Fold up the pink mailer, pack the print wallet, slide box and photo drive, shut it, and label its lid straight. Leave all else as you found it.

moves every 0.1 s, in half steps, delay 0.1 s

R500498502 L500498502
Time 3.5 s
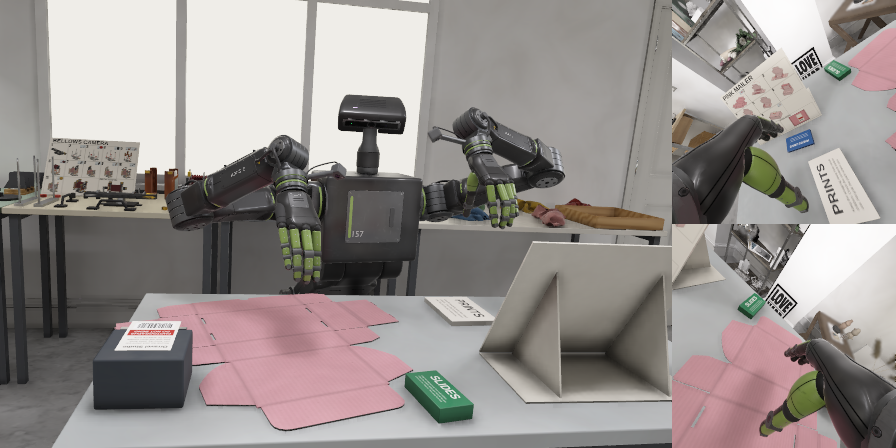C510 R487561485500600500531500405096t515488623i521606624m504606625r487607622l472604602e421546541 L581539532500600500468500595096t515512623i521394624m504394625r487393622l472396602e636514594

R500494502 L502496502
R502488502e500490500 L502488502e500490500
R502478504e500480500 L502478504e500480500
R502468504e500470500 L500468504e500470500
R500460502e500464500 L500462502e500464500
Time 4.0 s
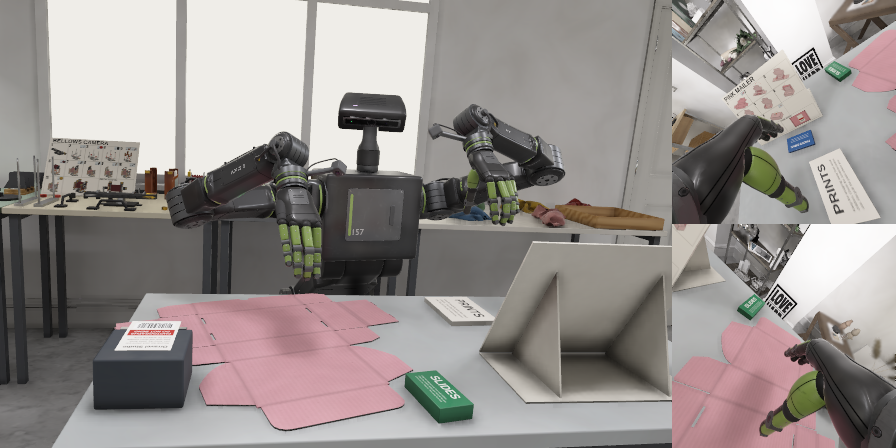C510 R488559485500600500531501405096t515488623i521606624m504606625r487607622l472604602e421544541 L582536532500600500468500595096t515512623i521394624m504394625r487393622l472396602e636512594

R500452502e502458498 L500454502e498458500
R500450502e502458498 L502452502e498458500
R502452502e502460498 L502454504e500460500
R502456502e502460498 L500456504e500460500
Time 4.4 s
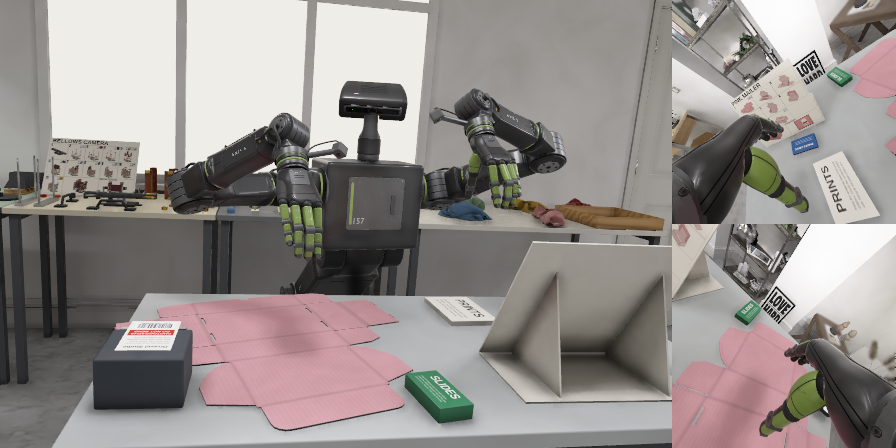C510 R487549485500600500531501405096t515488623i521606624m504606625r487607622l472604602e421535541 L581527532500600500468500595096t515512623i521394624m504394625r487393622l472396602e636503594

R500458502e500460500 L500458502e500460500
R500460502e500462500 L500460502e500462500
R500462502e500464500 L500462502e502464500
R502460502e500462500 L502460504e500462500
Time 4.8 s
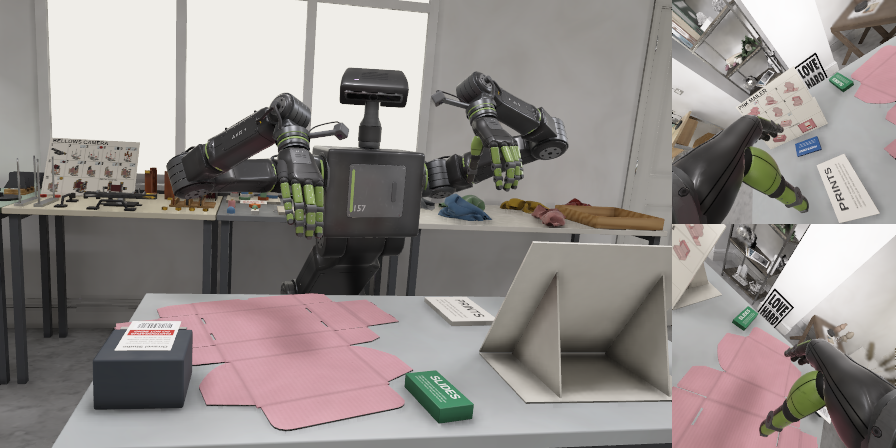C510 R487540485500600500531501405096t515488623i521606624m504606625r487607622l472604602e421526541 L581518532500600500468500595096t515512623i521394624m504394625r487393622l472396602e636494594

R502458504e500460500 L502460504e500462500
R500458504e500462500 L502460502e500462500
R500460502e500462500 L500462502e500462498
R500458502e500460500 L500458502e500460500
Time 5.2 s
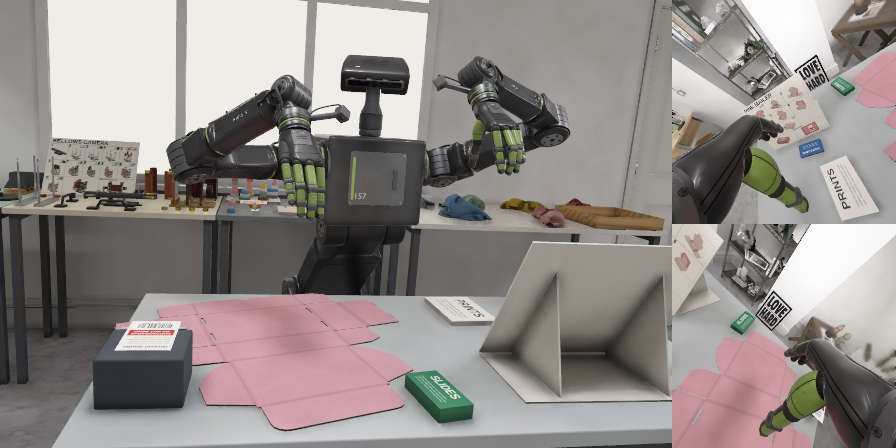C510 R487531485500600500531501405096t515488623i521606624m504606625r487607622l472604602e421516541 L582509532500600500468500595096t515512623i521394624m504394625r487393622l472396602e636484594

R502458502e500460500 L502458504e500462500
R502460504e500462500 L502460504e500464500
R502460504e500464500 L500462504e500464500
R500462502e500466500 L500464502e500464498
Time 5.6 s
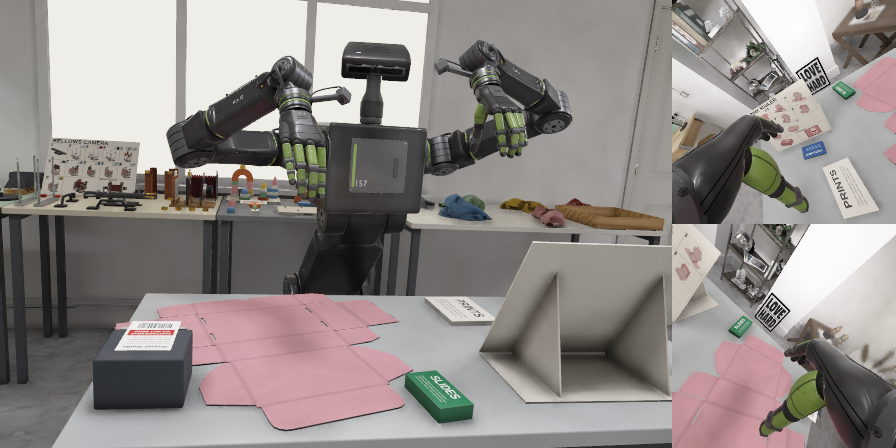C510 R488523485500600500531501405096t515488623i521606624m504606625r487607622l472604602e421509541 L582501532500600500468500595096t515512623i521394624m504394625r487393622l472396602e636478595

R500460502e500464500 L502460502e502462498
R500456502e500458500 L502456502e502458500
R502454504e500456500 L502456504e500456500
R502454504e500456500 L500456504e500458500
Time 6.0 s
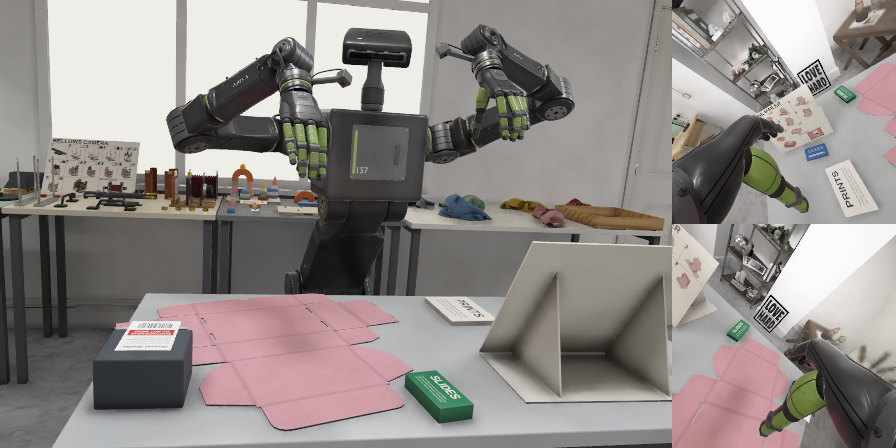C510 R487515485500600500531501405096t515488623i521606624m504606625r487607622l472604602e421501541 L581493532500600500468500595096t515512623i521394624m504394625r487393622l472396602e636469594

R502456504e502460498 L500456504e500460500
R500458502e502462498 L500458504e500462500
R500460502e500462500 L502462504e500464500
R500466504e500466500 L502468502e502466500
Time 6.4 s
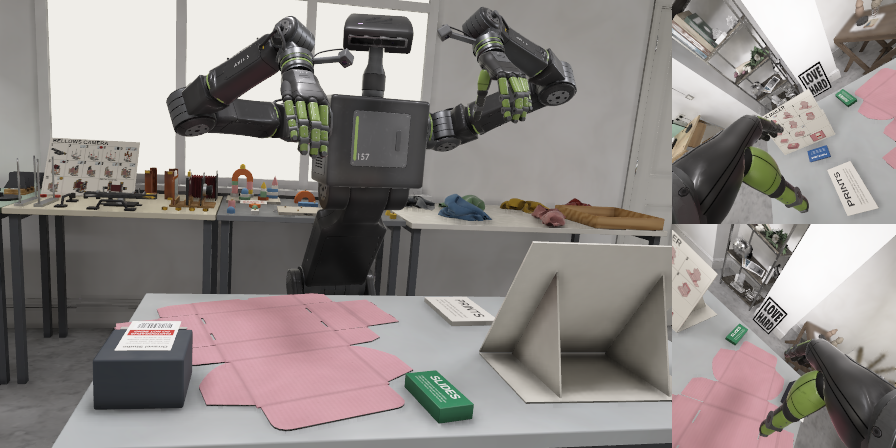C510 R488506485500600500531501405096t515488623i521606624m504606625r487607622l472604602e421492541 L581484532500600500468500595096t515512623i521394624m504394625r487393622l472396602e636460595

R502476504e498470502 L502476502e504472498
R502486502 L500486504e502484498
hold
R500498504 L502498504
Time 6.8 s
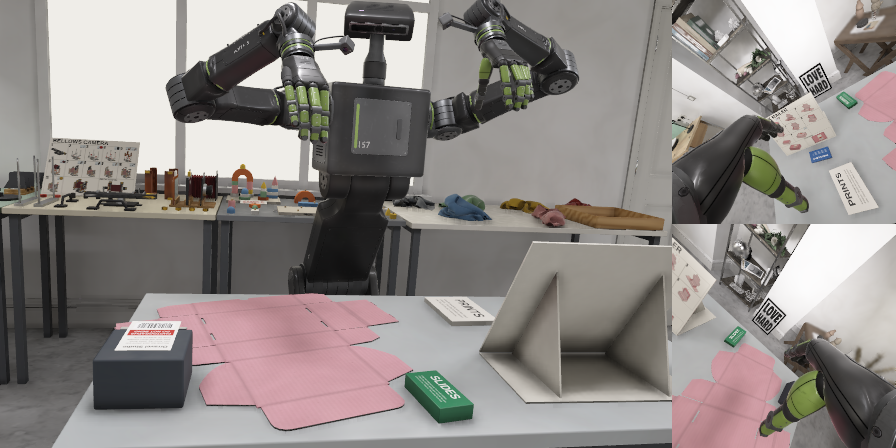C510 R488501485500600500531500405096t515488623i521606624m504606625r487607622l472604602e420486542 L581479532500600500468500595096t515512623i521394624m504394625r487393622l472396602e636454594

hold
hold
hold
B499498500
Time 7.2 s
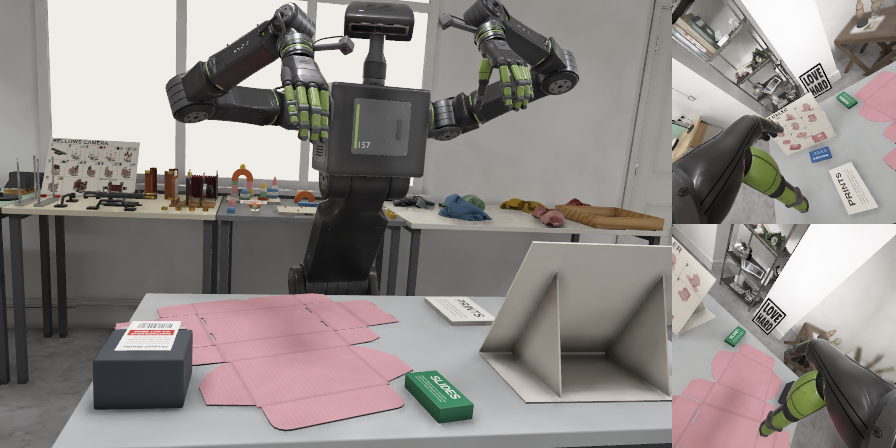C510 R487501485500600500531501405096t515488623i521606624m504606625r487607622l472604602e420486542 L581479532500600500468500595096t515512623i521394624m504394625r487393622l472396602e636454595

B498492500
B496483500
B494473499
B491464499
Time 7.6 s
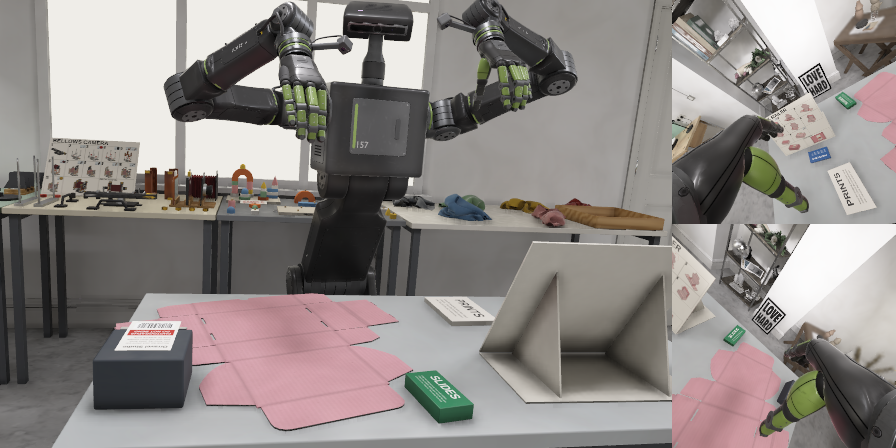C510 R485501485499600500531501405096t515488623i521606624m504606625r487607622l472604602e417486541 L580479532500600500468500595096t515512623i521394624m504394625r487393622l472396602e633454594

B490457498
B488451498
B487447499
B486443499
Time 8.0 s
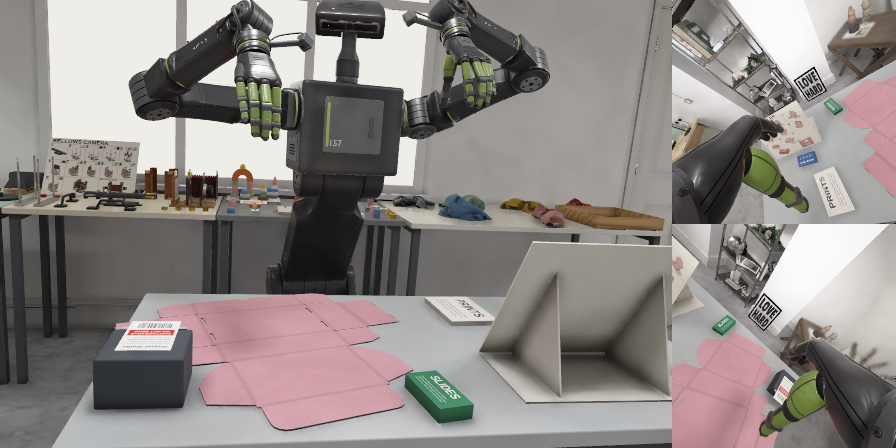C510 R465501484500600500530501405096t515488623i521606624m504606625r487607622l472604602e398486541 L559479530500600500469500595096t515512623i521394624m504394625r487393622l472396602e614454592

B486441498
B486441498
B486442499
B487445499
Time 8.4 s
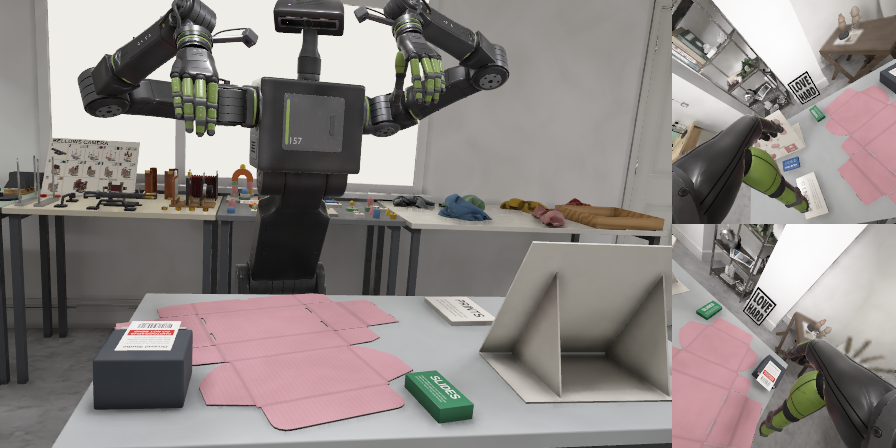C510 R438501482500600500530501405096t515488623i521606624m504606625r487607622l472604602e372486539 L533479528500600500469500595096t515512623i521394624m504394625r487393622l472396602e588454590

B488449498
B489454498
B490460499
B492468500
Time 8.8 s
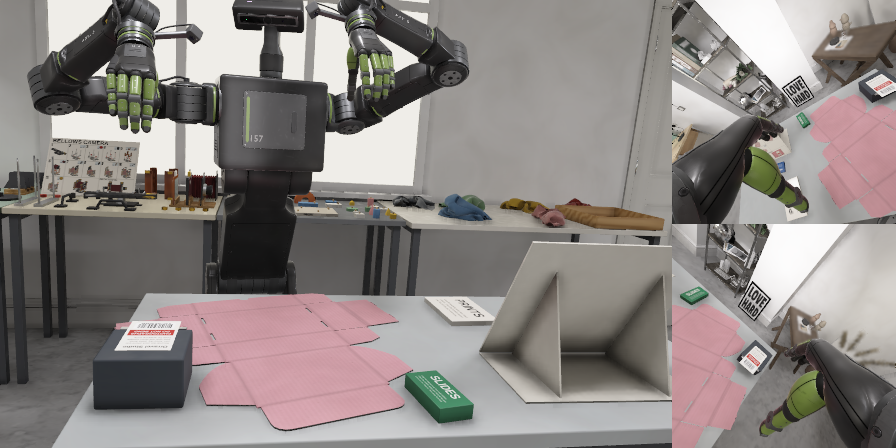C510 R414501480500600500530501404096t515488623i521606624m504606625r487607622l472604602e348486537 L509479526500600500470500595096t515512623i521394624m504394625r487393622l472396602e565454588

L504498504 B495477499
B497486499
hold
hold
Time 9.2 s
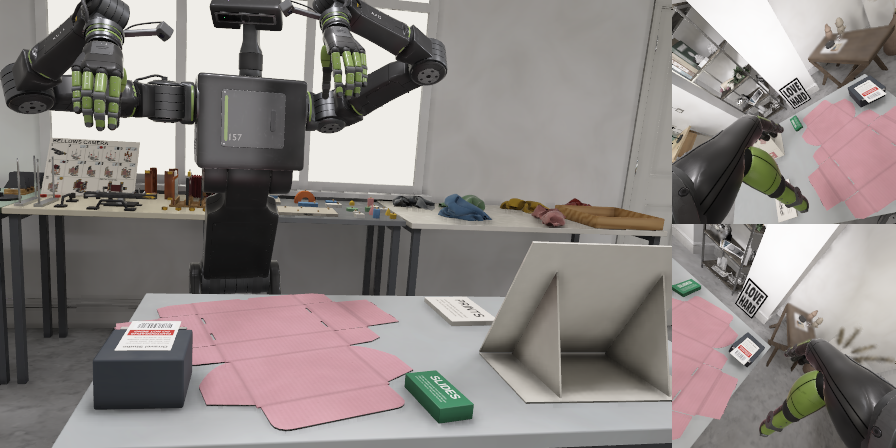C510 R402501479500600500529500404096t515488623i521606624m504606625r487607622l472604602e337486536 L497479525501600500470500595096t515512623i521394624m504394625r487393622l472396602e554454587

hold
hold
hold
hold
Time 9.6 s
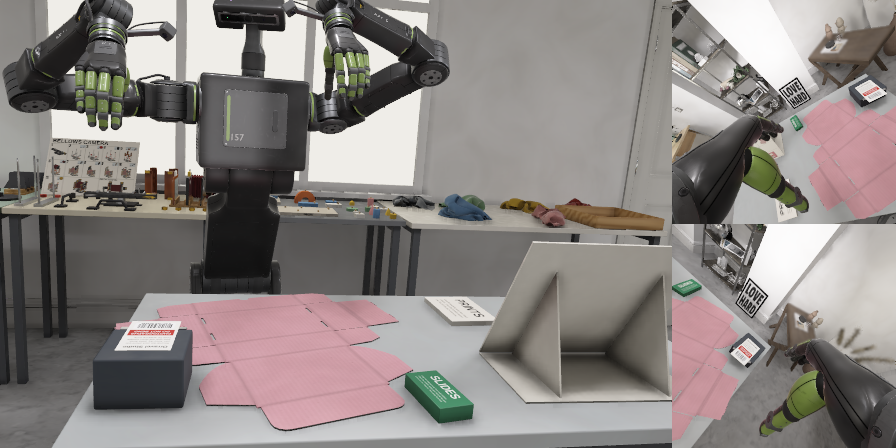C510 R404501480499600500529501404096t515488623i521606624m504606625r487607622l472604602e337486537 L499479525500600500470500595096t515512623i521394624m504394625r487393622l472396602e553454587

hold
hold
hold
hold
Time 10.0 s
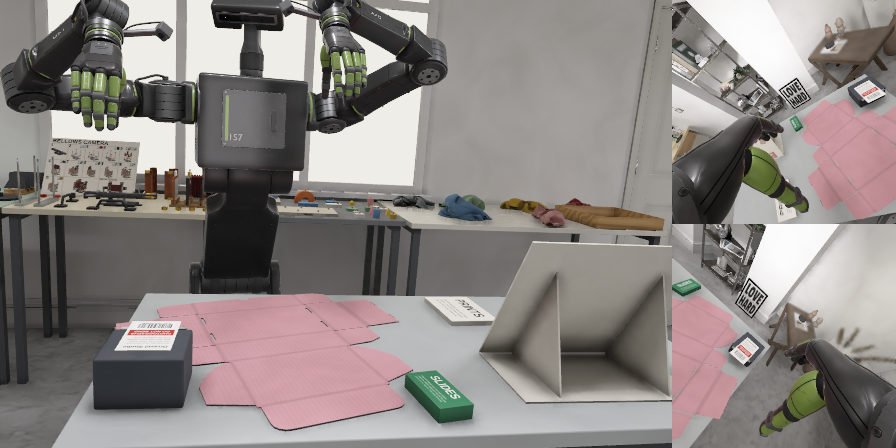C510 R403501479500600500529501404096t515488623i521606624m504606625r487607622l472604602e337486537 L497479525500600500470500595096t515512623i521394624m504394625r487393622l472396602e553454586

Ri499500500m500491500r500498500
Ri497500500m500470494r500475500l501490505
Ri495500500m501448474r501445484l504460505
Ri495500500m502451454r502442458l507438483
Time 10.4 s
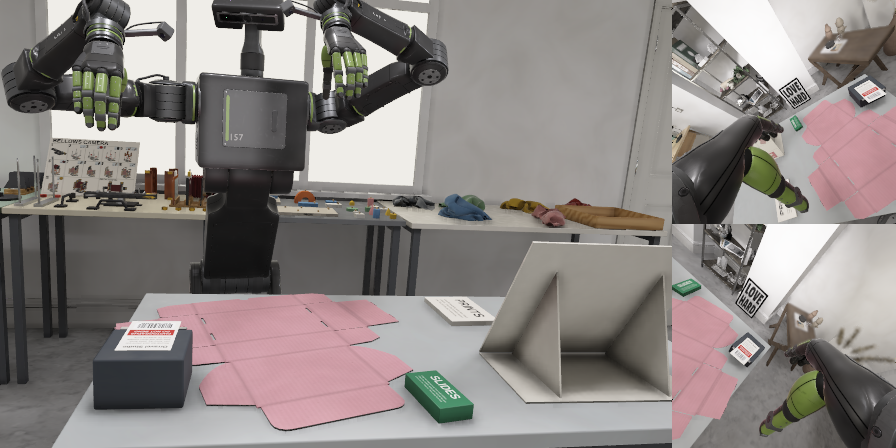C510 R403501479500600500529501404096t515488623i520606624m504592624r487598622l472602604e337486537 L498479525500600500470500595096t515512623i521394624m504394625r487393622l472396602e553454586

Rm502473459r502465448l506450456
Rm501492477r501489468l503479457
Rl500499478
Rr501500498l500501495
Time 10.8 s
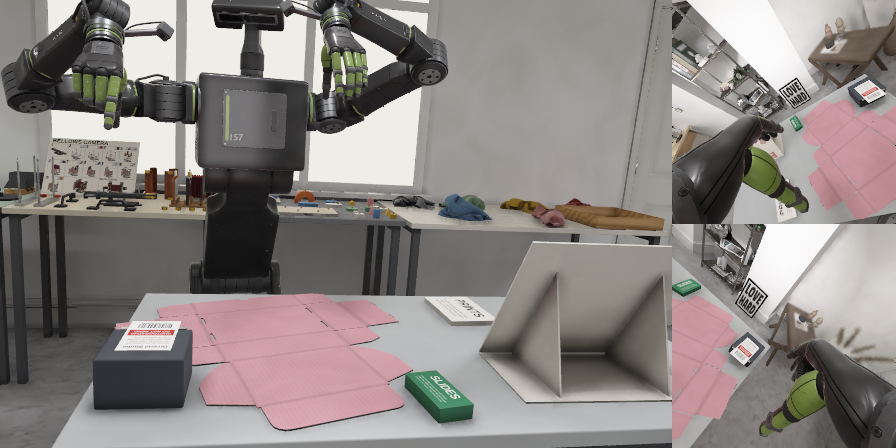C510 R403501479500600500529501404072t515488623i515605624m506544576r490540571l479537568e337486537 L498479525500600500470500595096t515512623i521394624m504394625r487393622l472396602e553454586

Rr501500498l501500498
Rr500500498l501500498
Rr500500498
Rr500500498l500500498
R504504502498496500500t500508502i500486502r500501498 L500504502500502500500t500499500i500501500r500504500l500503502
R514526497492484502500t500512501i500483498 L496526498500510500500t500487503i500507502m500504500
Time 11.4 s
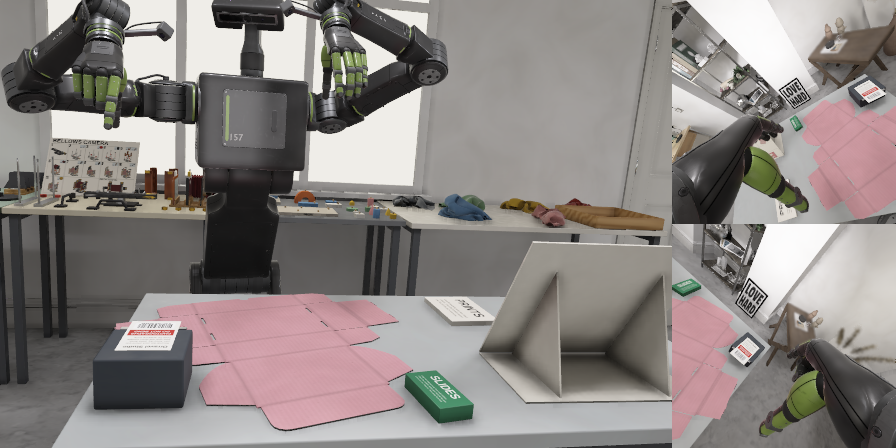C510 R403501479500600500529501404072t515488623i515605624m506544575r490540568l479539561e337486537 L498479525500600500470500595096t515512623i521394624m504394625r487393622l472396602e553454586

R524548493486474505500t500512501i500485496 L494548492500518500500t500497501i500503501l500502501
R530558493484468505500t500510498i501487484 L494566488500524500500
R532558493484466505500t500509492i501490485 L491574486500528500500
R530558491484466507500t500512485i500497493 L489578486500528500500
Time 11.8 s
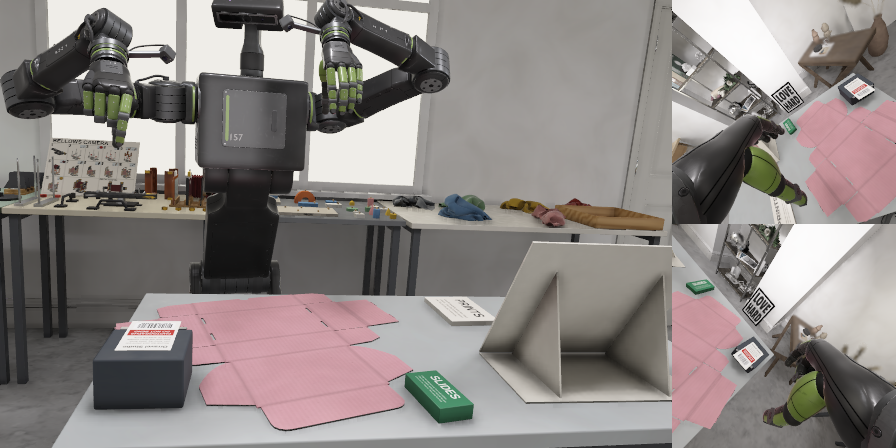C510 R407510478498600492546494411046t515502624i515583618m506544575r490540566l479539560e335490538 L496488523501600501481500598095t515507624i521398625m504397625r488397622l472399604e556460585

R530558493484466505500t501511486i500500499 L489578486500528500500e514546497
R530558493484466505500t500510499i501492497m500500498r500500498l500501499 L490580488500530500500e514548499
R528556493484468505500t499499501i500499497m500500499r499500500 L489578486498530502500e510550498
R528556491484468505500t499499499i500501500r499500500 L489578486498528502500e508548498
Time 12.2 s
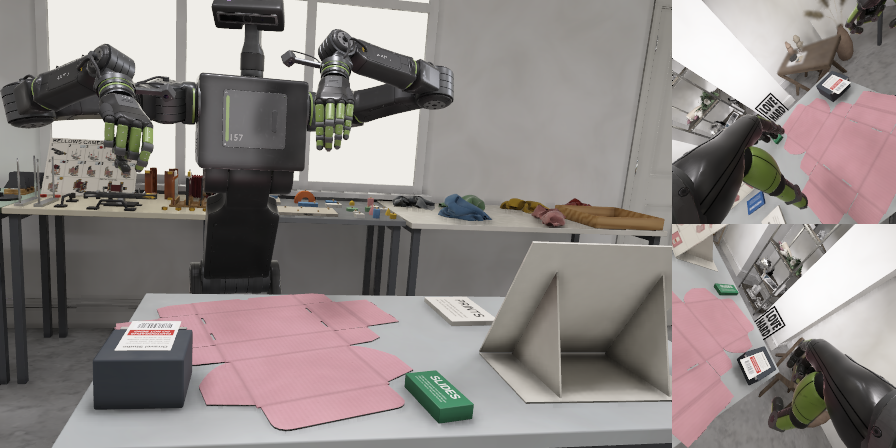C510 R414523475497598480567488427028t516517611i516576609m506544574r490540566l479539560e335495539 L494506519502600501504499600096t515509624i521398625m504398625r488397622l472398604e558470584

R530560491484466505500t500499493i499504500m500500501r500500501l500500501 L489578486500528500500e504548494
R528558491484466505500t501501495i500501500 L489578484500528500500e502544494
R528558493484466505500 L487578485498528500500
R528558493484466505500 L489580486498528500500
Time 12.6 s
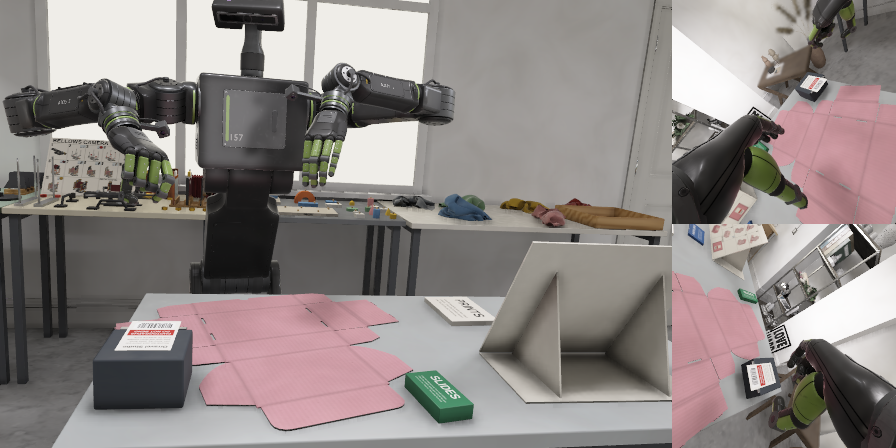C510 R420536472499595469584483448029t516516608i516578608m506544574r490540566l479539560e336500539 L491524515502600501525499597096t515509624i521398625m504398625r488397622l472398604e559480583

R528558491484466505500e516516491 L489578486500530500500
R528558491482468505500 L489578484500530502500
R528558491482468505500 L489578484500528502500
R528558491484466505500 L489580486500528500500
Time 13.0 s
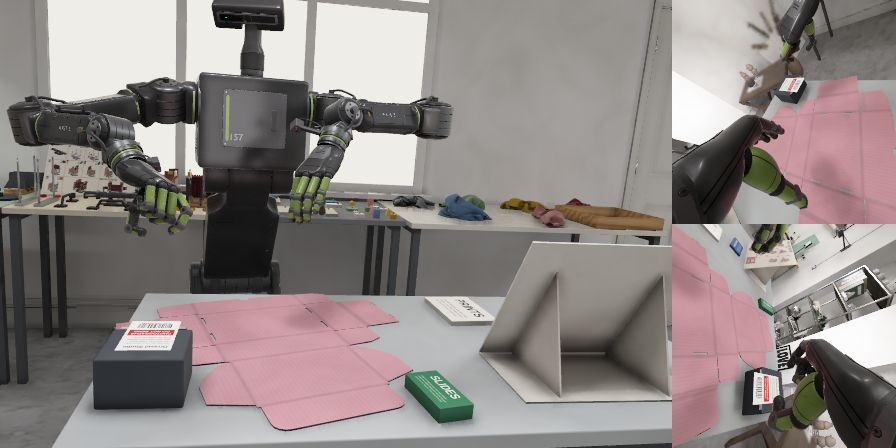C510 R426549469505591458595482473029t516516607i516578608m506544574r490540566l479539560e339505537 L489541511502600501546499589096t515509624i521398625m504398625r488397622l472398604e558490581

R528556491484466505500 L489578486498528500500
R528558491484466505500 L489578486498528500500
R528558491484466507500 L489576484498528500500
R528558491484466507500 L489576484498528500500e473534479
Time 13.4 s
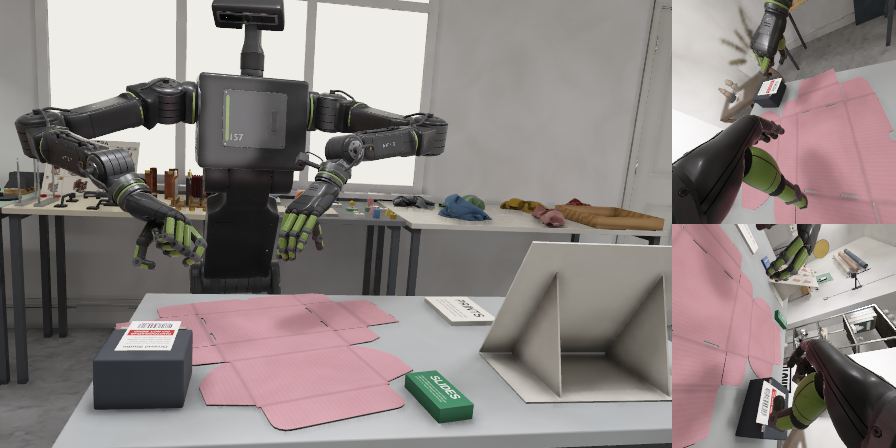C510 R432562466514586451599484500029t516516607i516578608m506544574r490540566l479539560e345511535 L486559507502600500564498577096t515509624i521398625m504398625r488397622l472398604e555499578

R528558491484466505500 L491570486498526500500
R526554493484468505500 L492556490500520500500
R522544495486474505500 L494540494500514500500
R512522498492486502500 L496518498498508500500
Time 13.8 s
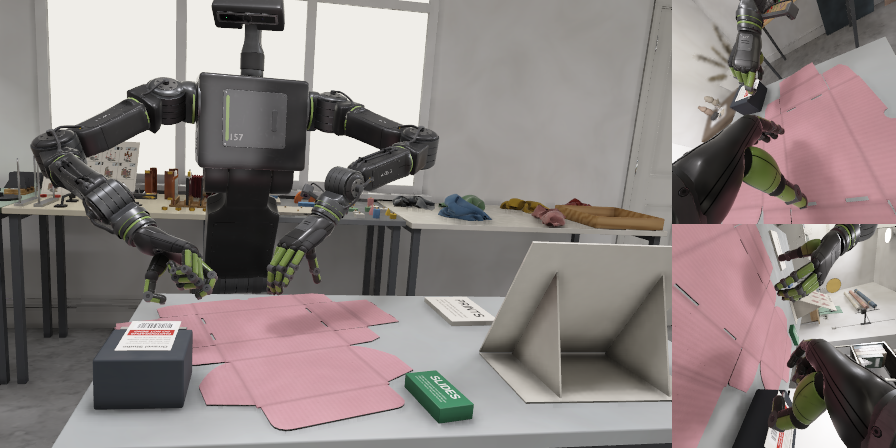C510 R438575463524581447596489526029t516516607i516578608m506544574r490540566l479539560e355520533 L484575504502600500577498563096t515509624i521398625m504398625r488397622l472398604e549507574

hold
R500496504498498500500
hold
R500498502 L502498502
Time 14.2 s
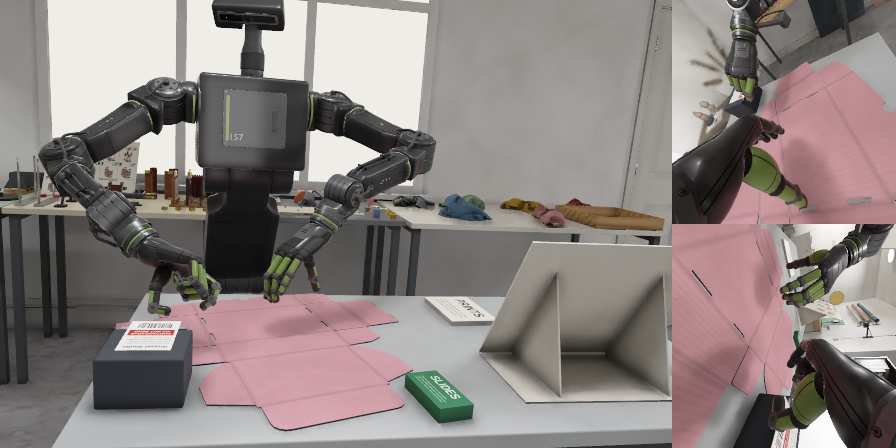C510 R440578463527579445594491533029t516516607i516578608m506544574r490540566l479539560e358523533 L484577504502600500580499561096t515509624i521398625m504398625r488397622l472398604e548508574

hold
hold
L500498502e496524506
Le493544512
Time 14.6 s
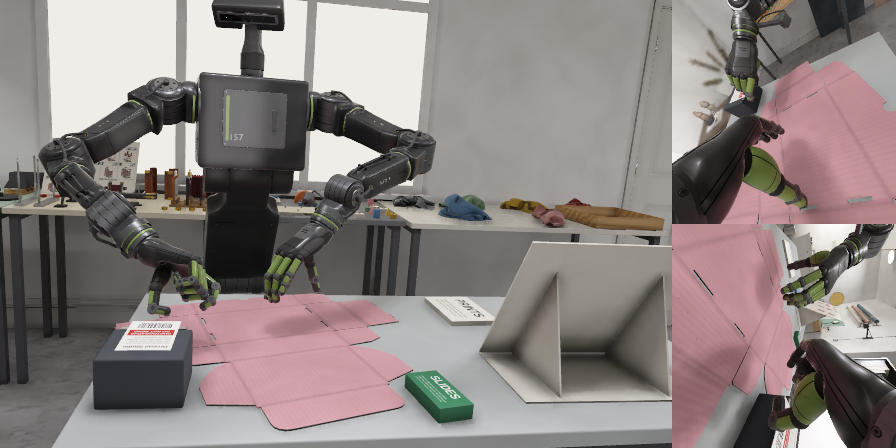C510 R440578463527579445594491533029t516516607i516578608m506544574r490540566l479539560e358523533 L484577503502600499580499561096t515509624i521398625m504398625r488397622l472398604e548508574

Le491550516
L500496502e487548513
Le485550515
Le483548515
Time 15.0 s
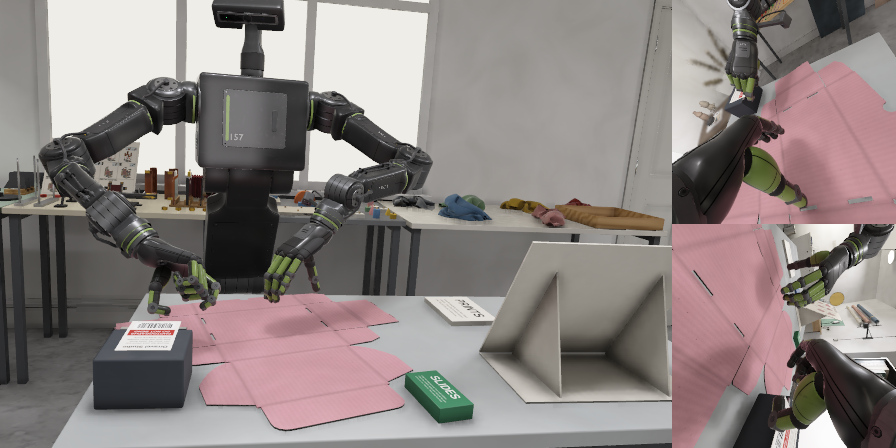C510 R440578463527579445594491533029t516516607i516578608m506544574r490540566l479539560e358523533 L484578503502600500580499561096t515509624i521398625m504398625r488397622l472398604e546518577

L500498502e479546513
L502498500e477544513
Le482530507
hold
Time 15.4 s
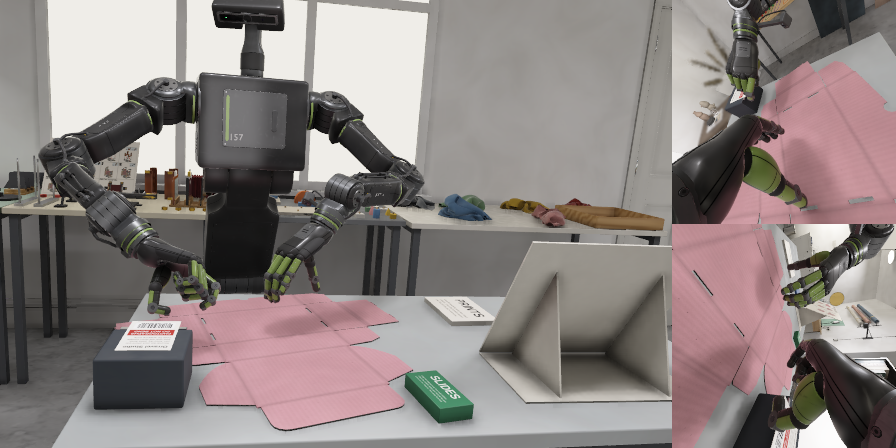C510 R440578463527579445594491533029t516516607i516578608m506544574r490540566l479539560e358523533 L484578503502600500580499561096t515509624i521398625m504398625r488397622l472398604e542528581

hold
hold
hold
Re508512504
Re512526509
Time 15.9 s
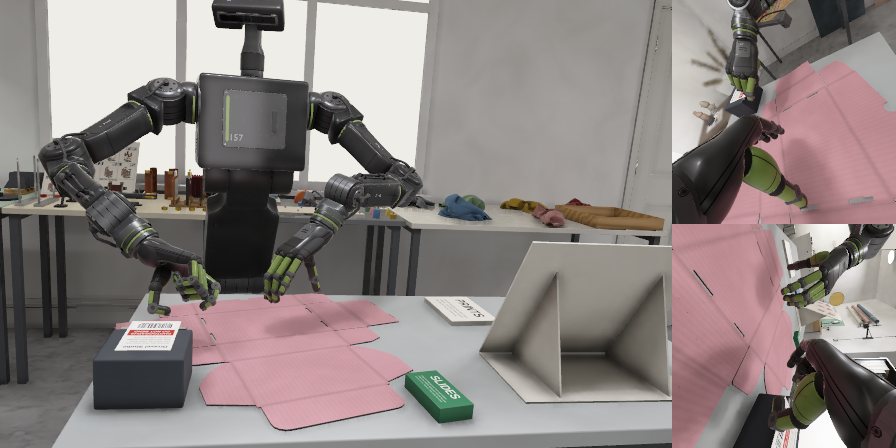C510 R440578463527579445594491533029t516516607i516578608m506544574r490540566l479539560e358523533 L484578503502600500580498560096t515509624i521398625m504398625r488397622l472398604e542530581

Re515532513
Re517532513
Re519532513
R502498504e516528511
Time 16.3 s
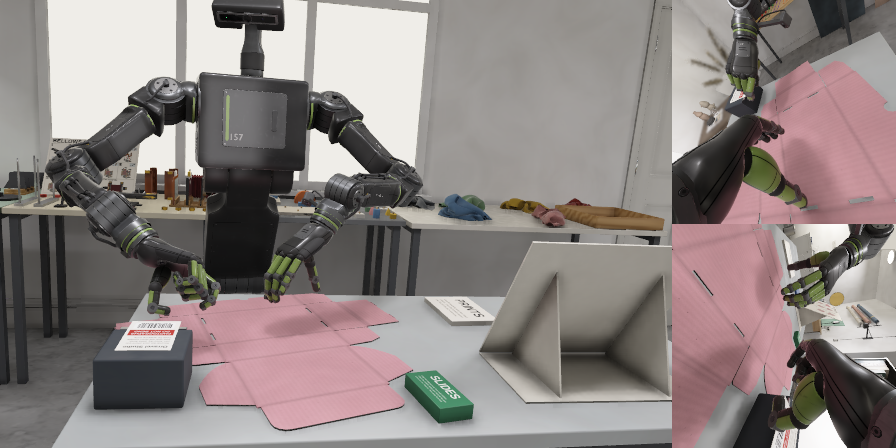C510 R440578463527579445594491533029t516516607i516578608m506544574r490540566l479539560e360529536 L484578503502600500580498560096t515509624i521398625m504398625r488397622l472398604e542529581

Re512516505
hold
hold
hold
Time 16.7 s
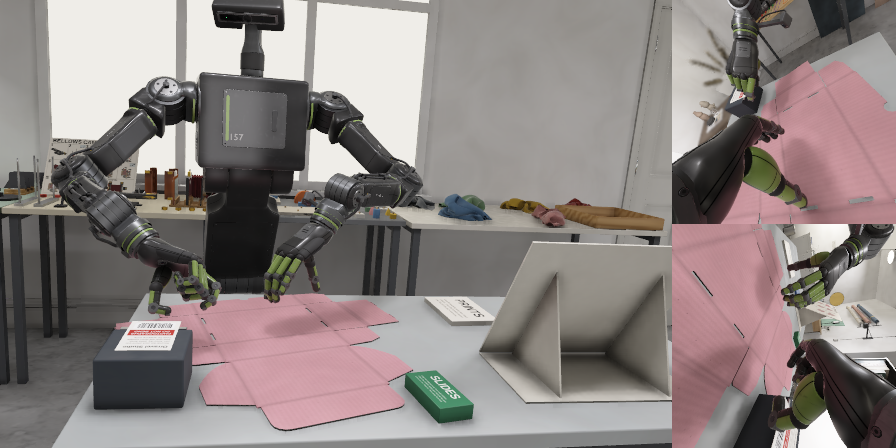C510 R440578463527579445594491533029t516516607i516578608m506544574r490540566l479539560e361533538 L484578503502600500580498560096t515509624i521398625m504398625r488397622l472398604e542529581

R496520506500500502500 L502514502
R492544508 L504534502
R494554510 L504548502
R500548508 L504548500
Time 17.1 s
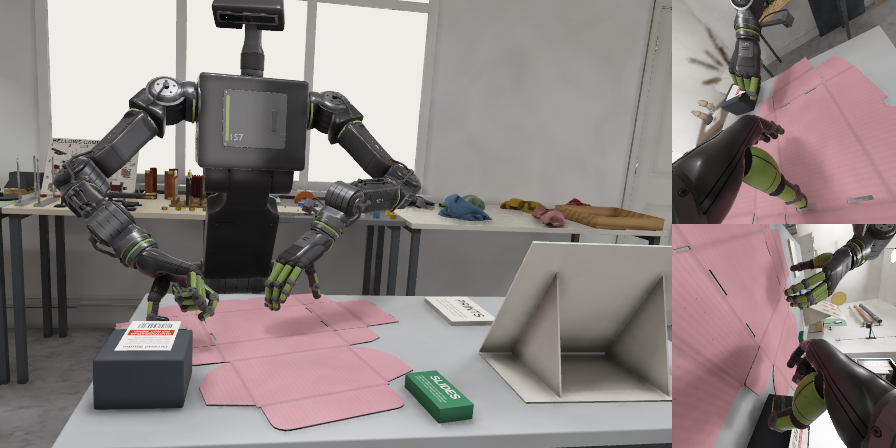C510 R439586464526579445594492533029t516516607i516578608m506544574r490540566l479539560e363536540 L484584503502600500580498560096t515509624i521398625m504398625r488397622l472398604e540532582

R502544506 L504544502
R502536504 L504532502
R502520504 L502518502
hold
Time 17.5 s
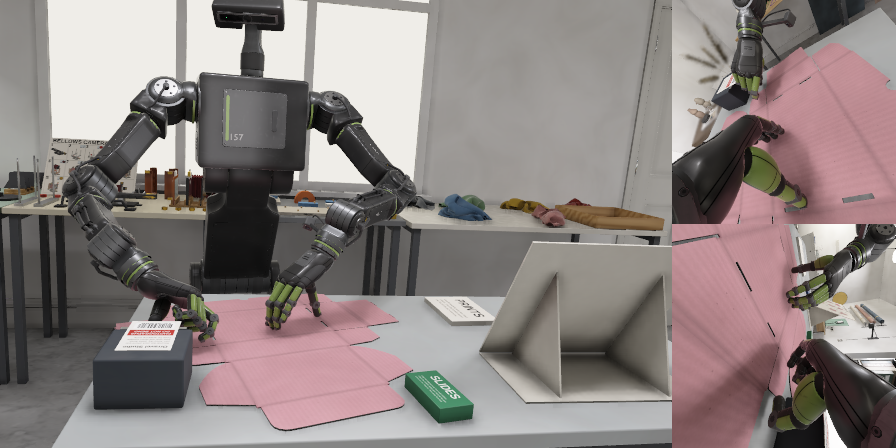C510 R439594464526580445594491533029t516516607i516578608m506544574r490540566l479539560e366539541 L485592503502600500580498560096t515509624i521398625m504398625r488397622l472398604e538534583

hold
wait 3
R500494502 L502494502
hold
hold
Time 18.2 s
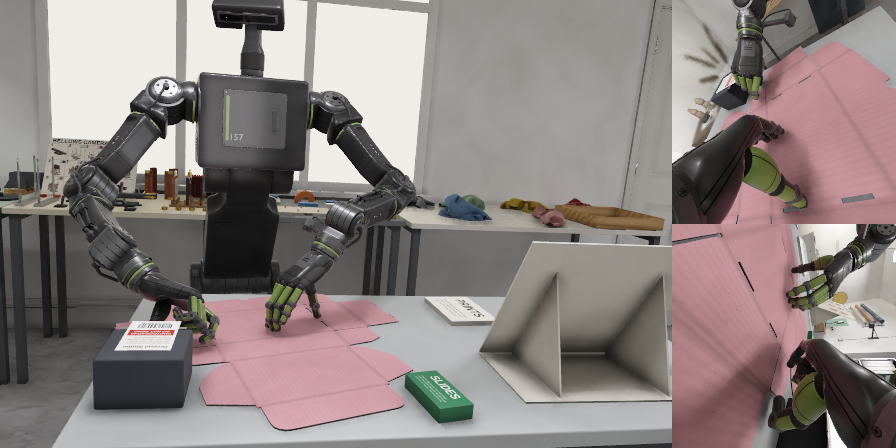C510 R439594464526579445594491533029t516516607i516578608m506544574r490540566l479539560e366539541 L485592503502600500580498560096t515509624i521398625m504398625r488397622l472398604e538535583

hold
L500502502
L500506502
L500510504
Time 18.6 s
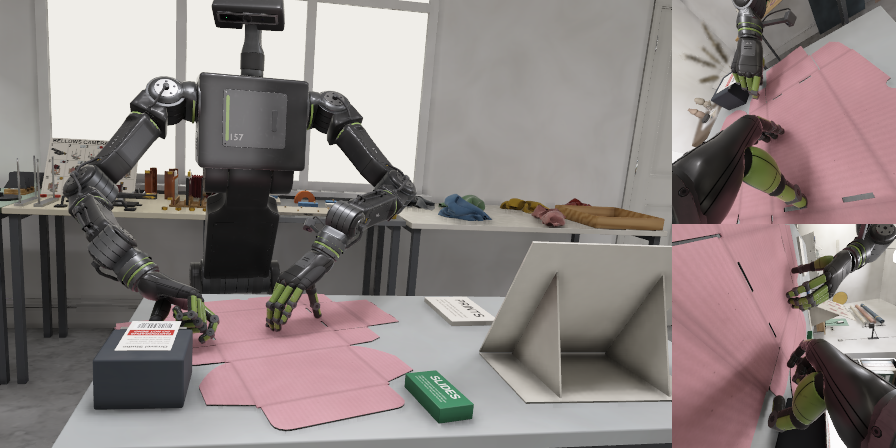C510 R439594464526579445594491533029t516516607i516578608m506544574r490540566l479539560e366539541 L485592503502600500580498560096t515509624i521398625m504398625r488397622l472398604e538535583

L500512504
L502516504
L504520506
L506526510
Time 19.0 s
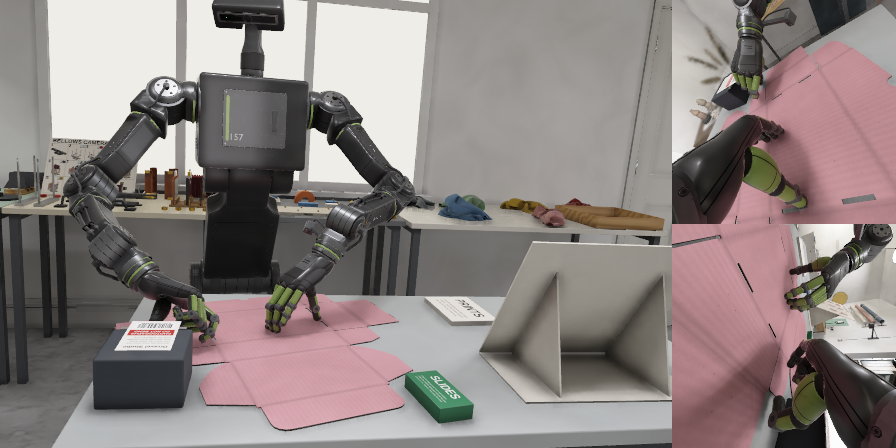C510 R439594465526579445594491533029t516516607i516578608m506544574r490540566l479539560e366539541 L485593503501600498580501560096t515509624i521398625m504398624r488397622l472398604e538535583

L508530510
L510534512m499499502
L510538512t500499500
hold
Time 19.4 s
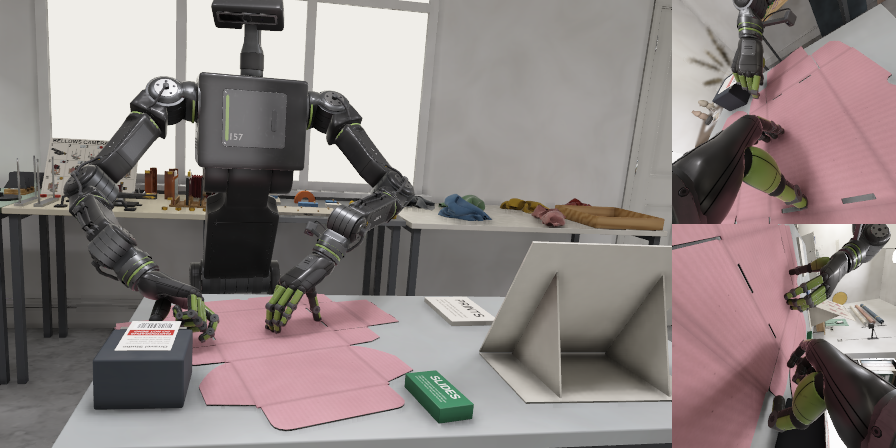C510 R439594465526579445594491533029t516516607i516578608m506544574r490540566l479539560e366539541 L485593503500600497580502560096t515509624i521398625m505398624r488397622l472398604e538536584

hold
hold
R502502500 L510540512t500498501m498499502
R502504500 L510542512m498499503
R502506498
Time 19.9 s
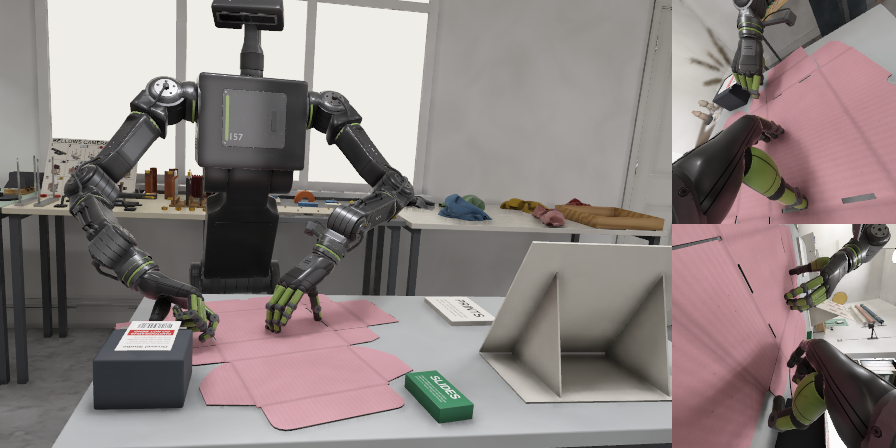C510 R439594465526579445594491533029t516516607i516578608m506544574r490540566l479539560e367539541 L485593503500600497580502560096t515510624i521398625m505398624r488397622l472398604e538536583

Lt499497501
R504502496
hold
R502502498 Lm497499502
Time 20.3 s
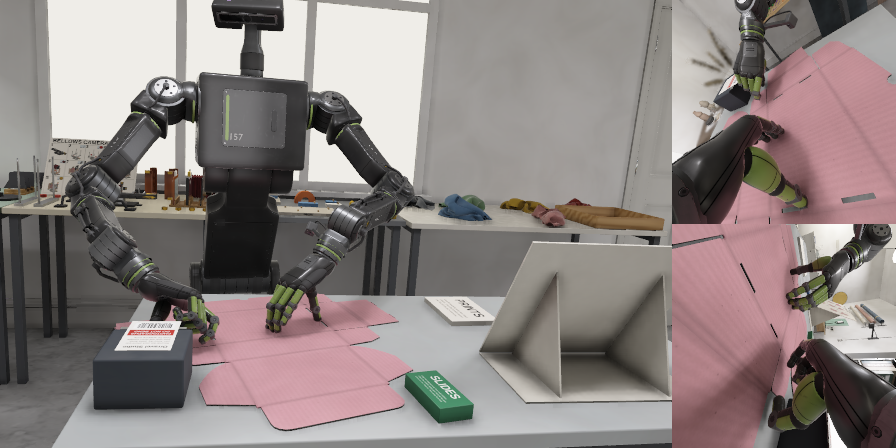C510 R439594465526579445594491533029t516516607i516578608m506544574r490540566l479539560e367539541 L485593503500600496580502560096t515509624i521398625m505398625r488397622l472398604e538536584

R502502498
R502504498 Lm497498502
R504502498
R506502498
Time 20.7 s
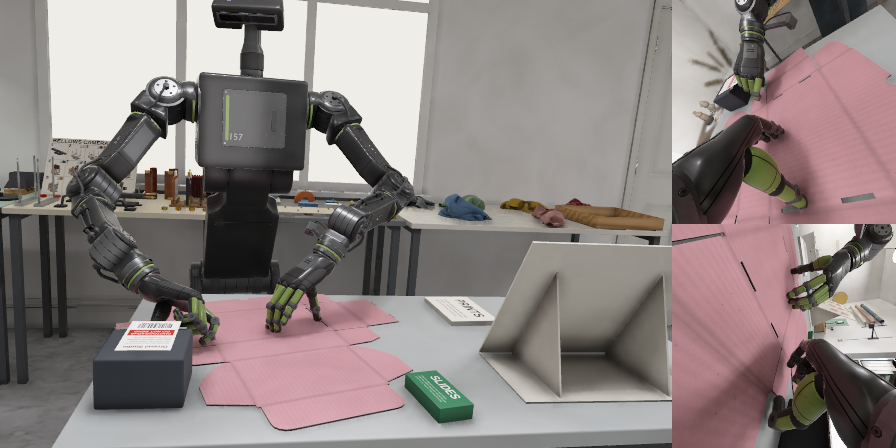C510 R439595465526579445594491533029t516516607i516578608m506544574r490540566l479539560e368539541 L485593503500600496580502560096t515509624i521398625m504398625r488397622l472398604e538536584

R508502500
R510502500
R510502500
R510502500
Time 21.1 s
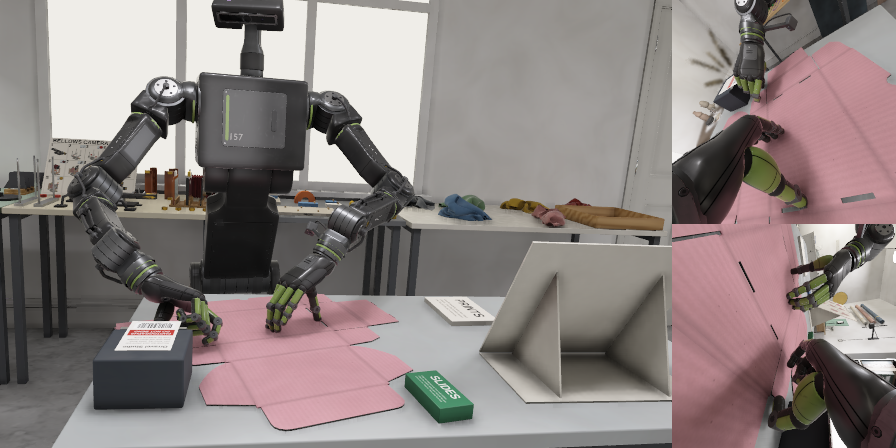C510 R441595465526579445594491533029t516516607i516578608m506544574r490540566l479539560e368540541 L485593503500600496580502560096t515509624i521398625m504398625r488397622l472398604e538536584

R508504502
R508502500 Lt499497501
R506502500 Lm497498501
R504502498
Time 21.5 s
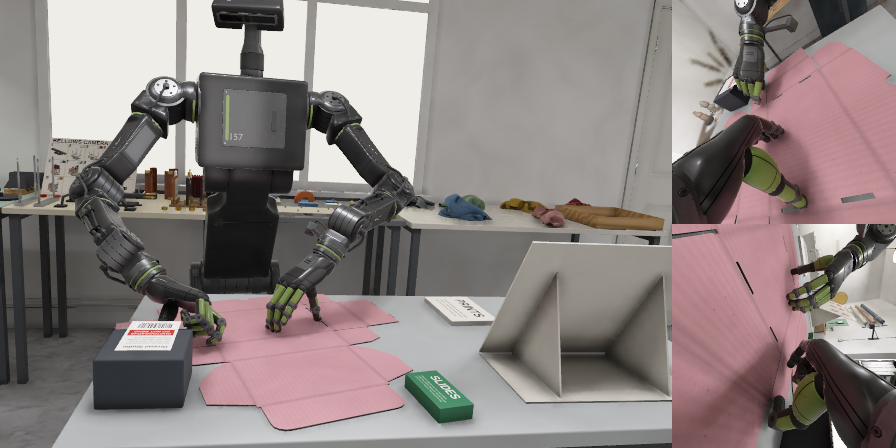C510 R442595465526579445594491533029t516516607i516578608m506544574r490540566l479539560e369540541 L485593503500600496580503560096t515509624i521398625m504398625r488397622l472398604e538536584

hold
hold
Lm497498502
R504502502
R506504504 Lt500497501
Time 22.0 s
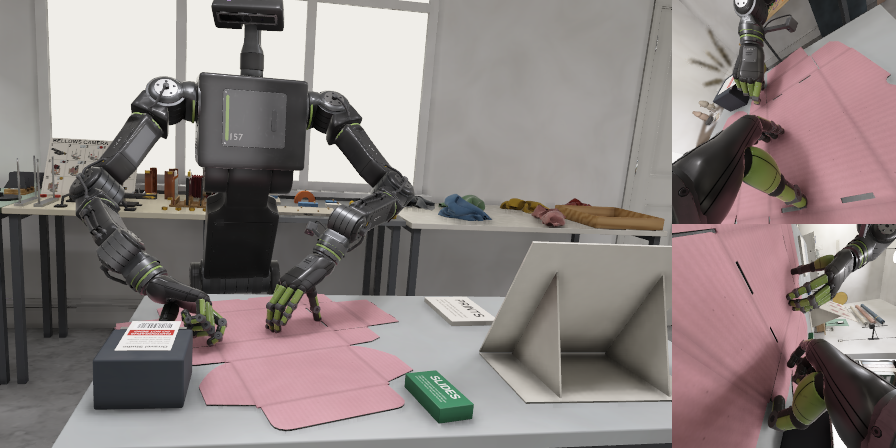C510 R443596465526579445594491533029t516517607i516578608m506544574r490540566l479539560e369540541 L485593503500600497580502560096t515509624i521398625m504398625r488397622l472398604e538536584

hold
R504504500
Rt500499500
hold
Rt501499500
R504502498
hold
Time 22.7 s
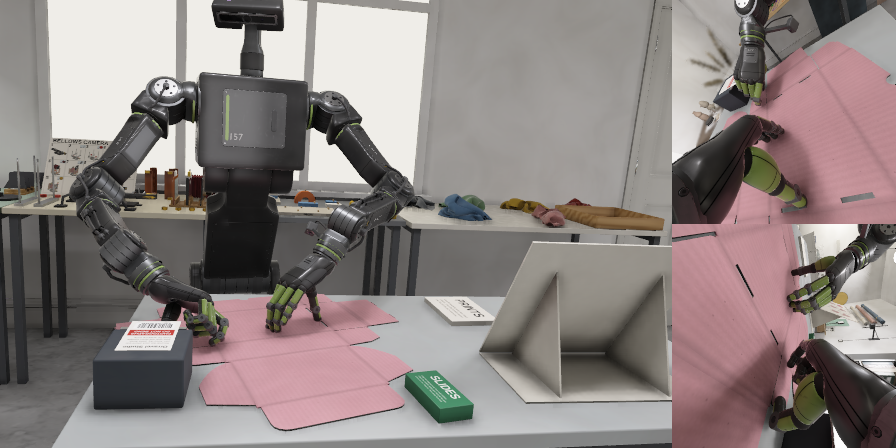C510 R443596466526579445594492533030t515516607i516578608m506544574r490540566l479539560e369540541 L485593503500600496580502560096t515508624i521398625m504398625r488397622l472398604e538536584

R504502500
R506502502
R506504500t502500500
hold
hold
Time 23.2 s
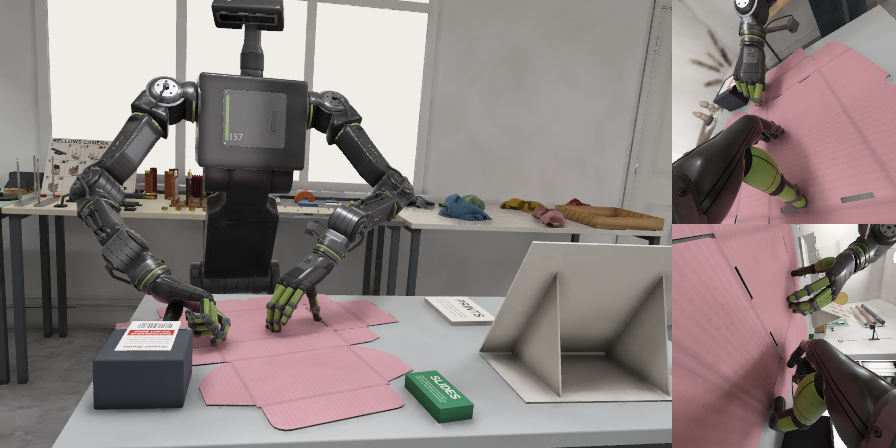C510 R444596467526579445594492533030t516516607i516578608m506544574r490540566l479539560e369540541 L485593503500600496580502560096t515508624i521398625m504398625r488397622l472398604e538536584

R504504498
R506504500
R508502502
hold
R504504498
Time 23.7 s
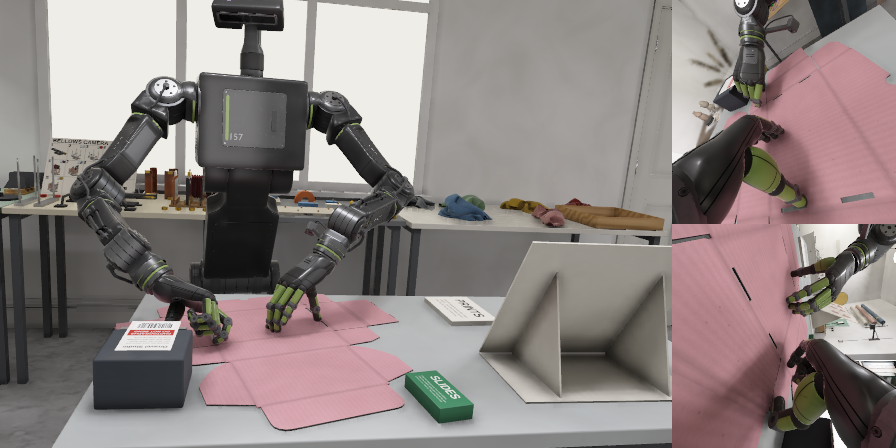C510 R445596467526579445594492533030t516516607i516578608m506544574r490540566l479539560e370541541 L485593503500600496580502560096t515508624i521398625m504398625r488397622l472398604e538536584

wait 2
R500500496 Lt501498500
R494496494t501500500
R484494489
R475498485
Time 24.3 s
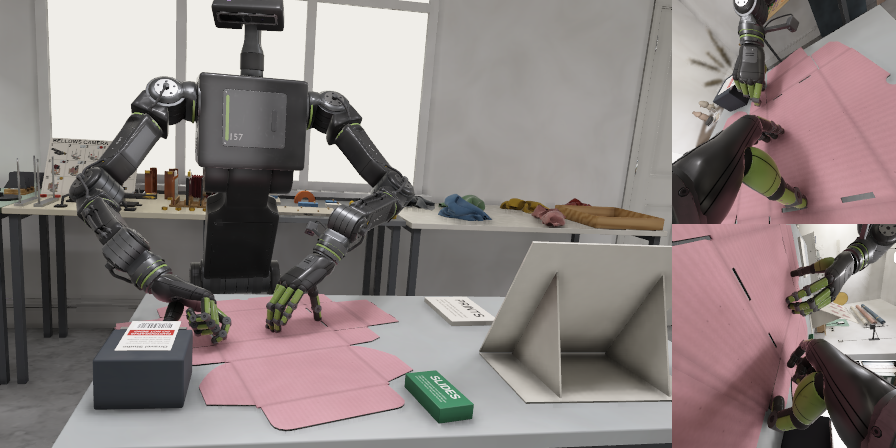C510 R444595467526579445594492533030t517516607i516578608m506544574r490540566l479539560e369540541 L485593503500600497580502560096t515509624i521398625m504398625r488397622l472398604e538536584

R479502487t499500500 Lt501497501
R488506491 Lm497499501
R496508494
R500508496 Lt501496501
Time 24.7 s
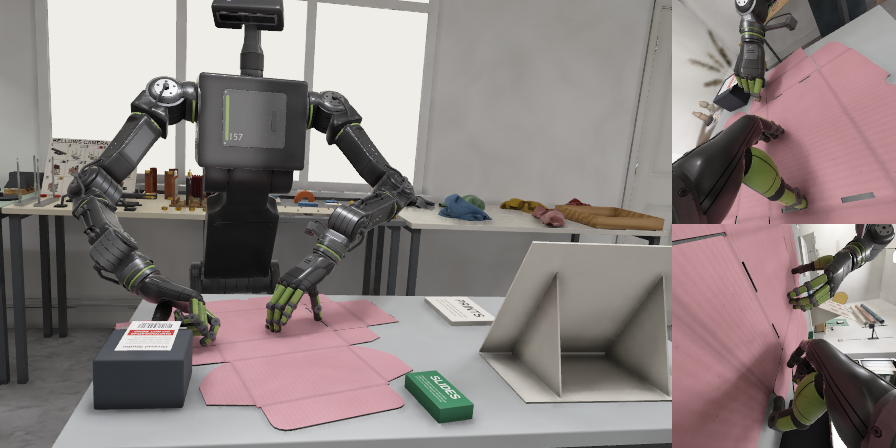C510 R439596465526579445594491533030t516516607i516578608m506544574r490540566l479539560e368540541 L485593503500600497580502560096t515509624i521398625m504398625r488397622l472398604e538536584

hold
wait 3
R502502498 Lt500495501
R502504496 Lm497499502
hold
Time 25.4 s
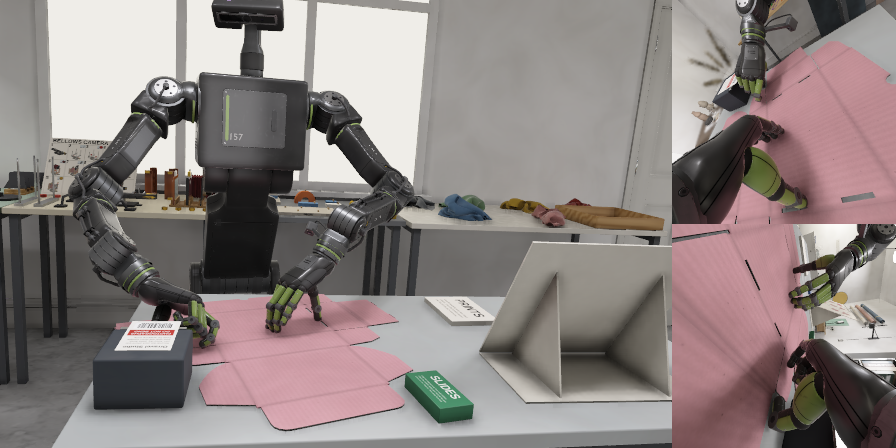C510 R439596465526579445594491533030t516516607i516578608m506544574r490540566l479539560e369540541 L485593503500600497580502560096t515509624i521398625m504398625r488397622l472398604e538536583

R502504496
Lt501495501
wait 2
R502504496
Lm497499503
R504502496
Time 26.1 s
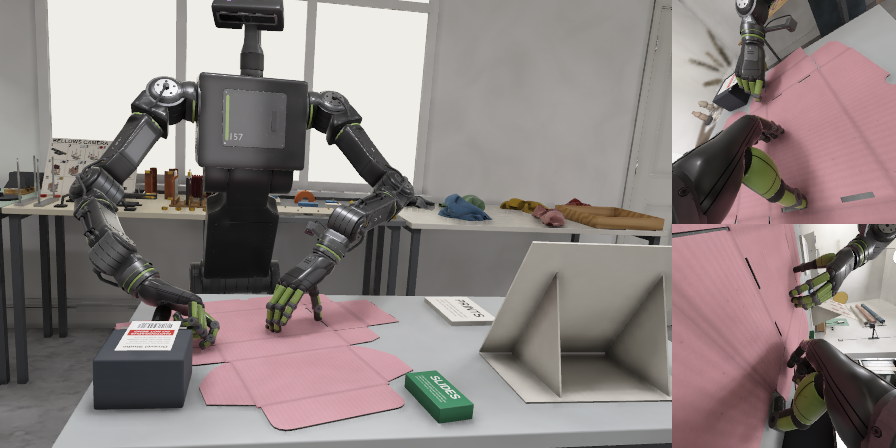C510 R439597464526579445594492533030t516516607i516578608m506544574r490540566l479539560e369540541 L485593503500600497580502560096t515509623i521398625m504397625r488397622l472398604e538536583

hold
R506502498t501500500 L508544510
R508504500
R510504502
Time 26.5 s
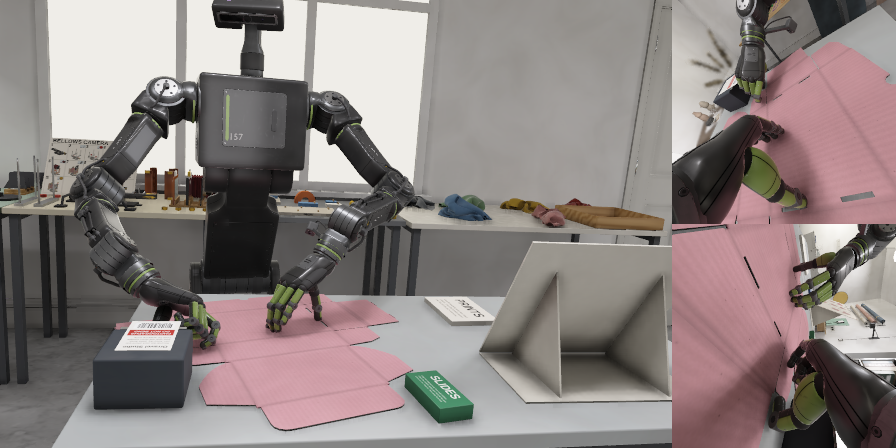C510 R440596464526579445594492533030t516516607i516578608m506544574r490540566l479539560e370540541 L485593503500600496580502560096t515509623i521398625m504397626r488397622l472398604e538536584

R508502502 Lm497500501
R508504502
R510504502
hold
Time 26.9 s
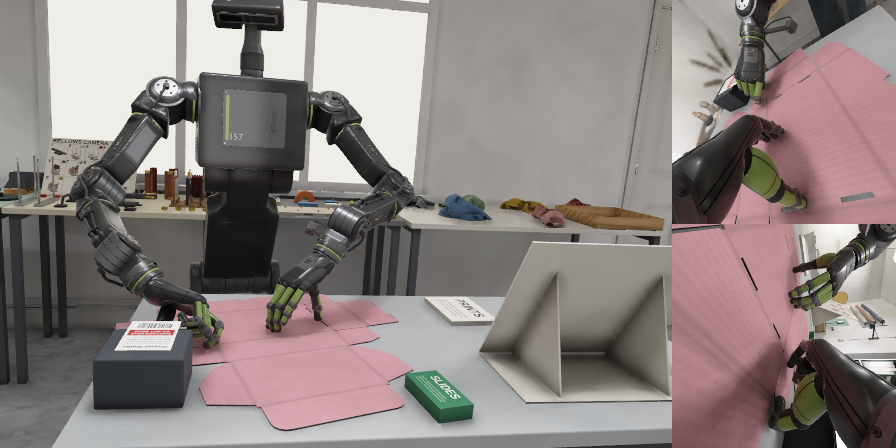C510 R441596465526579445594492533030t516516607i516578608m506544574r490540566l479539560e370540541 L485593503500600497580502560096t515509623i521398625m504398625r488397622l472398604e538536584

R508504502t501500500 Lt501495501
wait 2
R508502500
R506496502
R506486504t501502500
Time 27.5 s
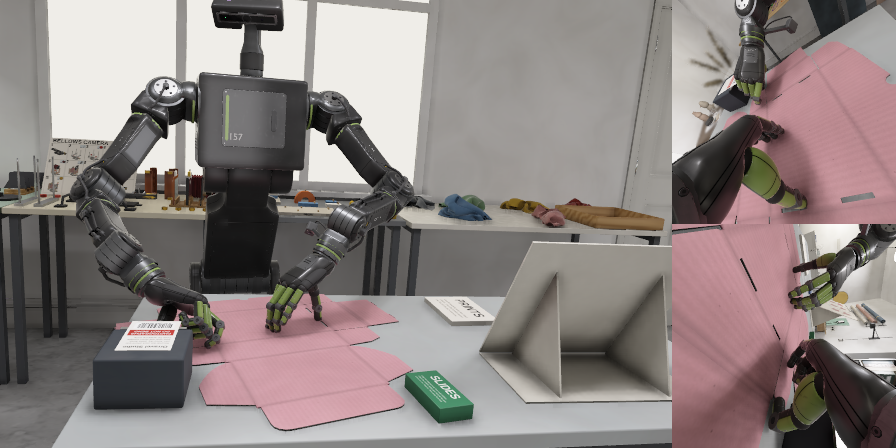C510 R442596465526579445594492533031t516515607i516578608m506544574r490540566l479539560e370540541 L485593503500600496580502560096t515510623i521398625m504398625r488397622l472398604e538536584

R508478504t501502499
R510474504
R514470505t502503498
R518466507502500498500
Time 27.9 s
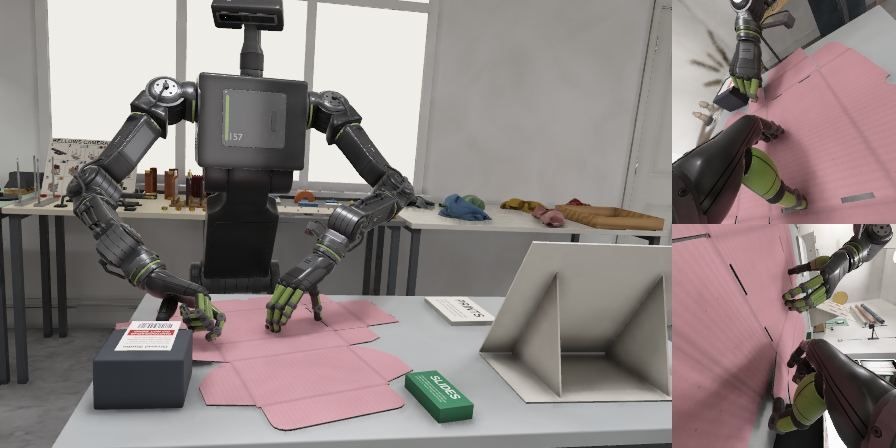C510 R442592465526579445594492533031t516514608i516578608m506544574r490540566l479539560e367539540 L485593503500600497580502560096t515510623i521398625m504398625r488397622l472398604e538536584

R524466509504502498500
R532468511504506500500t502503498 Lm497499502
R539468512506512502500t502503498
R543474512512516501500t502503498
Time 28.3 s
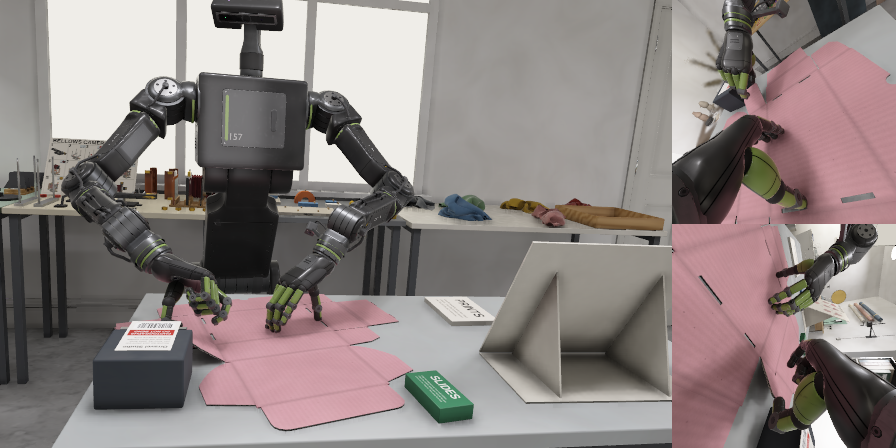C510 R445585466525580445595491530030t516515607i516578608m506544574r490540566l479539560e366537540 L485593503500600496580502560096t515510623i521398625m504398625r488397622l472398604e538536584

R544482510516524501500 Lm498499502
R544490508518530501500
R542498506518532499500
R540506504518532499500t503498500
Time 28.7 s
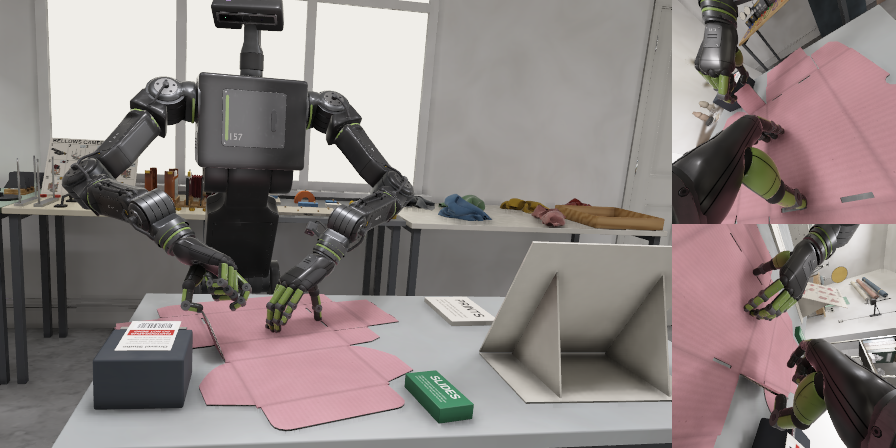C510 R452579469514585450599491513027t515519606i516578608m506544574r490540566l479539560e368535537 L485593503500600496580502560096t514509623i521398625m504397625r488397622l472398604e538536584

R538512502520532497500
R534516501522530497500t502496501 Lm498500501
R528522499524530497500 Lt502496501
R524526497524528495500t501495501
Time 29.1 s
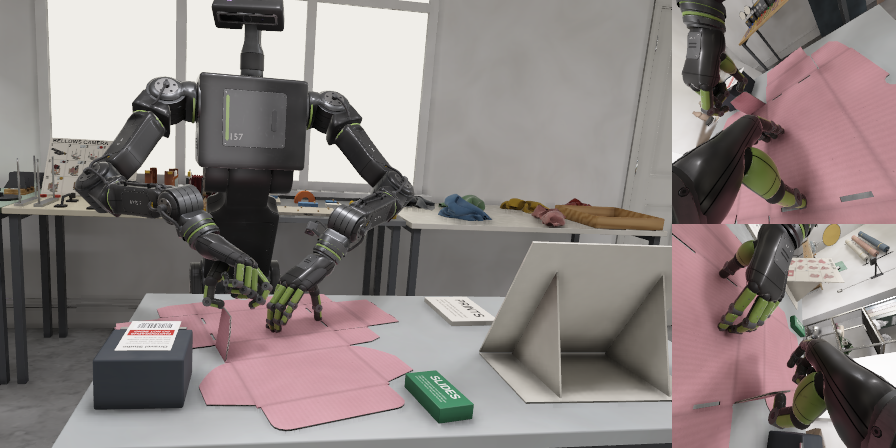C510 R460579471505591460599489489026t517520605i516578608m506544574r490540566l479539560e376537536 L485593503500600496580502560096t514508623i521398625m504397625r488397622l472398604e538536584

R524536501524522493500t501495501
R532534505524516493500t500496501 Lm498501502
R532538509520510495500t500498500 L508542512506498496500
R528542509514504495500t499499500
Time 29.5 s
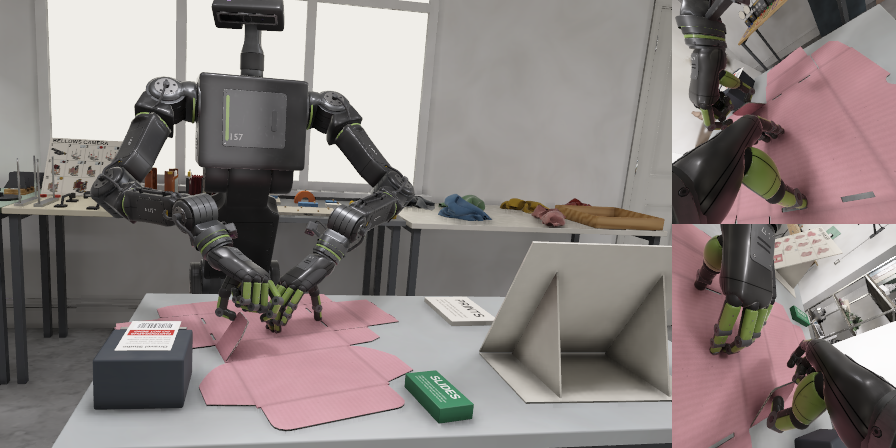C510 R465585472503597477595489470031t518515607i516578608m506544574r490540566l479539560e384539536 L485593503500600497580502560096t515509623i521398625m504397625r488397622l472398604e538536584

R520544507508500496500
R514534503t499500499
R512496503t499501499
R512452503
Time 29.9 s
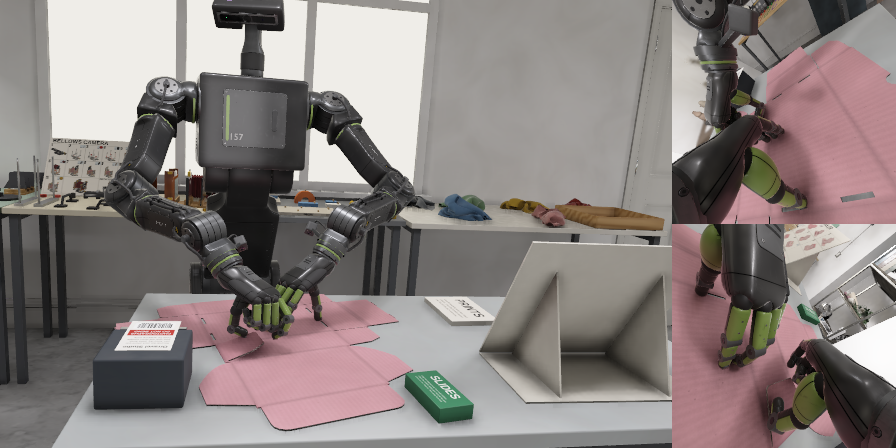C510 R470594474506598483594489468032t517514607i516578608m506544574r490540566l479539560e390541537 L485593503501600497580502560096t515509623i521398625m504397625r488397622l472398604e538536584

R510428502 Lm498501503
R508426506
R495436522504508500500t500501500
R476450541506518498500 L508544510
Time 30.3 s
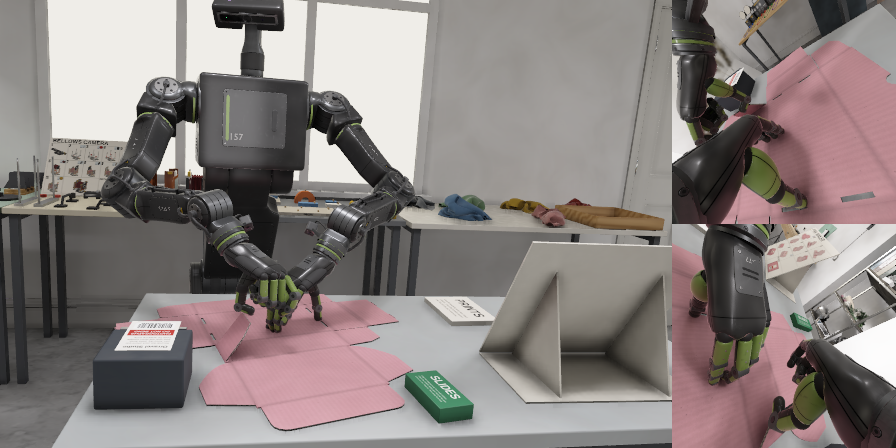C510 R472581475506598483594489468030t516516607i516578608m506544574r490540566l479539560e388538535 L485593503500600496580502560096t515509623i521398625m504397625r488397622l472398604e538536584

R454480560508526496500
R439506573510532496500e424534547 Lm497501502
R431518579512534496500
R433520579512534496500 Lm497502502
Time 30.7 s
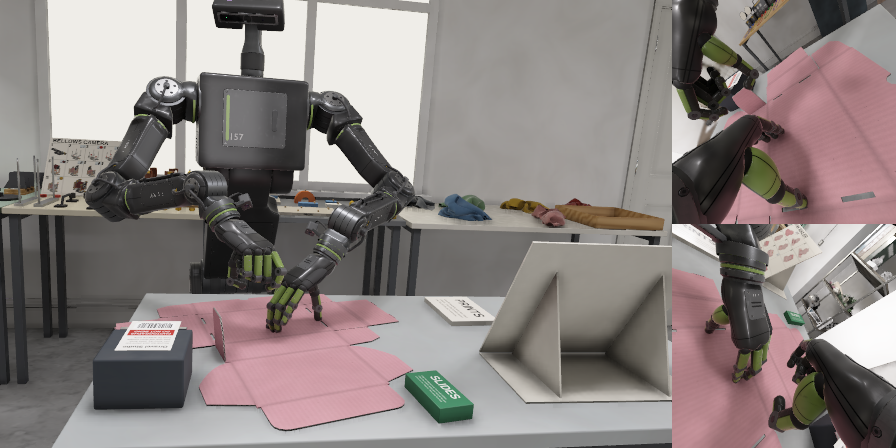C510 R463575488506599486586488451029t516516607i516578608m506544574r490540566l479539560e376543542 L485593503500600496580502560096t515509623i521398625m505397626r488397622l472398604e538536584

R439522575510536496500
R447522572506538498500 Lm497502502
R457522568504538502500 Lt501495501
R467524563502536506500
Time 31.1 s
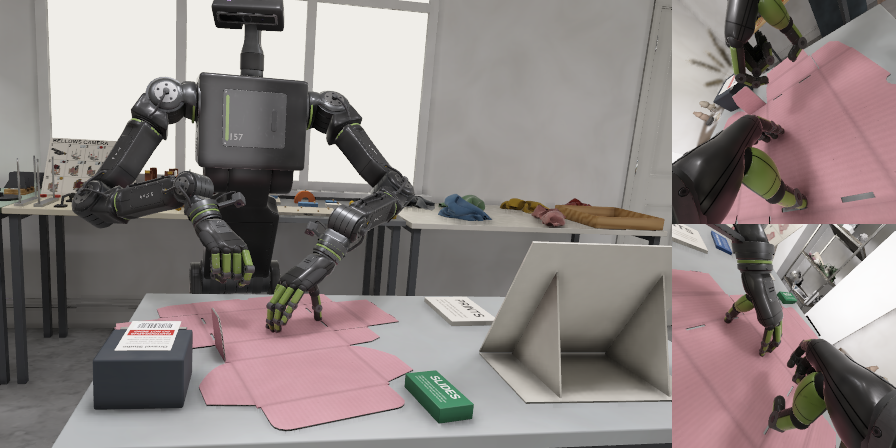C510 R450578505507599490569488429029t516516607i516578608m506544574r490540566l479539560e363550557 L485593503500600496580502560096t515509623i521398625m504398625r488397622l472398604e538536584

R472524559498536506500 Lm497502501
R476522559498538506500
R476522557498538506500
R478524555498536508500 Lm497502502
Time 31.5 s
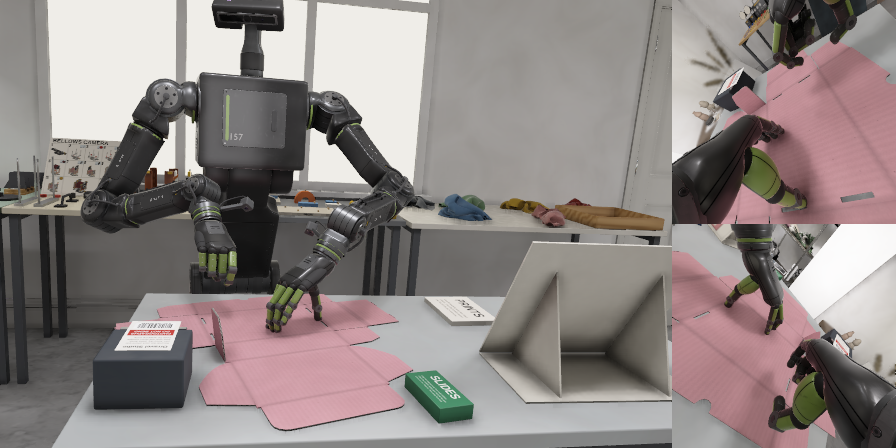C510 R442582519501599488547489412029t516516607i516578608m506544574r490540566l479539560e362557571 L485593503500600496580502560096t515509623i521398625m504397625r488397622l472398604e538536584

R482536547498530506500
R489550534498524506500
R495556514500514504500
R500552500
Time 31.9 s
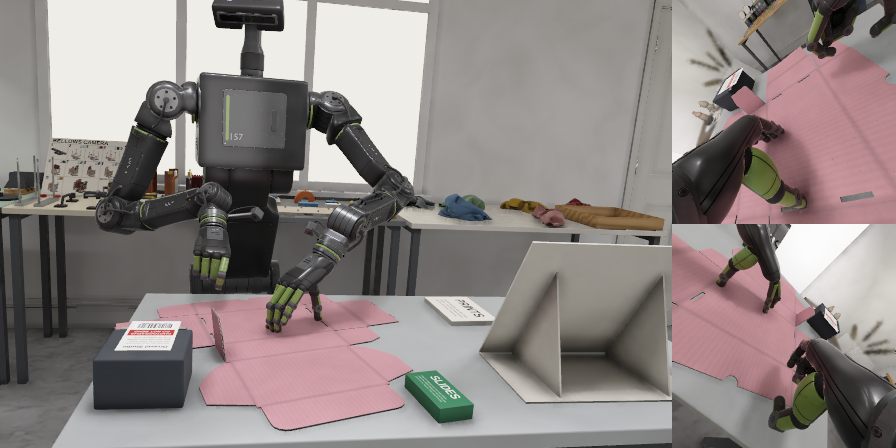C510 R438589530495599487526488404029t516516607i516578608m506544574r490540566l479539560e364561585 L485593503501600496580502560096t515509623i521398625m504397625r488397622l472398604e538536583

R502534496 Lm497503503
hold
hold
Lm498503502
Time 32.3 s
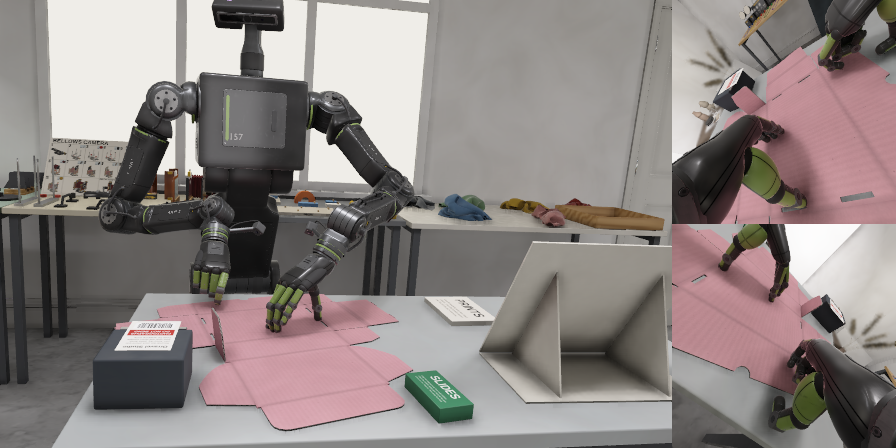C510 R438596530494599487524489403029t516516607i516578608m506544574r490540566l479539560e364561587 L485593503500600496580502560096t515509623i521398625m504397625r488397622l472398604e538536584

hold
Lt502496501
R502502494
Lm498504502
R500500494
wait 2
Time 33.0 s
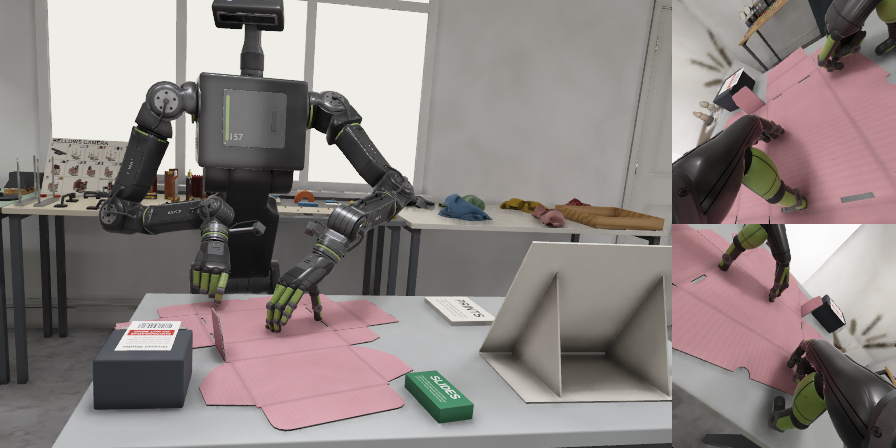C510 R438596530494599487524489404029t516516607i516578608m506544574r490540566l479539560e364561587 L485593503500600496580502560096t515509623i521398625m504398625r488397622l472398604e538536584

hold
R504504498
R508508498500502500500
R510508496
Lt502495501
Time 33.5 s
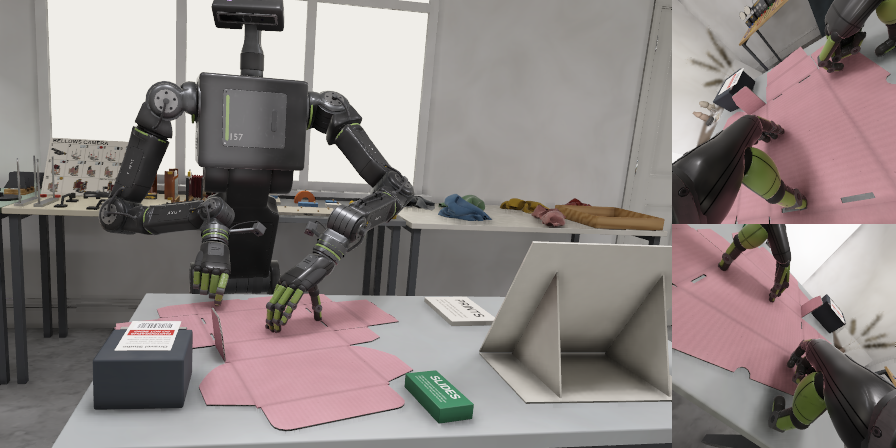C510 R438597530494599487523489403029t515517607i516578608m506544574r490540566l479539560e365562587 L485593503500600496580502560096t515510623i521398625m504398625r488397622l472398604e538536584

R504506494t501499500
R506504492t502499500
R506504490
R506502490
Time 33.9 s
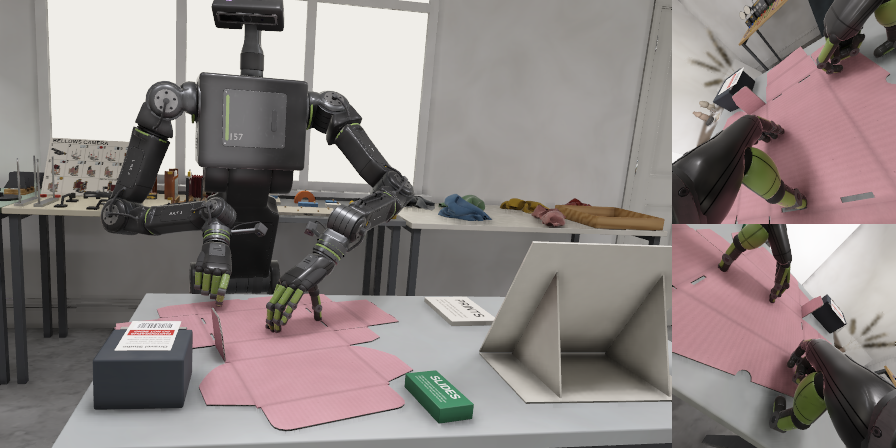C510 R439597529494599487523489403029t515516607i516578608m506544574r490540566l479539560e366562587 L485593503500600496580502560096t515509623i521398625m504397625r488397622l472398604e538536584

R504502490
R504502490
R504502490
R504502492
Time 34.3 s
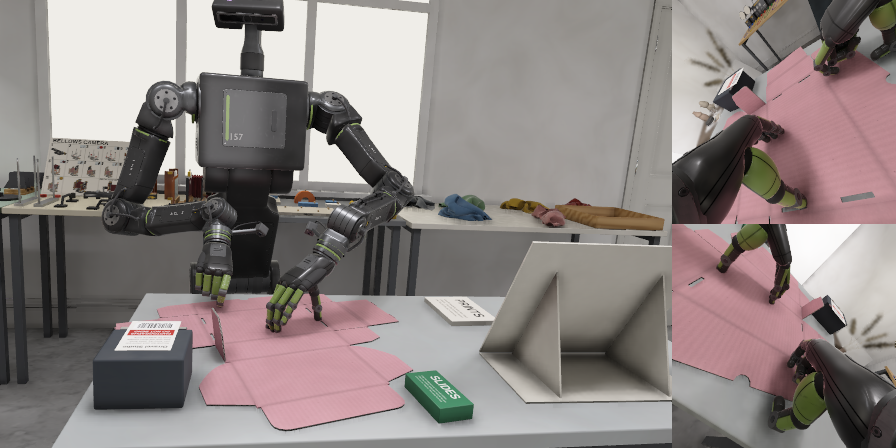C510 R440597528494599487523489403030t516516607i516578608m506544574r490540566l479539560e367562586 L485593503500600496580502560096t515509623i521398625m504397625r488397622l472398604e538536584

hold
hold
R502500494502500492500 Lt503496501
R500496492505502478500
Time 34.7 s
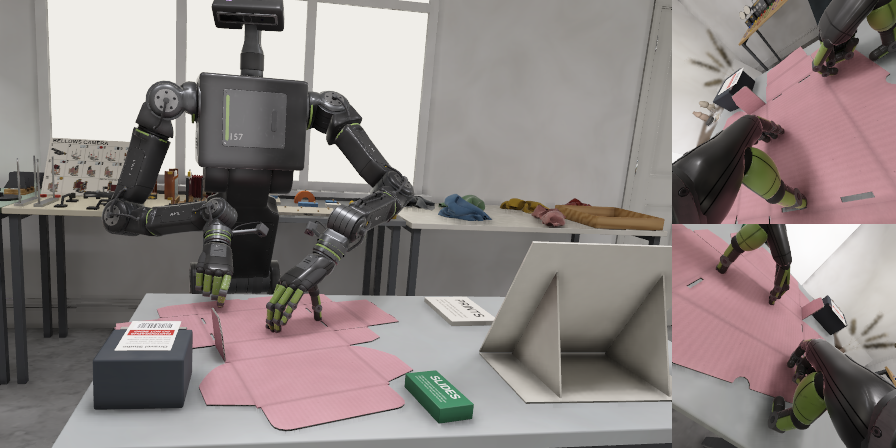C510 R440597528495599488523489403030t516516607i516578608m506544574r490540566l479539560e367562586 L485593503500600496580502560096t515509623i521398625m504397625r488397622l472398604e538536584

R498496490507502468500
R498496490508500464500
R498496492508498464500 Lm498504503
R500496492508494464500t500502499
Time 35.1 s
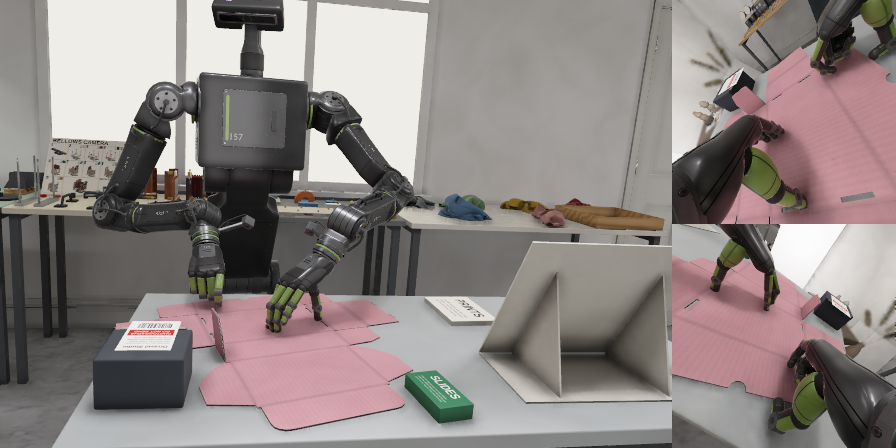C510 R440596527518598493521489403031t516514608i516578608m506544574r490540566l479539560e360560588 L485593503500600496580502560096t515509623i521398625m504397625r488397622l472398604e538536583

R502498490509486470500
R506498490507476480500
R508496492503468488500t500503499 Lt504495501m498504502
R510496494502464492500t500503498
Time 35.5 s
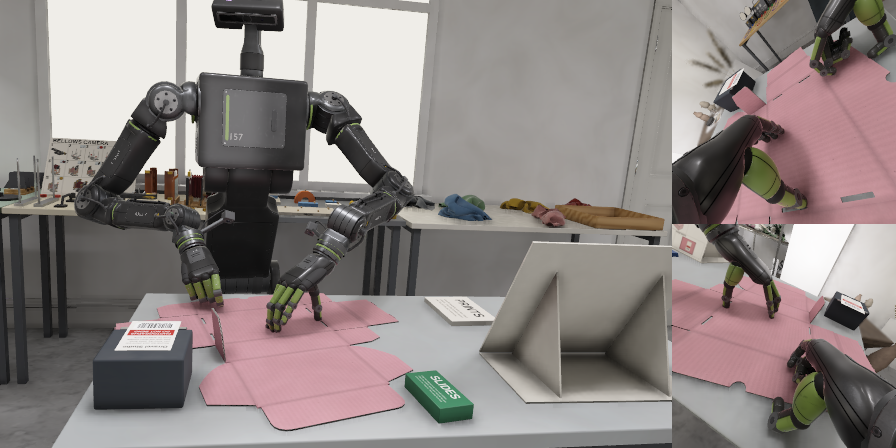C510 R441596527536593502532490406031t516515608i516578608m506544574r490540566l479539560e350555585 L485593503500600496580502560096t515509623i521398625m504398626r488397622l472398604e538536584

R510496494502464496500
R510494494502464498500
R510494494500462498500t499503498
R510494496500462498500
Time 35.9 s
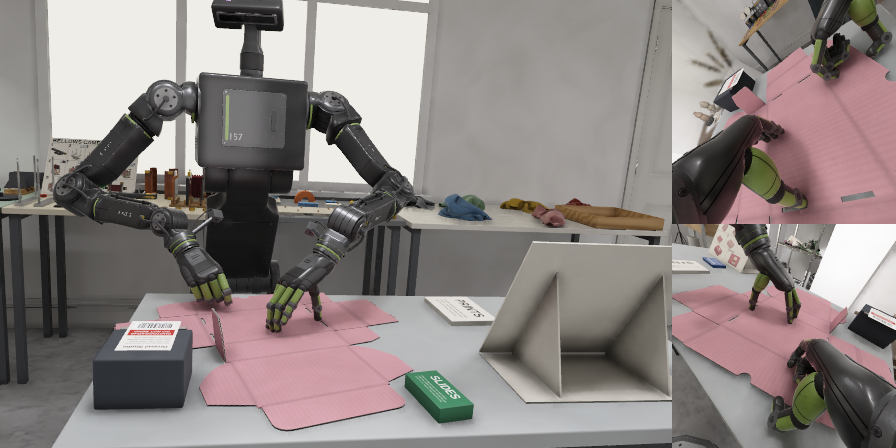C510 R443595529536592513556490418030t517516607i516578608m506544574r490540566l479539560e343547573 L485593503500600496580502560096t515509623i521398625m504397625r488397622l472398604e538536584

R508490494500468498500
R508486492500476500500
R506482492500486500500t498502498
R506478490
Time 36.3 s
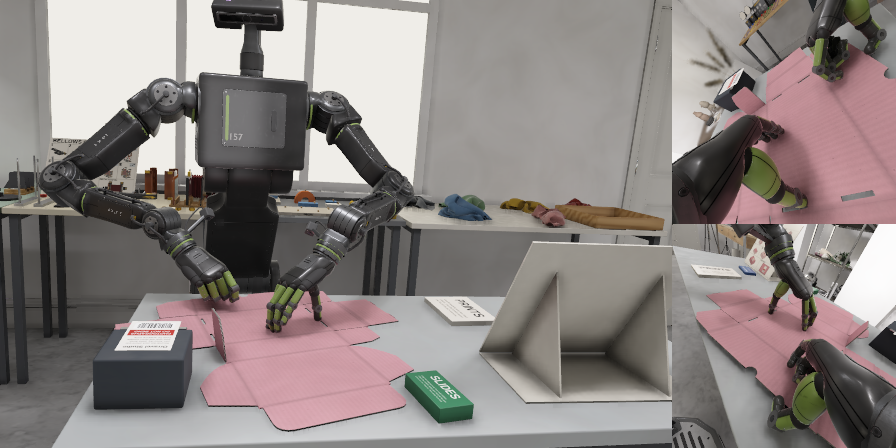C510 R444594529533592521572490431030t517516607i516578608m506544574r490540566l479539560e341539562 L485593503500600496580502560096t516509623i521398625m504397625r488397622l472398604e538536584

R505476488 Lm498505501
R505474486t498502498
R505474486
R505474484 Lm500505502
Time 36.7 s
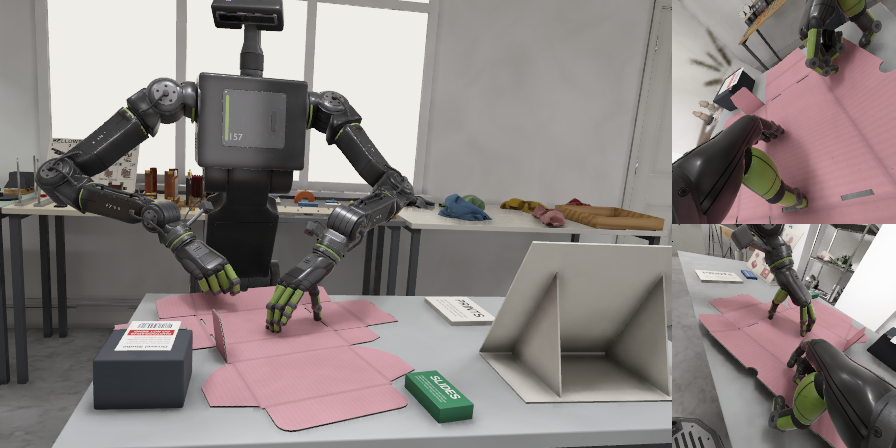C510 R444590528533592521573490432029t516517607i516578608m506544574r490540566l479539560e341537560 L485593503501600496580501560096t516509623i521398625m503397625r488397622l472398604e538536583

R505474482t499501498
R505474482
R503478486t499500498 Lm500506503
hold
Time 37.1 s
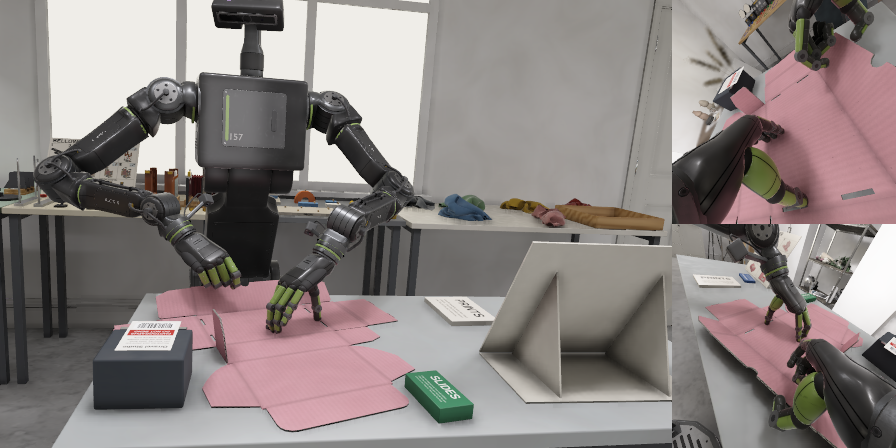C510 R444585526533592521573490432028t516517607i516578608m506544574r490540566l479539560e341536558 L485593503501600497580501560096t516508623i521398625m503397625r488397622l472398604e538536583

R504494494t499499499
Rt501498501 Lt502496500
hold
R496496510500502502500 Lm500507502
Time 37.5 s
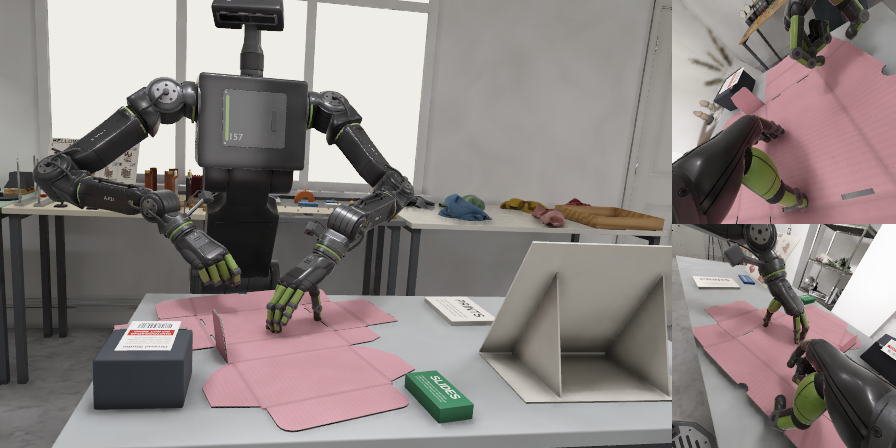C510 R445584525533592521573489432028t516517607i516578608m506544574r490540566l479539560e341535557 L486593503501600496580502560096t517508623i521398625m504397625r488397622l472398604e538536583

R487486527498508506500t500499500
R483486531495516512500 Lt502496501m500508503
R487494521491524516500 Lt502495501
R494502510489528518500
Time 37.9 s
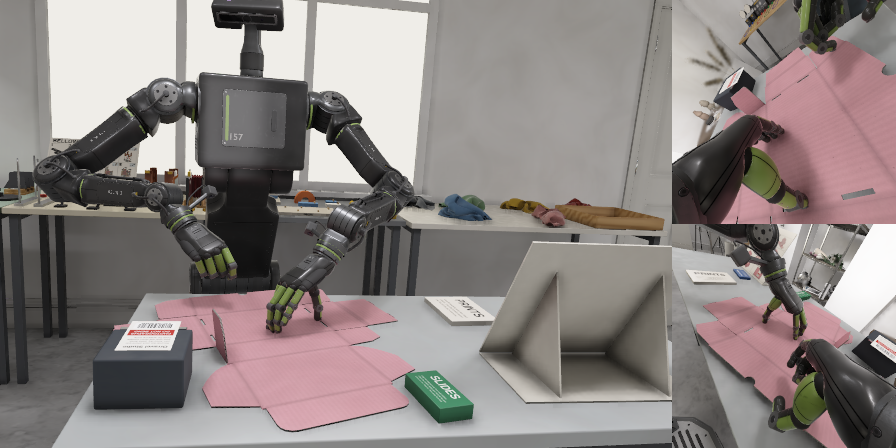C510 R441582530529595515567491427030t516516607i516578608m506544574r490540566l479539560e339536561 L485593502501600496580502560096t517509623i521398625m504397625r488397622l472398604e538536583

R496506504487530521500
R498508500487532523500
R498508498489532522500
R498510500489530520500 Lt502494501
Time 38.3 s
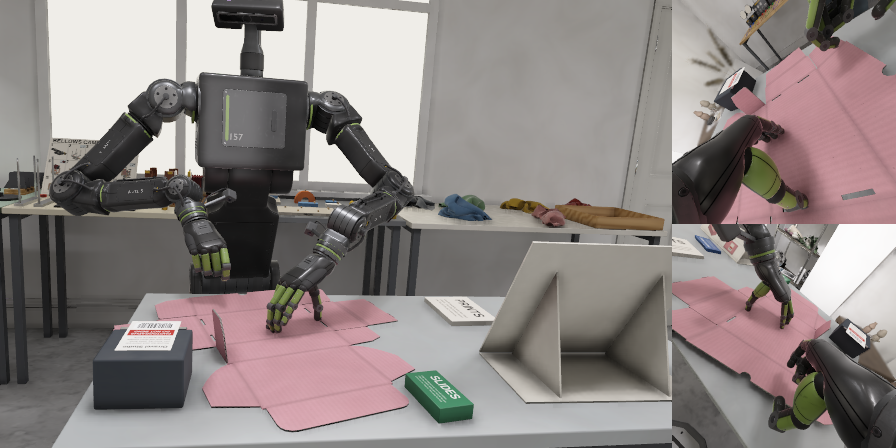C510 R439583530516599501549492413030t516516607i516578608m506544574r490540566l479539560e344545567 L485593502500600496580502560096t517509623i521398625m504397625r488397622l472398604e538536584

R498510500489530520500
R498510500489530522500 Lm500508502
R500510498487530523500 Lt501495502
R500508498491522516500
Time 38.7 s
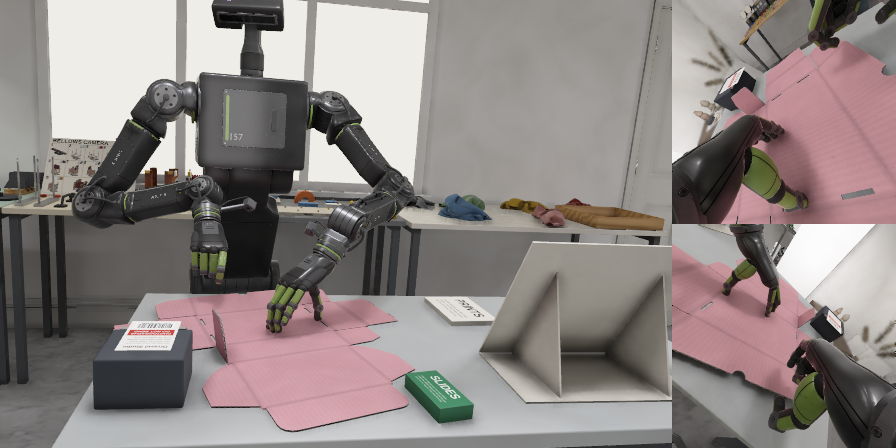C510 R438585530501600490529490405030t516516607i516578608m506544574r490540566l479539560e355554572 L486593503501600496580502560096t517509623i521398625m504397625r488397622l472398604e538536584

R502506500496510508500 Lm501508502
R502502498 Lt501495501
R502500498500500502500
hold
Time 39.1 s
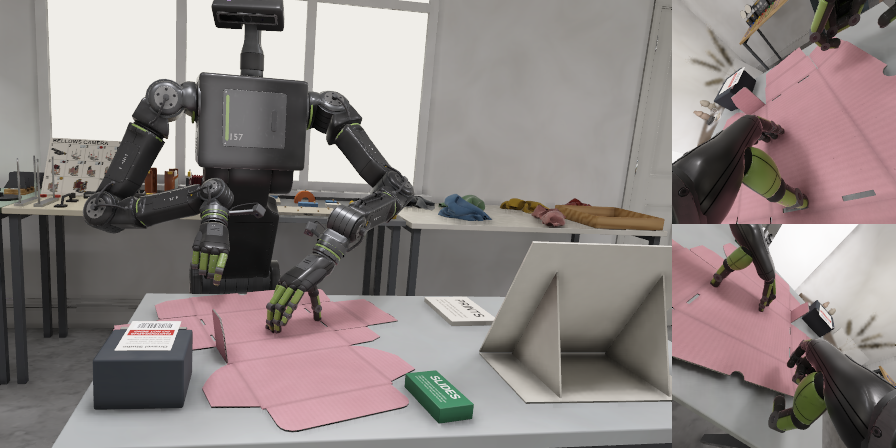C510 R437586530494599487523489403030t516516607i516578608m506544574r490540566l479539560e361557573 L485593502501600496579502561096t517510623i521398625m504398625r488397622l472398604e538536583

hold
hold
hold
R502502498
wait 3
R506500500
R508500500
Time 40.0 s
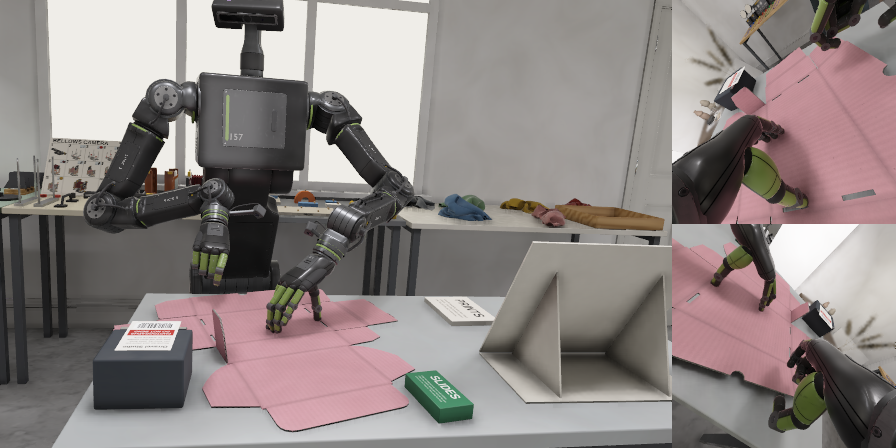C510 R437586530494599487523489403030t516516607i516578608m506544574r490540566l479539560e361557573 L485593502501600496579502561096t517509623i521398625m504397625r488397622l472398604e538536583

hold
R504500498 Lt500496500
hold
hold
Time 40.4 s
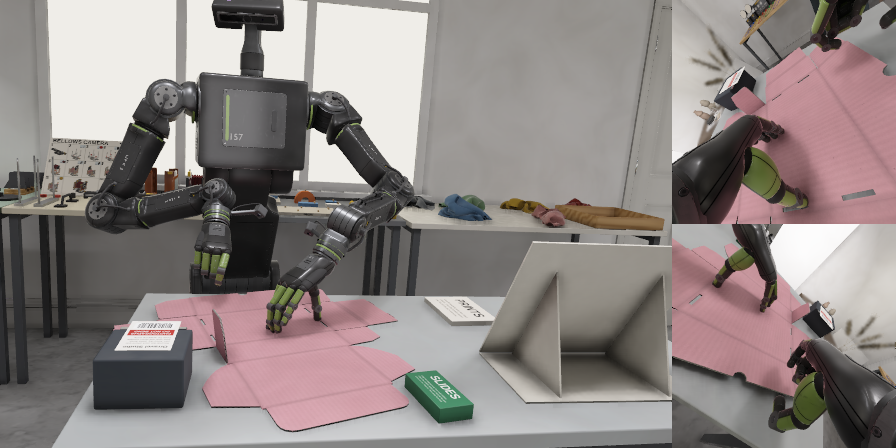C510 R438586530494599487523489403030t516516607i516578608m506544574r490540566l479539560e362558573 L485593502501600496579502561096t517509623i521398625m504397625r488397622l472398604e538536583

R502522496502492496500e480492497 Lm500509502
R504544494504486490500e464484500
R504552492503484488500
R506544492504484490500 Lm501510502
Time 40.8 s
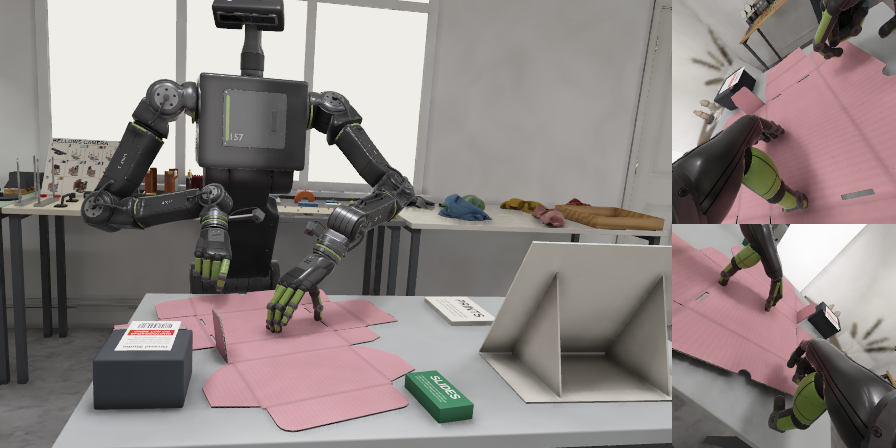C510 R439592530499599488529489405030t516516607i516578608m506544574r490540566l479539560e357555573 L485593502501600496579502561096t516509623i521398625m504397625r488397622l472398604e538536583

R509528486502482494500
R513508479502484498500
R511494480502486498500
R511482482502486496500 Lt500495501
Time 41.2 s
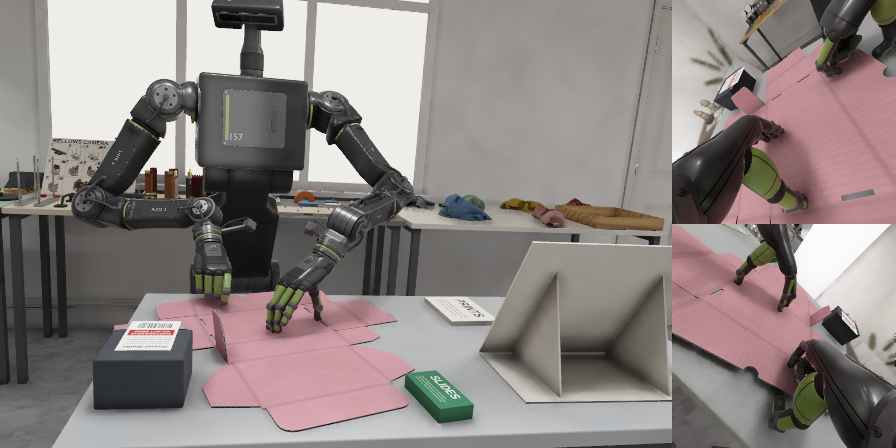C510 R441596528504599490539489408029t516516607i516577607m506544574r490540566l479539560e355554571 L485593502501600496579502561096t516510623i521398625m504397625r488397622l472398604e538536583

R511470484504486494500
R511462480504488494500
R515460473502490494500
R517460469502490496500
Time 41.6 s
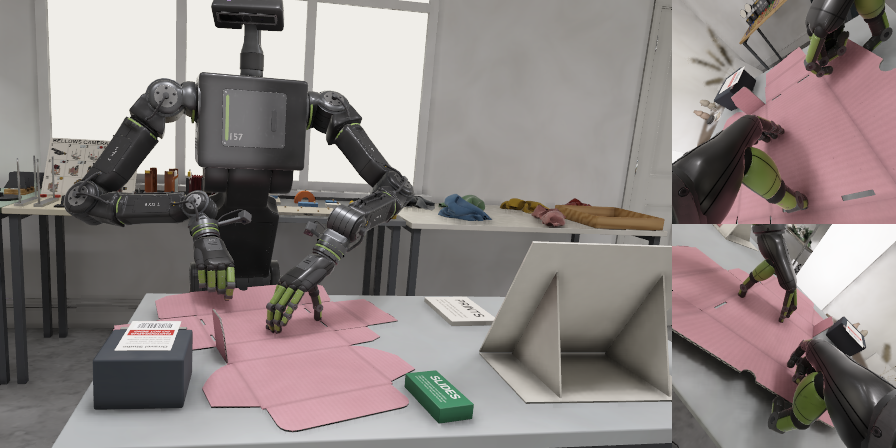C510 R443591525509599492547489413031t516515607i516578608m506544574r490540566l479539560e353550566 L485593502501600496579502561096t516510623i521398625m504397625r488397622l472398604e538536583

R518462463502490496500t500502499 Lm501510503
R522466457502490496500 L509546516
R524474451502492498500t499503499
R526482447502494498500e522486457 Lt500495501
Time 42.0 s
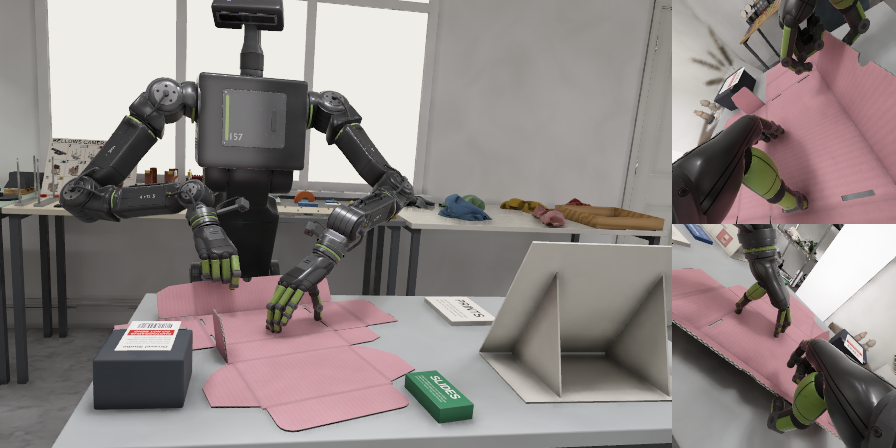C510 R446584519512599494554489416031t517515607i516578608m506544574r490540566l479539560e354547560 L485593502501600496579502561096t516510623i521398625m504397625r488397622l472398604e538536584

R526492445 L509546514
R524502445500504502500
R520512451498512504500t498501500
R516518457498516504500 Lt499495501
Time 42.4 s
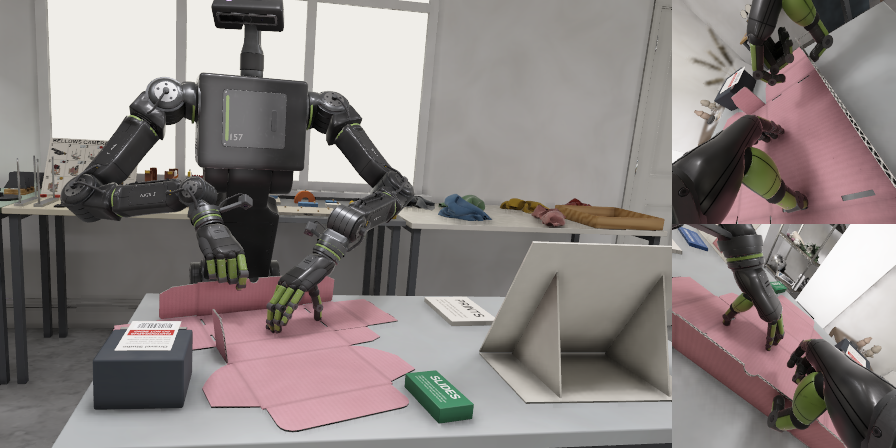C510 R451581509513599495555489417029t517516607i516578608m506544574r490540566l479539560e359546552 L485593502501600496579502561096t516510623i521398625m504397625r488397622l472398604e538536584

R513520465498514504500
R511520472498510502500t498501500
R509520476498508500500
R507516480 Lm501511502
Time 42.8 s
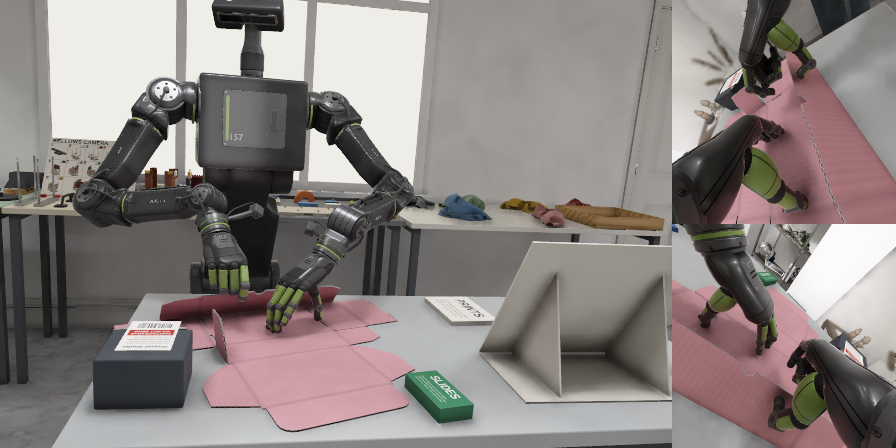C510 R454585502510599493547489412029t516517607i516578608m506544574r490540566l479539560e366548551 L485593502500600496579502561096t516510623i521398625m504397625r488397622l472398604e538536583

R505486488500498500500
R504456494500492500500t498501499
R504436498500490500500
R498434504500488500500
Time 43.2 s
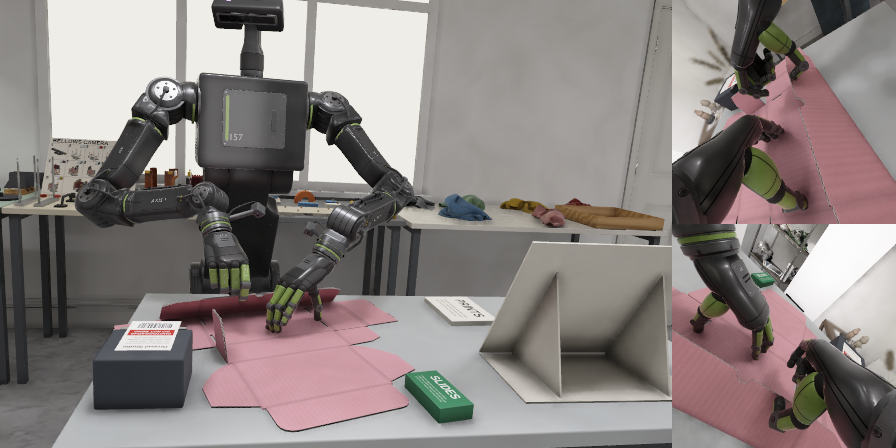C510 R455582499510599493547489412029t515517607i516578608m506544574r490540566l479539560e367547549 L485593502501600496579502561096t516510623i521398625m504398625r488397622l472398604e538536583

R473444513498486502500t501499500 Lt498494501
R447460522498484504500e434464499 Lm500510502
R425482529500484504500e414460514
R417498531500486504500t501499500e407462528
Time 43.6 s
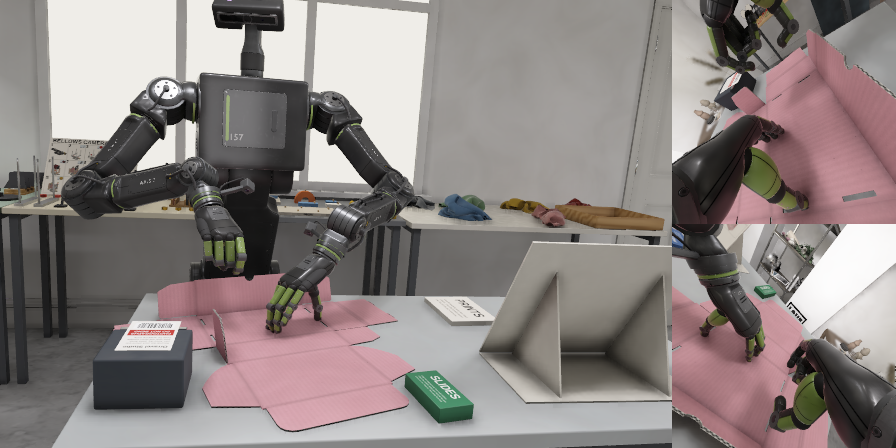C510 R447569503509599492557489419029t515517607i516578608m506544574r490540566l479539560e354539548 L485593502500600496579502561096t516510623i521398625m504398625r488397622l472398604e538536583

R427506527498490504500e419464531 Lt497494501
R445504520498492504500
R472504509
R494502502502498502500 Lm501509503
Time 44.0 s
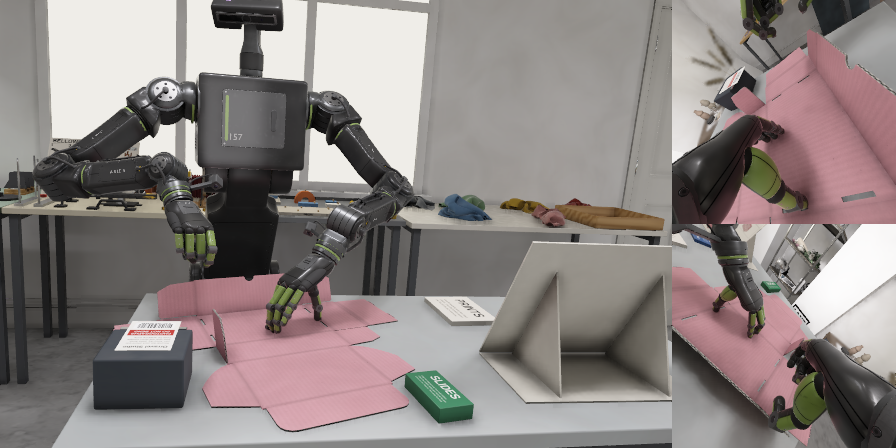C510 R433570509507599491563489423030t516516607i516578608m506544574r490540566l479539560e342534553 L485593502501600496579502561096t516510623i521398625m504398625r488397622l472398604e538536583

hold
hold
R470512497500496500500
R440526496500494500500 Lt497494501
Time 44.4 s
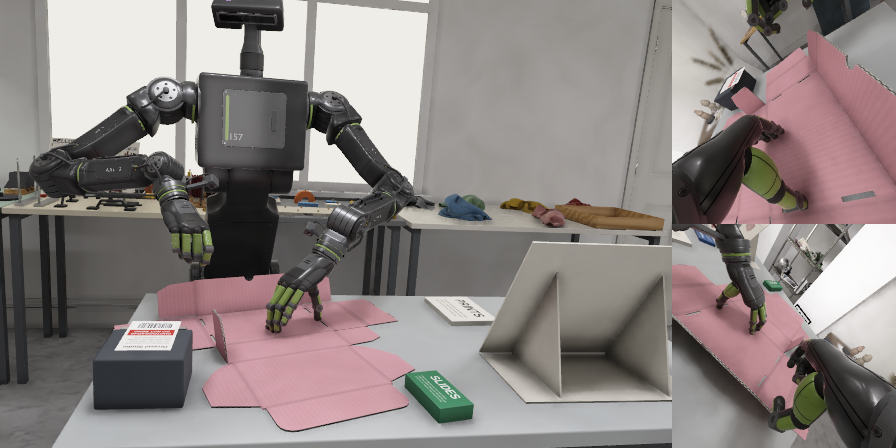C510 R432570509506599492564490424030t516516607i516578608m506544574r490540566l479539560e341533553 L485593502500600496579502561096t516510623i521398625m504398625r488397622l472398604e538536584

R450546496
R478562493500498500500
R496572492
R506568490 Lt497493501
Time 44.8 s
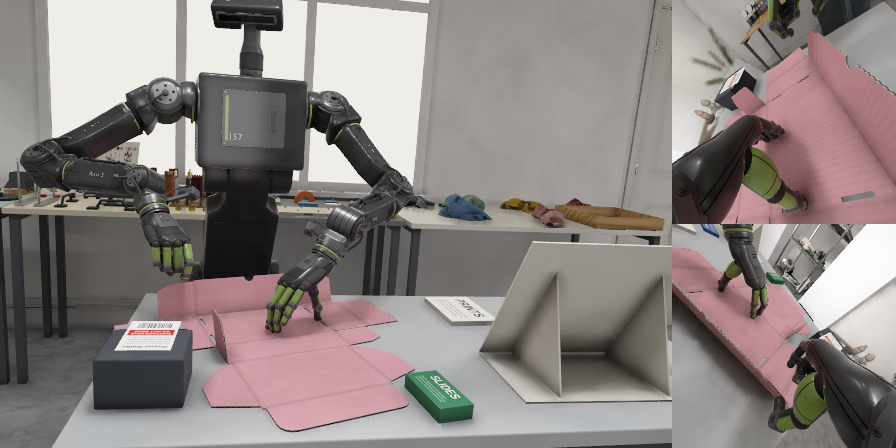C510 R422579509507599492566490426030t516516607i516578608m506544574r490540566l479539560e333528559 L485593502501600496579502561096t515510623i521398625m504398625r488397622l472398604e538536584

R517544475500496500500
R524518459500490500500
R530500449500486500500 Lm502509503
R534494451500480500500
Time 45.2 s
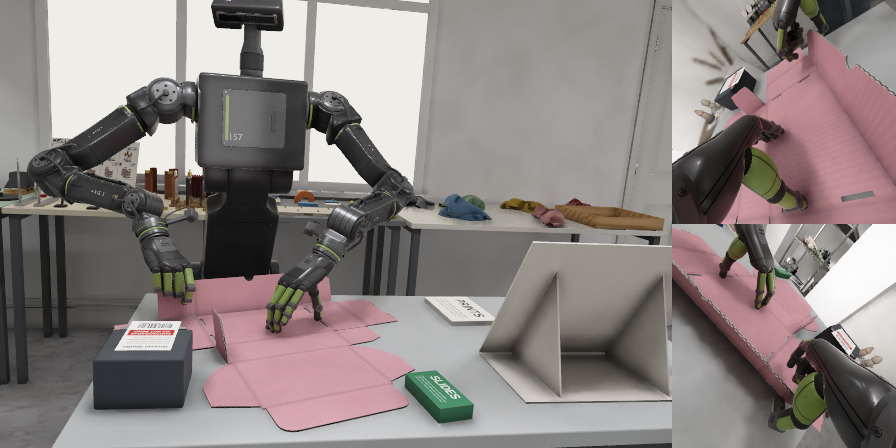C510 R424589504507599492569490428030t516516607i516578608m506544574r490540566l479539560e338533558 L485593502500600496579502561096t515510623i521398625m504398625r488397622l472398604e538536584

R534496459500472500500
R535502469500466500500
R535504475500464500500
R537502480500462500500
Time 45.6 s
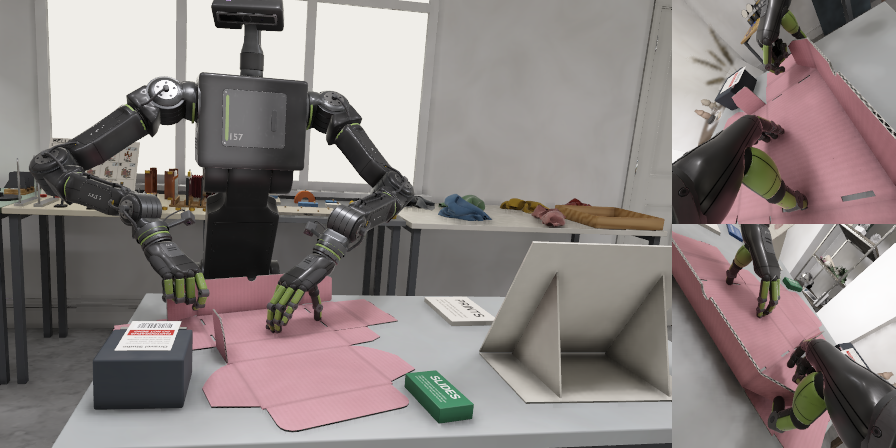C510 R431589496508599494582490443030t516516607i516578608m506544574r490540566l479539560e344531548 L485593502500600496579502561096t516510623i521398625m504397626r488397622l472398604e538536584

R540502490500462500500t499501500 Lt496493501m501509502
R542500498500462500500
R540498506500462500500 Lm501509502
R541494514500462500500
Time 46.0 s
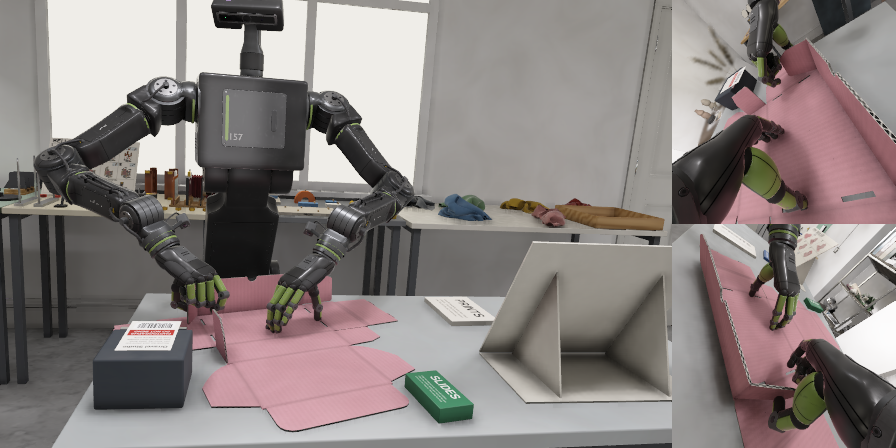C510 R439589494510599497594490468030t516516607i516578608m506544574r490540566l479539560e351529541 L485593502500600496579502561096t516510623i521398625m504398625r488397622l472398604e538536584

R541492524500462500500
R537490532500462500500
R532490541500464500500 Lt495493501
R528492549500466500500
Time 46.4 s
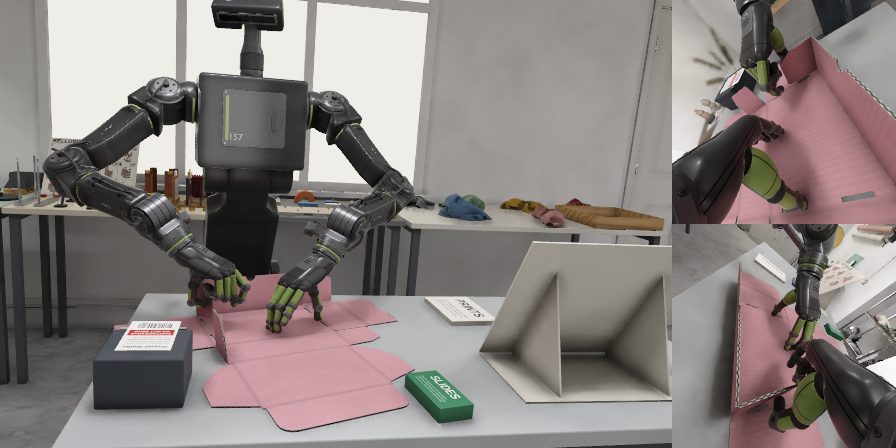C510 R447588499510599500599490497029t515516607i516578608m506544574r490540566l479539560e358529537 L485593502500600496579502561096t516510623i521398625m504398625r488397622l472398604e538536584

R520496553500466500500
R514500553500468502500t501500499
R508506552502476502500
R506504542502488500500
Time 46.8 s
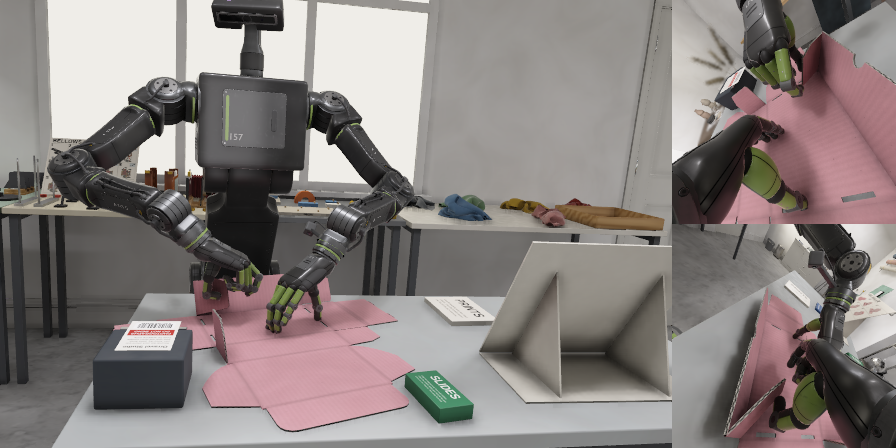C510 R452587512510599502597490524029t516517607i516578608m506544574r490540566l479539560e360531537 L485593502500600496579502561096t516510623i521398625m504398625r488397622l472398604e538536584

R502486508500506500500e490490498
R501464472500522500500e488478491
R499448464502532500500t500499500
R493442472502536500500 Lt494493501
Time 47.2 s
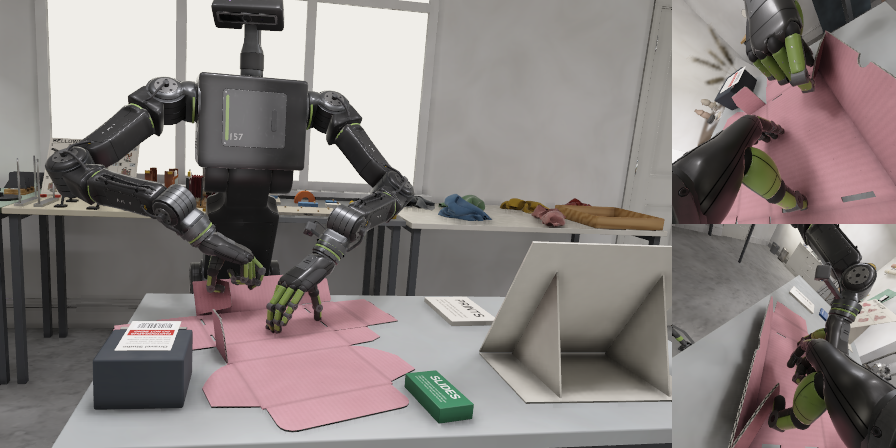C510 R452583513510599502598490520029t516517607i516578608m506544574r490540566l479539560e359529536 L485593502500600496579502562096t516510623i521398625m504398625r488397622l472398604e538536584

R479446471500538500500
R462456462500536500500
R442474448500532500500
R423490437500528500500 Lm501508502
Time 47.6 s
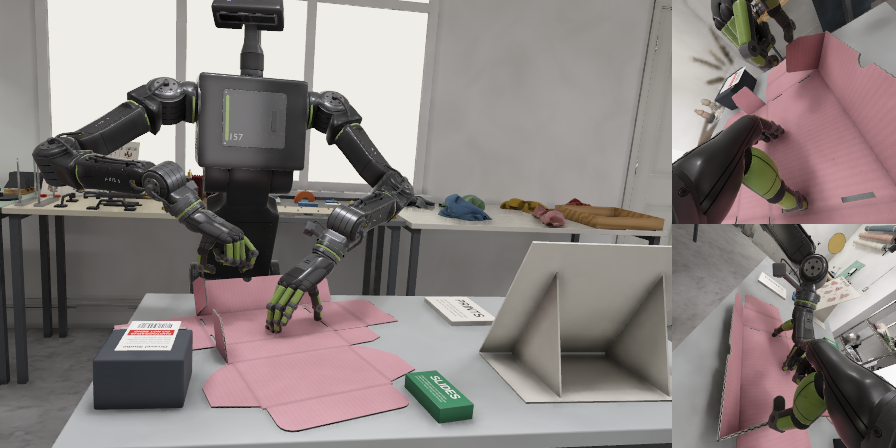C510 R447572506510599499599490493030t516516607i516578608m506544574r490540566l479539560e351523537 L485593502500600496579502562096t515510623i521398625m504398625r488397622l472398604e538536584

R415502431498526500500
R415510433494524502500
R415524441486516505500
R418538447478510507500
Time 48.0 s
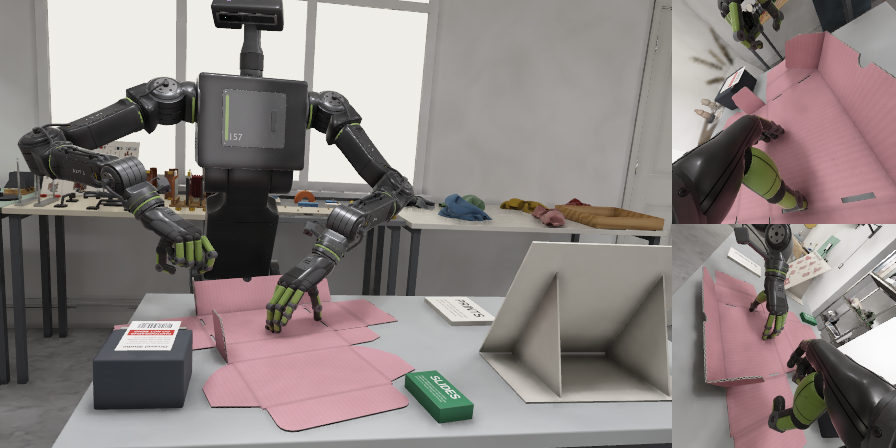C510 R429571493509599495596490473030t516516607i516578608m506544574r490540566l479539560e341519542 L485593502500600496579502562096t515510623i521398625m504398625r488397622l472398604e538536584

R420552453472504509500
R426558459468502509500
R443562470472500509500e485504519
R463564482482500507500 Lm501507503
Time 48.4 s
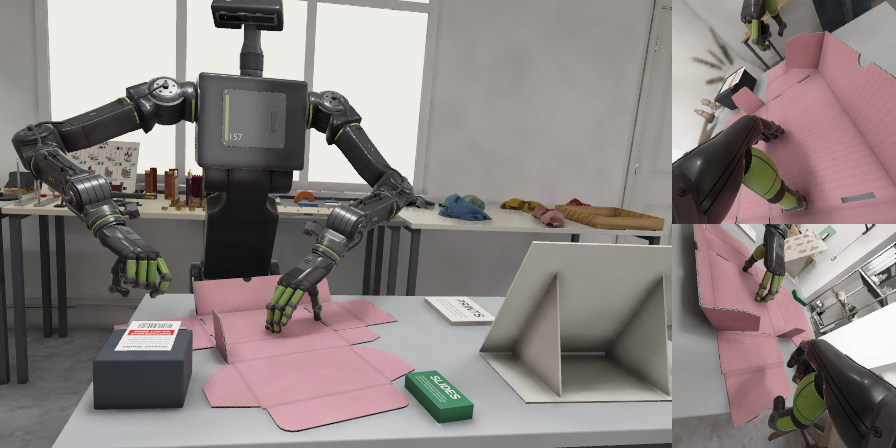C510 R411581482504597475595489471030t516516607i516578608m506544574r490540566l479539560e335518548 L485593502500600496579502562096t515510623i521398625m504398625r488397622l472398604e538536584

R486562491492500504500
R502554498
R506530498
R504512498500500500500
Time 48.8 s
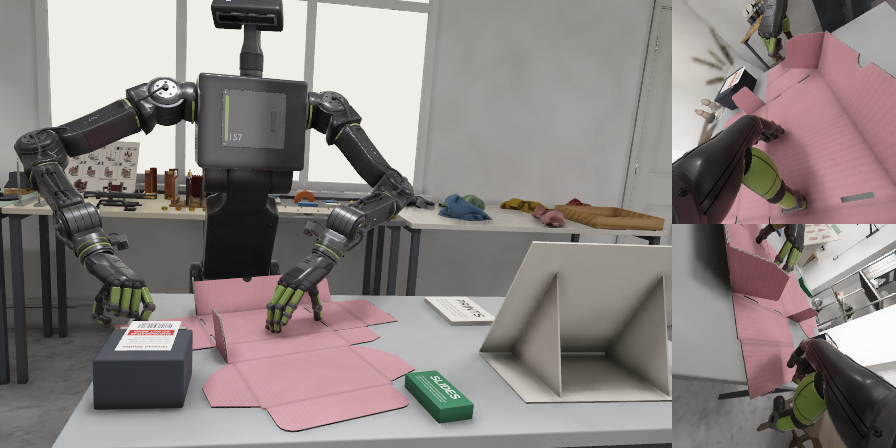C510 R406594480501595468595490472030t516516607i516578608m506544574r490540566l479539560e336522549 L485593503500600496579502562096t515510623i521398625m504398625r488397622l472398604e538536584

hold
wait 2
Lm502507502
R504498498
hold
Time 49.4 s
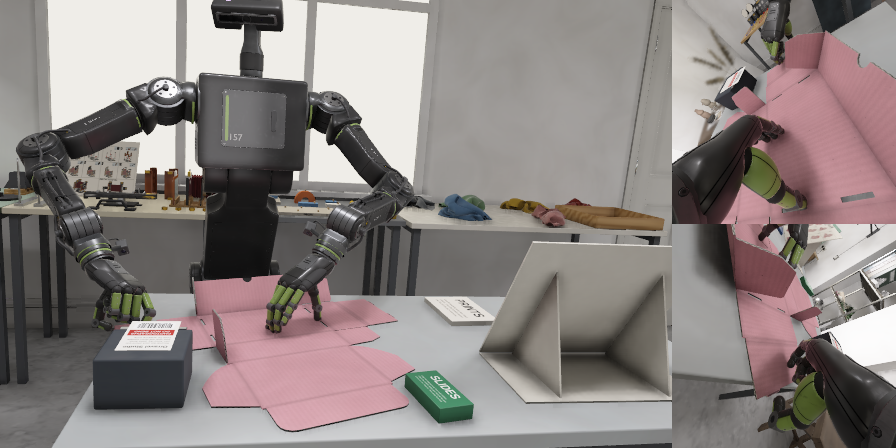C510 R406596480501595468595489472030t516516607i516578608m506544574r490540566l479539560e336523550 L485593503500600496579502562096t515510623i521398625m504398625r488397622l472398604e538536584

hold
hold
R498506506496496488500e493512520
R493512512493492474500e488534545
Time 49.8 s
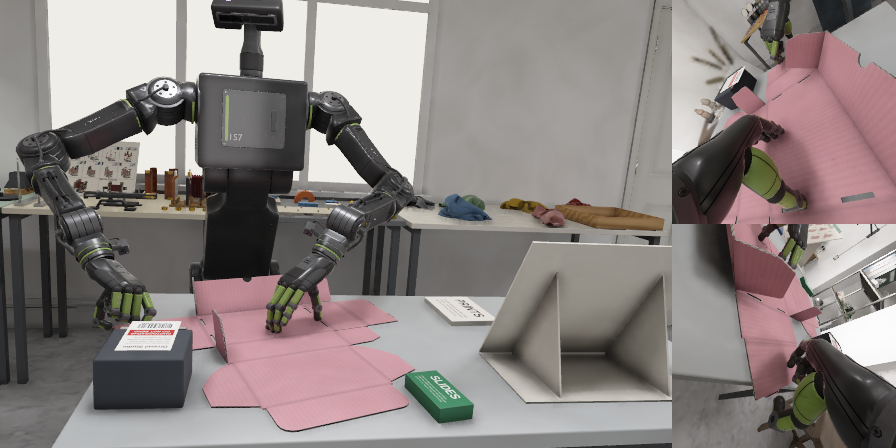C510 R406595480502594467595488473030t516516607i516578608m506544574r490540566l479539560e336523549 L485593502500600496579502562096t515510623i521398625m504398625r488397622l472398604e538536584

R489518518491490470500e495556560
R495516518491490470500e507564564
R507510518493494480500 Lt494494501
R521504513496498492500
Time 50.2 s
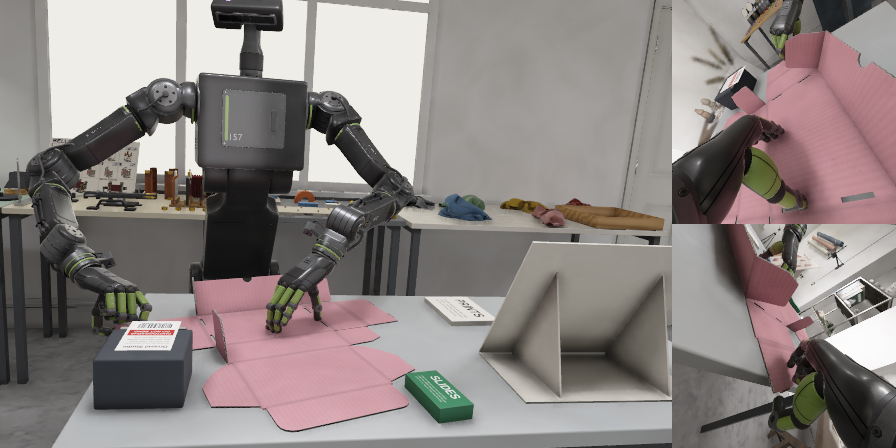C510 R405598483525589462592466480030t516516607i516578608m506544574r490540566l479539560e335533561 L485593502501600496579502562096t515510623i521398625m504398625r488397622l472398604e538536584

R522492507498500500500
R516480503502500504500 Lm502507503
R512464499502502508500
R514452499504504512500
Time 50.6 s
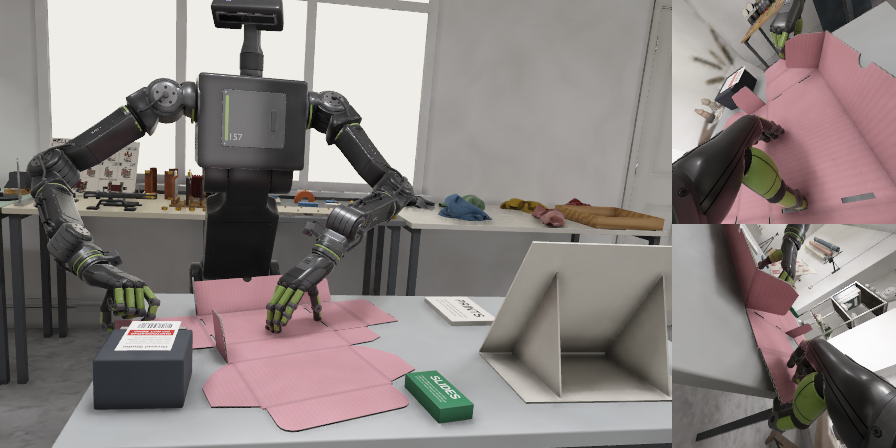C510 R409595485524589461592467481030t516516607i516578608m506544574r490540566l479539560e335533562 L485593502500600496579502562096t515510623i521398625m504398625r488397622l472398604e538536584

R518444501504504512500
R524438505504504510500
R530438511504502510500
R537440514504502510500 Lm501506503
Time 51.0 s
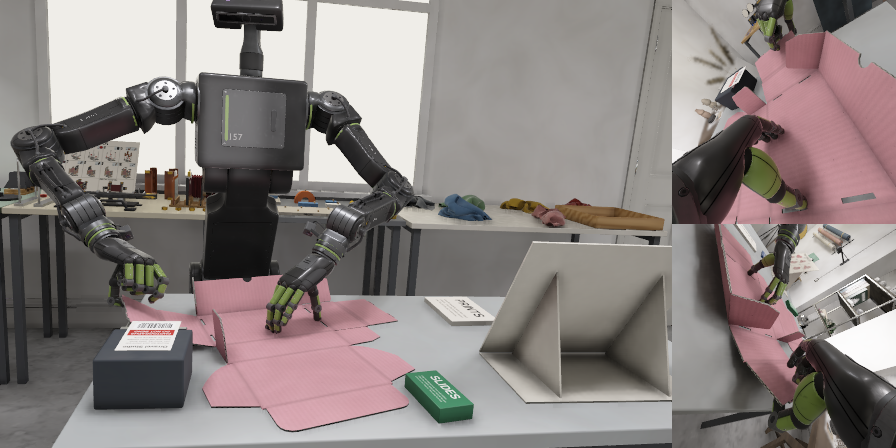C510 R413581487515592463594476477030t516516607i516578608m506544574r490540566l479539560e330518554 L485593502500600496579502562096t515510623i521398625m504398625r488397622l472398604e538536584

R541446516506504510500
R545448516506504510500
R551454516508504510500
R555462520510504510500
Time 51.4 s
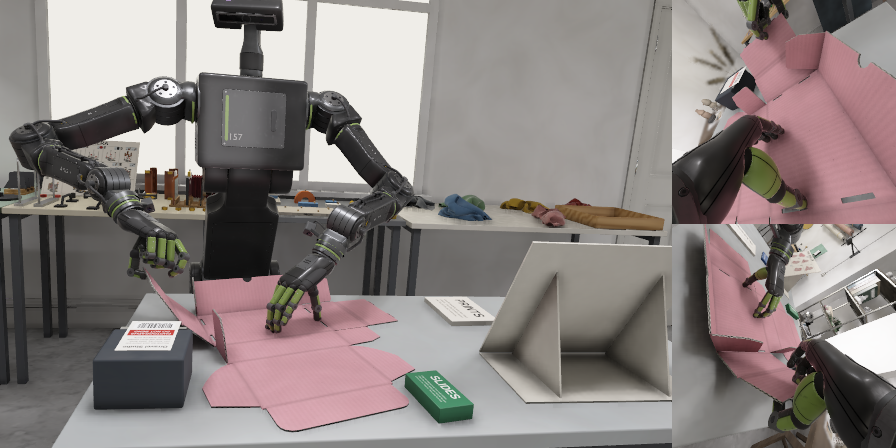C510 R420571491508594466595483474030t516516607i516578608m506544574r490540566l479539560e331517552 L485593502500600496579503562096t515510623i521398625m504398626r488397622l472398604e538536584

R559468522512504505500t500501500 Lt494493501m502505502
R561474523514502503500
R561482523516500501500
R561486525514500497500
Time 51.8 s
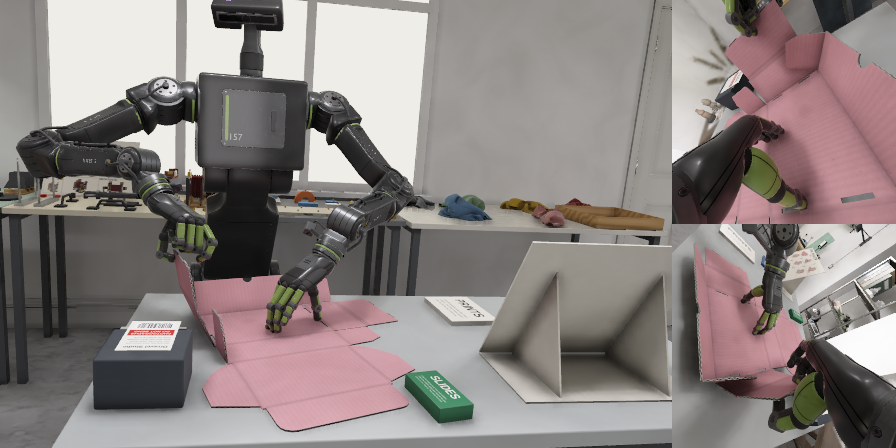C510 R432565496504597475595489471029t516516607i516578608m506544574r490540566l479539560e339521546 L485593502500600496579502562096t515510623i521398625m504398626r488397622l472398604e538536584

R561494525514500495500 Lm502505502
R563502525516500495500
R563512525514500495500
R561520525510500498500
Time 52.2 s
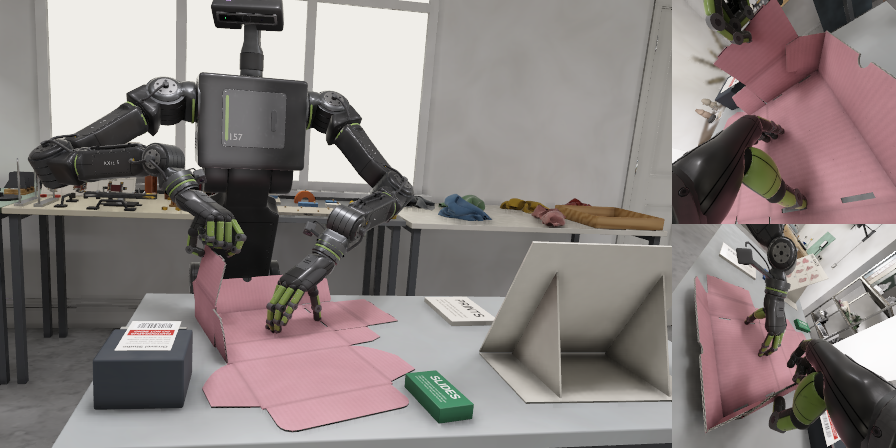C510 R445564503507599485595489470030t515516607i516578608m506544574r490540566l479539560e348526541 L485593502500600496578502562096t515510623i521398625m504398625r488397622l472398604e538536584

R557526526
R555526524t501500499
R535504515
R508474502
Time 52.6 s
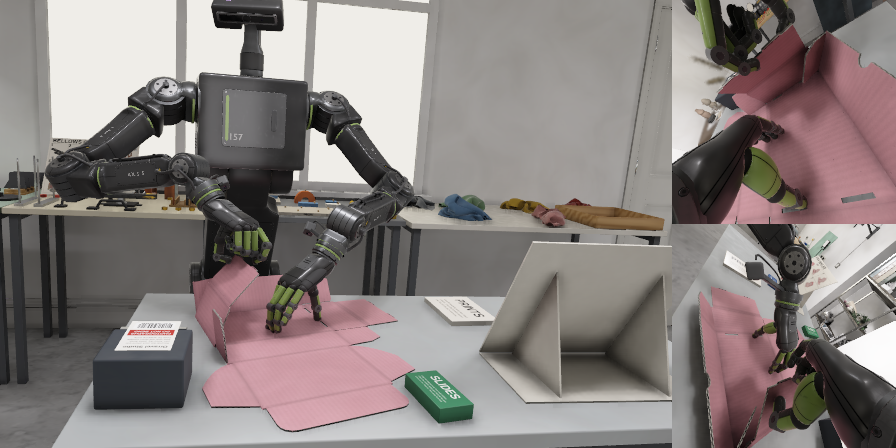C510 R456568509507599488595489469029t516516607i516578608m506544574r490540566l479539560e358532539 L485593502500600496578502562096t515510623i521398625m504398625r488397622l472398604e538536584

R492454492 Lm501505502
R488450489e487470485
R490452490
R492458490
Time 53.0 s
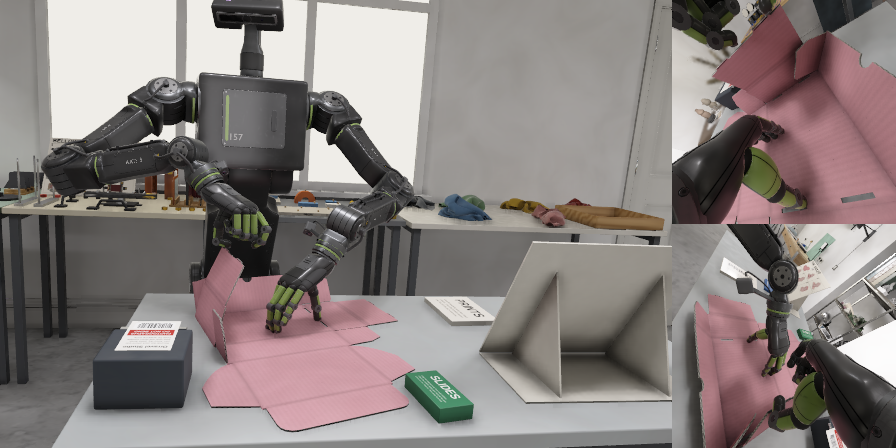C510 R454558507508599488594489469029t516517607i516578608m506544574r490540566l479539560e356527536 L485593502500600496579502562096t515510623i521398625m504398625r488397622l472398604e538536584

R496472492t500499500
R498490496
Lm502504502
hold
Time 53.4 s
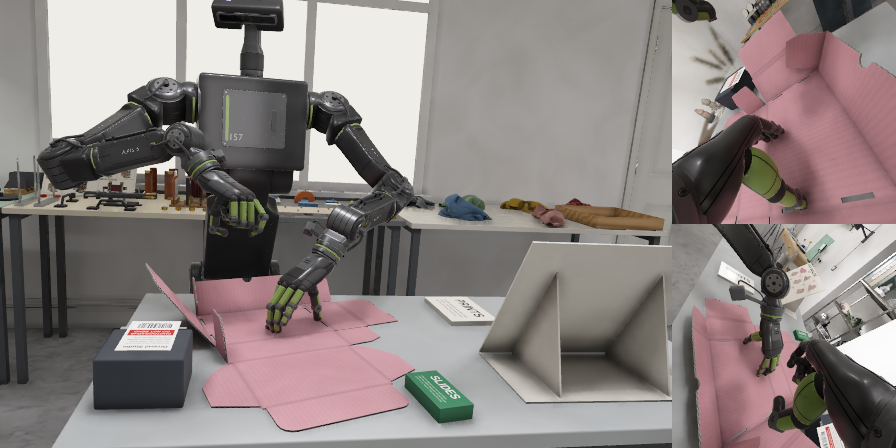C510 R453554507508599488595489469030t516516607i516578608m506544574r490540566l479539560e356525535 L485593502500600496579502562096t515510623i521398625m504398625r488397622l472398604e538536584

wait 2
Ri500501501
Rt501497505i500505507m500500506
Rt502490513i502514515m499506525
Rt501481516i506522515m499530545
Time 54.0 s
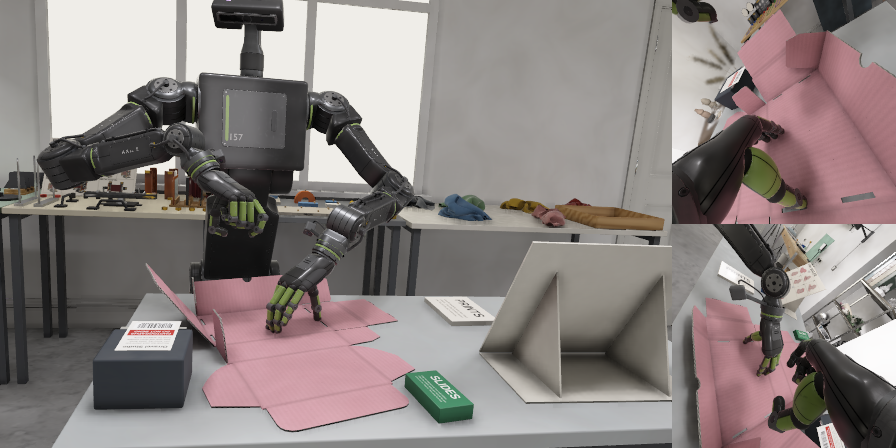C510 R453554507508599488595489469032t516515608i516580610m506543576r490540566l479539560e356525536 L485593502500600496579502562096t515509623i521398625m504398625r488397622l472398604e538536584

Rt497477510i506519508m500555541
Rt498484503i505508501m501550521
Rt498492499i503503499m502532504
Rm501514499
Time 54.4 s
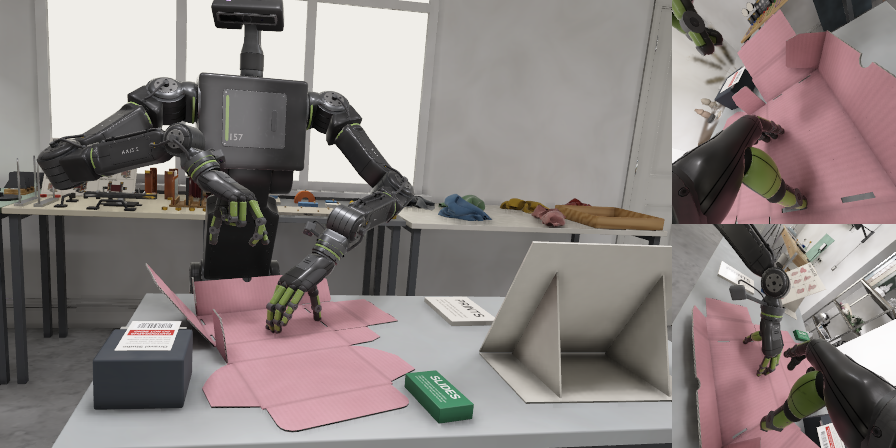C510 R453554507508599488595489469093t515491624i522604625m505593626r490540566l479539560e356525536 L485593502500600496579502562096t515509623i521398625m504398625r488397622l472398604e538536584

Lm501504502
Rt500499500m500502500
hold
hold
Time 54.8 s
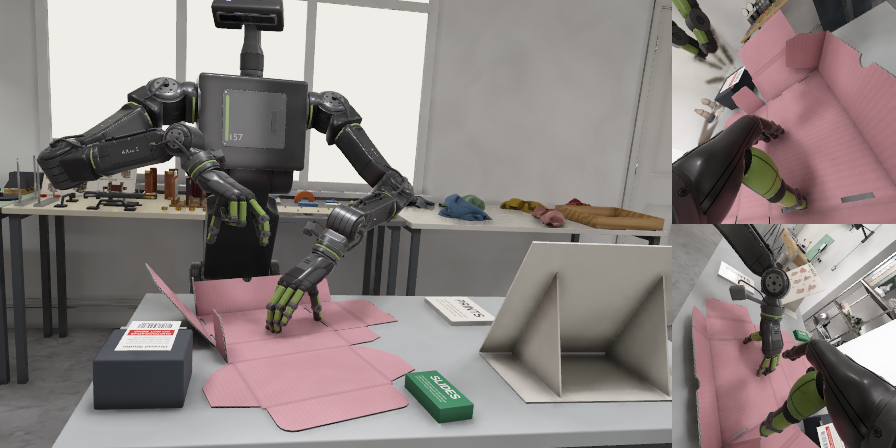C510 R453554507508599488595489469096t515488623i523601626m506607625r490540566l479539560e356525536 L485593502500600496579502562096t515509623i521398625m504398625r488397622l472398604e538536584

R513506487506500504500t500501500i500503499m500499500 L519522519t494497500i500496499m501500503r500496500l500497498
R523514477510500508500t500511503i500497501m500494501r500500499l500500499 L529498523m501499503
R529522471510500512500t500504501i500501499m500496500r500500499 L539472520502496496500m502503502l500498499
R527528475510500512500t500511503i500497501m500495501r500500499 L545448516496486496500t503504500l500501501
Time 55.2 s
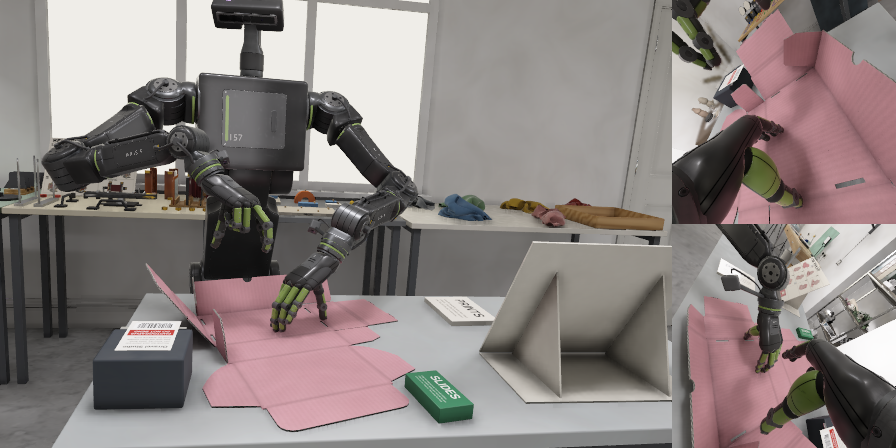C510 R456556503504600493595494469093t515493625i523599626m506603626r490540566l478539559e359526534 L489592505502600498579500561096t509506623i521395625m505393627r487393622l472396602e540535585

R521536485508500508500t500498500i500504499m500501500r500500501l501500500 L545442514490480496500t505506500m500500499l500501501
R512544492504500506500t500496499m500501499r500500501 L543454512488476495500t505505500m499498498l500499500
R504552496502500504500i500504499m500501499 L538466506488474495500
R502554496 L538472502488474497500
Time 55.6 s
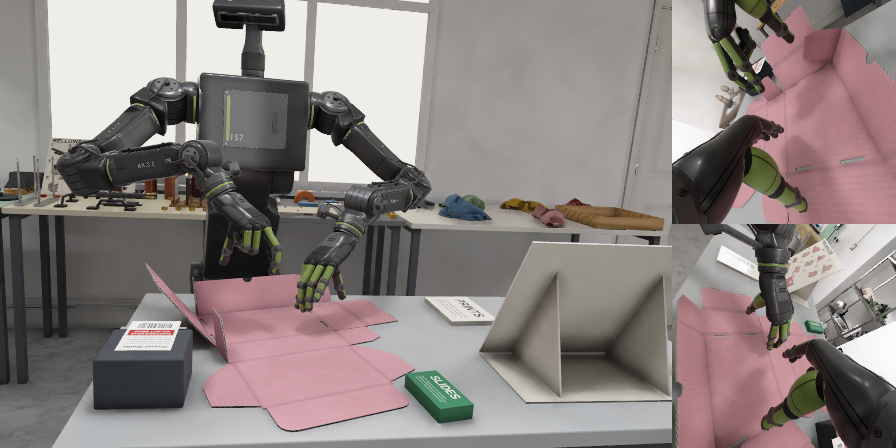C510 R460565500497600499595502469094t515493625i523602626m506602625r490540566l479539559e367527531 L499582507506599491568503574096t514512623i521395625m505395626r487393622l472396603e549532593

R500556498 L542480500488476495500
R498556502 L546484498488476495500l500499499
R498554502 L548494492488474493500
R500552502 L553504484488474491500
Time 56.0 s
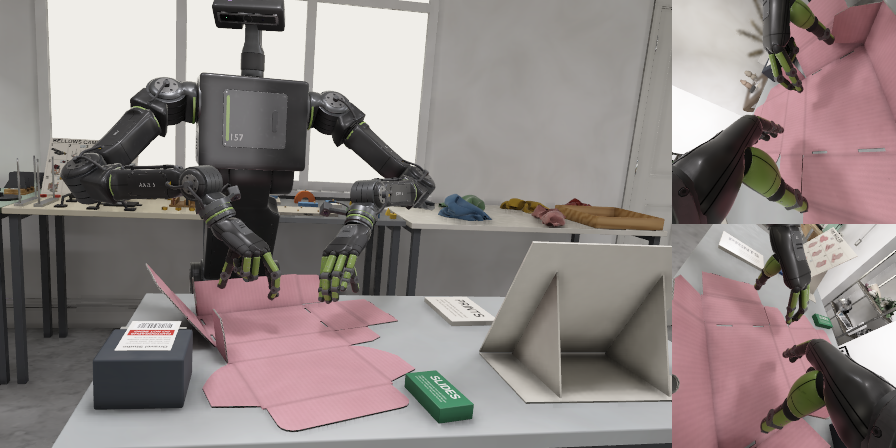C510 R460579499497600499595502469096t515491624i523602625m506602625r490540566l479539559e369533534 L511578505514598483551508586096t515512623i521395625m504394625r487393622l473398604e553532601

R500550502 L553520476490476490500
R498544502 L555530470492478490500
R498536500 L547532472496484490500
R498526500 L537526478496488492500
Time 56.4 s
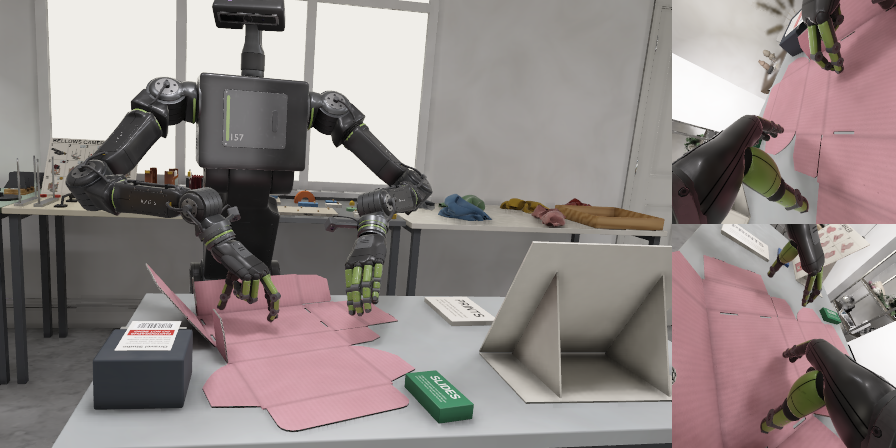C510 R460588499497600499595502469096t515491624i523602625m506602625r490540566l479539559e370535536 L521583500522595480538511592096t515512623i521395625m504394625r487393622l473399604e552535601

R498514502 L520512489
L506502498498498498500
hold
hold
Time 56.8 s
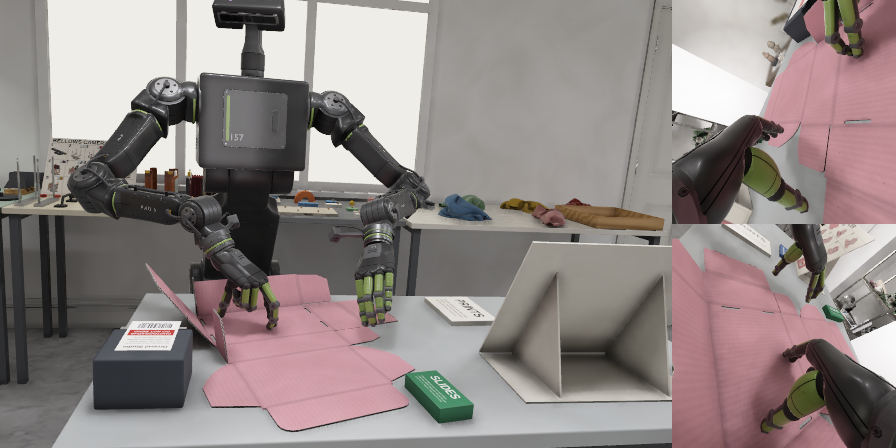C510 R460591499497600499595502469096t515491624i523602625m506602625r490540566l479539559e370537537 L525585498525594479534511593096t515512623i521395625m504394625r487393622l473399604e550536600

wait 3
R498496504 L496498502
R496496506
L498498502
hold
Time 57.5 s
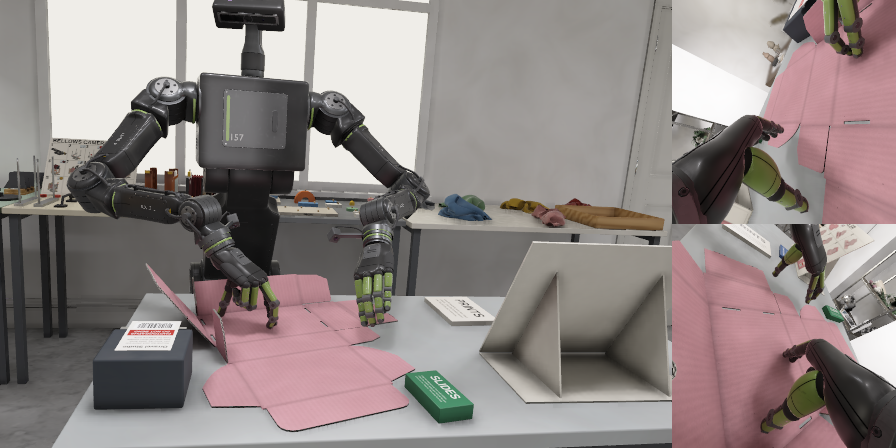C510 R459591499498600499595502469096t515491624i523602625m506602625r490540566l479539559e370537538 L525585498525594479535511593096t515512623i521395625m504394625r487393622l473399604e550536600

R500498500
hold
hold
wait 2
R498502502
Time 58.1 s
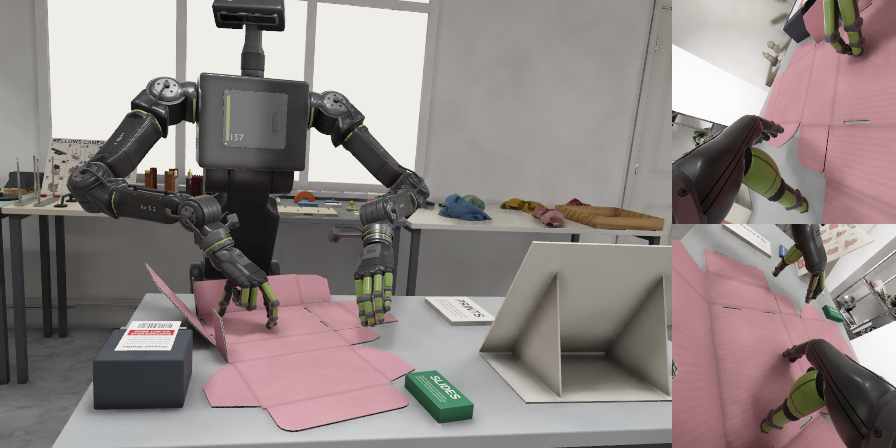C510 R459591499497600499595502469096t515491624i523602625m506602625r490540566l479539559e370537538 L525585498525594479535511593096t515512623i521395625m504394625r487393622l473398604e550536600

R498508502
R500512502
R500510502
R496512504
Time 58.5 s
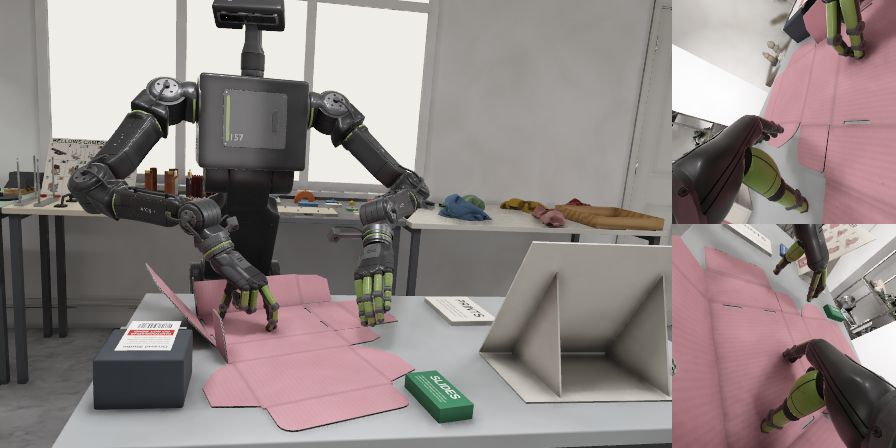C510 R460593499498600499595501469096t515491624i523602625m506601625r490540566l479539559e370537538 L525585498526594479535511593096t515512623i521395625m504394625r487393622l473398604e550536600

R492518504
R490522504m500502501
R488526506
R488532506
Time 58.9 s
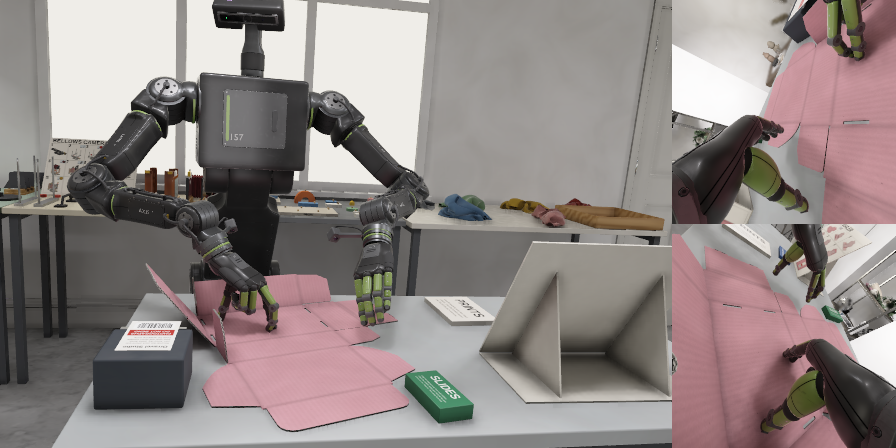C510 R459593499501600497595499469096t515491624i523603625m507602624r490540566l479539559e369538539 L525585498526594479535511593096t515512623i521395625m504394625r487393622l473398604e550536600

R488536506i500499500m500501502
Rt501501500
R486536507i501499500
Rt501502501
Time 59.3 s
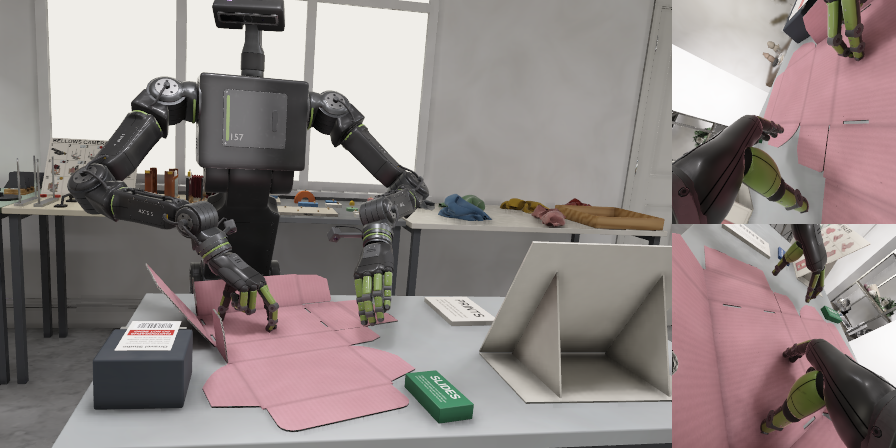C510 R459593499501600497595498469096t515490624i523602625m507602624r490540566l479539559e369538539 L525585498526594479535511593096t515512623i521395625m504394625r487393622l473398603e550536600

Rm499502503
Ri500499500
R486540507t501503501
R488542506i499500500m499502502
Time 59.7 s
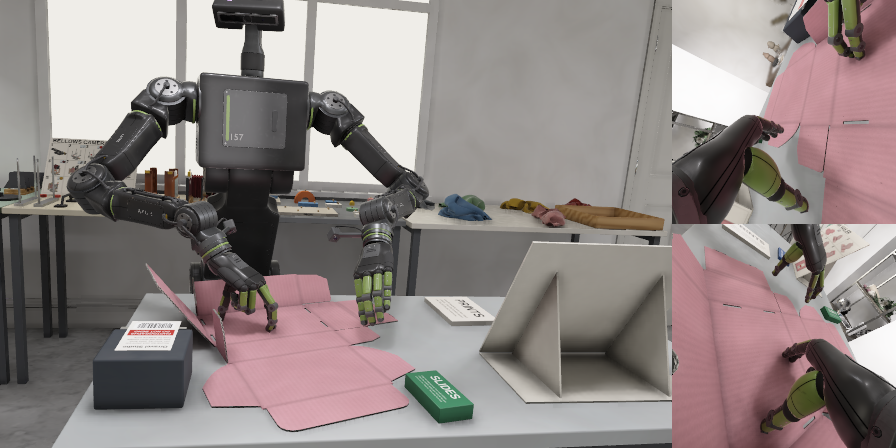C510 R459593499501600497595498469096t515491624i524601625m507602625r490540566l479539559e369538539 L525585498526594479535511593096t515512623i521395625m504394625r487393622l472398603e550536600

hold
Ri500501500m499503502
Lm500503500
Rt501503501m498503502 Li498499499m500524497r500516501l500502501
Li495499499m500551479r500543492l502528506
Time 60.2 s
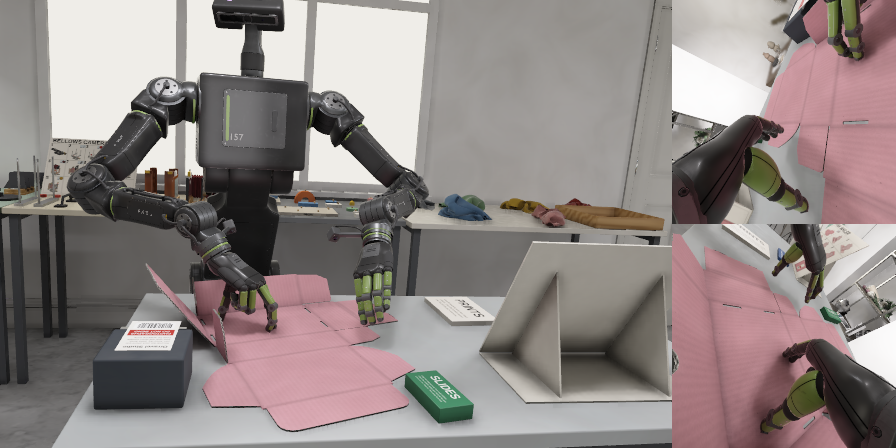C510 R459593499502600496595497469096t515491624i524602625m507601625r490540566l479539559e369538539 L525585498526594479535511593096t515512623i521395625m504397625r487394622l472398603e550536600

Rt501504501 Li495498499m501551460r502561465l506556490
Rm498504501 Lm502531458r503546448l506557462
Lm502511476r502520461l503530453
Lm501503491r501503483l501505470
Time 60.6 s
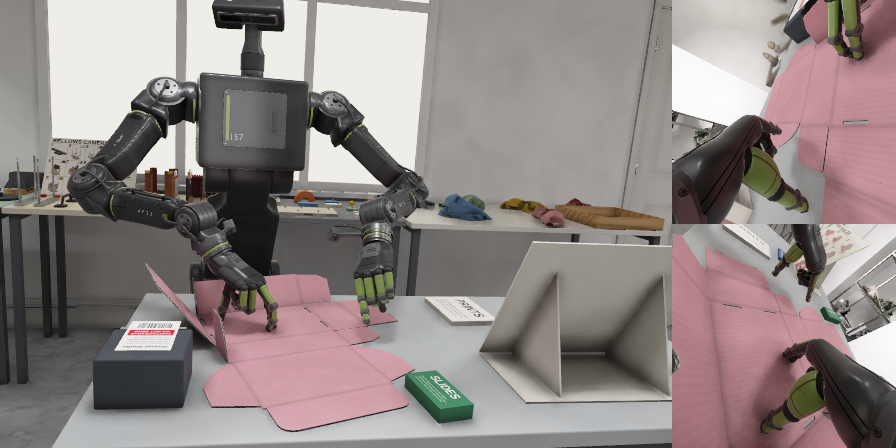C510 R459593499502600496595497469096t515491624i524602625m506602625r490540566l479539559e369538539 L525585498526594479535511593073t515512623i516395624m505454582r490460578l478462580e550536600

Lm500502494l500499491
Lt500494501i499503501r500499495l500499496
Rt501505501 L504502496t500484501i499512502
Rm499504502 L508504496t500484498
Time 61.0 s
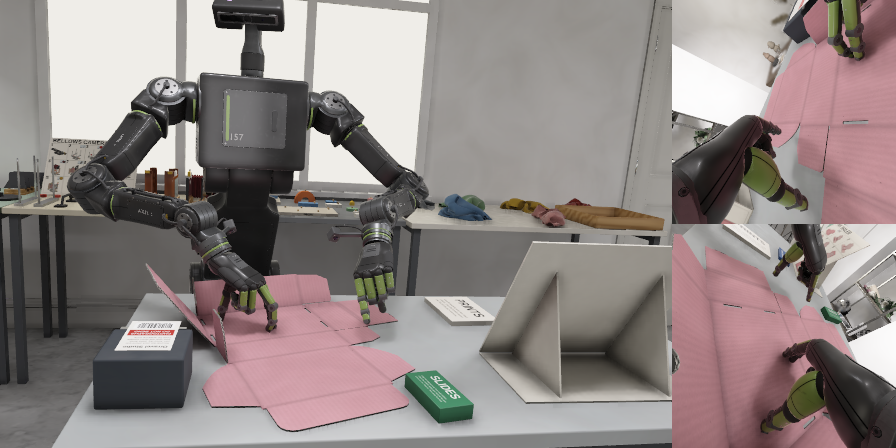C510 R459593499501600497595498469096t515491624i524602625m506602625r490540566l479539559e369538539 L525585498526594479535511593067t515508624i515396624m506457574r490460568l478461560e550536600

Rt502505501 L508510496502500500500t500487493i500512498
L506514496t501487485i501510492
L502514496t501490486i501512484
L500514498t500495491i501509485
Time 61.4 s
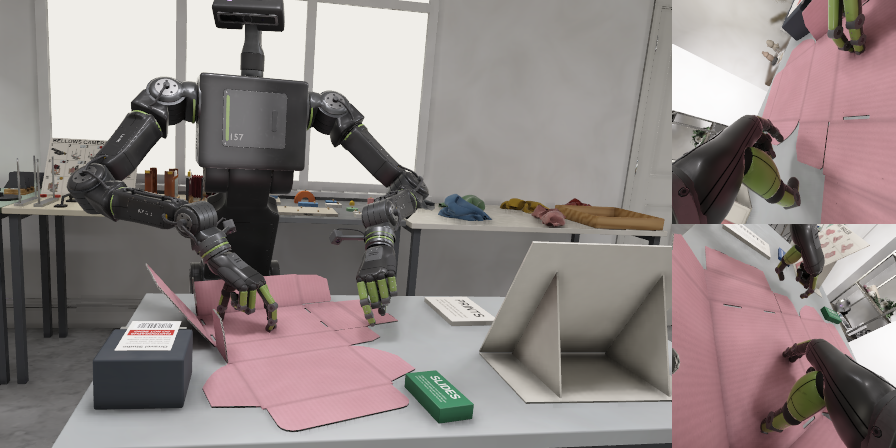C510 R459593499501600496595498469096t515491624i524602625m507602625r490540566l479539559e369538539 L526587498526595480535511593036t516487613i515415620m506457574r490460566l478461559e550536600

L500514498t500498496i500503492
Rt502506501 L500514496t500499500i500500501
L500512496t500494499i500505500m500500498r500500498l501500499
Rt501505501m498504501 L500512498t500500499i500501498m500499500r500499500l501500500
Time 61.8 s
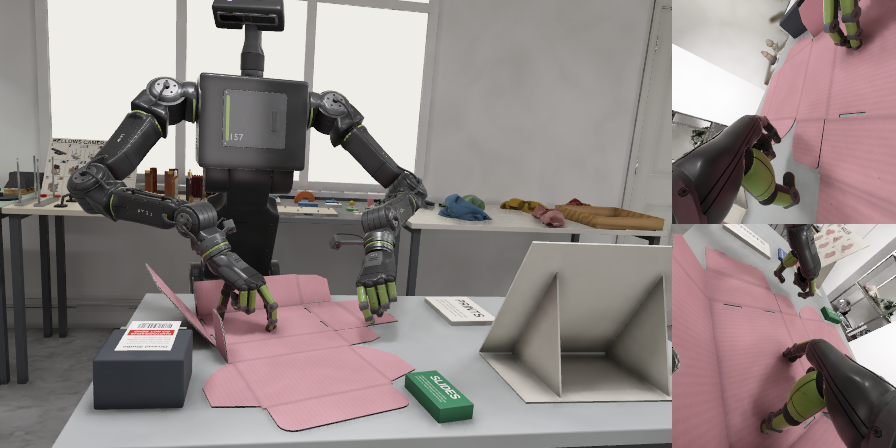C510 R459593499501600496595498469096t515491623i524602625m507602625r490540566l479539559e369538539 L526590498526594480535511593030t516484607i516421610m506457574r490460566l478461559e549537600

L500512498t500501499m500500501r500500501
L500512498t500503500i500498499r500500501l500500501
L500512496
Rt502505501m498504502 L500514496
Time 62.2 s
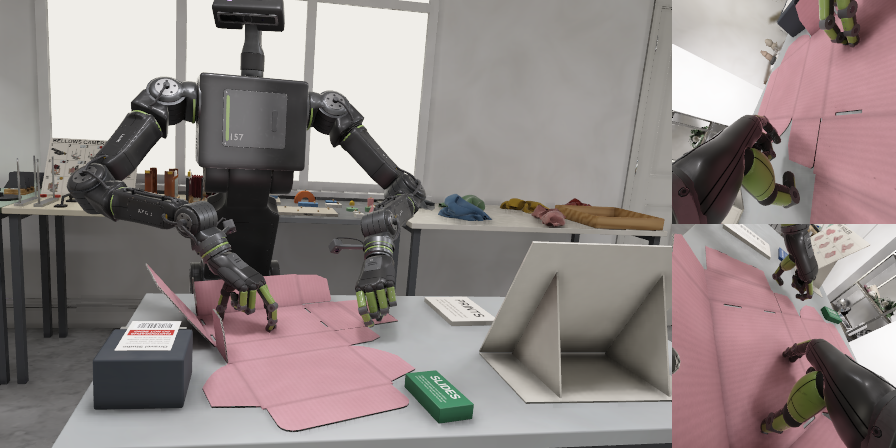C510 R459593499501600497595498469096t515491623i524602625m506602625r490540566l479539559e369538539 L526592498526595480535511593029t516484607i516422608m506457574r490460566l479461559e548538600

L500512498
L500512498e500498498
L500512496
L500510496
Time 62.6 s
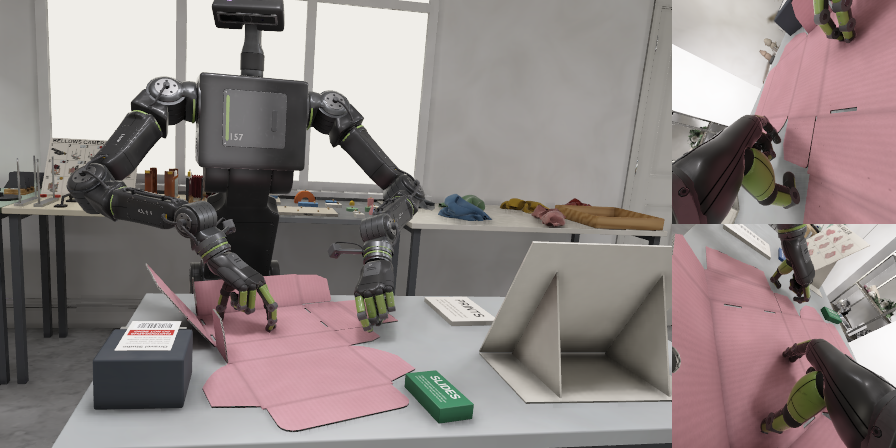C510 R459593499501600497595498469096t515491623i524602625m506603625r490540566l479539559e369538539 L526595498526594480535511593030t516484607i516422608m506457575r490460566l479461560e547539600

hold
hold
Rm498504501
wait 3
L502502496
L504504494
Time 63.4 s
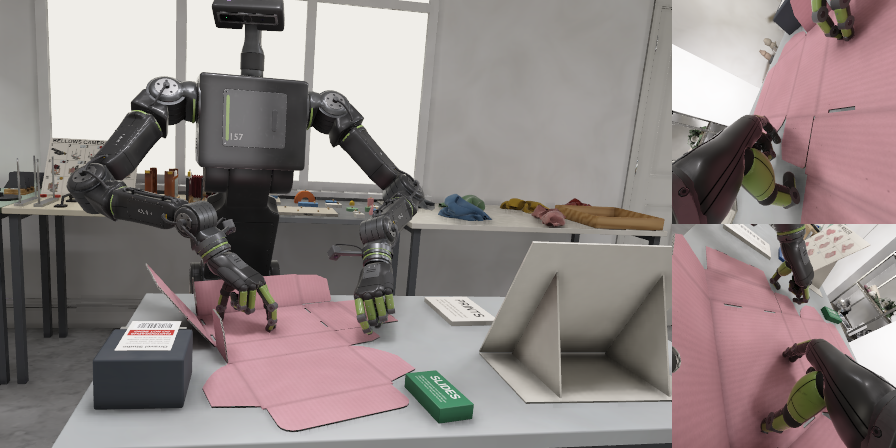C510 R459593499501600497595498469096t515491623i524602625m506603625r490540566l479539559e369538539 L526596498526594480535511593030t516484607i516422608m506457575r490460566l479461560e547539600

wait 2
Rm498503501 L500502496
hold
Rm498503502
L502506498
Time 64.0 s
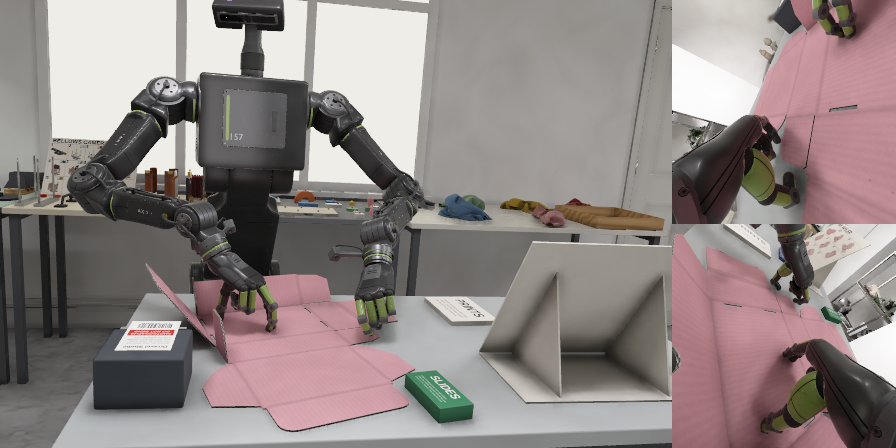C510 R459593499501600497595498469096t515491623i524602625m506603625r490540566l479539559e369538539 L526596497526594480535511593030t516484607i516422608m506457575r490460566l479461560e547539599

L502510496
L502510496
L500508496
L498508496
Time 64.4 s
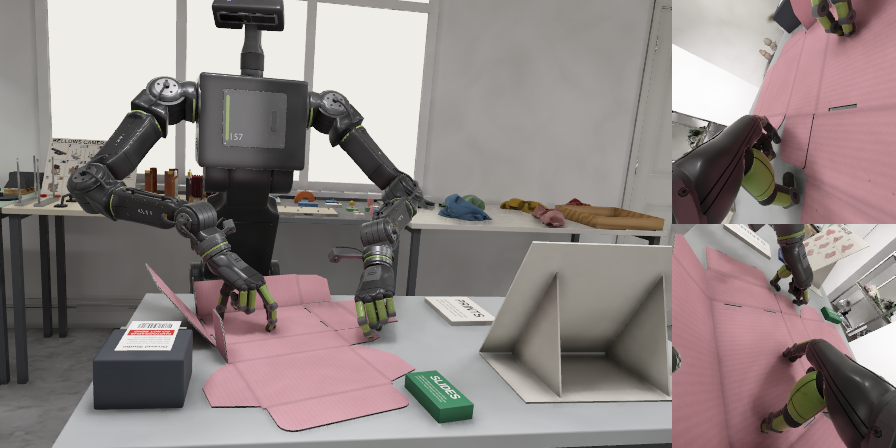C510 R459593499501600496595498469096t515491623i524602625m506603625r490540566l479539559e369538539 L526597497526594479535511593030t516484607i516422608m506457575r490460566l479461560e546539599

Rm498502501 L496506494
L494506494
L494506494
L492506494t502500500
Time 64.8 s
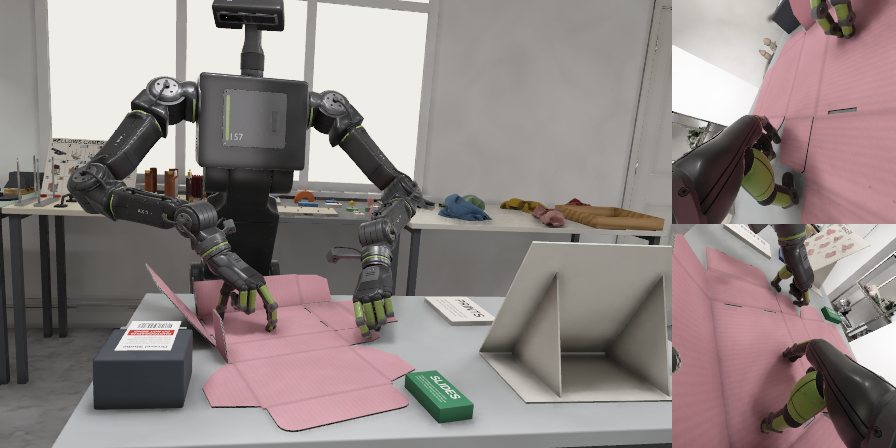C510 R459593499501600497595498469096t515491623i524602625m506603625r490540566l479539559e369538539 L525597496526594480535511593029t515484607i516422608m506457575r490460566l479461560e546539598

L492506494
Rm499502502 L494506494
Lt502501500
hold
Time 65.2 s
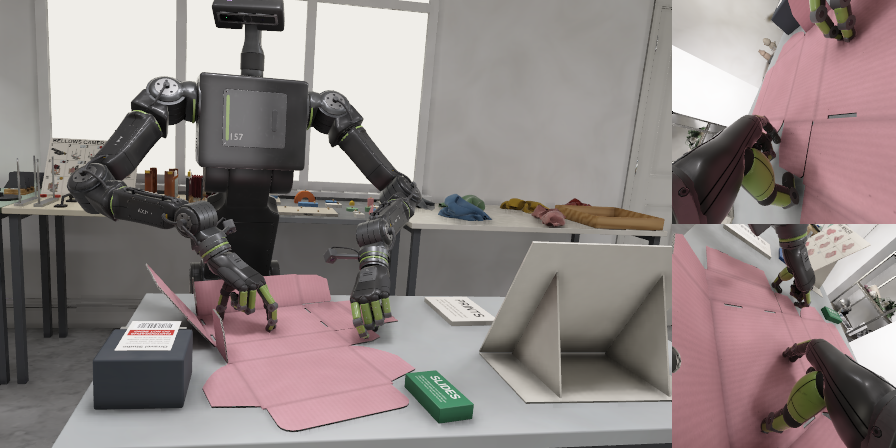C510 R459593499501600497595498469096t515491623i524602625m506603625r490540566l479539559e369538539 L524597496526594480535510593030t515484607i516422608m506457575r490460566l479461560e545540597

hold
L498496498t503500500
L496486498
Rm499501502 L494476494
Rt502505501 L492472494t502500500
L488468493
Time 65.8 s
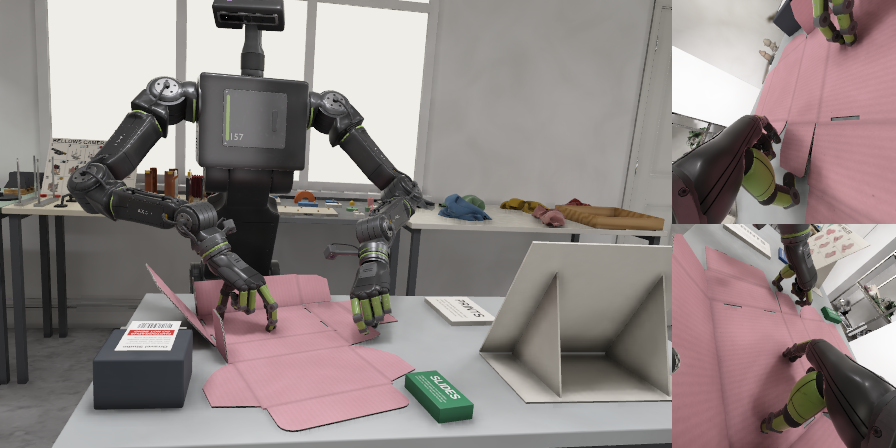C510 R459593499501600497595498469096t515491623i524602625m506602625r490540566l479539559e369538539 L524594496526594480535510593030t516485607i516422608m506457575r490460566l479461560e546539597

L484466489500500500500
L477462487
L471464483t502498499
L465470481
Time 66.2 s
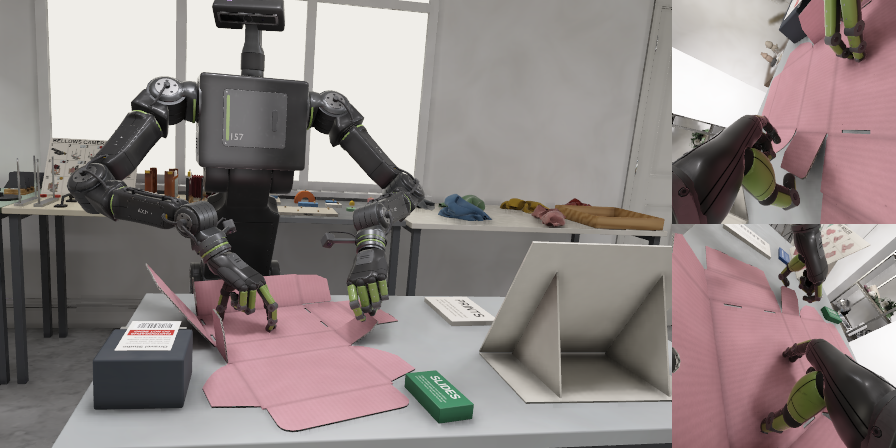C510 R459593499501600496595498469096t515491623i524602625m506602625r490540566l479539559e369538539 L521587494526594479535511593031t516485608i516422608m506457575r490460566l479461560e546537596

Rm498501503 L461474478t503498499
L455482474
L451492472t504498499
R490544504 L451506470502500504500
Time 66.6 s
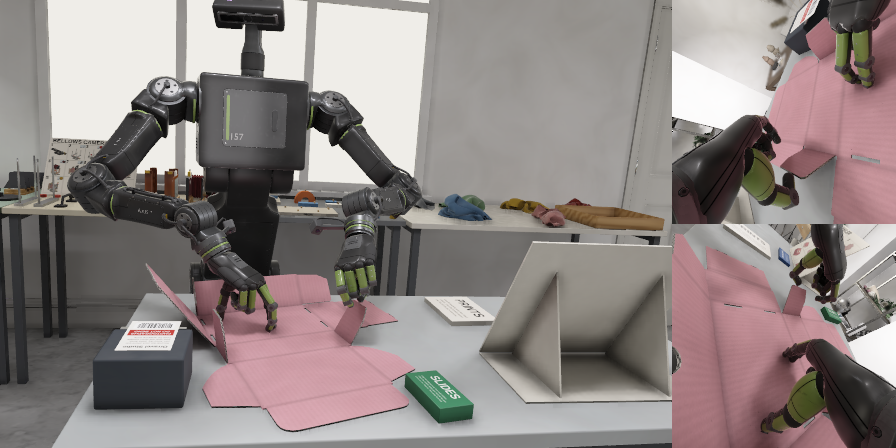C510 R459593500501600496595497469096t515491623i524602625m506603626r490540566l479539559e369538539 L514579491526594479535511593030t515484607i516422608m506457575r490460566l479461560e543537591

Rt503504501 L451522470502500508500
Rm499501501 L455538472504500512500
L463550476507498516500t501503501
Rt503504501 L471554477507498518500t500504501
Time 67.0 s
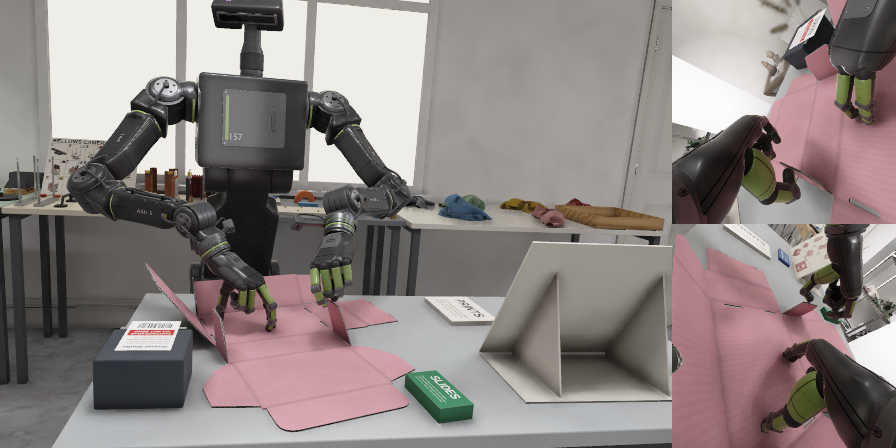C510 R459593500502600496595497469096t515492623i524602625m506603626r490540566l479539559e369538539 L502580485521596481535511593026t518481606i516422608m506457575r490460566l479461560e535538584

L471546481505500516500t499502500
L479548487502500510500
L486540491t499501500
Rt502505501 L490498492t499501500
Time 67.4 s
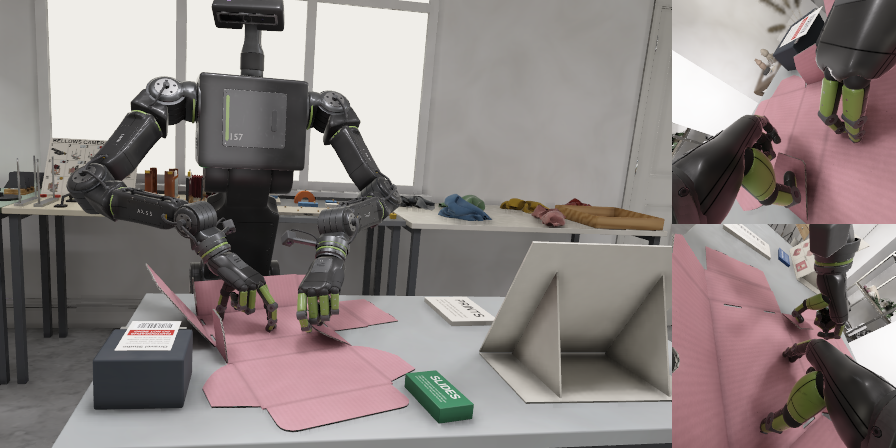C510 R459593499501600497595498469096t515491623i524602625m507602625r490540566l479539559e369538539 L496593482510598486533510594029t517484607i516422608m506457575r490460566l479461560e527541580

L490452492t499501500
L492428492t499501500e517478487
L492426496500500502500
Rm498501501 L495434516500494502500t499500500
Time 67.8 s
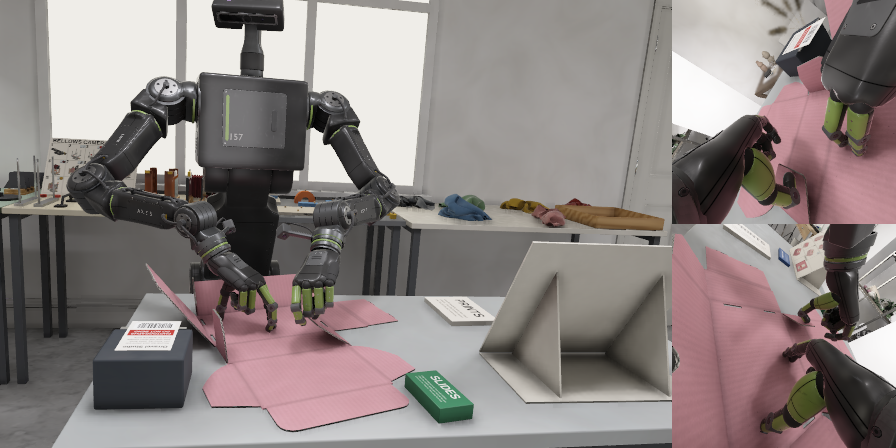C510 R459593499501600497595498469096t515491623i524602625m507602625r490540566l479539559e369538539 L493584481510598485533511594030t516485607i516422608m506457575r490460566l479461560e529538579

L498444542500488504500t500499500
L503472574502482506500
Rt501505501m497501502 L506496596502478508500
L508508608502474508500
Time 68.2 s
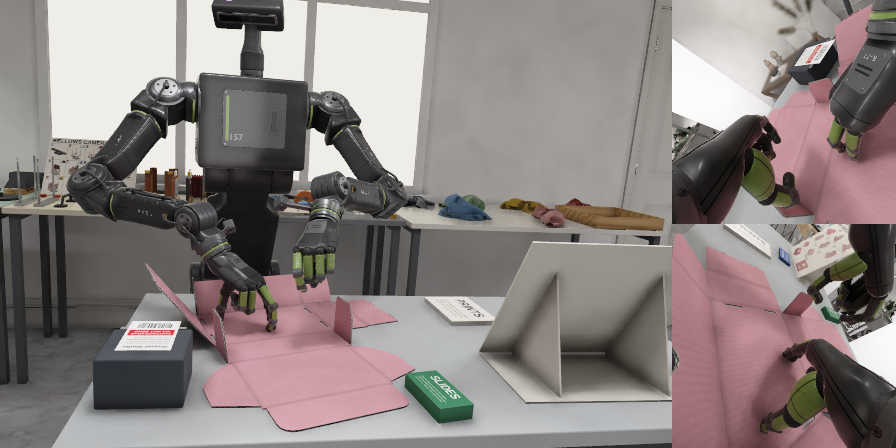C510 R459593499501600497595498469096t515491623i524602625m507602625r490540566l479539559e369538539 L492573490509599485525512596030t516484607i516422608m506457575r490460566l479461560e534539584

L508510608502474506500
L508510606502474506500e523524579
L508510606504474508500
L508510606504474508500
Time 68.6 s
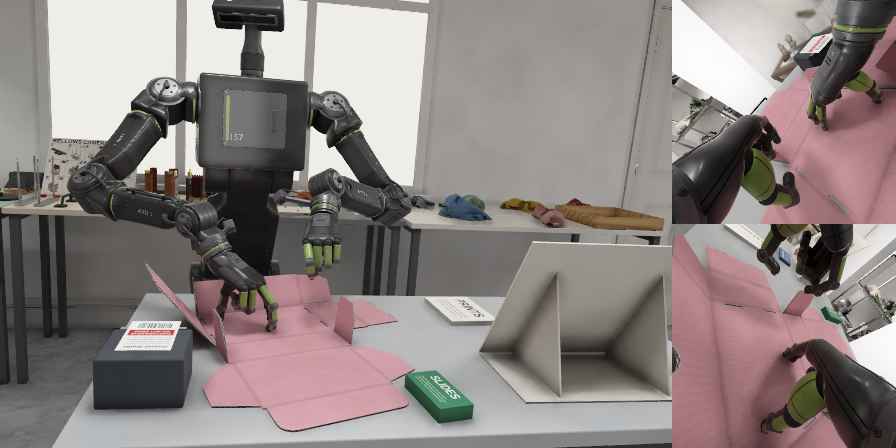C510 R459593499501600497595498469096t515491623i524602625m506603625r490540566l479539559e369538539 L494574514506599487506513599029t516484607i516422608m506457575r490460566l479461560e540546602

Rm498501503 L508510606502474506500
L508516600502476506500
L508526586504480506500
L508546550504486504500e504502554
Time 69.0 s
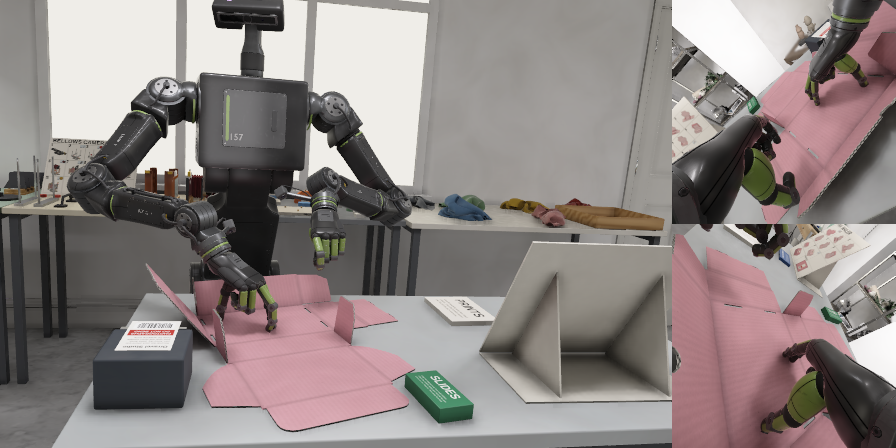C510 R459593500501600497595498469096t515491623i524602625m506603625r490540566l479539559e369538539 L495576537503599488486512598029t516484607i516422608m506457575r490460566l479461560e543550620

Rm499501502 L506564512
L505568488502500500500
Rt503504501 L507558480500504500500
L513528467500506500500
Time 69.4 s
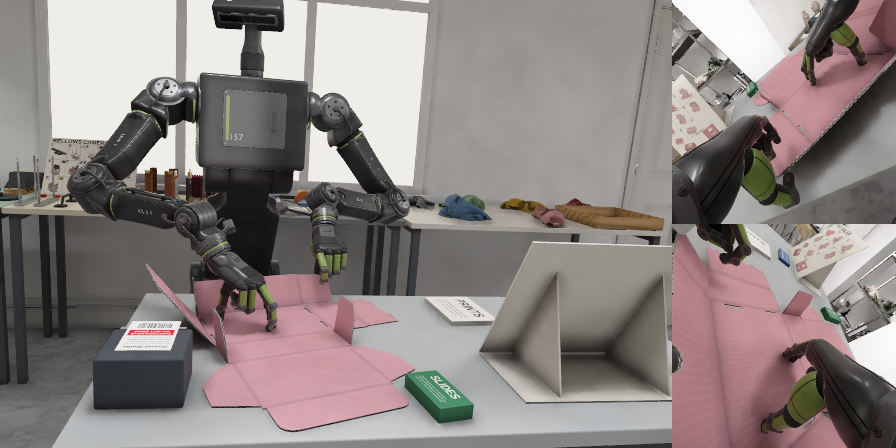C510 R459593500502600496595497469096t515491623i524602625m506603626r490540566l479539559e369538539 L496588543502599490480511597029t516484607i516422608m506457575r490460566l479461560e542550628

L520498453500510500500
Rm499501501 L522484445500514500500
L520486445500518500500
L514494449500528500500
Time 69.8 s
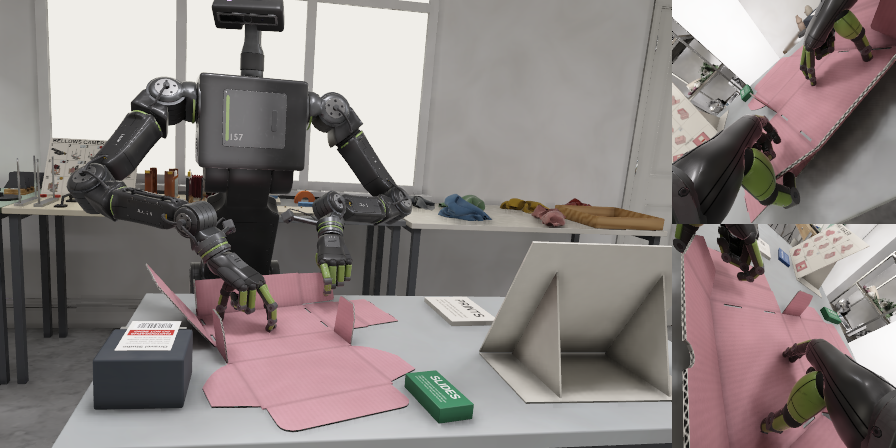C510 R459593499502600496595497469096t515491623i524602625m506602626r490540566l479539559e369538539 L500590535502599489487511599030t516484607i516422608m506457575r490460566l479461560e544549623

L506502454500534500500
L498504458500538500500t499500499
L490504462500538500500
L485504465500538500500
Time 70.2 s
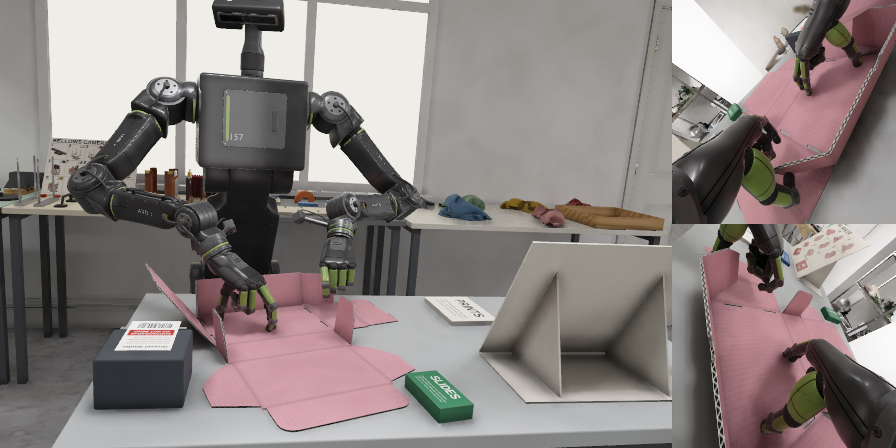C510 R459593499501600496595498469096t515491623i524602625m506602625r490540566l479539559e369538539 L501589525500599489511511599030t516484607i516422608m506457575r490460566l479461560e549544616

L477502467500538502500
L471498471500538502500
L465496477500538500500
L457492484502538500500
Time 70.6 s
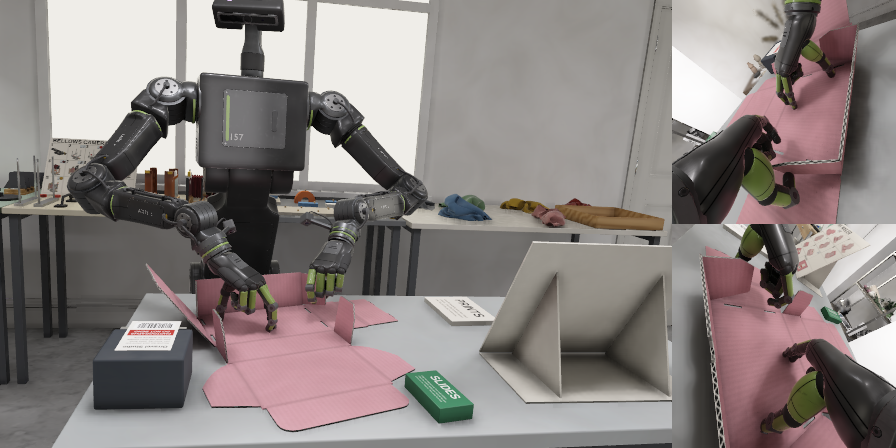C510 R459593499501600496595498469096t515491623i524602625m506602625r490540566l479539559e369538539 L496589518496599490539511592030t516484607i516422608m506457575r490460566l479461560e551539607

Rm498501502 L452490490502538500500
L448490500500536500500
L446494508500534502500
L447498516500532502500
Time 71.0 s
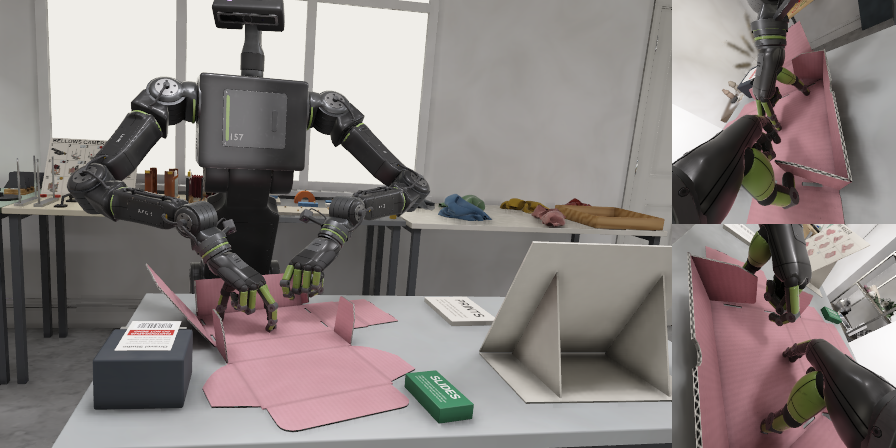C510 R459593499501600497595498469096t515490623i524602625m506602625r490540566l479539559e369538539 L484587517494599492565510575029t515484607i516422608m506457575r490460566l479461560e549535597

Rt502505501 L449500520500530500500
L455504524502524500500t501500500
L465504521502514500500
L492486502500496502500
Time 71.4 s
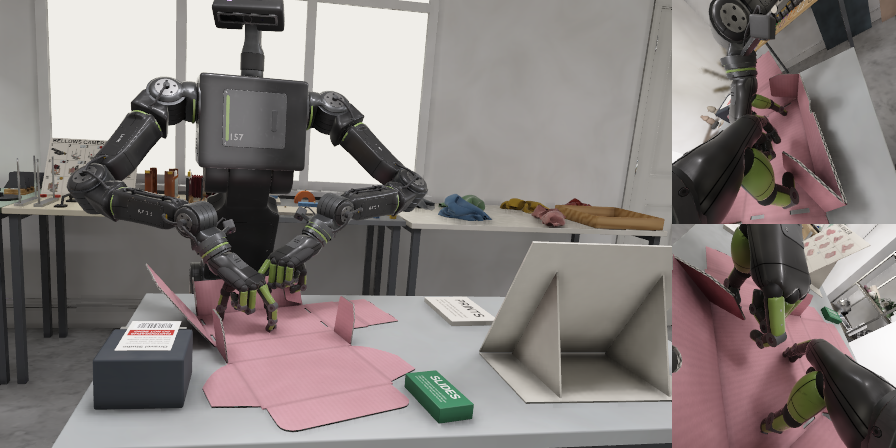C510 R459593499501600497595498469096t515491623i524602625m506602625r490540566l479539559e369538539 L475587522493600493578510561029t515484607i516422608m506457575r490460566l479461560e548535594

L521466483500478502500
L531450481500468500500e516486507
L524446489502464500500t501500500
L514448499502464500500
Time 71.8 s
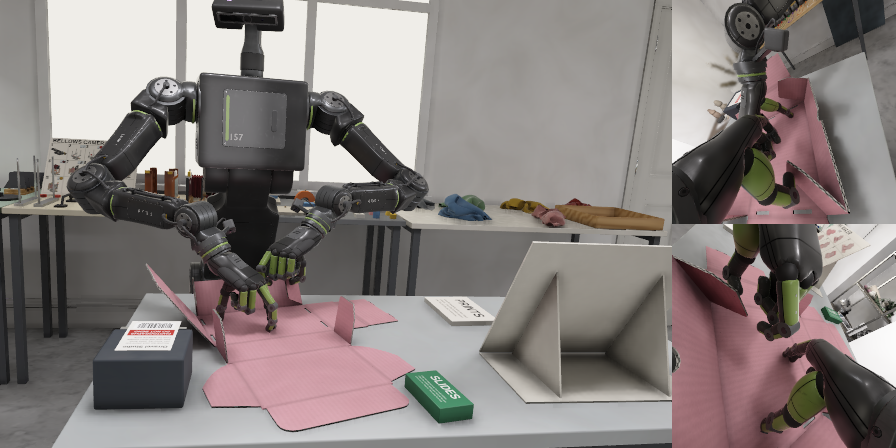C510 R459593499501600497595498469096t515491623i524602625m506602625r490540566l479539559e369538539 L476581521493599492570510570030t516484607i516422608m506457575r490460566l479461560e549534595

L505458514502464500500
L487476535500464500500t499500500
L474496553500464500500t499500500
Rt503505500 L472514553500466500500
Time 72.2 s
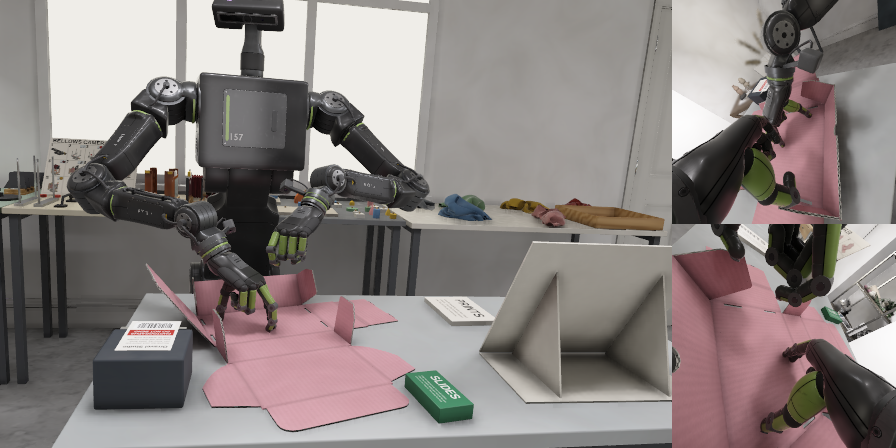C510 R459593499501600497595498469096t515491623i524602625m506602625r490540566l479539559e369538539 L477572524495599491549510587030t516484607i516422608m506457575r490460566l479461560e549536598

L480530541500468500500
L491548520502476500500
Rt504505501m498500503 L502558498502486500500
L513548475500492500500
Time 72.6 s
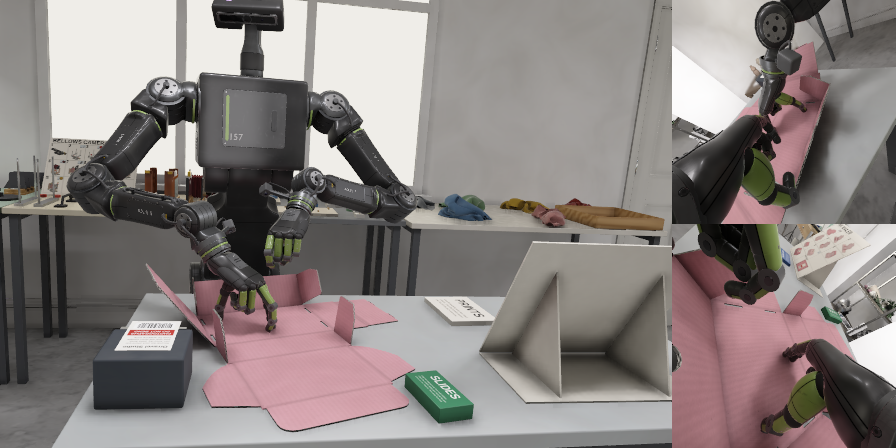C510 R459593499501600497595498469096t515491623i524602625m506604625r490540566l479539559e369538539 L472578534497599490528511596030t516484607i516422608m506457575r490460566l479461560e543545605

Rm498499503 L520530461500494500500e500496490
L524514453
Rm498500502 L524502457
L517472477
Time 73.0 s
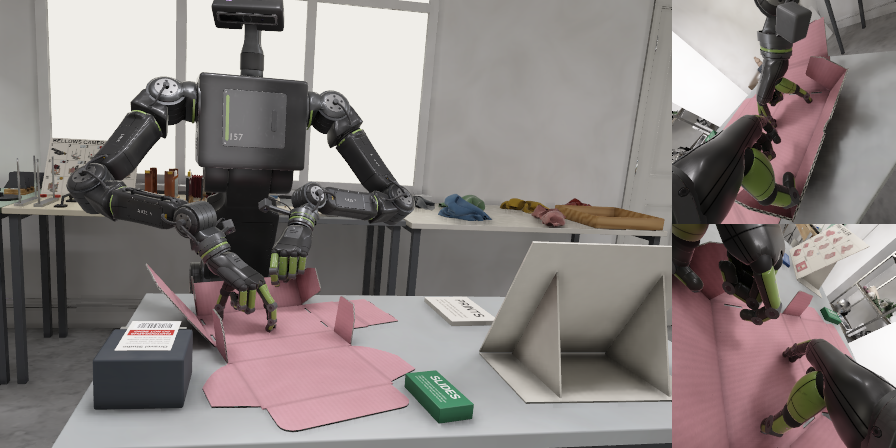C510 R459593499502600496595497470096t515490622i524602625m506602626r490540566l479539559e369538539 L476585527498599490523510597030t516484607i516422608m506457575r490460566l479461560e542546604

L514444501
Rm498500501 L525434513500502500500
L537444512500504500500
L528468505
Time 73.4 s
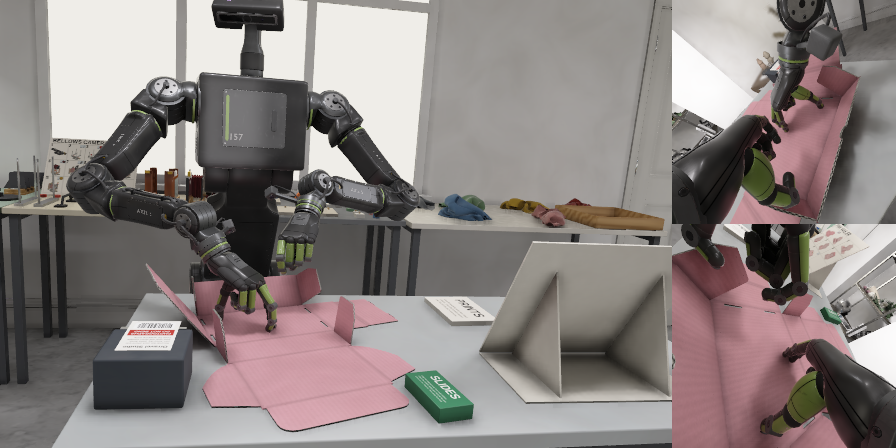C510 R459593499502600496595497470096t515490623i524602625m506602626r490540566l479539559e369538539 L480575527498599490524511597030t516484607i516422608m506457575r490460566l479461560e546542603

L510490500
hold
L500500496
hold
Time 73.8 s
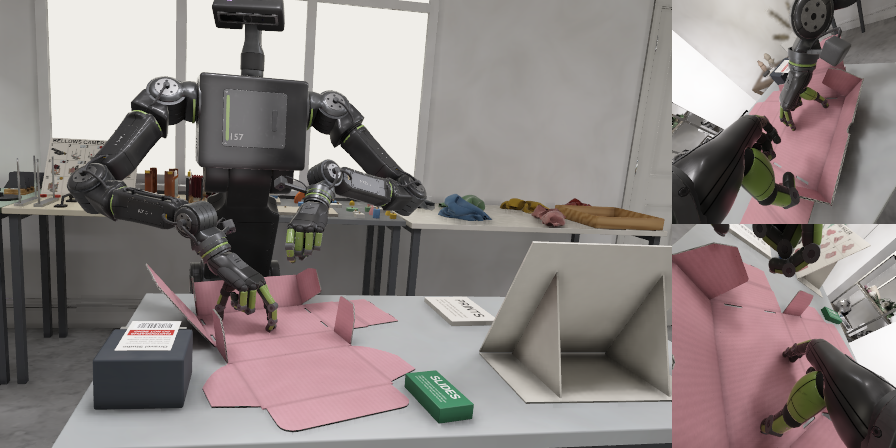C510 R459593499501600497595498470096t515490623i524602625m506602625r490540566l479539559e369538539 L483571528498599490525511596030t516484607i516422608m506457575r490460566l479461560e549539604

hold
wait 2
L510502496
L548502496500504500500
L590502498500508500500
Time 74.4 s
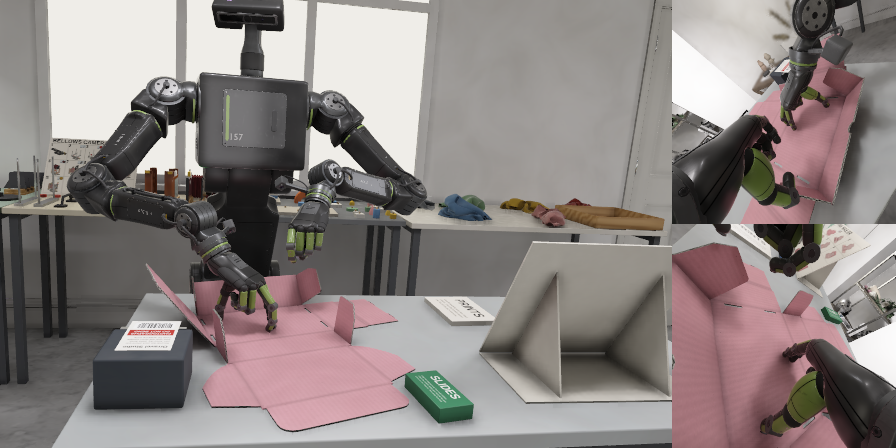C510 R459593499501600497595498470096t515490623i524602625m506603625r490540566l479539559e369538539 L485571528497599490525511596030t516484607i516422608m506457575r490460566l479461560e550539604

L612504499500508498500
L612512501500508494500
L606526504495506486500
L598540508493504478500
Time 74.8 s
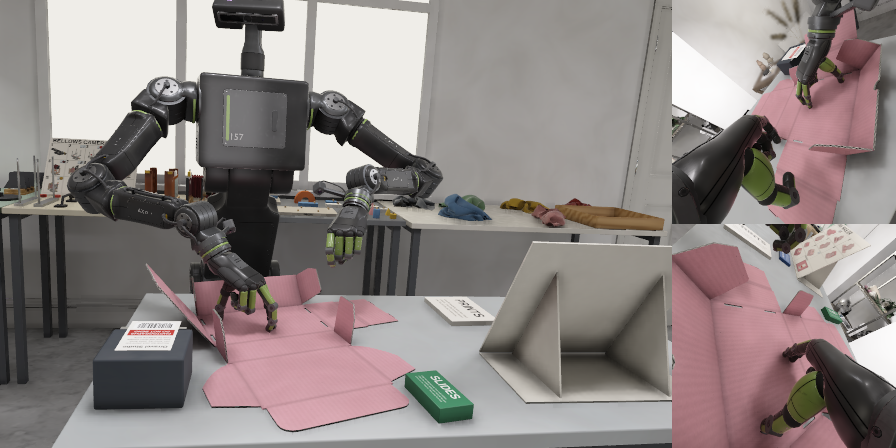C510 R459593499501600496595498470096t515490623i524602625m506602625r490540566l479539559e369538539 L508572528501599489531511594030t516484607i516422608m506457575r490460566l479461560e561528615

L593552510491502472500
L587558510489500470500
L566562507491500474500e501502526
L542564502493500482500
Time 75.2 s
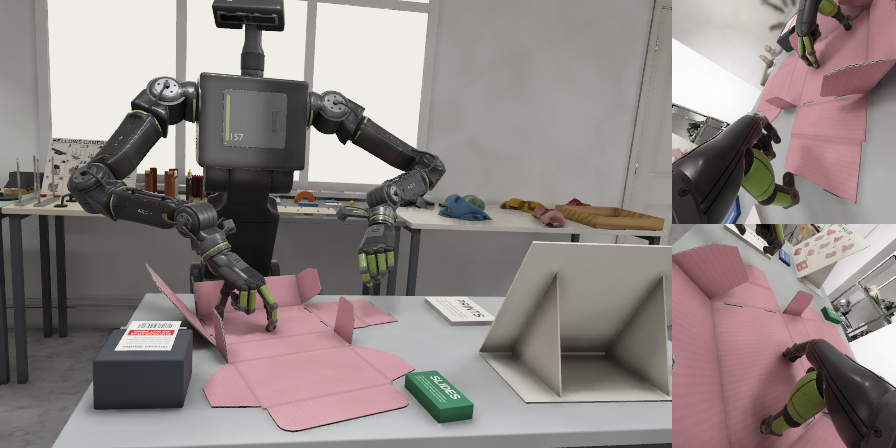C510 R459593499501600497595498470096t515490623i524602625m506603625r490540566l479539559e369538539 L529583531520596481535511593030t516484607i516422608m506457575r490460566l479461560e565523625

Rm499499503 L518562499
L502554498
L498532496
hold
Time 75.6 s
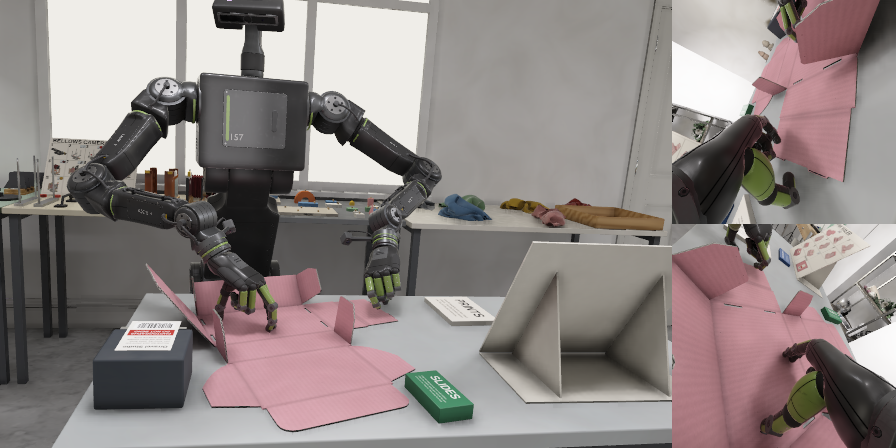C510 R459593499501600496595498470096t515490623i524602625m506602625r490540566l479539559e369538539 L533595531525595479535511593030t516484607i516422608m506457575r490460566l479461560e563527627

hold
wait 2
L500502496
L498506498500498498500
Rm498500502 L496508500
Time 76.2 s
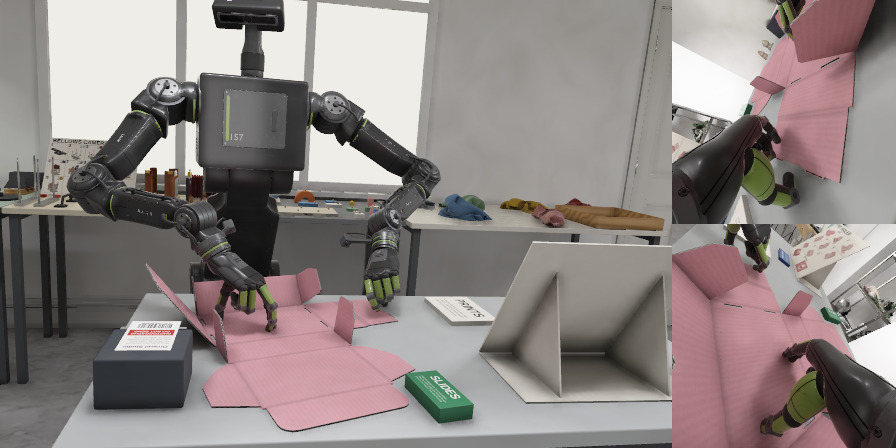C510 R459593499501600496595497469096t515490623i524602625m506602626r490540566l479539559e369538539 L532596531525594479535511593030t516484607i516422608m506457575r490460566l479461560e562528627

L496506500
L498506496
L496504494
Rm498500501 L494504492
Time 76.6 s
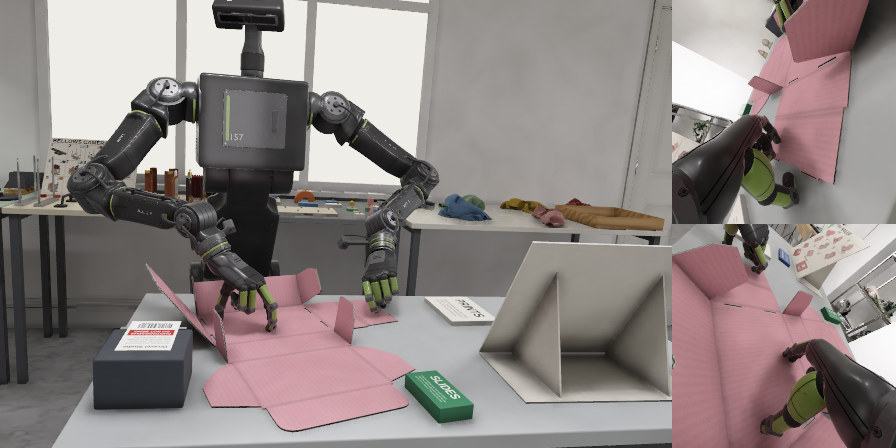C510 R459593499501600496595497470096t515490623i524602625m506602626r490540566l479539559e369538539 L532597532526594479535511593030t515484607i516422608m506457575r490460566l479461560e562530627

L494504490t501500500
L494504492
L494504494
L492504494t502500500
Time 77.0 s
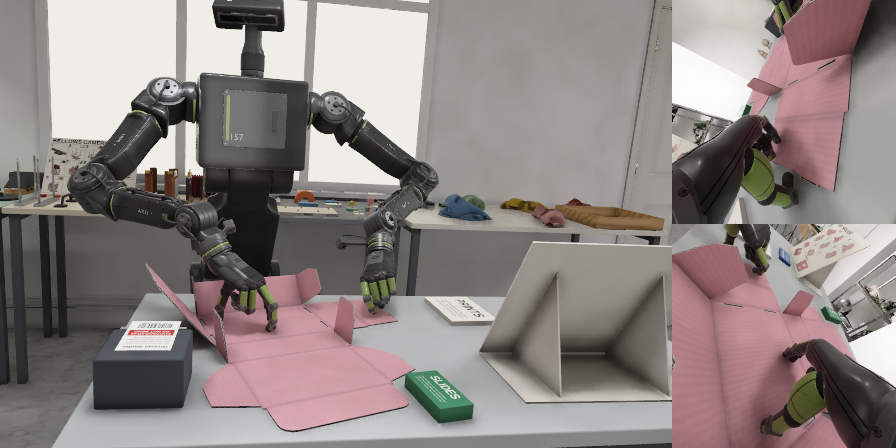C510 R459593499501600496595498470096t515490623i524602625m506603625r490540566l479539559e369538539 L530597531526594479535511593029t515484607i516422608m506457575r490460566l479461560e561531626

Rm499499502 L494504494
L496504494
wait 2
Lt503500500
hold
Rm499499503
Lt503500500
L496496496
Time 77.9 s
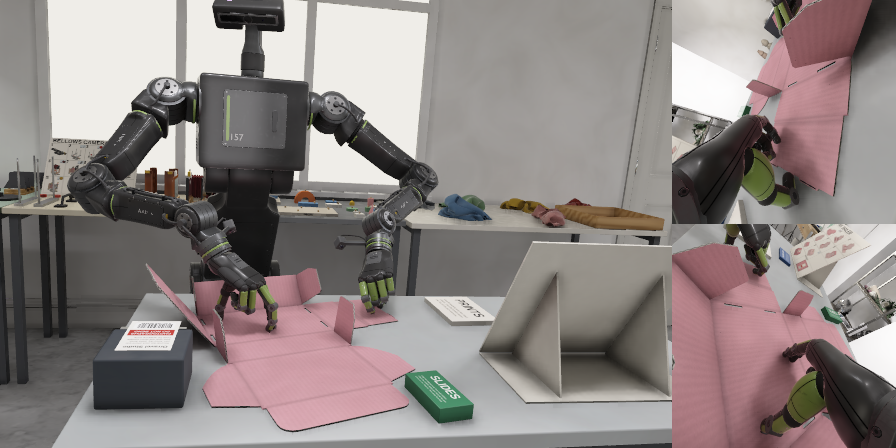C510 R459593499501600496595498469096t515490623i524602625m506602625r490540566l479539559e369538539 L530597530527594479535511593030t515484607i516422608m506457575r490460566l479461560e561531626

L496488496
L494480494t503500500
L492476494
L488474493t503499499
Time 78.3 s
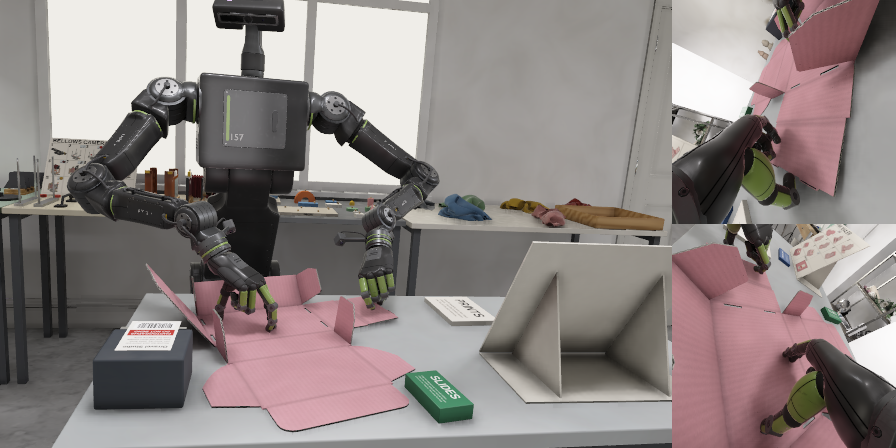C510 R459593499501600496595498469096t515490623i524602625m506602625r490540566l479539559e369538539 L529594530527594479535511593031t516485608i516422608m506457575r490460566l479461560e561530626

L486472491
L482470489
L477470487
L473472483t504498498
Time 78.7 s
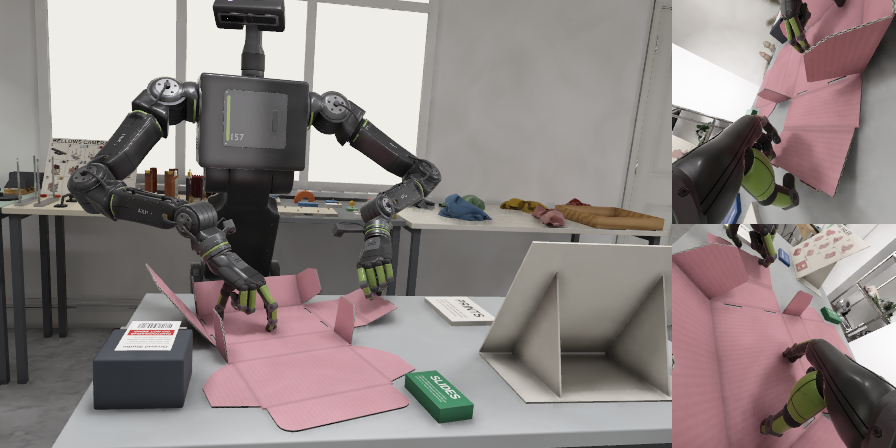C510 R459593499501600496595498469096t515490623i524602625m506602625r490540566l479539559e369538539 L528588530527594479535510593031t515485608i516422608m506457575r490460566l479461560e562529625

L471474483
L469476483
L475484485t505498499
Rm498500502 L500496496t505498499
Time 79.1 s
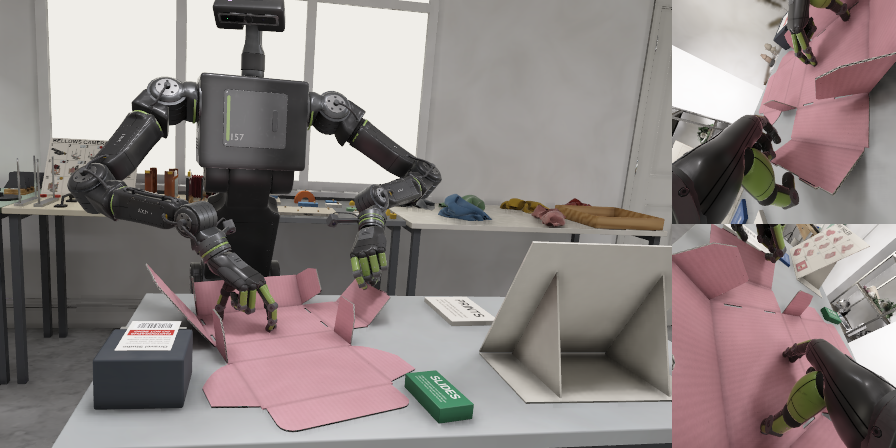C510 R459593499501600496595498469096t515490623i524602625m506602625r490540566l479539559e369538539 L524582528527594479535511593030t515484607i516422608m506457575r490460566l479461560e562529622

L524512509498500502500
L537530516494500504500t501500500
L537542516490502504500t497501501
L526550511486504505500t497502501
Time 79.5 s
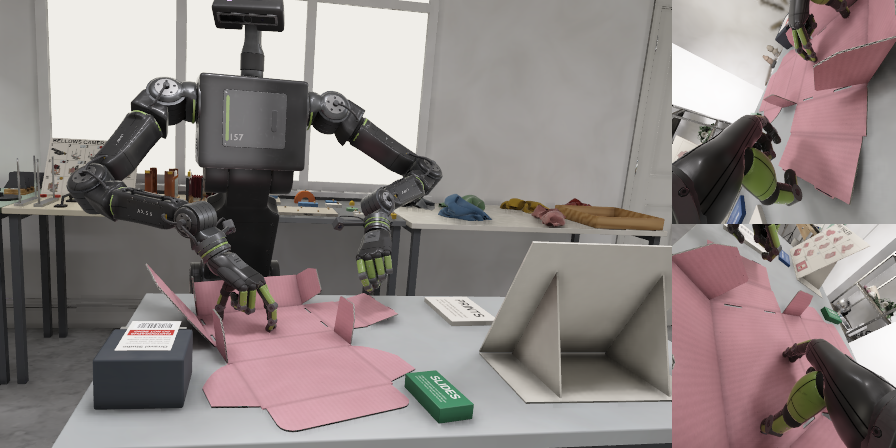C510 R459593499501600496595498470096t515490623i524602625m506602625r490540566l479539559e369538539 L528586530524594476535514593028t519482606i516422608m506457575r490460566l479461560e563527626

L512548505486504505500
L494534496490504504500t499501500
L482512489492502502500
Rm499500501 L479480487
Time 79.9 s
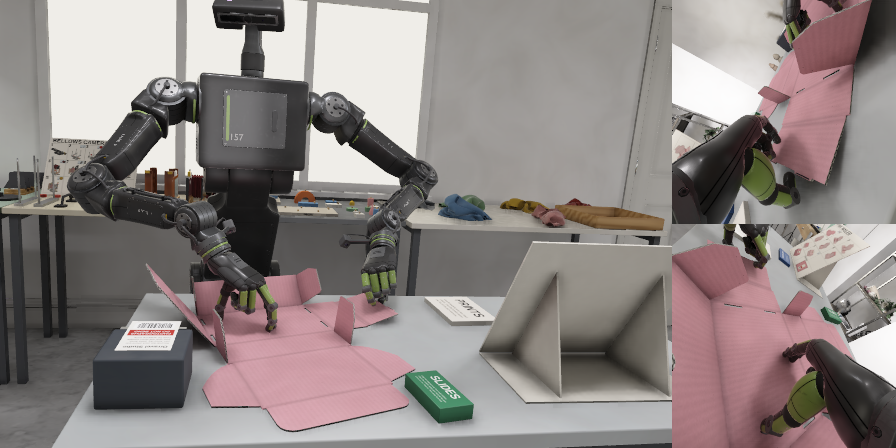C510 R459593499501600496595498470096t515490623i524602625m506602625r490540566l479539559e369538539 L530594531521592467537523590030t516484607i516422608m506457575r490460566l479461560e561530632

L481450487
L479438485502500500500
L475440483504500498500t501499500
L469444479506500498500e506488464
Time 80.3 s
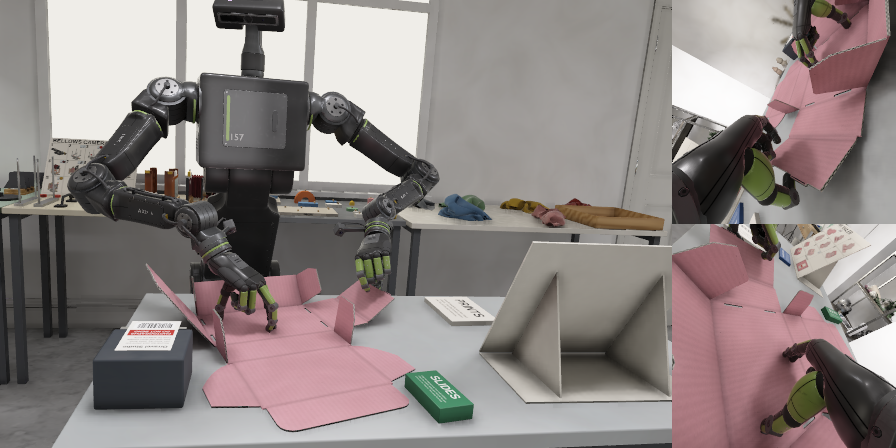C510 R459593499501600497595498470096t515490623i524602625m506602625r490540566l479539559e369538539 L525584529521592467537524590030t516485607i516422608m506457575r490460566l479461560e562529631

Rm499499502 L463446476508498498500
L459450474510496498500
Rm499499503 L457456472512496500500t500499499
L453462470512498501500
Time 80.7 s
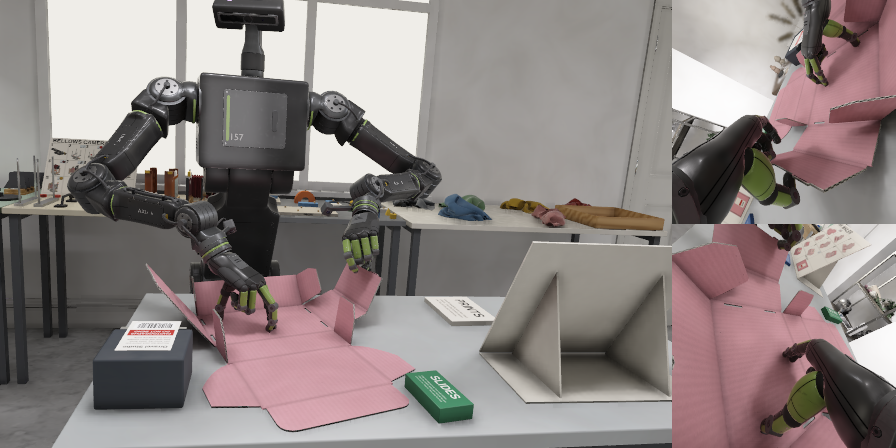C510 R459593499501600497595498469096t515490623i524602625m506603625r490540566l479539559e369538539 L517573525523593472536518592030t516484607i516422608m506457575r490460566l479461560e562528622

L451468468514498503500
L447474466512496507500
Rm498499502 L446480464510498512500
L447486466507500514500
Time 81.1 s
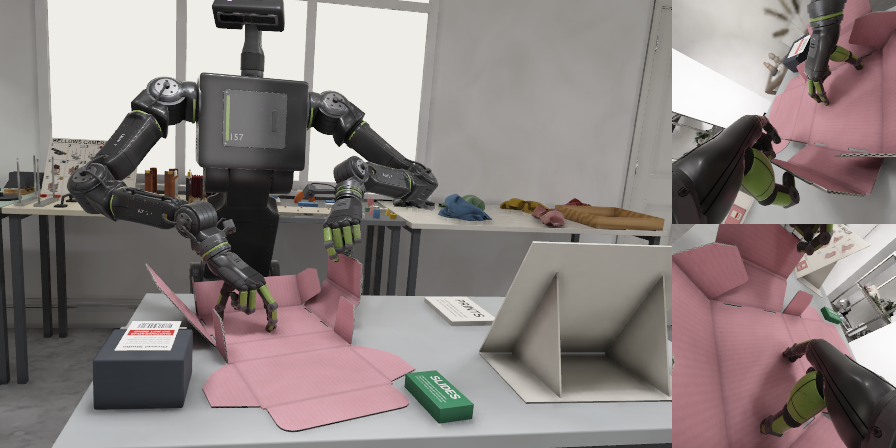C510 R459593499501600496595498469096t515490623i524602625m507602625r490540566l479539559e369538539 L506566519519596481534512593029t516483607i516422608m506457575r490460566l479461560e557532608

L445492466505500514500
L445500466505500514500t501501500
L445506466505500514500
L445514466504498510500
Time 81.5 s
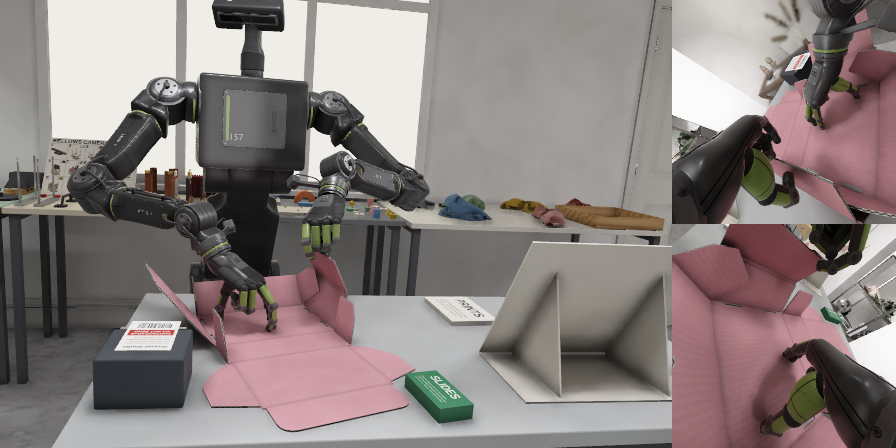C510 R459593499501600496595498470096t515490623i524602625m506602625r490540566l479539559e369538539 L493565512509598485533511594029t516483607i516422608m506457575r490460566l479461560e550535597

L447520468502500506500e460514464
L449524470500500504500e463512470
L459518476
L481494487
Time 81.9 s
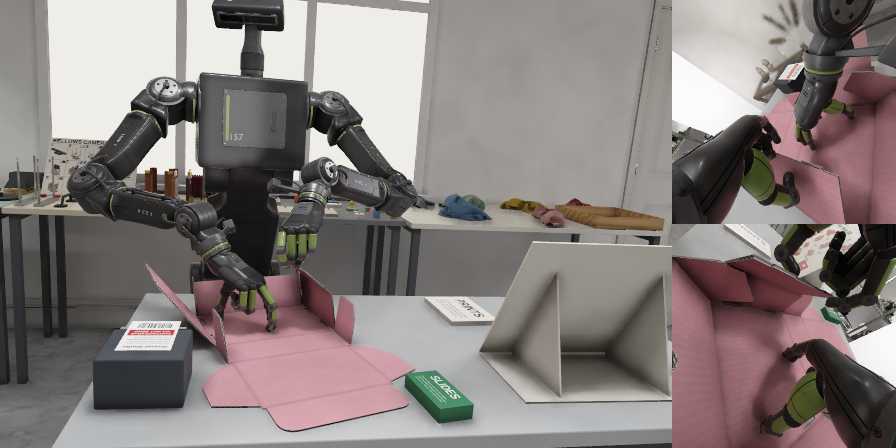C510 R459593499501600497595498470096t515490623i524602625m506602625r490540566l479539559e369538539 L482569506505599487532511594029t516484607i516422608m506457575r490460566l479461560e541538589

L504468498
L514452503
L516450505
L514454503
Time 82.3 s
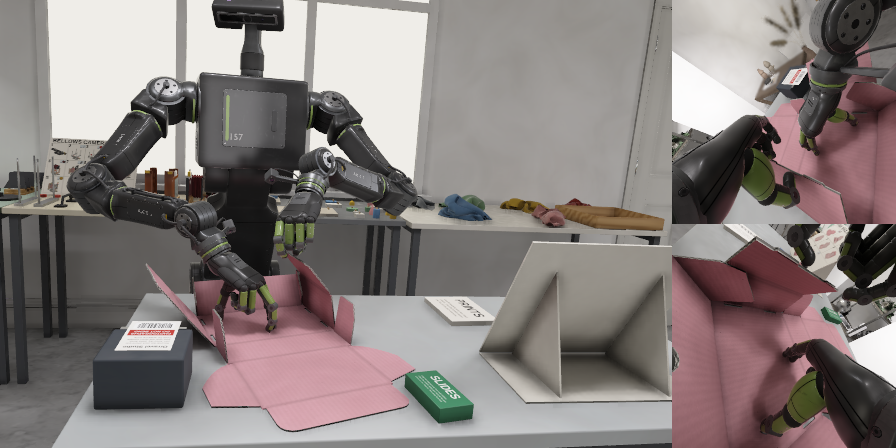C510 R459593499501600497595498470096t515490623i524602625m506602625r490540566l479539559e369538539 L482561506505599486532511594030t516484607i516422608m506457575r490460566l479461560e540536587

L512464501
L508478500t499500500
hold
hold
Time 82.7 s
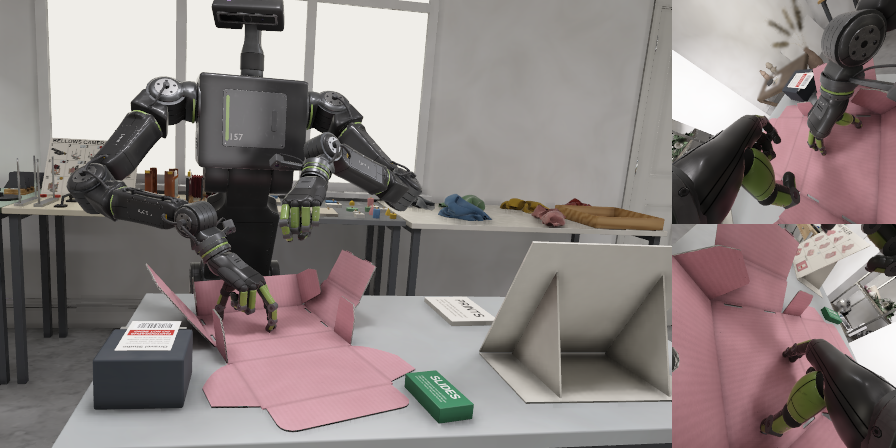C510 R459593499501600497595498470096t516490623i524602625m506602625r490540566l479539559e369538539 L484555507505599486532511594030t516484607i516422608m506457575r490460566l479461560e543533586

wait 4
Rm498499503
hold
hold
hold
L521514483504516500500t501495500i501505500
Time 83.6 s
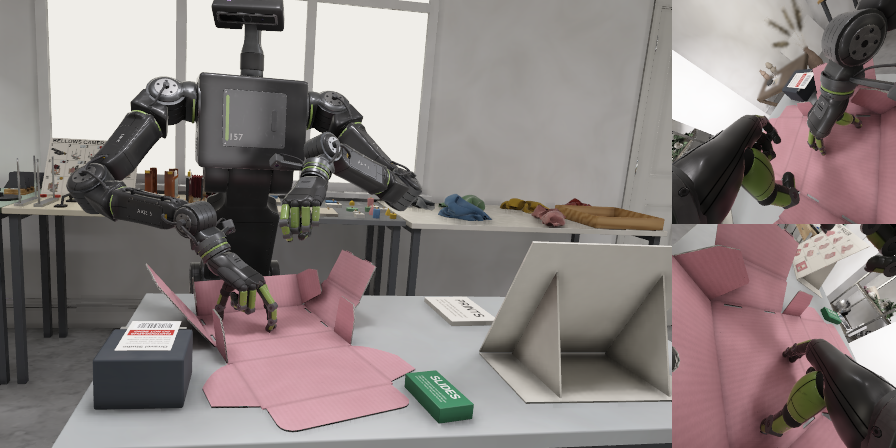C510 R459593499502600496595497470096t516490623i524602625m506602626r490540566l479539559e369538539 L484555507505599486532511594030t516484607i516422608m506457575r490460566l479461560e543533586

Rm498499502 L543528470508530500500
L556532462508536500500i501505500
L556530462506538500500t500497500i500504500
Rm498499501 L554530462506538500500
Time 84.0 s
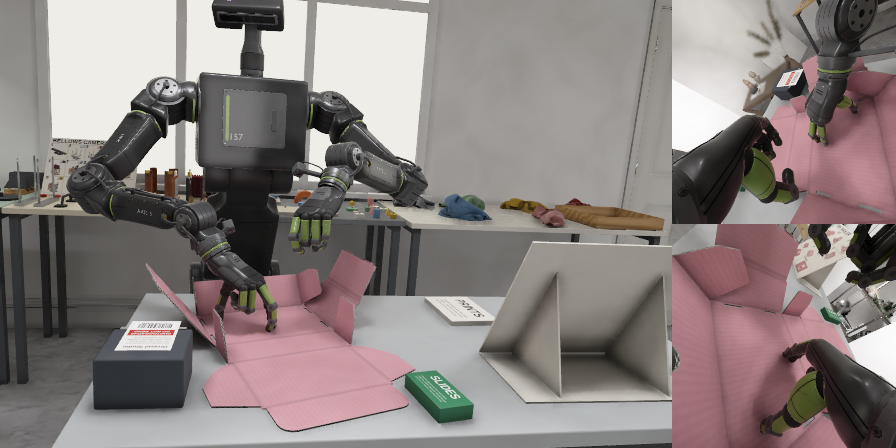C510 R459593499502600496595497470096t516490623i524602625m506602626r490540566l479539559e369538539 L492560502503600491552506585022t516479607i517428608m506457575r490460566l479461560e546530586

L554532462508538500500
L554532462508538500500t500502500
L552532462506538500500t501498499i501505499m500500498r500500498l500500499
L553534464506536500500t501498500i500501500m501500500r500500499l501500500
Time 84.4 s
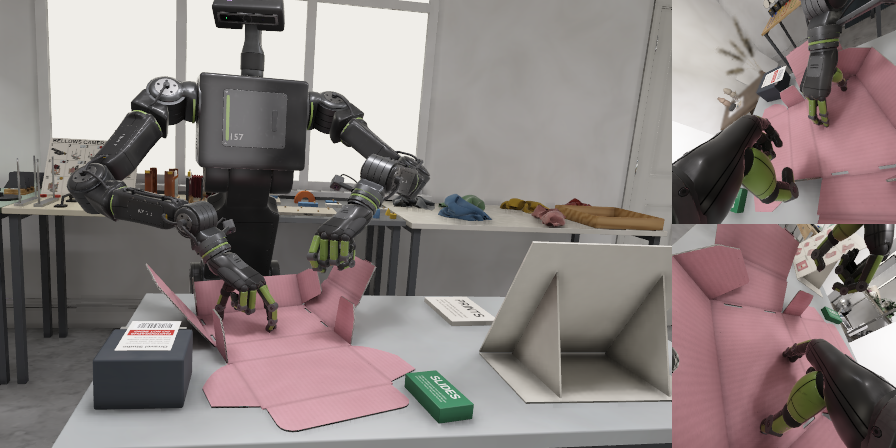C510 R459593499501600497595498470096t516490623i524602625m506602625r490540566l479539559e369538539 L504567494501600496574502568020t516478607i517430608m506457574r490460566l479461560e546525582

L549538466506536500500t500496499i500503499m500500499l500500499
L535548475504526500500t499500500i500498500m500500501r500500501l500500501
L519556485502514498500t500501500
L510560494502506498500
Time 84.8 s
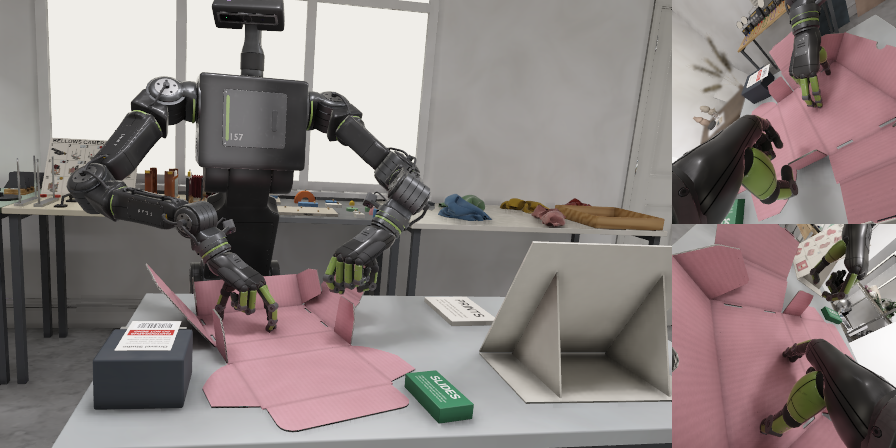C510 R459593499501600497595498470096t516490623i524602625m506602625r490540566l479539559e369538539 L512575489499600500587501550016t516475606i517432607m506457574r490460566l479461559e538522572

L504554498
Rm498499503 L502532500
L502510498
hold
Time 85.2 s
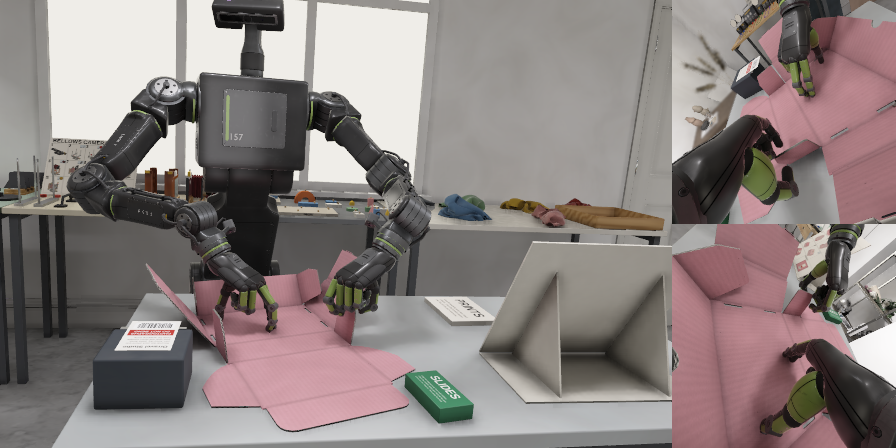C510 R459593499501600497595498470096t516490623i524602625m506602625r490540566l479539559e369538539 L513584489500600500587500548018t517476606i517430607m506457574r490460566l479461560e533524570

L502502498
Lt500495500i500504500
Rm497500502
Li500504501
Lt501498500i501504501
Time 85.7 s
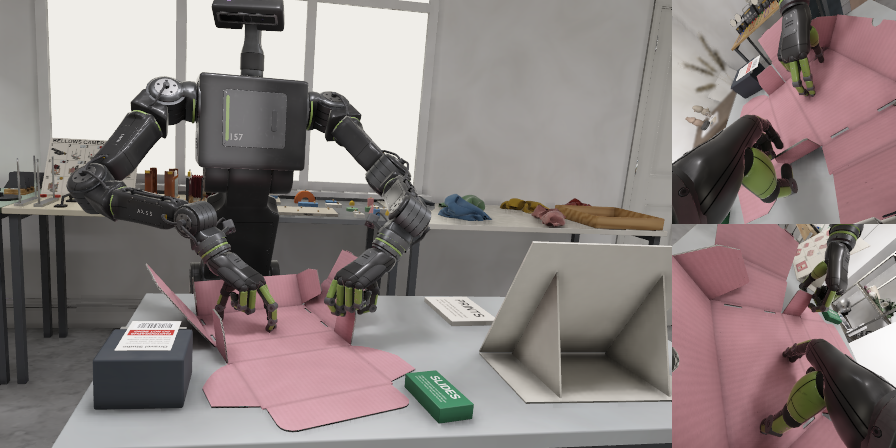C510 R459593499501600497595498470096t516490623i524602625m506602625r490540566l479539559e369538539 L513584488500600500587500548012t517472606i517434607m506457574r490460566l479461560e533524570

Li501505500
Lt500498500i500506500
Lt500497500i500505500
Lt500496500i501505500
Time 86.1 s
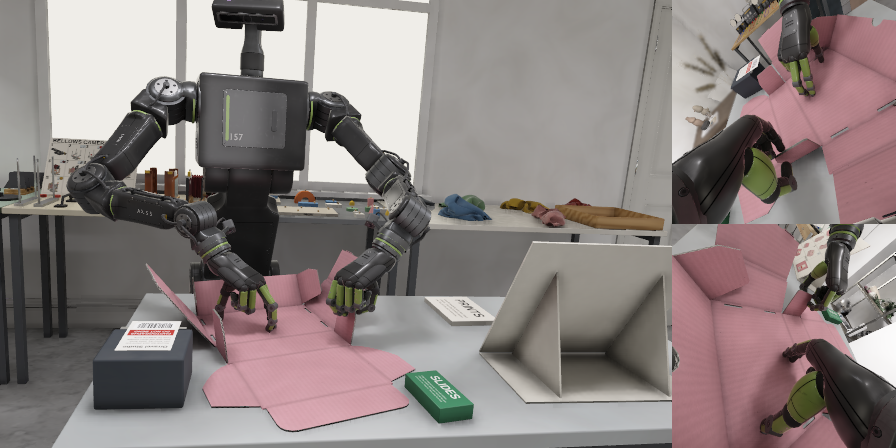C510 R459593499501600497595498470096t516490623i524602625m506602625r490540566l479539559e369538539 L513584488500600500587500549006t518469607i518440608m506457574r490460566l479461560e533524570

Li501506500
Lt500497500i501506500
Lt500497500i500505499
Lt500497500
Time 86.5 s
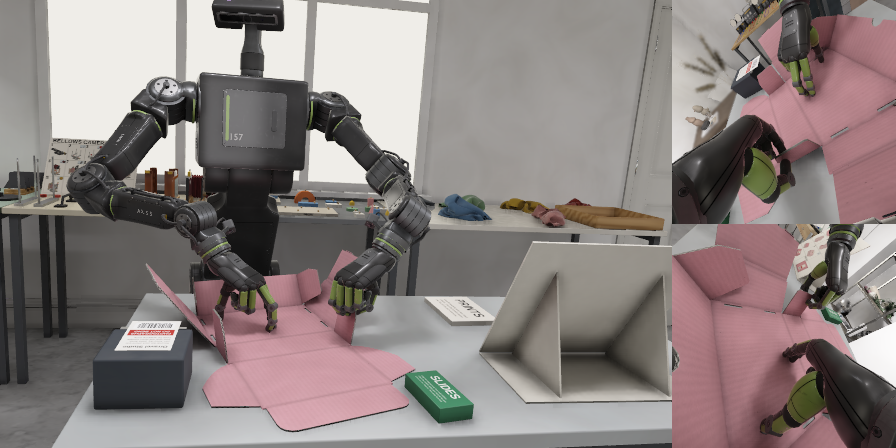C510 R459593499501600497595498470096t516490623i524602625m506602625r490540566l479539559e369538539 L513584488500600500587500549000t518466607i519446608m506457574r490460566l479461560e533524570

Lt500497500
Rm498500502 Lt500497498i501504498l500500499
Lt502489493i503512492m500500498r500500497l500500498
Lt502482487i504519486m500500497l501500497
Lt503480486i505520484m500500497r500500497
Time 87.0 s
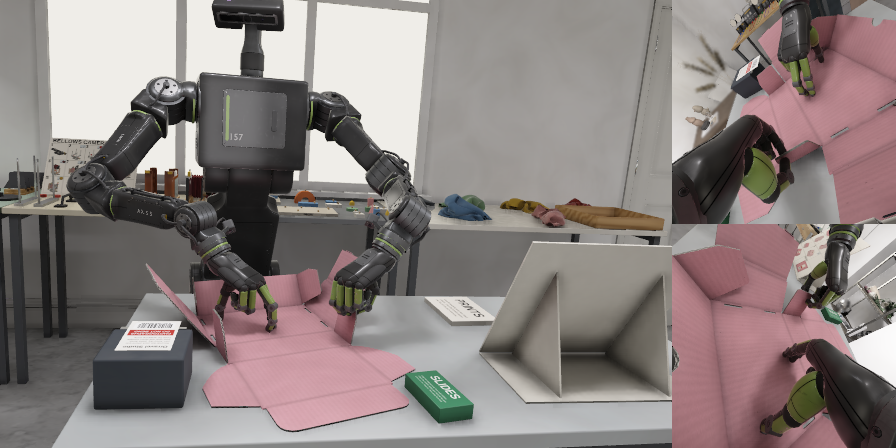C510 R459593499501600497595498470096t516490623i524602625m506602625r490540566l479539559e369538539 L513584488500600500587500548000t518463606i519448608m506457573r490460565l478461558e533524570

Lt503479486i505521484m500500497r500500497l501499497
L504500500i505521483m500500497r500500497
Lm500500497r500500497l500500498
Lm500500497r500500497l500500498
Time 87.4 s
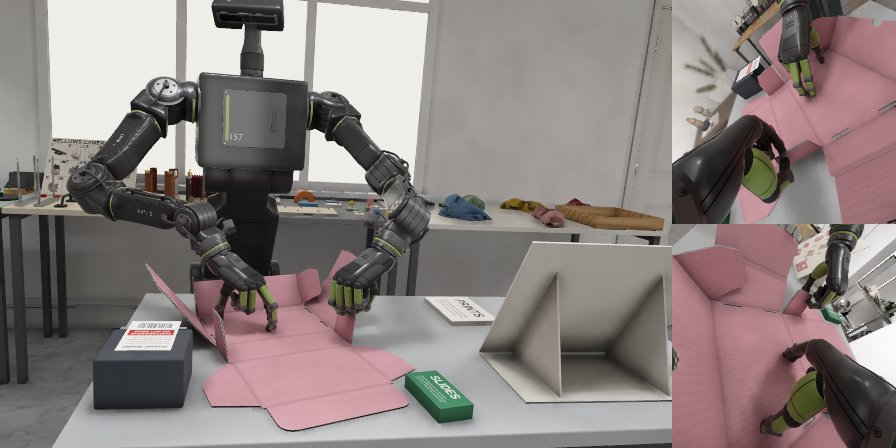C510 R459593499501600497595498470096t516490623i524602625m506602625r490540566l479539559e369538539 L512584488500600500588500548000t518463606i519448608m506457569r490460561l479460555e533524570

hold
Lm500500497r500499497l500499498
hold
hold
Rm497500502 Lm500499498r499499499l500499499
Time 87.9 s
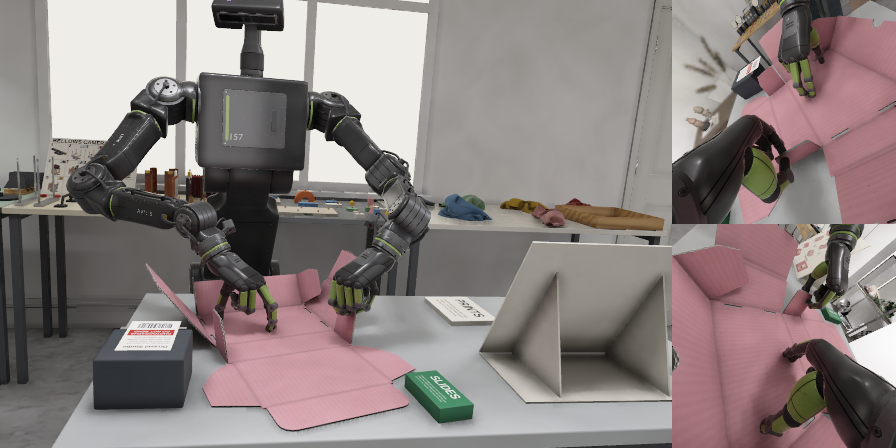C510 R459593499501600497595498470096t516490623i524602625m506602625r490540566l479539559e369538539 L512584488500600500588500548000t518463606i519448608m506457565r490459557l479459552e533524570

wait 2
Lm500499499r500498499l500500499
hold
L504500502500500498500
L500492510492500494500
L495484520486500491500
L491482528482498489500
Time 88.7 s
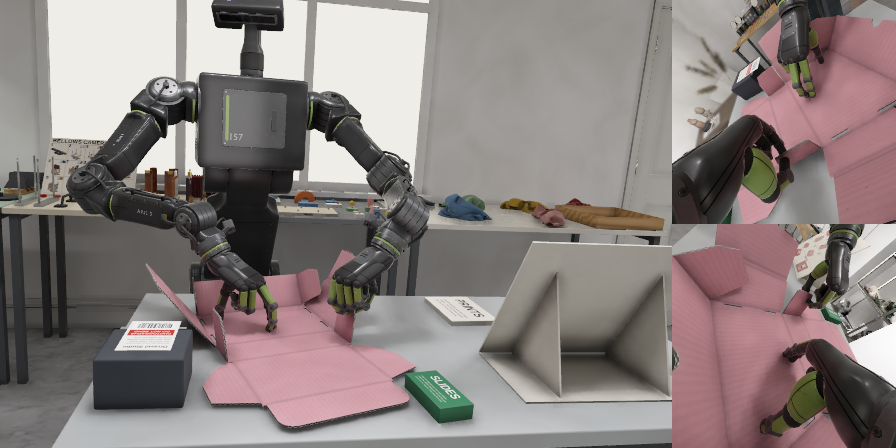C510 R459593499501600497595498470096t516490623i524602625m506602625r490540566l479539559e369538539 L512584489501600497588500548000t518462606i519448608m506455563r490457556l478458551e535525572

L485484531482498489500
L483490535482500489500
L481494535482500489500
L480500537484500489500e530508545
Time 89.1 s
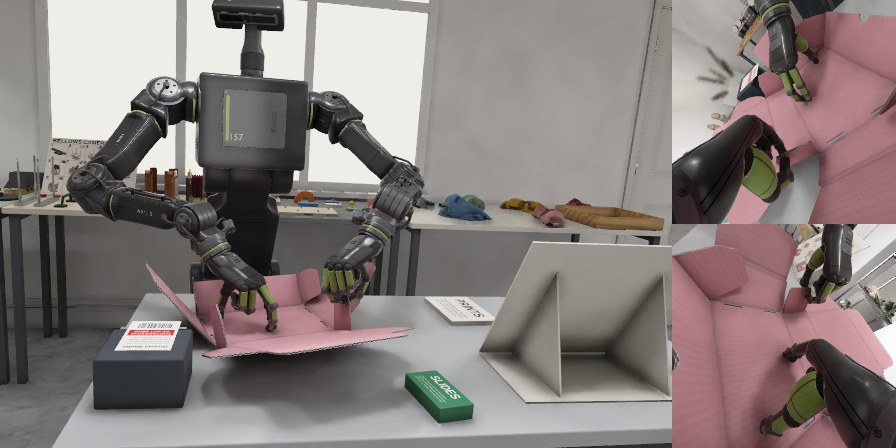C510 R459593499502600497595498470096t516490623i524602625m506602625r490540566l479539559e369538539 L509580493510598482588500548000t518462606i519448608m506455563r490457556l478458551e544529583

R488544506 L478504537486500489500e526506539
L480510537492498492500
L479516535498496494500
L481520533502494492500
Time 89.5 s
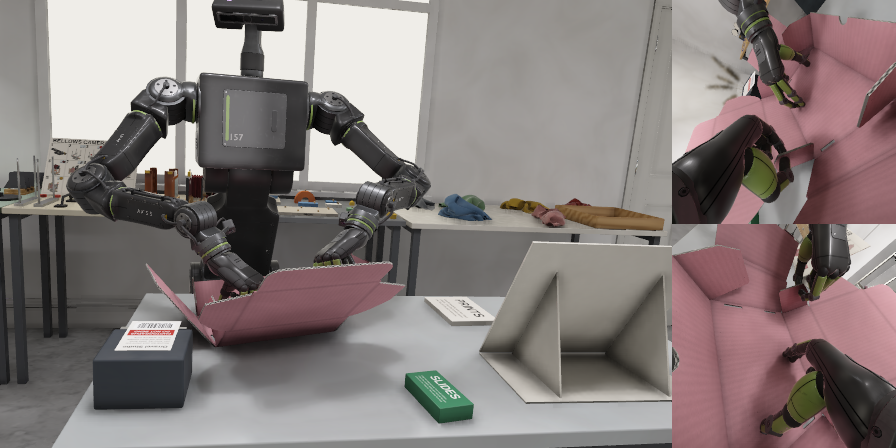C510 R459593499501600497595498470096t516490623i524602625m506602625r490540566l479539559e369538539 L505579500517594470587500549000t518462606i519448608m506455562r490457556l478458551e549531591

L483524533504492492500
Rm497501501 L485528531506490490500
L487530529508490490500
L489532526508490490500
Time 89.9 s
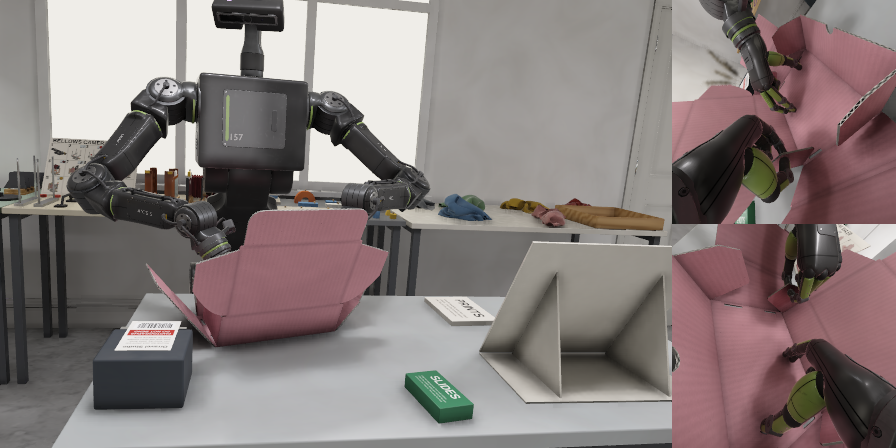C510 R459593499501600497595498470096t515490623i524602625m506603625r490540566l479539559e369538539 L501581506524593471585495553000t518462606i519448608m506455562r490457556l478458551e549534594

Rm498500502 L491534524508490490500
L497526516506492492500
hold
hold
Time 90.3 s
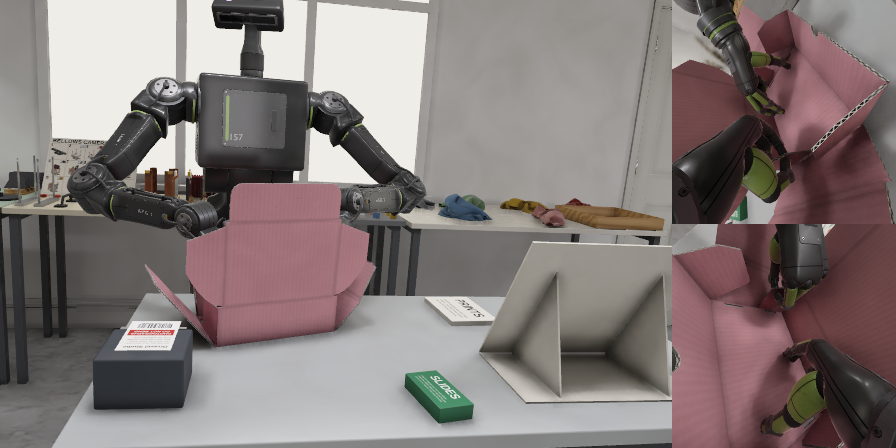C510 R459593499501600497595498470096t515491623i524602625m506603625r490540566l479539559e369538539 L499585510531591475581488558000t519463607i519448607m506455562r490457556l478458551e547536595

hold
hold
Rm498499503
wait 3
L504514502
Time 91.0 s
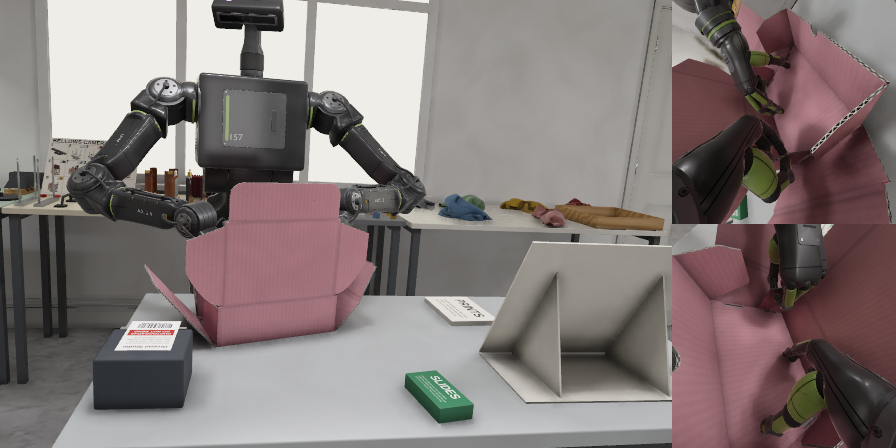C510 R459593499501600497595498470096t515491623i524602625m506603625r490540566l479539559e369538539 L499585510532591475581488558000t519463607i519448607m506455562r490457556l478458551e547536595

L504518502
Rm498499502 L506524502
L508526502
L508526500
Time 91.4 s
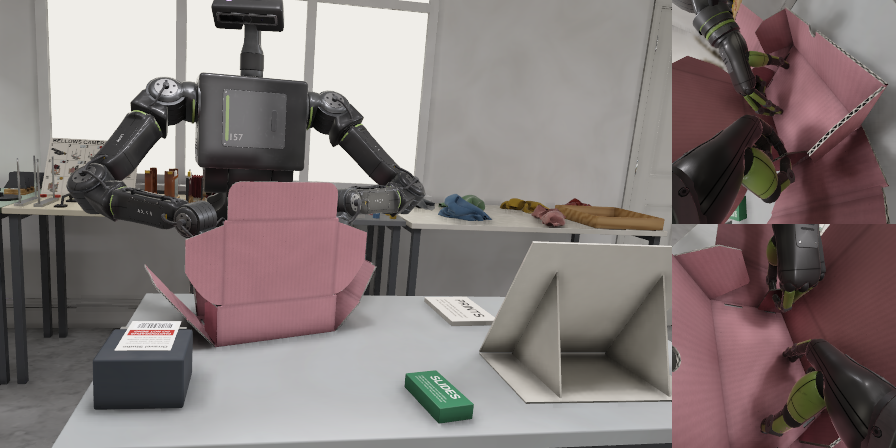C510 R459593499501600497595498470096t515491623i524602625m506603625r490540566l479539559e369538539 L498586510532591475581488558000t519463606i519449607m506455562r490457556l478458551e547537595

Rm499498502 L510526500i504520486
L510528500
L510530500
Rm499497502 L510530500
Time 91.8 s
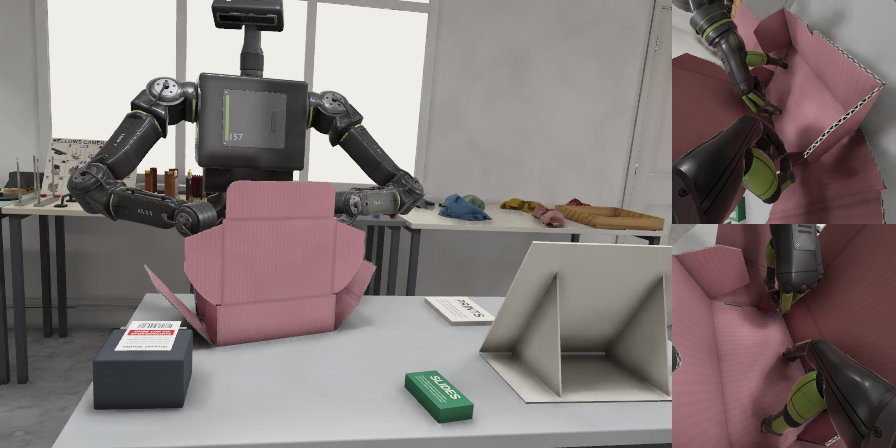C510 R459593500501600496595498470096t515491623i524602625m506603625r490540566l479539559e369538539 L498587510532591474581489558000t519464606i520449605m506455562r490457556l478458551e546537596

hold
hold
R492510504t504504501i500501500m499499502 L510530502
R494474504 L510532502
R502432500t500499501
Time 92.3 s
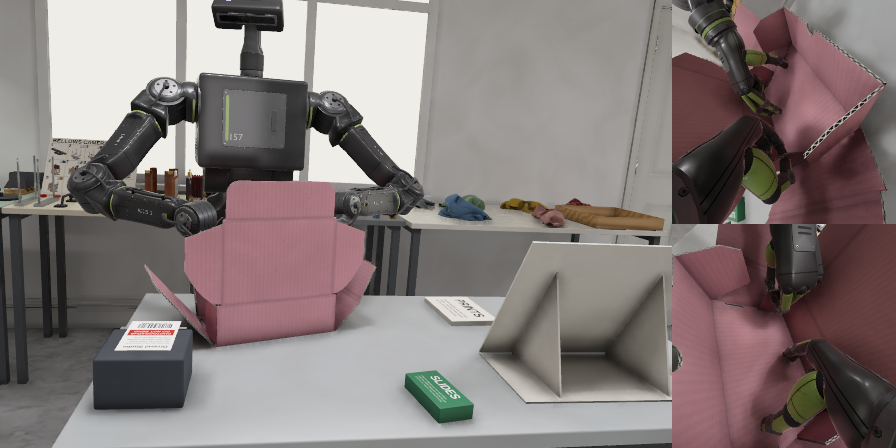C510 R458593500500600497595499469096t517494623i524603625m505606626r490540566l479539559e369538539 L498587510531591474581489558000t519464605i520450605m506455562r490457556l478458551e546537595

R506398496t497496500m501499499 Li504518489
R506392496m501501498
R502394496t498498500
R484402493502504500500
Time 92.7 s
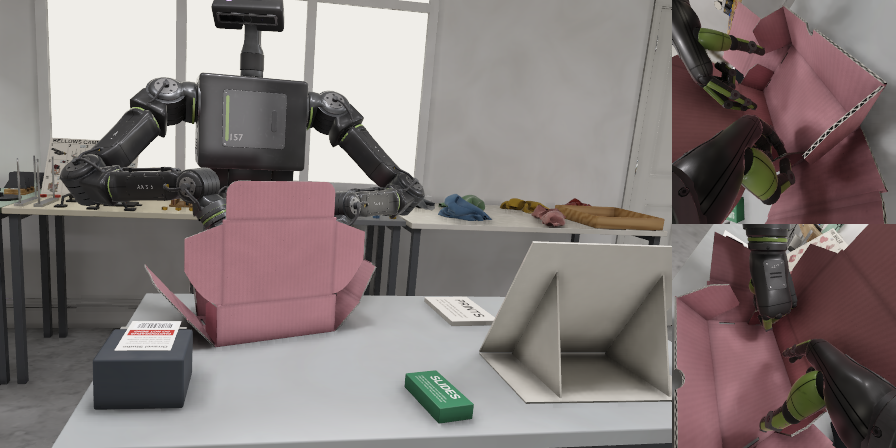C510 R459575500498600498595501469096t516491624i524603625m506602626r490540566l479539559e368532534 L498588510531591475581488558000t518464605i520450604m506455562r490457556l478458551e546537596

R458416490502508498500
R427448487502510498500
R405478484500512498500
R395494484500512496500
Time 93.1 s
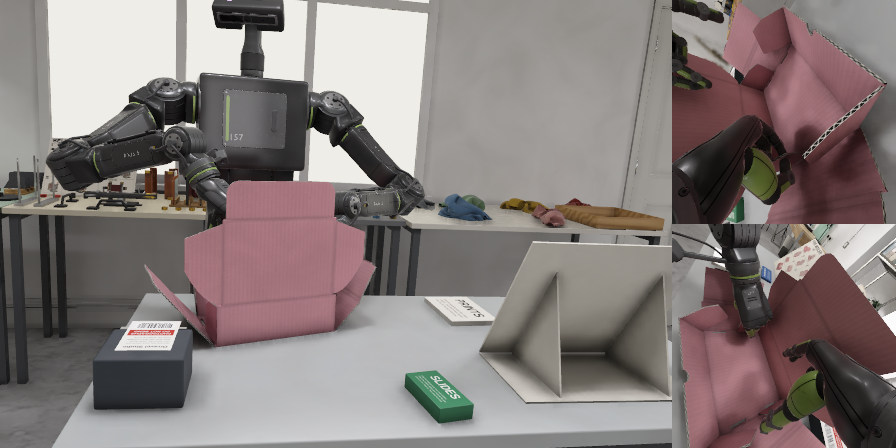C510 R450557498499600499593500464096t515490624i524603625m506603625r490540566l479539559e360525533 L498588510531591475581489558000t518464605i520450604m506455562r490457556l478458551e546537596

R393498484500512496500e408468546
R393500484500514498500e412460550
R395498482500514498500
R397498482500514496500
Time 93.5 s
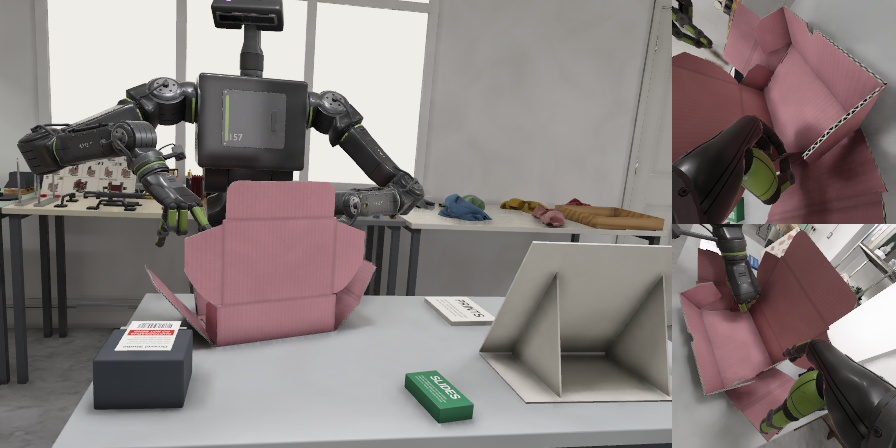C510 R426556495501600498589498455096t515490624i524603625m506603625r490540566l479539559e340518543 L498588510532591475581488558000t518464605i520450605m506455562r490457556l478458551e546537596

R399498484500514496500
R411498486500512498500
R431498487500508498500
R466500491
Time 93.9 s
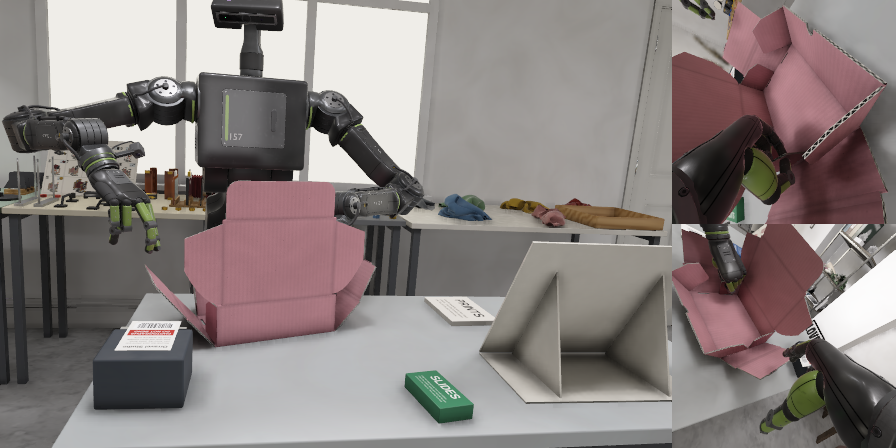C510 R404555493504600497584495447096t515490624i524603625m506603625r490540566l479539559e326508554 L498588510532591475581488558000t518464605i520450605m506455562r490457556l478458551e546537596

R492500496
hold
hold
hold
R504502496
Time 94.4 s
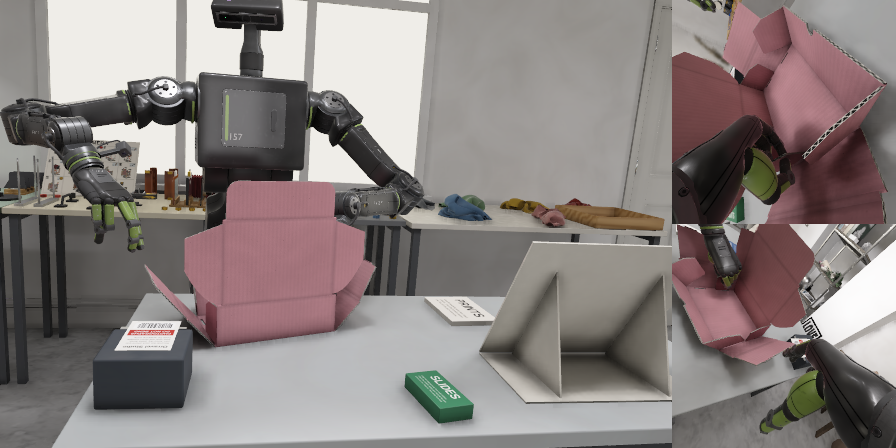C510 R400555492505600497584494445096t515490624i524603625m506603625r490540566l479539559e323505557 L498588510532591475581488558000t518464605i520450605m506455562r490457556l478458551e546537596

R506504496
R506504496
R506502496
hold
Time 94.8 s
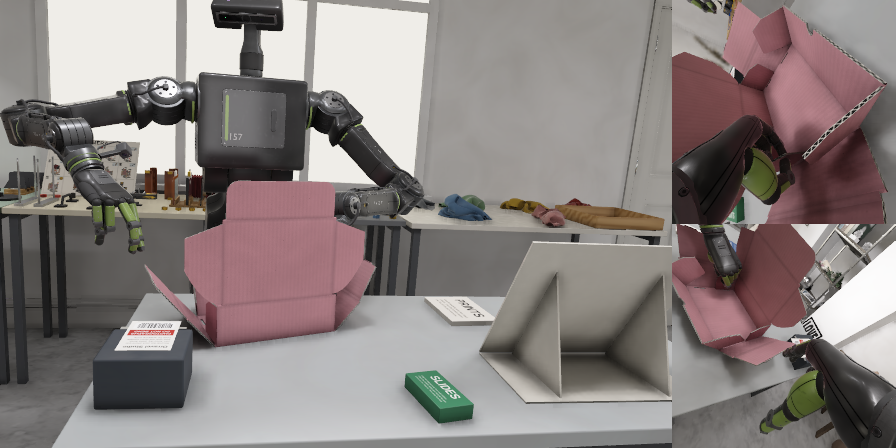C510 R400556492505600497584494445096t515490624i524603625m506603625r490540566l479539559e324506556 L498588510532591475581488558000t518464605i520450605m506455562r490457556l478458551e546537596

hold
hold
R498528490t500506500i500496500m500495500
R491558484
R494576488500500498500t500505500i500496500m500495500
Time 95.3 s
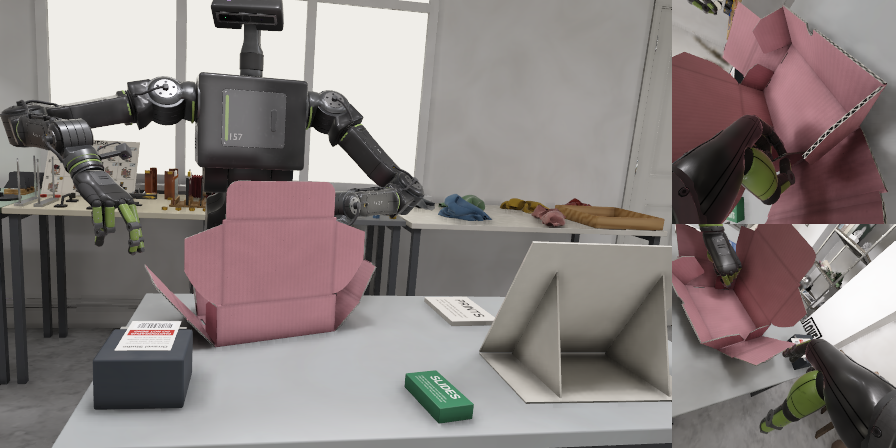C510 R400558491505600497584494445095t515492624i524602626m506602625r490540566l479539559e324507556 L498588510531591475581488558000t518464605i520450605m506455562r490457556l478458551e546537596

R502574494496502494500t500504501
R516556507490504492500t500514501i500493501m500493500r500500498l500500499
R531530517488506495500t500504500i500498500m500498500r500500499l500499500
R541504524488508499500t500508500i500496500m500496500r500500498l500500499
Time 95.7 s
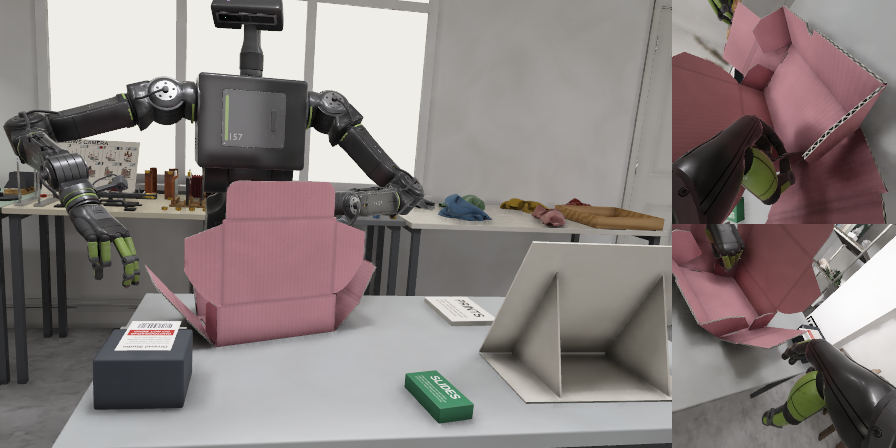C510 R400572490508599493583489445080t515501625i524596626m506596625r490540566l479539559e325512558 L498588510532591475581488558000t518464605i520450605m506455562r490457556l478458551e546537596

R545486526490508500500t499492499i500502499m500502500r500500501l500500501
R545478526490510502500
R545480526490512502500
R541494530488520499500
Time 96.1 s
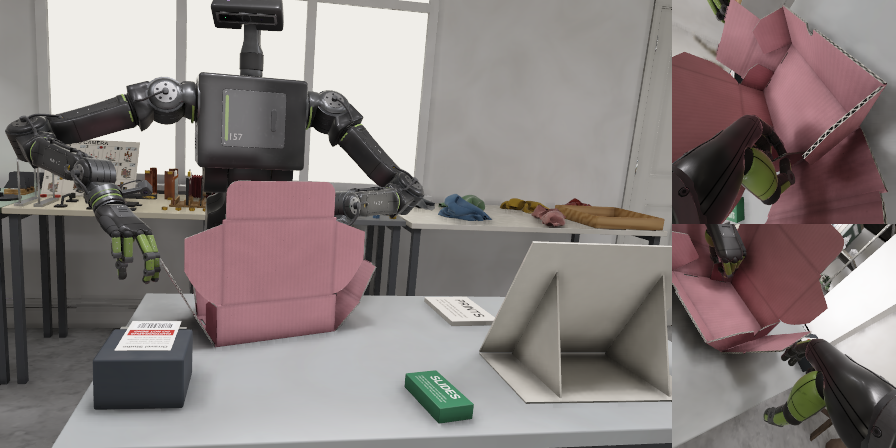C510 R408571496508598484579484441080t515500624i524595625m506595625r490540566l479539559e325514559 L498588510532591475581488558000t518464605i520450605m506455562r490457556l478458551e546537596

R538506536484526495500i500501500e509548526
R536512539482530491500
R536512539482532491500
R534514537484532491500
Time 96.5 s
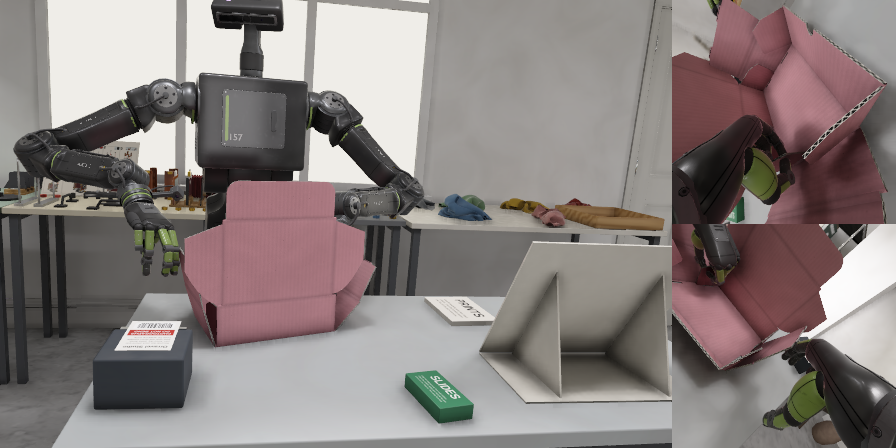C510 R416571503508596472566474430084t515498624i523597625m506596625r490540566l479539560e328525564 L498588510532591475581488558000t518464605i520450605m506455562r490457556l478458551e546537596

R533516535482532493500
R533516529482534495500i500499501
R531516523484534497500
R529518519486534497500
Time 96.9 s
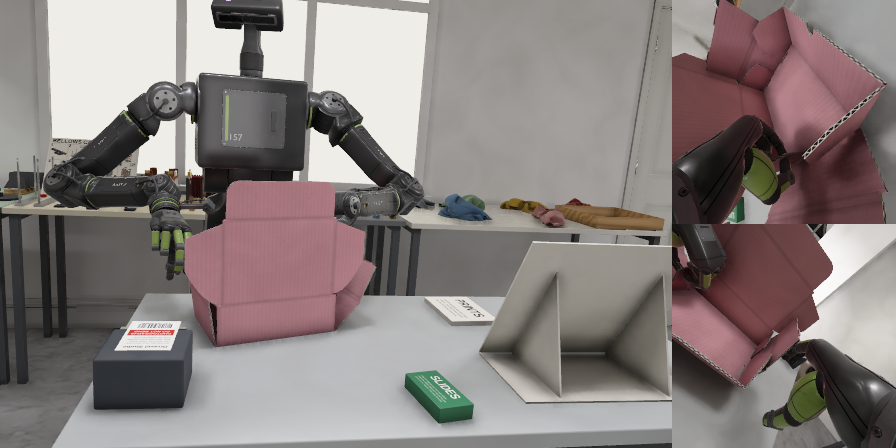C510 R423573510506590458545460420084t515498624i523597625m506596625r490540566l479539560e338544578 L498588510532591475581488558000t518464605i520450605m506455562r490457556l478458551e546537596

R529520515486534499500i501499500
R531520513486534499500i501499500
R532516507488530499500e578540535
R532510489496516502500
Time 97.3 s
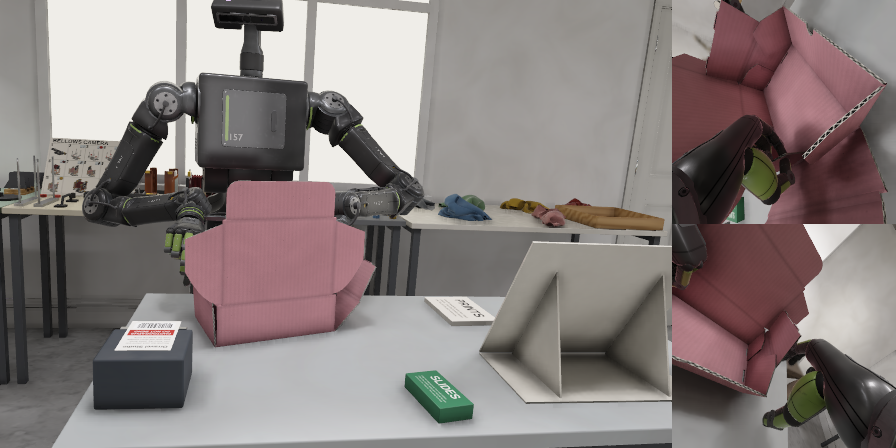C510 R427576514497585447521449417084t515498624i523596626m506596625r490540566l479539560e355558591 L498588510532591474581488558000t518464605i520450605m506455562r490457556l478458551e546537596

R529504471502502504500
R524500463506496504500 L510530502
R524498463508494504500i502499499
R527496467510494502500i503499499
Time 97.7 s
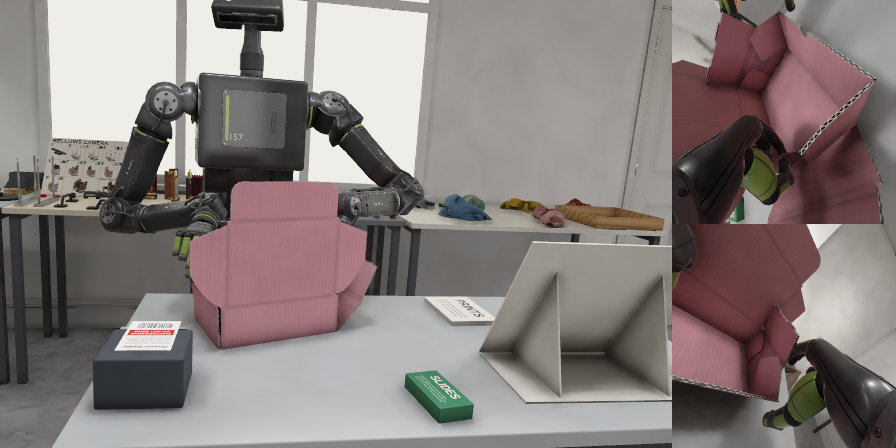C510 R431576510493584447514448416083t515498624i522596626m506596625r490540566l479539560e364562589 L498588510532591475580488558000t517464605i520450606m506455562r490457556l478458551e546537596

R525496467510492504500 L506530506
R523496467510488504500i503501500
R521498469512484503500i503502500
R517500477510476504500
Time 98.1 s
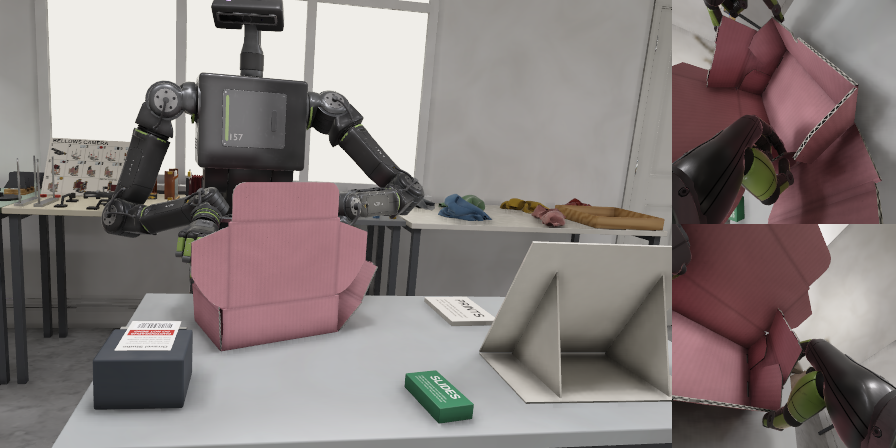C510 R435575503495588452518454413083t514497624i523594625m506596625r490540566l479539560e368562582 L498588510532591474580488558000t517464605i520449606m506455562r490457556l478458551e546537596

R513502487506464504500t501502501
R512504498504460504500i503501501e442468464
R520508503506462502500
R528510507508470502500i505502500
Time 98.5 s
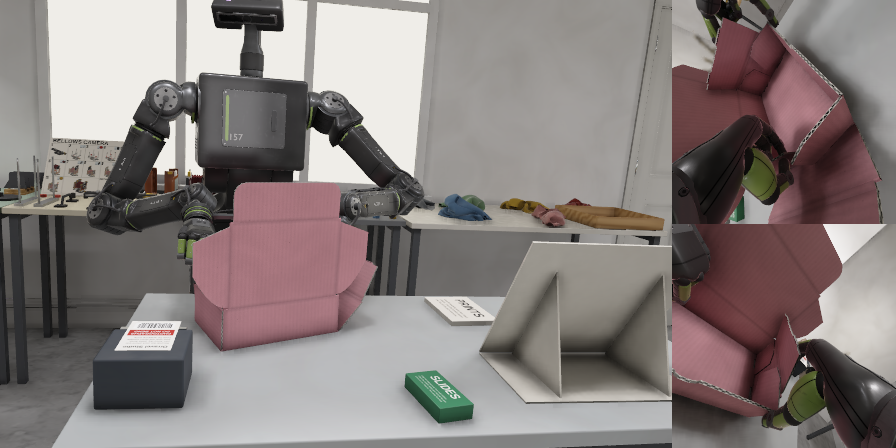C510 R437575501502590456537458417084t515497624i522595625m506596625r490540566l479539560e360558575 L498588510532591474580488558000t517464605i520449606m506455562r490457556l478458551e546537596

R534512511508480504500t500502500i506501500
R537514514506484504500t500503500i504499500m500498500
R535518515506486504500t500509501i503494501m500495500r500500497l500500498 L508530508
R531520513508490506500t500512501i502491502m500493500l501500497
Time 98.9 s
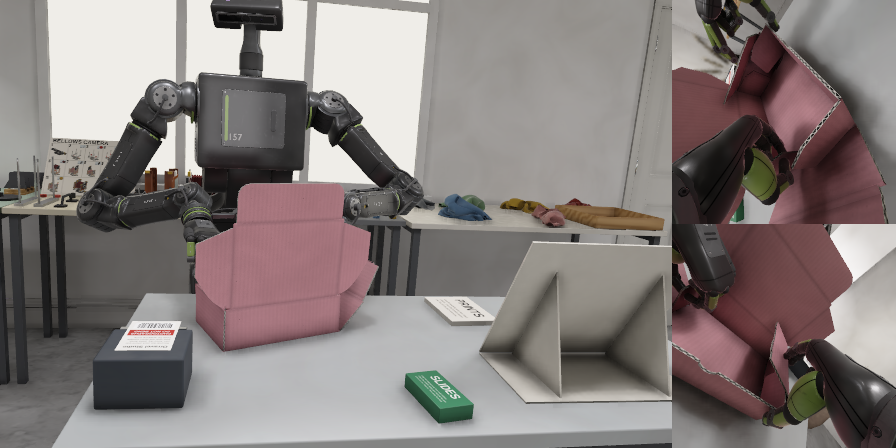C510 R442576503508591459548461421084t515499625i521600625m506595625r490540566l479539560e359556572 L498588509532591475580488558000t517464605i520449606m506455562r490457556l478458551e546537596

R531524513510492506500t500507501i502493502m501496500r500500497
R528530509512494507500t501503500i501495501r500500497l501501497
R524534505514498511500t501499500r500500497
R514540499519500513500t501498500i501499500m501498501l500500498
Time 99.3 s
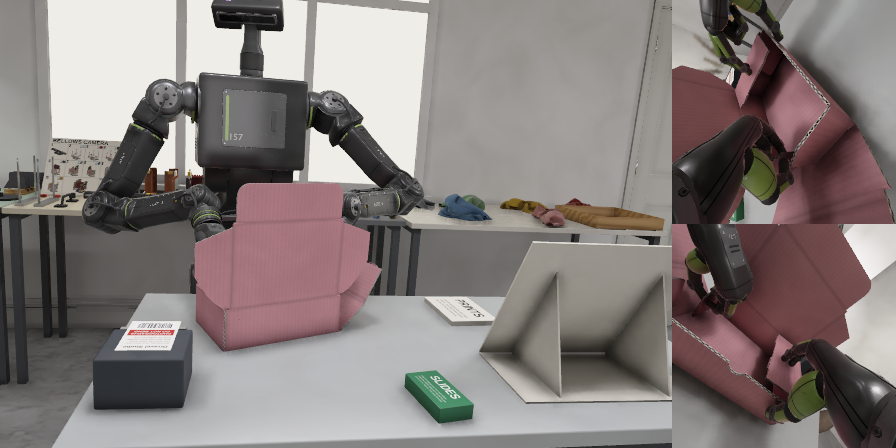C510 R447578505507593463552465422073t514505625i523594626m505594624r490540562l479540556e363557570 L499588510532591474580488558000t517464605i520449606m506455562r490457556l478458551e546537596

R502548496523500513500t501498500r500501499l500500499
R488554489523500513500t501498499i501501499r500501500l500500501
R479558485523500513500t500497499m503500503r500501501 L504532504506500500500
R479558487i500502500r500500502l500500502 L502534504
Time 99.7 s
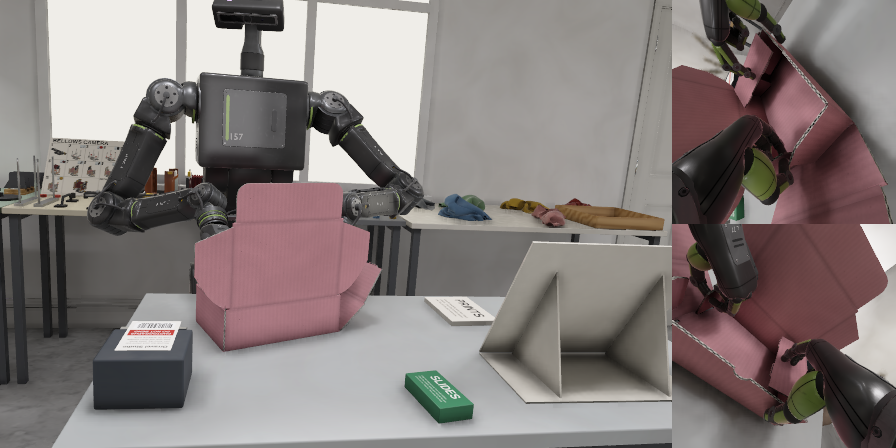C510 R449580505503595468553472420077t515503625i523593626m504595621r490541560l479540555e366557567 L499588510532591474580488558000t517464605i520449606m506455562r490457556l478458551e546537595

Rt500496500i500503500m501501505r500500502
Rm501500506r500500502l500500502
Rm501499507r500500502
R486554491m500499508r500500502l500500502
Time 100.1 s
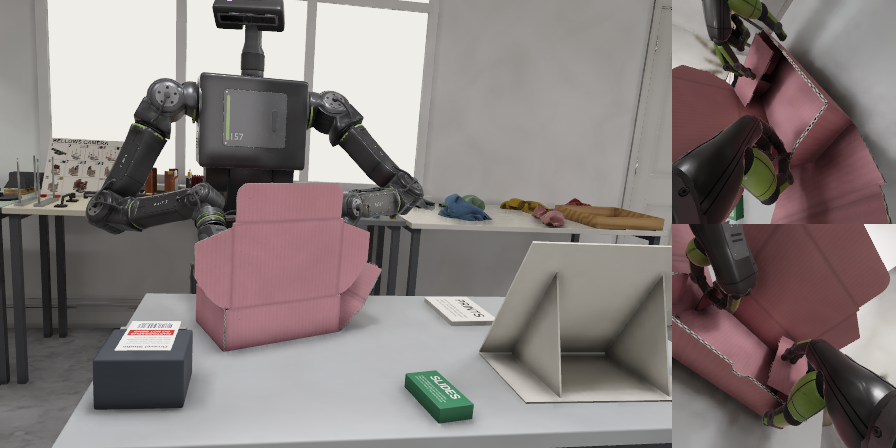C510 R448580504503595469554472420083t515498624i524595626m506596620r490541563l479540557e365556567 L499588510531591474580489558000t516464605i520449606m506455562r490457556l478458551e546537595

Rm500500509r500500502
R500504492502500500500i499501500
R500506492i499500500m500501508l500499501
Ri500499500
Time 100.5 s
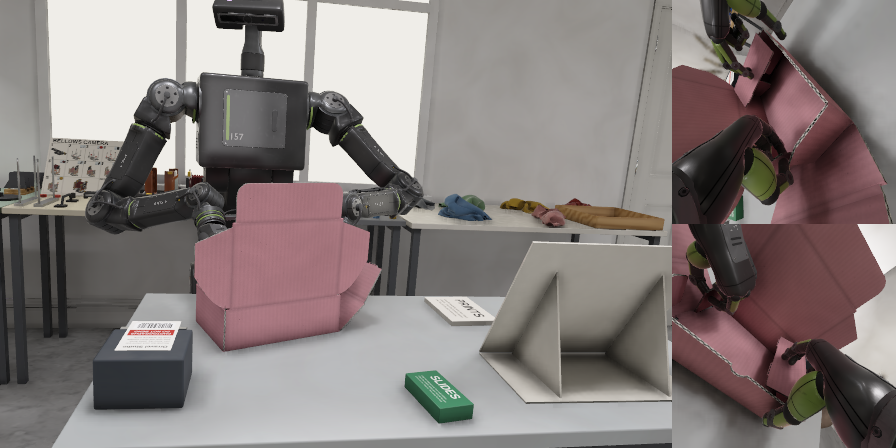C510 R448579505504594466553469421083t515498625i524597625m507596626r490541565l478540559e364557568 L499588510531592475580489558000t517464605i520449606m506455562r490457556l478458551e546537595

Rm499498501
Rl501500500
Rm499497499
Rm499496499
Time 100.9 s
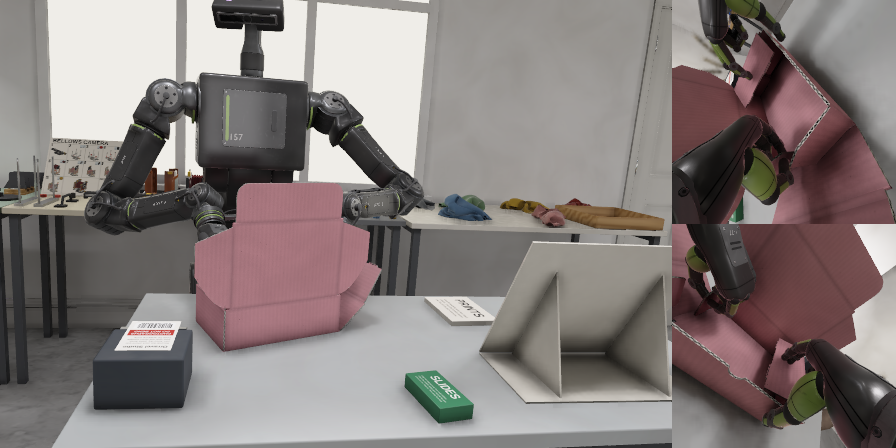C510 R448579504505594467553469421085t515498625i524595625m507599629r490541565l479539560e364557568 L499588510531592475580489558000t517464605i520449606m506455562r490457556l478458551e546537595

R496518494506500506500m499495499
R492532496512502507500m499494499
R486546497518502511500m499493499
R484556497521502515500
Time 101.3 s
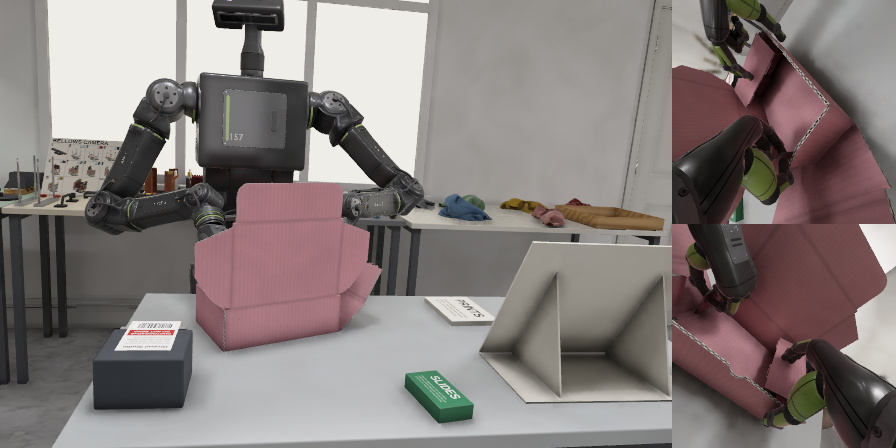C510 R448580504504595468554471421085t515498625i524595625m507600626r490541565l479539560e365556567 L499588510531591475580488558000t517464605i520449606m506455562r490457556l478458551e546537595

R482562497523502515500m499488502
R488548495m499488502
Rm498491501
Rm497492501
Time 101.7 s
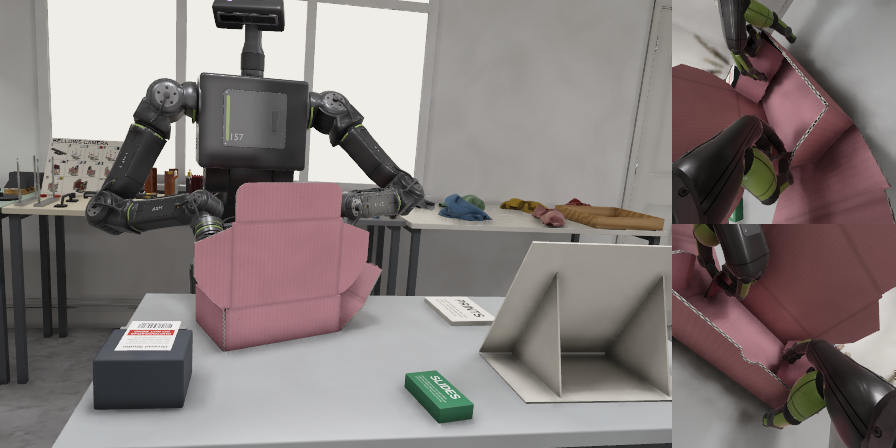C510 R446587505499597476555481419084t515498625i524596625m508597625r490541565l479539560e365556566 L499588510531592475580489558000t517464605i520449606m506455562r490457556l478458551e546537595

hold
R488510496504502508500t500507500i500492500m498488501
R480496505501502518500t500511500i500489500m498486501
R473484513499496526500t500501500i500499500m498497500
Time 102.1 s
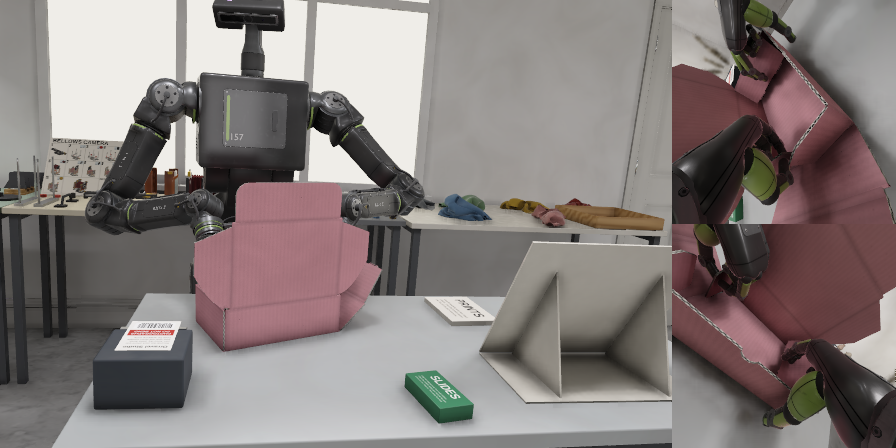C510 R446587505498597477555482419081t515499625i524593625m508598625r490541565l479539560e365556566 L499588510531592475580489558000t517464605i520449606m506455562r490457556l478458551e546537595

R467482517497484524500t501512500i500495500m497490499r500500499l500500499
R465488517499474520500t502528497i499487500m497483498r500500497l500500497
R468494511501468514500t503543491i499478498m498475496
R476498501502464508500t499492500i500502500m499495501r499500500l501500500
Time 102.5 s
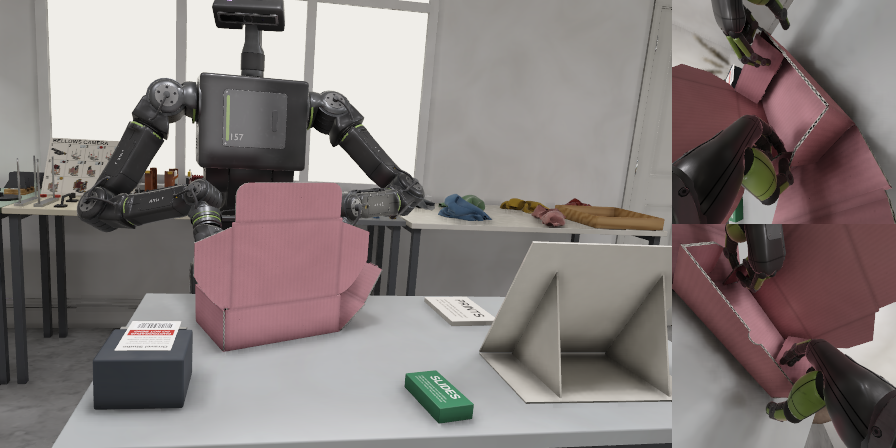C510 R440583509486595473567489426054t516517625i523582626m507589625r491541564l479539558e360553564 L499588510531592475580489558000t517464605i520449606m506455562r490457556l478458551e546537595

R480500493502462506500r499500502l500500502
R483502487502462504500m499506502r500500502
R485504483500464504500r500500502
R487502481500464502500m499503501l500500501
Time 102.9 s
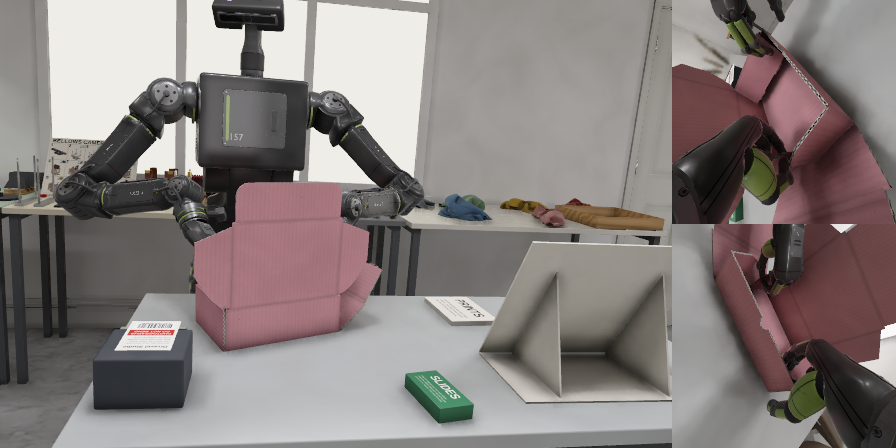C510 R437582510491595470585492448057t515511625i523584626m507584625r490541565l479539559e350545560 L499588510531592475580488558000t517464605i520449606m506455562r490457556l478458551e546537595

R487502481502462502500
R489502480502462502500
R491502480502462502500m499499500
R493502480502462502500m499498500
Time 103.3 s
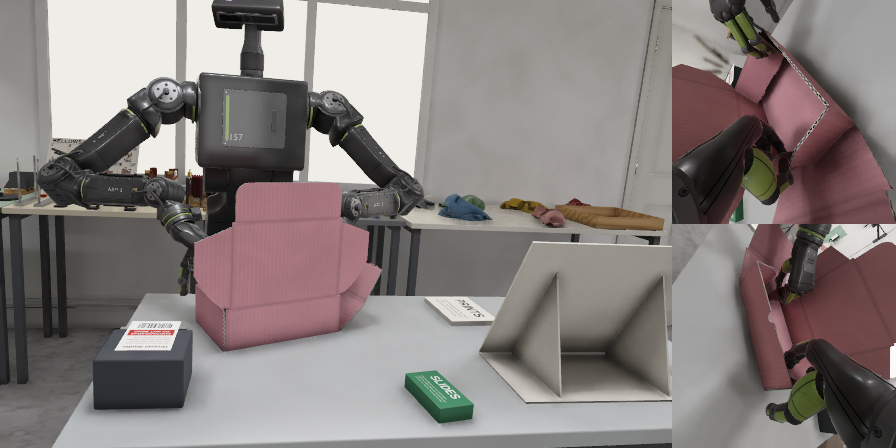C510 R435582507499595469596493474062t515509625i523584626m506587626r490541566l478539560e343536554 L499588509531592475580488558000t517464605i520449606m506455562r490457556l478458551e546537595

R493502478502464502500m499497500
R495502478504464502500
R497502476504462502500m500497500
R499502476504462502500m500496500
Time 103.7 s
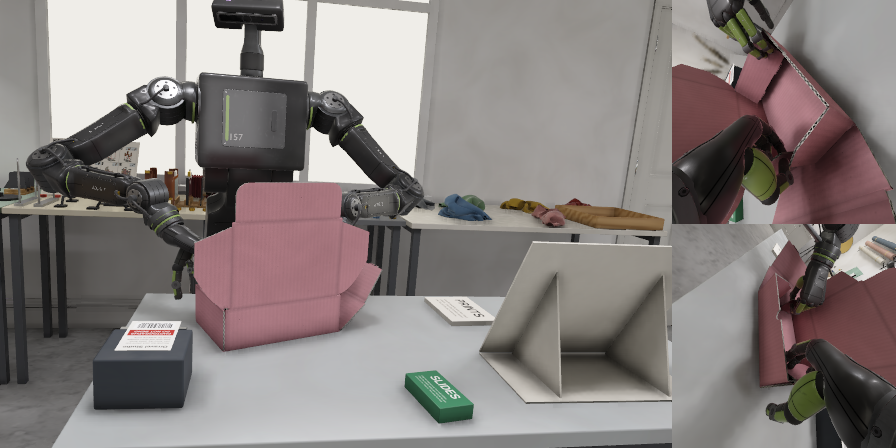C510 R434582504506596472600494501062t515509625i523584626m506587626r490541566l478539560e342528548 L499588509531592475580488558000t517464605i520449606m506455562r490457556l478458551e546537595

R501504478506464502500
R501504478506464502500
R501502476504462502500m500497500
R499502478504466502500
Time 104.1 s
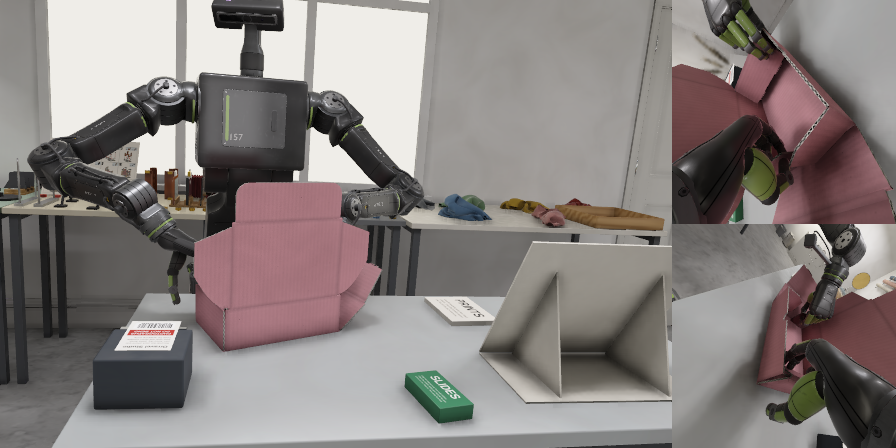C510 R435583501513597478596494529061t515509625i523584626m506585626r490541566l478539560e347527543 L499588509531592475580488558000t517464605i520449606m506455562r490457556l478458551e546537595

R499502486502482502500
hold
Ri500498500
R500500492500500500500m499498500
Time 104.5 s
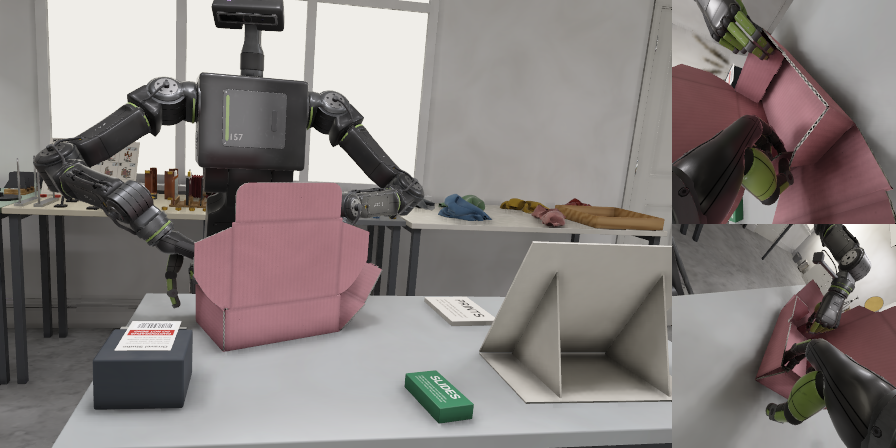C510 R435583499515597482590494543062t515509625i524586626m506585625r490541566l478539560e351527540 L499588509531592475580488558000t517464605i520449606m506455562r490457556l478458551e546537595

hold
Rm500498500
R500502492498500502500t500504500i500500499m500499500
R508504490496498504500i500501500
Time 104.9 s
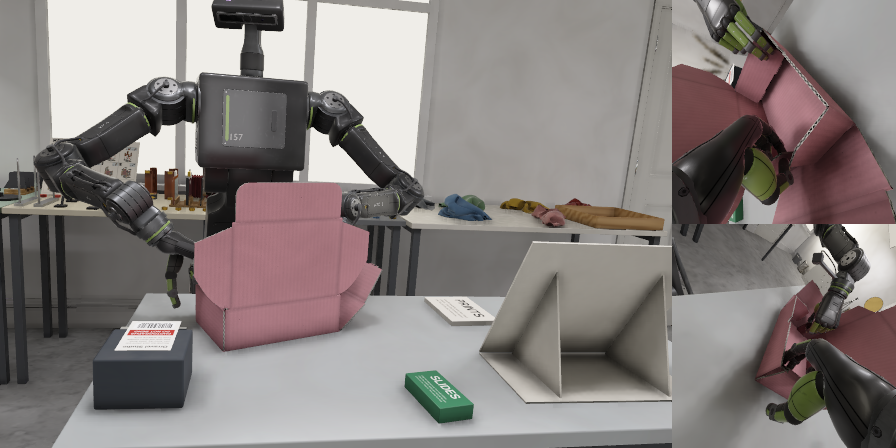C510 R435583499516597483590493543061t515509625i524586625m506585625r490541566l478539560e351527540 L499588509531592475580488558000t517464605i520449606m506455562r490457556l478458551e546537595

R513506485496498506500t500504500
R519508481496496508500t500504500m500499500
R521508481494496510500t500504500
R521508483494496510500t500504500m500499500
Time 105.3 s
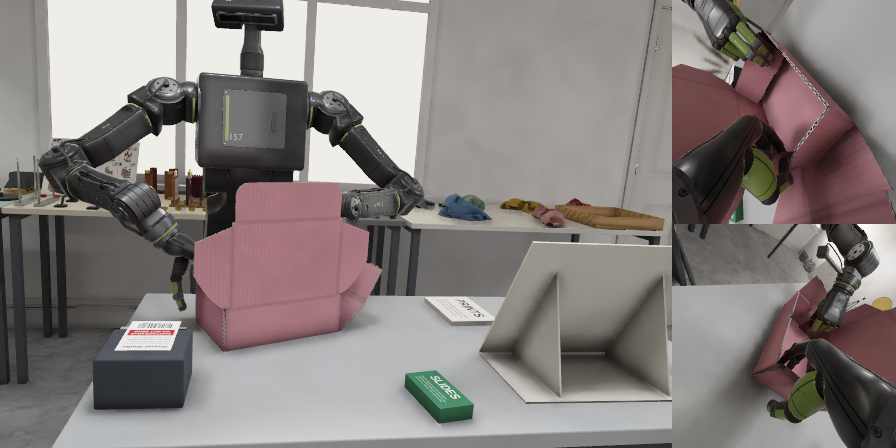C510 R438584496512597481589498546057t515514625i524587625m506585625r490541566l478539560e355528537 L498588509531592475580488558000t517464605i520449606m506455562r490457556l478458551e546537595

R519506485496496508500t500503500
R516506489496498506500t500503500
R512506492496498504500t500503500
R508506494t500503500
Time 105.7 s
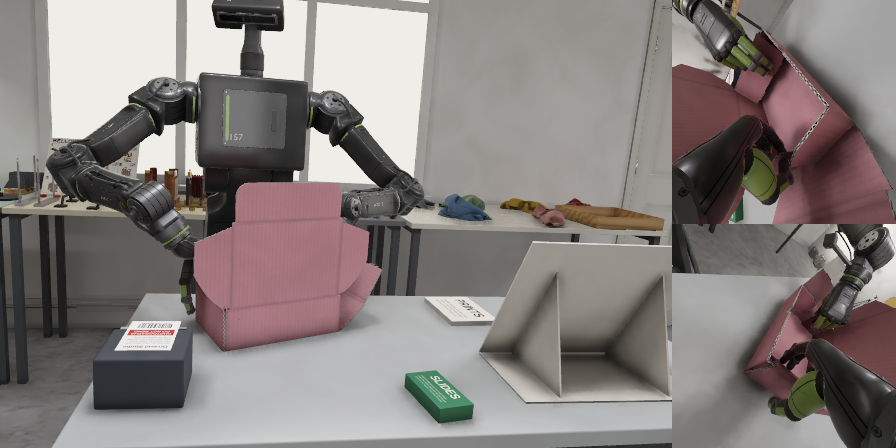C510 R441585494507597478588504548053t515518625i524587625m506585625r490540565l478539560e361528534 L498588509531592475580488558000t517464605i520449606m506455562r490457556l478458551e546537595

R504504496500500502500t500503500
R500504498t500503500
Rt500503500
Rt500503500
Rt500503500
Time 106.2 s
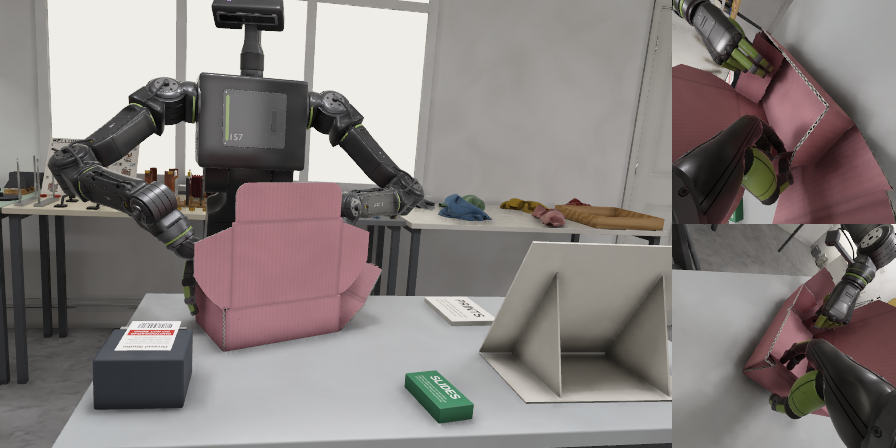C510 R442586493507597477587506548048t515523625i524587625m506585625r490541565l478539560e362528534 L499588509531592475580488558000t517464605i520449606m506455562r490457556l478458551e546537595

Rt500503500
Rt500504500
hold
Rt500504500
Rt500504500
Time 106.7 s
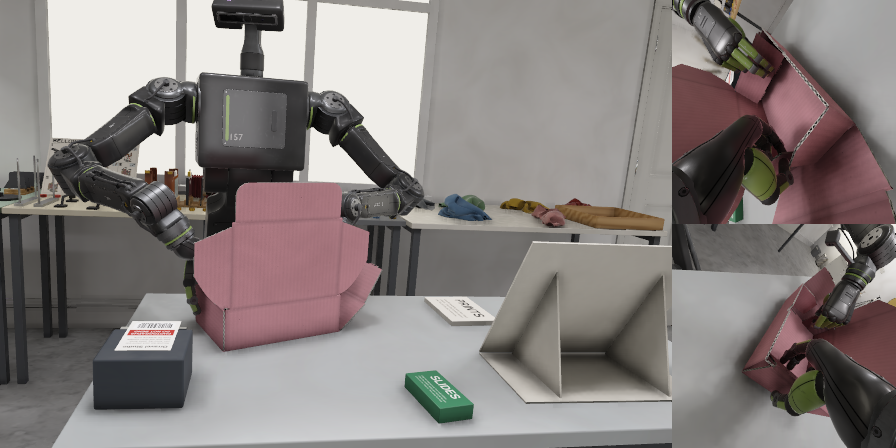C510 R442586493507597477587506548044t515527625i524587625m506585625r490541565l478539560e362528534 L499588509531592475580488558000t517464605i520449606m506455562r490457556l478458551e546537595

hold
Rt499503500
Rt499503500
hold
Rt500501499
Rt501506497i499496500m500496499r500499500l501500499
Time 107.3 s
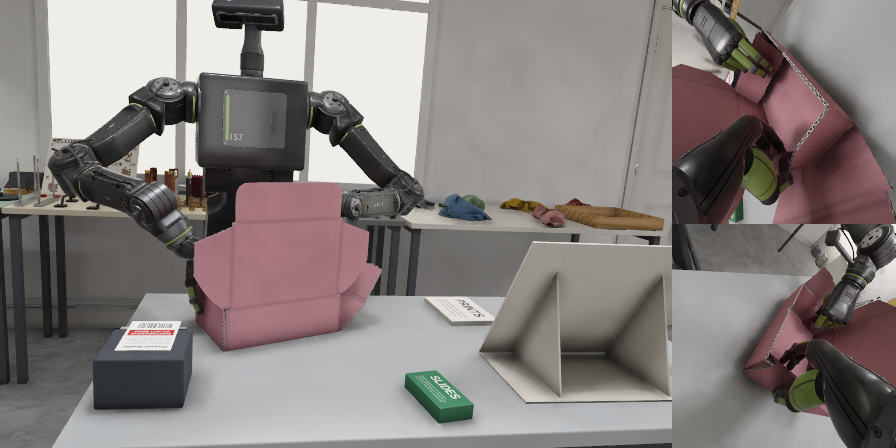C510 R442586493507597477587506548039t515532625i524587625m506585625r490541565l478539560e362528534 L499588509531592475580488558000t517464605i520449606m506455562r490457556l478458551e546537595

Rt501506498r500500499l501500498
hold
Rt501507498i500497500m500497500r500500499l500500498
Rt501508498i500497500m500496500r500500499
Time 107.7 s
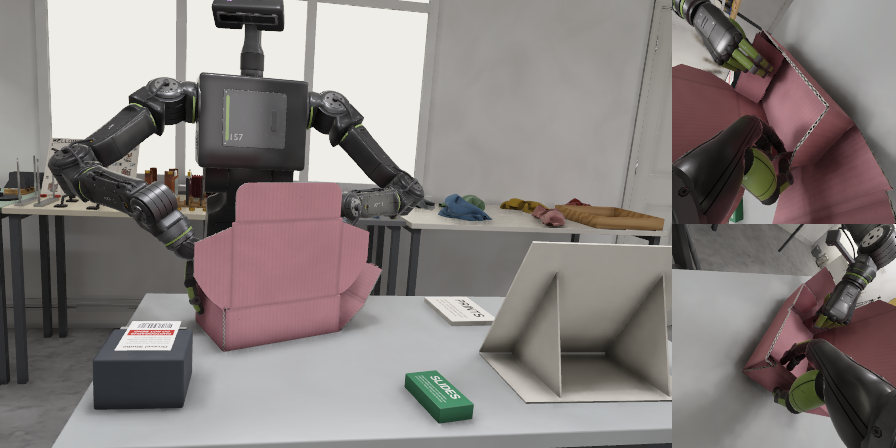C510 R442586493506597477587506548037t515533624i523586625m506583625r490541564l479539558e362528534 L499588509531592475580488558000t517464605i520449606m506455562r490457556l478458551e546537595

Rt501509498i500496500r500500499
Rt501509497i500496500m500496499r500500499l500501499
Rt501510497i500495500m500495499r500500499
Rt501511497m500494499
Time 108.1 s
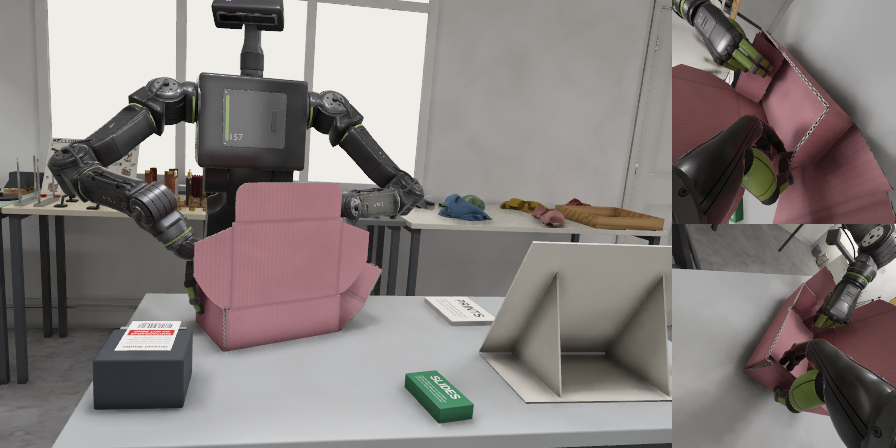C510 R442586493506597477587506548034t515535623i524584625m507582625r490541562l478540556e362528534 L498588509531592475580488558000t517464605i520449606m506455562r490457556l478458551e546537595

Rt501511497i499495500r500500499l501500499
Rt501513496i499494500m499494499
Rt501514495i499493499m499493499
Rt502515495m500493499r500500499l500500499
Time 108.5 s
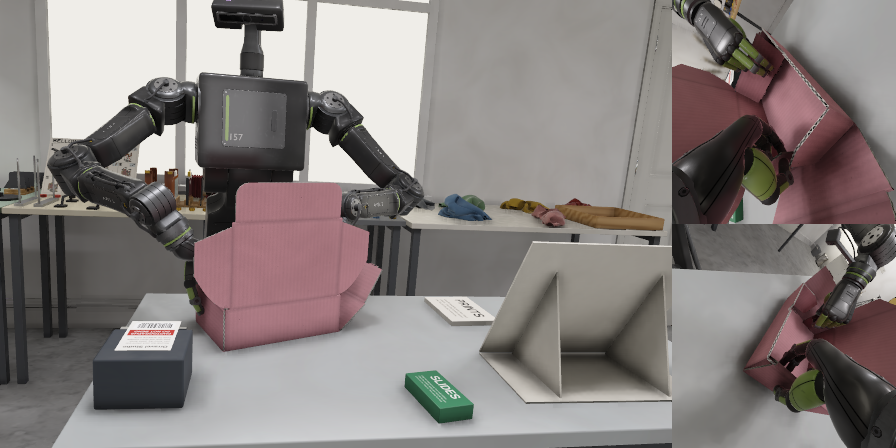C510 R441586493506597477587506548031t515536623i523582626m506580625r490541561l479540555e362528534 L498588509531592475580488558000t517464605i520449606m506455562r490457556l478458551e546537595

Rt502517494i500493499m500492499
Rt502518494
Rt502519493i500493500m500491498 L508532508
Rt503520493i500492500m500490498r500501499
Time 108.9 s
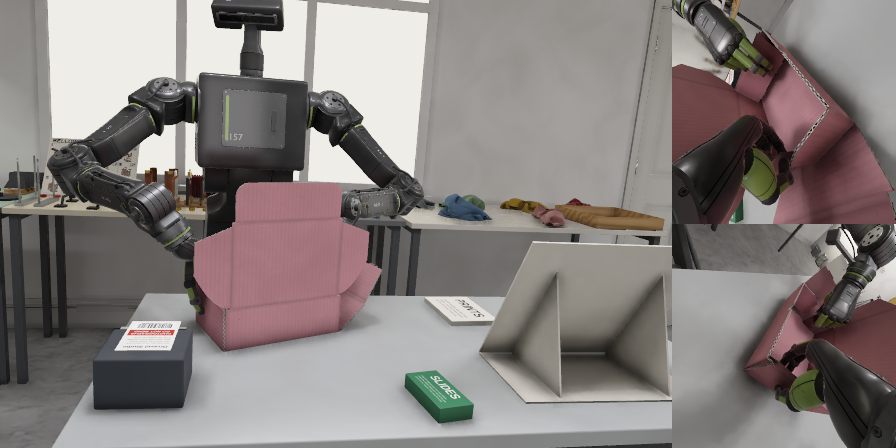C510 R441586493506597477587506548028t515537623i524580625m506579625r490541560l479540555e362528534 L498588509531592475580488558000t517464605i520449606m506455562r490457556l478458551e546537595

Rt503521492
Rt503522491i499491499m500490497l500501499
Rt503523490m500489497
Rt503524490i499490499r500500499
Rt503525489m499489497
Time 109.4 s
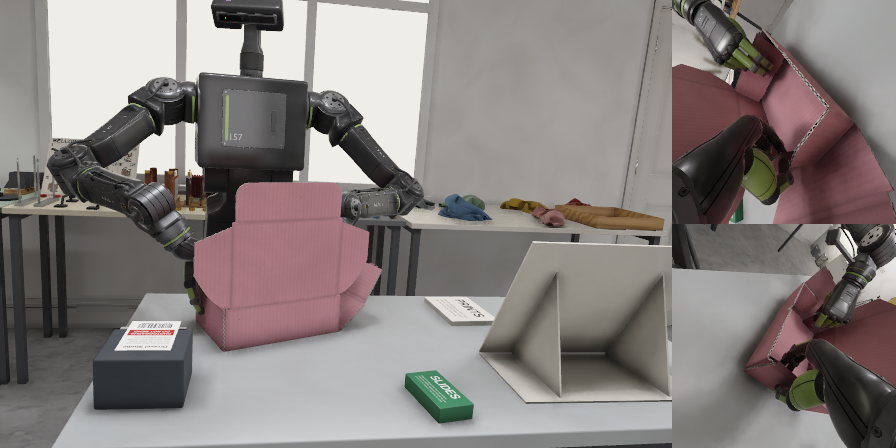C510 R441586493506597477587506548026t515537623i523579625m506578625r490542559l478541554e362528534 L498588509531592475580488558000t517464605i520449606m506455562r490457556l478458551e546537595

hold
Rt504526488i499489498m500487497l501500499
hold
Rt504528487i499488498m500487496r500501499l500500499
Rt504529486m500486496
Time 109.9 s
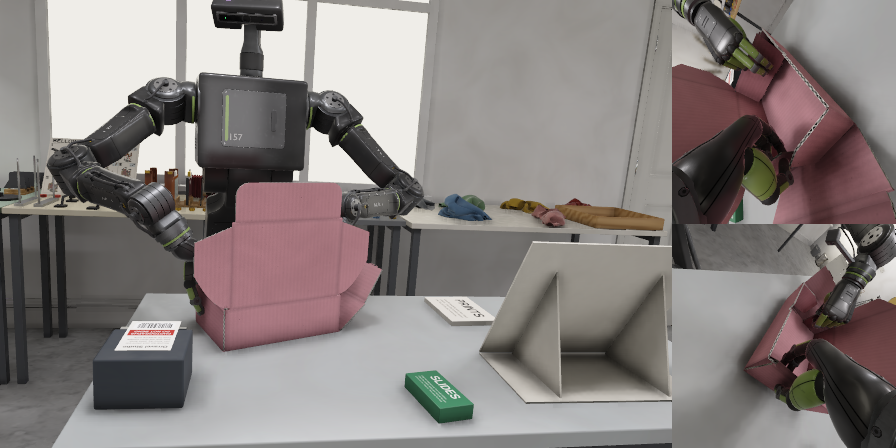C510 R441586493506597477588505548025t515538623i523578625m506577625r490542559l479541553e362528534 L498588509531592475580488558000t517464605i520449606m506455562r490457556l478458551e546537595

R504500502502498498500
R500500498507496488500t505531485i499487498m499485496r500500499
R496502494513494477500
R496502494517492473500t505531484i499486498m499484495l500501499
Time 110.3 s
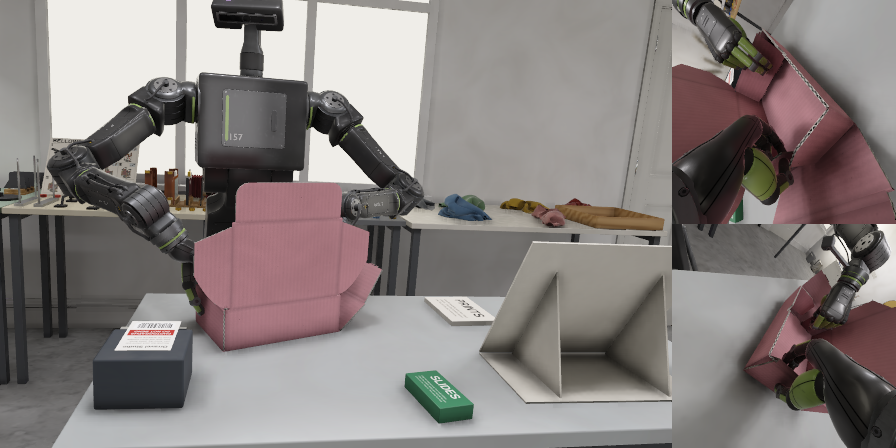C510 R441586493513597481587498550023t515539623i523578625m506577625r490543557l478541552e361528534 L498588509531592475580488558000t517464605i520449606m506455562r490457556l478458551e546537595

R496504496517492473500
R498506496517494473500t504532482i499486497r500500499
R498506496517494473500i499486497m500486495
R498506498517494473500
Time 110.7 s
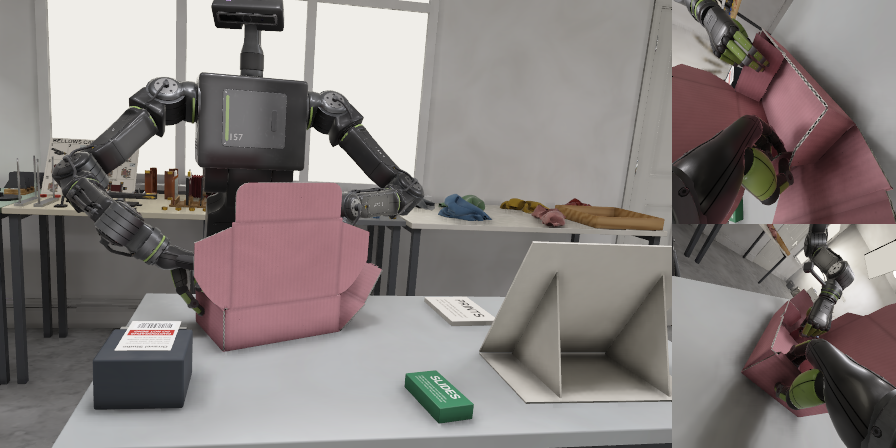C510 R440586492533594493581475553020t515540623i523576625m505574625r490544558l478542552e363532536 L499588509531592475580488558000t517464605i520449606m506455562r490457556l478458551e546537595

R498506498515494477500
R500504500511494484500
R502502500508496490500m500486495
R502502502506498494500
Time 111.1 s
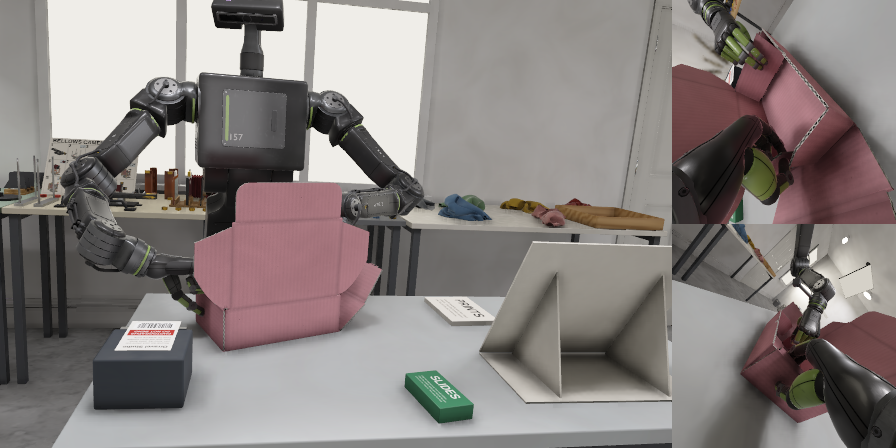C510 R440586492546589502574460554018t516542622i523576625m506574625r490544558l478542552e367534536 L498588509531592475580488558000t517464605i520449606m506455562r490457556l478458551e546537595

Rt503529484m500485494r499500498 L508530508
hold
hold
R504500502500500502500
R504504502496502508500
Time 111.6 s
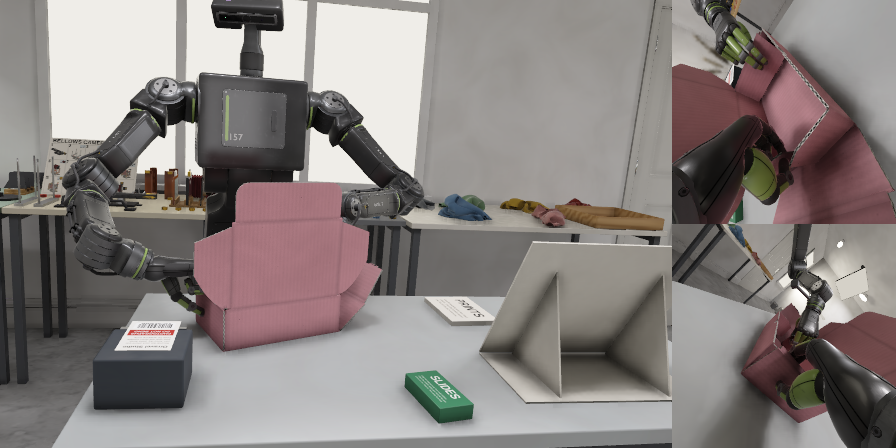C510 R440586492548588503574458553018t515543622i523576625m506575625r490543556l478542551e368535536 L498588509531592475580488558000t517464605i520449606m506455562r490457556l478458551e546537595

R502510502491504516500t503527485i499485497
R502516502489504520500t503529485i499482496m499481493
R502522502489504522500
R502528502489504524500
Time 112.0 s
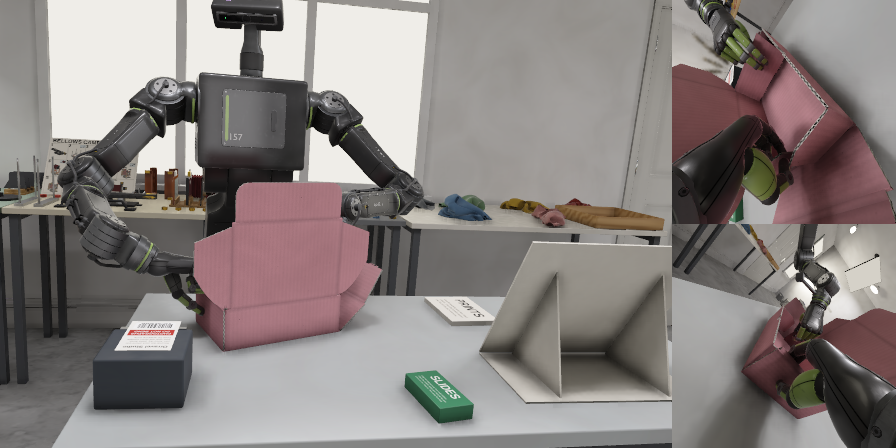C510 R440586492540591497578468553017t516544622i524577625m506576625r490543555l478542551e365534537 L499588509532591475580488558000t517464605i520449606m506455562r490457556l478458551e546537595

R502532502489506526500t505532481i498482496m500482494l501500500
R502536502489506528500 L504532506
R502540502489504530500
R502542502489504530500
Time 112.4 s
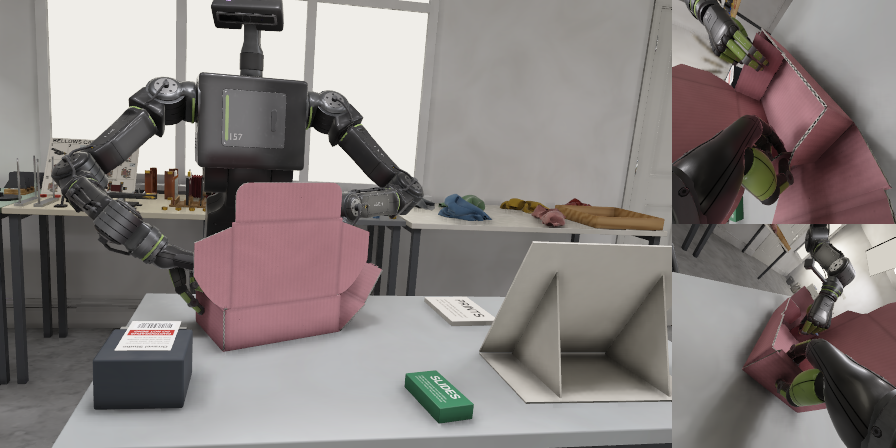C510 R440586491528595488584482551016t517545622i524577625m507576624r490542553l478542551e362532537 L499588510532591475580488558000t517464605i520450606m506455562r490457556l478458551e546537595

R502544502489504530500
R502546502491502524500
hold
R496544496
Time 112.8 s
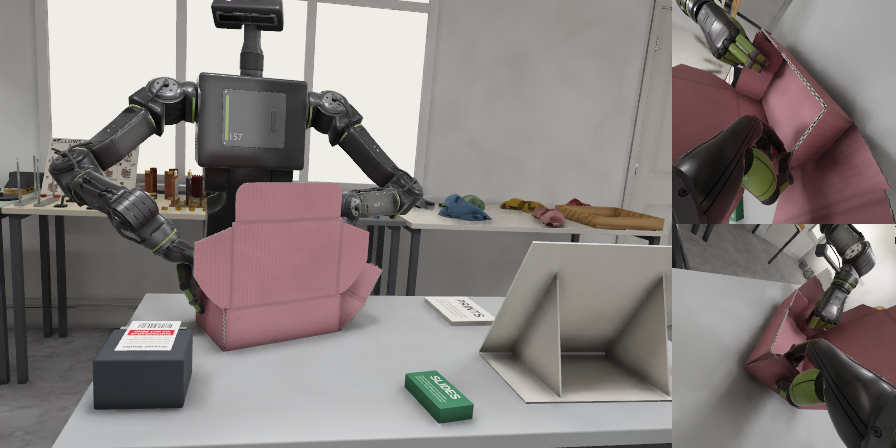C510 R440586492516597480587496550017t516543623i524575624m506575622r490543555l478542551e361530536 L499588510532591475580488558000t517464605i520450606m506455562r490457556l478458551e546537595

hold
R496544496500502512500
hold
hold
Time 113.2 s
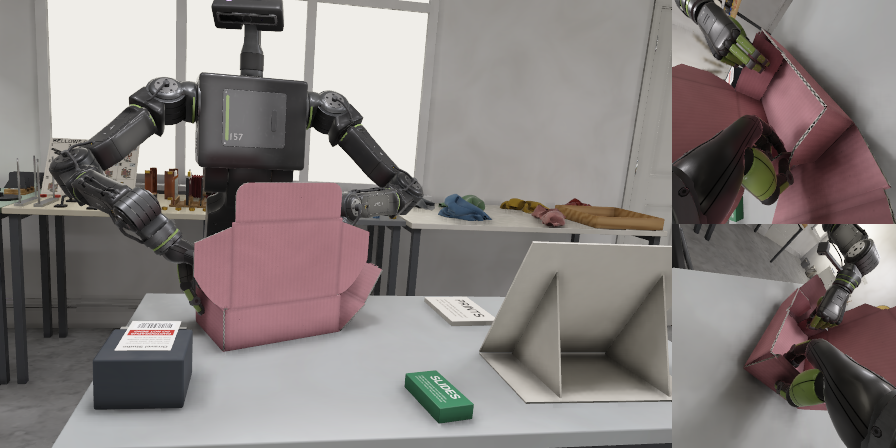C510 R440586492516597481587496550017t516543623i524575624m506575622r489543555l478542551e362530535 L499588510532591475580488558000t517464605i520450606m506455562r490457556l478458551e546537595

R494544498497502512500
R494542500493504520500
R492542502489506530500
R492542500487506533500
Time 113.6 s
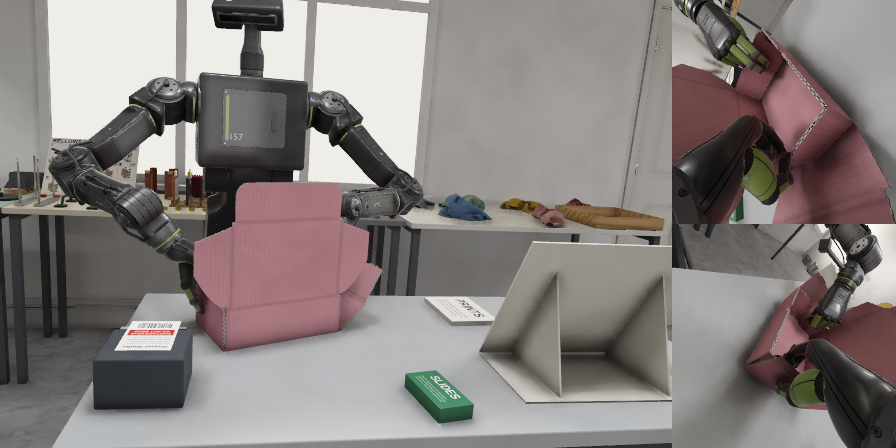C510 R440586492512597479587500549017t516543623i524575624m506575622r489543555l478542551e361529535 L499588510532591475580488558000t517464605i520450606m506455562r490457556l478458551e546537595

R492544500487506531500
R490544498487506529500
R488544496489506526500
R486542495
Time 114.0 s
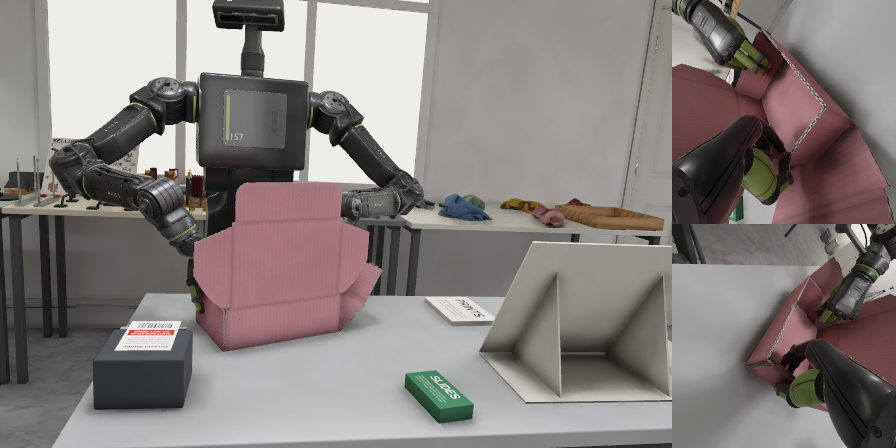C510 R441585493497595470588516545018t515540624i523573623m506574621r489543555l478542551e362527533 L499588510531591475580489558000t517464605i520450606m506455562r490457556l478458551e546537595

R484542495
R484542495499502514500t506537478m500485499
hold
hold
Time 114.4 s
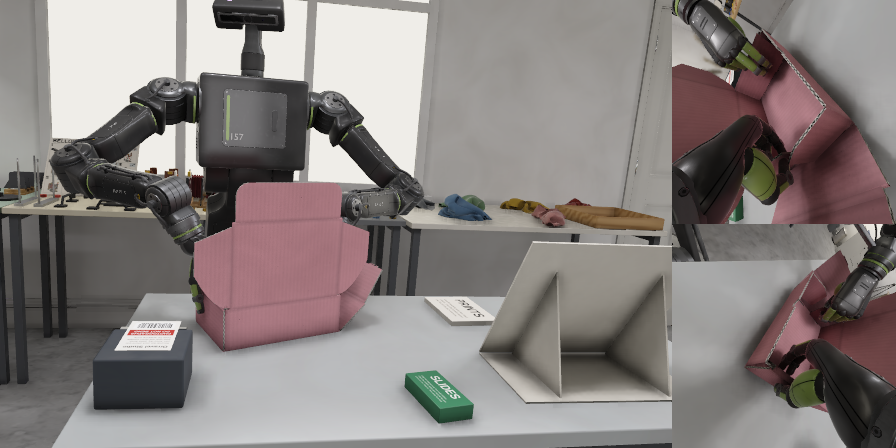C510 R441585493493595469588520543019t515539624i523573623m506573621r489543555l478542551e363527533 L499588510531592475580489558000t517464605i520450606m506455562r490457556l478458551e546537595

Rt505537479i499488498m500486498
R484536493500500508500t502519492i499494499m500493499
R486530495504498504500t500499500i500501500m500499500
R490524494504498502500t500498500i500502500m500502500
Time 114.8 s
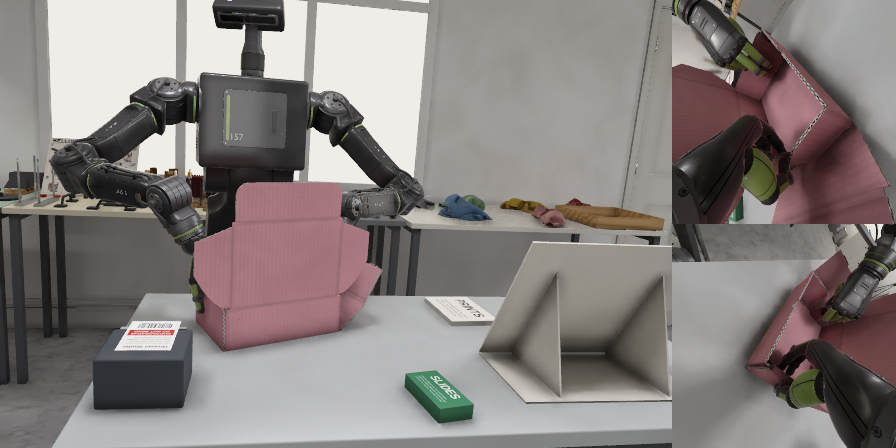C510 R441586493494595469588520543019t515539624i523572623m506573621r489543555l478542551e363527533 L499588510531592475580489558000t517464605i520450606m506455562r490457556l478458551e546537595

R492518494504500500500t501496500i501504501m500504501
R496504494504500496500t501481500i501511502m500512502r500498502l500499502
R498496496504498494500t500475500i501515502m500517504r500499504
R502492498504498494500t500482500i500514501r500498507l501497504
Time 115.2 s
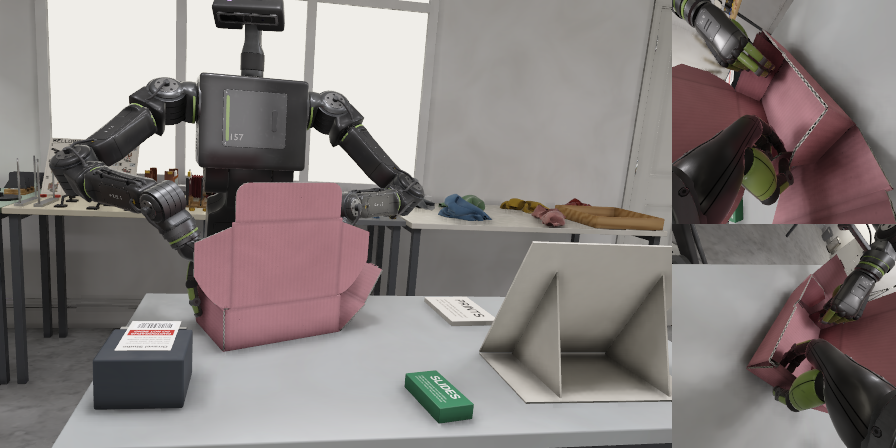C510 R441587493498596473588515545034t515531625i523580624m506580622r490543556l478542552e362528534 L498588509531592475580489558000t517464605i520449606m506455562r490457556l478458551e546537595

R506488498506498492500i500509500m500502501r500499507l501499503
R508488500506498492500t500499500i500505500m500494500r500500504
R506490500504498494500i500498500m500492500r500500502l501500502
R504494500502498496500i500493500m500493500r500500502l500500502
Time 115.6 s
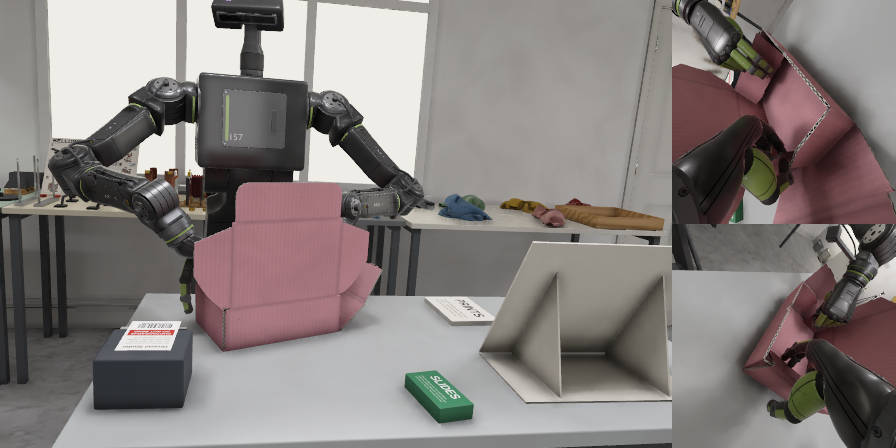C510 R442585493504597477588508547064t515513625i524595625m506589625r490541563l478540556e362528534 L498588509531592475580488558000t517464605i520449606m506455562r490457556l478458551e546537595

Ri500490500m501495500l500500502
Ri500490500m501496500l500500502
Ri500492500r500499501
hold
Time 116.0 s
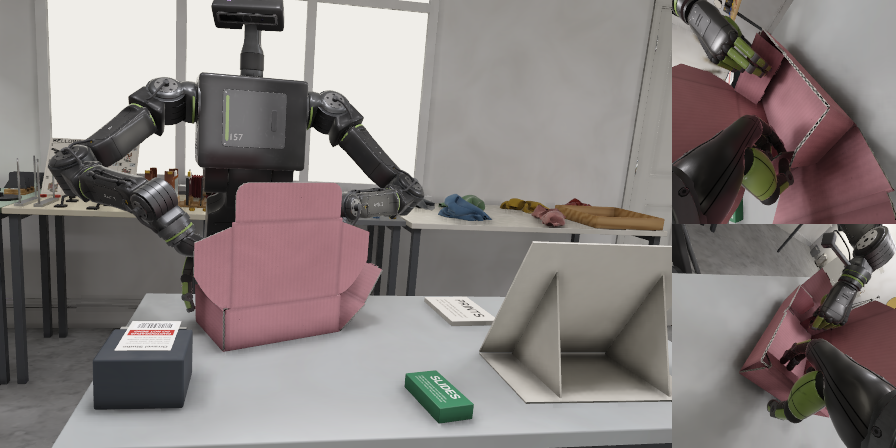C510 R442584493506597477588505548056t515513625i524586625m507583625r490541565l478539558e362528534 L498588509531592475580488558000t517464605i520449606m506455562r490457556l478458551e546537595

Ri500495500
Ri500495500m500501500
Lt502488494i502510494
Ri499495500 L508528508t501500500i500501500
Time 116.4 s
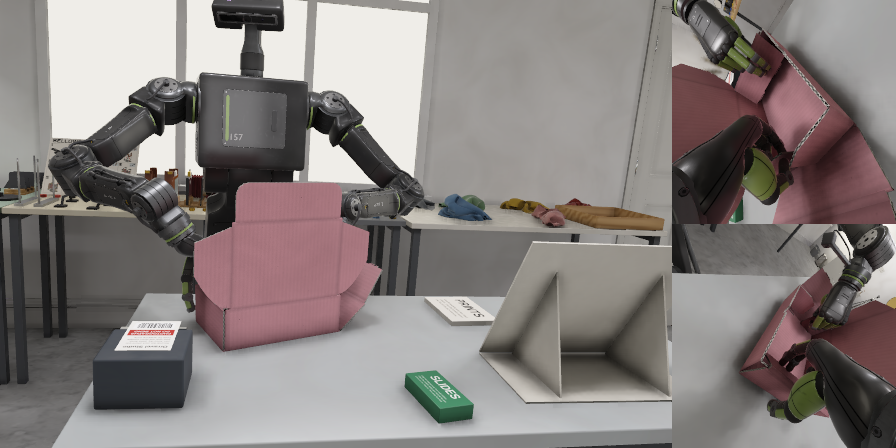C510 R442584493506597477588505548053t515514625i524582625m507581625r490540566l478539559e362528534 L498588509531592475580488558000t517464605i520449606m506455562r490457556l478458551e546537595

Rm499498500 L506524508t500502500i500498500
L506516506t500505501i499496500
Ri500496500 L504508506t499511501i498486501m500500504r500501502l500501501
L504498506t498518502i497481502m500503509r500504504l501502505
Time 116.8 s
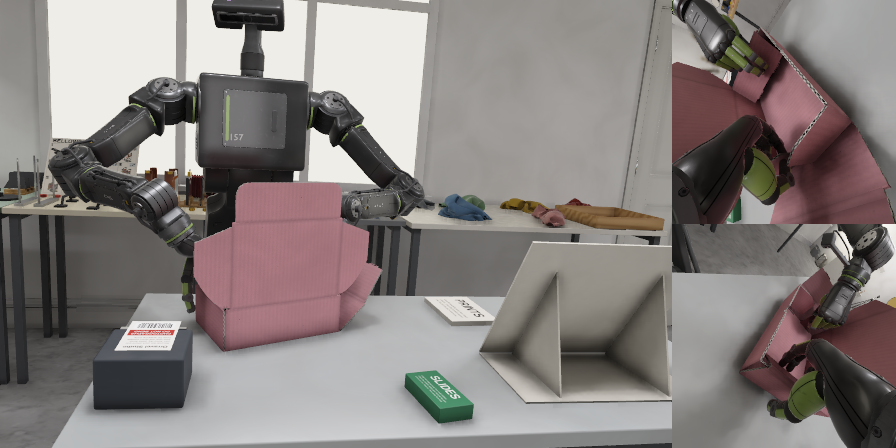C510 R442584493506597478588505548052t515514625i524580626m506581625r490540566l478539559e362528534 L499589510532592476580487558001t517467605i519448605m506454560r490457556l478458551e546537595

L500482504t498516501i498484502m500501509r500501505l501501504
L498464502t500507500m500501508r500501503l501502504
Ri500499500 L498452502500500504500t502497499m500500506r500499504l500501504
Ri500500499 L496444504502500512500t502495499l500500504
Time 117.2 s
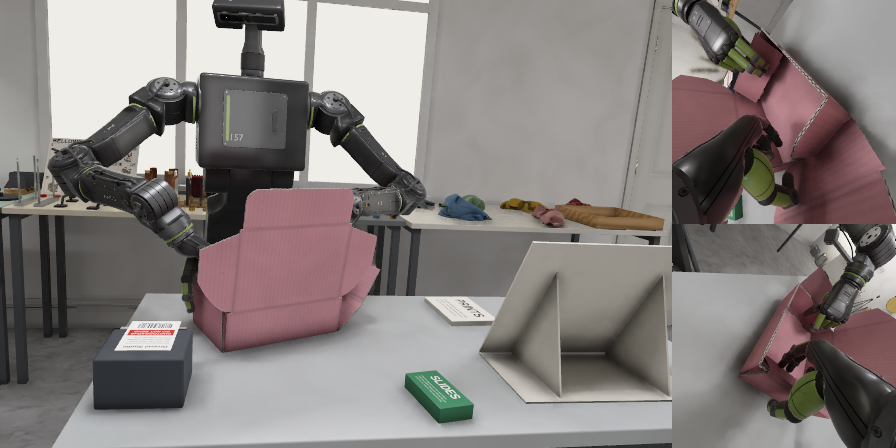C510 R442584493506597477588506548051t515514625i524578626m506580625r490540566l478539559e362528534 L499586510532592477580487558027t515484607i517428608m506456571r490459561l479460555e547536595

L492446506505500522500t501496500r500499503
Ri500501500 L490460510507500532500r500500502
L488474510509500536500
R500498502i500501501 L488482510509502536500r500501501
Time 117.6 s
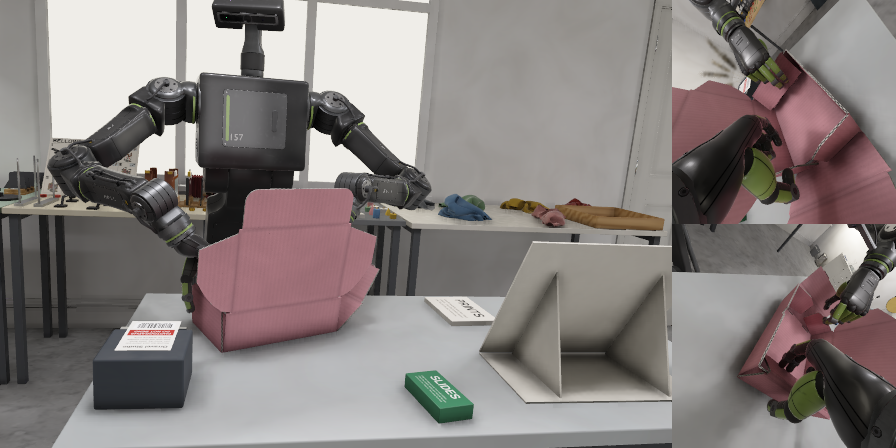C510 R442584493506597477588506548051t515514625i524579625m506580625r490540566l478539559e362528534 L497576511517596480581497558022t517479607i517428608m506457574r490459564l478461559e550533596

L488482510509502536500r500501501
Ri500501500 L488484510509500536500
L488484510509500536500
L488486510509500536500
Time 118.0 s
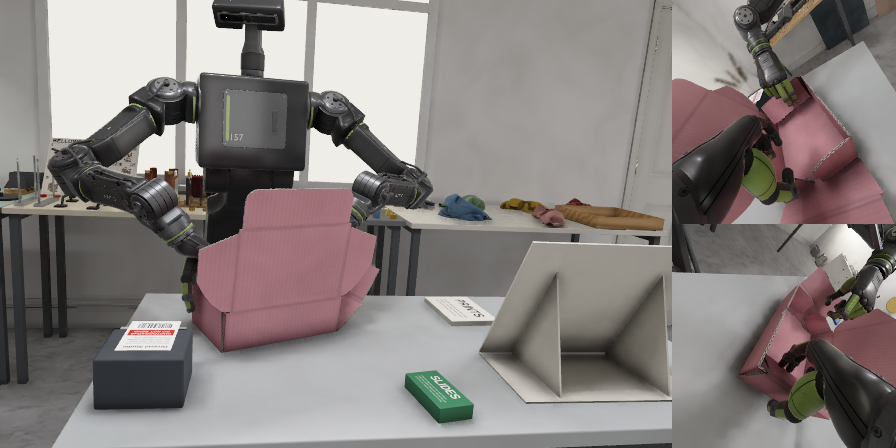C510 R442584493506597478588505548052t515514625i524580626m506580625r490540566l478539559e362528534 L494572513491599487580515558022t517479607i517428608m506457574r490460566l478460559e552533599

L488484510507500536500
L487486513507500536500
L486486511509500536500
L486486511509500536500
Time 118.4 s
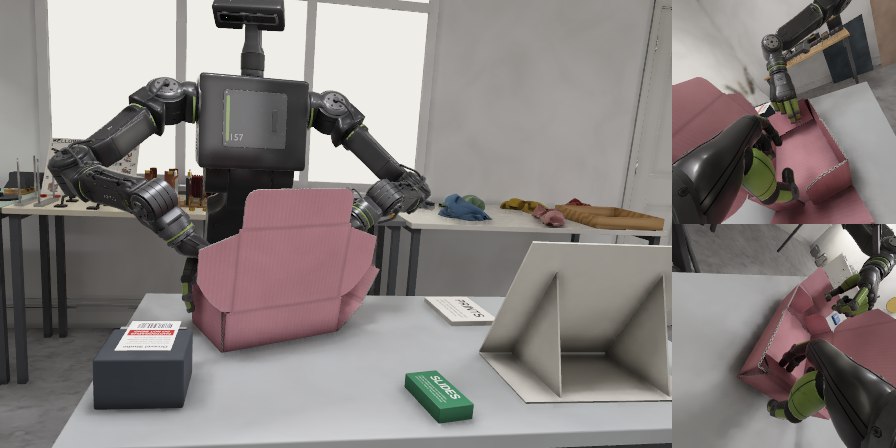C510 R442584493506597478588506548052t515514625i524580625m506580625r490540566l478539559e362528534 L490569516465593493574533559022t517479607i517428608m506457574r490460566l478460559e551536602

L490490508507500528500
hold
hold
Ri501500500
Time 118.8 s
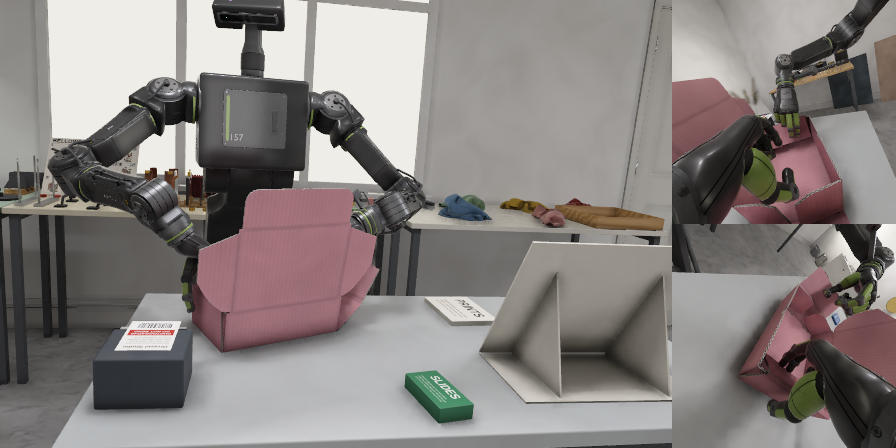C510 R442584493506597478588505548052t515514625i524581625m506580625r490540566l478539559e362528534 L487567517447585497567543561022t517479607i517428608m506457574r490460566l478460559e548540604

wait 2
L500496504
L498494506
L498496506
Ri499500500
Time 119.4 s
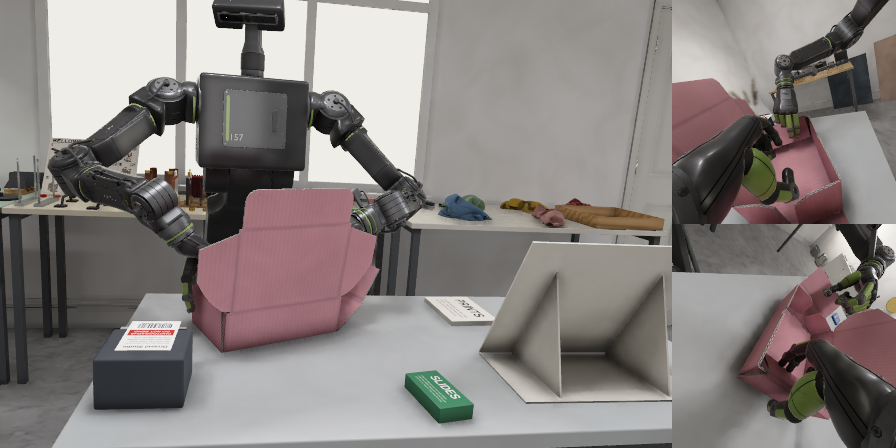C510 R442584493506597478588505548052t515514625i524581625m506580625r490540566l478539559e362528534 L487567518448585497567543561022t517479607i517428608m506457574r490460566l478460559e549540604

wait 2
Lt504498501i499497502m500500501
Ri500499501 Lt525485503i499482508m499501515r500501505l500500501
Lt544465496i501454504m497471545r498491535l500500517
Ri500499500 Lt544448482i505445494m497419543r494449553l493478541
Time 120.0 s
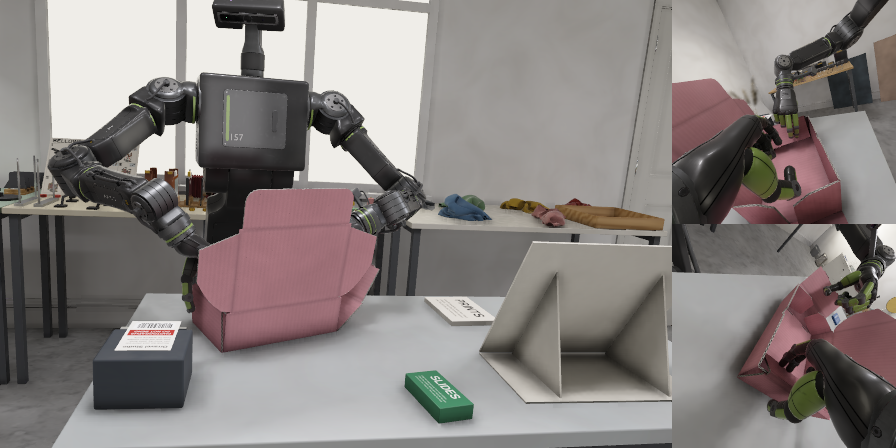C510 R442584493506597478588506548052t515514625i523581626m506580625r490540566l478539559e362528534 L487567518448585497567543561021t525475609i516421612m506458579r490460567l478460559e549540604

Lt522441469i508453481m499400511r493405529l483435535
Lt497451470i509476484m501428484r495414498l479422506
Lt488471480i506490491m501470483r499453482l487448488
Lt488488494m501490492r500486490l498480487
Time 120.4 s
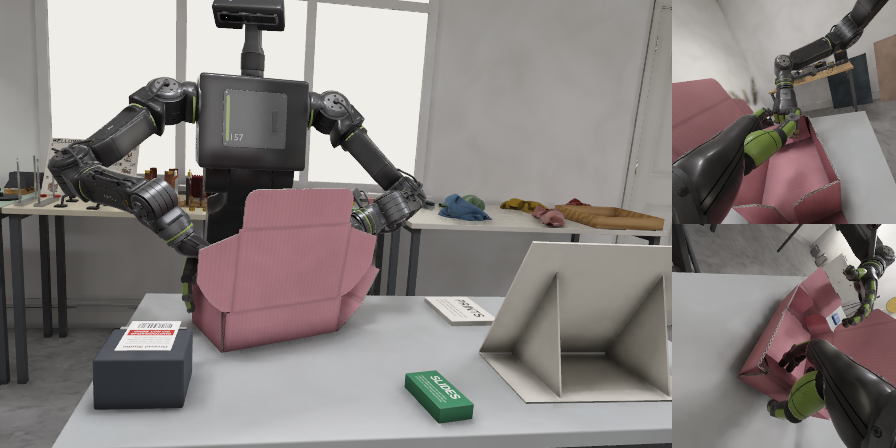C510 R442584493506597478588506548052t515514625i523580626m506580625r490540566l478539559e362528534 L487567518448585497567543561034t570408580i523360600m504359613r483374613l462401602e549540604

Lt492497501m500495495r500492492l502493494
Ri501499500 L498514502t495499501m500496496l501495495
L498542500498500502500m500497497
L496566500
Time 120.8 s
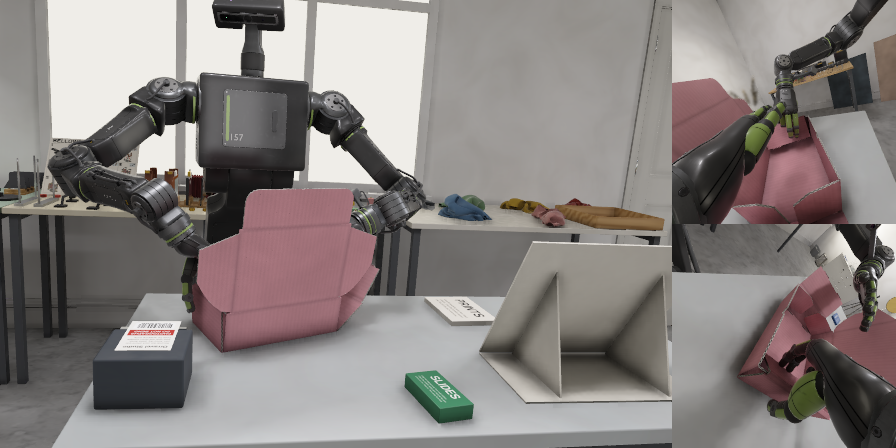C510 R442584493506597478588506548052t515514625i524580626m506580625r490540566l478539559e362528534 L487568518448585497567543561030t557397575i526357597m504348603r483357599l460379587e548540604

L496578498498500502500t499499500r500499499
L496572498t498499500
L498558500498500500500t499499500
Ri499499500 L498544502t501500500
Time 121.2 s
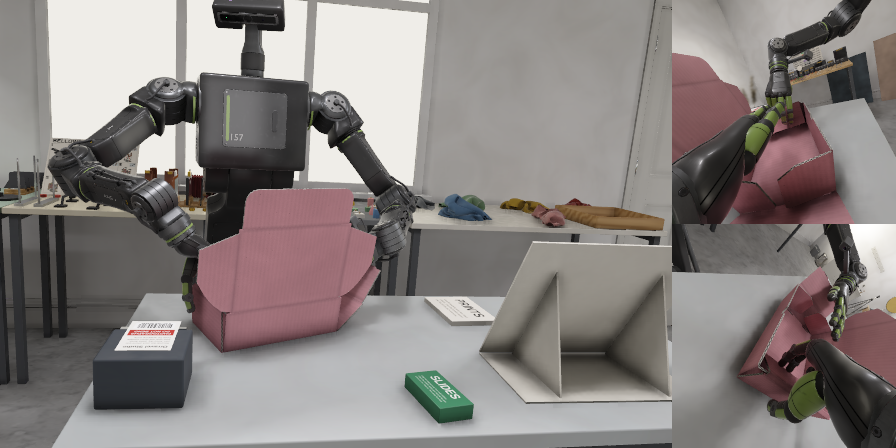C510 R442584493506597478588506548052t515514625i524580626m506580625r490540566l478539559e362528534 L486583517446584497566545560029t555396575i526357597m504347602r483355597l460378585e542546604

L498534502
L498522500t502501500
L500508500
Lt499500500
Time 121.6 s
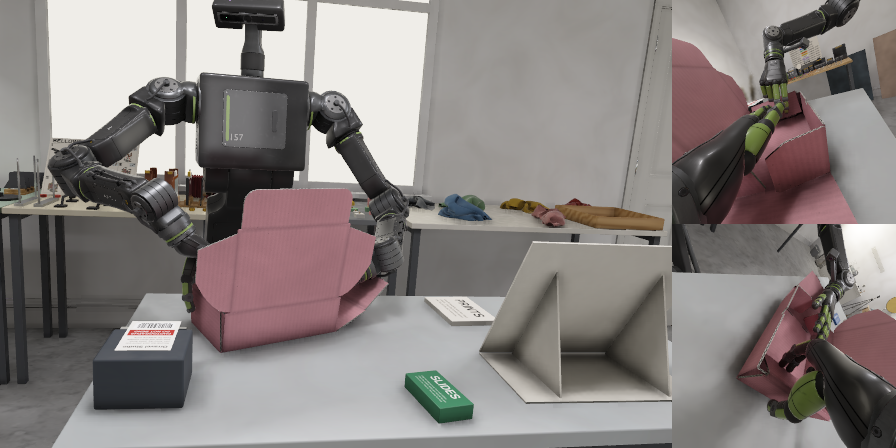C510 R442584493506597477588506548052t515514625i523580626m506580625r490540566l478539559e362528534 L486591517446584496566546560030t556396575i526357597m504347602r483355597l460378585e538548604

hold
L500504504
L500506504
L500512504
Ri501500499 L500518504
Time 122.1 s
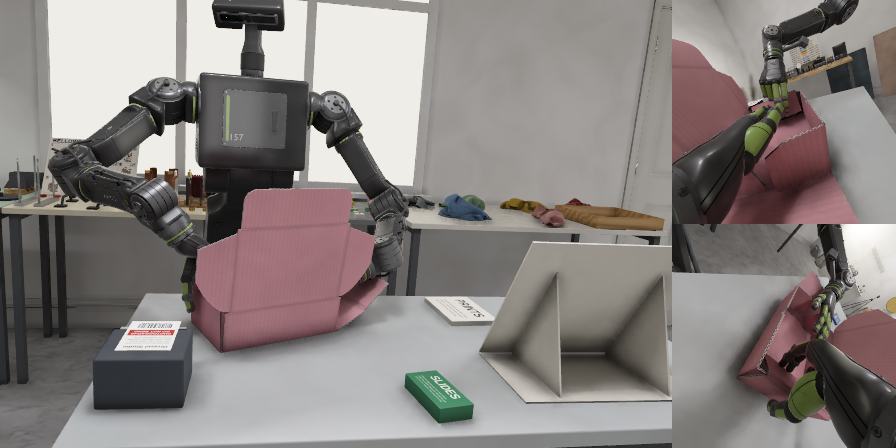C510 R442584493506597478588505548052t515514625i523580626m506580625r490540566l478539559e362528534 L486591517447585495566545559030t555396574i526357597m504347602r483355597l460378585e538548604

L500520504
L502522504
L502522504
L502524504
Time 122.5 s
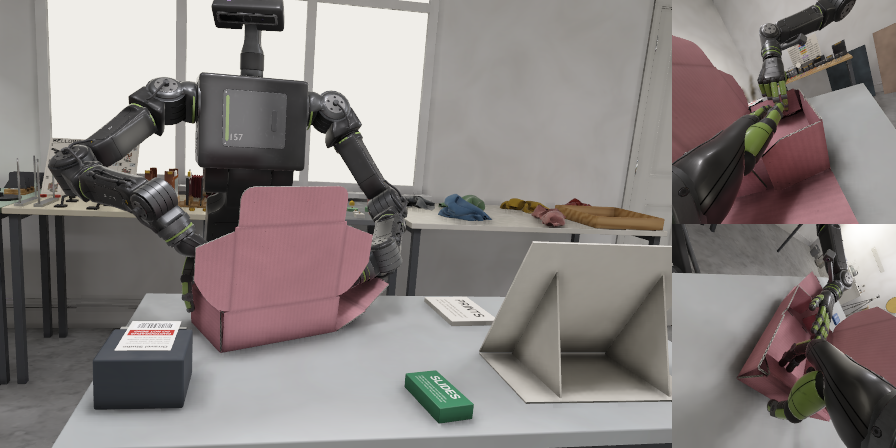C510 R442584493506597477588505548052t515514625i524581625m506580625r490540566l478539559e362528534 L486592517448585493567546558030t555396574i526357597m504347602r483355597l460378585e538549604

Ri500500501 L502524504
L502524504
Ri500499501 L504524502
L504524502
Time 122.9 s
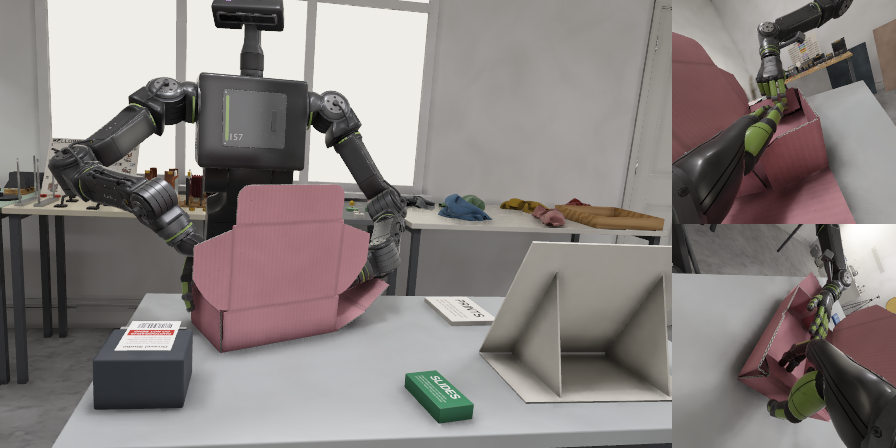C510 R442584493506597477588505548052t515514625i524581625m506580625r490540566l478539559e362528534 L486593517449586491567546558030t555396574i526357597m504347602r483355597l460378585e537549605

L504526502
hold
hold
Ri499499500 Lt499499500
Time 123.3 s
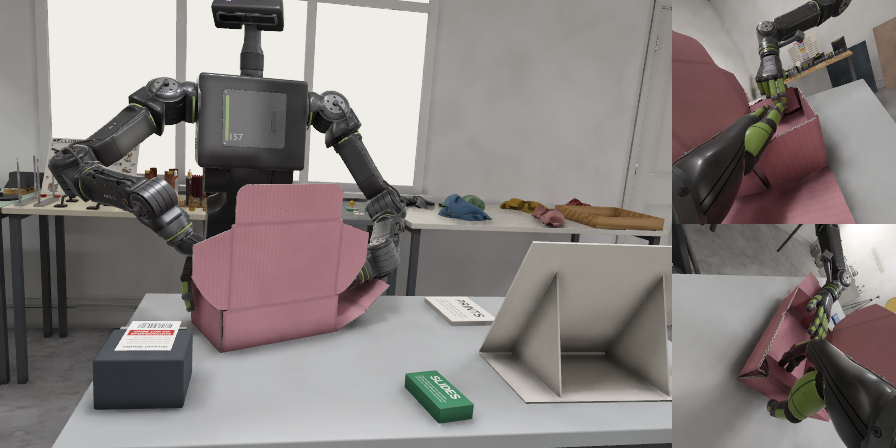C510 R442584493506597477588505548052t515514625i524581626m506580625r490540566l478539559e362528534 L486594517450586491568546558030t555396574i526357597m504347602r483355597l460378585e537549605

hold
Ri500499499 Lt500499500
L506526502510502508500t501500500
L506528500506502506500t499500500
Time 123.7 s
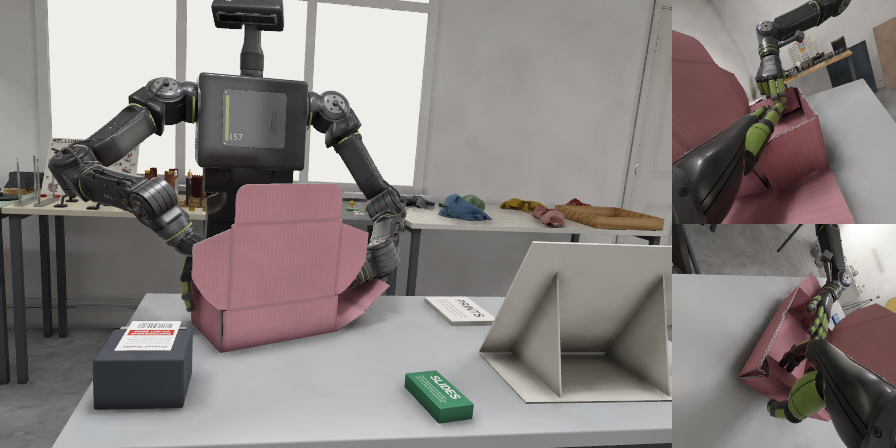C510 R442584493506597477588505548052t515514625i523580625m506580625r490540566l478539559e362528534 L486594517450586490568546558029t555396574i526357597m504347602r483355597l460378585e537549605

L508530500504502504500
L506530500504502504500t501500500
L504530502504502504500
Ri500499501 L502530502502502504500t502501500
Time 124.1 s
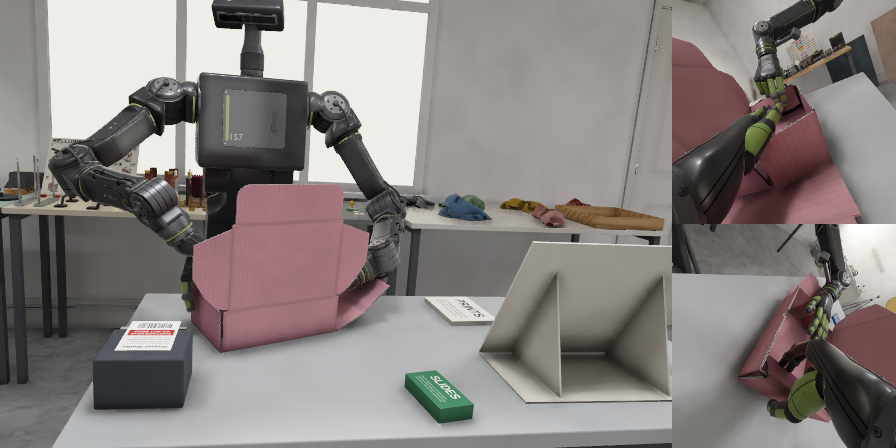C510 R442584493506597477588506548052t515514625i524580625m506580625r490540566l478539559e362528534 L487594515453587486570546555029t554396574i526357597m504347602r483355597l460378585e537550605

L502528502502500504500t502501500
L500528504504500504500
hold
L498528508506502506500
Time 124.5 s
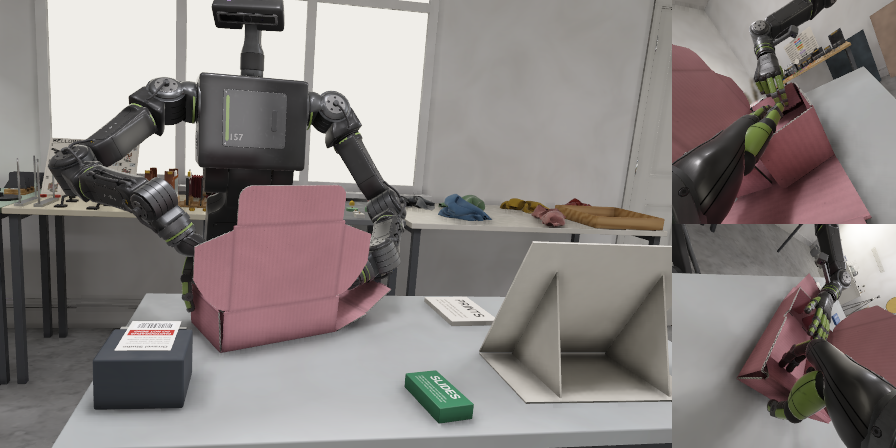C510 R442584493506597477588505548051t515514625i524579626m506580625r490540566l478539559e362528534 L488595514455588483571546553030t555396574i526357597m504347602r483355597l460378585e537550605

hold
Ri500501500
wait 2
R500504498t500505500i500499500m500495500
R498506496i500499500
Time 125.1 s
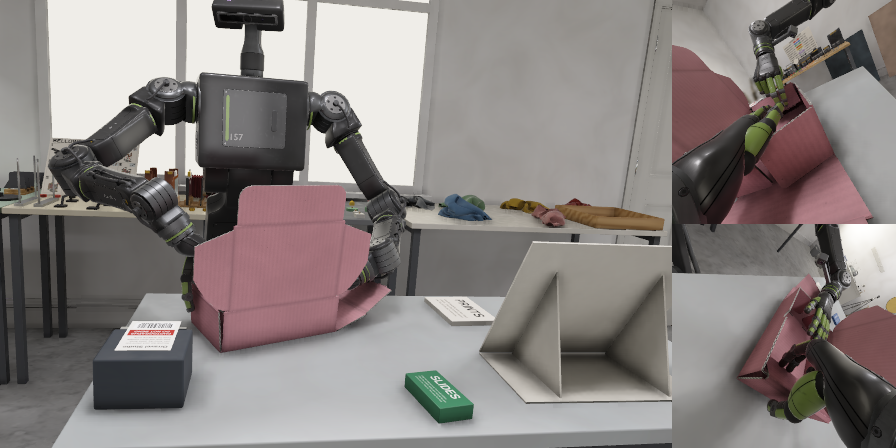C510 R442584493506597477588506548052t515514625i524580626m506580625r490540566l478539559e362528534 L488595514455588483571546553030t556396574i526357597m504347602r483355597l460378585e537550605

R496506494500498500500t500505500m500495500
R494506494t500505500m500501500 Lt501500501
R496506494t500505500m500501500
R496504494t500504500
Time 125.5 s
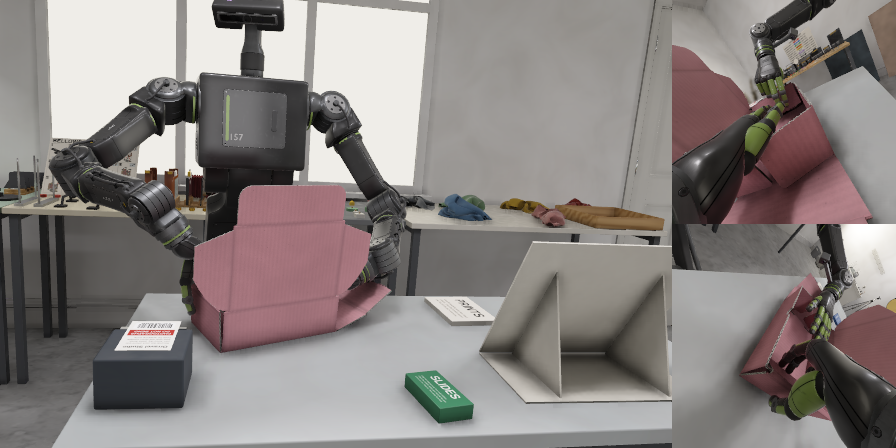C510 R441585492507597477587505549044t515520625i524580626m506578626r490540566l478539559e362528534 L488595515455588483571546553030t556396574i526357597m504347602r483355597l460378585e537550605

R498504494500498500500t500505500 Lt501501500
R496504494t500505500
R498504496t500505500i500499500 Lt501500500
Rt500504500i500500499 Lt501500500
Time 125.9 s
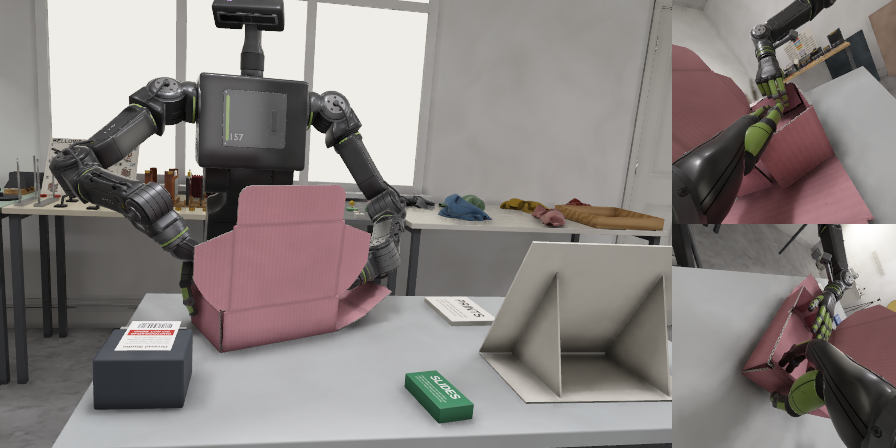C510 R441586492507597477587505550038t515526625i524581626m506579626r490540566l478539559e362528534 L488595514455588483571546553030t555396574i526357597m504347602r483355597l460378585e537550605

Rt500504500
Rt500504500
Rt500501500i500500501 Lt501501500
Rt500506498i500496501m500495499r500500499
Rr500500498l501500499 Lt501500500
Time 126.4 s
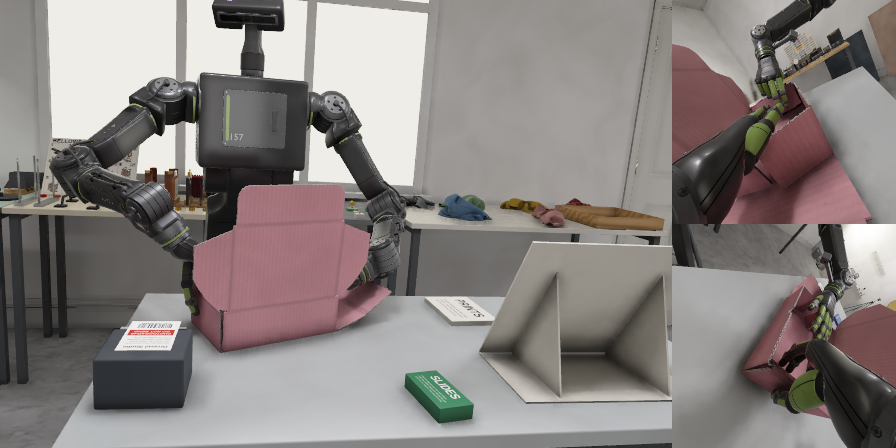C510 R441586492507597477587505550036t515530625i524581625m506579626r490540566l478539559e362528534 L488595515455588483571546553030t555396574i526357597m504347602r483355597l460378585e537550605

Rt500507498i499495500m500495499l501500498 Lt501500500
Rt500508498i499496499m500496499r500500498
Rt500509497i499495499m500495499l500500498
Rt501510497r500500499 Lt502501500
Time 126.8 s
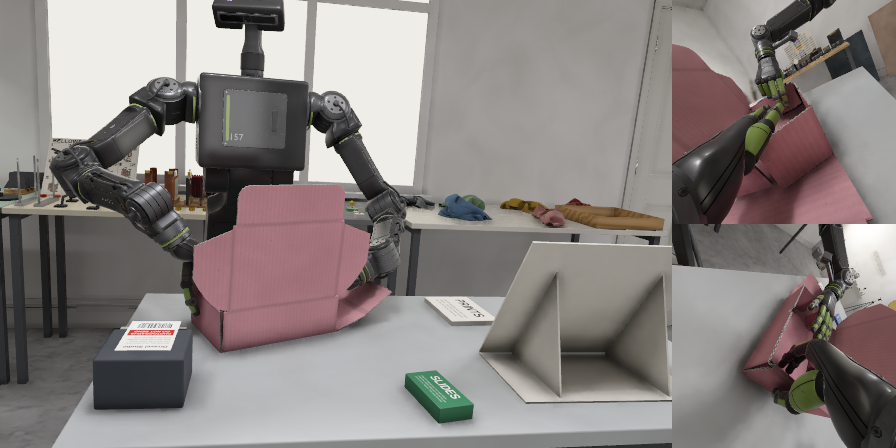C510 R441586492507597477587506550031t515531624i523578626m506576625r490541564l479539557e362528534 L488595515455588483571546553030t556396574i526357597m504347602r483355597l460378585e537550605

Rt501510497i500496500m500495499r500500499
Rt501511497i500496500 Lt501500500
Rt501512497i500495500m500495499r500500499
Rt501513496i500495499m500495499l501501499
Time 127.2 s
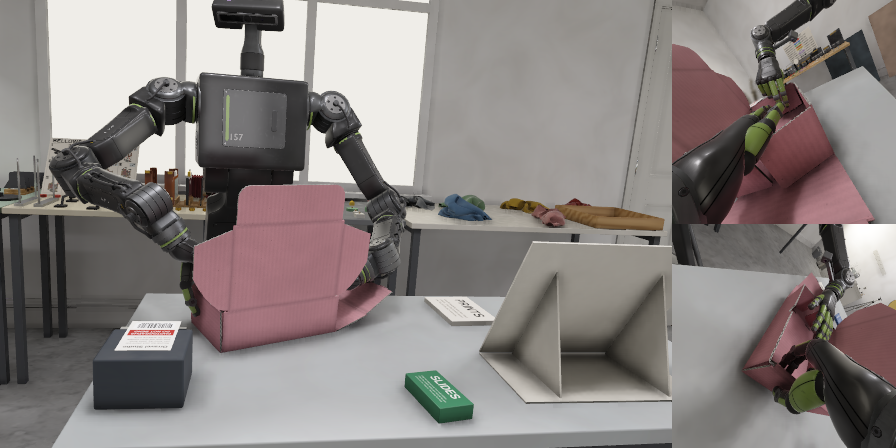C510 R440586491507597477587506550025t516534623i523575625m506573625r490541562l478539556e362528534 L488595514455588483571546553030t557396574i526357597m504347602r483355597l460378585e537550605

Rt501515496i500494499m500494499 Lt499500500
Rt501516495m500494499r500500499 Lt497499500
Rt501517494i500495499m500494499l500500499
Rt502518493i499495499m500494498 Lt499500500
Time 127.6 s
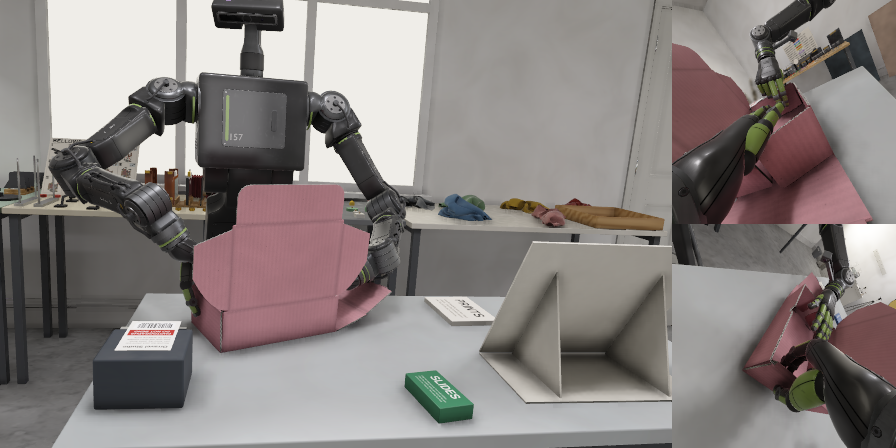C510 R440586491507597477587506549019t515536624i523571625m506569624r490542561l479540555e362528534 L487595514455588483571546553030t556396574i526357597m504347602r483355597l460378585e537550605

Rt502519493i499495499m500494498 L498528508t502501500
Rt502520492 Lt504502500
Rt502522491i500496499m500495498r500500499 Lt503501500
Rt502523491i500495499m499494499
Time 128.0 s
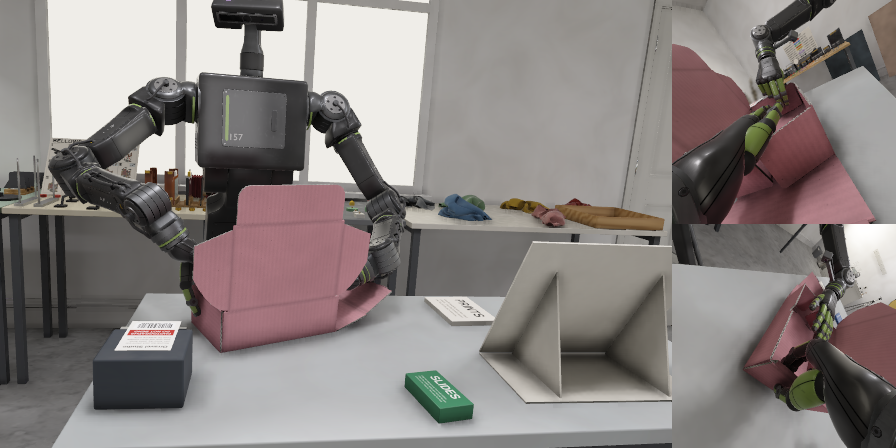C510 R440586491506597477587506549013t515538623i523567624m506566624r490542560l478540555e362528534 L488595514455588483571546553029t554395574i526357597m504347602r483355597l460378585e537550605

Rt502524490m499494498l500500499 Lt501500501
Rt503524489i500495499 Lt502501501
Rt503525489m500493498
Rt503525488i499494498m500493497r500500499 Lt502501500
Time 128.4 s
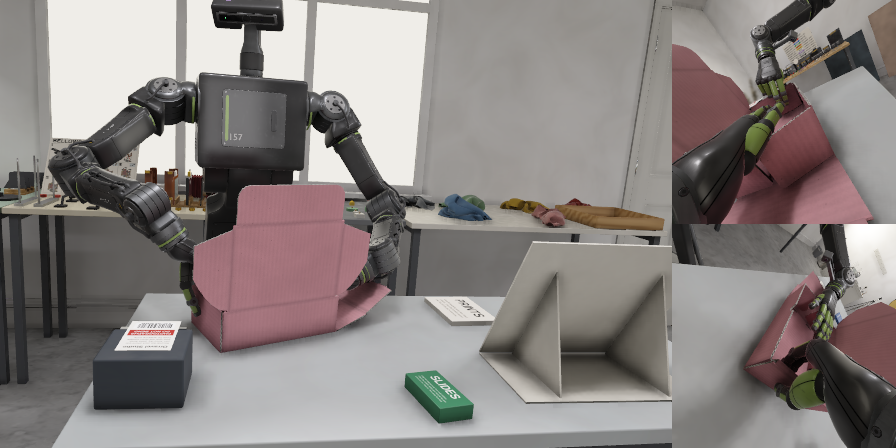C510 R439586491506597477587506549011t515540623i523565624m506565624r490542559l478540554e362528534 L487595514455588483571546553030t556396575i526357597m504347602r483355597l460378585e537550605

R506500504504498498500t503526487l501501499 Lt503501500
R500500500509496488500t503527487i499494498m500492497 Lt502501500
R496502496515494477500t504528486i499493498 Lt501500500
R494502494517494473500r500499499
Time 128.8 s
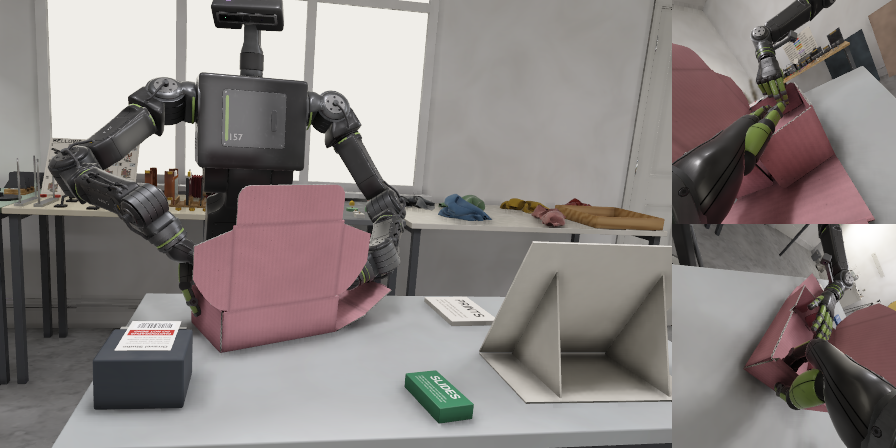C510 R439586491510597479586502551009t515540623i523565624m506565624r490543558l479541553e362529534 L487595514456588483571546553031t558397575i526357597m504347602r483355597l460378585e537550605

R496504496517494471500t504531484i499490497m499489495
R496504496519494471500t504531484m499488495l500500499 Lt501500500
R496506496519494473500t504533483i499489497m499488495 Lt499500500
R498506498519494473500t504533482i499489496r500499498 Lt500501500
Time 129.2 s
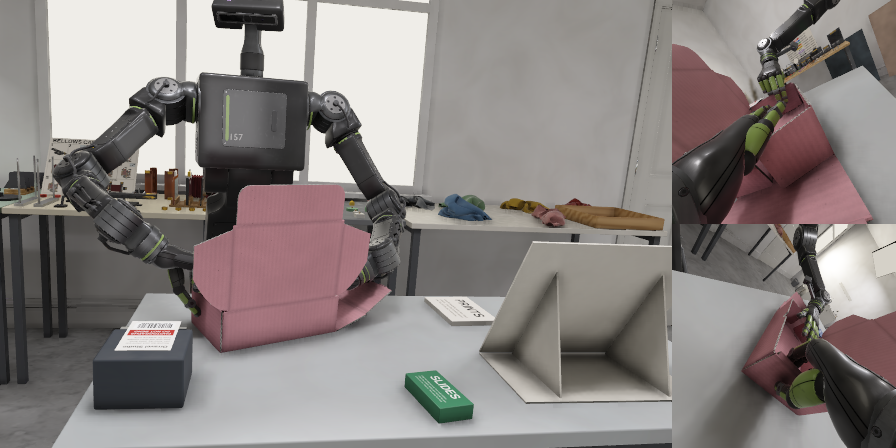C510 R439586490530595491581479555008t516541623i523564624m506564624r490543559l479541553e364532536 L488595514456588483571546553030t558397574i526357597m504347602r483355597l460378585e537550605

R498504498517494475500i499488496m500487494r500500498 Lt499500500
R500502500513496481500t504533481i499487495m500485493
R502502502510498490500i498486495m499484492
R504500504506498494500i498485494m499483491r500500498l500501499 Lt499500500
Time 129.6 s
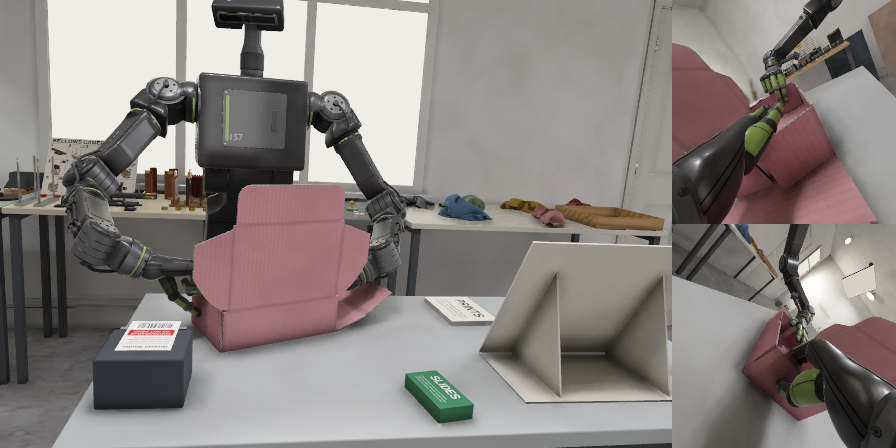C510 R438586490546589502574461555006t516545622i524565624m507565625r490543558l478541552e369534535 L488595514455588483571546553030t555396574i526357597m504347602r483355597l460378585e537550605

R506496504
hold
Lt502500500
Lt503501500
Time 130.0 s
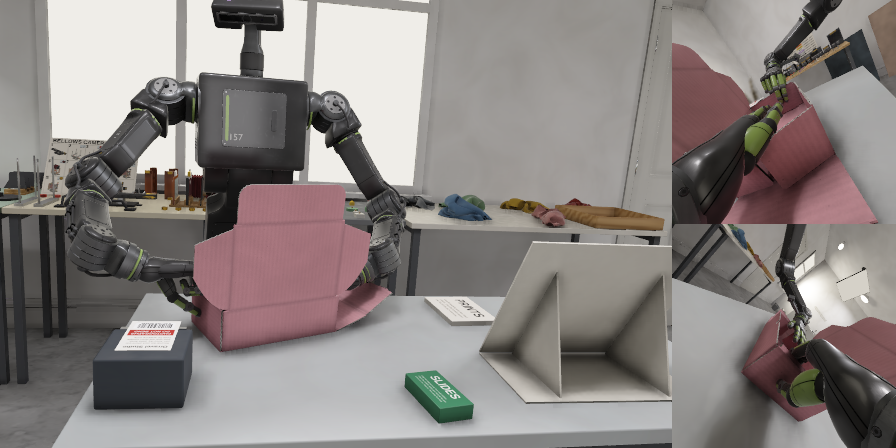C510 R438586490547588504573458554005t515545622i523565624m507565625r490543556l478542551e370534535 L488595514455588483571546553029t553396574i526357597m504347602r483355597l460378585e537550605

Lt501500500
Lt503501500
R506500504500500500500 Lt502501500
R504504502496502506500t504529483i498484494m499482491 Lt503501500
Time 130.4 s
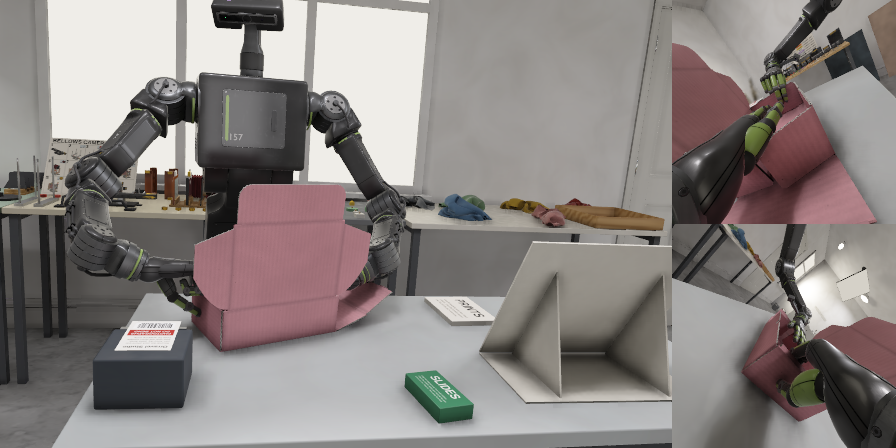C510 R438586490547588504573458554005t515545622i523565624m507565625r490543556l478542551e370534535 L488595514455588483571546553029t555396574i526357597m504347602r483355597l460378585e537550605

R504508500493504514500
R504512502489504518500
R504516502489504520500
R504522502489506522500t504527485m498482491
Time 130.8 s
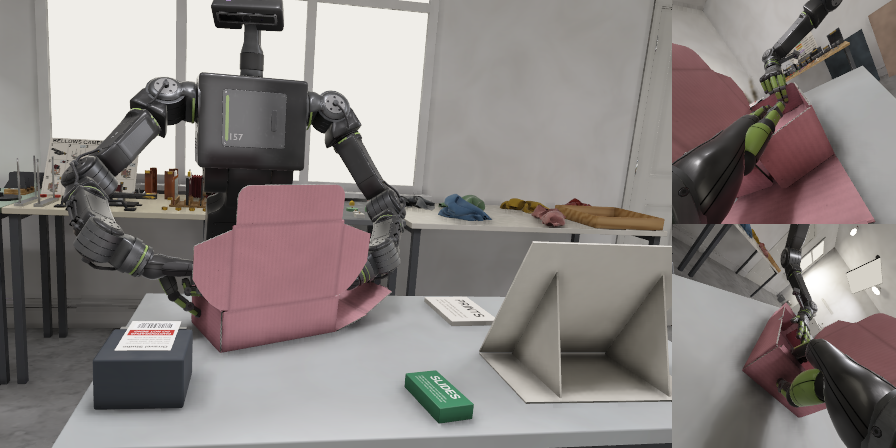C510 R438587490540592498577468555003t516547621i523565624m507565625r490543556l478542551e367534536 L488595514456588483571546553030t557396574i526357597m504347602r483355597l460378585e537550605

R502528502489506524500
R502532502489506524500t504529482i498485495m499483492 L498530508
R502536502489504526500
R502538502489504528500
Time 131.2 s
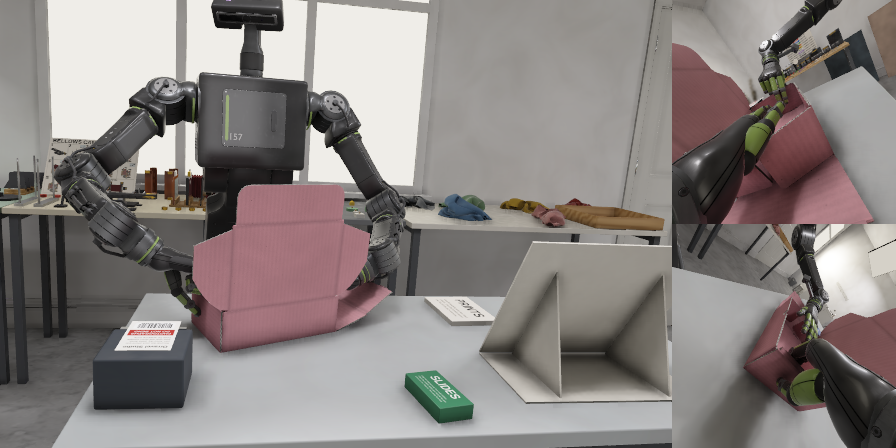C510 R438586490528595488583483553003t516548621i524565624m507566625r490542553l478542551e363532536 L488595515455588483571546553030t557396574i526357597m504347602r483355597l460378585e537550604

R502542502489504528500 L498532506
R500542502495502522500 Lt501501501
hold
R498544500501500512500
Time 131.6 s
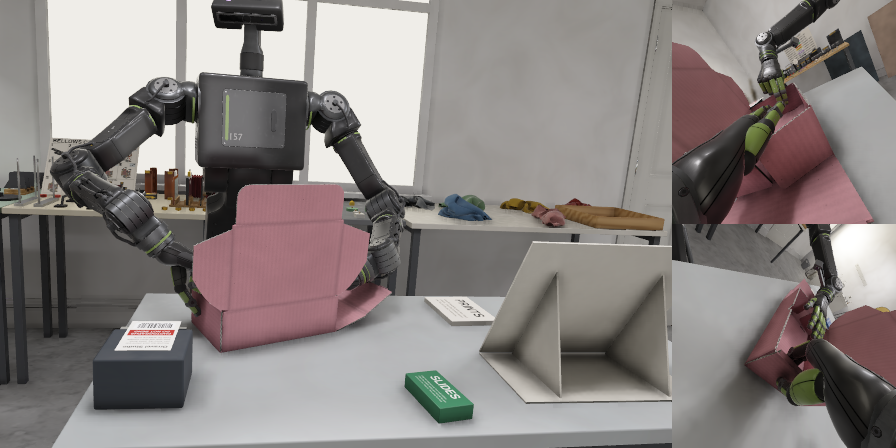C510 R438586489516597480586496551003t517548621i524566624m508567625r491542551l478542551e362530536 L488595515455588484571546553030t557396574i526357597m504347602r483355597l460378585e536550604

hold
hold
Lt501500500
R498544500501500514500
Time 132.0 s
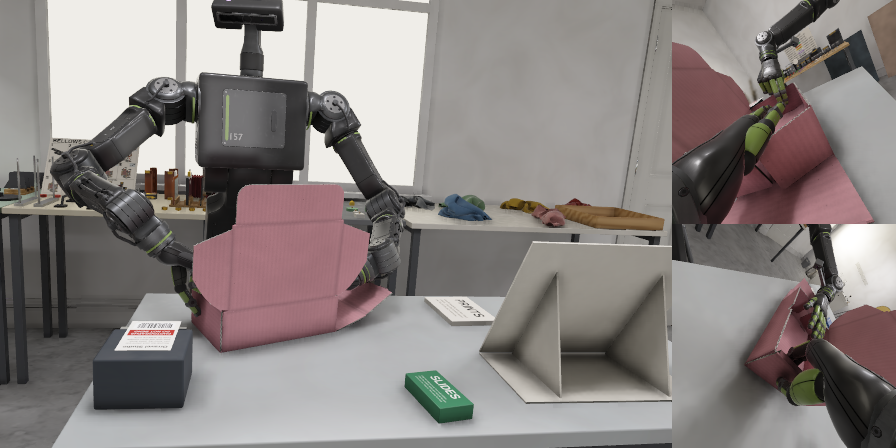C510 R438586489516597480586496550003t517548621i524566624m508567625r491542551l478542551e362530536 L488595515455588484571546553030t557397575i526357597m504347602r483355597l460378585e536550604

R496542502495502522500 Lt499500499
R494542502491504530500 Lt497499499
R496542504489504532500 Lt496498500
R496544504489504532500 Lt493497500
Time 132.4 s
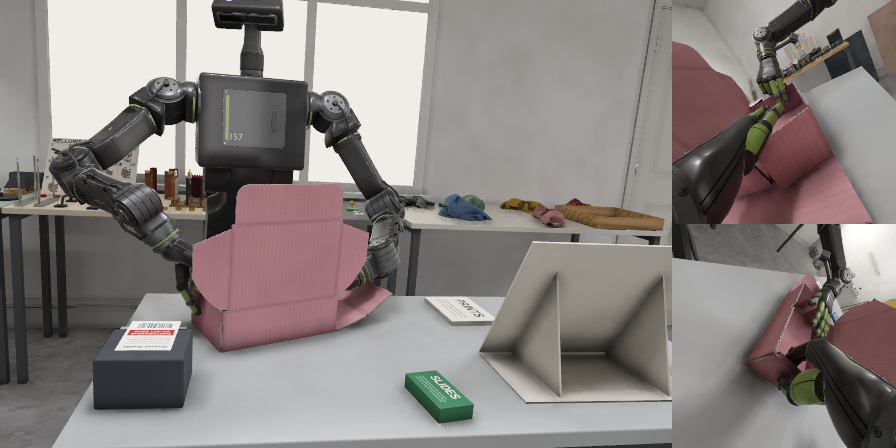C510 R438586490507597475588506548004t517549621i524567624m508568625r491541550l478542551e362529535 L488595515455588483571546553030t557397574i526357597m504347602r483355597l460378585e536550604

R496544502489504530500 Lt499500500
R496544502491504528500 Lt503502500
R494544500497502522500
Lt504502500
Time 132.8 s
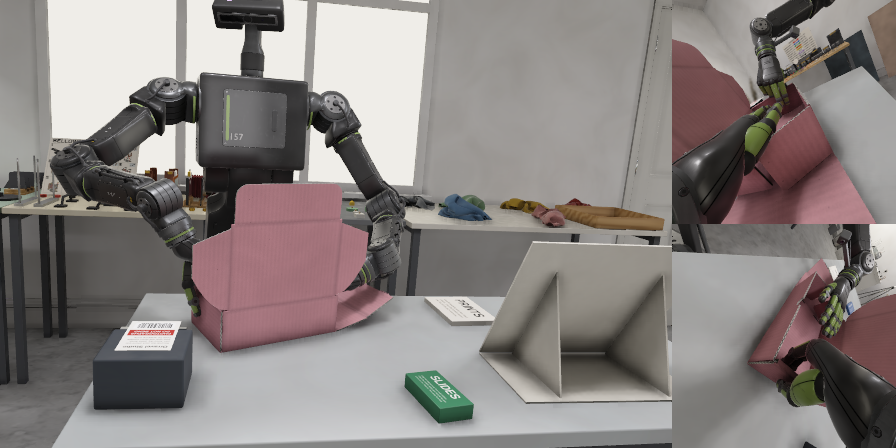C510 R438587490494594467587521544004t515545622i523564623m507565623r490543555l478542551e362528534 L488595515455588483571546553029t553396574i526357597m504347602r483355597l460378585e537550604

Lt505502500
R486540495 Lt506502500
Lt506502501
hold
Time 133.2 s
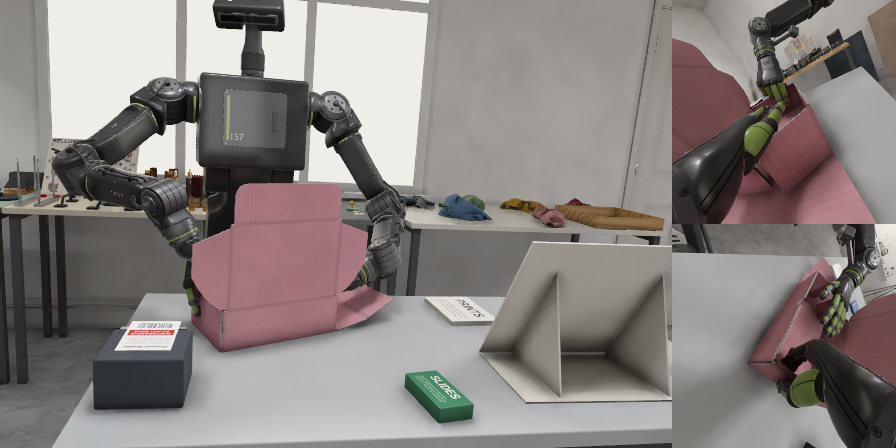C510 R439587490492594468587522544004t515545622i523563623m507564622r490543556l478542551e363528533 L488595515455588483571546553031t558397574i526357597m504347602r483355597l460378585e537550604

Lt500501501
Lt496499500
hold
L494522504
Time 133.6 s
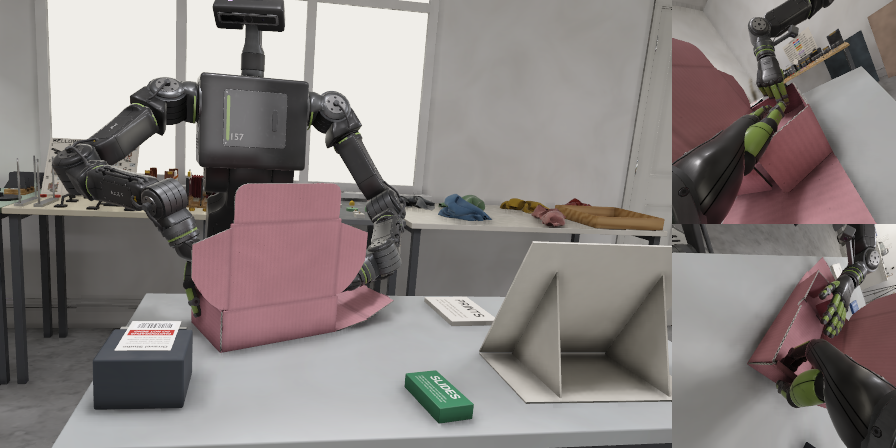C510 R439587490492594468587523544004t515545622i523563623m507564622r490543556l478542551e364528533 L488595515455588483571546553031t556397575i526357597m504347602r483355597l460378585e537550604

L494512504t498499500
L494494502
L496470500t498499500
L498446498t501500500
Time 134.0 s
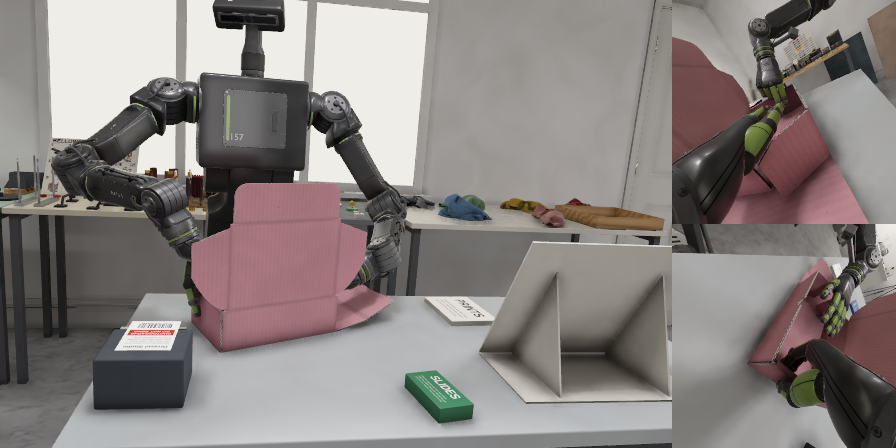C510 R439587490492594468587522545004t515545622i523563623m507564622r490543556l478542551e363528533 L487594516454588485571546554030t554396574i526357597m504347602r483355597l460378585e537550605

L502432498502498500500
L504430500501492486500
L506432504503486474500
L504440506503482470500
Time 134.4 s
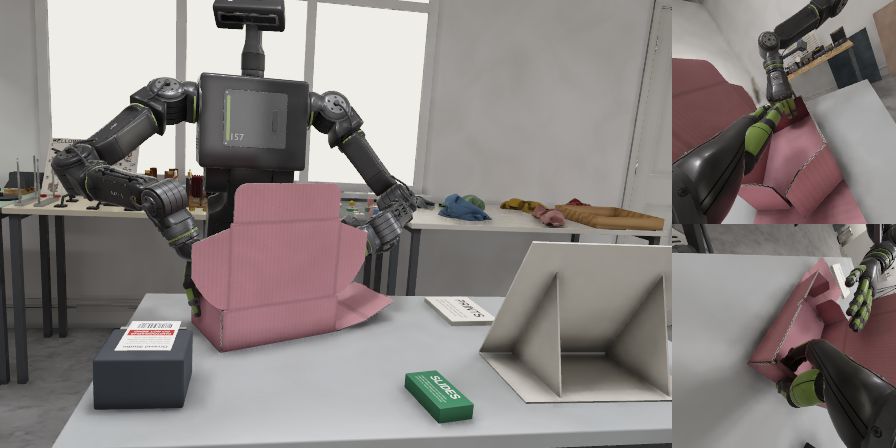C510 R439587490492594468587523545004t515544622i523563623m507564622r490543556l478542551e363528533 L489580517461591484571541557030t555396575i526357597m504347602r483355597l460378585e544545607

L504448506503482468500
L504452508503482468500
L506452506503482466500
L506454504503482466500
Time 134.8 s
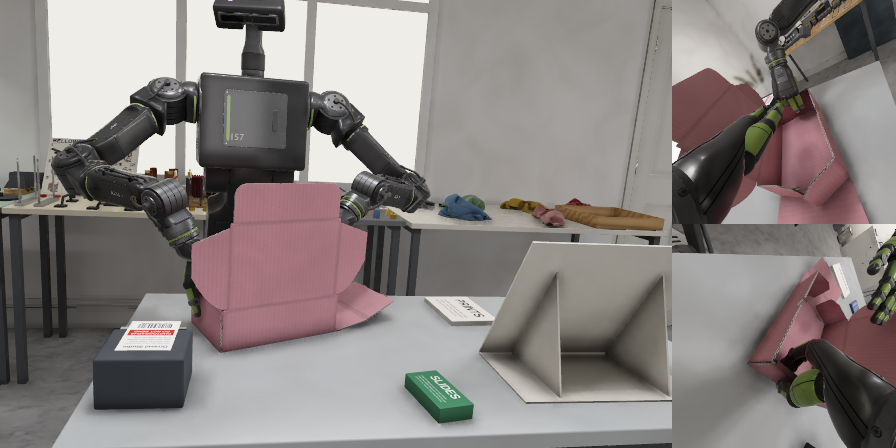C510 R439587490492594468587523544004t515544622i523563623m507564622r490543556l478542551e363528533 L491568519487597482570522567030t555396575i526357597m504347602r483355597l460378585e552537607

L508456504503482466500
L506456504503482466500
L506458502501482470500
L504474500501488482500
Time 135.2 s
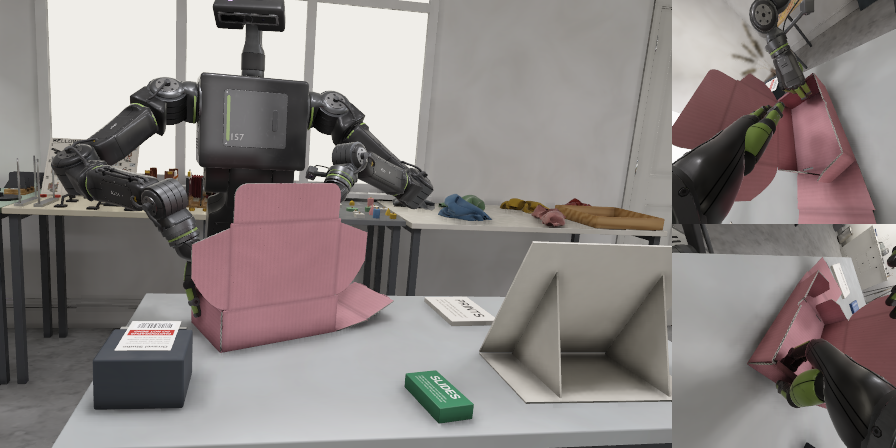C510 R439587490492594468587523544004t515544622i523563623m507564622r490543556l478542551e363528533 L494558521514598483564505577030t555396574i526357597m504347602r483355597l460378585e552534601

L502492498502496492500
hold
L498502494
hold
Lt511508504i500505505m500502502r500502502
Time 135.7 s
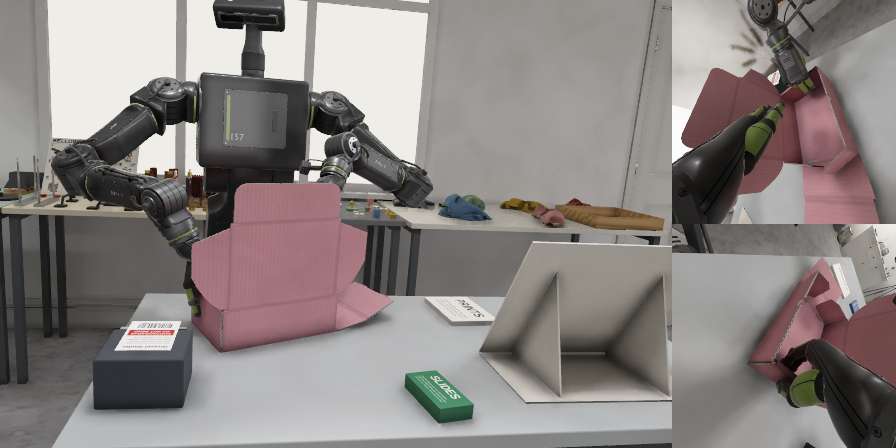C510 R439587490492594468587523544004t515544622i523563623m507564622r490543556l478542551e363528533 L495556521520597484561501579030t555396575i526357597m504347602r483355597l460378585e552532597

Lt523533520i499512512m501513511r500520515l501508507
Lt514562538i498527522m502525519r503572519l506541519
Lt479584544i498526519m502538519r507597484l515574500
Lt441584529m501533512r507573454l517569467
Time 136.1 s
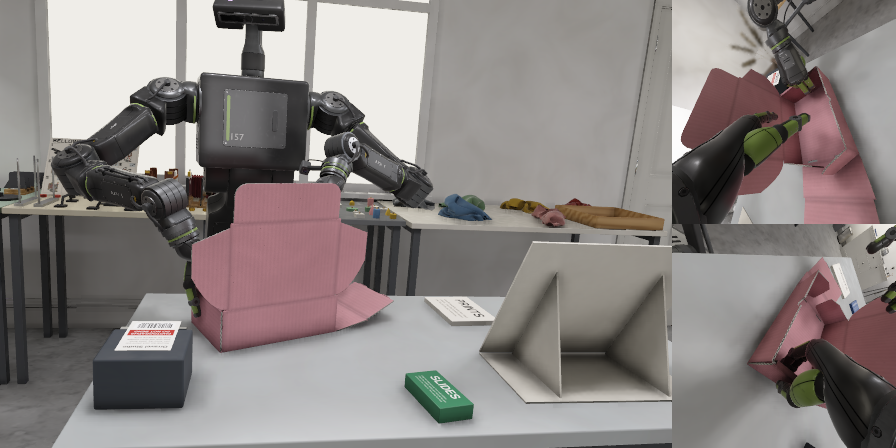C510 R439587490492594468587523544004t515544622i523563623m507564622r490543556l478542551e363528533 L495556521520597484561501579055t576441604i525376615m506366618r484409619l466406602e551532597

Lt447553511i499513506m500520504r504529453l504538460
Lt469527498l506507474
Lt489509497l504500494
L500506494500500502500t495495500i500509502m500506500r500500498l502499497
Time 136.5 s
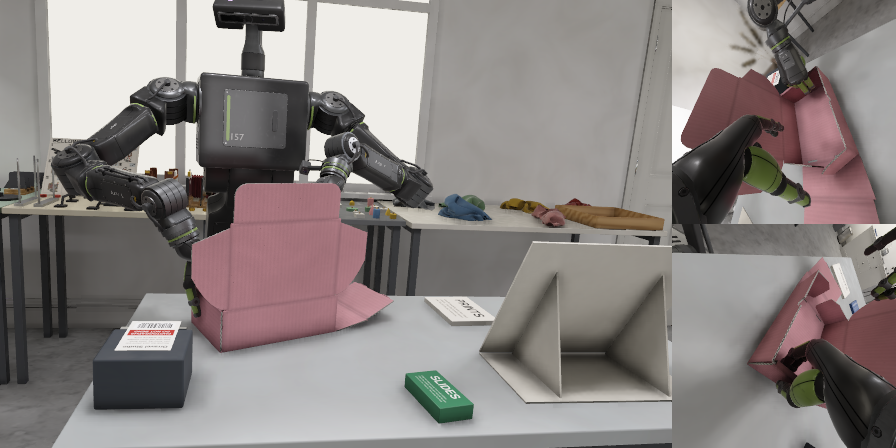C510 R439587490492594468587523544004t515544622i523563623m507564622r490543556l478542551e363528533 L495556521520597484561501579096t518510624i524393624m506394625r490460567l477461562e551532597

L499530486499502512500t498492501i500509501m500510500
L499556478497504522500t499493501i500507501m500505500
L499570476497504524500i500503500m500505500
L497576478497504520500t500493501i500503501r500500499l500500499
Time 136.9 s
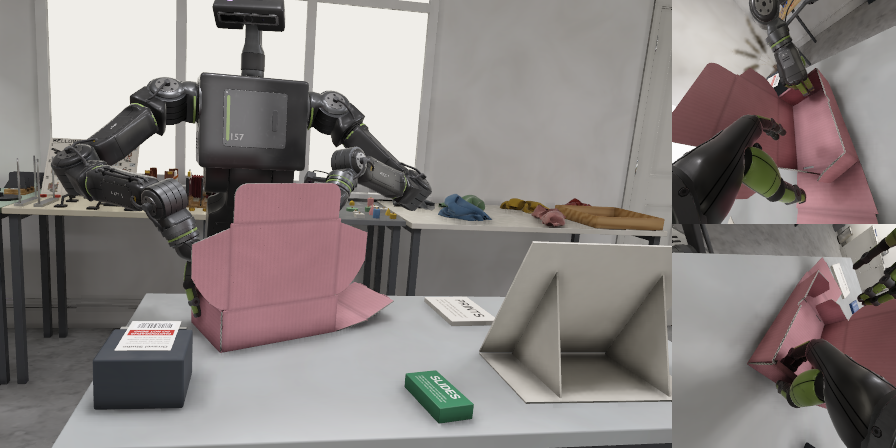C510 R439587490492594468587523544004t515544622i523563623m507564622r490543556l478542551e363528533 L494564519509598482562508578086t515503625i523403625m506401625r490460566l478461560e552535601

L495576484499502512500t500499500i500501500m500502500r500499500
L492570488t500494500i500503500m500503500r500500499
L479546485t500503499i500499499m501500500r500500501
L467522477m500499500
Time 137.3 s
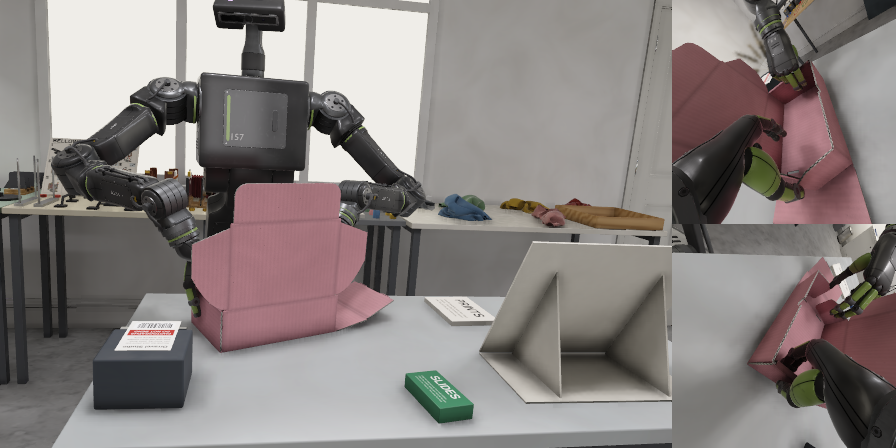C510 R439587490492594468587523544004t515544622i523563623m507564622r490543556l478542551e363528533 L493579516502598481562514577077t515498625i523406626m506405625r490460565l478461559e549540606

L461508472i500498500m500499500
L459502472
L461500472
L465496473
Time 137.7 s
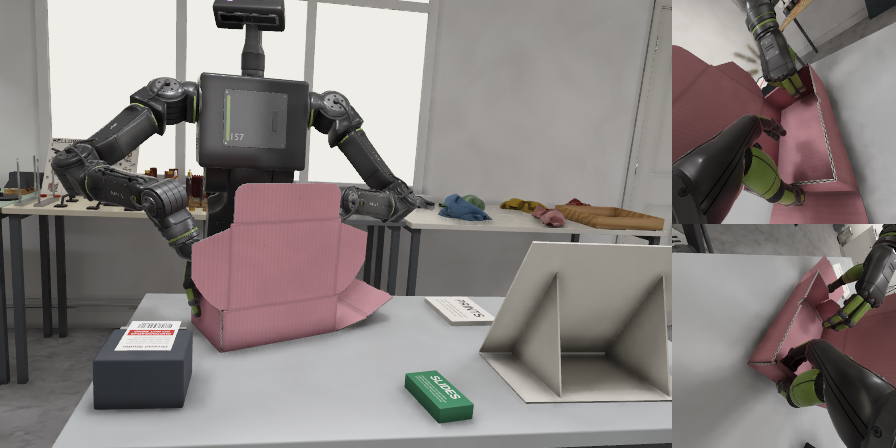C510 R439587490492594468587523544004t515544622i523563623m507564622r490543556l478542551e363528533 L485581511502598481562514577083t515502624i523404625m506404625r490460566l478461559e543543600

L483474487
L502448502
L518432511500498500500
L527428517500494500500
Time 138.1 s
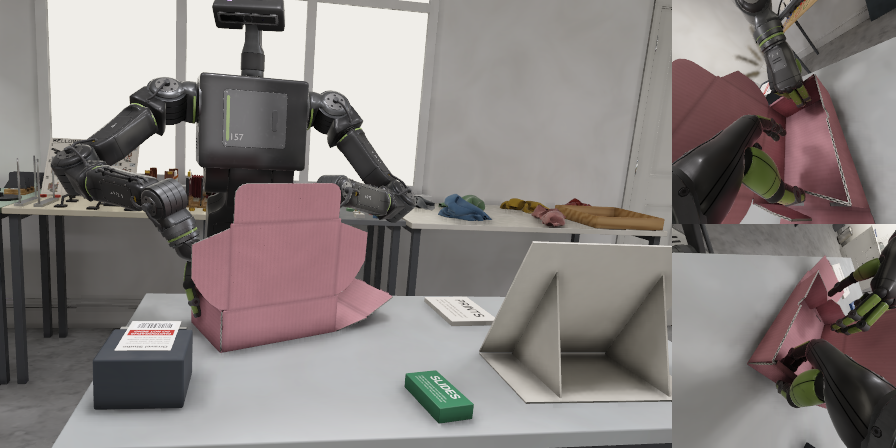C510 R439587490492594468587522545004t515544622i523563623m507564622r490543556l478542551e363528533 L483573510502598481562514577084t515502624i523404626m506404625r490460566l478461559e541543596

L541428524502486500500
L555430530502478500500
L564438537502474500500
L566448545504474502500
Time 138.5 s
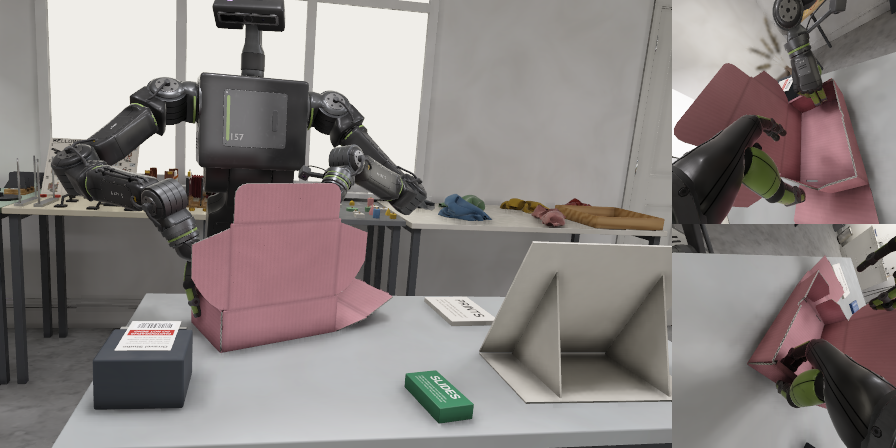C510 R439587490492594468587523544004t515544622i523563623m507564622r490543556l478542551e363528533 L493557517504598481552514584083t515502624i523404626m506404625r490460566l478461559e548538600

L566468555508472506500
L567490565512472507500
L567502569514472507500e548462584
L565506569514474509500
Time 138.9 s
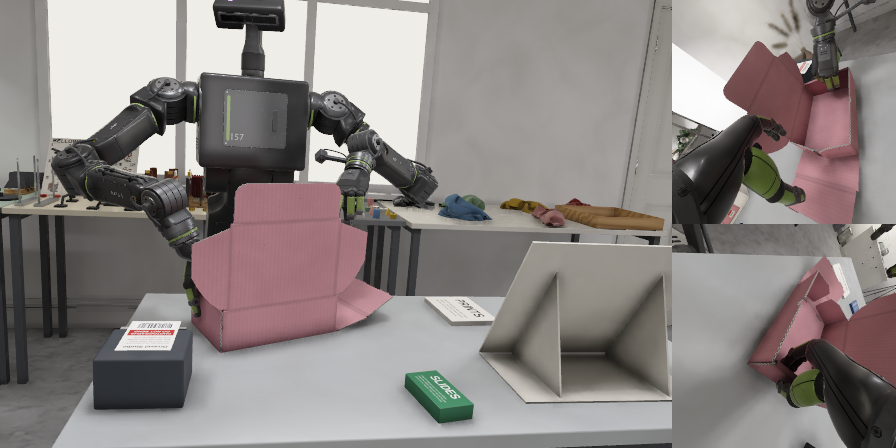C510 R439587490492594468587523544004t515544622i523563623m507564622r490543556l478542551e363528533 L508551531503599487533511594083t515502624i523404626m506404625r490460566l478461559e558532613

L555506560512478509500
L540506544510484506500
L521504521506490502500
L506502502
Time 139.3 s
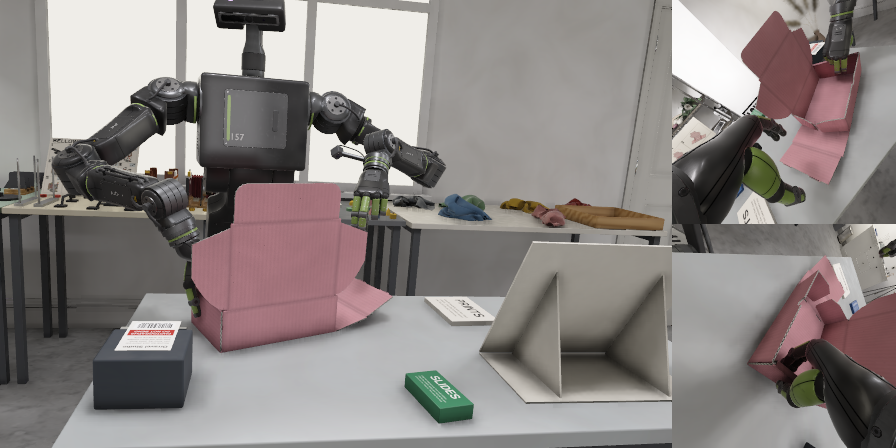C510 R439587490492594468587523544004t515544622i523563623m507564622r490543556l478542551e363528533 L518552544499600494518506598083t515502624i523404626m506404625r490460566l478461559e566522630

L500502494502500500500
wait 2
L500500494
hold
L495508486502492500500t500487500i500511500m500512500
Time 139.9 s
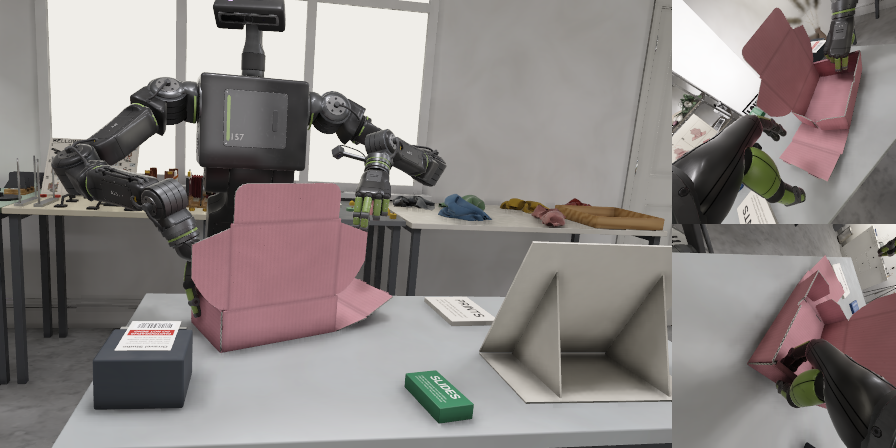C510 R439587490492594468587523544004t515544622i523563623m507564622r490543556l478542551e363528533 L519552544499600495517505598083t515502624i523404626m506404625r490460566l478461559e566521631

L487520471502478498500
L478530459502468496500t500487500i500510500m500512500
L476532455502466494500t500495500m500505500
L476532455500466494500t500496500i500504500m500505500
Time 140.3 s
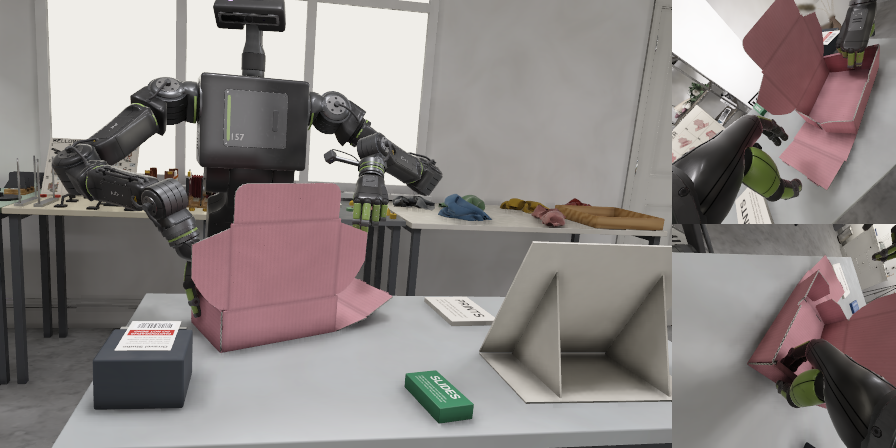C510 R439587490492594468587523544004t515544622i523563623m507564622r490543556l478542551e363528533 L516557539501600496500504600057t515488624i523416626m506417625r490460566l478461559e559533621

L476532457500466494500i500504500
L476532457502464494500t500498500i500501500
L478532457502464494500t501486498i500507499m500507498r500500498l501500499
L476536457502466494500t500494500i500503500m500503500r500500499l501500500
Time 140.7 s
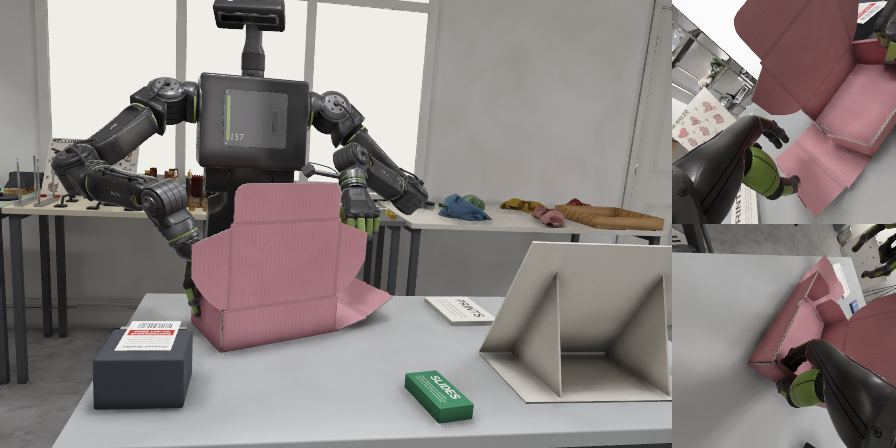C510 R439587490492594468587523544004t515544622i523563623m507564622r490543556l478542551e363528533 L512563531506600497477504597051t515486624i523419626m506421625r490460566l478461559e550541612

L476542459502468496500t500503500i500501500m500498500
L481554467500476496500m500496501r500500501
L485564479
L483562485
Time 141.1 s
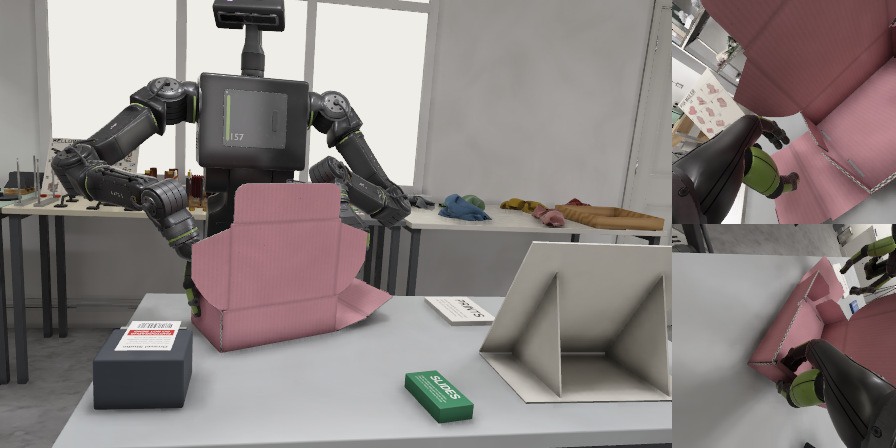C510 R439587490492594468587523544004t515544622i523563623m507564622r490543556l478542551e363528533 L508572524509600499456505590047t515483624i523422625m506422625r490460566l479461559e538548603

L477546483500500500500
L469528477
L463512474e475504473
L461502472e475500469
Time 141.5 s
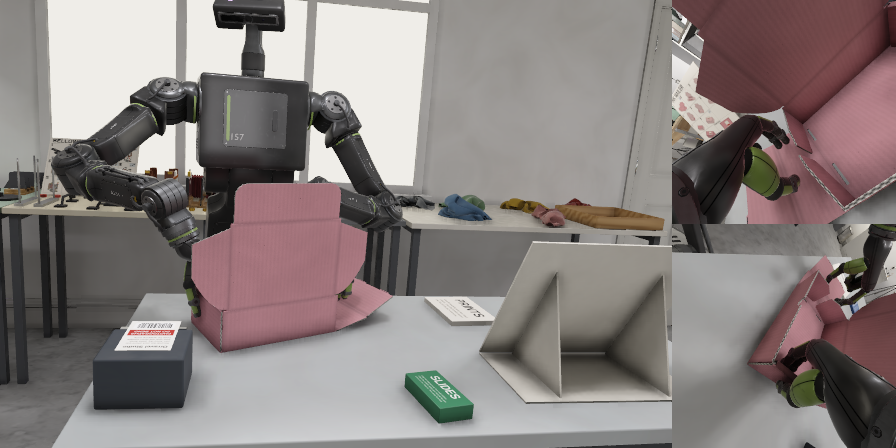C510 R439587490492594468587523544004t515544622i523563623m507564622r490543556l478542551e363528533 L503582521510600499455505589049t515485624i523422625m506421625r490460566l479461559e533551602

L461500474
L473486479
L490460492t500500501i501499500
L504436502
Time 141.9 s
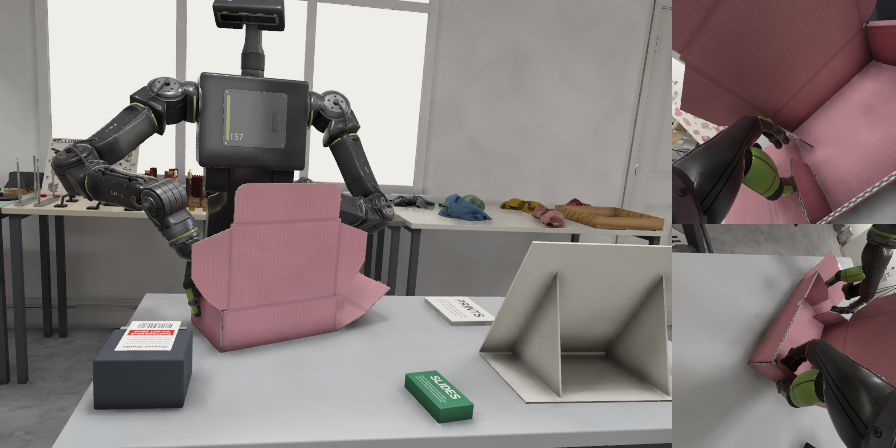C510 R439587490492594468587523544004t515544622i523563623m507564622r490543556l478542551e363528533 L496582516510600499455505589049t515485624i523422625m506421625r490460566l479461559e528551596

L510428506502502500500
L519426513502510500500
L525426525500524500500e550474506
L531432535500532500500e565470521
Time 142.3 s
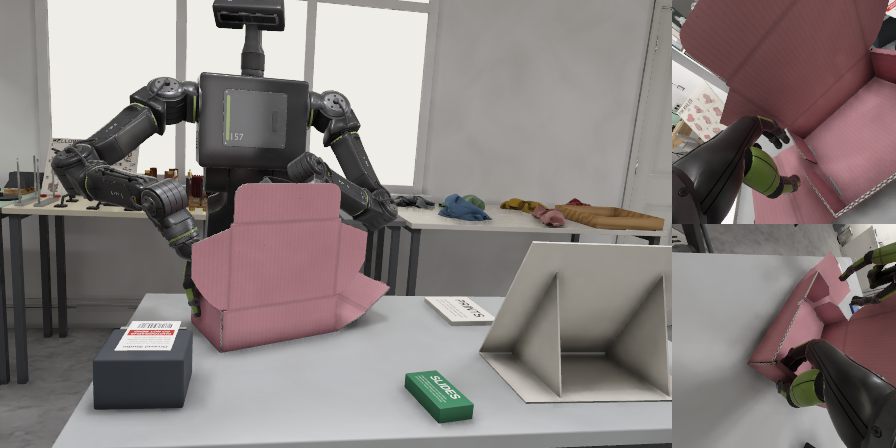C510 R439587490492594468587522545004t515544622i523563623m507564622r490543556l478542551e363528533 L498564519510600499460505592049t515485625i524421625m506421625r490460566l479461559e534547594

L536438541502534500500
L540454544502536502500
L544474548500536504500
L548492552500534506500
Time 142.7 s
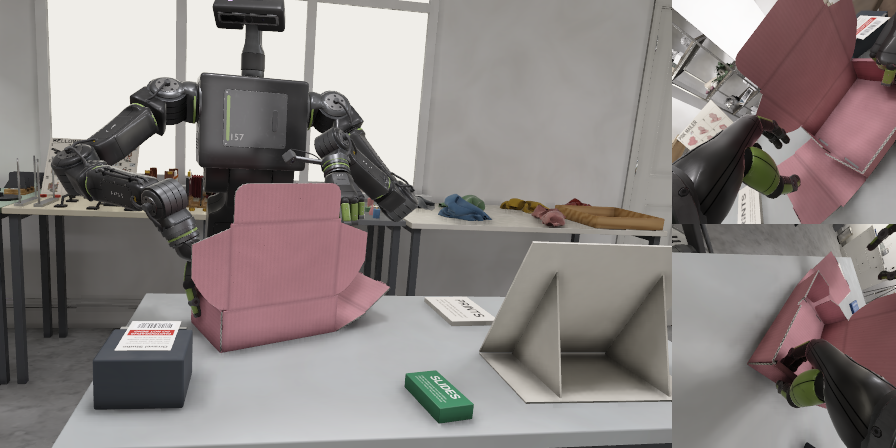C510 R439587490492594468587523544004t515544622i523563623m507564622r490543556l478542551e363528533 L505553528509600496482505598049t515485625i524421625m506421625r490460566l479461559e545542601

L550502556502534508500
L548508552502534510500
L544508546500530508500
L531504533500520506500
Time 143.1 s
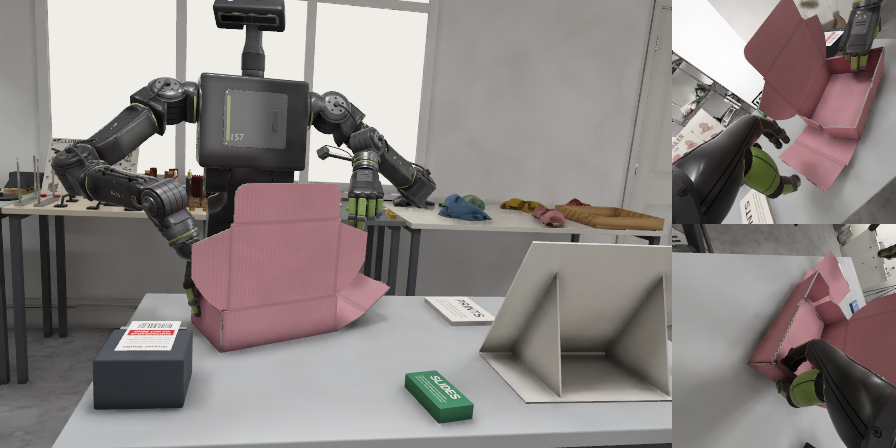C510 R439587490492594468587523544004t515544622i523563623m507564622r490543556l478542551e363528533 L516553540502600495508505600049t515485625i524421625m506421625r490460566l479461559e559532623

L512502511
L502502496502502502500
hold
hold
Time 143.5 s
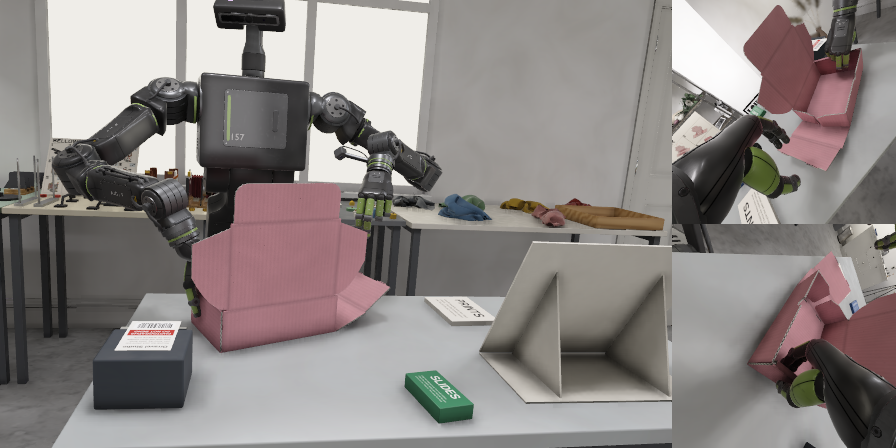C510 R439587490492594468587523544004t515544622i523563623m507564622r490543556l478542551e363528533 L520553545499600495517505598049t515485625i524421625m506421625r490460566l479461559e564525633

L502506498
L506512500
L510514502
L510516502
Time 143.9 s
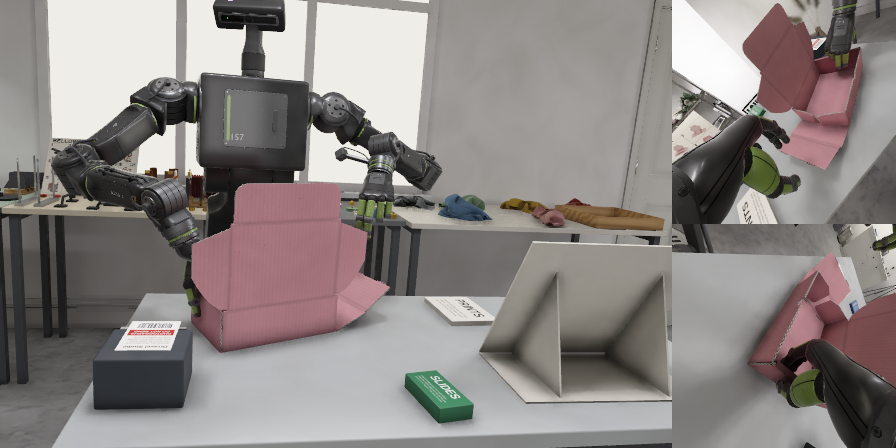C510 R439587490492594468587523544004t514544622i523563623m507564622r490543556l478542551e363528533 L521554546498600495517505598049t515485625i524421625m506421625r490460566l479461559e564525634

L510518504
L512518503
L514520505
L514522505
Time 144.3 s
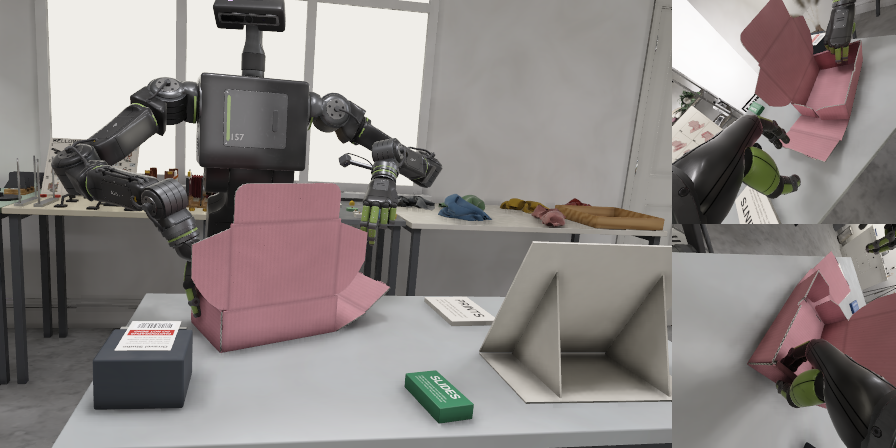C510 R439587490492594468587523544004t514544622i523563623m507564622r490543556l478542551e363528533 L524558547499600495517505598049t515485625i524421625m506421625r490460566l479461559e565522639

L512520503
L512518501
L510516502
L508514502
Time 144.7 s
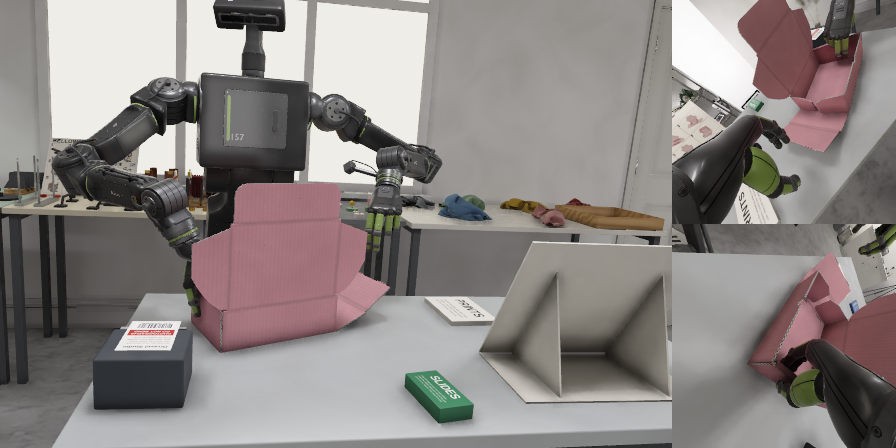C510 R439587490492594468587523544004t514544622i523563623m507564622r490543556l478542551e363528533 L527562549499600495517505598049t515485625i524421625m506421625r490460566l479461559e565520643

L506512500
L506510498
hold
L500502496
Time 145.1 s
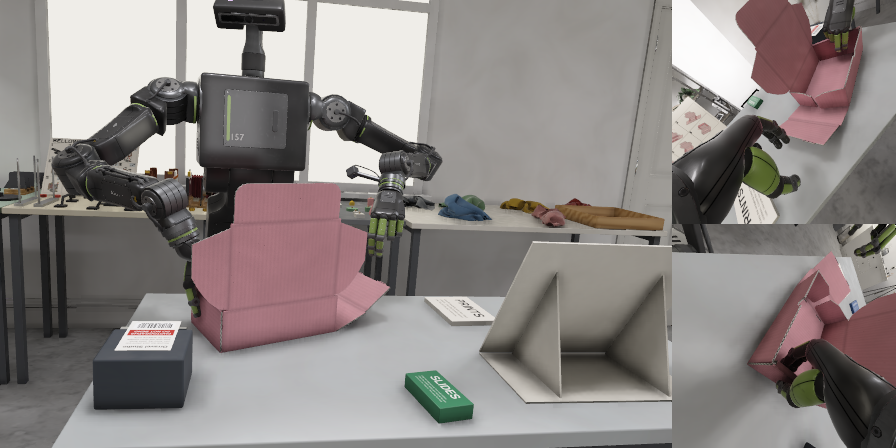C510 R439587490492594468587523544004t514544622i523563623m507564622r490543556l478542551e363528533 L529565550499600495517505598049t515485625i524421625m506421625r490460566l479461559e566518645

hold
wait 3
L498500492
L498502490
L498502490
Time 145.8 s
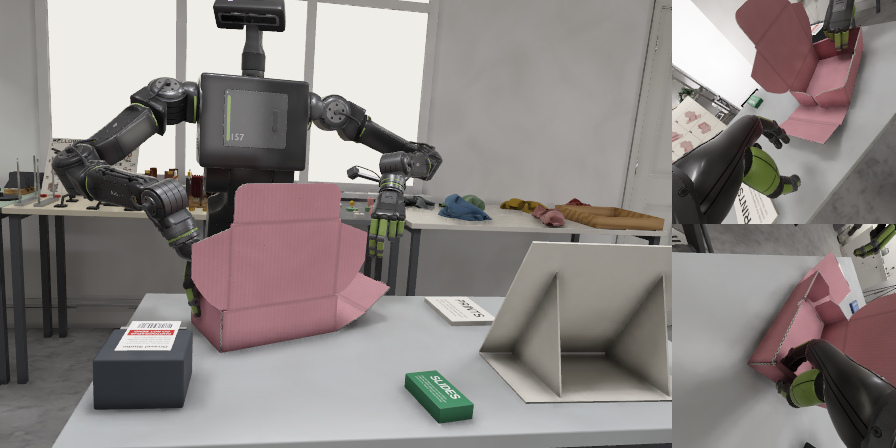C510 R439587490492594468587523544004t514544622i523563623m507564622r490543556l478542551e363528533 L529565550499600495517505598049t515485625i524421625m506421625r490460566l479461559e566518645

hold
hold
L502530498
L504560500
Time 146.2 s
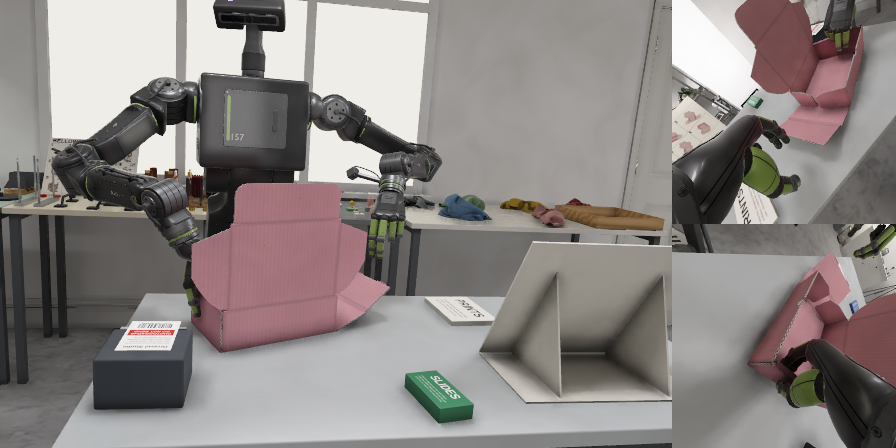C510 R439587490492594468587523544004t514544622i523563623m507564622r490543556l478542551e363528533 L529565550499600495517505598049t515485625i524421625m506421625r490460566l479461559e566519644

L504574502496500500500
L500570500492500500500
L486558493488500501500
L473540483484500499500
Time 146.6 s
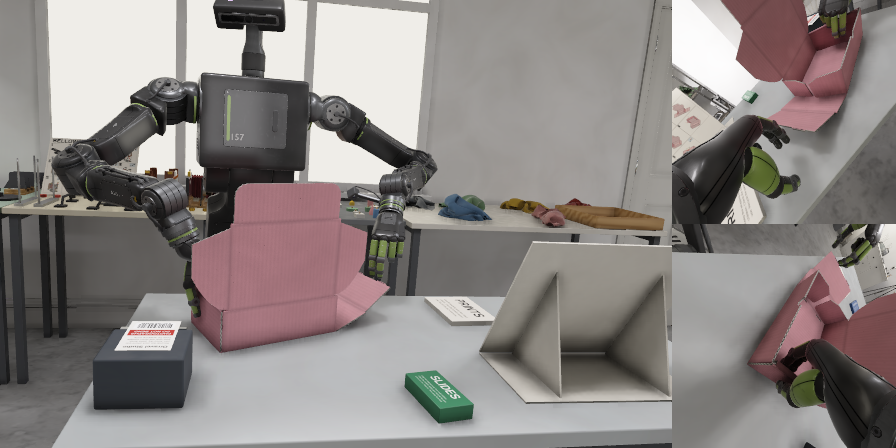C510 R439587490492594468587523544004t514544622i523563623m507564622r490543556l478542551e363528533 L530579551498600492517508598049t515485625i524421625m506421625r490460566l479461559e562524648

L465510475486500497500
L461482472490500496500
L457468470492500496500
L459468472494500496500
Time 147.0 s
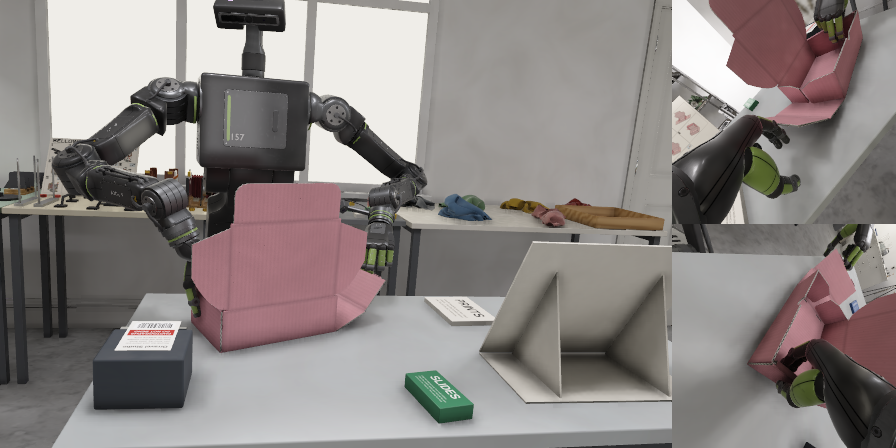C510 R439587490492594468587523544004t514544622i523563623m507564622r490543556l478542551e363528533 L523582547500598482517518597049t515485625i524421625m506421625r490460566l479461559e556533648

L463468474498504496500i499500500
L469466475500510496500i500501500
L473464475502512494500
L473464477504512496500
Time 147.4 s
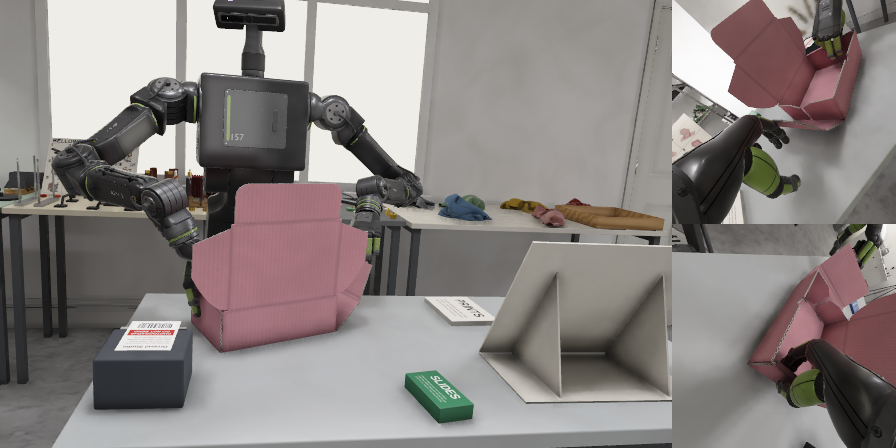C510 R439587490492594468587523544004t514544622i523563623m507564622r490543556l478542551e363528533 L515575542502598479521520596049t515485625i523421625m506421625r490460566l479461559e553539642

L475462477502512496500
L475464475500514496500i500499500
L469474471498522496500
L467486467494530496500
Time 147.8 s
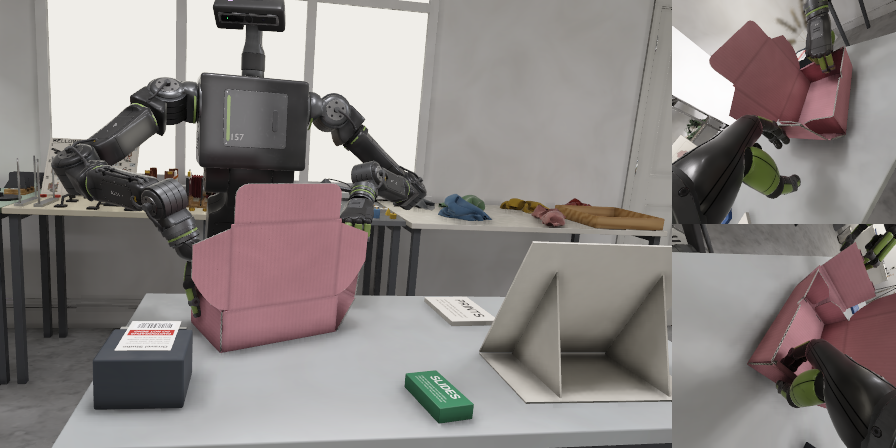C510 R439587490492594468587523544004t514544622i523563623m507564622r490543556l478542551e363528533 L510567538503598479531519593049t515485625i524422625m506421625r490460566l479461559e554539633

L465492465490532496500
L467494465488534497500
L467496465488536497500
L469500465490534494500
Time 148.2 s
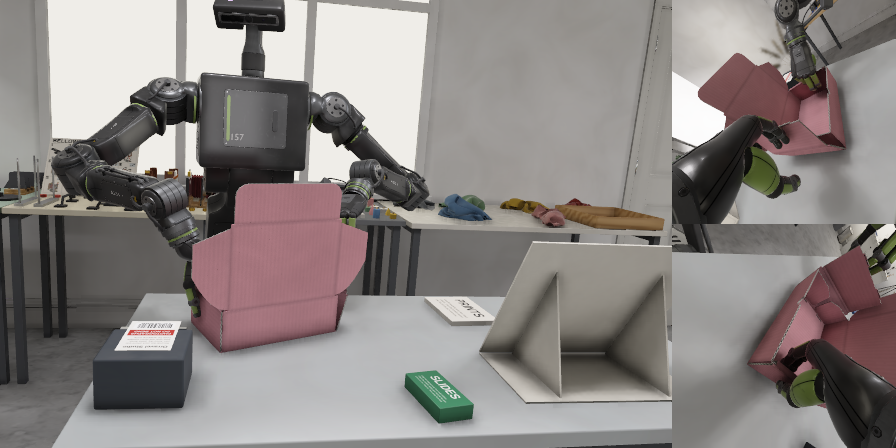C510 R439587490492594468587523544004t514544622i523563623m507564622r490543556l478542551e363528533 L503564531501596473552523582049t515485625i524421625m506421625r490460566l479461559e555538625

L469504467492534494500
L471508467492536494500
L473514467494534492500
L471520467496530492500
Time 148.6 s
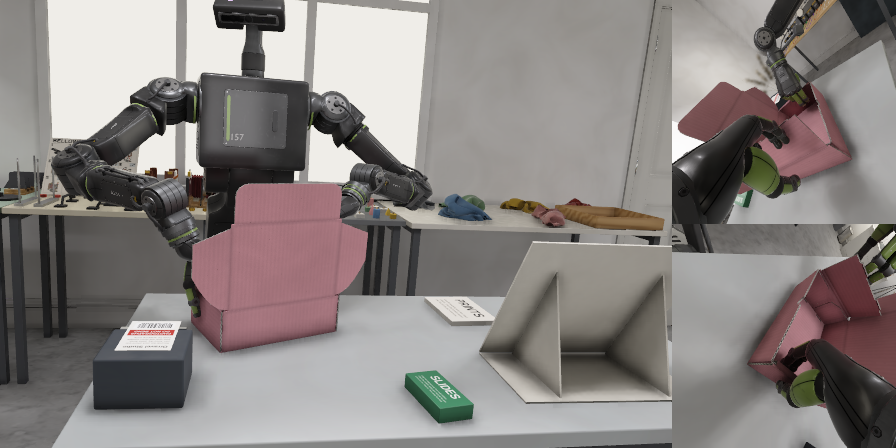C510 R439587490492594468587523544004t514544622i523563623m507564622r490543556l478542551e363528533 L496565524496594466573526563049t515485625i524421625m506421625r490460566l479461559e555537617

L471528471500520494500
L473536477504510494500
L479542483506504492500i501496500
L483548487508500492500i501495500
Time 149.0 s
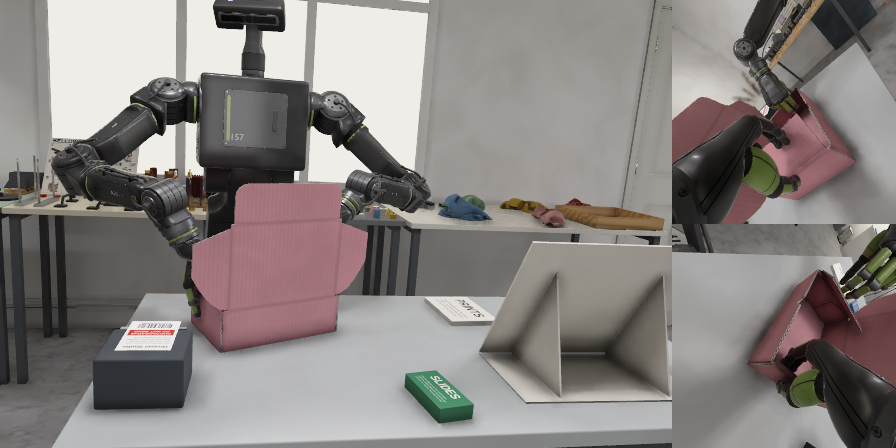C510 R439587490492594468587523544004t514544622i523563623m507564622r490543556l478542551e363528533 L490570519496594466583522551048t515485625i523424625m506421625r490460566l479461559e552538609

L492550492508496492500
L500546498506496492500
L504528498504498494500
L502512496i500500501
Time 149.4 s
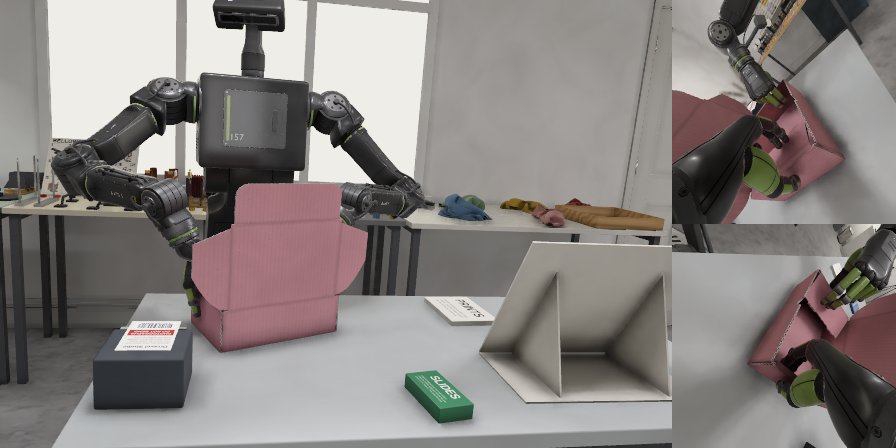C510 R439587490492594468587523544004t514544622i523563623m507564622r490543556l478542551e363528533 L489580518502595470584515552050t515485625i524419625m506421625r490460566l479461559e548541607

L500504496
Li500501501
Li500502500
Lt500495500i500500499m500505500
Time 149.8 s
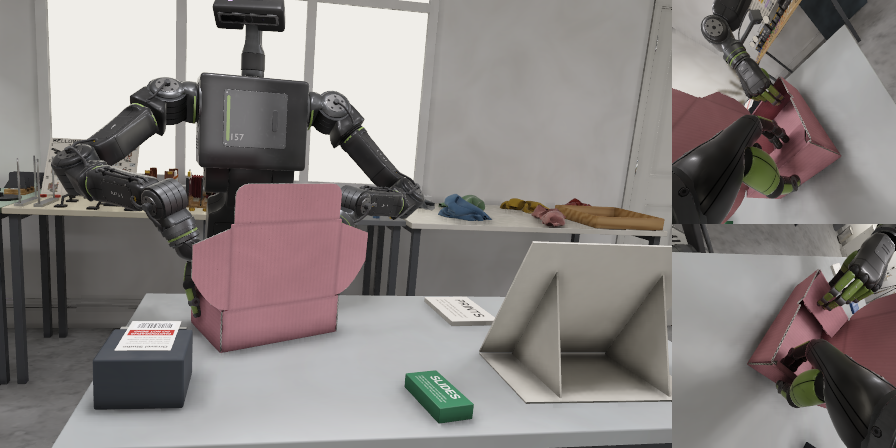C510 R439587490492594468587523544004t514544622i523563623m507564622r490543556l478542551e363528533 L489581519503596471584514553050t515485625i524419626m506421625r490460566l479461559e548541607

L502506496504498494500
L504510496506496490500t500495500i500499500m500501500
L504510496508496490500t500495499m500499500
L504510498508496490500t500495499m500499500
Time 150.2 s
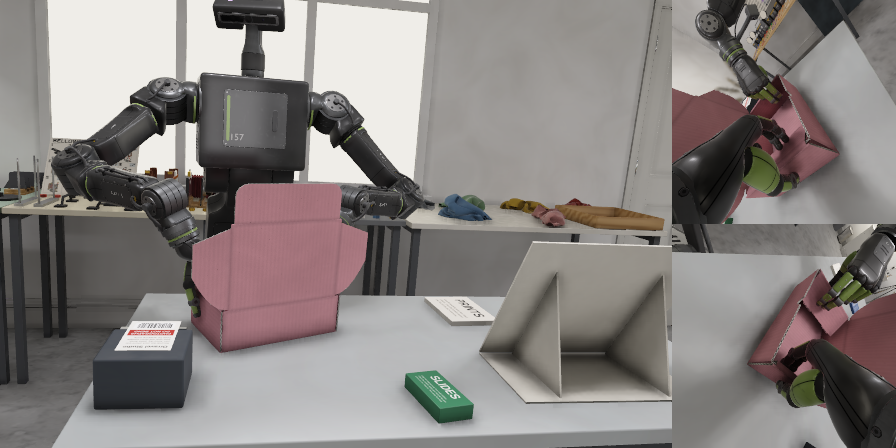C510 R439587490492594468587523544004t514544622i523563623m507564622r490543556l478542551e363528533 L490582519507596472584510554045t515481625i524419625m506424625r490460566l479461559e548541606

L504510498508496490500t500496500
L504512498510496490500t500497500
L504512498510498490500t500497500m500501500
L504510498508498490500t500497500
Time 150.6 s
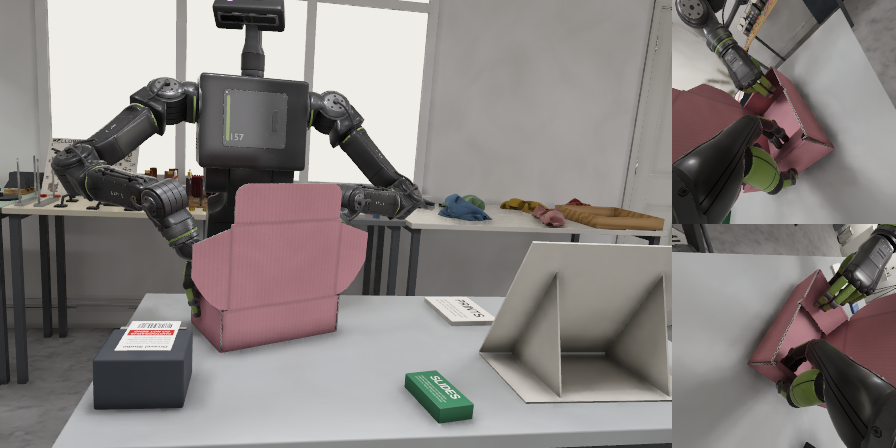C510 R439587490492594468587523544004t514544622i523563623m507564622r490543556l478542551e363528533 L491583519514597478582501557041t515475624i524418626m507421625r490460566l479461559e546541603

L502508498t500497500
Lt500497500m500501500
L502504496t500497500
Lt500497500
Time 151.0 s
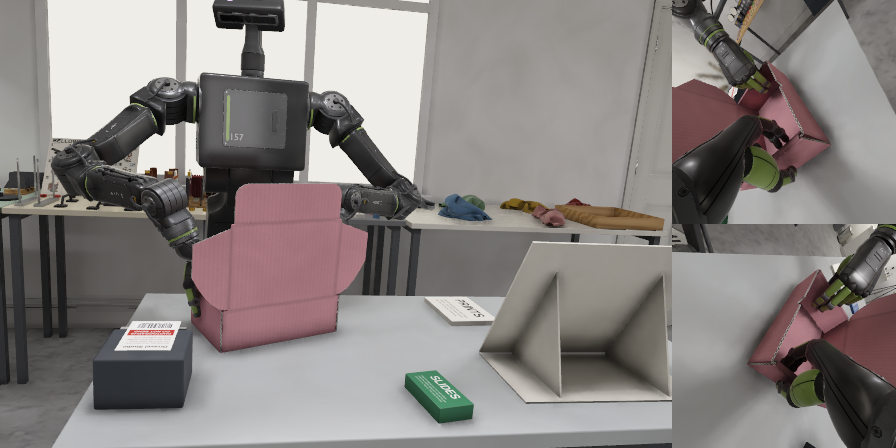C510 R439587490492594468587523544004t514544622i523563623m507564622r490543556l478542551e363528533 L492584520519596481582496557037t515472624i524418626m506421625r490460566l479461559e546541602

Lt500497500
L500502496m500501500
Lt500498500
Lt499498500
Lt499502500i500501500
Lt500496498i499504500m500504499r500500499
Lr500500498l500500499
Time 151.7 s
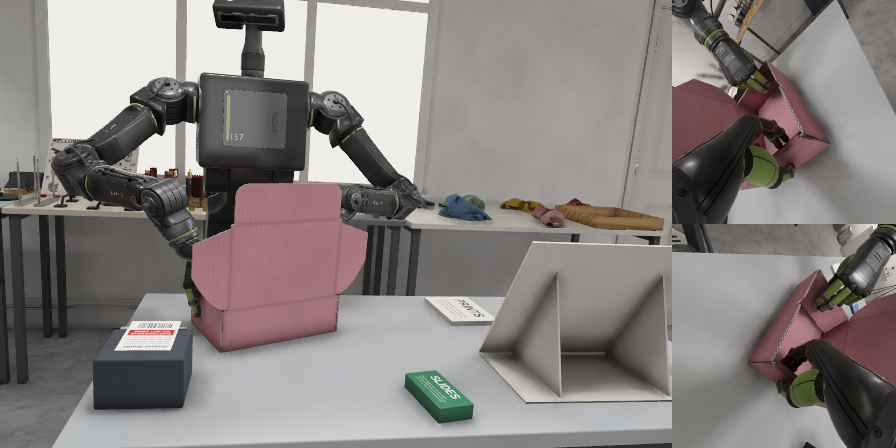C510 R439587490492594468587523544004t514544622i523563623m507564622r490543556l478542551e363528533 L492585520518596481582496557033t515468624i524418626m507421625r490460566l479461559e546541602

Lr500500498l500500498
Lr500500498
Lt501496499i500504499m500504499
Lt501494498m500505499r500499498l500500499
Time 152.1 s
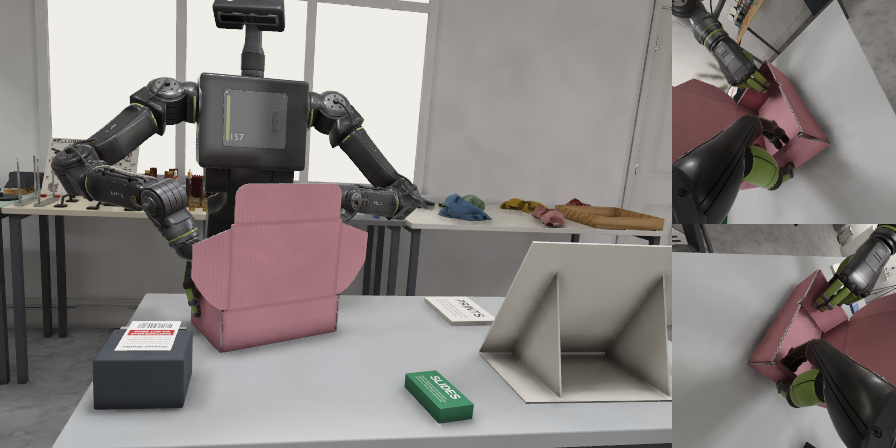C510 R439587490492594468587523544004t514544622i523563623m507564622r490543556l478542551e363528533 L492585520518596481582496557030t515466623i523420626m507422625r490460564l479460558e546541602

Lt501493498i500504499
Lt501493498i500504500m499505499l500500499
Lt501492498i500504500m499505499r500500499
Lt501491497i500504500m500505499l500500499
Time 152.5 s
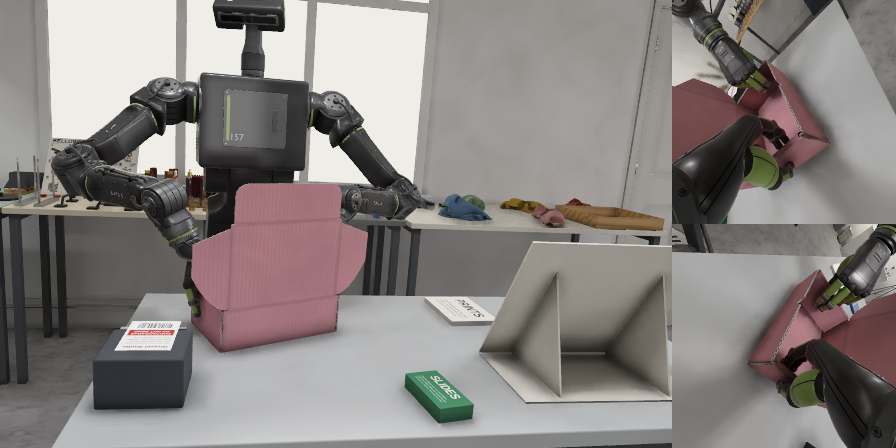C510 R439587490492594468587523544004t514544622i523562623m507564622r490543556l478542551e363528533 L492585520519596481582495557028t515465623i524422625m506424625r490459562l479460557e546541602

Lt501489497i499505500m500506499
Lt501488497i499506500m500506499r500500499
Lt501487496i499506499m500506499l501499499
Lt501485495i500507499m500507499
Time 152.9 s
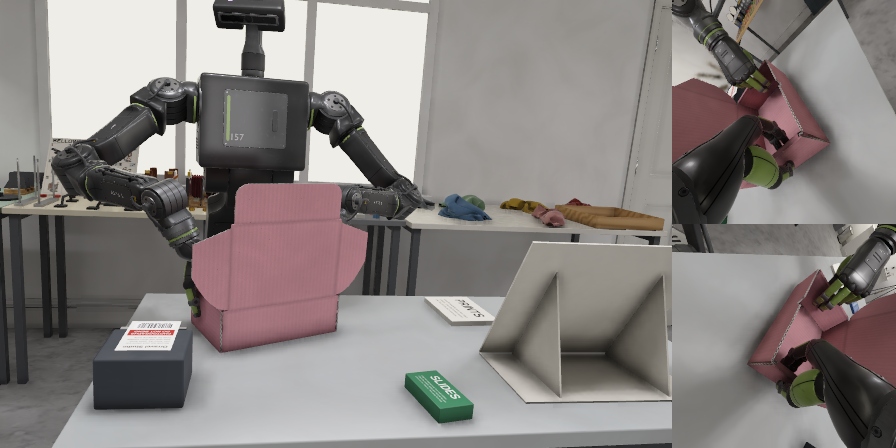C510 R439587490492594468587523544004t514544622i523562623m507564622r490543556l478542551e363528533 L492585520519596481582495557023t515463623i523424625m506426624r490459561l478460556e546541602

Lt501484494i500507499m500508498r500499499
Lt501483494
Lt501482493i499506499m500507498l500500499
L494500492500500500500t502481493i499506499m500507498
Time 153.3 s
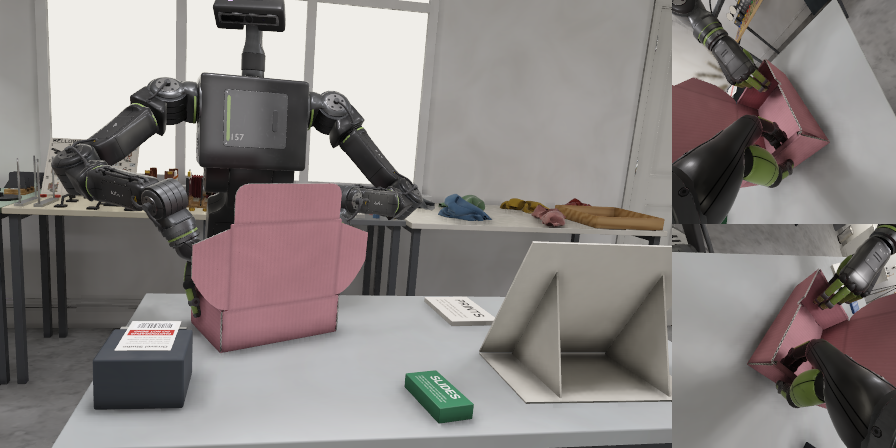C510 R439587490492594468587523544004t514544622i523562623m507564622r490543556l478542551e363528533 L492585520519596481582495558017t515461623i523429625m506430624r490459560l479459555e546541602

L494500494t502480492i499507499m499508498r499500499
L500500498492504510500t502479491m499509498
L506502502487508523500t502478490i500508498m499509497l500500499
L506502502483508527500t503477489i500509497m500511496r500499499
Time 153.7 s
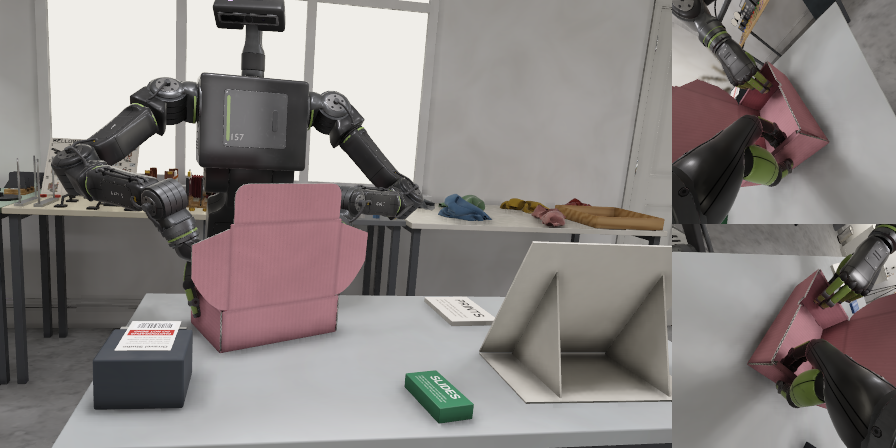C510 R439587490492594468587523544004t514544622i523562623m507564622r490543556l478542551e363528533 L493585520514596477583501556015t515459623i523429625m506430625r490459560l479459554e547541604

L504504502483508525500t503477490i499511497m500513495
L502504500483508525500i499512497m500514495
L502504498483508527500t503478490i499513497m500515494r500500499
L500504498483508525500t503477489m499516494
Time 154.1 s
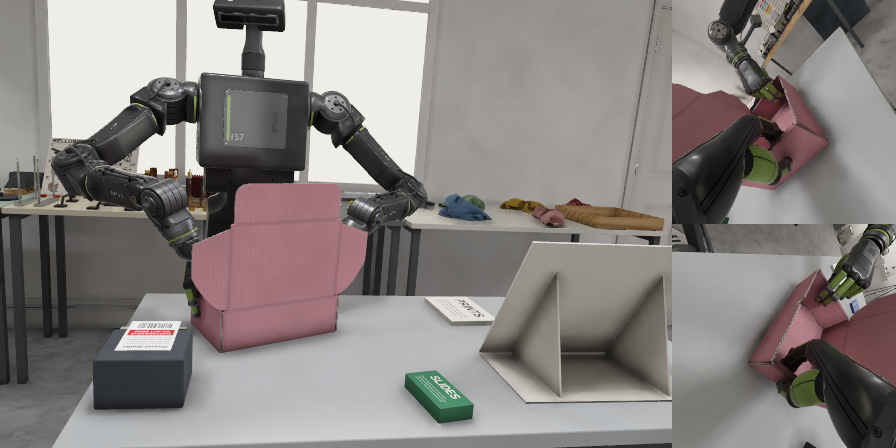C510 R439587490492594468587523544004t514544622i523562623m507564622r490543556l478542551e363528533 L493585521491593463583527548013t515457622i524428625m507429625r490458559l478459553e552540614

L500504498485508523500i499514496l500499499
L498504496489506516500t503476488i498515496m499517493
L498502494492504510500
Lt503476488i498515496m500518492r500499499
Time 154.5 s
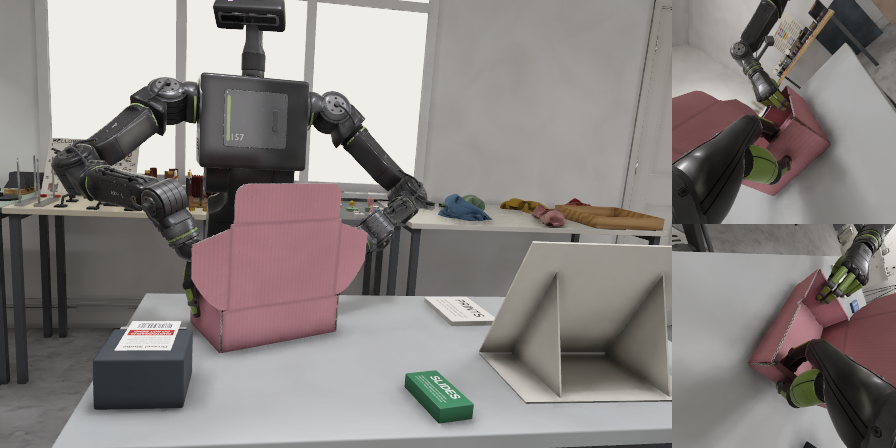C510 R439587490492594468587523544004t514544622i523562623m507564622r490543556l478542551e363528533 L494586521479588456581540542010t515455621i523430625m506430625r490458558l478459552e552541617

hold
Rt506533480i498489497m498486495 L494500494500500502500t504475487i499514496
Lt504475486m499516492r500500499l500500499
Lt504473484i499513496m499516492
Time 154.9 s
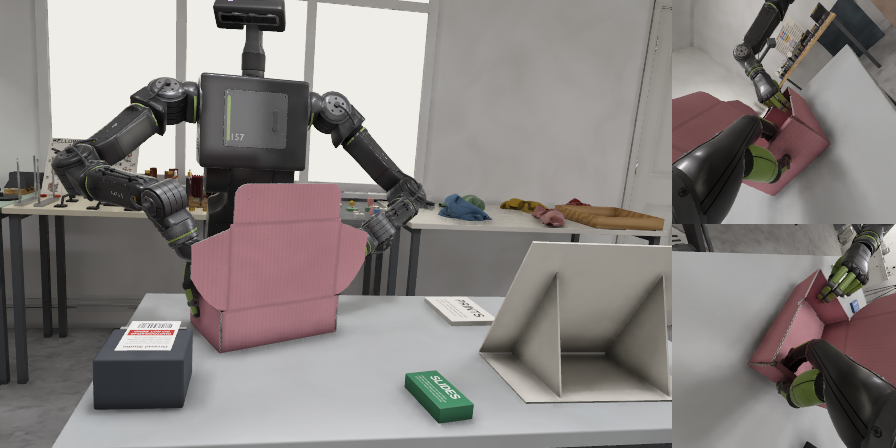C510 R438587490491594468587523544004t514544622i523562622m506563622r490543556l478542551e363528533 L494586521478587456581542542004t515453621i523434624m506434624r490457557l478458552e551541618

hold
L494500494502502500500
L494506496506500494500
L496510498511496486500
L494516498513494481500
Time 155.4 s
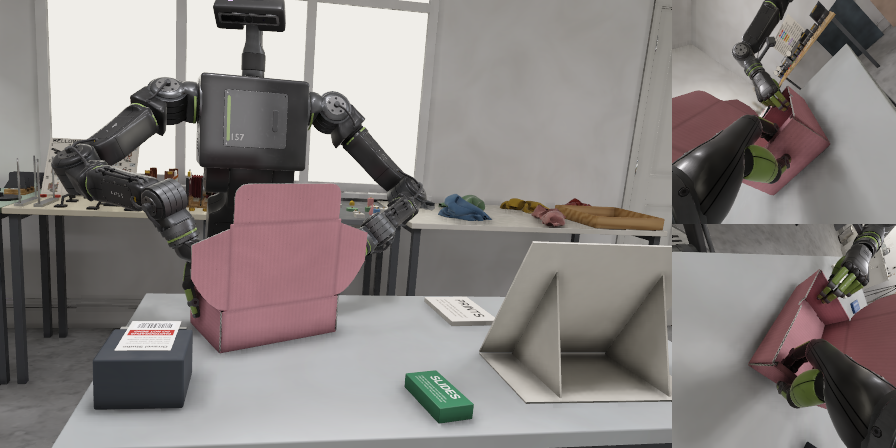C510 R438587490491594468586523545004t513544622i522562622m506564622r490543556l478542551e363528533 L494586521480588457581540543004t515453621i523434624m506434624r490457557l478459551e552541617

L494520498515494479500t504475486m499518492r500499499
L496526498515494479500
L496530498517494479500
L498534498519494479500t506472483i498514496m499516494
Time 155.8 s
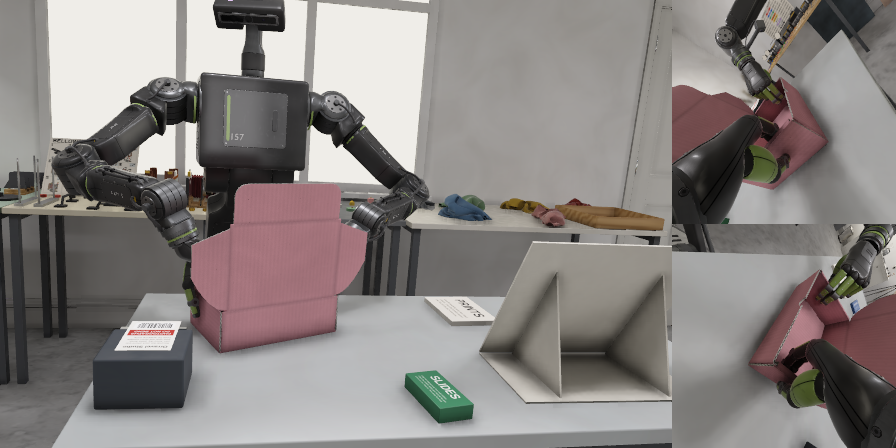C510 R438587490492594467587523544004t513544622i522562623m506564622r490543556l478542551e363528533 L494586521493593463583525549003t514452620i523434624m506434624r490457556l478459551e553539614

R488540497 L498538498519494477500
L500540498521494475500
L500542498521494477500
L502544498517494483500
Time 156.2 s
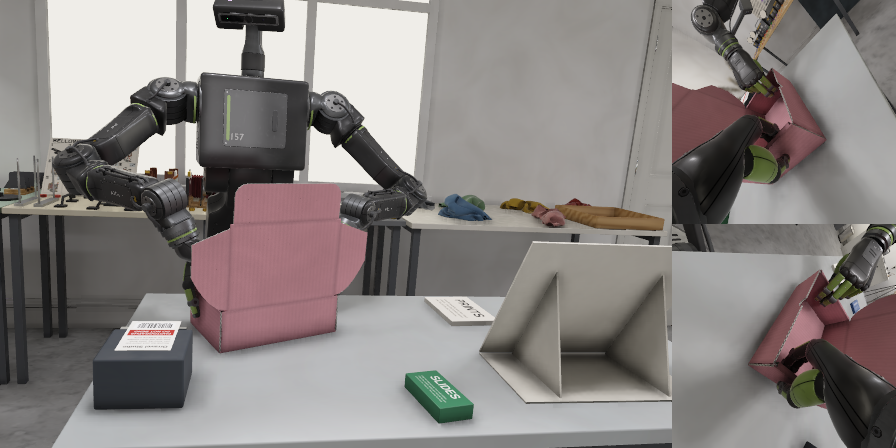C510 R438587490492594467587523544004t513544622i522562623m505564622r490543556l478542551e364528533 L494586521509596473583508555003t513452620i522434624m505434623r490457555l478459551e550540607

hold
hold
L506540500t505478488i499510497m500512496
L506534500t502492497i500504499m500504499
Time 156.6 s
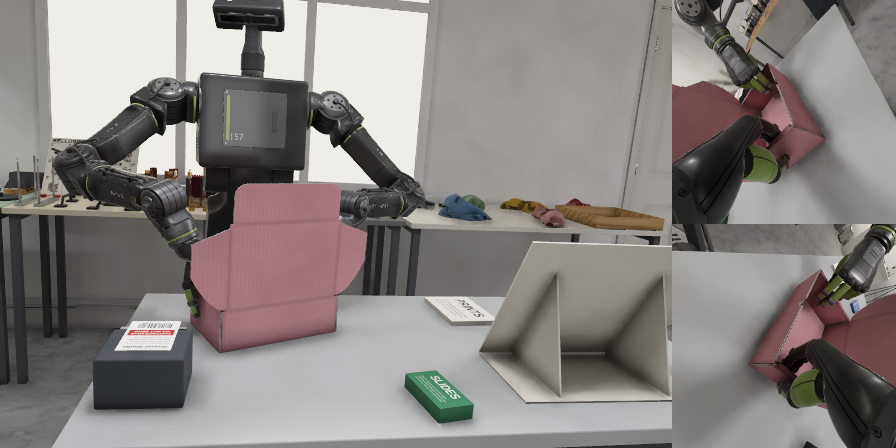C510 R438587490492594467587523544004t513544622i522562623m505564622r490543556l478542551e364528533 L494586521513596475583504556003t513452620i522434624m505434623r490457555l478459551e549540607

L504530500t500501500i500499500m500499500r500500499
L504524502508500496500t500501500r500500499
L504516500506500498500r500500501
L502508500506500500500r500500501
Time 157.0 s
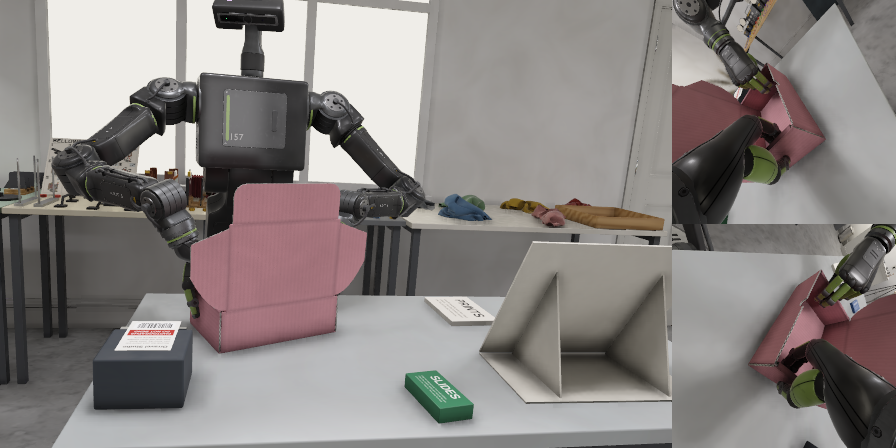C510 R438587490492594467587523544004t513544622i522562623m505563622r490543556l478542551e363528533 L494586521513596475583503556007t513454621i523433624m505432623r491457554l478459551e549540606

L500502498504500500500
L498498494502500502500
L498496494m500502500
Lt501498499
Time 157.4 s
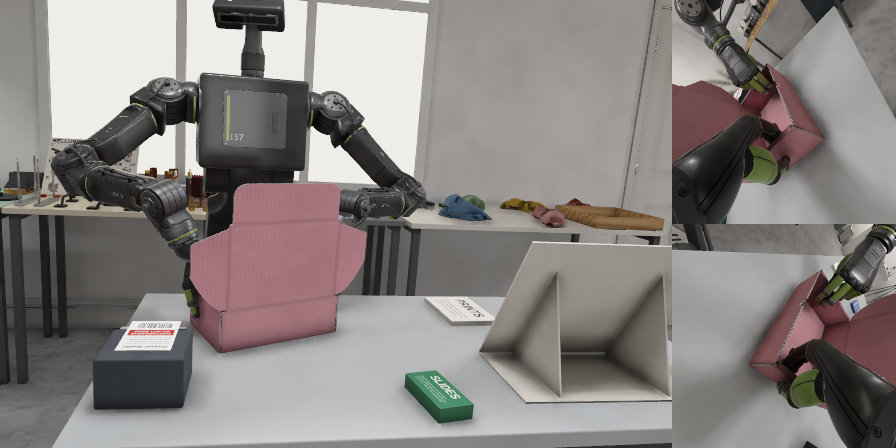C510 R438587490492594467587523544004t513544622i522562622m505563622r490543556l478542551e363528533 L493586521512596476583504556008t513455621i522432624m505432623r491457555l478458551e549540606

Lt501497499
Li500501500
R488538499 Li500502500
Lt500496498m500502499
L500500498
hold
Lt501496498
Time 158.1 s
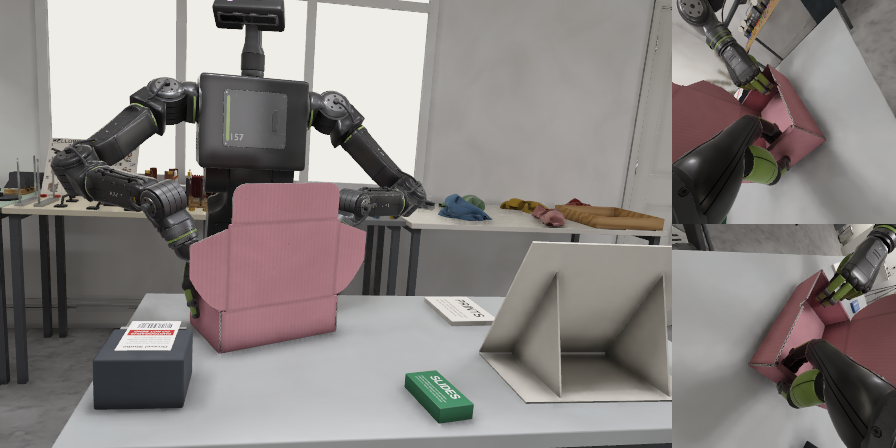C510 R438587490492594467587523544004t513544622i522562622m505563622r490543556l478542551e363528533 L493586521512596476583504556007t513455621i523433624m505432624r491457555l478458551e549540606

L500502498t501495498
Li500502499
hold
L500504498t503497500i500504500m501504500r499503510l501502507
L500508498t504488495i500509499m501508498r499502507l501502505
L500512498t504483491i499511497m500511496r499500502l501500501
L500518498t504479488i499512496m499512495r500500497
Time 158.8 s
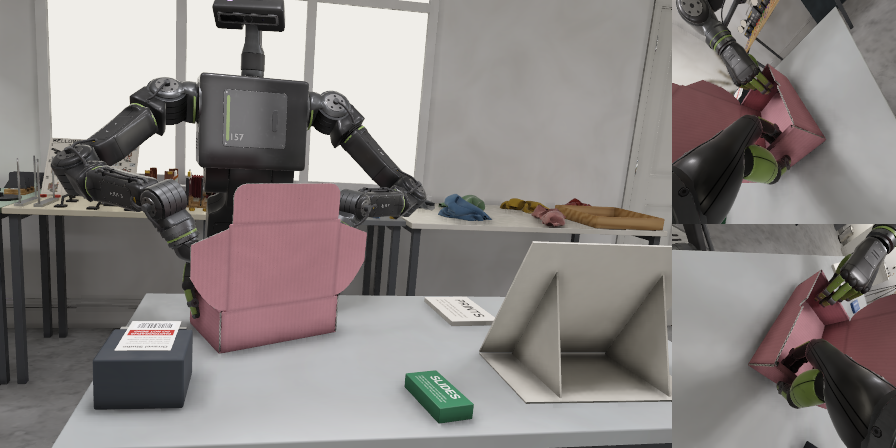C510 R438587490492594467587523544004t513544622i522562622m505563622r490543556l478542551e363528533 L494586521511596476583504556005t514454621i523434625m506433624r490460562l478460556e549540606

L500520498t505476486i498513495m499513495r500499497l501499498
L500522500t506473483i498514495m500513495r500499497l500499498
hold
L502524500l500500498
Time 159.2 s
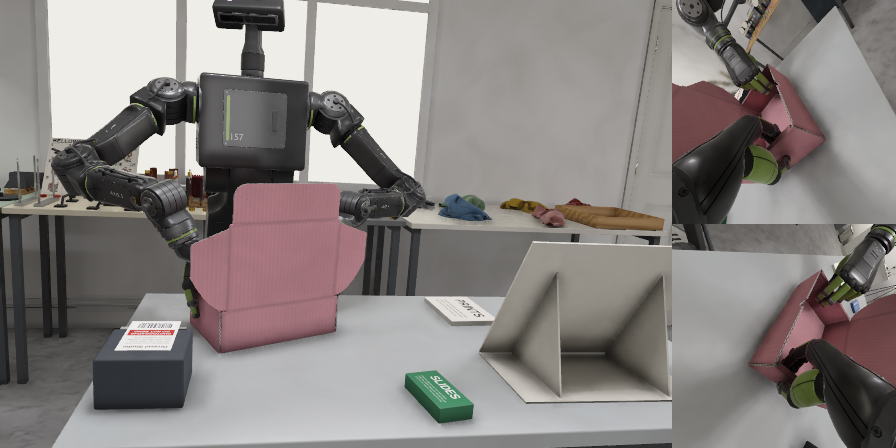C510 R438587490492594467587523544004t513544622i522562622m505563622r490543556l478542551e363528533 L493586521511596475583505556003t514454620i522436624m506435623r490457559l478459553e549540607

Lr500499498l500500498
hold
L502526500
hold
hold
hold
hold
L502524500
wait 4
L500526500
hold
hold
R488532499t506526487i500491498m500489497
R488524499t502509496i500497499m500496499
R488514499t500499500i500501500m500501500
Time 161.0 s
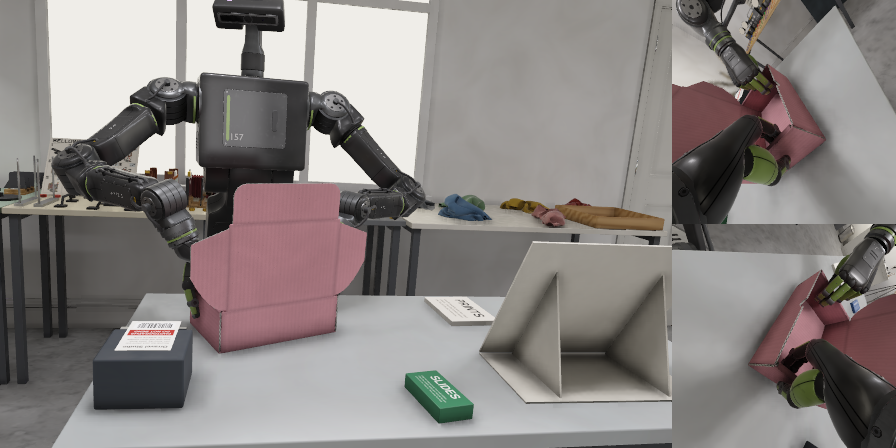C510 R438587490491594467587523544004t513544622i522562623m505563622r490543556l478542551e363528533 L493586520511596474583505555003t514454620i522436624m506436623r490456558l478459551e549540607

R486500499t500497500i500503500m500503500 L502524500
R486470497t501495500i500504500m500505500
R488440494500502502500t502484501i500509501m500509501r500498503l501498502
R490422488504510498500i501510502m501509502r500499503l500499503 L502522502
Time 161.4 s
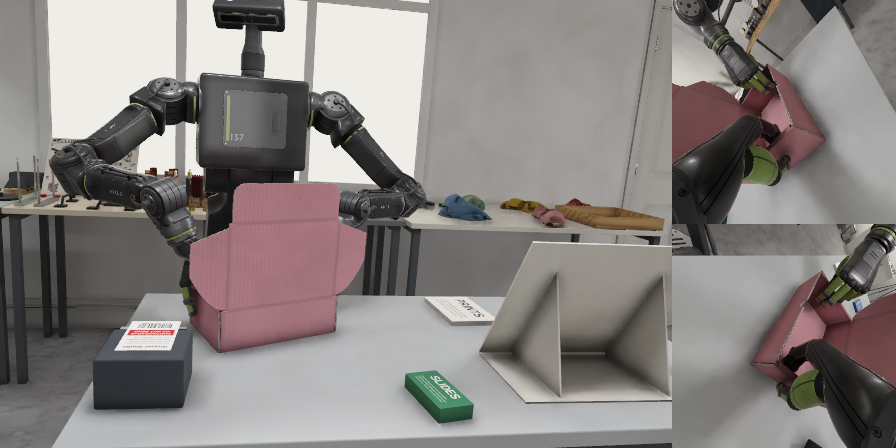C510 R437585490489594468586525545013t513540622i523568623m505569623r490543556l478542551e362527533 L493586520511596475583505555003t514454620i522436623m506436623r490456558l478459551e549540607

R493420484510520494500t501489501i501510502m501508502r500498506l501498505
R497434482514526489500t501495501i501504501m501502502r500499503l500499503
R499448480515530487500i500498500m500498501l501498503
R499456478518532489500i500494500m500494500r500500502l501499503
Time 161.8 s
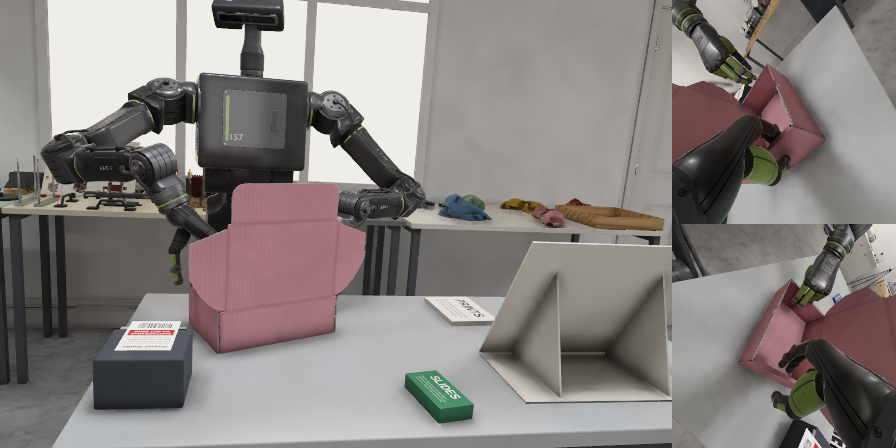C510 R435569487490596475592518534038t514525624i523579625m506578625r490541561l478540556e360521531 L493586520511596475583505555003t514454620i522436623m506436623r490456558l478459551e549540607

R499458478518532489500i500492500m500493500
R501460478515532487500r500500502
R499462478515532487500r500500502l500500501
R499462480515532487500r500500502
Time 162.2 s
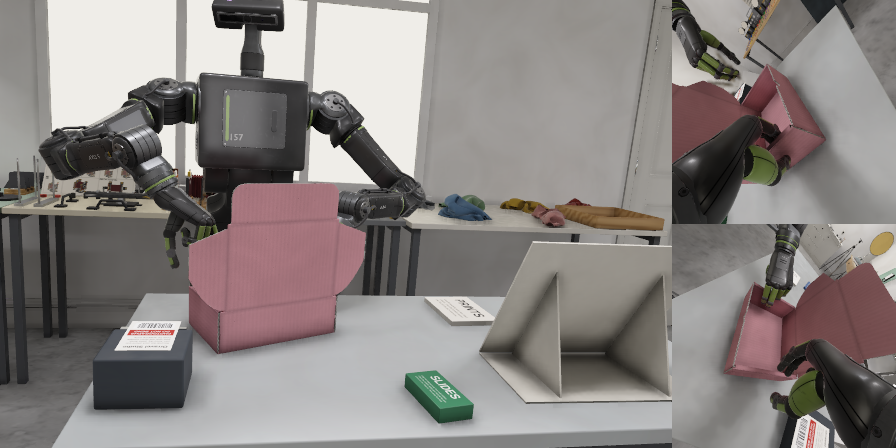C510 R435560483494599490599507512032t515524624i524571625m506571626r490541563l479539558e359519530 L493586520511596475583505555003t514454620i522436623m506436623r490456558l478459551e549540607

R499460480517532487500
R499460480517532487500r500499501
R499462480516532489500r500499501
R501462478516534489500e494486496
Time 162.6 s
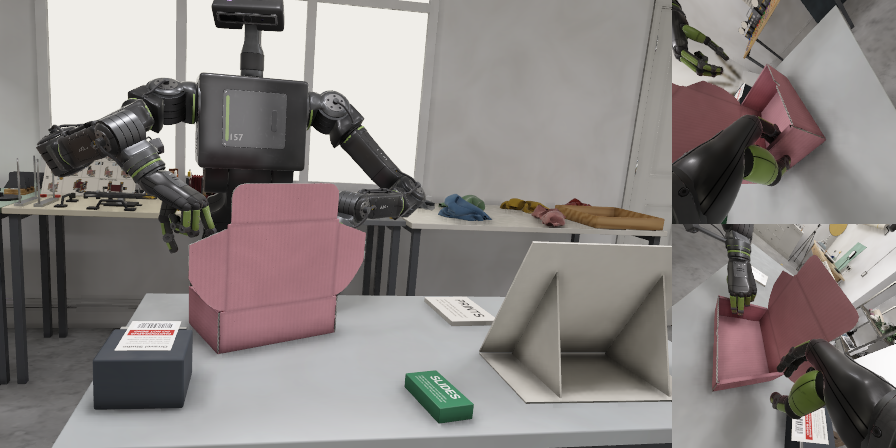C510 R435552479503600503599497488031t515524624i524570625m506570626r490541565l479539559e359518530 L493586520511596475583505555003t514454620i522436623m506436623r490456558l478459551e549540607

R501464478516534489500e494486496
R503468480514534491500e496490498
R505472478512534494500
R507476478512534496500
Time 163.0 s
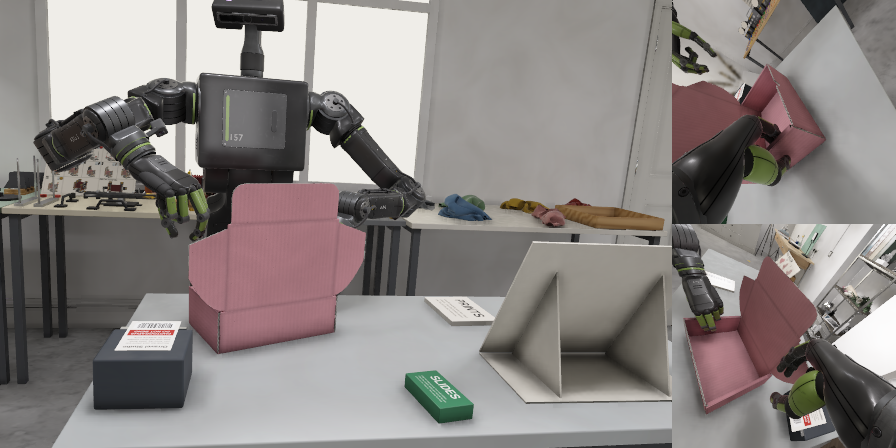C510 R435544475513598512593493463031t515524624i524570625m506570626r490540566l479539559e358515529 L493586520511596475583505555003t514454620i522436623m506436623r490456558l478459551e549540607

R509480476512536498500
R511482476510536500500
R513486475508536502500
R515492475508536504500
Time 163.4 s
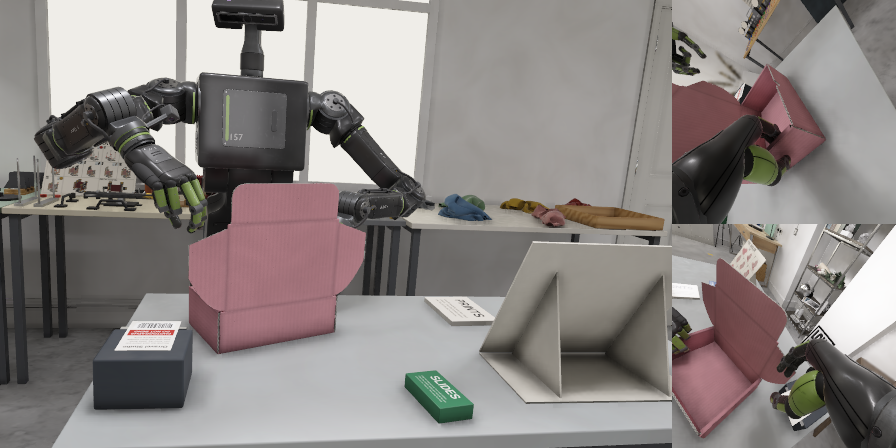C510 R437540470519597516579495439031t515524624i524570625m506570626r490540566l479539559e359513528 L493586520511596475583505555003t514454620i522436623m506436623r490456558l478459551e549540607

R517494475508536506500
R517494475508538506500
R517494475506538506500
R517496475506536508500
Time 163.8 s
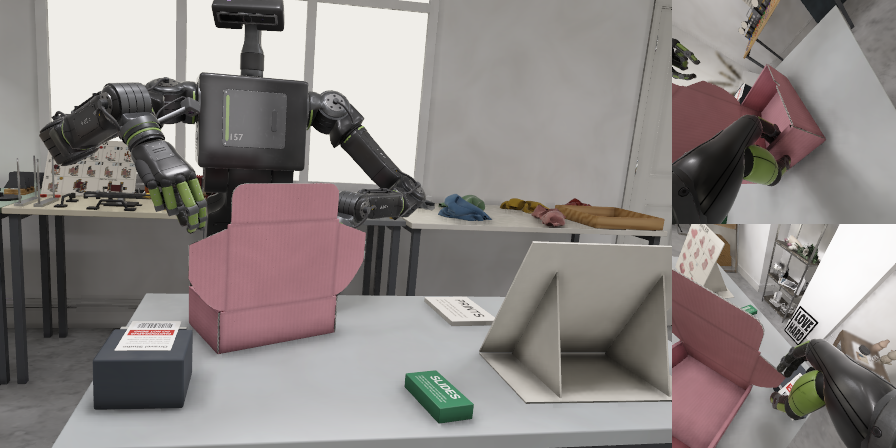C510 R440538464520596517559502419031t515524624i524570625m506570626r490540566l479539559e364511525 L493586520511596475583505555003t514454620i522436623m506436623r490456558l478459551e549540607

R517496475506534508500
R511498486504522504500
R504498496
hold
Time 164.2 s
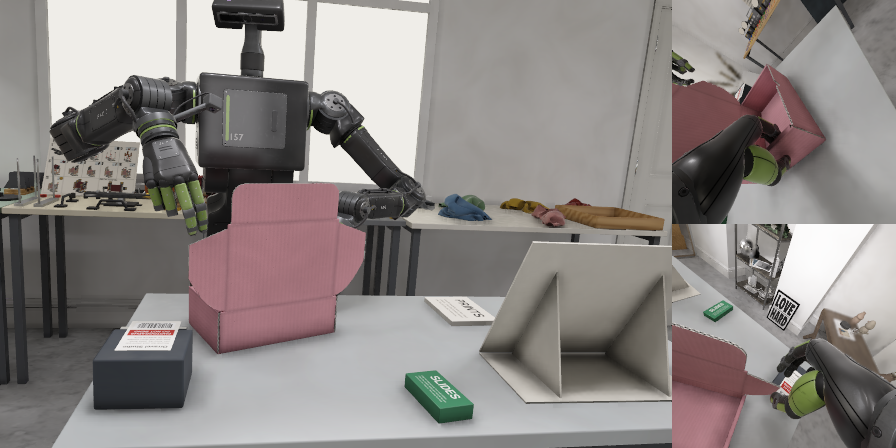C510 R444538459520597517539508408031t515524624i524570625m506570626r490540566l479539559e370509522 L493586520511596475583505555003t514454620i522436623m506436623r490456558l478459551e549540607

hold
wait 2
R498498504
hold
hold
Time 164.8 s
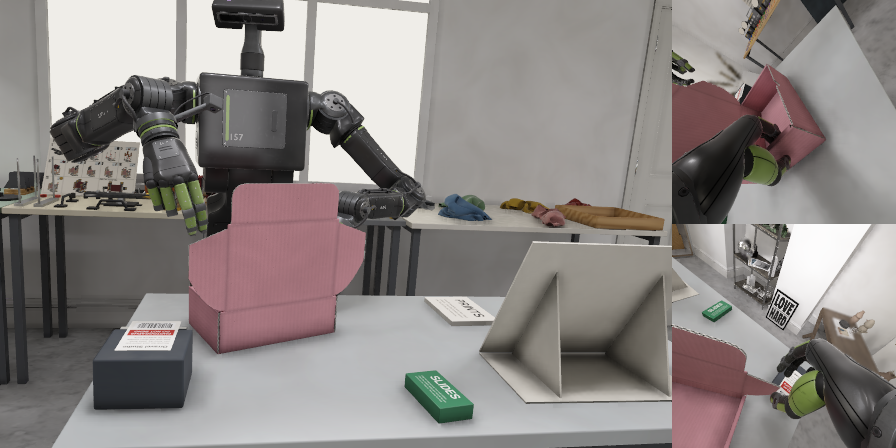C510 R443538459520597516539508408031t515524624i524570625m506570626r490540566l479539559e369509522 L493586520511596475583505555003t514454620i522436623m506436623r490456558l478459551e549540607

hold
R504524504
R508548508498500498500
R510556512496500498500
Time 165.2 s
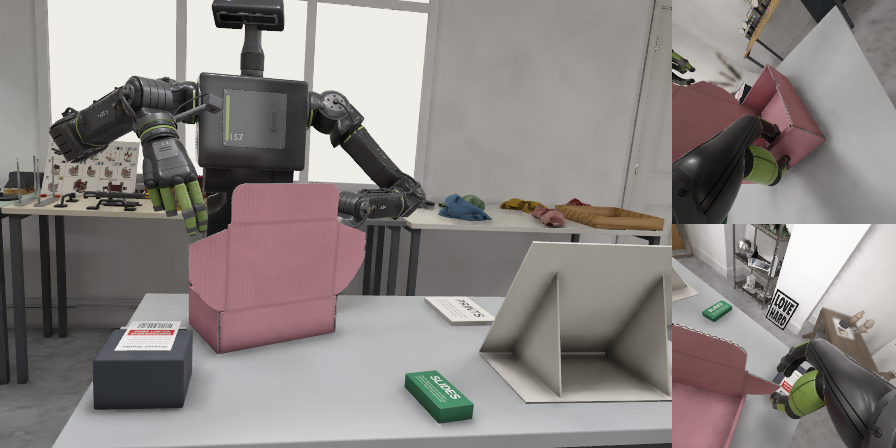C510 R443540460520597516539507408031t515524624i524570625m506570626r490540566l479539559e369510523 L493586520511596475583505555003t514454620i522436623m506436623r490456558l478459551e549540607

R508550510496502498500e490520510
R504530506
hold
hold
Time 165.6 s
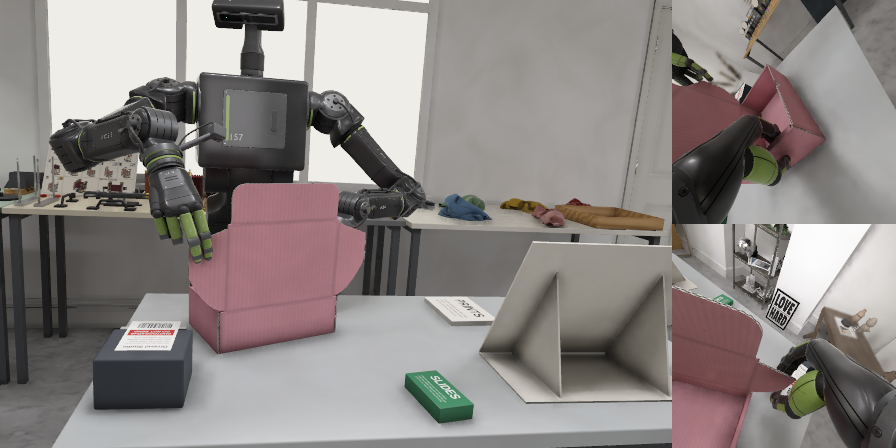C510 R445550462522597514538505408031t515524624i524570625m506570626r490540566l479539559e368515525 L493586520511596475583505555003t514454620i522436623m506436623r490456558l478459551e549540607

hold
R502500500
Rt500504500i500495500m500494500
hold
Rt500504500i500495500m500494500
Rt500504500i500495500m500494500
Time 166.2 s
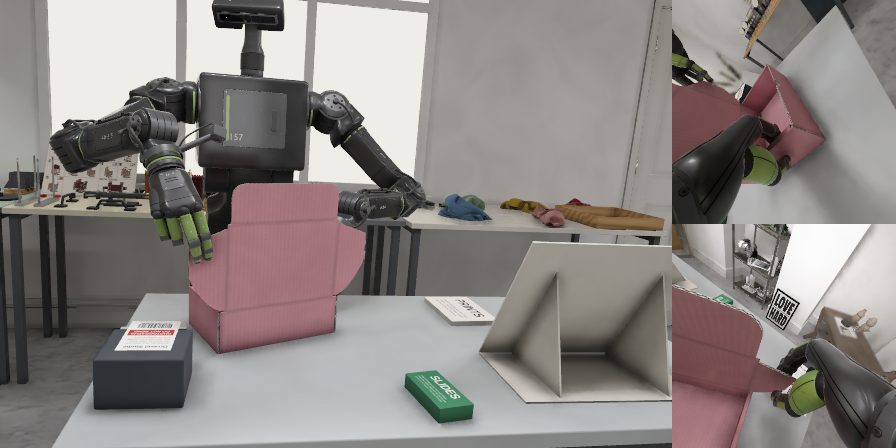C510 R445550462522597514538505408023t515528624i524566625m506565626r490540566l479539559e368515525 L493586520511596475583505555003t514454620i522436623m506436623r490456558l478459551e549540607

Rt500504500i500495500m500494500
Rt500504500i500495500m500494499
Rt500504500i500495500m500494499
Rt500504500i500495500m500494500
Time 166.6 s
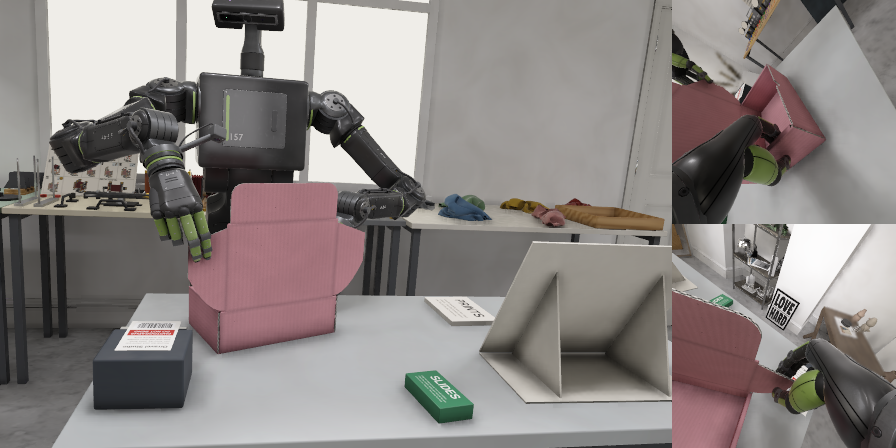C510 R445550461522597514538505408011t515532624i524560626m506558625r490540566l479539559e368515525 L493586520511596475583505555003t514454620i522436623m506436623r490456558l478459551e549540607

Rt500504500i500494500m500495500
Rt500504500i500494500m500500499
R500498502t500505500i500495500m500502500
Rt500507498i499496498m499495498
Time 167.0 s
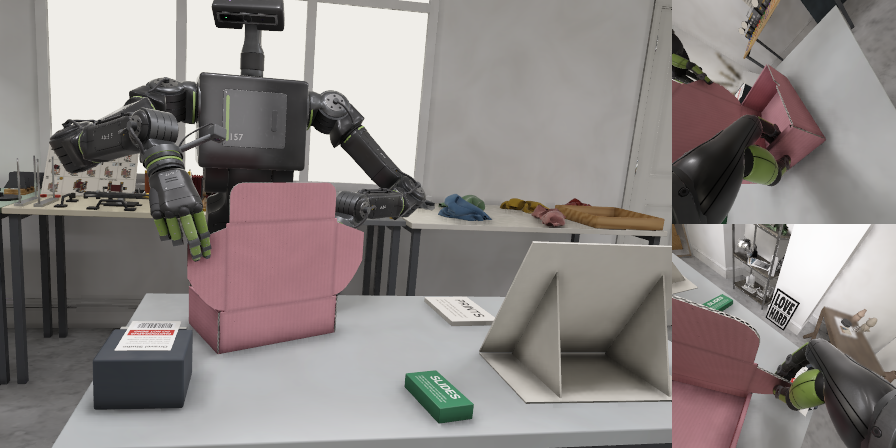C510 R445550462522597514538505408002t515537625i524552626m507555625r490540566l479539559e368515525 L493586520511596475583505555003t514454620i522436623m506436623r490456558l478459551e549540607

Rt502521491i497490495m499486494r500501498l500501498
Rt505534481i495483490m498480489r500500497l501500497
Rt506537478i496482490m498480488r500500497l501501497
Ri495482491r500500497l501501497
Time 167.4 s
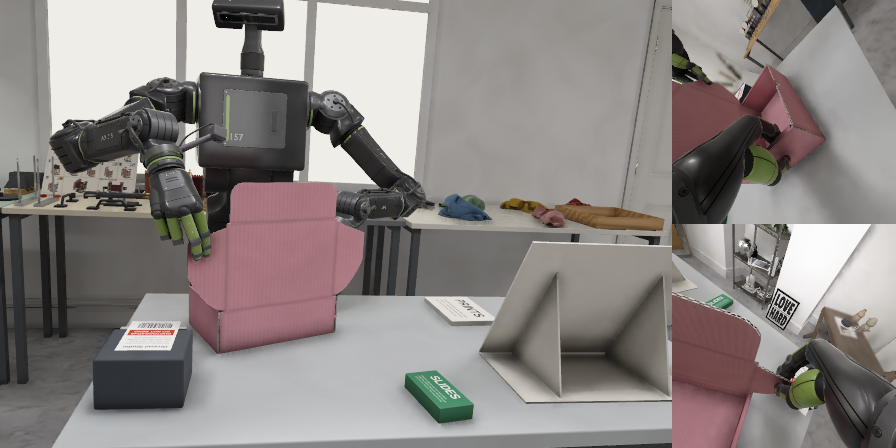C510 R445550462522597514538505408000t515540623i524550624m507553625r490540563l479539556e368515525 L493586520511596475583505555003t514454620i522436623m506436623r490456558l478459551e549540607

Rm498480488r500500497
Rt506536479i496481490r500500497l500500498
Rr500500497l500500498
hold
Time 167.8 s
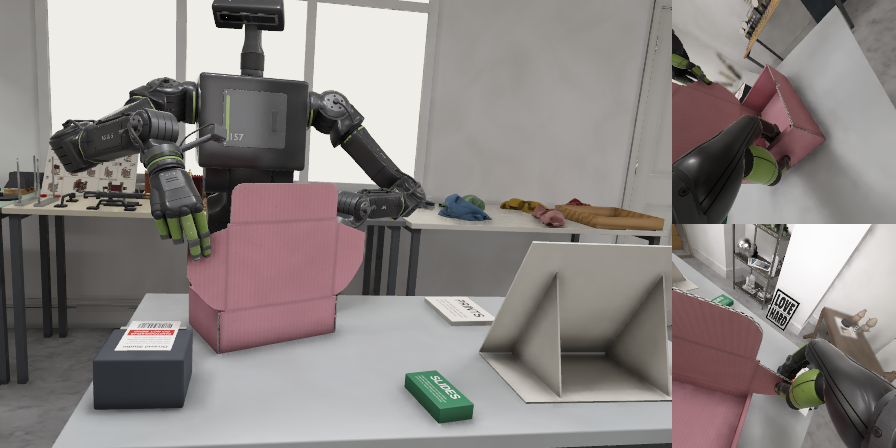C510 R446550462522597514538505408000t515540623i523551625m506552625r490540560l479540554e368515525 L493586520511596475583505555003t514454620i522436623m506436623r490456558l478459551e549540607

R498498500500502500500r500501498l500501498
R496498502504516502500
R496498506508530506500
R496498508508536508500r499501499l500501499
R496498508508536506500
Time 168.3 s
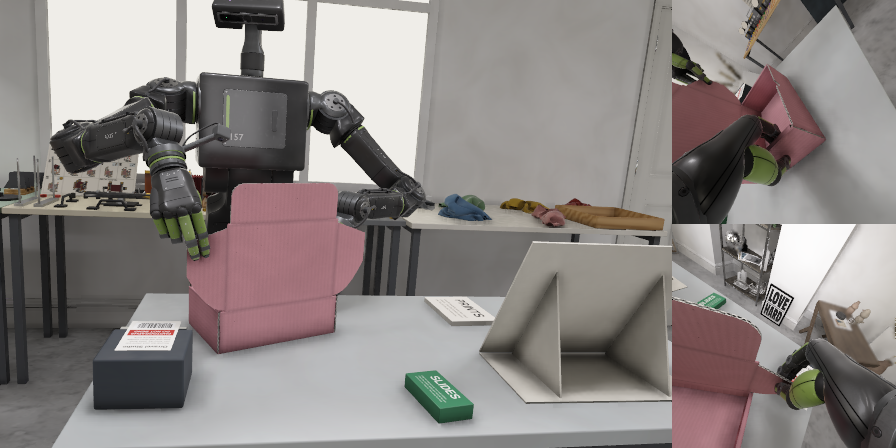C510 R445550462522597514528508404000t514540623i523550625m506553625r490541558l479541552e368515525 L493586520511596475583505555003t514454620i522436623m506436623r490456558l478459551e549540607

R494498508508536506500
R494498510510538506500i496483491m498479487r500501499
R497498512510538506500
R499498514508538506500
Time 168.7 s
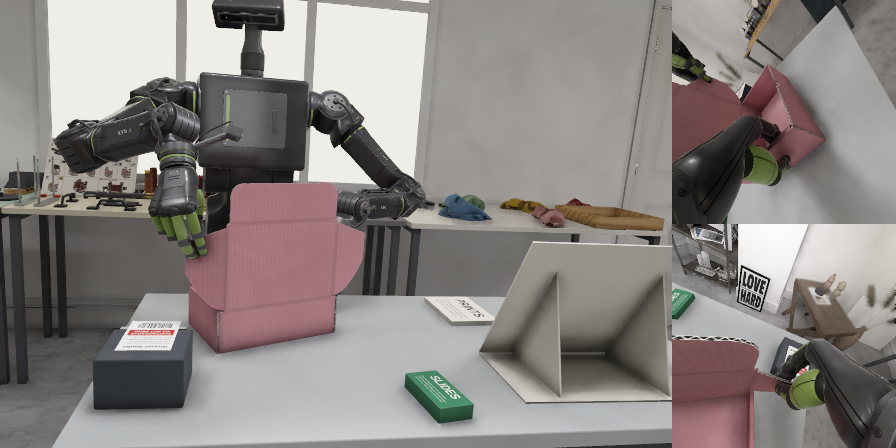C510 R444550464522597514500514401000t514539623i523549624m506553625r490542557l478542551e371515524 L493586520511596475583505555003t514454620i522436623m506436623r490456558l478459551e549540607

R499498516508536506500i496485492m497478487r500501499
R499498516510536506500 L504522506
R503498520510536506500
R503498524510534506500
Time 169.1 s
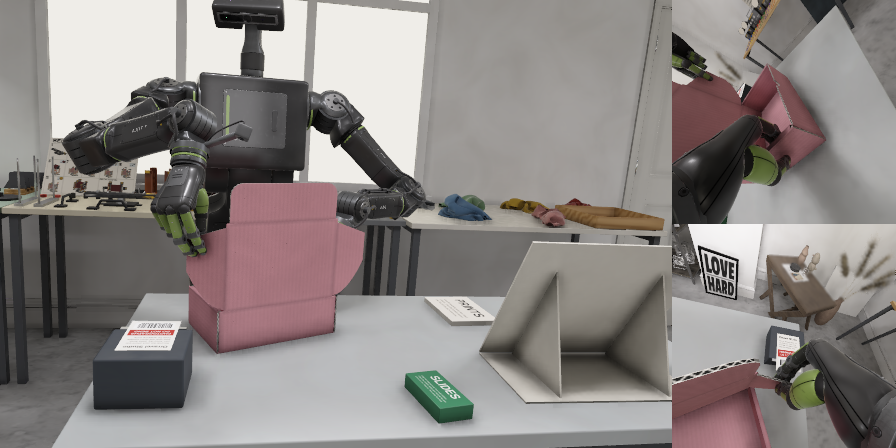C510 R444550467522597513472519406000t513539623i522549624m507554626r490543556l478542551e376515523 L493586520511596475583505555003t514454620i522436623m506436623r490456558l478459551e549540607

R505498526508532506500
R507500526508528506500
R507500518506516504500
R504500508504506502500
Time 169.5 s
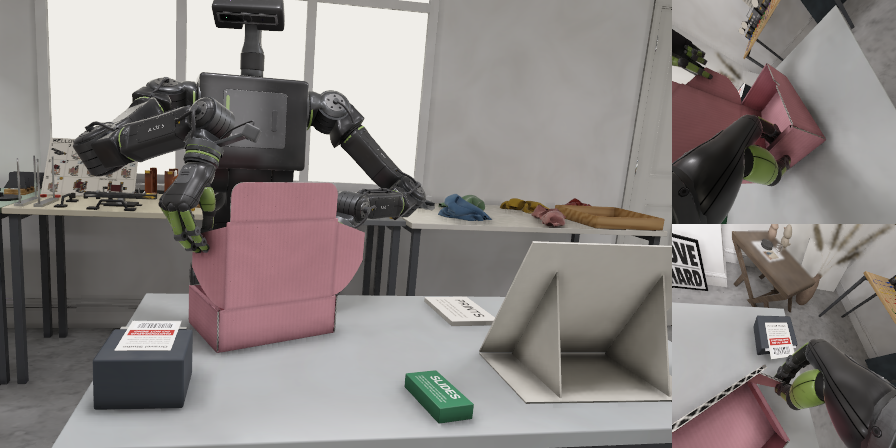C510 R444550472522597513450522417000t514539623i522550624m507553626r490543556l478542551e382515522 L493586520511596475583505555003t514454620i522436623m506436623r490456558l478459551e549540607

hold
hold
Rt508537479m497478486
R502502506502496500500t504520492i498492497m499488494
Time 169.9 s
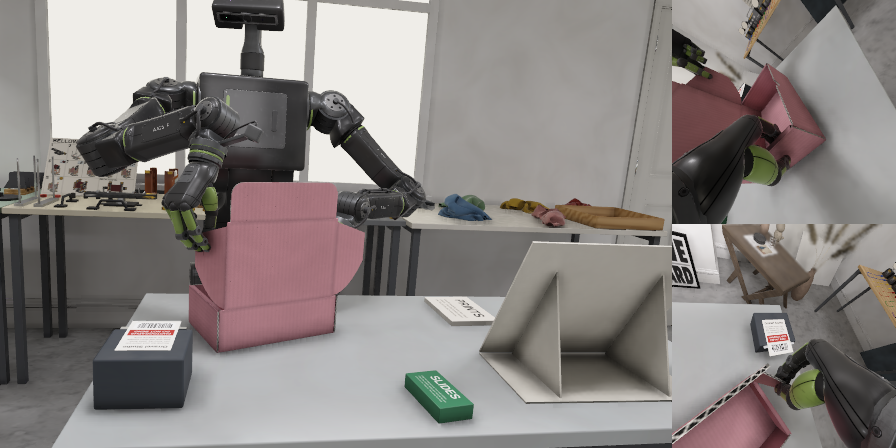C510 R445549472521597513447523418000t514539624i522550624m507553625r490543556l478542551e383515522 L493586520511596475583505555003t514454620i522436623m506436623r490456558l478459551e549540607

R507500514500490498500t499500500i500499500m500499500
R509502518500488498500t499498500i500502500m500502500
R511504518500486498500t499497499i500503499m499505500e490500500
R513504517500486498500t500491500i501513501m499512500r500499502l500499501
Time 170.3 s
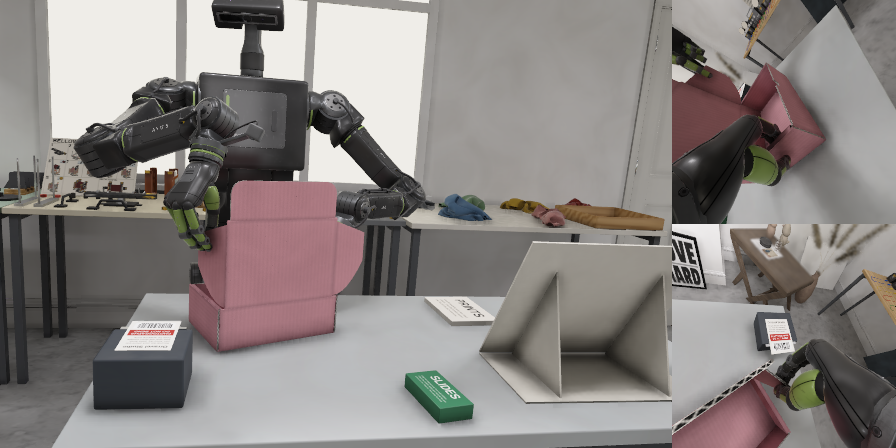C510 R445549475521597513451522416002t514536624i523553625m508554625r490543556l478542551e382516522 L493586520511596475583505555003t514454620i522436623m506436623r490456558l478459551e549540607

R513502517498486498500t501479500i501522500m499522500r500497503l501497503
R511504516498486498500t501479501i501527499m499522500r500499505l501498505
R509504514498486498500i499524496m499517499r500499504
R509504514498488498500i499513498m499510499l500500502
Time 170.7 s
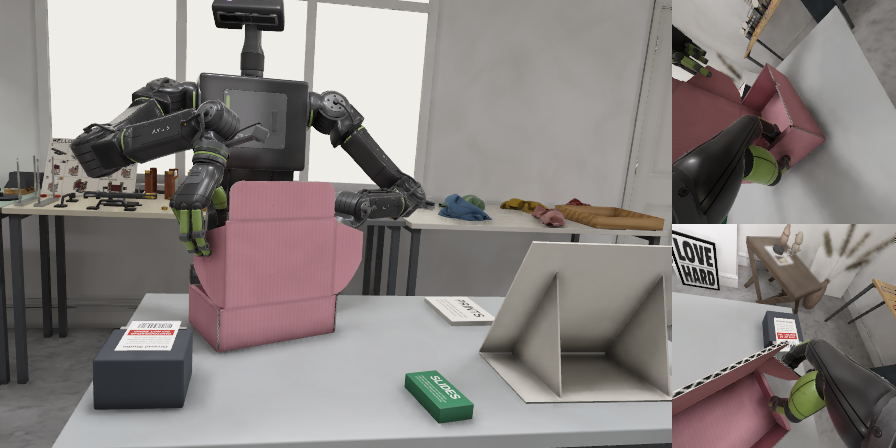C510 R448550478521597514461521410053t515515625i524584624m506581625r490541561l479539555e379517523 L493586520511596475583505555003t514454620i522436623m506436623r490456558l478459551e549540607

R509502514498488498500i500499501r500500502l500500503
R509502514498488498500i501493503r500500502
R511502514498488498500i501493502m501497500r500500502l500500503
R511504514498488498500i500493501m501496500r500500502
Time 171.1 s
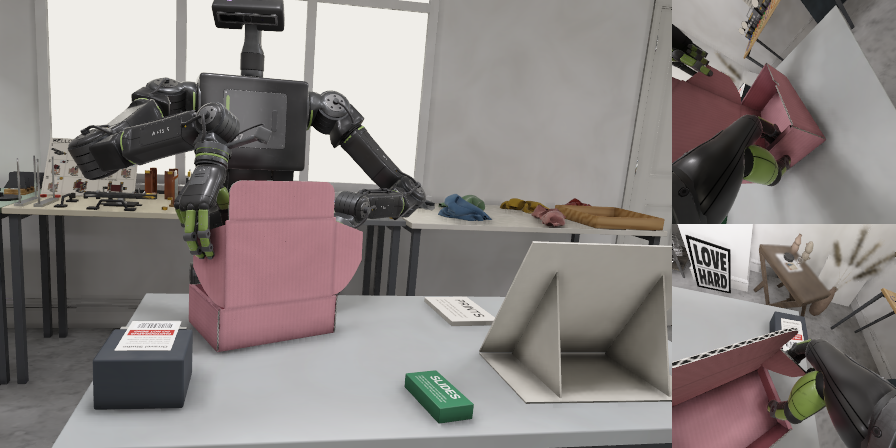C510 R449551480521597514468520407059t515513625i523586625m505586625r490541563l478539558e378517524 L493586520511596475583505555003t514454620i522436623m506436623r490456558l478459551e549540607

R513504513498488498500i500492500m501496500r500500503
R513506513500486498500i500492500m500497501
R515506513500486496500i501491500
R514506511498486496500
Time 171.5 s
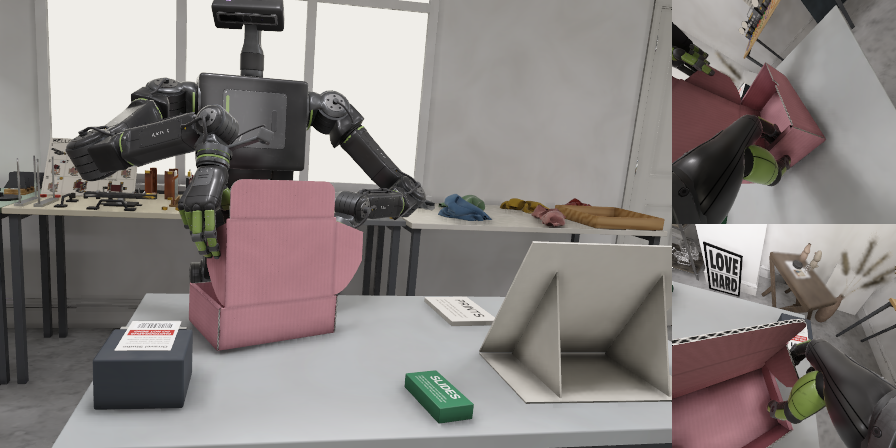C510 R451551483521597514477518404054t515513625i523583626m506581625r490541566l478539559e376518524 L493586520511596475583505555003t514454620i522436623m506436623r490456557l478459551e549540607

R512506511498486498500i501492500m500499500
R510506510500486498500
R510506506500488498500i501494499
R500498500498488498500 Lt506473484i499514496m499513495r500501499
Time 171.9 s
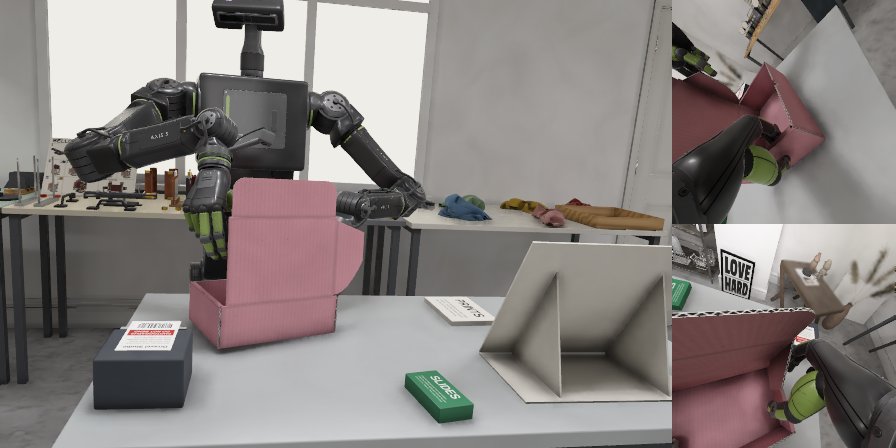C510 R452552484521597514485517403052t515513625i523578626m506581626r490541566l478539559e375519525 L493586520511596475583505555003t514454620i522436623m506436623r490456557l478459551e549540607

R480486493498490498500
R468470489500490498500i501499500
R470452489500490498500
R478436493498488498500i500501500e476464493
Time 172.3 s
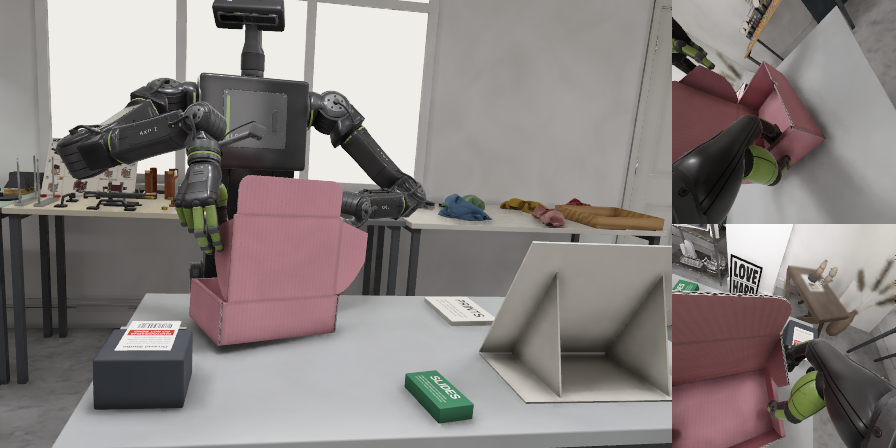C510 R448548482521597514493516402051t515513625i524576625m506581625r490541566l478539559e371518525 L493586520511596475583505556003t514454620i523436624m506436623r490456557l478459551e549540607

R484426495496486498500i500501500
R490426496496486498500i500502500
R492436498498486498500
R494454498498490498500i499502501
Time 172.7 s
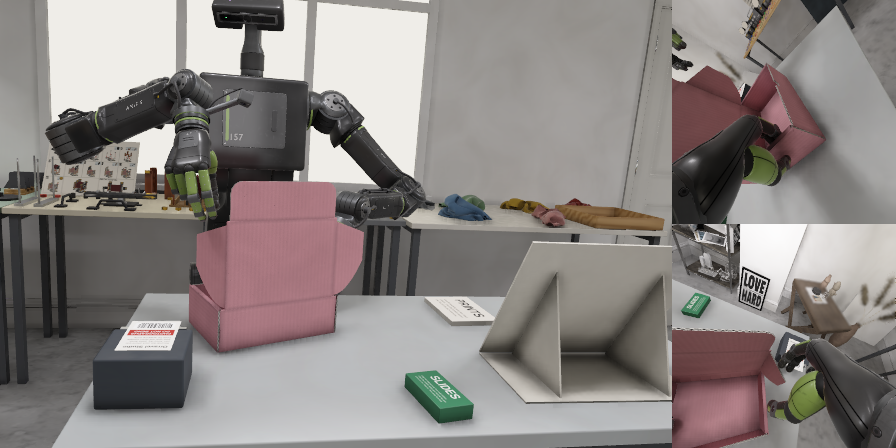C510 R445533481521597514503514401051t515513625i524578625m506581625r490541566l478539559e367511524 L493586520511596475583505555003t514454620i523436624m506436623r490456557l478459551e549540607

R498478500
Ri499501500
hold
hold
R489496518500494500500t500512500i500489500m500488500
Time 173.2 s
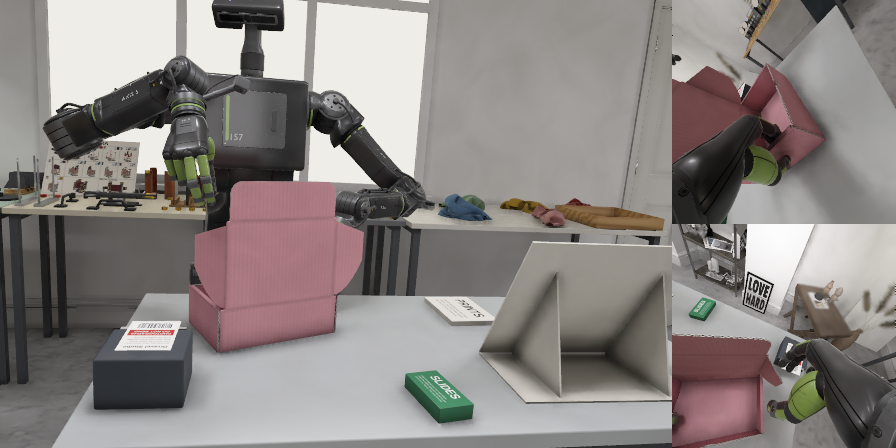C510 R444529481522597514506513401052t515513625i523580625m506581625r490541566l478539559e366508523 L493586520511596475583505555003t514454620i523436624m506436623r490456557l478459551e549540607

R477492533498486500500t501510499i500495500m500495499r500500499
R477498529494476502500t500503500i500497500m500497500r500499500
R487506517494466502500t500503500i500496500m500496500
R492512508494464502500t501514497i500491498m500491498r500500499l501500499
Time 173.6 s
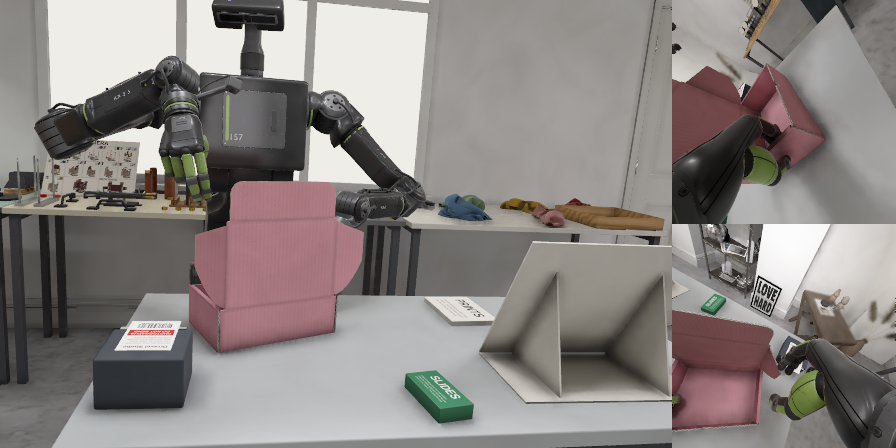C510 R440529486519597514519510402038t515521624i523574626m506574625r490540566l478539559e360508525 L493586520511596475583505555003t514454620i523436624m506436623r490456557l478459551e549540607

R494514504494464500500t500503500i500496500m500496500r500501500l501500500
R494516504494462500500t501510498i500495499m500495499r500500499
R494516504492464502500t502519494i499490498m499490497r500500497l500500498
R496514502492464502500t499496501i500502501m500502501r500500501l500500501
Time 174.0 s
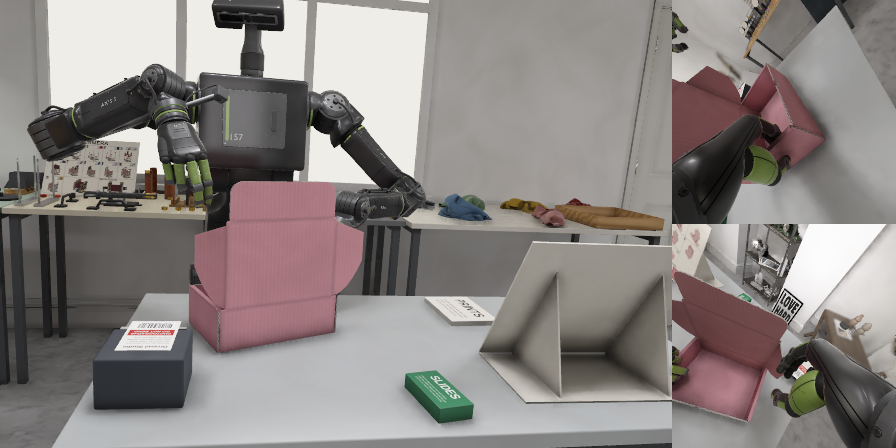C510 R438532488513598514546506411019t516532623i523566625m506566624r490540565l479539559e355510528 L493586520511596475583505555003t514454620i523436624m506436623r490456557l478459551e549540607

R496514502494464500500l500500501
R496514502494464500500i501507501r500500502
R496514502492464502500m500502500
R496516502492464502500
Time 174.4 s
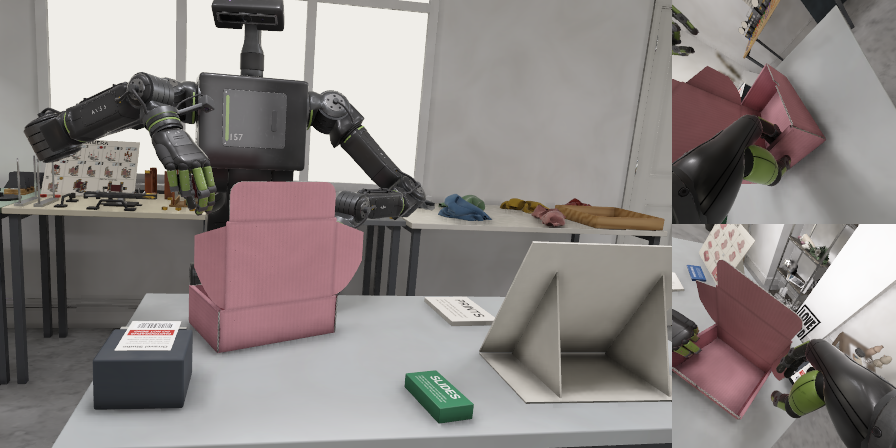C510 R437536488509599512568503427028t515526624i524569625m506569626r490540566l479539559e352511530 L493586520511596475583505555003t514454620i523436624m506436623r490456557l478459551e549540607

R496518502492464500500
R496516502492464500500
R498516502492464502500
R498518504492464502500e500500500
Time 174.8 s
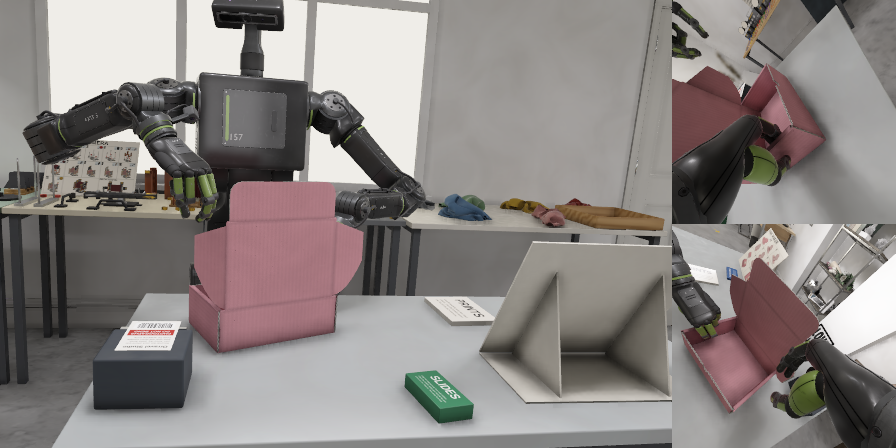C510 R436540488504600507587500451029t514525624i524569625m506569625r490540566l479539559e351512532 L493586520511596475583505555003t514454620i523436624m506436623r490456557l478459551e549540607

R498520504492462500500e500500500
R498520504492464500500
R498524506492464500500
R498524504490464500500
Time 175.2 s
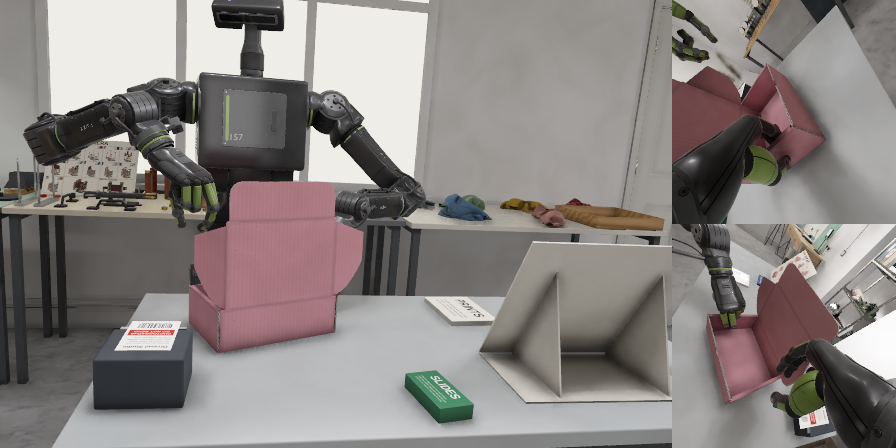C510 R435544489502600503596499474029t514525624i524569625m506569625r490540566l479539559e351513532 L493586520511596475583505555003t514454620i523436624m506436623r490456557l478459551e549540607

R500524504490464500500
R500526506490464500500
R500530508488464501500
R502534508486466499500
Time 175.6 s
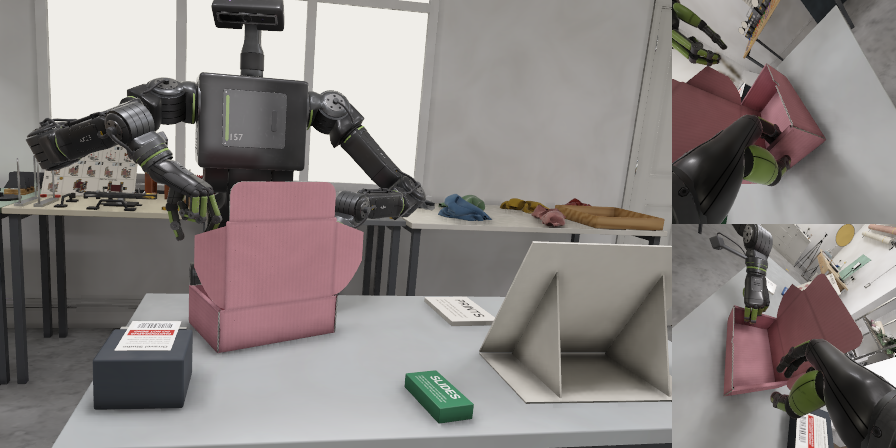C510 R435550489502600496600498501029t514525624i524569625m506569625r490540566l479539559e352515532 L493586520511596475583505555003t514454620i523436624m506436623r490456557l478459551e549540607

R502538508486466497500
R502542510486466497500
R504546510486466495500
R504554512486466495500
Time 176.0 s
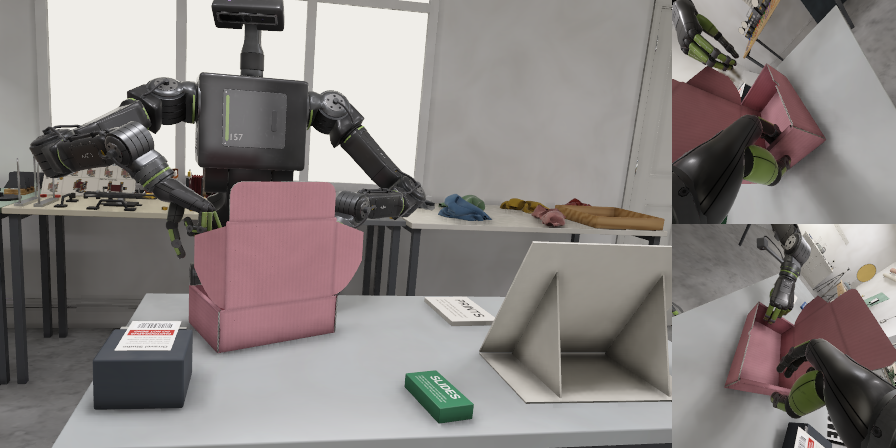C510 R436559491507599487596497527029t514525624i524569625m506569625r490540566l479539559e353519533 L493586520511596475583505555003t514454620i523436624m506436623r490456557l478459551e549540607

R504562510486468495500
R504566508488474495500
R502568506492482496500
R502566504496488500500
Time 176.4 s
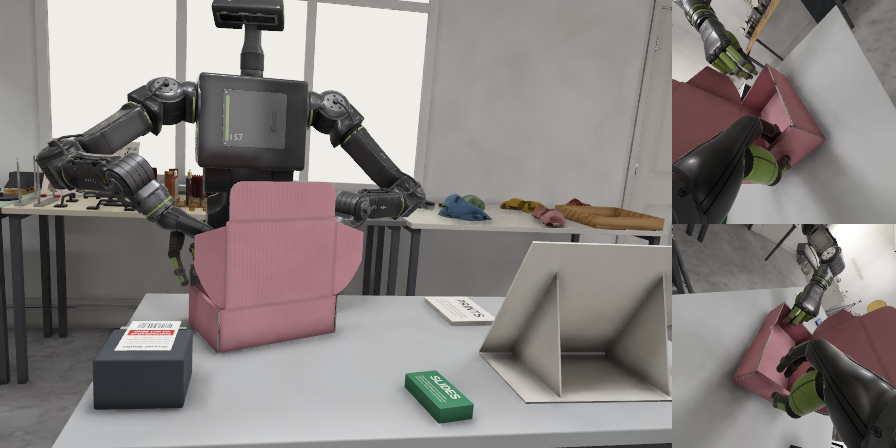C510 R437573492515597480588496548029t514525624i524569625m506569625r490540566l479539559e355525536 L493586520511596475583505555003t514454620i523436624m506436623r490456557l478459551e549540607

R502556502498494500500
R500532500
hold
hold
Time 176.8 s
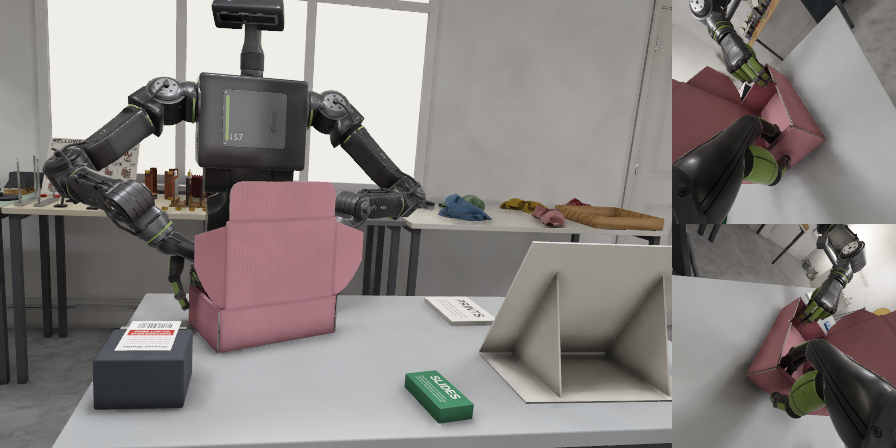C510 R437583493516597480586497551029t514525624i524569625m506569625r490540566l479539559e357530538 L493586520511596475583505555003t514454620i523436624m506436623r490456557l478459551e549540607

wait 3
R502498500
hold
hold
R500498500
hold
Rt501506500i500496500m500495500
hold
Rt500506500i500496500m500495500
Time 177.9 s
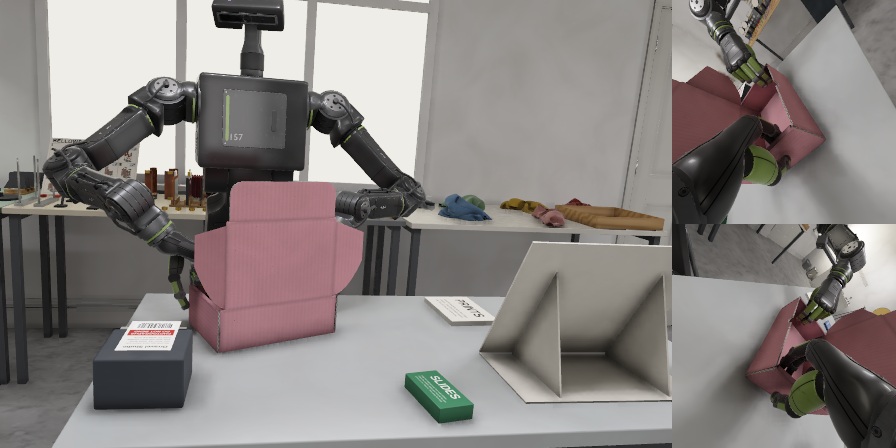C510 R437582493516597480586497551027t515526625i524568625m506568625r490540566l479539559e357529537 L493586520511596475583505555003t514454620i523436624m506436623r490456557l478459551e549540607

Rt500505500i500496500m500495500
Rt500504500i500496500m500495500
Rt500505500i500496500m500495500
Rt500505500i500496500m500495500
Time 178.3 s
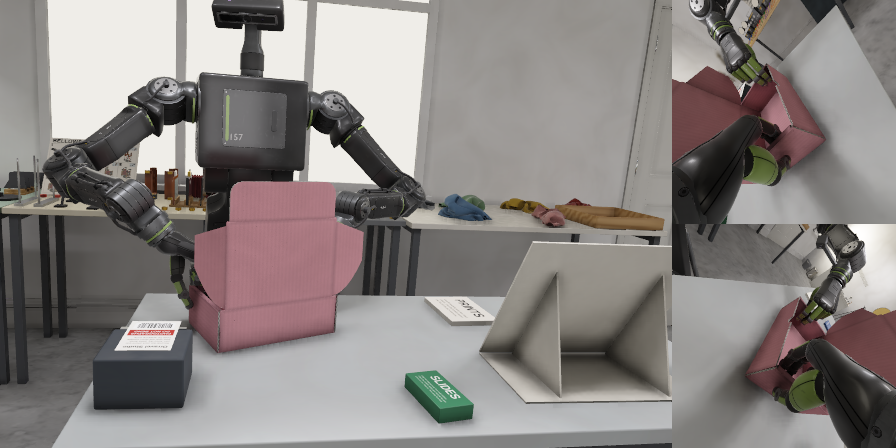C510 R437582493516597479586497551013t515534625i524563625m506561625r490540566l479539559e357529537 L493586520511596475583505555003t514454620i523436624m506436623r490456557l478459551e549540607

Rt500505500i500496500m500500499
Rt500500499i500495500m500501499
R502504500t500502499i499500500m500498499
R502510500t501517494i498493497m499490497r500500498l500500499
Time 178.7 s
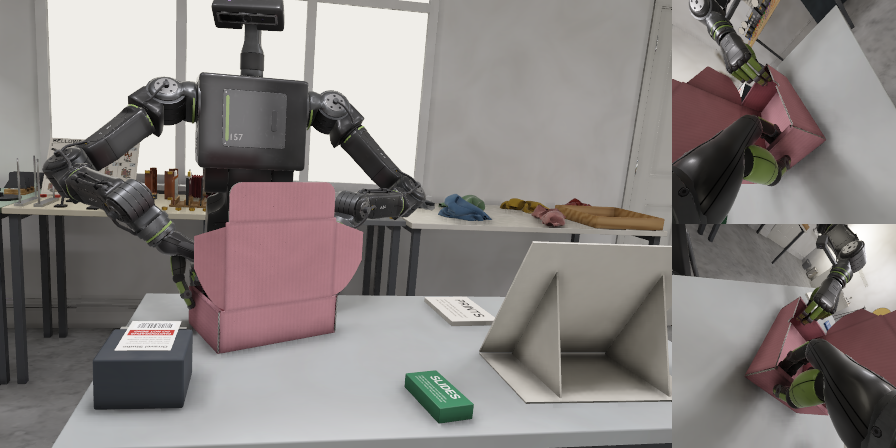C510 R437582493516597480586497551008t515537625i524559626m506560625r490540566l479539559e357529537 L493586520511596475583505555003t514454620i523436624m506436623r490456557l478459551e549540606

R500514502t504532486i497486494m499484493r500500497l500500497
R500514502t506540477i497481491m499480489r500500497l501500497
R500516502t506539478r500500497
R500520502r500500497l501501498
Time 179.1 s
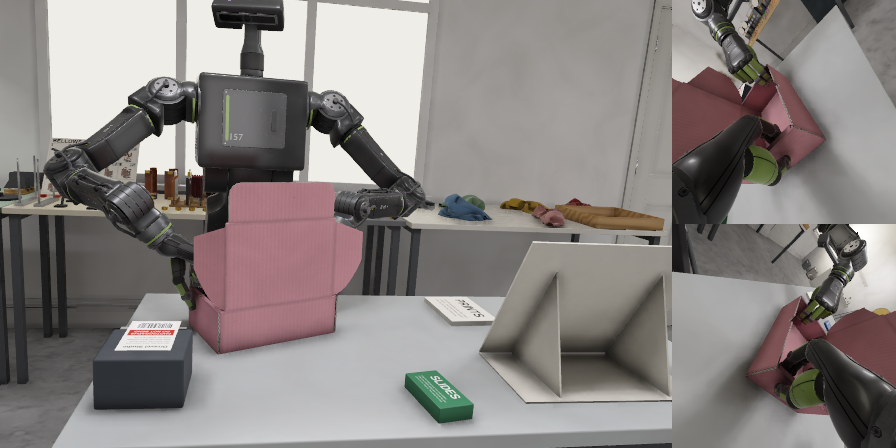C510 R437583492517596479586496551003t515539624i524557625m506558625r490540563l479539557e358530538 L493586520511596475583505555003t514454620i523436624m506436623r490456557l478459551e549540606

R500522502502498502500r500500497l500500498
Ri494483492r500500497l500500498 L504524506
R500524502m500481490r500500497l500500498
hold
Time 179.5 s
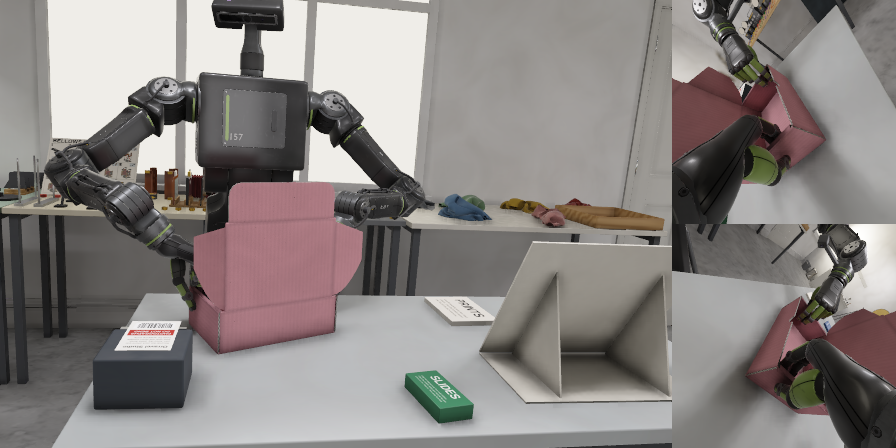C510 R437584492517596479586496552003t514539624i524557625m505558624r490540560l479539554e358530538 L493586520511596475583505555003t514454620i523436624m506436623r490456557l478459551e549540606

Ri499482492r500501498l500501498
R502524500
L504526506
R500526502r499501499l500501499
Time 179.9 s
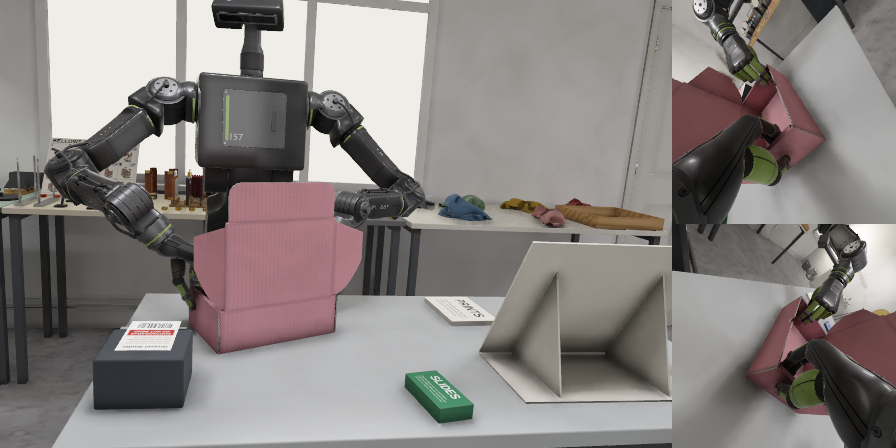C510 R437584492517596479586496552003t515539624i524557625m507558624r491541557l479540552e358530538 L493586520511596475583505555003t514454620i523436624m506436623r490456557l478459551e549540606

hold
hold
Rr500502499
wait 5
R500524502
hold
R500526502
hold
hold
hold
hold
L504518506t503486493i499507498m500507498
L504512506t500499500i500501500m500501500r500500501
L504502506t500502500i500498500m500498500r500500501
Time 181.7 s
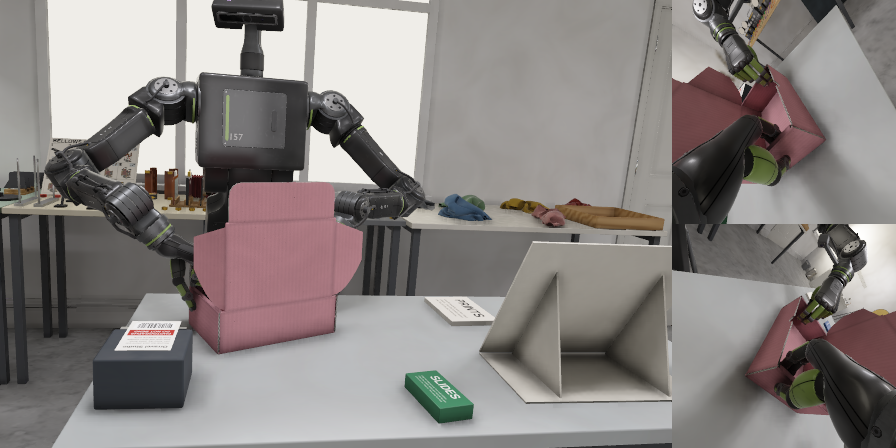C510 R437584492517596479586496552003t515539624i525557625m507558624r490543556l478541551e358530538 L493586520511596475583505555004t514454620i523436624m506435623r490456557l478459551e549540606

L504488506t500504500i500496500m500497500r500499500
L504462506t501514502i500494500m500494500r500501501l500501501
L506438506t501516503i501493501m500493501r500502503l501503503
L510424506502492504500t501514503i501494501m500494501r500501504l501502505
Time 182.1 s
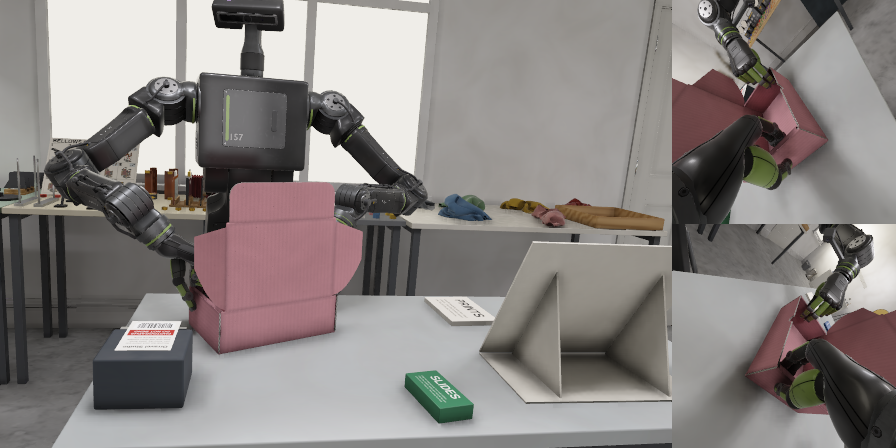C510 R437584492517596479586496552003t515540624i525557625m507558624r490543556l478541551e358530538 L493581521512596476583504556020t514464622i523429625m506428624r490457558l478459552e550539606

R498524504 L512424501504482510500t501508502i501497501m500498501r500503504
L514436497505474514500t500505501i500501500m500502500r500502503l500500502
L518450493505468516500i500505499m500506500r500502503l500500502
L518458491505468516500i500505500r500500502
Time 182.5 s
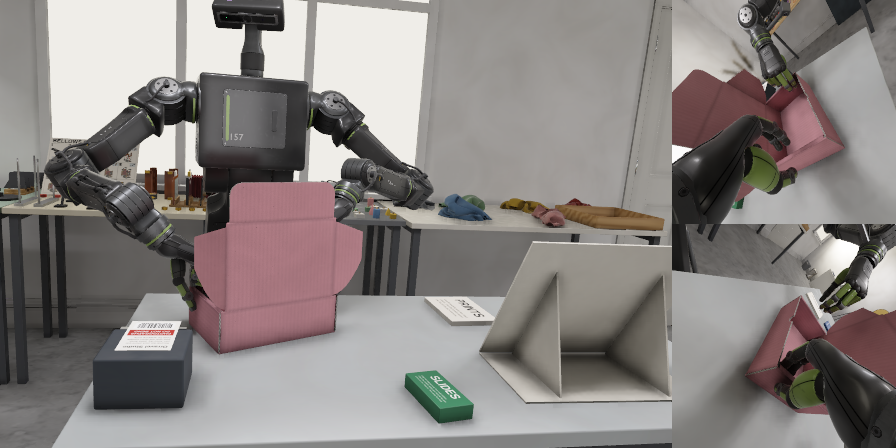C510 R437584492517596479586496552003t515539624i525557625m507558624r490543556l478541551e358530538 L496566522507598480573508568034t515475624i524426626m506426625r490460563l479461556e554535606

L518460491505468516500t500501500r500500502l501500502
L518462493505466518500
L518462493505466518500r500500501l500500502
L518462491505468516500
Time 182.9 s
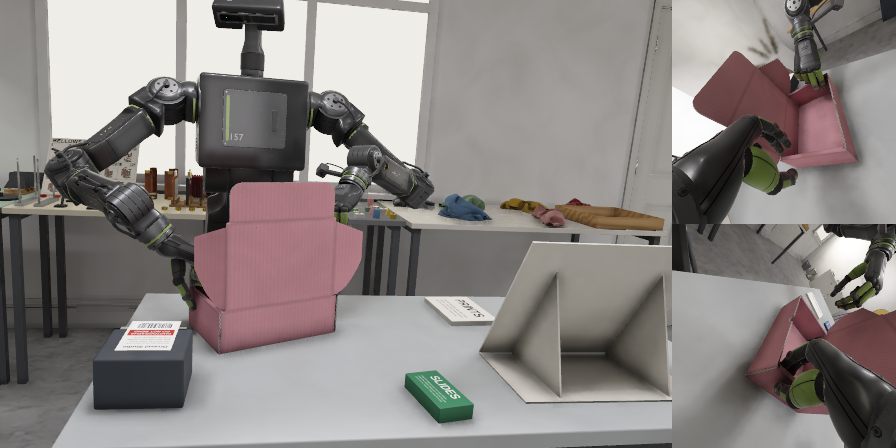C510 R437584492517596479586496552003t515539624i525557625m507558624r490543556l478541551e358530538 L500557520499599484552514584031t515476624i524430626m506430625r490460566l479461558e554534607

L518462491505468516500
L518462491505468516500
L516462493507468516500
L516464491507466516500
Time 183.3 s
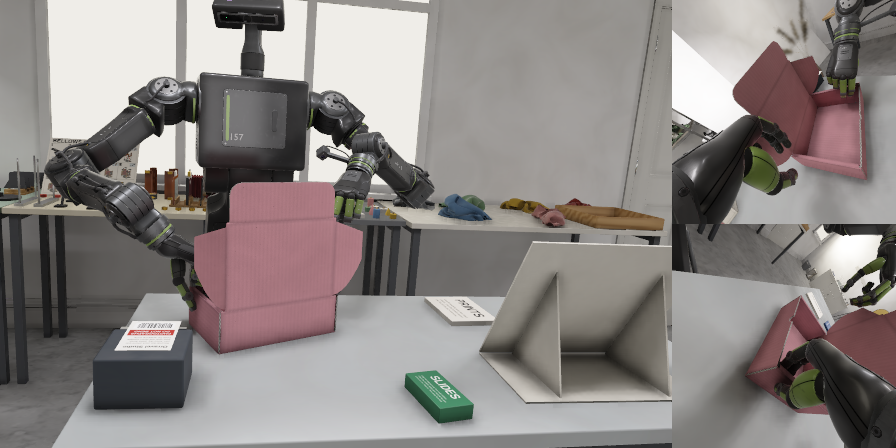C510 R437584492517596479586496552003t515539624i525557625m507558624r490543556l478541551e358530538 L503548519489599487525515596031t515476624i524430626m506430625r490460566l478461560e554534606

L518466489505466516500
L517470487505466514500
L517474485504466512500
L517478483506466512500
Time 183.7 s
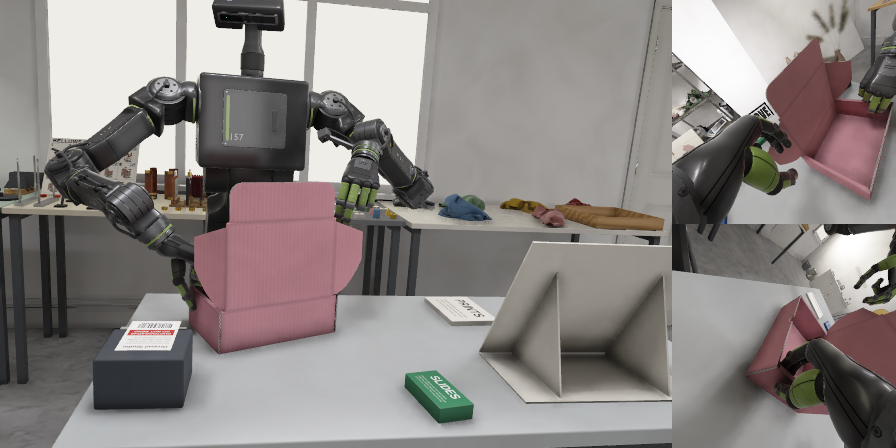C510 R437584492517596479586496552003t515539624i525557625m507558624r490543556l478541551e358530538 L507542517482598487501514599031t515476624i524430626m506430625r490460566l478461560e553534604

L517480483506464510500
L517484481506464508500
L517488477508464508500
L517492475508464506500
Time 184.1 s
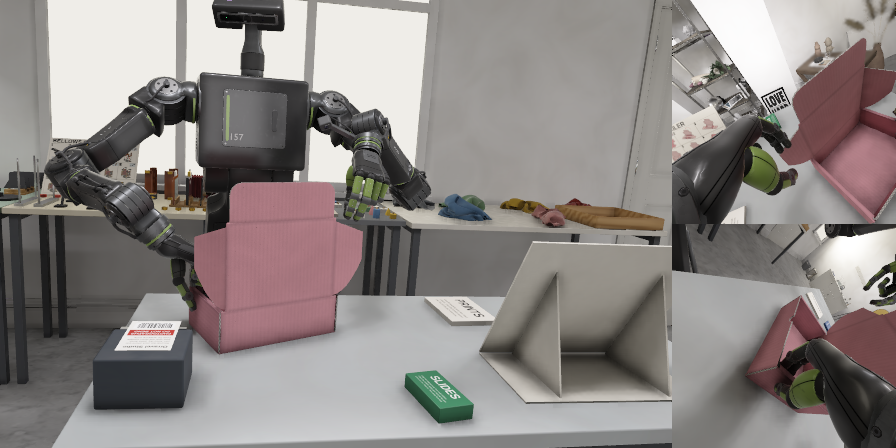C510 R437584492517596479586496552003t515539624i525557625m507558624r490543556l478541551e358530538 L511538512478597486470507595031t515476624i524430626m506430625r490460566l478461560e550534597

L517494475508464506500
L517494475508464506500
L517494473508464504500
L517496473508464504500
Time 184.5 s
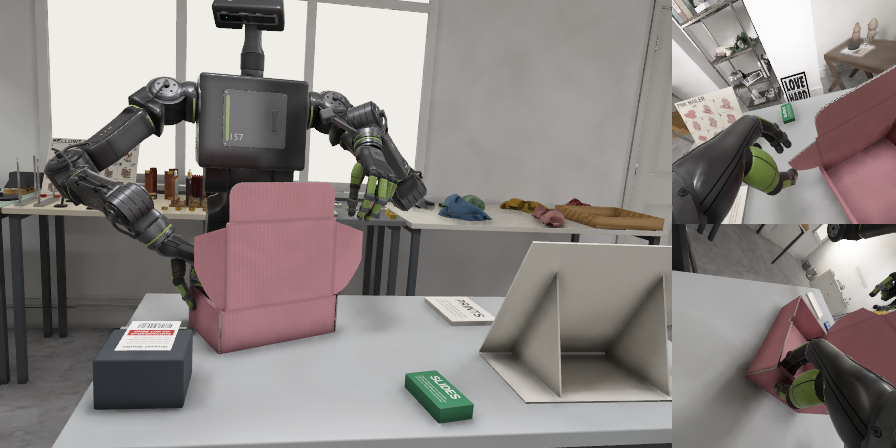C510 R437584492517596479586496552003t515539624i525557625m507558624r490543556l478541551e358530538 L514537508478597486448501586031t515476624i524430626m506430625r490460566l478461560e546534591

L515496475508468504500
L509496486504480502500
hold
hold
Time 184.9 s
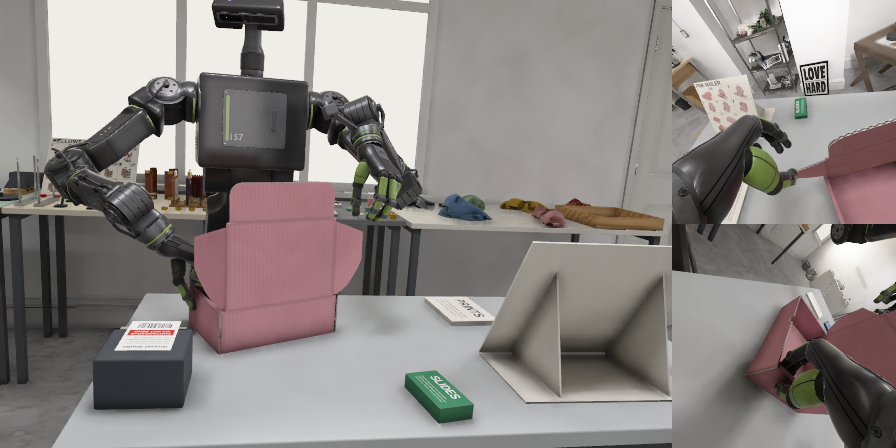C510 R437584492517596479586496552003t515540624i525557625m507558624r490543556l478541551e358530538 L516536504478597486433496574031t515476624i524430626m506430625r490460566l478461560e542532584

L500500500500500500500
L500504500
L494518502500498502500
L490534504502494502500
L488544504502492500500
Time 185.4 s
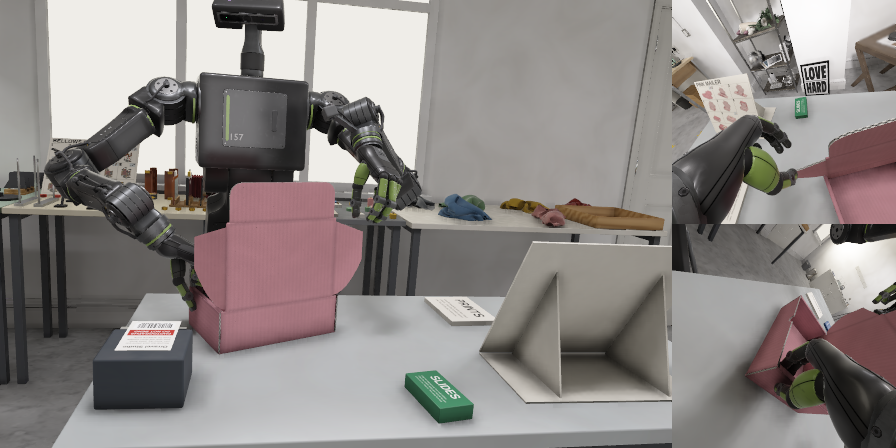C510 R437584492517596479586496552003t515540624i525557625m507558624r490543556l478541551e358530538 L516538504478597486432495574031t515476624i524430626m506430625r490460566l478461560e542533584

L490546504502492500500
L490544506502494502500e497518516
L490538506500494502500
L494524504
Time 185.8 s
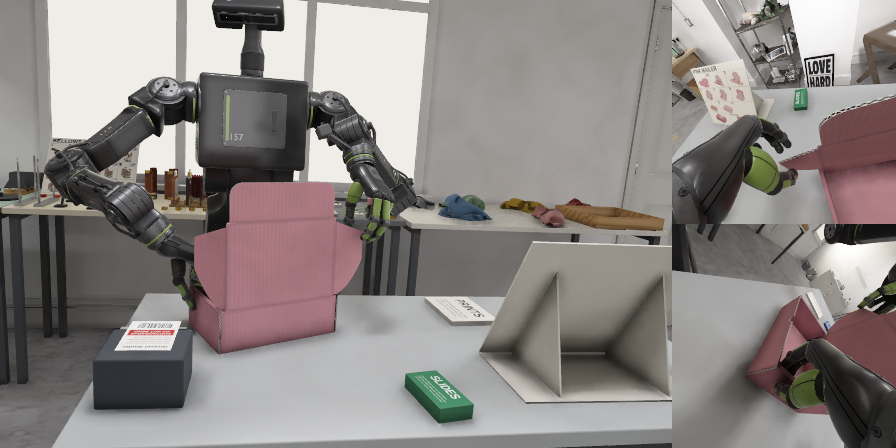C510 R437584492517596479586496552003t515540624i525557625m507558624r490543556l478541551e358530538 L514548505478597486429494570031t515476624i524430626m506430625r490460566l478461560e540537587

L498508500500498500500
hold
L500498500
Lt500495500i500506500m500504500
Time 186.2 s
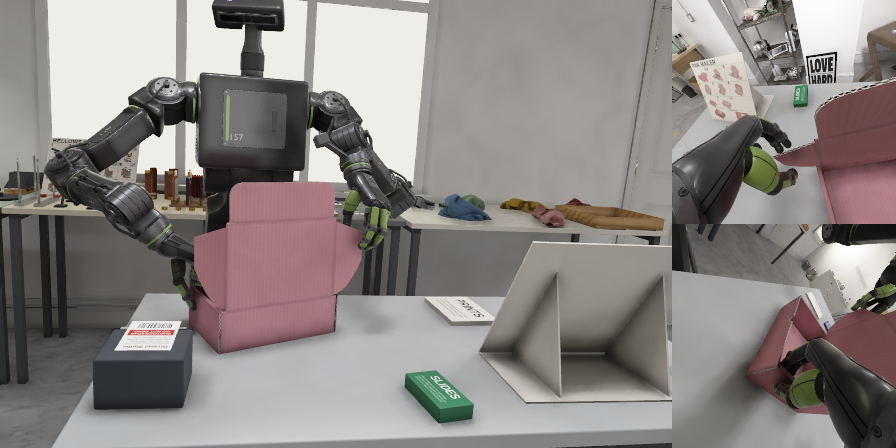C510 R437584492517596479586496552003t515540624i525557625m507558624r490543556l478541551e358530538 L513551505478597486427494568031t515476624i524430626m506430625r490460566l478461560e539539588

hold
Lt500495500i500507499m500504500
Lt500496500i500507499m500504500
Lt500496500m500504500
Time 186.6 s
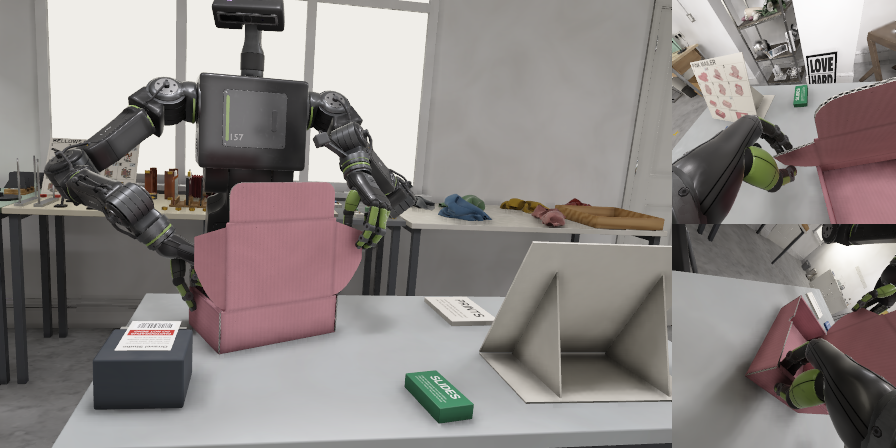C510 R437584492517596479586496552003t515540624i525557625m507558624r490543556l478541551e358530538 L513551505478597486427494568020t515471624i524437625m506435625r490460566l478461560e539539588

Lt500496500i500504500m500505500
Lt500496500i500504500m500505500
Lt500496500m500505500
Lt500496500i500504500m500505500
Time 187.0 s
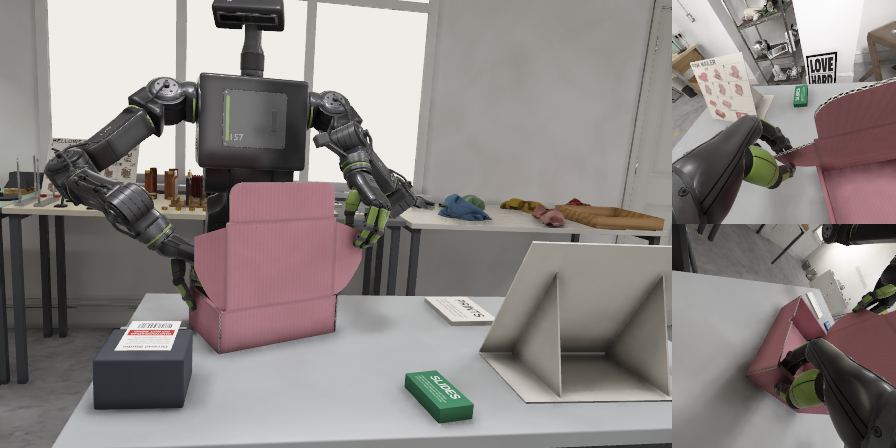C510 R437584492517596479586496552003t515540624i525557625m507558624r490543556l478541551e358530538 L513551505478597486427494568009t515466624i524443625m506441625r490460566l478461560e539539588

Lt500496500i500504500m500505500
Lt500495500i500504500m500499500
Lt500495500i500504500m500498500
Lt501493497i499502499m500505498
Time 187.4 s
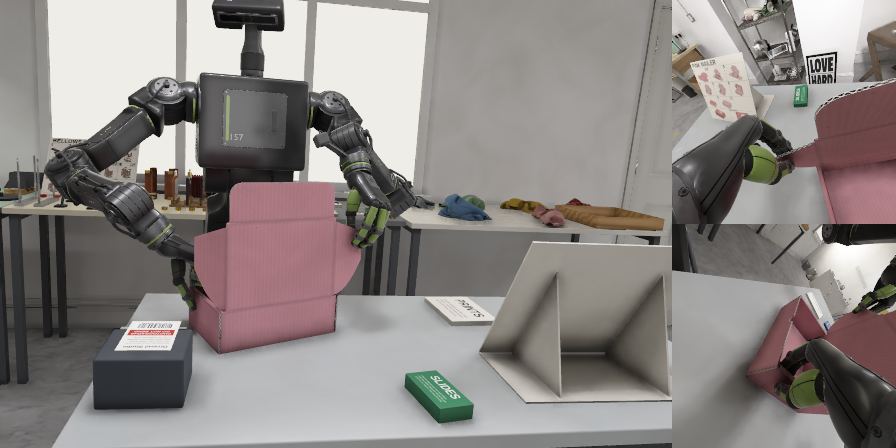C510 R437584492517596479586496552003t515540624i525557625m507558624r490543556l478541551e358530538 L513551505478597486427494568002t515462625i524447625m506443626r490460566l478461560e539539588

Lt503479490i497510495m499514494r500500497l501499498
Lt505466481i495517491m499519490
Lt506463478i495518490m499519489r500500497l501500497
Lr500500497l501500497
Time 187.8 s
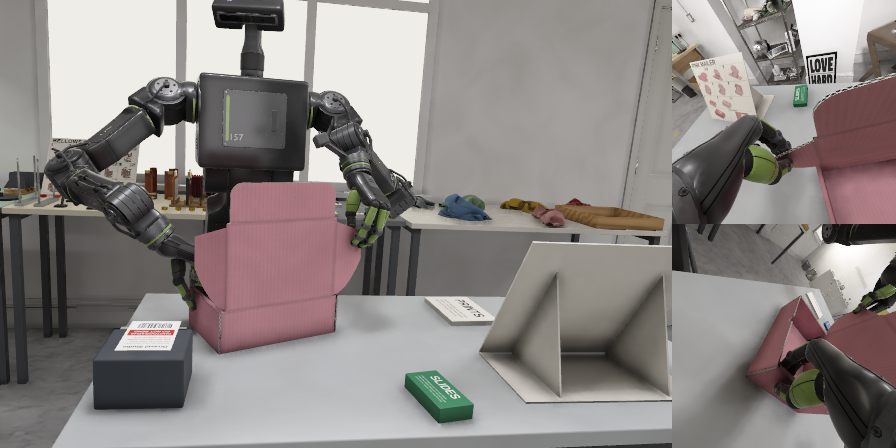C510 R437584492517596479586496552003t515540624i525557625m507558624r490543556l478541551e358530538 L513551505478597486427494568000t514459623i524449624m505445625r490460563l479461557e539539588

Lr500500497
Lt506464479r500500497l500500498
Lr500500497l500500498
hold
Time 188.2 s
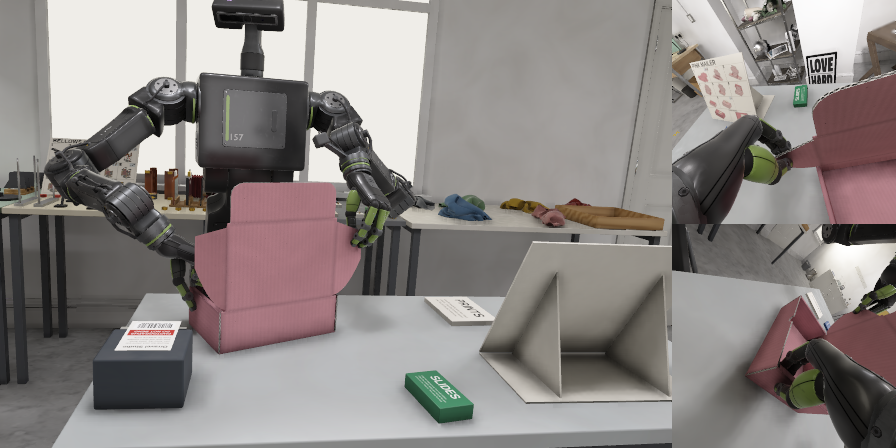C510 R437584492517596479586496552003t515540624i525557625m507558624r490543556l478541551e358530538 L513551505478597485427494568000t514459623i524449624m505445625r490460560l479461555e539539588

Lr500499498l500499498
L502498502502498500500
L500498502504486502500
L496500504506472506500r499499499l500499499
L494500506508466506500
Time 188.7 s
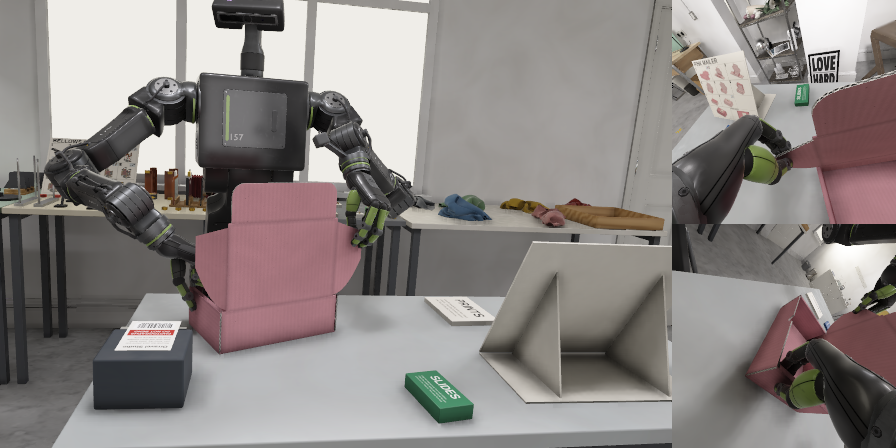C510 R437584492517596479586496552003t515540624i525557625m507558624r490543556l478541551e358530538 L513551506479597486424493565000t514459623i524449624m505445625r490459558l479460552e538539587

L494500504508464506500
L494500504508466506500i495517491m500519489r500499499l500499499e479494475
L490500504508466506500e513462471
L488502506508466506500e549424468
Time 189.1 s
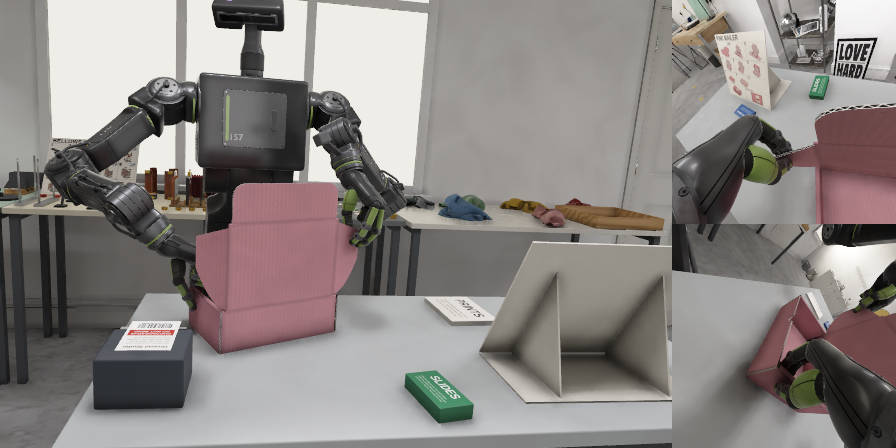C510 R437584492517596479586496552003t515540624i525557625m507558624r490543556l478541551e358530538 L511551507478597485411486543000t513459623i524450624m505445625r490458557l478458551e533539582

L488504506508466508500e553410466
L488504506510466508500e535416467
L486504507510464508500e517428469
L484506507510466508500e505440470
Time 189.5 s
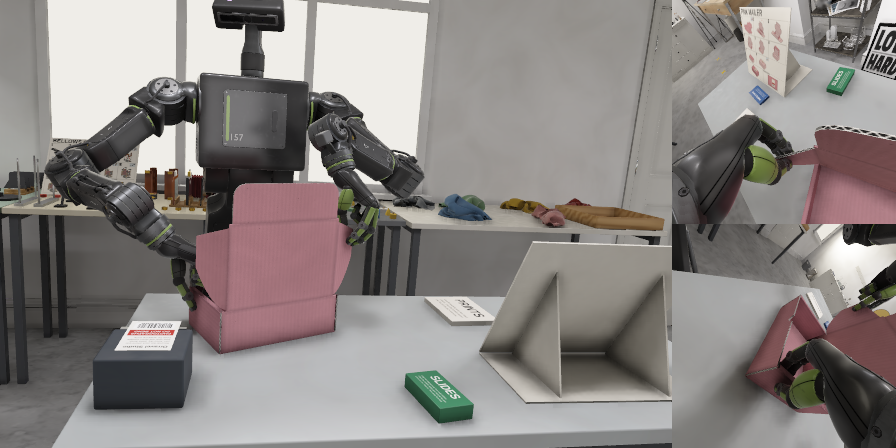C510 R437584492517596479586496552003t515540624i525557625m507558624r490543556l478541551e358530538 L509550508479597485403482518000t513459623i524451624m505444625r490458556l478458551e542522575

L480506507510468508500t509464479i495515492m499521488r500499500e495452470
L476506505508470508500e487458471
L476506503508474506500e485468477
L482506499504484504500e487484485
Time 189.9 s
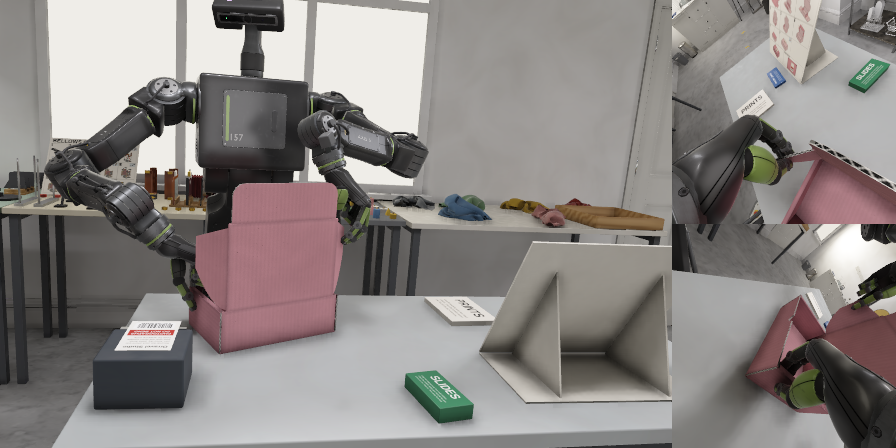C510 R437584492517596479586496552003t515540624i525557625m507558624r490543556l478541551e358530538 L506550510479597485403478492000t514460623i524451624m507445625r490457556l478458551e542510569

hold
hold
L494506498502502504500
hold
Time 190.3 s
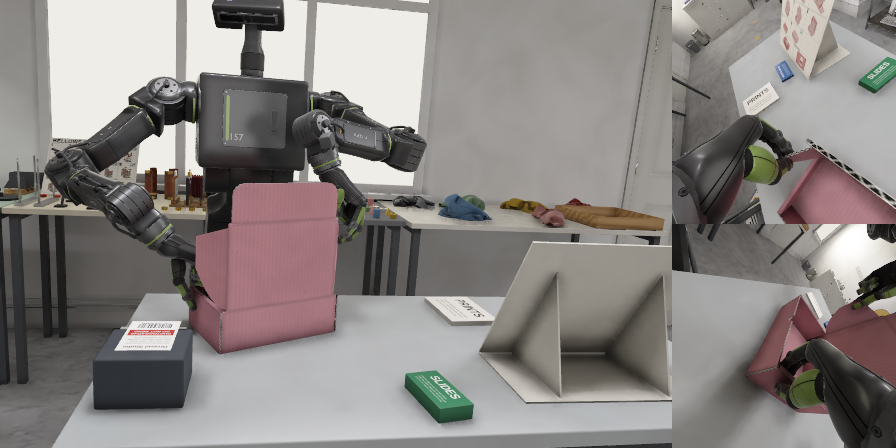C510 R437584492517596479586496552003t515539624i525557625m507558624r490543556l478541551e358530538 L504550510480597485404478484000t514460623i524450624m507445625r490457556l478458551e540508567

hold
L488504497500508502500t506471486i496512495m498515492
L480504497498512500500t502490496i498504498m499505497e498488494
L476506495498514500500t500501500i500499500m500499500e498486494
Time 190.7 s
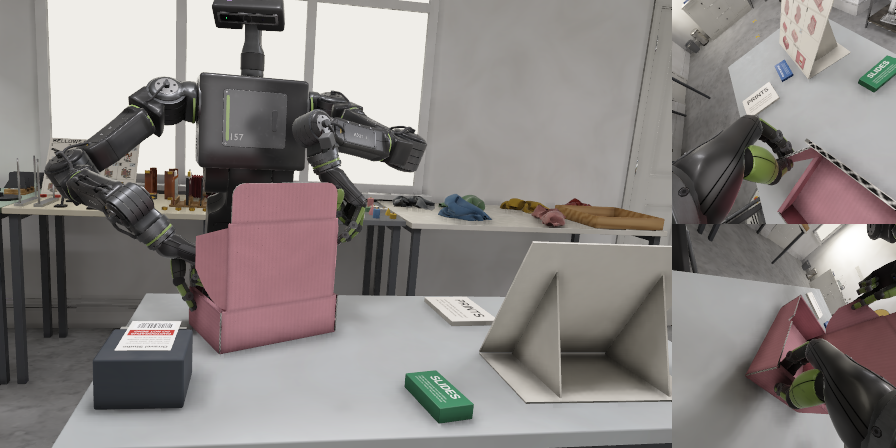C510 R437584492517596479586496552003t515539624i525557625m507558624r490543556l478541551e358530538 L504550510479597485404477486000t514460623i524449624m507446625r490457556l478458551e540508567

L476506495498514502500t499503500i500498499m500496500e496490494
L476506495498514502500t499504500i501497500m501493501e498492496
L478506495498514500500t500516500i501484500m500484501r500502503l501502502e498486494
L480506495498516500500t501527500i500473500m500478501r500501503l500501503e496484492
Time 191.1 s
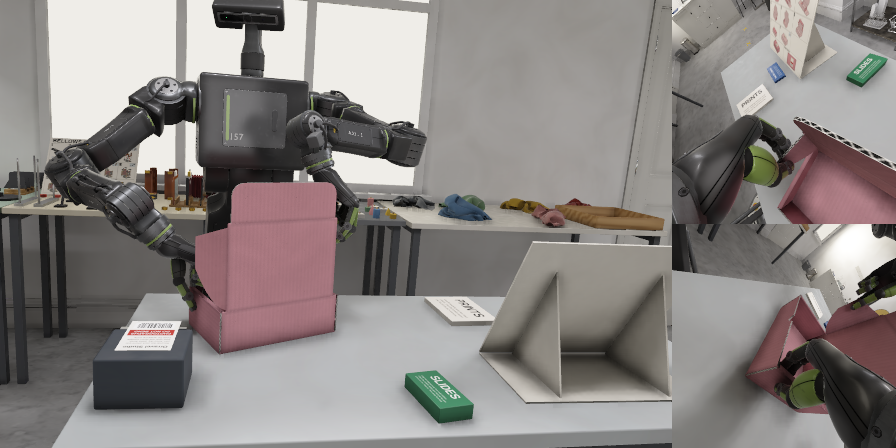C510 R437584492517596479586496552003t515540624i525557625m507558624r490543556l478541551e358530538 L499551510479597485403478495008t514465624i525444625m507440625r490457556l478458551e540504566

L480504497498514500500t501520500i499472498m499482500r500502507l501502506e498490496
L482502499498514498500t500509500i498479498r500501505l500501503e496494496
L484502497496514498500t500501500i498494500r500500504l501502503
L486502497496512500500i499505502r500500502l500501503
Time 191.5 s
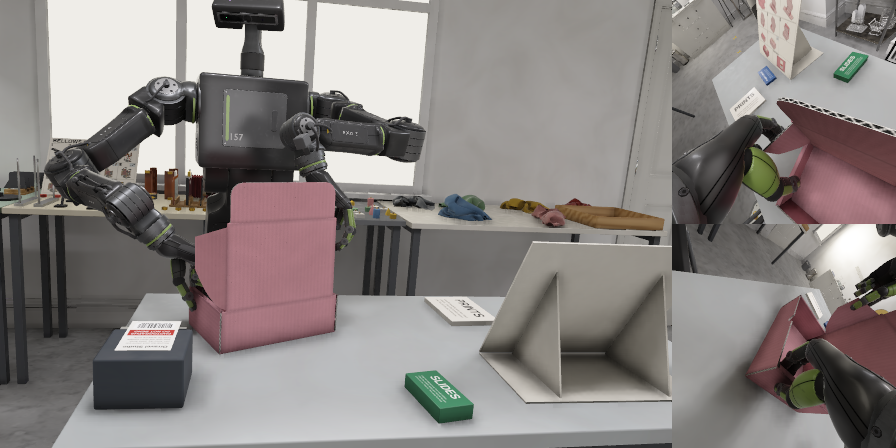C510 R437584492517596479586496552003t515540624i525557625m507558624r490543556l478541551e358530538 L496552509479597486402479504056t515487624i524413623m507419625r490459563l479460556e539502565

L486502497498512500500i500508502r500500502
L486502497498512498500i500506501
L486504497498512498500i501506500r500500501
L486504495496512500500i501507500
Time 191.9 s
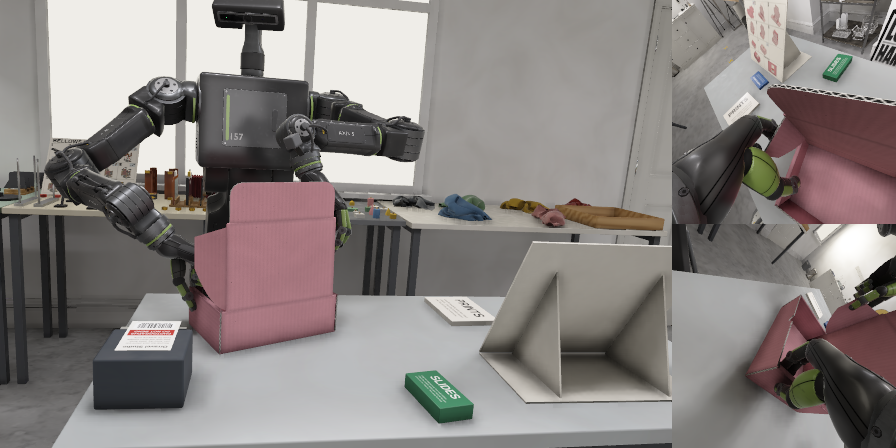C510 R437584492517596479586496552003t515539624i525557625m507558624r490543556l478541551e358530538 L493552508479597486403481513055t515487624i523415625m506419625r490459565l478461559e539502564

L486504495496512500500i501507500
L486504495498514498500i501507500
L486504495498514498500
L490504494498514500500
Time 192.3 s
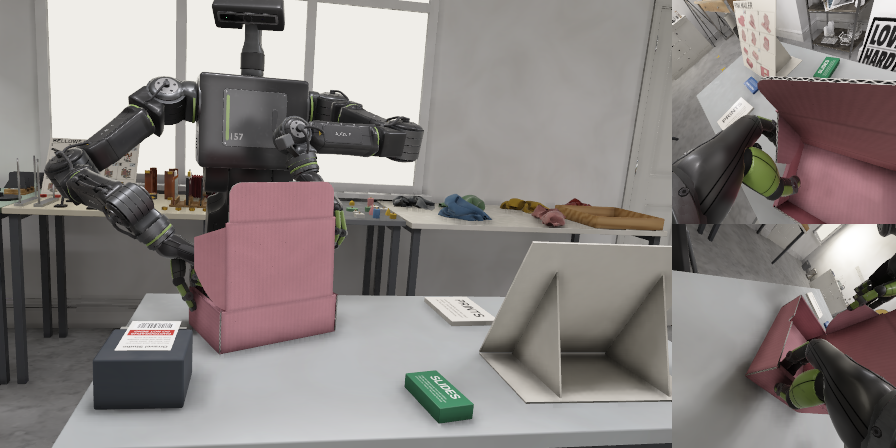C510 R437584492517596479586496552003t515539624i525557625m507558624r490543556l478541551e358530538 L491553508479597486404482522053t515487624i524419625m506419625r490459566l478461559e538502564

L496504496498512500500
R500524504 L508494510498510500500
L519480523498510500500
L521460527498510500500
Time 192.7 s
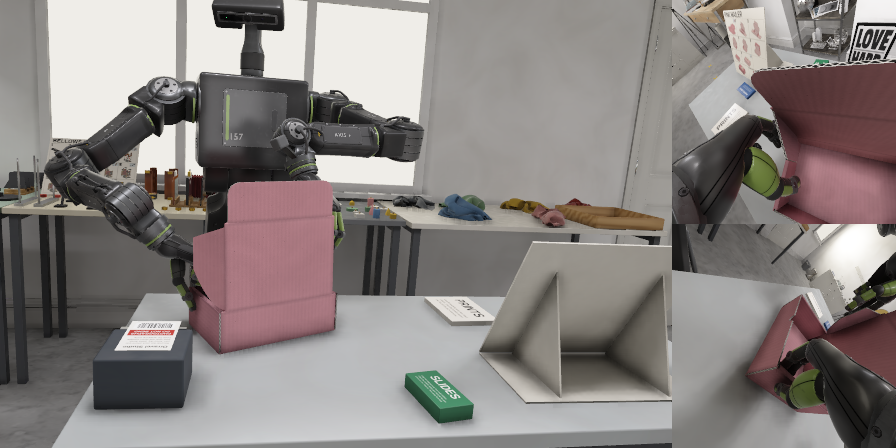C510 R437584492517596479586496552003t515539624i525557625m507558624r490543556l478541551e358530538 L491553508479597486406484530052t515487624i524421625m507419625r490459566l478461559e540502565

L519444525498512498500e533466519
L513432519496514498500i500501500e525456513
L507428516496514498500e520448511
L505432512498512498500i500499500e516440509
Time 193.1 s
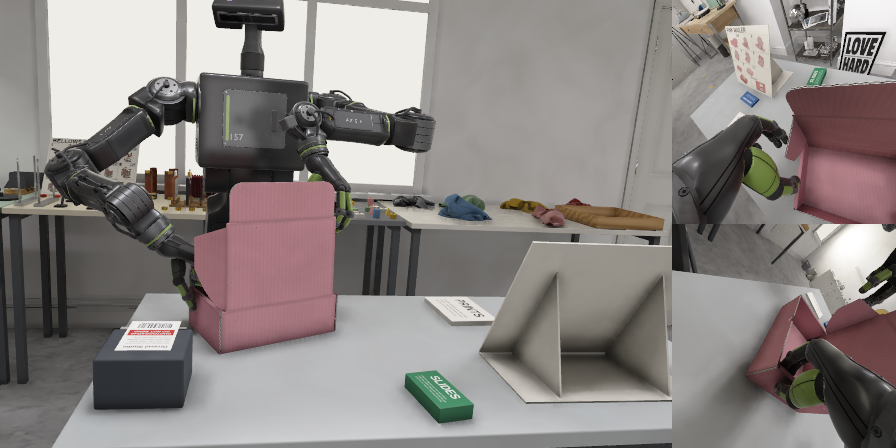C510 R437584492517596479586496552003t515539624i525557625m507558624r490543556l478541551e358530538 L494542513478597485409485538051t515487624i524423625m507419625r490459566l478461559e546495569

L504444508500510498500i500498500e512454507
L502468504500508498500i500497500e506476506
hold
hold
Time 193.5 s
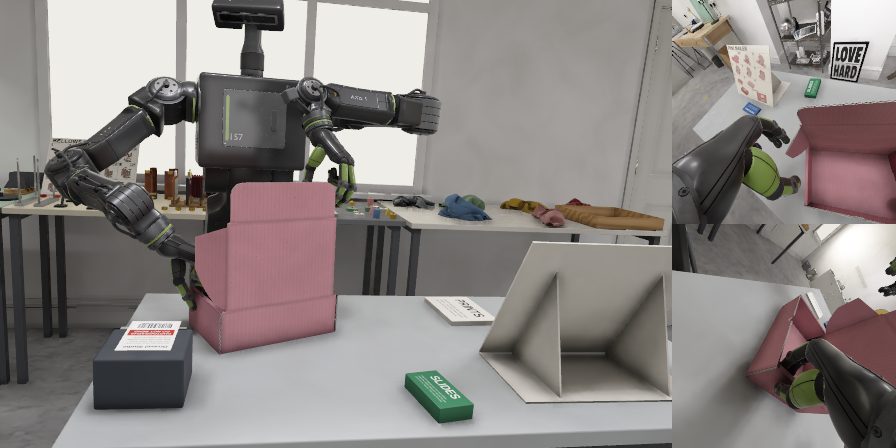C510 R437584492517596479586496552003t515539624i525557625m507558624r490543556l478541551e358530538 L495530515479597486412487545052t515487624i524421625m507419625r490459566l478461559e549486571

hold
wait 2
L502498502
hold
hold
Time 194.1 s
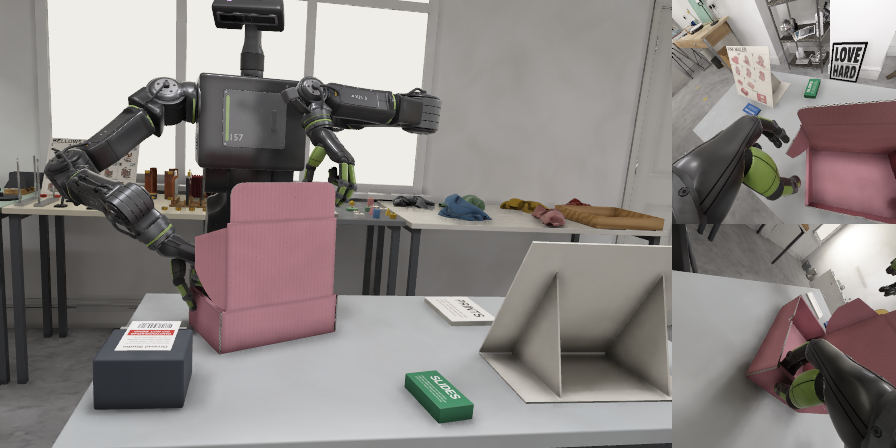C510 R437584492517596479586496552003t515539624i525557625m507558624r490543556l478541551e358530538 L495530515479597486412487546052t515487624i524420625m507419625r490459566l478461559e549486571

hold
L498468500500502498500t500488500i500512500m500512500e498462500
L496438496500508494500e492424500
L493438482499518486500t500496500i500504500m500505500e484422497
L493458470499526480500t501490498i499504499m500505498r500500499e480452491
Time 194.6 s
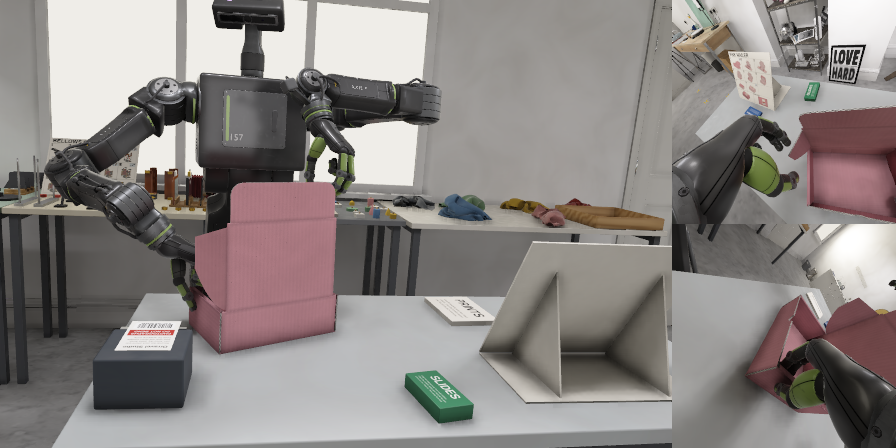C510 R437584492517596479586496552003t515539624i525557625m507558624r490543556l478541551e358530538 L495524515480597486413489548034t515478624i524429625m507428626r490459566l478461559e549478571

L493472464497530476500t500498500i500503500m500503500r500500501e480470489
L494478462497532476500t500498500i500503500
L492482460497532476500t501489498i499506499m499506499r500500499l501499499
L490484458497530476500t500501500i499500500m500501500r500501500l501500501
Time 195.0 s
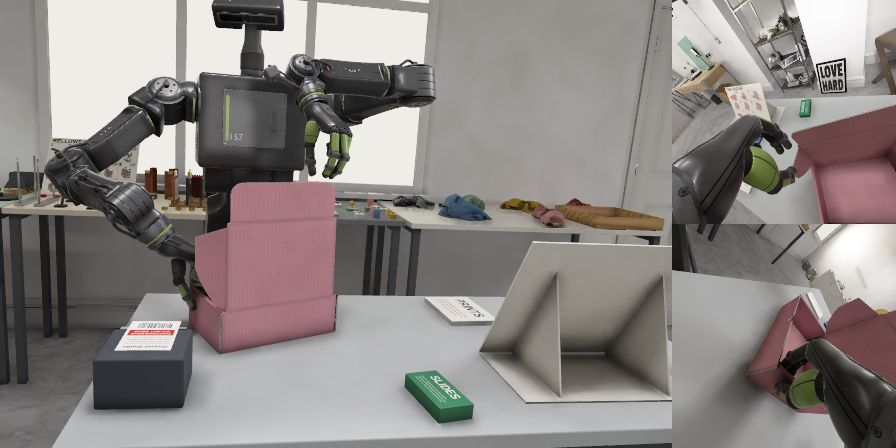C510 R437584492517596479586496552003t515539624i525557625m507558624r490543556l478541551e358530538 L494517508494599488425503566026t515474624i524432625m507432625r490459566l478461559e544470569

L486484453495530476500t500503501i500499501
L478484445491526476500m500497501r500500501l500500501
L470488441489516480500
L466492443488508489500
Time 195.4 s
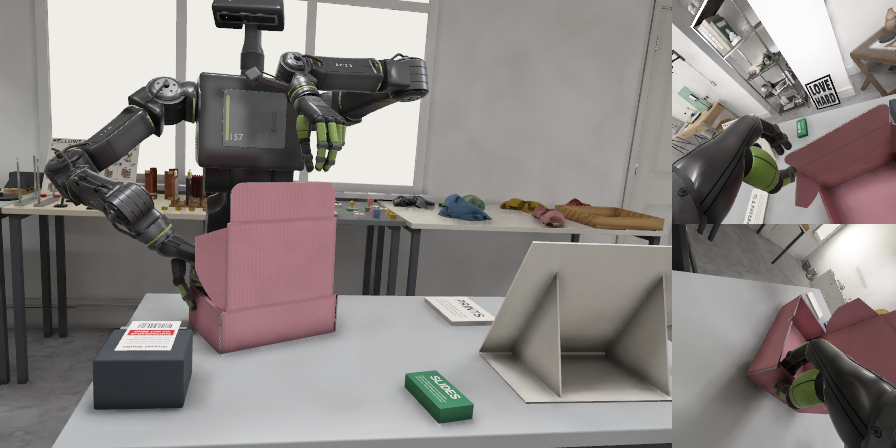C510 R437584492517596479586496552003t515539624i525557625m507558624r490543556l478541551e358530538 L491513497509598484443518580025t515473624i524433626m506433625r490460566l479461560e538467565

L477498465492502494500
hold
hold
hold
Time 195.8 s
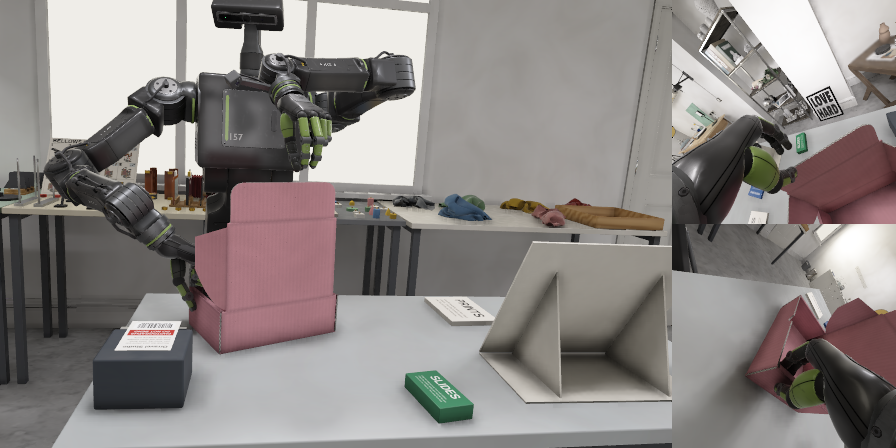C510 R437584492517596479585496552003t515540624i525557625m507558624r490543556l478541551e358530538 L486512489515597479447526581026t515474624i524433626m506433625r490460566l479461560e531467561

hold
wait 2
L502498502
Le500492502
L502498500
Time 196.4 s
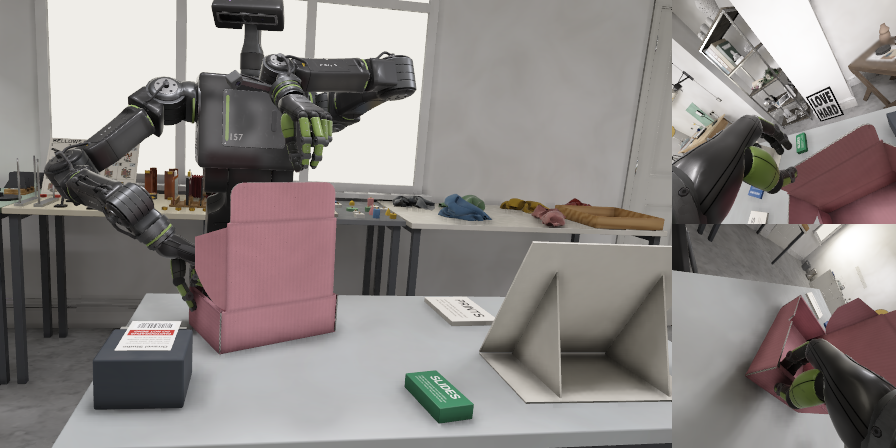C510 R437584492517596479586496552003t515540624i525557625m507558624r490543556l478541551e358530538 L486512490514597479447526581026t515474624i524433626m506433625r490460566l479461560e531467561

hold
L502502500
L502516498
L502530496500502500500
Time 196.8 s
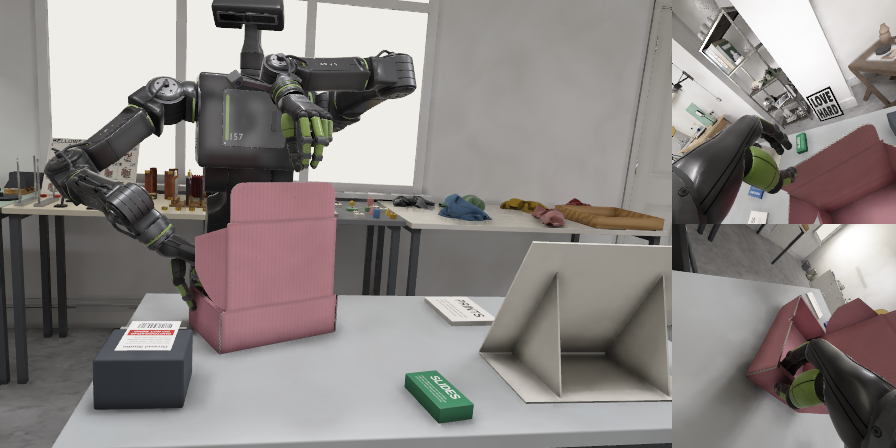C510 R437584492517596479586496552003t515540624i525557625m507558624r490543556l478541551e358530538 L486512490514597479447526581026t515474624i524433626m506433625r490460566l479461560e531466561

L502538494
L504538494500502500500
L504536496
L502534496498502500500
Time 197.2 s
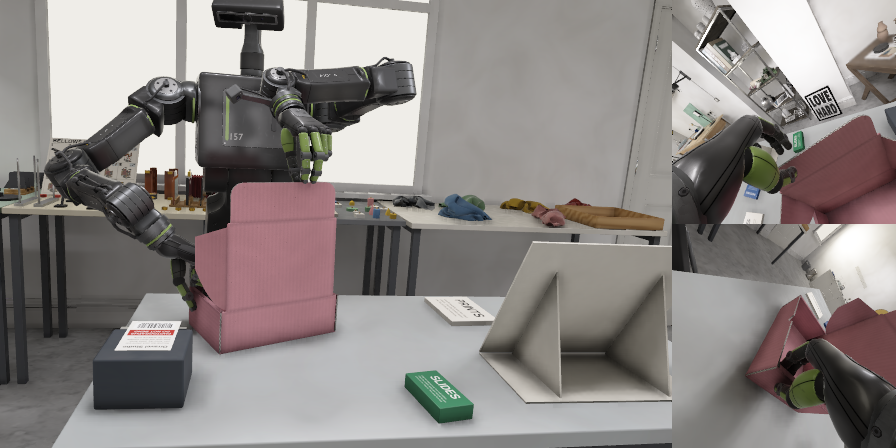C510 R437584492517596479586496552003t515540624i525557625m507558624r490543556l478541551e358530538 L486520488514597479448526581026t515474624i524433626m506433625r490460566l479461560e531471560

L502520498
L502506500
hold
hold
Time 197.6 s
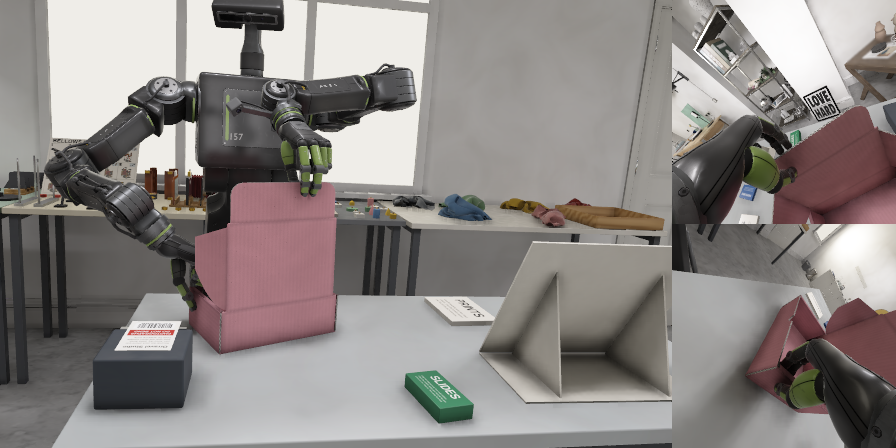C510 R437584492517596479586496552003t515540624i525557625m507558624r490543556l478541551e358530538 L487525488514596478448526581026t515474624i524433626m506433625r490460566l479461560e531474559

Lt500494500i500507500m500505500
hold
Lt500494500i500507499m500505500
Lt500495500i500507499m500505500
Lt500496500i500506500m500505500
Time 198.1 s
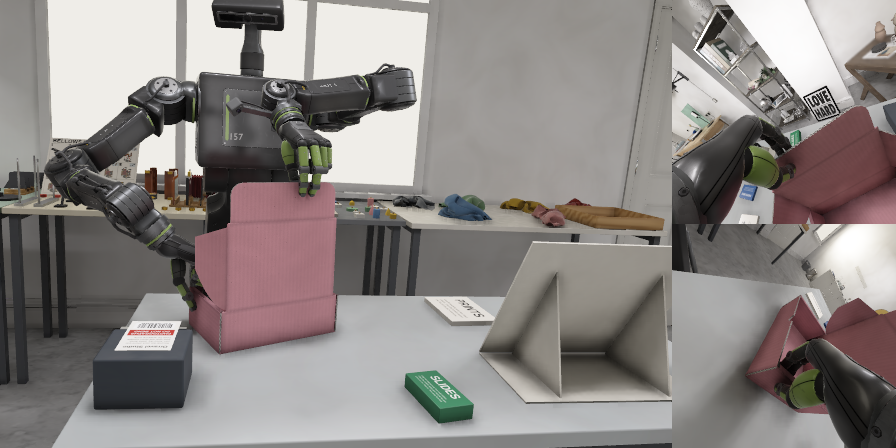C510 R437584492517596479586496552003t515540624i525557625m507558624r490543556l478541551e358530538 L487524488514596478448526581013t515467625i524441625m506438625r490460566l479461560e531473559

Lt500495500i500505500m500505500
Lt500495500i500505500m500505500
Lt500495500i500504500m500505500
Lt499500500i500501500m500505500
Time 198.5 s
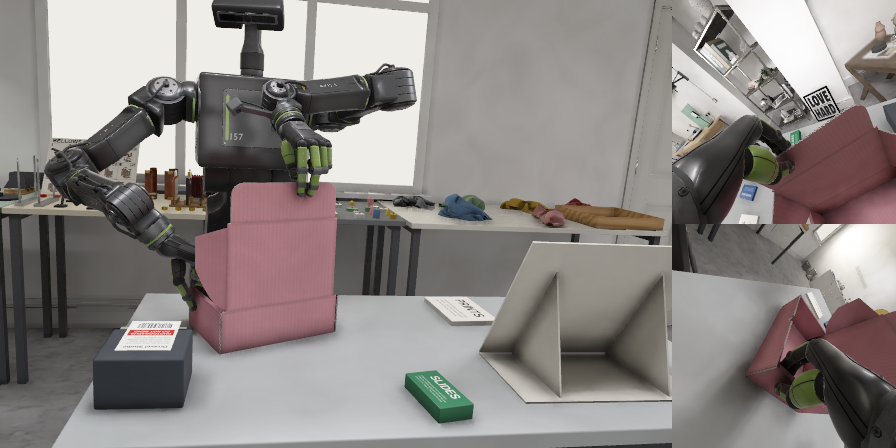C510 R437584492517596479586496552003t515540624i525557625m507558624r490543556l478541551e358530538 L487524488514596478448526581002t515463625i524446626m506445626r490460566l479461560e531473559

Lt500491497i498506498m500503498r500500499l500500499
Lt502475489i496513494m499509494r500500497l500500498
Lt505462479i495519490m499515490l501500497
Lt506461477i495521489m499516489r500500497
Lt506462478i495522489m499517490r500500497l501499497
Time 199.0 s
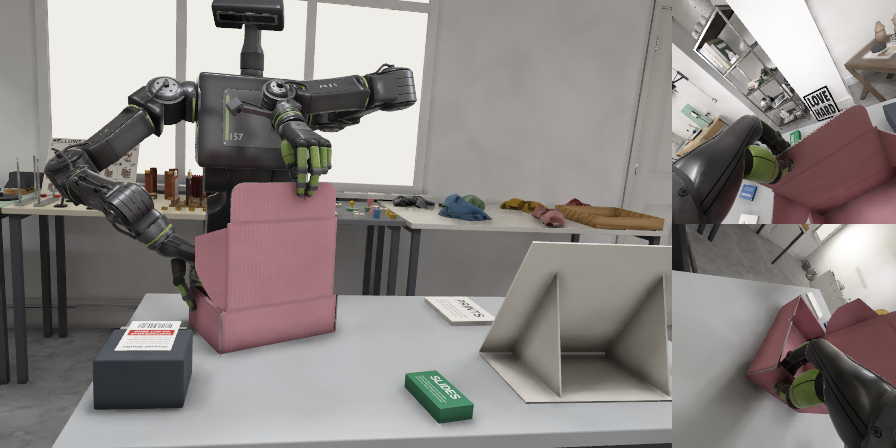C510 R437584492517596479586496552003t515540624i525557625m507558624r490543556l478541551e358530538 L487525488514596478448526581000t515459624i523448626m505447625r490460564l479461557e531474559

Lr500500497
Lr500500497l500500498
Lr500500497l500500498
hold
L500500500494500496500r500499497l500499498
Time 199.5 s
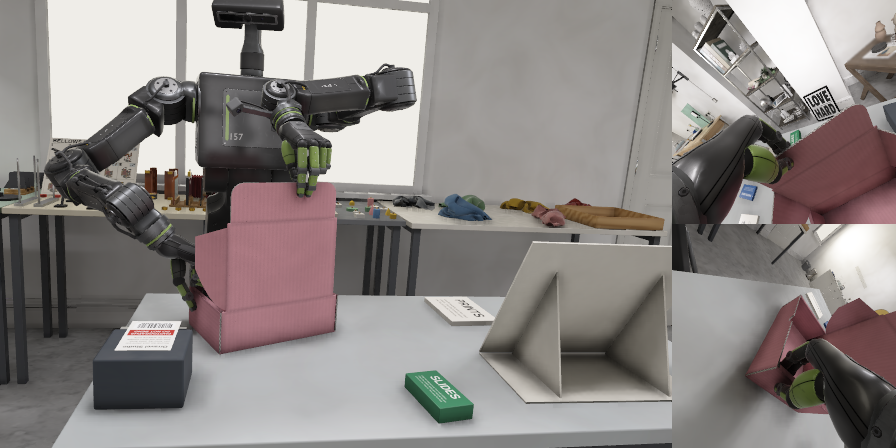C510 R437584492517596479586496552003t515540624i525557625m507558624r490543556l478541551e358530538 L487525488514596478448526581000t516459624i524448626m507448625r491460559l479460554e531474559

L500502502482500489500e494494498
L500502502471502483500
L500504502467502479500m497517489r499499499l500499499
L500506500467500479500
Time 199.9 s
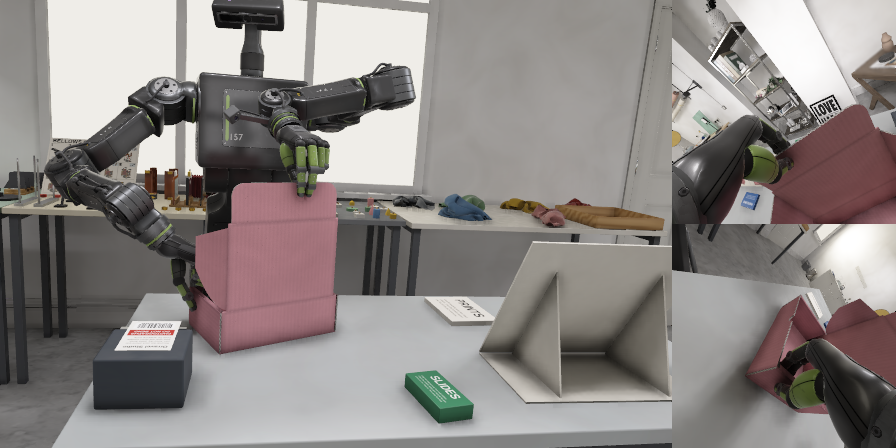C510 R437584492517596479586496552003t515540624i525557625m507558624r490543556l478541551e358530538 L487525487521592466451540578000t516459624i524447626m507448625r491459557l479459552e530473559

L502508498467500481500
L504510494467500479500r500498499e477516487
L506512492467500479500e471516485
L506516492467500479500e471524485
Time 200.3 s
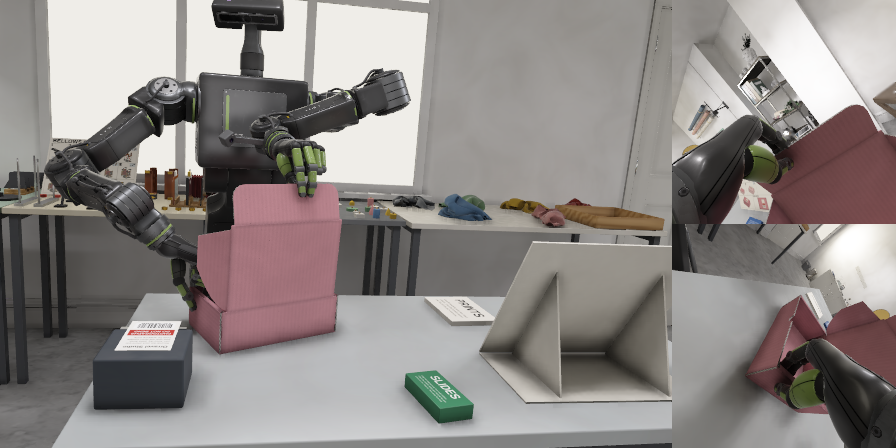C510 R437584492517596479586496552003t515539624i525557625m507558624r490543556l478541551e358530538 L488525486534577446459564565000t516459624i524447626m507447625r490458556l478458551e526476557

L504520496467500479500e471538485
L498522504471500483500e480546489
L493522514482500489500e488552493
L489524518490500492500e496552498
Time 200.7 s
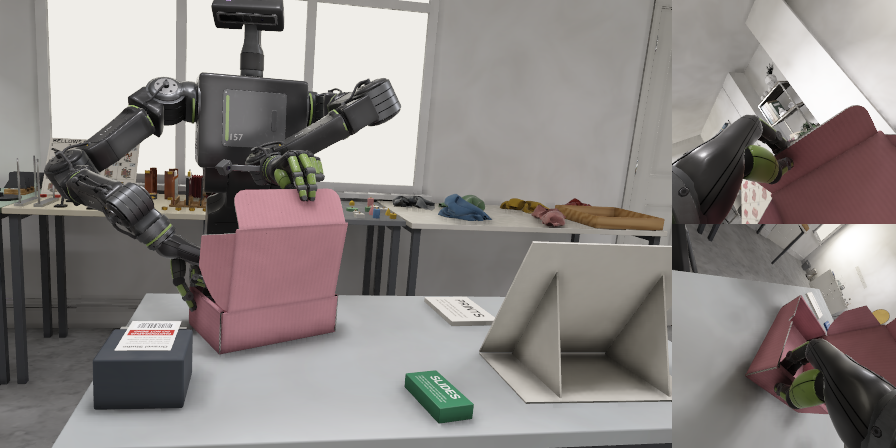C510 R437584492517596479586496552003t515539624i525557625m507558624r490543556l478541551e358530538 L488528486543558431469582548000t515459624i524447626m507447625r490457556l478458551e521483554

L489528518e498548500
L489532516t505465480i494523488e504548504
L491536514504500500500e504552506
L494536510506500502500e506548508
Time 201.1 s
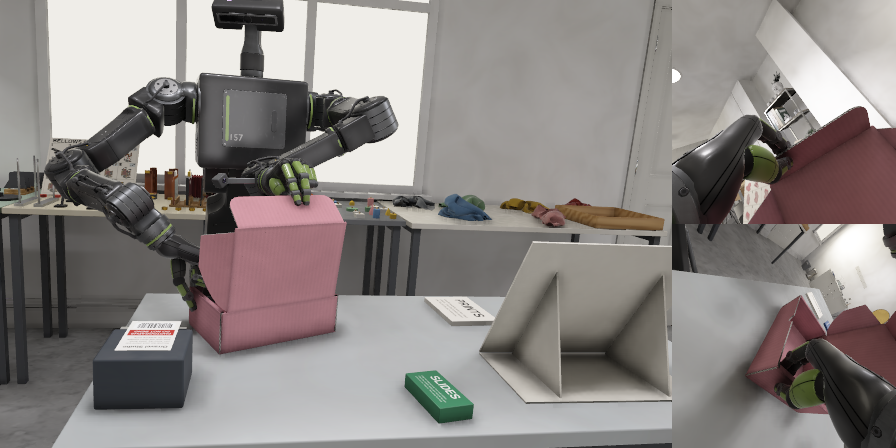C510 R437584492517596479586496552003t515539624i525557625m507558625r490543556l478541551e358530538 L485531490545552428472585544000t515458623i524447626m507447624r490457556l478458551e521492554

L496540508508500504500e506550510
L498534504t506462478m498517491e506540510
Le504522506
Lt506461477i494521489m498518490
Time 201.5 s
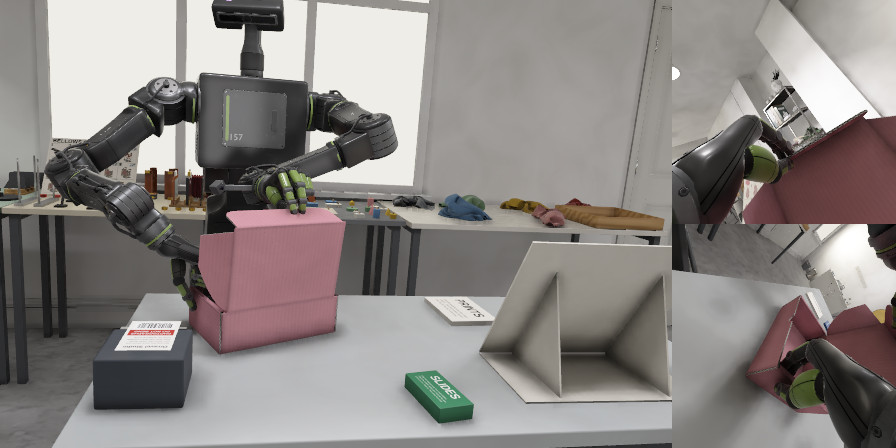C510 R437584492517596479586496552003t515539624i525557625m507558624r490543556l478541551e358530538 L484535492545553428470585544000t515460624i524447626m507446624r490457556l478458551e522501555

L502522498
R498526502
hold
hold
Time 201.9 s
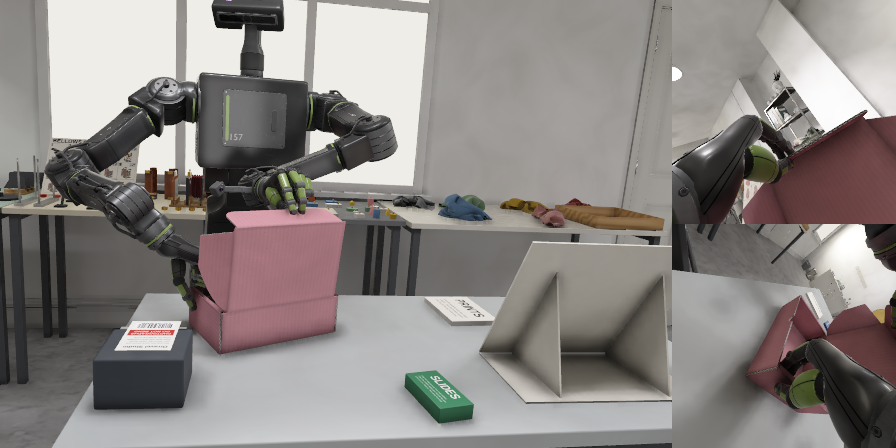C510 R437584492517596479586496552003t515540624i525557625m507558624r490543556l478541551e358530538 L484536492545552427471585543000t515460624i525447626m507446624r490457556l478458551e522502556

L496520506514500505500t502479491i497511496m499510496
L493522514518500507500t499500500i500501500m500501500
L495528512520502509500t500502500i500498500m500498500
L498530504520500509500t500503500i500496500m500497500
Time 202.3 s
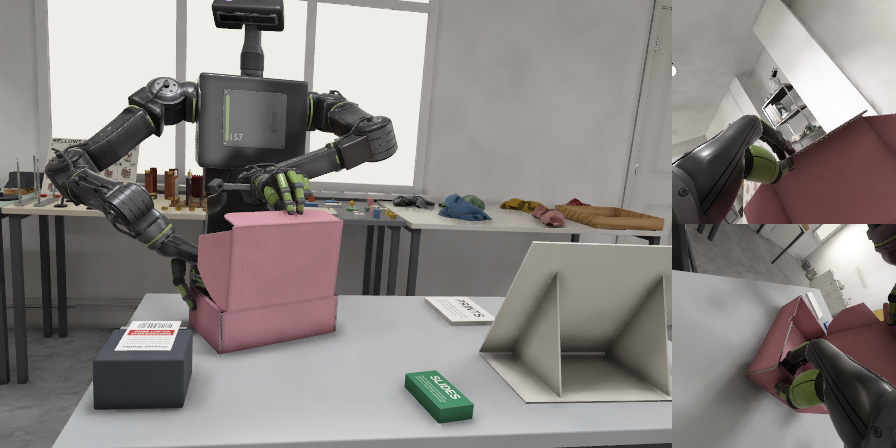C510 R437584492517596479586496552003t515540624i525557625m507558624r490543556l478541551e358530538 L482538495543558431468581549007t515465625i525444627m507442625r490457556l478458551e523502556

L500526500518500507500t500507499i499490499m500492499r500501502l500501501
L500526500516500507500t500517499i499481498m500481500r500504503l500502504
L500524500514500507500t500517498i499481497m499480499r500501505l500501503
L500522500512500507500t500509500i498485497m499484500r500501503l501501505
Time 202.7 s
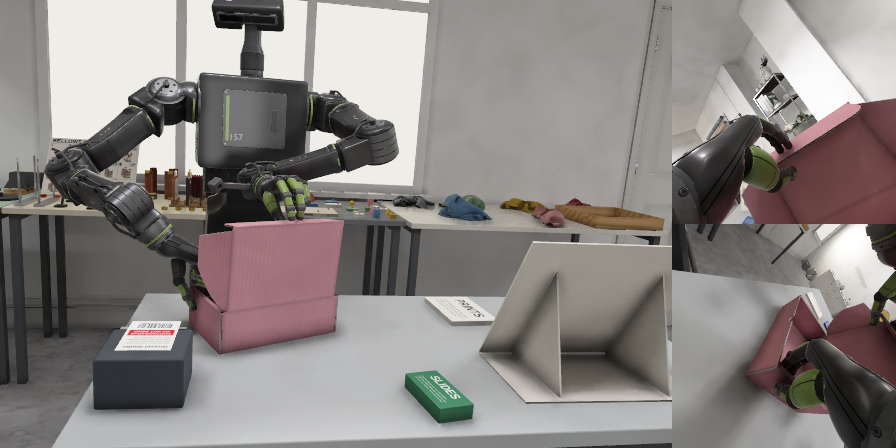C510 R437584492517596479586496552003t515540624i525557625m507558624r490543556l478541551e358530538 L482542496540566436464575555034t515476624i524428625m507427625r490459558l478460554e523504556

L502520500514500507500t500501500r500499505
L502520500514500507500m499498500l501501504
L504520500514500507500i500502500m499502500l500500502
L504520498514500507500i500505501m500506501r500500502l500500502
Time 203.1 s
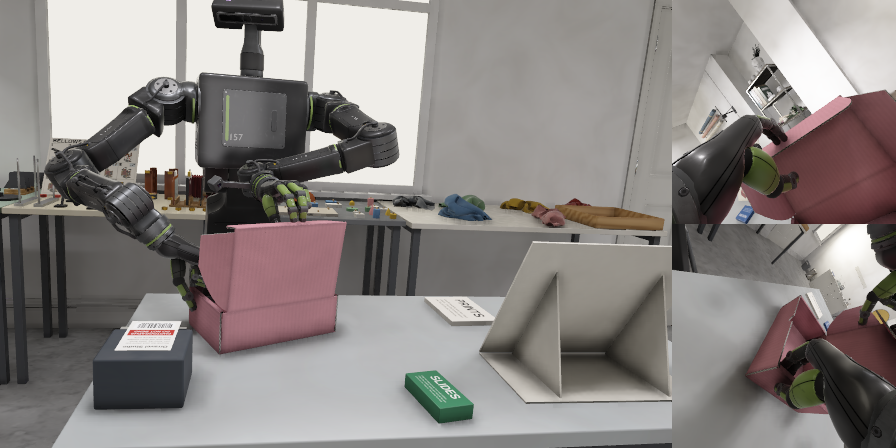C510 R437584492517596479586496552003t515540624i525557625m507558624r490543556l478541551e358530538 L481545496537572441461569561051t515481624i523417623m506413624r490459564l479461559e524505557

L506520498514500507500i500506502m500508501l500500501
L506520498512500507500i501506502m500510501r500501501e506496502
L506518496512500507500i501505501m500511500r500501501e506496502
L508514492514500507500m500510500
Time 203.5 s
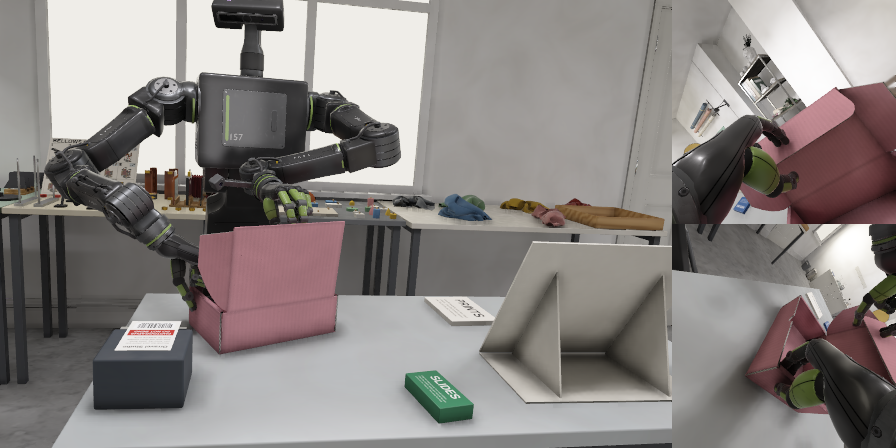C510 R437584492517596479586496552003t515540624i525557625m507558624r490543556l478541551e358530538 L481548496533578447458563566045t515481624i523424625m506419625r490459565l479461560e525505558

L508514492514500507500m500508500
L508510496512500507500
L499502520512500507500m500501500
L488494545514500507500
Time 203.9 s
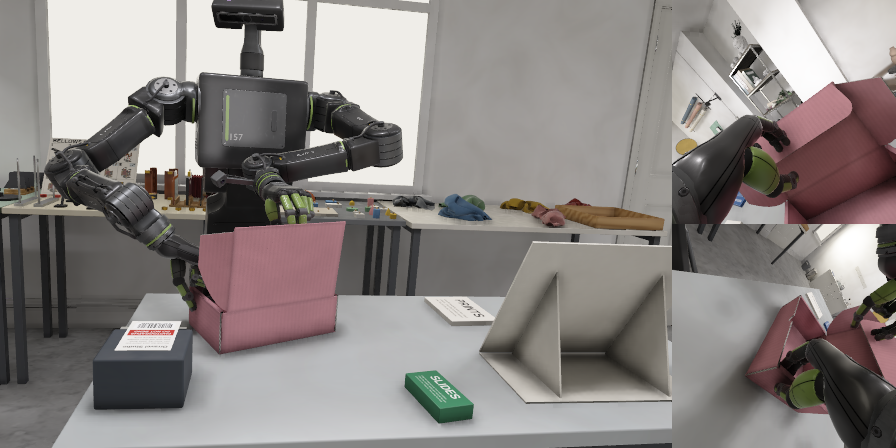C510 R437584492517596479586496552003t515540624i525557625m507558624r490543556l478541551e358530538 L482549496529583453455555570039t515480624i524425625m506428625r490460566l479461560e527505558

L480488559514500507500m501498500
R498524504 L479484563512500507500e498496498
L478486559512500507500
L482486551510498506500e492492494
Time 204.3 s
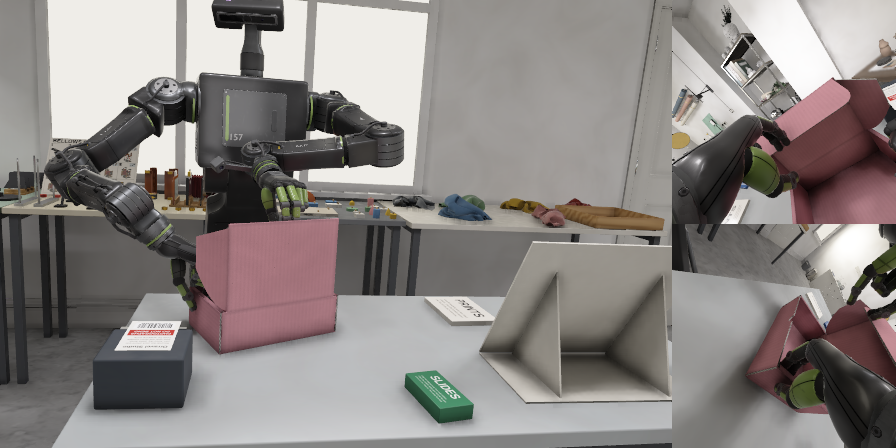C510 R437584492517596479586496552003t515540624i525557625m507558624r490543556l478541551e358530538 L477546509524589460453547575040t515480624i524426625m507426625r490460566l479461560e528505559

L489492530e492492494
L496496510504500500500e496494496
Le502500500
hold
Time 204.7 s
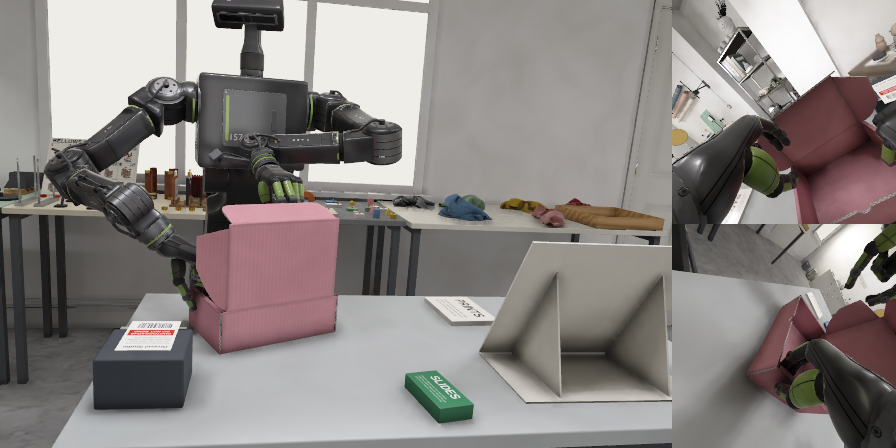C510 R437584492517596479586496552003t515540624i525557625m507558624r490543556l478541551e358530538 L474545514523590464452543576040t515480624i524426625m507426625r490460566l479461560e526504558

hold
hold
R498518504t504530485i496487494m498485493 L504504504502502502500
R498510504t501511496i499495498m499495498 L504508510504504504500
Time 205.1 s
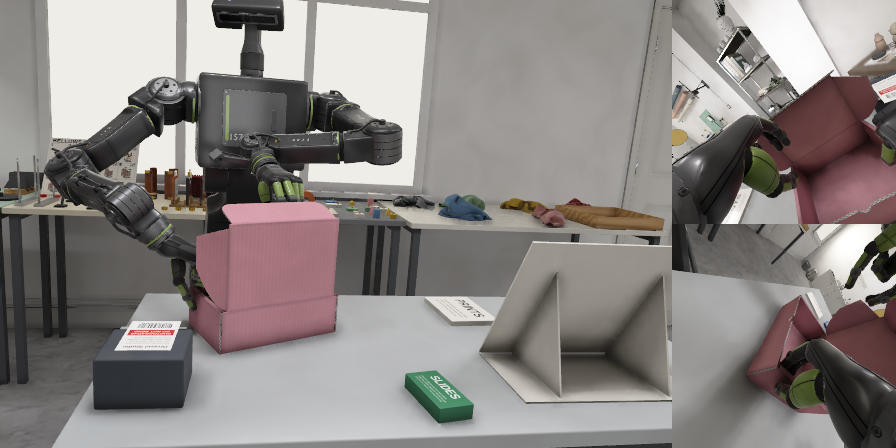C510 R437584492517596479586496552003t515539624i525557625m507558625r490543556l478541551e358530538 L474545514523591464452542577040t515480624i524426625m507426625r490460566l479461560e527504558

R498502504t500499500i501501500m501501500 L507510514504504504500
R498488504t501497500i501503500m501503500 L507508516504504502500
R496462504t500495500i500504500m501504500 L509510520506506502500
R492436504500502500500t500481500i501517500m500516500r500498504l500500503 L507510522506506504500
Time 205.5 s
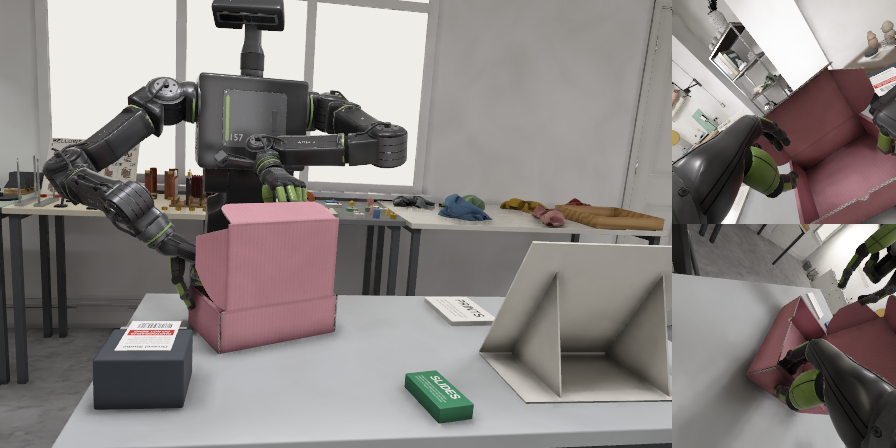C510 R437582492516597480585496552009t515536624i525560625m507561625r490543556l478541551e357530538 L476548516520592467453538580040t515480624i524426625m507426625r490460566l479461560e529505560

R484426503502510500500t500479500i499518500m500517500l500499503 L509510524506506504500
R476432501506518500500t500485500i499512500m499511500r500498506l501498506 L509512522506506504500
R472446497510526500500t500495500l500499503 L509514520508506504500
R470464495514532499500t500499500r500500504l500500503 L509514520508506504500e520498511
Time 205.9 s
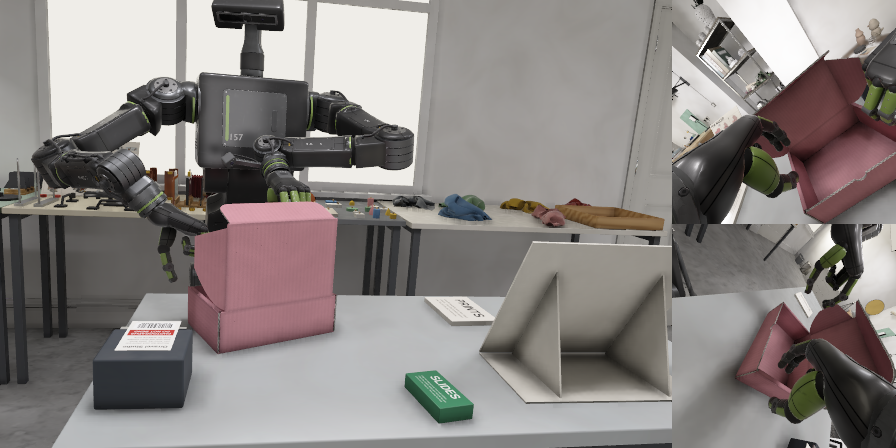C510 R432567492514597481590495543046t515517624i524577625m507577625r490541562l479540556e352525537 L477551521516594471456533584040t515480624i524426625m507426625r490460566l479461560e534506562

R468472495514534499500r500500502l500500502 L509512520508506504500
R468476495512534499500r500500502 L509512520506506504500
R468476495512534499500r500500502 L509512520506506504500
R468478495514534499500l501500501 L509510520506506504500
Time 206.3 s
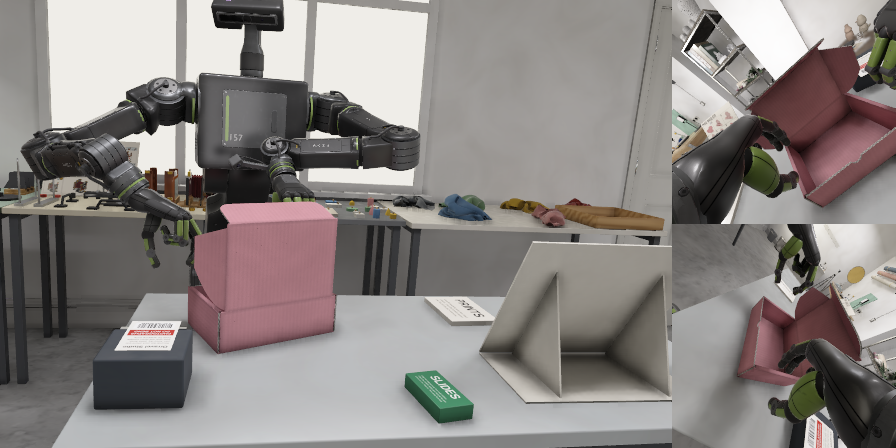C510 R425562491511599488598492518046t515516624i524577625m506577625r490540565l478540558e345521540 L478554525512596476459527587040t515480624i524426625m507426625r490460566l479461560e538506565

R468480495514534499500 L507508516506504504500
R468478495512534499500l500499501e473476513 L507508514504504504500
R468478495512536500500 L506508512504504502500
R470478495512532499500 L504506510504504502500
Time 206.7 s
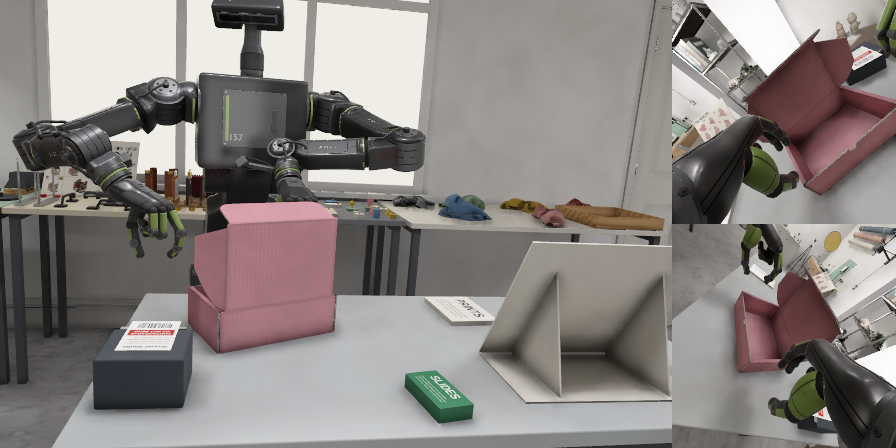C510 R417558490509599495599491491046t515516624i524577625m506577625r490541566l479539559e338517544 L480556528509597479462522590040t515480624i524426625m507426625r490460566l479461560e541507568

R482486499508520500500 L502502508
hold
hold
hold
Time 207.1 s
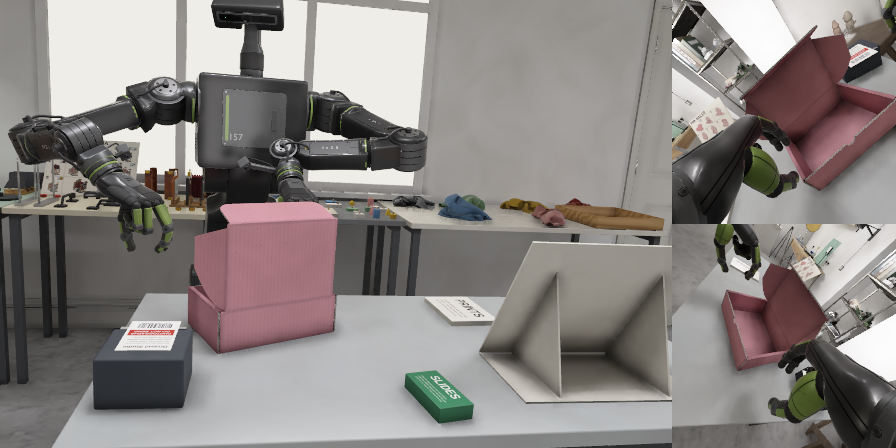C510 R414555489509600499597491478046t515516624i524577625m506577625r490541566l478539560e335514546 L480557529508598481463521591040t515480624i524426625m507426625r490460566l479461560e543507569

R502498502
hold
R502498504
L502496504
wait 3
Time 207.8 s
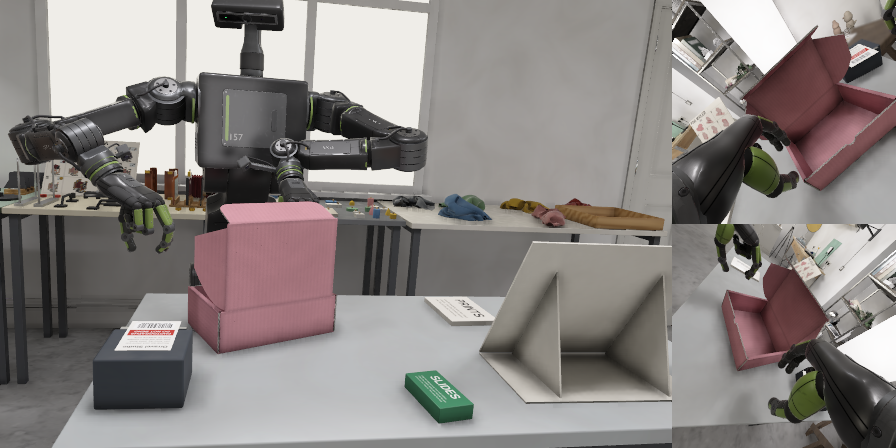C510 R414556489509600499597491478046t515516624i524577625m506577625r490541566l478539560e335514546 L480557529508598481463521591040t515480624i524426625m507426625r490460566l479461560e543507569

Lt500502500i500497500m500499500
Lt500515501i500482499m500490500r500501505l500500501
Lt500535497i499465494m499471497r498491529l501500515
Lt498544488i498458487m498456489r496456547l497480540
Lt499536485i497466485m498460486r494419533l492438538
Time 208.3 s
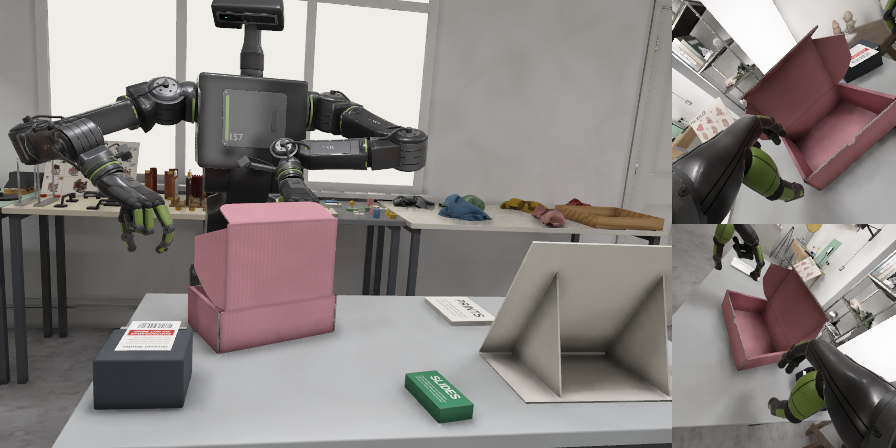C510 R414556489509600499597491478046t515516624i524577625m506577625r490541566l478539560e335514546 L480557529508598481463521591089t515506624i523399622m506405624r489457587l480462571e543507569

Lt499521486i498479488m498477489r499428510l489418506
Lt502509492m499488492r502459493l495442486
Lt501505495r502482491l499474481
Li500499499l500492491
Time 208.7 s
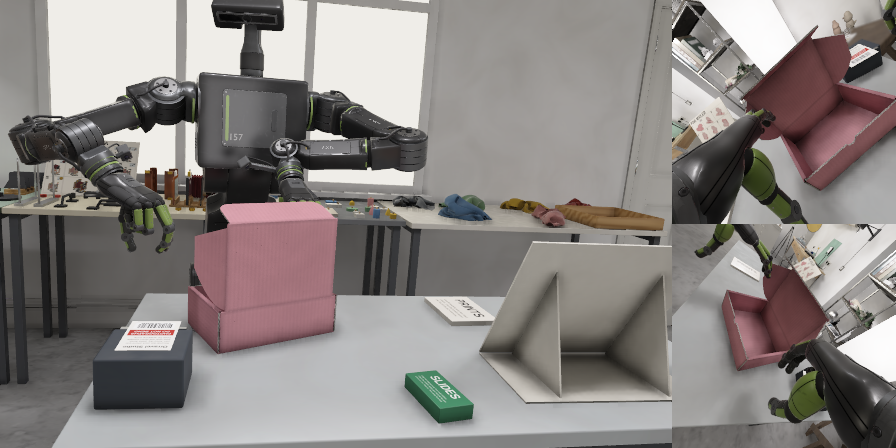C510 R414556489509600499597491478046t515516624i524577625m506577625r490541566l478539560e335514546 L480557529508598481463521591096t515535607i521370608m504371609r487374608l470379588e543507569

R498496502 L516500505500492502500t500493506i500506505m500510509r500503503l502503503
R494494498498504500500 L547504512502480502500t500489509i500510508r500507506
R492492494498508500500 L571508519502470504500t500493506i500503502m500500499r500505505l501504504e535502533
R490492494498508498500 L583508523502464504500t500488507i500508504m500501499r500505504l501503504e542502540
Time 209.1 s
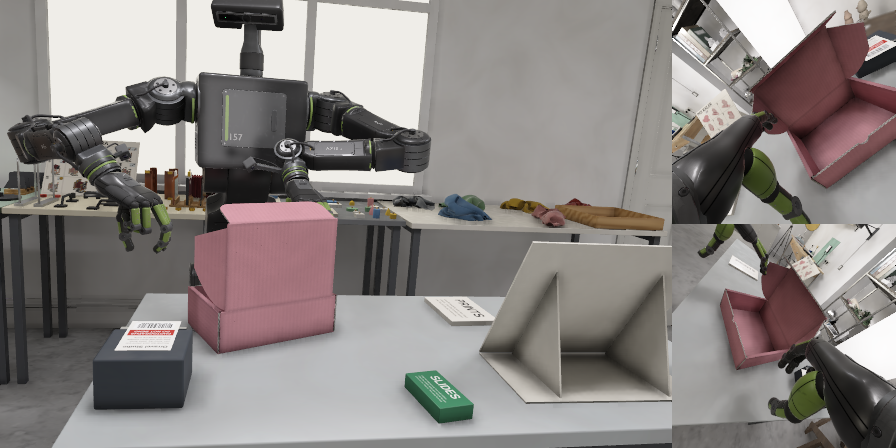C510 R413555488509600498597491476046t515516624i524577625m506577625r490541566l478539560e334514546 L486558530508598482454519587096t515528614i521377613m504379616r487377611l471381590e545508571

R488492495500508498500 L587508520502464504500t500501499i500504503m500503502e542502546
R488490493500508498500 L587510520502464504500t500502499i500503503m500503504e542500548
R488490491498508498500 L587510520502462504500t500503498m500503503e542498550
R488492493498510498500 L587508522504462504500e538496550
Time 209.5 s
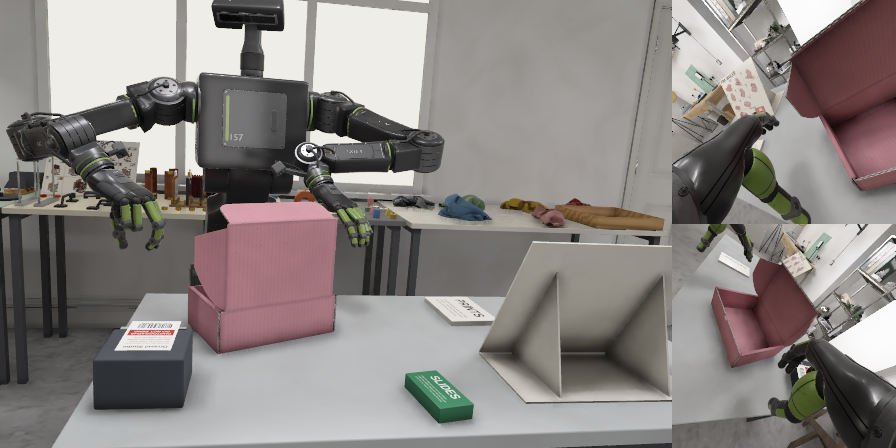C510 R411554486510599497595489471046t515516624i524577625m506577625r490541566l478539560e333513547 L505560535509599486432516571096t515526615i521381616m504379617r487380614l472384593e555508581

R486492493498510498500 L587508522504462504500t500494502i500505502m500504501e536494553
R488492493500508498500 L587508520502464504500t501481507i500512505m500507502e532494553
R488490493500508498500 L587508520502464504500t500501500i500499500m500499500e530492553
R488492493498508498500 L587508520502462506500t500506498e526492551
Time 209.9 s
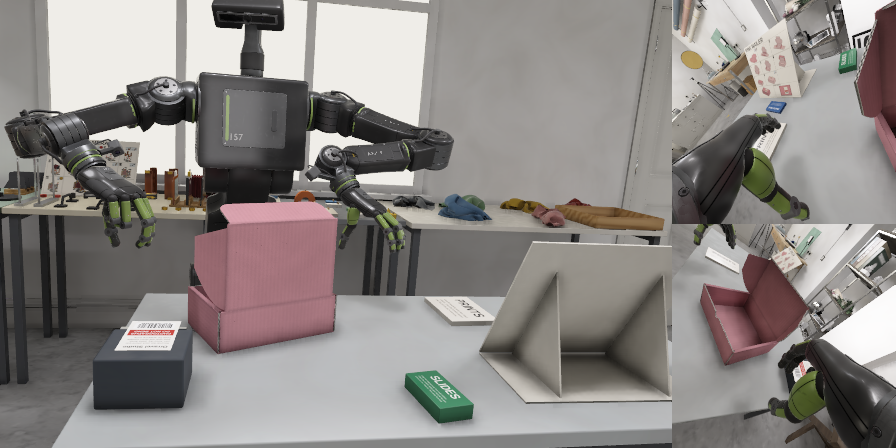C510 R408552484511599496593488464046t515516624i524577625m506577625r490541566l478539560e331511549 L524562539509599491414512550096t515515619i521389619m504385619r487380614l472384593e563507593

R486490493498510498500 L587508520502462504500e524488547
R486492493498510498500 L585508520502464504500
R488492493498508498500 L585508520502464504500
R488492493500508498500 L587508522504464504500
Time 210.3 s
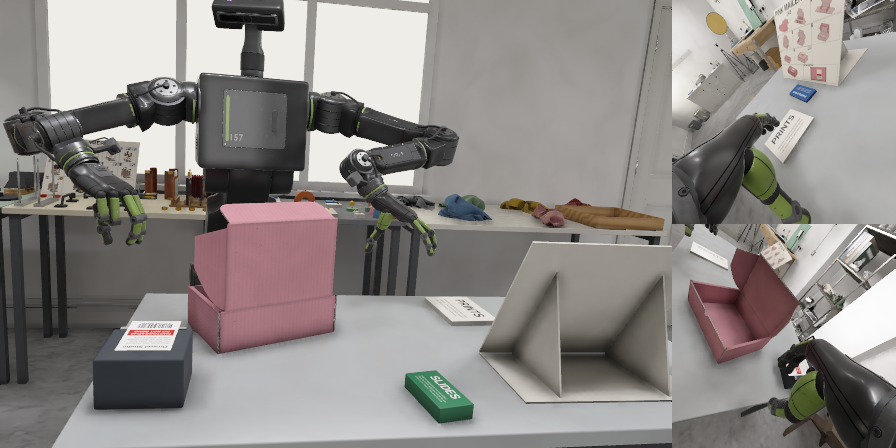C510 R405551482512599493590486458046t515516624i524577625m506577625r490541566l478539560e329510550 L543564544507600495403508523096t515524616i521382617m504381618r487380614l472384593e568504604

R486490491500510498500 L587508522504464504500
R486490491498510498500 L587508520502462504500
R488492493498508498500 L587516520502462504500e507488522
R490494494500506498500 L585528520502464504500
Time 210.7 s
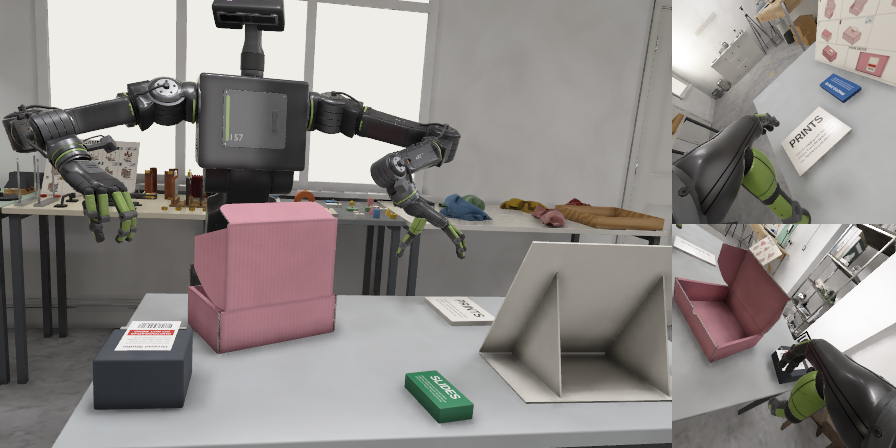C510 R402549480513599492587484452046t515516624i524577625m506577625r490541566l478539560e328509552 L562567548504600499400504496096t515524616i521382617m504381618r487380614l472384593e571503612

R490494494500506498500 L565540515502474502500
R492494496498506498500 L530556509500486502500
R492494498 L508550504500496500500
R496496500500502500500 L500522502
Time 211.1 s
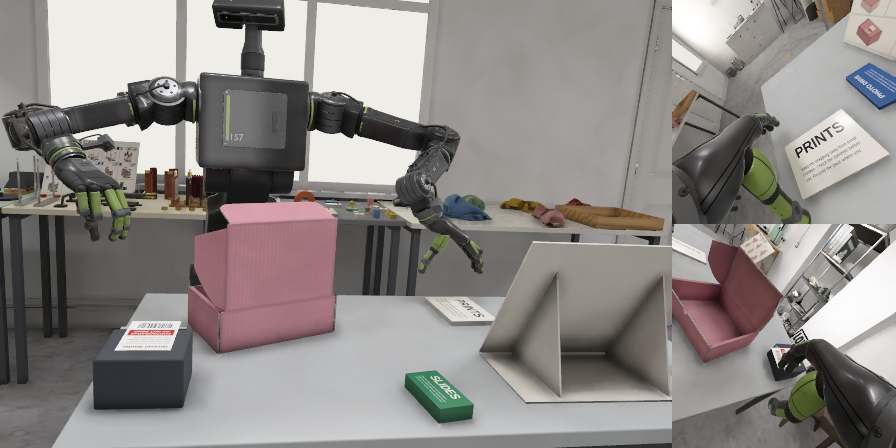C510 R400548478515598490584483449046t515516624i524577625m506577625r490541566l478539560e327508553 L573578551501600501402501479096t515524616i521382617m504381618r487380614l472384593e570505614

L498502502
hold
hold
hold
L509510478
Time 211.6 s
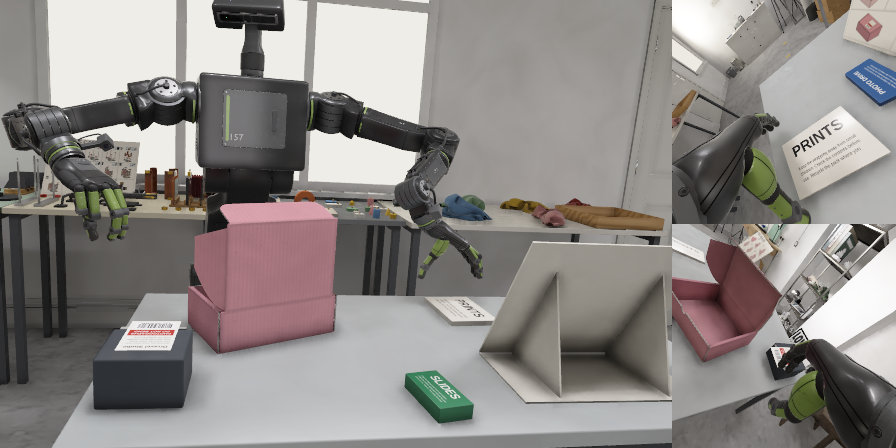C510 R400548478514599491584483448046t515516624i524577625m506577625r490541566l478539560e327508553 L573579551502600500402502480096t515524616i521382617m504381618r487380614l472384593e570505614

L520522453
L522526447
L518528455
L511542476
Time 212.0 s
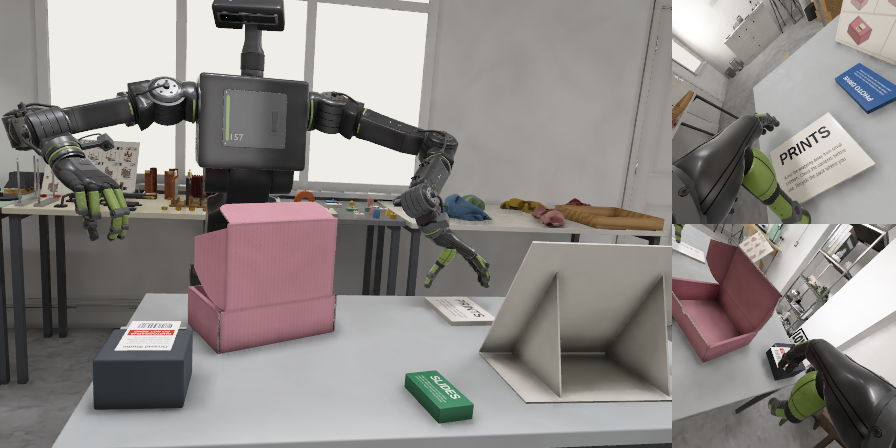C510 R400549478514599491584483448046t515516624i524577625m506577625r490541566l478539560e327508552 L576583543502600501402502479096t515524616i521382617m504381618r487380614l472384593e568508607

L504556494e485522477
L498552502
L498540502
L500522502
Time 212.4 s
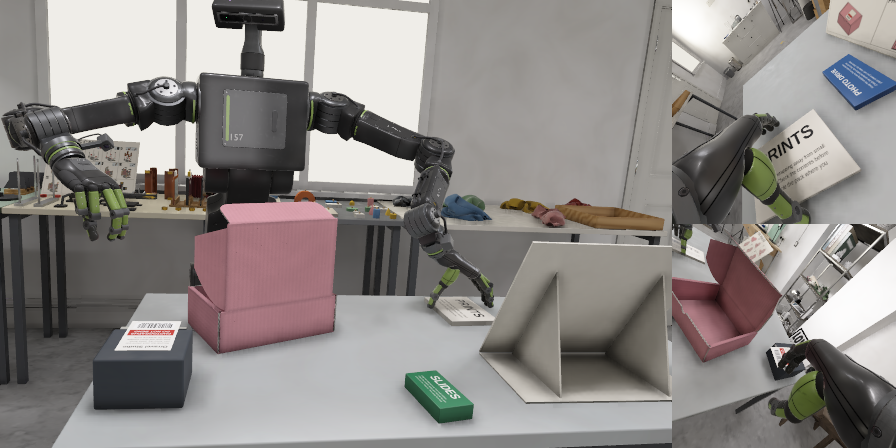C510 R400548478514599491584483448046t515516624i524577625m506577625r490541566l478539560e327508553 L578593539502600501402502480096t515524616i521382617m504381618r487380614l472384593e565513602

hold
hold
Lm500501501
L500504504t501498501i500507504m500506504r500506504l500504504
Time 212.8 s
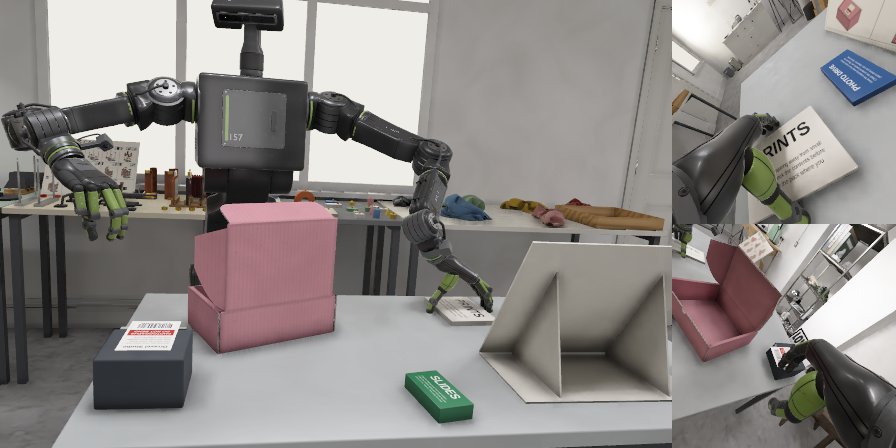C510 R400549478515599491584483448046t515516624i524577625m506577625r490541566l478539560e327508552 L577595539502600500402502479096t515525616i521382617m504380617r487380614l472384593e564514601

L500498504t501488507i500513508m500512508r500512507l500510508
L500490504i500513507m500513507r500512507l500511508
L498492502i500515505m500515506r500512504l500509506
Li500509503m500515503r500511501l500509505
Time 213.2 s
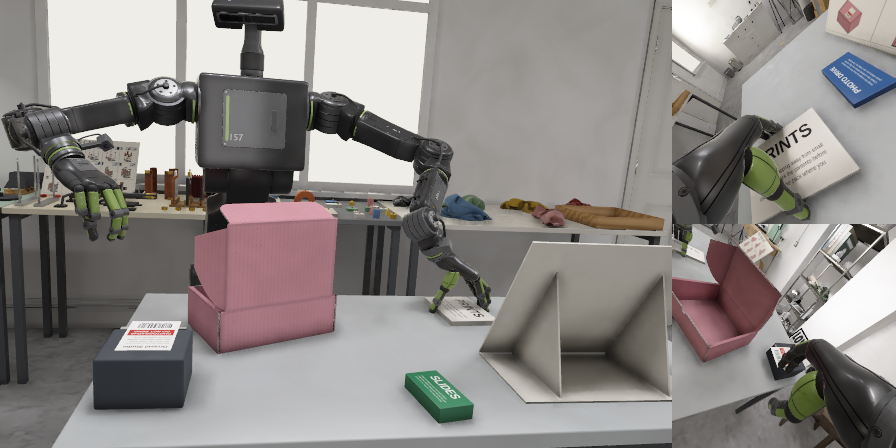C510 R400549478514599491584483448046t515516624i524577625m506577625r490541566l478539560e327508552 L578594539503600500402503480096t515519620i521393624m504388623r487393621l472395601e565513602

L498500502i500501500m500514502r500512500
Lr500498500l501505503
Lt499492503
Lm500514501
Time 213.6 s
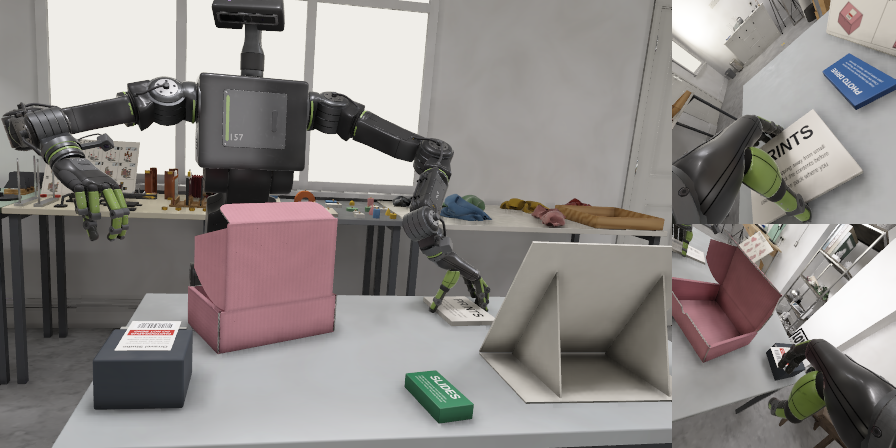C510 R400548478514599491584483448046t515516624i524577625m506577625r490541566l478539560e327508552 L578593539503600501402503479096t516520620i521395624m504396624r487397621l472402606e565513602

Lm500514501l500506503
Lt500490504i500504501m500502501r500501500l500499500
Lt500480506i500508503m500504502r500502501
Lt500470507i500513504m500507502r500503501
Lt500468507i500515504m500510502r500504501
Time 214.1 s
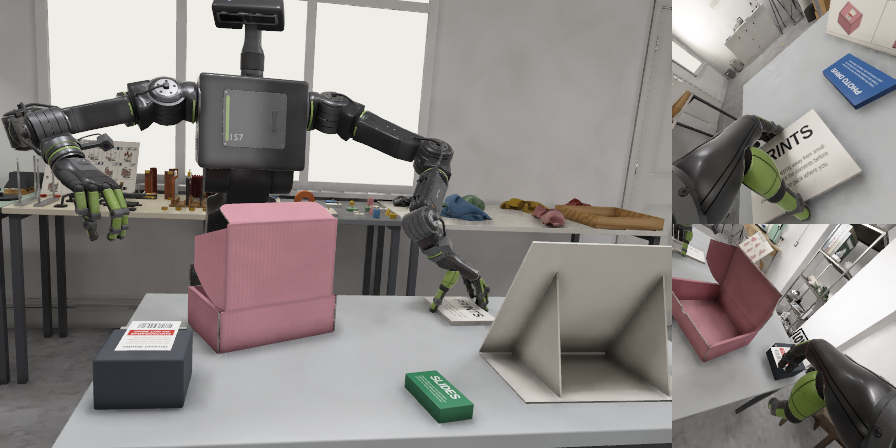C510 R400548478514599491584483448046t515516624i524577625m506577625r490541566l478539560e327508553 L578593539503600501402503480096t515519620i521395624m504396624r487396622l472404606e565513602

Lt500470506i500516504m500511501r500504501
L500500502
L500490502
L500474502
L500446502
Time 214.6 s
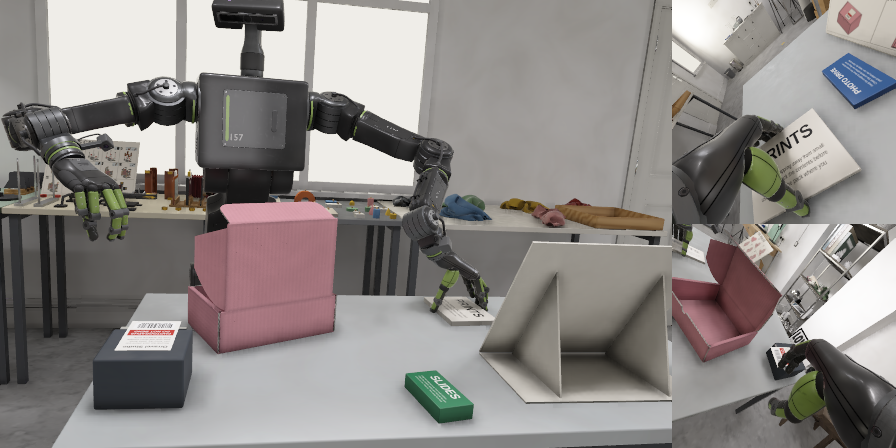C510 R400549478514599491584483448046t515516624i524577625m506577625r490541566l478539560e327508552 L577593539503600501402503480096t516517621i521394624m504396625r487396622l472402606e565513602

L498422502
L488406502500504500500e517458513
L474404501500510500500
L446430500500522500500
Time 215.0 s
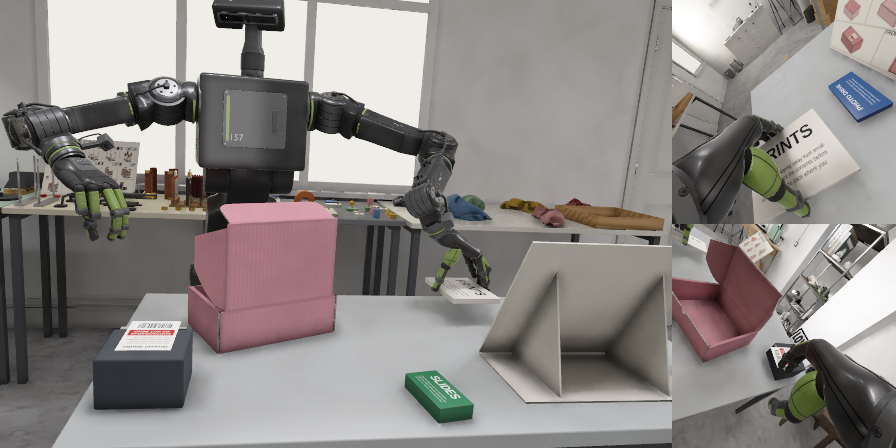C510 R400548478514599491584483448046t515516624i524577625m506577625r490541566l478539560e327508553 L576578539502600500402502481096t516517621i521394624m504396625r487396622l472402606e568506605

L422460497500532500500
L412482498500536500500
L410492498500538502500t499472506i499517504m501511501
L408494500500538502500e493500480
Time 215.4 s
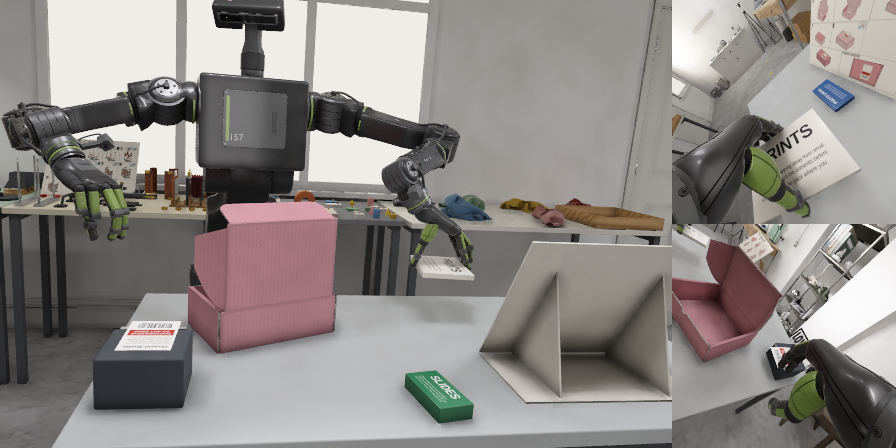C510 R400549478514599491584483448046t515516624i524577625m506577625r490541566l478539560e327508553 L562568539503600499400503502096t516517621i521394624m504396625r487396622l472402606e569503606

L406494498500538500500
L402494496500536500500
L396494494500534502500
L394494492500532502500
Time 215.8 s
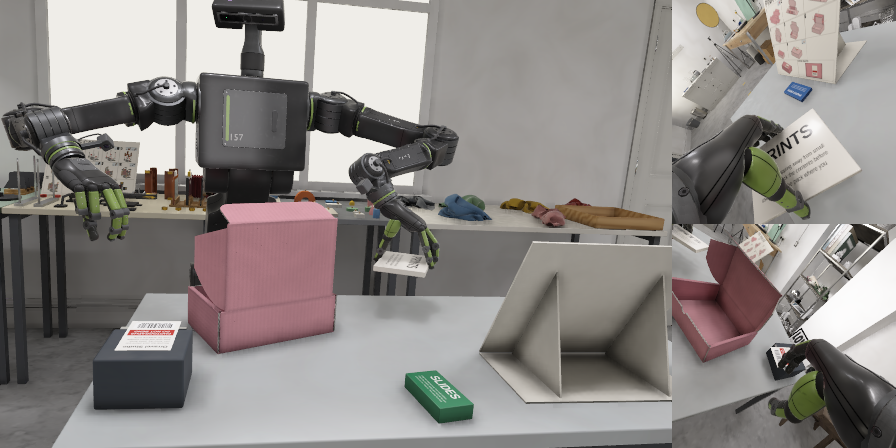C510 R400548478514599491584483448046t515516624i524577625m506577625r490541566l478539560e327508553 L541567538502600499405503530096t516518621i521395625m504397625r487396622l472402606e567505601

L394494490500530500500e465516439
L394496490500526500500e459514434
L395494488500524502500e451514432
L395494488500522502500e447516434
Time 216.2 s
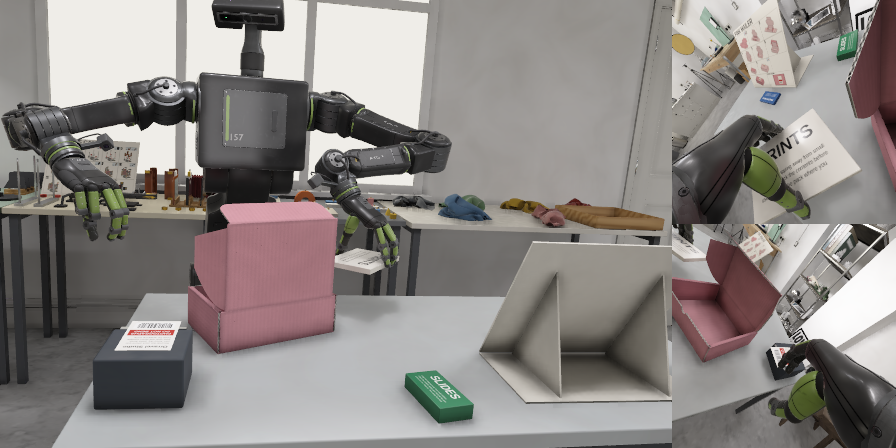C510 R400548478514599491584483448046t515516624i524577625m506577625r490541566l478539560e327508553 L518567535502600499414503550096t516518621i521395625m504397625r487396622l472402606e559509588

L395494488500522500500e439518434
L395496488500522500500e433512435
L393496488500524502500e431486431
L395494488500524502500e425462427
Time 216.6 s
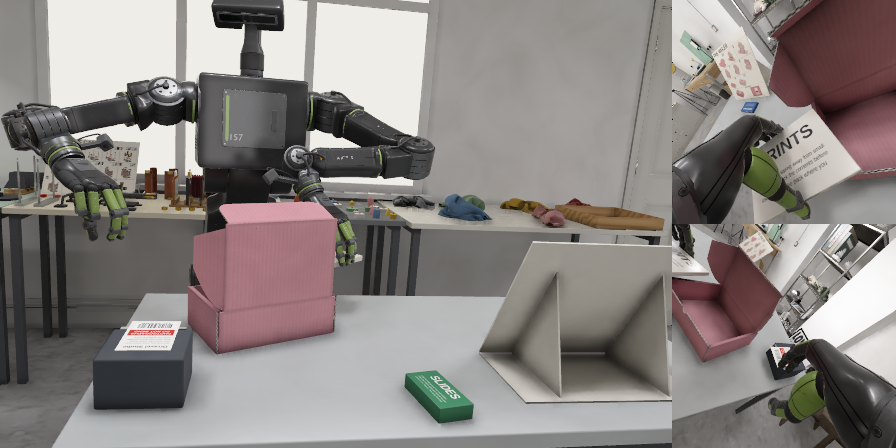C510 R400549478514599491584483448046t515516624i524577625m506577625r490541566l478539560e327508553 L494566532502600499423502564096t516518621i521395625m504397625r487396622l472402606e546512574

L395494488498522502500e421474437
L397494488498522500500e420506455
L401496484500524500500e422512465
L424502459500520502500
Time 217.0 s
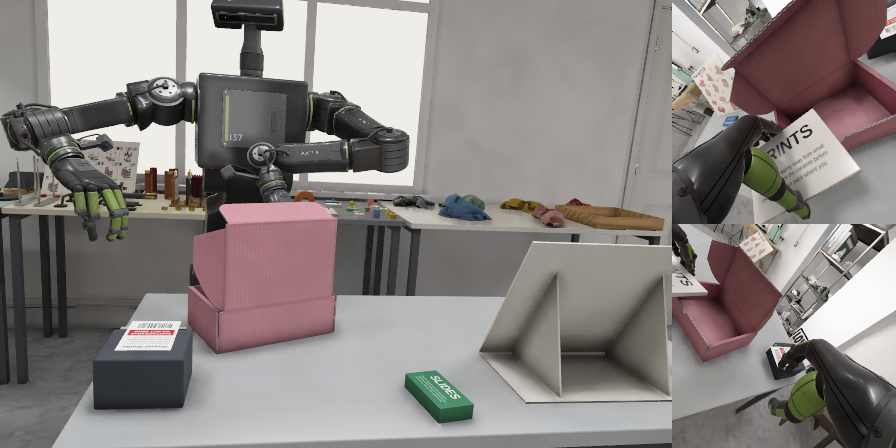C510 R400549478514599491584483448046t515516624i524577625m506577625r490541566l478539560e327508553 L471566529502600498436502577096t516518621i521395625m504397625r487396622l472402606e529508560

L457506432500516502500
L498510416
L530512411e502490498
L543512420e508490500
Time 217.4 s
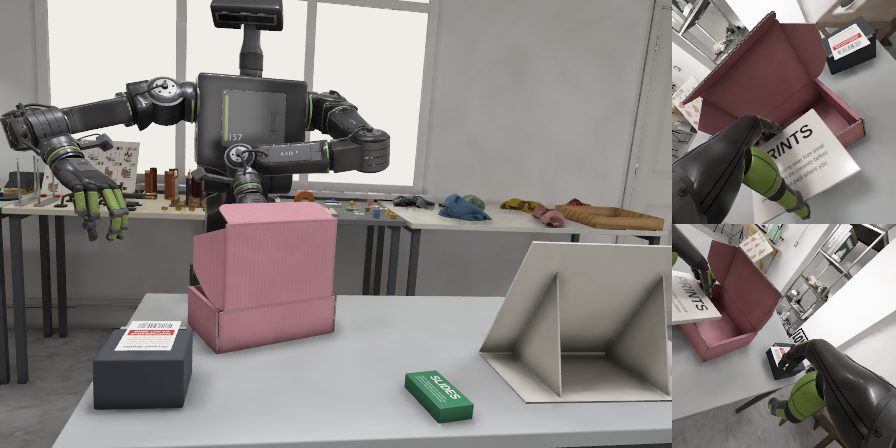C510 R400549478514599491584483448046t515516624i524577625m506577625r490541566l478539560e327508552 L460567516501600499445501584096t516518621i521395625m504397625r487396622l472402606e520508556

L537508436e506492500
L523504465e502498500
L510498490496500500500
hold
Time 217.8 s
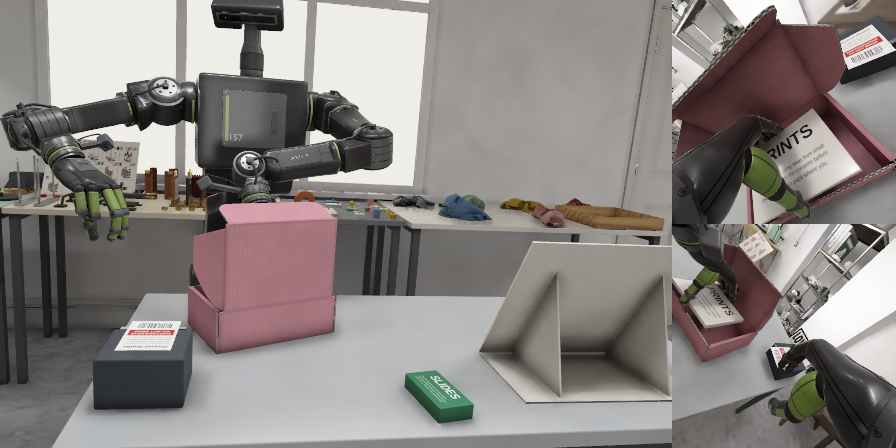C510 R400549478514599491584483448046t515516624i524577625m506577625r490541566l478539560e327508553 L467570502501600499445501584096t516518621i521395625m504397625r487396622l472402606e521507556

Lt498471506i500516504m500510501r501503501
L504498502500500500500
hold
L506500494
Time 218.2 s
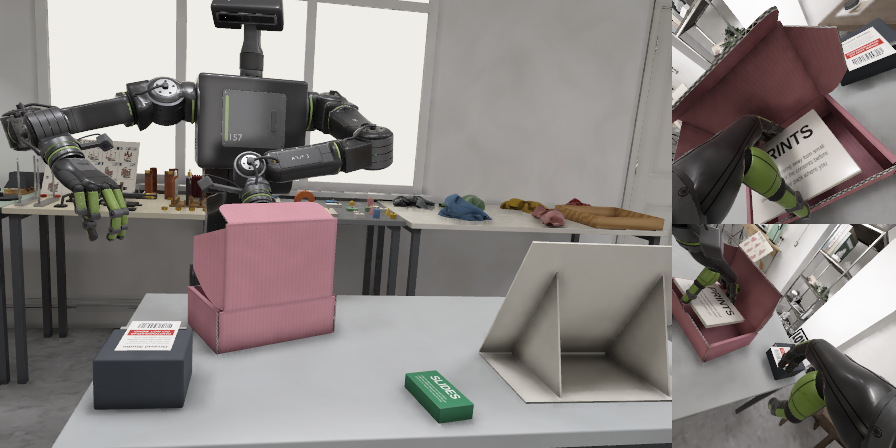C510 R400549478514599491584483448046t515516624i524577625m506577625r490541566l478539560e327508553 L467570502501600498445502584096t515518621i521395625m504397625r488396622l472402606e521507557

L511502478
L511516474
L505538488
L502560500t501471507
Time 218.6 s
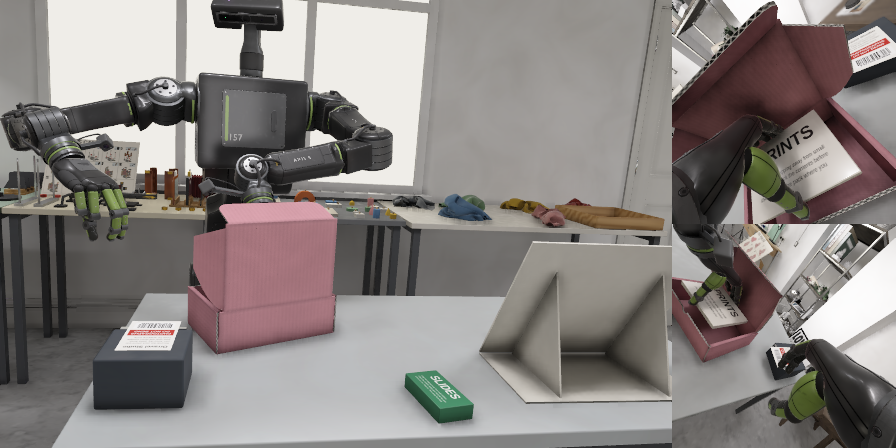C510 R400549478514599491584483448046t515516624i524577625m506577625r490541566l478539560e327508553 L469572497501600498445502584096t514518621i521396625m504397625r488396622l472402606e521508557

L500570502
L500568504e480532505
L500554504
L502538502
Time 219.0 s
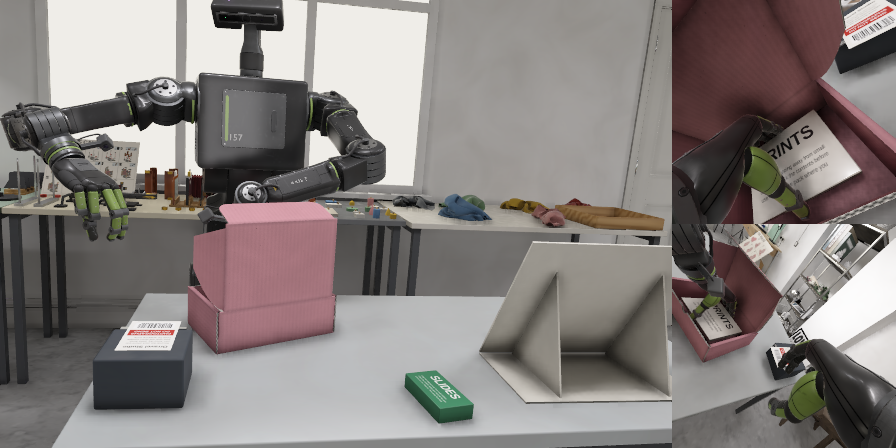C510 R400549478514599491584483448046t515516624i524577625m506577625r490541566l478539560e327508553 L469587497501600498445502584096t515518620i521396625m504397625r488397622l472402606e517515558

L500528502
L500518504
hold
Lm500508501r500502500
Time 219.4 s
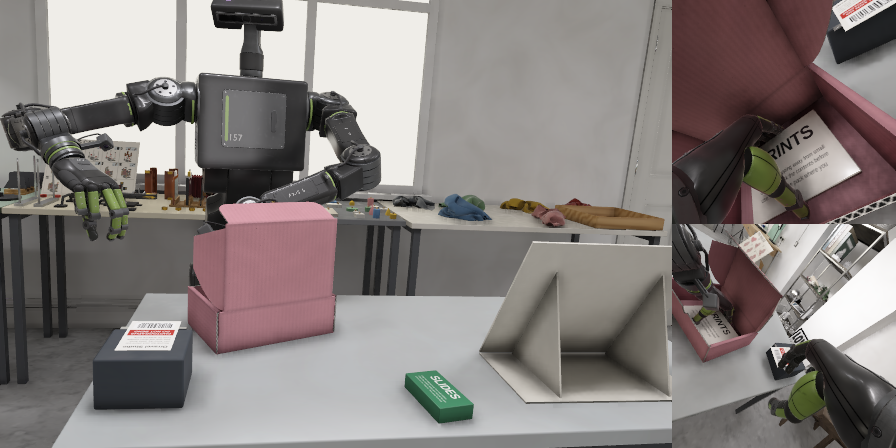C510 R400548478514599491584483448046t515516624i524577625m506577625r490541566l478539560e327508553 L469593497502600497445503584096t515519620i521396625m503397625r488397622l472402606e515519559

hold
hold
L502498502500500500500
hold
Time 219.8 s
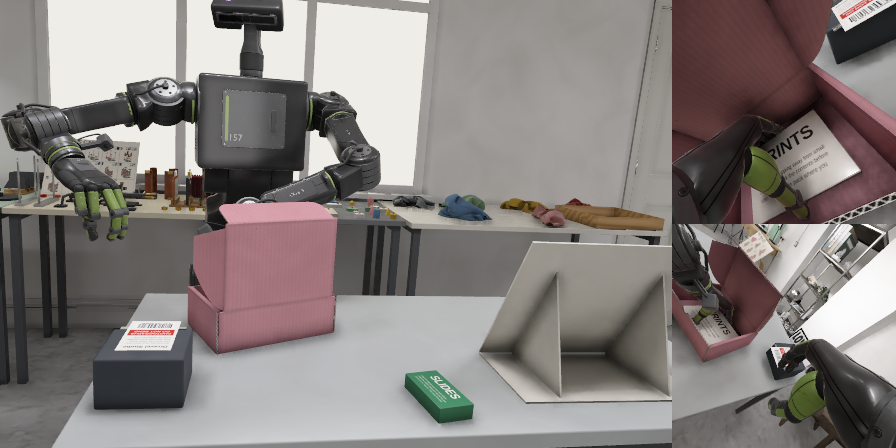C510 R400549478514599491584483448046t515516624i524577625m506577625r490541566l478539560e327508552 L469593497502600497445504584096t515519620i521396625m503397625r488397622l472402606e515519559

hold
hold
L500496502
hold
Lt501470507m501509501r499503501
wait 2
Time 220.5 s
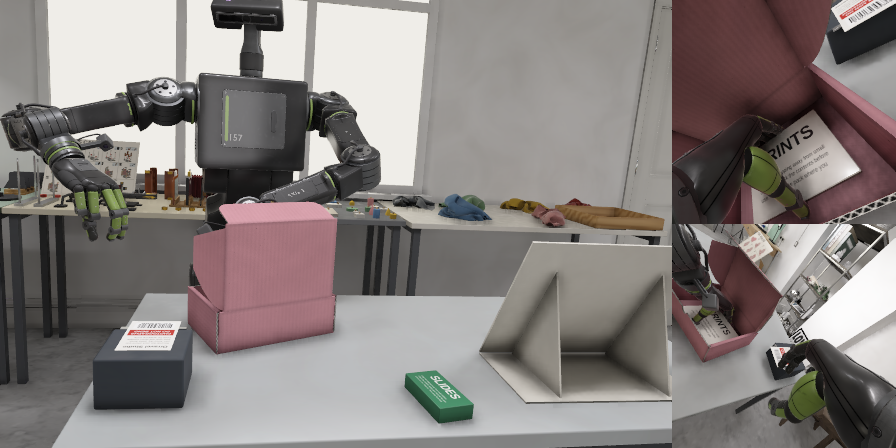C510 R400549478514599491584483448046t515516624i524577625m506577625r490541566l478539560e327508553 L469593497502600497445503584096t515518621i521396625m504397625r487396622l472402606e515519559

L502500504t500486504i500508502m500504500r500501500
L502504506502500502500t499500500i500499500m499500500r501500500
L502506506t499502499i500498499m500498500r500497500l500498499
Lt499504498i500495498m500495500r500495499l500497498
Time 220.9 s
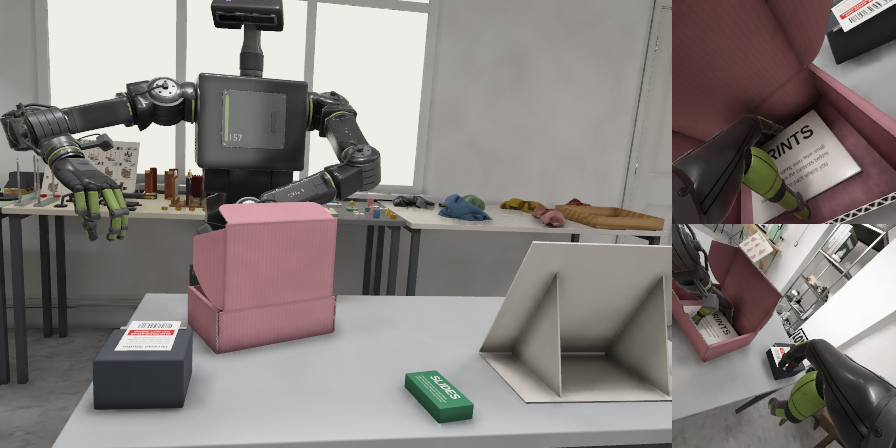C510 R400548478514599491584483448046t515516624i524577625m506577625r490541566l478539560e327508553 L469593497501600497445503584096t516520620i521395624m504396625r487396622l472402606e516519559

Lt500505497i500489495m500491497r500493497l500493496
Lt500500498i500488494m500489496r500494497l500493496
Lt500496500i500495496m500491496l500492495
Lt500496501i500499499m500493498r500498499
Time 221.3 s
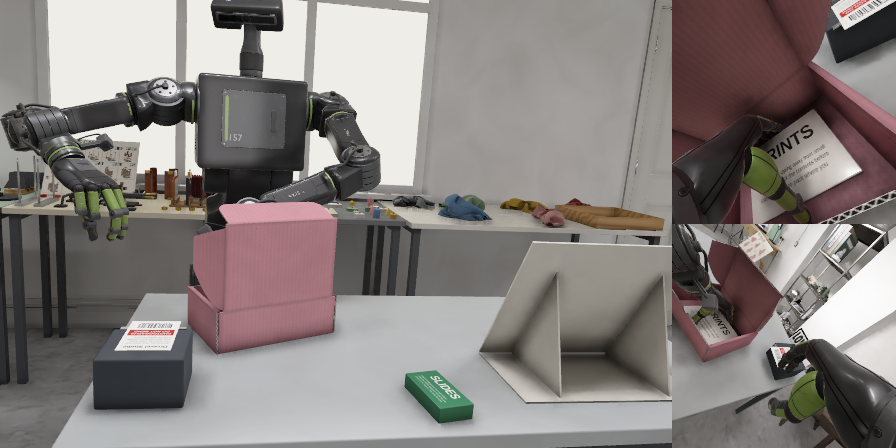C510 R400549478514599491584483448046t515516624i524577625m506577625r490541566l478539560e327508552 L469593497501600497445503584096t515523618i521389622m504390623r487389620l472396602e515519559

Lt500497500i500502500
Lt499500498m500496499
Lm500499499
Lt500501499i500501501m500501500
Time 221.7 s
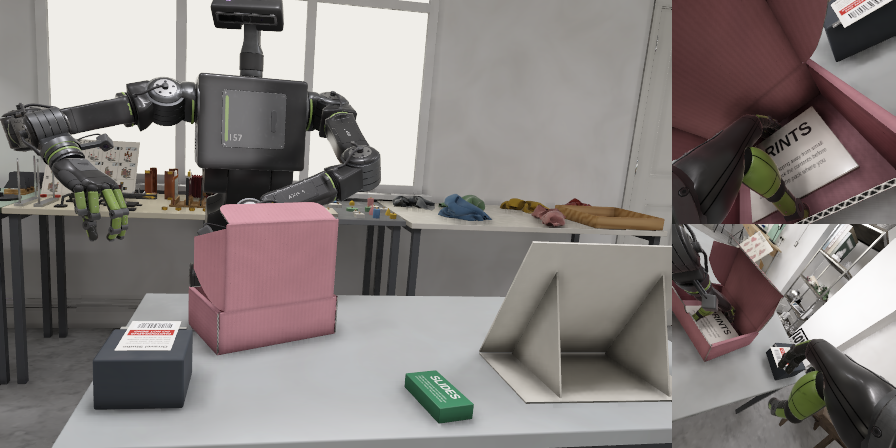C510 R400549478514599491584483448046t515516624i524577625m506577625r490541566l478539560e327508552 L469594497501600498445502584096t515518619i521388621m504384621r487387619l472391599e515519559

L502498502t501492503i500506502m500505501l500499500
Lt501482506i500511503m500508502
Lt500479505i500512503m500508502r500505502l500503502
Lt500481504r500506503l500505503
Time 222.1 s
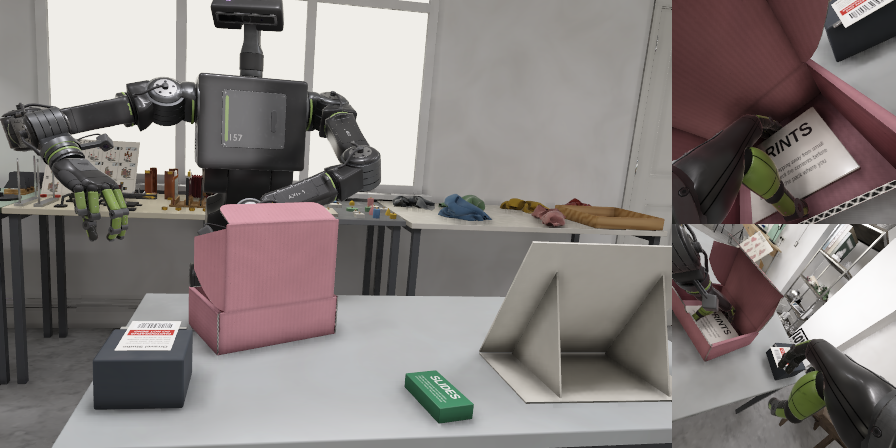C510 R400549478514599491584483448046t515516624i524577625m506577625r490541566l478539560e327508553 L469593497501600498445502584096t515515620i521393622m504388621r487387619l472390599e516519559

Lt500484503
L502500502t501488503i499508503m500503501l499501501
L502486502t501492502i499506502m500502501r500503501
L502462502t501496501i500505502m500501501
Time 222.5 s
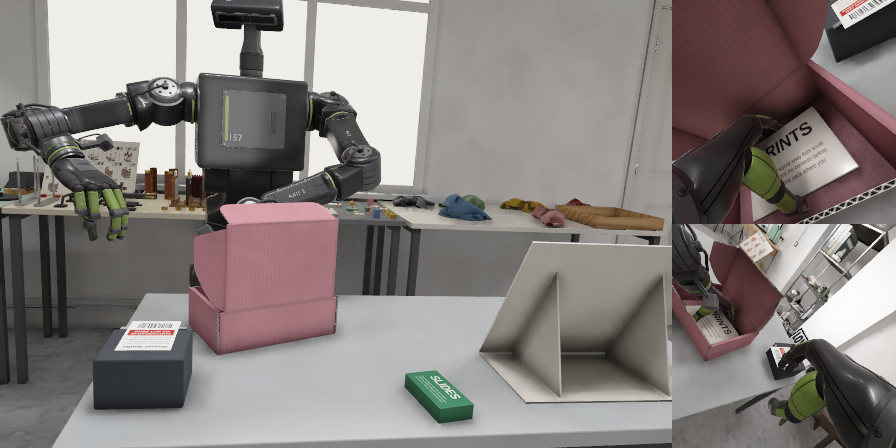C510 R400549478514599491584483448046t515516624i524577625m506577625r490541566l478539560e327508552 L469593497501600498445502584096t515512621i521392622m504391622r487391621l473398604e516519559

L502434502t499499500i500504501m500499500
L500416502t498502499i500503501m500498500r501502500e518456489
L500418502t498503499i500502501m500499500r501501500e513452487
L502430502t499503499r501499500
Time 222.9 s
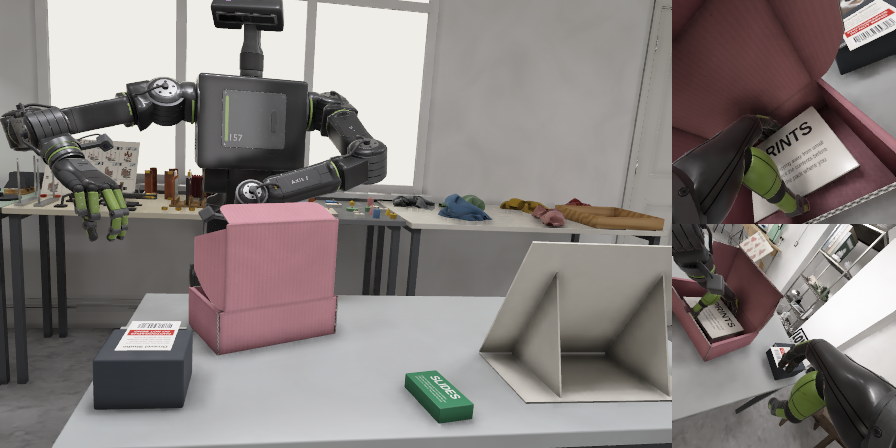C510 R400549478514599491584483448046t515516624i524577625m506577625r490541566l478539560e327508553 L469582497501600498445502584096t515514621i521391622m504390623r487392621l472396603e519513558

L493448518m500501500
L474468543t501502499i500496498m500498499r500495497l501496497
L459478568t501501500m500498499
L449478584l500496497e478502493
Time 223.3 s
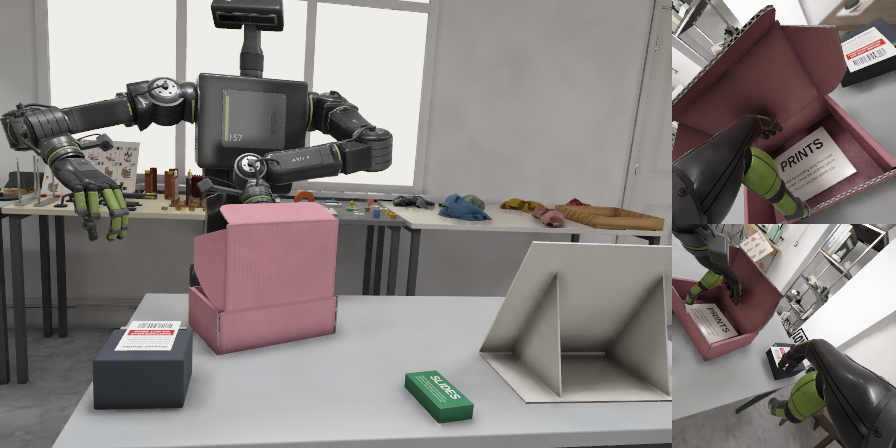C510 R400549478514599491584483448046t515516624i524577625m506577625r490541566l478539560e327508553 L467570501501600498445502584096t515517620i521392622m504389623r488390620l472396602e521508557

L449476582
L457480570
L472486549
L489494522
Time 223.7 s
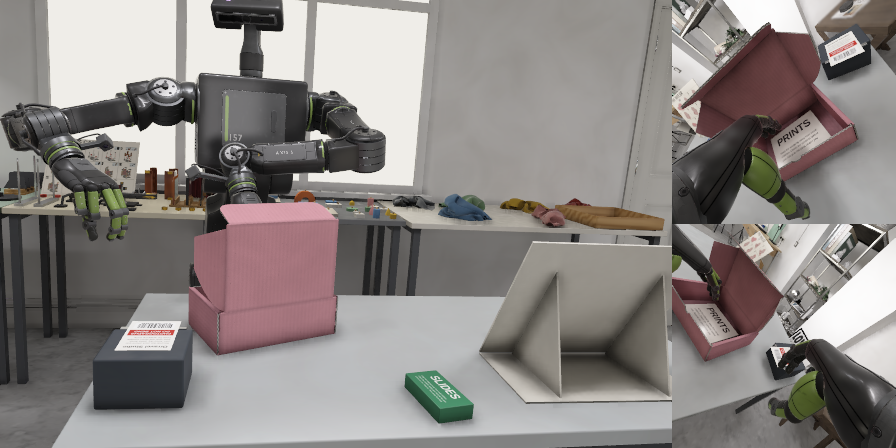C510 R400549478514599491584483448046t515516624i524577625m506577625r490541566l478539560e327508553 L456566517501600497445503584096t515518620i521389621m504388622r488387618l473395602e516509555

L498498506
hold
hold
L500470502
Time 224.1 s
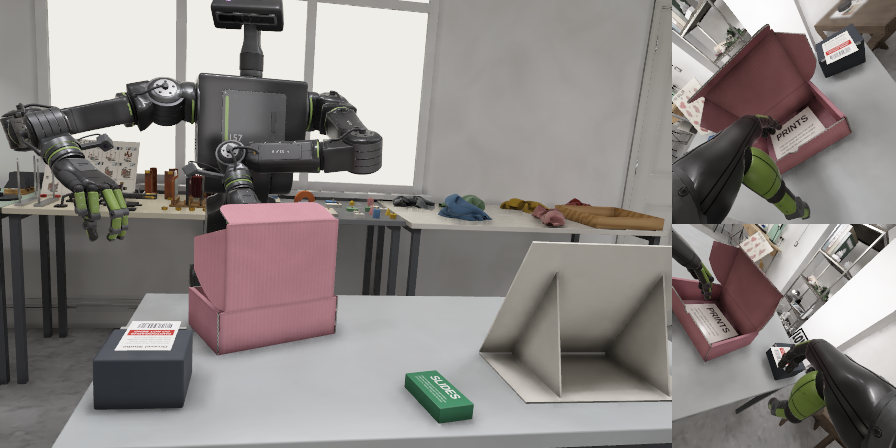C510 R400549478514599491584483448046t515516624i524577625m506577625r490541566l478539560e327508552 L454565520501600498445502584096t515518620i521389621m504388622r488387618l473395602e515509555

L502438502e502468492
L502416502e501438486
L502408502e503406484
L502402502e497382486
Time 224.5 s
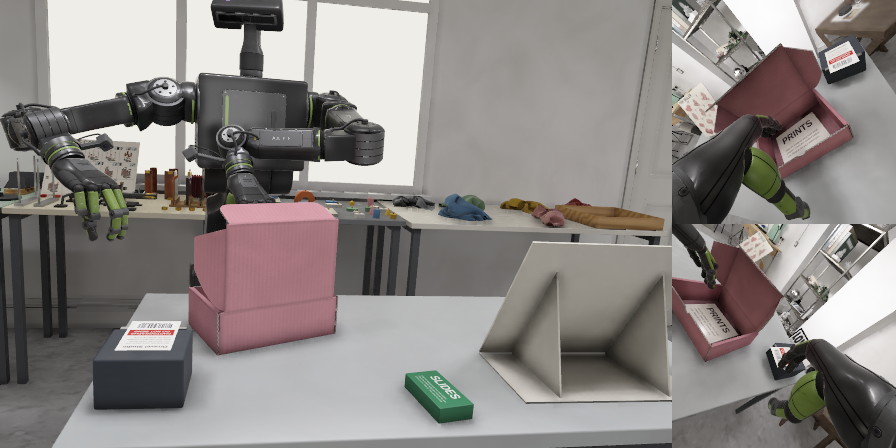C510 R400549478514599491584483448046t515516624i524577625m506577625r490541566l478539560e327508552 L454554520501600498445502584096t515518620i521389621m504388622r488387618l473395602e516502554

L502402502e496376496
L502402504e496386506
L502406504e493398512
L502420502e497424514
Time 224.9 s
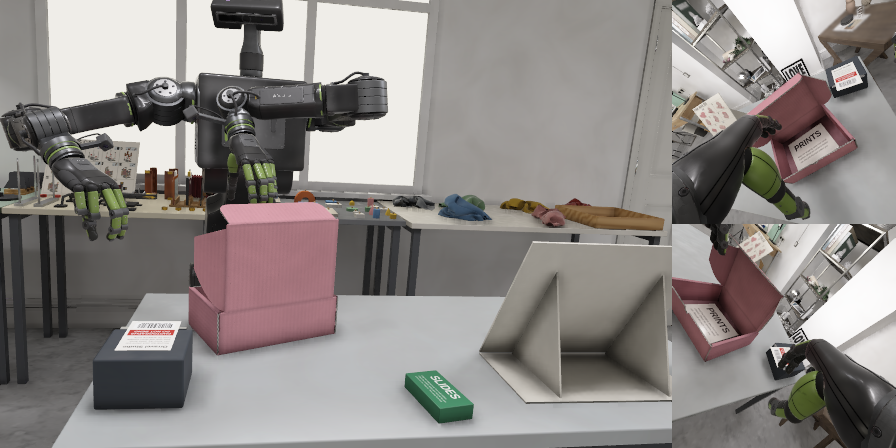C510 R400548478514599491584483448046t515516624i524577625m506577625r490541566l478539560e327508553 L454533520501600498445502584096t515518620i521389621m504388622r488387618l473395602e516477553

L502438502e497442514
L502466502
L502488502500502498500
hold
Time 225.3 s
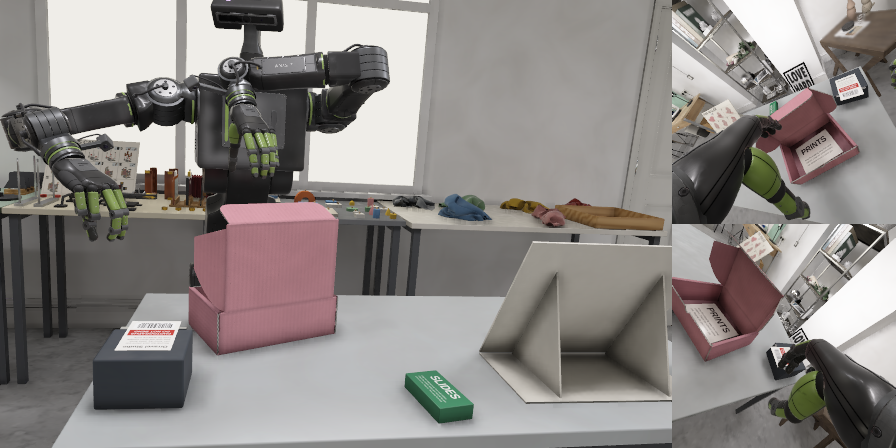C510 R400549478514599491584483448046t515516624i524577625m506577625r490541566l478539560e327508552 L454520520500600498445502584096t515518620i521389621m504388622r488387618l473395602e515464556

L502498502500500500500
hold
B507504495
B519509486
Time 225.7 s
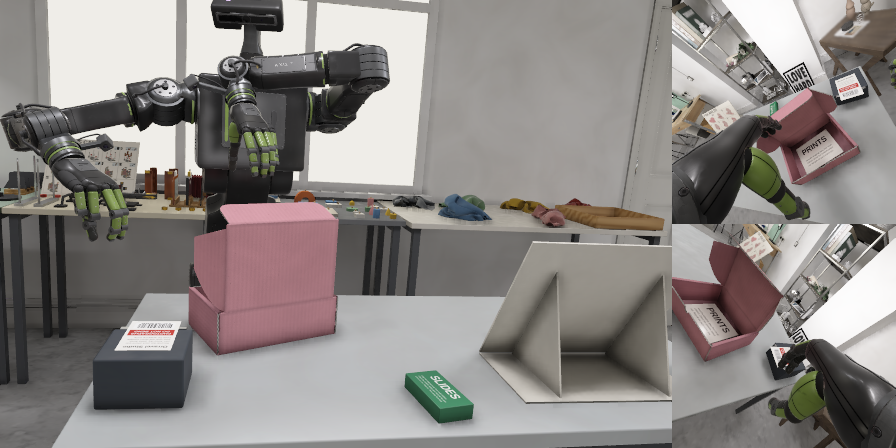C510 R400549478515599491584483448046t515516624i524577625m506577625r490541566l478539560e327508552 L454520520501600498446502584096t515518620i521389621m504388622r488387618l473395602e516464555

B532515476
B541519470
B547522466
B547522466
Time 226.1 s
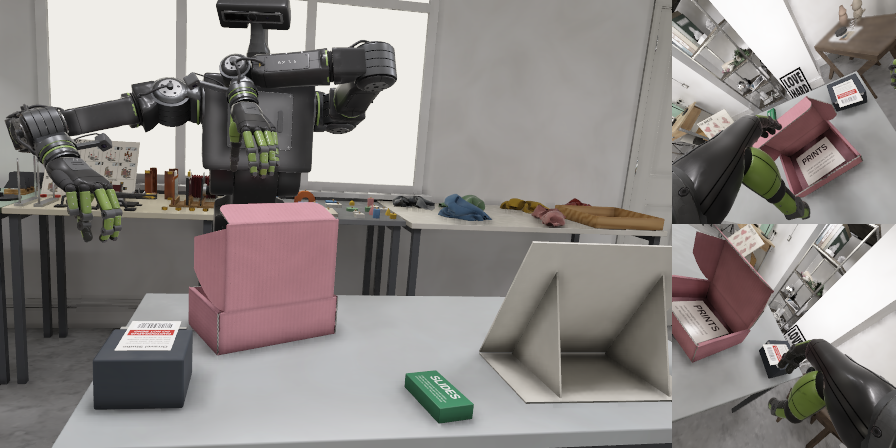C510 R400548471514598490580483443046t515516624i524577625m506577625r490541566l478539560e332508549 L457520510501600498451503587096t515518620i521389621m504388622r488387618l473395602e521464541

B542519469
B533515476
L492494514 B521510484
hold
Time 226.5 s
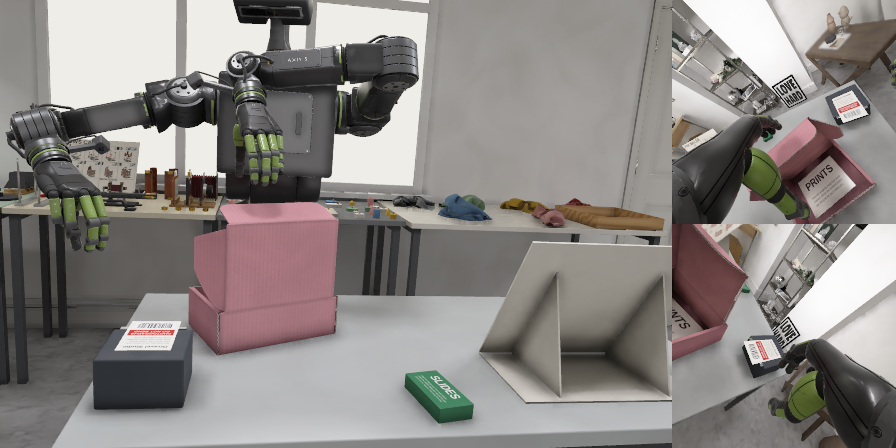C510 R400549459513599489575483436046t515516624i524577625m506577625r490541566l478539560e338508545 L460520492500600498459502591096t515518620i521389621m504388622r488387618l473395602e525464519

hold
hold
hold
hold
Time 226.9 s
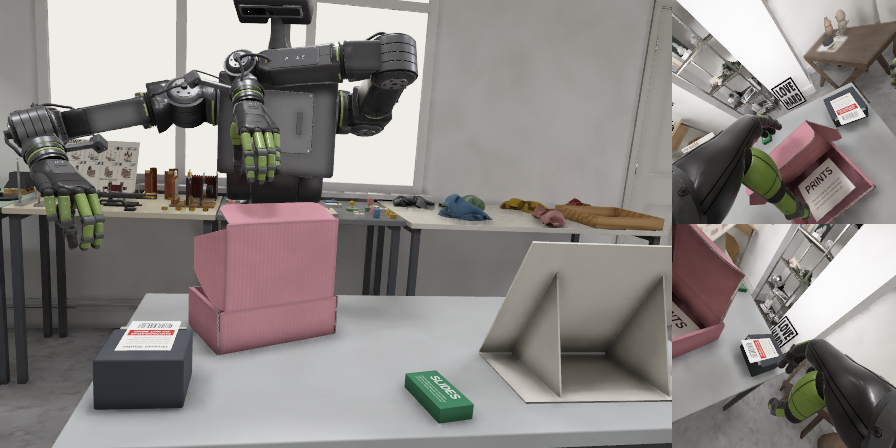C510 R398548460513598488574483435046t515516624i524577625m506577625r490541566l478539560e339508545 L459520493501600497461503592096t515518620i521389621m504388622r488387618l473395602e526464516

hold
hold
hold
hold
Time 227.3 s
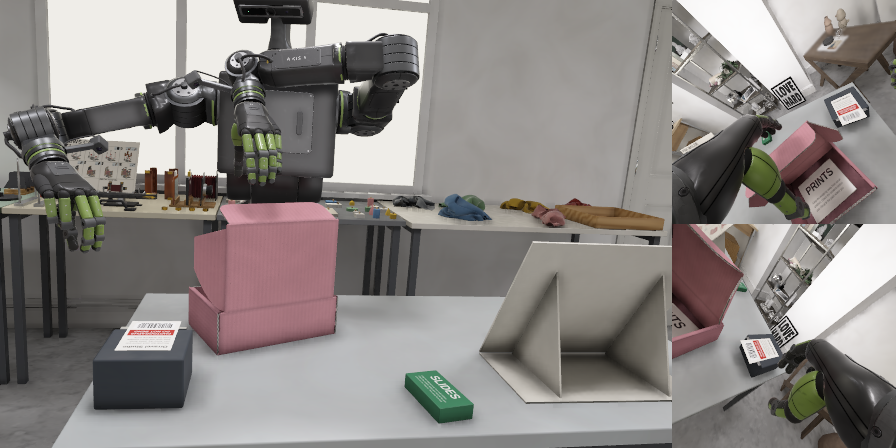C510 R399549458513599489574483435046t515516624i524577625m506577625r490541566l478539560e339508544 L460520491501600498460502592096t515518620i521389621m504388622r488387618l473395602e526464516

hold
L526478486t500505498i500493496m500493496r500493496l500492494
L552462467500502500500t501507496
L572462454
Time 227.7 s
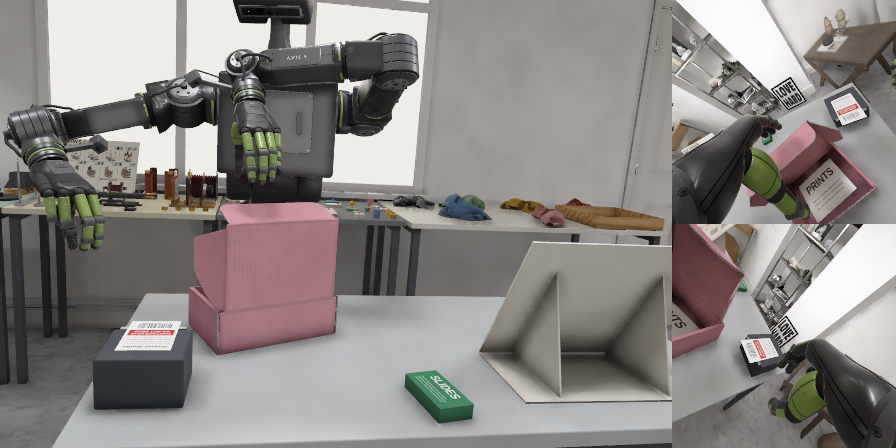C510 R399549459513599488574483435046t515516624i524577625m506577625r490541566l478539560e339508544 L461519490501600498460502592096t515519620i521387620m504386621r488385617l473394601e528463517

L581474450500502500500t499503498m500499499l499496497
L585496447500504500500t499501499l499496497
L585520447l499496497
L583536448498502500500l499496497e561526518
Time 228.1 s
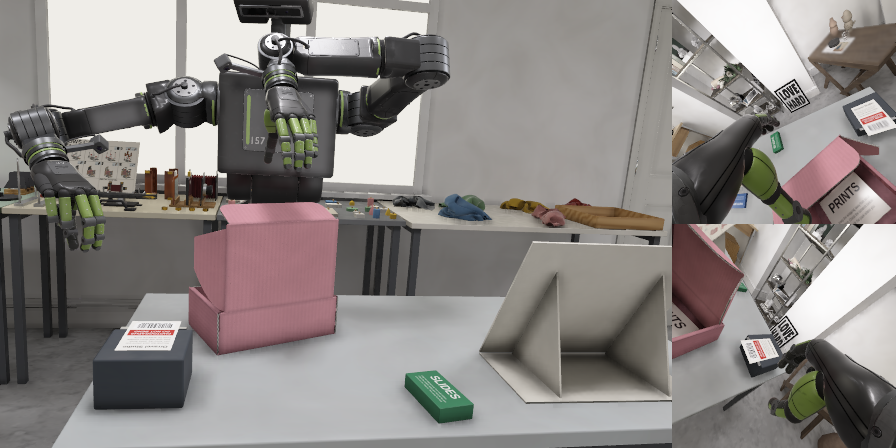C510 R399548459513599489574483435046t515516624i524577625m506577625r490541566l478539560e339508544 L478514479501600498463502593096t515525616i521382617m504381618r488380614l473388597e544463521

L581540448498502500500
L581542448
L581542448500502500500
L581542448500504500500
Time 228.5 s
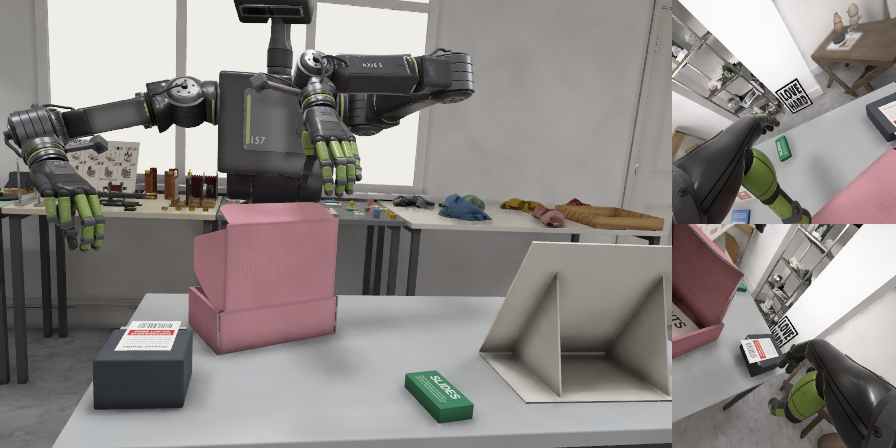C510 R399549459513599488574483435046t515516624i524577625m506577625r490541566l478539560e339508545 L496522467500600498464502593096t515525616i521382617m504381618r488380614l472385594e556470525

L581542450498504500500
L581542450e530528516
L581542448498502500500e521522512
L579544449498502500500
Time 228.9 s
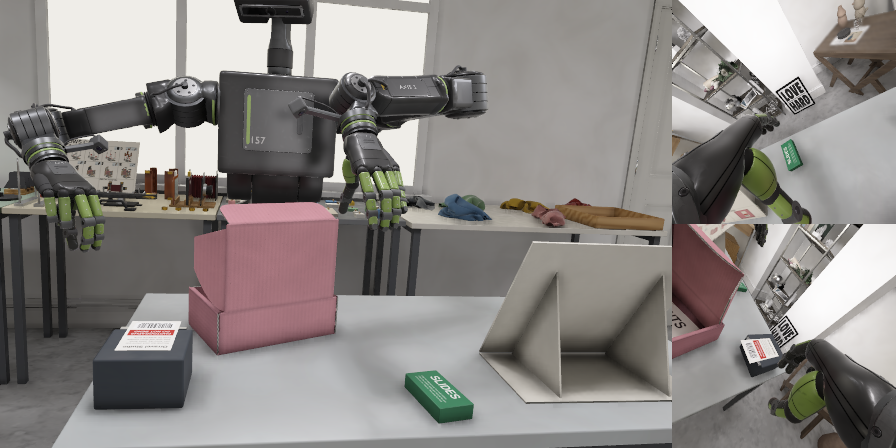C510 R399549459513599488574483435046t515516624i524577625m506577625r490541566l478539560e339508545 L513532455500600499466501594096t515525616i521382617m504381618r488380614l472385594e565477529

L578550451498502500500
L573560456498502500500
L565568460
L558576463498502500500
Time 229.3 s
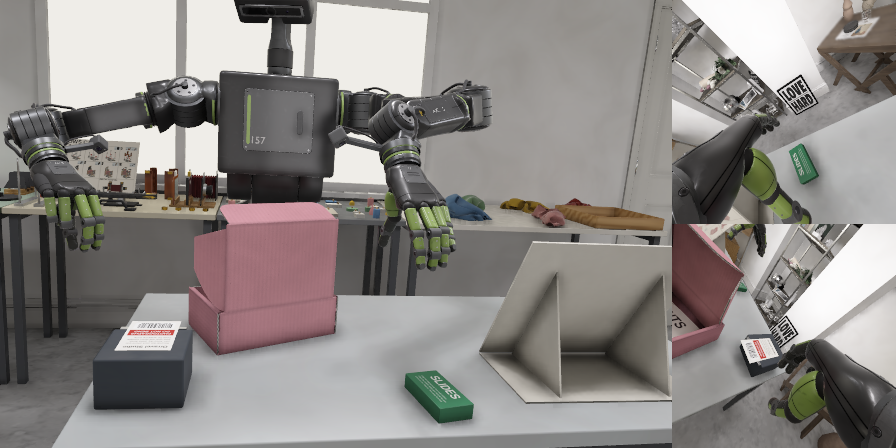C510 R399549459513599488574483435046t515516624i524577625m506577625r490541566l478539560e339508545 L530544444500600498468501595096t515525616i521382617m504381618r488380614l472385594e568484530

L548584467e486544491
L539592473e479548488
L531592481e474552485
L518582490e475546489
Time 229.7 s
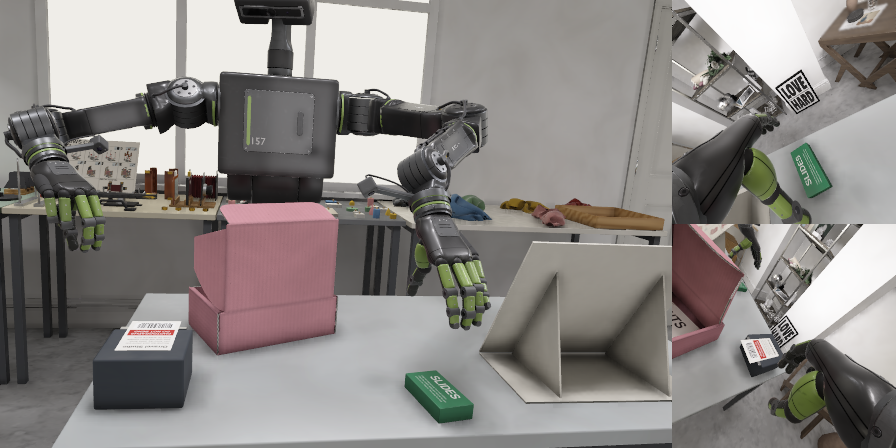C510 R399549459513599489574483435046t515516624i524577625m506577625r490541566l478539560e339508545 L541562437500600498469502595096t515525616i521382617m504381618r488380614l472385594e565494529

L505568497
L498538500500502500500
hold
L498498502498500500500
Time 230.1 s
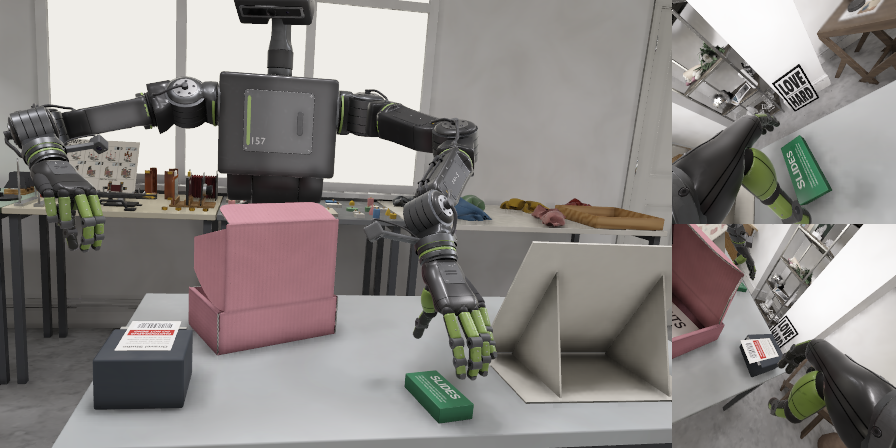C510 R399549459513599489574483435046t515516624i524577625m506577625r490541566l478539560e339508545 L544577435500600499470501595096t515525616i521382617m504381618r488380614l472385594e561501527

L499498504
hold
L502500502
L504510499500498500500
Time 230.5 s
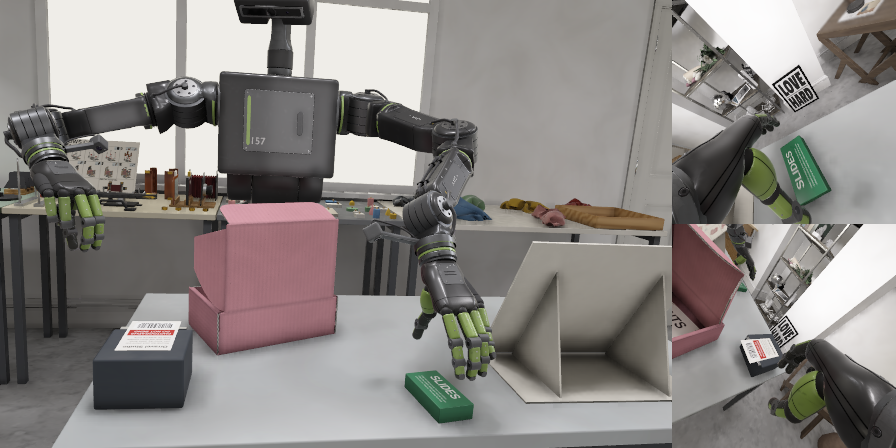C510 R399549459513599488574483435046t515516624i524577625m506577625r490541566l478539560e339508545 L544577435500600498470502595096t515525616i521382617m504381618r488380614l472385594e561502527

L504522499500496500500
L506526499500496500500
L508528500500496500500
L504540501
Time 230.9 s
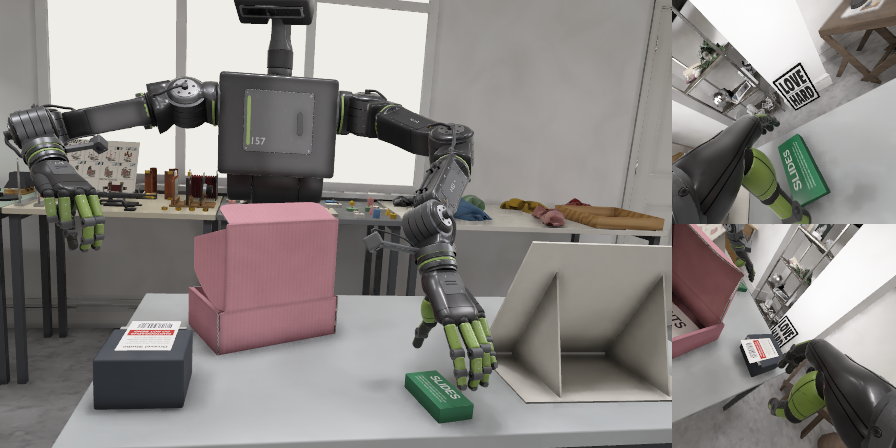C510 R399549459513599489574483435046t515516624i524577625m506577625r490541566l478539560e339508545 L545582434501600498468502595096t515525616i521382617m504381618r488380614l472385594e558505526

L500552502
L501550504
L501536504
L502516502
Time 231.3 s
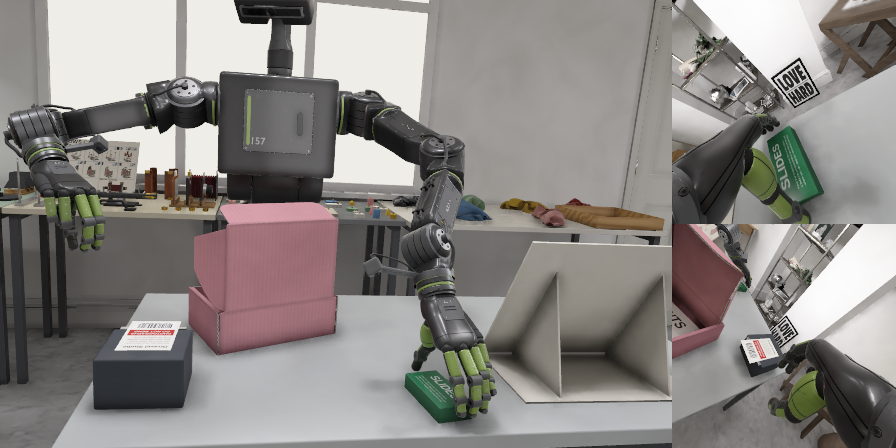C510 R399549459513599489574483435046t515516624i524577625m506577625r490541566l478539560e339508545 L545591434500600499467501594096t515525616i521382617m504381618r488380614l472385594e555511526

hold
hold
L501498504
hold
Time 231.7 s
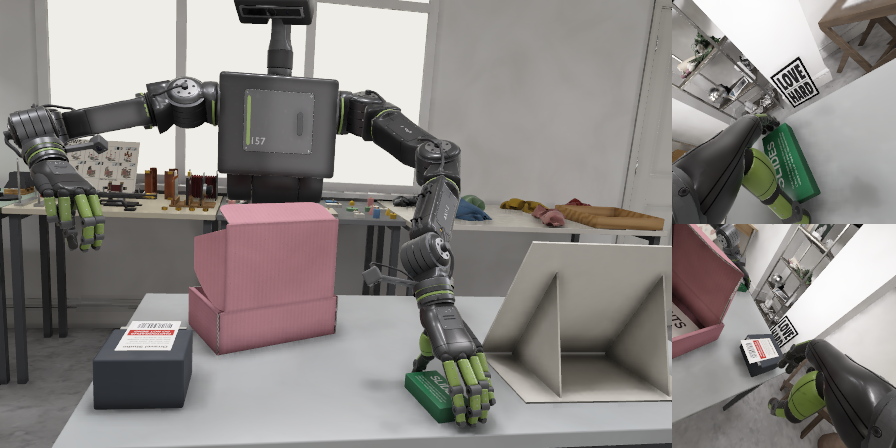C510 R399549459513599488574483435046t515516624i524577625m506577625r490541566l478539560e339508545 L545594434501600498467502594096t515525616i521382617m504381618r488380614l472385594e553512525

Lt500498502i500508505m500506504r500508505l500506504
L502492502t500488507i500514508m500512507r500514507l500511508
L502488502i500514507m500512506r500514506l500511508
Lt500496502i500503501m500512503r500512503l500511506
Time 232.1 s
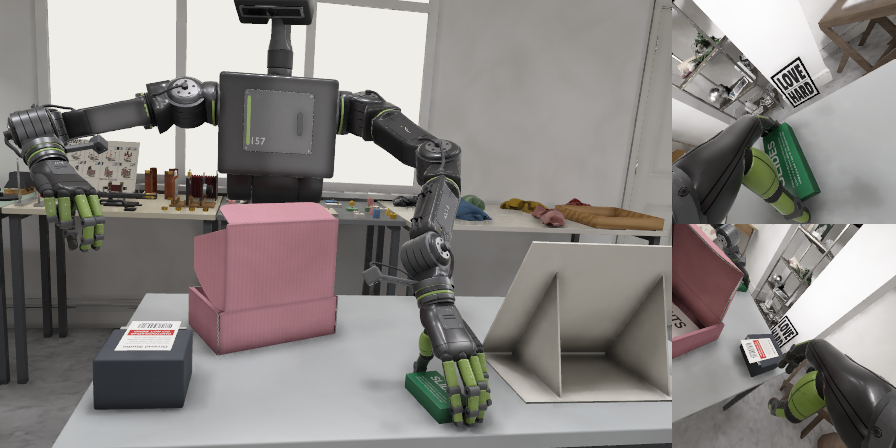C510 R399549459513599489574483435046t515516624i524577625m506577625r490541566l478539560e339508545 L545593434501600498467502594096t515521619i521388622m504390623r488391620l473395602e553512526

L501496504t500503497m500511501r500511501l500510505
Lt500499499i500503501m500501500r500501500l500502501
Lt499480507i500507503m500500501r500501500l500497498
Lt499468510i500511504m500501501r500502500
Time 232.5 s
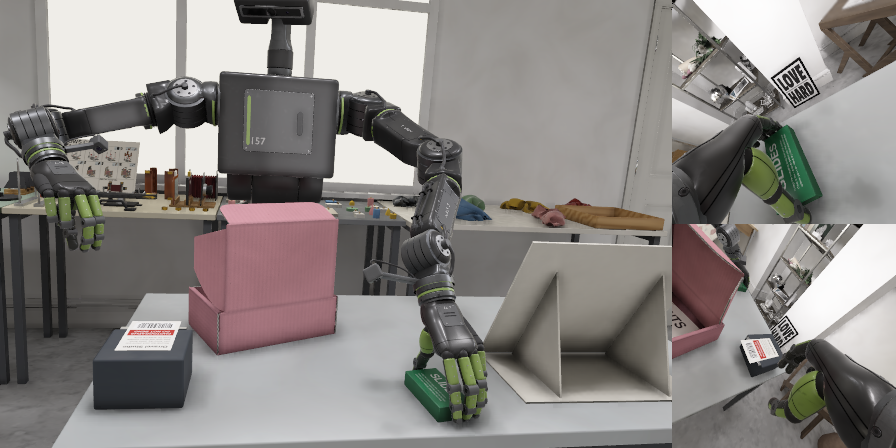C510 R399549459513599489574483435046t515516624i524577625m506577625r490541566l478539560e339508545 L545592434501600498467502594096t516522618i521392623m504397625r488397621l472403606e554512526

Lt500466508i499515504m500507501r500504501
Lt500469507i499518505m500509501r500507502
Lt499471506
Lm501510501
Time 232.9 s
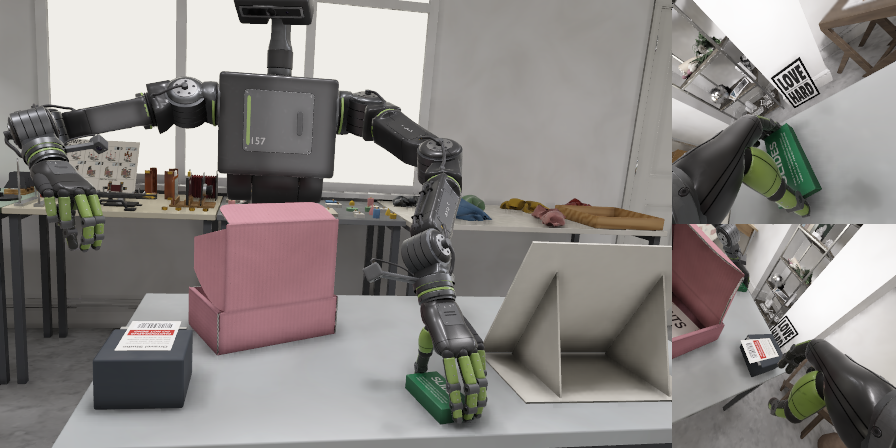C510 R399549459513599488574483435046t515516624i524577625m506577625r490541566l478539560e339508545 L545592434501600498467502594096t516517621i521391623m503395625r487395621l473403606e554512526

Lr501507502
hold
L501490504
L501478504e505482497
L500458502t498472506r501506501
L500440502
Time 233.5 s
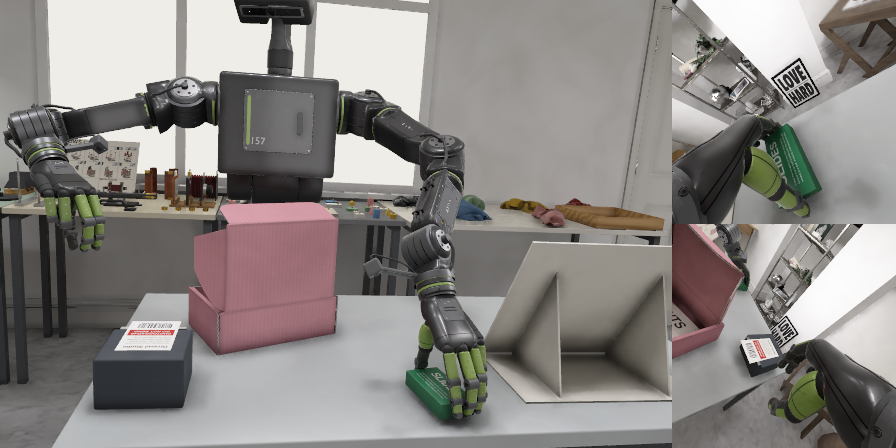C510 R399549459513599489574483435046t515516624i524577625m506577625r490541566l478539560e339508545 L545589434501600498467502594096t516517621i521392623m504395625r488395621l473403606e555510526

L502424502
L502414502
L501422504
L501440504e513468503
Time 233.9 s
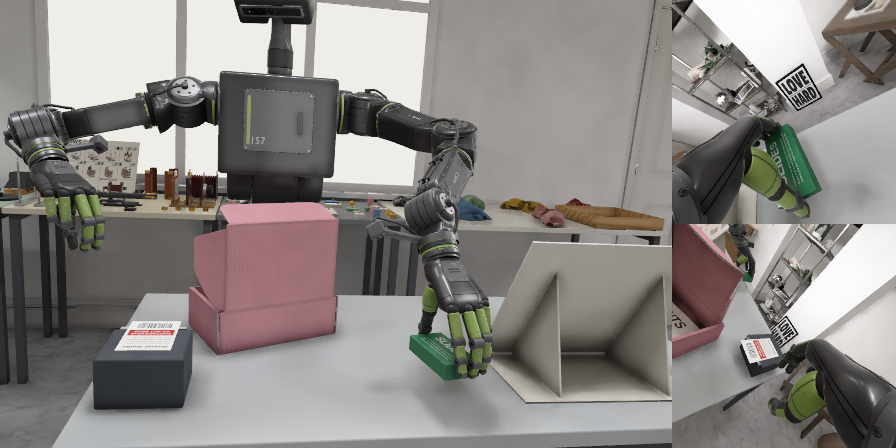C510 R399549459513599489574483435046t515516624i524577625m506577625r490541566l478539560e339508545 L545573434501600498467502594096t515517621i521392623m504395625r488395621l473403606e561501527

L500466502e501478496
L500488502
hold
hold
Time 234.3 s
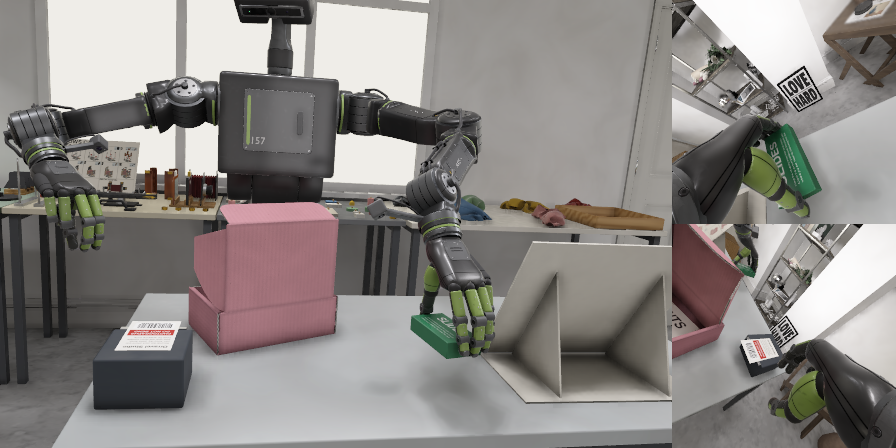C510 R399549459513599489574483435046t515516624i524577625m506577625r490541566l478539560e339508545 L545568434501600498467502594096t515517621i521392623m504395625r488395621l473403606e563496527

L500472518
L496444538
L494424550
L494418557
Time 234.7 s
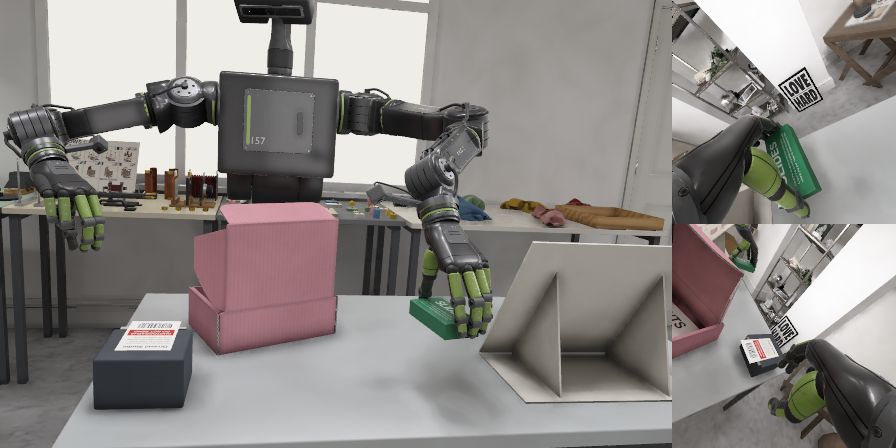C510 R399549459513599489574483435046t515516624i524577625m506577625r490541566l478539560e339508545 L544560439501600498467502594096t515517621i521392623m504395625r488395621l473403606e567493530

L494414557
L491416555t498472506r500507502e532454534
L493428546
L495446536
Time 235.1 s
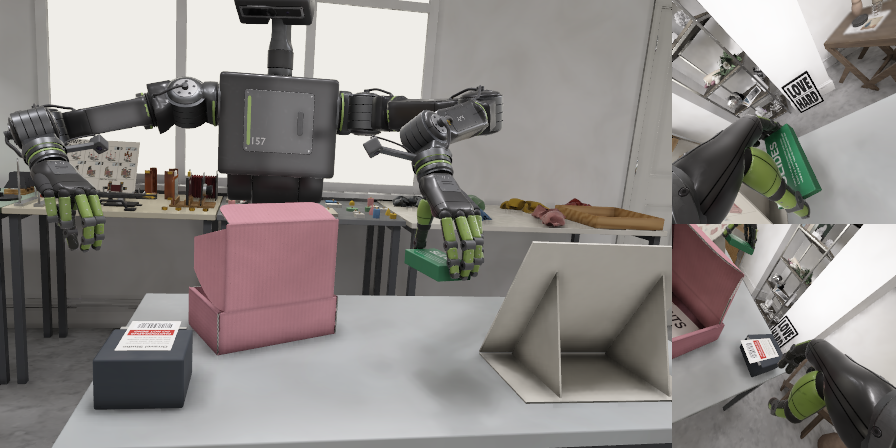C510 R399549459513599489574483435046t515516624i524577625m506577625r490541566l478539560e339508545 L542543450501600497467503594096t515517621i521392623m504395625r488395621l473403606e576484538

L496468521
Lt498473506r501506501
hold
hold
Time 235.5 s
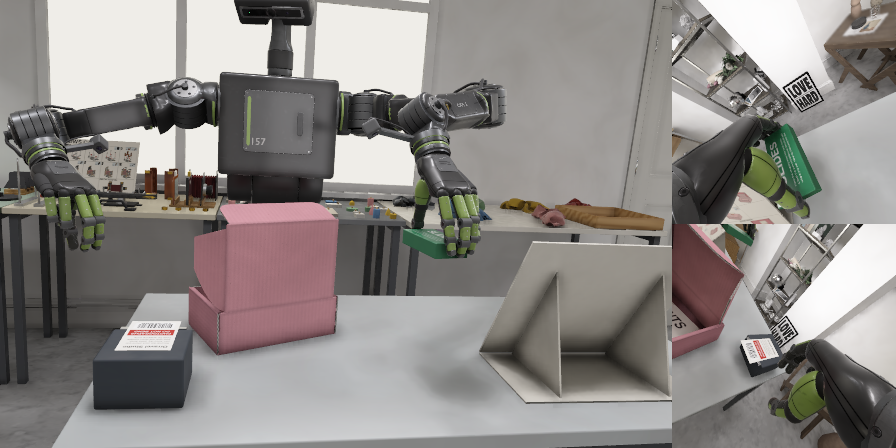C510 R399549459513599489574483435046t515516624i524577625m506577625r490541566l478539560e339508545 L542537454500600498467502594096t515517621i521392623m504395625r488395621l473403606e578481541

B499500501
B491503505
B478508514
L504494511 B463512522
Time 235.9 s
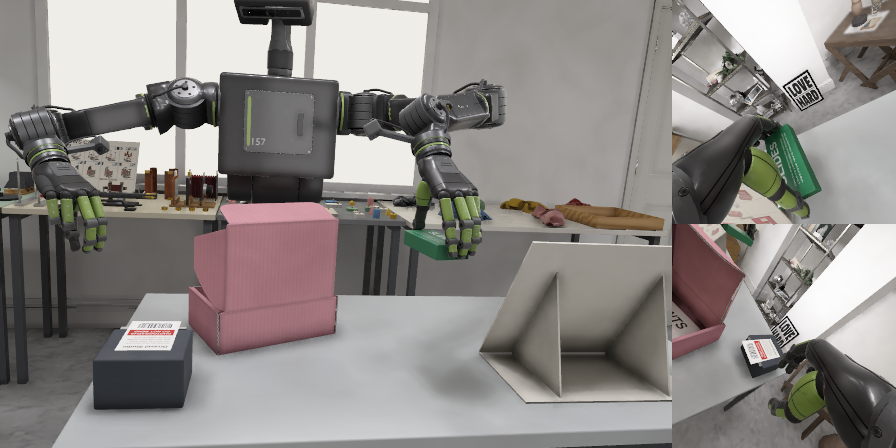C510 R401549460513599489575483436046t515516624i524577625m506577625r490541566l478539560e340508545 L543538456501600499466501594096t515517621i521392623m504395625r488395621l473403606e578481543

B453514528
B450515530
B453515528
B463512522
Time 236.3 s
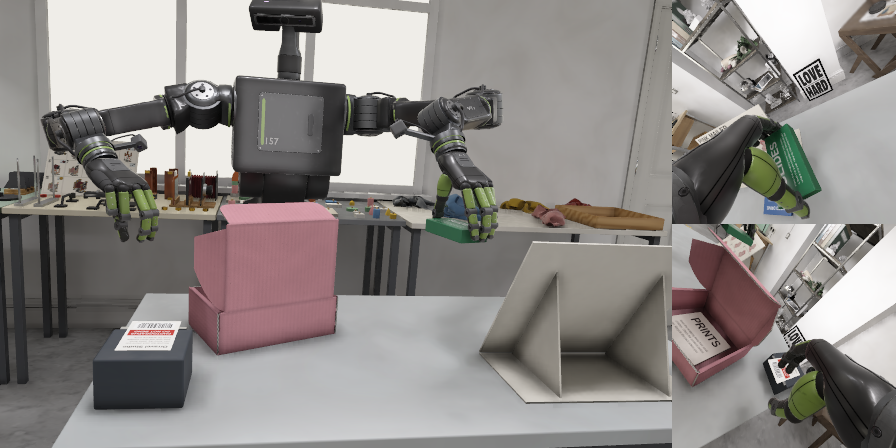C510 R416547478514598489580483443046t515516624i524577625m506577625r490541566l478539560e346508556 L558537487500600498458502591096t515517621i521392623m504395625r488395621l473402606e586480572

B478507514
hold
hold
hold
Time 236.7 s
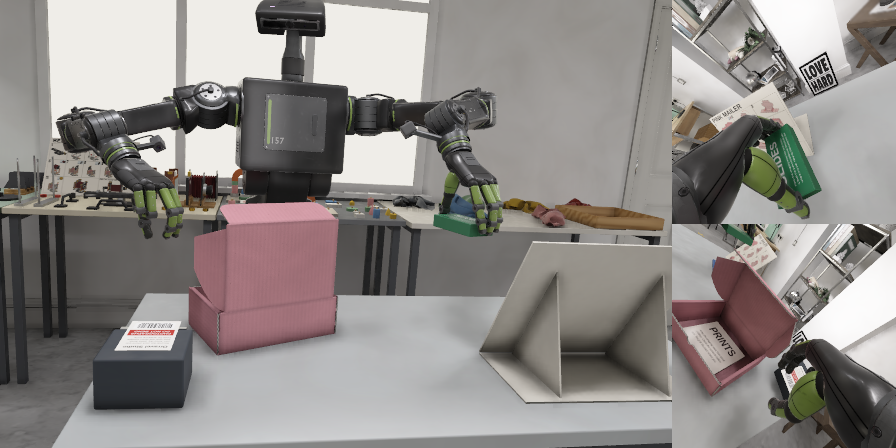C510 R421548484514599490582483445046t515516624i524577625m506577625r490541566l478539560e351509561 L563537498500600498455502589096t515517621i521392623m504395625r488395621l473402606e588481588

hold
hold
hold
Lt499474506i500517505m500509501r500507502
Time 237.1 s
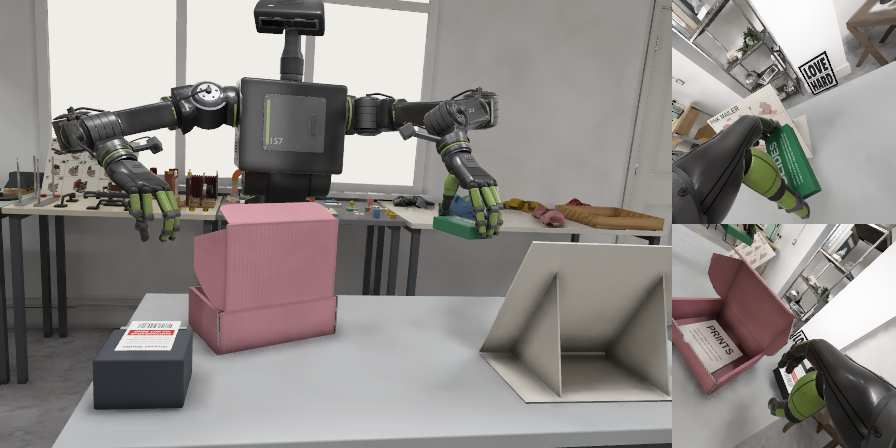C510 R421548483514599490582483445046t515516624i524577625m506577625r490541566l478539560e350508561 L563537497501600498455502589096t515517621i521392623m504395625r488395621l473402606e588481588

hold
hold
hold
R496496502 L474504524i499517504m501507500r501505501
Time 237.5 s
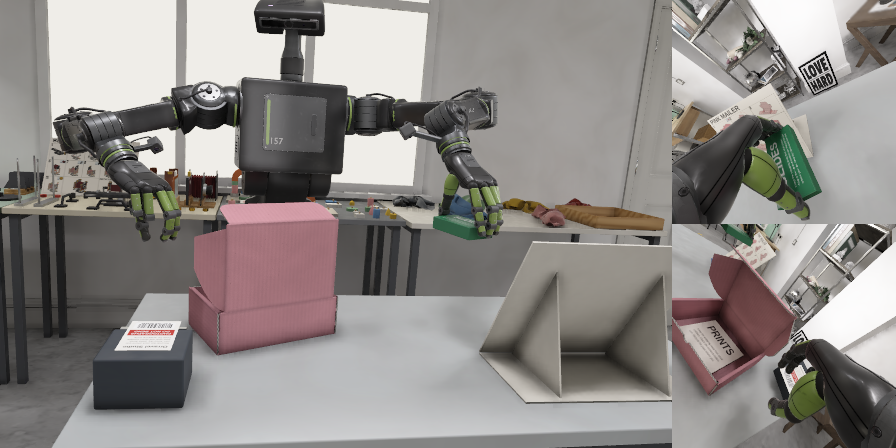C510 R421549483514599490582483445046t515516624i524577625m506577625r490541566l478539560e351508561 L563538496501600498455502589096t515518621i522392623m504396626r487396622l473402605e588481588

R490496503 L445510546500498500500
R488496501 L426516558
R488498499 L419520561500498500500
R486500497 L415522563500498500500e489500483
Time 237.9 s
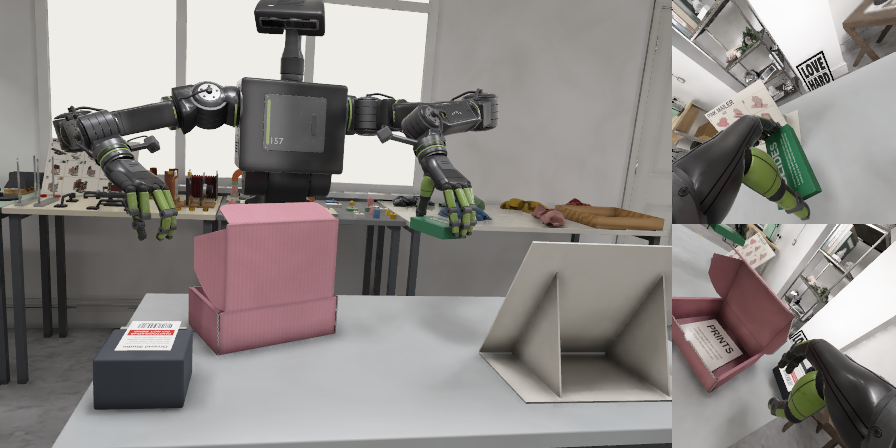C510 R419548483514598490582483445046t515516624i524577625m506577625r490541566l478539560e350508561 L551541506501600498454502589096t515518621i521394624m504396625r488396622l473402605e588482588

R486500497 L415520563500498500500
R484498499500498500500 L415520565502498500500
R484496499 L415520565502498502500
R484498497 L415520563500496502500
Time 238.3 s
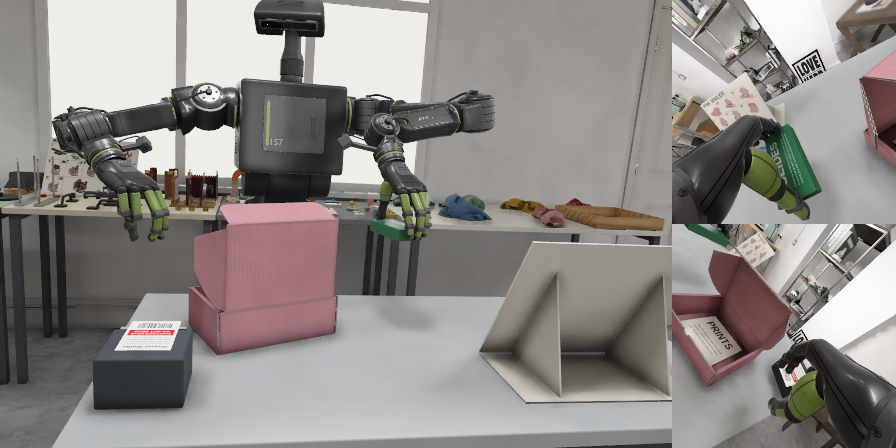C510 R416549482514599490582483446046t515516624i524577625m506577625r490541566l478539560e350508562 L532546519501600498453502588096t515518621i521394624m504396625r488396622l473401605e585483583

R482496497 L414522559
R480496498 L410524549502498500500e439520437
R480498498 L405522538502498500500e422516430
R482498497500498500500 L399524522t500473506i499515504m500508501
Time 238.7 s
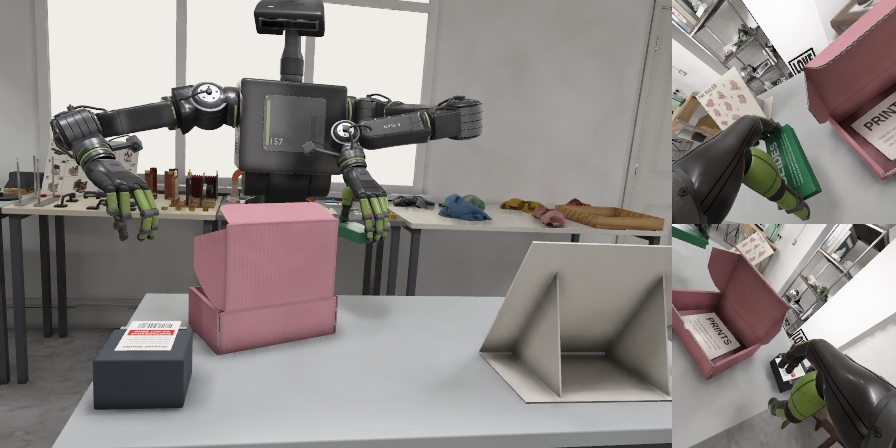C510 R411548481514598490582483446046t515516624i524577625m506577625r490541566l478539560e349507563 L509552531501600498450502587096t515518621i521394624m504396625r488396622l473401605e570488568

R482498497 L398524510500498500500
R482496497 L400524498500496502500
R482498497 L399524492e398528458
R484498497 L399522490500498500500e393520464
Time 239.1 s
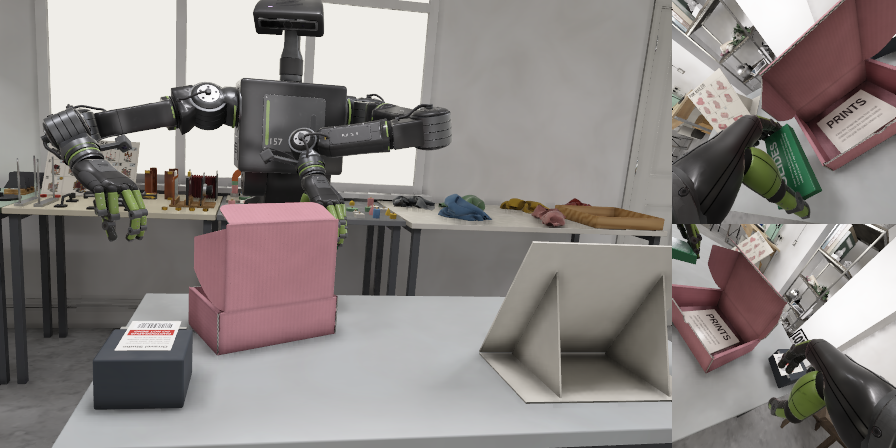C510 R407549480514599491583483447046t515516624i524577625m506577625r490541566l478539560e349507563 L490557531501600498449502586096t515517621i521393623m504396625r488396622l473401605e554494558

R486496499500498500500 L397522488500498500500e394540476
R486498499 L397524488500498500500e399572492
R486496499 L402522482498498502500e406582505
R488496499 L429524460498498502500e425566512
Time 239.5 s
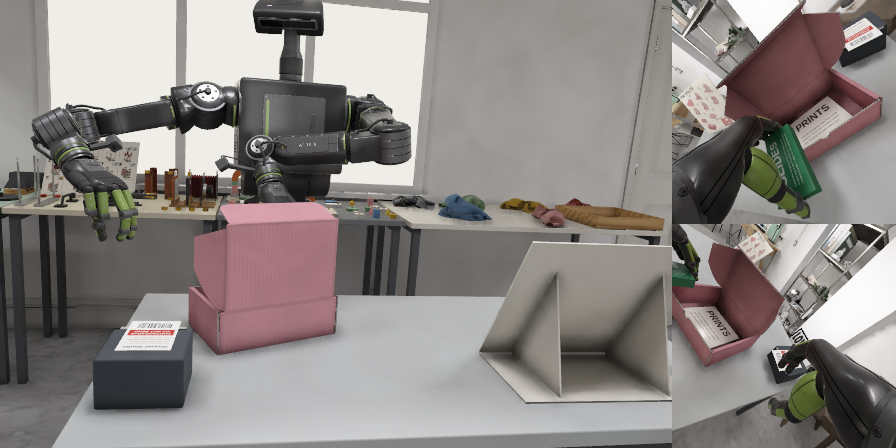C510 R403549479515599491583483448046t515516624i524577625m506577625r490541566l478539560e349506563 L467562528501600499447502585096t515517621i521393623m504396626r488396622l473401605e531503553

R490496499 L461524433498498500500e449550514
R492496499 L501522416e481524508
R494498500 L533520409e506502500
R494498500 L544512416e514492497
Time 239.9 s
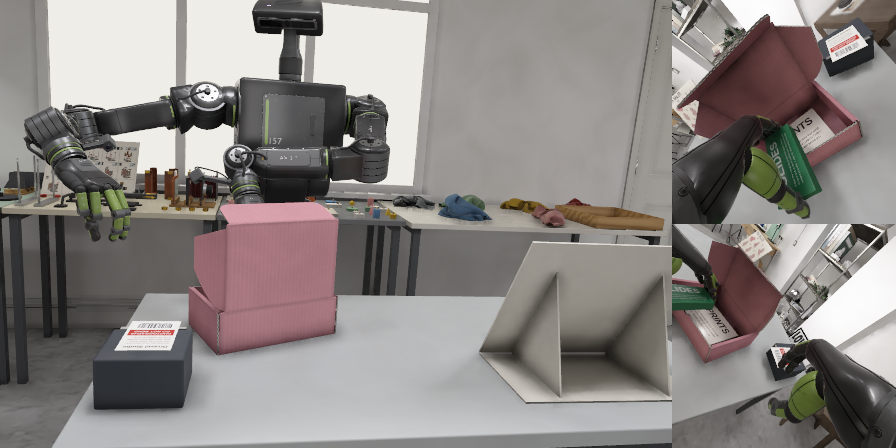C510 R401549478515599491583483447046t515516624i524577625m506577625r490541566l478539560e349506563 L460568513502600499446502584096t515517621i521393623m504396626r488396622l473401605e520514556

R494498500 L537508435e508492497
R494496502 L521502464
L509498489
L504496500
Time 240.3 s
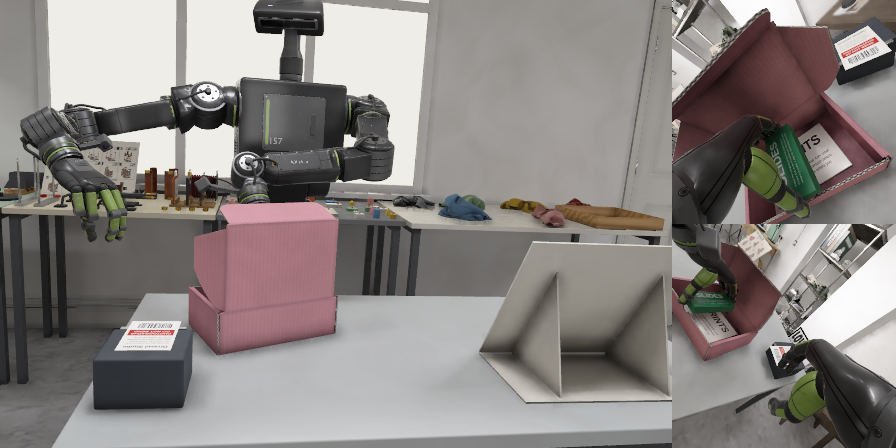C510 R399549478515599491583483447046t515516624i524577625m506577625r490541566l478539560e348506563 L466570501501600499446501584096t515517621i521393623m504396626r488396622l473401605e522513555

hold
Lt500475505i499517504
hold
L509498491
L522502474
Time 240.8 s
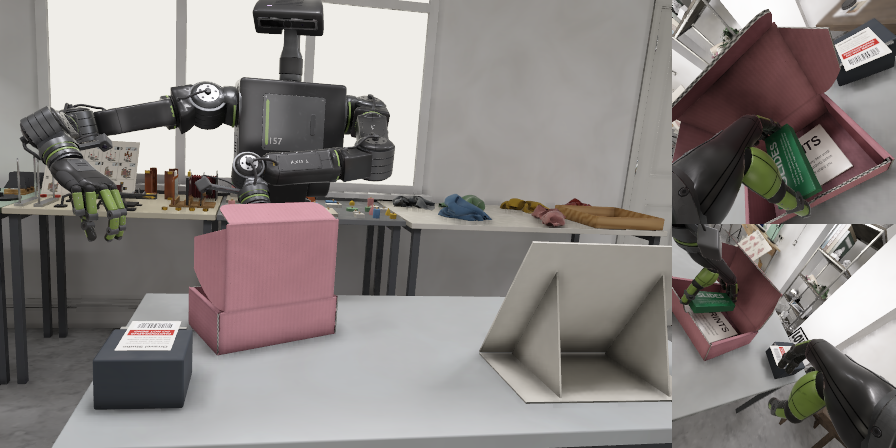C510 R399549478515599491583483447046t515516624i524577625m506577625r490541566l478539560e348506563 L466570501501600498446502584096t516516621i521393623m504395626r488395622l473401605e522513555

L526520472t497477505r500507502
L515548485e491540515
L504566500
L498568504r501505501e480552524
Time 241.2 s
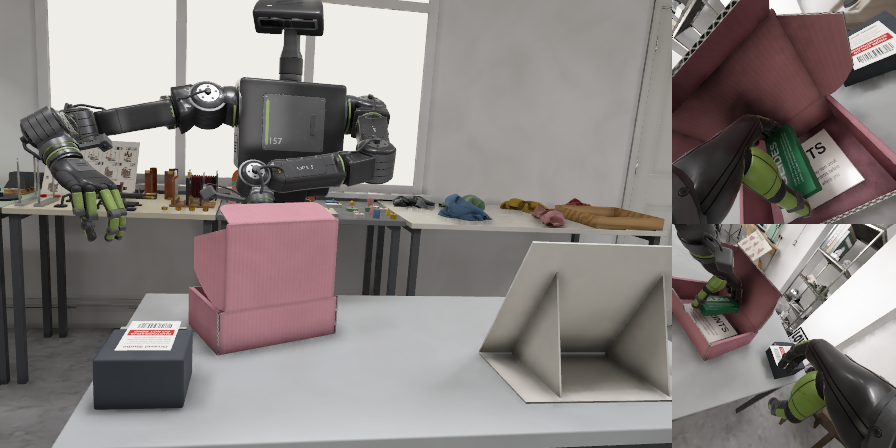C510 R399549478514599491583483447046t515516624i524577625m506577625r490541566l478539560e348506563 L470576496501600499446502584096t516517621i521393623m504395626r488396622l473401605e523516556

L500556504e480544522
L500540504
L500522502
hold
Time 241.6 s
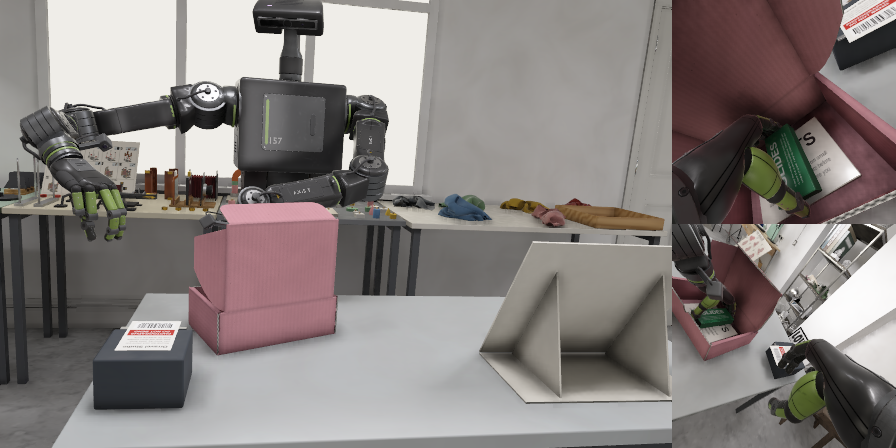C510 R399549478515599491583483447046t515516624i524577625m506577625r490541566l478539560e348506563 L470588496501600499446502584096t515517621i521393623m504396626r488396622l473401605e519525560

L502504504
hold
hold
L502498502500500500500
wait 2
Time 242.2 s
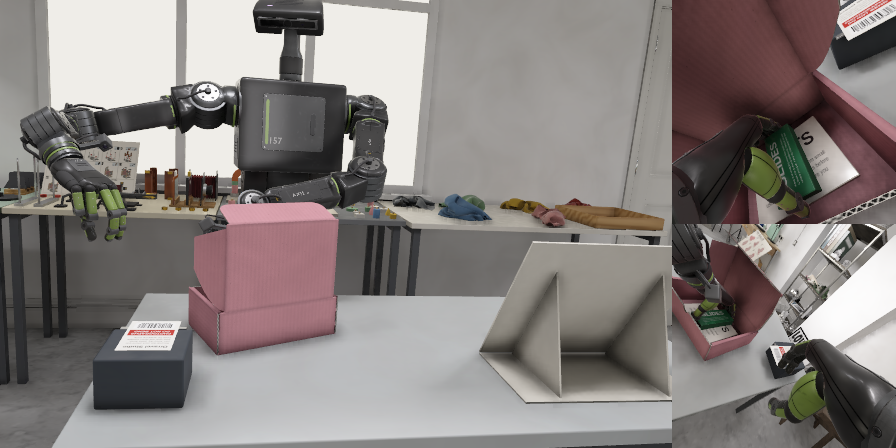C510 R399549478515599491583483447046t515516624i524577625m506577625r490541566l478539560e348506563 L470589496502600498446503584096t515518621i521393624m504396626r488396622l473401605e519525561

hold
L502496502
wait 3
L502498504t498483504i500511503m500506500r500504501
L502500504t499495502i500503501m500502500r500501500l500499500
L502502504t500502499i500499499m500499500r500499500
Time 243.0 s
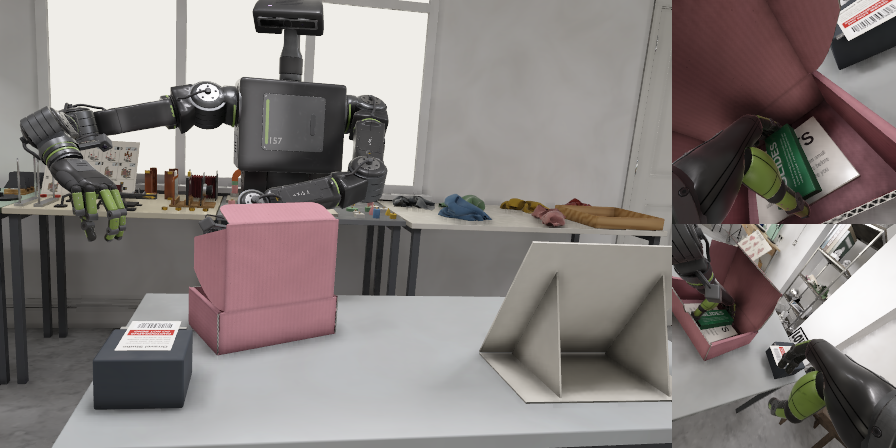C510 R399549478515599491583483447046t515516624i524577625m506577625r490541566l478539560e348506563 L470589496502600498446503584096t515517621i521393623m504395625r488395622l473401605e519525561

Lt500503498i500497498m500497499r500497499l500497499
Lt500501498i500496497m500496498r500496498l500497498
Lt500500499i500497498
Li500499500
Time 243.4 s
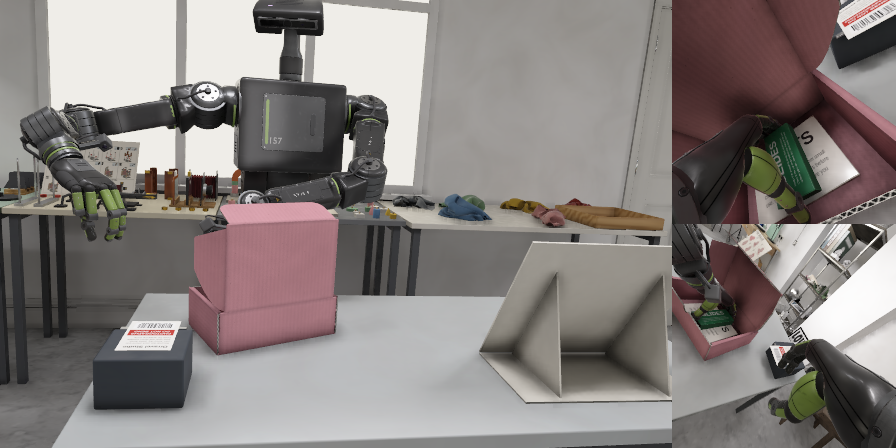C510 R399549478515599491583483447046t515516624i524577625m506577625r490541566l478539560e348506563 L470589496501600498446502584096t515523617i521389621m504392624r488392620l473400605e519526561

Lt500499499i500501501
L502500502500500500500t500500498
Lt500501499m500499500
Lt502501501
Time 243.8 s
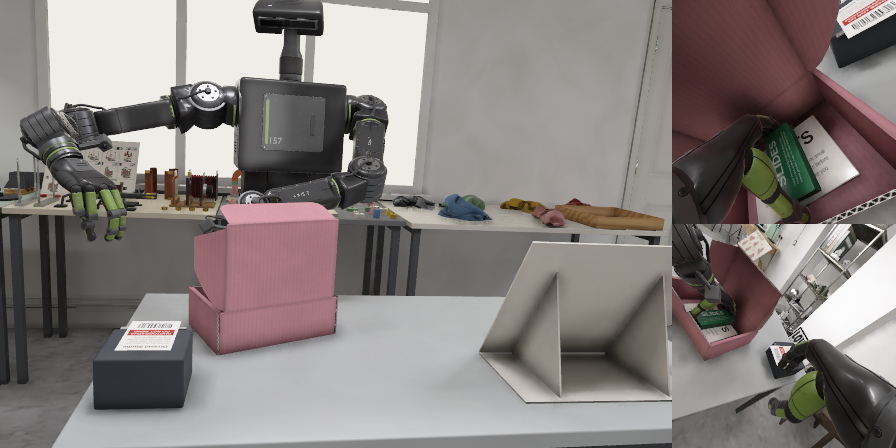C510 R399549478515599491583483447046t515516624i524577625m506577625r490541566l478539560e348506563 L470590496502600498446502584096t515522617i521389621m504391624r488391620l473401605e519526561

Lt501500501
Lt502500501i500501501
Lt501500500
Lt498500500m500498500
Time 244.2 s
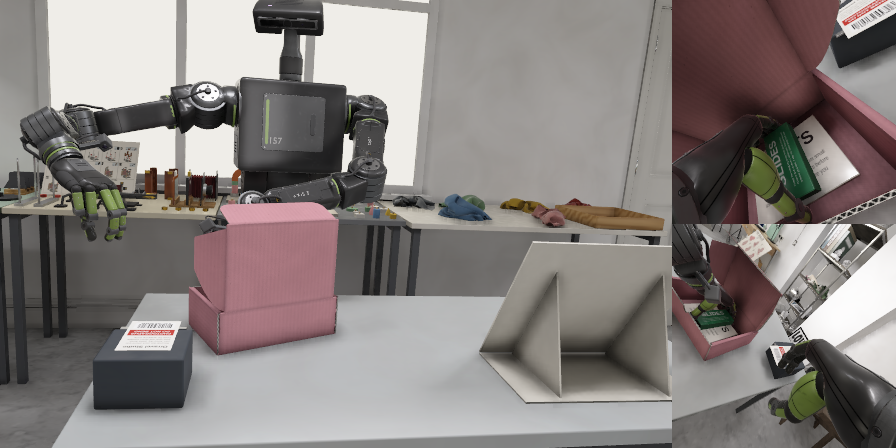C510 R399549478515599491583483447046t515516624i524577625m506577625r490541566l478539560e348506563 L470590496502600498446502584096t517523618i521389621m504391624r488391620l473401605e519526561

L500496504i500502501
L502490504t498500500
L502474502i499503500
L502456502i500501500m500500499
L502438502i500499499
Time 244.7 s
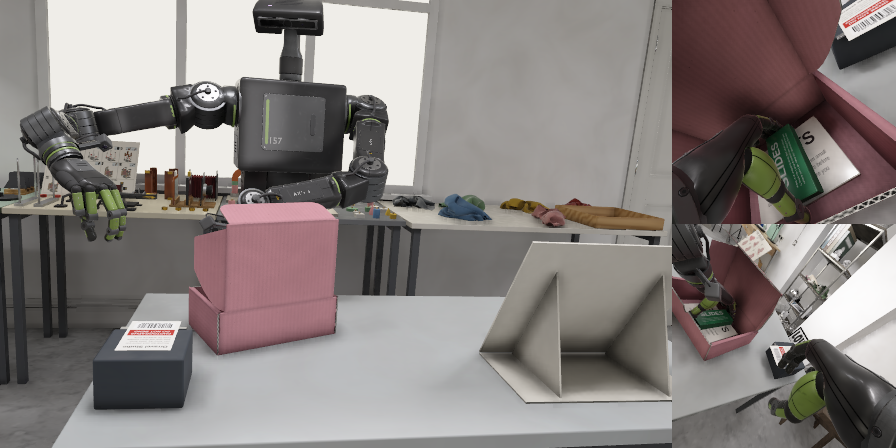C510 R399549478515599491583483447046t515516624i524577625m506577625r490541566l478539560e348506563 L470587496501600498446502584096t515522618i521391622m504390624r488391620l473401605e520525560

L502432502
L502440502
L499452508m500499500e503476490
L483466533e496486494
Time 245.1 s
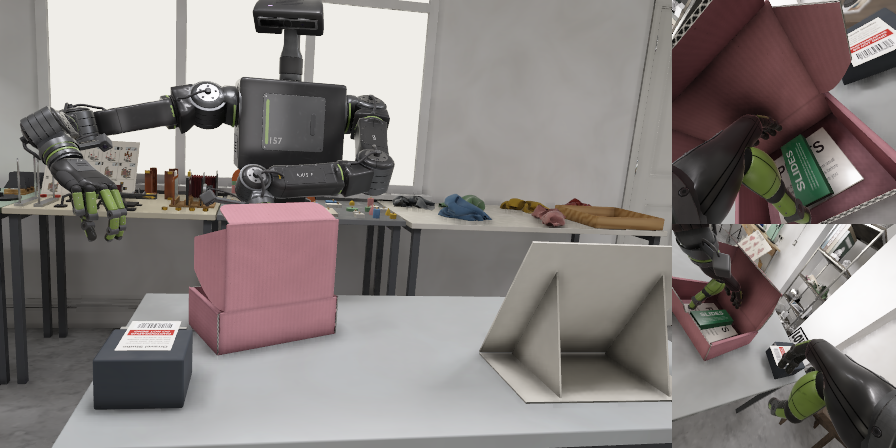C510 R399549478515599491583483447046t515516624i524577625m506577625r490541566l478539560e348506563 L470575496501600498446502584096t515523618i521391622m504391623r488391620l473401605e523520558

L465476561t500498500i500499500m500498499r500497499l499492495e486500499
L450478580t500497501l499491495e478508504
L448474584t500497501e470508504
L454476576t500498501i500499500e468506505
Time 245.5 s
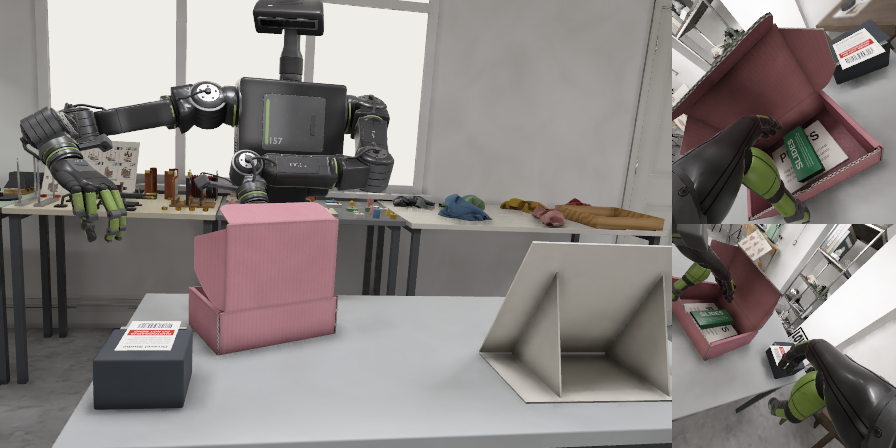C510 R399549478515599491583483447046t515516624i524577625m506577625r490541566l478539560e348506563 L463569507501600498446502584096t515521619i521389621m504389622r488388619l473396602e521519558

L467484559l499497498e472506504
L482492531e482504501
L495496510
hold
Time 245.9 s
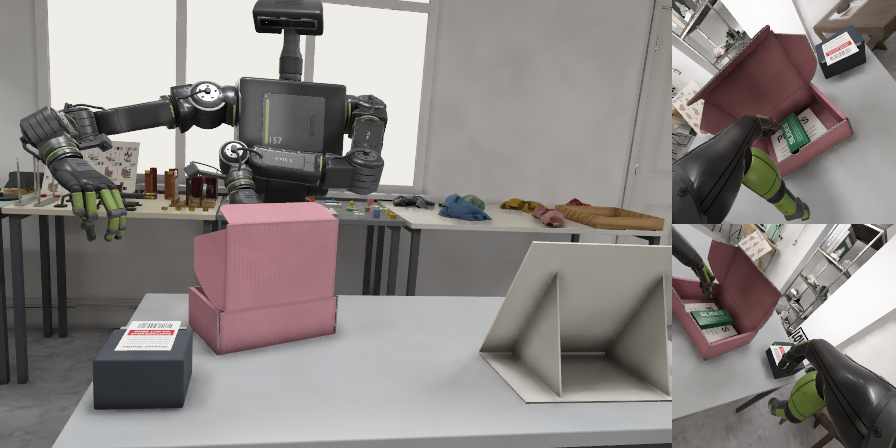C510 R399549478515599491583483447046t515516624i524577625m506577625r490541566l478539560e348506563 L455565519501600498446503584096t515518620i521388621m504388622r488388619l472391599e516521558

hold
Ll500499499
Lt500499500i501501500r500502500
Lt500497502i502503502m501501501r500525502l501510505
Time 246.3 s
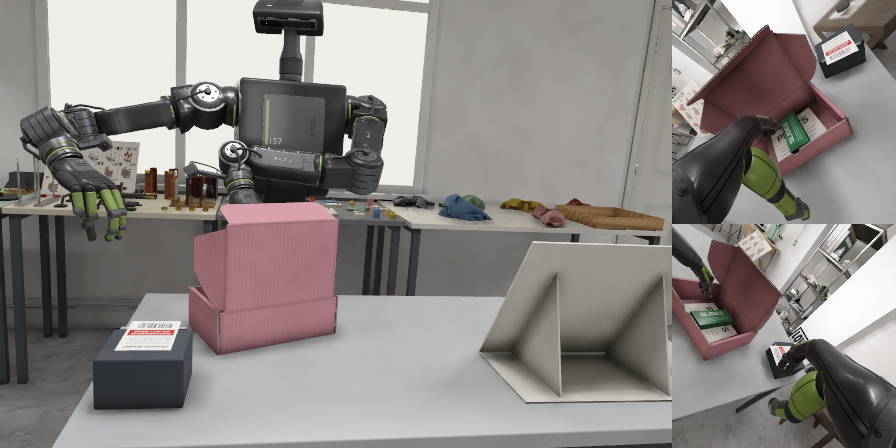C510 R399549478515599491583483447046t515516624i524577625m506577625r490541566l478539560e348506563 L455565519502600498446502584096t515518620i521388621m504388622r488388619l472391599e516521558

Lt500495503i502504502m502504502r501560485l503539506
Lt500495503i502505503m502505503r502564459l506564484
Lr502540452l505553459
Ll502525459
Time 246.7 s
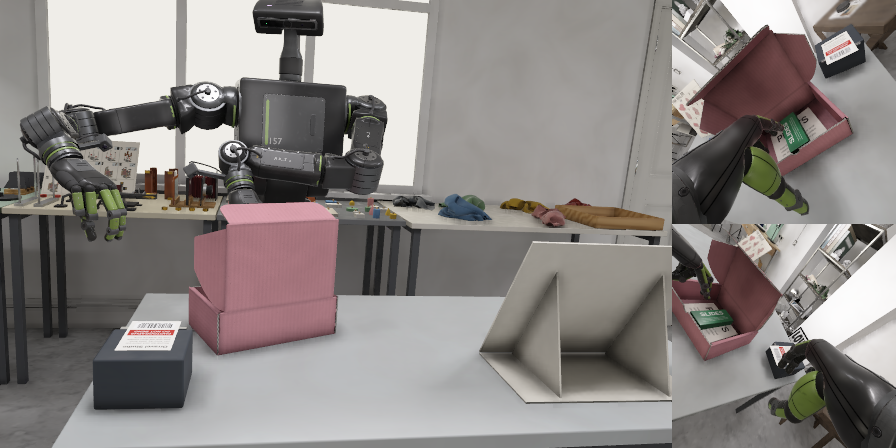C510 R399549478515599491583483447046t515516624i524577625m506577625r490541566l478539560e348506563 L455565519502600498446502584096t515514623i524393624m506392625r489456590l477450596e516521558

Lr501501489l501504476
Lr500500494l501500491
L509498509t500495501i500505500m500505500r500499495l501499496
L530498530500502500500i500504500
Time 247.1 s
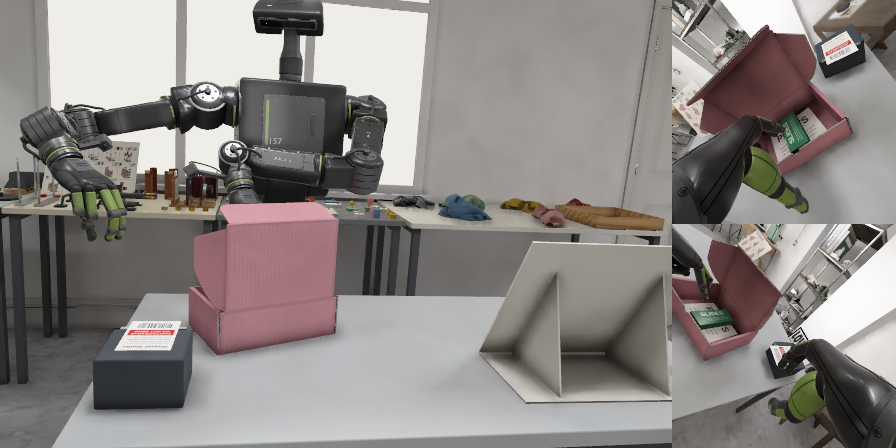C510 R399549478515599491583483447046t515516624i524577625m506577625r490541566l478539560e348506563 L456565520502600498446502584096t515511623i524398626m506395625r490460568l479461561e517521558

L556498552500506502500t500493501i500502500m500505500
L575500566500508502500t500495501m500505500e581514512
L588500569500508500500m500505500e591500511
L597500559500510498500e600492516
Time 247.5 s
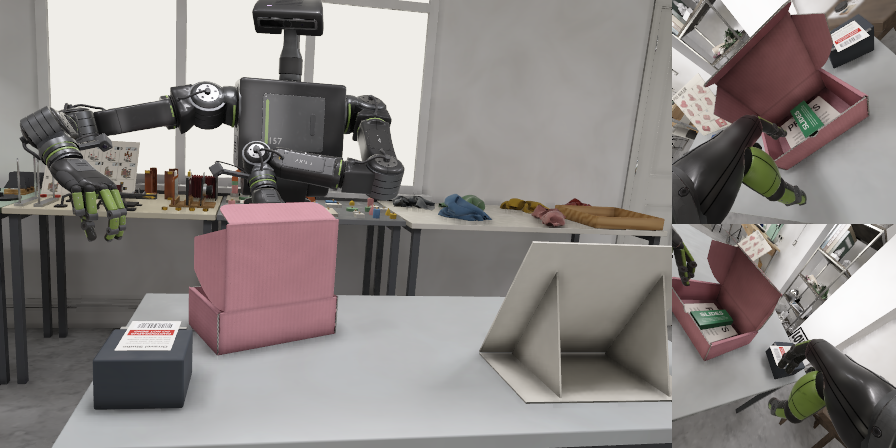C510 R399549478515599491583483447046t515516624i524577625m506577625r490541566l478539560e348506563 L468565530501600498450502587087t515504625i523405627m506401625r490460566l479461560e529524560

L603500540502510500500t500496500i500494498l500500499e608488526
L608500518502510500500t500488501i500498499m500504500r500500497l500500498e613482535
L610500501502510498500t500501499i500496498m501500500r500500499l500501500e614474543
L612500493500510500500i501496498r500500501l500500501e613468553
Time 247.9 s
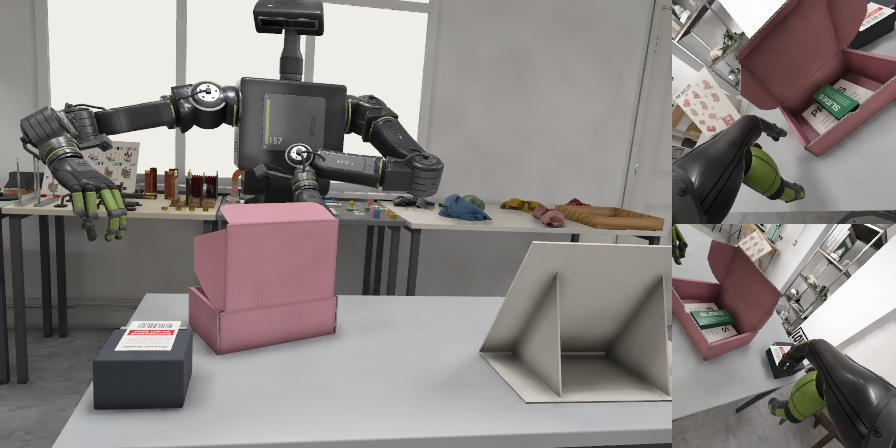C510 R399549478515599491583483447046t515516624i524577625m506577625r490541566l478539560e348506563 L490566537501600498457502590077t515497625i523405627m506405625r490460565l479461559e552521566

L612500491500510500500t500506499i501495498m500498500e609464564
L611500489500510500500i501496498e602462574
L611498489500510500500i500496498e591460581
L611498489500510500500t500499501i500493498m500501500e581460586
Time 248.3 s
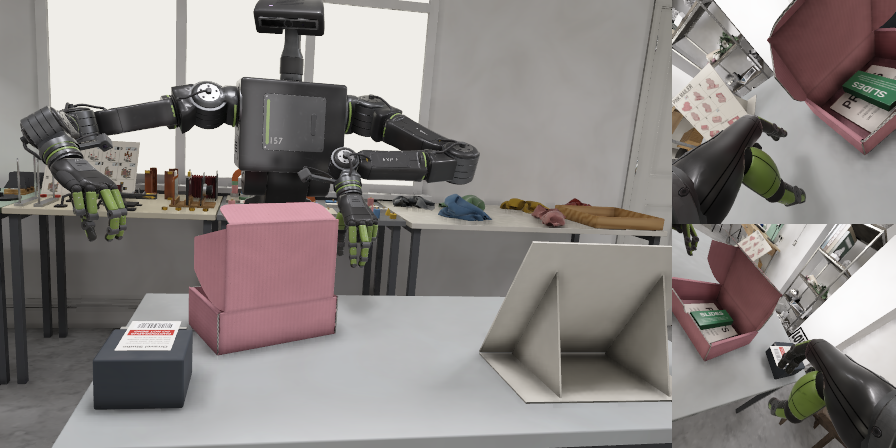C510 R399549478515599491583483447046t515516624i524577625m506577625r490541566l478539560e348506563 L515566534501600498464502593084t515503624i524405627m506403625r490460566l479461560e576513579

L611500489500510500500t500501500i500497498m500499500e569462589
L611500487498510500500i500498498e557462588
L611500487498510500500t500501500i501499498m500499500
L611500489500510500500i501497498
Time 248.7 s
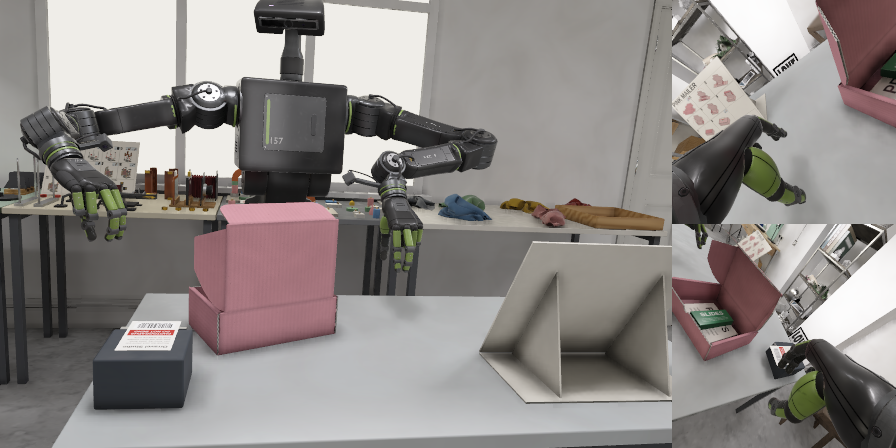C510 R399549478515599491583483447046t515516624i524577625m506577625r490541566l478539560e348506563 L539566531501600498471502596085t515504624i523405628m506403625r490460566l479461560e592505599

L611498487500510500500
L611498487498510500500i500499499
L609500487498510500500
L609500481500510500500
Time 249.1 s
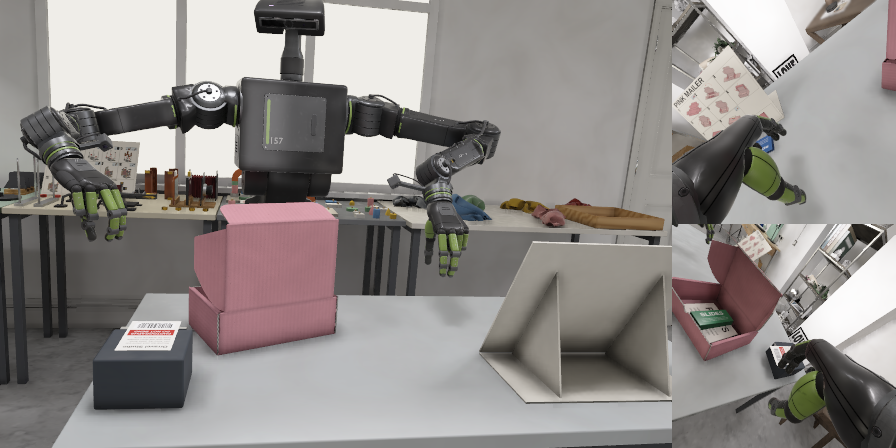C510 R399549478515599491583483447046t515516624i524577625m506577625r490541566l478539560e348506563 L563566528500600498479502598086t515504625i524403625m506403625r490460566l479461560e598499614

L608500471500510498500
L601500458498510498500e499488484
L594500444498508500500
L587498433500508500500
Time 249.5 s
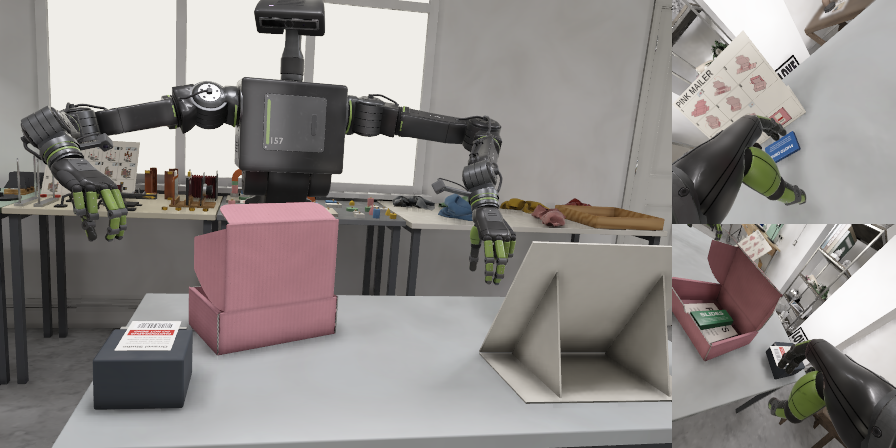C510 R399549478514599491583483447046t515516624i524577625m506577625r490541566l478539560e348506563 L586567521500600498486502599086t515504625i524403625m506403625r490460566l479461560e599496618

L581502427500508498500
L576510426498506498500
L567526435500504498500
L541548461500504498500
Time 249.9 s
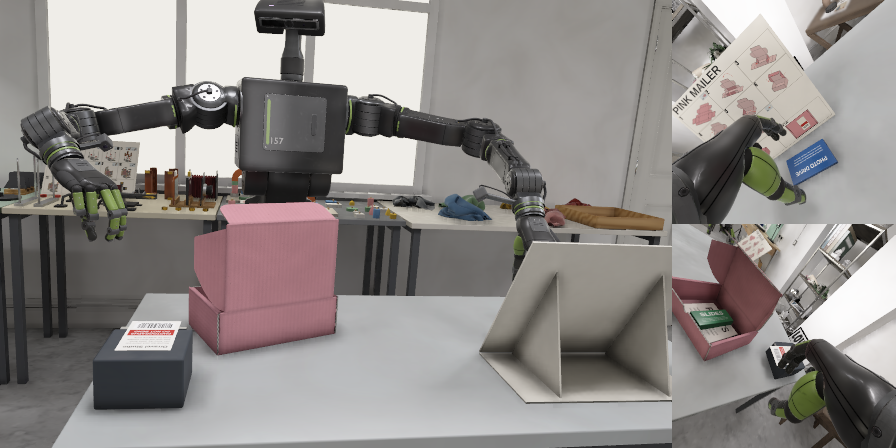C510 R399549478514599491583483447046t515516624i524577625m506577625r490541566l478539560e348506563 L603568505500600498491502600086t515504625i524403625m506403625r490460566l479461560e595498604

L513558487
L502540502
hold
hold
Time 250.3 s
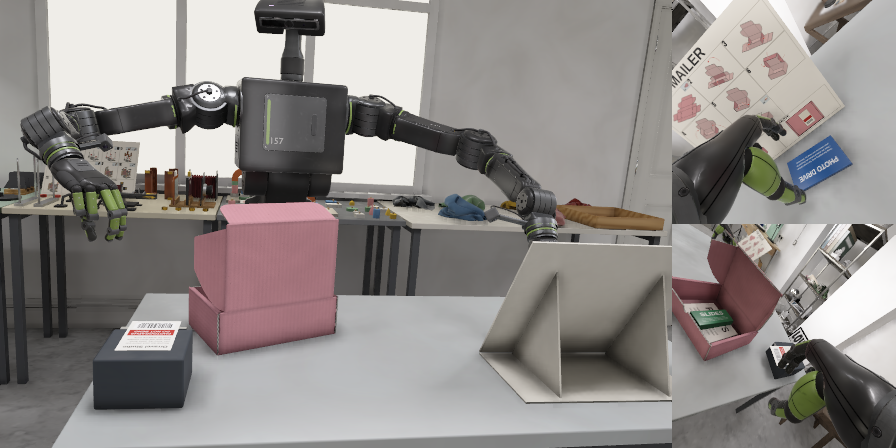C510 R399549478514599491583483447046t515516624i524577625m506577625r490541566l478539560e348506564 L607578501500600498493502600086t515504625i524403625m506403625r490460566l479461560e591505596

hold
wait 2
L498498500
L496498500
hold
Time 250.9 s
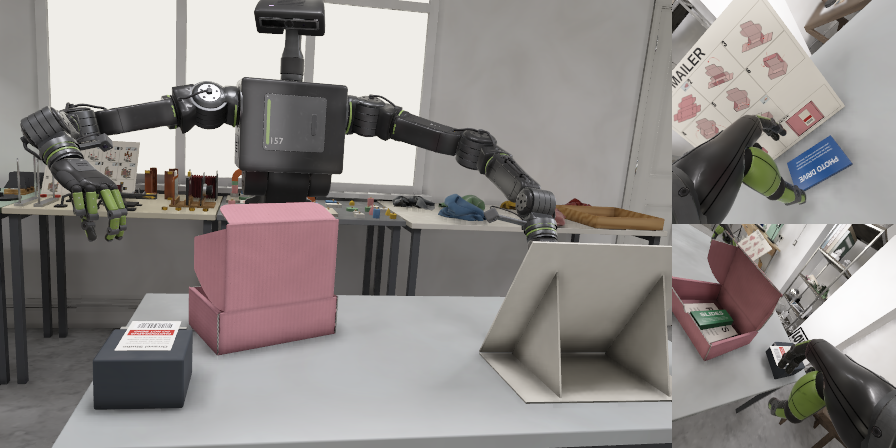C510 R399549478514599491583483447046t515516624i524577625m506577625r490541566l478539560e348506563 L607578501500600498493502600086t515504625i524403625m506403625r490460566l479461560e590505596

hold
L498500502
L488510505500498500500
L476520506
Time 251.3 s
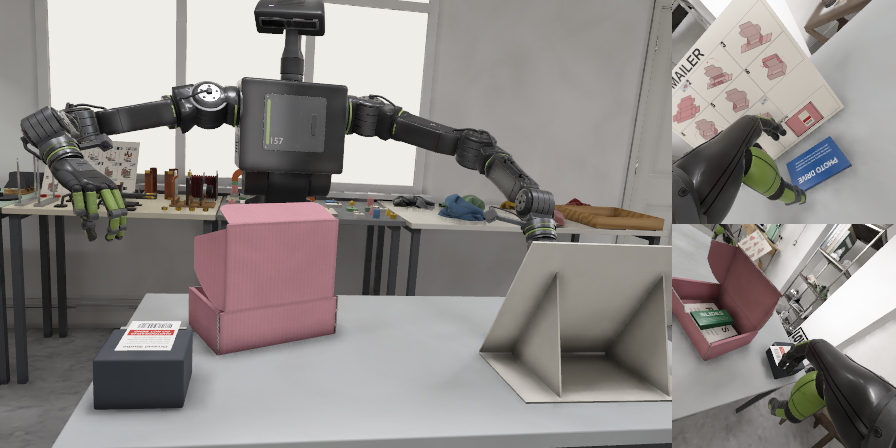C510 R399549478514599491583483447046t515516624i524577625m506577625r490541566l478539560e348506563 L606578501500600498493502600086t515504625i524403625m506403625r490460566l479461560e590505596

L475524508500498500500
L477526508e498504494
L486540505e489514491
L494552502e483530483
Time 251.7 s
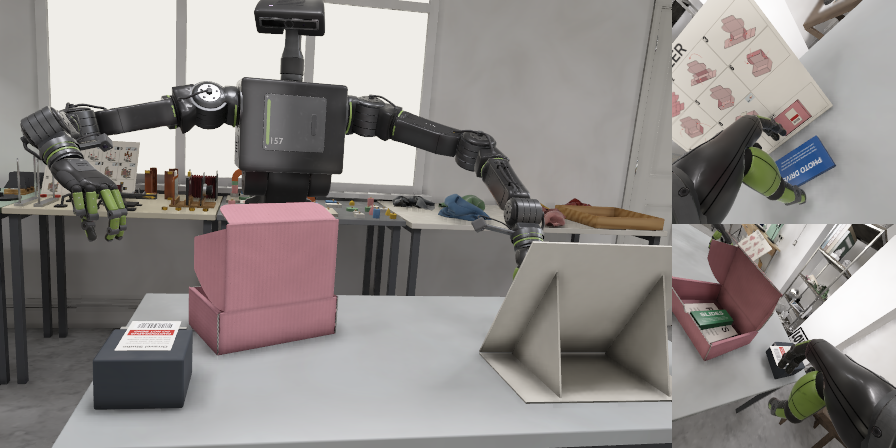C510 R399549478514599491583483447046t515516624i524577625m506577625r490541566l478539560e348506563 L601584502501600498491502600086t515504625i524403625m506403625r490460566l479461560e590506596

L498550502
L500536502
L500518502
L500510506500500500500t500498500
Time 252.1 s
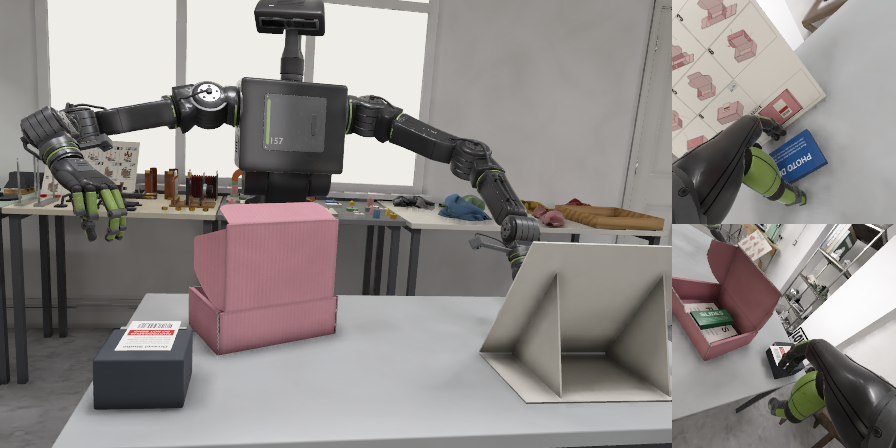C510 R399549478515599491583483447046t515516624i524577625m506577625r490541566l478539560e348506563 L601593501500600498491502600087t515505624i524403625m506404625r490460566l479461560e587512593

R502498502
Lt500497500
Lt500492500i500507500m500506500
L500506506t500486500i500513500m500512500
L500502506t500485501i500513500m500512500
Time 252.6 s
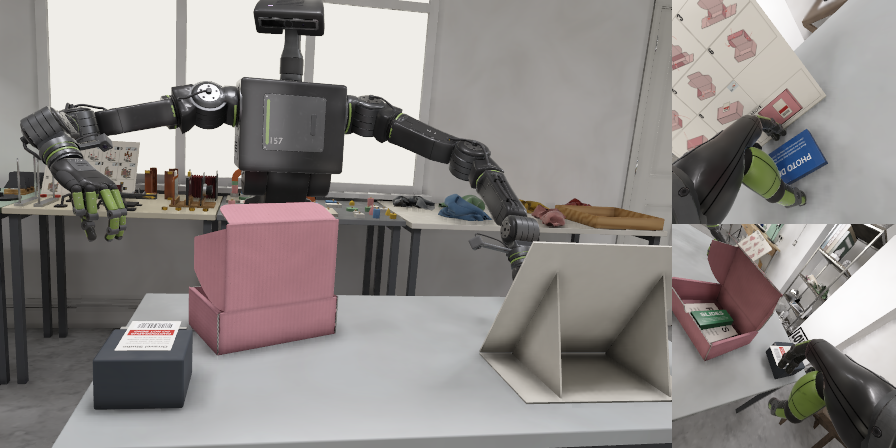C510 R399549478515599491583483447046t515516624i524577625m506577625r490541566l478539560e348506563 L601593501500600498491502600086t515505624i524405625m506403625r490460566l479461560e587512593

Lt500485500i500512500m500512500
Lt500486500i500512500m500512500
Lt500486500i500512500m500512500
Lt501486500i500498500m500511500
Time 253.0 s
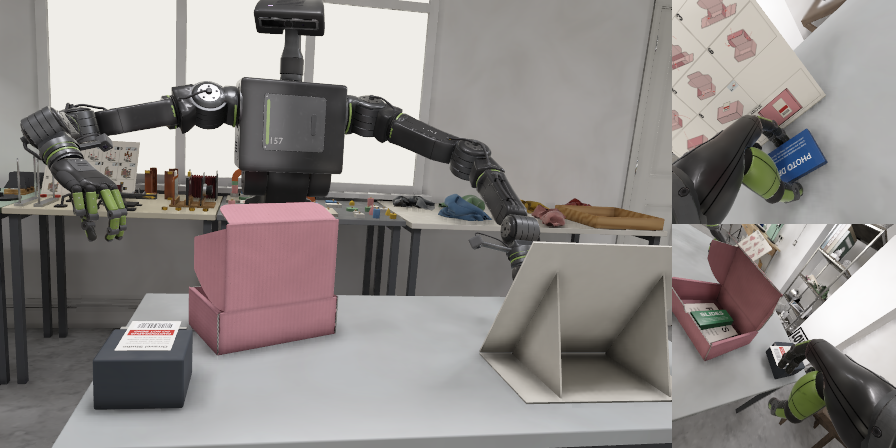C510 R399549478515599491583483447046t515516624i524577625m506577625r490541566l478539560e348506563 L601593502500600498491502600059t514494624i524422625m506419625r490460566l479461560e587512593

Lt501488500i499503499m500501499r500500499l500500499
Lt502476498i499509498m500504498r500500497l500500497
Lt502467495i499514497m500510496l501500497
L500504502t502468495i499513498r500500497
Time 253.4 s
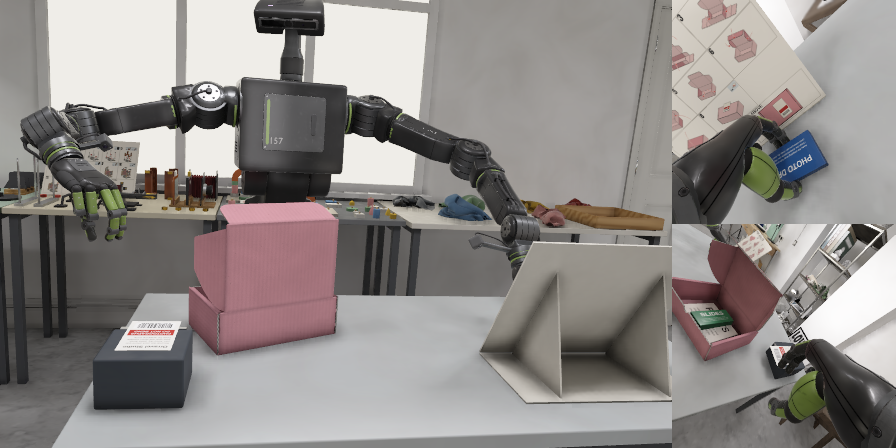C510 R399549478515599491583483447046t515516624i524577625m506577625r490541566l478539560e348506563 L601593502500600498491502600054t515492624i524424625m506423625r490460565l478461559e587512593

Lt502467495i498515498m499513497r500500497l501499498
Lr500500497l501500498
Lr500500497l500500498
Lt503467494i499515497r500500497l500500498
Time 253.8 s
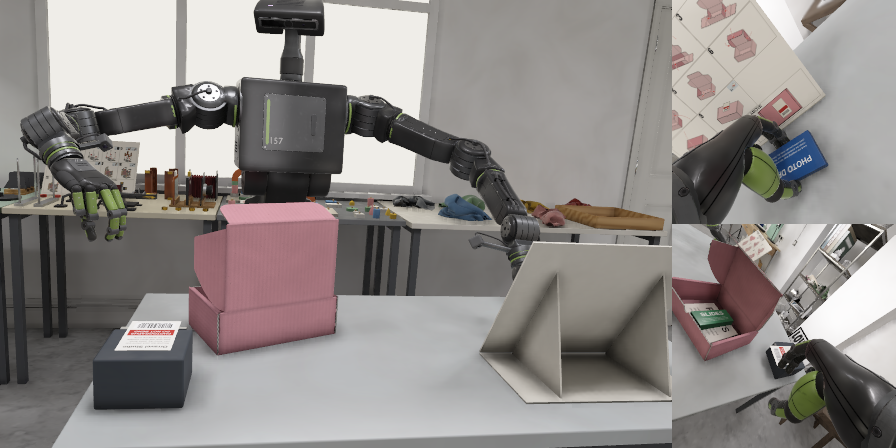C510 R399549478515599491583483447046t515516624i524577625m506577625r490541566l478539560e348506563 L601593502500600499491501600052t514492624i523425626m506424625r490460561l479460556e587512593

hold
Lr500499497l500499498
hold
hold
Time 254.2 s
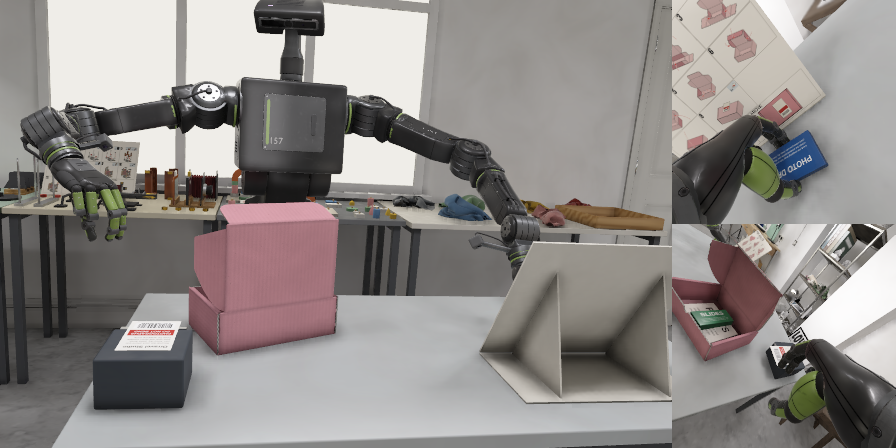C510 R399549478515599491583483447046t515516624i524577625m506577625r490541566l478539560e348506563 L601593502500600499491501600052t514492624i524425626m506424625r490459558l479460553e587512593

L500492502r499499499l500499499
L500476502
L502444502
L498420504r500498499l500500499
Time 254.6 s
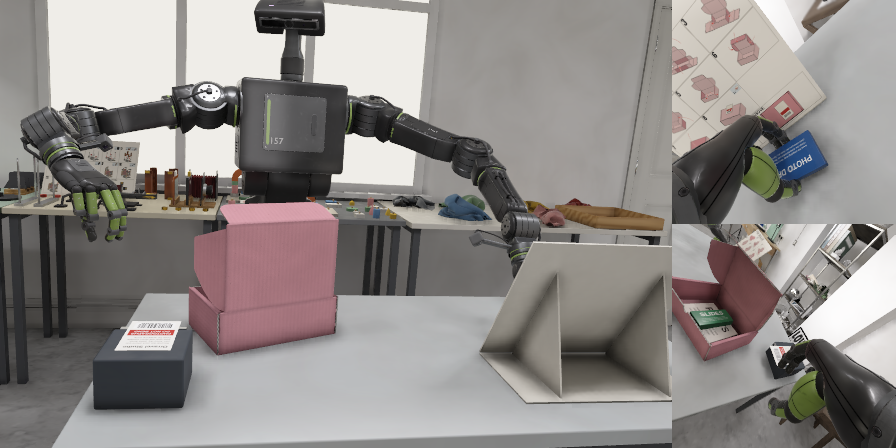C510 R400549478514599491583483447046t515516624i524577625m506577625r490541566l478539560e348506563 L601590501500600498491502600052t514491624i524424626m506424625r490458557l478458552e588511594

L489404509e526444522
L473404516500498500500
L444430529500494500500
L417462539500492502500
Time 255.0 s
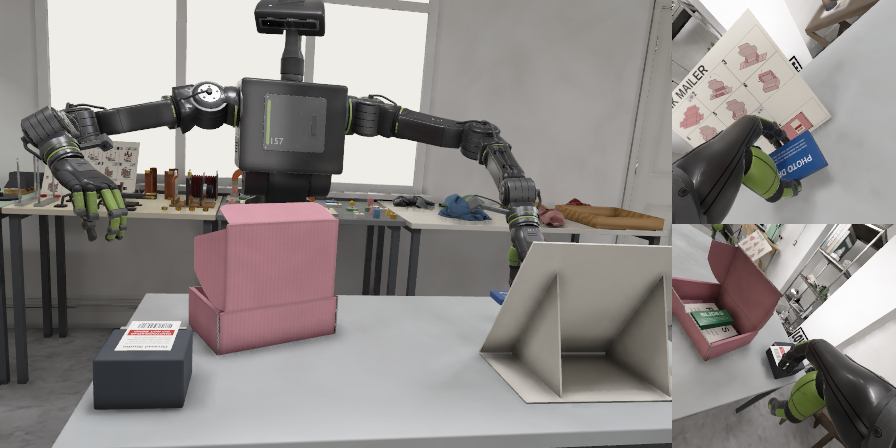C510 R399549478514599491583483447046t515516624i524577625m506577625r490541566l478539560e348506564 L594570505501600497489503599052t514491624i524424626m506424625r490457556l478458551e595497602

L403484546500492502500
L401492548500490502500
L401496548502490502500
L401496548502492502500
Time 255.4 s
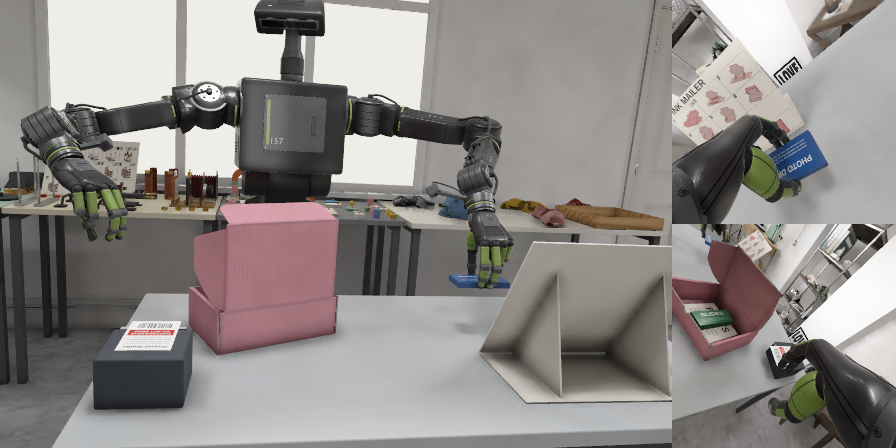C510 R399549478514599491583483447046t515516624i524577625m506577625r490541566l478539560e348506563 L576568513500600497483503598052t514491624i524424626m506424625r490457556l478458551e597496607

L401496546500492500500e497504492
L401494546500490500500
L401494548500490502500
L401496548502492502500
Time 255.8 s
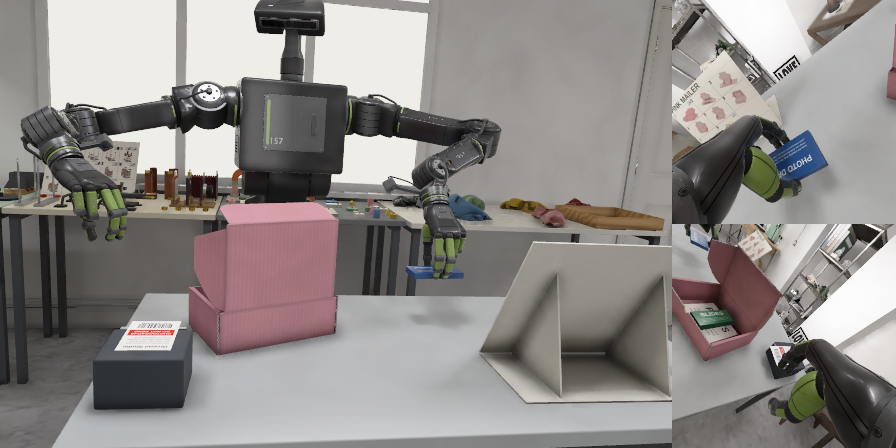C510 R399549478514599491583483447046t515516624i524577625m506577625r490541566l478539560e348506563 L552567524501600497475503597052t514491624i524424626m506424625r490457556l478458551e596499605

L403496546502492500500
L401496542500490500500
L398496534500490502500e458528429
L395496522500490502500e443530416
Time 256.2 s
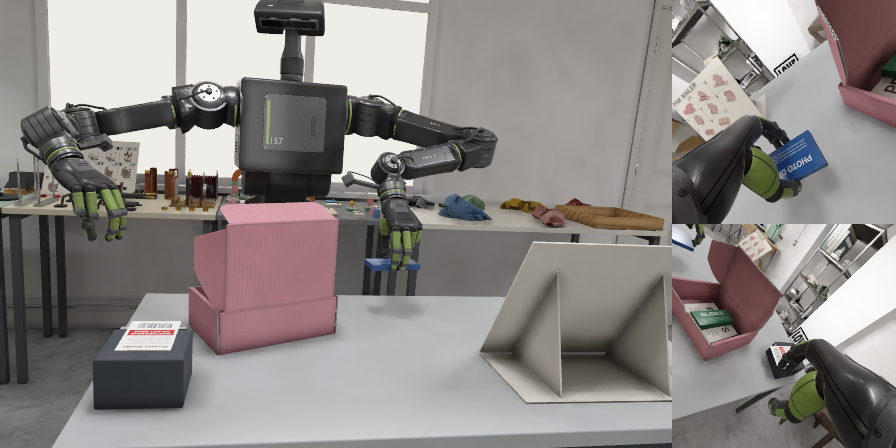C510 R399549478514599491583483447046t515516624i524577625m506577625r490541566l478539560e348506563 L533567532501600497469503595052t514491624i524424626m506424625r490457556l478458551e592504597

L394496510502490500500e428530407
L394496500502490500500e415532408
L395494492500490500500e405530415
L395496488500490500500e398528424
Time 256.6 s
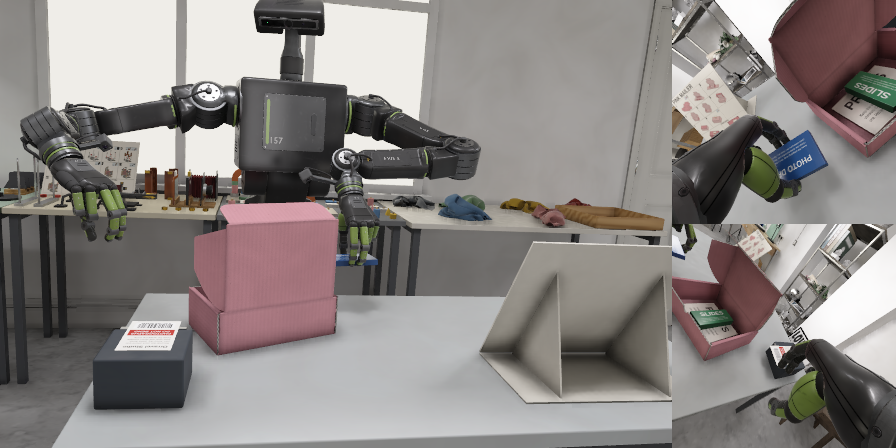C510 R399549478514599491583483447046t515516624i524577625m506577625r490541566l478539560e348506563 L509566533500600498462502592052t514491624i524424626m506424625r490457556l478458551e577511578

L395496486500490500500e392526432
L395494486500490500500e389522443
L397494488500490500500e388518455
L395494486500490500500e385510463
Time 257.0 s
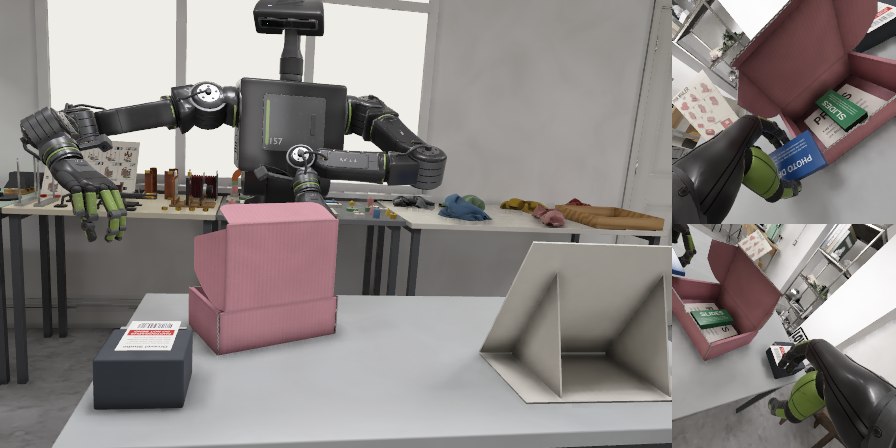C510 R399549478515599491583483447046t515516624i524577625m506577625r490541566l478539560e348506563 L486566530501600498455502589052t514491624i524424626m506424625r490457556l478458551e553516564

L395494486500490500500
L400496482500490500500
L424502458498492502500
L454506431498494502500
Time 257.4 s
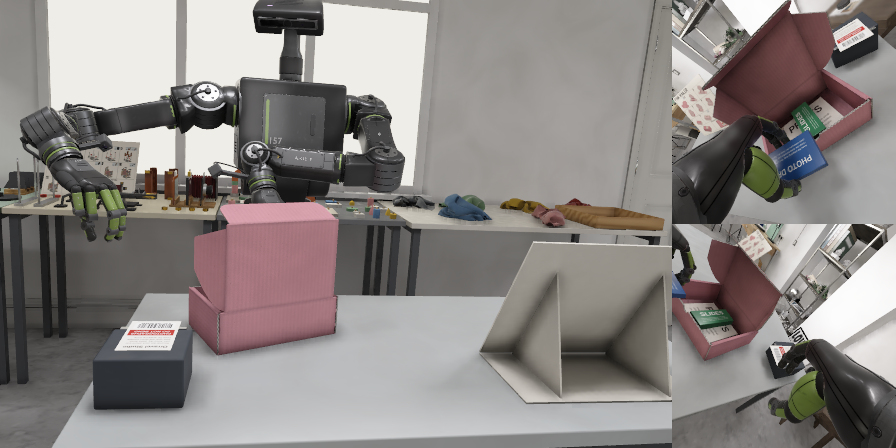C510 R399549478514599491583483447046t515516624i524577625m506577625r490541566l478539560e348506563 L464566525502600499448502585052t514491624i524424626m506424625r490457556l478458551e529518558

L499510414e475482492
L533514409e501482492
L544514418e512488495
L535508437
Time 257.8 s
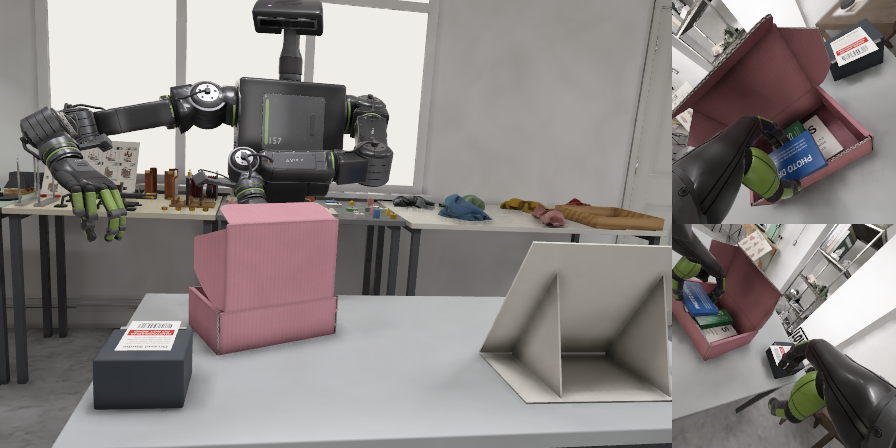C510 R399549478514599491583483447046t515516624i524577625m506577625r490541566l478539560e348506563 L464569507501600499446502584052t514491624i524424626m506424625r490457556l478458551e522516556

L521502464
hold
hold
hold
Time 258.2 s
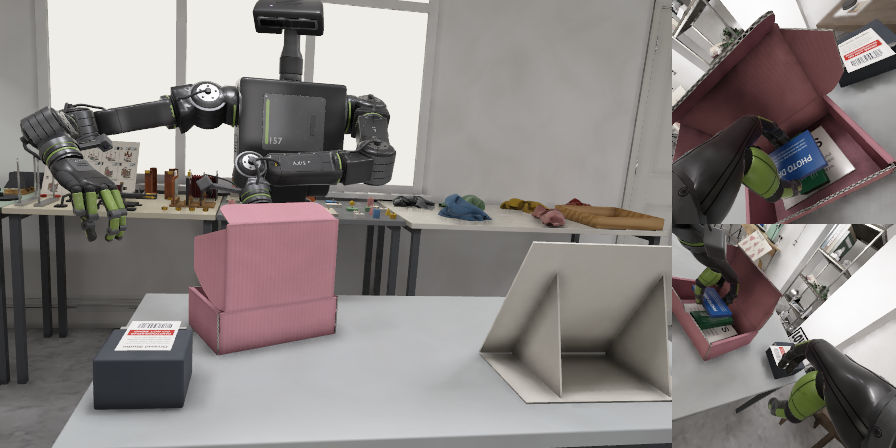C510 R399549478515599491583483447046t515516624i524577625m506577625r490541566l478539560e348506564 L467570500501600498446502584052t514491624i524424626m506424625r490457556l478458551e523515556

L504498502
hold
L504498504
L506498504
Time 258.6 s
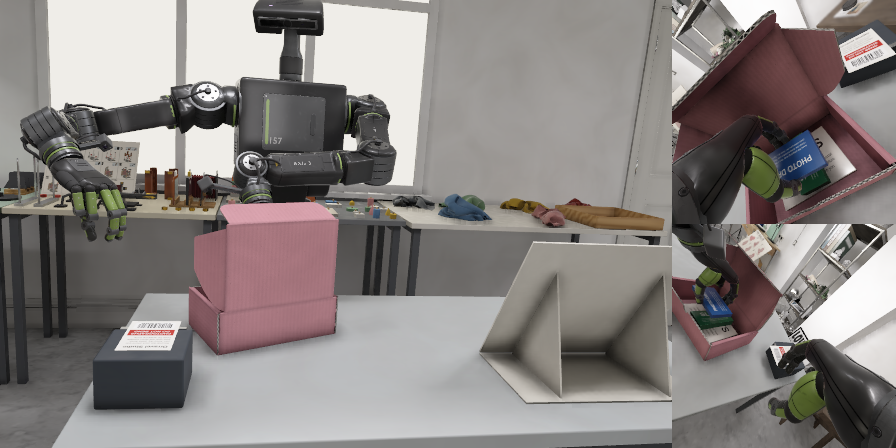C510 R399549478515599491583483447046t515516624i524577625m506577625r490541566l478539560e348506563 L468570500501600498446502584052t514491624i524424626m506424625r490457556l478458551e523515556

hold
hold
hold
L511500487
L520508474
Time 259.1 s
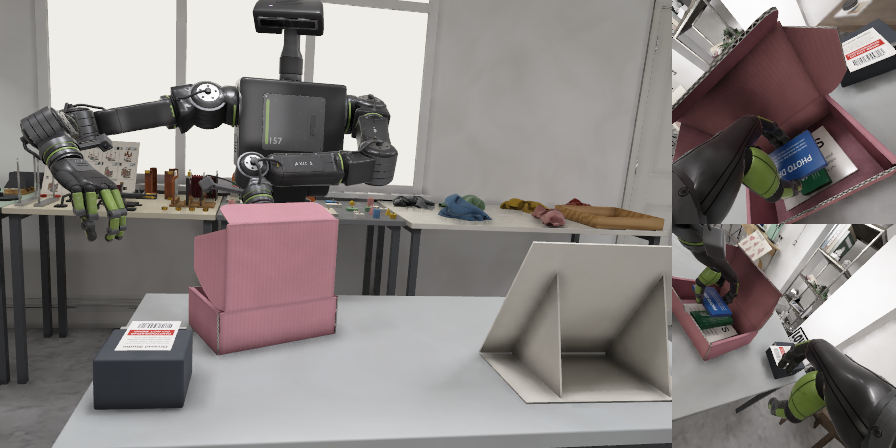C510 R399549478515599491583483447046t515516624i524577625m506577625r490541566l478539560e348506563 L468570500501600498446502584052t514491624i524424626m506424625r490457556l478458551e524515556

L519526480
L508542495
L500544504
L498538504
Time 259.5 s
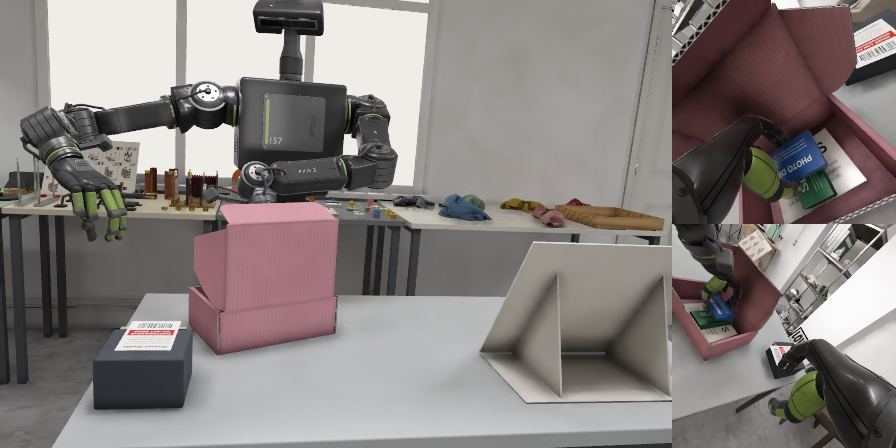C510 R399549478514599491583483447046t515516624i524577625m506577625r490541566l478539560e348506563 L471576496501600498446502584052t514491624i524424626m506424625r490457556l478458551e524518557

L500530504e487526511
L502522502e489522511
L502510502e490512505
hold
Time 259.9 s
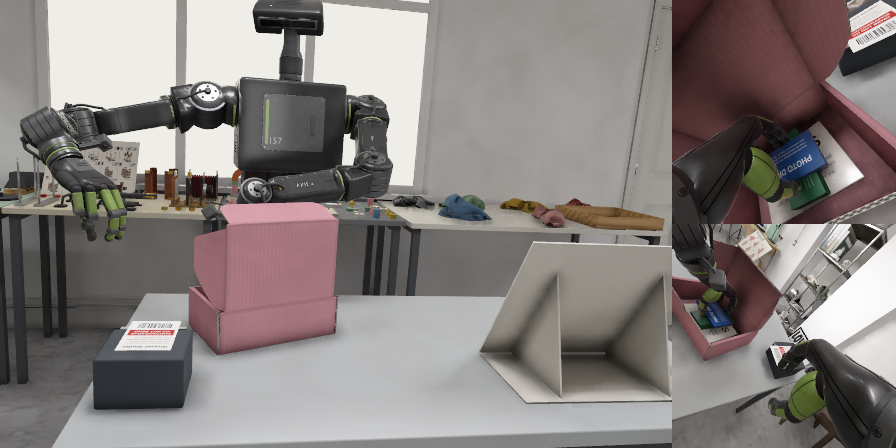C510 R399549478515599491583483447046t515516624i524577625m506577625r490541566l478539560e348506564 L471583496501600498446502584052t514491624i524424626m506424625r490457556l478458551e522523559

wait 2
Lt501483499i499508499m500507499
Lt501500500i500500501m500501500
Lt500502500i500498500m500498500
Lt500504500i500496500m500496500
Lt500508500i500487499m500488500r500501502l500501501
Lt501508500i500487500m500486500r500504504l501502505
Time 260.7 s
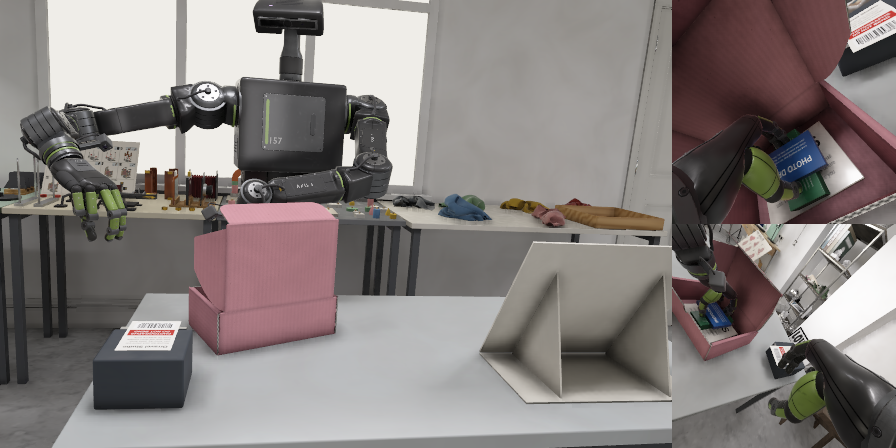C510 R399549478515599491583483447046t515516624i524577625m506577625r490541566l478539560e348506563 L471583496501600498446502584059t514495624i524420626m506420625r490457556l478459551e522523559

Li500492500m500487500r500501505l501501504
Lt501501500m500491500r500501503l501502504
Lt500495501m500501500r500500506l501501505
L502498502t501484501i499506500m500510500r500500503l500500502
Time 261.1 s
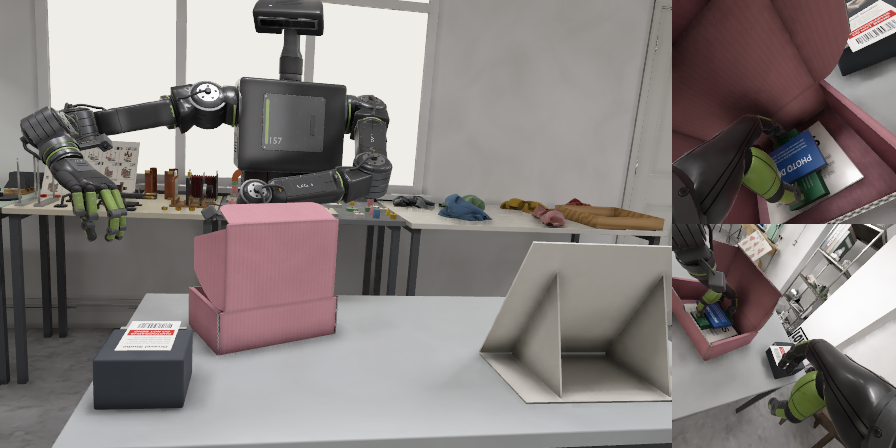C510 R399549478515599491583483447046t515516624i524577625m506577625r490541566l478539560e348506563 L471584496501600498446502584078t515501624i524410626m506407625r490459561l479461555e522523559

L502484502t501473500i499511500m500516499r500499499l500499499
L504462502t502470498i499513500m500514498r500500497l501500497
L502444502t500509499i501495499m500493500r500500502l500500502
L502440504t499513498i501492499m500492500r500500502
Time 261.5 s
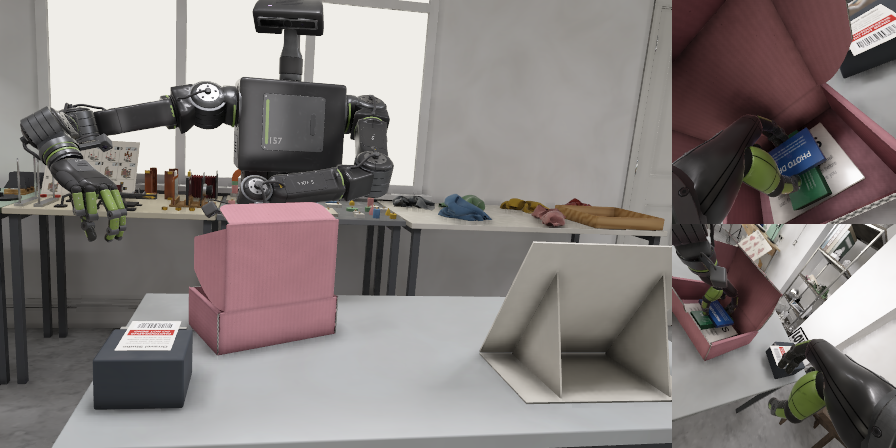C510 R399549478515599491583483447046t515516624i524577625m506577625r490541566l478539560e348506563 L471580496501600498446502584054t516485625i523417626m506417625r490459562l479461556e523522559

L491450519t499514498i501492499m501492500r500500502
L475466544t499506499i500497500m500498500r500500502
L459476567t500500501i500501500l501500501e480498498
L448476582t500498501r500501501e472502500
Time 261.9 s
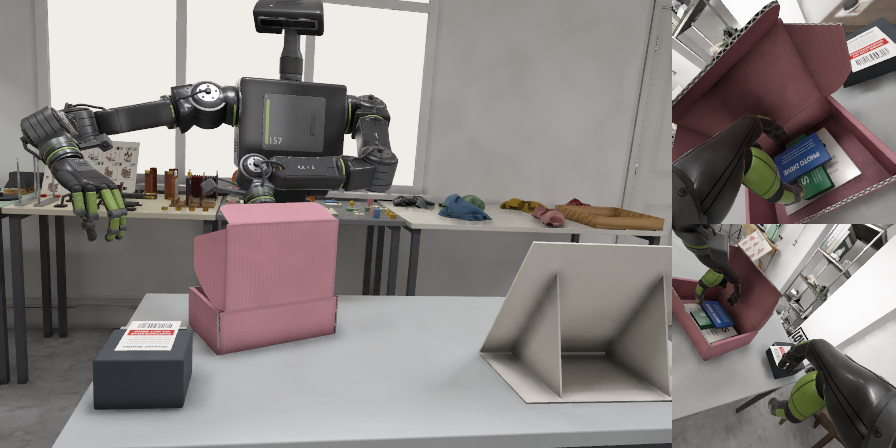C510 R399549478515599491583483447046t515516624i524577625m506577625r490541566l478539560e348506563 L468570500501600498446502584075t515499623i524409625m506409625r490459565l478461559e524519558

L450476582m500501500e468506503
L460480571e468506503
L472486548t500499500
L488492523
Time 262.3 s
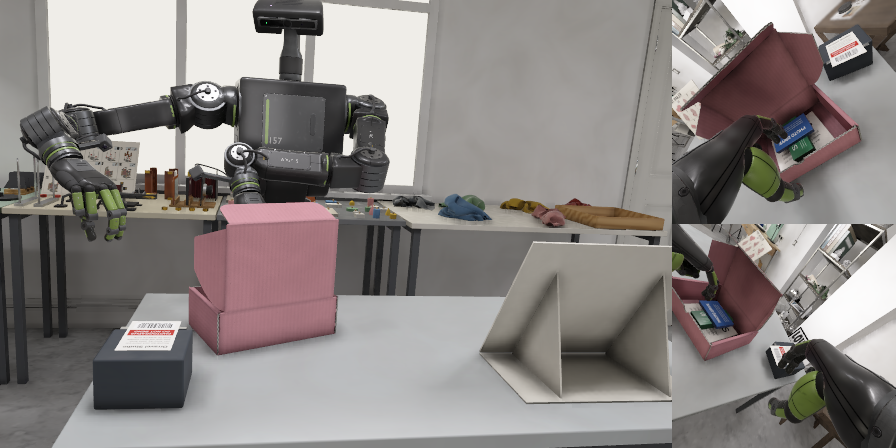C510 R399549478515599491583483447046t515516624i524577625m506577625r490541566l478539560e348506563 L458566517501600497446503584072t515497624i524410625m506410625r490460566l479461560e519520558

hold
hold
R520492504504494498500 L529488506498508502500t500494500i500507500m500506500
R539486507508490495500 L557476510494518504500t500488500i500513500m500512500
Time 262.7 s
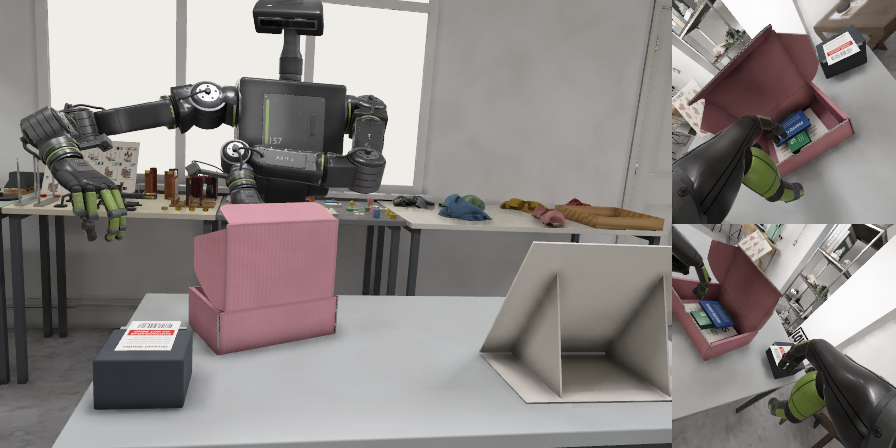C510 R400549478515599492584483448046t515516624i524577625m506577625r490541566l478539560e349507562 L456565519501600498447502585071t515496624i524411625m506410625r490460566l479461560e520520558

R555482510514488495500 L581468510493526509500t500489500i500506500m500511500
R561480509516486495500 L589464511491528509500t500496500i500505500m500505500e626482514
R565480507516484495500 L593462511491530509500t500497500m500502500e628472524
R564480503514486495500 L591462511493530509500t500496500i499504500m500503500l500500499e627472538
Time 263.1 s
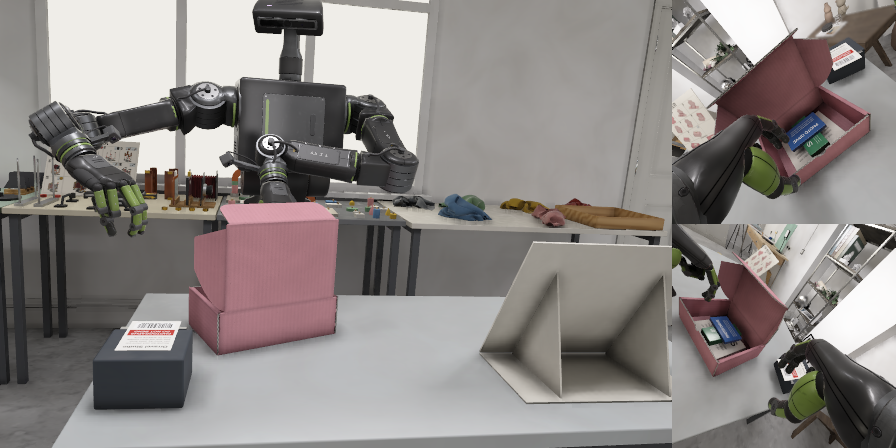C510 R410546479519598501587484453046t515516624i524577625m506577625r490541566l478539560e354509557 L471559521495600493461505592050t515485625i524420625m506422625r490460566l479461560e540518560

R562480493512488495500 L589462511493530509500t500498500i500501500m500501500l500500499e629474554
R561482483510490497500 L589462513491532509500t501491499i500505500m500505499r500499499e624470568
R558484473506494498500 L591462511491530509500t500501500i501500500m500499500r500500501l500500501e619464581
R555486464502498500500 L591462505493528509500i500499500r500500501
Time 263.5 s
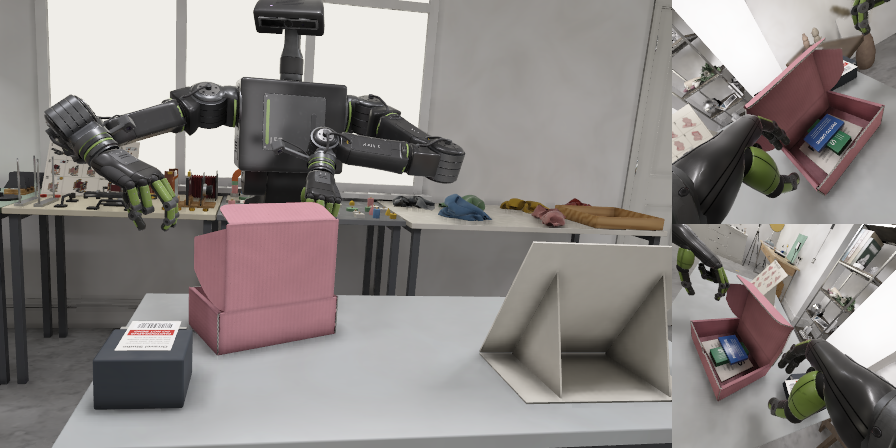C510 R423542478521597512591485460046t515516624i524577625m506577625r490541566l478539560e364512547 L490551522487598489484509598042t515481624i524424625m506424625r490460565l479461559e568512571

R551486458 L585462483492524507500
R549486456 L575466460494518506500
R545488458 L561470439496510504500
R541490461 L548474428
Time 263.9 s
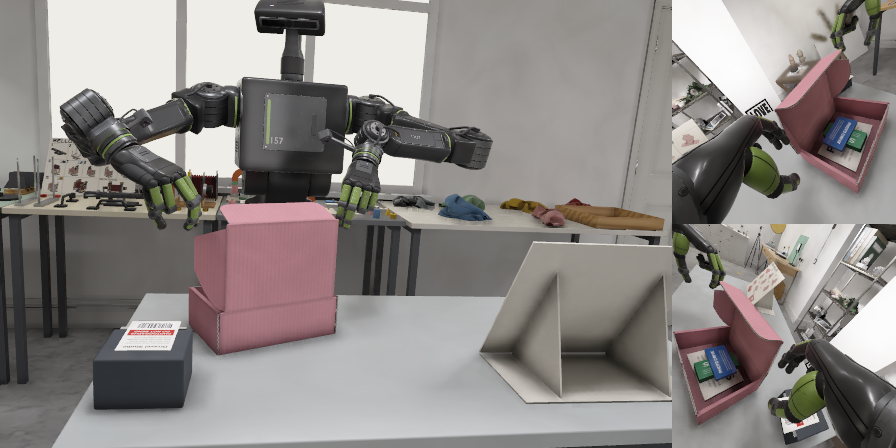C510 R434540468522597514591485461046t515516624i524577625m506577625r490541566l478539560e376511537 L508543519479597487501514599045t515483624i524423625m506423625r490460566l479461560e586504587

R534492467 L535480433
R526490478 L526484448500500500500
R515492491 L514490473
L504494494
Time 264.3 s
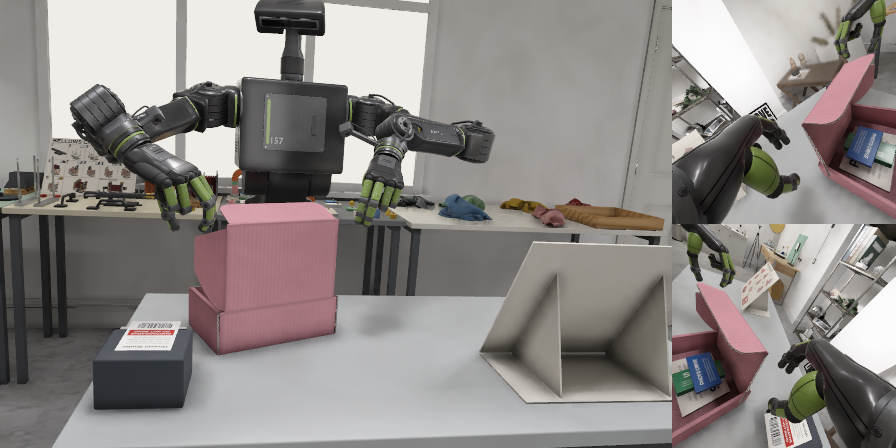C510 R442538461522597514591485461046t515516624i524577625m506577625r490541566l478539560e387508531 L517539504478597487503514599046t515483624i524423625m506423625r490460566l479461560e586501586

R500496504500500500500
hold
hold
hold
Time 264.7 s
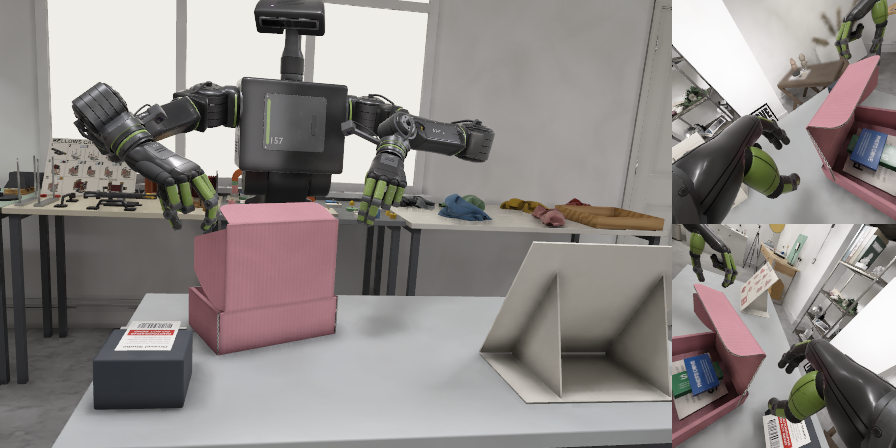C510 R442538460522597514591485461046t515516624i524577625m506577625r490541566l478539560e388508530 L517539503478597487503514599046t515483624i524423625m506423625r490460566l479461560e586501586

hold
R500498504 L498498504
hold
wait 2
R519516515 L481514489e484504479
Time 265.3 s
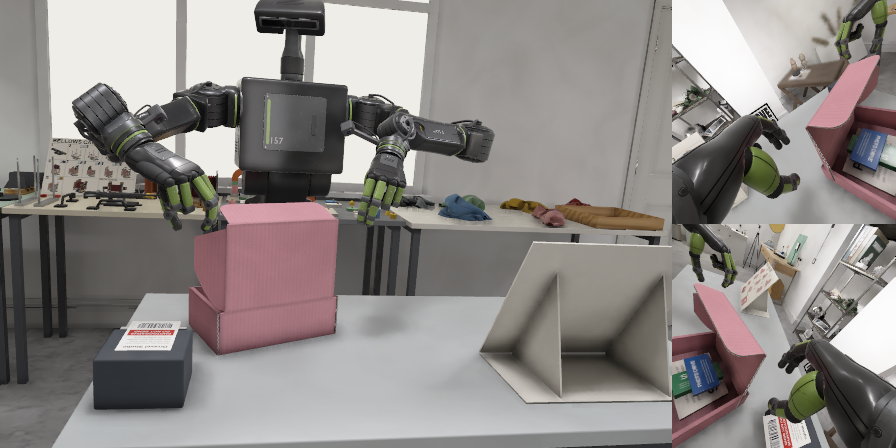C510 R442538460522597514591485461046t515516624i524577625m506577625r490541566l478539560e388508530 L517539503478597487503514599046t515483624i524423625m506423625r490460566l479461560e586501586

R536532525 L462532479e469512462
R543534531 L452534476
R541526531 L454526478
R535514531 L459516483
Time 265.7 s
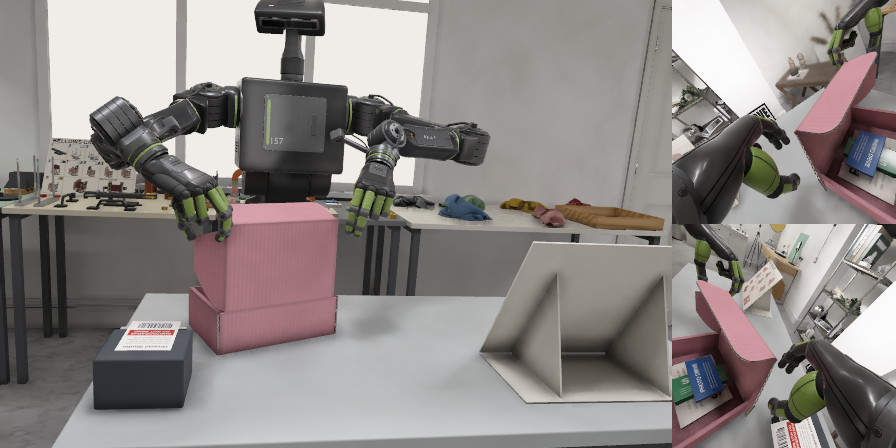C510 R449544464522597514591485461046t515516624i524577625m506577625r490541566l478539560e387513532 L510544499478597487503514599046t515483624i524423625m506423625r490460566l479461560e581503580

R527504532498500498500 L463504489
R519500537496500496500e477508514 L464498499496500498500
R511502539494500494500e468510521 L464500505492500497500
R501506538489500493500t501502500i499499500e466520527 L467506517490500495500t501498500
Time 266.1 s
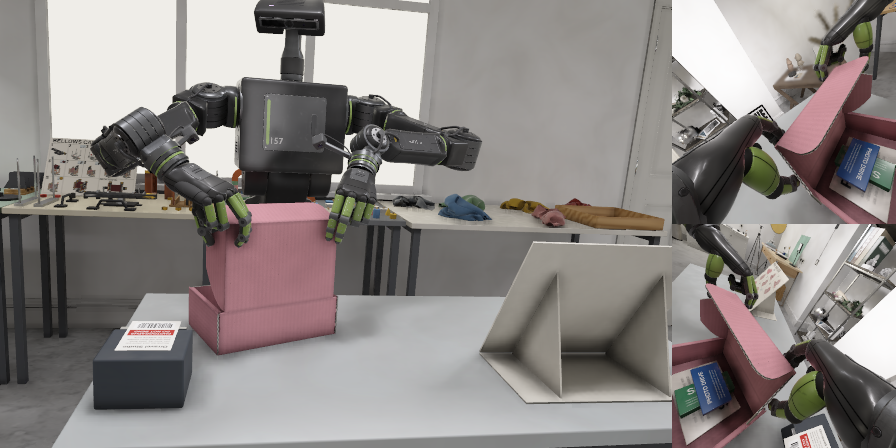C510 R455546471522597512591484461047t514515624i524578625m506577625r490541566l478539560e383516535 L502546496479597486503515599048t514485625i524423625m506423625r490460566l479461560e574506574

R491510537487500491500t502502500e460524533 L472510526487500491500
R485514533487500491500 L476512530485500491500t502496499
R483516533487500491500t503502501i500499501 L478516532485500491500
R482518531485500491500t503502501 L480520532485500491500t503497500
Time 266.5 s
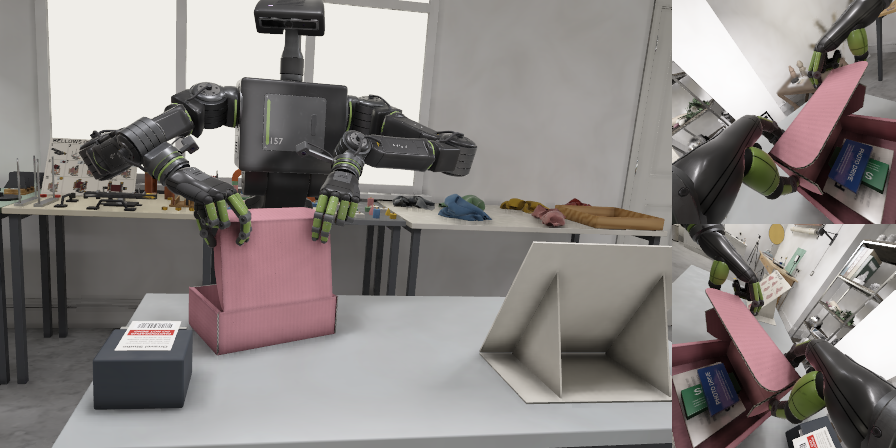C510 R453548478528596504590475463047t514516624i523578625m506577625r490541566l478539560e374520542 L496548500484596477504524597047t514485624i524423625m506423625r490460566l479461560e572509573

R482522529485500491500 L482520531485500491500
R482524529485500489500t503502500 L482522531485500491500e490524503
R482528527485500491500i501498500 L482524529485500491500e486524501
R484530525485500491500 L484526527483500491500e484530503
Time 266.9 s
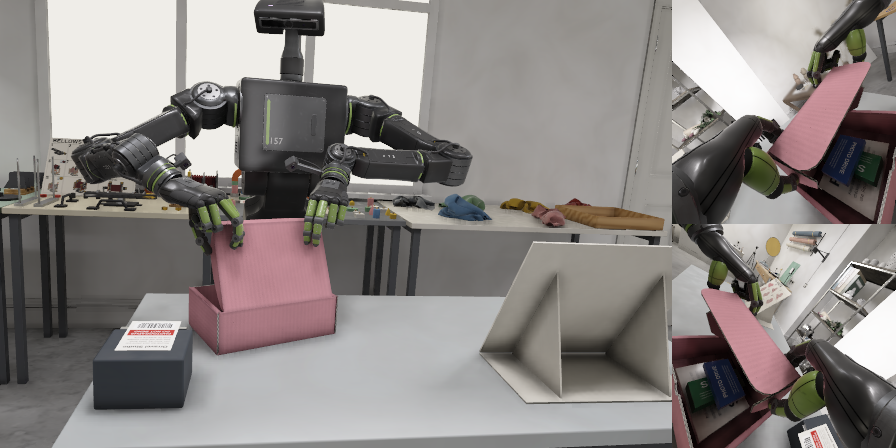C510 R450552484535593493587465466046t515516625i523578626m506577625r490541566l478539560e366523551 L492553506491594467506534594045t514483624i524423625m506423625r490460566l479461560e570515574

R486530525485500491500 L486530525485500491500e484534505
R486532523485502491500i500498499 L488530525485500491500t503500500e482532505
R488534521485502491500i500497499 L488532523483500489500e482532505
R490536521485500489500t501501499 L488534523483500489500e480534506
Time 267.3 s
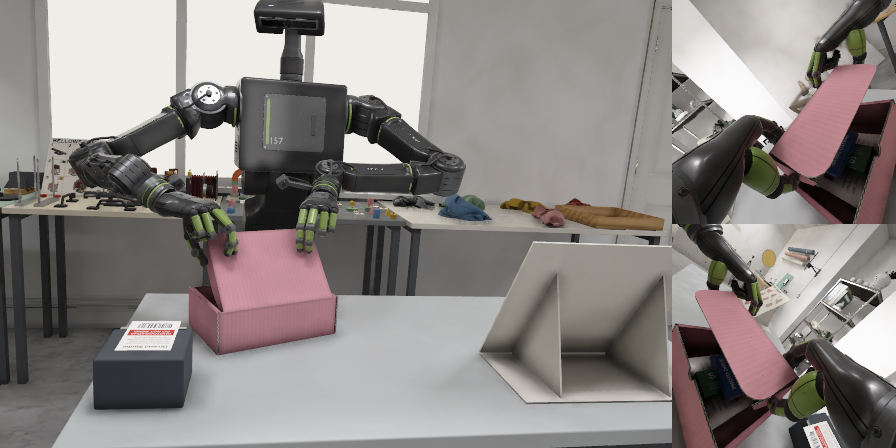C510 R447558488541589483584455470046t516516625i524578626m506577625r490541566l478539560e360526560 L489559511498590456509544589045t515483624i524423625m506423625r490460566l479461560e567521575

R489534519485500491500 L490530521485500491500e480530506
R493522511490500495500t501502499i499498500 L493518513492500495500
R498508504
hold
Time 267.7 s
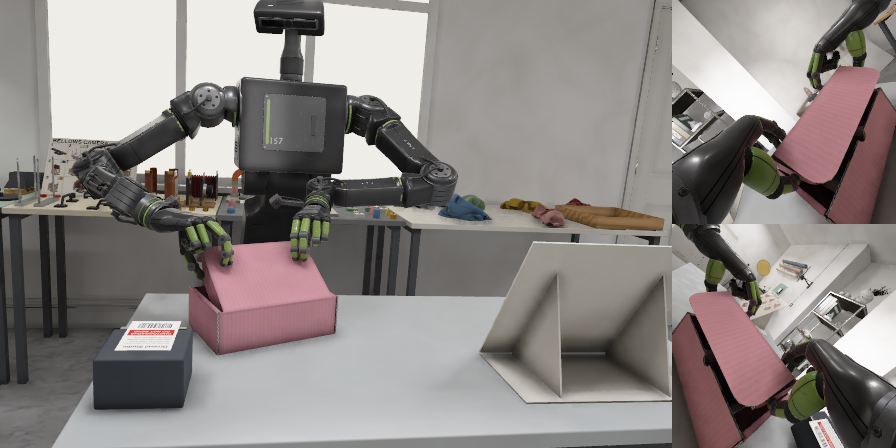C510 R445564491547584474581447475047t515516624i524577625m506577625r490541566l478539560e359531567 L487565514503585447512552584047t515484624i524422625m506423625r490460566l479461560e563527576

hold
R487478483508500505500t501489500i500511500m500513500 L529476506508500505500
R475454466515502511500t501479500i499520500m500519500 L555454508517502509500t502499501
R475438466517508515500t501478500i499521499 L562452495523510506500i500502500
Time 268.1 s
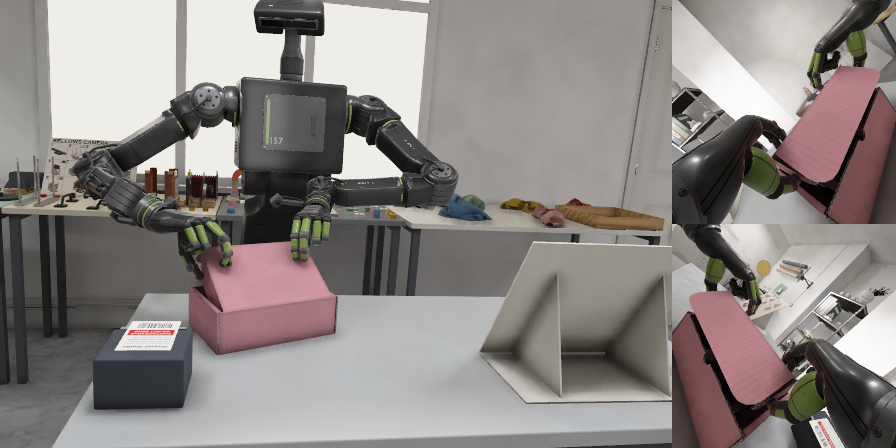C510 R443563490546586476582449474052t516514624i524581625m506580625r490541566l478539560e359530566 L489563514502586449512550586047t516484624i524422625m506423625r490460566l479461560e566526577

R482434481519514517500t499490500i500509499 L555468480526520502500t499500500
R492438499517522515500t499500500i501500500 L540482469524528498500t498500499i500501500
R499446514513528515500 L527494462522530494500e521430492
R506454526511528515500i500498500 L519504458519532492500i500499500e504432480
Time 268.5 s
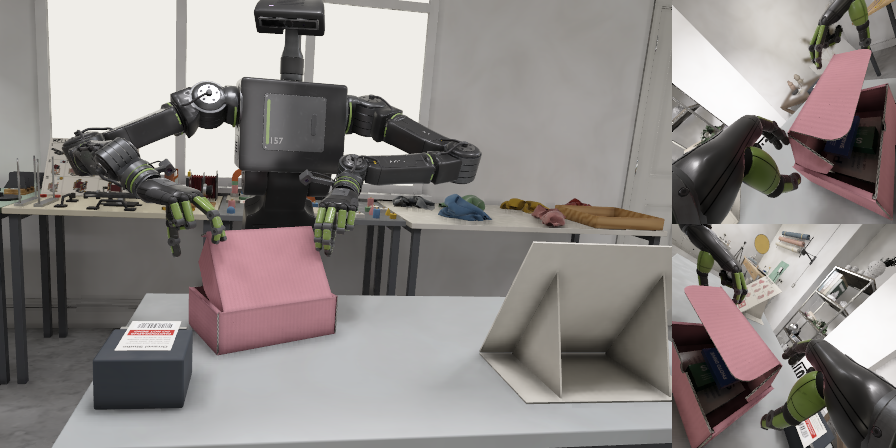C510 R439551485534593484583463459087t516495624i523598625m506596625r490541566l478539560e356519559 L500557511495594466523535591045t516483625i524424625m506423625r490460566l479461560e578511581

R512456529511528513500t499501500i500499500 L517508457517532493500
R518460531511528513500 L517510457517534493500
R520464528511528515500 L517510457517534491500
R526472526513526515500 L515508459517530491500e467442462
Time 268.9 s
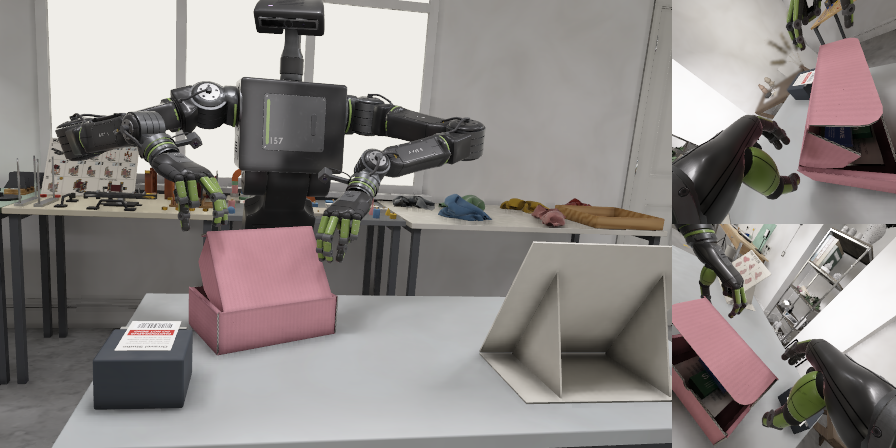C510 R440542491520597486576476440084t515497624i524596625m506596625r490541566l478539560e354512558 L503559502494598481546519587046t515483624i524423625m506423625r490460566l479461560e578497575

R530478522515524517500 L513510459515528493500e461476463
R536486521520520519500 L509518457513530493500e459514467
R544492521522518518500 L505526456513534493500
R550498518524516520500 L493540462512534495500
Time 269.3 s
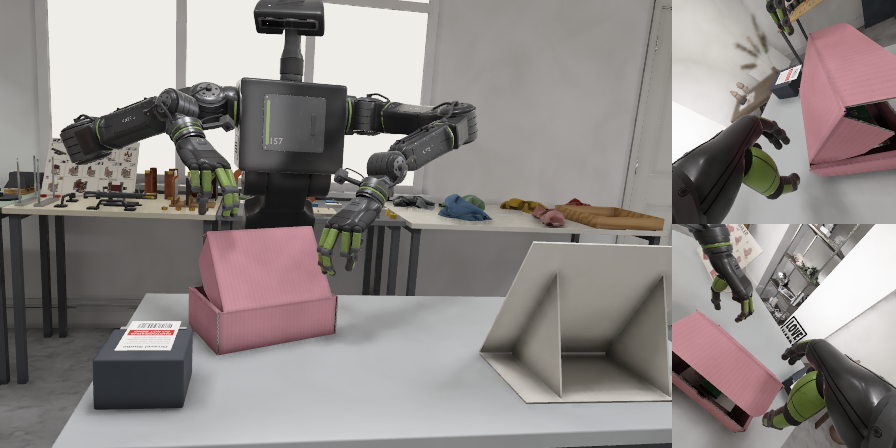C510 R445538495506600495566492425084t515497624i524596625m506596625r490541566l478539560e362513549 L506562492498600494565506576046t515483624i524423625m506423625r490460566l479461560e570491568

R553502516524514520500 L483556467506532498500
R553504516524512520500 L478562474502526498500
R549504514524512518500 L478558480500520498500
R533502511515508513500 L485536491498512498500
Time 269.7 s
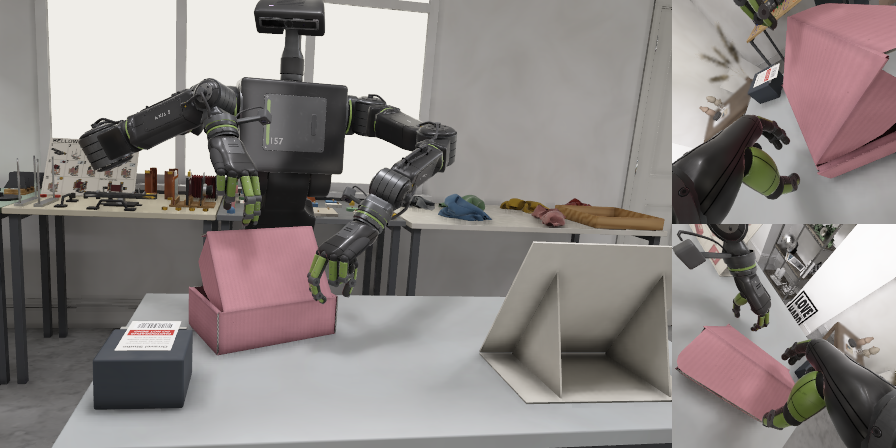C510 R456539499492599513556515419084t515497624i524596625m506596625r490541566l478539560e379514536 L503573484500600501581500559046t515483624i524423625m506423625r490460566l479461560e556505561

hold
R502498506 L500496502
L500496504500500500500
hold
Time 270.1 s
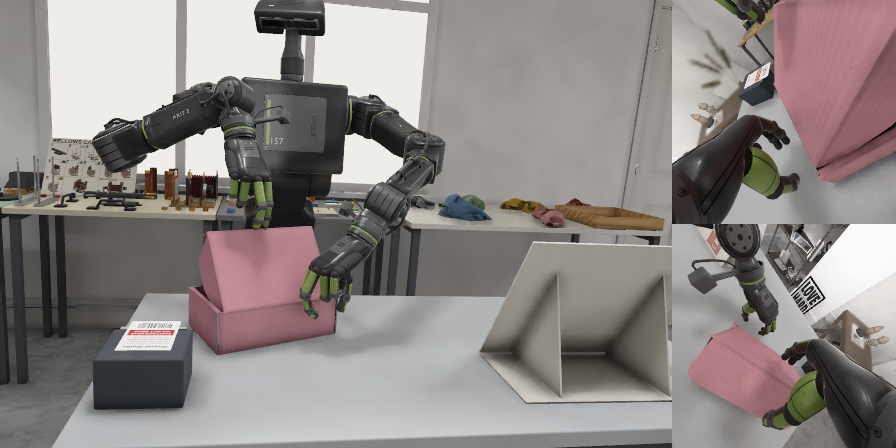C510 R460539500487597520552524418084t515497624i524596625m506596625r490541566l478539560e386514533 L501578483500600500584500554046t515483624i524423625m506423625r490460566l479461560e551509560

hold
R502518500502500500500 L496508504
R500538502502500502500 L491516509498502500500
R500546502 L489516515
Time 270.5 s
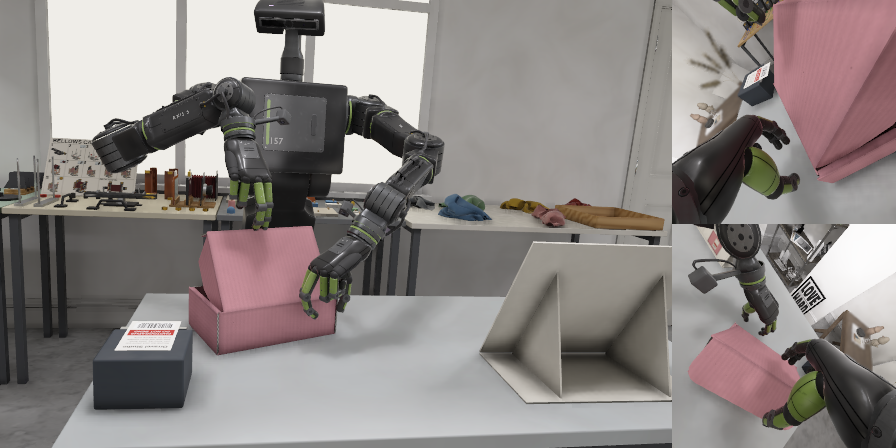C510 R460541500487597520552524418084t515497624i524596625m506596625r490541566l478539560e386515533 L501579483500600501584499554046t515483624i524423625m506423625r490460566l479461560e550510560

R500540502500502500500 L489510517
R500524502 L493504513498500502500
L498500506
R502498502 L502498502500500500500
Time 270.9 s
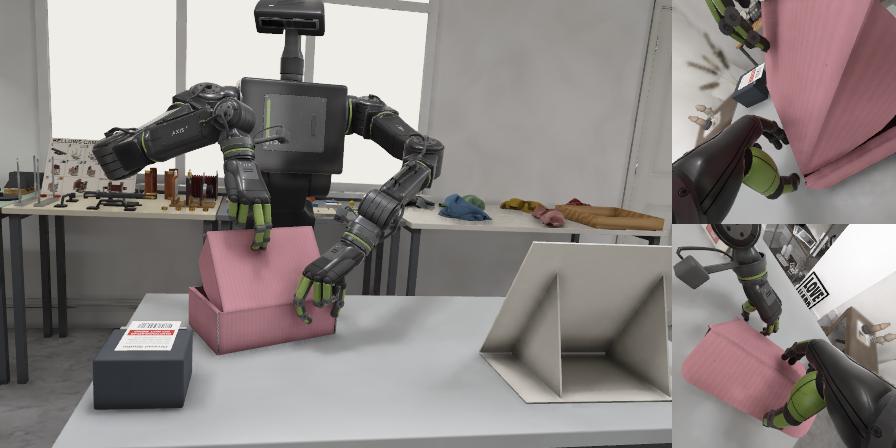C510 R459549500487597521551525418084t515497624i524596625m506596625r490541566l478539560e385518535 L498582485500600500585500553046t515483624i524423625m506423625r490460566l479461560e551511561

hold
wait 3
L500496504
hold
hold
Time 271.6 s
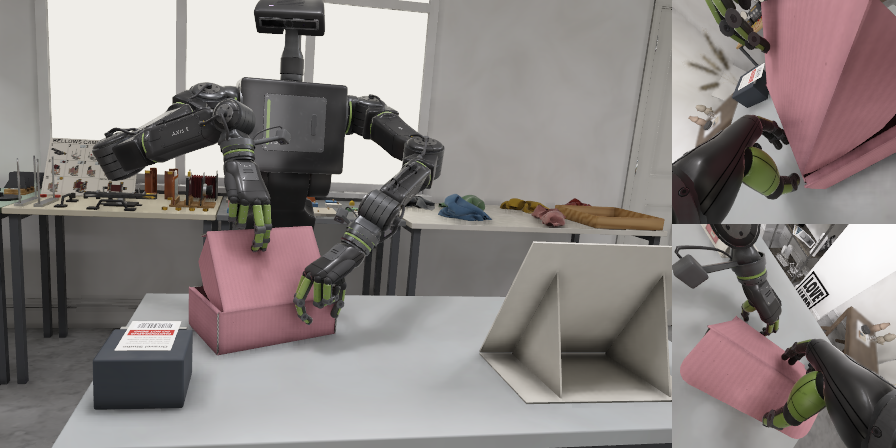C510 R460550500487597521551525418084t515497624i524596625m506596625r490541566l478539560e385518535 L498582485500600500585500553046t515483624i524423625m506423625r490460566l479461560e551511561

hold
R497508508496500498500
R493520515492500495500
R491524517487500493500e468510523 L500496504
R491524517485500491500
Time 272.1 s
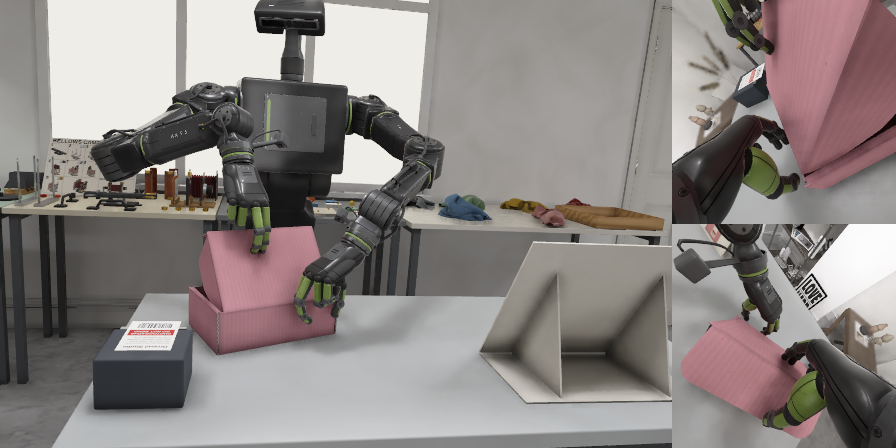C510 R459552501489598518552521417084t515497624i524596625m506596625r490541566l478539560e383520537 L498582485500600500585500553046t515483624i524423625m506423625r490460566l479461560e551511561

R493528515485500491500
R495530510485500491500
R500528502485500491500
R504528496489500493500t501502500
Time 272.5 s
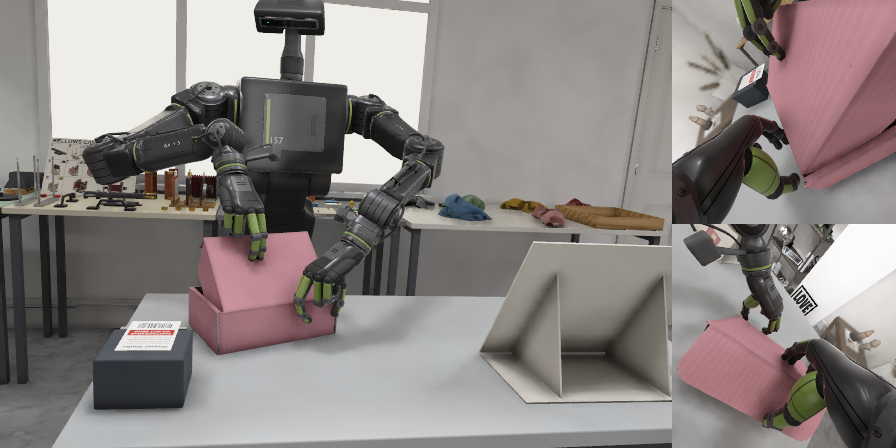C510 R458557503496600507553508416085t515496624i524596625m506596625r490541566l478539560e376522543 L498582485500600500585500553046t515483624i524423625m506423625r490460566l479461560e551511561

R507528491494500496500
R509526487496500498500i500499501m500499501
R511524487498500498500t500504501
R509526489498500498500r500499501
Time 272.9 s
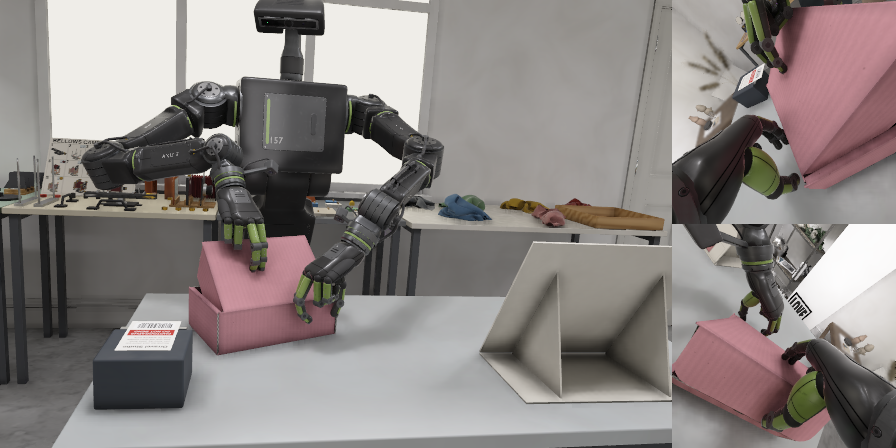C510 R459563501499600500553501415086t515495624i524597625m506596625r490541566l478539560e375525545 L498582485500600500585500553046t515483624i524423625m506423625r490460566l479461560e551511561

R504528500494500496500t500505501
R497530510489502493500
R491532517487502493500i500501500
R489532517490500495500t501508501i500498500m500496500r500501498l501500499
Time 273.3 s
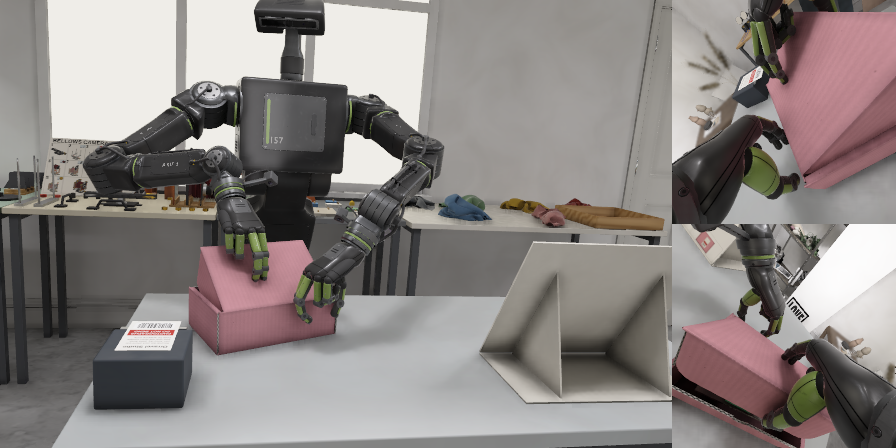C510 R460567500504600494553493415086t515496624i524596626m506597625r490540567l478539560e373528548 L498582485500600500585500553046t515483624i524423625m506423625r490460566l479461560e551511561

R493524511496500496500t500508501m500494500r500500497l501501498
Ri500496501r500500497l501500497
R498508504r500500497l500500498
Rt500505501m499494501l500500498
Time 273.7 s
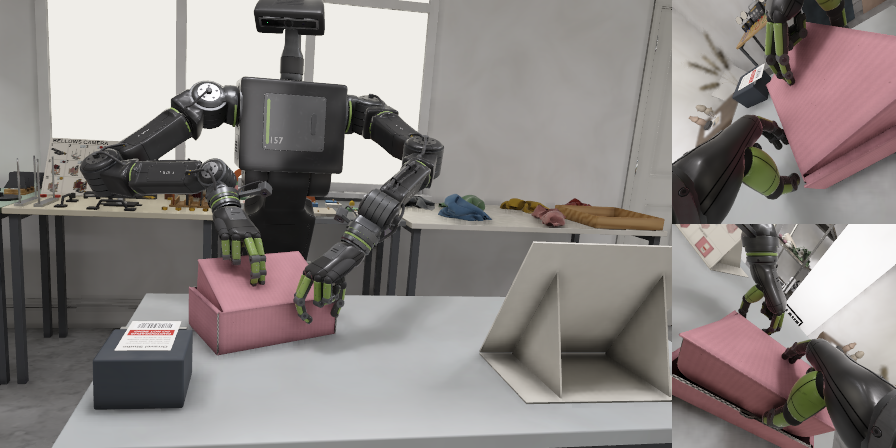C510 R459571501508599488553485416084t515499625i524598625m507599625r490540564l479539558e370530553 L498582485500600500585500553046t515483624i524423625m506423625r490460566l479461560e551511561

Rt500504500i500497500
R495510510500500502500t500501500i500499500m500498500r500500501l501500500
R491512515t500499500i500501500m500501500l500500501
R491510515506502506500t500496500i500501501m500502500
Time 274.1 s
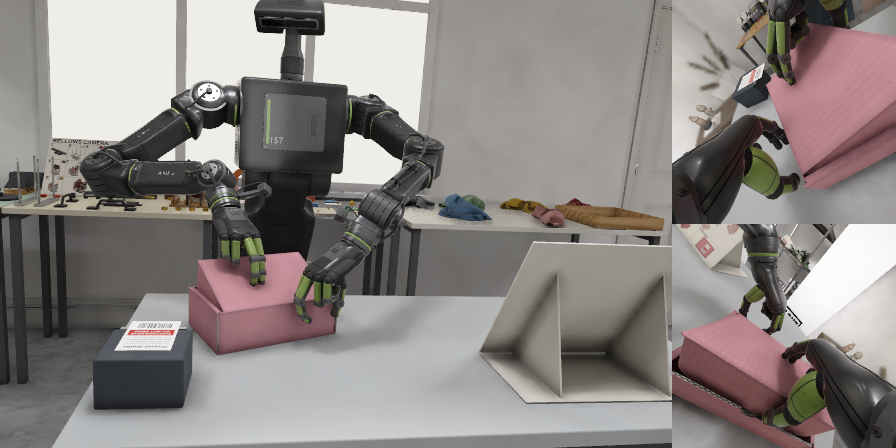C510 R458572502509599486553484417088t515498624i524601625m507602625r490540563l479539556e369530554 L498582485500600500585500553046t515483624i524423625m506423625r490460566l479461560e551511561

R493506513515502509500t500495500i500502500m500503500
R497506510517500511500t500491499i500503500m500504501r500500502l500500502
R497506508519500513500t500493498
R498506506519500513500t500495499i499501500m500500501r500500502
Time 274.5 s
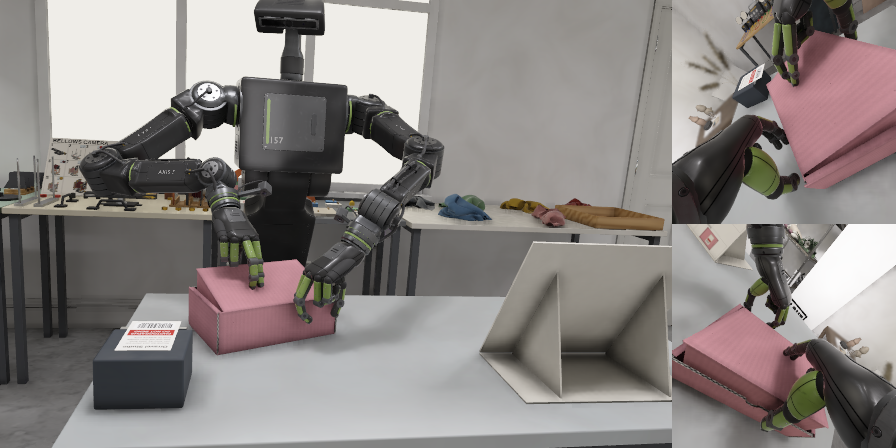C510 R457572504502600496553495415096t515490624i524606624m507609625r490540565l478539558e370529551 L498582485500600500585500553046t515483624i524423625m506423625r490460566l479461560e551511561

R498506504519500511500l500500501
R500506504515500511500m499497501
R500504504513500509500i500499500m499496501
R500504504i500499500m499495502
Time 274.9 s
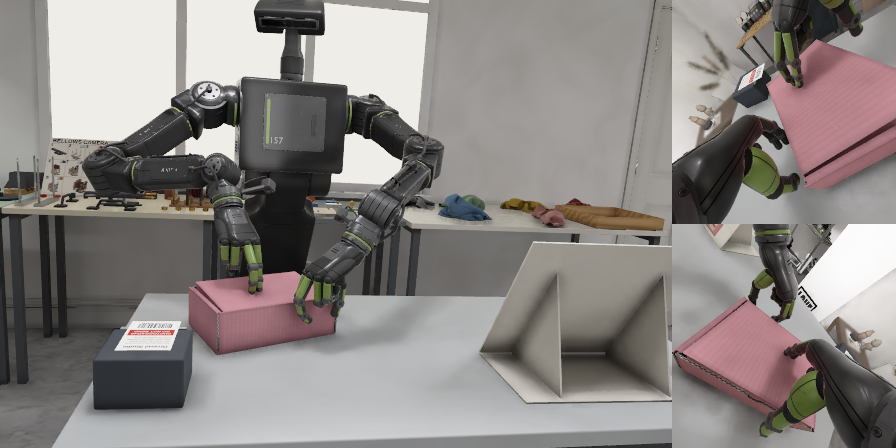C510 R457573505497600504553505415096t515487623i523606624m506610624r490540566l478539559e373528549 L498582485500600500585500553046t515483624i524423625m506423625r490460566l479461560e551511561

Rm500494502
Rm500493502
Rm500492502
Rm500491501
R498508504
Rm500490501
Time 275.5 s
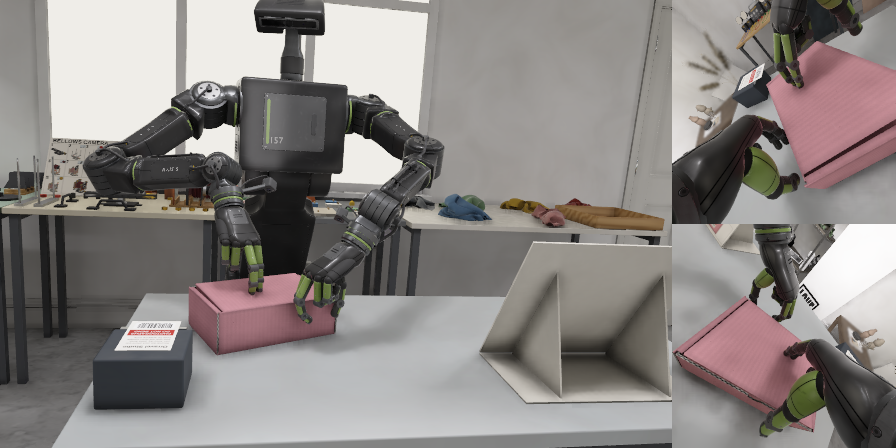C510 R457573505496600506553507416096t515488623i523605624m506609625r490540566l478539559e374528548 L498582485500600500585500553046t515483624i524423625m506423625r490460566l479461560e551511561

R498510506m500491502
hold
R498508506
R498506504
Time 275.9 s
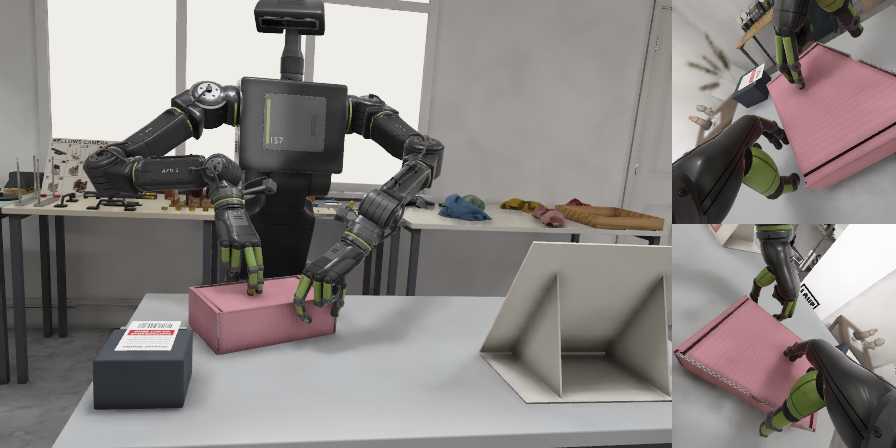C510 R457573505496600506553507416096t515488623i523606624m506604625r490540566l478539559e374529548 L498582485500600500585500553046t515483624i524423625m506423625r490460566l479461560e551511561

R498508504
Rm500496501
Rm500497501
hold
R498502504t500505501i500492501m500492500 L502496502t500495500i500506500m500505500
R496474502502502502500t500512501i500484501m500488500 L506488496t500488500i500512500m500511500
R494446496500502498500t500513501i501485501m500488500 L511474491i500512500m500512500
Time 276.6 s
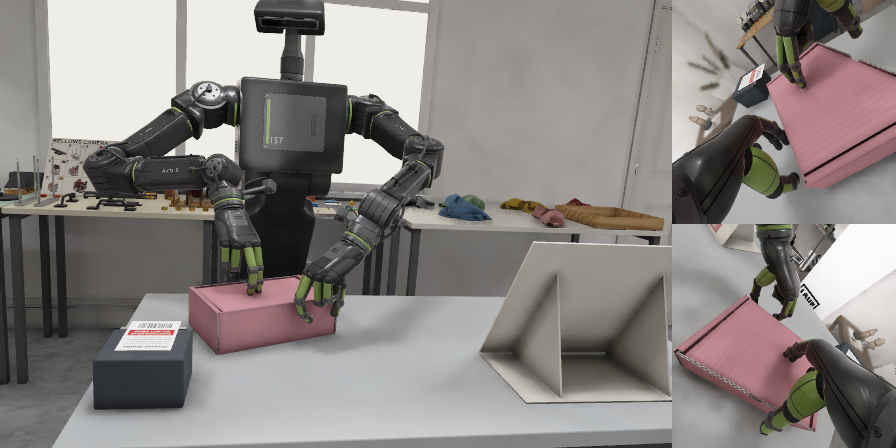C510 R456572505496600506553507415088t515494624i523596625m506597626r490540566l478539559e373528548 L499581485500600500585500553035t515478624i524429625m506428625r490460566l479461560e551511561

R484440477487504491500t500513500i501487500m500488500 L514462497t500490500i500512500m500512500e510476497
R471458460475510484500t500512500i500487500m500488500 L517452507t500492500i500505500m500505500
R462474455470512480500t500513500i500488500m500488500 L517448513t500498500i500504500m500505500
R462482453470510480500t500512500i500488500m500488500 L515446517t500498500
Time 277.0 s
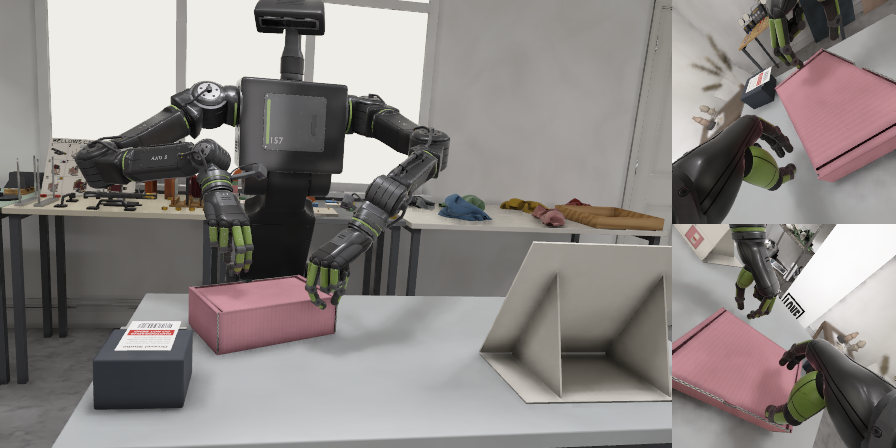C510 R452563498504600494548492413059t515508624i524581625m506583626r490540566l478539559e369525550 L501573484500600500585500553014t515468624i524439625m506438625r490460566l479461560e554506561

R464484451468510480500t500511500i500488500m500488500 L516448521500498500500t500498499i500502499m500502499l500500499
R464486449468512478500t500510500i500495500m500488500 L516450525500496500500t501489497i499506498m500505498r500500498l500500498
R464488451468512478500t500510500i500495500m500494500 L515456533500494500500t500497500i499502500m500502500r500500499l500500499e537464515
R464488453468512480500t500499500i500499500m500499500 L513462541500492500500t501492498i499504499m500504499r500499498l500500498e540460519
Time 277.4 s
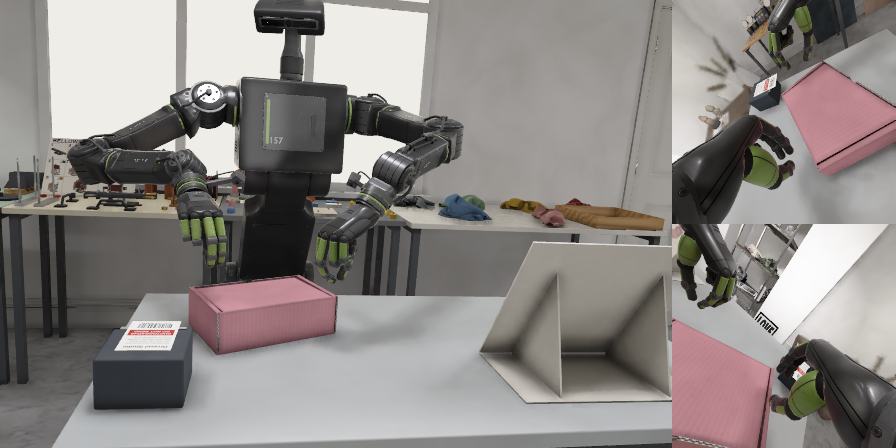C510 R444560486518594470538465414032t515522624i524569625m506568626r490540566l478539559e360524558 L504563489500600499584500555004t516462623i523443624m506443624r490460565l478461559e562500563

R464488453468512480500t501509498i499492499m500494498r500500499l501500499 L512470549502490502500t499505502i500497501m500498501r500500501l500500501
R464488453468512480500t500504500i500498500m500498500r500500501l501500500 L508476554502488502500i501497501m500497501
R466488453468512480500t501512498i499495499m500495498r500500499 L506484552500486500500
R466488453468512478500t499499501i500502501m500501501r500500501l500500501 L506488548500488500500
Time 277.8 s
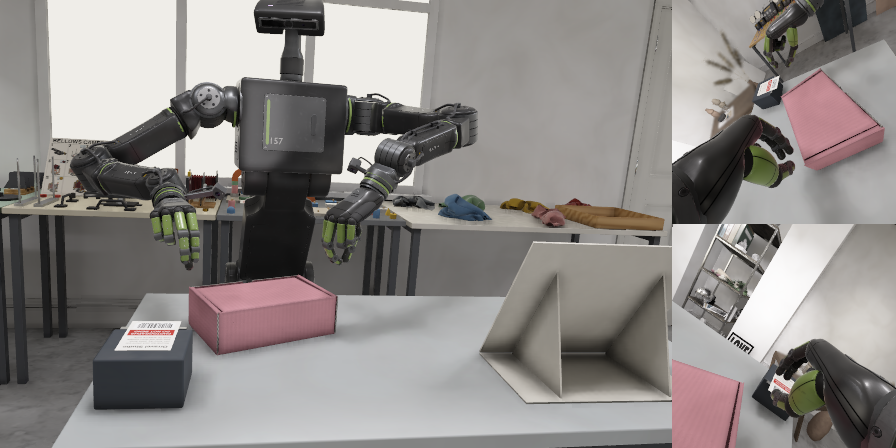C510 R437557474528581448524441423020t516529624i523564625m506565625r490540566l479539559e358529566 L506557499500600499579501562009t515465624i524441625m506441625r490460566l478461559e571492569

R468490452468510480500 L505490540502490500500
R471492458473510484500i501503500m500502501 L505492532502492500500
R482496475483508489500 Le504486504
Re517516507 L501498508500498500500
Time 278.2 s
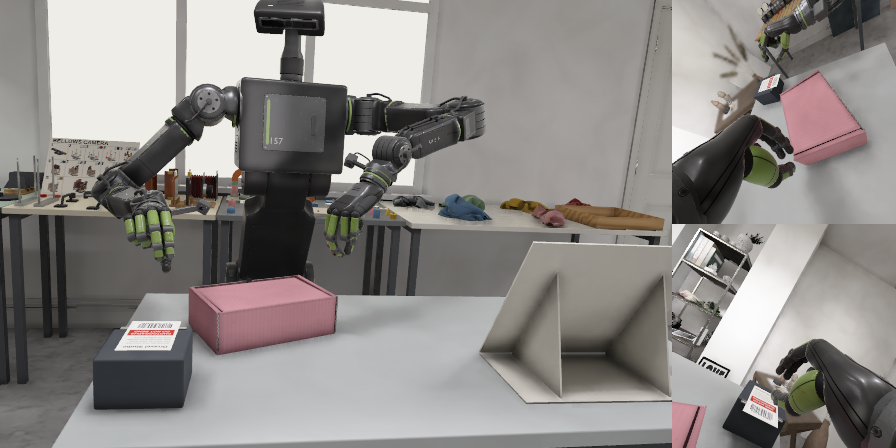C510 R430554464533564431510424435022t515528625i524565625m506565625r490540566l479539560e366544574 L507556506500600500574500567010t515466625i524441625m506441625r490460566l478461560e576487573

hold
hold
R500522502495490492500
R498550502491480485500
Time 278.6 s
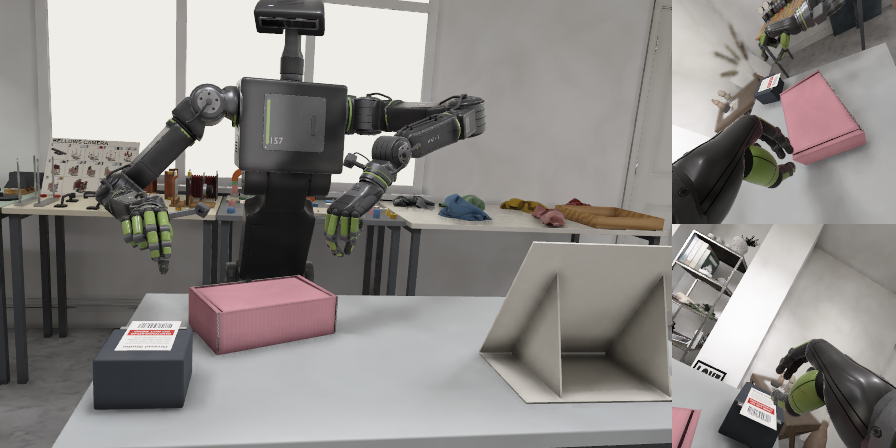C510 R430554463534562429509423437023t515528625i524566625m506565625r490540566l479539560e368546575 L507555506500600500574500568010t515466625i524441625m506441625r490460566l478461560e577486573

R498568504490476481500 L502498502
R498570502488474481500
R500568494488476481500
R503558484491478483500
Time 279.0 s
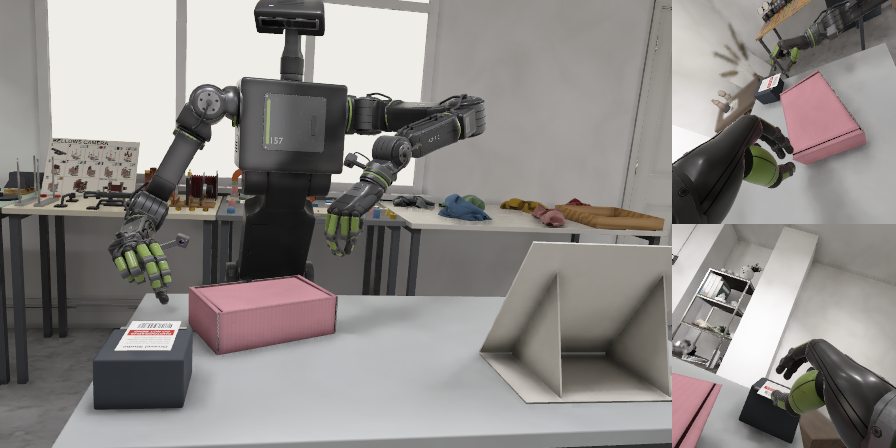C510 R430569463554551433509417445023t515528625i524566625m506565625r490540566l479539560e383557580 L507555506500600500574500568010t515466625i524441625m506441625r490460566l478461560e577486574

R506536473493486489500
R507516465498494494500
R507504463
R505498467500498500500
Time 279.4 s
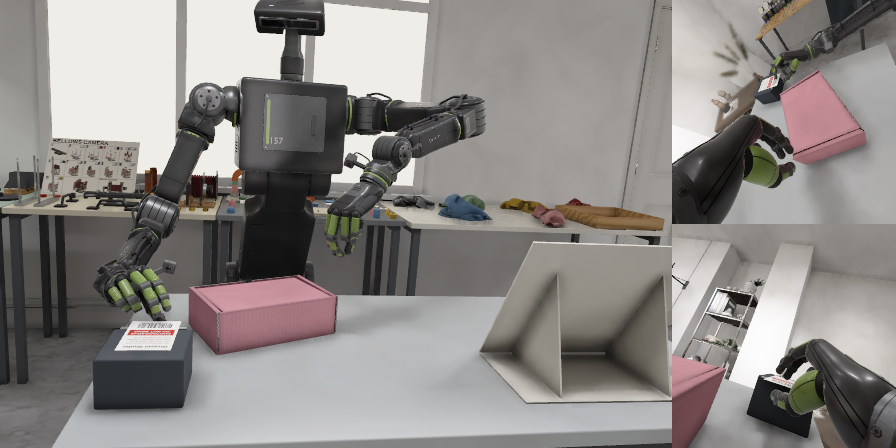C510 R431576456564544437507415449023t515528625i524566625m506565625r490540566l479539560e394557570 L507555506500600500574500568010t515466625i524441625m506441625r490460566l478461560e577486574

R505498482
hold
hold
R500496502
R500496502t500507500i500496501m500495500
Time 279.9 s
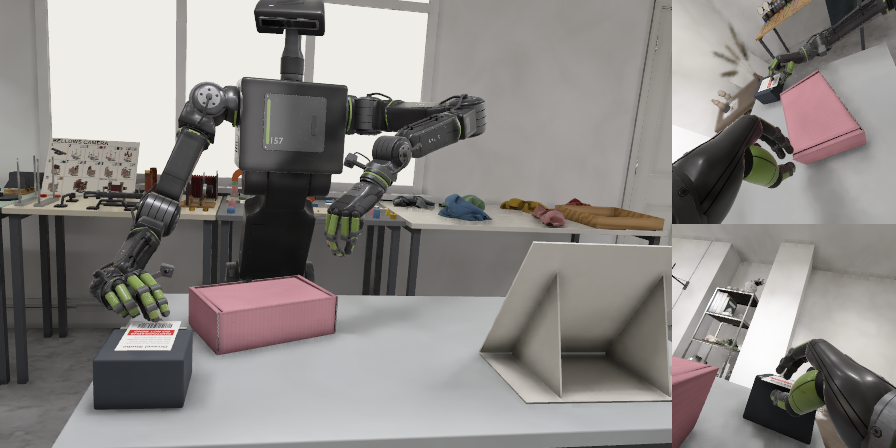C510 R431577452564544437508415449023t515528625i524566625m506565625r490540566l479539560e396555564 L507555506500600500574500568010t515466625i524441625m506441625r490460566l478461560e577486574

hold
Rt500506500i500495500m500495500
Rt500505500i500493500m500495500
Rt500505500i500493500m500495500
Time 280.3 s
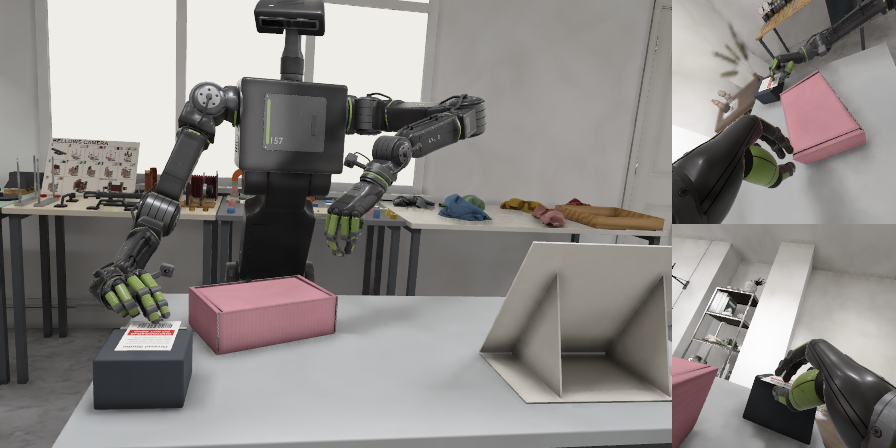C510 R431577452564544437508415449011t515535625i524561626m506560625r490540566l479539560e396554564 L507555506500600500574500568010t515466625i524441625m506441625r490460566l478461560e577486574

Rt500505500i499493500m500495500
Rt500506500i499493500m500494500
Rt500503499i499497499m500498499
Rt500507497i499497498m500496497r500500498l500500499
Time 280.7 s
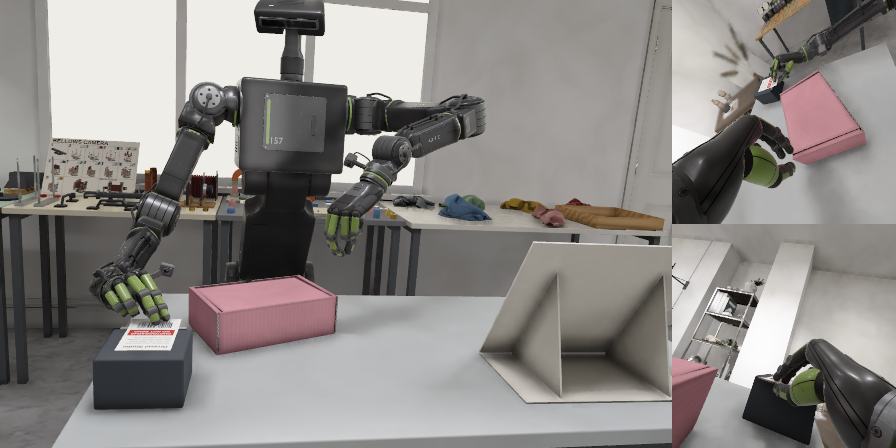C510 R431576452564543437508414449001t515539625i524553626m506556627r490540566l479539560e396555564 L507555507500600500574500568010t515466625i524441625m506441625r490460566l478461560e577486574

Rt501511496i499497498m499494496r500500497l500500497
Rt501511496i499496498m499493496l501500497
Rt501510496r500500497l501501497
Rr500500497
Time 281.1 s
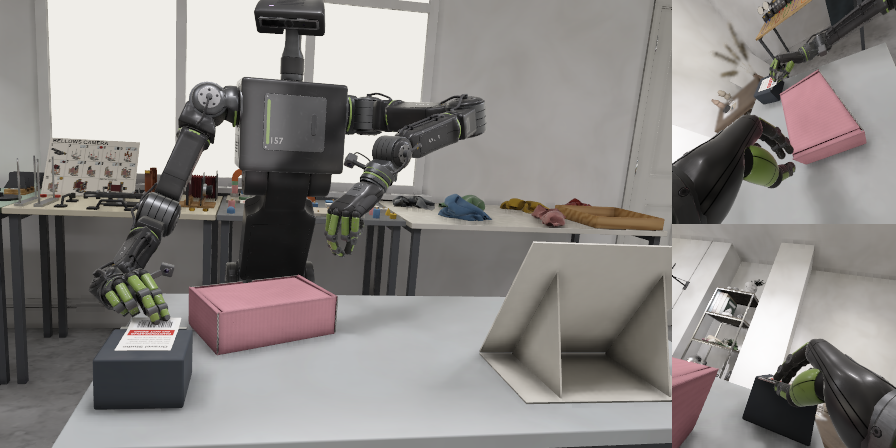C510 R432576452564543437508414449000t515541624i523553625m506557625r491540563l479539557e396554564 L507555506500600500574500568010t515466625i524441625m506441625r490460566l478461560e577486574

Rt501508497r500500497l500500498
Rr500500497l500500498
Rr500500497l500500498
Rl500501498
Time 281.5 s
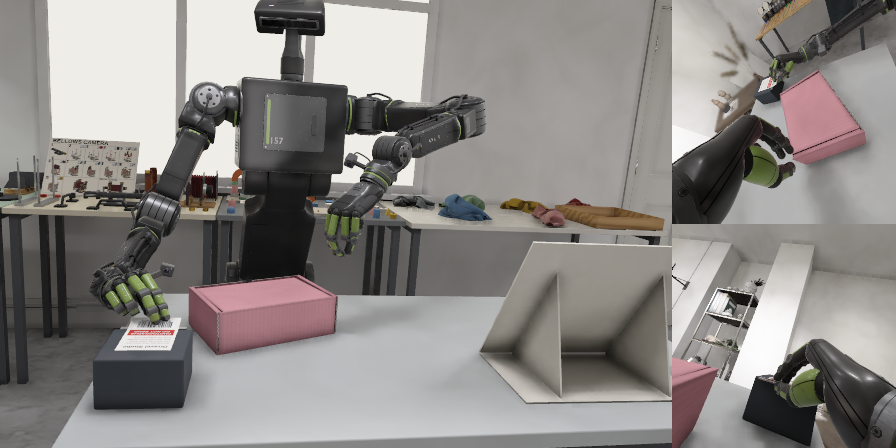C510 R432576452564543437508414449000t515541624i523552625m506557625r491540560l479540554e396554564 L507555506500600500574500568010t515466625i524441625m506441625r490460566l478461560e577486574

Rr499501498l500501498
hold
R498498502
R498488504r500501499l500501499 L498498500
R498478506 L496498500
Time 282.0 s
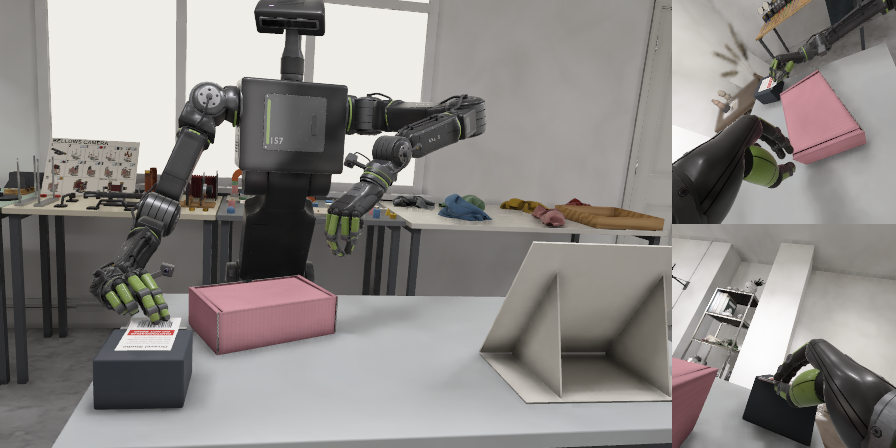C510 R432576452564543437508414449000t515541624i523552625m506556625r490541557l478541552e396554564 L507555506500600500574500568010t515466625i524441625m506441625r490460566l478461560e577486574

R497466510 L496498500
R495456514t501506498i500497499m500496498r500502499 L496496502
R497452514t500504499m500498499 L496498502
R499448514500500500500 L496498500
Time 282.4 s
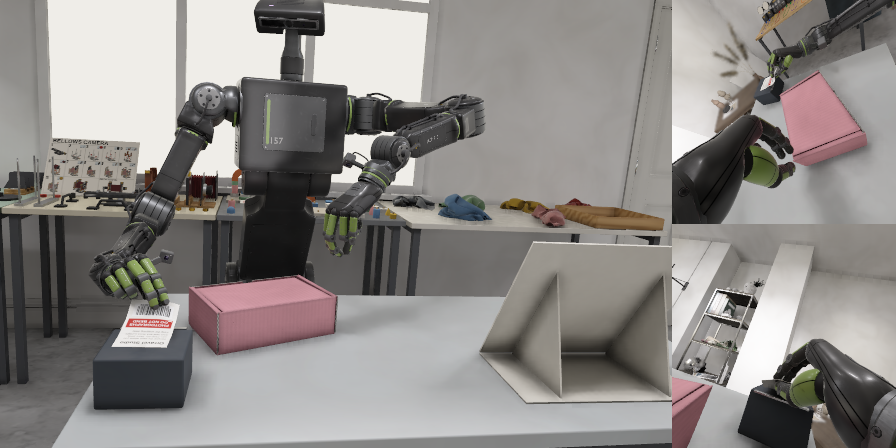C510 R431568454564544437508415448000t515542624i524553625m506554624r490543556l478542551e390555568 L506555506500600500574500568010t515466625i524441625m506441625r490460566l478461560e576486573

R499432512502500502500 L498498498
R499420516506500502500 L498498498
R509418533510496501500 L496498500
R523432556510490501500t500506498m500497499 L496498500
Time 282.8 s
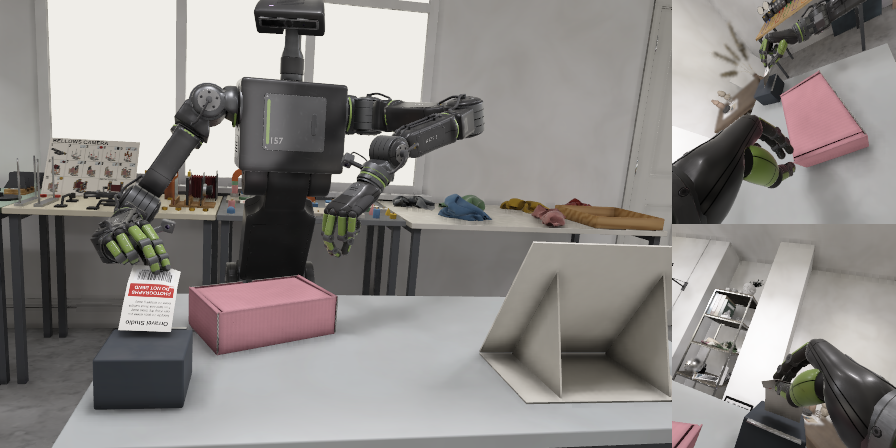C510 R431555457564547439509417446000t515541624i524553625m506554624r490543556l478542551e381552570 L506555505500600500574500568010t515466625i524441625m506441625r490460566l478461560e575486572

R534456576508484501500t500508497i499496498 L496498500
R543480589506480504500
R547492593506480504500i499495498m500496498 L498498500
R547494591506480502500t501508497 L498498500
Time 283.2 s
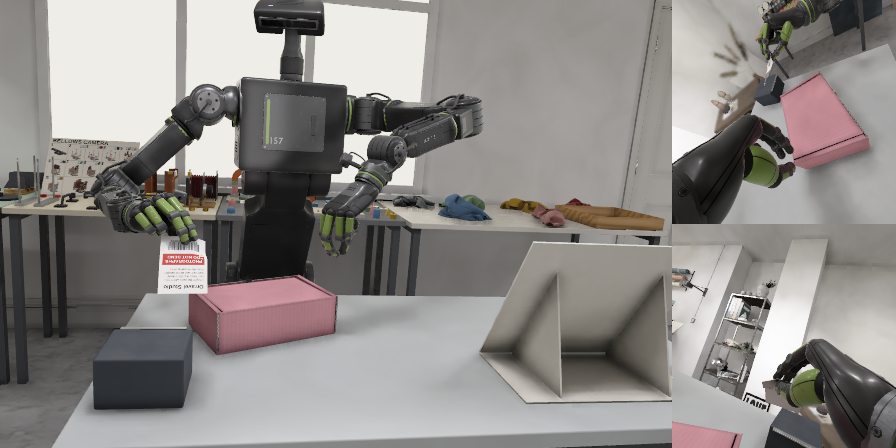C510 R439547475570552450517421442000t515542623i524553625m506554625r490543556l478542551e365543576 L505555505500600500574500568010t515466625i524441625m506441625r490460566l478461560e575486572

R547494591506478502500 L498498500
R545492593506478502500 L498498500
R545494593506480502500 L498498500
R549496588506480504500 L498498500
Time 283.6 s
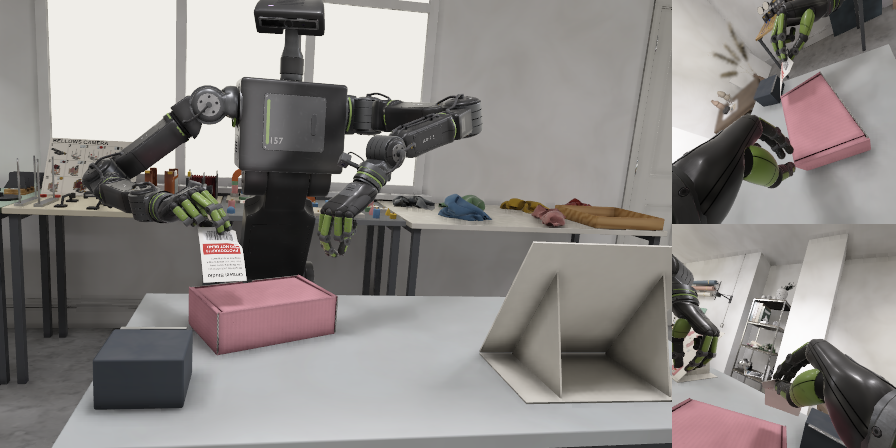C510 R450546495575555464527424441000t515542623i524552625m506554624r490543556l478542551e358538581 L504555504500600500574500568010t515466625i524441625m506441625r490460566l478461560e574486571

R560502568504480504500
R565508537504482502500 L498498500
R558514495504488500500
R542516467 L498498500
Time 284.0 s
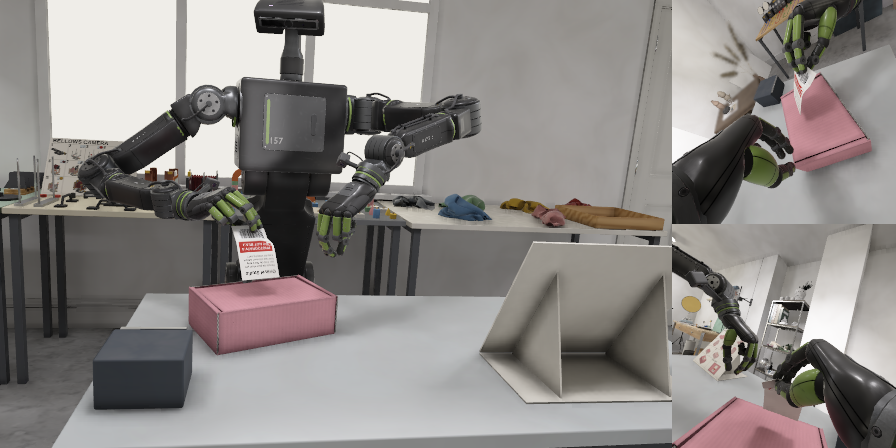C510 R462548507579557476536427442000t515542623i524552625m506554624r490543556l478542551e356535579 L503555504500600500574500568010t515466625i524441625m506441625r490460566l478461560e573486571

R522510472
hold
hold
hold
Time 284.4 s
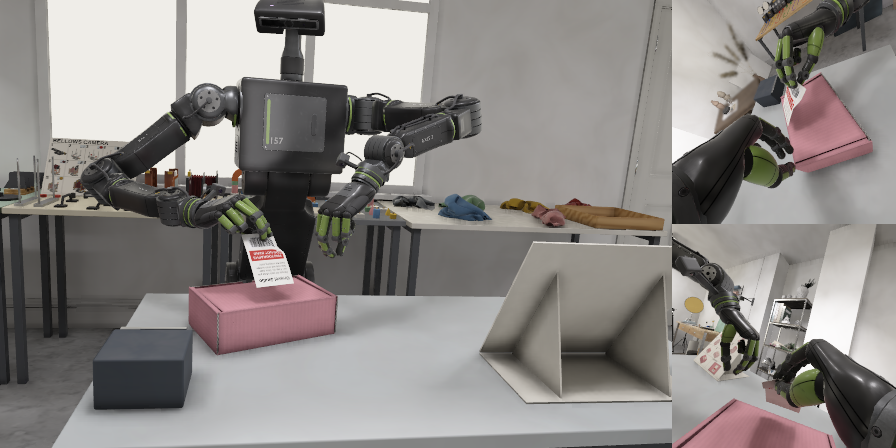C510 R466550502579557477536427442000t515542623i524552625m506554624r490543556l478542551e361537572 L503555504500600500574500568010t515466625i524441625m506441625r490460566l478461560e573486570

hold
hold
R500500500 L502500500
hold
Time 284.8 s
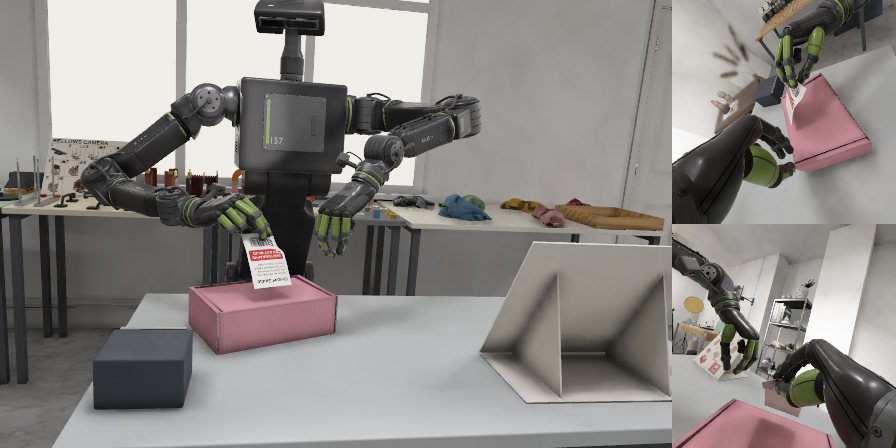C510 R466550502579557477536427442000t515542623i524552625m506554624r490543556l478542551e361537572 L503555504500600500574500568010t515466625i524441625m506441625r490460566l478461560e573486570

R500498502
hold
hold
hold
R510512497 L496508494
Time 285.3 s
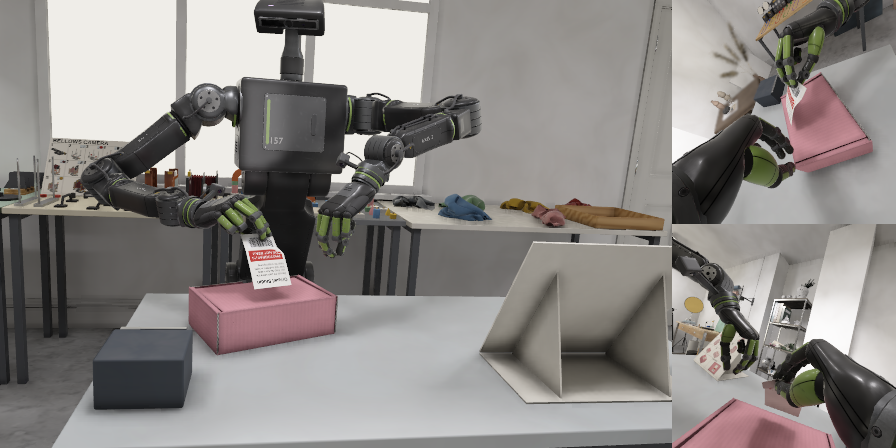C510 R466550502579557477536427442000t515542623i524552625m506554624r490543556l478542551e361537572 L503555504500600500574500568010t515466625i524441625m506441625r490460566l478461560e573486570

R518526497 L489516487
R512530501 L484524479
R499528510 L484524475
R491524519 L484526479
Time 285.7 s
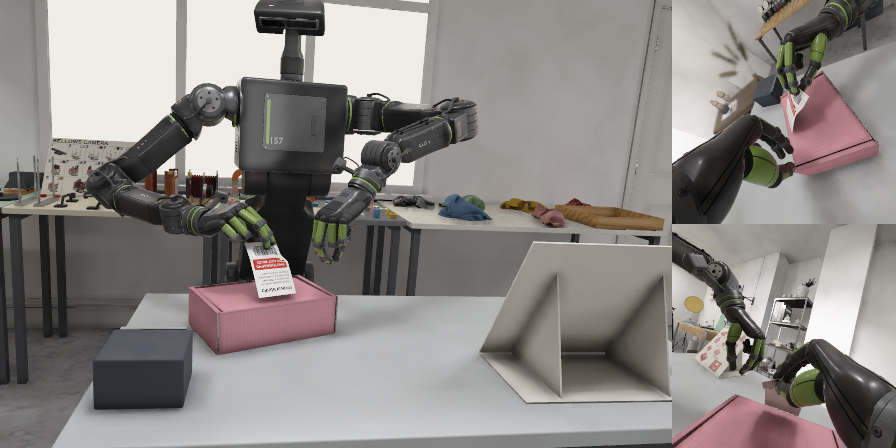C510 R468556501579557477536427442000t515542623i524552625m506554624r490543556l478542551e364542574 L501560500500600500574500568010t515466625i524441625m506441625r490460566l478461560e568490567

R488522521 L484522481
R490522521e504516530 L487520485
R491522519e506516528 L491514487
R495512512e503510516 L496508494
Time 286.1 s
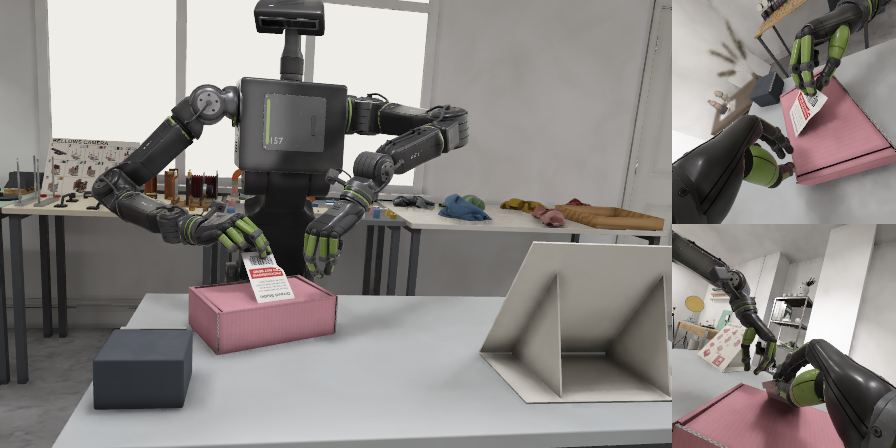C510 R466561505579557477536427442000t515542623i524552625m506554624r490543556l478542551e365544579 L497564496500600500574500568010t515466625i524441625m506441625r490460566l478461560e565493564

Re502504504
hold
hold
hold
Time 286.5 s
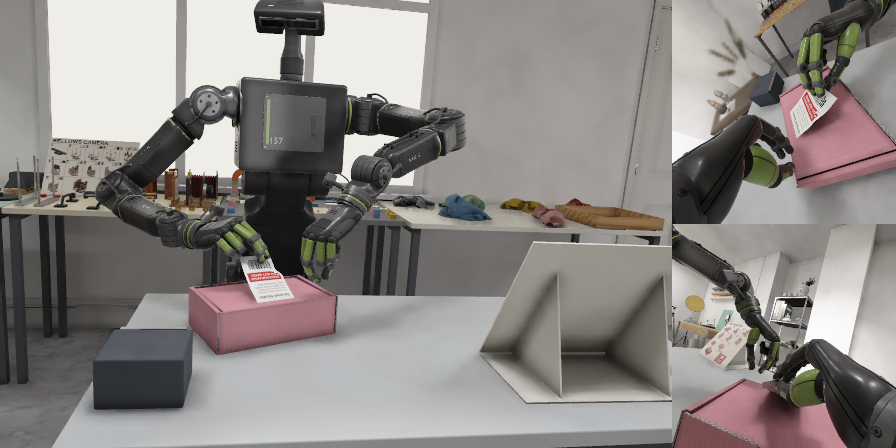C510 R465562506579557477536427442000t515542623i524552625m506554624r490543556l478542551e365546582 L497566495500600500574500568010t515466625i524441625m506441625r490460566l478461560e563494563

hold
L500496502
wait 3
R500504506 L490496501
R497510510 L480494500
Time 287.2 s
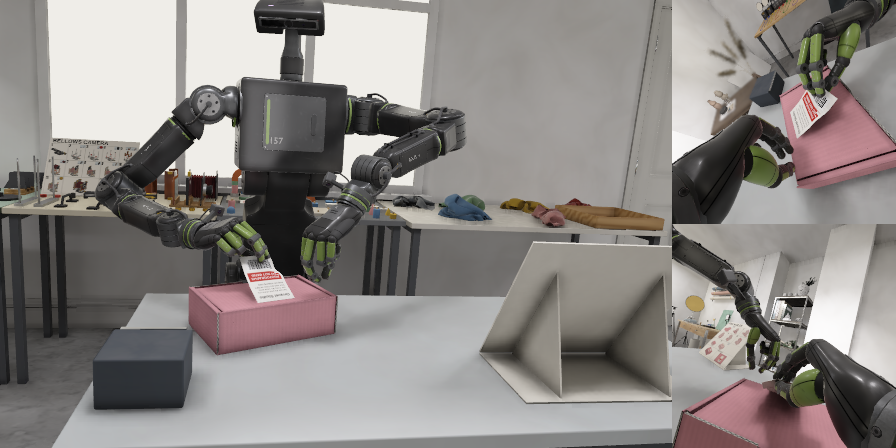C510 R465562506579557477536427442000t515542623i524552625m506554624r490543556l478542551e365546582 L497565494500600500574500568010t515466625i524441625m506441625r490460566l478461560e563494563

R495514512 L472494498e479494488
R495516510 L468494499e477494488
R497516508 L468494499e477496488
R499516508 L470496498e477498488
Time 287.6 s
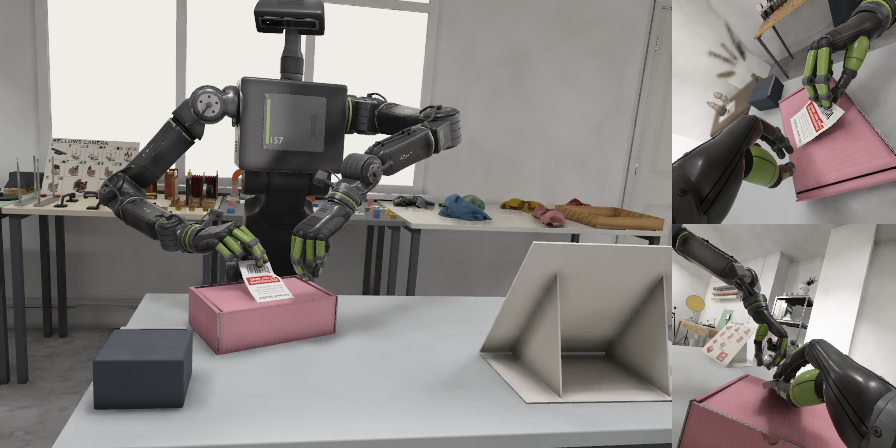C510 R464566508579557477536427442000t515542623i524552625m506554624r490543556l478542551e366547585 L491565494500600500574500568010t515466625i524441625m506441625r490460566l478461560e559493561

R498514506 L474496498e479500490
R498510506 L478494498e481500491
R500510506 L473500490e471506488
R500508504 L464508481e459518483
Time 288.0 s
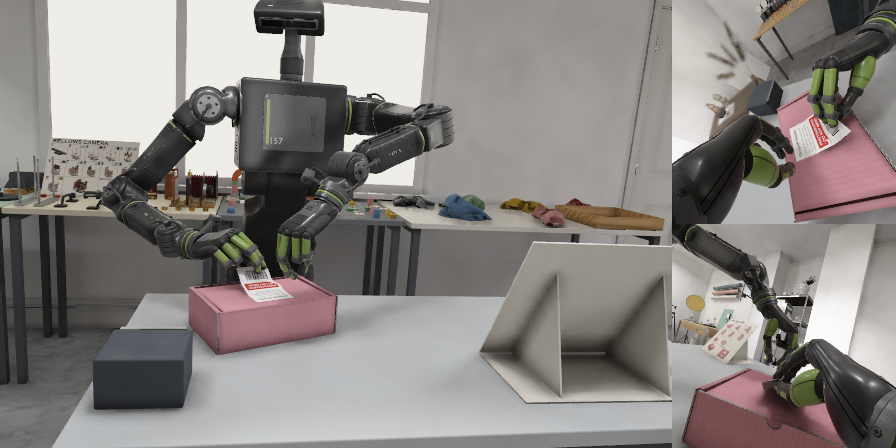C510 R463569509579557477536427442000t515542623i524552625m506554624r490543556l478542551e367549587 L485564493500600500574500568010t515466625i524441625m506441625r490460566l478461560e555493559

R502504502t502508497 L458518477e451522484
L462526479e451526486
L477526486
R502500504 L494532498
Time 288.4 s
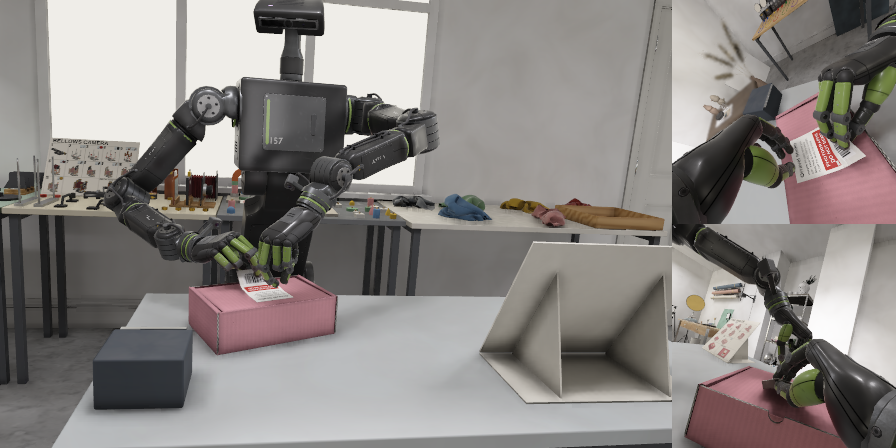C510 R463570509579557477536427442000t515542623i524553625m506554624r490543556l478542551e368550588 L476568488500600500574500568010t515466625i524441625m506441625r490460566l478461560e545497555

L502516502
hold
hold
L500498504
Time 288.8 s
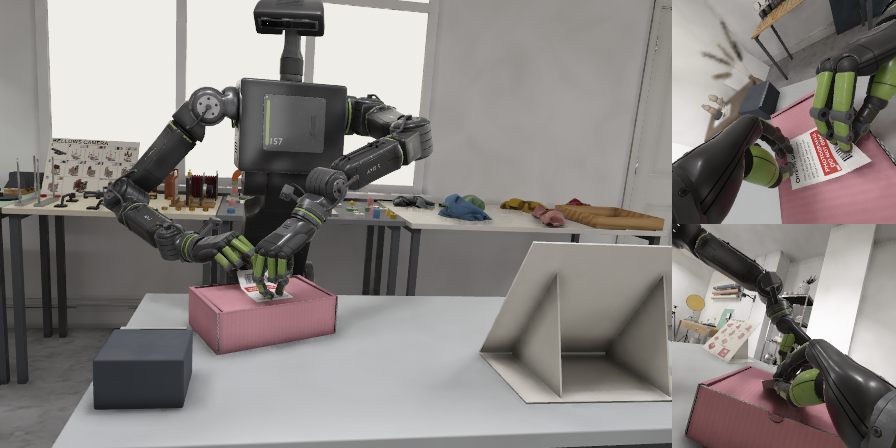C510 R463571509579557477536427442000t515542623i524552625m506554624r490543556l478542551e368550588 L475573487500600500574500568010t515466625i524441625m506441625r490460566l478461560e543500555

hold
L502502502
L502504502
L500506504
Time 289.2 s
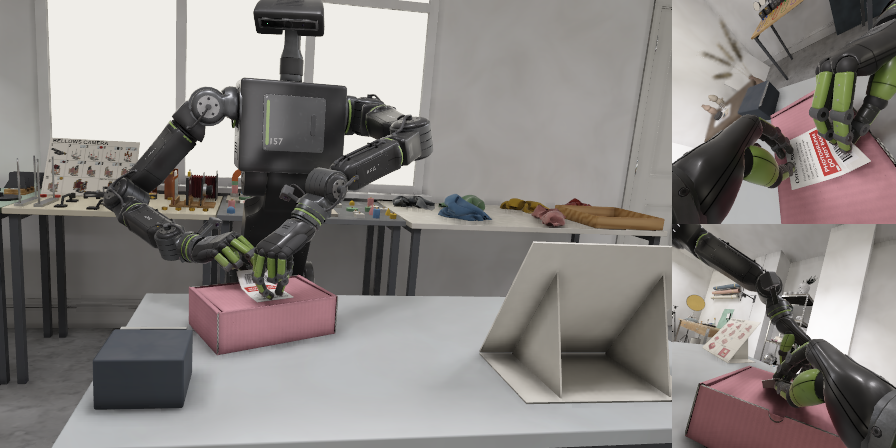C510 R463571509579557477536427442000t515542623i524552625m506554624r490543556l478542551e368550588 L475573487500600500574500568010t515466625i524441625m506441625r490460566l478461560e543500555

L500506504
L500508504
L500510504
hold
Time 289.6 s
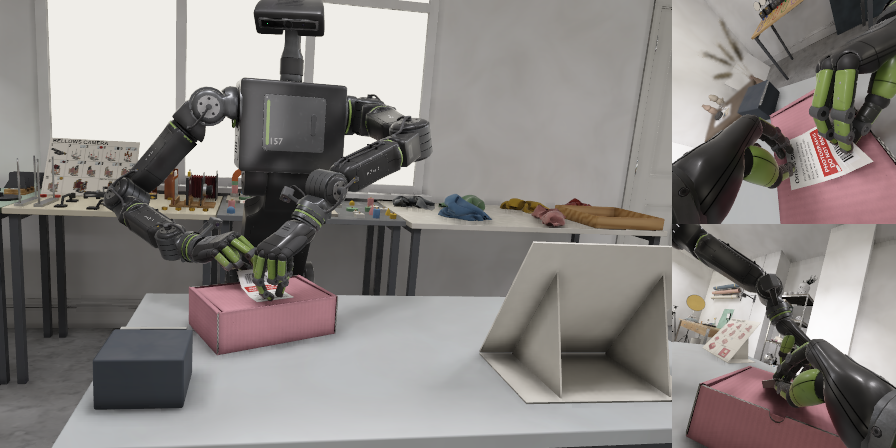C510 R463571509579557477536427442000t515542623i524552625m506554624r490543556l478542551e368550588 L475573487500600500574500568011t515466624i524441625m506441625r490460566l478461560e542501555

hold
L502508504t501499500
hold
Li500499500
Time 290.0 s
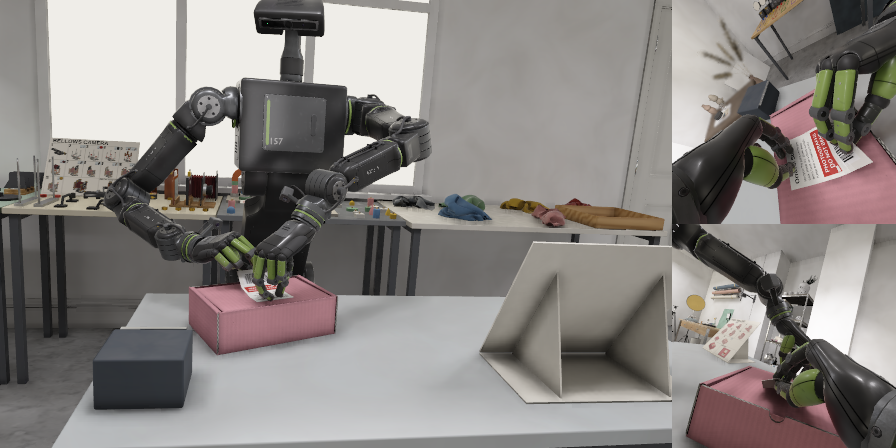C510 R463571509579557477536427442000t515542623i524553625m506554624r490543556l478542551e368550588 L475573487500600500574500568011t515466624i524441625m506441625r490460566l478461560e542501555

hold
L500506504
L500496506
L497486512
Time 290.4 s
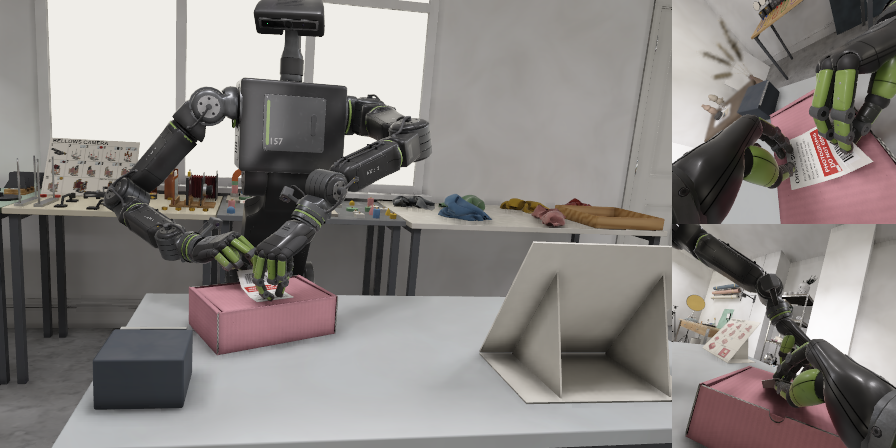C510 R463571509579557477536427442000t515542623i524553625m506554624r490543556l478542551e368550588 L475573487500600500574500568011t515466624i524440625m506441625r490460566l478461560e542501555

L486482525
L479488538
L485504533
Ri498494498 L493516517500500502500t499500500
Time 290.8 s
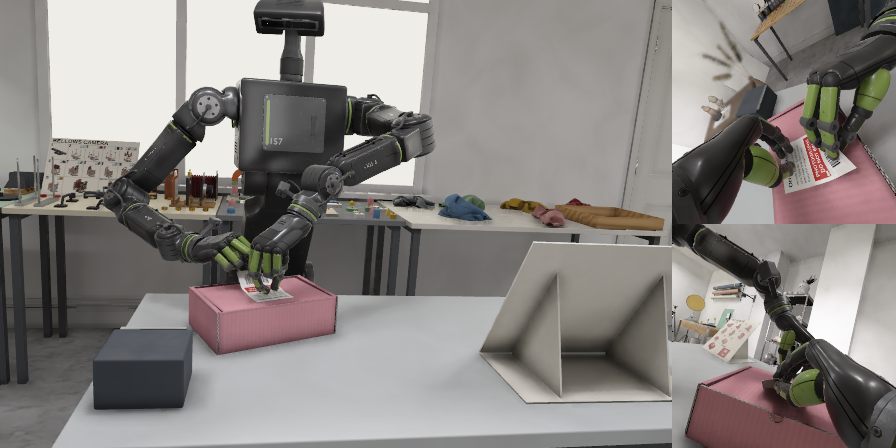C510 R463571509579557477536427442000t515542623i524553625m506554624r490543556l478542551e368550588 L472571491500600500574500568010t516465624i524440625m506441625r490460566l478461560e544498555

L498514506
hold
hold
hold
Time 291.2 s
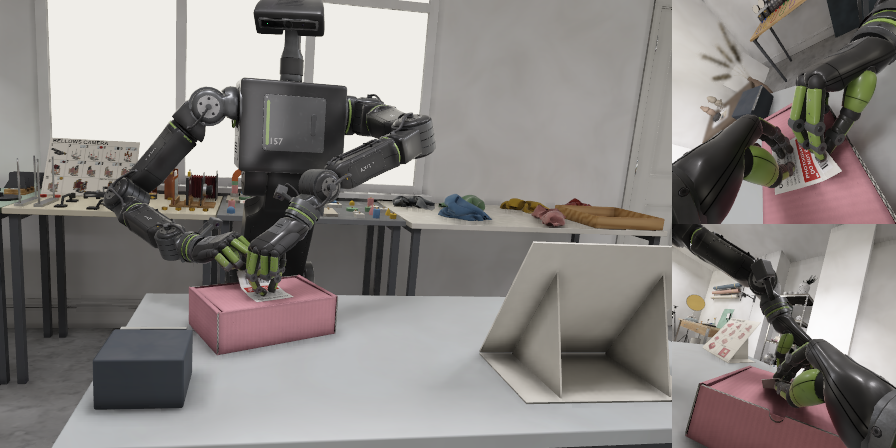C510 R463571509579557477536427442000t515542623i524552625m506553624r490543556l478542551e368550588 L471573493499600500574501568010t515466624i524440625m506441625r490460566l478461560e544499555

L502508504t500501500
L502512504
L502516504
L502518504
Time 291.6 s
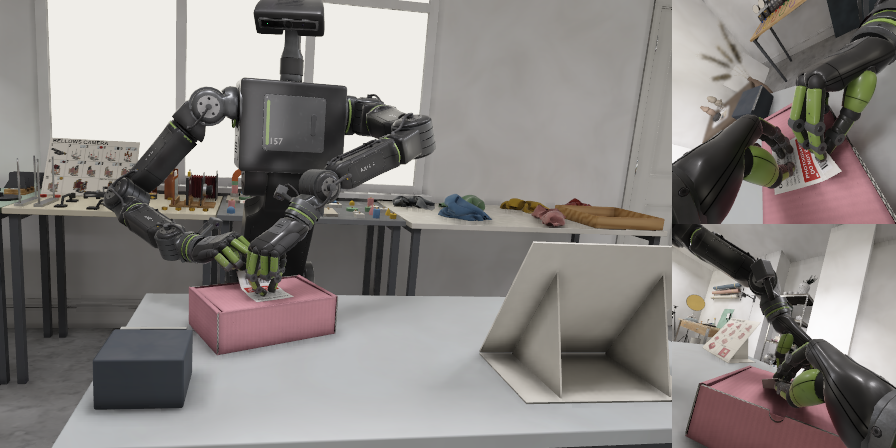C510 R463571509579557477536427442000t515542623i524552625m506553624r490543556l478542551e368550588 L471573493499600500574501568010t515466624i524440625m506441625r490460566l478461560e544499555

hold
L502520504
hold
hold
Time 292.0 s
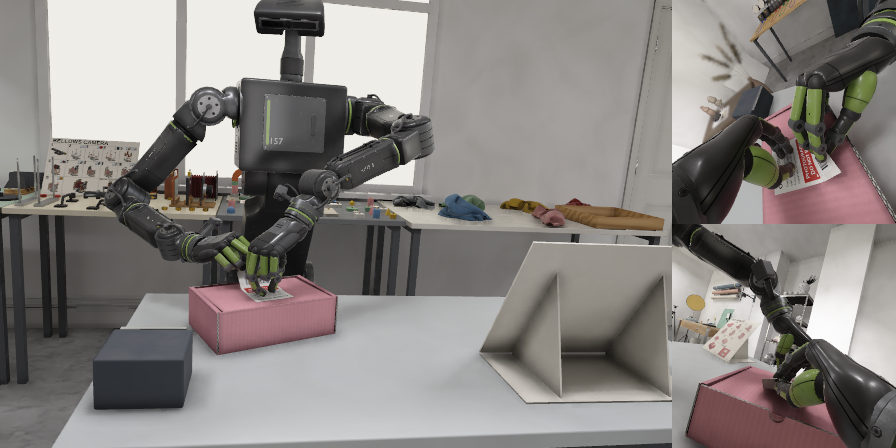C510 R463571509579557477536427442000t515542623i524552625m506553624r490543556l478542551e368550587 L471574493499600500574501568011t515466624i524441625m506441625r490460566l478461560e543500555

hold
R500494500t501504499i499497499m500499500
R500492500t501500500i500499500m500500501
R502492500t500498500i500502500m500502500
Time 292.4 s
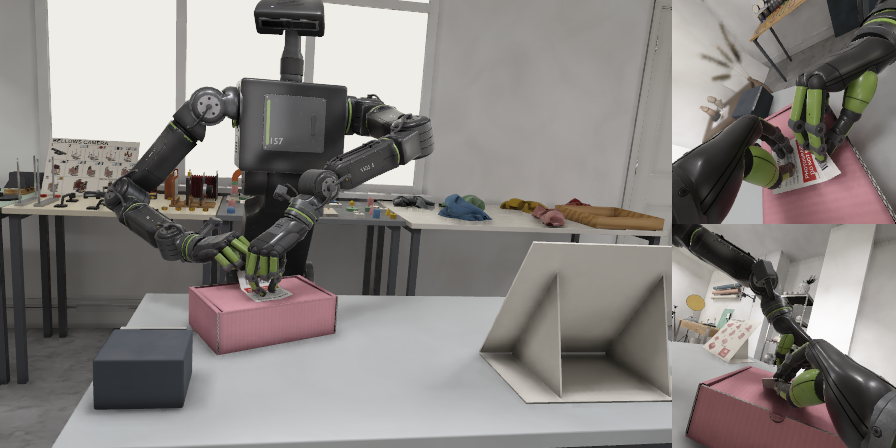C510 R463571509579557477536427442000t515541624i523552625m506553624r490543556l478542551e368550587 L471574493499600500574501568011t515466624i524441625m506441625r490460566l478461560e543500555

R502492500t500496500i500505500m500505500
R500494502t501494500i500508500m500506500r500499502l500499501 Lt500499500
R496494504t502494499i500507500m500505500r500497503l500500503
R495496508t503495499m500504500r500498506l500499504 Lt500499501
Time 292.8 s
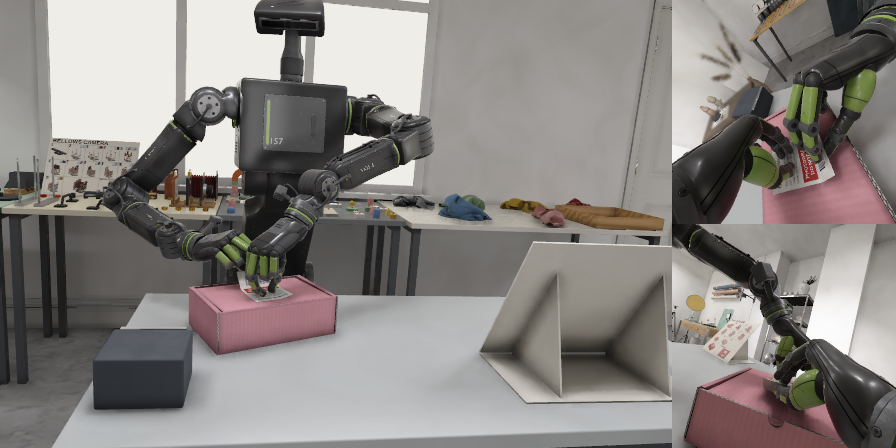C510 R464569509579557477536427442008t513535624i523557625m506558624r490543556l478542551e368550587 L471574493499600500574501568011t515466624i524441625m506441625r490460566l478461560e543500555

R493496511t503498500m500502501r500499504l501497504
R489496517t504501500l501498505
R486496521r500500502
R486496523t505503500r500500502 Lt497501500
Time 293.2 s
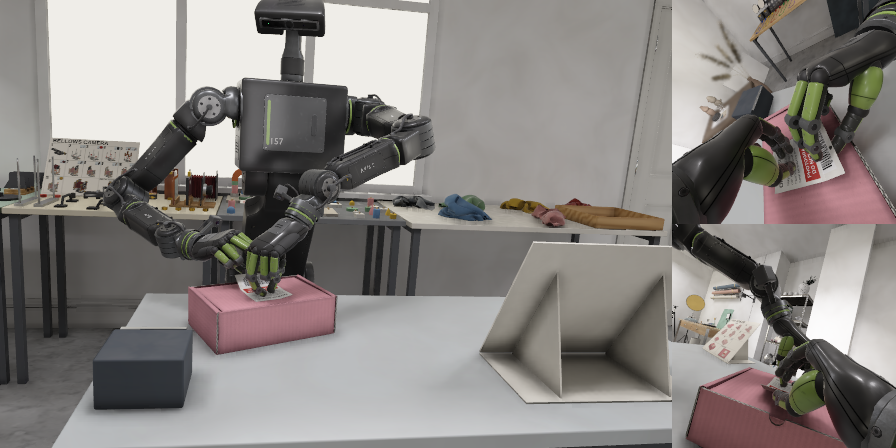C510 R462570511579557477536427442018t512529624i523561625m506561625r490540562l479539557e366549590 L471574493499600500574501568009t518465625i524440625m506441625r490460566l478461560e543500555

R488496523t506503500r500500502l500500502 Lt495501500
R488496523t506503500r500500502l500500501 Lt494502500
R488494525t507502499r500500502 Lt493503500m501498501
R488496527t507502499r500500502
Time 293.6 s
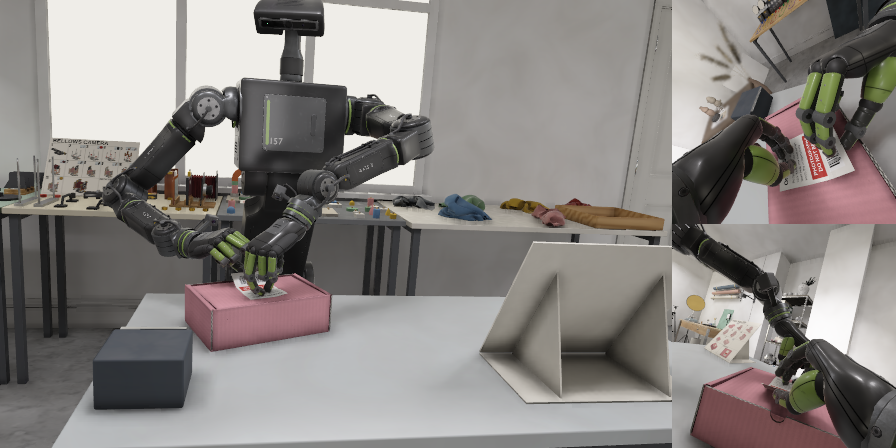C510 R460570514579557476536427442016t512530625i523561625m506561625r490540564l479539560e365549593 L470574493499600500574501568007t518463624i524441625m506442624r490460566l478461560e543500555

R486496527t508502499 Lt493505501
R489498517500500502500t501501500 Lt493505501m500497502
Rt497500501 Lt493506501
Rt496500501 L510520501t493506501m500497502
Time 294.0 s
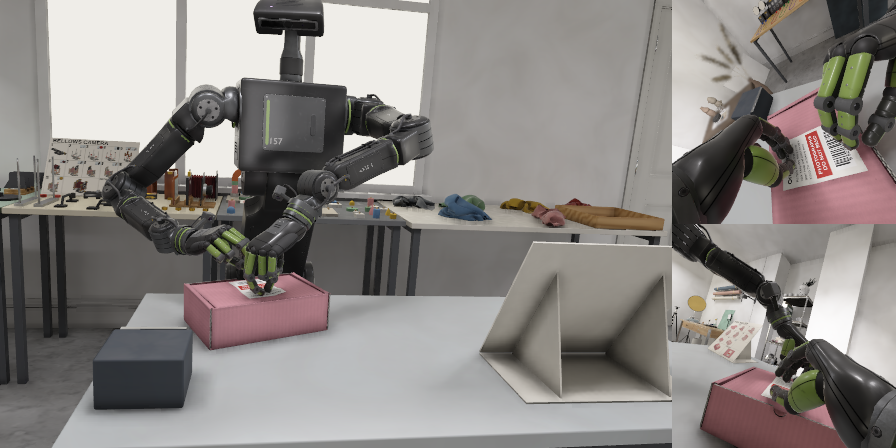C510 R457569519579557477536427442014t519532624i523561625m506561625r490540566l479539560e362547597 L470574493499600499574502568007t517463624i524441625m507442624r490460566l478461560e543500555

L510522501t493507501m500496502
Lt492507501
Lt492508502
hold
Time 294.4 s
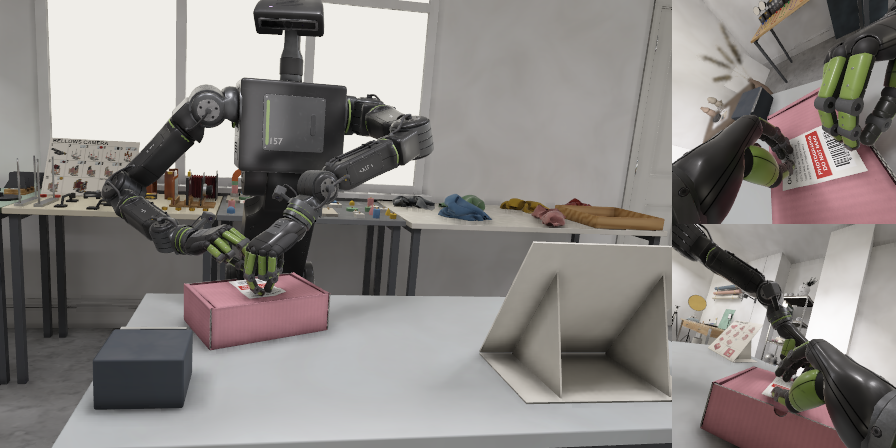C510 R457569519579557477537427442014t515532625i523561625m506561625r490540566l479539560e362547597 L470574493498600499574502568007t516463624i524441625m506442625r490460566l478461560e543500555

R502500498 Lt492509502i500498501m500495503
R504502496 Lt491510502
Re508504503 Lt491511502
Lt491511501m501494502
Lt491512501m501494502
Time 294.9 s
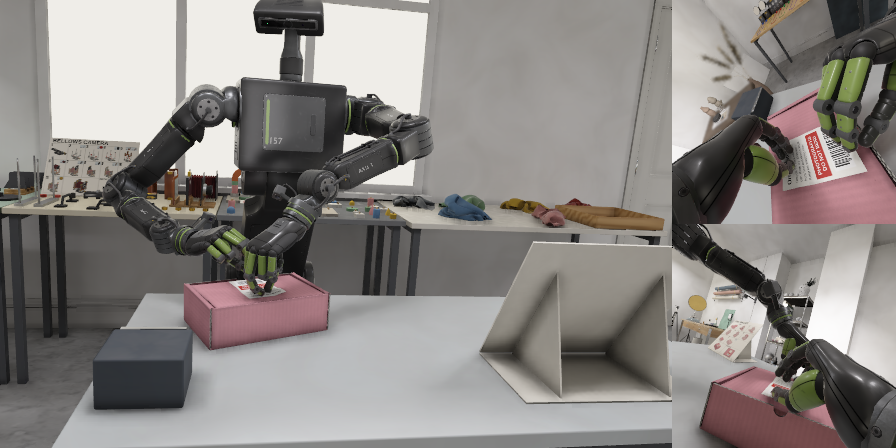C510 R457569518579557477537427443014t515532625i523561625m506561625r490540566l479539560e363547597 L470574493498600499574502568007t516463624i523440626m506442625r490460566l478461560e543500555

Lt491512501
R488492503500498502500 L512518501t492512501
R467480509496496506500 L512508503t492512501i501499500
R448474506493494515500 L512500503
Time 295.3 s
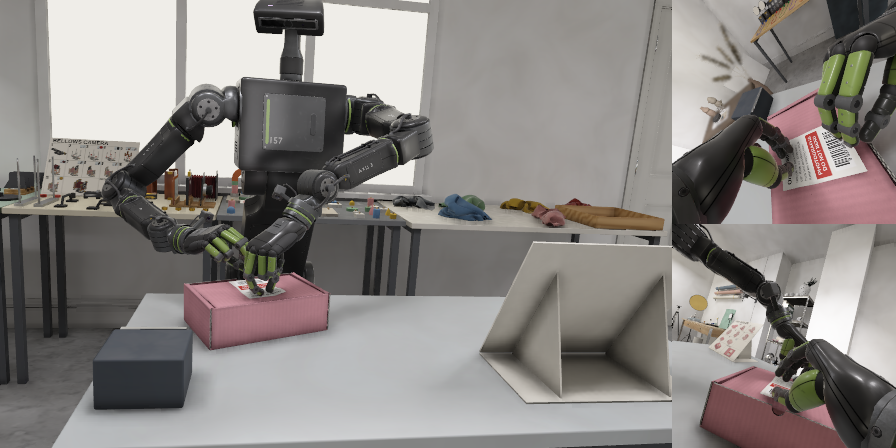C510 R454568519578559477539427444014t515532625i523561625m506561625r490540566l479539560e360544598 L470573493499600500574501568014t511468624i524439626m507439625r490460566l478461560e543499555

R440472497490490523500 L508492503t497508501m500496502
R435472489488486527500 L497488514t501503501i500501500
R433474487488486527500 L479490534t506494500m500501500
R433474487488488527500 L468494551500502500500t507491500m500504499
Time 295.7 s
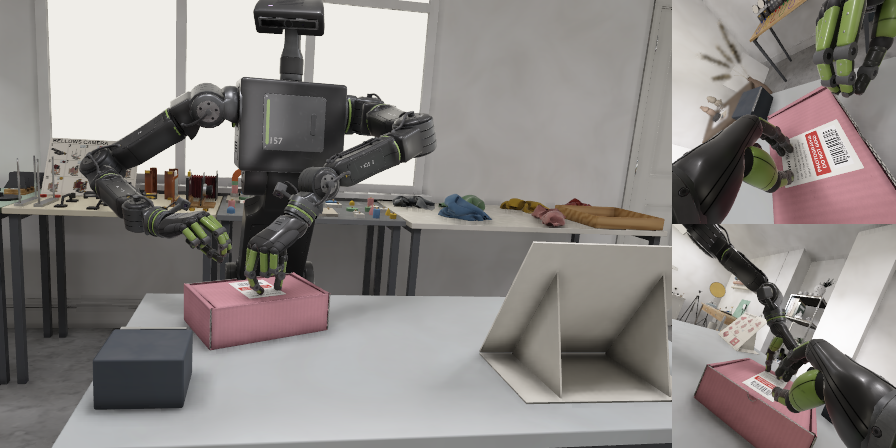C510 R441563517569569479555431452014t515532625i523561625m506561625r490540566l479539560e350532594 L470572495499600500574500568023t508476625i524440626m507436627r490460566l478461560e544498555

R435474487486488527500 L464496557t505492499m500504498e494484496
R439474487488488527500 L468502551
R445476488490488523500e479442488 L473512540500502500500
R463484493493492517500e488464495 L484514527
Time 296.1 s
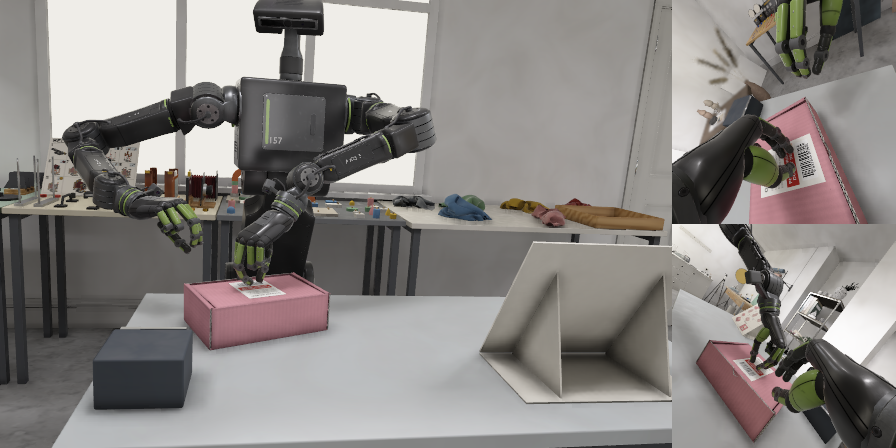C510 R426558514555580478573441466014t515532625i523561625m506561625r490540566l479539560e341512590 L462573506500600500574500567011t514466625i524440626m507440625r490460566l478461560e543496555

R484492499497496508500 L495506514
hold
Lt501500500
R502498502
Lt502500500i499500499
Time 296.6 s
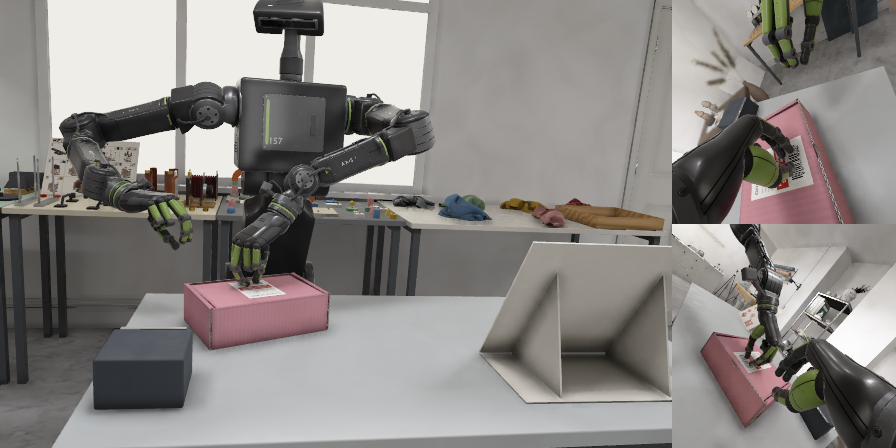C510 R423558513553582477575443468014t515532625i523561625m506561625r490540566l479539560e340510589 L461574508500600500575500567010t514466624i524440626m507440625r490460566l478461560e543497555

Lm499501500
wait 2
R500496506 Li500500501m500500501
hold
Lt501501500
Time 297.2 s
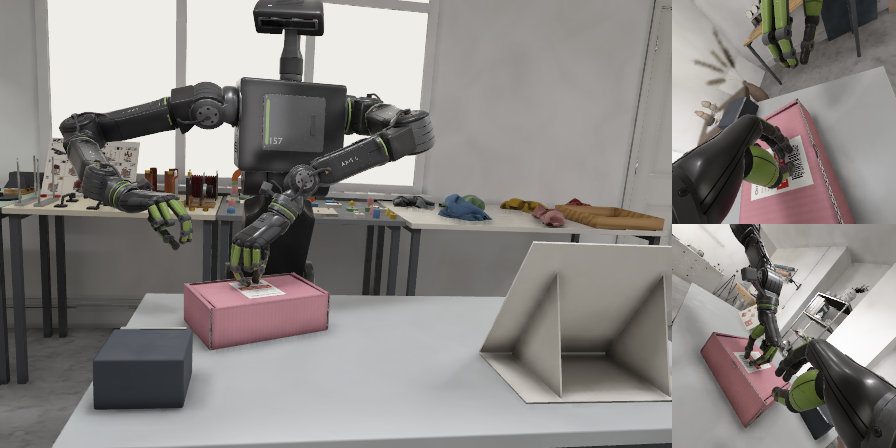C510 R423557514553582477575443468014t515532625i523561625m506561625r490540566l479539560e340510590 L461574508500600500575500566010t515466624i523440625m506441625r490460566l478461560e543497555

Lt499500500
Lt499500500m501499500
hold
L500502502m501498501
L500504502i501500500m500498501
L502506504
hold
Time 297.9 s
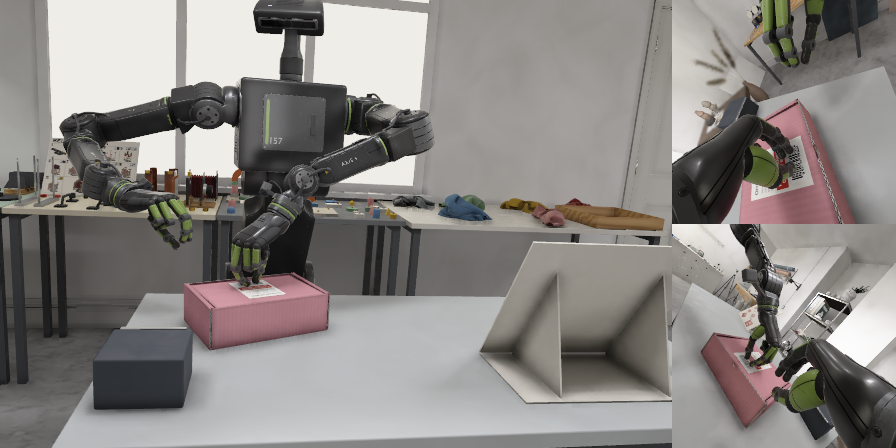C510 R423557514553582477575443468014t515532625i523561625m506561625r490540566l479539560e340510590 L461574508500600500575501567010t515466624i524441626m506441625r490460566l478461560e543497555

L502506502
Lm500498501
Li500499499m500497501
hold
Li500499500
Li500500501
Rt500496500i500504501m500504500 L502502502t500506500i500495500m500491501
R496494498500500504500t500484500i500516501m500516500 L504478504500498500500t501520500i500484500m500477501
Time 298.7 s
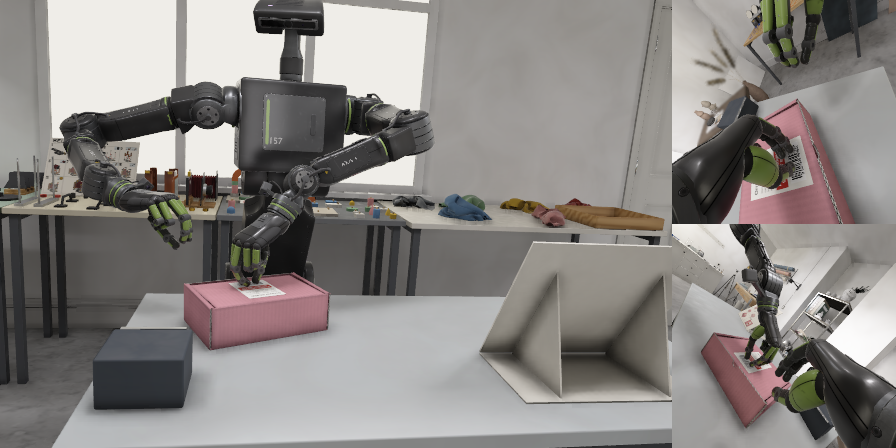C510 R423557514553582477575443468014t515532625i523561625m506561625r490540566l479539560e340510590 L461574508500600500575500567011t515466624i524440625m506441625r490460566l478461560e543497555

R491490493502500506500t500477500i500523500m500523500 L508448505498496500500t501533499i499476500m499471500
R487488489503500508500m500518500 L523438516496486502500t500522500i500480500m500479499
R485486487503500510500 L541450531494474502500t499508500m500493500
R483482487505500510500 L551468538494466502500i500497500m500501500e556492522
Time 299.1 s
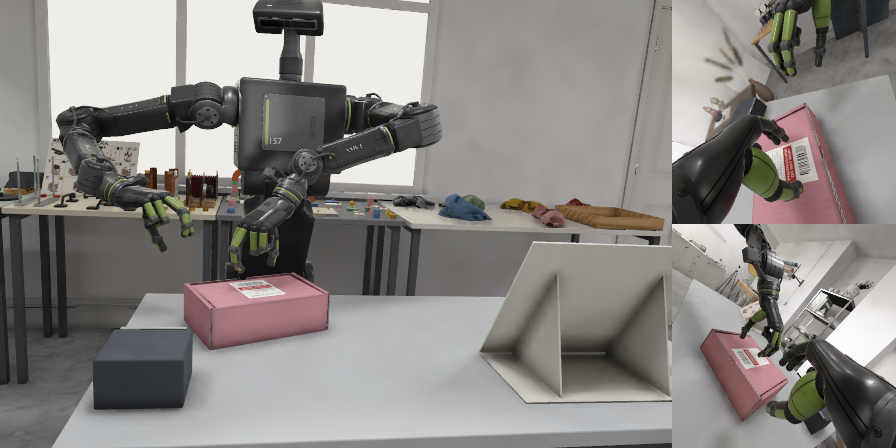C510 R421556511549585479578447467059t515510625i524584626m507584626r490540566l479539560e340506588 L464565510499600498569502572066t515494624i524416625m506411625r490460566l478461560e547493556

R481482485505500512500 L551480536492464505500t500498500m500503500
R479484484505500512500 L551486534492466505500
R478484482505500512500 L551486534494466502500
R481484483505500512500 L549488536494466502500
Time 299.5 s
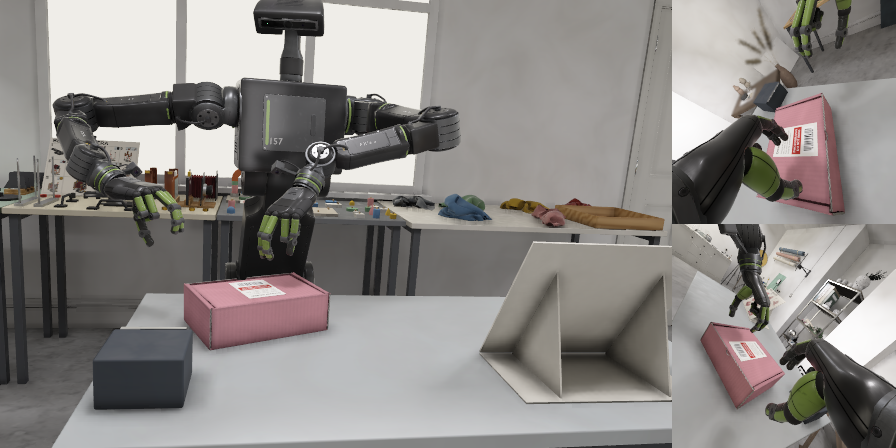C510 R416553508542589482582455465062t515508625i524585625m507585626r490540566l479539560e339499584 L476561517497600492548509587063t515492624i524414625m506414625r490460566l478461560e560494561

R481484485505502512500 L549490536494466502500e532512522
R483486487503502510500 L551490536494466502500e526510520
R487488489503500508500 L551488536494466502500e526510520
R489490491503500508500 L549488536494466504500
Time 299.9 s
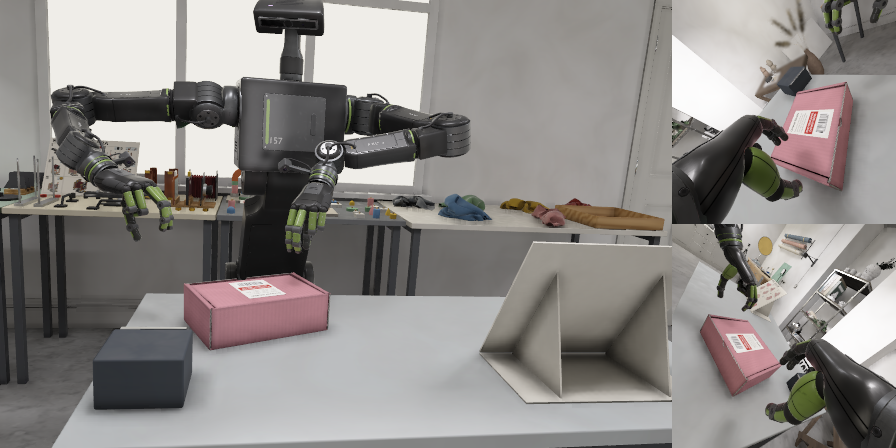C510 R412551504535593485585462463062t515508625i524585625m507585626r490540566l479539560e339494581 L486559524498599486524514596063t515492624i524414625m506414625r490460566l478461560e567497567

R491488493502500506500 L545490533494470502500
R494492496 L528494520496480500500
R498496500500500502500
L500498502
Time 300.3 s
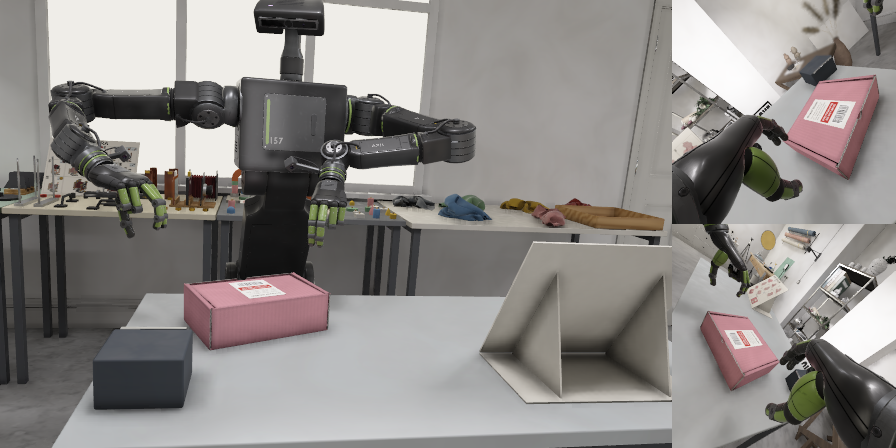C510 R410550502532594486586466463062t515508625i524585625m507585626r490540566l479539560e339492579 L494557529498598482505518598063t515492624i524414625m506414625r490460566l478461560e572500570

hold
hold
hold
hold
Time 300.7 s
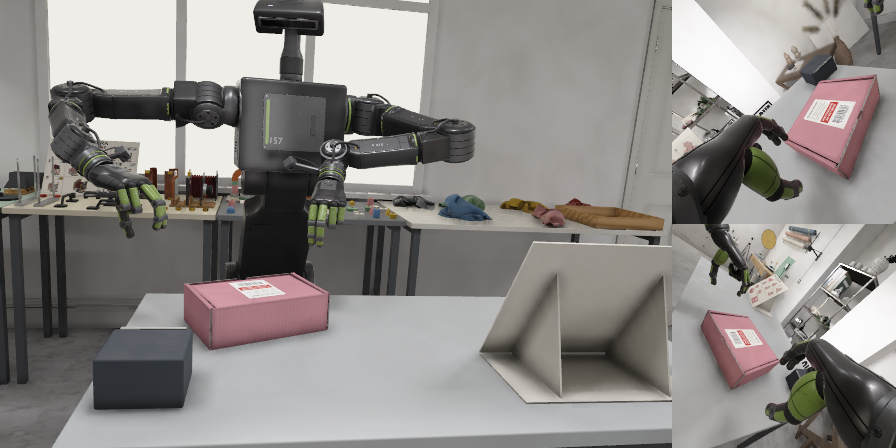C510 R410550502531594487586466463062t515508625i524585625m507585626r490540566l479539560e340492579 L494557529499598482505518598063t515492624i524414625m506414625r490460566l478461560e571500570

hold
hold
hold
hold
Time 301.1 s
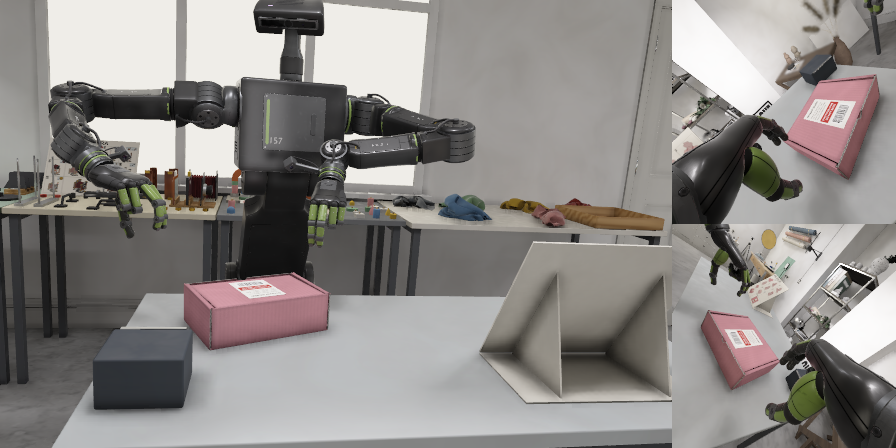C510 R410550502531594487586466463062t515508625i524585625m507585626r490540566l479539560e340492579 L494557529499598482505518598063t515492624i524414625m506414625r490460566l478461560e571500570

done
